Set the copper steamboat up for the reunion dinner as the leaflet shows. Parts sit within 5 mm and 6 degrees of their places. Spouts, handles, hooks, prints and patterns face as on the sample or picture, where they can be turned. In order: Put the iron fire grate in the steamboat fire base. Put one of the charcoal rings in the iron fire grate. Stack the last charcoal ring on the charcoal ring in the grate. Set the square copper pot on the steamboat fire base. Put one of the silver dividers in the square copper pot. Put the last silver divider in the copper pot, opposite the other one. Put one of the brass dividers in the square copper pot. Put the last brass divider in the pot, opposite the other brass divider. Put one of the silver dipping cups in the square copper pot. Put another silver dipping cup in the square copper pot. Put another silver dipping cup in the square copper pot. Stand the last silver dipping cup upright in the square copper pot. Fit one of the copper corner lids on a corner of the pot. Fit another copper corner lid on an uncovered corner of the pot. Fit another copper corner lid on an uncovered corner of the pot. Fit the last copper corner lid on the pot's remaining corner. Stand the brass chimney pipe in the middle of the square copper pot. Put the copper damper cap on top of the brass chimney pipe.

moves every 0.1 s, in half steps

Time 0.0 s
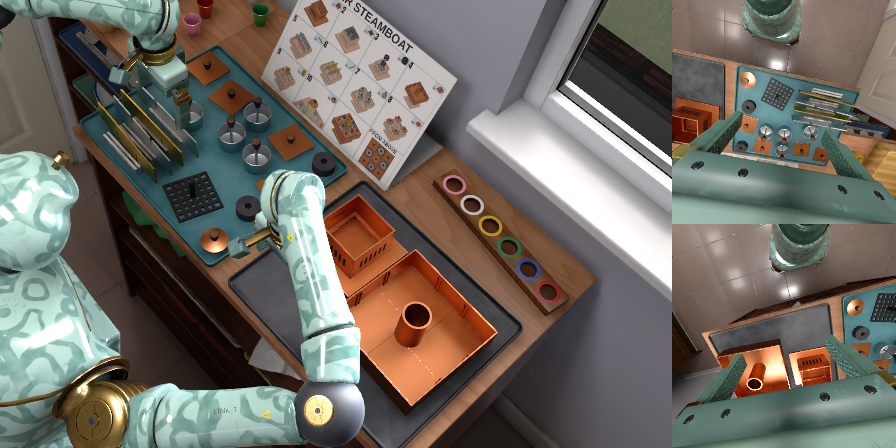C559 R507783395500600500434500575110e521745327 L449775475500600499435501576110e381736490

hold
B501499500
B504497500
R500500500 B508494500
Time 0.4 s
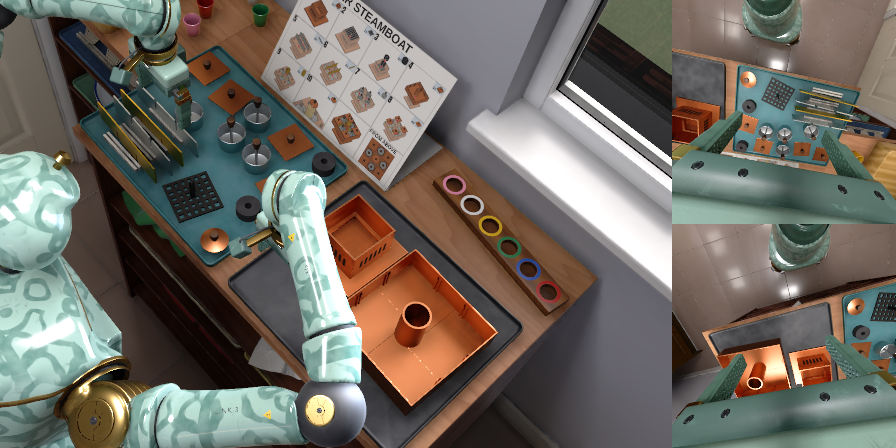C559 R508782395500600500434500575110e521745327 L451775475500600499435501576110e382736490

L502500499 B512492500
B515489500
B518487500
B520485500
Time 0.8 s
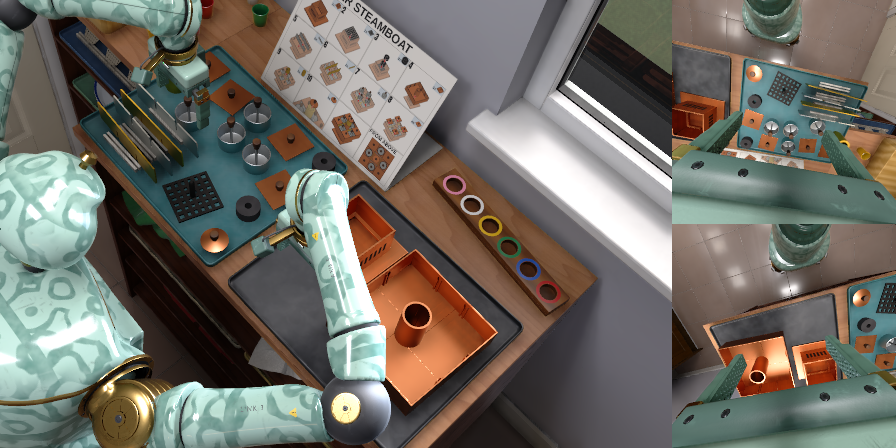C559 R517782396500600500434500575110e529745327 L459775475500600499435501576110e390736491

B522483500
B524482500
B524482500
B524483500
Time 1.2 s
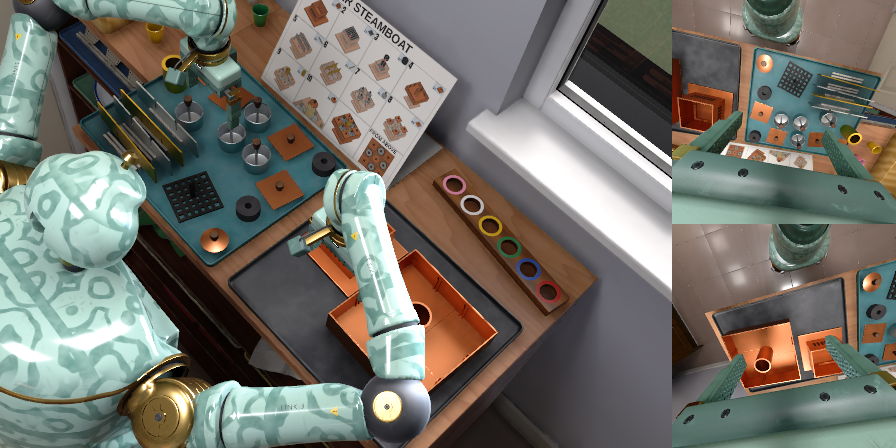C559 R530783397500600500434500575110e542745328 L473775476500600499435501576110e402736492

B524483500
B523483500
B520485500
B518487500
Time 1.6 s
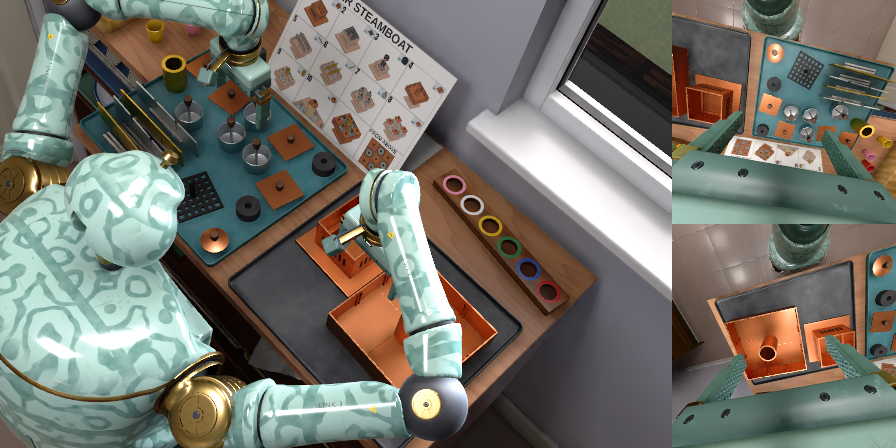C559 R542783398500600500434500575110e554745329 L485775477500600499435500576110e414736493

B515489500
R497498499 B511491500
B508494500
hold
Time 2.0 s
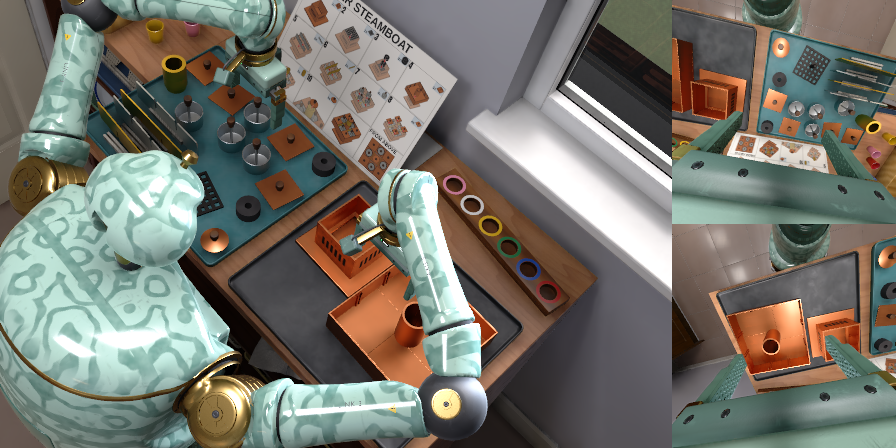C559 R548783398500600500434500575110e561745330 L490775478500600499435500576110e421736493

hold
hold
hold
hold
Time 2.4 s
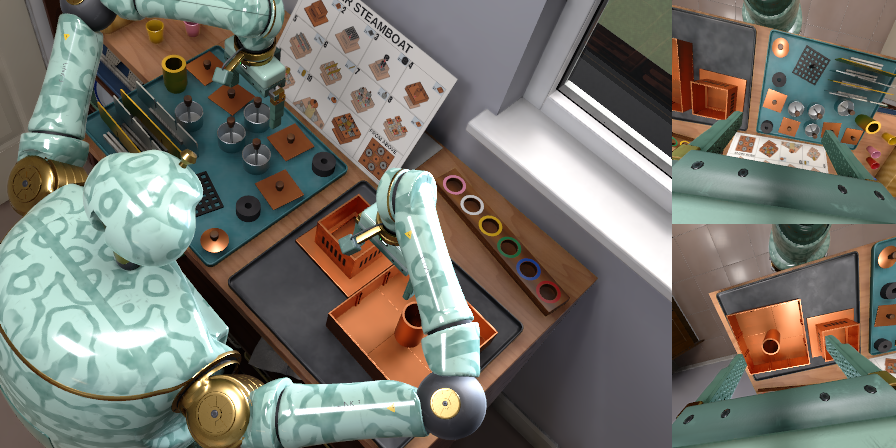C559 R547783398500600500434500575110e561745330 L490775478500600499435501576110e421736493

hold
hold
hold
R499492498 L499492498e495484493
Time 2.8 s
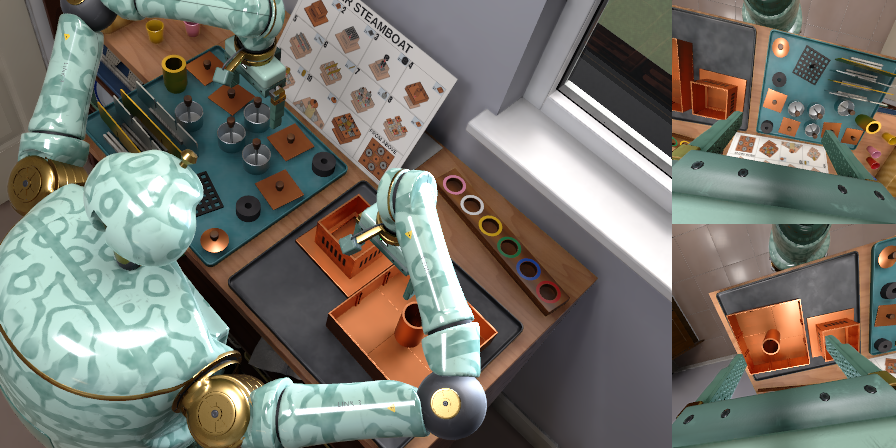C559 R547782398500600500434500575110e561744330 L490775478500600499435501576110e421735493

R499478498e492472495 L497478497e489458483
R497460497e486452492 L497460497e487440477
R495450498e485444493 L497450497e491438478
R497450499e485446495 L497450499e495442481
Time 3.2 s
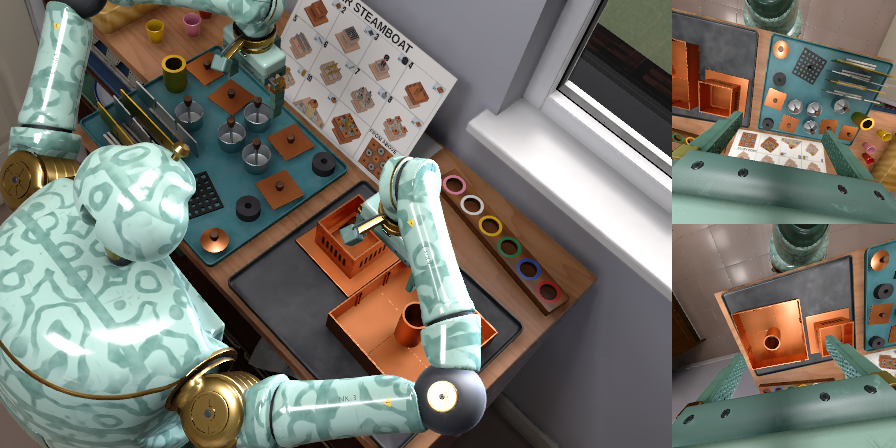C559 R547772398500600500434500575110e557733329 L489765477500600499435501576110e419722488

R501458502e488452496 L501458502e496450484
R503470501e490458497 L503470501e498458490
R503486501e497474497 L501486502e500472496
hold
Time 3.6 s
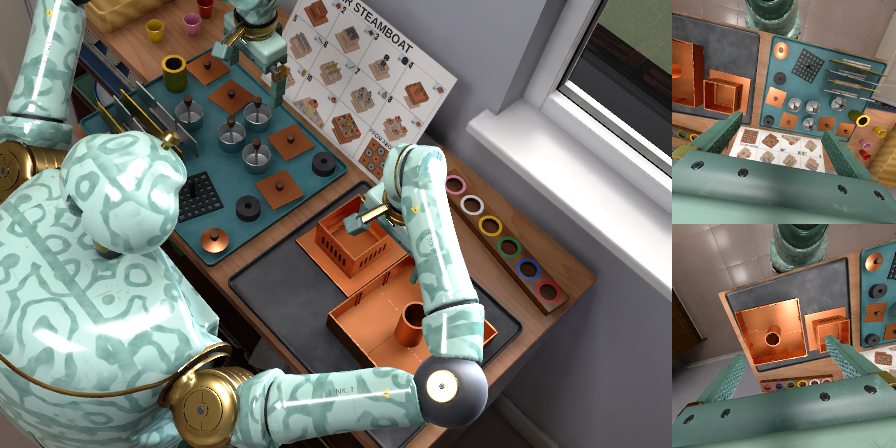C559 R547768398500600500434500575110e556727328 L490761478500600499435501576110e419716486

L500502500
hold
hold
R506492487500504500500 L493498498502506499460
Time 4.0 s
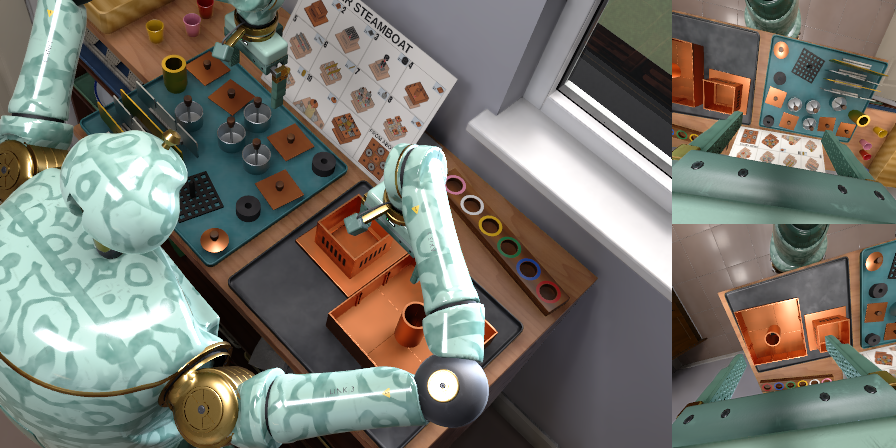C559 R548768397499600499435500576110e556727327 L489761478500600500436500577102e418716487

R519488476500508500500 L485502499502514499460
R536500459502514499500 L476518498501522497460
R550518445502518499500 L469536497501528497469
R555534436500522500500 L466550496503532497500
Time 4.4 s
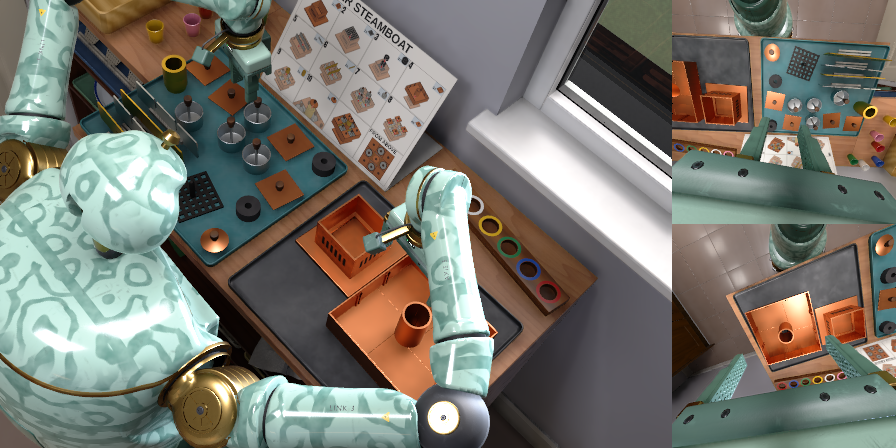C559 R556770388500600501444499583110e556729319 L484767478502600501450500586040e414720490

R558542433499524498500 L464558496502534495500
R556550434499522498500 L462562495500536496500
R552556440497520499500 L462566495501536497500
R547558448498518501500 L463568497502534495500
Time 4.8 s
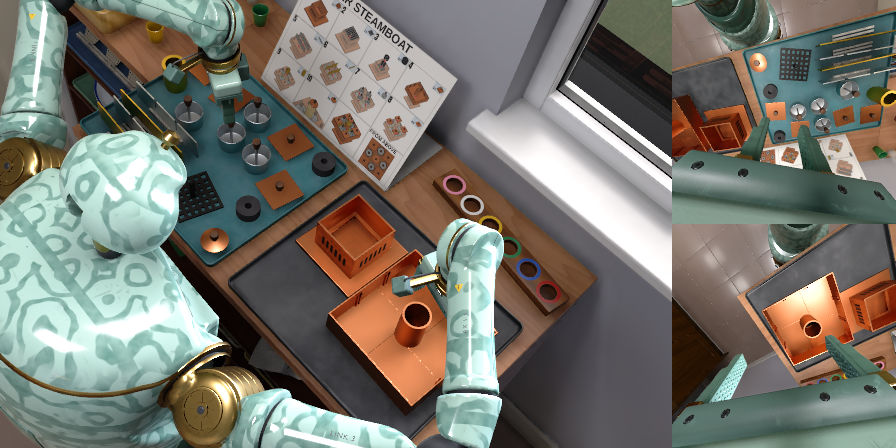C559 R568782375500600500458500591110e556738306 L476781477506600501475500597040e405731496

R539558457500516500500 L464572496500534496500
R524548472499510498500 L462576495500536496500
R510534486499504498500 L462578495500536496500
R502518495 L463582497500534496500
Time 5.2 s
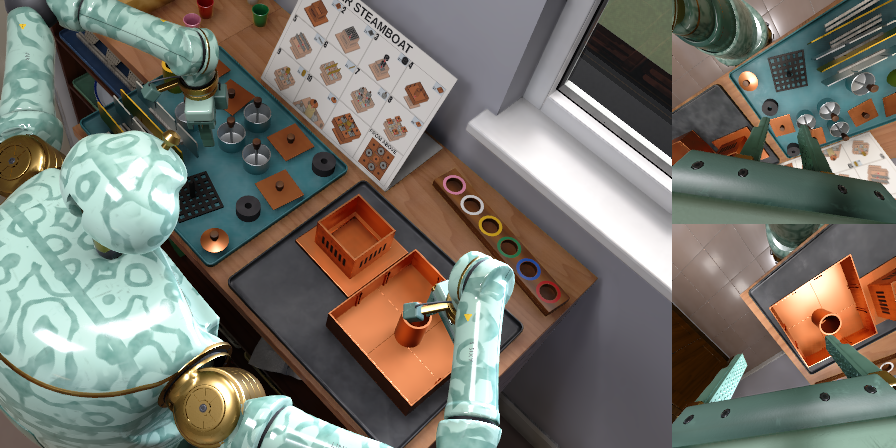C559 R573791369500600500464500593110e555744300 L468799476510600500502500600040e396744499

L464586496500534496500
L466590496499534496500
L466592496499530496500
L473590495500524496500
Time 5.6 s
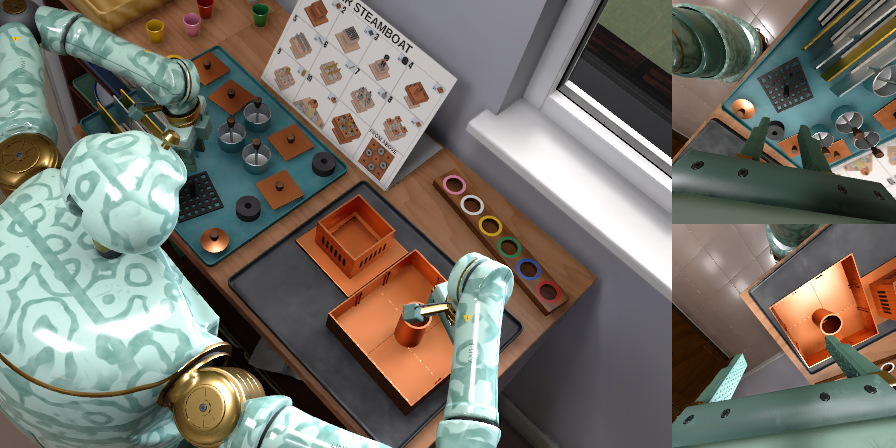C559 R573792369500600500464500593110e555744300 L461819475512599497525500597040e387756499

L479582495499518496500
L489564498499512498500
L496542500
L497520499
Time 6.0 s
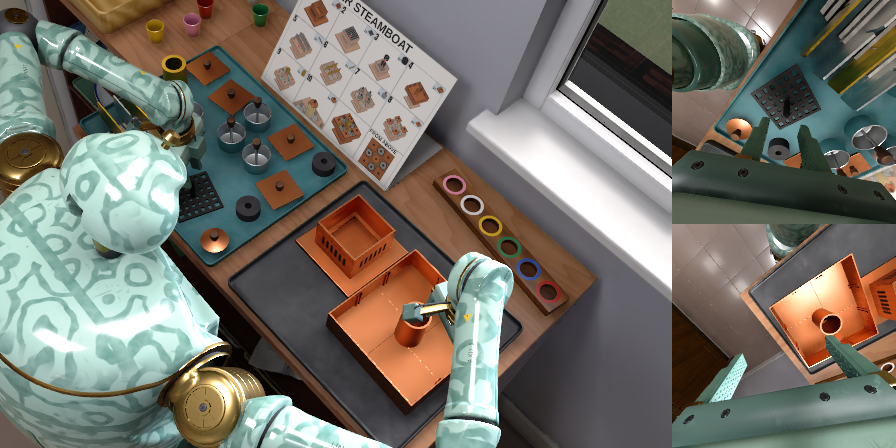C559 R573792369500600500464500593110e555744300 L459832475513599496532500595040e384763498

hold
hold
hold
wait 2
L499516503
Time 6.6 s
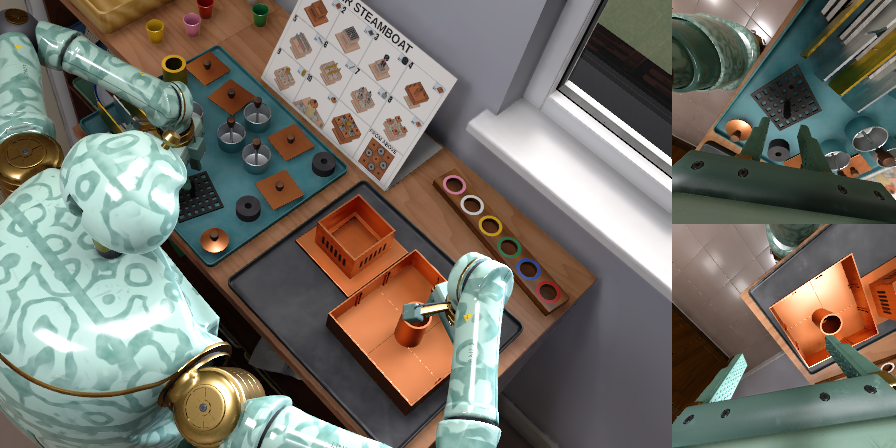C559 R573792369500600500464500593110e555744300 L458832475513599496532500595040e384763498

L498534505499502498500
L499546503
L501550502
L500544500
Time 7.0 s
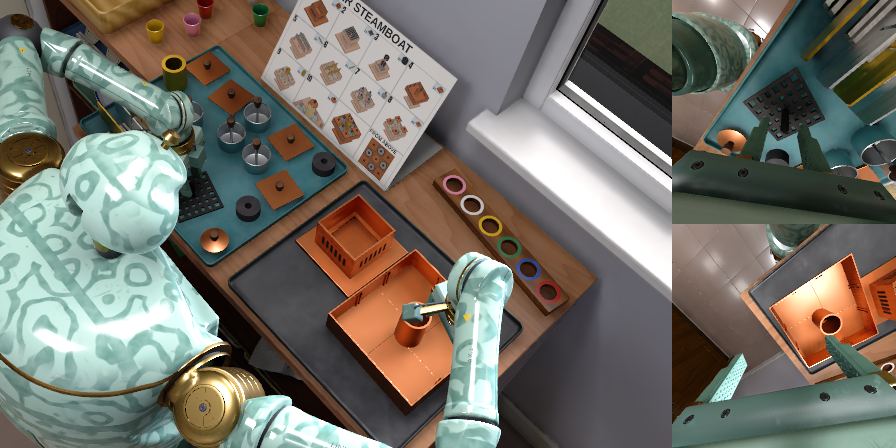C559 R573792369500600500464500593110e555744300 L458842476513599495533500594040e385767498

L500530500
L497514499
hold
hold
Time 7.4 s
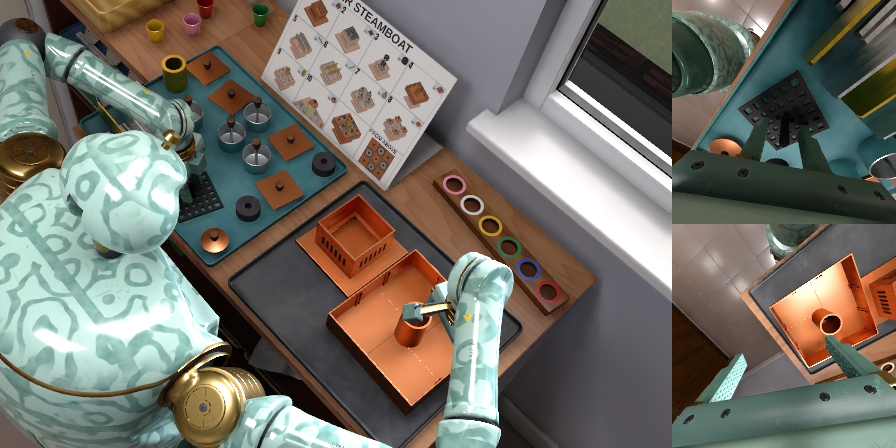C559 R573792369500600500464500593110e555744300 L458846476514599496533500594040e385769498

L500500500500500500460
hold
hold
L499498498
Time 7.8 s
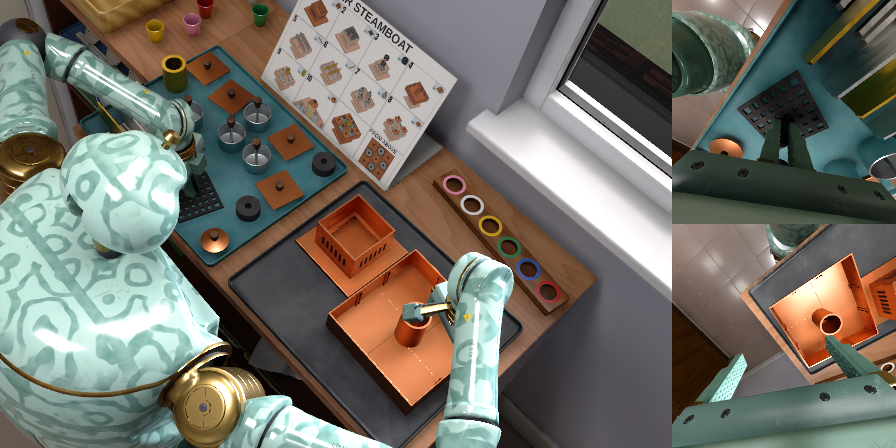C559 R573792369500600500464500593110e555744300 L458846476513599495533500594012e385769498

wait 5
L500496500
hold
hold
hold
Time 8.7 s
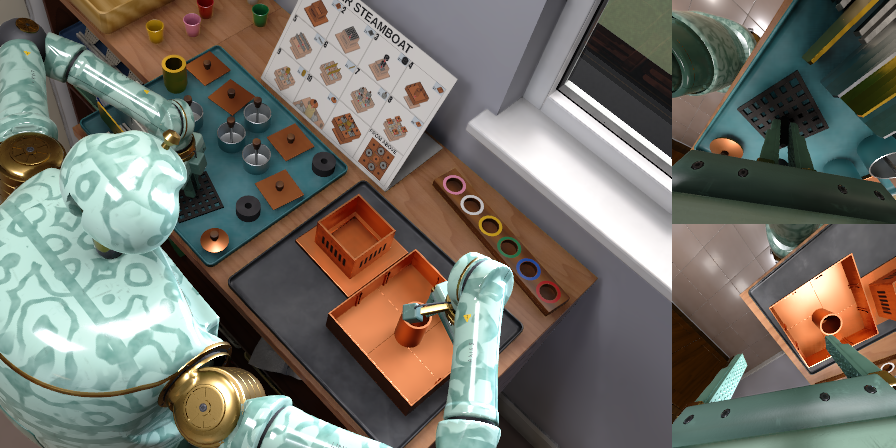C559 R573792369500600500464500593110e555744300 L458846476513599496533500594012e385769498

L502478499
L507458497e503480503
L526442490500498500500e523472509
L549430482500494500500
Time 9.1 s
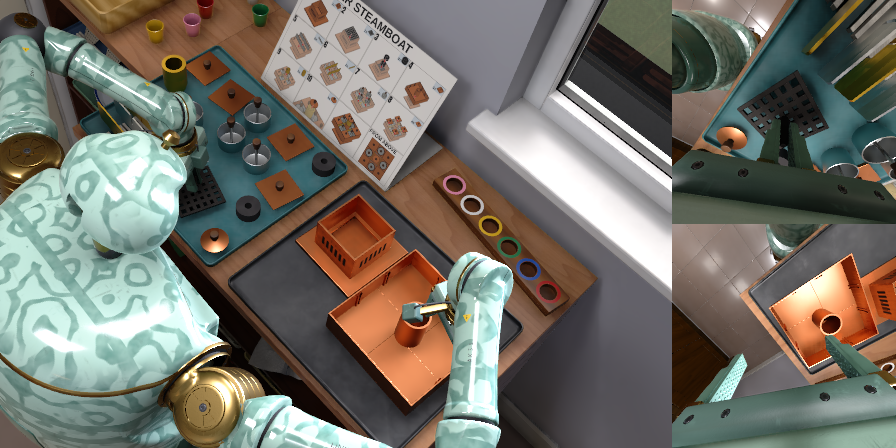C559 R573791369500600500464500593110e555744300 L462836474514599496532500595012e391763500

L570432476500494500500
L584444473500494500500
L593452469500492500500
L594458466500492500500
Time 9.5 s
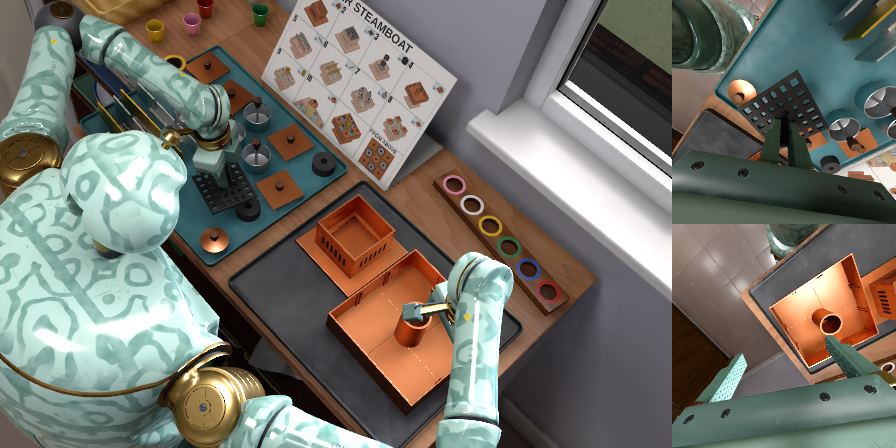C559 R573792369500600500464500593110e555744300 L479825469513599496527500596012e407759501

L596462466499492498500
L597468468499492498500
L599472467499492498500
L601474466501492497500
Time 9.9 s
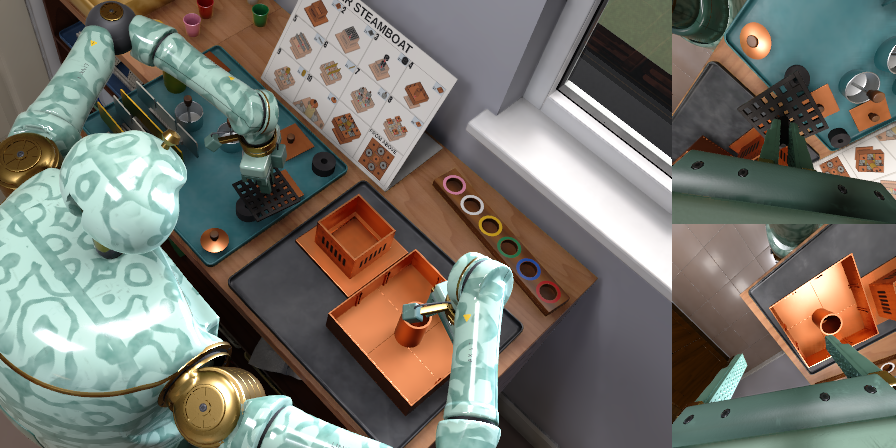C559 R573792369500600500464500593110e555744300 L503818461513599497520500598012e435754495

L601478466501492497500
L601482466499492498500
L601486466499492498500
L601492466501490497500
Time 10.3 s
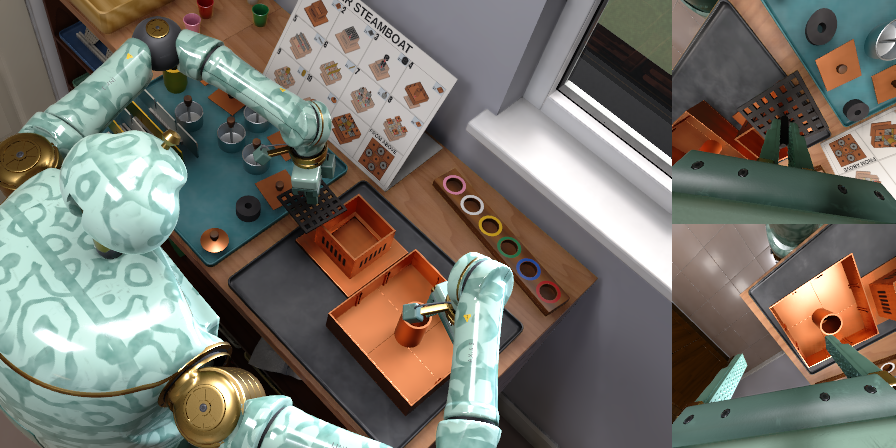C559 R573792369500600500464500593110e555744300 L523814455514599498515500599012e451752487

L595500468501492497500
L586506474501494497500
L562516483501494497500
L535520491
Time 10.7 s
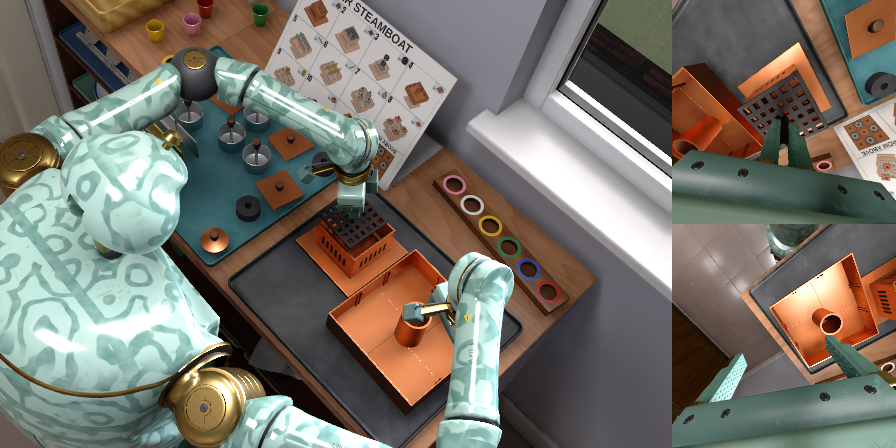C559 R573792369500600500464500593110e555744300 L541816448514599499509500600012e466755474

R498498501 L514514497
L503504501500500500500
hold
hold
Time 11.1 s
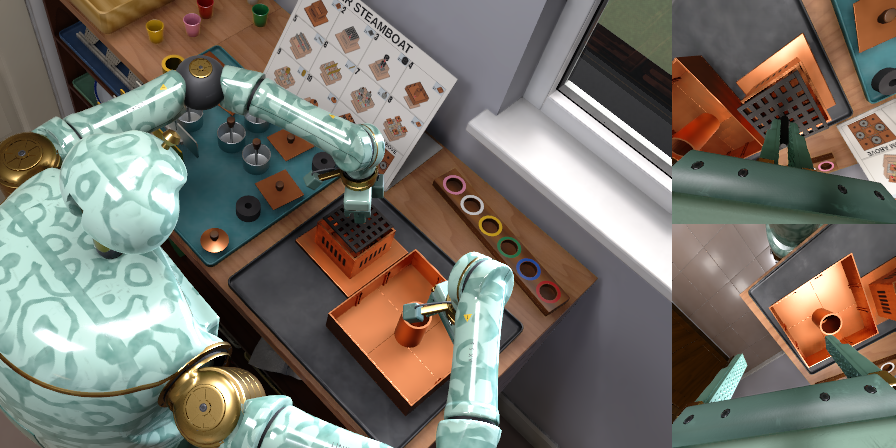C559 R573792369500600500464500593110e555744300 L543818448514599499509500600012e467757472

hold
hold
L496500501
hold
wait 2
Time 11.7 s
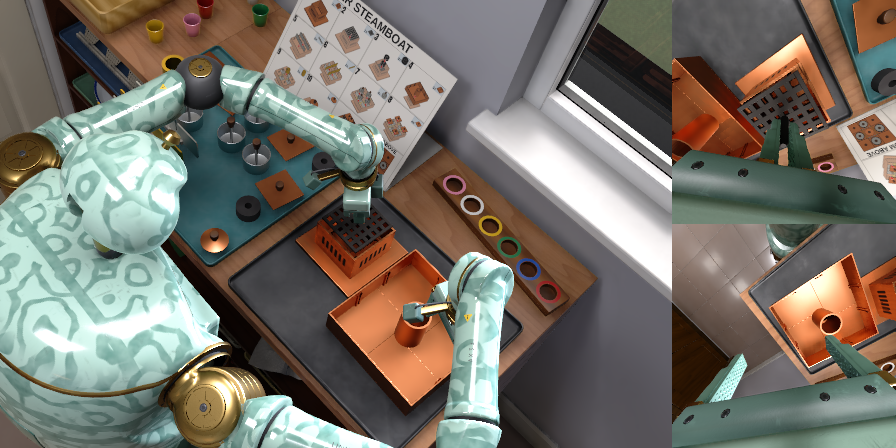C559 R573792369500600500464500593110e555744300 L543818448514599499509500600012e467757472

L499510503
L500522504
L500528504
L499530503
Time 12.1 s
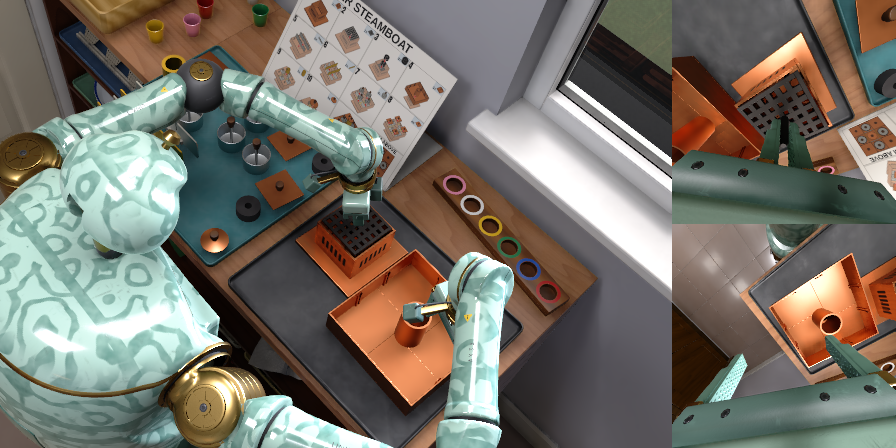C559 R573792369500600500464500593110e555744300 L543824449514599499509500600012e467761472

L500530500
L499530498
L497530499
L498530501
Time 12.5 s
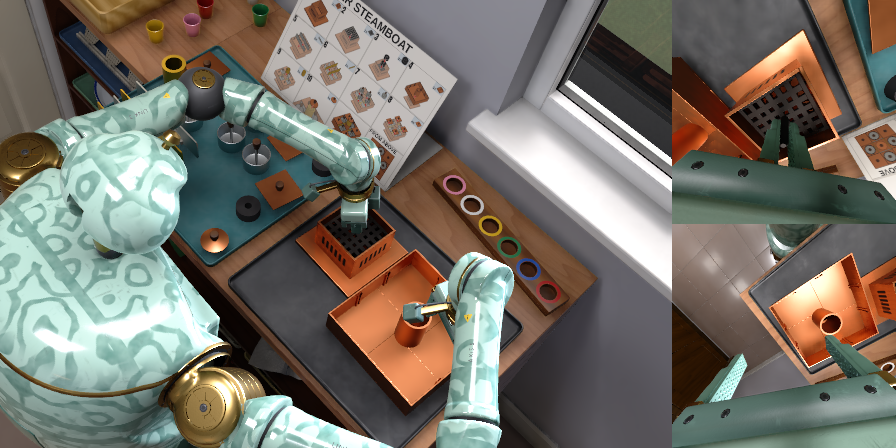C559 R573792369500600500464500593110e555744300 L543830449514599499509500600012e467764472

L500530500
L500528500
L499524498e499508498
L497516499
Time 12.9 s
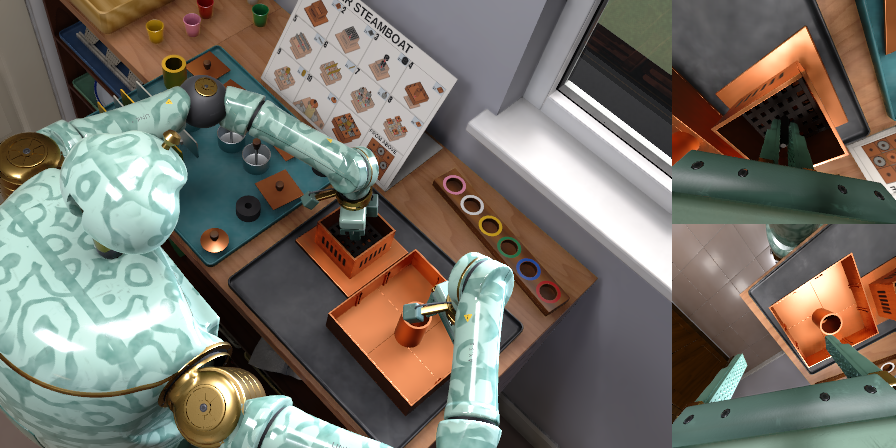C559 R573792369500600500464500593110e555744300 L543837449514599499509500600012e468768471

L497506499
hold
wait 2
L500498500
L500498500499500498519
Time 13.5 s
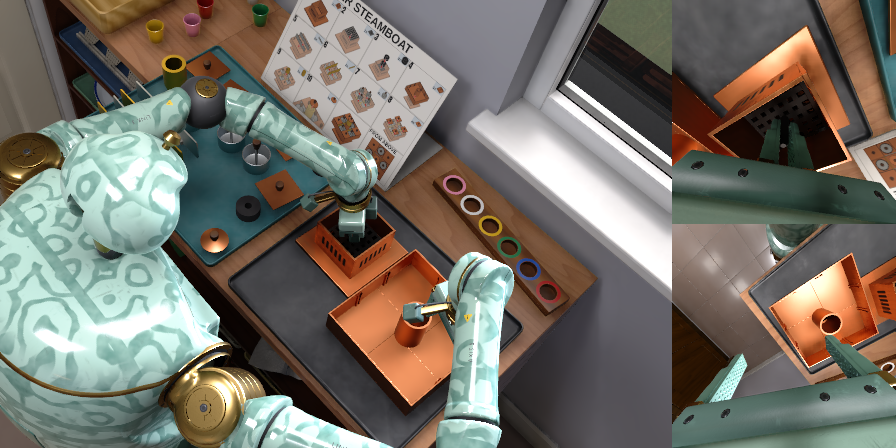C559 R573792369500600500464500593110e555745300 L543838449514599499509499600012e468768471

hold
hold
hold
L498490501
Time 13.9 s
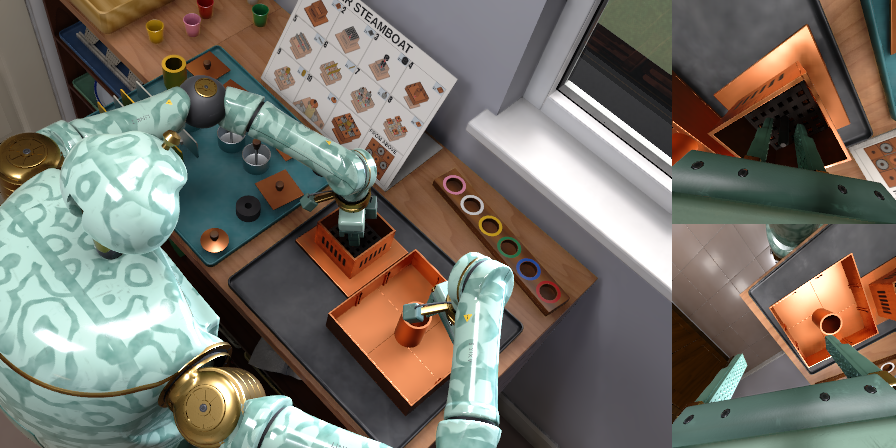C559 R573792369500600500464500593110e555745300 L543838449515599499509500600031e467768471

L498472501
L497452508
L493436522
L487432544501500502537
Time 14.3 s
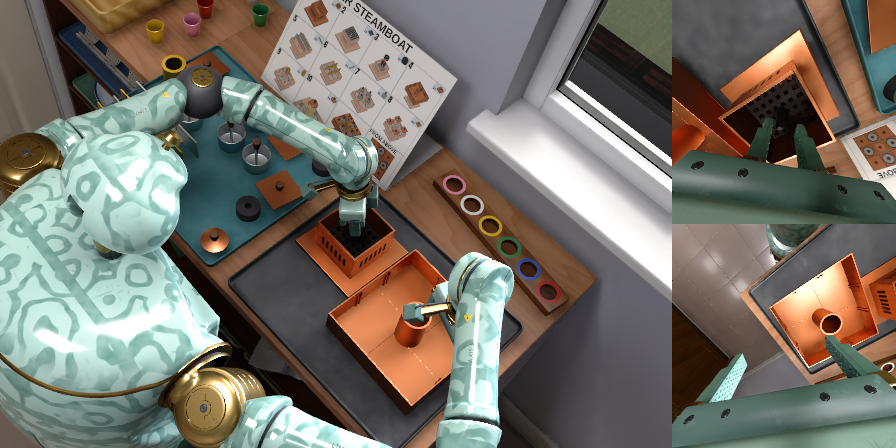C559 R573792369500600500464500593110e555745300 L542828452515599499509500600031e466763473

L478444566
L474464585500498500500
L472486594500498500500
L470506597
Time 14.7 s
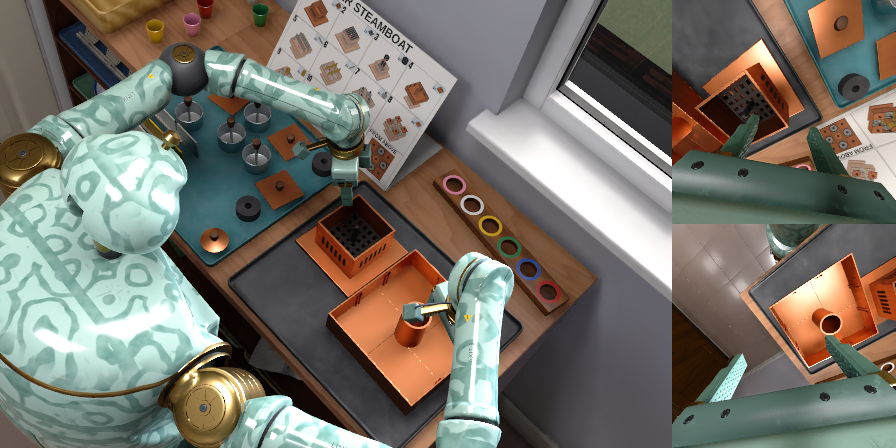C559 R573792369500600500464500593110e555745300 L536820472515599499508500600068e456760483

L472520594
L473530593501498502500
L474540589e476522516
L477550579e478526510
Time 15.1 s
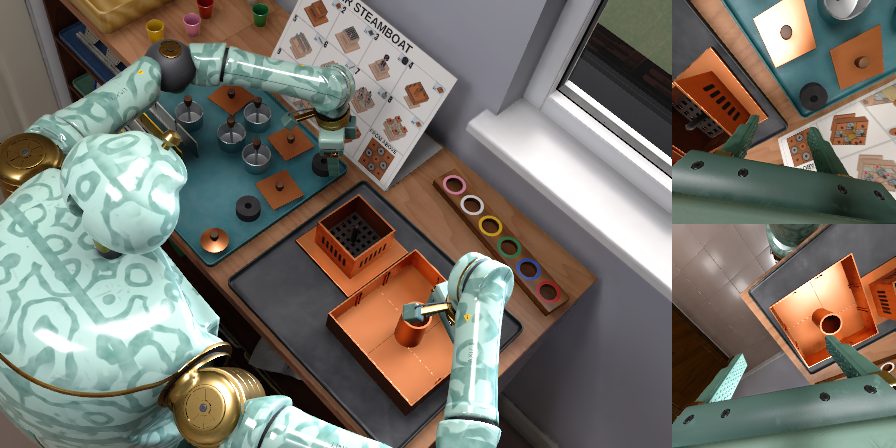C559 R573792369500600500464500593110e555745300 L531826489514599499508500600068e452764487

L480558565e489534504
L485556546
L492546524
L497528510
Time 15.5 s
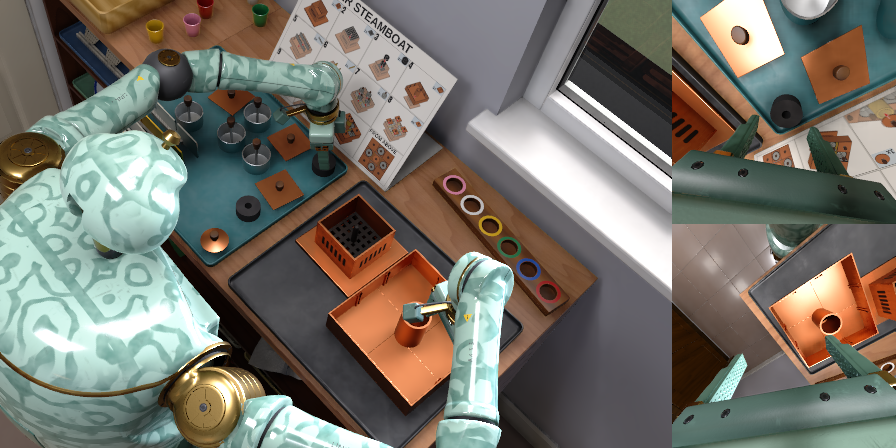C559 R573792369500600500464500593110e555744300 L528838500514599499508500600068e450771487

hold
hold
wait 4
L499498498
hold
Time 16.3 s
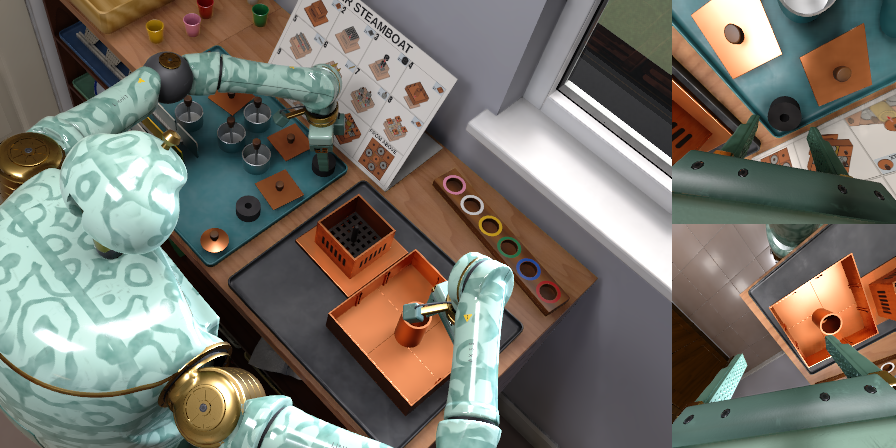C559 R573792369500600500464500593110e555744300 L528840500514599499507500600068e450771487

hold
L500518500
L500534500
L500536500
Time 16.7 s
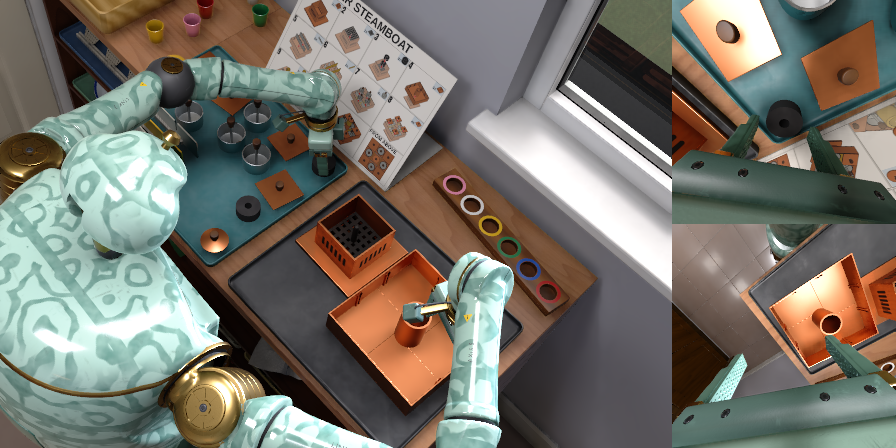C559 R573792369500600500464500593110e555744300 L528845500514599499507500600068e451775485

L499530498
L499516498
L500504500500498500500
L500498500
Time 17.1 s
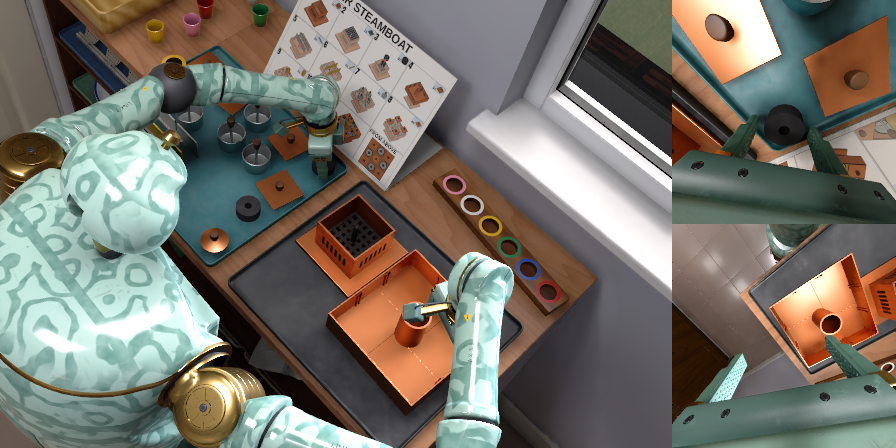C559 R573792369500600500464500593110e555744300 L528848500514599499507500600068e452776484

L499498498500500500460
L498498501500500500460
L498500501500500500460
L500500500500500500490
L499500498500500500490
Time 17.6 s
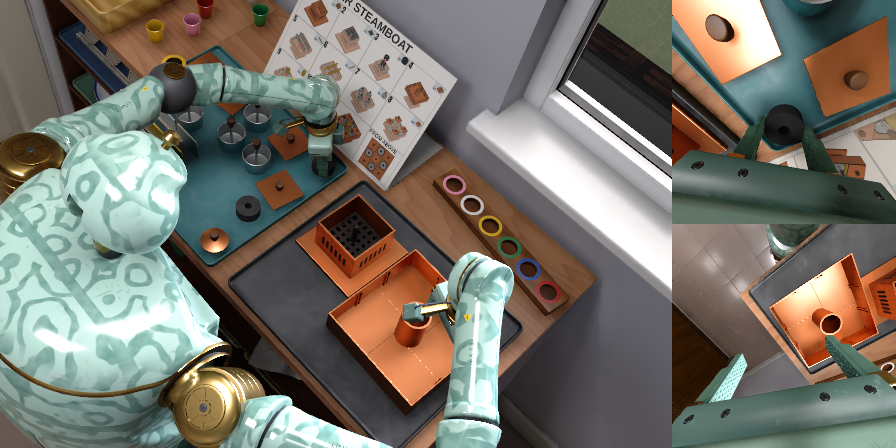C559 R573792369500600500464500593110e555744300 L528848500514599499507500600050e452776484

L499500498499500498490
hold
L500500500500500500500
hold
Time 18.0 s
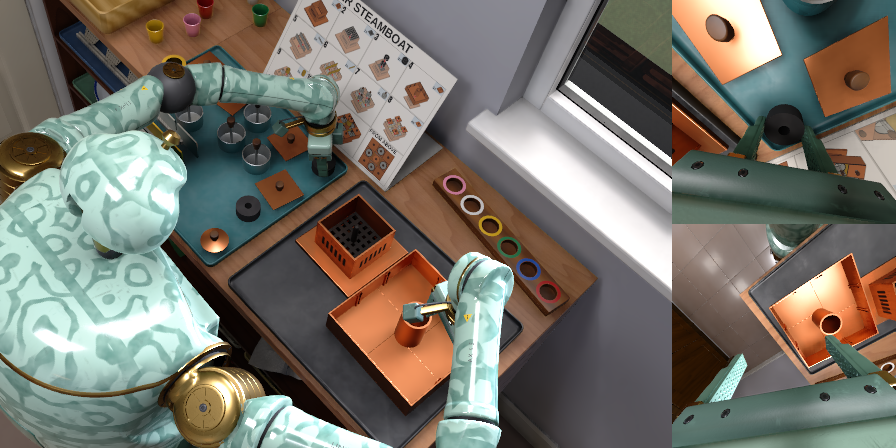C559 R573792369500600500464500593110e555744300 L528848500514599499507500600050e452776485

hold
hold
L500482500
L501462497
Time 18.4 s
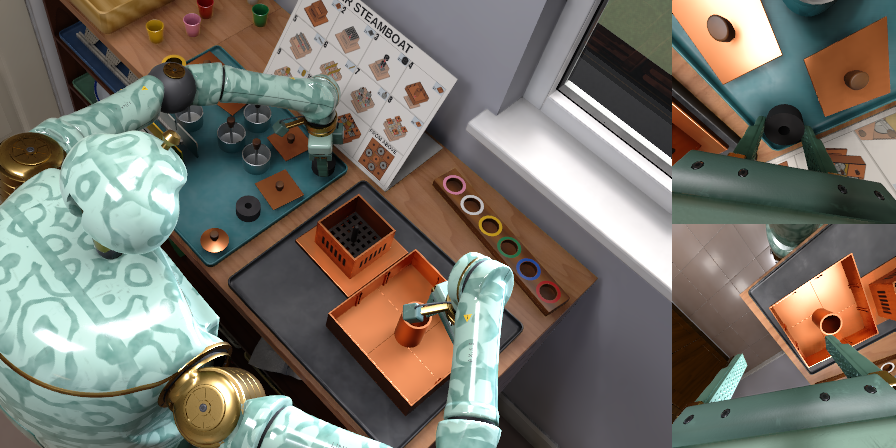C559 R573792369500600500464500593110e555744300 L528846500514599499507500600050e451775485

L502438489
L505422474e496452512
L509418456
L513424439
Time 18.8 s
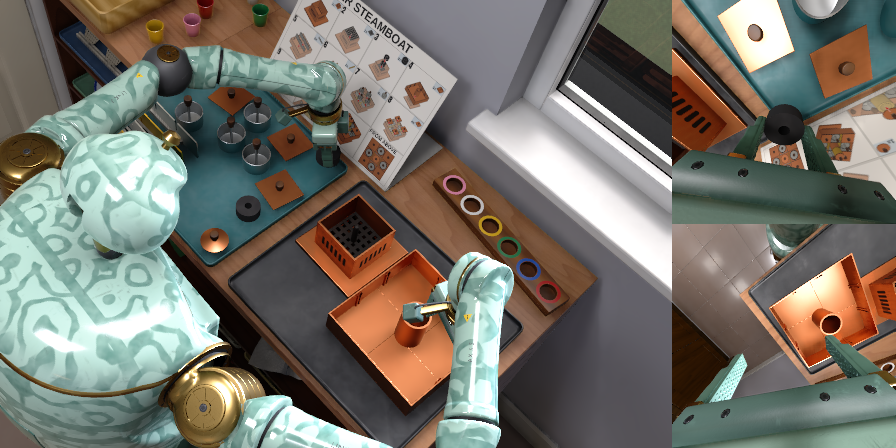C559 R573792369500600500464500593110e555745300 L529831495514599499507500600050e450766487

L521434426
L525446418
L524458412
L525468407
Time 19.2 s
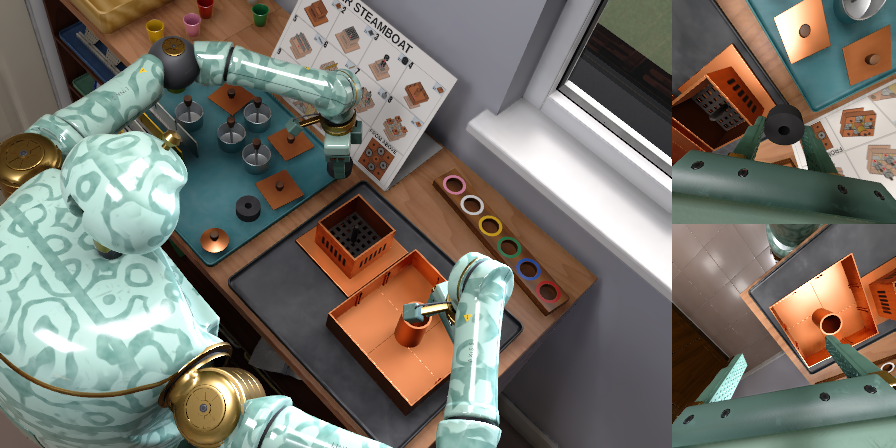C559 R573792369500600500464500593110e555745300 L534819477514599499507500600050e455759484

L526478405
L526488405
L525502409e540490459
L521514421
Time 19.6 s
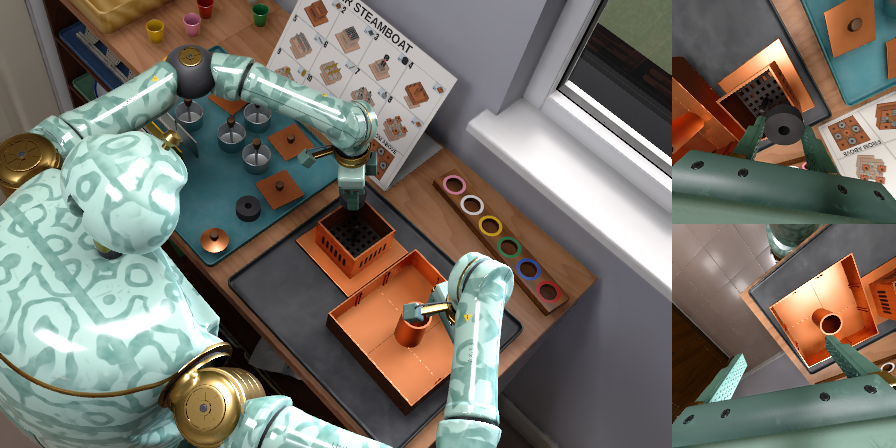C559 R573792369500600500464500593110e555745300 L541817457514599499507500600050e464756476

L514522448
L506524472
L501516491
L499506498
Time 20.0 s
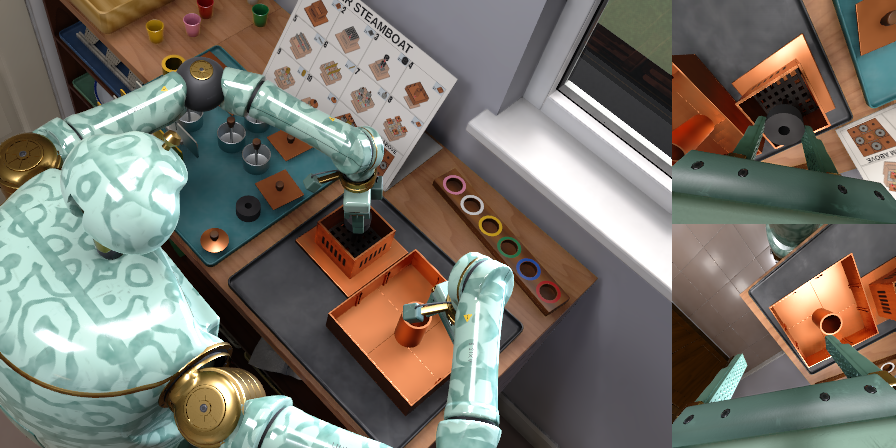C559 R573792369500600500464500593110e555745300 L543821449514599499507500600050e467758472

hold
hold
L500512500
L500526500501500502500
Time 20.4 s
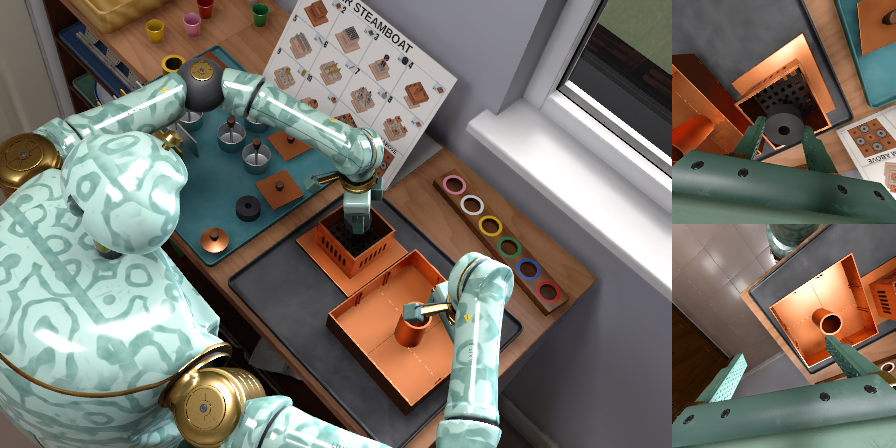C559 R573792369500600500464500593110e555745300 L543824449514599499507500600050e468760471

L499532498
L499534498
L499534498
L497534499
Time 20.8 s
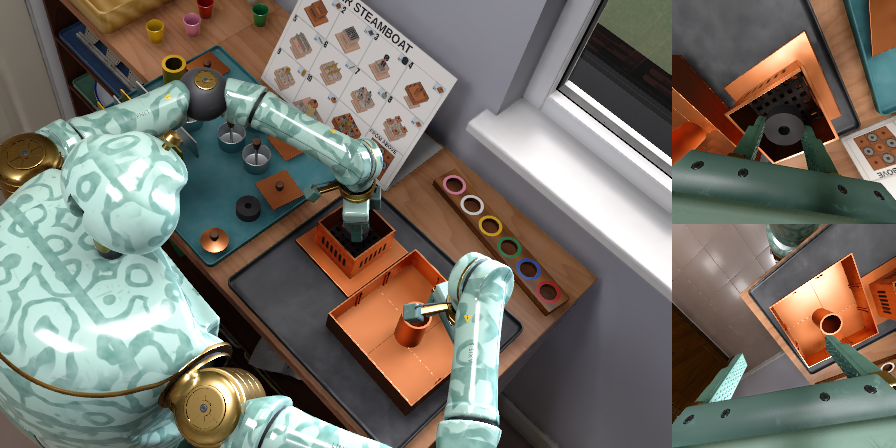C559 R573792369500600500464500593110e555745300 L543830449513599500507500600050e468764471

L497532499
L500532500
L500526500
L498520501
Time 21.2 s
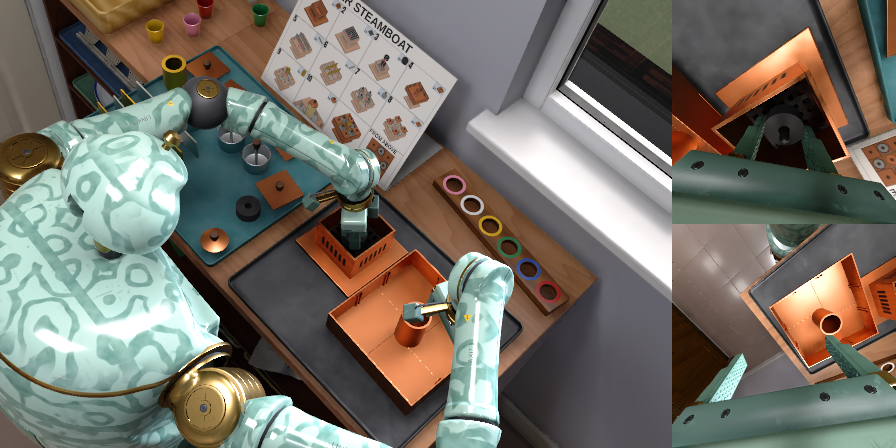C559 R573792369500600500464500593110e555745300 L543838449513599500507500600050e468769470

L497510499
hold
L500498500
hold
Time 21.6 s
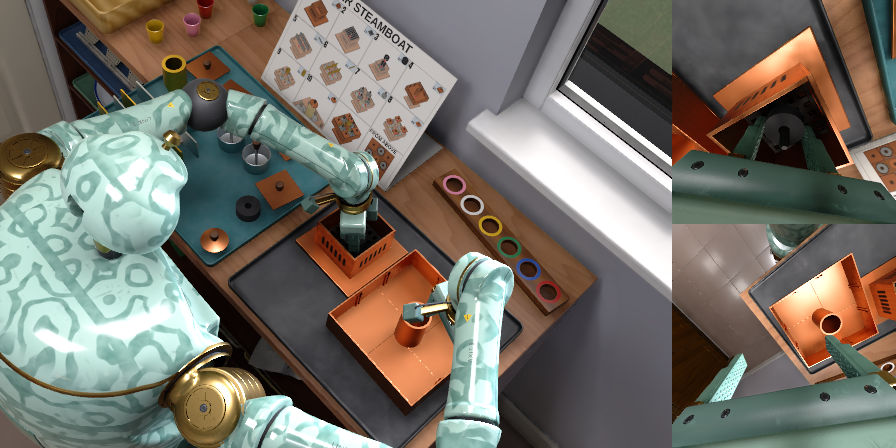C559 R573792369500600500464500593110e555745300 L543839449513599500507499600050e468769470

L500498500498500501510
hold
hold
L497500499
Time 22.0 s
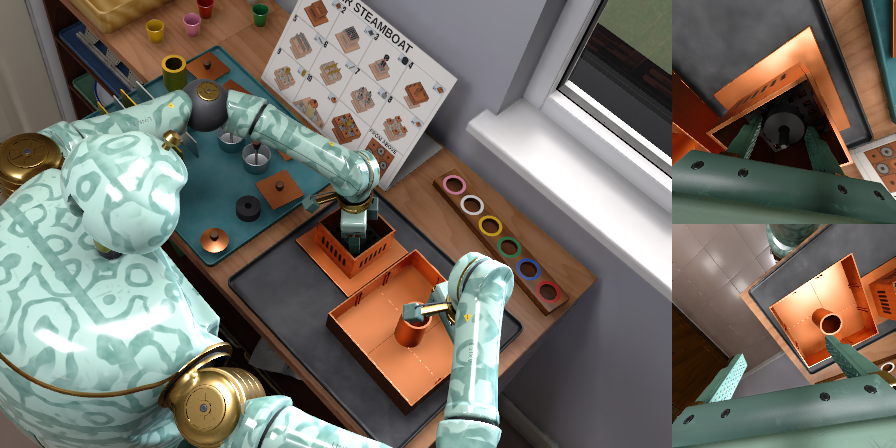C559 R573792369500600500464500593110e555745300 L543839449513599499507500600060e468769470

L497496499
L498480501
L498458501
L491440504
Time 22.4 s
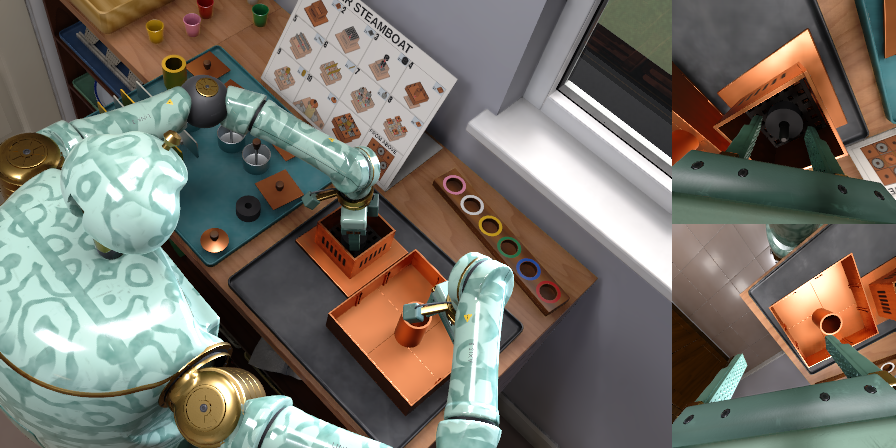C559 R573792369500600500464500593110e555745300 L543833449513599499507500600060e467764472

L478432509500500500508
L449442517501500504500e464450541
L423460527500500506500e448456554
L406484534500500506500
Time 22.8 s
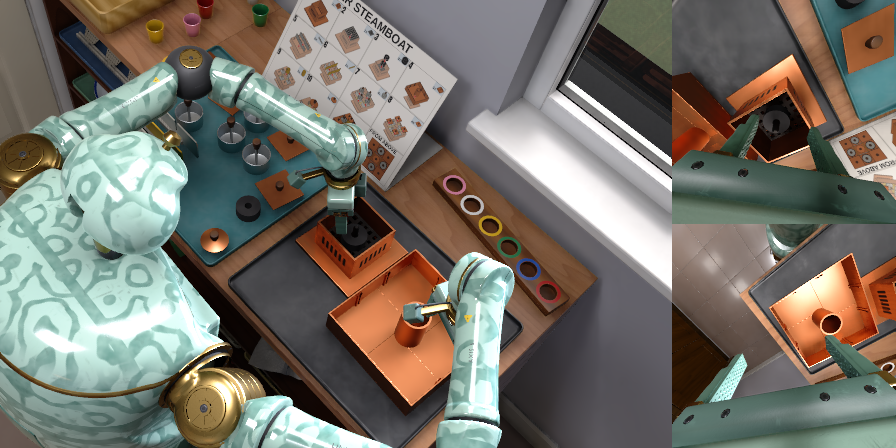C559 R573792369500600500464500593110e555745300 L533822453511599499507500600068e460757479

L396502537501500508500
L395516538499500509500
L396526535499500509500
L398536535499500509500
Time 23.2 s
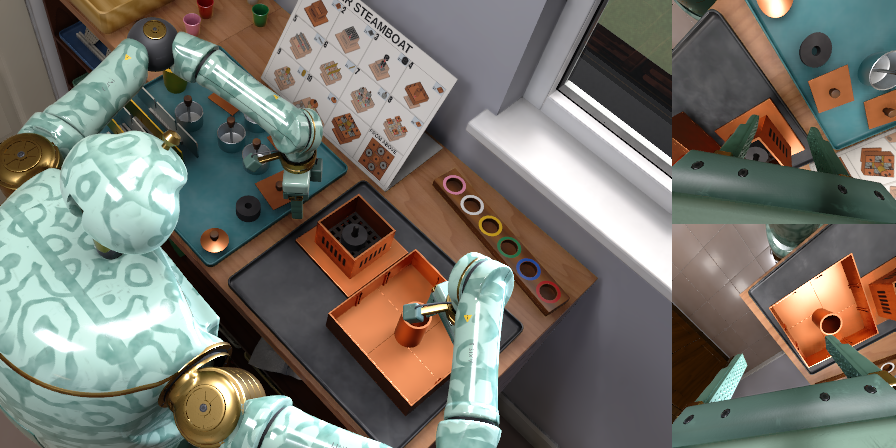C559 R573792369500600500464500593110e555745300 L511825461506600500507500600068e444755492

L399542534499500509500
L409550530501500508500
L424552526500500506500
L449548517500500506500
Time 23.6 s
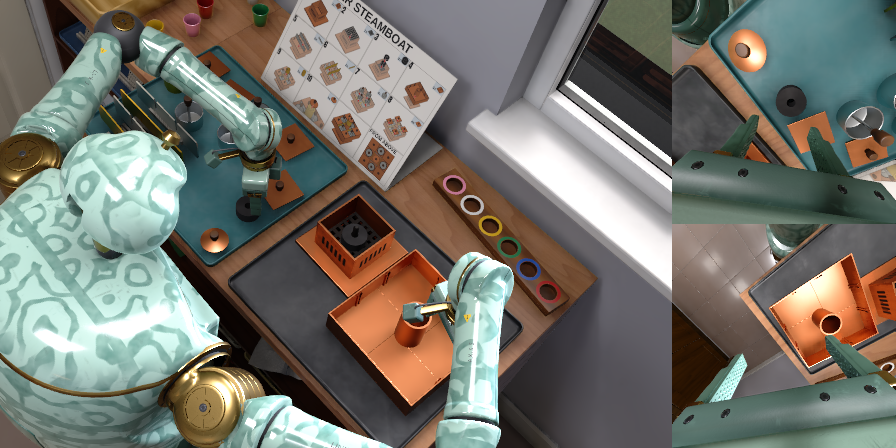C559 R573792369500600500464500593110e555745300 L491835467502600500507500600068e428760498

L473536508
L488520502
hold
hold
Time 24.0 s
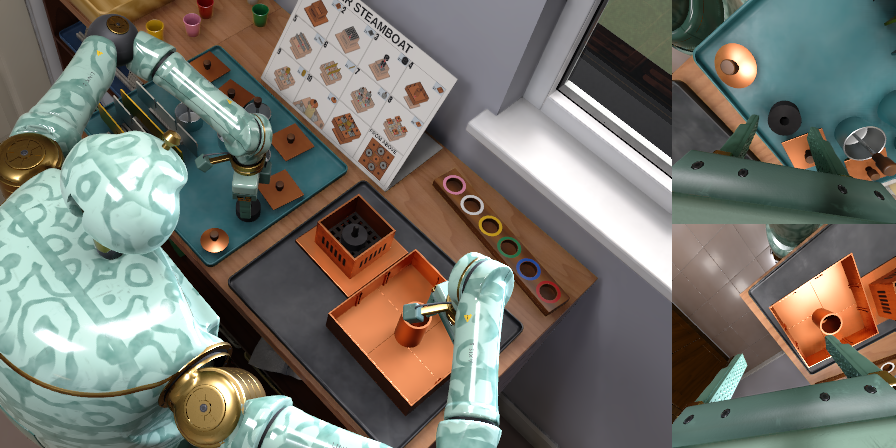C559 R573792369500600500464500593110e555745300 L487840468500600500507500600068e426763499

hold
L502518499
L503534501
L501536502
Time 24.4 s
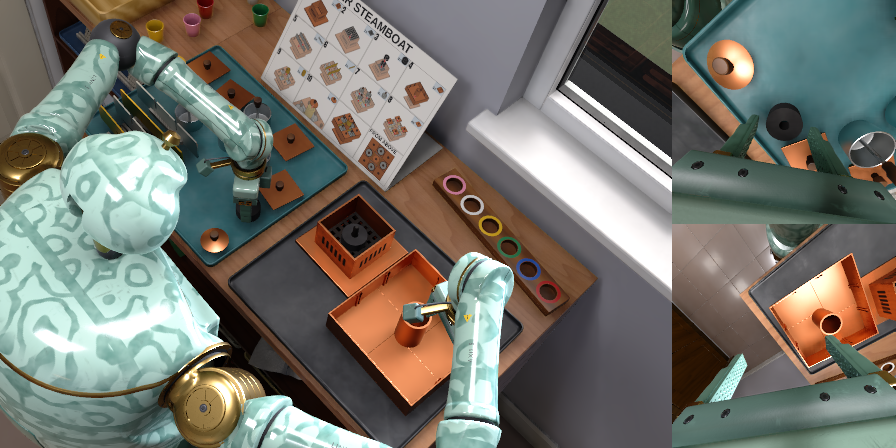C559 R573792369500600500464500593110e555745300 L488845469500600500507500600068e427765498

L500530500
L499516498
L499504498
hold
L500498500500500500460
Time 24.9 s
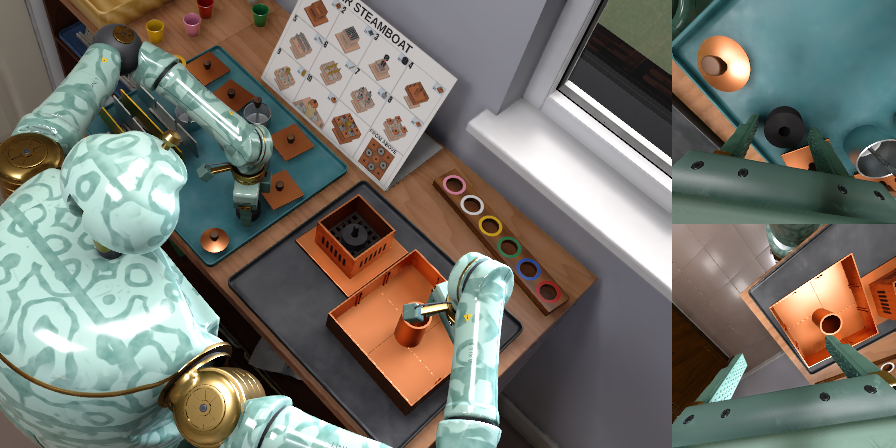C559 R573792369500600500464500593110e555745300 L488848469500600500507500600068e427768498

L500498500500500500460
L500500500499500498460
L500500500499500498490
L500500500500500500490
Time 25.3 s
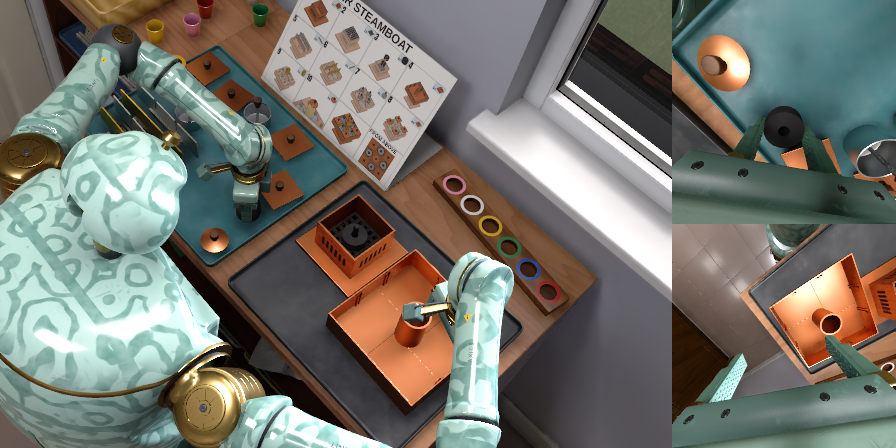C559 R573792369500600500464500593110e555745300 L488848469500600500507500600051e427768498

L500500500500500500490
hold
hold
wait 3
L502480499
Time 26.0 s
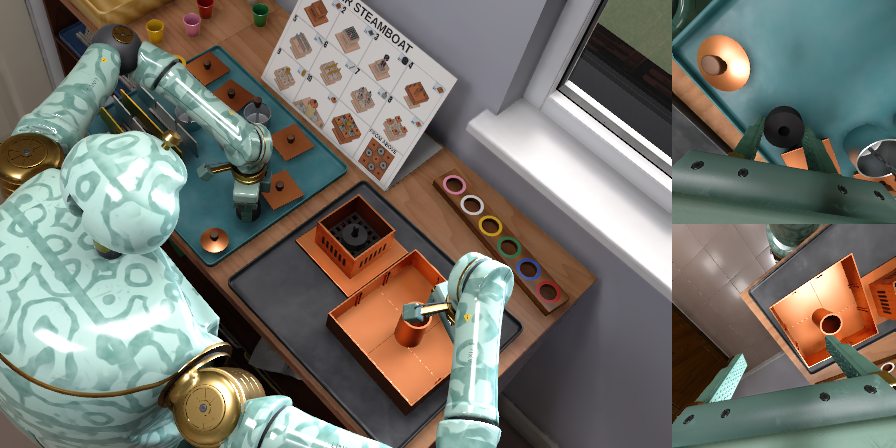C559 R573792369500600500464500593110e555745300 L488848469500600500507500600051e427768498

L506460498500498500500
L518438491501492502500
L535420485501484502500
L554418479500476500500
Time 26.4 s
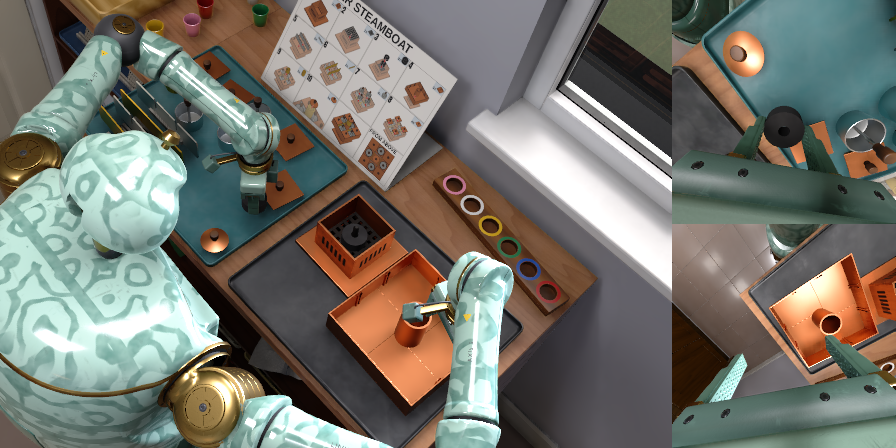C559 R573792369500600500464500593110e555744300 L492835467500600500500500600051e430760497

L572428475500470500500
L583440471500466500500
L588450467500464500500
L588462467499464498500
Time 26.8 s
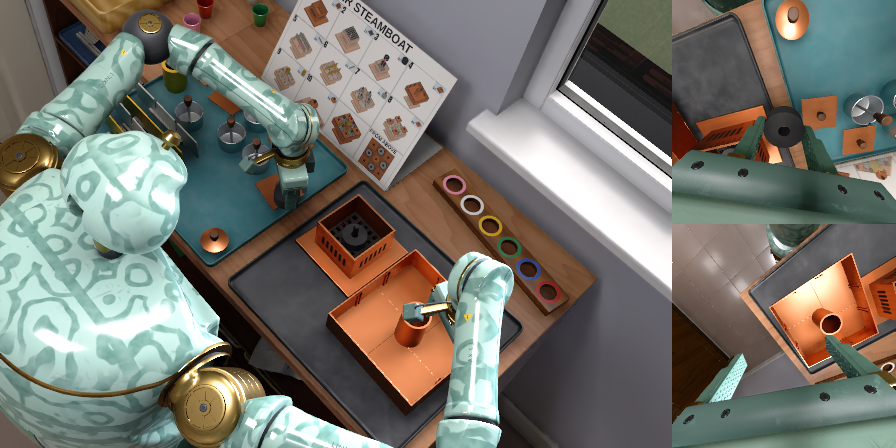C559 R573792369500600500464500593110e555744300 L510822461499600500475500597051e446751490

L589472469499464498500
L590480468499464498500
L590488468502462499500
L585502470502464499500
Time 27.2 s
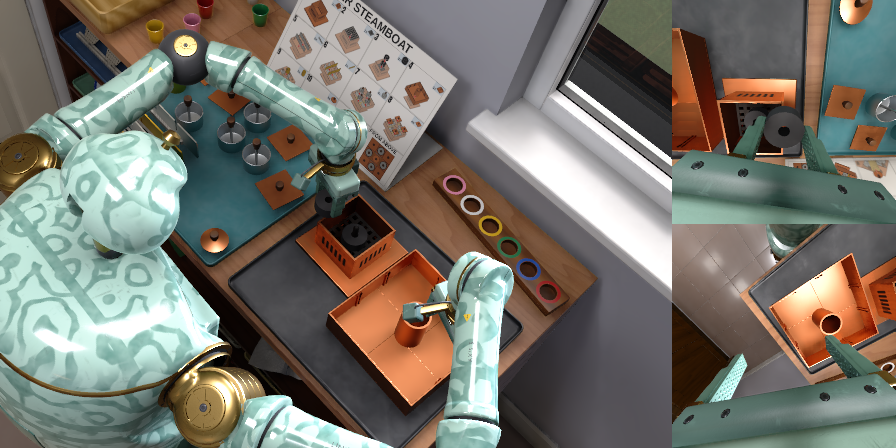C559 R573792369500600500464500593110e555744300 L532817453499600500446500584051e467750472

L576512474501468497500
L553522482501478497500
L530526489501488497500
L514518497499494498500
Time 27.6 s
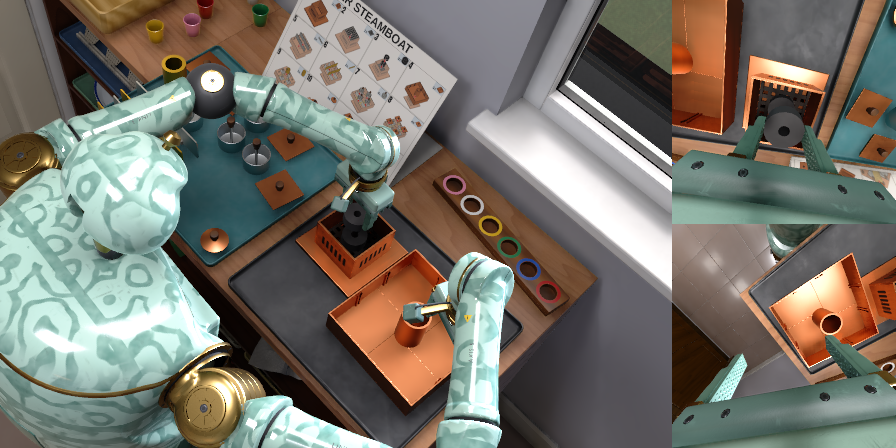C559 R573792369500600500464500593110e555744300 L542821449500600500435500576051e473753464

hold
L498500501
hold
L498502501
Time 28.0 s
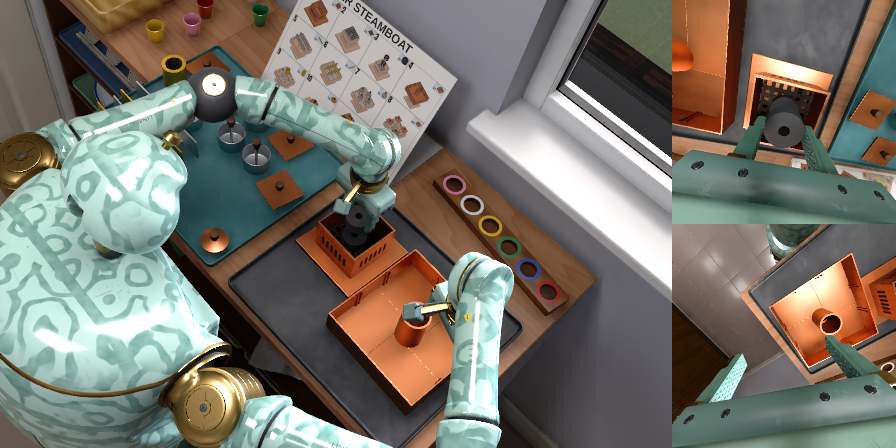C559 R573792369500600500464500593110e555745300 L543822449500600500434500575051e473754463

L497512499
L497522499
L497526499
L499528498
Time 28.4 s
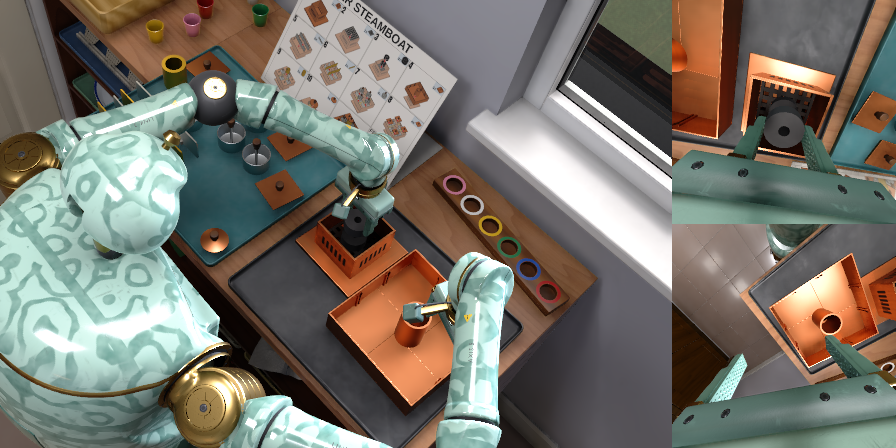C559 R573792369500600500464500593110e555745300 L543826449500600500434500575051e473757463

L499528498
L500528500
L500524500
L498516501
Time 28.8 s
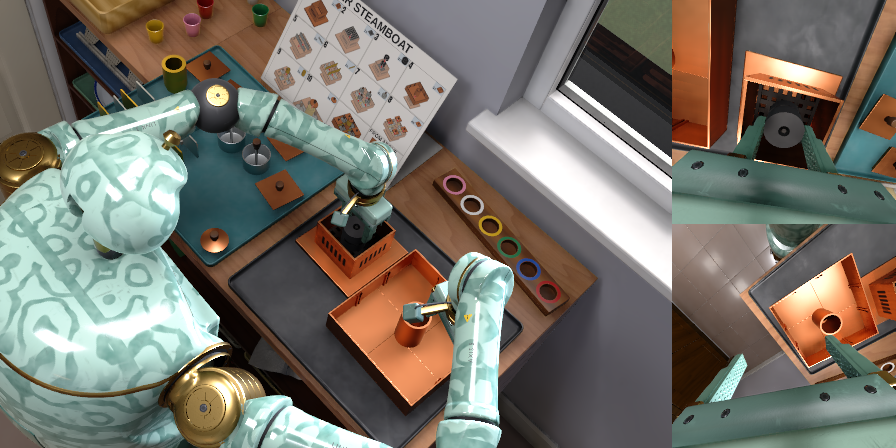C559 R573792369500600500464500593110e555745300 L543832449500600500434500575051e474761463

L497508499
hold
hold
L500500500500500500510
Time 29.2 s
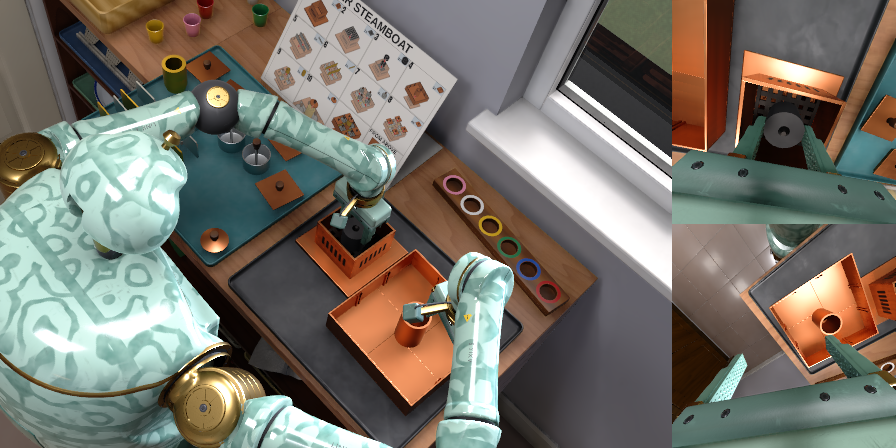C559 R573792369500600500464500593110e555745300 L543833449500600500434500575050e474761463

hold
hold
hold
L496488500
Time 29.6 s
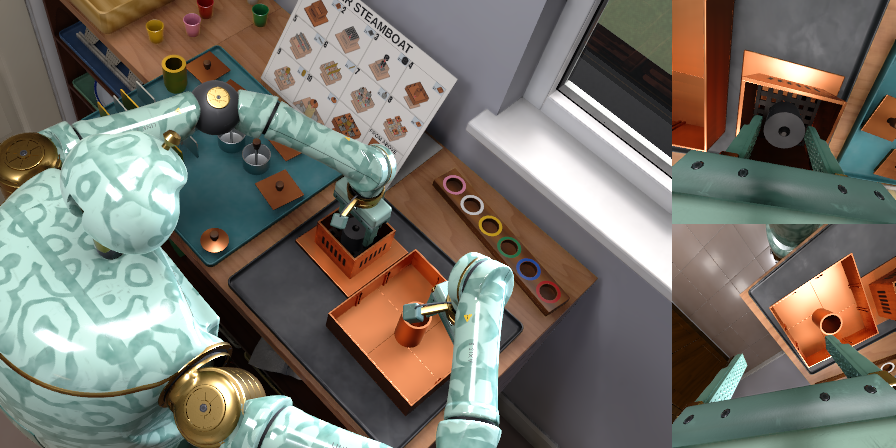C559 R573792369500600500464500593110e555745300 L542832449500600500434500575060e473761463

L494470502500498500500
L480456510500490500460e483458523
L455448521500480500460
L431452533500472500460
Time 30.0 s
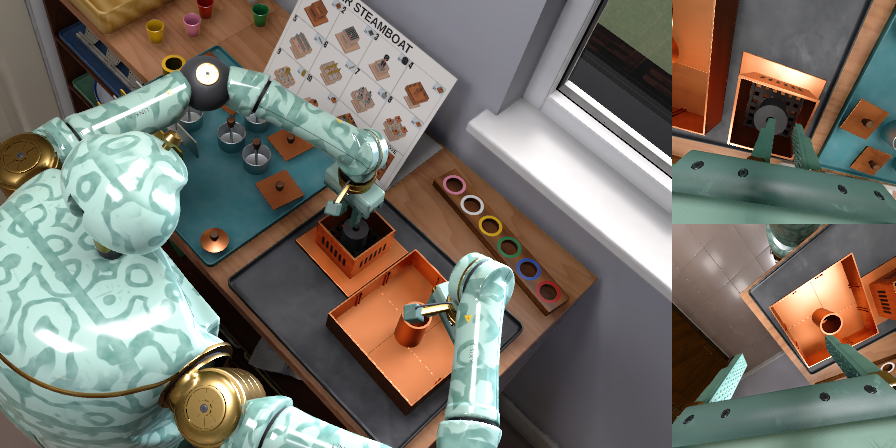C559 R573792369500600500464500593110e555744300 L536824452500600500427500568020e469753468

L417462540500466500490
L409474543502464499500
L407482544502462499500
L409486543500462500500
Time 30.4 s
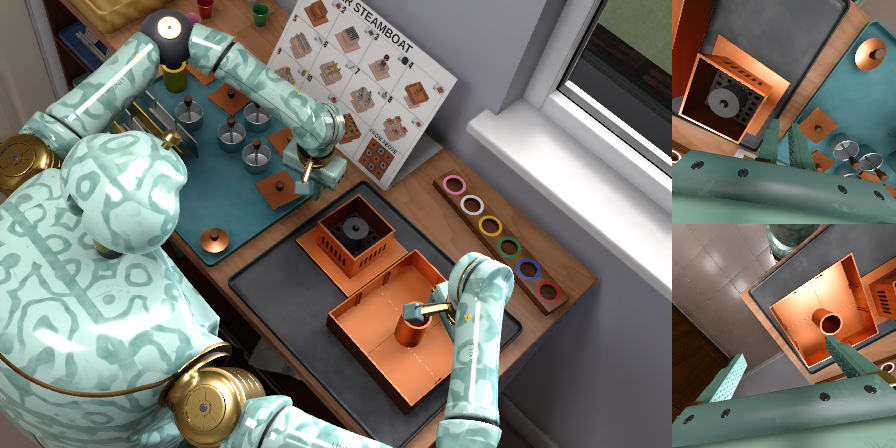C559 R573792369500600500464500593110e555744300 L517818461502600502411501546015e454742483

L410490545501462502500
L407494544501462502500
L409498543501462502500
L409500543501462502500
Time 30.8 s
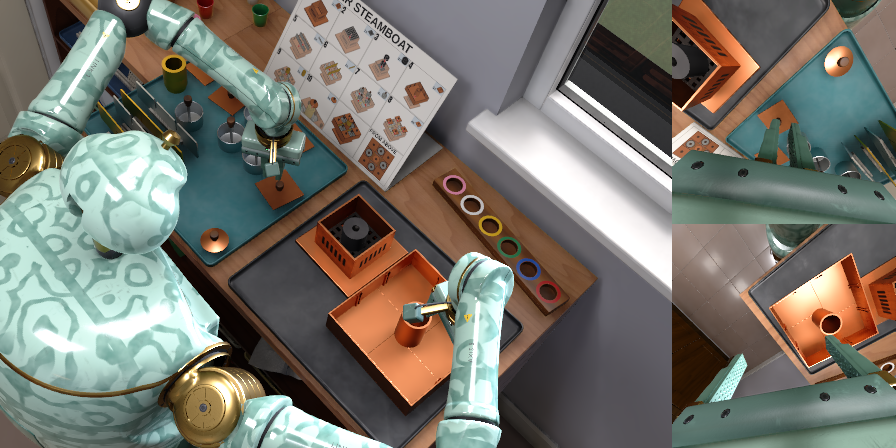C559 R573792369500600500464500593110e555744300 L497817471501600503402500519015e436736491

L409502543503462501500
R498496505500500500474 L409504543503462501500
R496494519 L410504545501464502500
R496504536500498500500 L410508545501464502500e405516519
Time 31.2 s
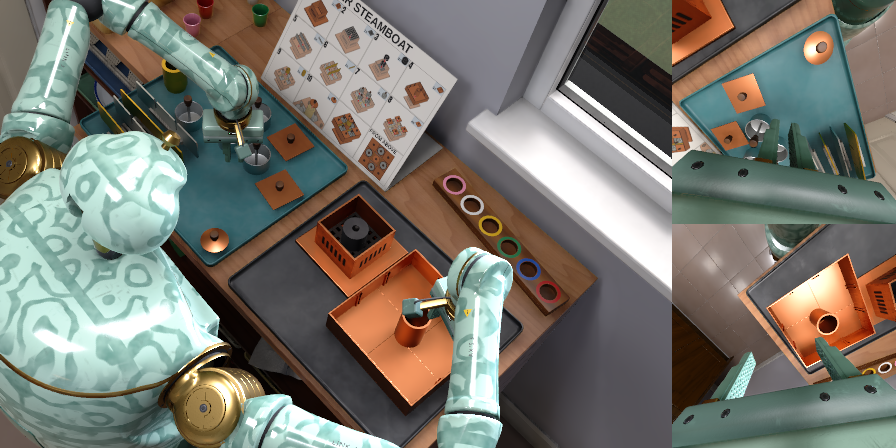C559 R572792373500600500463500593084e557743304 L476818481500600504401500488015e412736497

R494524552500494500500 L410510545503462501500e401528516
R490542564500494500500 L409514543503462501500e399538510
R492554569502494499500 L409514543503462501500e394550504
R492564569502494499500 L407518544503462501500e395558495
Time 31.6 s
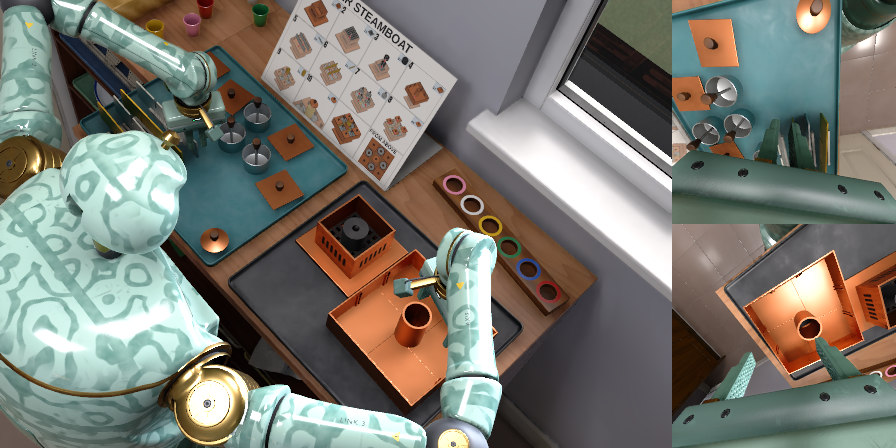C559 R571801386500600500459500591084e560745313 L458821489499600505407501464015e394743499

R493568565502494499500 L410522545503462501500e399560487
R493568556502496499500 L413528542501462502500e407552480
R494568545502496499500 L416536538501466502500e421550472
R497558531 L435538531503474503500e444540476
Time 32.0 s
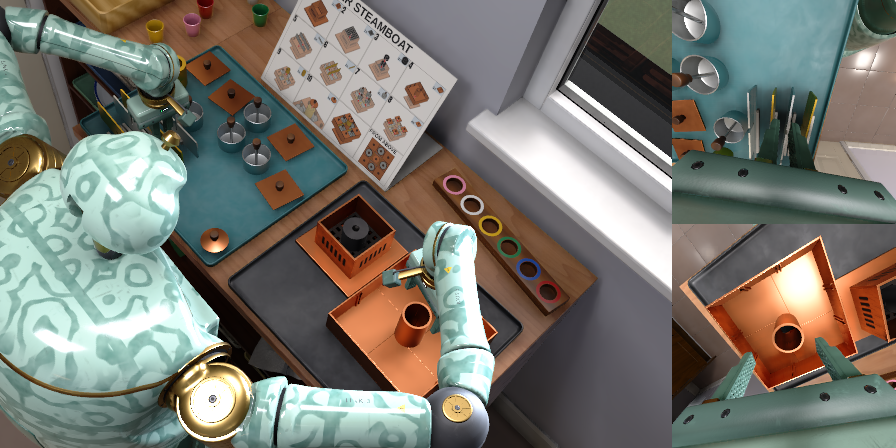C559 R569816397500600500456500590084e563751325 L440828498497600505419500441015e373755494

R500544517 L462536519501484502500
R500526506 L482524509501492502500
R500510500500500500500 L492512501
hold
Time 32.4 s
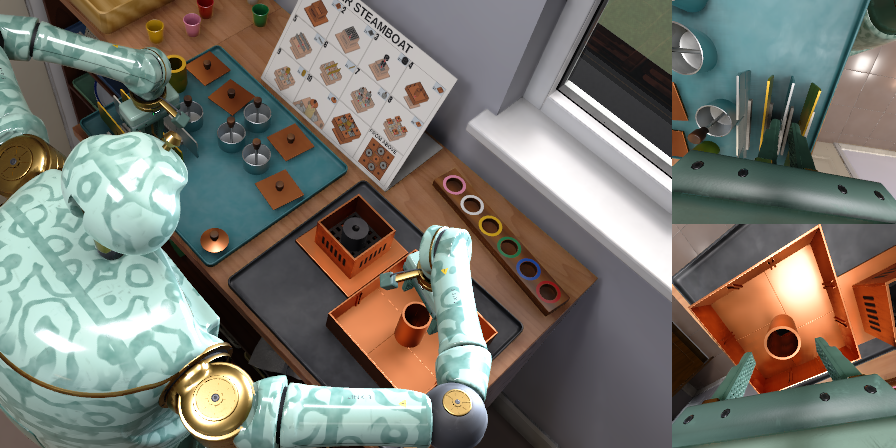C559 R569821399500600500456500590084e564754328 L436833499495600505423500436015e369758492

L500500500
hold
hold
hold
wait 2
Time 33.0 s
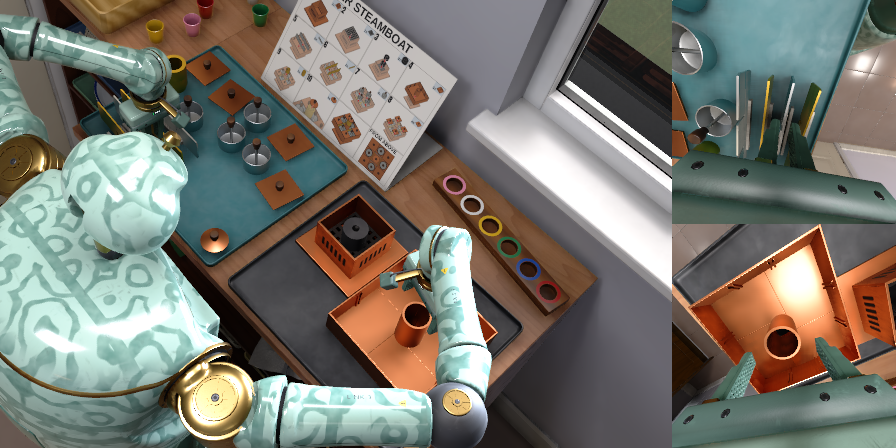C559 R569821399500600500456500590084e563754328 L436833499495600505423500436015e370758492

R497518497
R498538494
R499554496
R499562498
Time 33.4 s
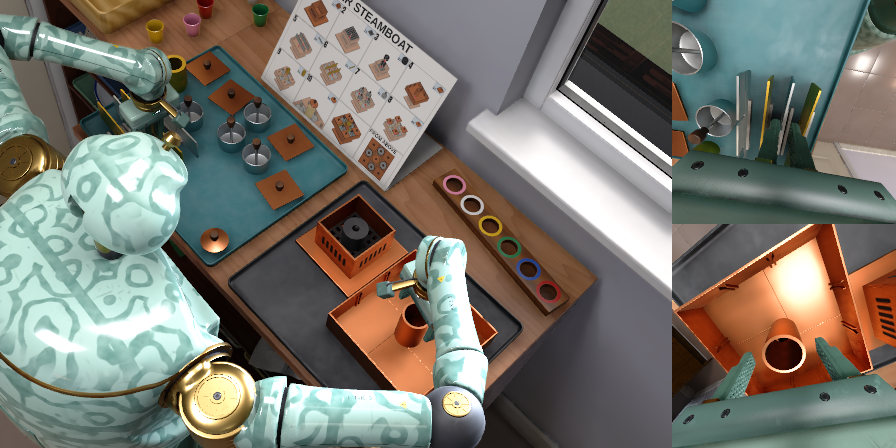C559 R569830398500600500456500590084e564758328 L436833499495600505423500436015e370758492

R500554500
R500536500
R500516500
hold
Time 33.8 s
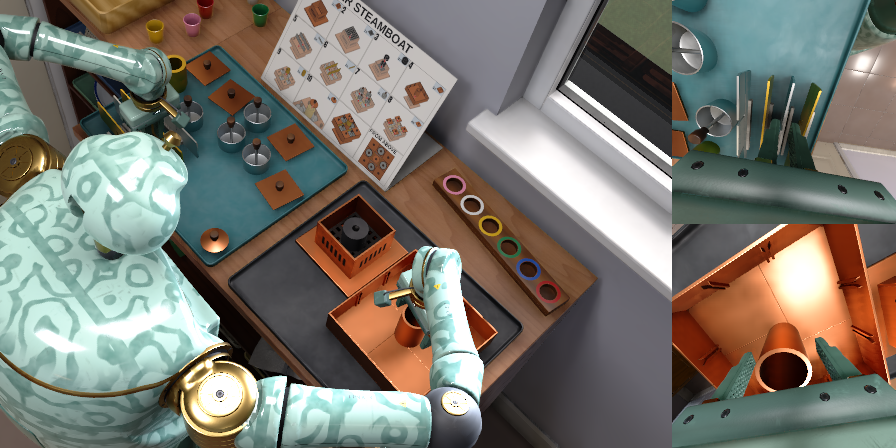C559 R569837399500600500456500590084e564762329 L436833499495600505423500436015e370758492

hold
R499498498500500500460
R499498498500500500460
R499500498500500500460
R500500500500500500460
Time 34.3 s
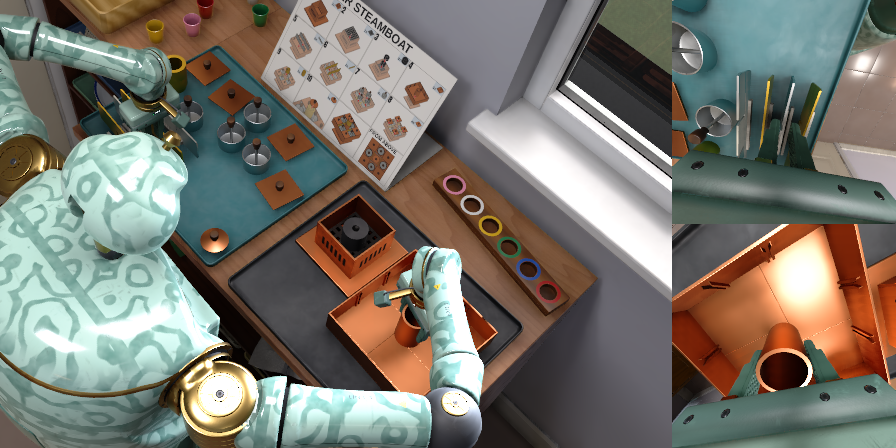C559 R569837398500600500456500590055e564762329 L436833499495600505423500436015e370758492

R500500500500500500490
R500500500500500500490
R500500500500500500490
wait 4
R500484500
R500464500
R498436501
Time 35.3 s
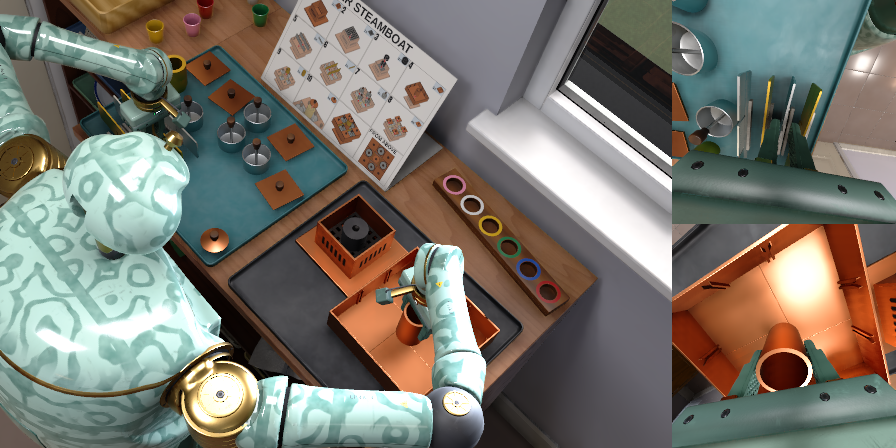C559 R569833398500600500456500590055e564761329 L437833499495600505423500436015e370758492

R494412502
R487400516501500497500
R480398533
R467410555501500497500
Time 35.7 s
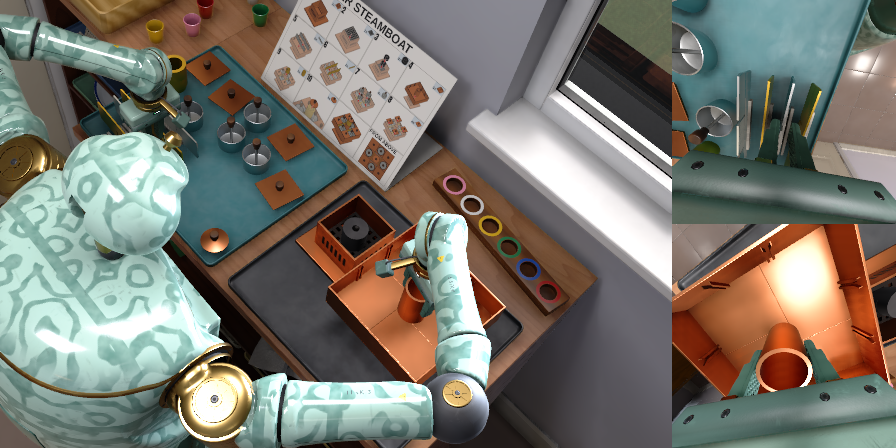C559 R566813403501600500456501590055e563751331 L437833499495600505423500436015e370758492

R456424570500498496500
R448442582500498496500
R445456587502498495500
R444470590502498495500
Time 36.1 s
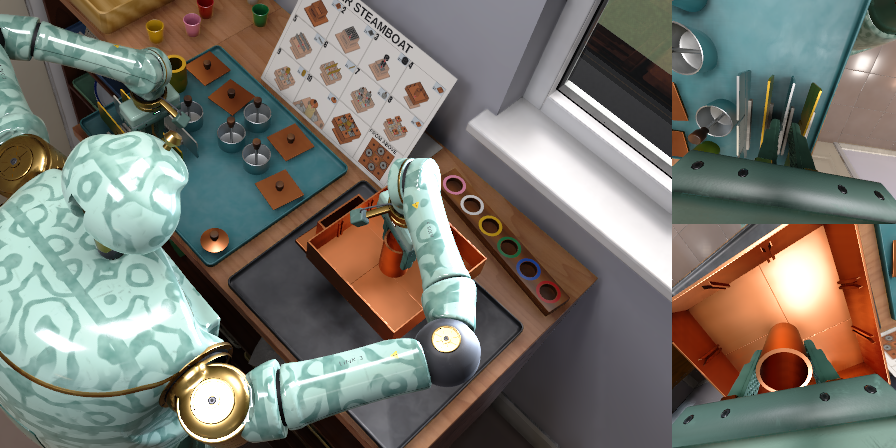C559 R556803421504600500456502590055e561744347 L437833499495600505423500436015e370758492

R444482590500498494500
R444494590500500494500
R445504587502498495500
R453514573502498495500
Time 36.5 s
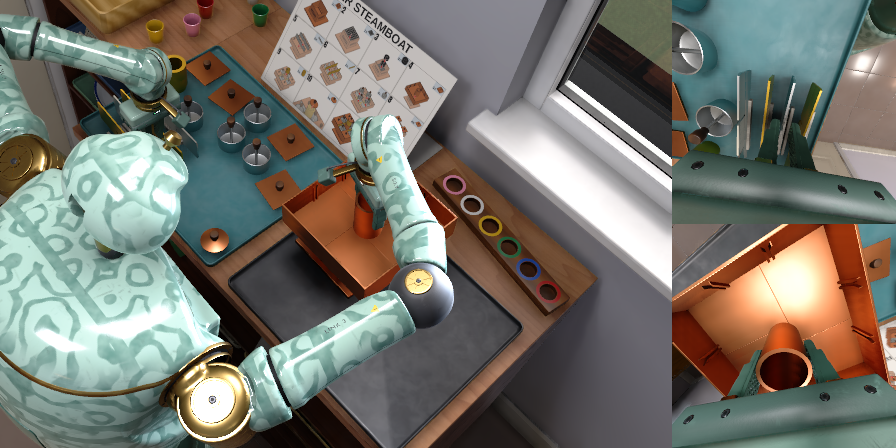C559 R543804442508600500456504590055e551744372 L436833500495600505423500436015e370758492

R464520557
R479522534
R489520515
R497510503
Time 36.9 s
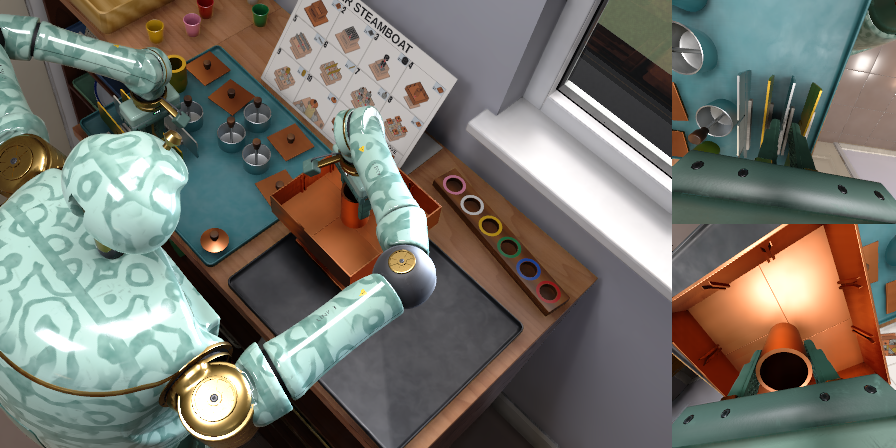C559 R540809448509600500456504590055e548747377 L437833500495600505423500436015e370758492

hold
hold
R499494498499500498500
hold
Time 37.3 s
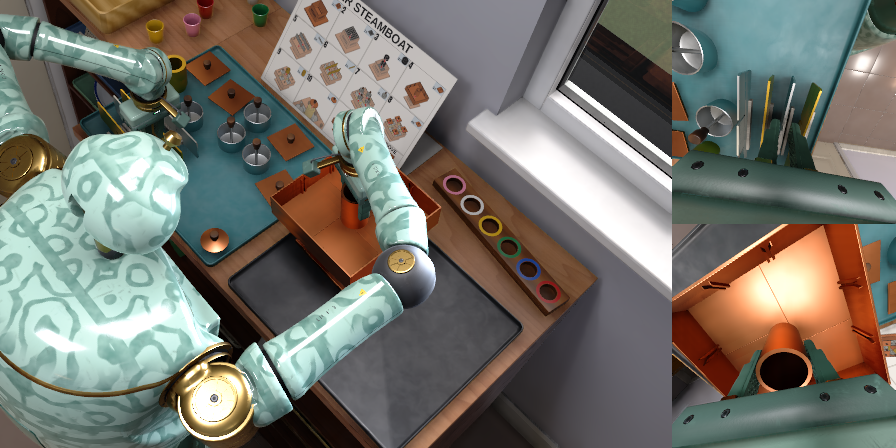C559 R540810448509600499456505589055e548747377 L437833499495600505423500436015e370758492

hold
R499500498501500497500
R502508499
R502510499499500498500
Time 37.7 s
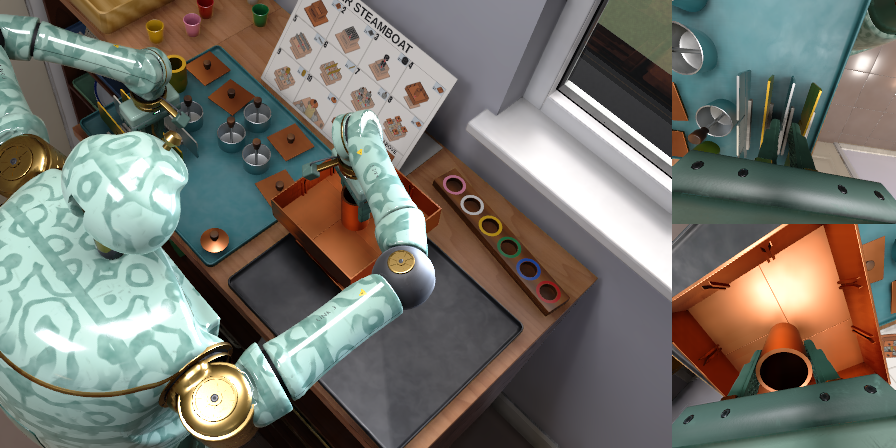C559 R540812448510599500456505589055e548748377 L436833499495600505423500436015e370758492

R502506499
R503502497
R507496495
R507494497
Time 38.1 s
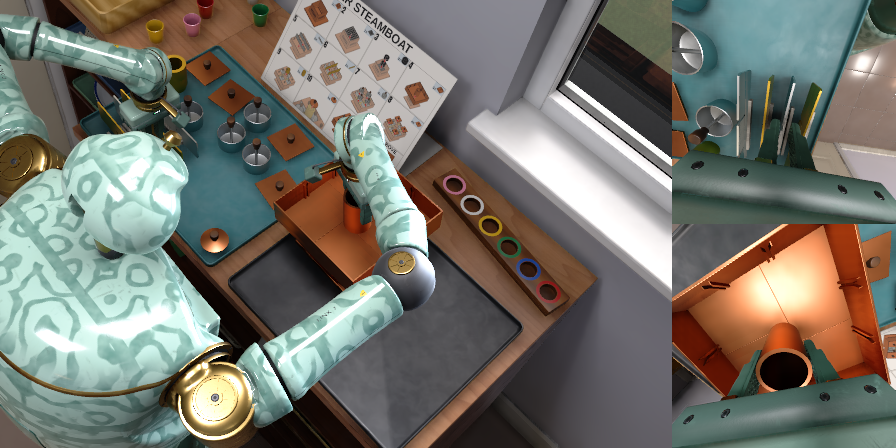C559 R542813447510599500456505589055e548749377 L437833499495600505423500436015e370758492

R508496499501500502500
R507498497501500504500
R507500497500500506500
R506502498500500506500
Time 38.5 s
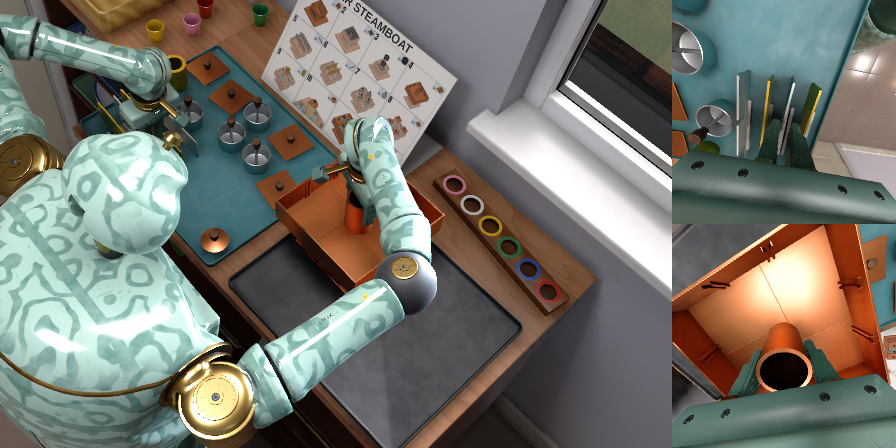C559 R543815447504600500455502589055e549751376 L436833499495600505423500436015e370758492

R504504499500500506500
R501504497
R499502498501500502500
hold
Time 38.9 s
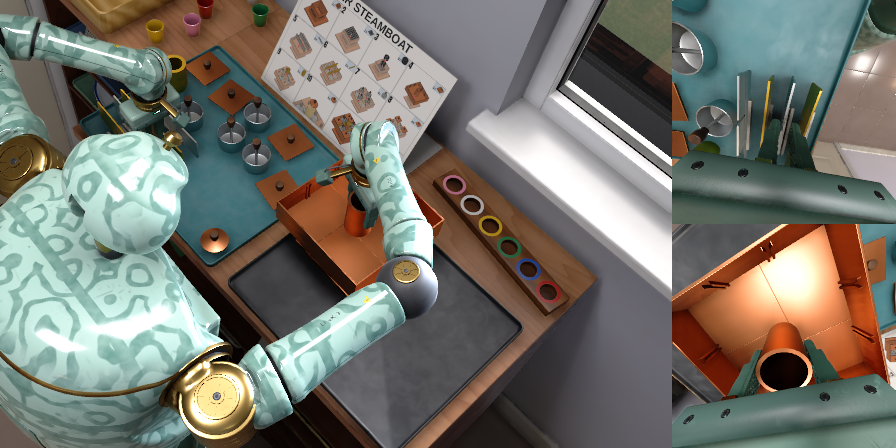C559 R543817447501600501455500589055e550753376 L437833499495600505423500436015e370758492

R497496499
hold
hold
L499512498
L500528496
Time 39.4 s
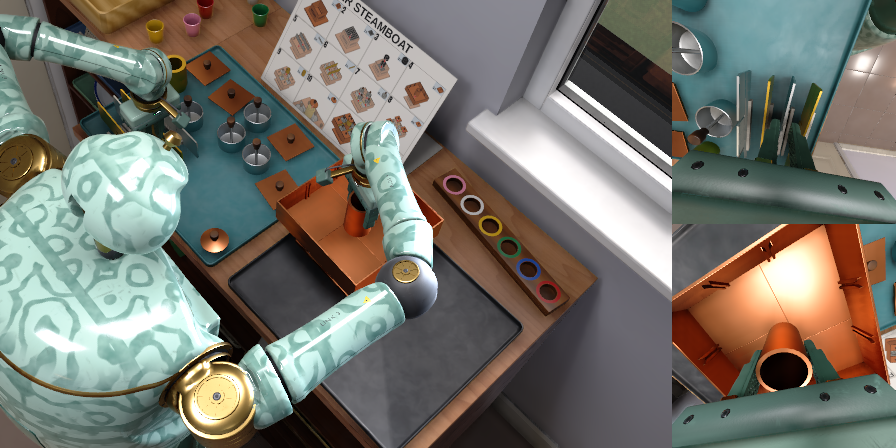C559 R543817447501600500455500589055e550753376 L437834499495600505423500436015e370758493

L500540496
L500544496
L501536497499500498500
L499524498
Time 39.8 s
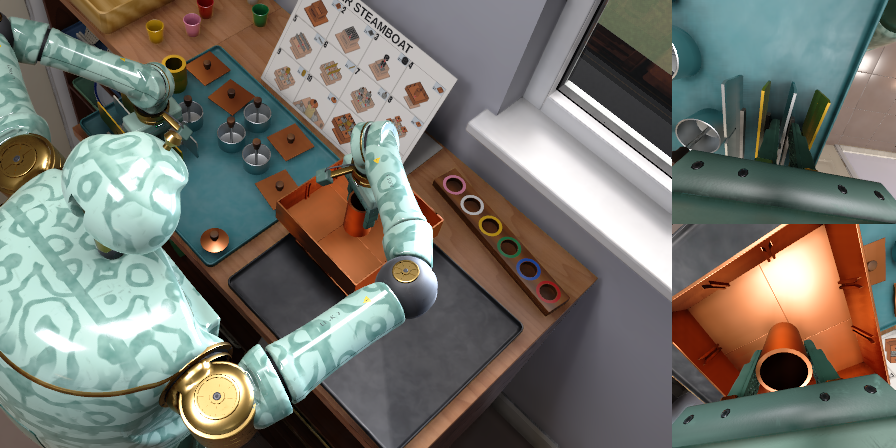C559 R543817447501600500455500589055e550753376 L437843499495600505423500436015e373760494

hold
L499502498
hold
L499498498500500500486
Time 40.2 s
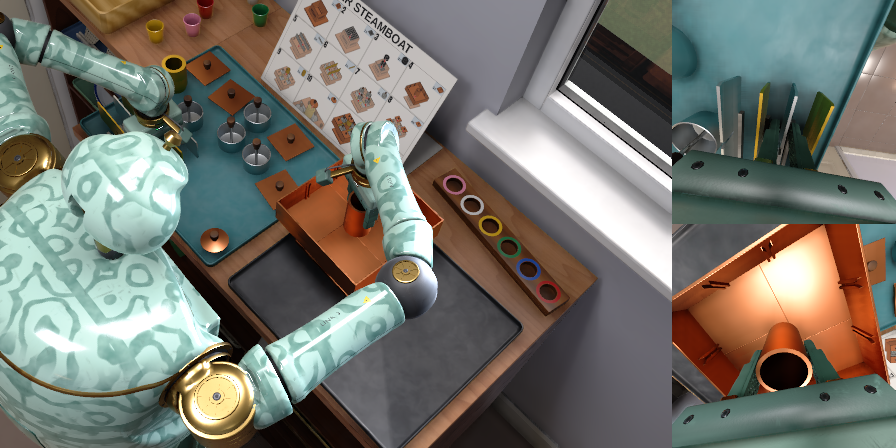C559 R543817447501600500455500589055e550753376 L437845499496600505423500436015e373760494

hold
hold
hold
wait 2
R499500498500500500521 L498480501
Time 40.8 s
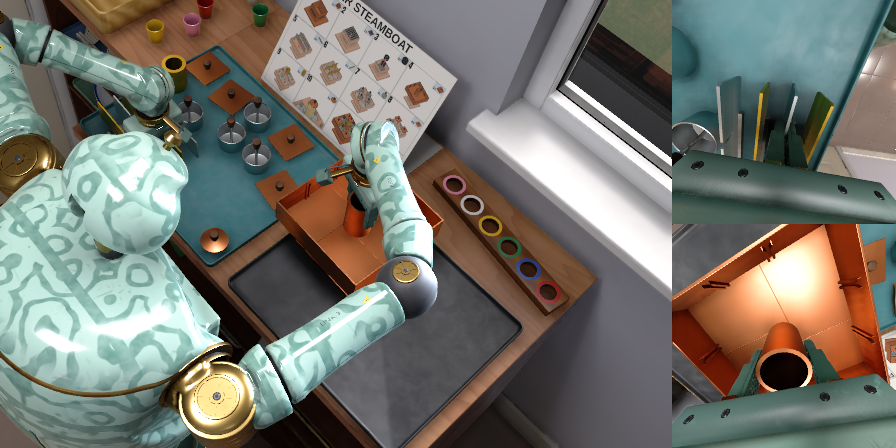C559 R543817447501600500455500589055e550753376 L437845499496600505423500436003e373760494

R499496498 L500456500
R499482498 L506432493502502499500
R499464498 L517418487501508502500
R499448498 L538414475501516502500
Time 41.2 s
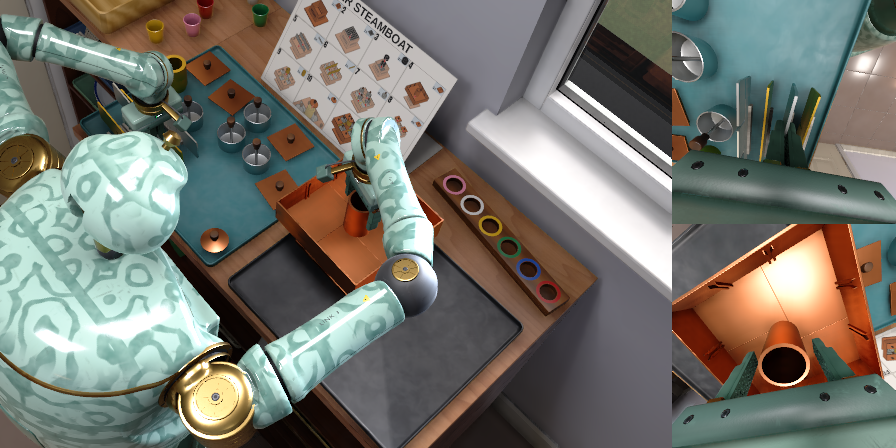C559 R543811447501600500455500589076e550749376 L440829497496600505420500439003e373756494

R502440493500502500534 L556420462501524502500
R510440475500504500500 L568428455500532500500
R518448452500506500500 L575438450500534500500e577462522
R525460431500508500500 L580446446500536500500
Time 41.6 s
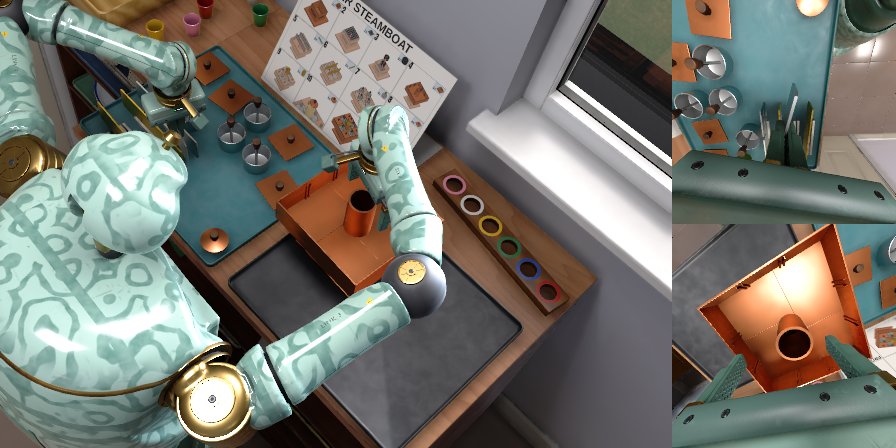C559 R545801442501600500458500591110e552743370 L453815489497600507410500457003e384750498

R532470415500510500500 L581452444500536500500
R535480407500512500500 L581456444500536500500
R537486405498512501500 L583458443500536500500
R536490403498512501500 L584460445500538500500
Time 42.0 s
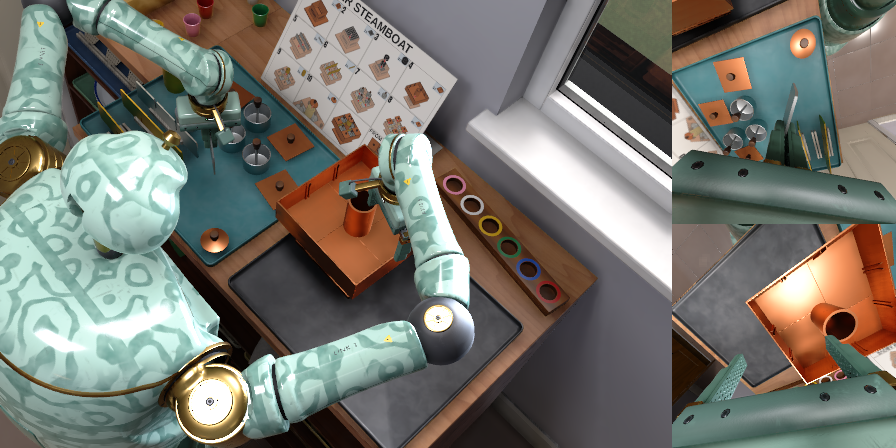C559 R553795420501600501466500594110e560739346 L474805475499600507401499487003e411739498

R536494403498512501500e518508407 L582464445500538500500
R536498403498512501500 L584468445499536498500
R538502402498512501500 L584472445499536498500
R537504405498512501500 L582474445500536500500
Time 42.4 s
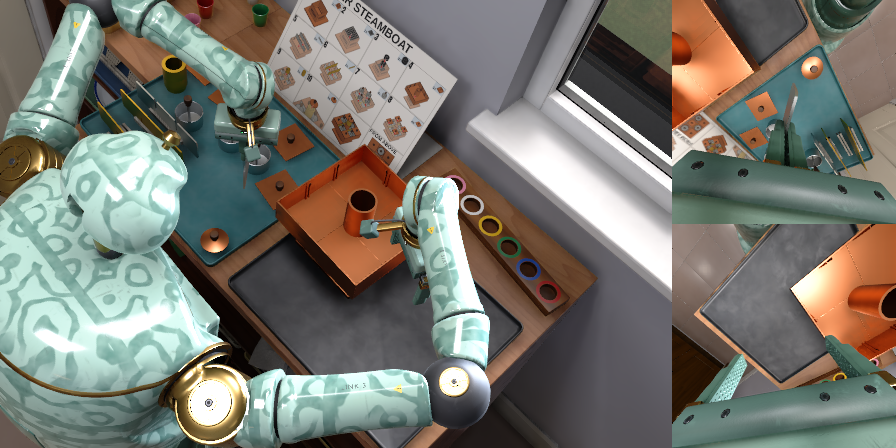C559 R560795402501600501474500596110e561741330 L490799465500600507401499512003e427736495

R537508405498514501500 L582476445500536500500
R537512405498514501500 L584478445501538497500
R535516406498512501500 L585480447501538497500e581508459
R532520415500510500500 L583482447501536497500e577514456
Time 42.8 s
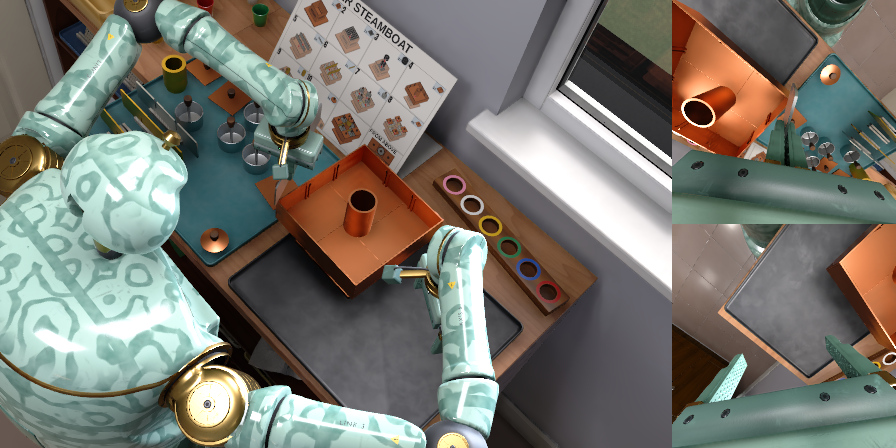C559 R568798381501600500483500599110e559745310 L509794452502600506408499540003e446735486

R527526425500508500500 L583486447499536498500
R519528448498506501500 L583490447500536500500
R511524472498504501500 L583494449502536499500
R503514490 L578504451501534497500
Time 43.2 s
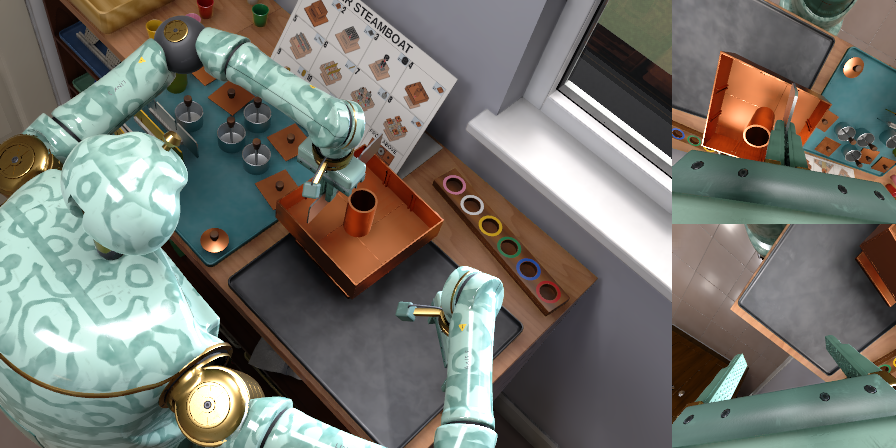C559 R573804370500600500488500599110e556750300 L527792440503600505423499564003e462738473

R499504498 L569516457501530497500
L548530473501520497500
L525542486501510497500
L510544498501504497500
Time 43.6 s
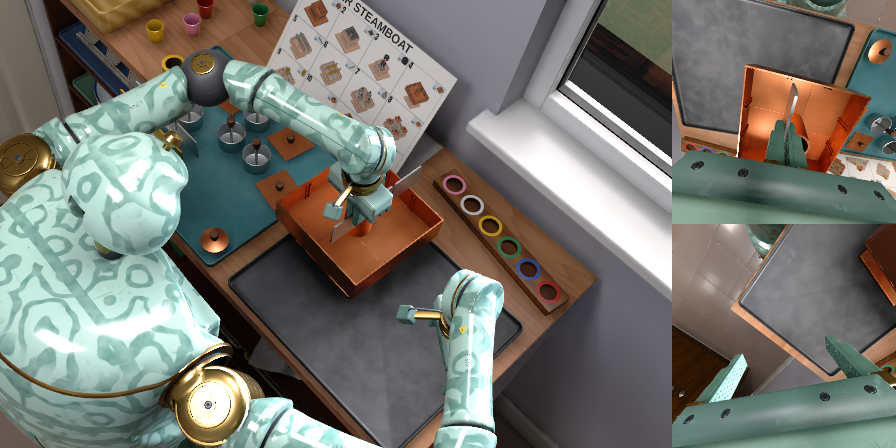C559 R573804369500600500488500599110e556750300 L538798433504600504435499576003e471745463

L501540504
L499522503
L499506503
hold
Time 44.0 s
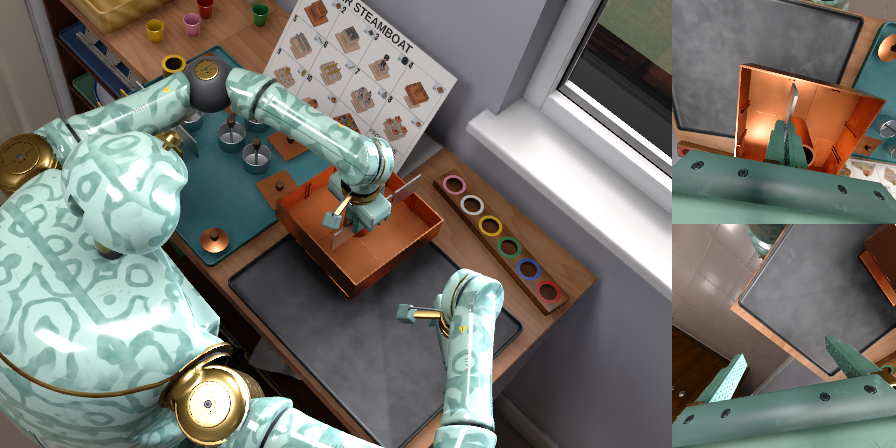C559 R573804369500600500488500599110e556750300 L538804433505600505435499576003e472748464

hold
hold
L497512497
L496526495500500500500
L499532496
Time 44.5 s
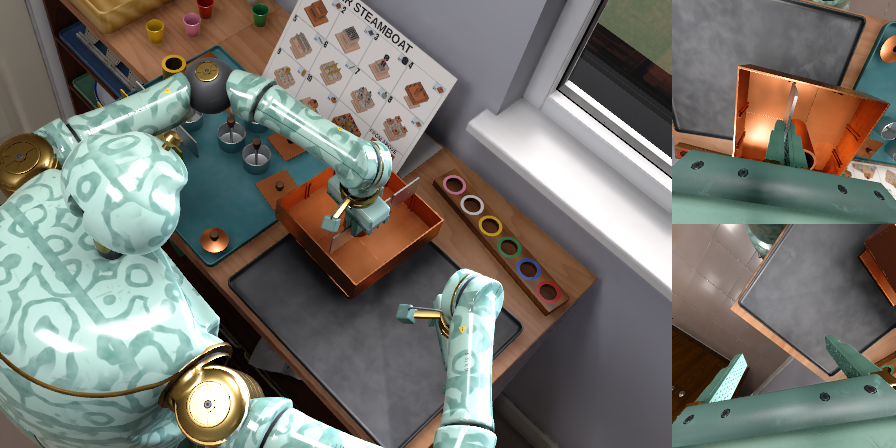C559 R573804369500600500488500599110e556750300 L538807433504600505435499576003e472750464

L499532498
L497532499
L497534499
L497534499
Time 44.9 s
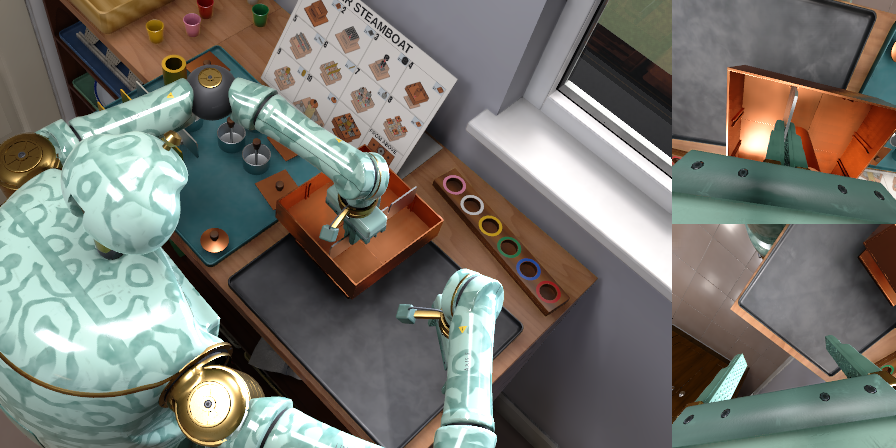C559 R573804370500600500488500599110e556750300 L538814433504600505435499576003e472755464

L499532498
L499526498
L497518499
L497508499
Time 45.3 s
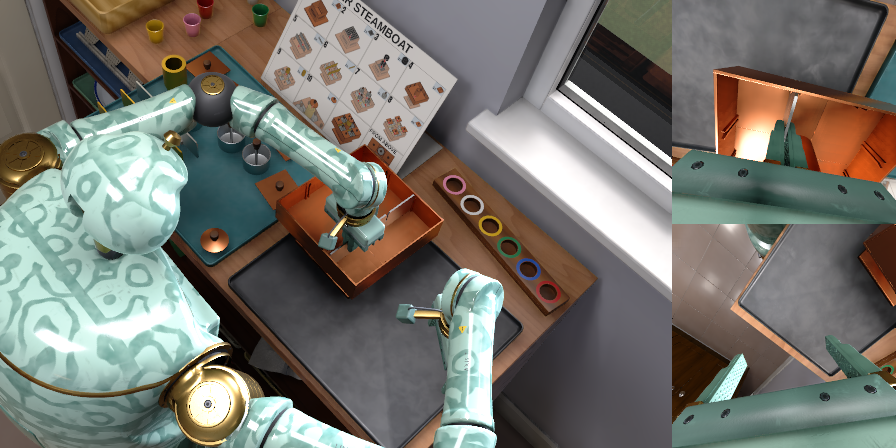C559 R573804370500600500488500599110e556750300 L538820433504600505435499576003e473759464

hold
hold
L497500499500500500512
hold
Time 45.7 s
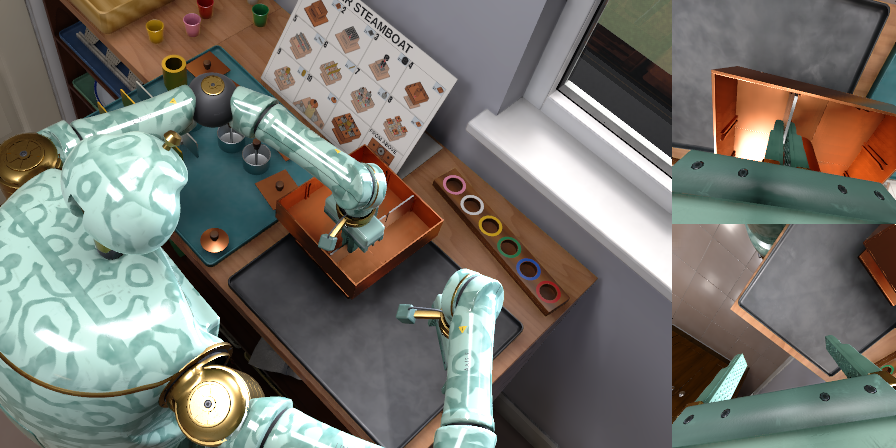C559 R573804370500600500488500599110e556750300 L538821433504600505435499576015e473759464

hold
L500498500
L500494500
L498480501
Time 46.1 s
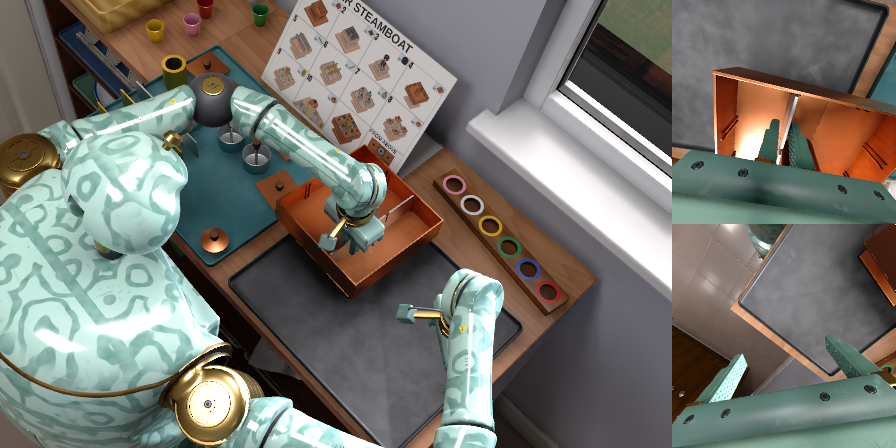C559 R573804370500600500488500599110e556750300 L538820433504600505435499576015e473759464

L497462503
L486446514500494500500
L471440524498486501500e475464531
L452450542500476500500
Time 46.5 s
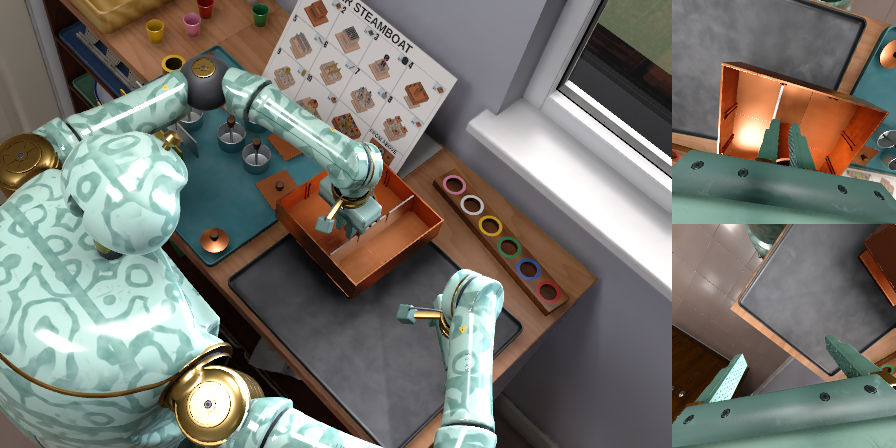C559 R573804369500600500488500599110e556750300 L532808438504600505428500569015e467750471

L436464556500468500500
L428480564500464500500
L428492564499462503500
L428500564499462503500
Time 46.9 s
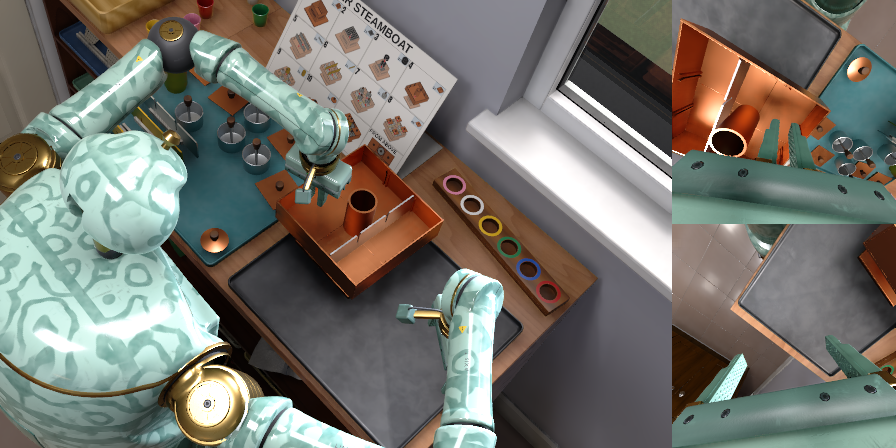C559 R573804370500600500488500599110e556750300 L519805450503600505413500549015e456745481

L430504563500464500500
L428508564500464500500
L426512564501464502500
L428516564501462502500e425508539
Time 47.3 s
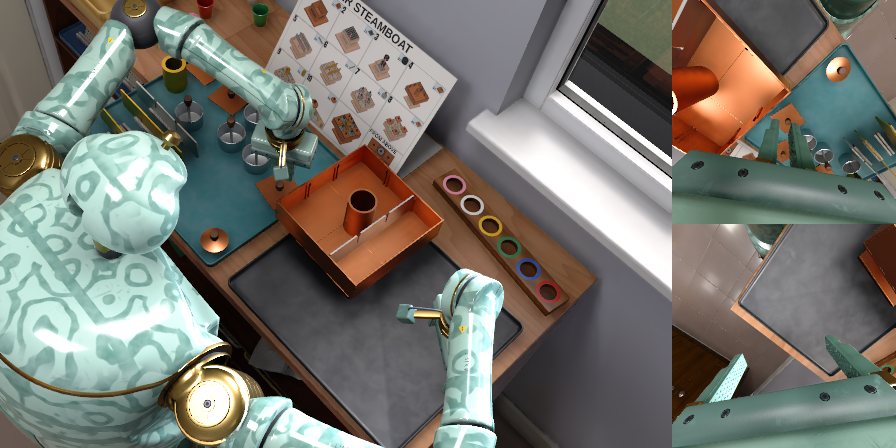C559 R573804370500600500488500599110e556750300 L503807464502600506403500524015e440743491

L430516563501462502500e424512535
L428518564501464502500e421508530
L428520564500464500500e421504523
L430522563500464500500e422508519
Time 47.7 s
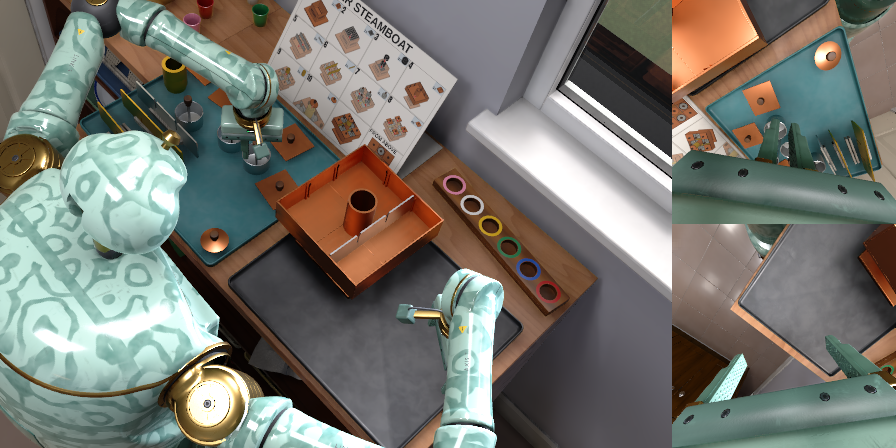C559 R573804370500600500488500599110e556750300 L487811478500600507400501496015e423745498

L430522563501464502500e420512515
L429524561501464502500e425518511
L429528561500464500500
L430530563500464500500
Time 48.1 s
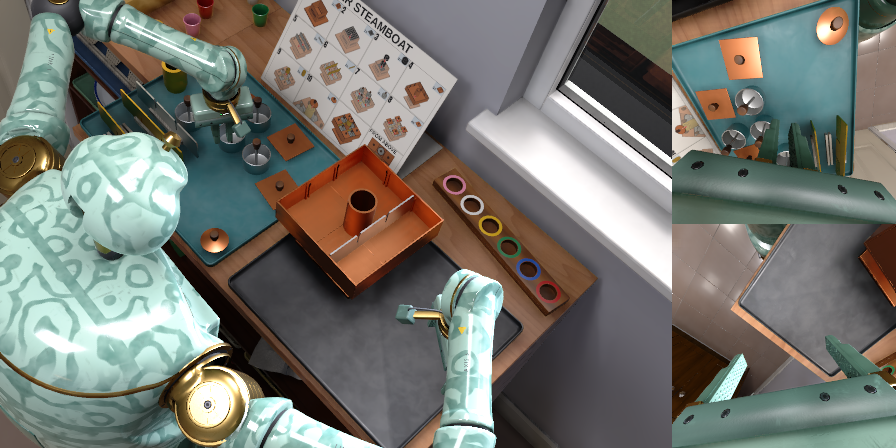C559 R573804370500600500488500599110e556750300 L472817491498600506405500469015e405749501

L432528562500464500500
L429534561501464502500
L429538561503464501500
L436540556503468501500
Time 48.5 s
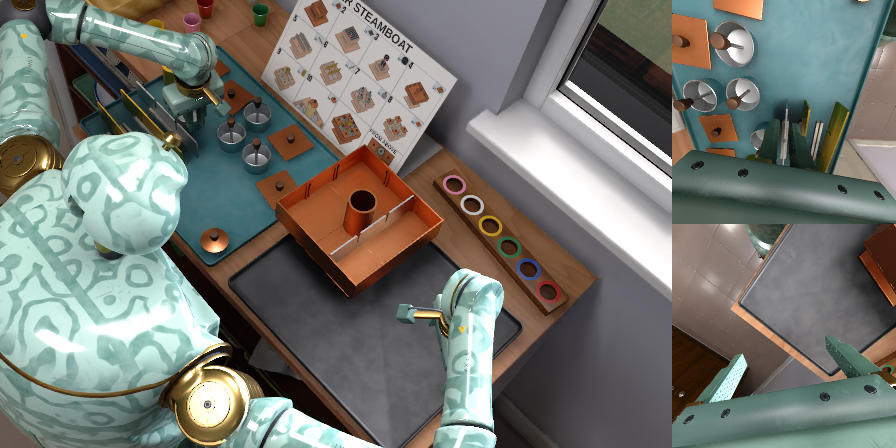C559 R573804370500600500488500599110e556750300 L456825505496600506417500444015e390754499

L444540551500472500500
L460536536500480500500
L475530520500488500500
L490516508
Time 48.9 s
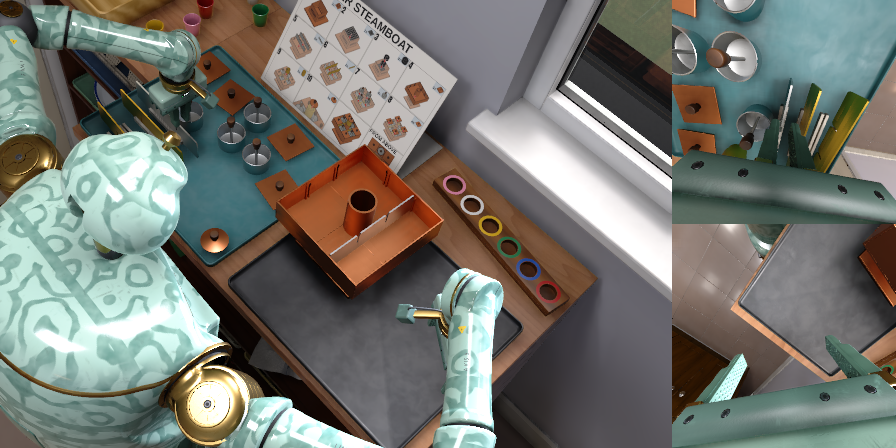C559 R573804370500600500488500599110e556750300 L449833511496600505425500434015e383758498

hold
hold
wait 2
L500514500500498500500
L500528500
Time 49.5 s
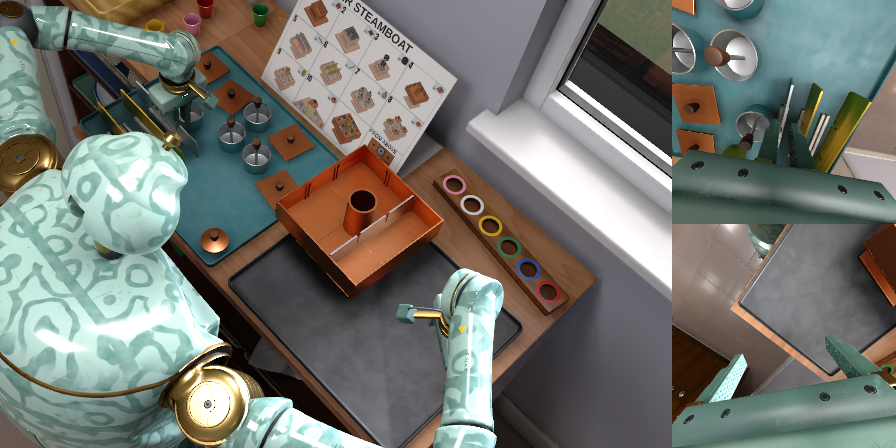C559 R573804370500600500488500599110e556750300 L449834511496600505425500433015e383759498

L498540501
L498544501
L500536500
L502524499
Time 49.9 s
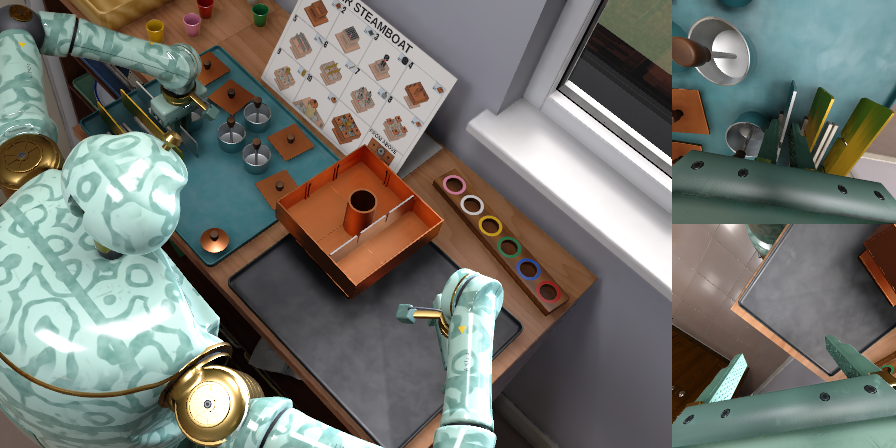C559 R573804370500600500488500599110e556750300 L449843512495600505426500433015e385761499

L499512498
hold
hold
L500500500500500500486
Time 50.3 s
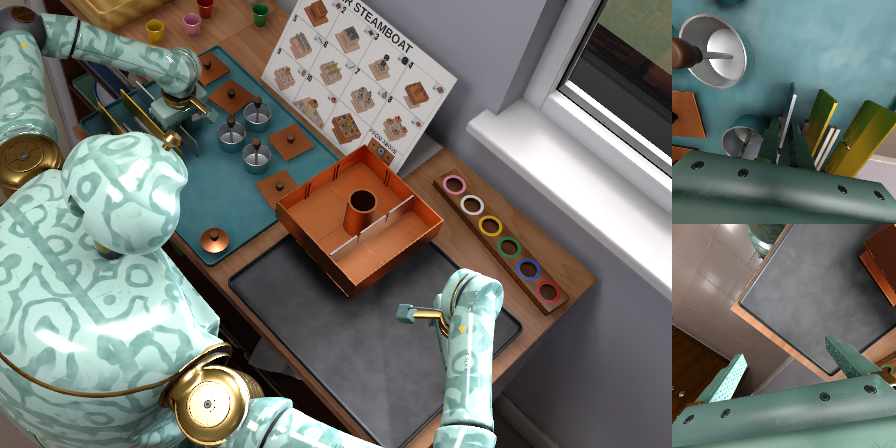C559 R573804370500600500488500599110e556750300 L449845512495600505426500433015e385762499

hold
hold
hold
hold
hold
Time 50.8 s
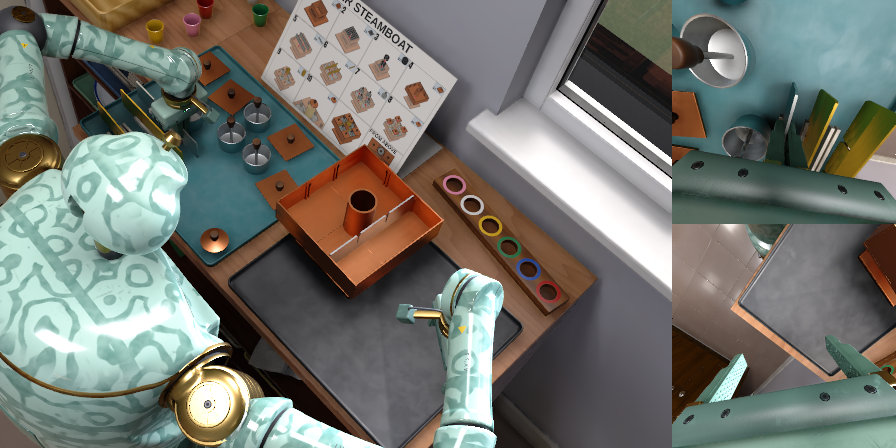C559 R573804370500600500488500599110e556750300 L449845512495600505426500433003e386762499

L499482498
L498460501
L498434501e485476495
L501414497e485468495
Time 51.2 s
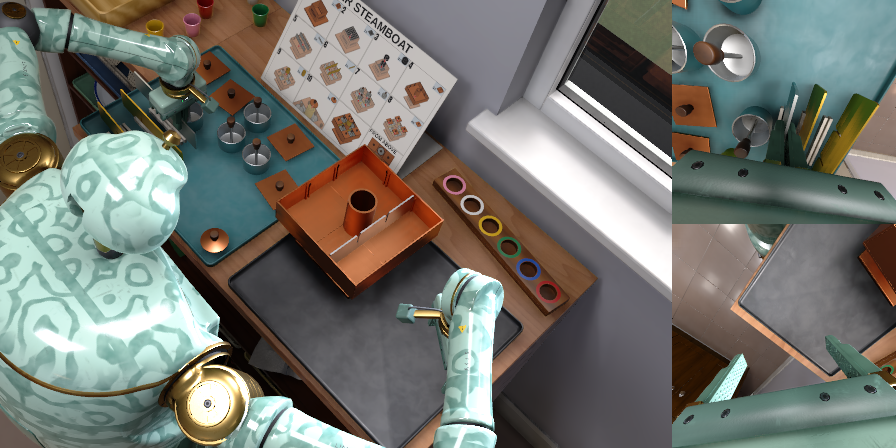C559 R573804370500600500488500599110e556750300 L449834512496600505426500433003e383759498

L515408488503508501500e502468499
L528412477501516502500e511470502
L544422464501526502500
L555434453500532500500
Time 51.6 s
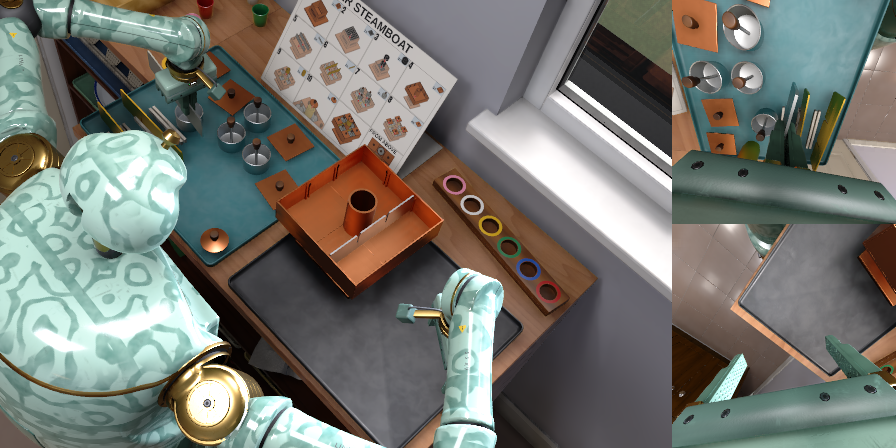C559 R573804370500600500488500599110e556749300 L456816506496600506416500445003e386752498

L558448450500536500500
L558458450500536500500
L560466449500536500500
L560470449500536500500
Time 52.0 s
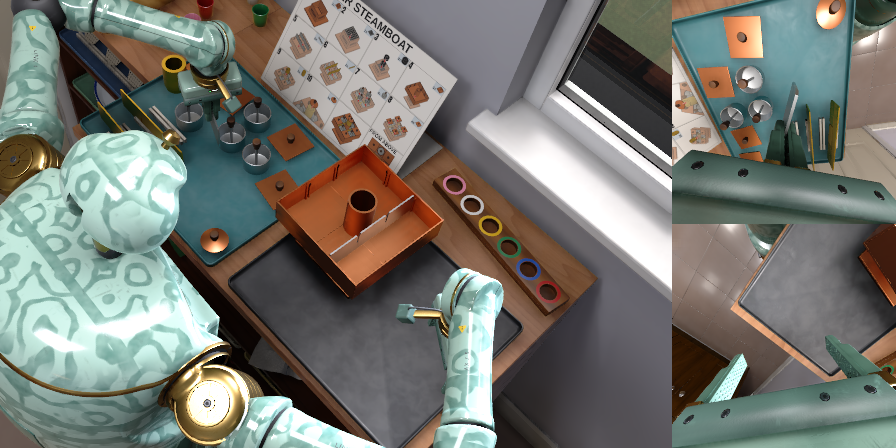C559 R573804370500600500488500599110e556749300 L469808495498600507405500470003e398747500

L560474449500534500500
L558478450500534500500
L557480448500536500500
L559482448500536500500
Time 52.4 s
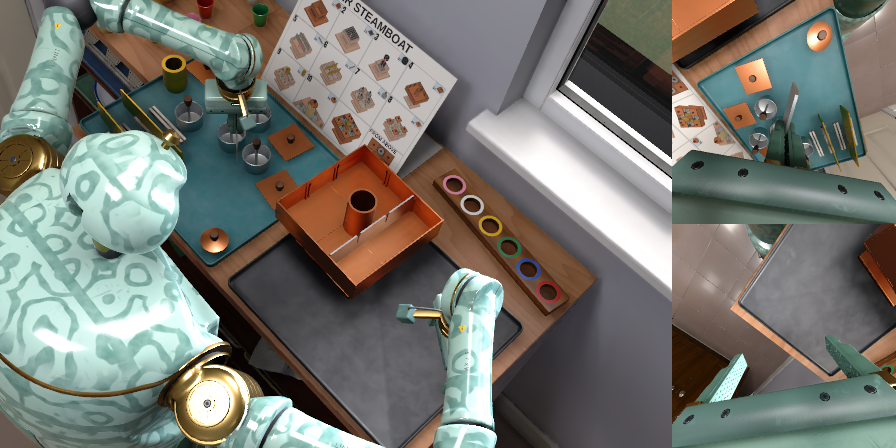C559 R573804370500600500488500599110e556749300 L483803484499600507400499497003e412743499

L560484449500536500500
L558486450499536498500
L558486450499534498500
L558488450502534499500
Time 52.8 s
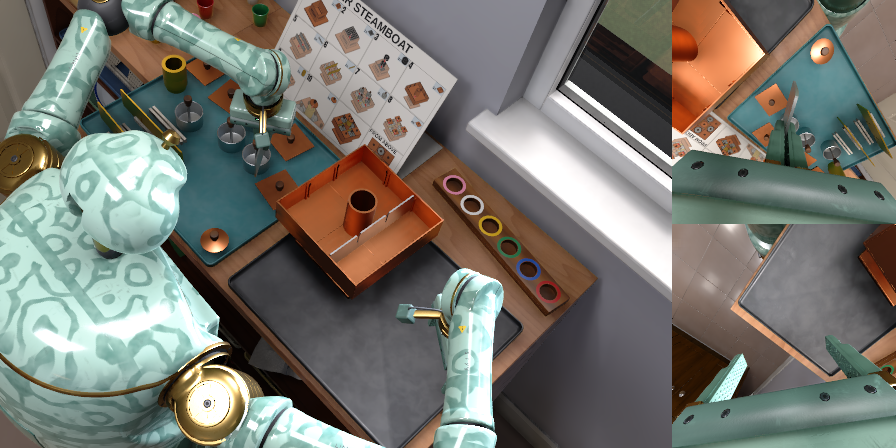C559 R573804370500600500488500599110e556749300 L496800473501600506403500524003e427741496

L559492448502536499500
L559494448500536500500
L558494450499536498500
L558496450499534498500
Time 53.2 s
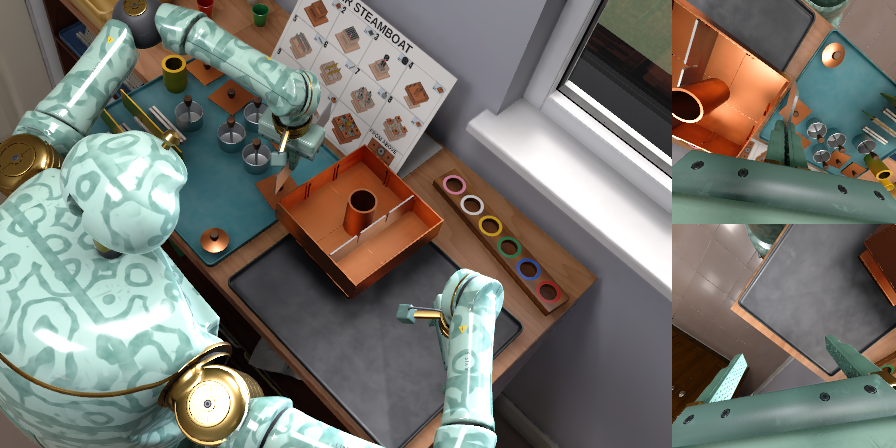C559 R573804370500600500488500599110e556749300 L509799462503600506413500549003e441741491

L558500450501534497500
L558502450502534499500
L555508453500534500500
L550512457499530498500
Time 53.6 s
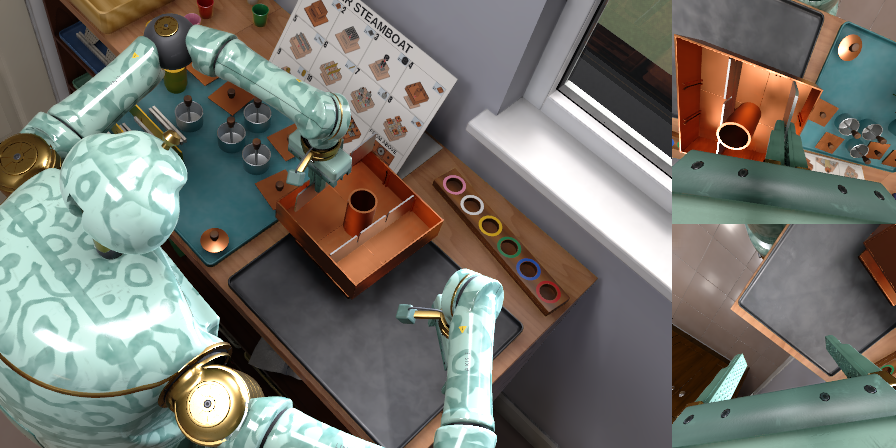C559 R573804369500600500488500599110e556749300 L522801451504600505429499570003e455744482

L535518469501522497500
L521518483501512497500
L508512493499506498500
hold
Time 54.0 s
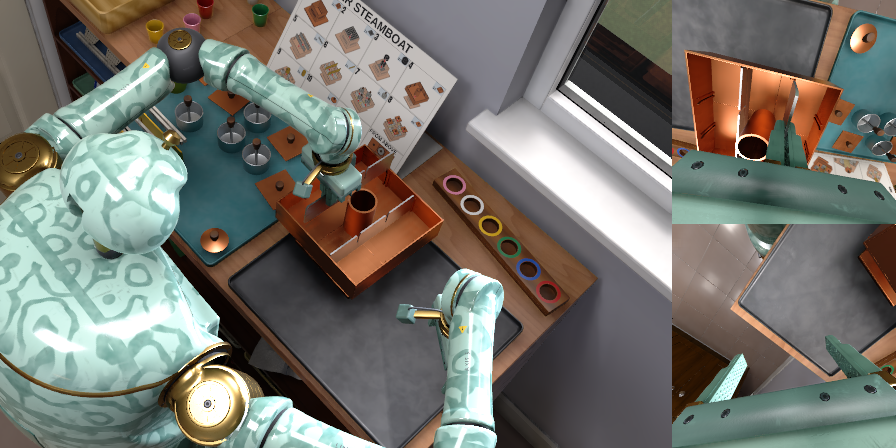C559 R573804370500600500488500599110e556749300 L526804447505600504435500576003e460748479

hold
hold
L499512498e503516501
L499526496
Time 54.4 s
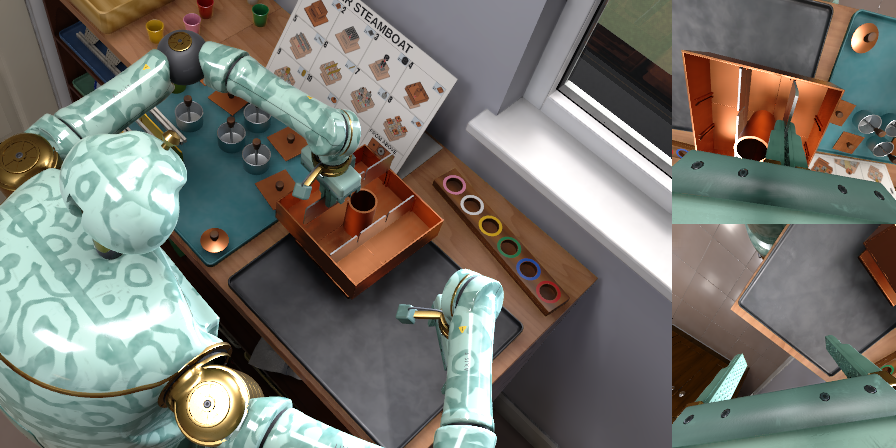C559 R573804369500600500488500599110e556749300 L526806447505600504435500576003e460750479

L497532497
L497532499
L497534499
L497534497
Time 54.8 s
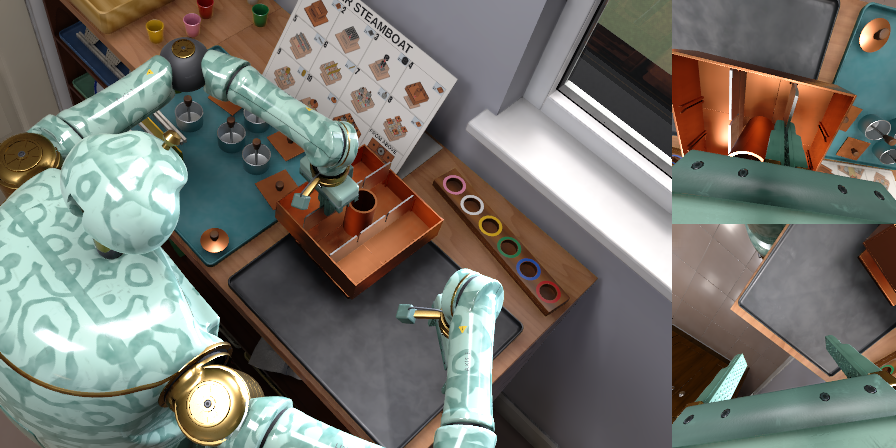C559 R573804370500600500488500599110e556750300 L526814447505600505435500576003e460756479

L497534499
L497532497
L497526497
L497518497
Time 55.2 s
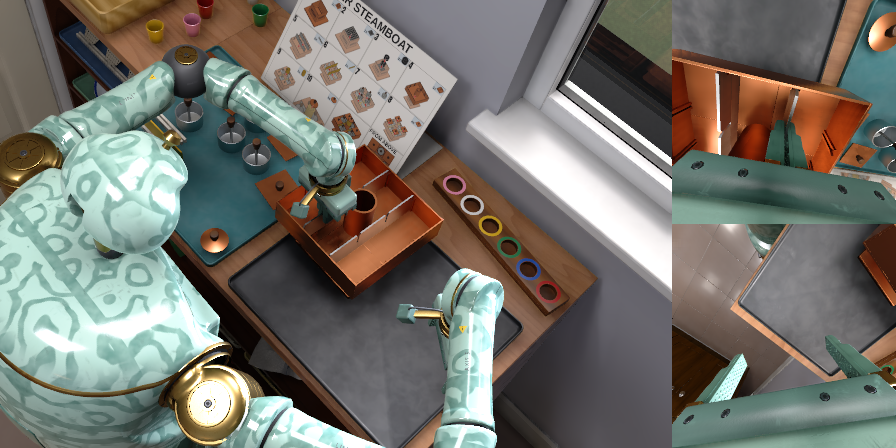C559 R573804370500600500488500599110e556750300 L526820447506600505435500576003e460759480

L497510497
hold
hold
hold
L497502499497500503511
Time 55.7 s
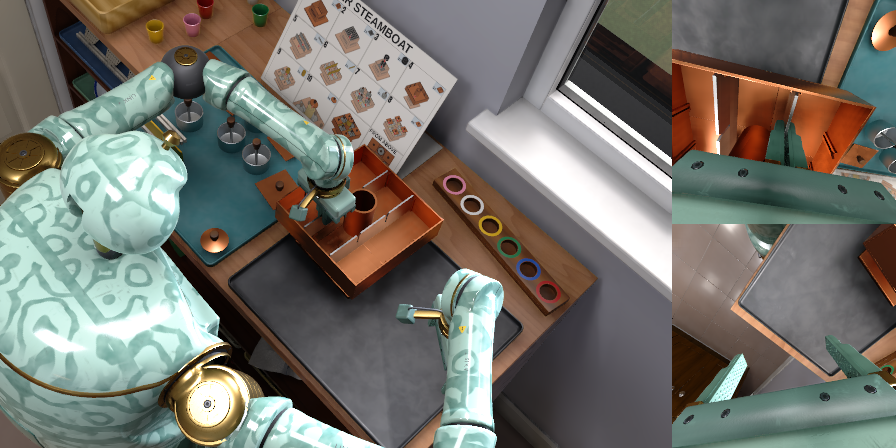C559 R573804369500600500488500599110e556750300 L526821447507600506435500576004e460760480

hold
hold
hold
L500496500
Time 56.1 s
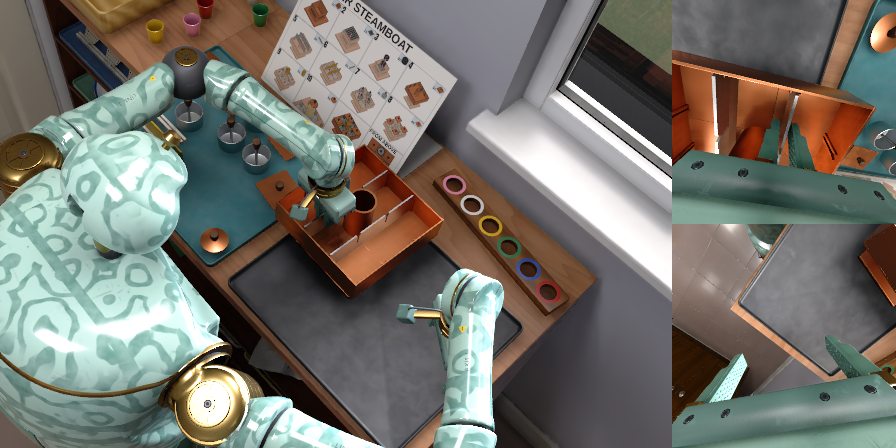C559 R573804370500600500488500599110e556750300 L526821447505600505435500576014e460760480

L500480500
L496460501
L483446511500506500500
L469442525500514500509
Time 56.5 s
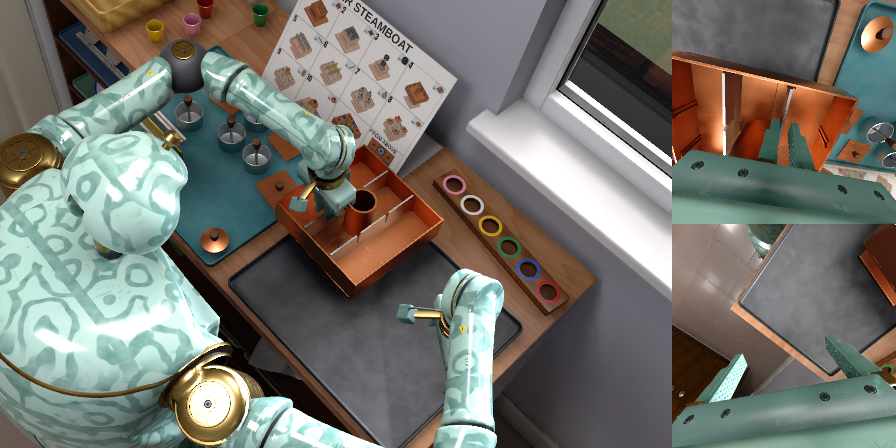C559 R573804369500600500488500599110e556750300 L525814448505600504436500577014e459755481

L445450542500524500500
L427464556501532502500
L418478561501534502500
L415492564501536502500e408520552
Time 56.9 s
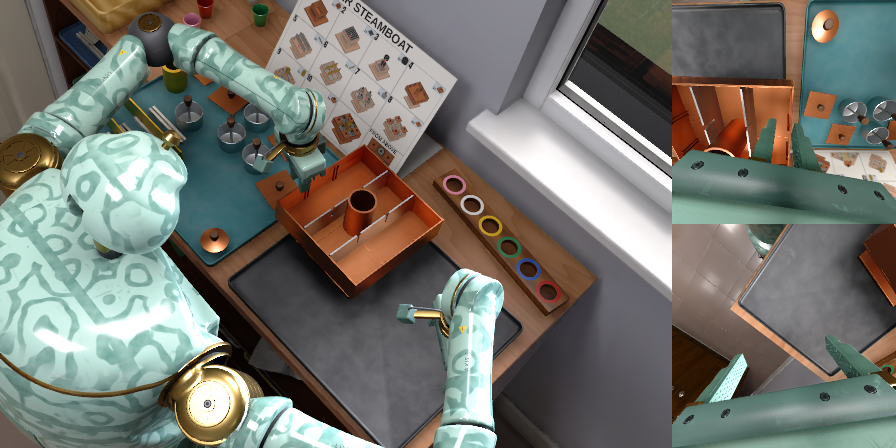C559 R573804370500600500488500599110e556750300 L511805459507600503454500589023e444752491

L415500564501536502500
L415504564501536502500
L415510564501536502500
L415512564501536502500
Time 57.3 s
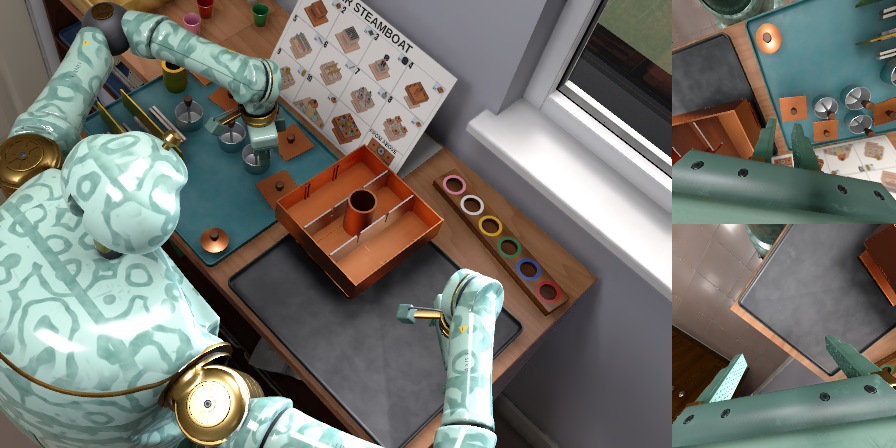C559 R573804370500600500488500599110e556750300 L492806473507600501480500598023e422757500

L413516565501538502500
L415518564501538502500
L415520564501536502500
L417522563501534502500
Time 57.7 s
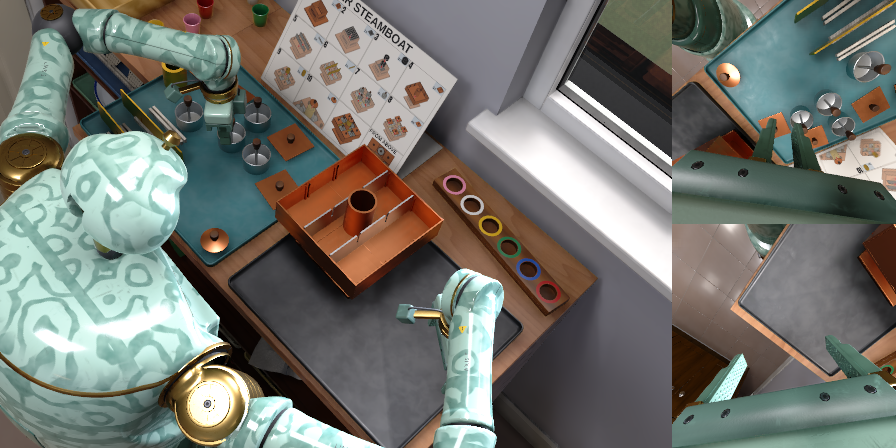C559 R573804370500600500488500599110e556750300 L474810487507600499508500600023e400762501

L416522562501534502500
L418524561501536502500
L419526563502536499500
L419528563502536499500
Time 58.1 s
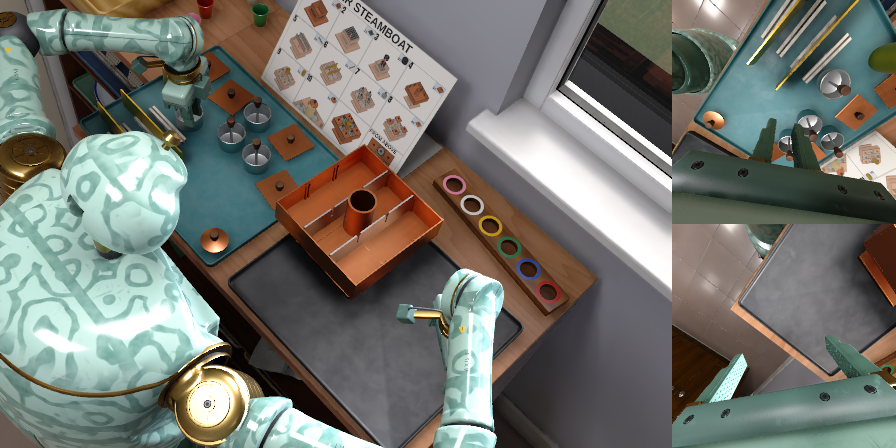C559 R573804370500600500488500599110e556750300 L456815500507600497534500594023e380765497

L418528561501536502500
L420530560501536502500
L422534560501534502500
L422538560503534501500
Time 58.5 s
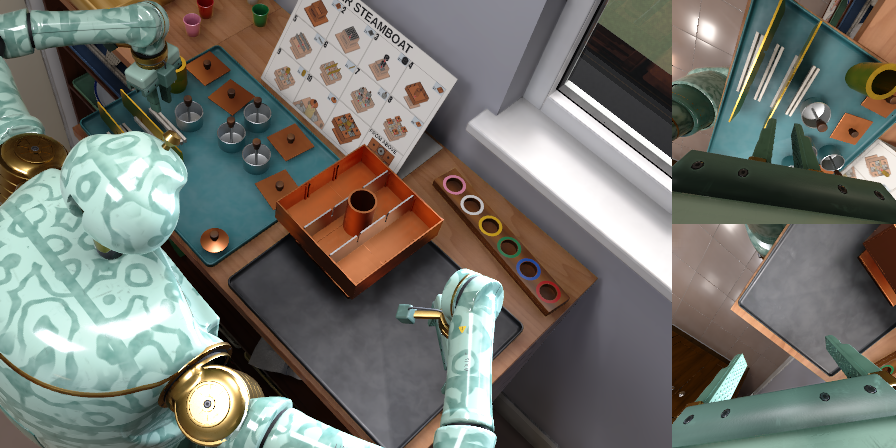C559 R573804370500600500488500599110e556750300 L438822514506600495558500582023e367764491

L427540556502532499500
L437540548500528500500
L457534533501520502500
L475528518503512501500
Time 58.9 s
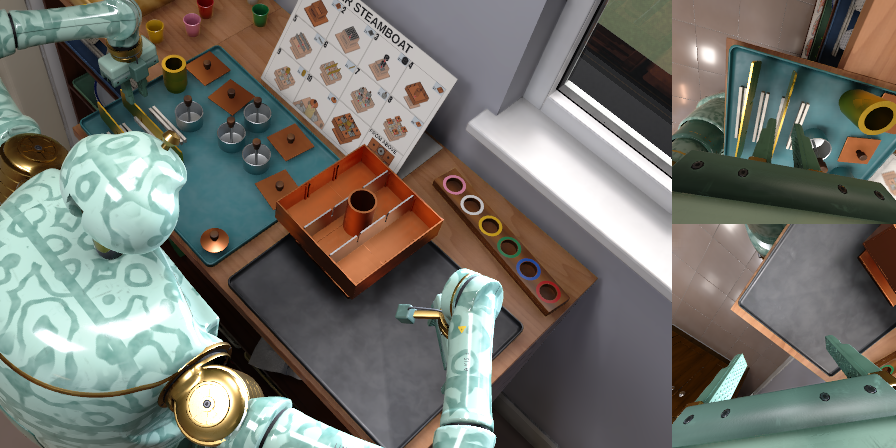C559 R573804370500600500488500599110e556750300 L424831524505600494573500568023e363763488

L488516507
L496504501
L500500500500500500500
hold
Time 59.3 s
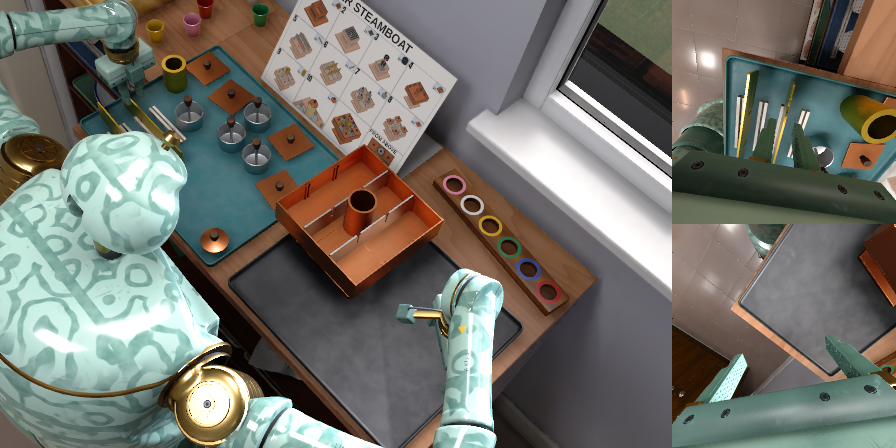C559 R573804370500600500488500599110e556750300 L423833525504600495575500567023e362763488

hold
L501512497
L501528497
L500538500
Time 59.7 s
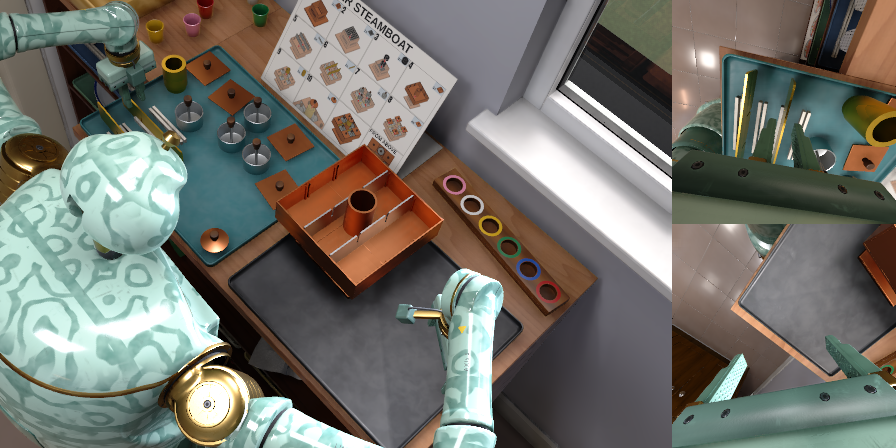C559 R573804369500600500488500599110e556750300 L423836525504600495575500567023e363764488

L500542500
L500534500
L499524498
L499512498
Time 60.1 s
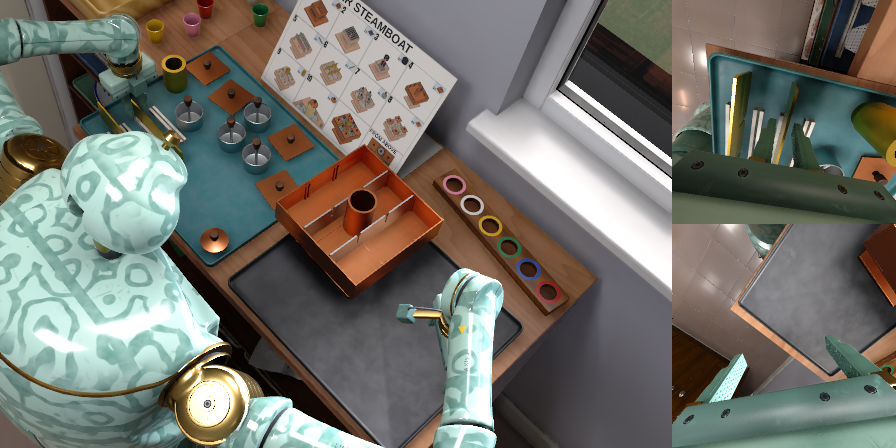C559 R573804370500600500488500599110e556750300 L423844525504600495575500567023e364766489

hold
hold
L500498500499500498478
hold
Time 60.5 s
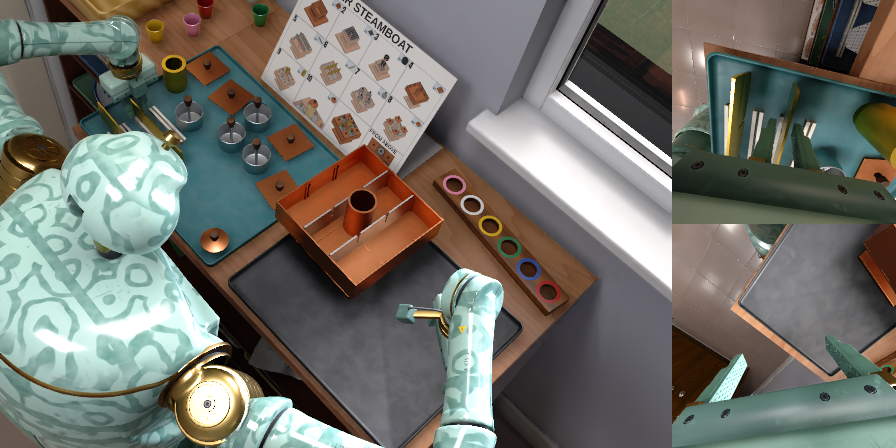C559 R573804370500600500488500599110e556750300 L423844525505600495575500567011e364766489

L498500501500500500500
hold
hold
hold
L500480500
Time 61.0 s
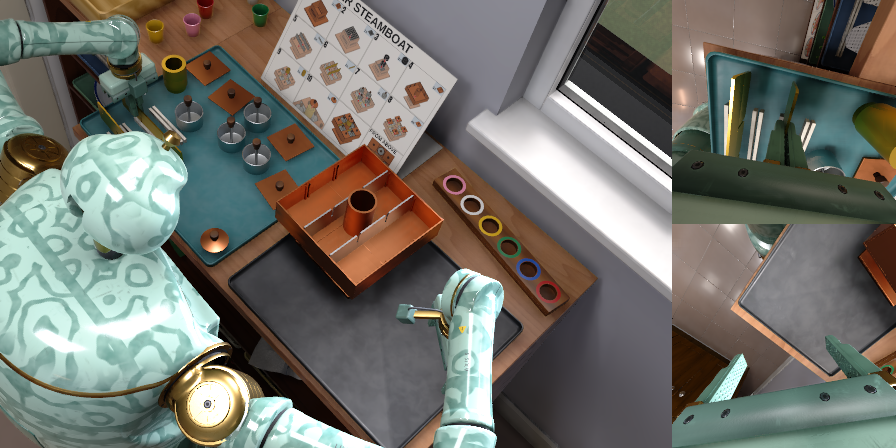C559 R573804370500600500488500599110e556750300 L423844525505600495574500567003e364766489

L503460497
L519440488
L541426478
L559424469
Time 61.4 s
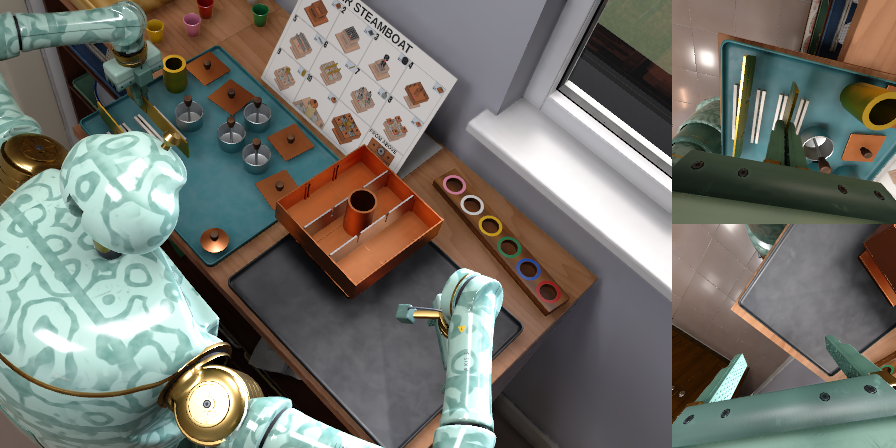C559 R573804370500600500488500599110e556750300 L429830522505600495575500567003e364764489

L569430463
L577436460
L581440459e553498527
L582446458e562496528
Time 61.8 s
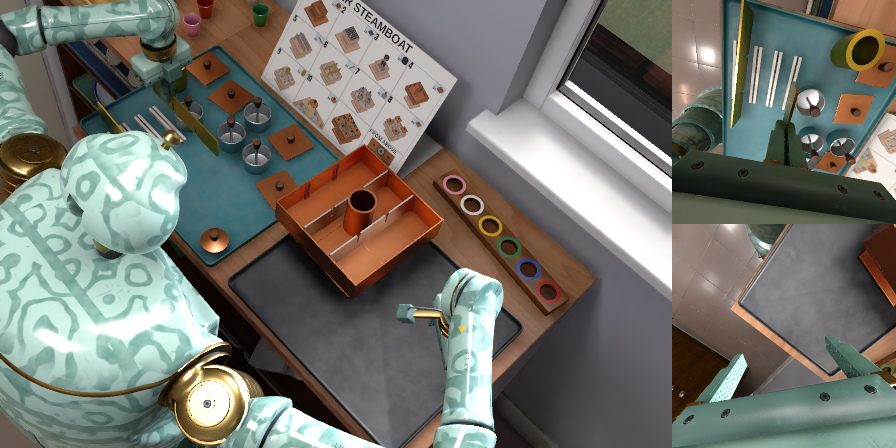C559 R573804370500600500488500599110e556750300 L446817513505600495575500567003e373765494

L584448455
L583452454
L586454455
L586456455
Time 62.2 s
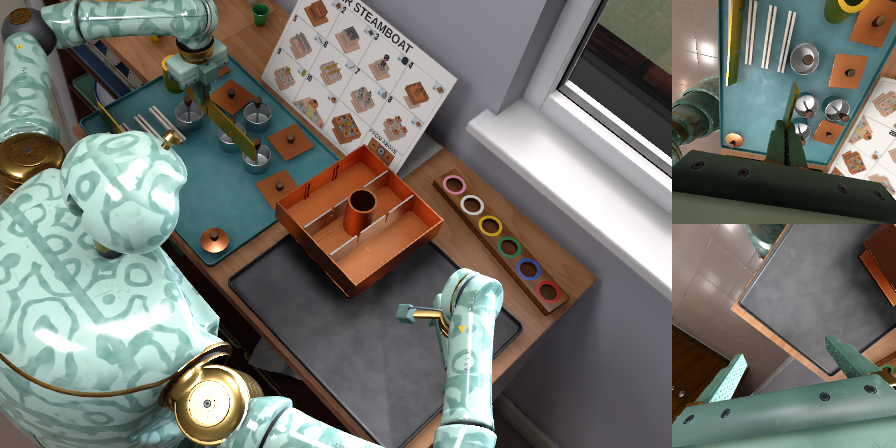C559 R573804370500600500488500599110e556750300 L465806504504600495575500566003e389763499

L587458454
L587460454499502498500
L587462454
L589464453
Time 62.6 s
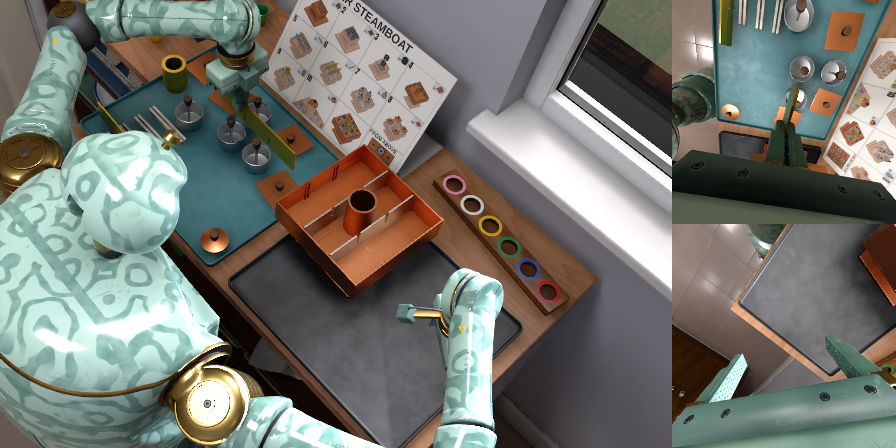C559 R573804370500600500488500599110e556750300 L485798494504600495575500566003e409759501

L589468453
L590470451
L592472450
L593478452
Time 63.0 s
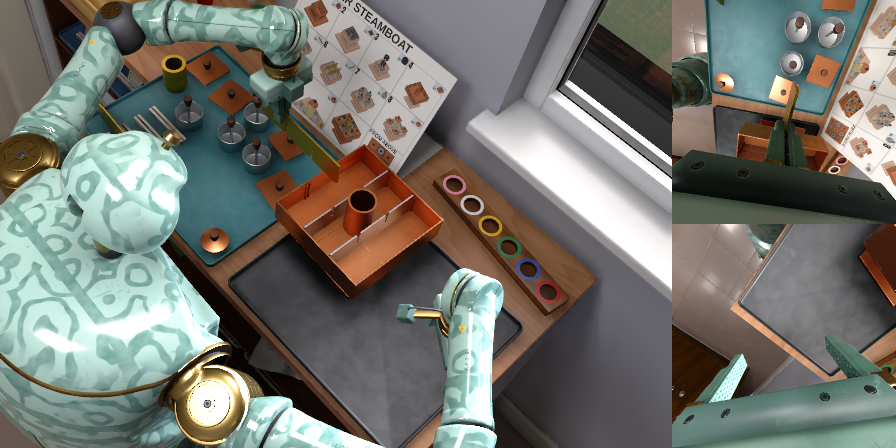C559 R573804370500600500488500599110e556750300 L505792483504600495575500566003e431754497

L593482452
L593488452
L593496452501502497500
L593508452
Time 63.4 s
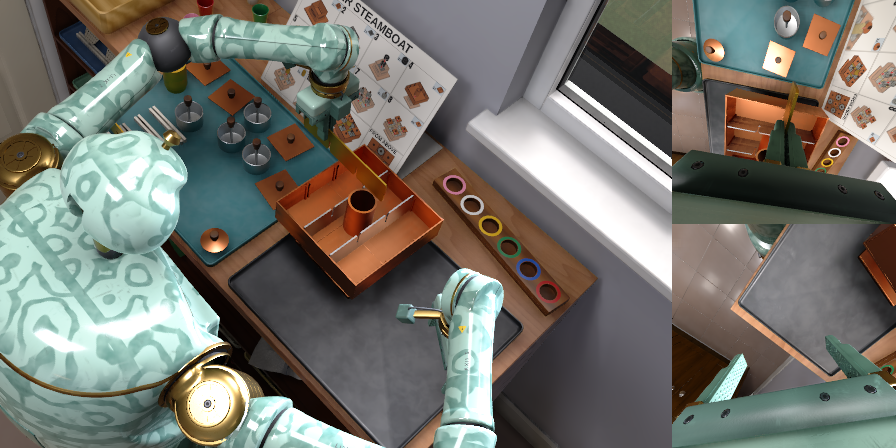C559 R573804370500600500488500599110e556750300 L526790473504600495576500565003e451751486

L587522454
L572542464
L554556473
L531554486
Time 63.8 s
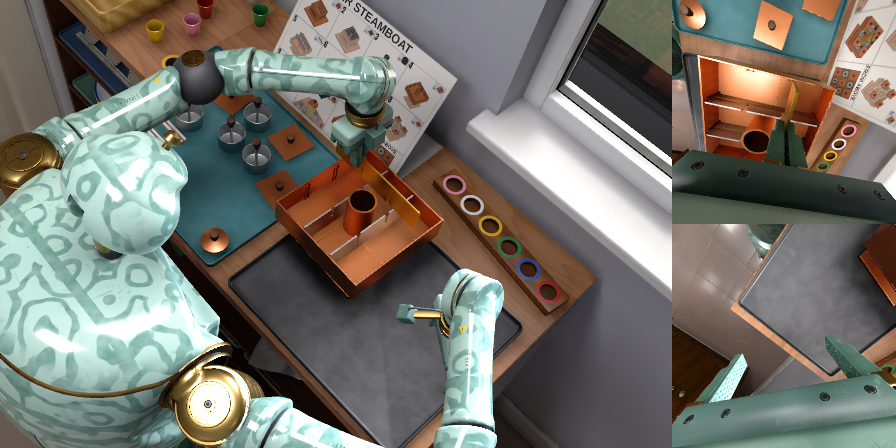C559 R573804369500600500488500599110e556750300 L540800465504600495576500565003e466755473

L511542496
L500522500
L498506501
hold
hold
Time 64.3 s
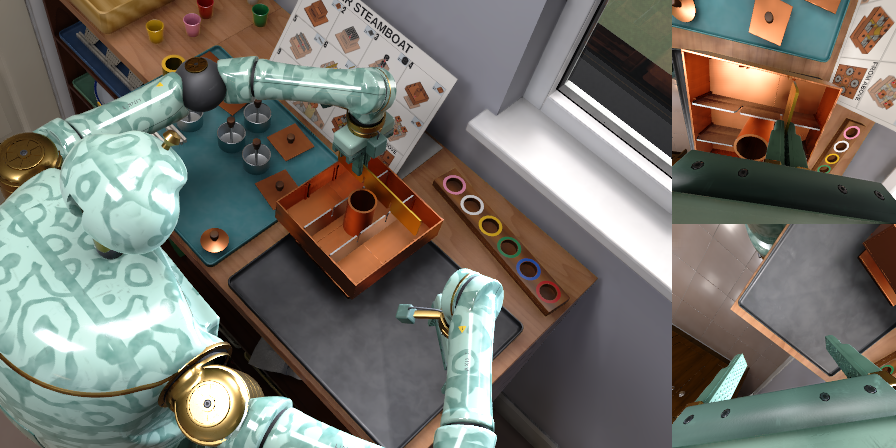C559 R573804370500600500488500599110e556750300 L541804465505600495576499565003e467759472

L497512499499500503500
L496526500
L497532499501500502500
L497532499
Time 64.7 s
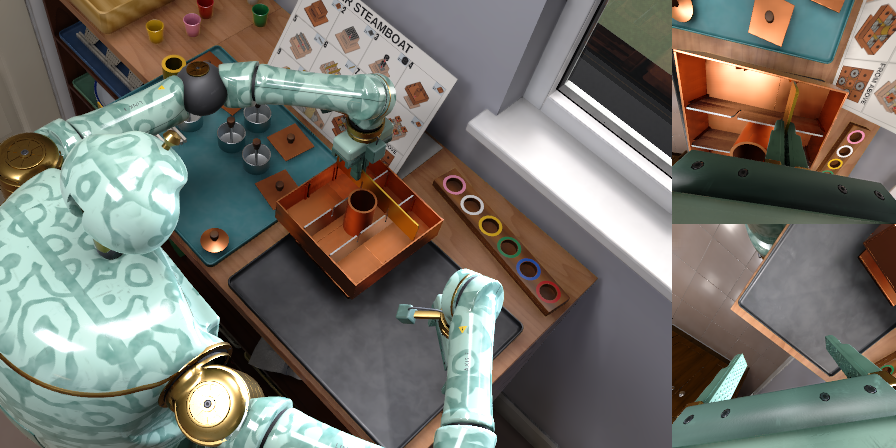C559 R573804370500600500488500599110e556750300 L541809465503600495576501565003e467761472

L499532498
L497532499
L500532500
L500532500
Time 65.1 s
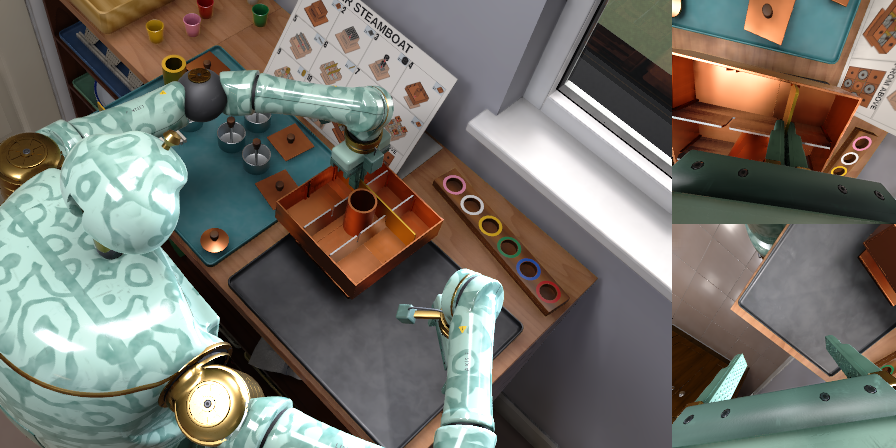C559 R573804370500600500488500599110e556750300 L541816465503600496576501565003e467766472

L500524500
L497518499
hold
hold
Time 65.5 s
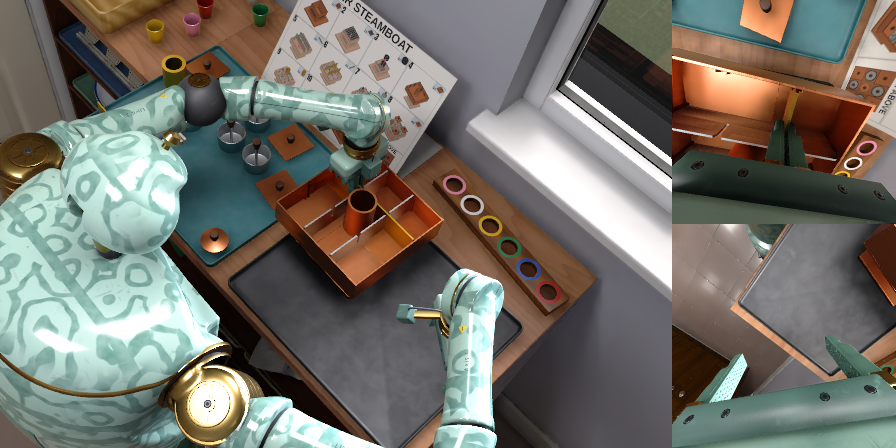C559 R573804370500600500488500599110e556750300 L541821465504600495576501565003e467768472

hold
L500500500503500501512
hold
hold
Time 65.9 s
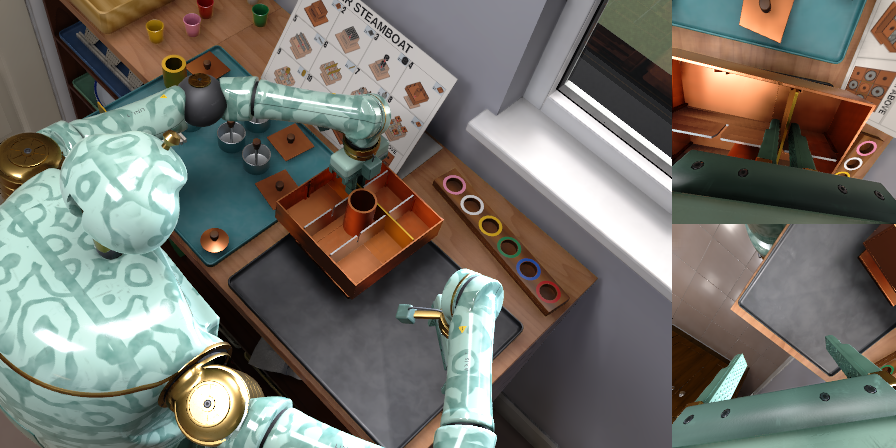C559 R573804370500600500488500599110e556750300 L541821465503600496576500565015e467768472

hold
L497496499
L497480499
L498462501
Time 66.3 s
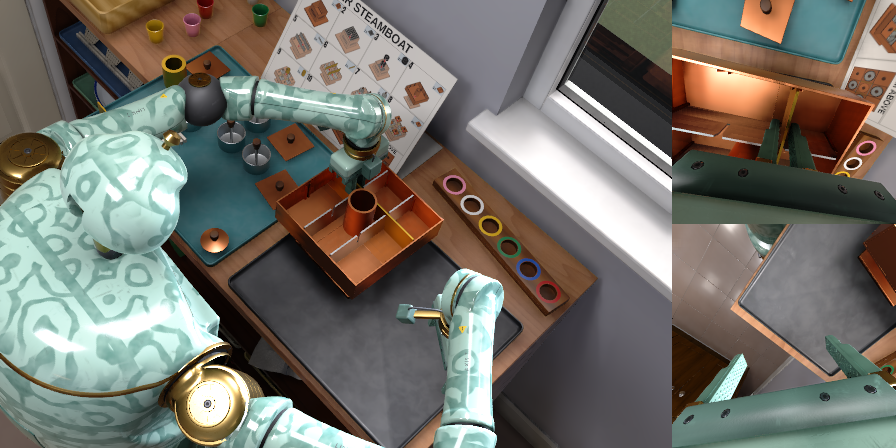C559 R573804370500600500488500599110e556750300 L541818465503600496576500565015e467766472

L491454504
L478454509500500500508
L450462519
L423474529
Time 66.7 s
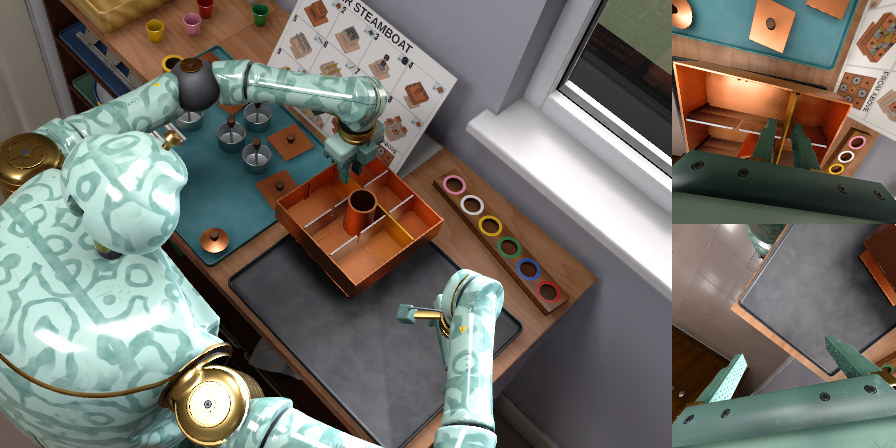C559 R573804369500600500488500599110e556750300 L535810467503600496576500565023e462763478

L406484535498502501500
L401492538
L401498538
L399502538
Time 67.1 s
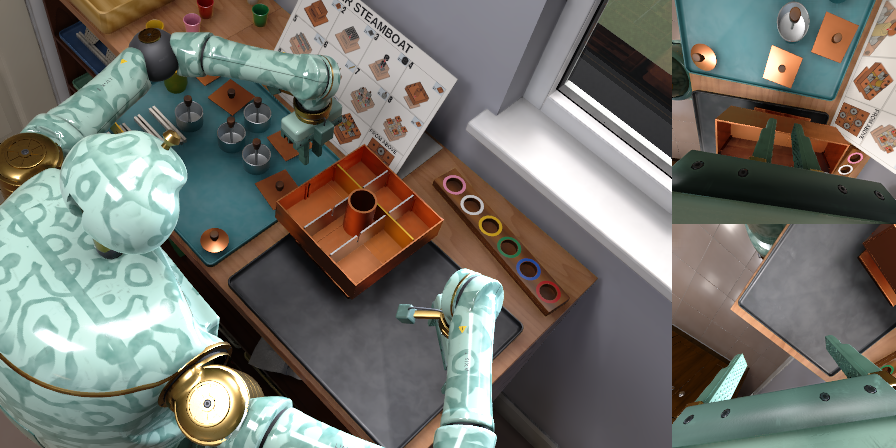C559 R573804370500600500488500599110e556750300 L515808475504600496576500565023e443762492

L399504538
L397506539
L399510538
L401512538498502501500
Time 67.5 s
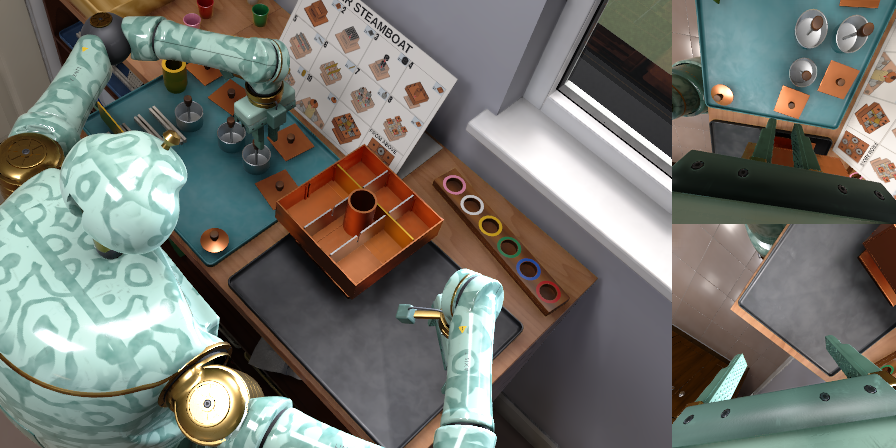C559 R573804370500600500488500599110e556750300 L493809483504600496576500565023e421763500

L401512538
L401512538
L399514538
L402516539
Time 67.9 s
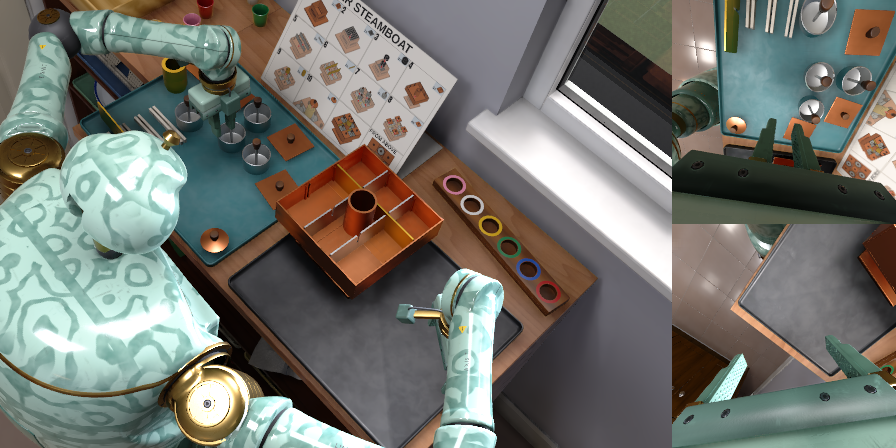C559 R573804370500600500488500599110e556750300 L471812492504600495577500564023e398765501

L402518539
L401520538
L401520538
L403522537500502500500
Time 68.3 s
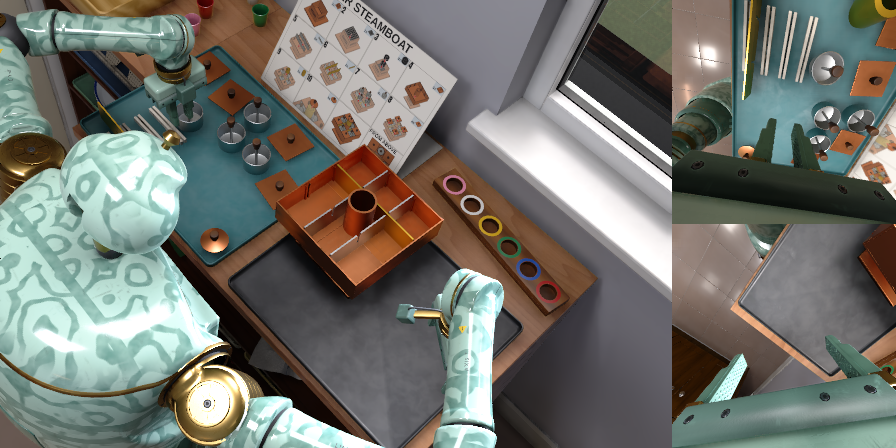C559 R573804370500600500488500599110e556750300 L450816500504600495577500564023e376764495

L403524539
L405524538
L406528535
L408534535
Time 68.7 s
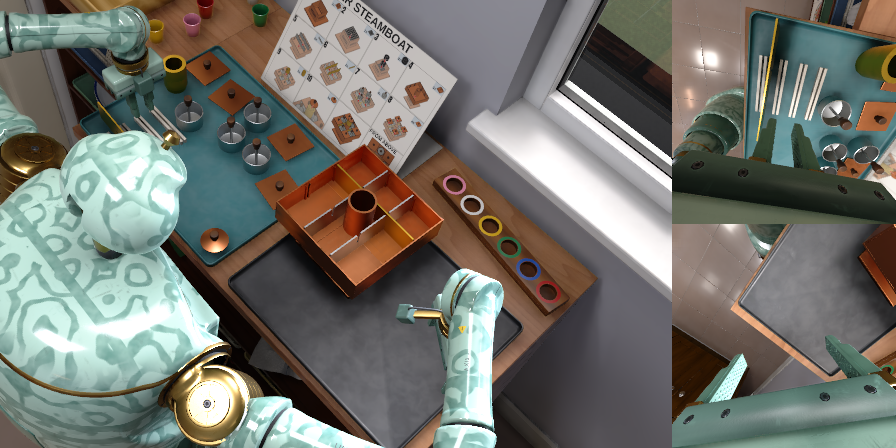C559 R573804370500600500488500599110e556750300 L429822508505600494577500563023e359760486

L415538534
L427540528
L450538519
L474530510
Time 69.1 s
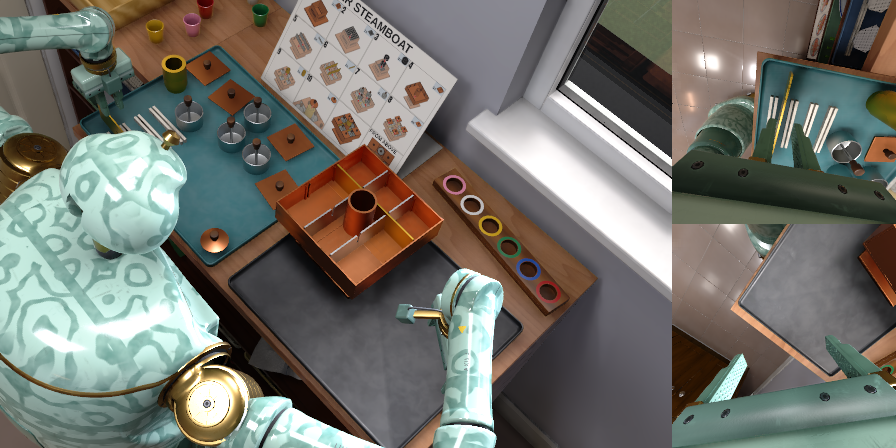C559 R573804370500600500488500599110e556750300 L412831514505600494577500564023e352757479

L491516504
hold
L499500498
hold
L500502500
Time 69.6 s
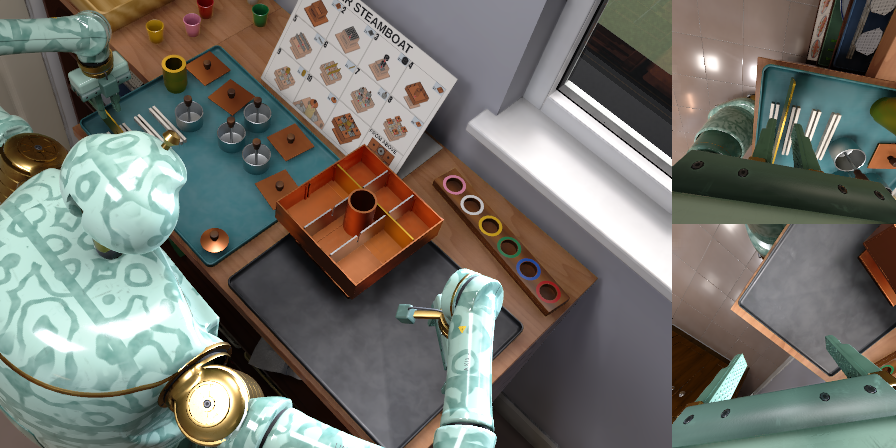C559 R573804370500600500488500599110e556750300 L412833514504600495577500564023e352757479

L500514500
L500528500
L500538500
L500544500
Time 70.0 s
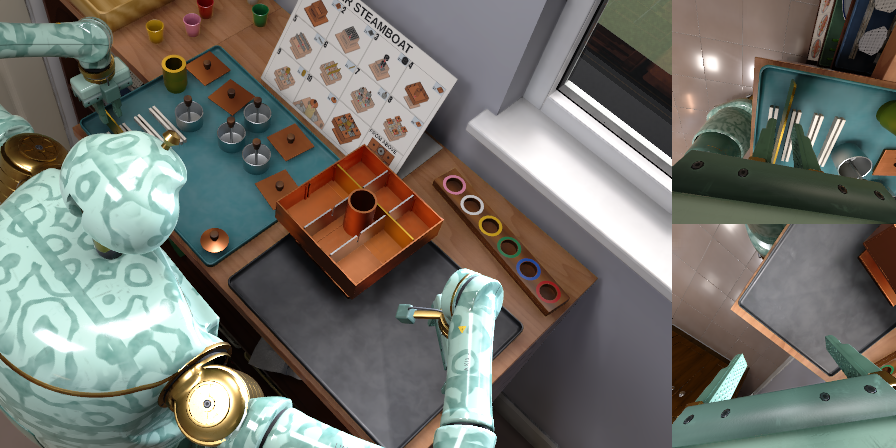C559 R573804370500600500488500599110e556750300 L412838514504600495577500564023e353758481

L500538500
L500526500
hold
L499502498
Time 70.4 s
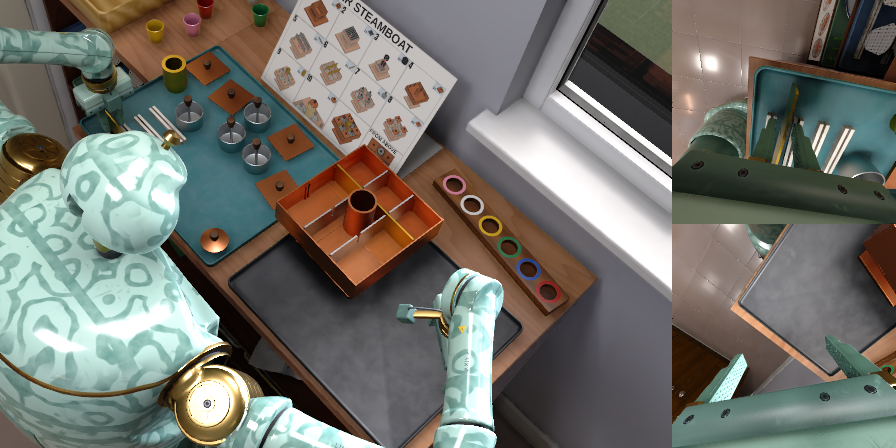C559 R573804370500600500488500599110e556750300 L412844515504600495577500564023e354759482

hold
L500500500500500500478
hold
hold
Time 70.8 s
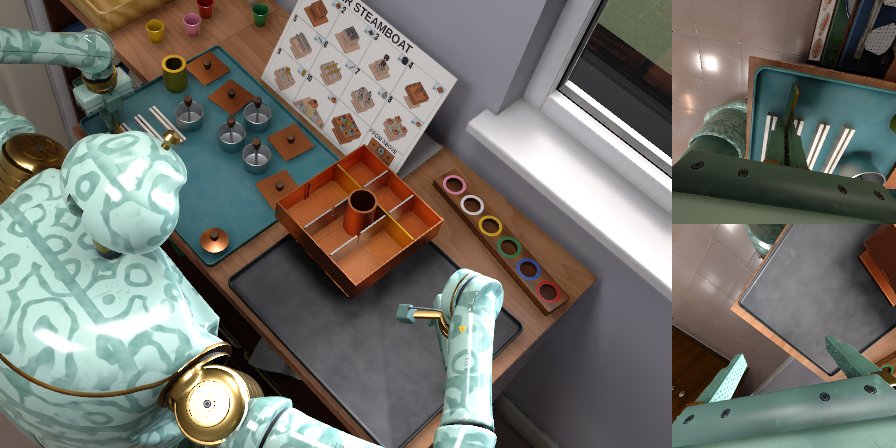C559 R573804370500600500488500599110e556750300 L412845515504600495577500564003e354759482

hold
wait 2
L500478500
L501456497
L512432491
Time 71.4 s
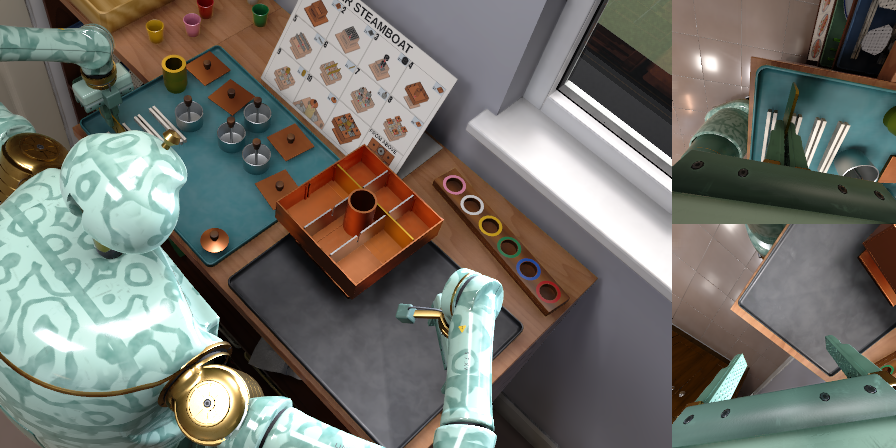C559 R573804370500600500488500599110e556750300 L412840514504600495577500564003e353758481

L527416486
L546414474
L564420465
L576430458
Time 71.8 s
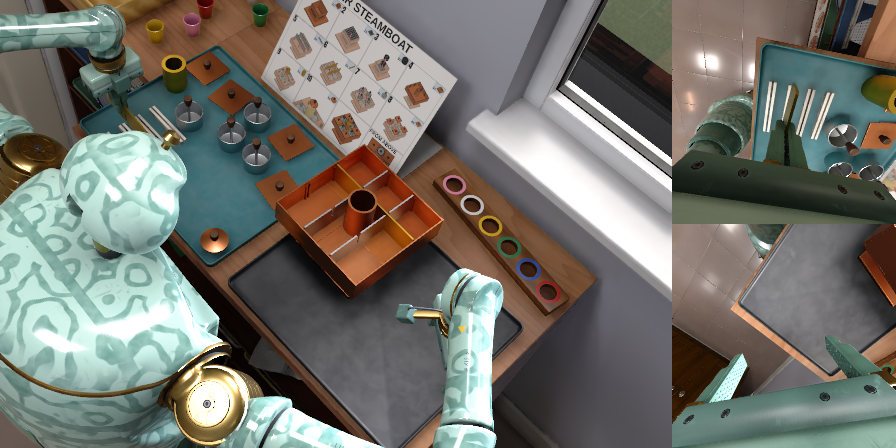C559 R573804370500600500488500599110e556750300 L421822509504600495577500564003e354757482

L581440454
L585448453499498498500
L589456451e568518545
L590460449e583512545
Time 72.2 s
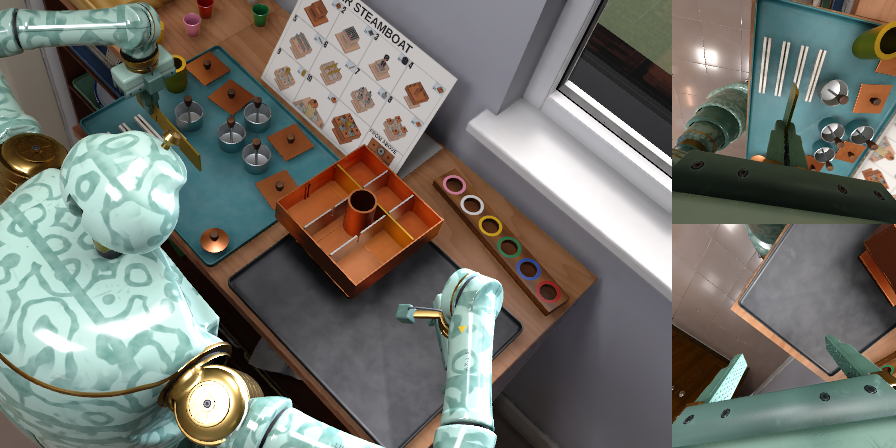C559 R573804370500600500488500599110e556749300 L440811500505600495577500564003e367762491

L590462449e587508542
L592468448e593504537
L593472447
L593474447
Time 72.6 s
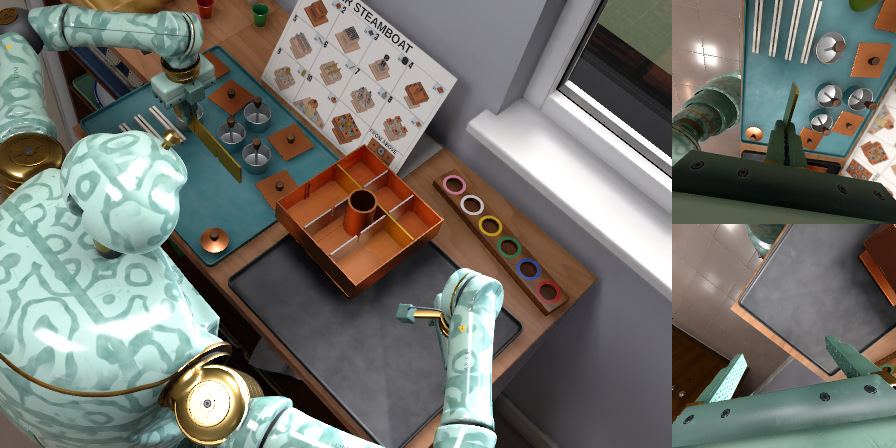C559 R573804370500600500488500599110e556749300 L460804488504600495577500564003e388763499

L593476447
L593480447
L593482447
L595484447499498498500
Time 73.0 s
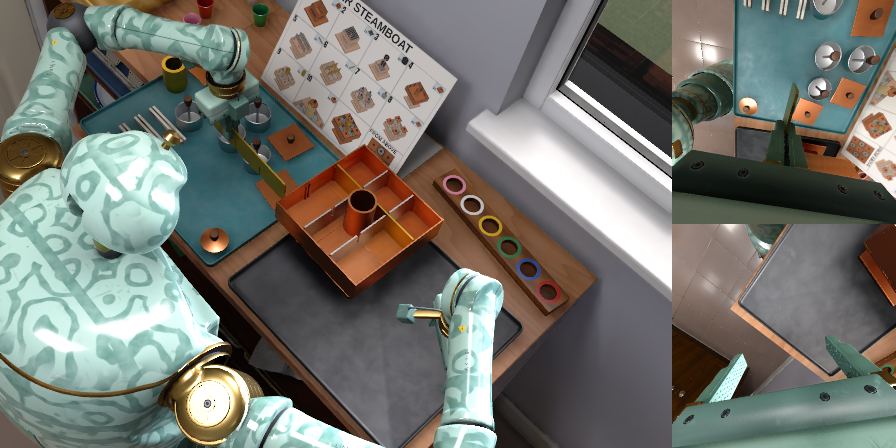C559 R573804370500600500488500599110e556749300 L484799476504600495577500564003e418759500

L595488447
L595492447
L595494447
L597498446
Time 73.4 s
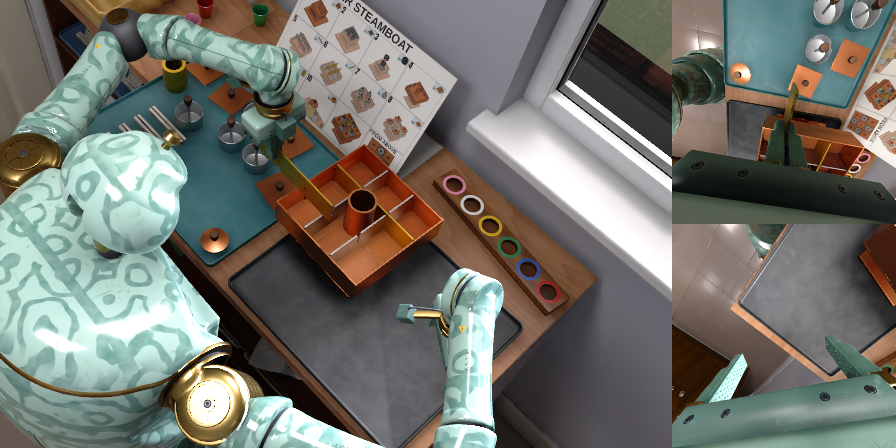C559 R573804370500600500488500599110e556749300 L503797466503600495576500565003e435757496

L595506447e592510454
L589514451e582518452
L580520457
L555526471
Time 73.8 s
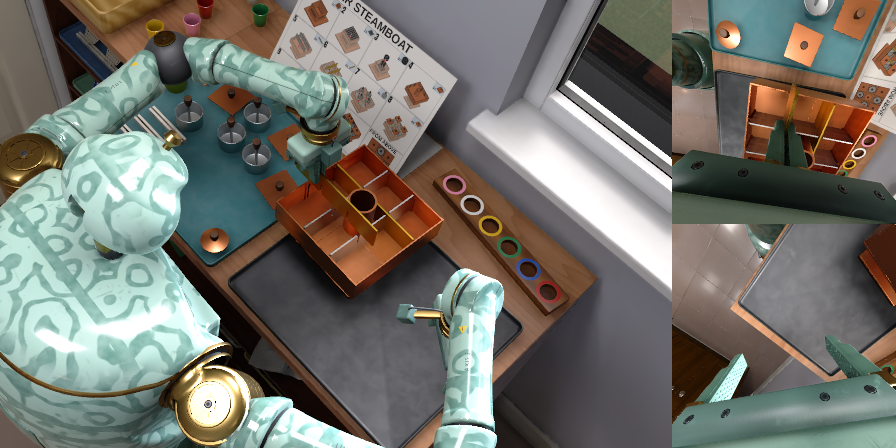C559 R573804370500600500488500599110e556750300 L522800455503600495576500565003e455758485

L529528485
L511518496
hold
hold
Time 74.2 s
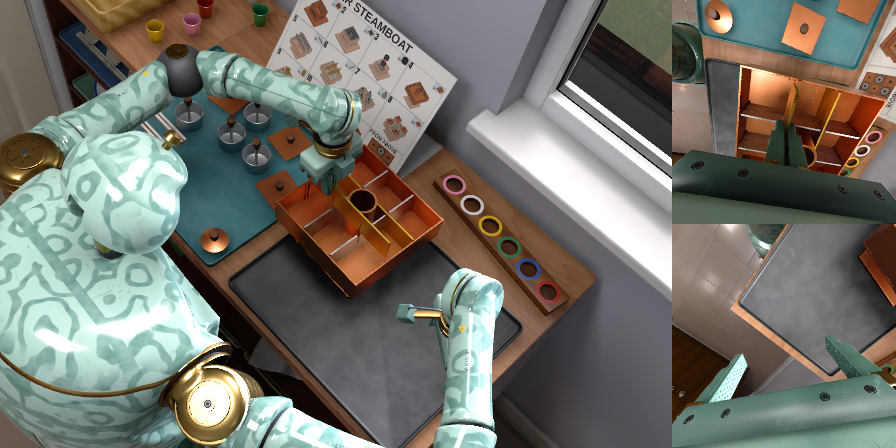C559 R573804370500600500488500599110e556750300 L526804453504600495576500565003e458761482

hold
L498512501498500501500
L498526501
L500534500
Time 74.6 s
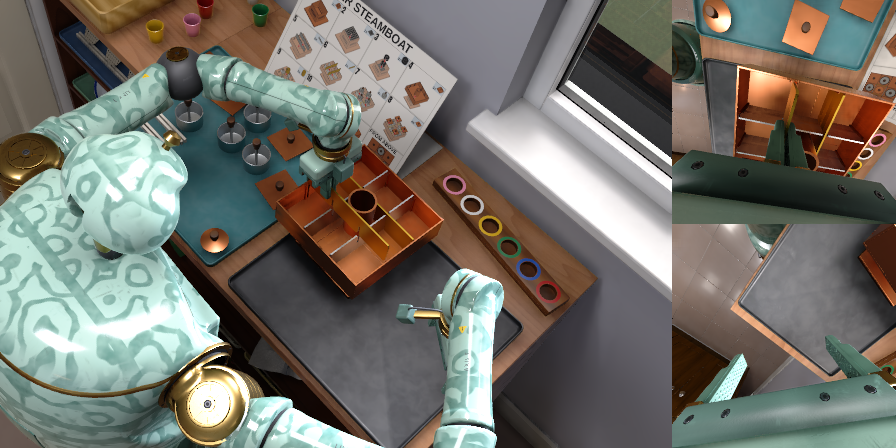C559 R573804370500600500488500599110e556750300 L526809453504600495576501565003e458764482

L500532500
L500532500500498500500
L498532501
L497532499
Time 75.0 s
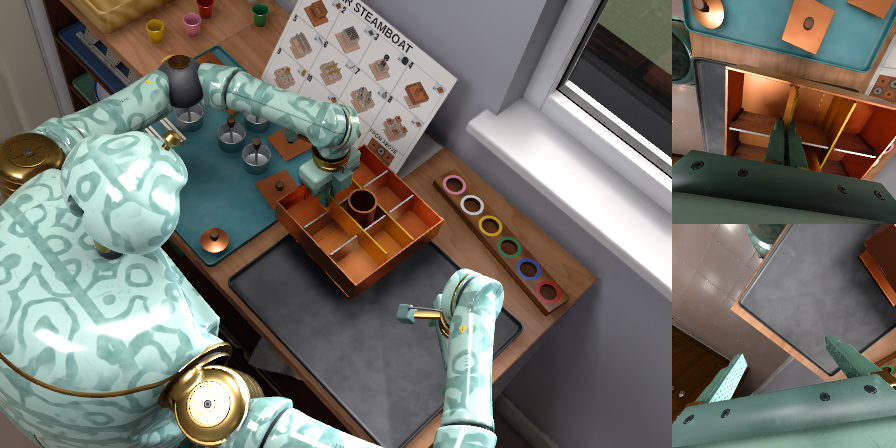C559 R573804369500600500488500599110e556750300 L526816453504600495576500565003e457768482

L499530498
L499526498
L500520500500500500500
hold
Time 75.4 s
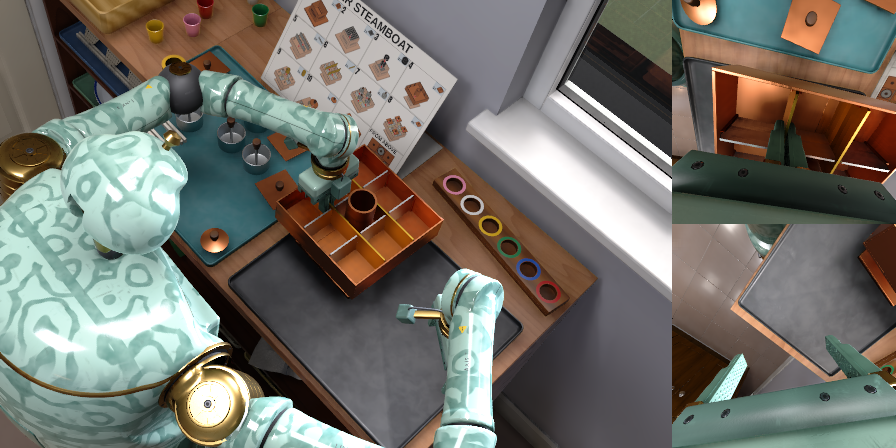C559 R573804370500600500488500599110e556750300 L526821453503600495576501565003e457772481

L497502499
hold
hold
L500498500500500500511
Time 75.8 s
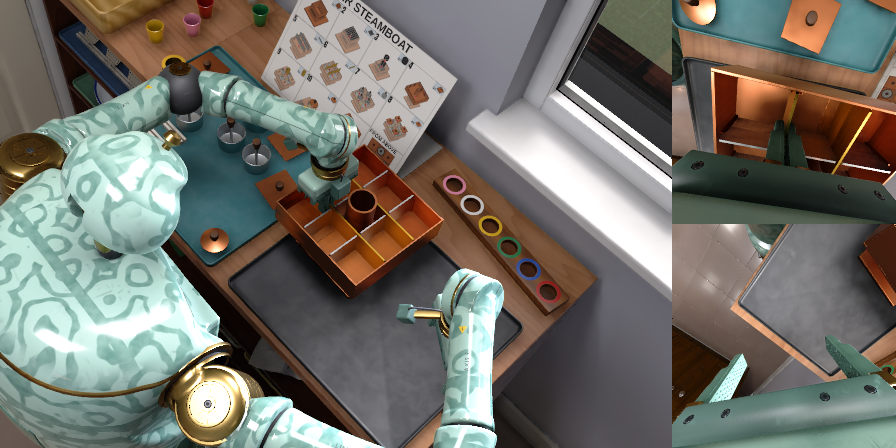C559 R573804370500600500488500599110e556750300 L526821453504600495576500565003e457772481

hold
hold
hold
L497496499
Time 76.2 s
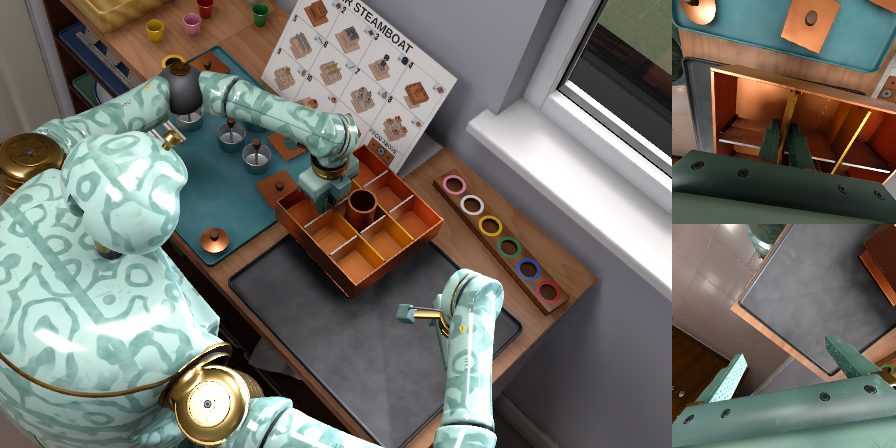C559 R573804370500600500488500599110e556750300 L526821453504600495576501565014e457772481

L497480499
L497462503
L491450516497494499500
L481446535497488497528
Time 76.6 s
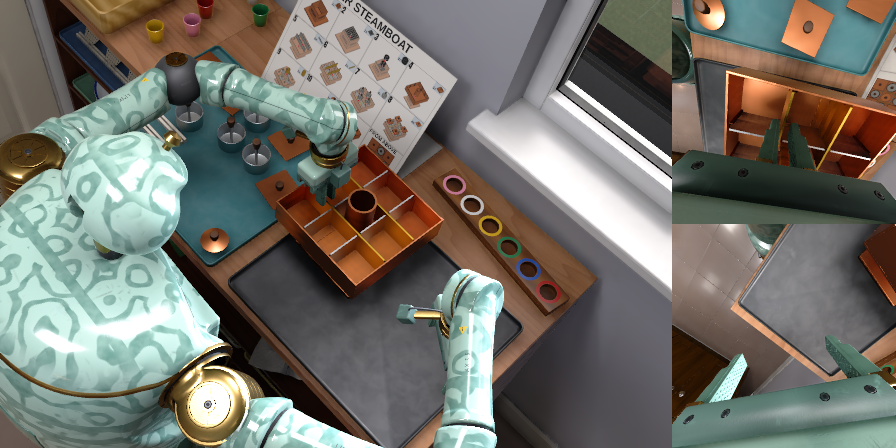C559 R573804369500600500488500599110e556750300 L525813456505600494574500567015e456768483

L470454561493482494500
L461470579493476492500
L457484589493472492500e425510544
L456496592492472490500
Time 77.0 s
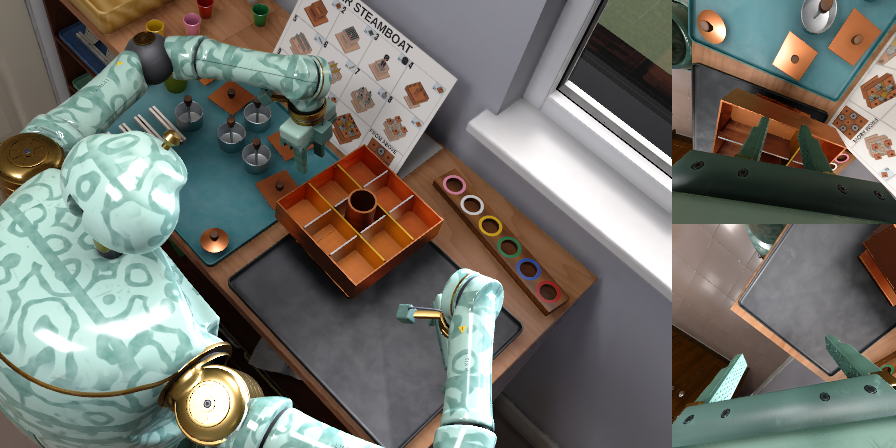C559 R573804370500600500488500599110e556750300 L517807473512599491560500580042e443766492

L456504592492472490500
L456508594494472489500
L456514594494472489500
L456518594494472489500
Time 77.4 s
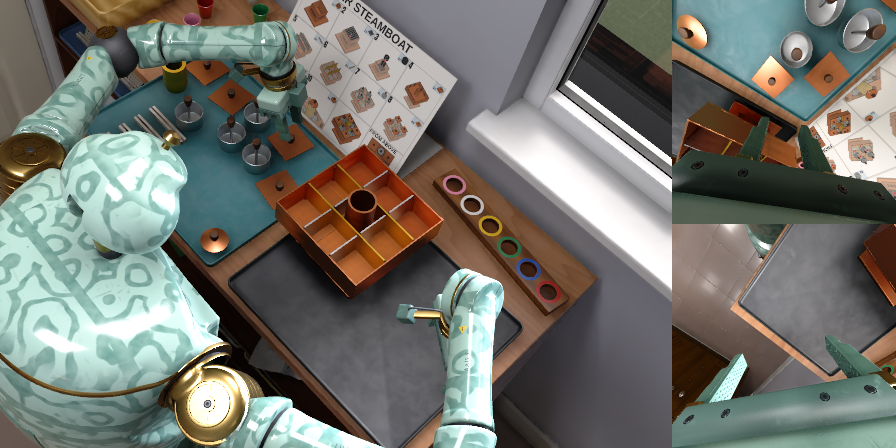C559 R573804370500600500488500599110e556750300 L507809493523597489542501591042e425770498

L457520591495472487500
L457524591497472486500
L457528591498472488500
L459532588498472490500
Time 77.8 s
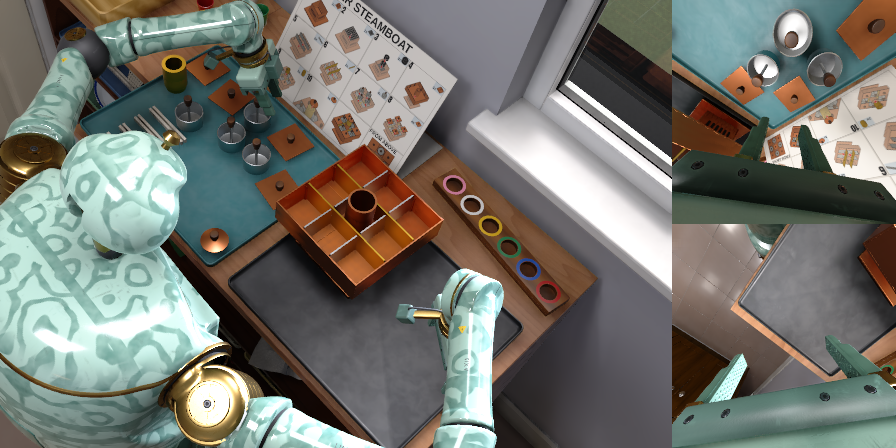C559 R573804370500600500488500599110e556750300 L497815514534594492521500598042e411774500

L462536581498476490500
L467540570498480490500
L477538547500484494500
L487530526500490496500
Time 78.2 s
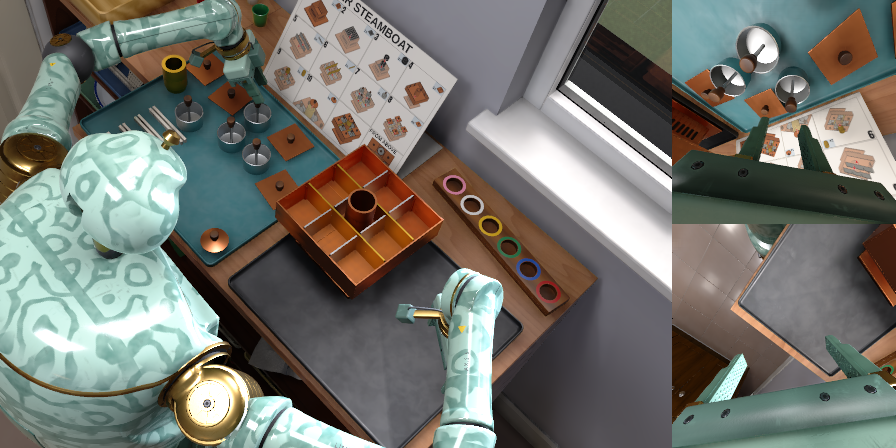C559 R573804370500600500488500599110e556750300 L491824527540592496508501600042e404778499

L495516510
L499504503502500499500
hold
hold
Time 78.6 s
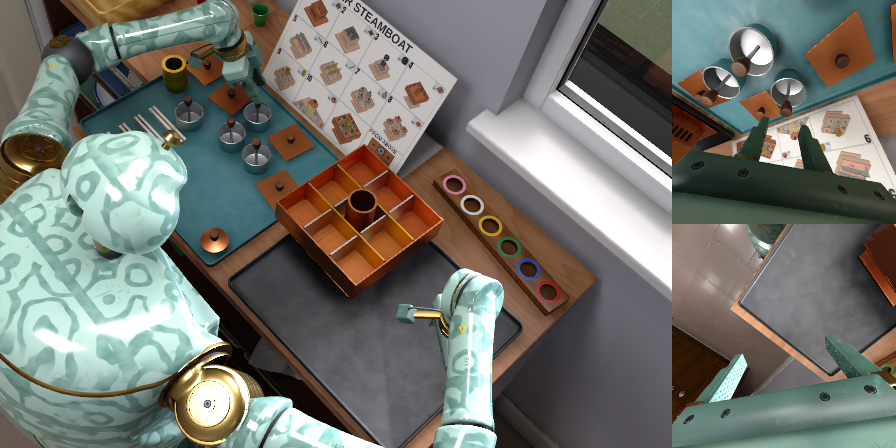C559 R573804370500600500488500599110e556750300 L491825528541591497507500600042e403779499

L499512498
L499524498
L499534498
L498536501
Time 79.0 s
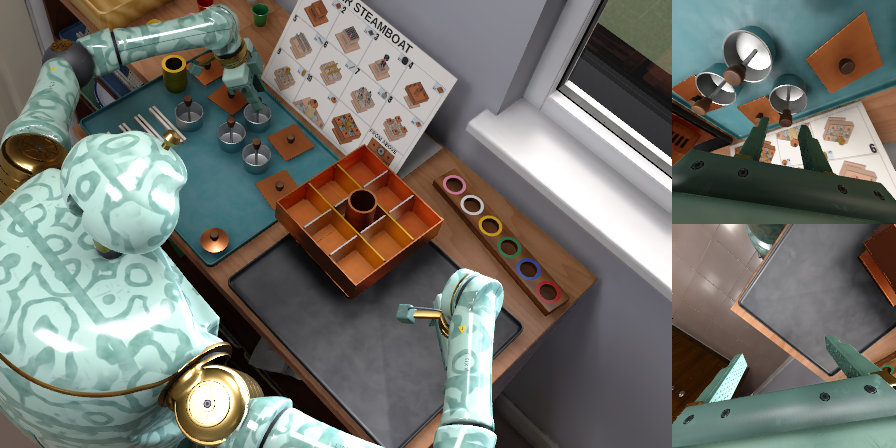C559 R573804370500600500488500599110e556750300 L491831527541591497507500600042e403781498

L498530501
L499520498
L499510498
hold
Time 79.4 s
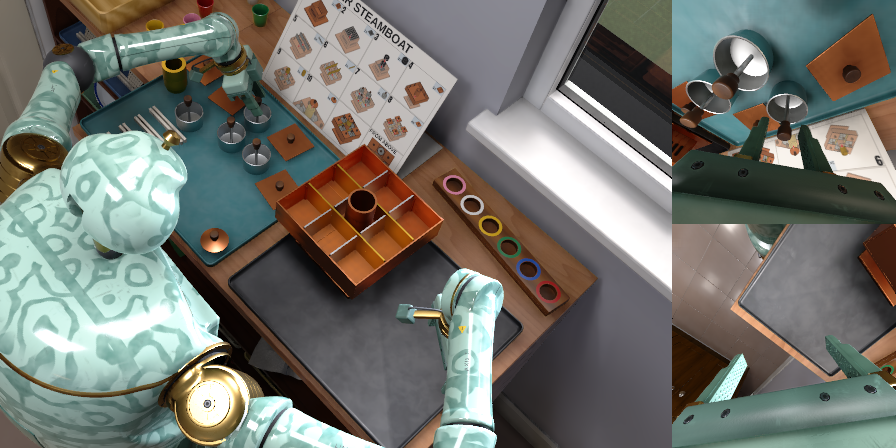C559 R573804370500600500488500599110e556750300 L491835528541591497507500600042e403783498

hold
L500500500500500500460
L500500500500500500460
L499498498500500500460
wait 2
L498500501500500500463
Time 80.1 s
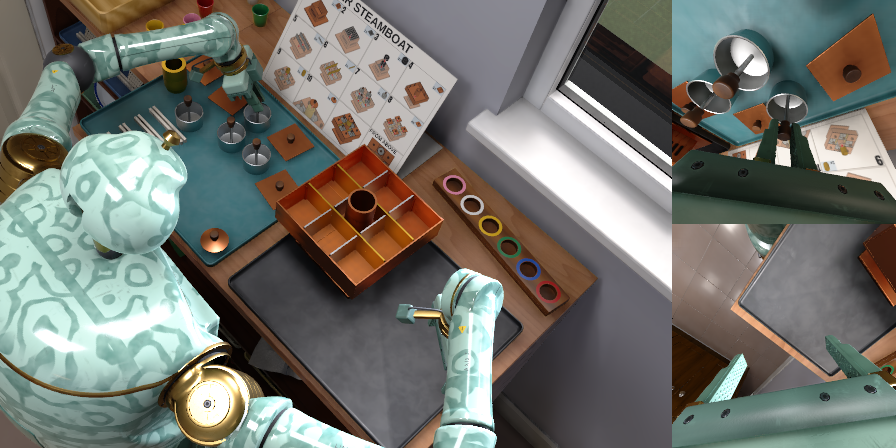C559 R573804370500600500488500599110e556750300 L491835527541591497507500600017e403783498

hold
hold
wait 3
L504482494
L511460489500498500500
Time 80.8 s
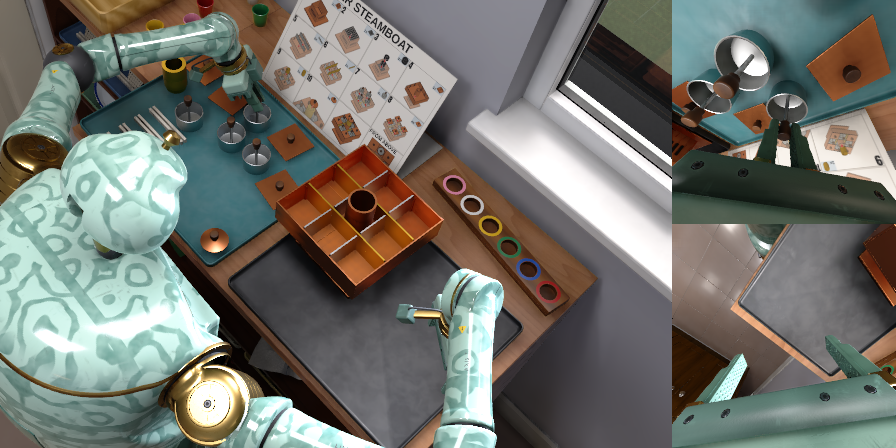C559 R573804370500600500488500599110e556750300 L491832527541591497507500600017e404782498

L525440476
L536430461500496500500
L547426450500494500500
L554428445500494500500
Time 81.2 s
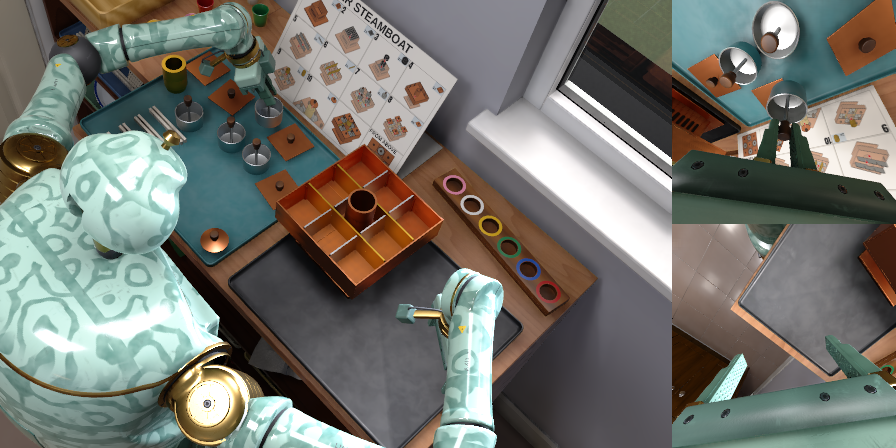C559 R573804370500600500488500599110e556750300 L499819520541591499503500600017e408778499

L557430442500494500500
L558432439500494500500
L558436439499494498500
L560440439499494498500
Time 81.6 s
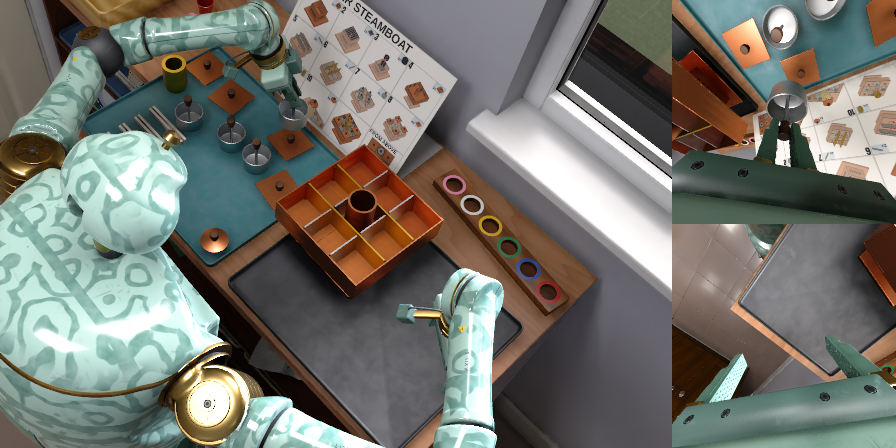C559 R573804370500600500488500599110e556750300 L512805507541591501499500600017e419771499

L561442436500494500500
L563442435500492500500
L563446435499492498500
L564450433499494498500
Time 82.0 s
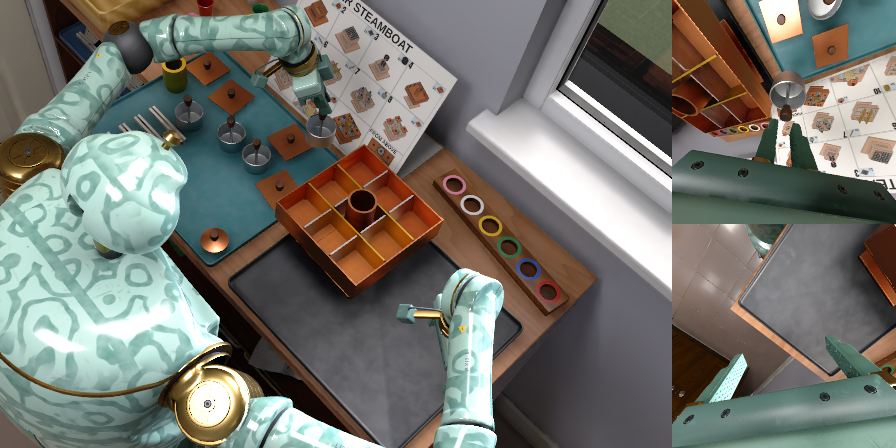C559 R573804370500600500488500599110e556750300 L526793493541591503493500600018e435764496

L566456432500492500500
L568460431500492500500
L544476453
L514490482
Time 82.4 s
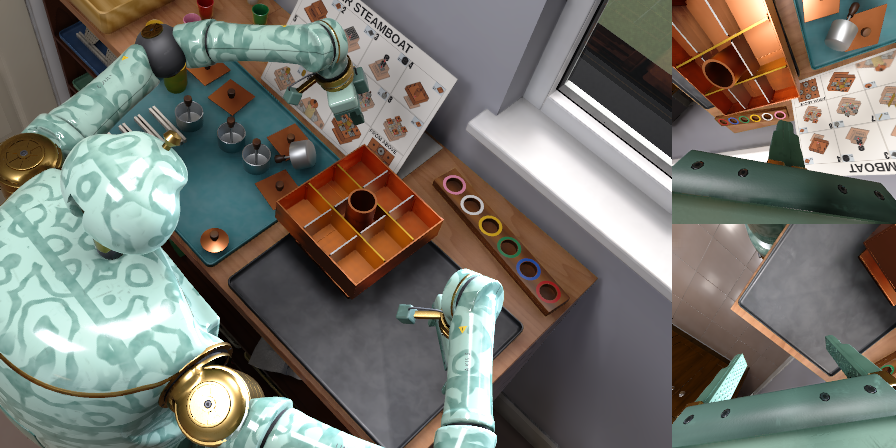C559 R573804369500600500488500599110e556750300 L539785479540592505488500599000e449756488

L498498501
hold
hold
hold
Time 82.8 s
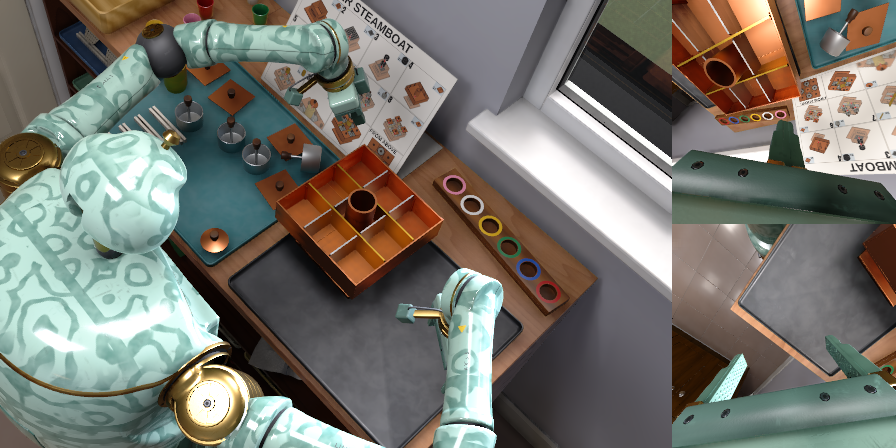C559 R573804370500600500488500599110e556750300 L539785480540591505488500599000e449757488

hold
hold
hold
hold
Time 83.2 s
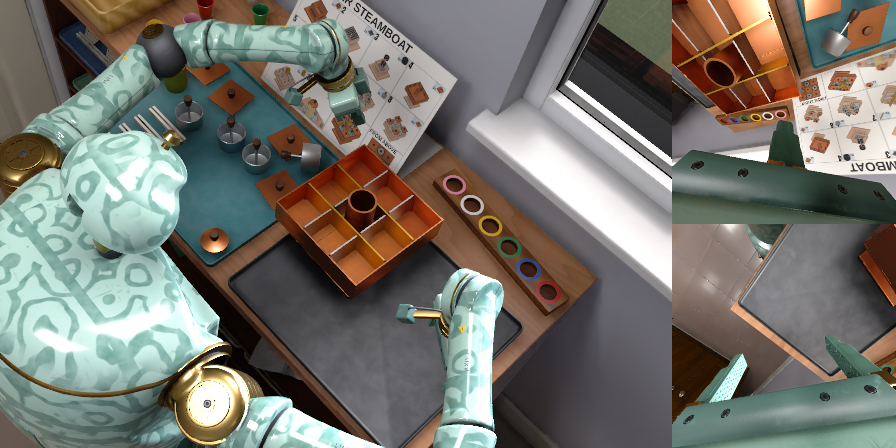C559 R573804370500600500488500599110e556750300 L539785480541591505488500599000e449757488

hold
L487490505500500500540
L471484515500498500540
L450494527500498500524
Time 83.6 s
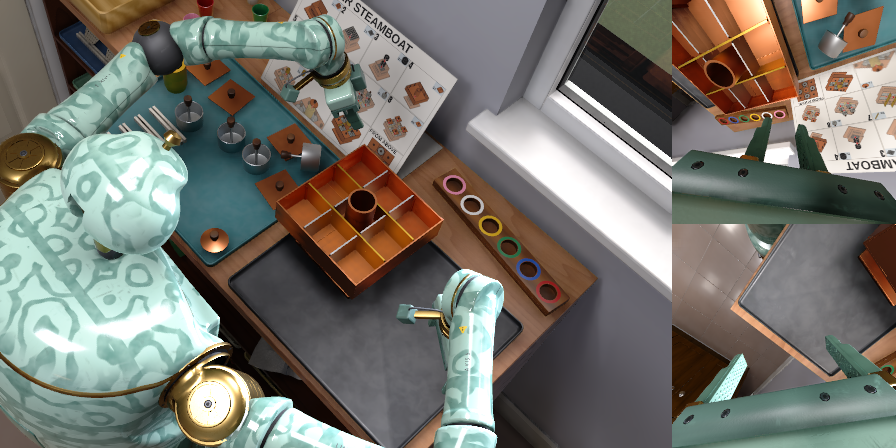C559 R573804369500600500488500599110e556750300 L536783481540591505488500599040e447756490

L431512537500498500500
L420528543
L414536545500496500500
L414542545
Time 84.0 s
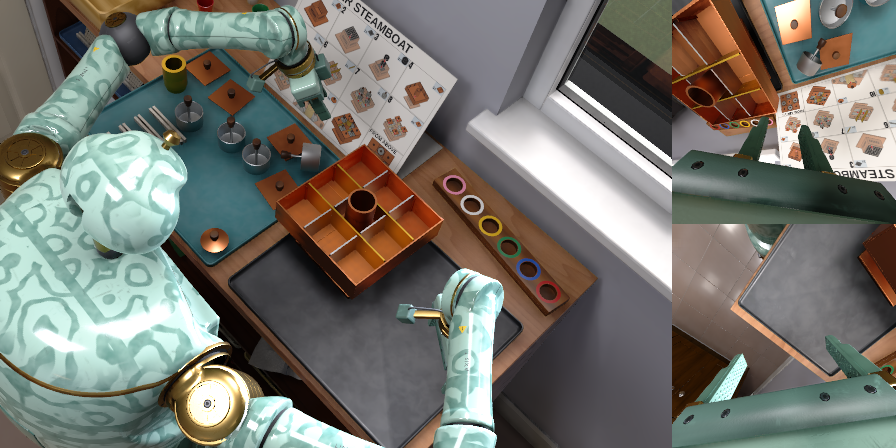C559 R573804370500600500488500599110e556750300 L520788490541591506486500599043e430760498

L416544545
L416548545499498503500
L420552543498496501500
L422554542500496500500
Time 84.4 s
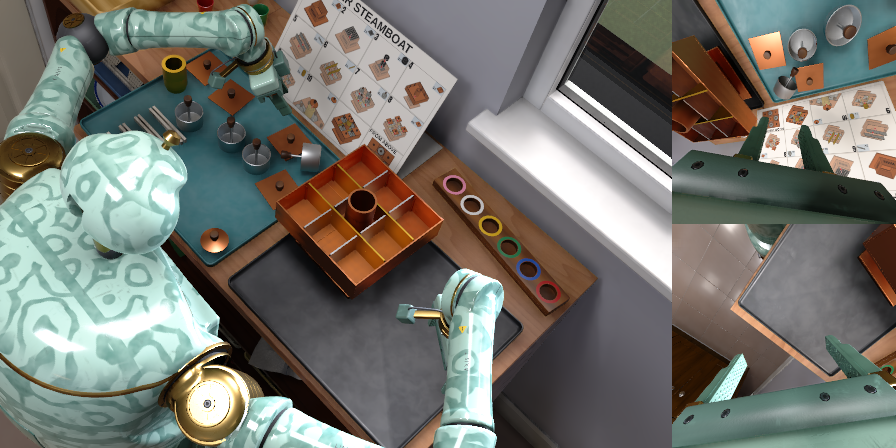C559 R573804370500600500488500599110e556750300 L502799500541591506484500599043e410767501

L422556542
L425560539501498502500
L429564538
L439566532500498500500
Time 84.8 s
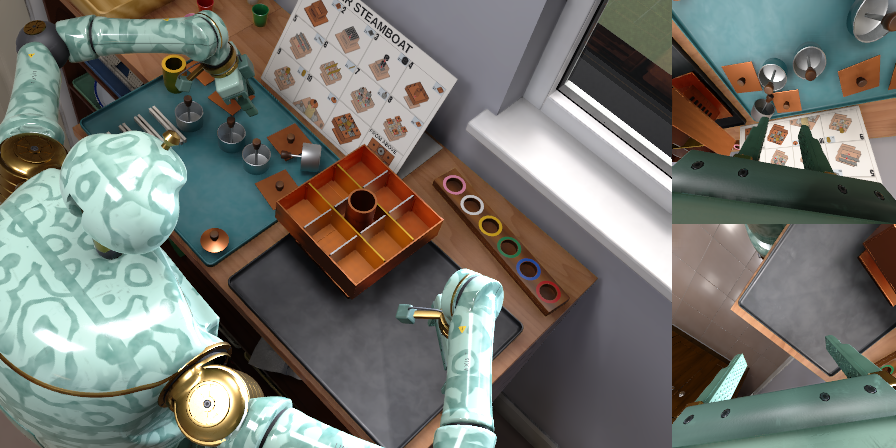C559 R573804370500600500488500599110e556750300 L485812509540591508482500598043e392771499

L450564527
L468552517
L484538508
L494520502
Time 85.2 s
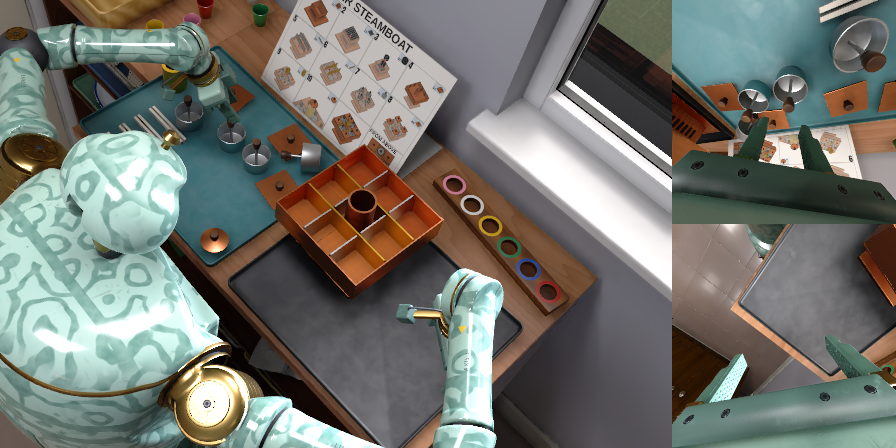C559 R573804370500600500488500599110e556750300 L478824513540591508481500598043e384774497

hold
hold
hold
L498512501
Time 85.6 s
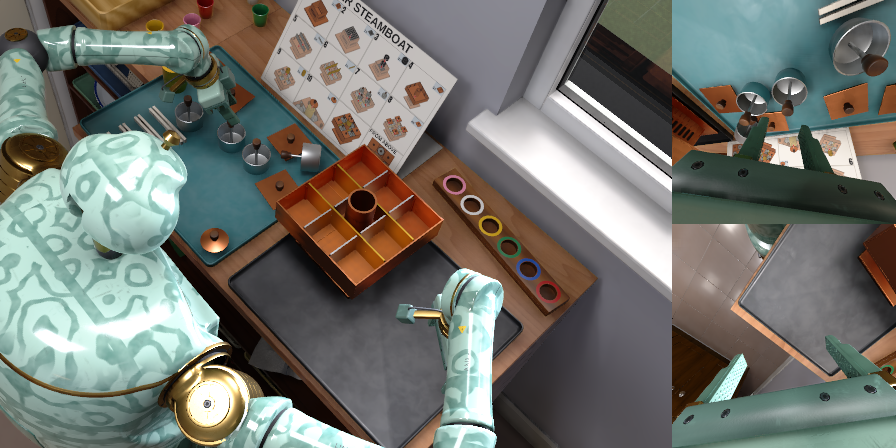C559 R573804370500600500488500599110e556750300 L478825513540591508481500598043e384774497

L498526501
L497534499498498501500
L497536499
L498530501500500500500
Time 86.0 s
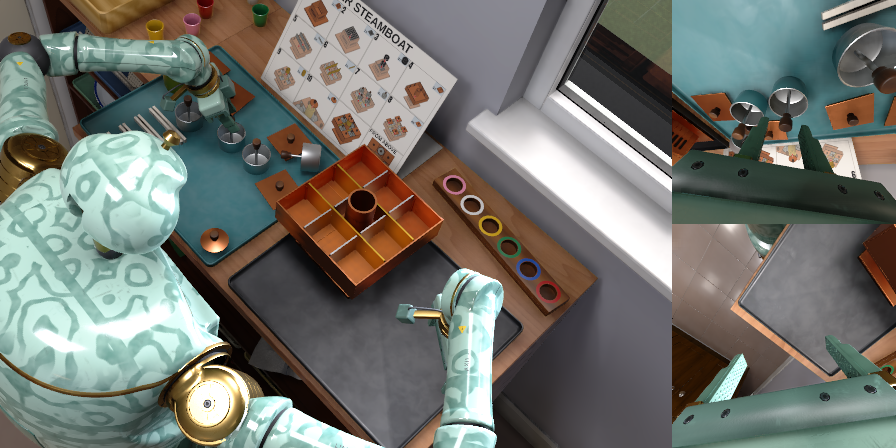C559 R573804370500600500488500599110e556750300 L477833513540592508481500598043e384776497

L498524501
hold
hold
hold
L500500500500500500460
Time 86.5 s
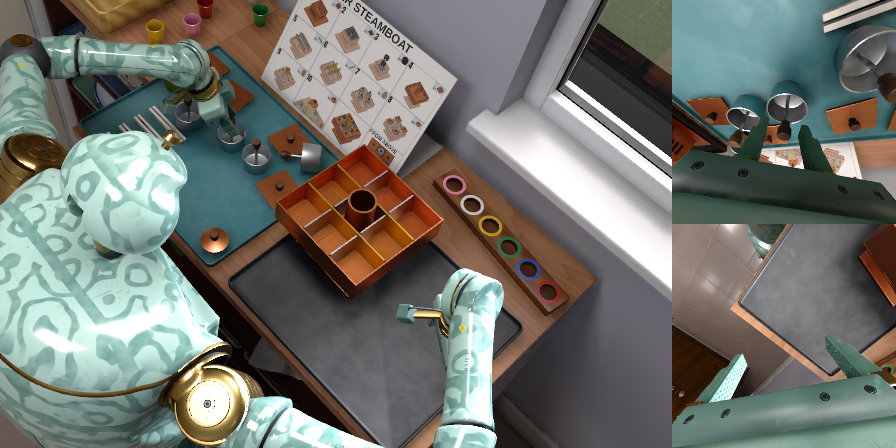C559 R573804370500600500488500599110e556750300 L477835513540591508481500598043e384777496

L500500500500500500460
L499500498500500500463
hold
hold
hold
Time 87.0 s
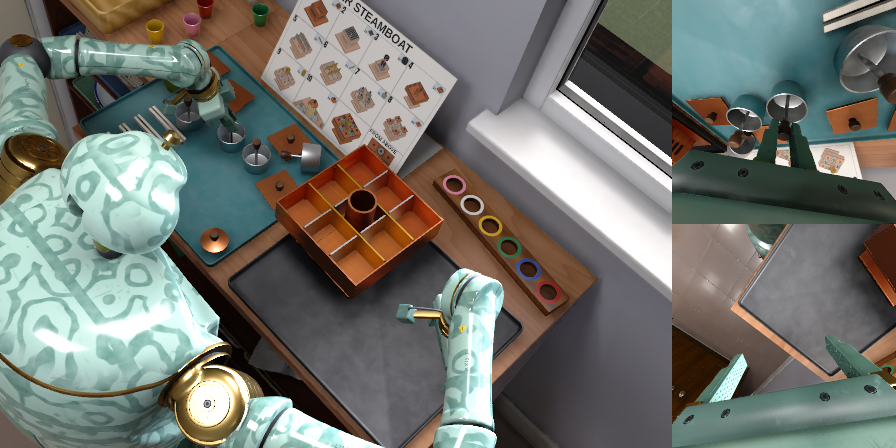C559 R573804370500600500488500599110e556750300 L477835513540591508481500598017e385777496

L500480500
L500460500
L501436497
L509418495
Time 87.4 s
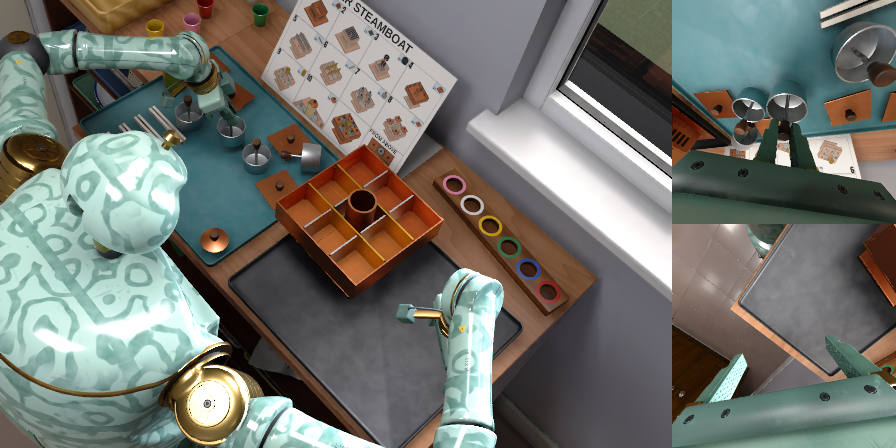C559 R573804370500600500488500599110e556750300 L477827513540591508481500598017e384775497

L522408485
L536408476
L548416469
L559424463
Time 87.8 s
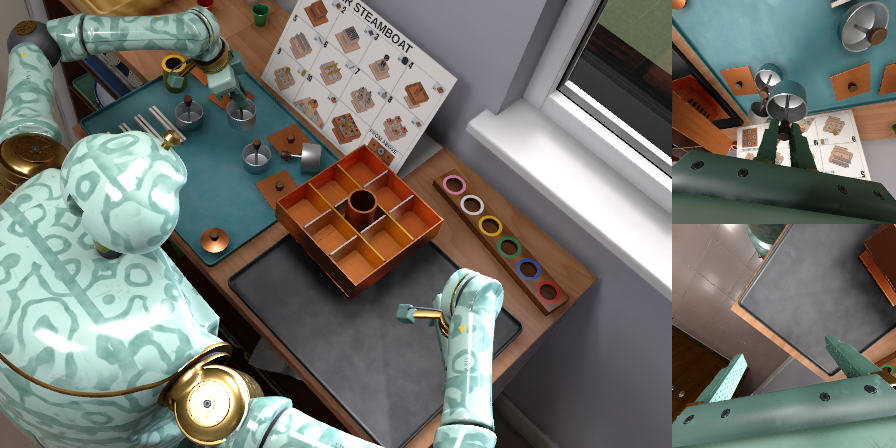C559 R573804370500600500488500599110e556750300 L485808508540591508481500598017e392770499

L565430458
L568438455
L573444451
L575450450
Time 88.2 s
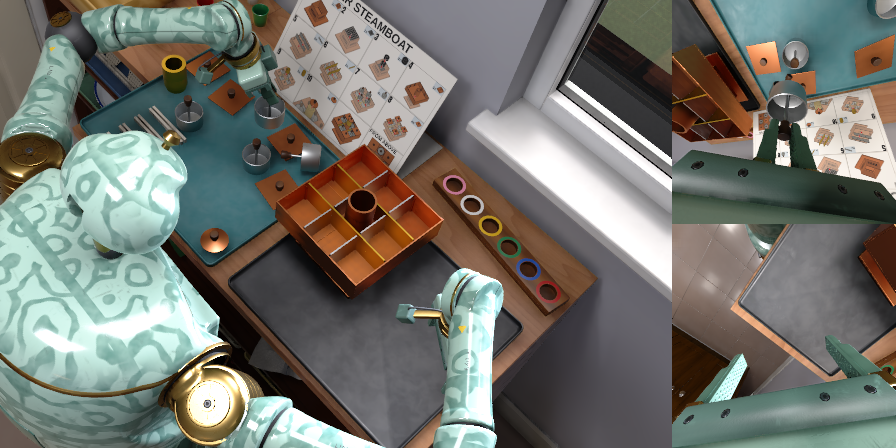C559 R573804370500600500488500599110e556750300 L500794499539592507481500598017e410765501

L576456448
L578460447
L582466445
L584470445
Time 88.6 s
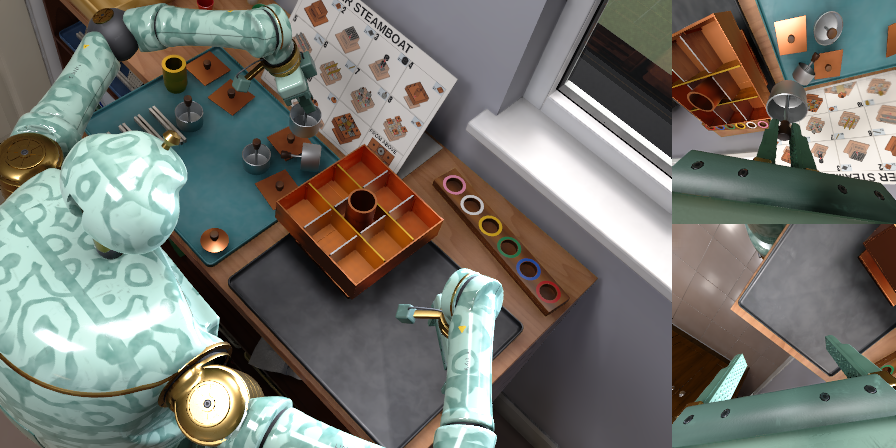C559 R573804370500600500488500599110e556750300 L520784486539592507481500598017e435757496

L583476443
L584482445
L586490444
L586496444
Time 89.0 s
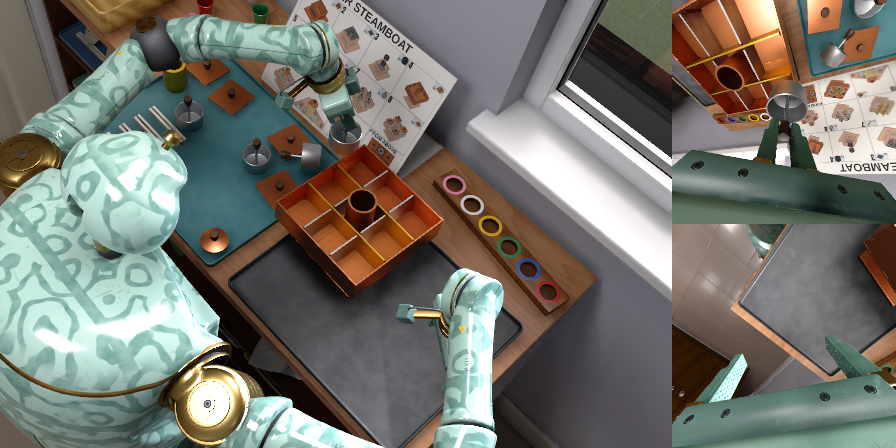C559 R573804370500600500488500599110e556750300 L537781475539592508481500598017e449754488

L586508444
L580522446
L567540456
L551554466
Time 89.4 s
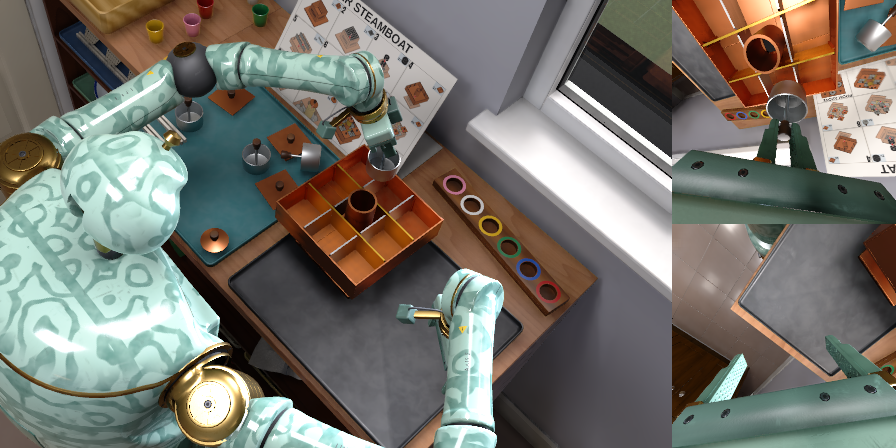C559 R573804369500600500488500599110e556750300 L554786464539592508481500598017e464755475

L529552480
L511540494
L503520501
L498506501
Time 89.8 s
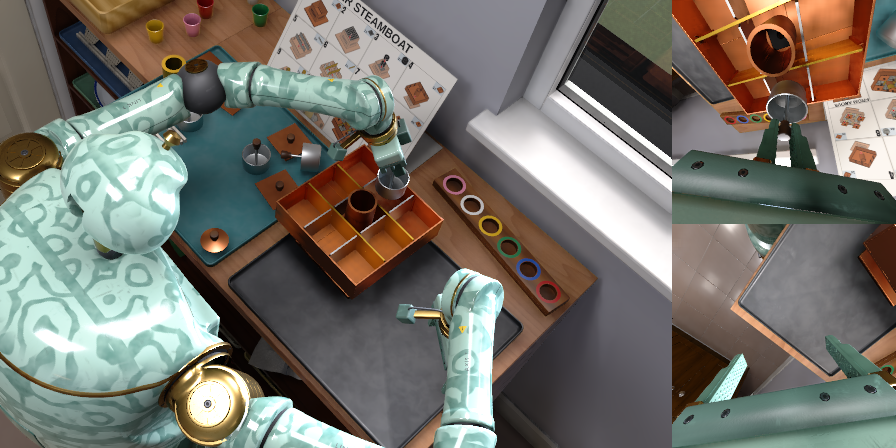C559 R573804370500600500488500599110e556750300 L558795461540591508481500598017e467759472

hold
hold
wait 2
L498500501
hold
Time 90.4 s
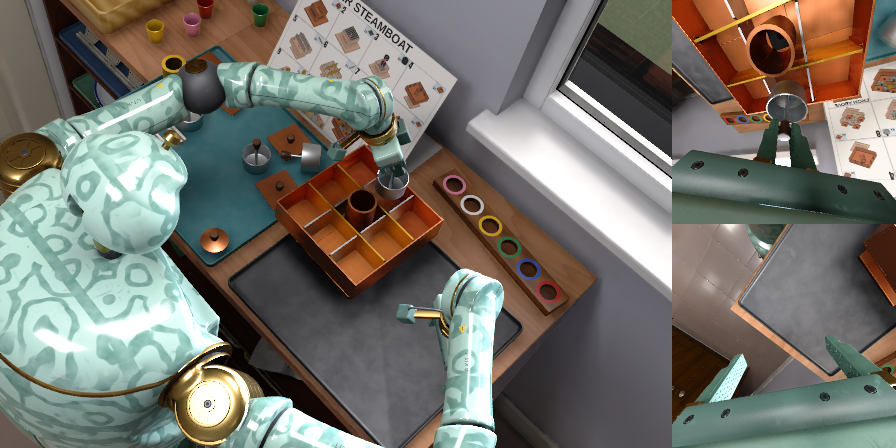C559 R573804370500600500488500599110e556750300 L558795461540591508481500598017e467760472

hold
L498498501
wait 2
L498516501
L496532501
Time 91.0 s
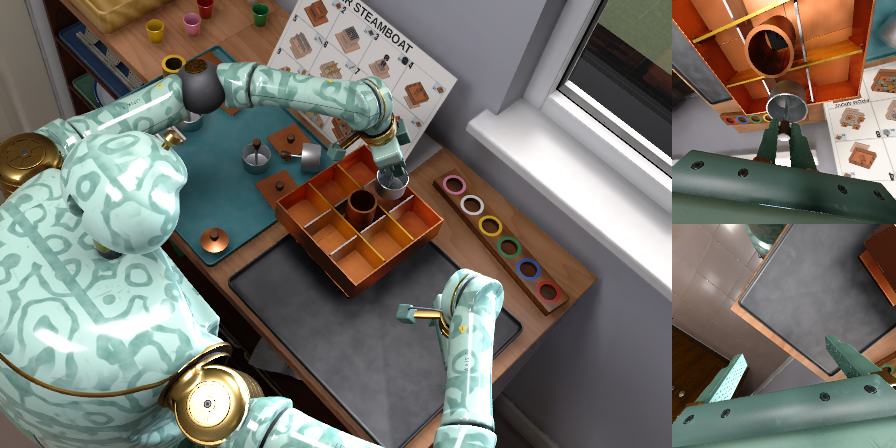C559 R573804369500600500488500599110e556750300 L558796462540591508481500598017e467760472

L496542501
L498546501
L499544498
L499542498
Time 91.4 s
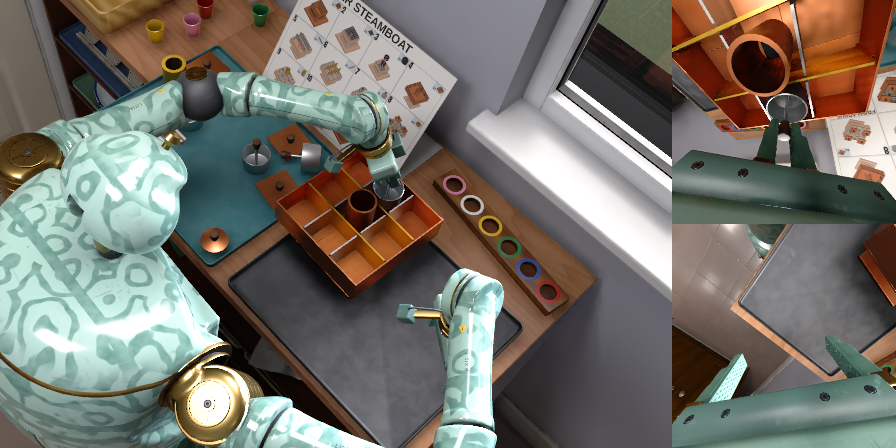C559 R573804370500600500488500599110e556750300 L558806462540592508481500598017e466766473

L499532498
L498520501
L497510499
hold
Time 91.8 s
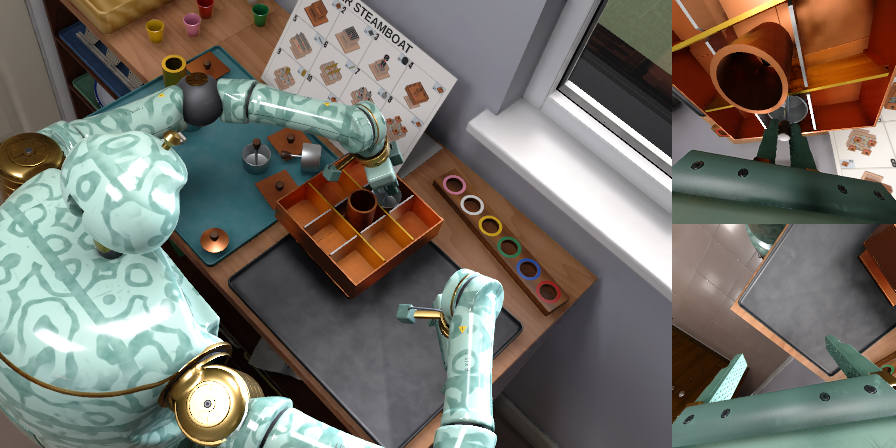C559 R573804370500600500488500599110e556750300 L558812462540591508481500598017e466769473

hold
hold
L500500500499500503518
hold
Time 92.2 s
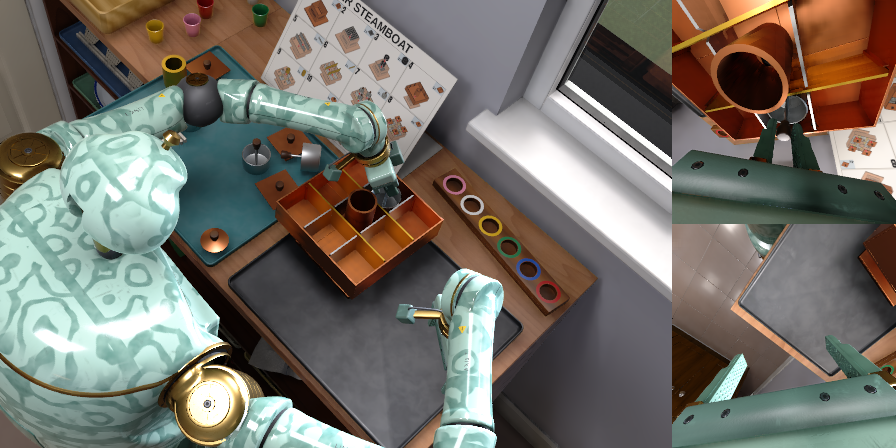C559 R573804370500600500488500599110e556750300 L558812462539592508481500598034e466769473

L499500498500500500500
hold
L498490501
L498472501
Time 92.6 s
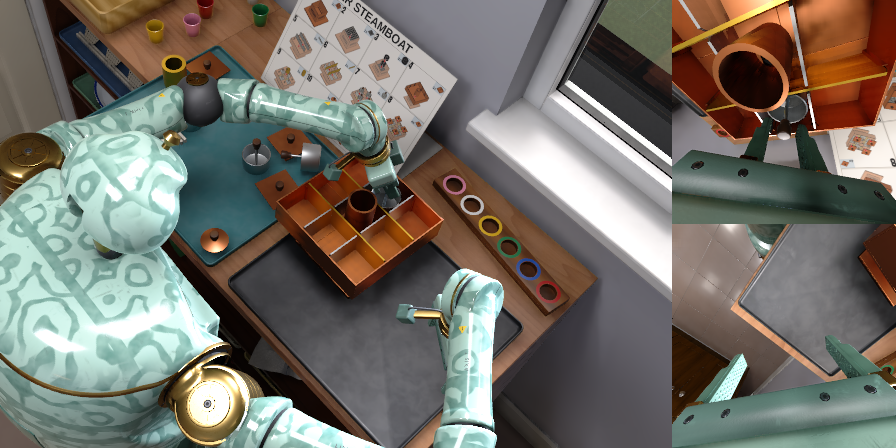C559 R573804370500600500488500599110e556750300 L558810462539592508481500598035e466769473

L489454506
L475444514
L456446525499500503508
L433462538500500504500
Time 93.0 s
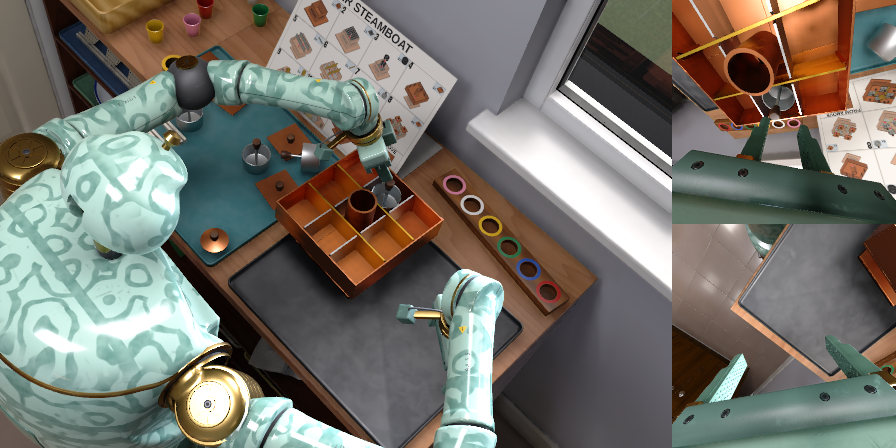C559 R573804369500600500488500599110e556750300 L551799466538592507481500598043e462764477

L419482546500500504500
L412498550498500505500
L410510551498500507500
L412520550498500507500
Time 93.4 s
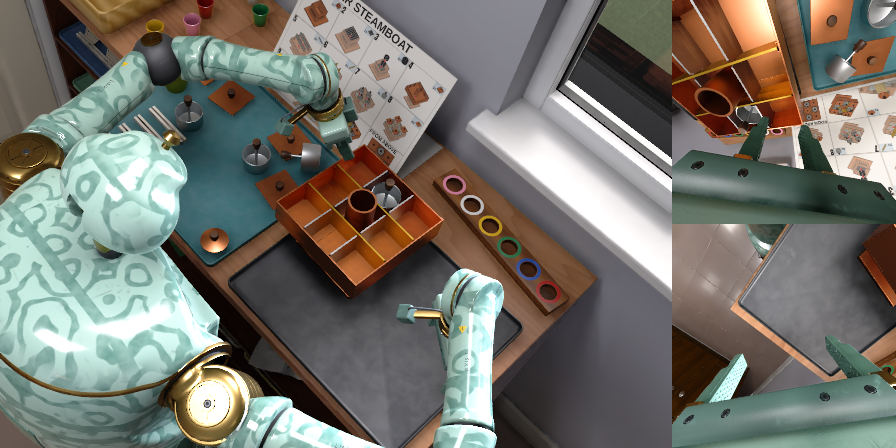C559 R573804370500600500488500599110e556750300 L532799476535593507481500598043e447764490

L414528550498500507500
L414532550498500507500
L415538547
L417542546500500504500
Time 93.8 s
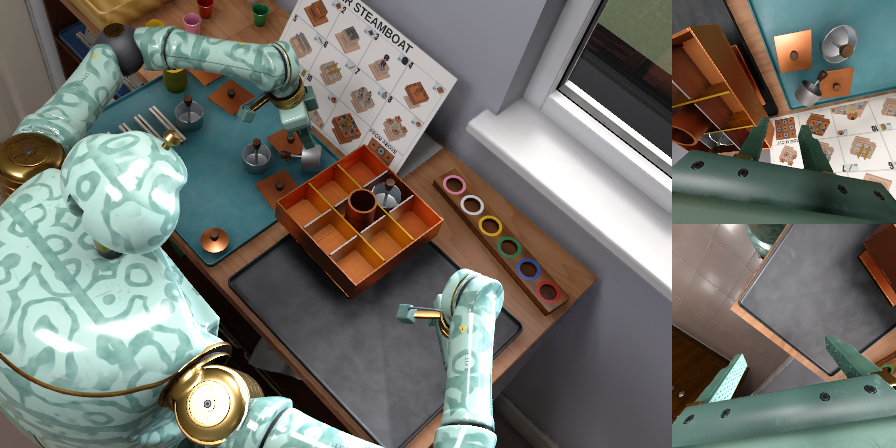C559 R573804370500600500488500599110e556750300 L513807487532594506481500598043e429767498

L417546546498500507500
L421548545498500507500
L428550542500500506500
L437552537
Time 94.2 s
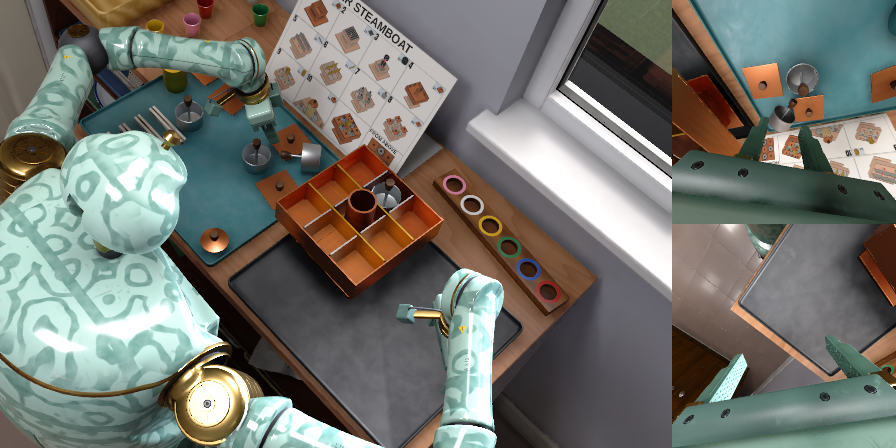C559 R573804370500600500488500599110e556750300 L497818496528596506481500598043e412772500

L450548527499500503500
L470538516
L488524507
L496510501
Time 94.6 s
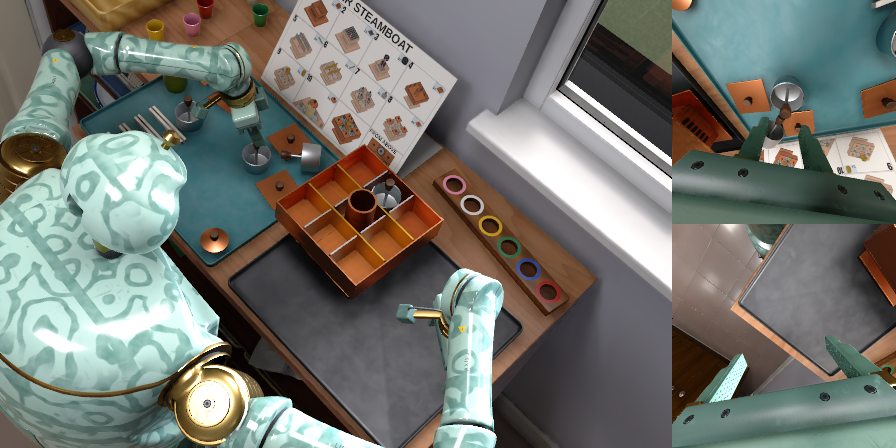C559 R573804370500600500488500599110e556750300 L491825500528596505481500598043e404776500

hold
hold
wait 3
L501498497
hold
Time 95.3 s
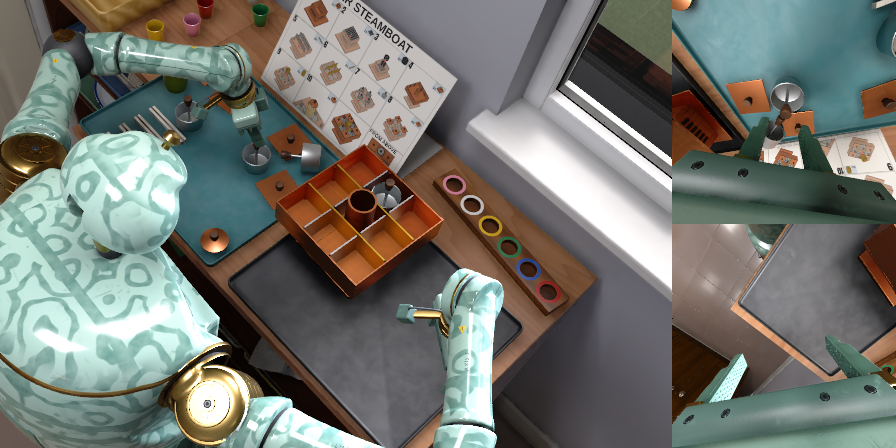C559 R573804370500600500488500599110e556750300 L491825499528596505481500598043e404776500

hold
hold
L500512500
L497524499
L497534499
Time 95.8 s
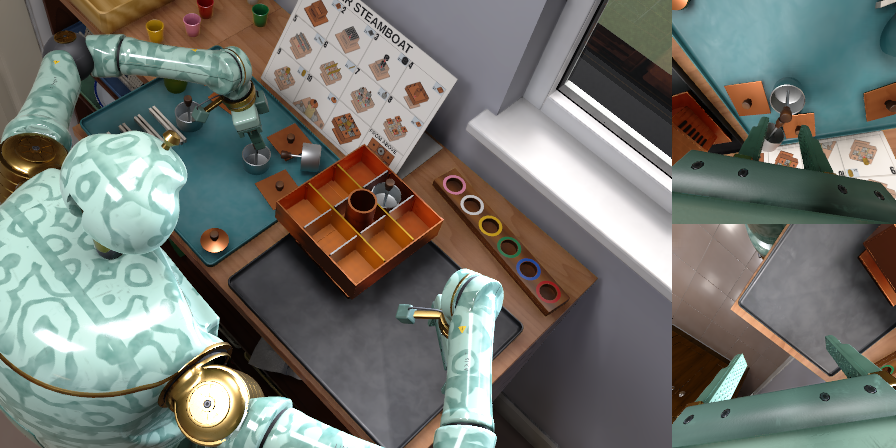C559 R573804370500600500488500599110e556750300 L491828499527596505481500598043e404777500

L498536501
L500532500
L499522498
hold
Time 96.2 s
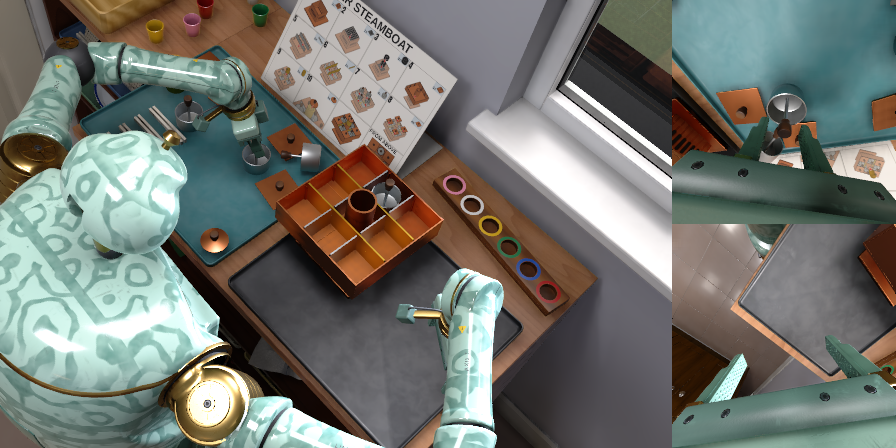C559 R573804370500600500488500599110e556750300 L491835499527596505481500598043e404780499

L500502500
hold
L500500500500500500460
L497498499501500502460
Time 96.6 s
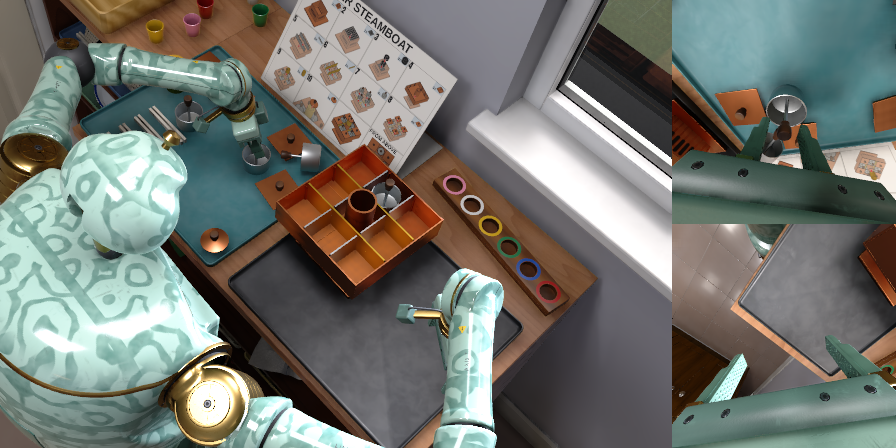C559 R573804370500600500488500599110e556750300 L491835499527596505481500598025e404780499

L497498499500500500475
hold
hold
hold
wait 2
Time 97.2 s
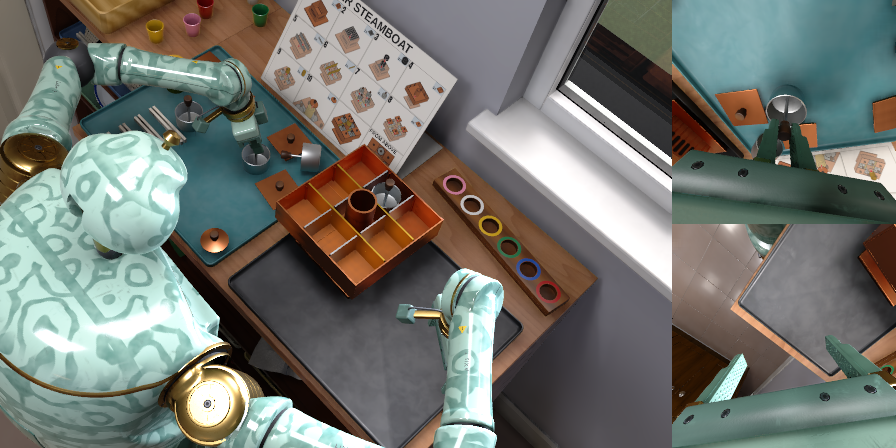C559 R573804370500600500488500599110e556750300 L491835499527596505481500598017e404780499

L500480500
L503456497
L507430491
L515412484
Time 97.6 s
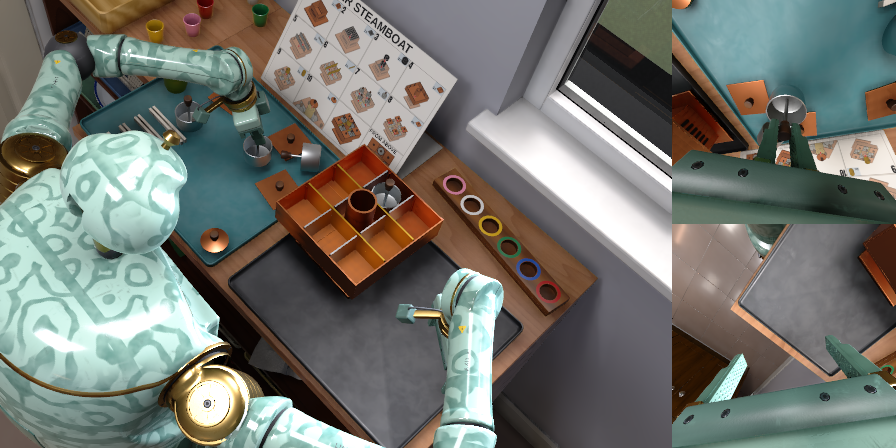C559 R573804370500600500488500599110e556750300 L492824498528596505481500598017e405776500

L524404474501500502500
L534406466
L541412457
L547416450
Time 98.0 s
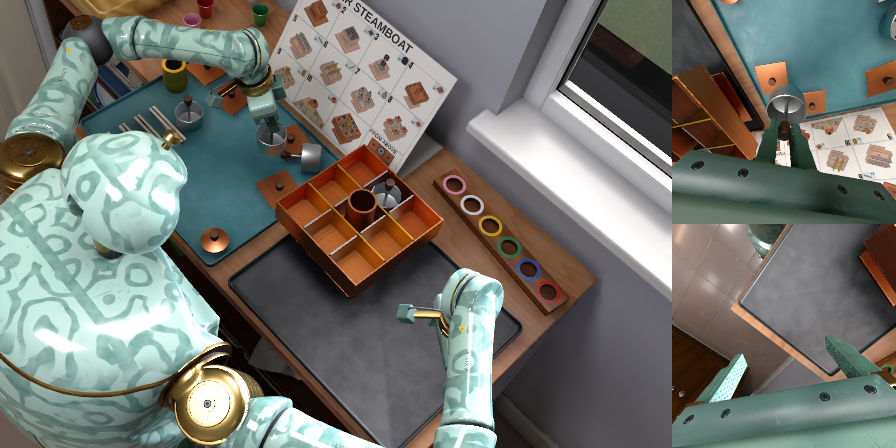C559 R573804370500600500488500599110e556750300 L500804490527596505481500598017e415767501

L553424443
L560432439
L563442435
L566448432
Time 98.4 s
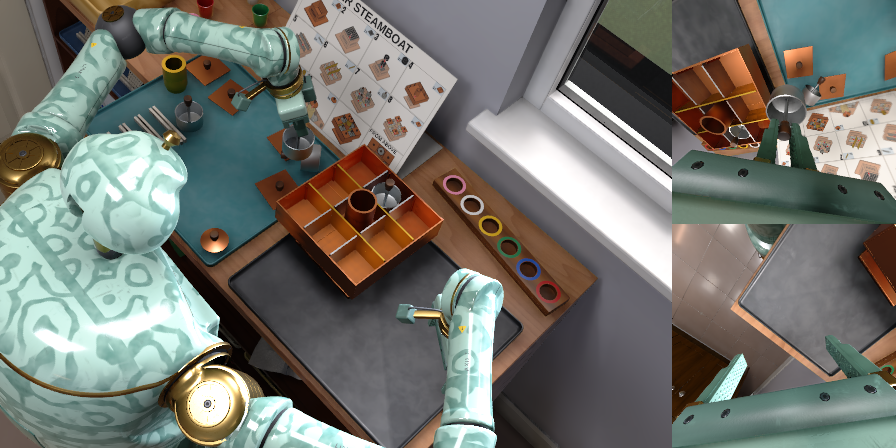C559 R573804370500600500488500599110e556750300 L514790477526596505481500598017e431756497

L569454429
L570460426
L570468426
L572476426
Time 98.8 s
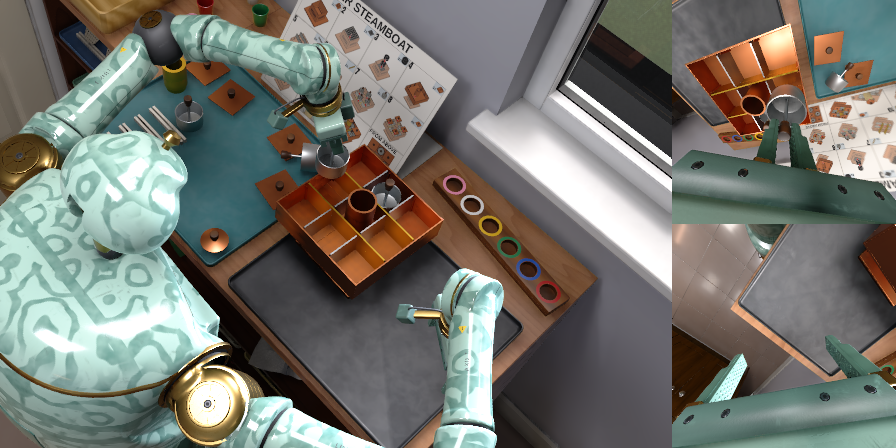C559 R573804370500600500488500599110e556750300 L530782461526596505481500598017e449747487

L573486423
L575494422
L576508424
L571524428
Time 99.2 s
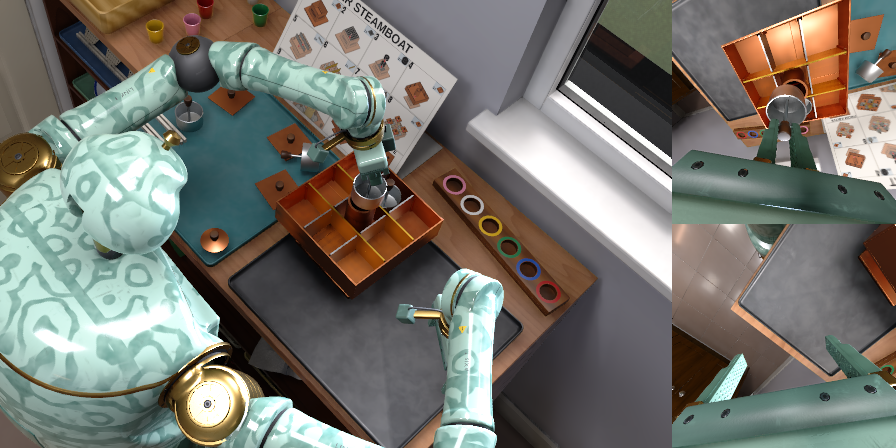C559 R573804369500600500488500599110e556750300 L547782444526596506481500598017e466745471

L559544437
L546556453
L528554472
L511542489
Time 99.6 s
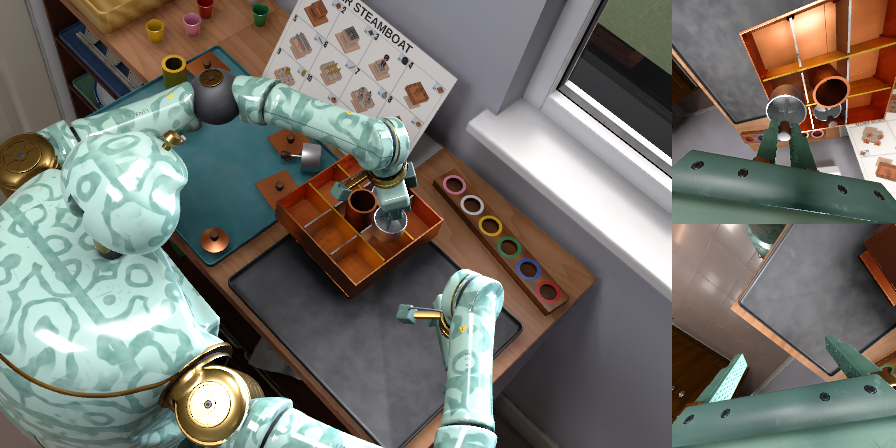C559 R573804369500600500488500599110e556750300 L555793435527596506481499598017e475751459

L502524499
hold
hold
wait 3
L496500501
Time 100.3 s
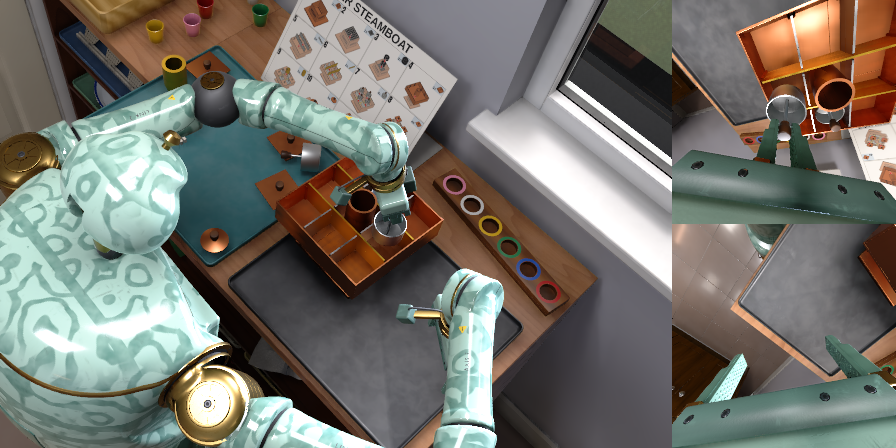C559 R573804370500600500488500599110e556750300 L556795435527596506481500598017e475753460

hold
hold
hold
L499514498498500501500
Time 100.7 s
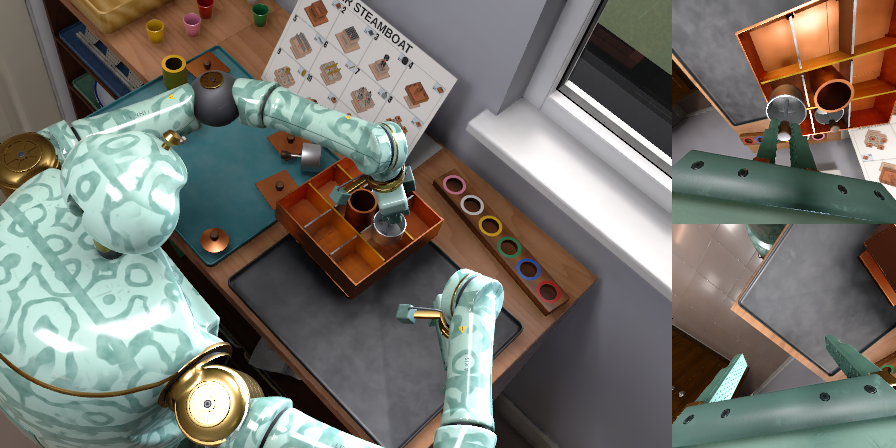C559 R573804369500600500488500599110e556750300 L555795435527596505481500598017e475753460

L501532497
L502542499
L500546500
L497544499499500498500
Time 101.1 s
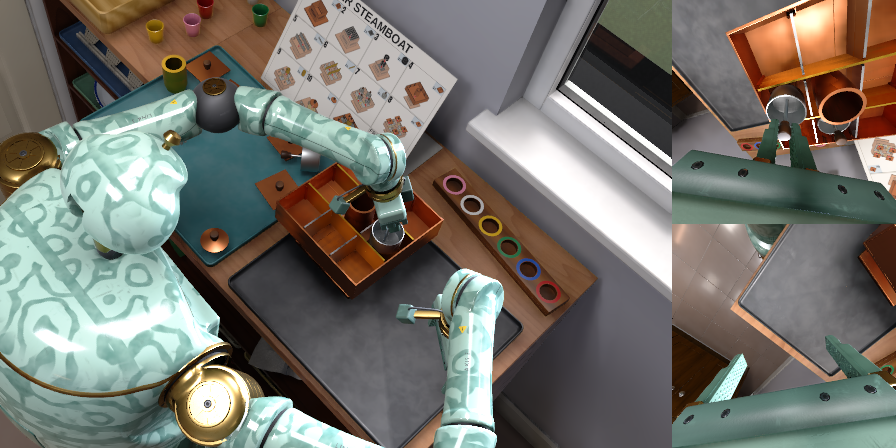C559 R573804369500600500488500599110e556750300 L556805435527596505481500598017e475759461

L497542499
L499532498
L500522500
hold
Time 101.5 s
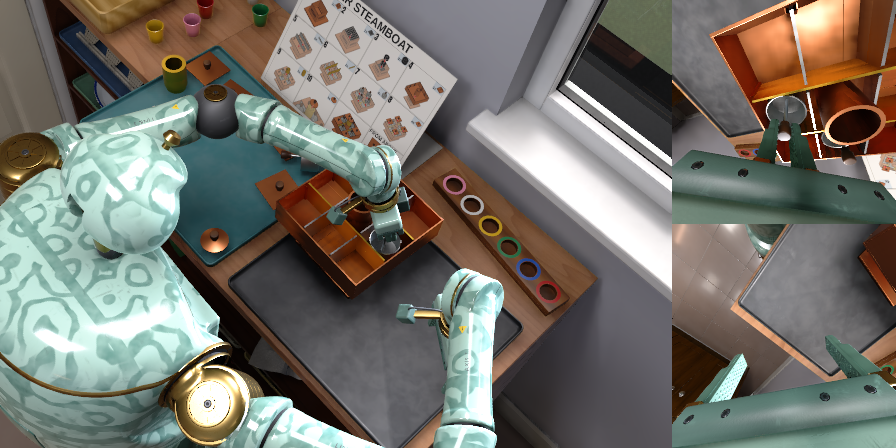C559 R573804370500600500488500599110e556750300 L556811435527596505481501598017e475762461

hold
hold
L497500499500500500518
hold
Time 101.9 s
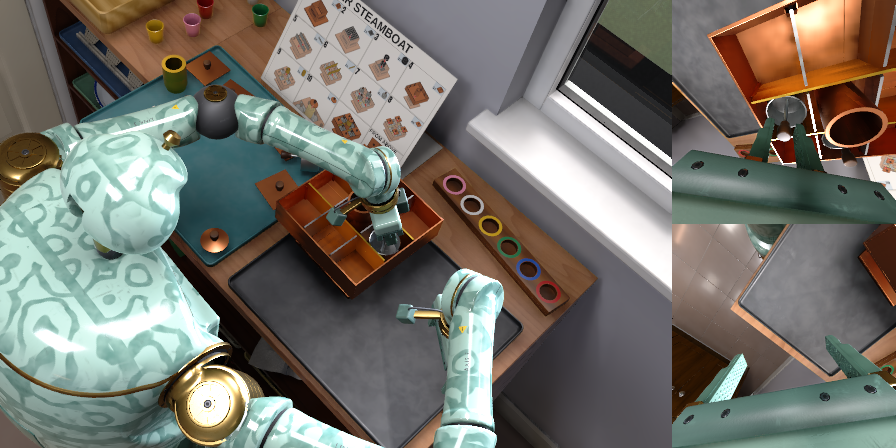C559 R573804370500600500488500599110e556750300 L556812435527596505481501598035e474763461

hold
hold
L500490500
L500472500
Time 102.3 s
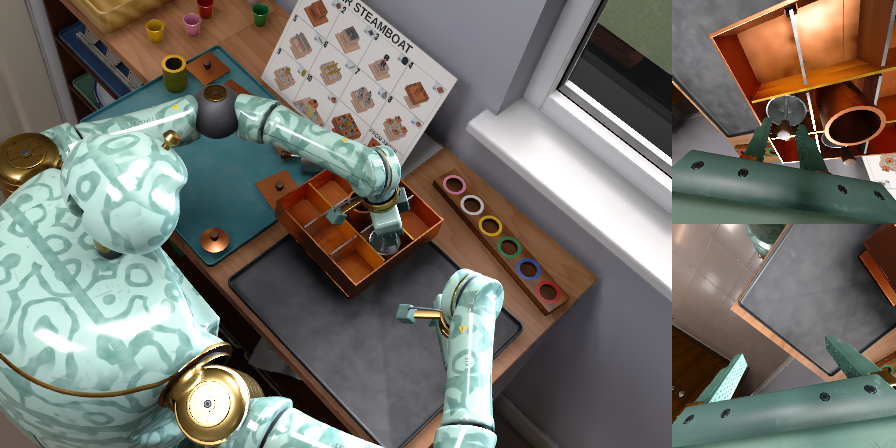C559 R573804370500600500488500599110e556750300 L556810435527596505481501598035e474762461

L492454507499498503500
L479442519
L460444535499494503508
L441454552500492504500
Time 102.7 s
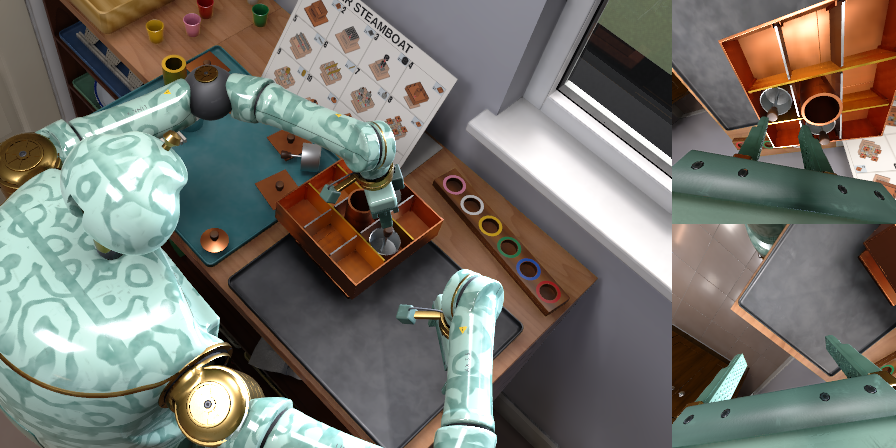C559 R573804369500600500488500599110e556750300 L550799441525597505478501597043e471756466

L426470564500490506500
L421482568498488507500
L419492569498488507500
L419498569498488507500
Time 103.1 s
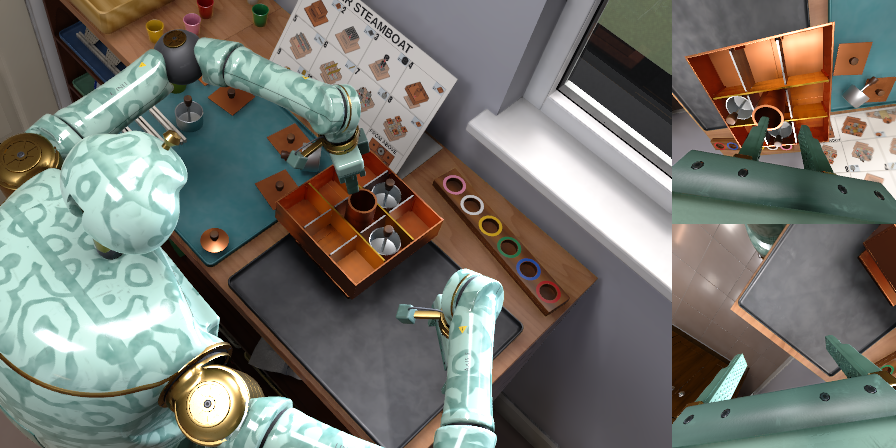C559 R573804370500600500488500599110e556750300 L533795455521598506470501595043e458752481

L420502571498488507500
L420506571498488507500e427506551
L419510569497488508500
L418514572497488508500
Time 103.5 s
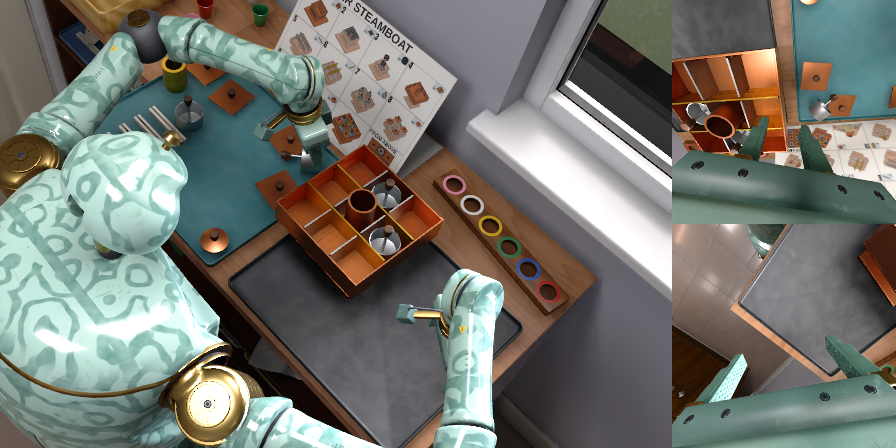C559 R573804370500600500488500599110e556750300 L513797472516599506460501592043e437753494

L420516571499488509500
L419518569499490509500
L420518567498490507500
L421520568498488505500
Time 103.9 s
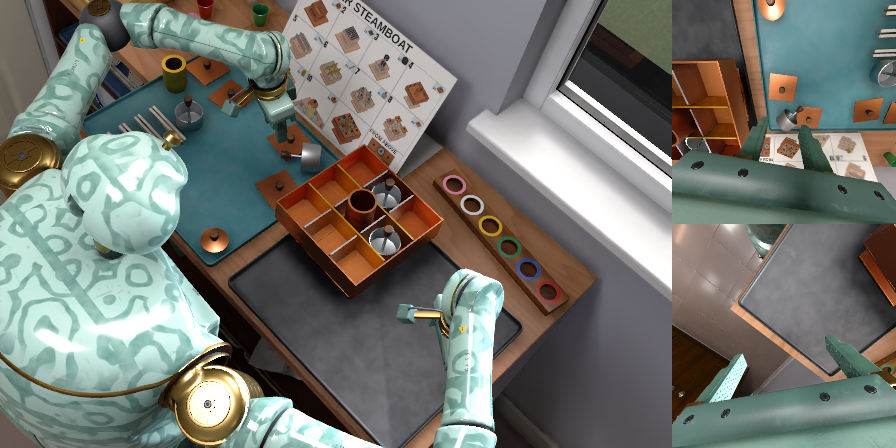C559 R573804370500600500488500599110e556750300 L498800485512599506454501589043e424754499

L421522568496488506500
L421524568497488508500
L423526568498488507500
L424528565498490507500
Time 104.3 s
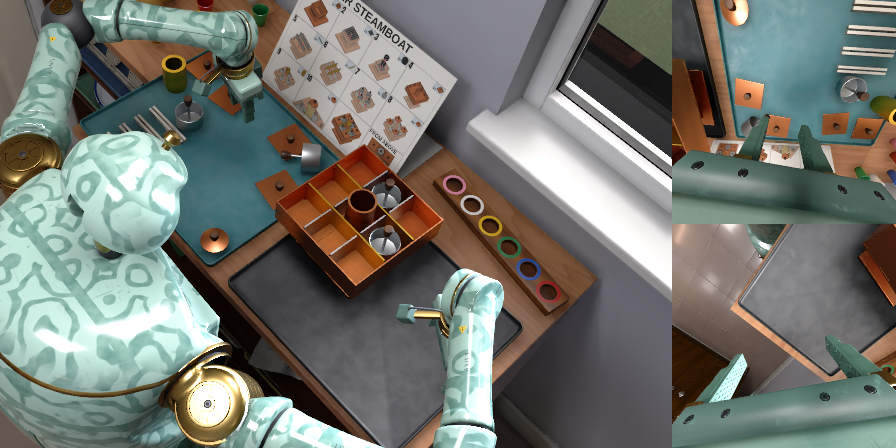C559 R573804370500600500488500599110e556750300 L481806500507600504446501584043e407757501

L424528565498490505500
L424530565498488505500
L426534564498488505500
L428538564498490505500
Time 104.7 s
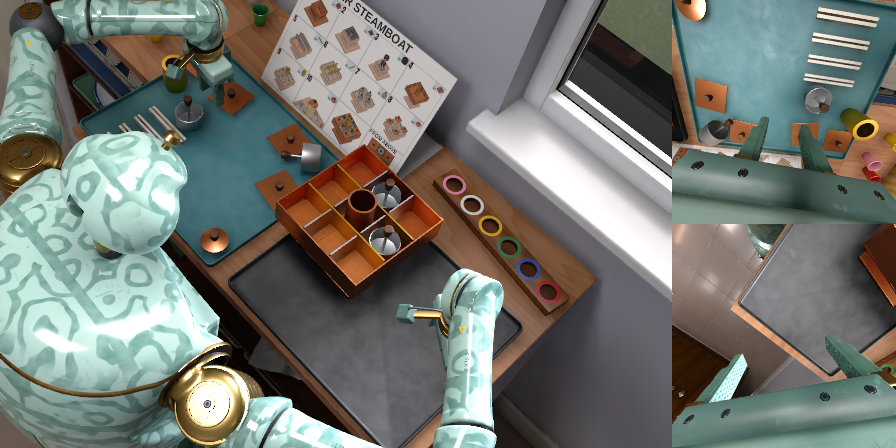C559 R573804370500600500488500599110e556750300 L464813514503600502439501579043e393761500

L433542560498490505500
L439544553498490505500
L453542539
L472536523501496502500
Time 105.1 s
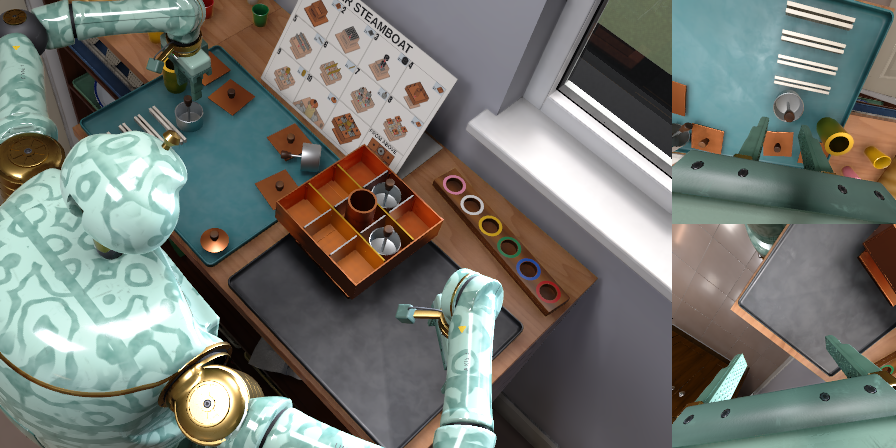C559 R573804370500600500488500599110e556750300 L453823525501600500435501576043e386764499

L487524511
L497510503
hold
hold
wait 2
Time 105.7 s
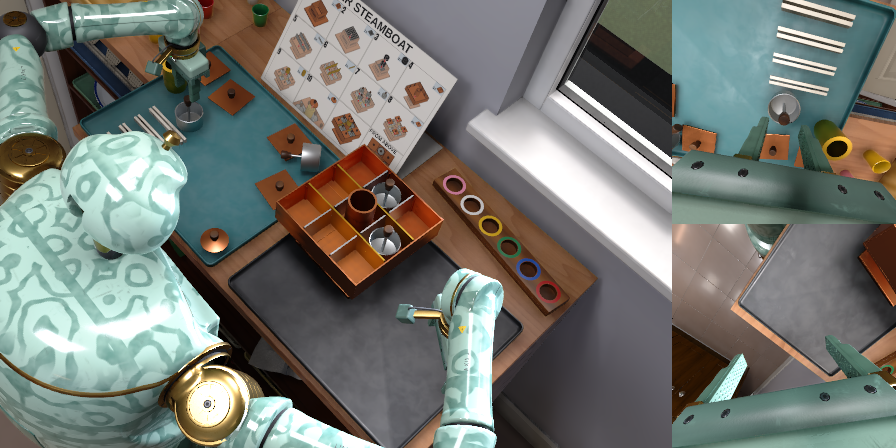C559 R573804370500600500488500599110e556750300 L452825525500600500434500575043e385765498

hold
L501498497
hold
hold
hold
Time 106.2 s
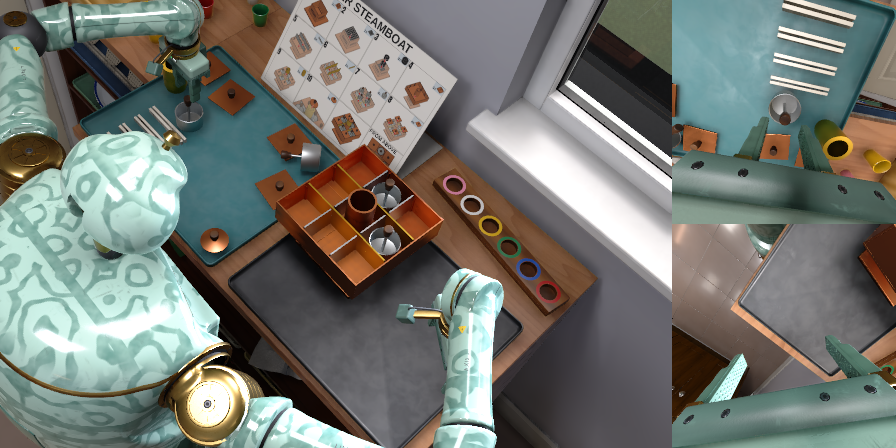C559 R573804370500600500488500599110e556750300 L452825525500600500434500575043e385765498

L497512499
L497526499
L497534499
L500536500
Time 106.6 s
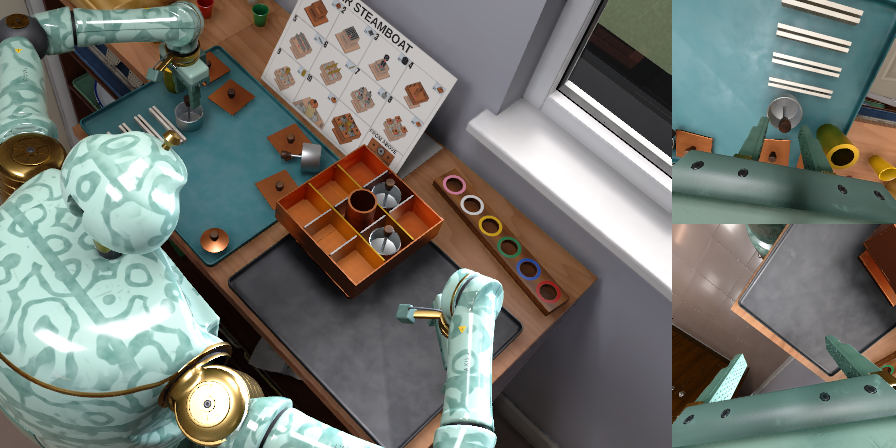C559 R573804370500600500488500599110e556750300 L452831525500600500434500575043e385766498

L500530500
L499522498
hold
L499502498
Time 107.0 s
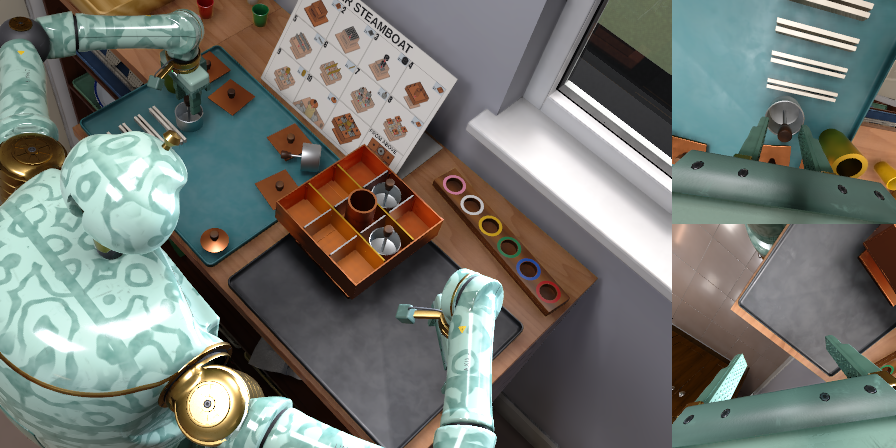C559 R573804370500600500488500599110e556750300 L452835525500600500434500575043e386768498

hold
L500500500500500500460
L500500500498500501460
L500498500500500500463
hold
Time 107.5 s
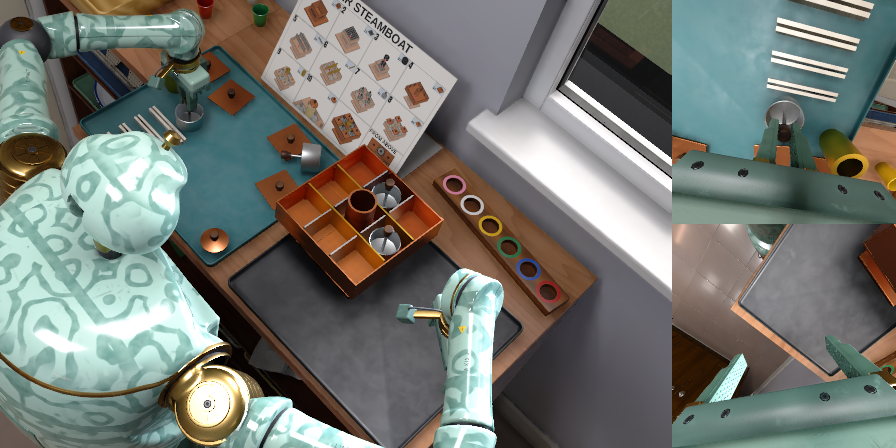C559 R573804370500600500488500599110e556750300 L452835525500600500434500575017e386768498

L499498498500500500500
hold
hold
L503482497
L509462490
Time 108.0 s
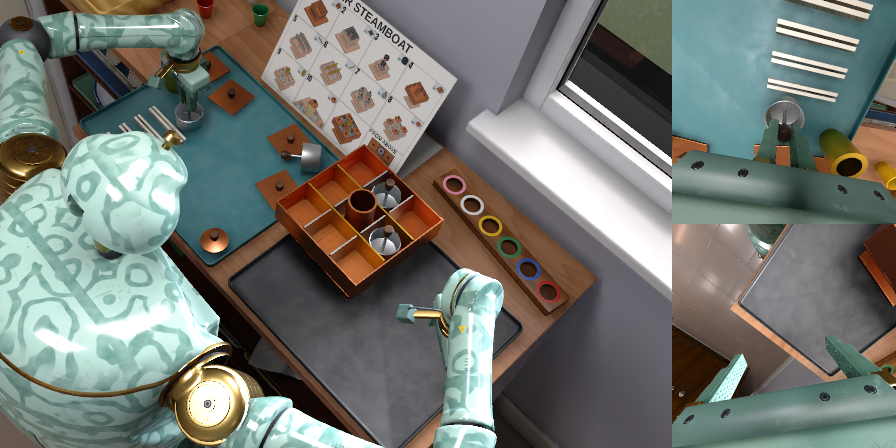C559 R573804370500600500488500599110e556750300 L452834525500600500434500575017e386768498

L522444473
L535434457
L545434444
L554436434
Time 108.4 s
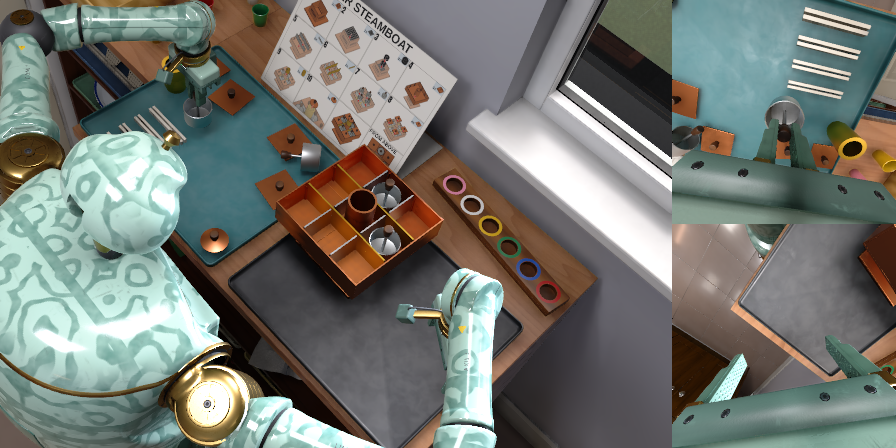C559 R573804370500600500488500599110e556750300 L459821516500600500434500575017e389764499

L557442431
L559448430
L560452428
L562454425
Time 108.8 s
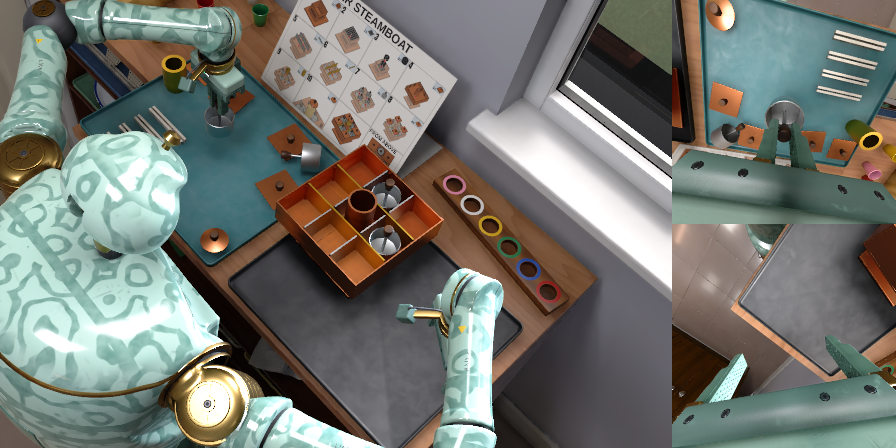C559 R573804370500600500488500599110e556750300 L474808499500600500434499575017e405757501

L562456425
L562458425
L562462425
L563464425
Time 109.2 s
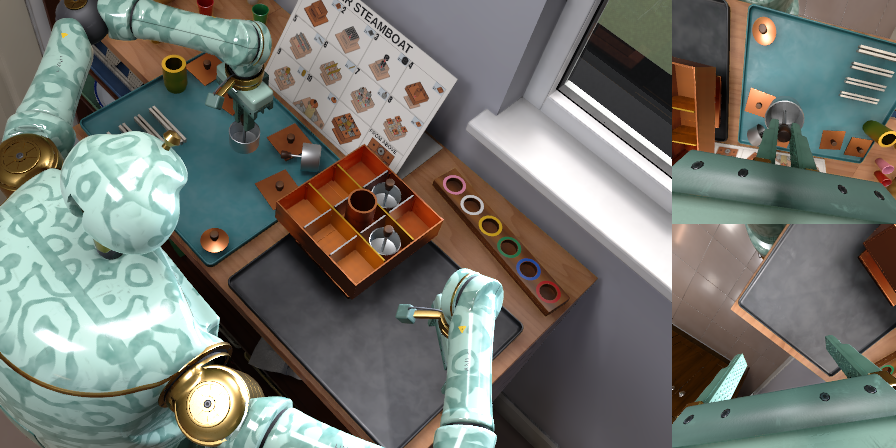C559 R573804370500600500488500599110e556750300 L487800485499600500434499575017e417751500

L565466424
L565466422
L565468422
L565474422
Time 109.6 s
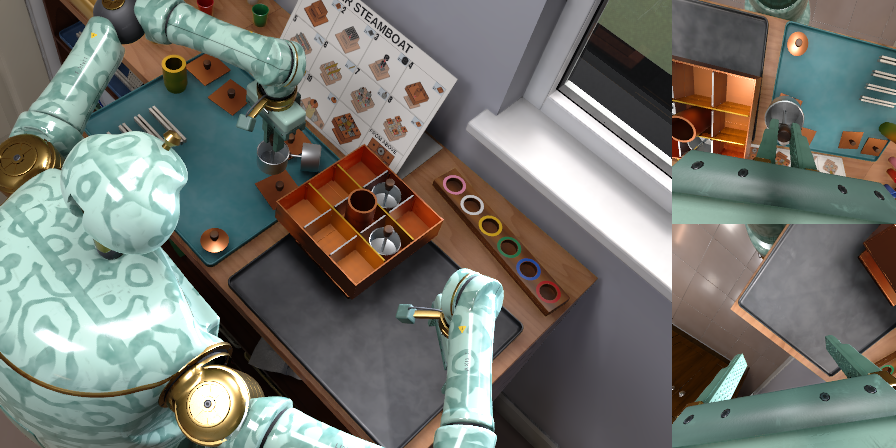C559 R573804370500600500488500599110e556750300 L501793468499600500434499575017e435744494

L566478421
L566480421e578486451
L566484421
L566494421
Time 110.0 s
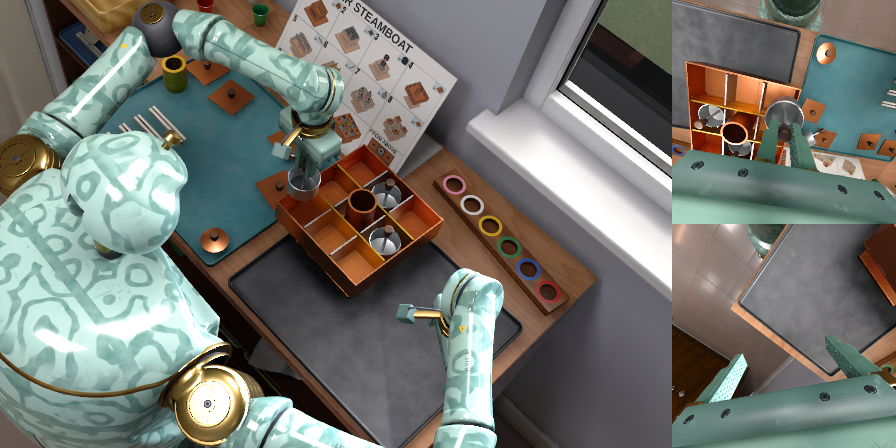C559 R573804370500600500488500599110e556750300 L516788451499600500434499575017e452739483

L562508427
L553520437
L532528460
L514530482
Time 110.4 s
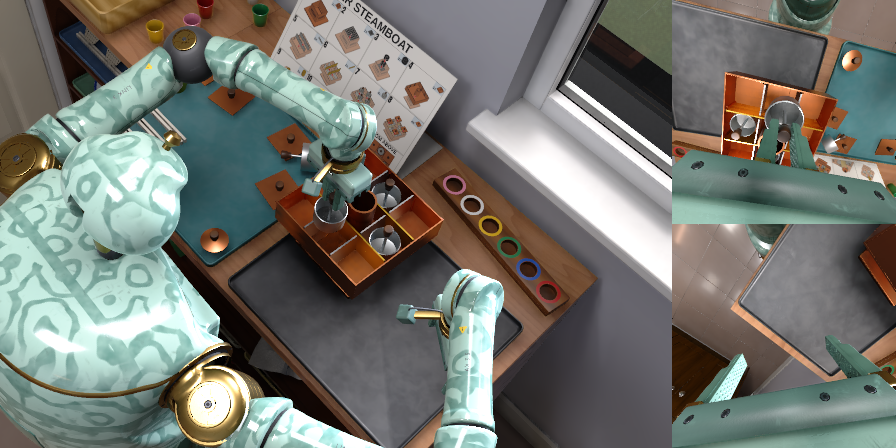C559 R573804369500600500488500599110e556750300 L528792438499600501434499575017e464741472

L504518494
L500506500
hold
hold
hold
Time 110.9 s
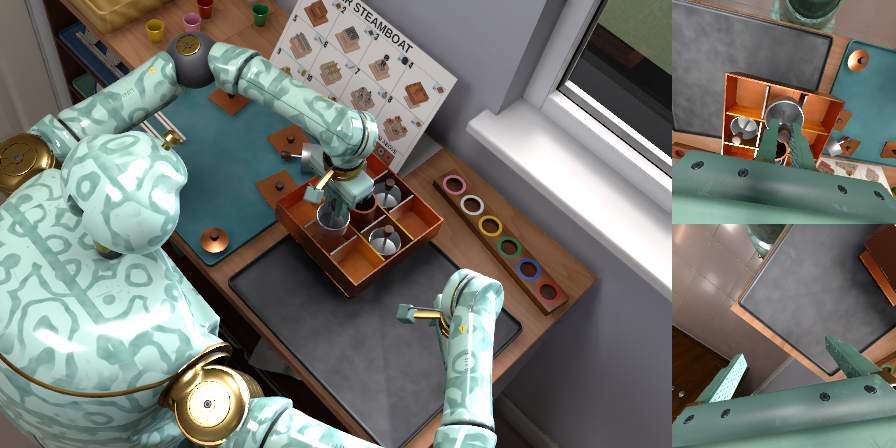C559 R573804370500600500488500599110e556750300 L528795437500600500434500575017e465742471

hold
hold
L498498501
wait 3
L499516496498500501500
L500534494
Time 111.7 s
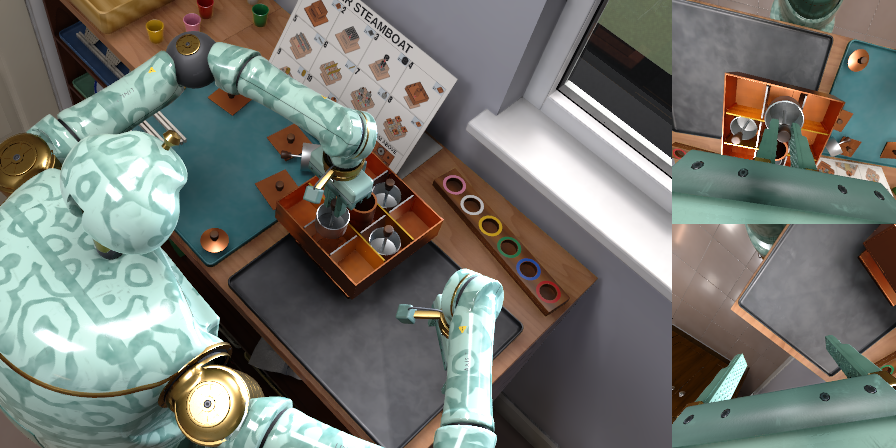C559 R573804369500600500488500599110e556750300 L528796437499600500434500575017e465743472

L500544496
L499546498e504536505
L499546498
L500542500
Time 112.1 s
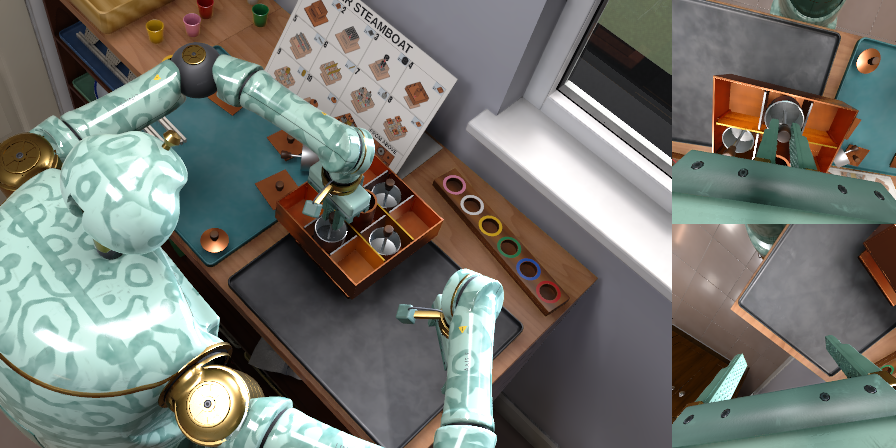C559 R573804370500600500488500599110e556750300 L528806436499600499434500575017e466751472

L500532500
L497522499
L497510499
hold
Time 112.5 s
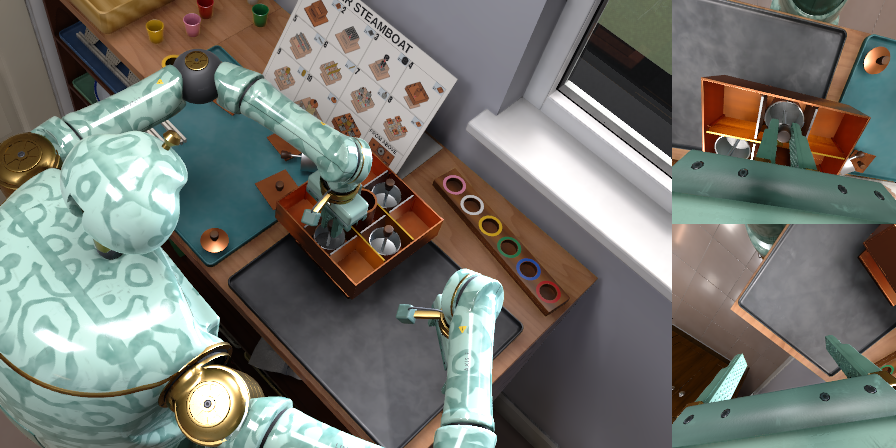C559 R573804370500600500488500599110e556750300 L528812436499600500434500575017e466754473

hold
L500500500500500500518
hold
hold
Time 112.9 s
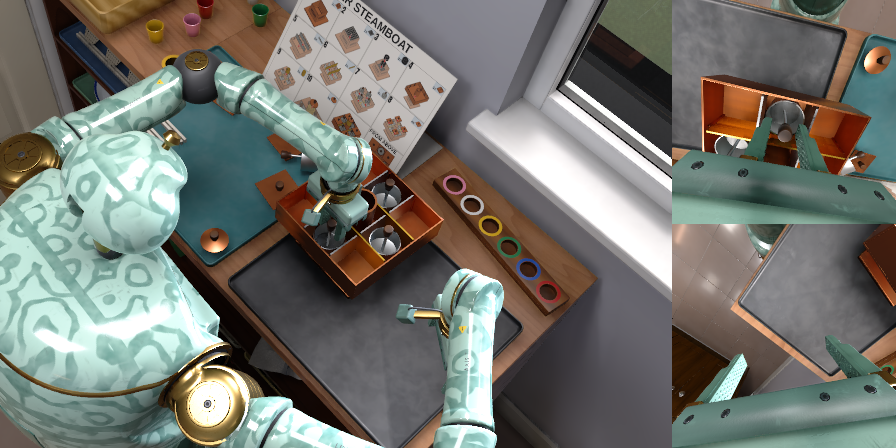C559 R573804370500600500488500599110e556750300 L528812436499600499434500575035e466754473

hold
L498488501
L498470505501502497500
L494456517504506494508
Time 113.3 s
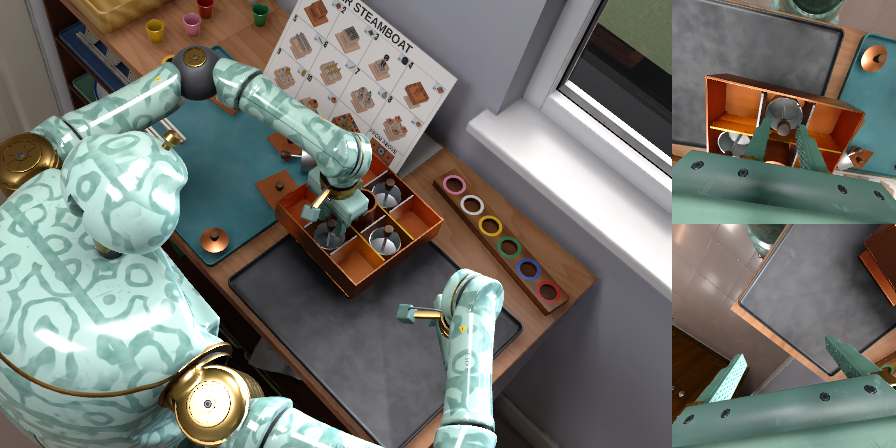C559 R573804369500600500488500599110e556750300 L528806438501600501436500577043e465751474

L486448537509512490500
L483454556511518485500
L479470568514522480500
L478488572515524477500
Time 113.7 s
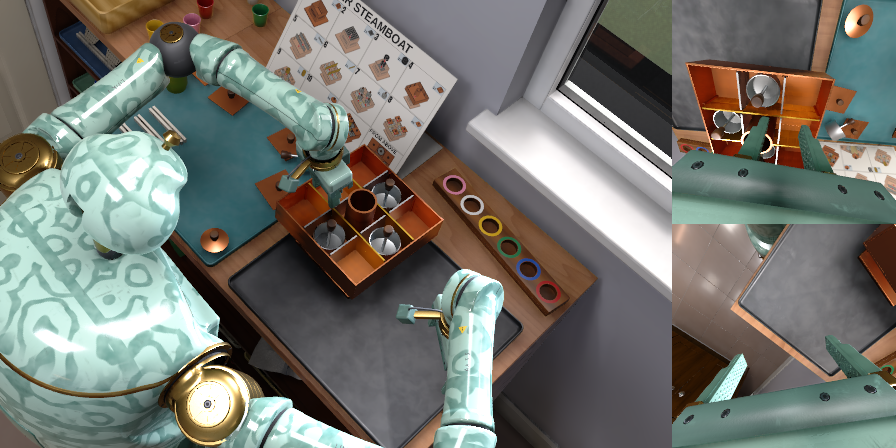C559 R573804370500600500488500599110e556750300 L524800450514599509447500585043e457748481

L478500572513524478500e435534555
L478508571512524476500e430548552
L479514570512524476500
L479520570510524475500
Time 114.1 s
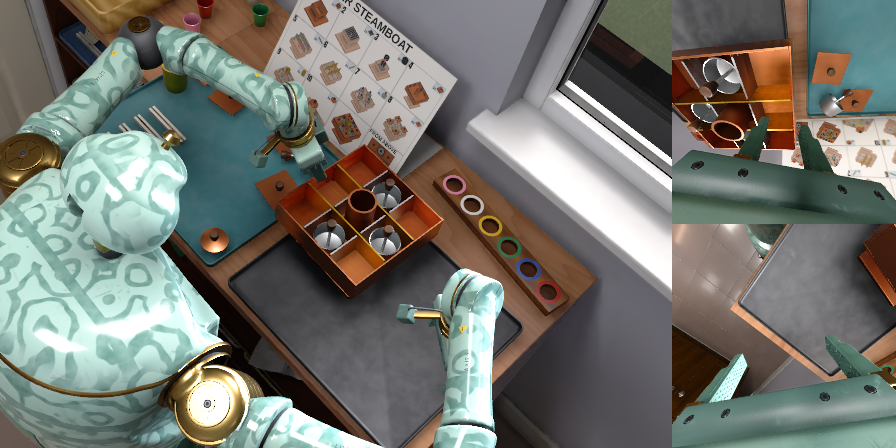C559 R573804370500600500488500599110e556750300 L520802466534593513464500593043e441757493

L479524570510524475500
L477528569507524474500
L479530568507524474500
L479536568507524474500
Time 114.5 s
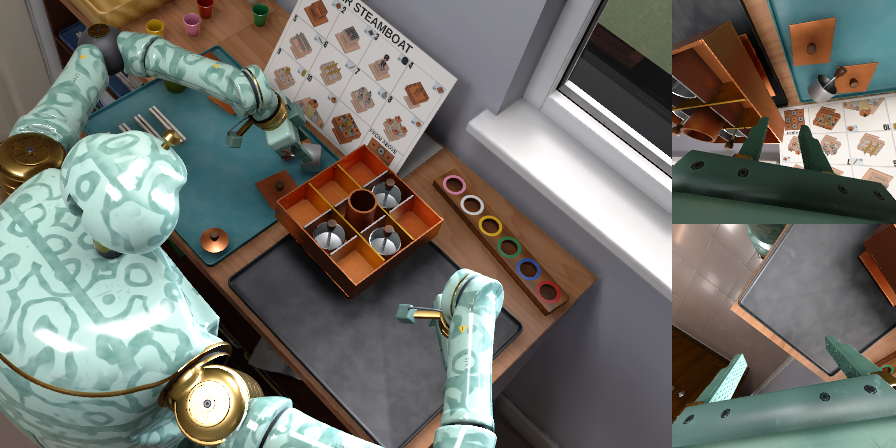C559 R573804370500600500488500599110e556750300 L514810483555583509484500599043e416773500

L478542566505524473500
L478548566503524473500
L477554564503526473500
L480562559501524474500
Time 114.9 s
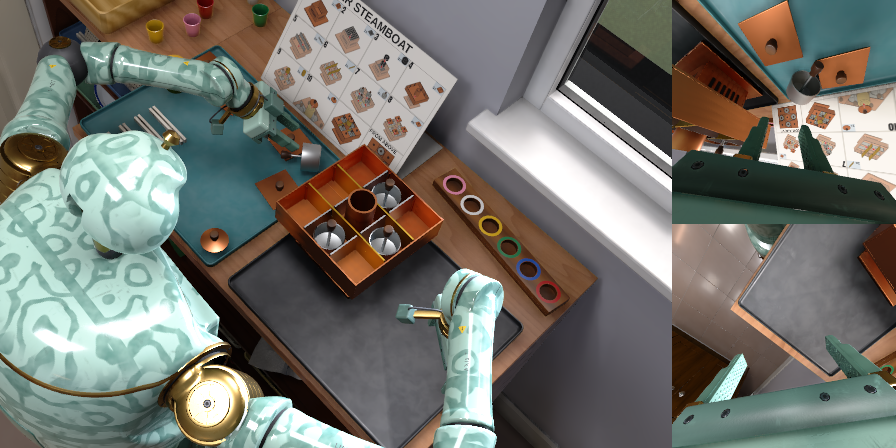C559 R573804370500600500488500599110e556750300 L510820495570572500500500600043e401780499

L482568549500518477500
L486562535501512485500
L492548518501506491500
L498530505
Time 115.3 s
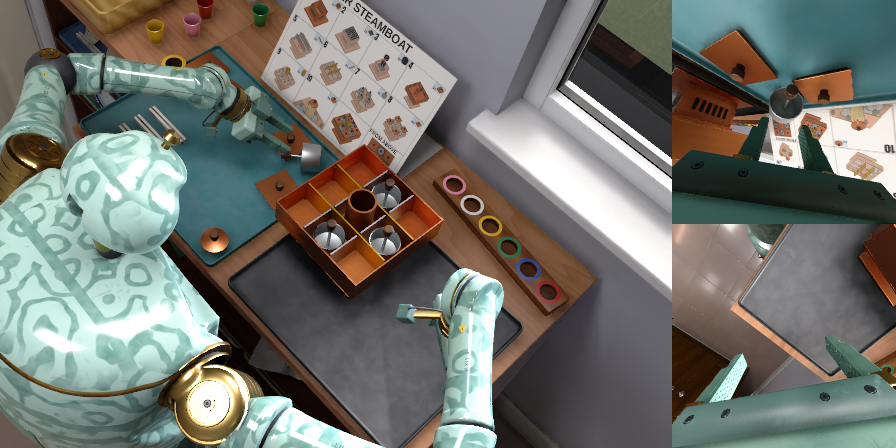C559 R573804370500600500488500599110e556750300 L507833502576564494508500600043e395785496

L500512500500502500500
hold
L499498498500500500500
L499500498
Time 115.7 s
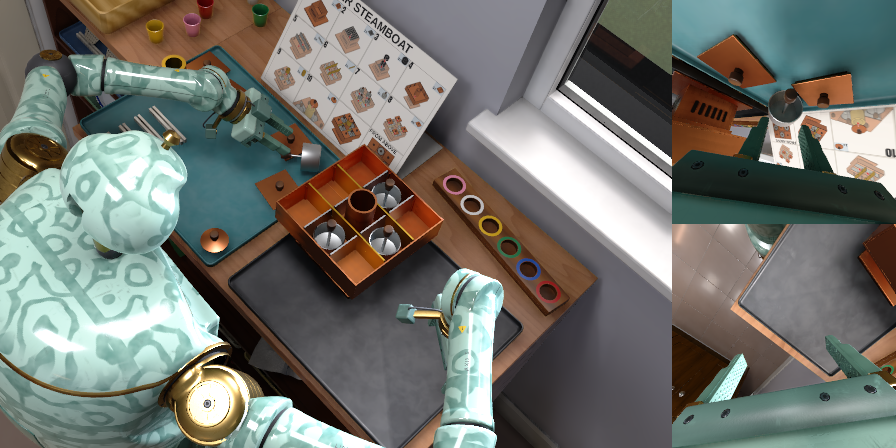C559 R573804370500600500488500599110e556749300 L507834502576564493509500600043e395786496

hold
L500508500
L502524499499500498500
L502538499
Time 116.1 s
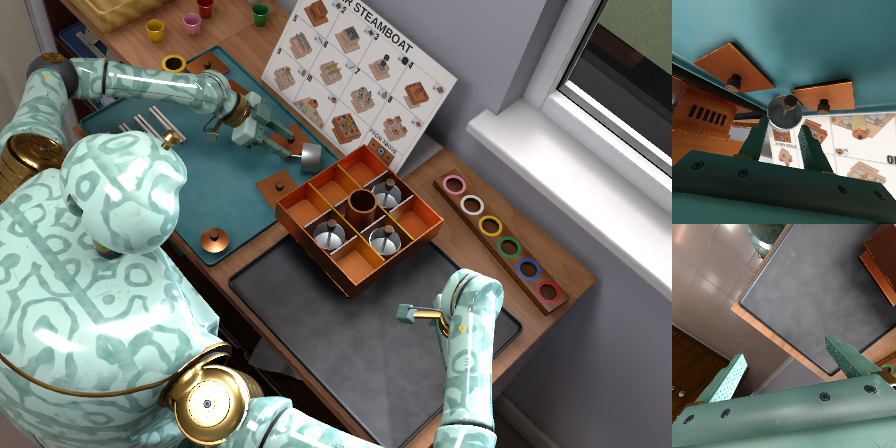C559 R573804370500600500488500599110e556749300 L508837502577564493509500600043e395787496

L500544500
L498544501
L498536501
L498524501
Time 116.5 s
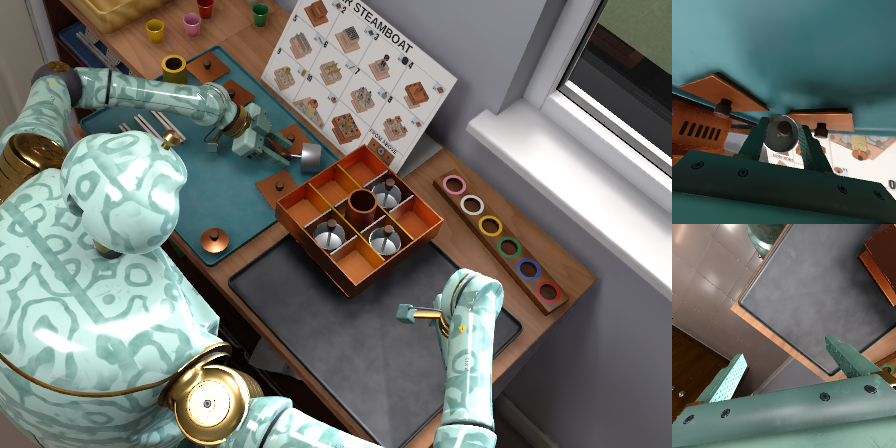C559 R573804370500600500488500599110e556750300 L507846502577564493509500600043e397792494

hold
hold
L499498498500500500460
L499498498500500500460
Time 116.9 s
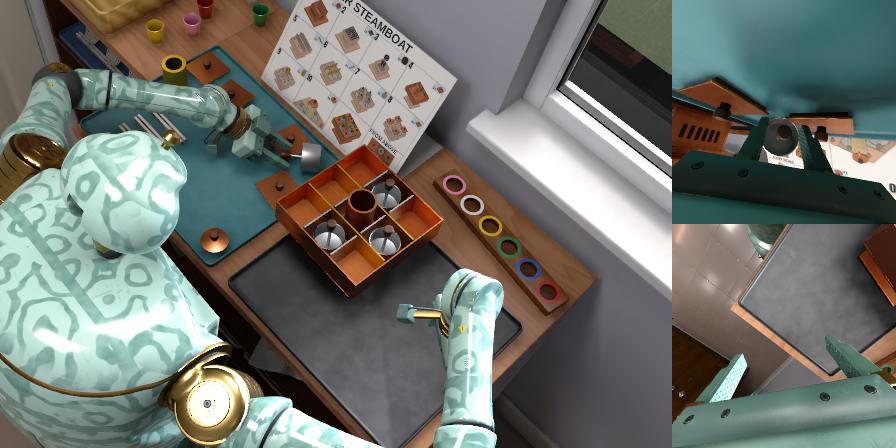C559 R573804370500600500488500599110e556749300 L507847502577564493509500600028e397792494

L500500500500500500460
L500500500500500500483
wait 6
L502500499
hold
hold
hold
L500482500
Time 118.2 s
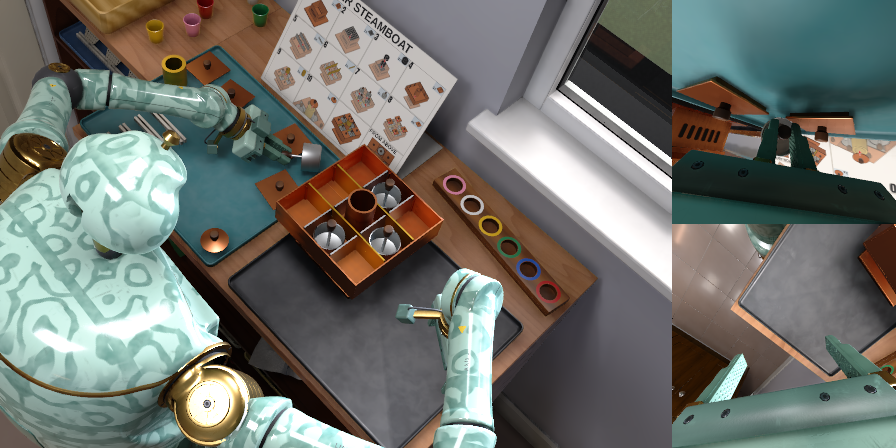C559 R573804370500600500488500599110e556750300 L508847502577564493509500600017e397792494

L500458500
L500430500
L499412498501502502500
L501402491500506506500
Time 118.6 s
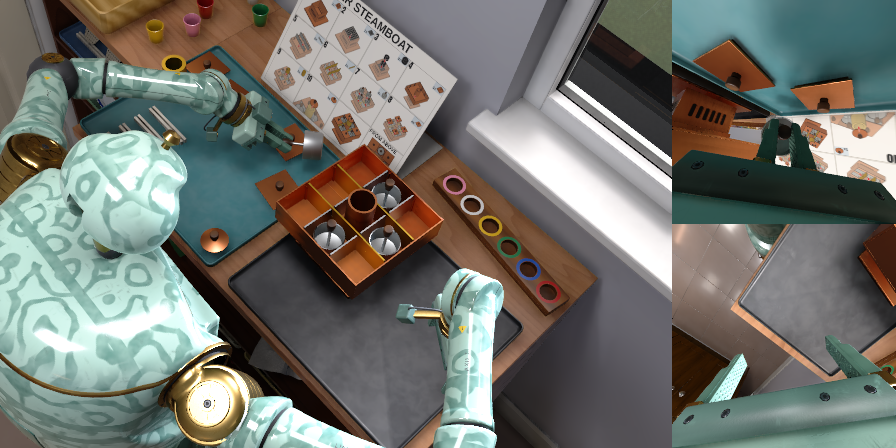C559 R573804370500600500488500599110e556749300 L508833502576564493509500600017e395786496

L505400485502510512500
L509406479503516520500
L512414474503520525500
L513428472506524528500
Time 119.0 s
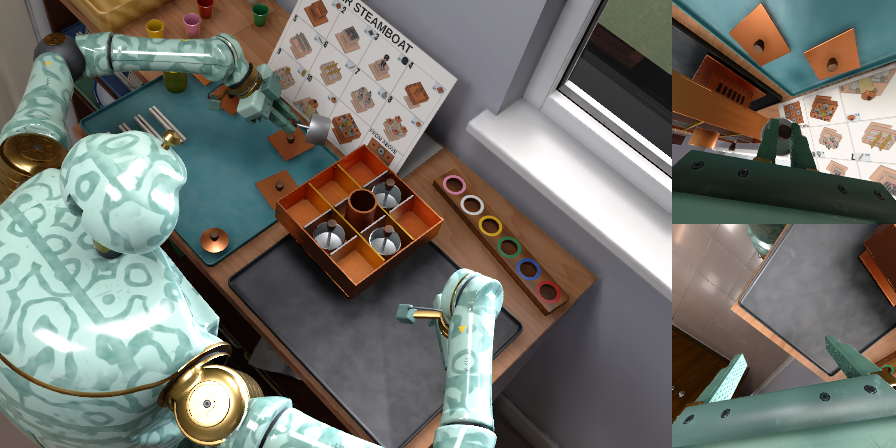C559 R573804370500600500488500599110e556749300 L509813498566574487520500598017e401777499

L512442470508524527500
L513452472508524527500
L511460472510524526500
L511466472512522525500
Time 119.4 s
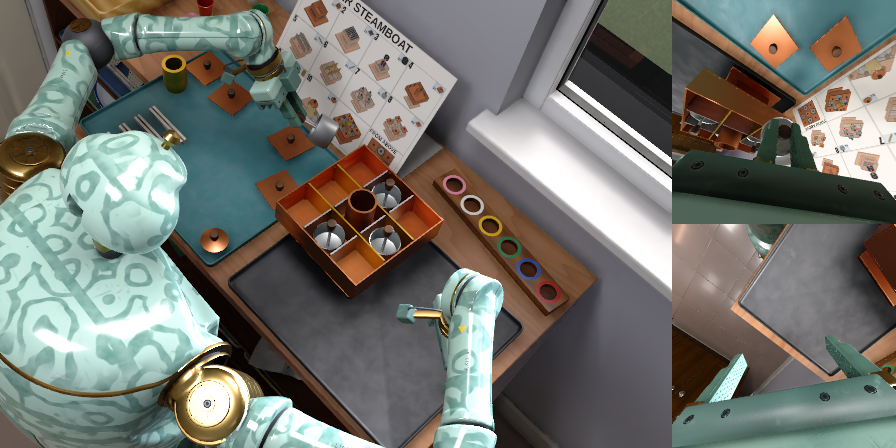C559 R573804370500600500488500599110e556749300 L512802492546587481538500593017e416767500

L509468473512522525500
L510472475512522525500
L510474477514524525500
L510478477517524523500
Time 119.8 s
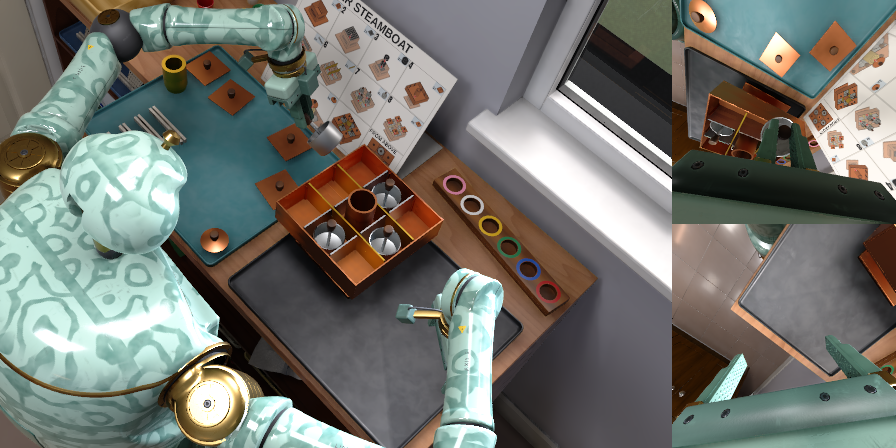C559 R573804370500600500488500599110e556749300 L514796486525595483553501585017e430758498

L510478477517522523500
L510480477517522521500
L510482477519524521500
L512486476520524520500
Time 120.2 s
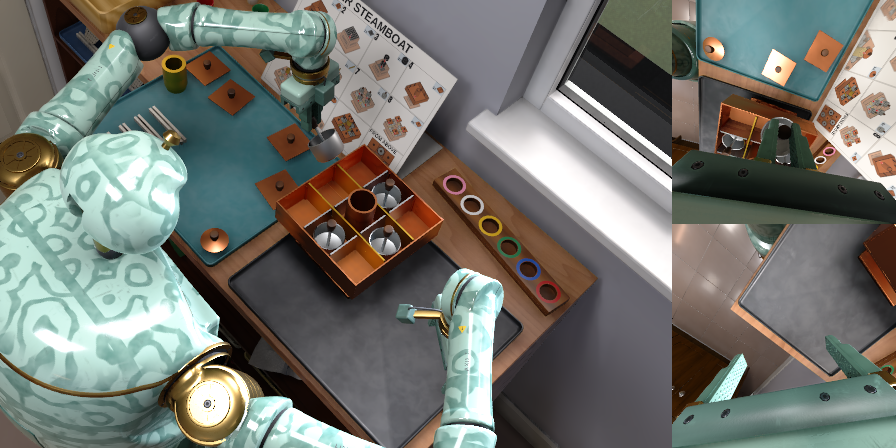C559 R573804370500600500488500599110e556749300 L517791481506600494568500574017e443750491

L513488478520522518500
L512488481522522517500
L512488481522522517500
L513490478523522517500
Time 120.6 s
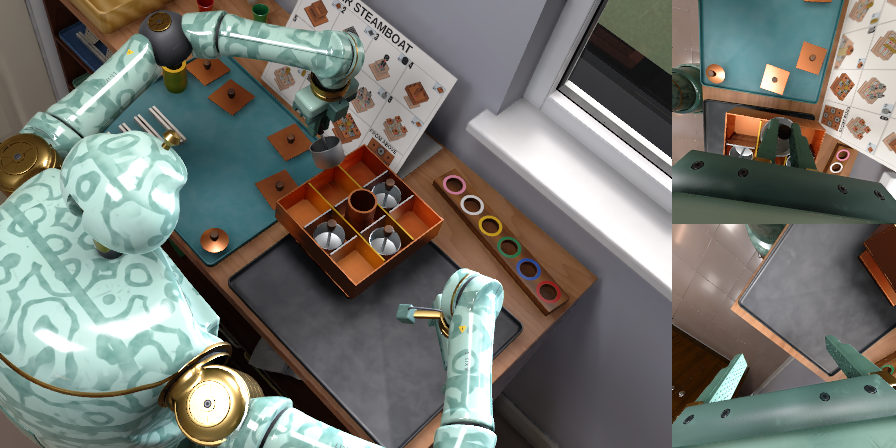C559 R573804370500600500488500599110e556749300 L520789477492599510579500561017e454744483

L513492478523524515500
L514494480525524514500
L516494481525522514500
L516496481526522512500
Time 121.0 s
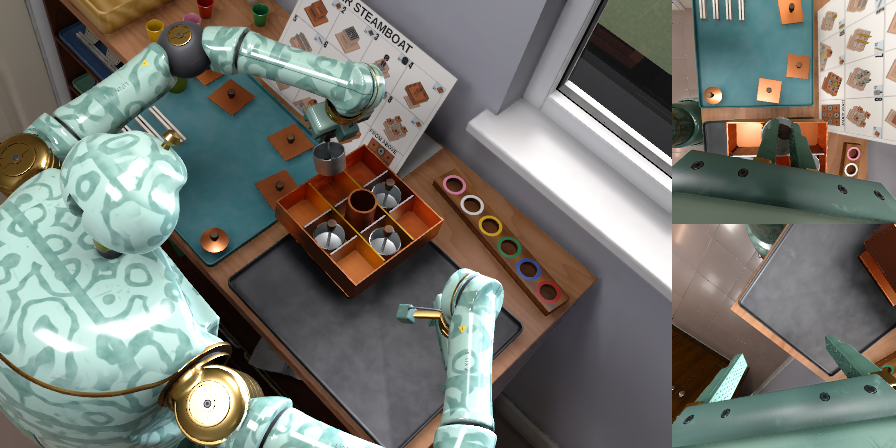C559 R573804370500600500488500599110e556749300 L523788472484594530589501546017e462741474

L516498479525524510500
L516502479525524510500
L516506481527522509500
L518512480526522507500
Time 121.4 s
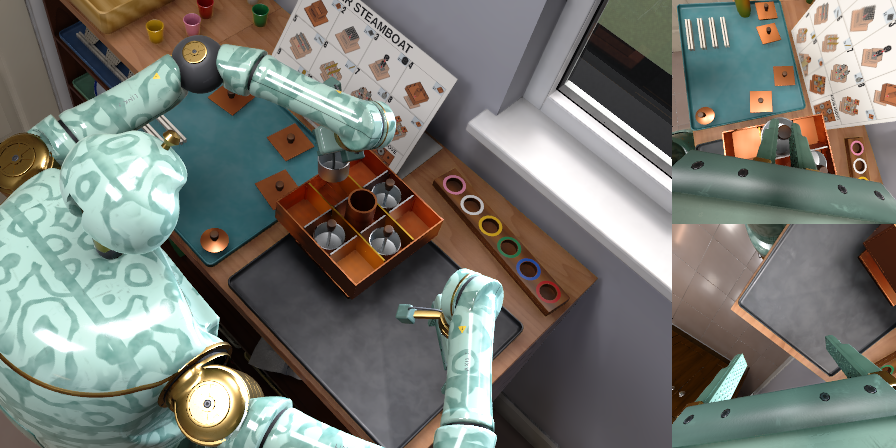C559 R573804370500600500488500599110e556749300 L527788468484585550595500530017e469740466

L516518481523520504500
L510524488516514503500
L506526493509508501500
L501516497503504501500
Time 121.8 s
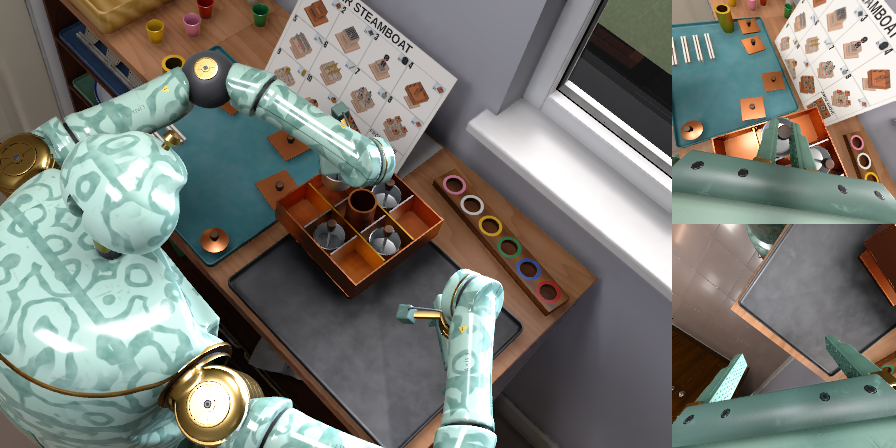C559 R573804369500600500488500599110e556749300 L530793466488577563598500519017e472744462

L499504498
hold
hold
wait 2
L497516499
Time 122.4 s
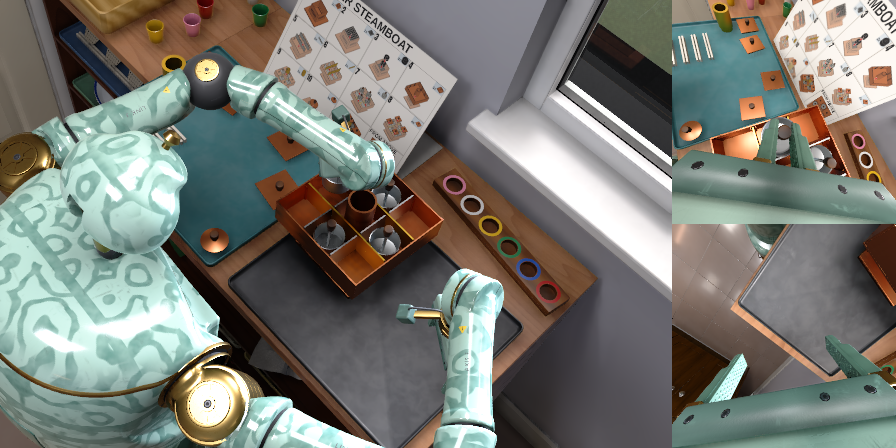C559 R573804370500600500488500599110e556749300 L530794465488577563598500518017e472745462

L495532498501500502500
L495542498
L497544499
L497546499
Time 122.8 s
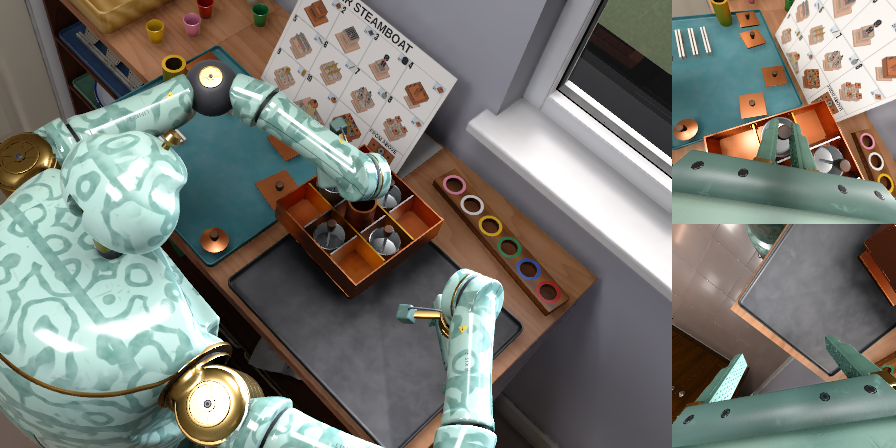C559 R573804370500600500488500599110e556750300 L530803465487577563598501519017e473750463

L497544499
L499534498
L500520500
L500508500
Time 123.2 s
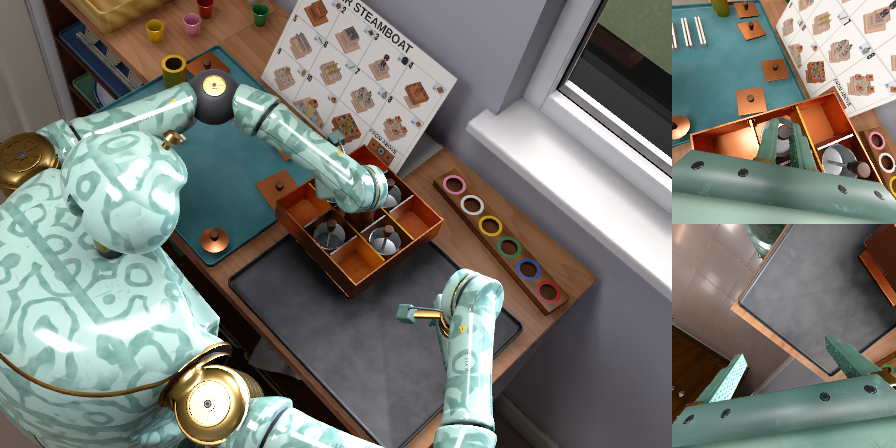C559 R573804369500600500488500599110e556749300 L530810465487577563598501519017e473755463

L497506499
hold
hold
L497506499500500500518
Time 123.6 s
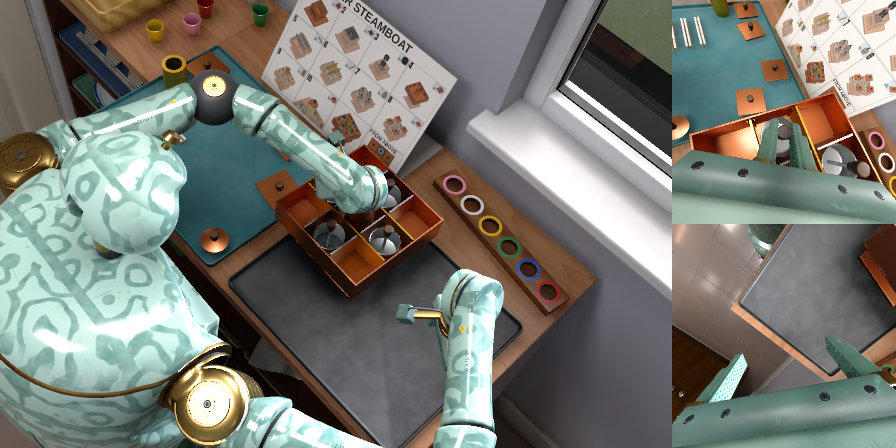C559 R573804369500600500488500599110e556749300 L530810465487576563598501518017e473755463

hold
hold
hold
L500488500
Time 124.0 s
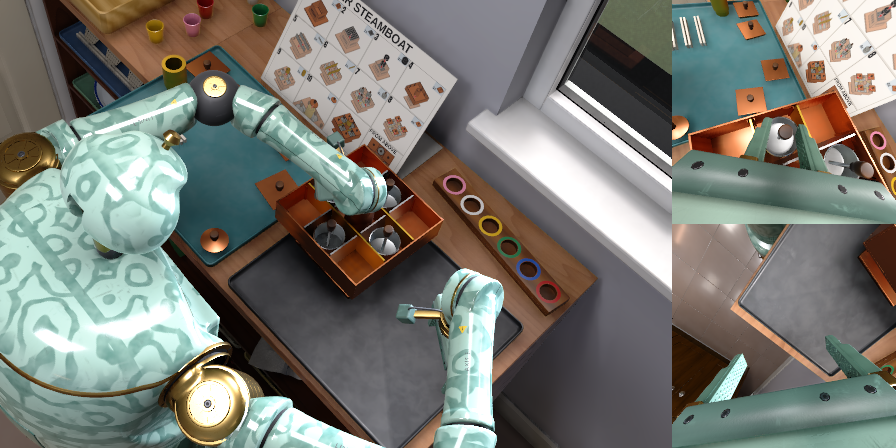C559 R573804370500600500488500599110e556750300 L529811465487576563598501518035e473755463

L498470501497500499500
L493454503493494498500
L486446508486488497500
L480454510479482495500
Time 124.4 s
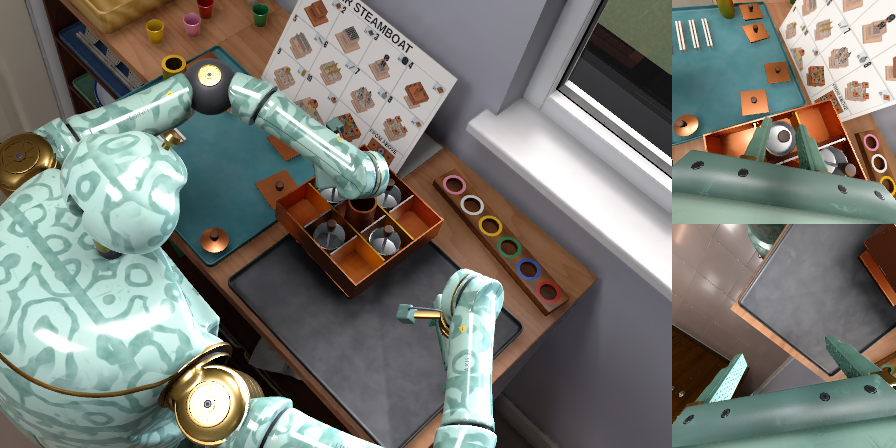C559 R573804369500600500488500599110e556749300 L528802466486580558597501522035e471749465

L476472511476478494500
L475488512474476493508
L476498511473476491500
L476506511474476488500
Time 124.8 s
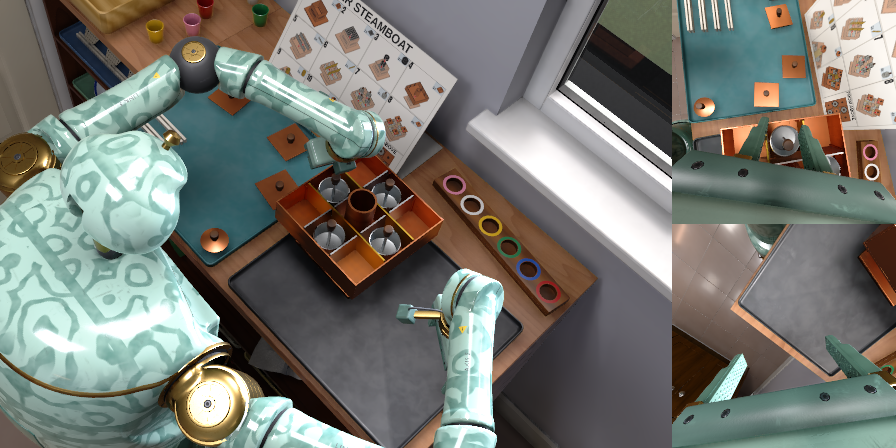C559 R573804370500600500488500599110e556750300 L523799468483590539592501539043e465745472

L476512511474476488500e462520546
L478514510476476488500
L479516512475476486500
L479516512477476483500
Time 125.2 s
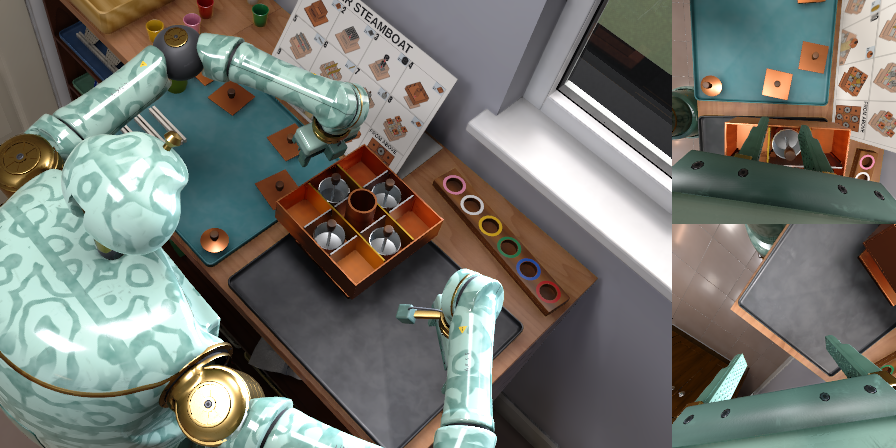C559 R573804370500600500488500599110e556750300 L519802471487597519584500555043e457750482

L478522510477478483500
L481524512478478483500
L483526511478476483500
L482526513480476482500
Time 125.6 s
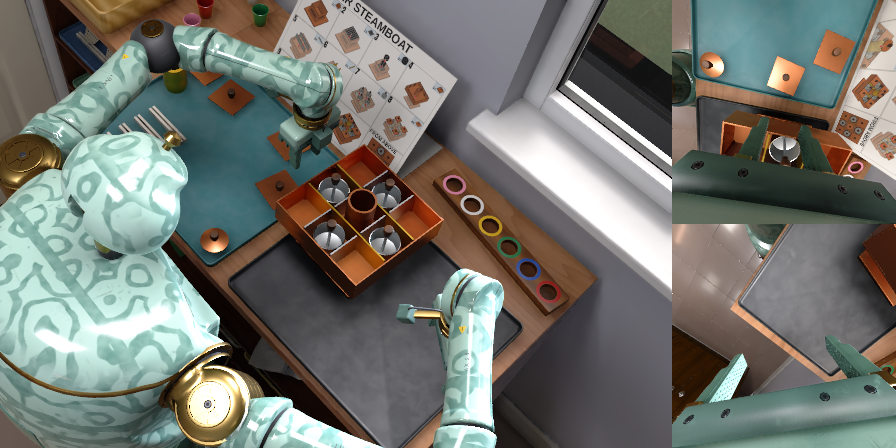C559 R573804370500600500488500599110e556750300 L514807473499600501573500569043e445757491

L482528513480478480500
L482530513481478479500
L483534513481476479500
L483536513483476477500
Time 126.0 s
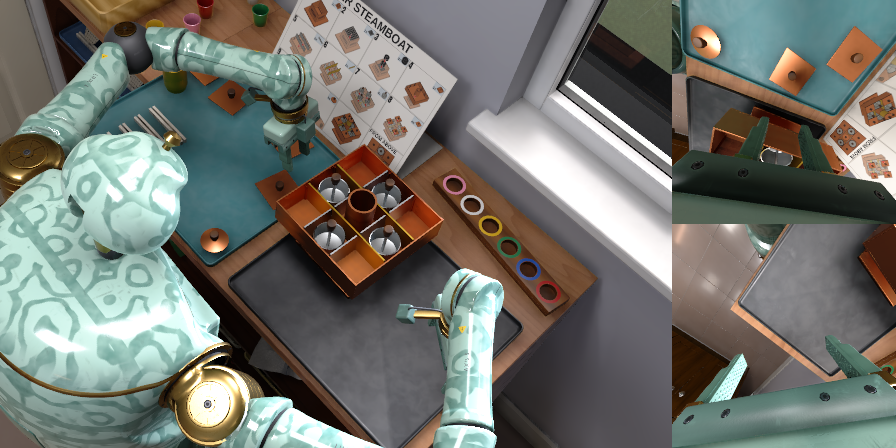C559 R573804370500600500488500599110e556750300 L511814476516598488559500581043e432766497

L484540515484478476500
L482542515486478475500
L482548515486476475500
L485554516486478475500
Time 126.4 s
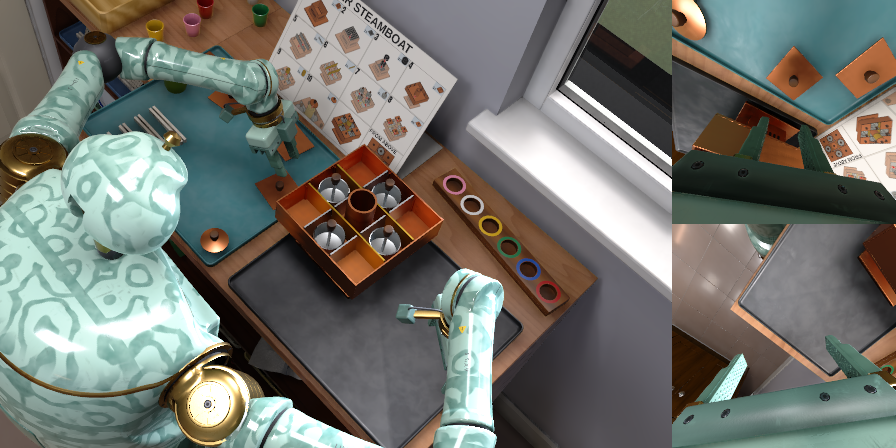C559 R573804370500600500488500599110e556750300 L507824480536592483544500590043e416776499

L486564514489480476500
L489562511494484483500
L494550507496492491500
L497532503498496494500
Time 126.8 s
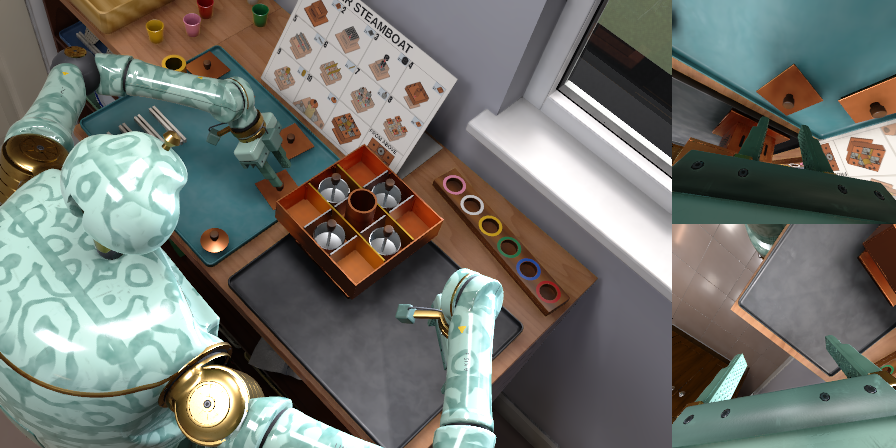C559 R573804370500600500488500599110e556750300 L505837482549585482533500594043e406785497

hold
L499502498500500500500
L499498498
hold
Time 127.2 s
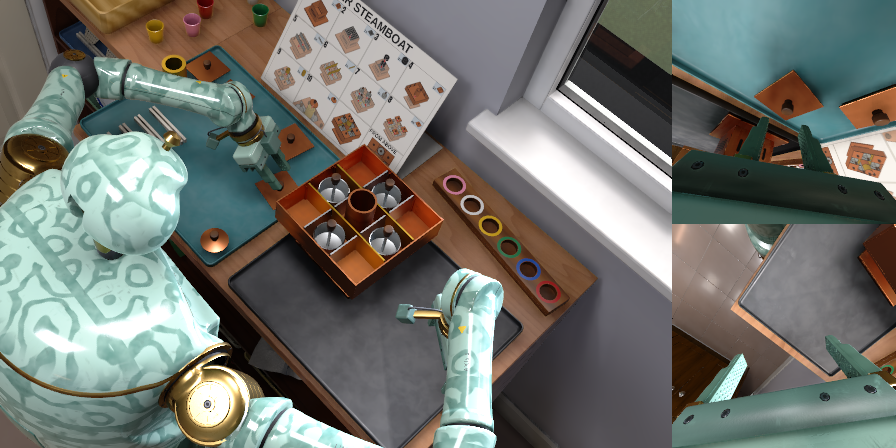C559 R573804370500600500488500599110e556750300 L505839482550585483532500595043e405786497

hold
L500510500
L502524499
L504532499
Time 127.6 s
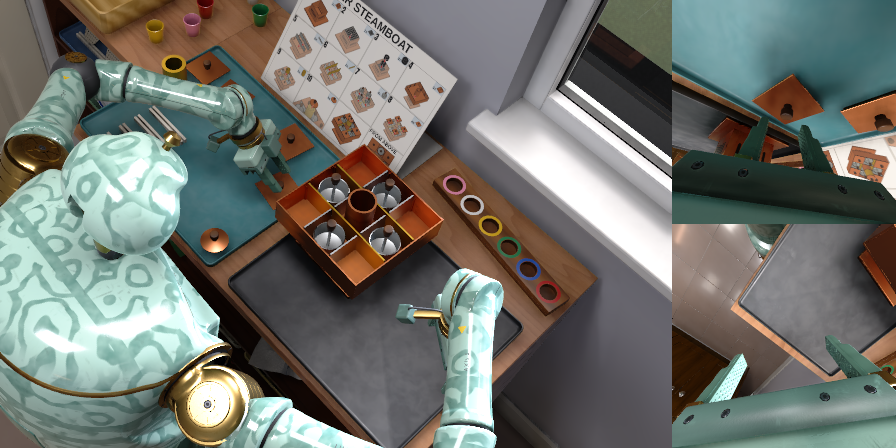C559 R573804370500600500488500599110e556750300 L505842482550585483533500595043e406787497

L504534500
L502530499
L500522500
hold
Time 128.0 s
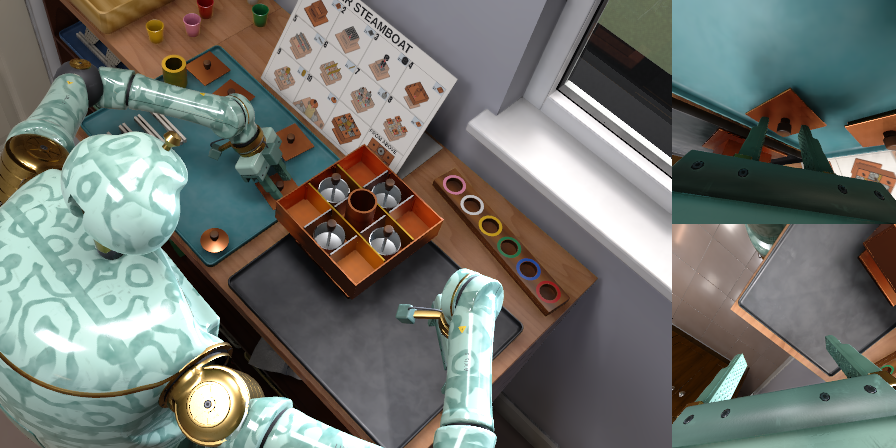C559 R573804370500600500488500599110e556750300 L505848482550585482533500595043e407790496

hold
L498500501500500500460
L498500501500500500460
L500500500500500500460
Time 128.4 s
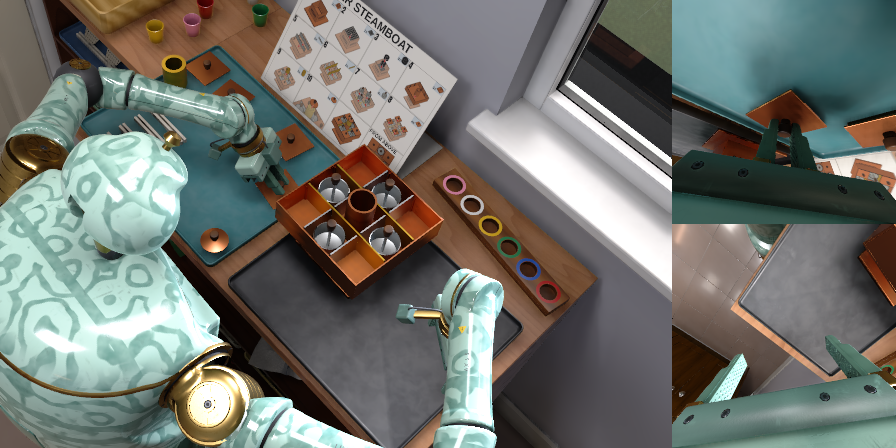C559 R573804370500600500488500599110e556750300 L505848482550585483533500595017e407791496

L499500498500500500483
hold
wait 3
L500480500
L500458500
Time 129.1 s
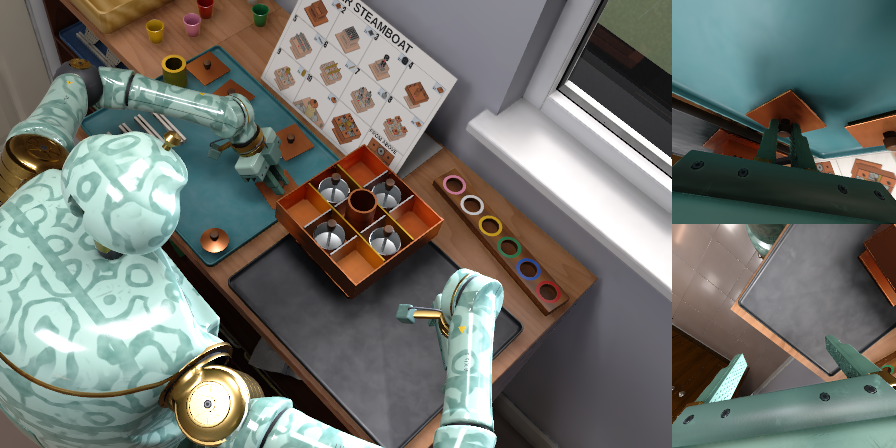C559 R573804370500600500488500599110e556750300 L505847482550585482533500595017e407790496

L500430500
L498412501
L498400501
L501392497
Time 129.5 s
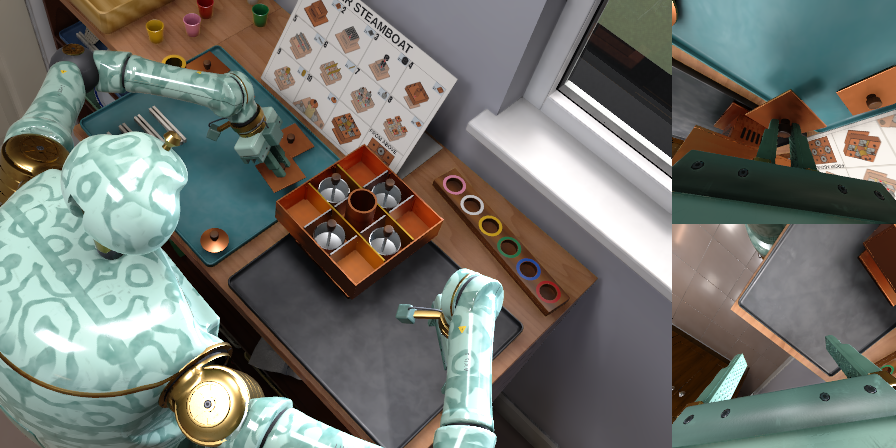C559 R573804370500600500488500599110e556750300 L505829482550585483532500595017e406782498

L510392492500500500500
L521396488
L539402479499498498500
L553412471499496498500
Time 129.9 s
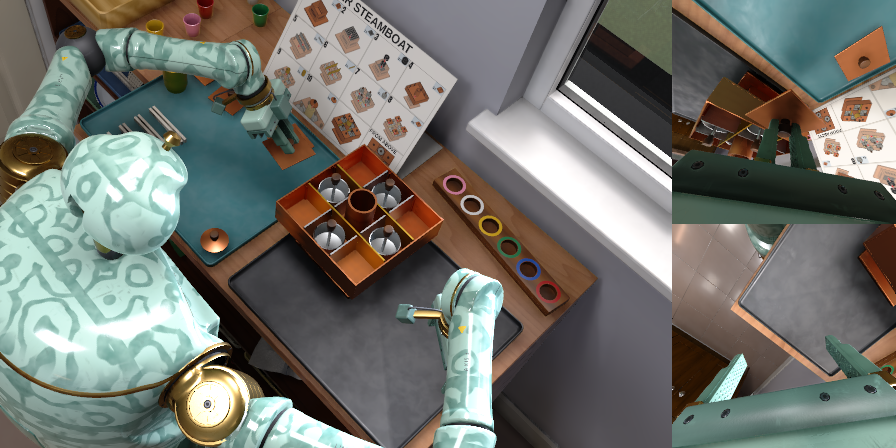C559 R573804370500600500488500599110e556750300 L510806480551584483532500595017e412772500

L567426462499496496500
L577440456500496496500
L584454451500494494500
L589464447500494494500
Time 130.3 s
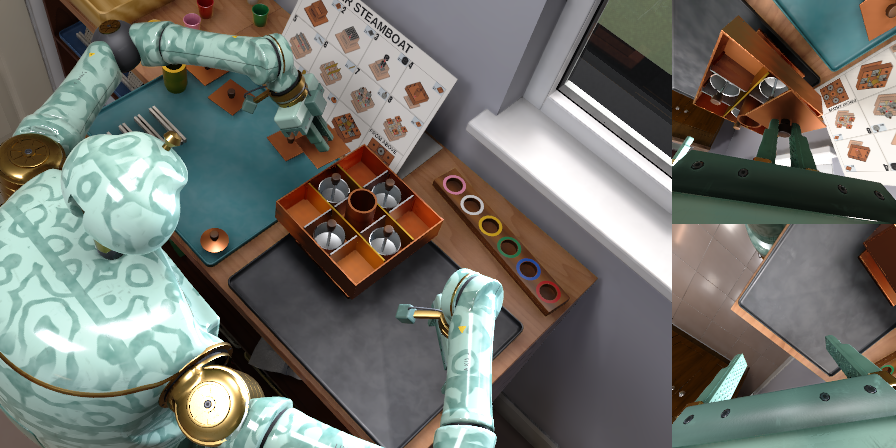C559 R573804370500600500488500599110e556750300 L527793471553583484528500596017e430765498

L593474446498494494500
L593484447500494494500
L593498447500494494500
L593506446500494494500
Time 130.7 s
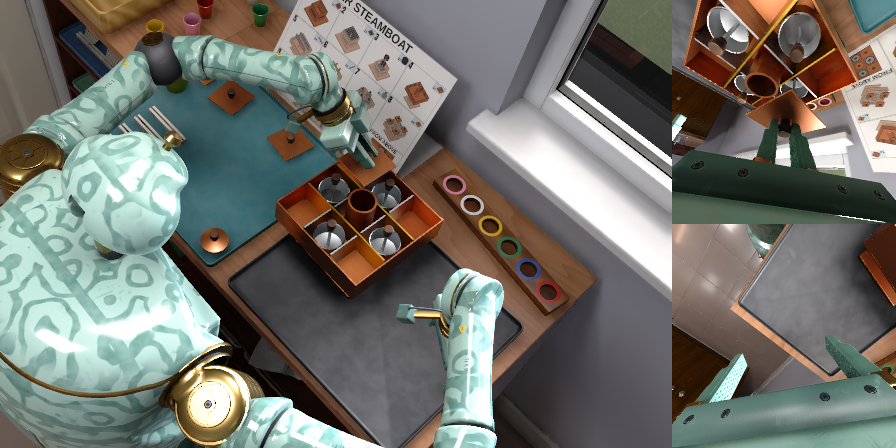C559 R573804370500600500488500599110e556750300 L547790459556581486524500597017e450763488

L591520446500494494500
L586534450500494494500
L572550460500494494500
L553562471
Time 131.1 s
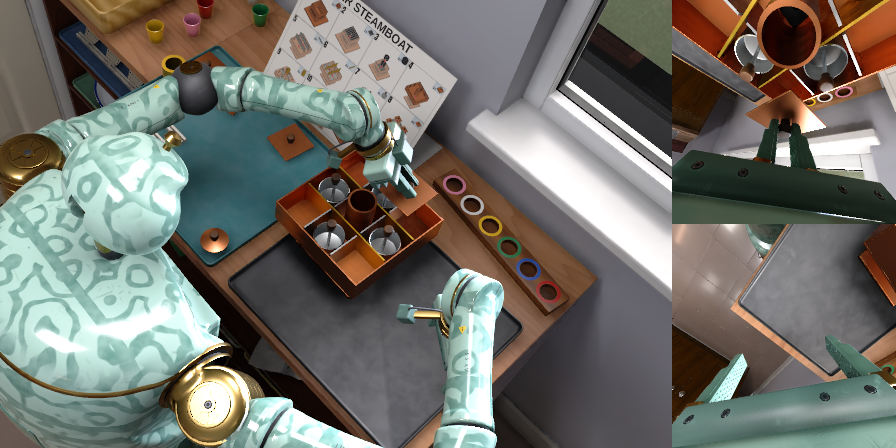C559 R573804369500600500488500599110e556750300 L566797448559580488520499598017e465766474

L529558485
L509544495
L498524501
L498508501
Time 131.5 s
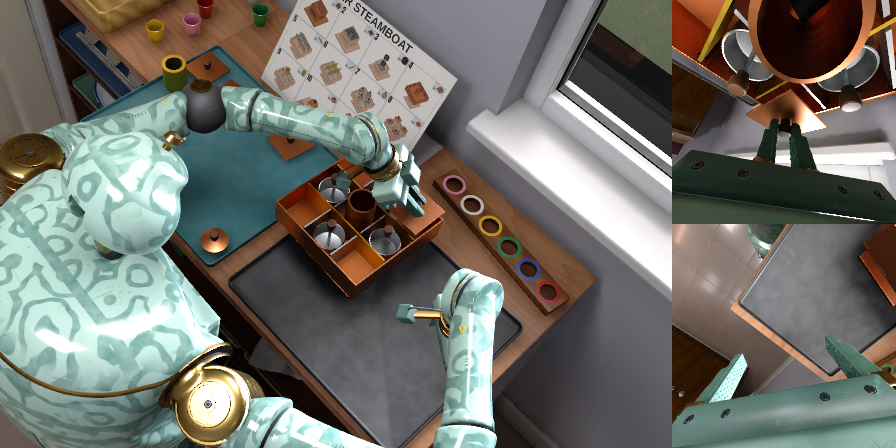C559 R573804370500600500488500599110e556750300 L570806446560579489520499598017e467771471

hold
hold
L501508502501498502500
L502514506503498501500
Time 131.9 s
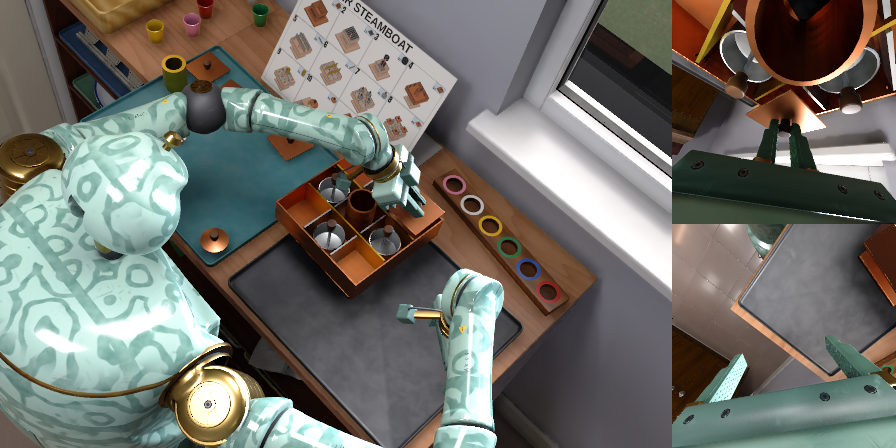C559 R573804370500600500488500599110e556750300 L570807447560579489519499598017e468772470

L501514504
L498510501
L496506500
L494502500501500502500
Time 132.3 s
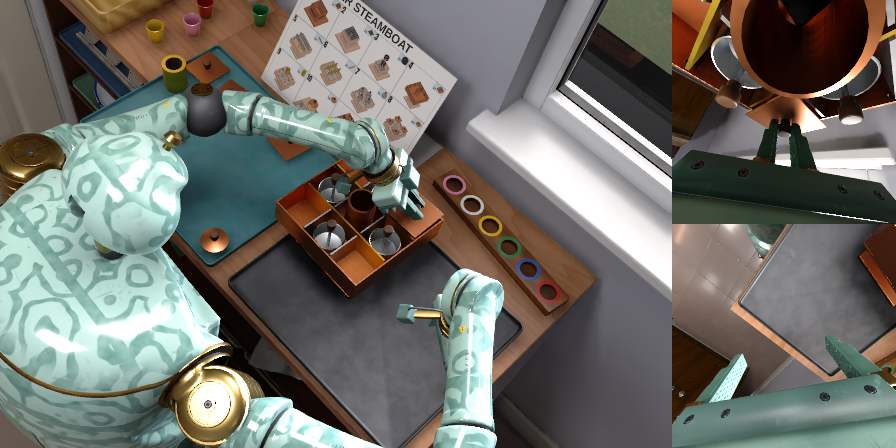C559 R573804370500600500488500599110e556750300 L570810447560579490519498598017e468773470

L496504500501500508500
L500506500501500513500
L502510499501500515500
L502508499502500510500
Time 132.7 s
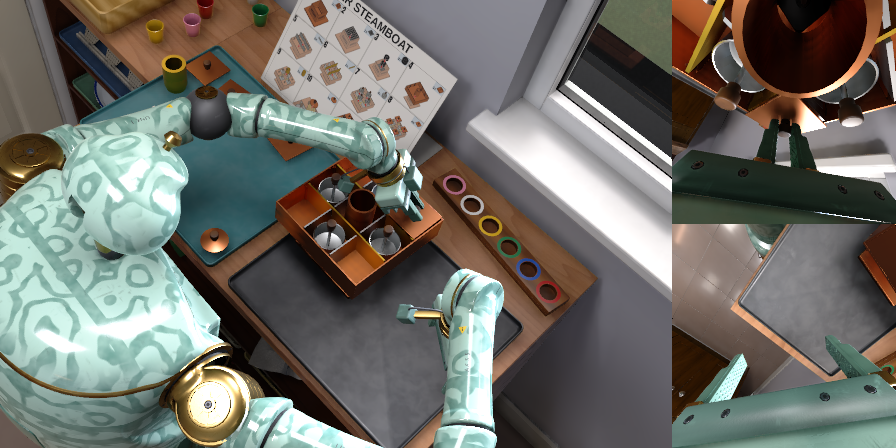C559 R573804369500600500488500599110e556750300 L570811447553584490519499598017e470771467

L500504500502500506500
hold
hold
hold
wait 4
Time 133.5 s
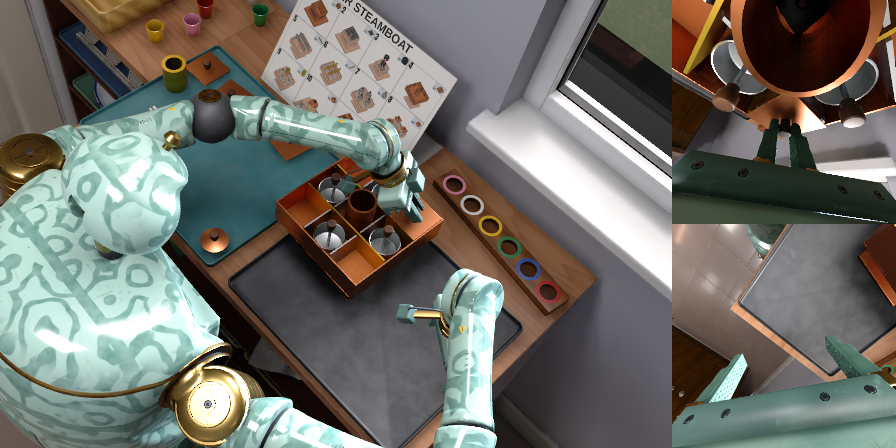C559 R573804370500600500488500599110e556750300 L570812447551586491519499598017e471771465

L498498501500500500518
hold
hold
hold
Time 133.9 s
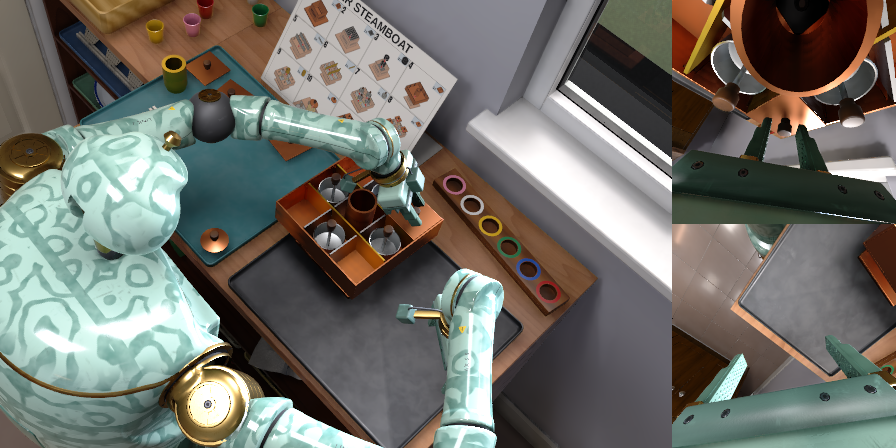C559 R573804370500600500488500599110e556750300 L570812447551586491519499598035e471771465

L500488500
L500470500e500478500
L492456507500498500500e495468510
L478448521501494502500
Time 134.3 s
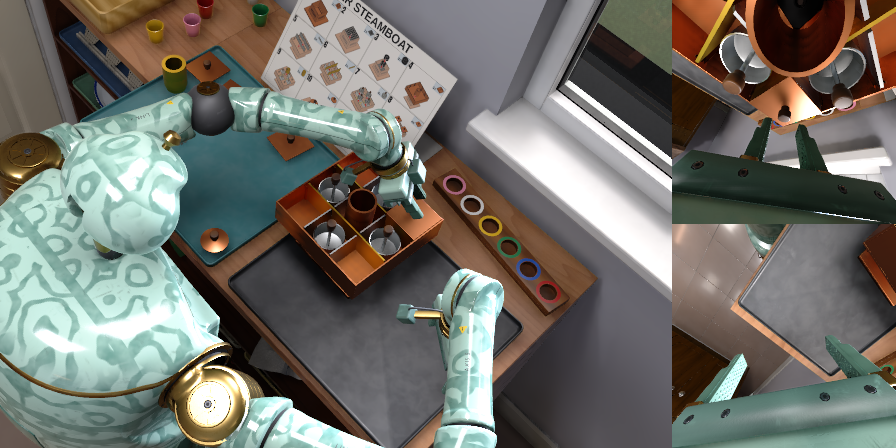C559 R573804369500600500488500599110e556750300 L568804449551586493517499599035e470765468

L462452540499488503508
L444462560500484504500
L431478573500480504500
L427490579500478504500
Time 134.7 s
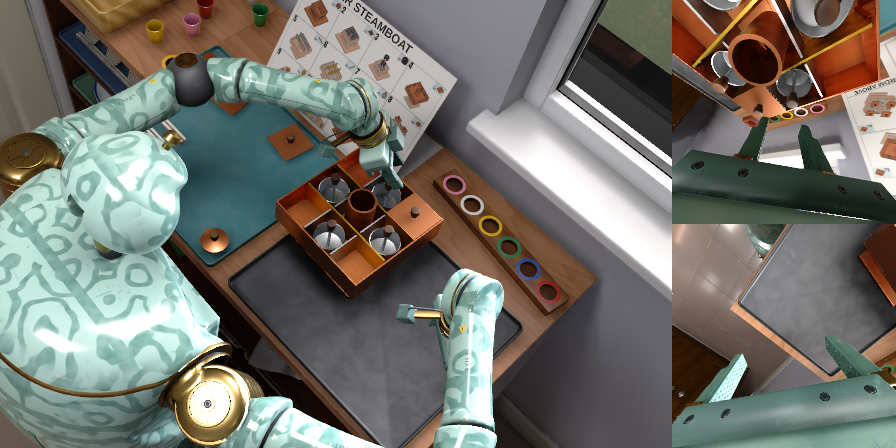C559 R573804370500600500488500599110e556750300 L557798462550587499505499600043e462762478

L425498580500478506500
L425504580498478507500
L427510579498478507500
L427514579500478506500
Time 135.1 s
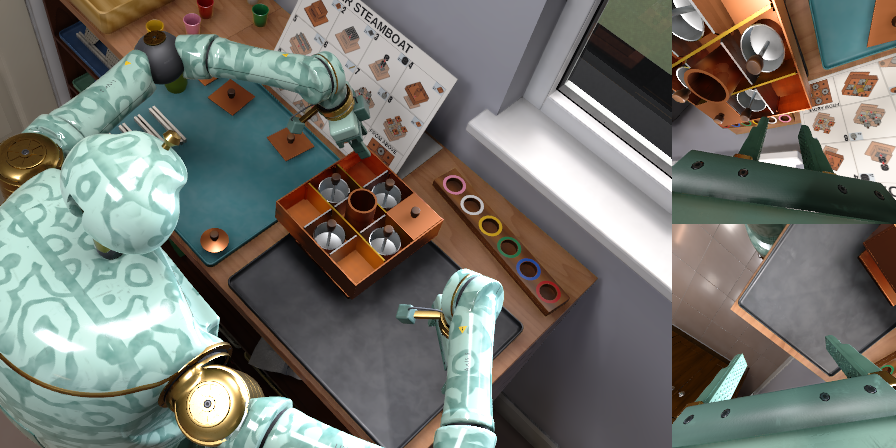C559 R573804370500600500488500599110e556750300 L541799479546589506488499599043e448762489

L427516579500478506500
L425518580498478507500
L427518579498478505500
L428520576498478505500
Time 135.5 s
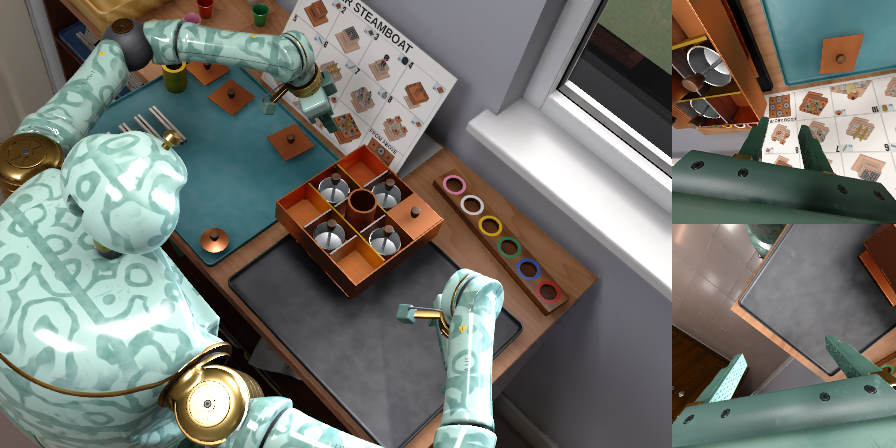C559 R573804370500600500488500599110e556750300 L525803496541590513471500596043e433763497

L428522576498478505500
L428522576498478505500
L428524576498480505500
L428524576498480505500
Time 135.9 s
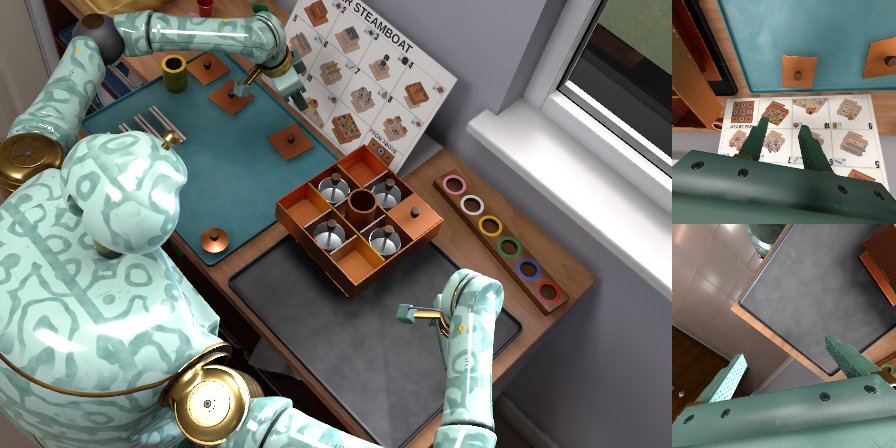C559 R573804370500600500488500599110e556750300 L509808513535592517457500590043e419765500

L430526576498478505500e449500507
L430528574498478505500
L430528574500478504500
L430530574498478505500
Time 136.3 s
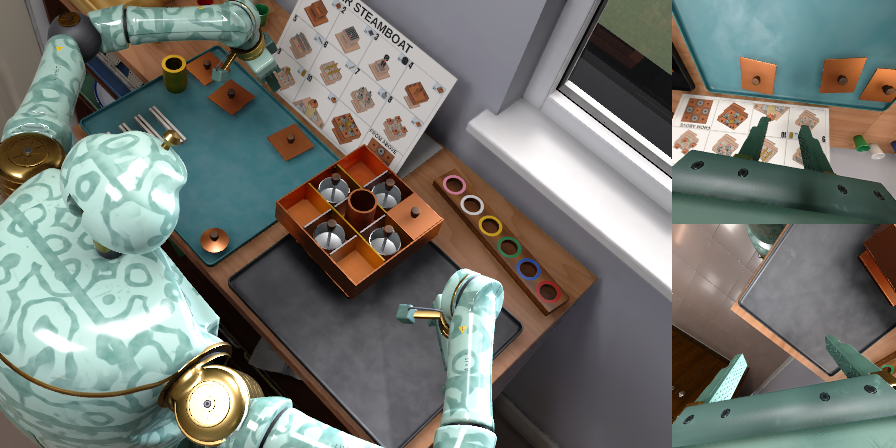C559 R573804370500600500488500599110e556750300 L493815530529593521442500581043e408766501

L430530574498480505500
L430532574498480505500
L431534573497478503500
L433536570497480503500
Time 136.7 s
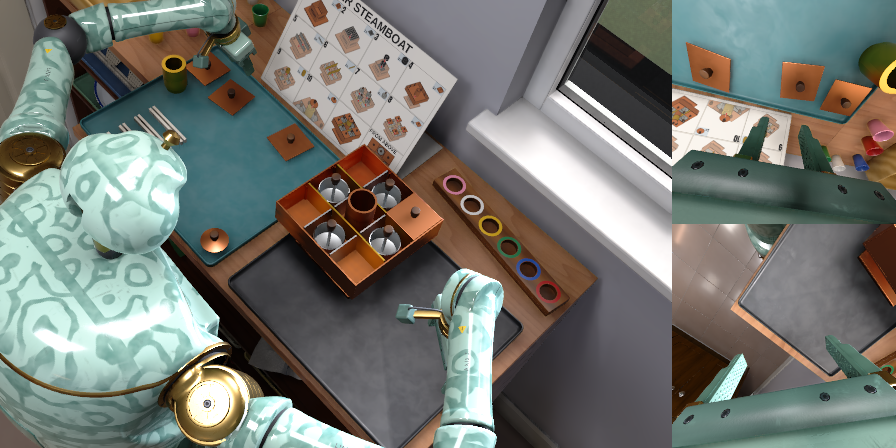C559 R573804370500600500488500599110e556750300 L478822546523595522430500571043e402768501

L431540571497480503500
L434542570497480503500
L438546566499480503500
L443548558499482503500
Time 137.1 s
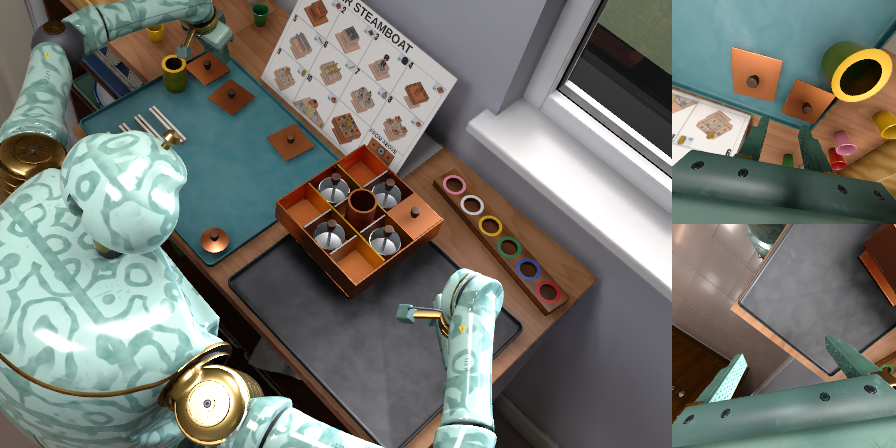C559 R573804370500600500488500599110e556750300 L463832560517596522420500560043e400771500

L457544544499488503500
L476536526501492502500
L489524511
L495510504
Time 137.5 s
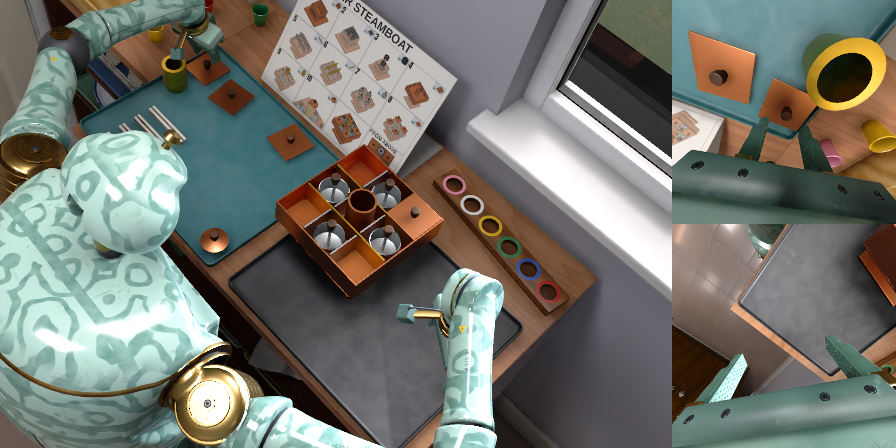C559 R573804370500600500488500599110e556750300 L458839566515596523417500556043e402774500

L498502501500500500500
hold
hold
L500516500
L500536500
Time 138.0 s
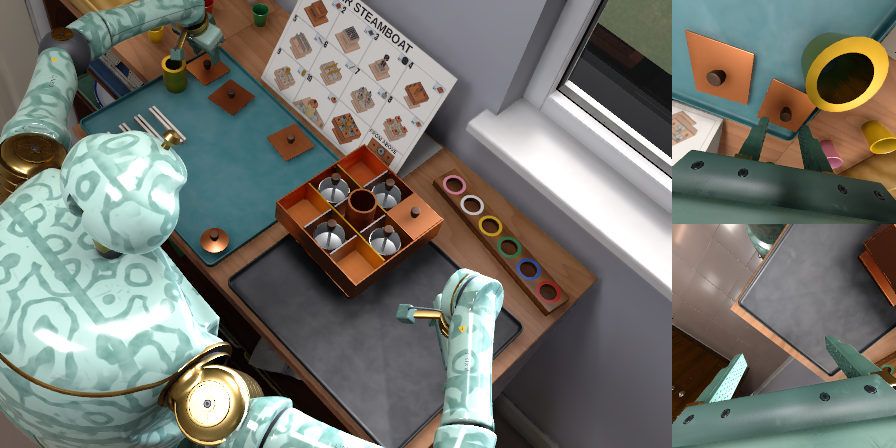C559 R573804370500600500488500599110e556749300 L458841566515596523417500556043e403775500

L498540501e510510498
L498532501
L500516500
hold
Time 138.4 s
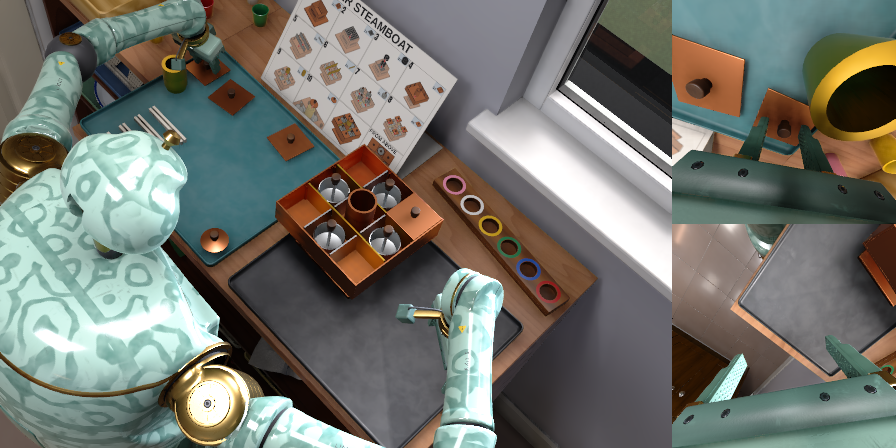C559 R573804370500600500488500599110e556750300 L458848566515596523417500556043e405777499

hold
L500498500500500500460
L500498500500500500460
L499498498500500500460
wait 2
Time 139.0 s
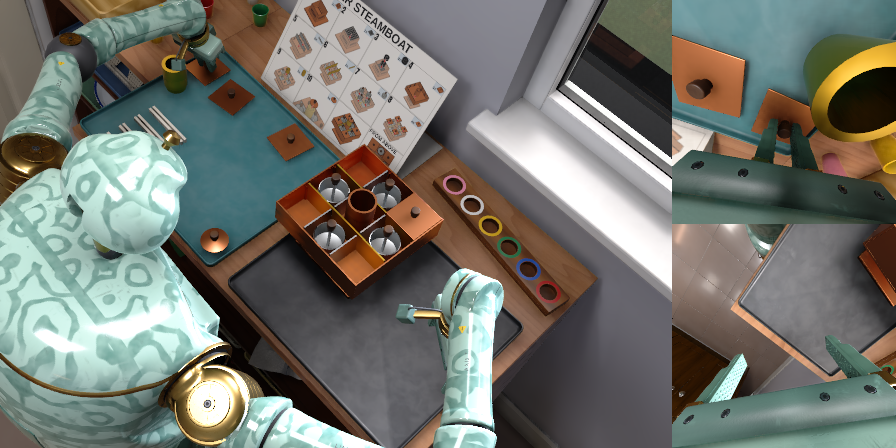C559 R573804370500600500488500599110e556750300 L458848566515596523417500556017e405777499

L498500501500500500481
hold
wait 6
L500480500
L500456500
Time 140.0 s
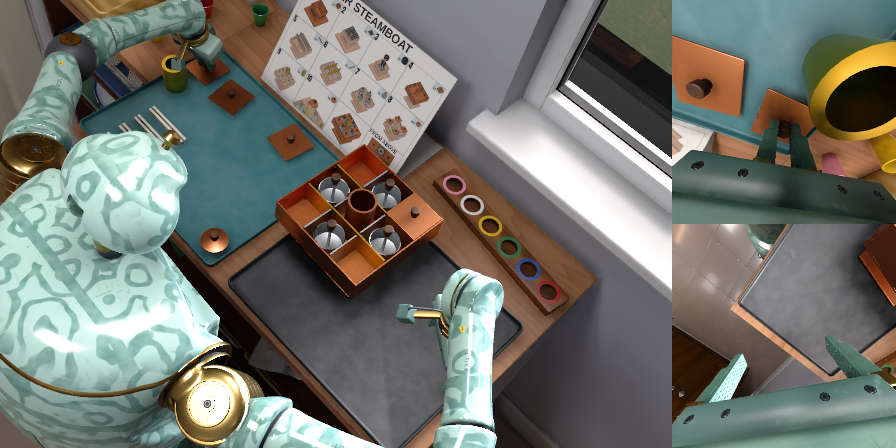C559 R573804370500600500488500599110e556750300 L458846566515596523417500556017e404777500

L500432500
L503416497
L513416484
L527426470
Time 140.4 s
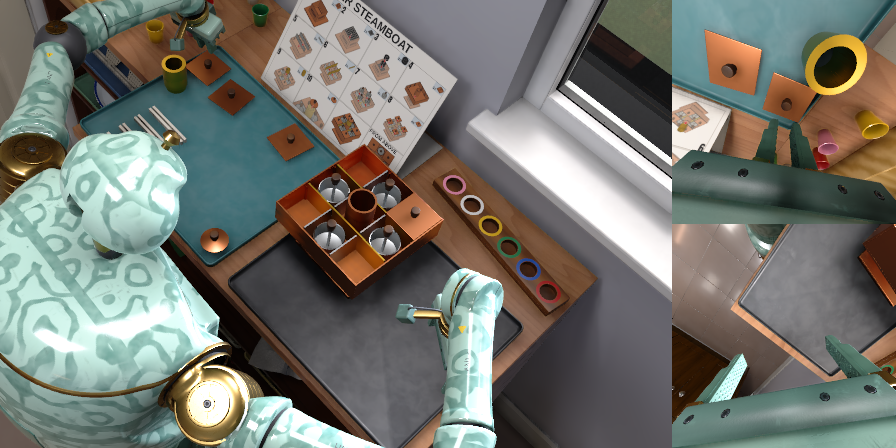C559 R573804370500600500488500599110e556750300 L460830565515596523417500556010e401770501

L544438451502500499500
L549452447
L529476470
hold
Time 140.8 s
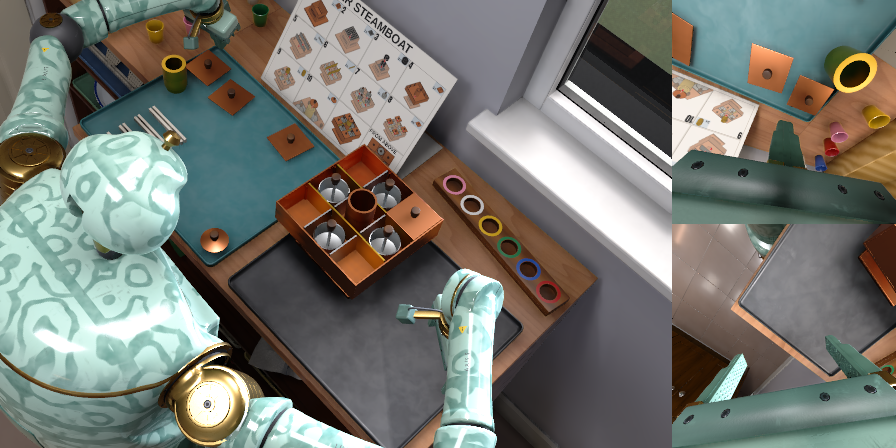C559 R573804369500600500488500599110e556750300 L468820556515596524417499556000e401767501

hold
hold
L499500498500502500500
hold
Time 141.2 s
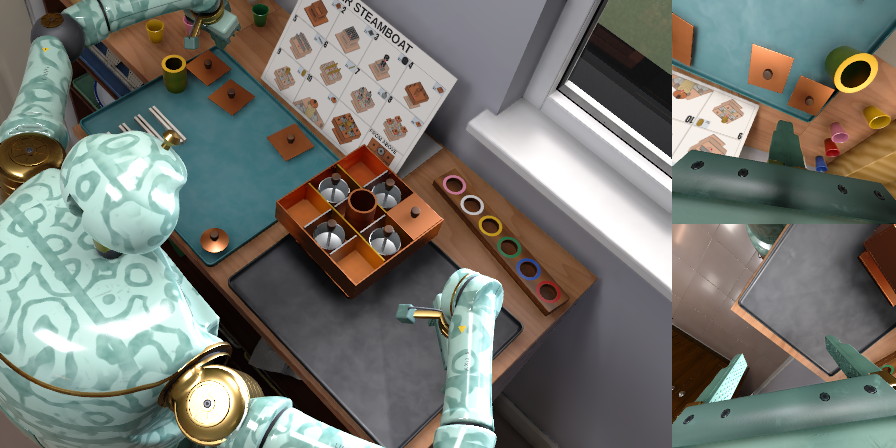C559 R573804370500600500488500599110e556750300 L468820556516596524417499556000e401767501

hold
L490502508500500500540
L481510518500500500540
L472530528500498500530
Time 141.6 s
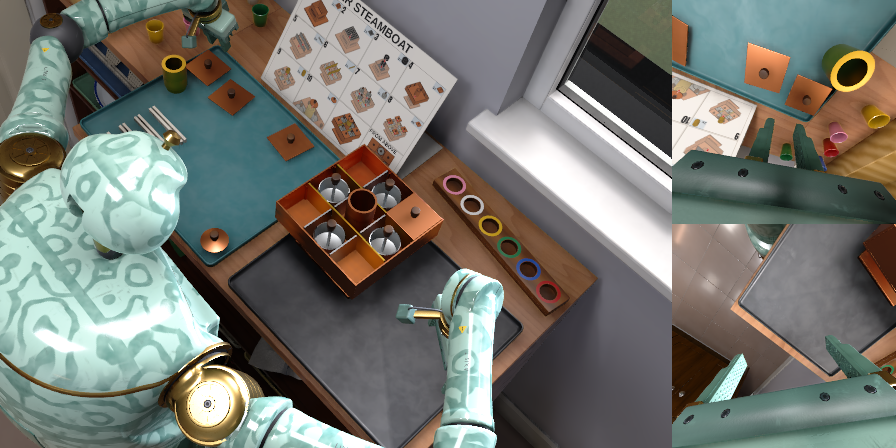C559 R573804370500600500488500599110e556750300 L466821558516596524418499557041e400767501

L466552534498498501500
L468564534
L474564527
L483550517
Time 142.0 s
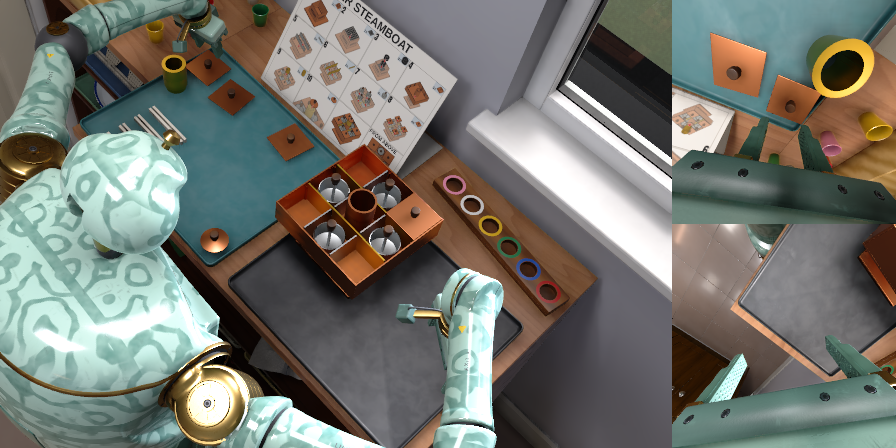C559 R573804370500600500488500599110e556750300 L460834565515596523417500556043e402773500

L492534507
L496518501
hold
hold
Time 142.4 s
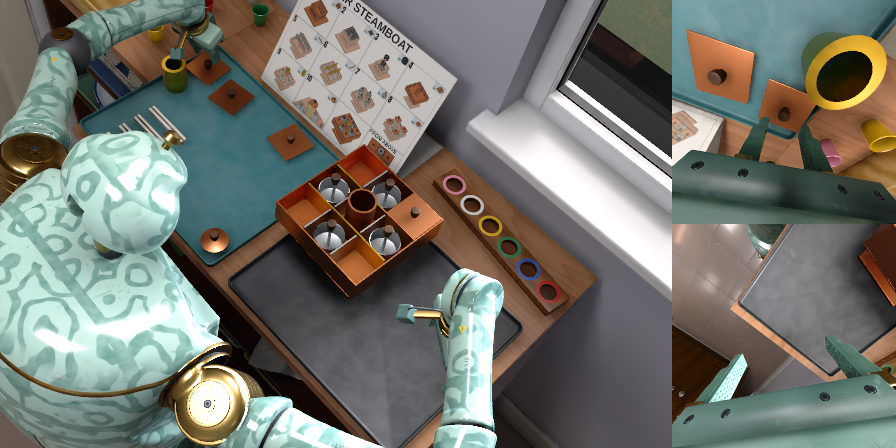C559 R573804370500600500488500599110e556750300 L458839566515596523417500556043e403775500

L500498500
L500500500
L500516500
L500532500499500498500
L500536500
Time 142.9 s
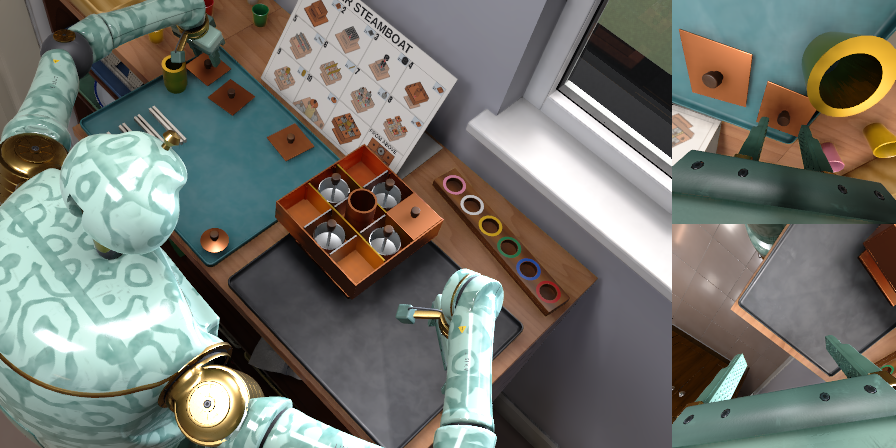C559 R573804370500600500488500599110e556750300 L458843566516596523417500556043e404776500

L500530500
L499516498
hold
hold
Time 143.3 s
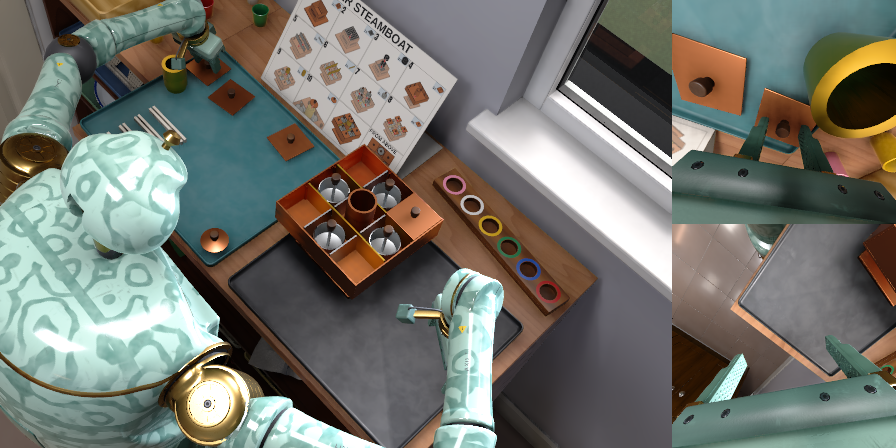C559 R573804370500600500488500599110e556750300 L459847566516596523417500556043e404778499

L500498500500500500460
L500498500500500500460
L500498500500500500466
hold
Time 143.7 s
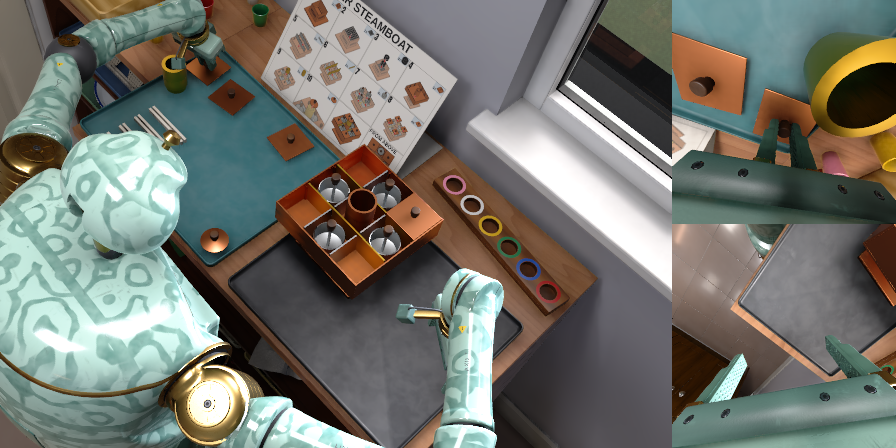C559 R573804370500600500488500599110e556750300 L459847566516596523417500556017e405778499

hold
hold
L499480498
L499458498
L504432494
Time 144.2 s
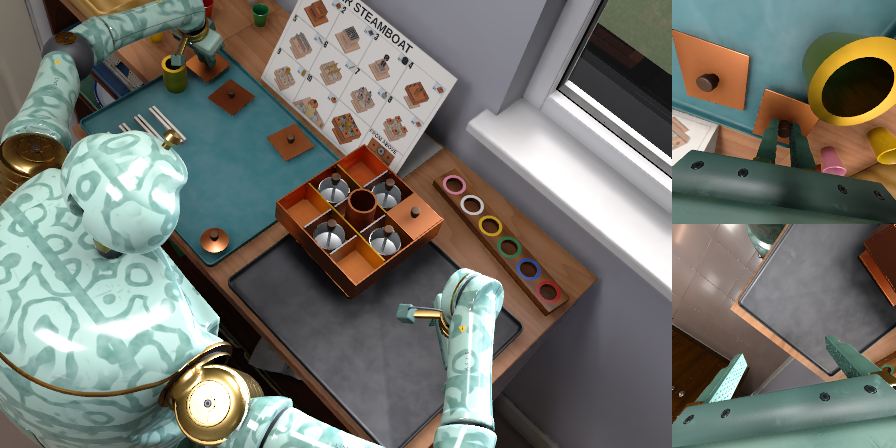C559 R573804370500600500488500599110e556750300 L458843566516596523417500556017e403776500

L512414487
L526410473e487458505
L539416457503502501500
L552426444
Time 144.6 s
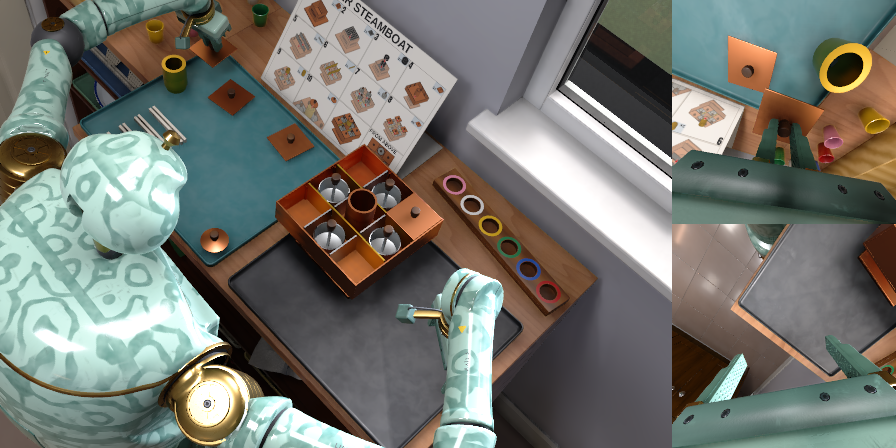C559 R573804370500600500488500599110e556750300 L464824560516596524417500556018e400769501

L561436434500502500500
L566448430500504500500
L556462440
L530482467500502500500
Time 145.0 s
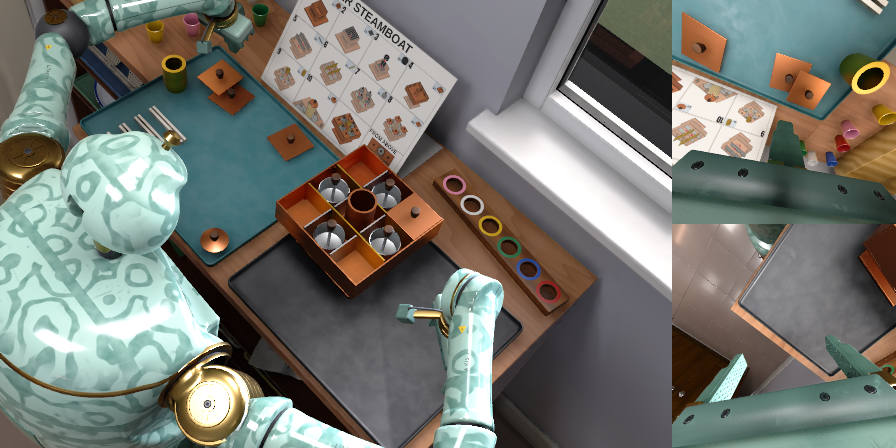C559 R573804370500600500488500599110e556750300 L477813547516596524418499558000e404764501

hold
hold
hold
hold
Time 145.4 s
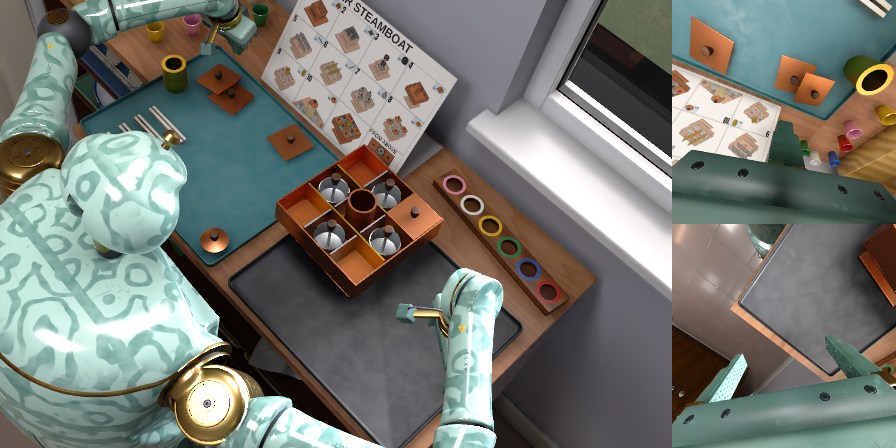C559 R573804370500600500488500599110e556750300 L478812546516596524419499558000e404764501

L496496501498494501540
L491496505498488501540
L486502509496482500540
L483510513493476498515
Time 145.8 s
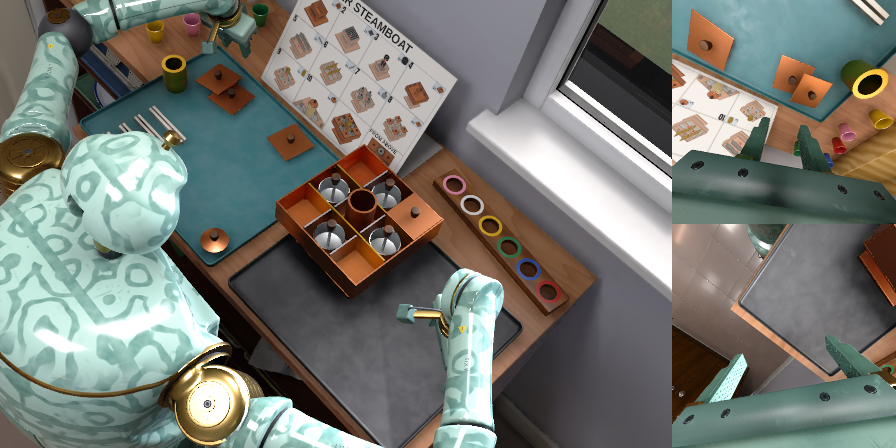C559 R573804370500600500488500599110e556750300 L477812547514596524414500551040e405764501

L482516515493470498500
L480522516493468498500
L480526516493468498500
L480528516493468498500
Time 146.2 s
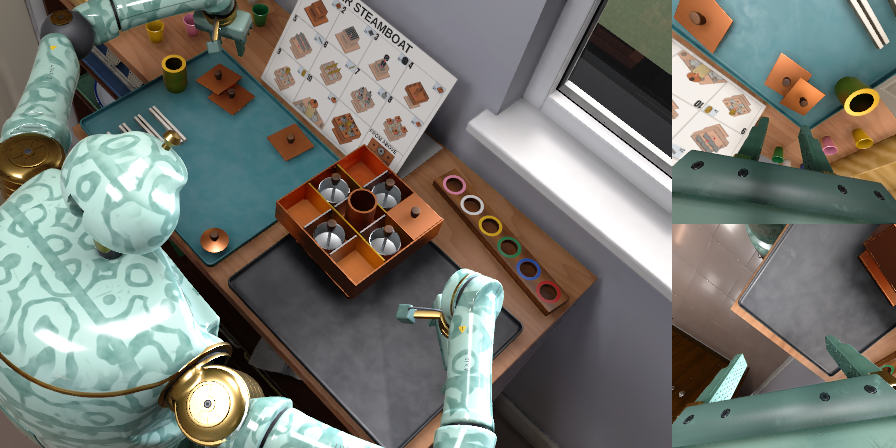C559 R573804370500600500488500599110e556750300 L472817550510597521405503530043e405765501

L480528516492468497500
L482532515492468497500
L482536515492468497500
L482540515494468496500
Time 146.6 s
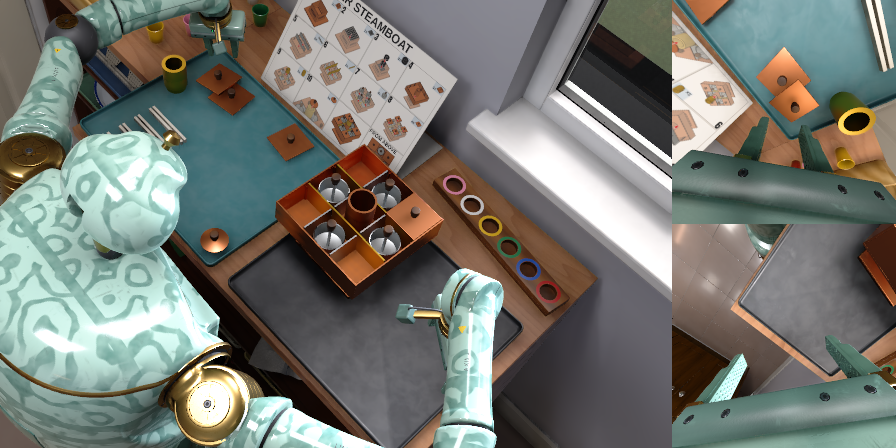C559 R573804370500600500488500599110e556750300 L469825554507598517400507505043e407768501

L482544515494470496500
L483546513496474495500
L490542508497484497500
L495532504499492498500
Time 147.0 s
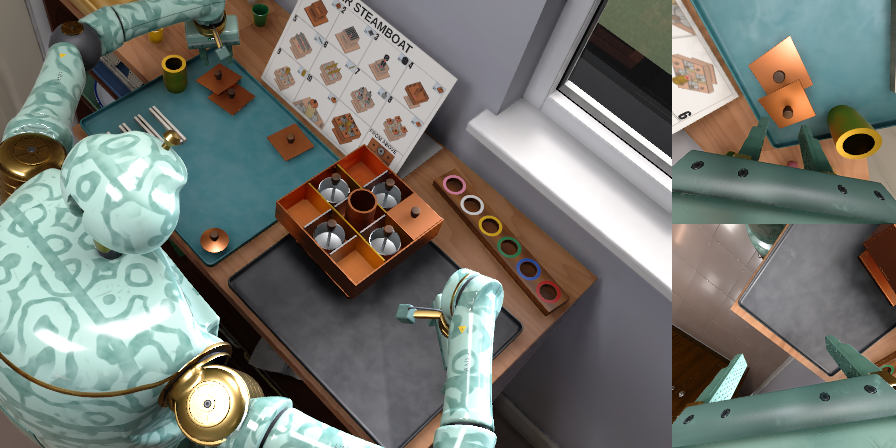C559 R573804370500600500488500599110e556750300 L465835557507599515402509485043e409772500

L498518501
hold
L497498499500500500500
hold
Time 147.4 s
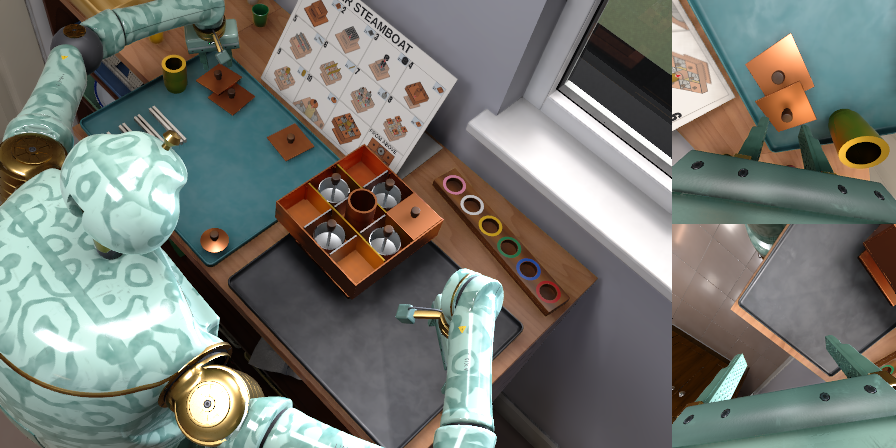C559 R573804370500600500488500599110e556750300 L465837557507599515402510484043e408773500

L500500500
L500512500
L500526500
L501534502
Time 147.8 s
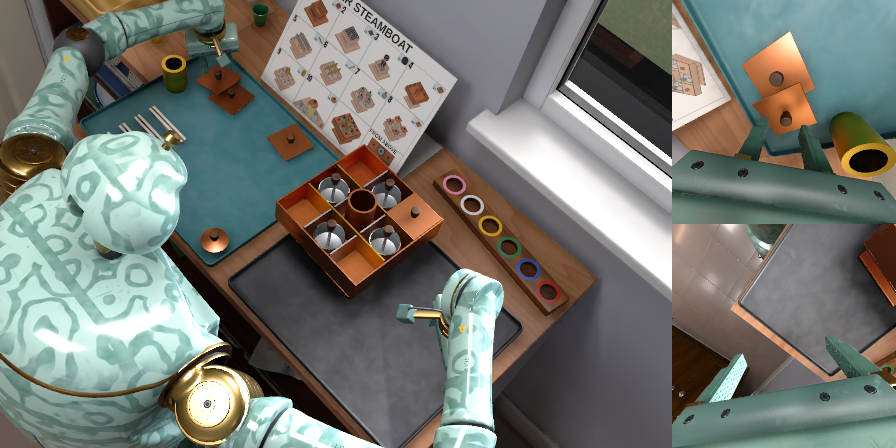C559 R573804370500600500488500599110e556750300 L465841557507599515402509484043e409774500

L501536502501500497500
L500530500
L497522499
L499512498
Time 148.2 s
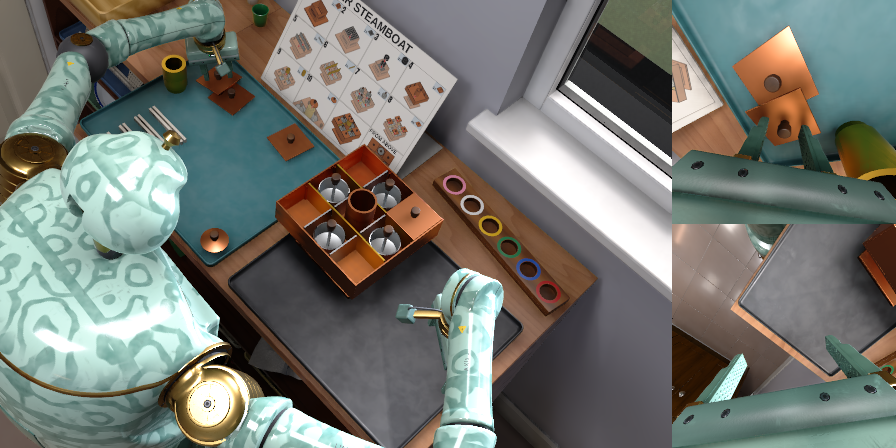C559 R573804370500600500488500599110e556750300 L465847557508598515402510485043e410777499

hold
hold
L500500500500500500460
L500500500500500500460
L498500501500500500466
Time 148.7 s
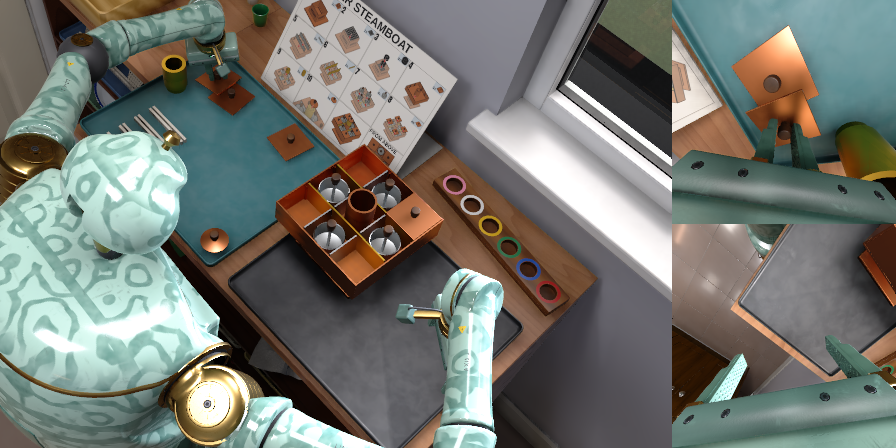C559 R573804370500600500488500599110e556750300 L465847557508598515402511485017e410777499

hold
hold
hold
L501480497
L505458492501504502500
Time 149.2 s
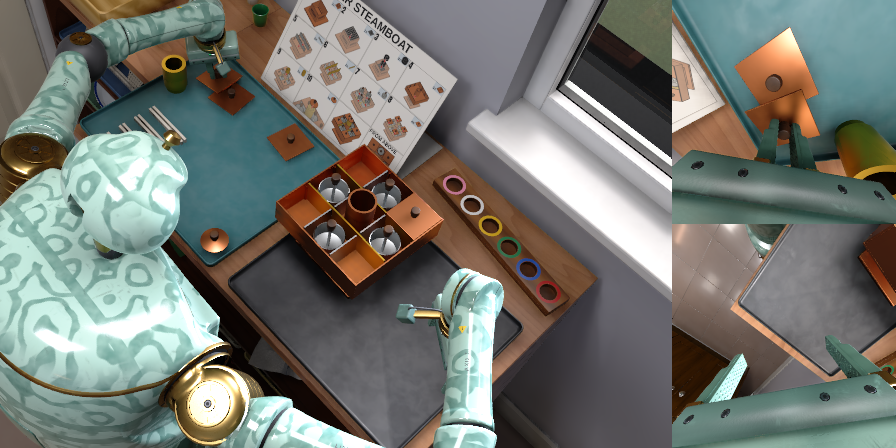C559 R573804370500600500488500599110e556750300 L465844557508598516402510485017e410777500

L521438477503514501500e488468507
L538428460503524501500
L550430447503530503500
L558440439505536502500
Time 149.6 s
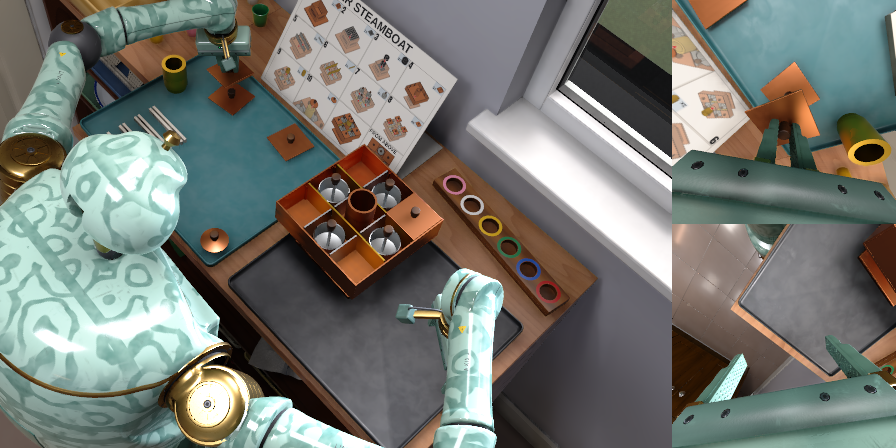C559 R573804370500600500488500599110e556750300 L474830548510598517400509504017e408770501

L562448438504538500500
L560454439504538500500
L560458439504538500500
L559462437504536500500
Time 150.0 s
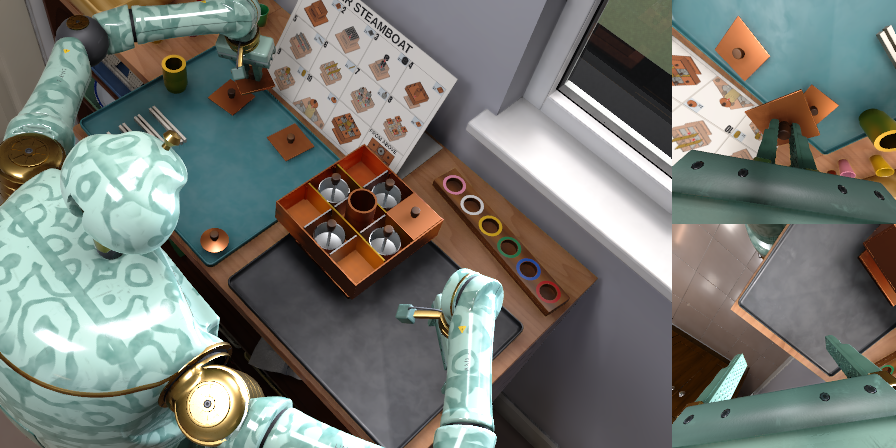C559 R573804370500600500488500599110e556750300 L488820535514598517406508533017e411767501

L560464439506536500500
L560466439506538500500
L560468439506538498500
L559470437504536499500
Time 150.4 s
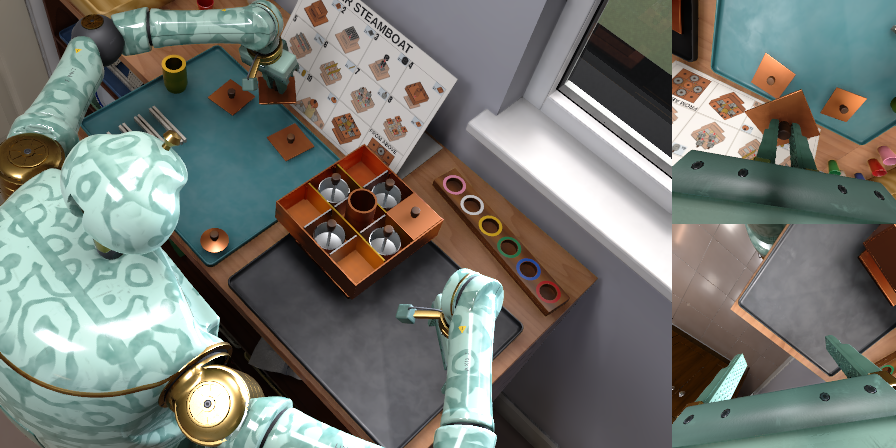C559 R573804370500600500488500599110e556750300 L501813521519597517419506558017e419765500

L559472437504536499500
L559474437506536498500e541486491
L559474437505538496500
L559476437505538496500
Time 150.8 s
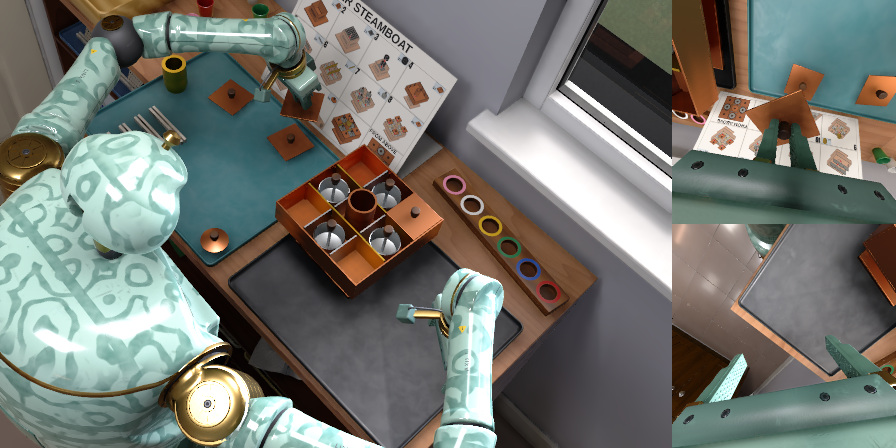C559 R573804370500600500488500599110e556750300 L515808508525596514439505579017e428763498

L558478438505536496500
L559480437505536496500
L559482437505538496500
L559484437503538497500
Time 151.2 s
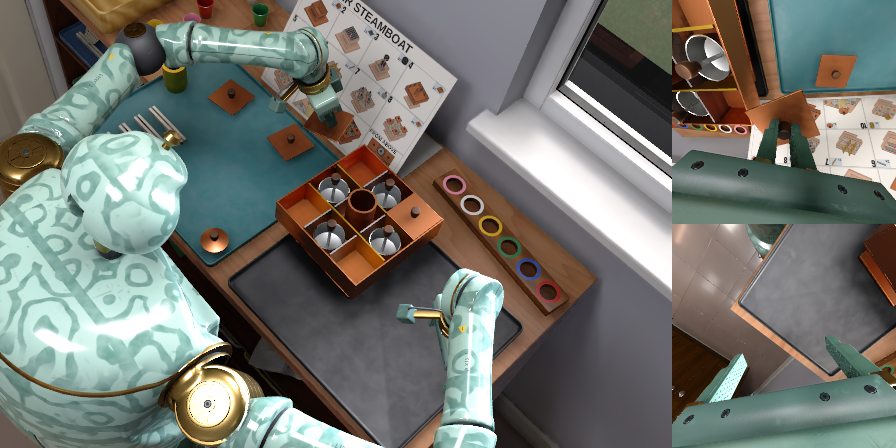C559 R573804370500600500488500599110e556750300 L528804494531595509464503593017e439763494

L559488435502536495500
L559492437504536494500
L556500440504534494500
L550508445502530495500
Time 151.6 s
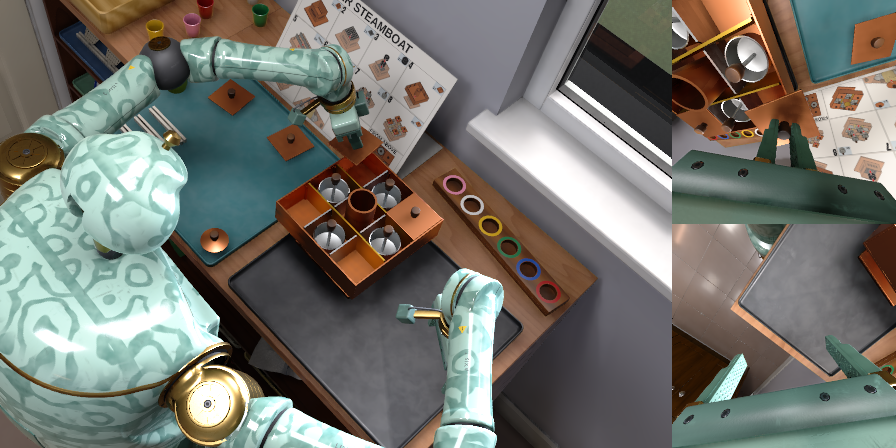C559 R573804370500600500488500599110e556750300 L541804481536593502490501599017e450764488

L536518461500524496500
L519522478501514497500
L507516489
L500504496499502498500
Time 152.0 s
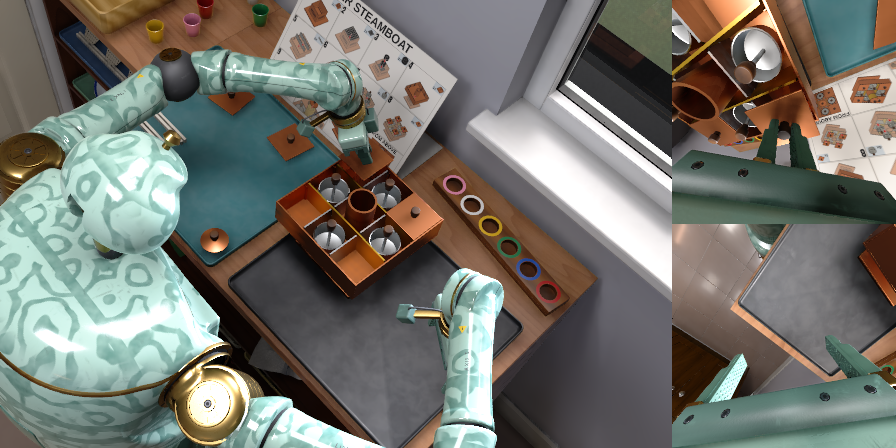C559 R573804370500600500488500599110e556750300 L546807476537593499499501600017e454767484

hold
L498498501
L498500501500498500500
L497506499501496502500
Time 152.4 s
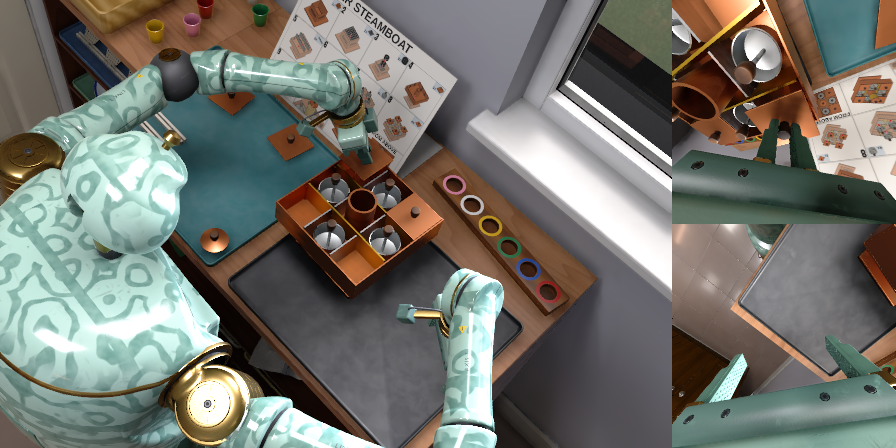C559 R573804370500600500488500599110e556750300 L545808476537593500498501600017e454767485

L497514497501494502500
L497514497501496502500
L497510499
L496504500
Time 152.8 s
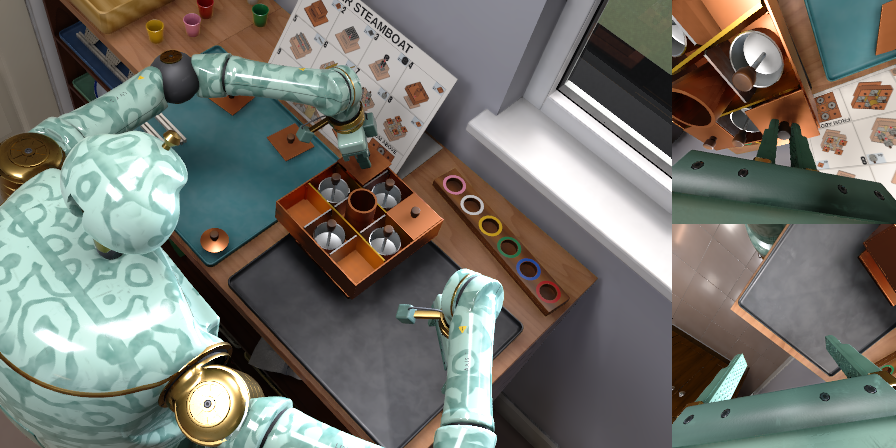C559 R573804370500600500488500599110e556750300 L545811476536593501496501600017e454768484

L494502500501500502500
L496504500500500506500
L499508498501500513500
L502508499501500515500
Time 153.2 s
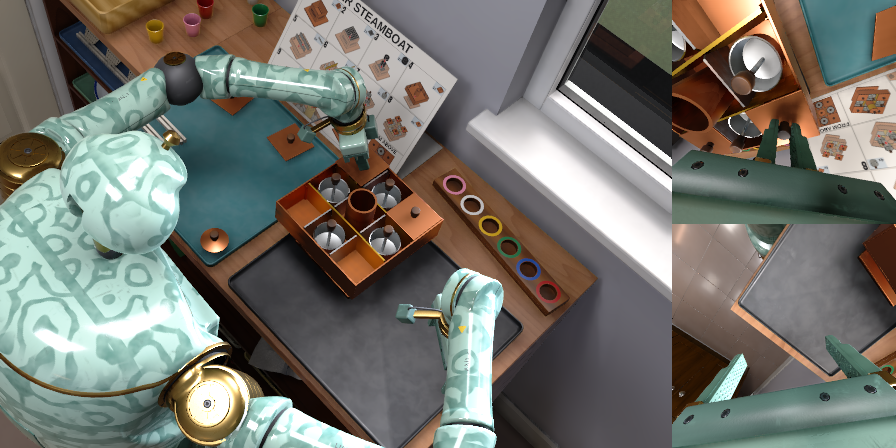C559 R573804370500600500488500599110e556750300 L545812476530595501496500600017e456768483

L502508499502500510500
L500504500502500506500
hold
hold
hold
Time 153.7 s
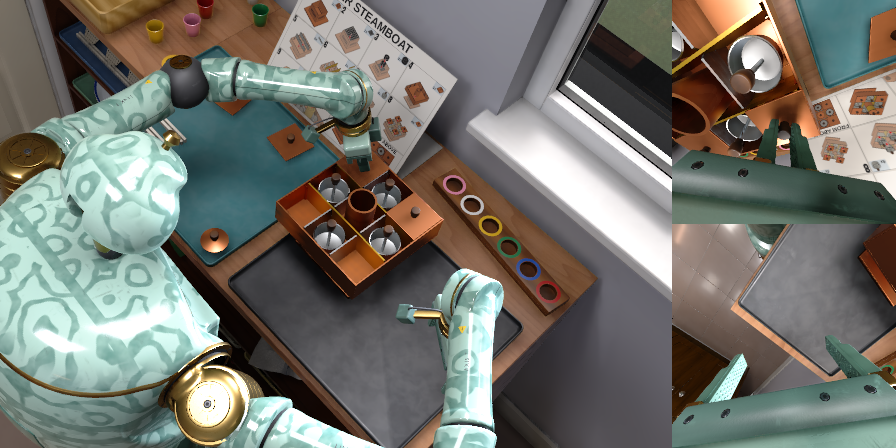C559 R573804370500600500488500599110e556750300 L545813476526596502496499600017e459767481

hold
L500500500500500500518
hold
hold
hold
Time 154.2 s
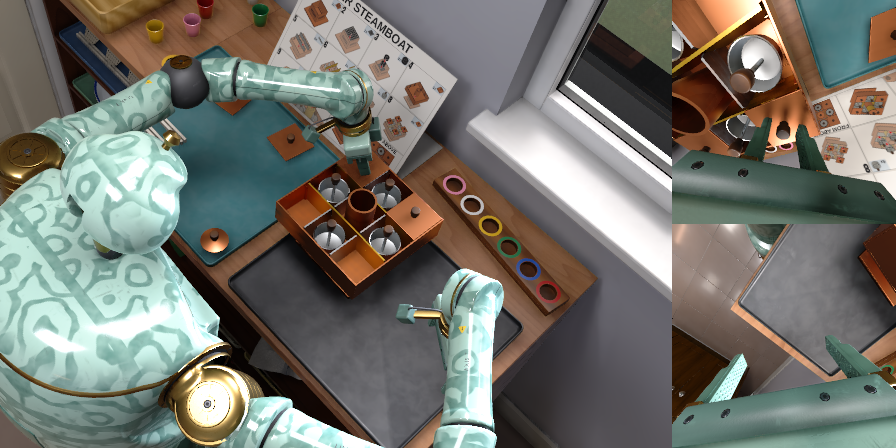C559 R573804370500600500488500599110e556750300 L545813476526596502496499600035e459767481

L497490499
L498474501
L492458507
L481452518500498500500
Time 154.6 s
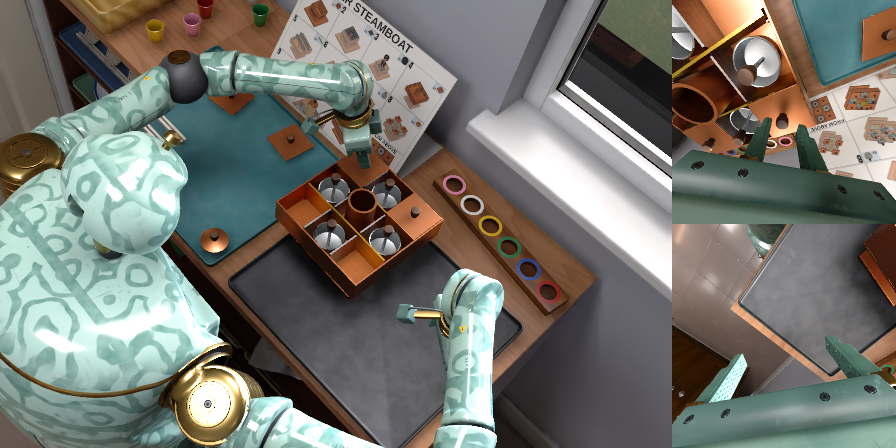C559 R573804369500600500488500599110e556750300 L544806477527596502496499600035e458765481

L462460536499496503508
L444476555500496504500
L431492567500496504500
L426504571500496504500
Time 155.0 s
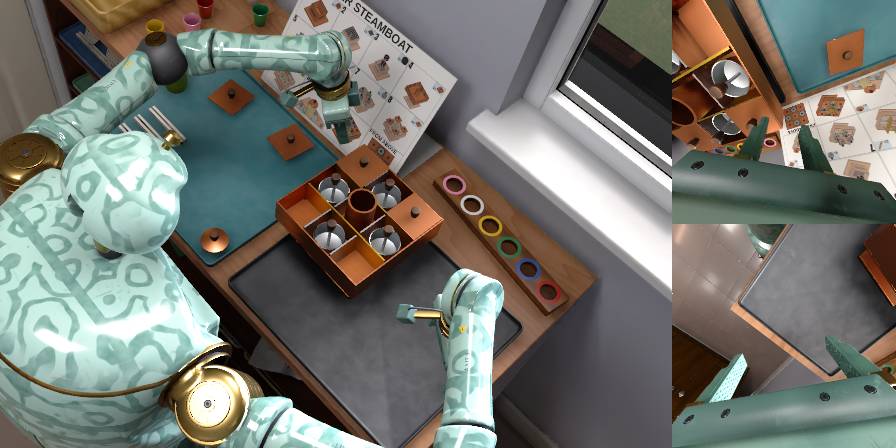C559 R573804370500600500488500599110e556750300 L531802489524597502493500600043e449762489

L427514573500496504500
L427520573500496504500
L426524571500496504500
L427526568500496504500
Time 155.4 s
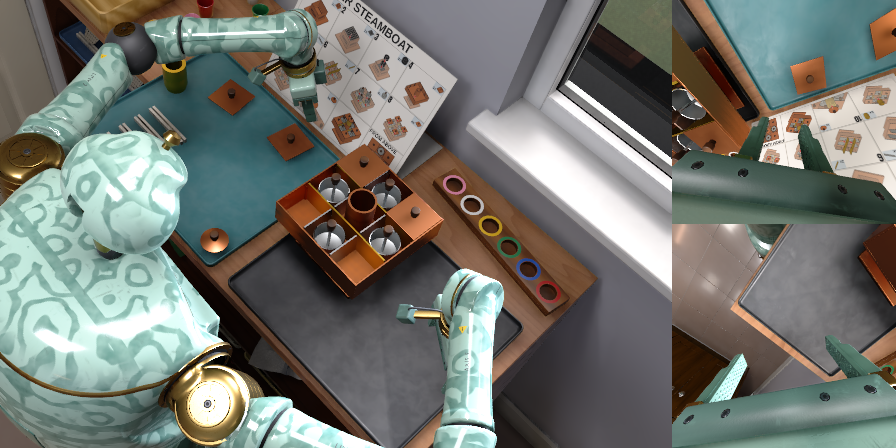C559 R573804370500600500488500599110e556750300 L515807505521598502490500599043e434765496

L430530569500494504500
L430534569500494504500
L430534569500496504500
L429538567500496504500
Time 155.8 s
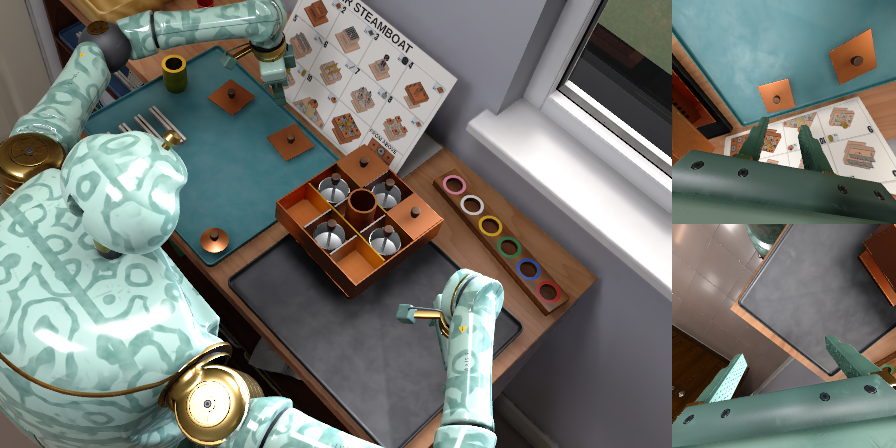C559 R573804370500600500488500599110e556750300 L499815520518598502487500599043e421768499

L433540566500496504500
L433542566500496504500
L434546563501496504500
L435550561501496502500
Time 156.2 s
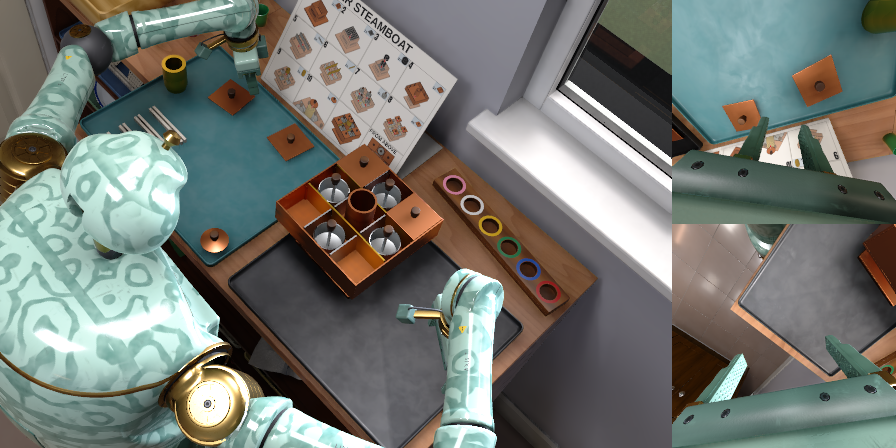C559 R573804370500600500488500599110e556750300 L485825534516599503483500599043e413772500

L440554557499496503500
L447556552500496504500
L461552538
L478542521
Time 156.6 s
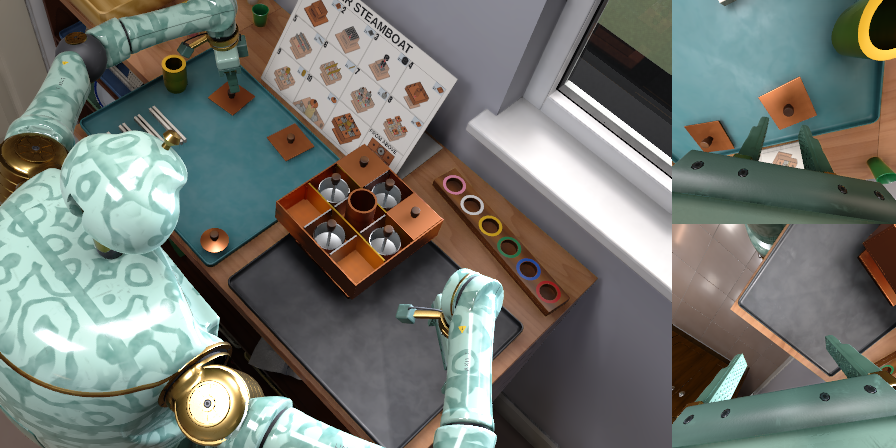C559 R573804370500600500488500599110e556750300 L474837544514599502481501598043e410777500

L490526508502498499500
hold
L500500500
hold
hold
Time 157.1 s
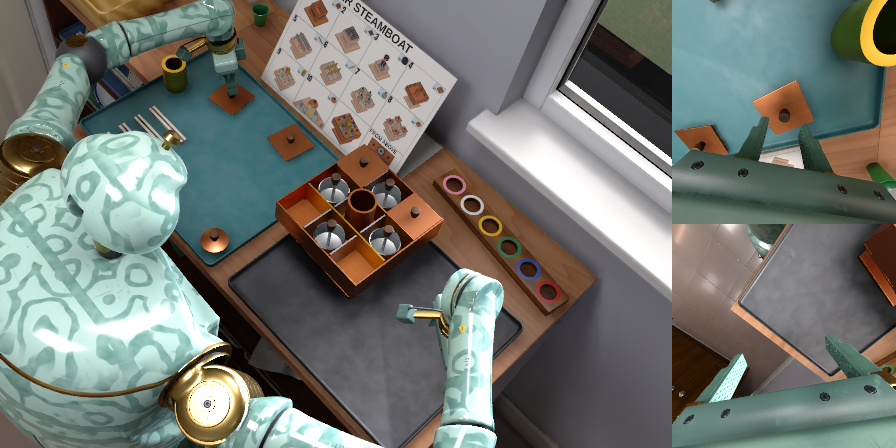C559 R573804370500600500488500599110e556750300 L474839545514599503481500598043e409778499

hold
L499510498
L499524498
L499532498
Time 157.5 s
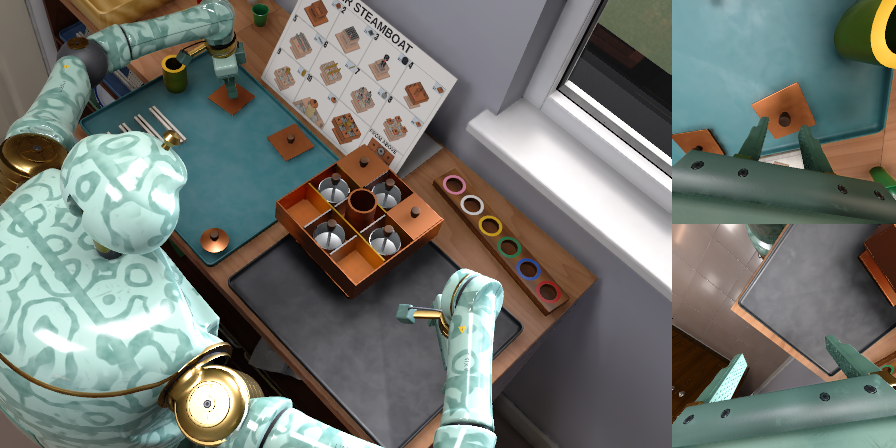C559 R573804370500600500488500599110e556750300 L474843545514599503481500598043e410780499

L500532500
L500528500
L499520498
L498510501
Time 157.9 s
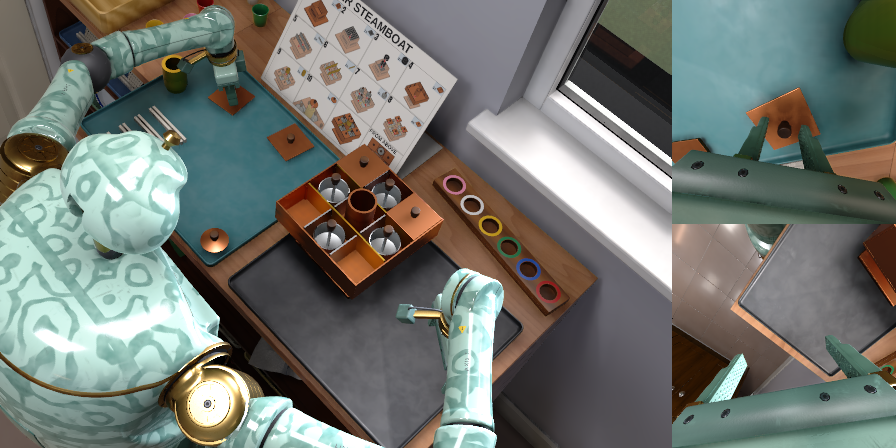C559 R573804370500600500488500599110e556750300 L474848545514599503481500598043e411782498

hold
hold
L499498498500500500460
L499498498500500500460
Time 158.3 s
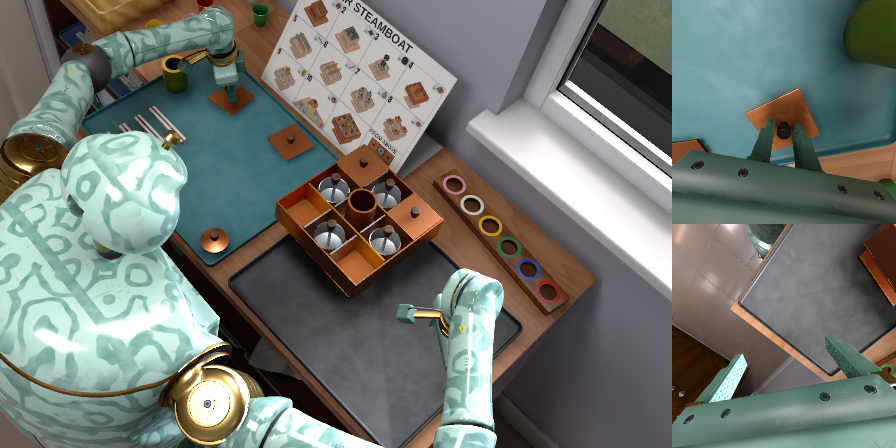C559 R573804370500600500488500599110e556750300 L474848545514599503481500598017e411782498

L500498500500500500475
hold
hold
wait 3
L500480496e493486505
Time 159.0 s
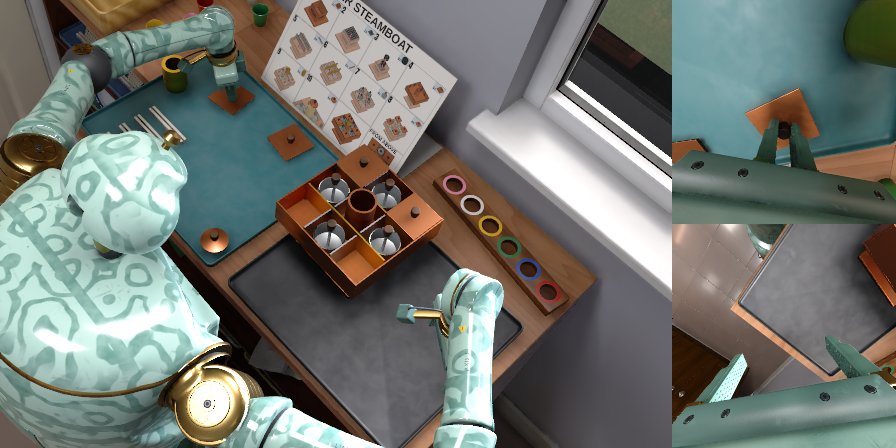C559 R573804370500600500488500599110e556750300 L474848545514599503481500598017e411782498

L503458490e490476508
L513438472500502500500
L527428451
L533428434499502498500
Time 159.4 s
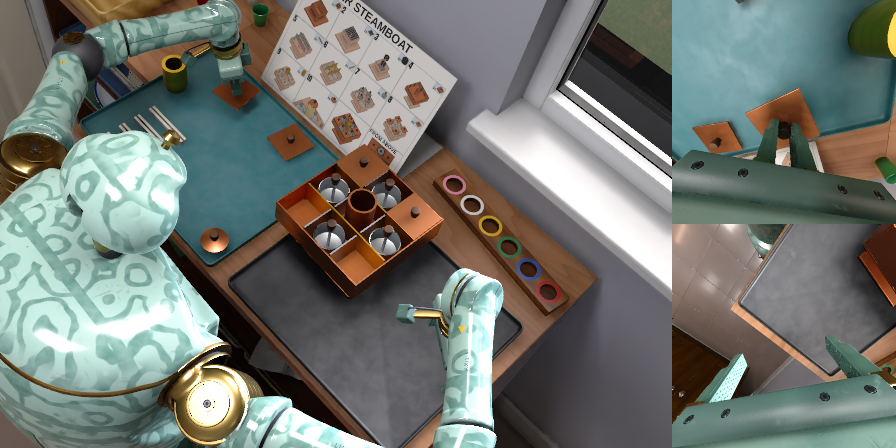C559 R573804370500600500488500599110e556750300 L478834537514599503482499598017e408777500

L539432423499504498500
L542438418499504498500
L545442415499504498500
L546444412497504499500
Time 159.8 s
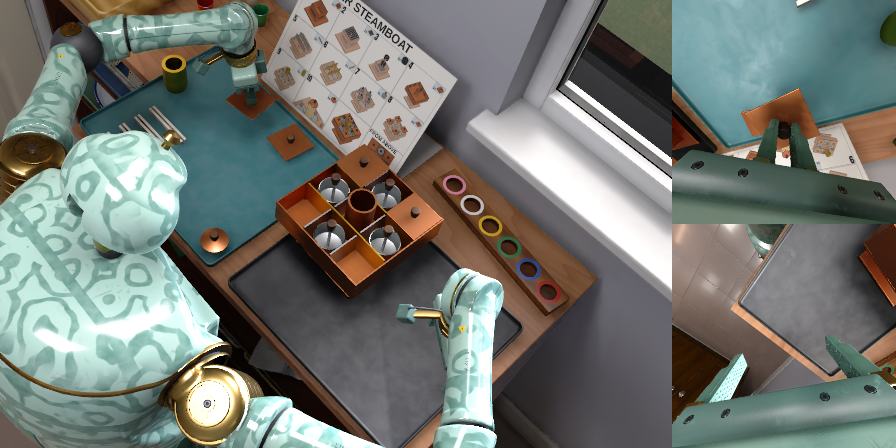C559 R573804370500600500488500599110e556750300 L488821520516599503484499599017e408772500

L548448411497504499500
L548450411499504496500
L549452409499504496500
L547456409499504498500
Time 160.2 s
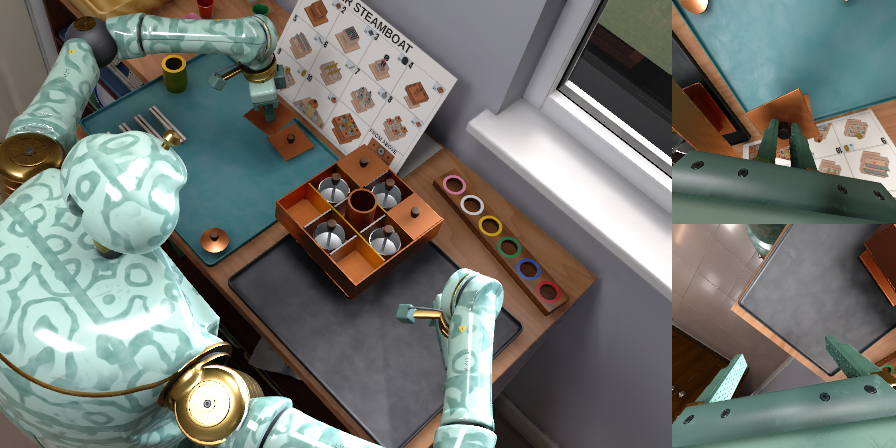C559 R573804370500600500488500599110e556750300 L498811500518598502487500599017e416767500

L548458407499504498500
L548458407499504498500
L548462407499504498500
L548464407499504496500
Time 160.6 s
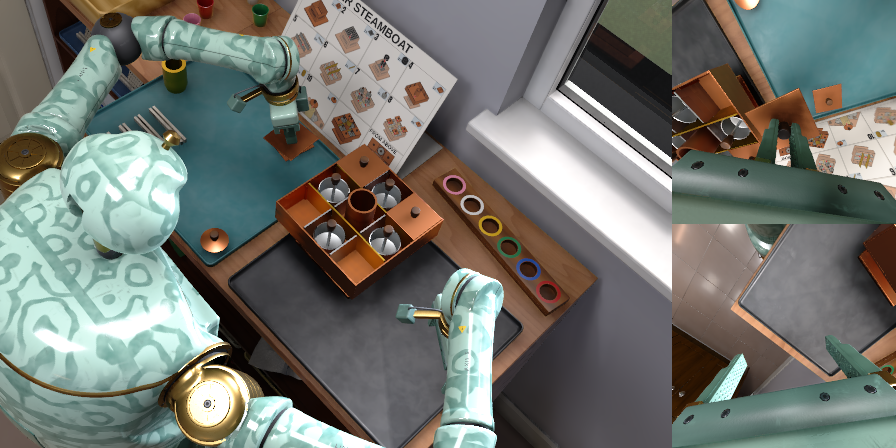C559 R573804370500600500488500599110e556750300 L509802480519598502490500599017e428761498

L548466407499506496500
L547468405
L549472404499504498500
L549478404499504496500
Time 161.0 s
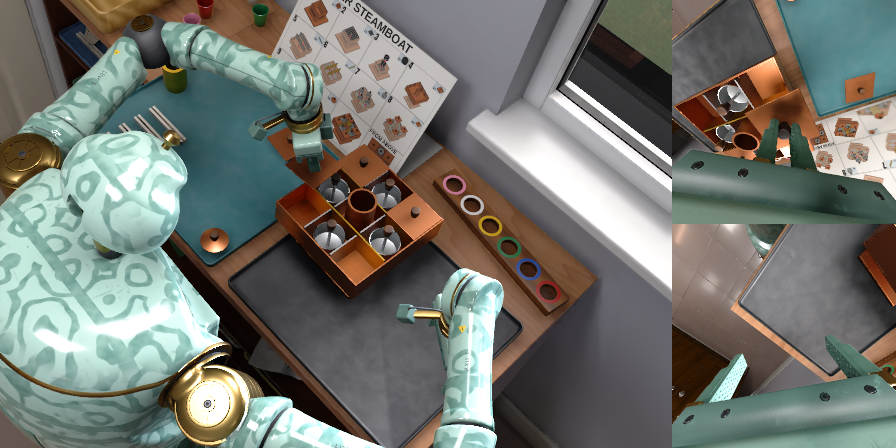C559 R573804370500600500488500599110e556750300 L520796460520598501493500600017e443755492

L551480404499504496500
L551484404499504496500
L550492402499506496500
L549506402500506496500
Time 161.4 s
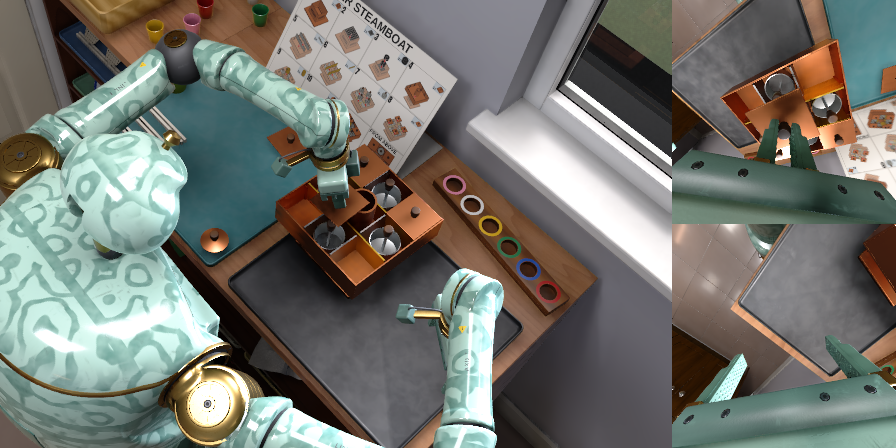C559 R573804370500600500488500599110e556750300 L532794438522598500497501600017e459751480

L548518407500504496500
L541538422
L531554441499502496500
L518552468
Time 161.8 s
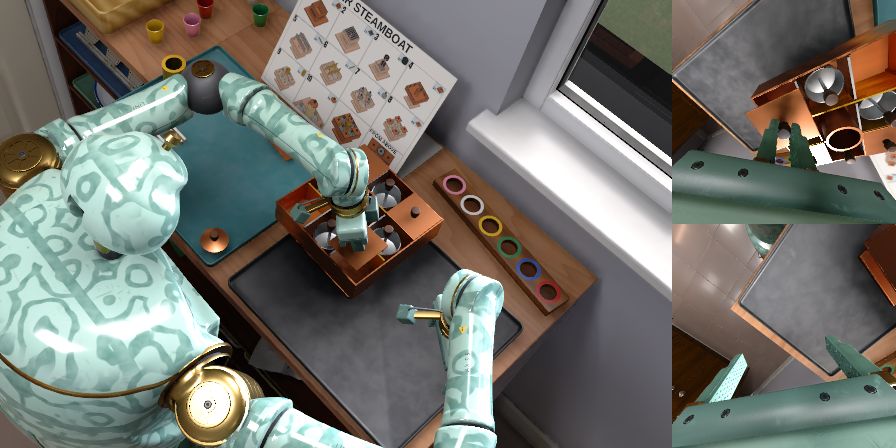C559 R573804369500600500488500599110e556750300 L541804423524597500499501600017e471756467

L506540487e506538493
L499524498e499526503
L497508499
hold
hold
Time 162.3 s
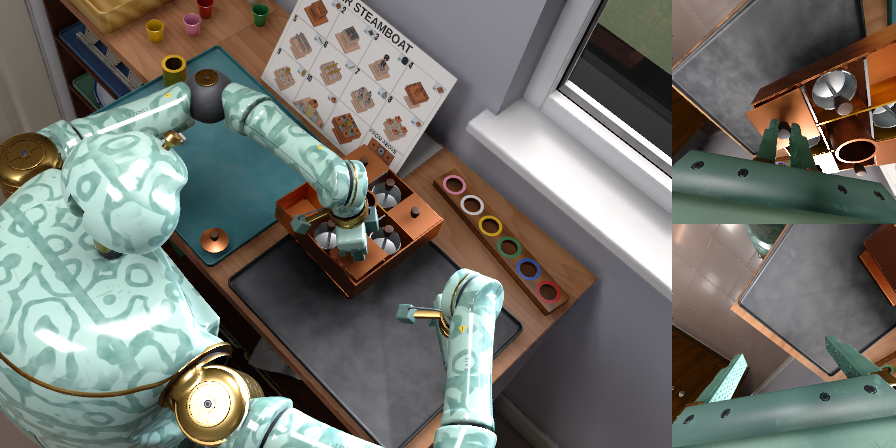C559 R573804370500600500488500599110e556750300 L541807422524597499499501600017e471760467

L501506502498502501500
L501512504
L501512504498500501500
L499510503
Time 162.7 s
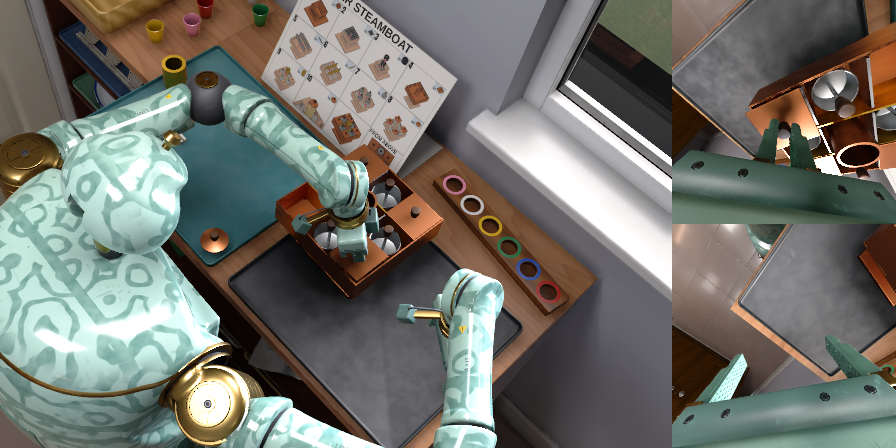C559 R573804370500600500488500599110e556750300 L541810423524597498499502600017e471761467

L496506500
L493502498501500502500
L496504500501500508500
L500508500501500513500
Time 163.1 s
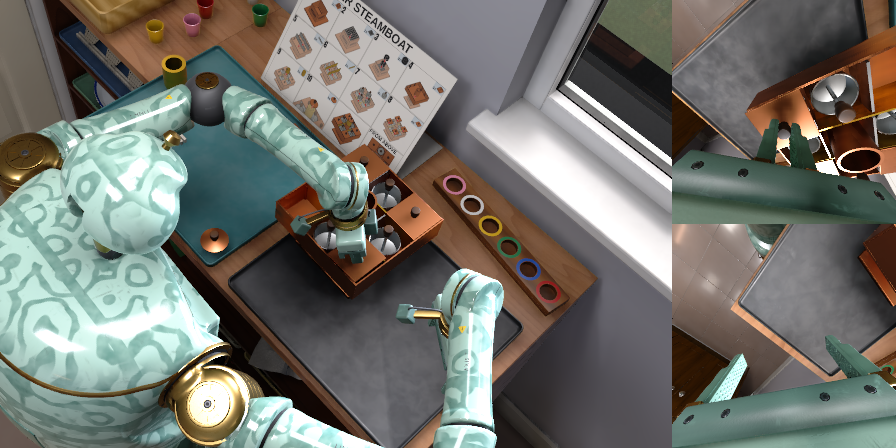C559 R573804370500600500488500599110e556750300 L540811423521598498499502600017e471762467

L502508499501500513500
L502508499502500510500
L500504500502500506500
hold
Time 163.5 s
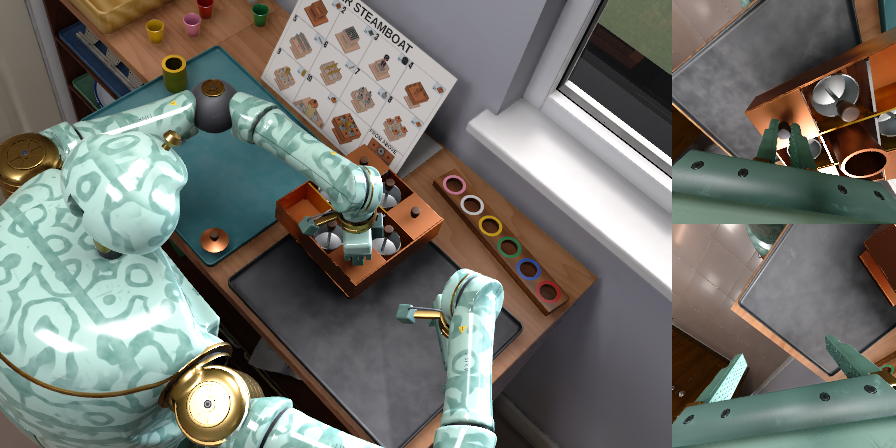C559 R573804369500600500488500599110e556750300 L541813423513599499499501600017e473761463

hold
L500500500498500501518
hold
hold
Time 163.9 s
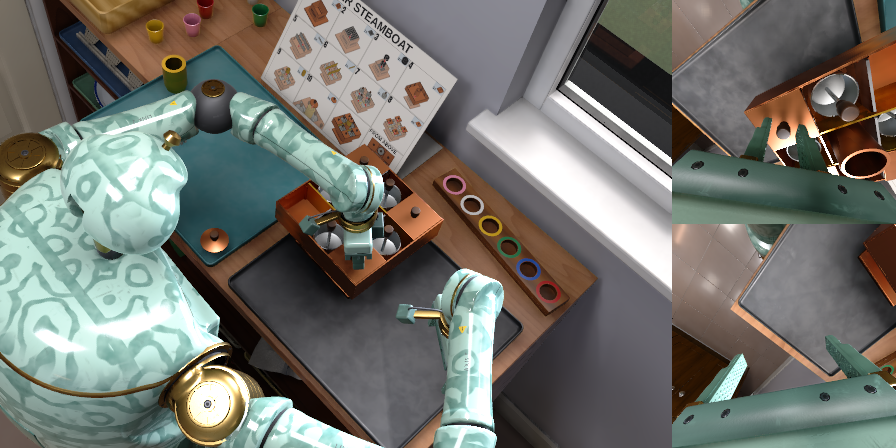C559 R573804370500600500488500599110e556750300 L541813423513599499499501600035e473761463

hold
L497496499
L498480501
L497460508502498499508
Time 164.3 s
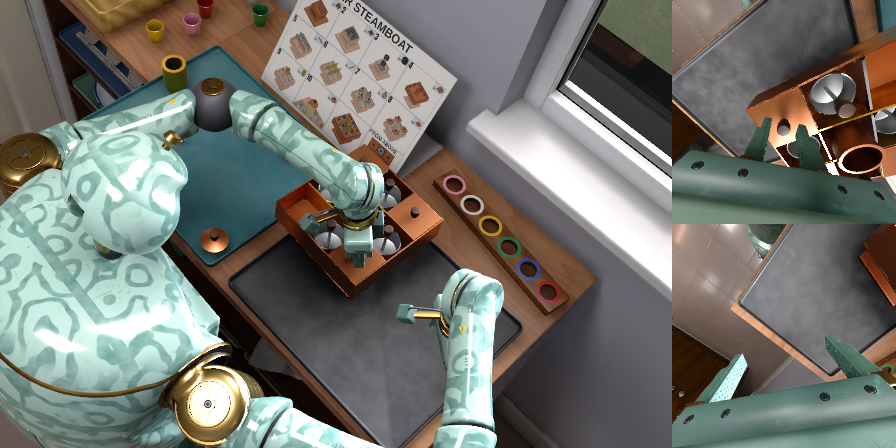C559 R573804370500600500488500599110e556750300 L541810423513599499499501600035e473760463

L490444525502496499500
L482436549500494500500
L475446574500490500500
L469462593500488500500
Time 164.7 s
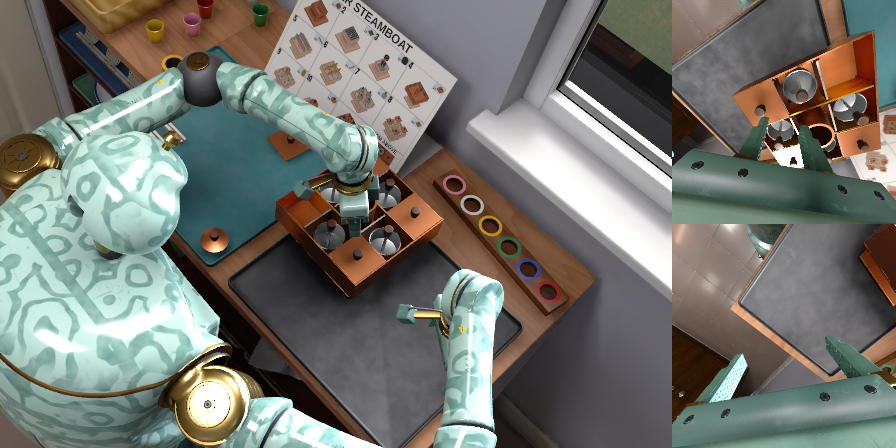C559 R573804369500600500488500599110e556750300 L536798435514599500493501600043e468752470

L465480601501486502500
L466492603501486502500
L466502603500486500500
L464510601500486500500
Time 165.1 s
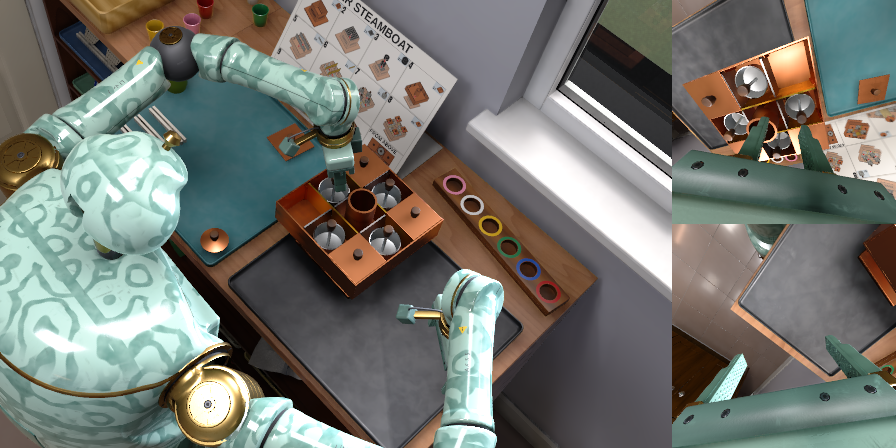C559 R573804369500600500488500599110e556750300 L528797461514599501481501598043e453752485

L464518601501486502500
L465522601503486501500e451526536
L467528598502486499500
L468534596500486500500
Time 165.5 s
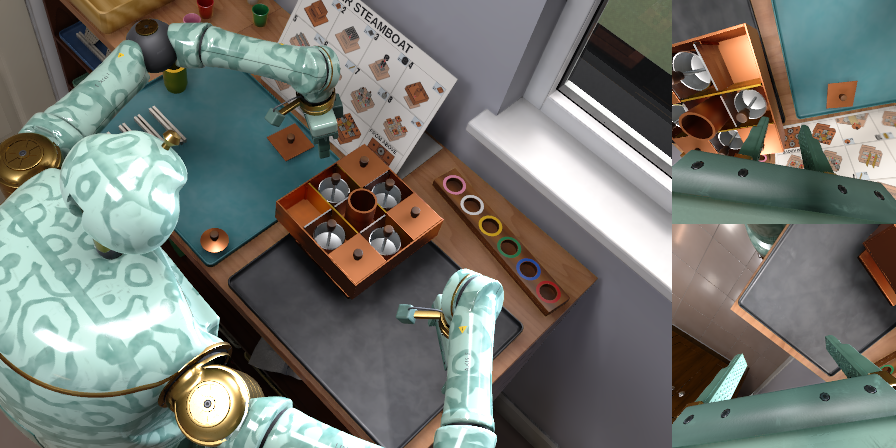C559 R573804370500600500488500599110e556749300 L521802480514599503472501596043e445757491

L468540596500486500500
L469546593503486501500
L471554588503488501500
L472560583502488499500
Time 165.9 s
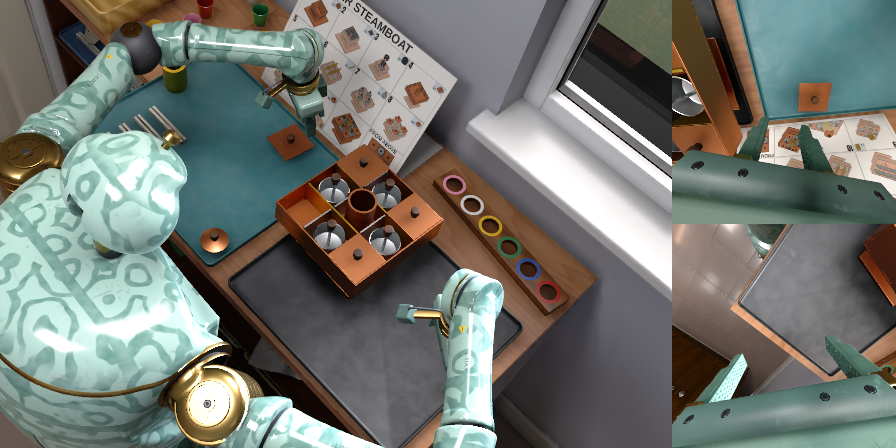C559 R573804370500600500488500599110e556749300 L514814500512599505463500593043e436763495

L473570576502490499500
L476576567502492499500
L483582551500492500500
L487580535
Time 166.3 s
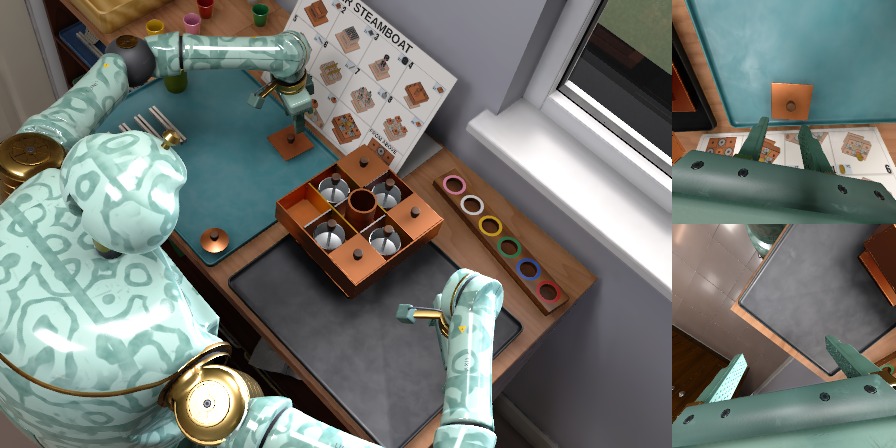C559 R573804370500600500488500599110e556749300 L510831513512599505457500590043e432772496

L494564517502498499500
L498544507
L500522500
hold
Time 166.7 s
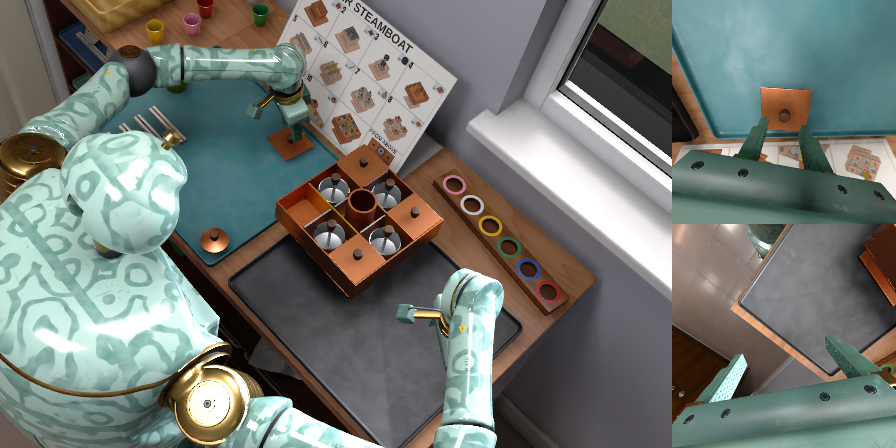C559 R573804370500600500488500599110e556749300 L509839515512599506456500590043e433778494

hold
L500498500
L500500500
L500510500
L497520499
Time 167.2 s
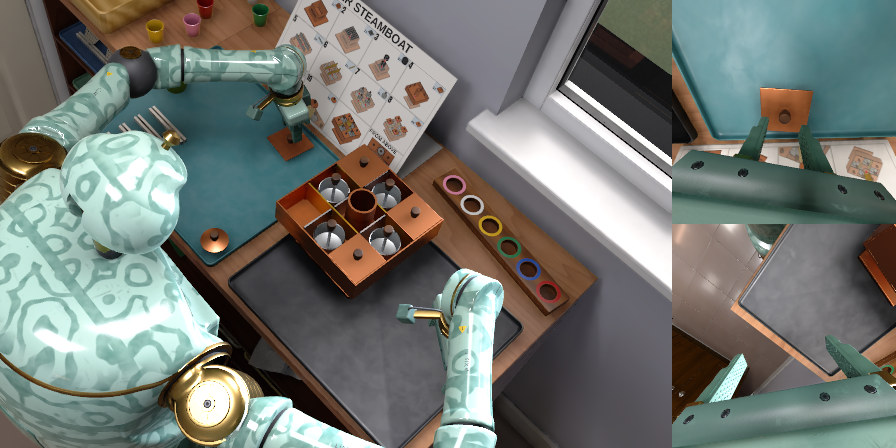C559 R573804370500600500488500599110e556749300 L509841515512599506456500590043e433778494

L497528499
L499532498
L499528498
L500520500
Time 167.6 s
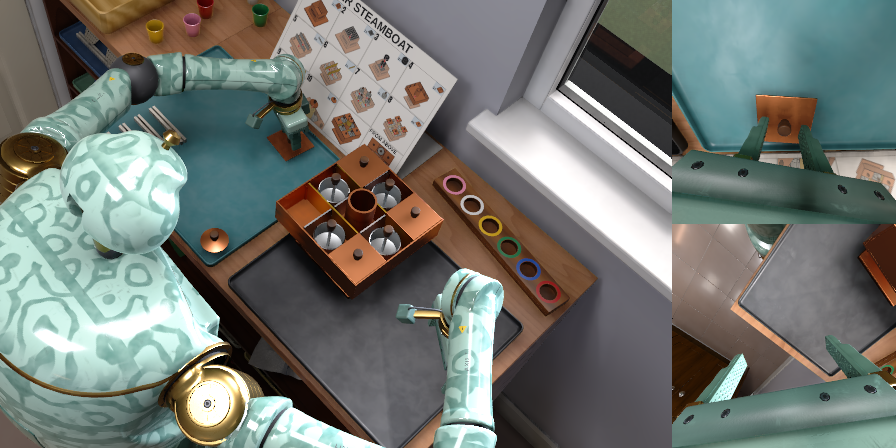C559 R573804370500600500488500599110e556749300 L509848515512599506456500590043e433782493

hold
hold
L497498499499498498460
L497500499499498498460
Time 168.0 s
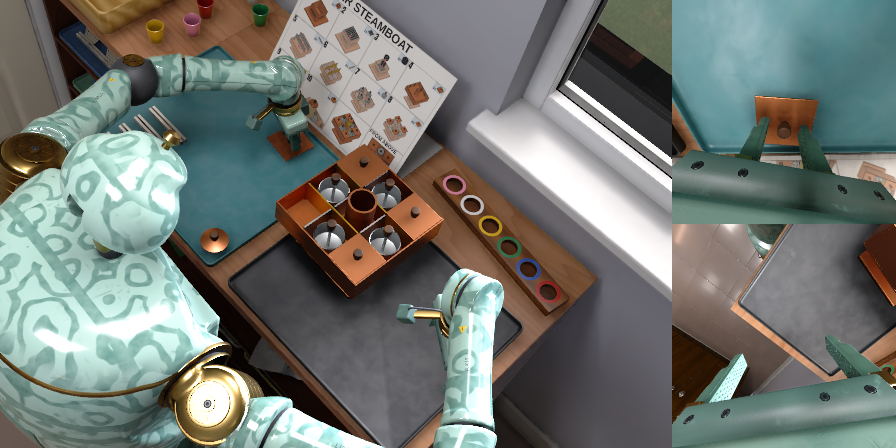C559 R573804370500600500488500599110e556749300 L509848515513599506456500590025e433782493

L500500500500500500460
hold
hold
hold
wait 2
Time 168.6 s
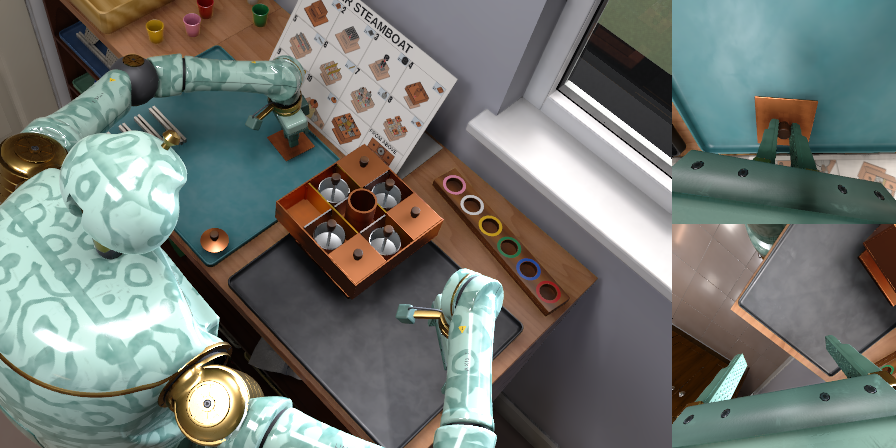C559 R573804370500600500488500599110e556749300 L509848515512599506456500590017e433782493

L499480498
L499458496
L499434487
L501418474
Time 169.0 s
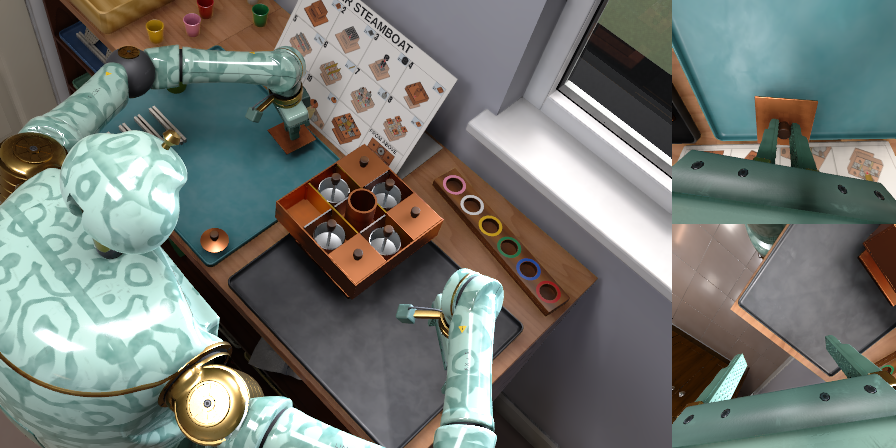C559 R573804370500600500488500599110e556749300 L509838513513599506456500590017e432779495

L504408460499498498500
L505410447
L506414436499498496500
L507420429499496496500
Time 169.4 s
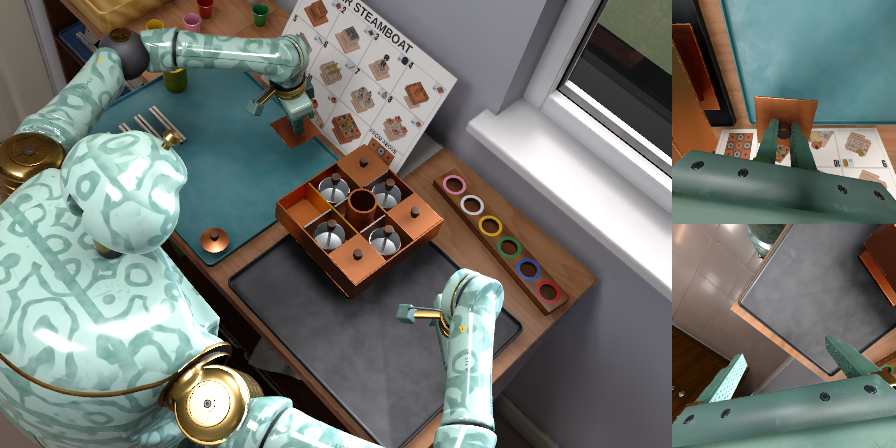C559 R573804370500600500488500599110e556749300 L510819501515599507454501589017e430770497

L507426422e507450502
L509430415497498499500
L509436411497496497500
L508442409499496496500
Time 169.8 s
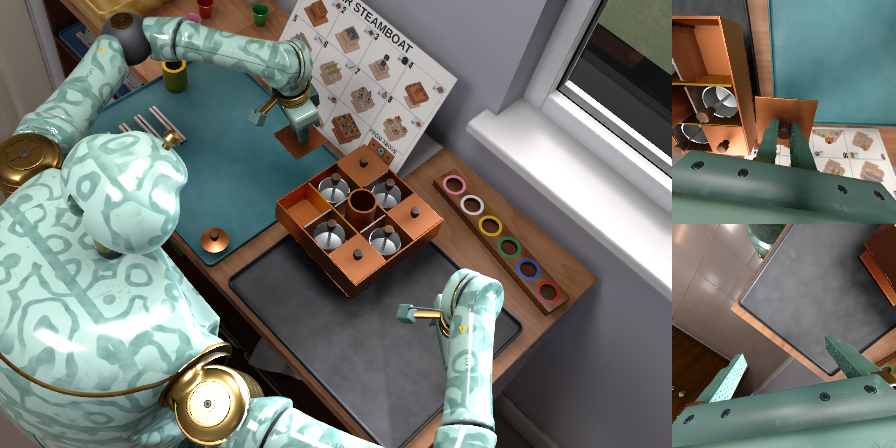C559 R573804370500600500488500599110e556750300 L513803481518598506452503588017e434757496

L509450405499498496500
L510460402499496496500
L511476400498496494500
L511494404498498494500
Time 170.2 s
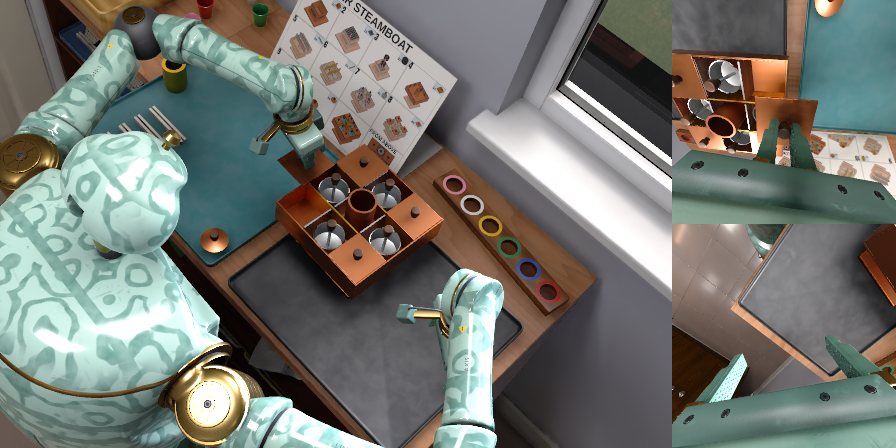C559 R573804369500600500488500599110e556750300 L515797462521598507450505586017e440751493

L507522422499498496500
L505542445
L503546469
L499536487
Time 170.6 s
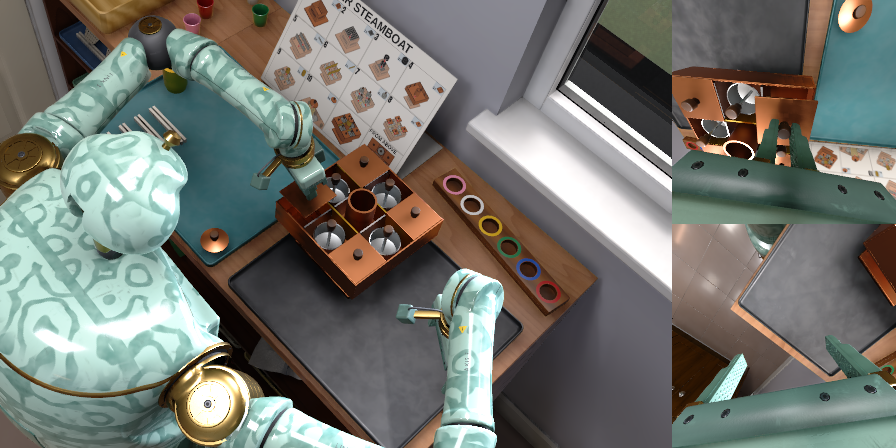C559 R573804370500600500488500599110e556750300 L517806452521597507449505586017e446754490

L499520496499500498500
hold
hold
hold
L497506499
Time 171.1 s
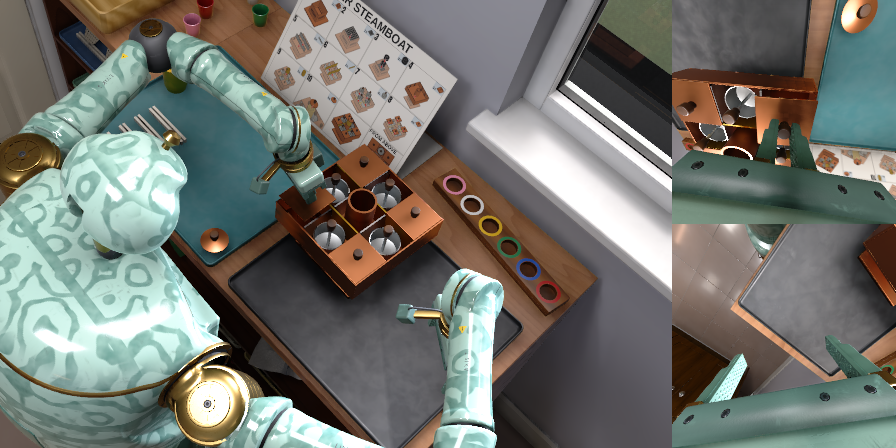C559 R573804370500600500488500599110e556750300 L517807452522597506449506586017e446756490

L497514497498498501500
L497514497
L497510499
L494506500
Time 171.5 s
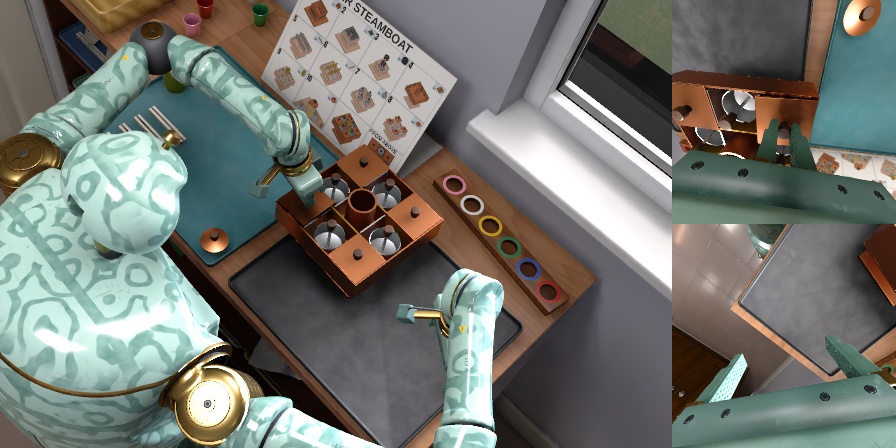C559 R573804370500600500488500599110e556750300 L516810451522597506448506585017e446757490

L492502501501500502500
L496504501501500508500
L500506500502500512500
L502508499503500514500
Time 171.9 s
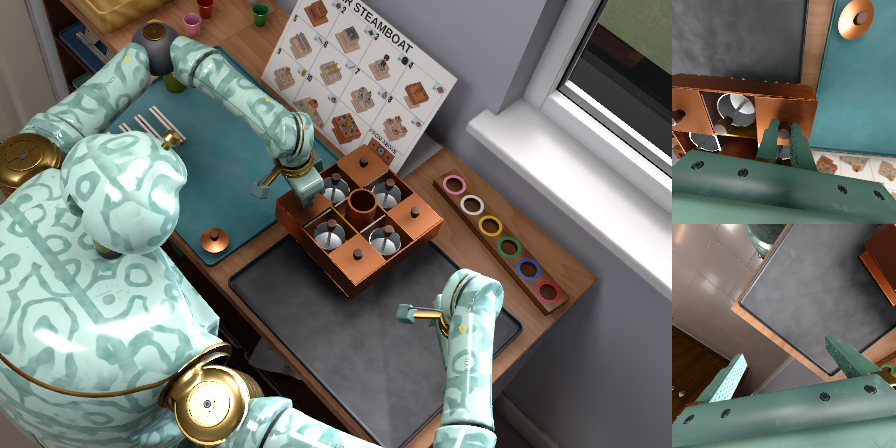C559 R573804369500600500488500599110e556750300 L516812451517598507448503585017e448757489

L502508499500500511500
L502506499500500506500
L500504500
hold
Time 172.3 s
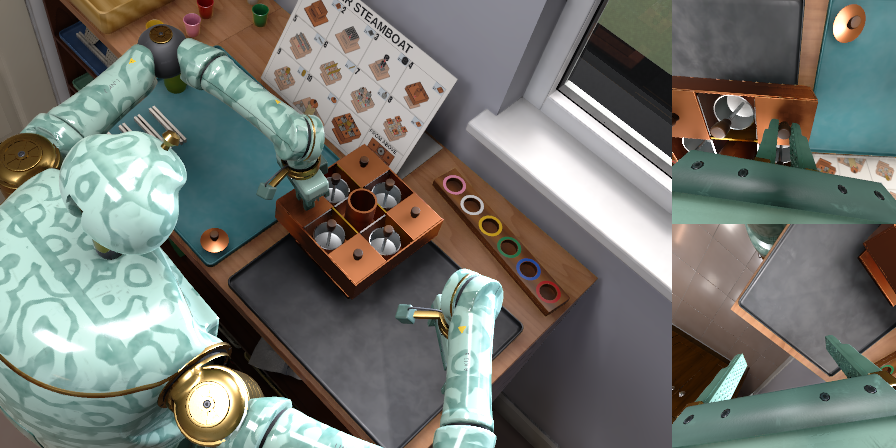C559 R573804369500600500488500599110e556750300 L516812451511599507448500585017e450756488

hold
L500504500500500500518
hold
hold
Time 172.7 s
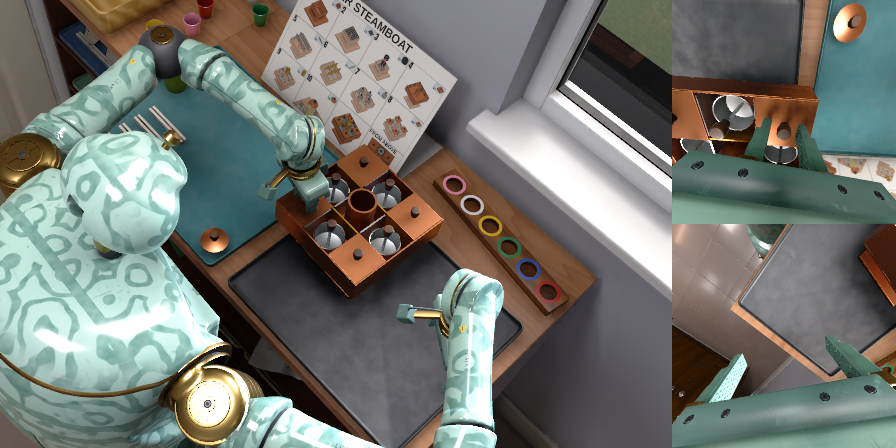C559 R573804370500600500488500599110e556750300 L516813452511599507448500585035e450756488

hold
L498490501
L495472504
L486456518500500500540
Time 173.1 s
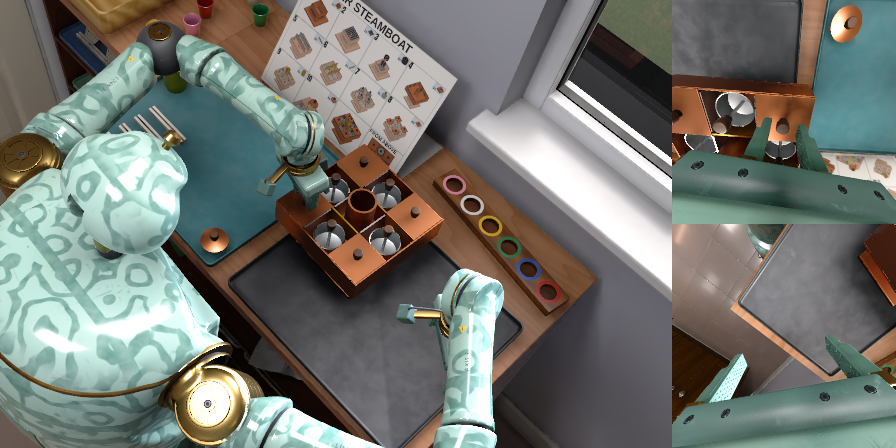C559 R573804370500600500488500599110e556750300 L515809452511599507448500585035e450755488

L469452542500498500540e456478525
L452460565500496500530e436486535
L441470580500496500500e421492539
L436480586500496500500e414500537
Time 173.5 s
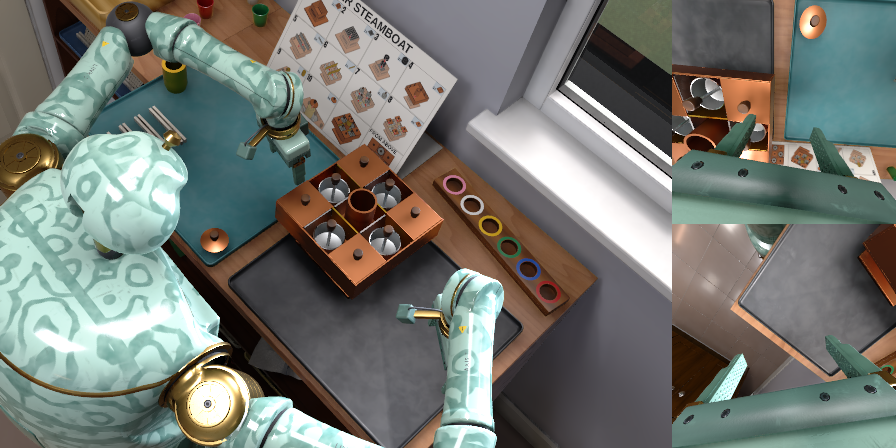C559 R573804370500600500488500599110e556750300 L505801467512599507446500584076e437751495

L435488589501496502500
L436496591501496502500
L436500591500496500500
L433506589500494500500
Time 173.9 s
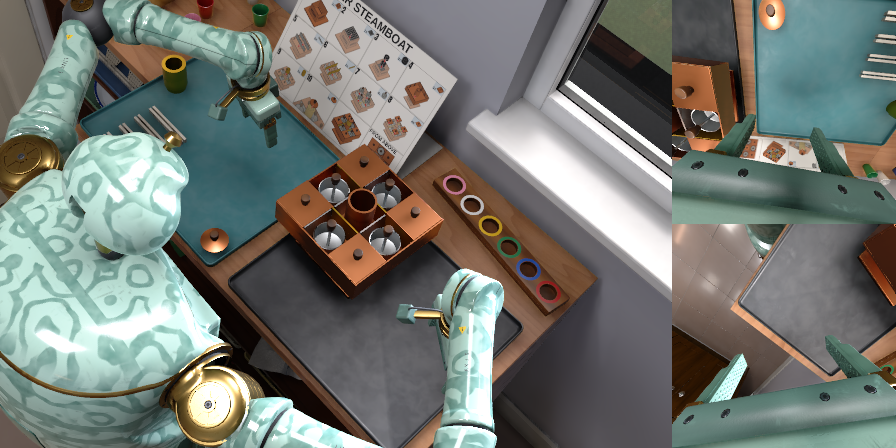C559 R573804370500600500488500599110e556750300 L490801486512599507443501582076e417753500

L433508589503494501500
L435510589503496501500
L437512588501496502500
L436514586501496502500
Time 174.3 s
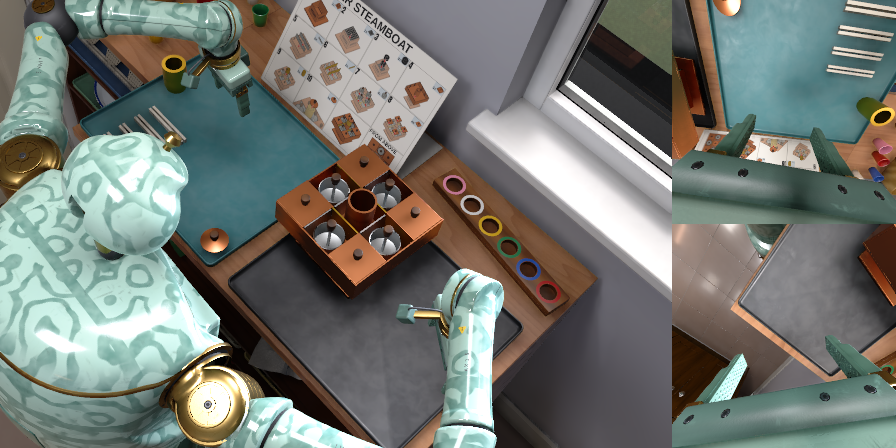C559 R573804370500600500488500599110e556750300 L476803506511599508441500580076e400757501

L436516586502496499500
L436520586502494499500
L436522586
L438526585501496502500
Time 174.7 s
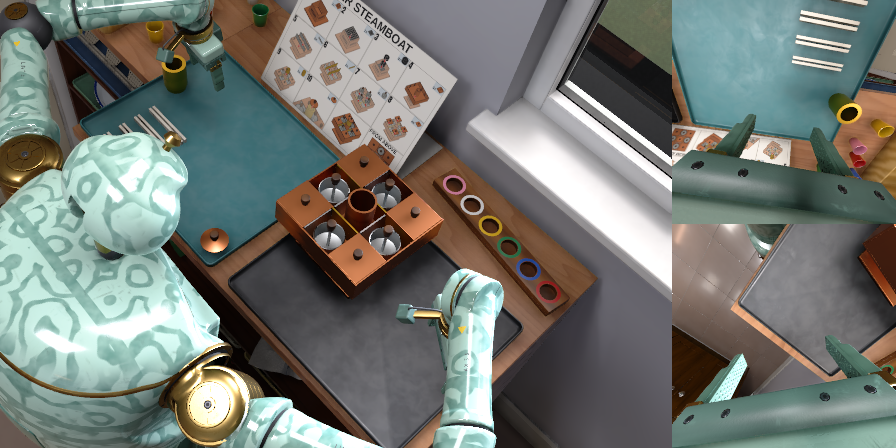C559 R573804370500600500488500599110e556750300 L462808525511599508438500579076e388760499

L438528585
L439534583502496499500
L439540583502494499500
L445546574
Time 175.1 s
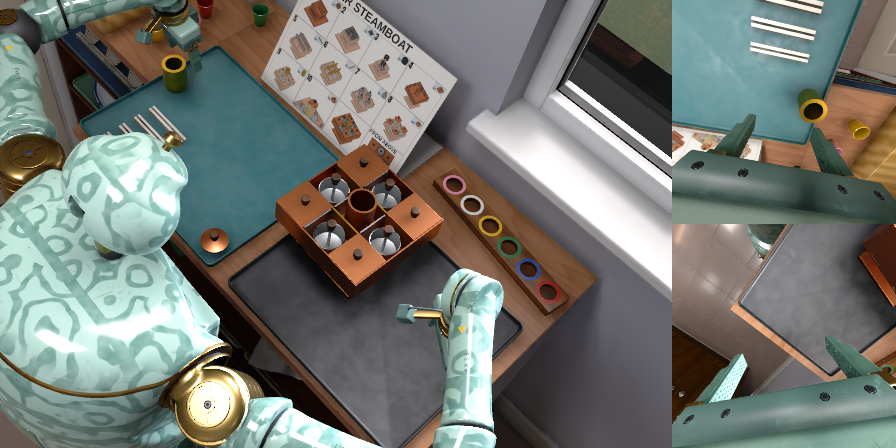C559 R573804370500600500488500599110e556750300 L448816543511599508436500577076e383763498

L451552568502496499500
L465552550
L480544527
L493530509
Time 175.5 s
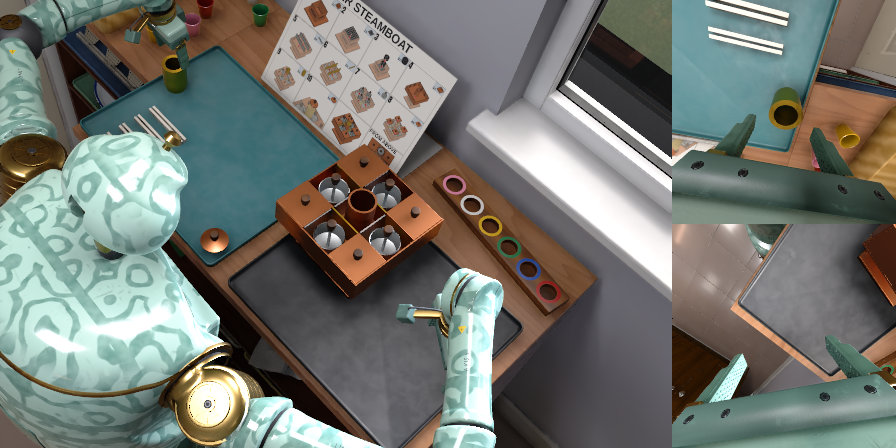C559 R573804370500600500488500599110e556750300 L441827552511599509435500576076e383767498

L499512503
hold
hold
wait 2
L501500497
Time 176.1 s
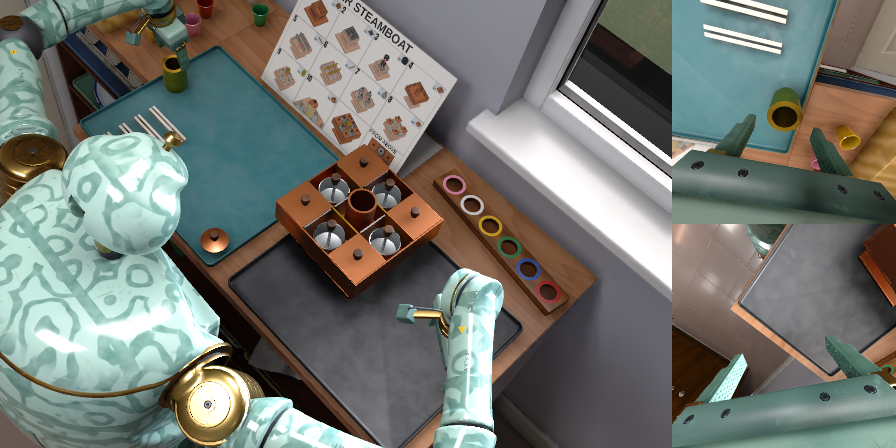C559 R573804370500600500488500599110e556750300 L442827552511599509435500576076e383767498

hold
hold
hold
L500516500
L500536500
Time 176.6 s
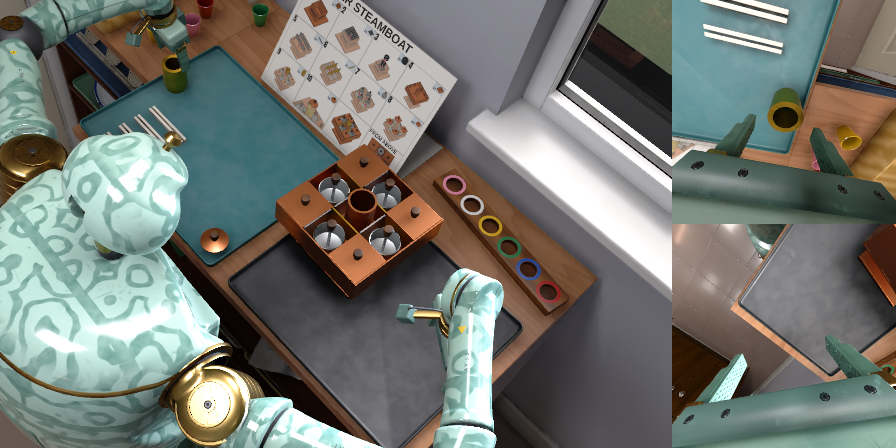C559 R573804370500600500488500599110e556750300 L442829552511599509434500576076e383768498

L500552500
L500558500
L500548500500500500500
L497530499
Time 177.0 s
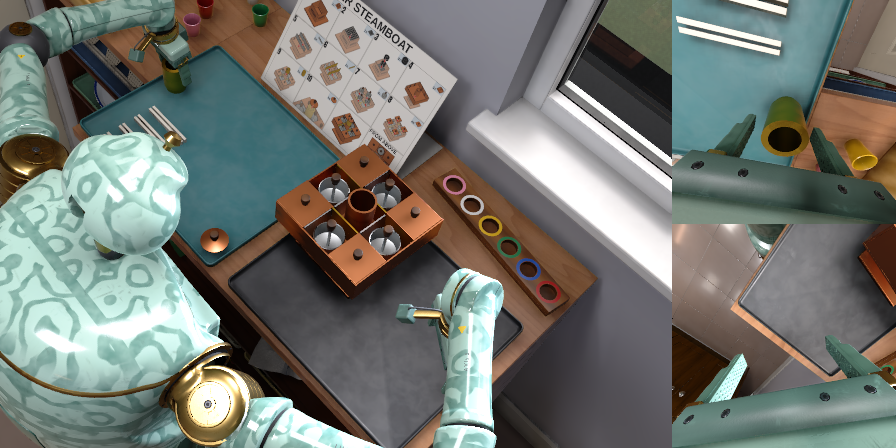C559 R573804370500600500488500599110e556750300 L442840552511599509434500575076e385771498

L499514498
hold
hold
L500498500500500500460
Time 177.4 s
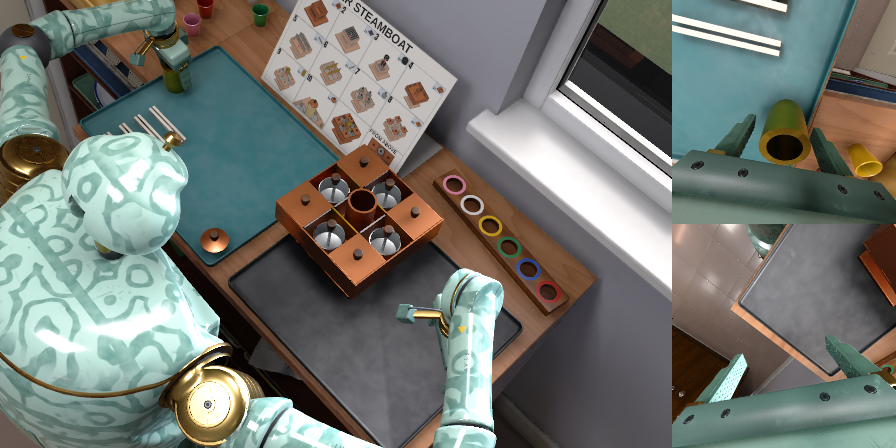C559 R573804370500600500488500599110e556750300 L442842552511599509434500575076e386772498

L498498501500500500460
L499498498500500500460
L499500498500500500490
L500500500500500500490
L500500500500500500490
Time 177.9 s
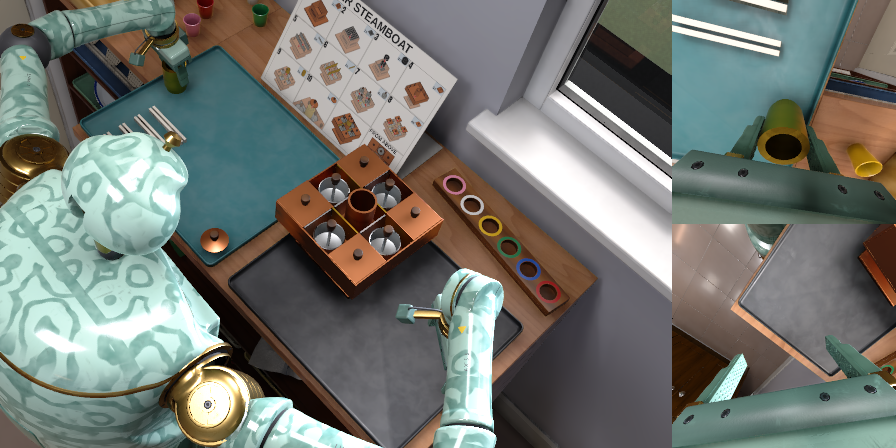C559 R573804369500600500488500599110e556750300 L442842552511599509434500575054e386772498

hold
hold
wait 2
L506482493e497486499
L515464484
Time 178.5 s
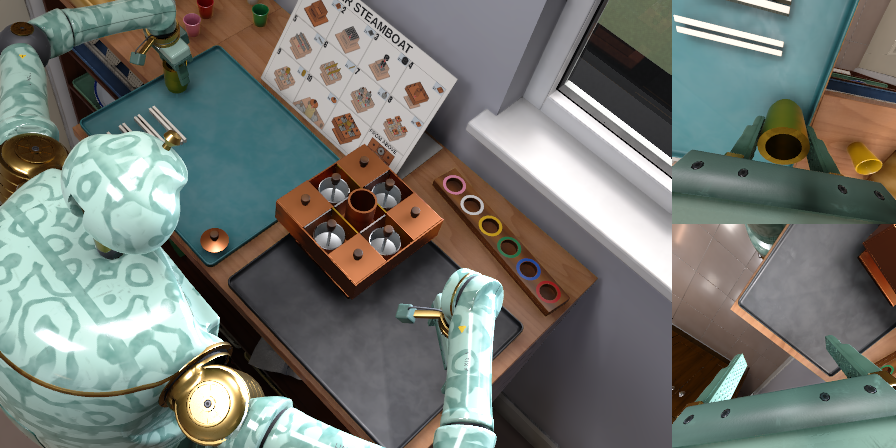C559 R573804370500600500488500599110e556750300 L443840551511599509434500575054e385771498

L530448467
L545442451502500499500
L556440440501500497500
L562442434
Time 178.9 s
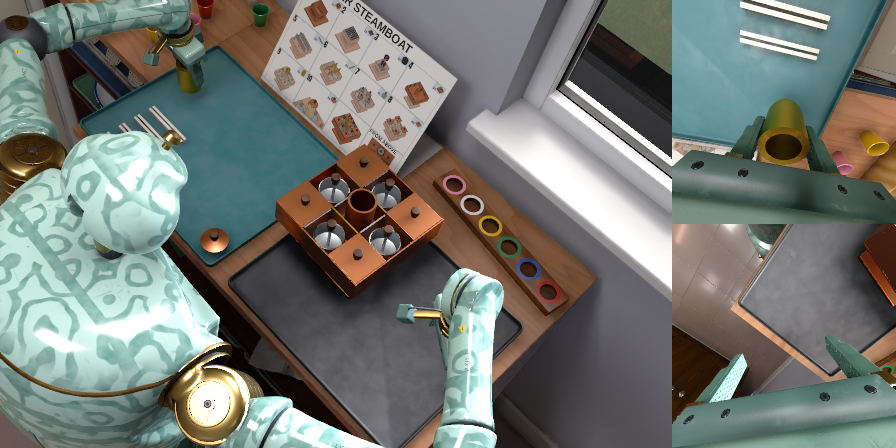C559 R573804370500600500488500599110e556750300 L453828540511599510434500575054e385767498

L564446431501500497500
L567448430
L569450427499500498500
L569452427501500497500
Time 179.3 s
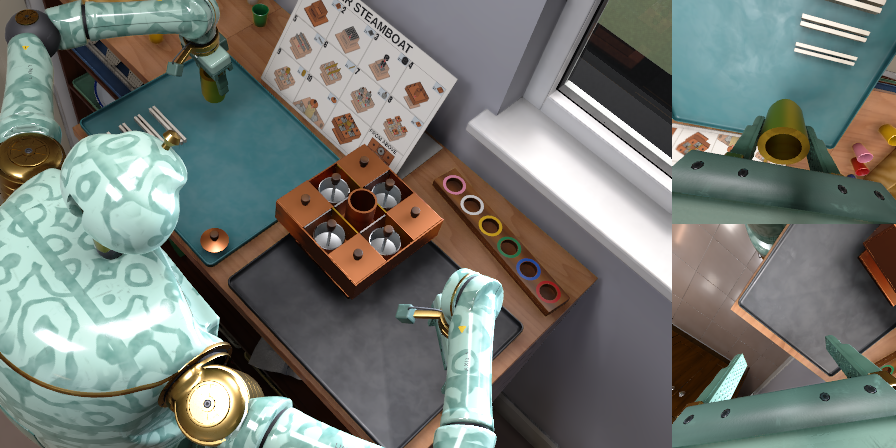C559 R573804370500600500488500599110e556750300 L468817525513599511434500575054e391765500

L567456428
L567456428501500497500e554476507
L569458427
L569458427
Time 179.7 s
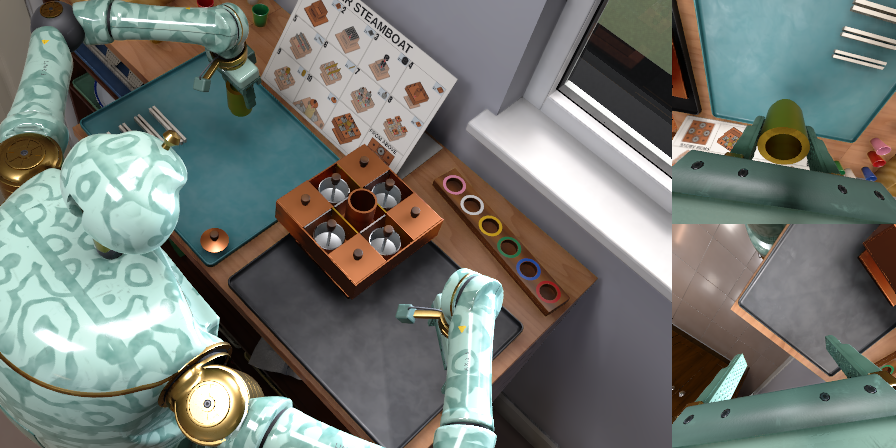C559 R573804370500600500488500599110e556750300 L485807507514598513434500575054e406759501

L569460427501500497500
L569462427
L570462426501502497500
L570464426501502497500
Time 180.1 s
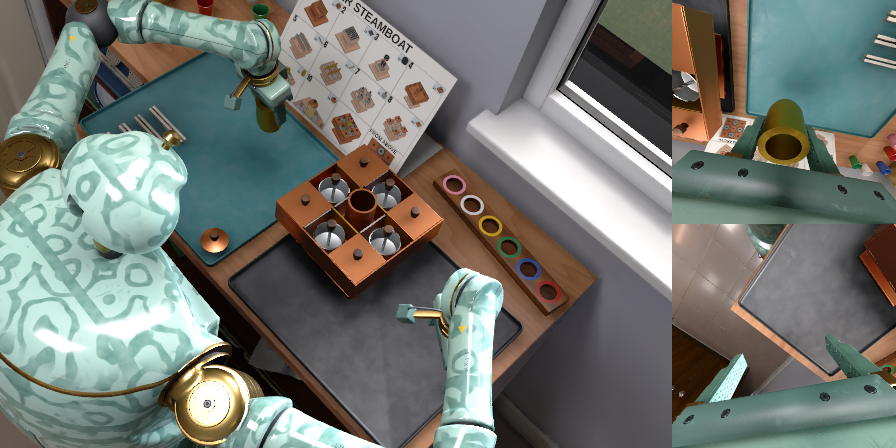C559 R573804370500600500488500599110e556750300 L499800494515598514434499575054e418754500

L570466424500500496500
L570466424
L569468427501500497500
L570472426
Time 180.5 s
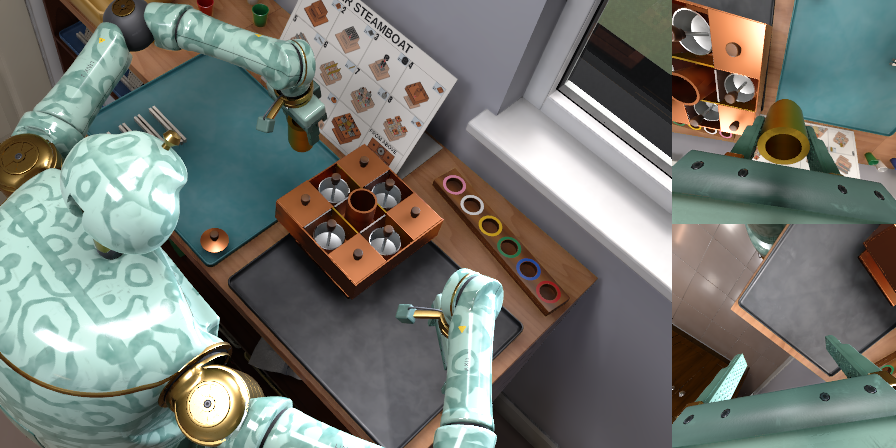C559 R573804370500600500488500599110e556750300 L515793478516598515434500575054e436748494

L572474424501500497500
L572476424502500495500
L572480424
L570486424
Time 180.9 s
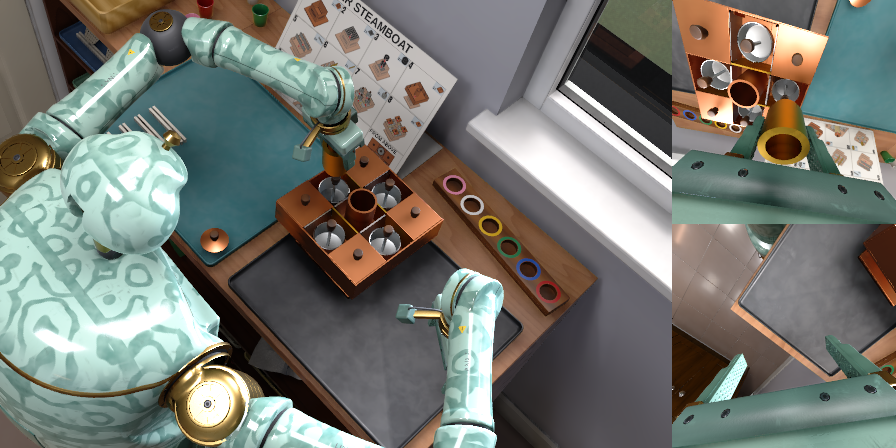C559 R573804370500600500488500599110e556750300 L531789461518597516434500575054e454743483

L567498430501502497500
L559510437
L539522457501500497500
L518526480
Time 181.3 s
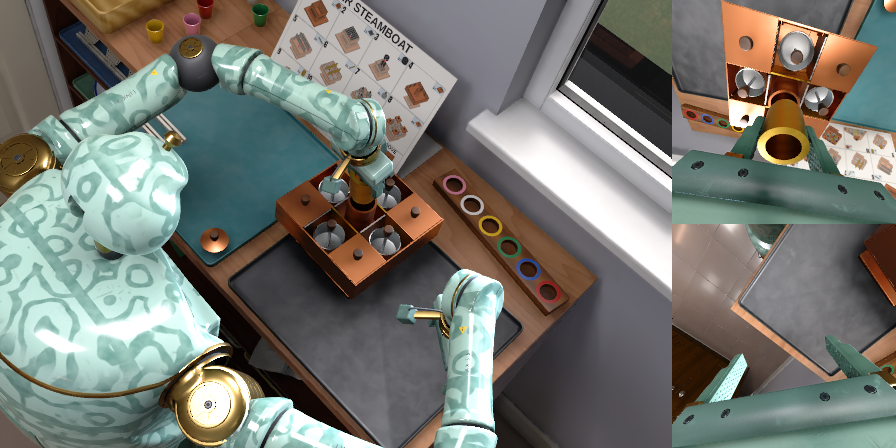C559 R573804369500600500488500599110e556750300 L542792449519597517434499575054e466743470

L505518496
hold
hold
hold
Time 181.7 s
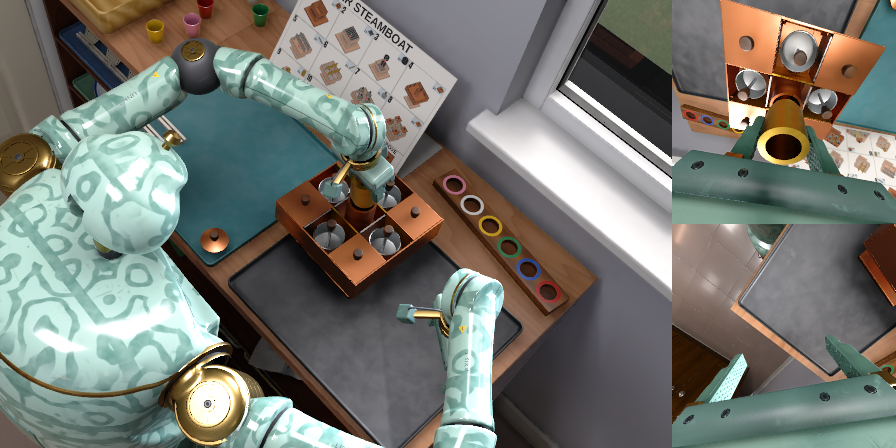C559 R573804370500600500488500599110e556750300 L543794449519597517434500575054e467745470

hold
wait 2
L496498500
hold
L498498501
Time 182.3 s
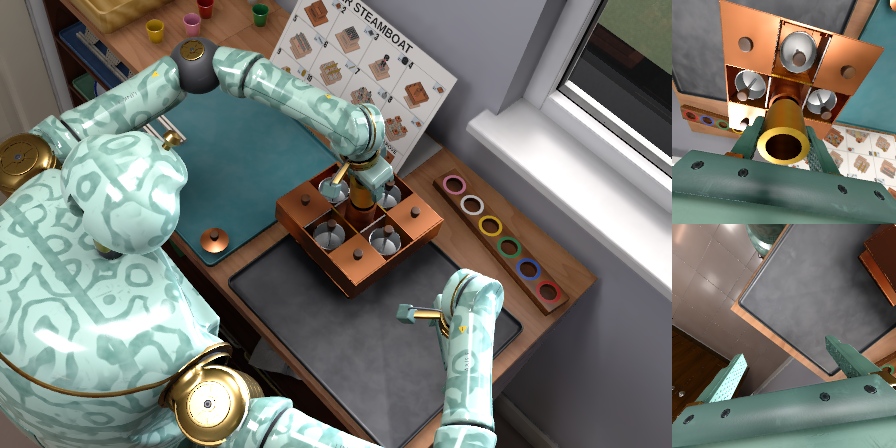C559 R573804370500600500488500599110e556750300 L542794449519597517434500575054e467745470

hold
hold
L499504498
L500508500
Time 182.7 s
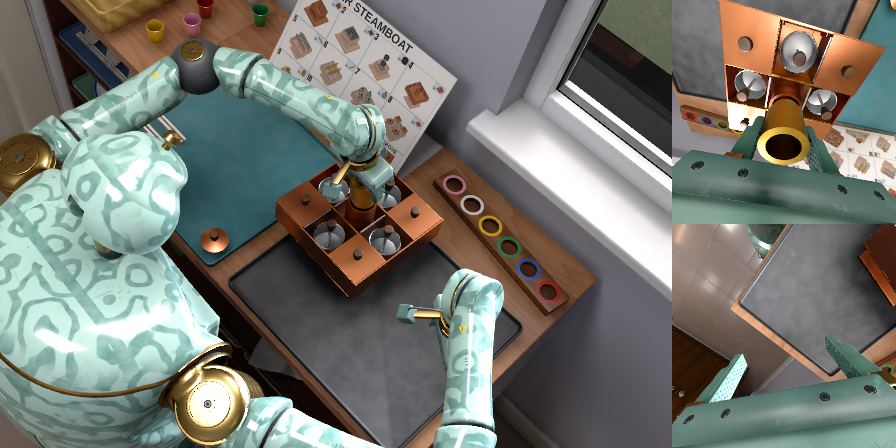C559 R573804370500600500488500599110e556750300 L542795449519597517434500575054e467745470

L500510500
L497508499
L497506497
hold
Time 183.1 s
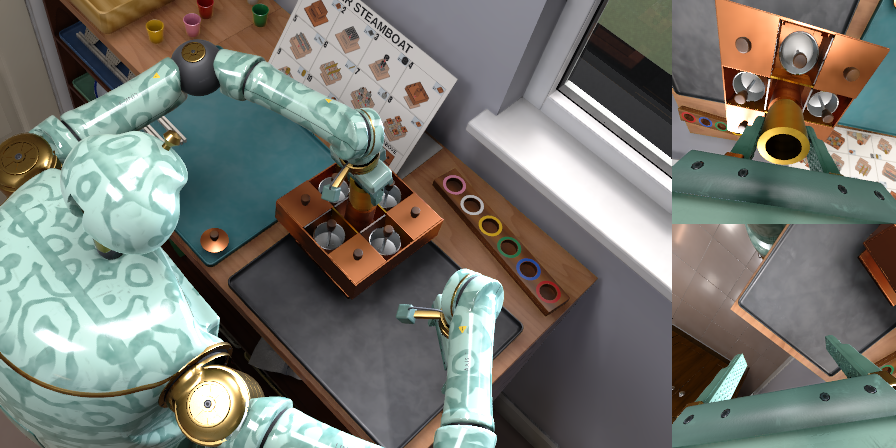C559 R573804370500600500488500599110e556750300 L542796449519597517434500575054e467746471

L497502499
L497502499499500503500
L498504501494500507500
L501506502491500510500
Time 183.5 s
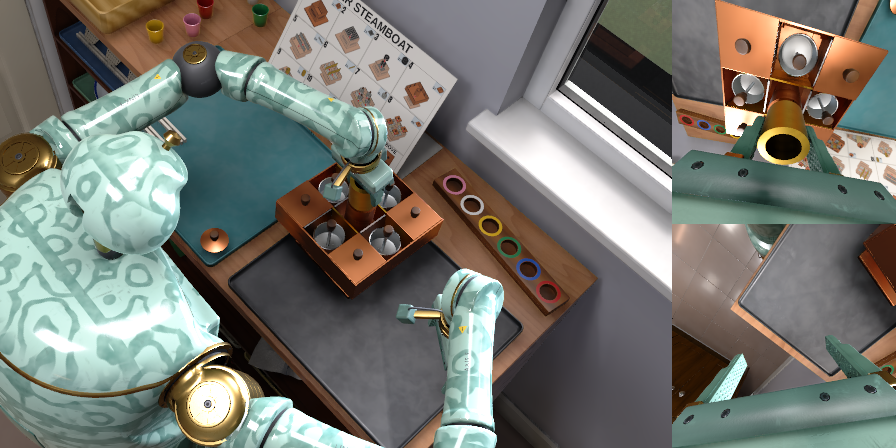C559 R573804370500600500488500599110e556750300 L542797449516598514434500575054e467747470

L503508501493500509500
L501510502494500507500
L501508502495500504500
L501506502497500503500
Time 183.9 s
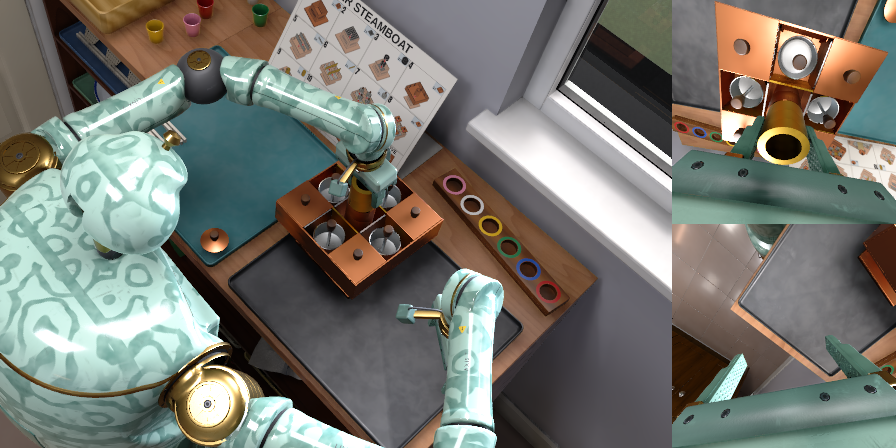C559 R573804370500600500488500599110e556750300 L543800450511599509434500575054e469749468

hold
hold
L500502500500500500516
hold
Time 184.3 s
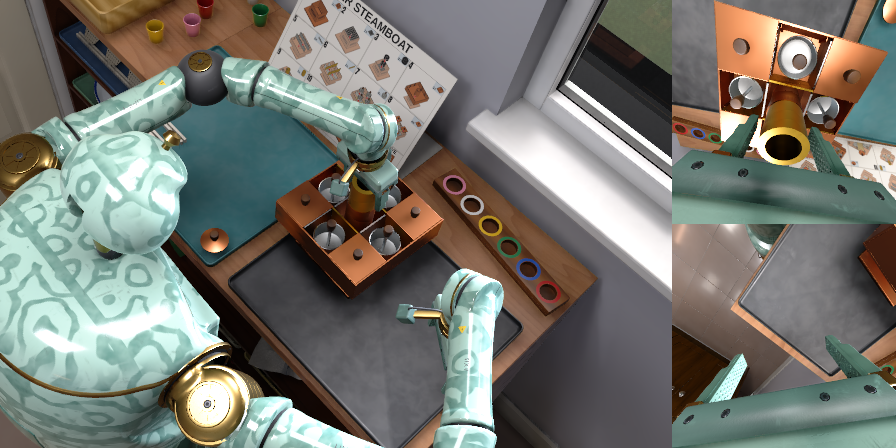C559 R573804370500600500488500599110e556750300 L543800450510599509434500575070e469749468

hold
hold
L497494499
L497478499
L498458501
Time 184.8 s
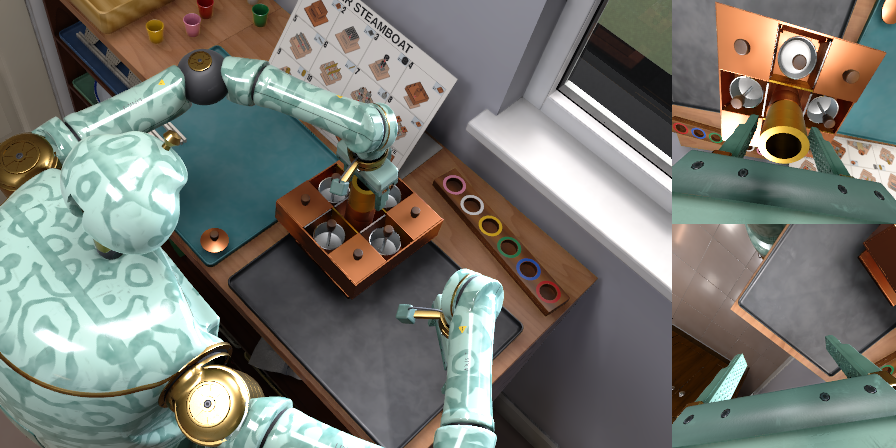C559 R573804370500600500488500599110e556750300 L543798450510599509434500575070e469748468

L494434500
L483420500500500500473
L461432500499500503500
L440456499
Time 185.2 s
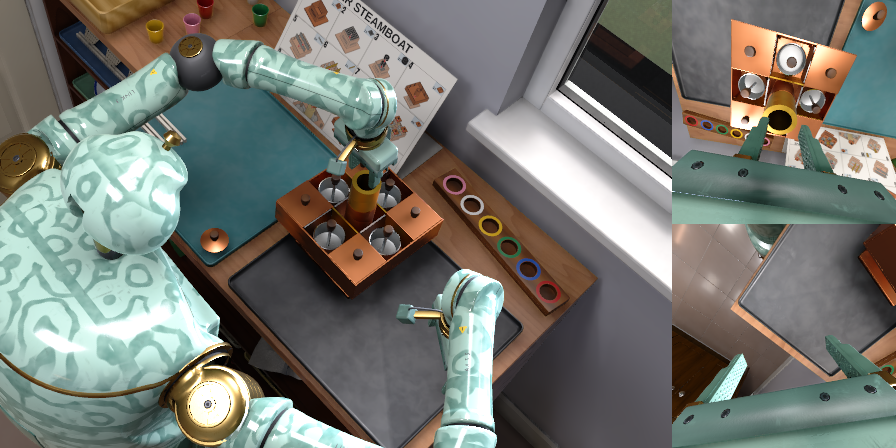C559 R573804369500600500488500599110e556750300 L539784450510599509434500576043e466739469

L419490501497500503500
L402520501496500506500e441502563
L399542500496500506500e437518565
L401554499496500506500e442524556
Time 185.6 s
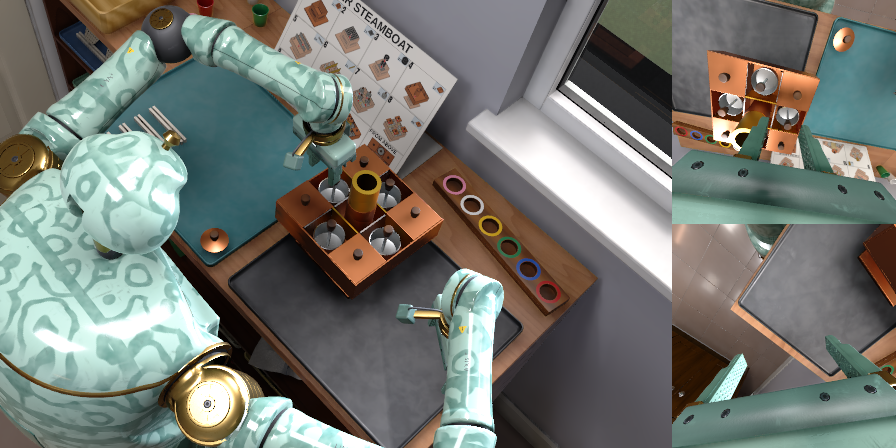C559 R573804370500600500488500599110e556750300 L520786450508599507435500576043e453738482

L405562498496500506500
L409568498496500506500
L412572499496500506500
L414576498496500506500
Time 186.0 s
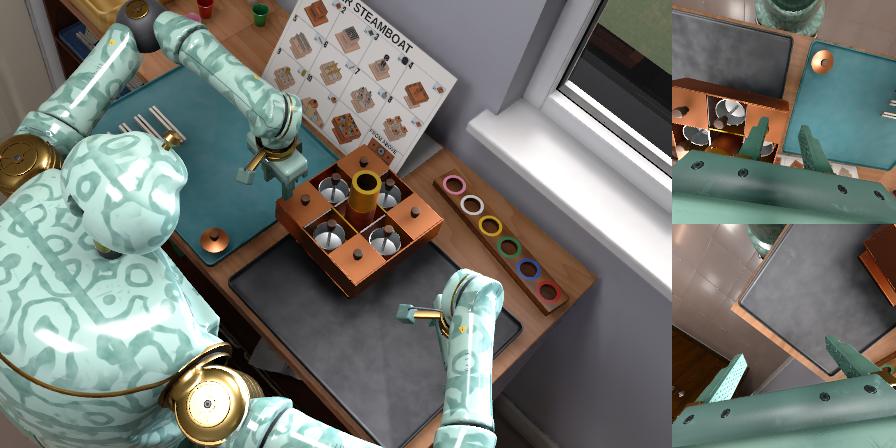C559 R573804370500600500488500599110e556750300 L500800449505600504435500576043e441745491

L418578497495500504500
L422580497495500504500e450558527
L425582499496500506500e453562522
L431582498e455562517
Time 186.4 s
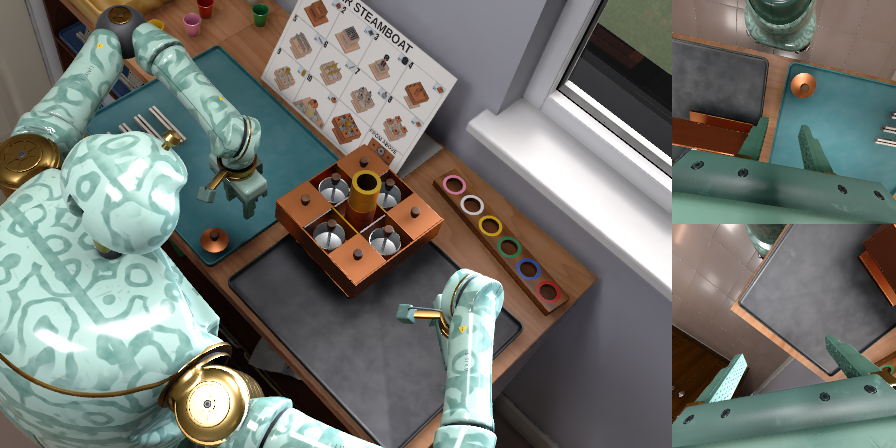C559 R573804370500600500488500599110e556750300 L481820449502600501434500576043e428761498

L439582497497500503500
L450578498
L468562499
L483544500
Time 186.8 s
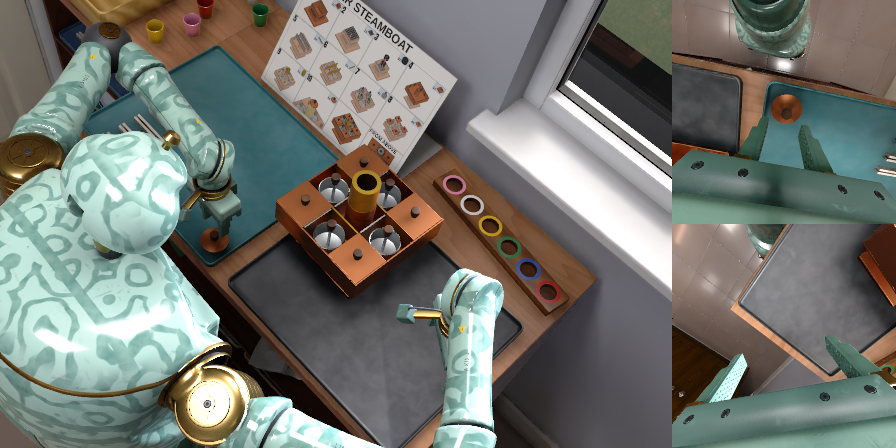C559 R573804370500600500488500599110e556750300 L472836449500600500434500576043e422771499

L493522498
hold
hold
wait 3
L502498499
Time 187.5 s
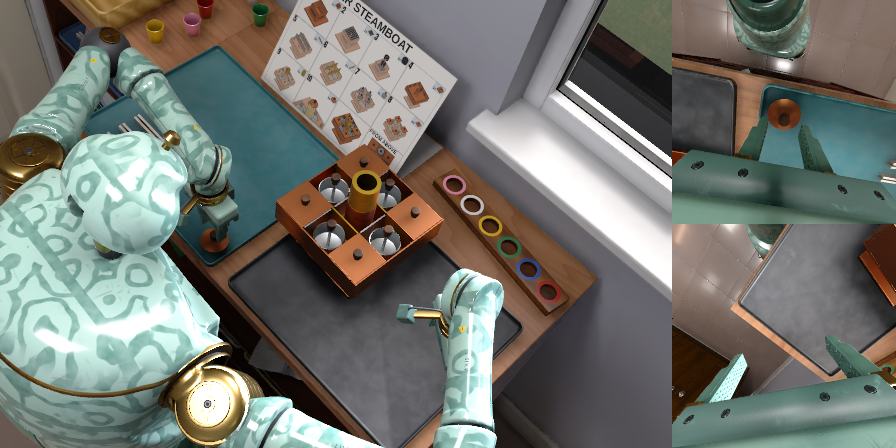C559 R573804370500600500488500599110e556750300 L472838449500600500434500576043e421771499

hold
hold
hold
L500510500
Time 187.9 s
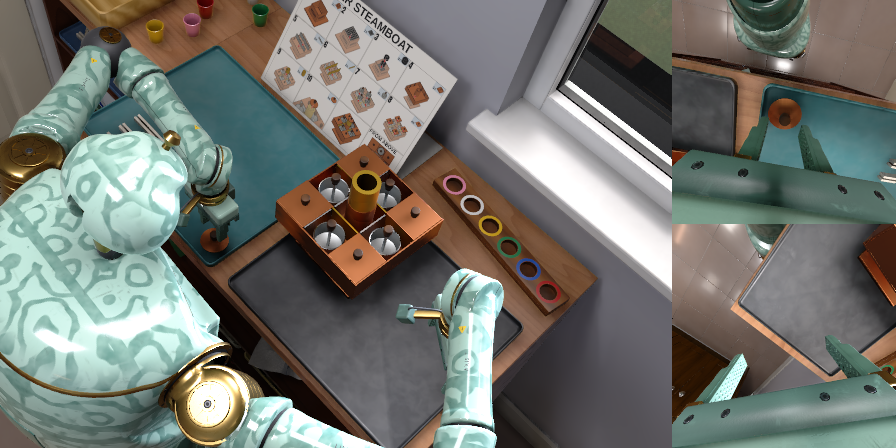C559 R573804370500600500488500599110e556750300 L472838449500600500434500576043e422771499

L498522501
L498530501
L499532503
L500526500
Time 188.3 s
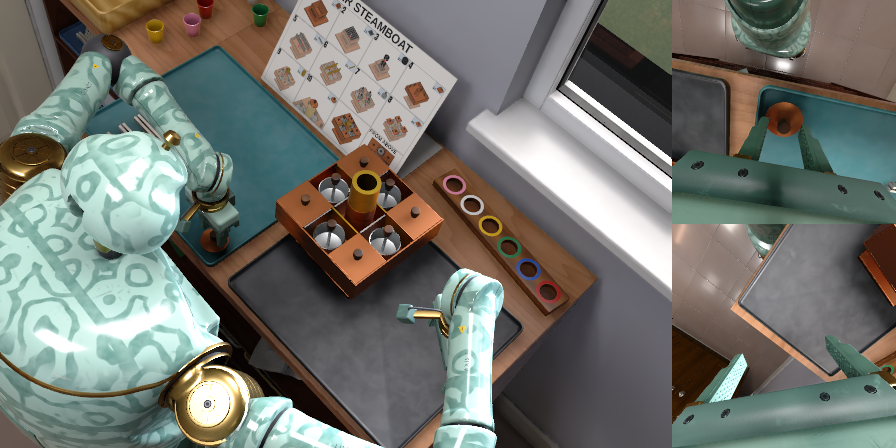C559 R573804370500600500488500599110e556750300 L472845449500600500434500576043e421775498

L500518500
L500510500
hold
hold
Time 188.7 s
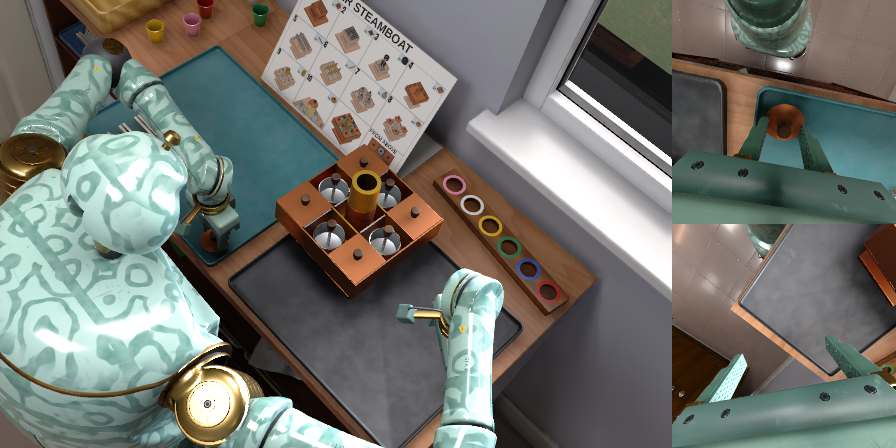C559 R573804370500600500488500599110e556750300 L472847449500600500434500576043e421777498

L499498498500500500460
L499498498500500500460
L500498500500500500472
hold
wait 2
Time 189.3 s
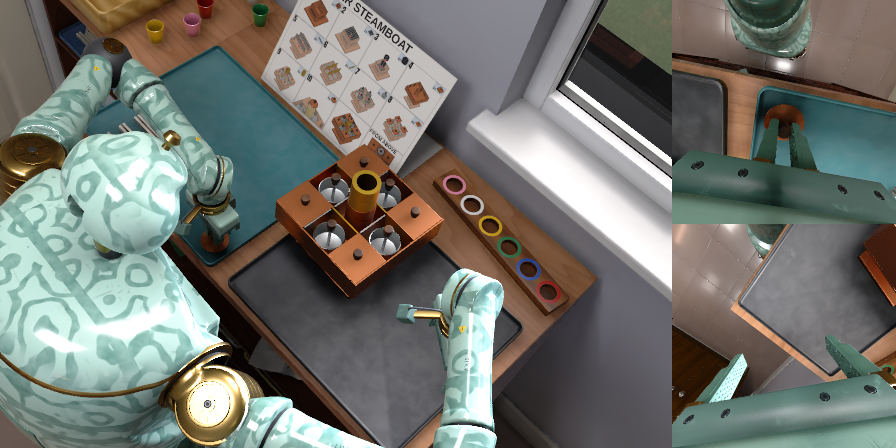C559 R573804370500600500488500599110e556750300 L472846449500600500434500576017e421777498

L500480500
L500458500
L506434500
L515416499
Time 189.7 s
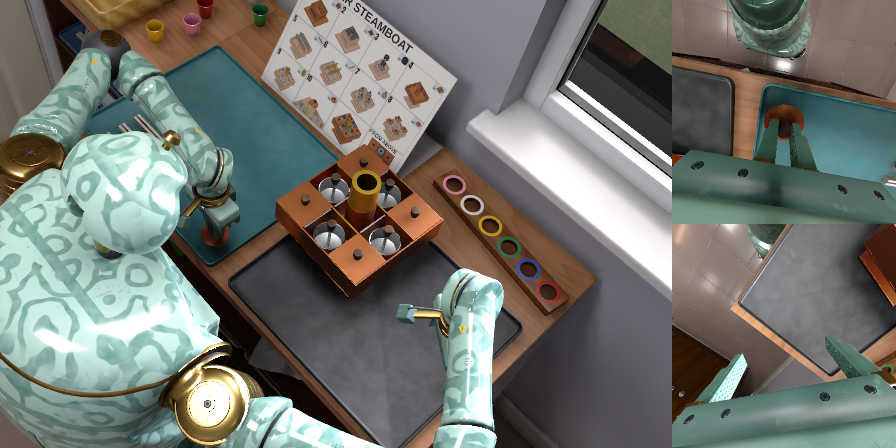C559 R573804370500600500488500599110e556750300 L473838449501600500434500575017e422771499

L523404500
L534402500502500499500
L543406501
L551410500501500497500e535440485
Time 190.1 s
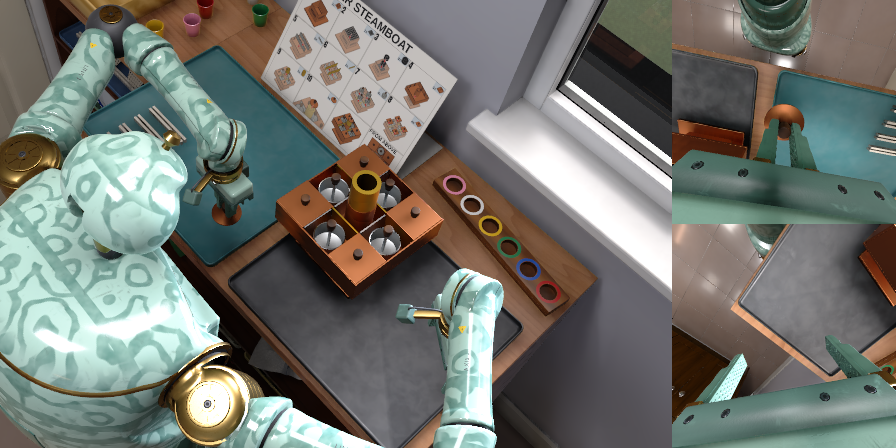C559 R573804370500600500488500599110e556750300 L480817449501600501434500575017e428755498

L559412499503500497500e540446481
L566418499503500497500e543450477
L572424498503500497500
L577428501505500496500
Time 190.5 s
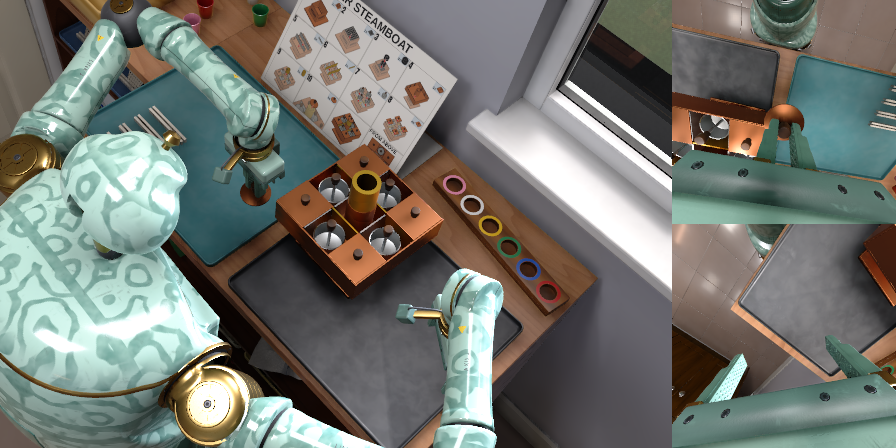C559 R573804370500600500488500599110e556750300 L494798449503600503434500575017e437744493

L582434501505500496500
L585438500504500494500
L589444498504500494500
L594450499504500494500
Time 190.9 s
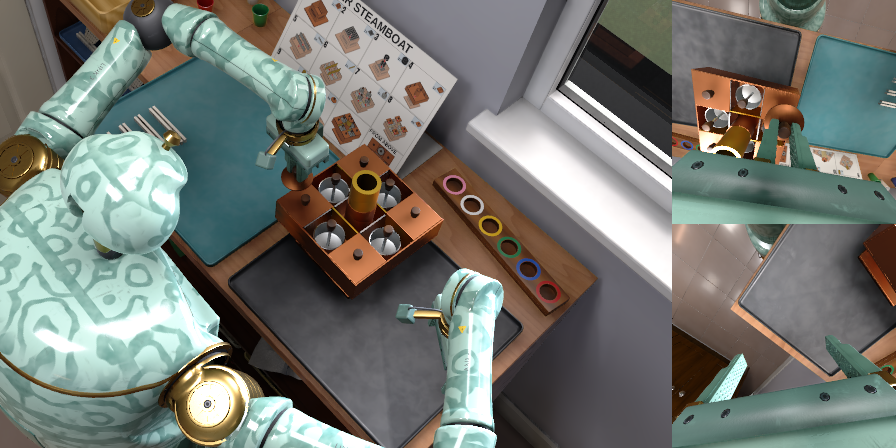C559 R573804370500600500488500599110e556750300 L513785449505600505435499576017e449736484

L598458499504500494500
L600468498504500494500e566504438
L594486499504500494500
L582504501504500494500
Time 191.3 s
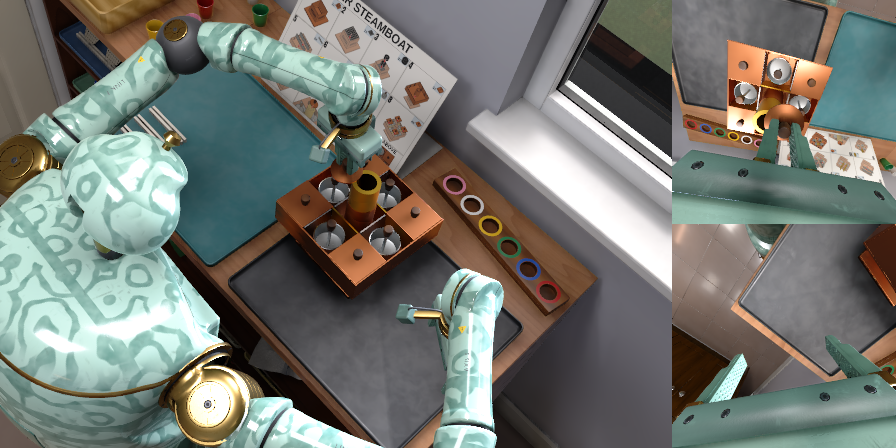C559 R573804369500600500488500599110e556750300 L534778449508599508435500576017e464735470

L554516501
L526524501503500497500
L510520503
hold
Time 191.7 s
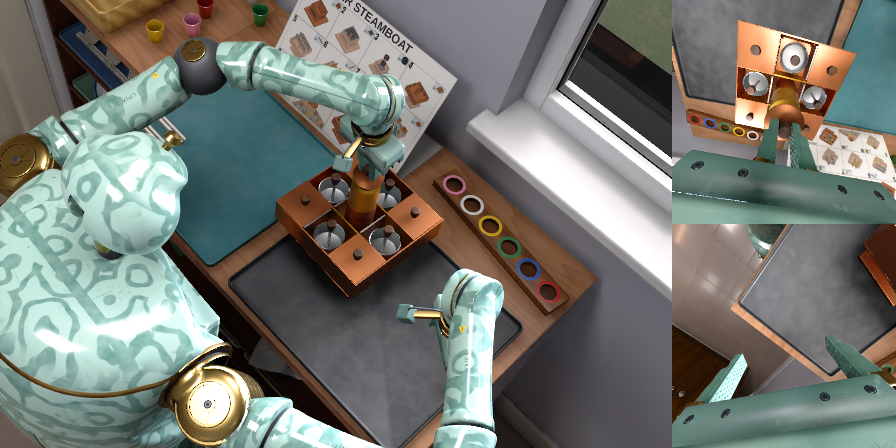C559 R573804370500600500488500599110e556750300 L542782449510599509435499576017e469739465

hold
hold
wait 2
L497500499
hold
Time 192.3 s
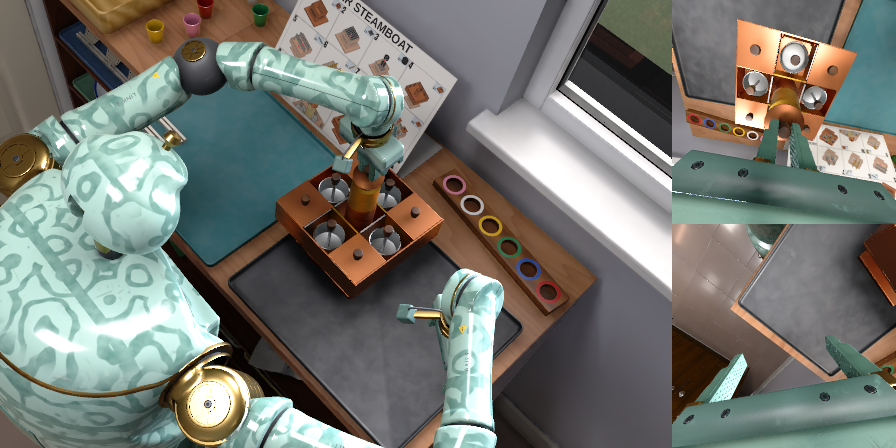C559 R573804370500600500488500599110e556750300 L542782449510599509435500576017e469739465

hold
L498498501
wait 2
L497504499
L499510498498500501500
L499512498
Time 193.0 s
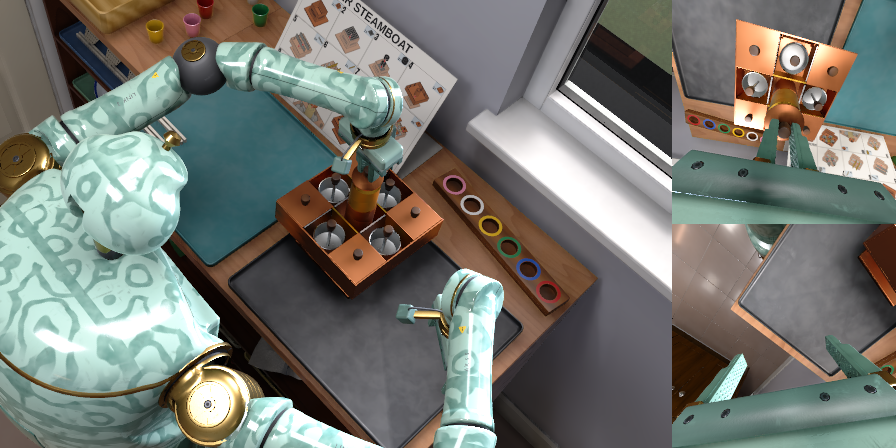C559 R573804369500600500488500599110e556750300 L542783449510599509435500576017e469740465

L499510498
L497506499
L495502498
L495500498498500501500
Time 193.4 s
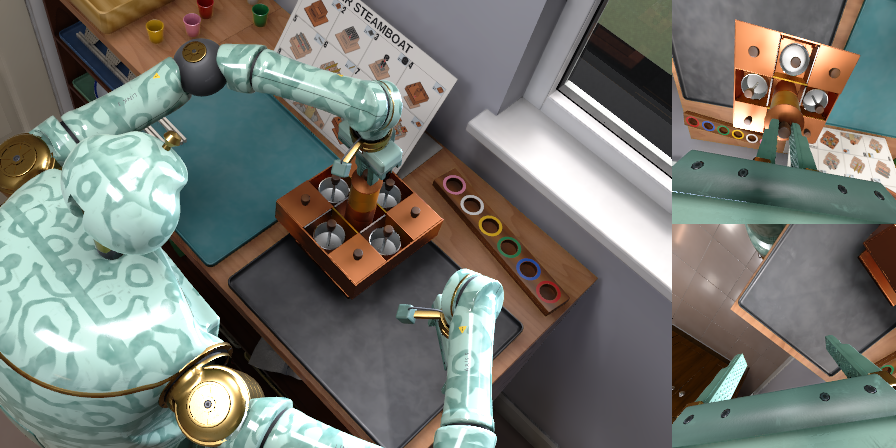C559 R573804370500600500488500599110e556750300 L542785449510599509435500576017e469741466

L497500499495500504500
L501504502493500509500
L503506501490500512500
L501506502492500512500
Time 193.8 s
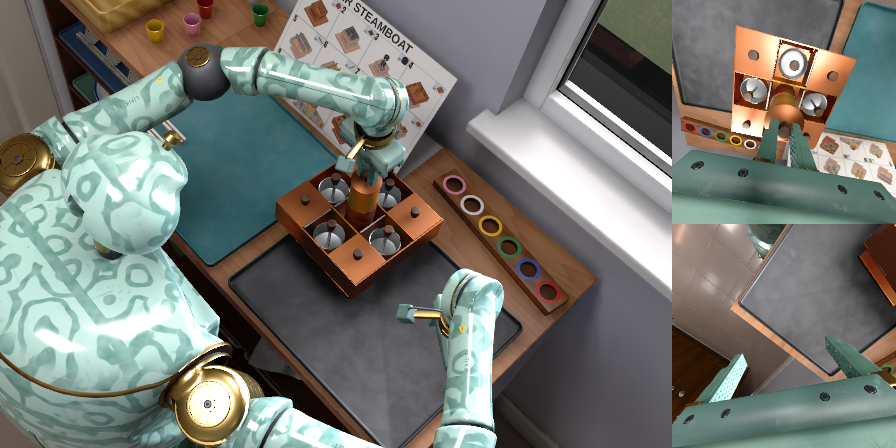C559 R573804369500600500488500599110e556750300 L542786449503600502435500576017e471742463

L501506502493500509500
hold
hold
hold
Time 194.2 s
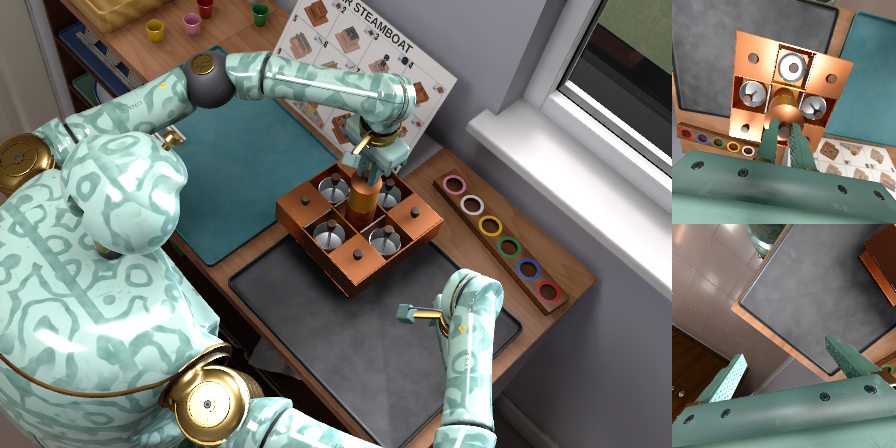C559 R573804370500600500488500599110e556750300 L542787449500600500435500576017e472743462

L500502500500500500518
hold
hold
hold
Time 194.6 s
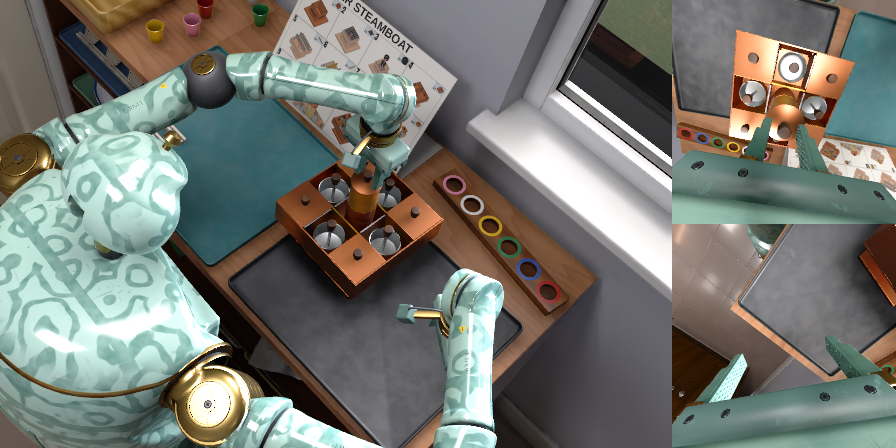C559 R573804370500600500488500599110e556750300 L542787449500600500435500576035e472743462

L497488497
L493470494
L483454477500500500540
L467448453500500500540
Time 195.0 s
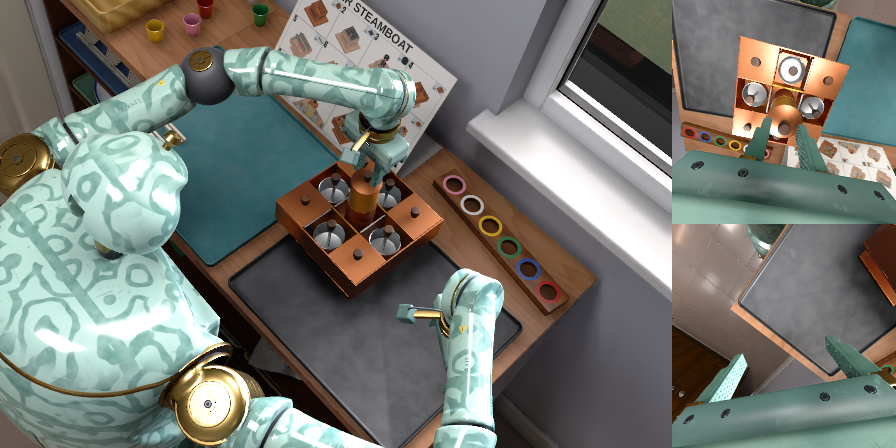C559 R573804370500600500488500599110e556750300 L541781447500600500435500576036e471739461

L453454432500500500540
L442472419498500501513
L438492415
L441510418
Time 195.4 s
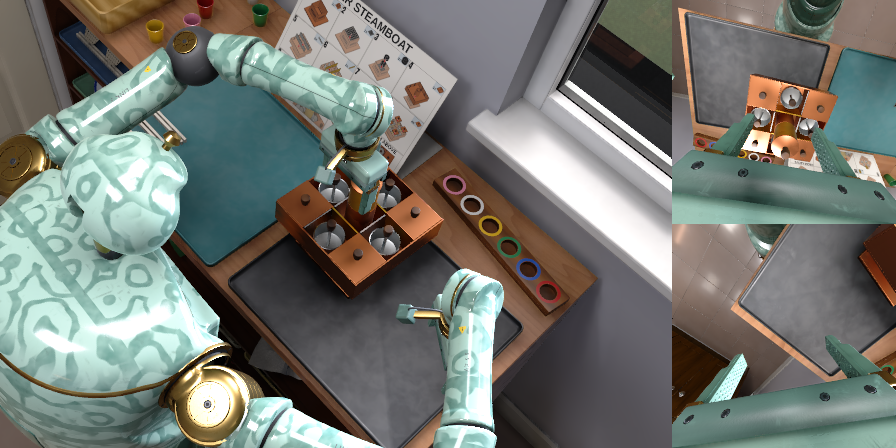C559 R573804369500600500488500599110e556750300 L530775430500600500435501576081e466731464

L454522434
L469526458
L483522479
hold
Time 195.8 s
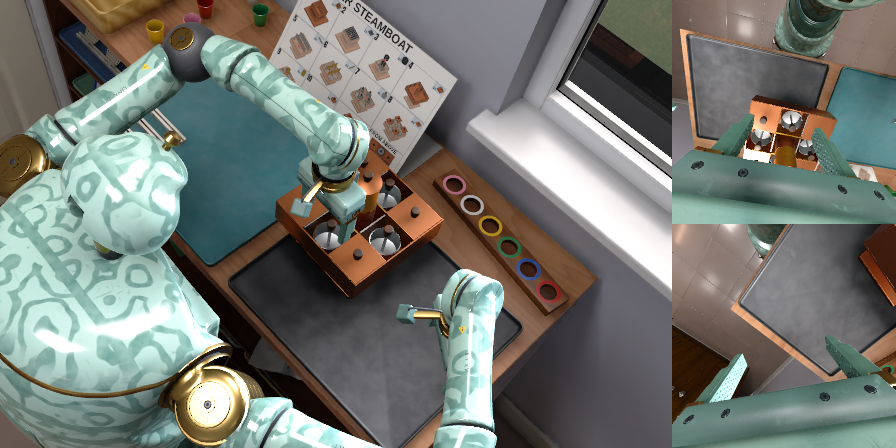C559 R573804369500600500488500599110e556750300 L523780420500600499435500576081e466731464

hold
hold
hold
hold
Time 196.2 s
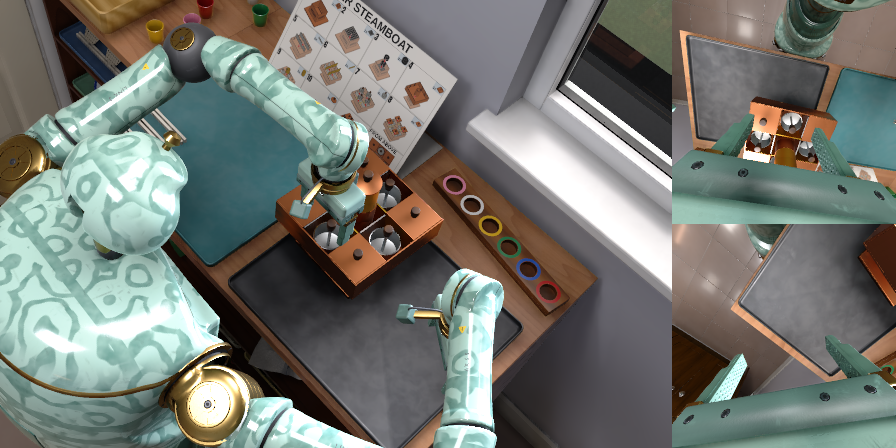C559 R573804369500600500488500599110e556750300 L523780420500600499435501576081e466731464

hold
hold
hold
hold
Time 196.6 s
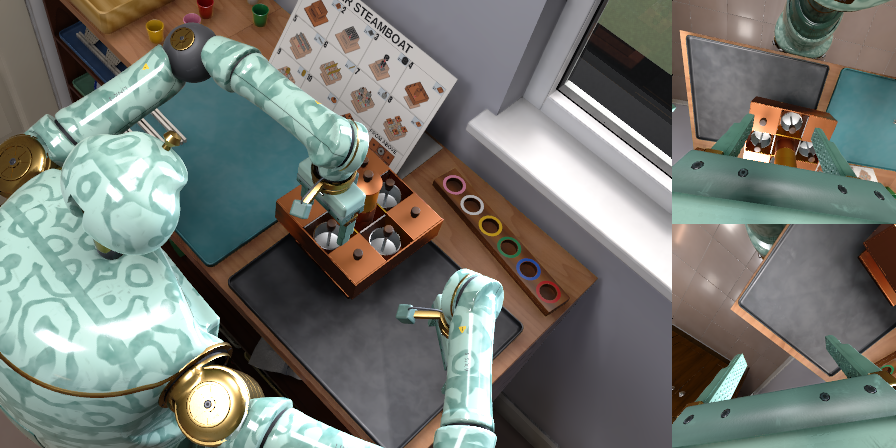C559 R573804369500600500488500599110e556750300 L523780420500600499435501576081e466731464

done
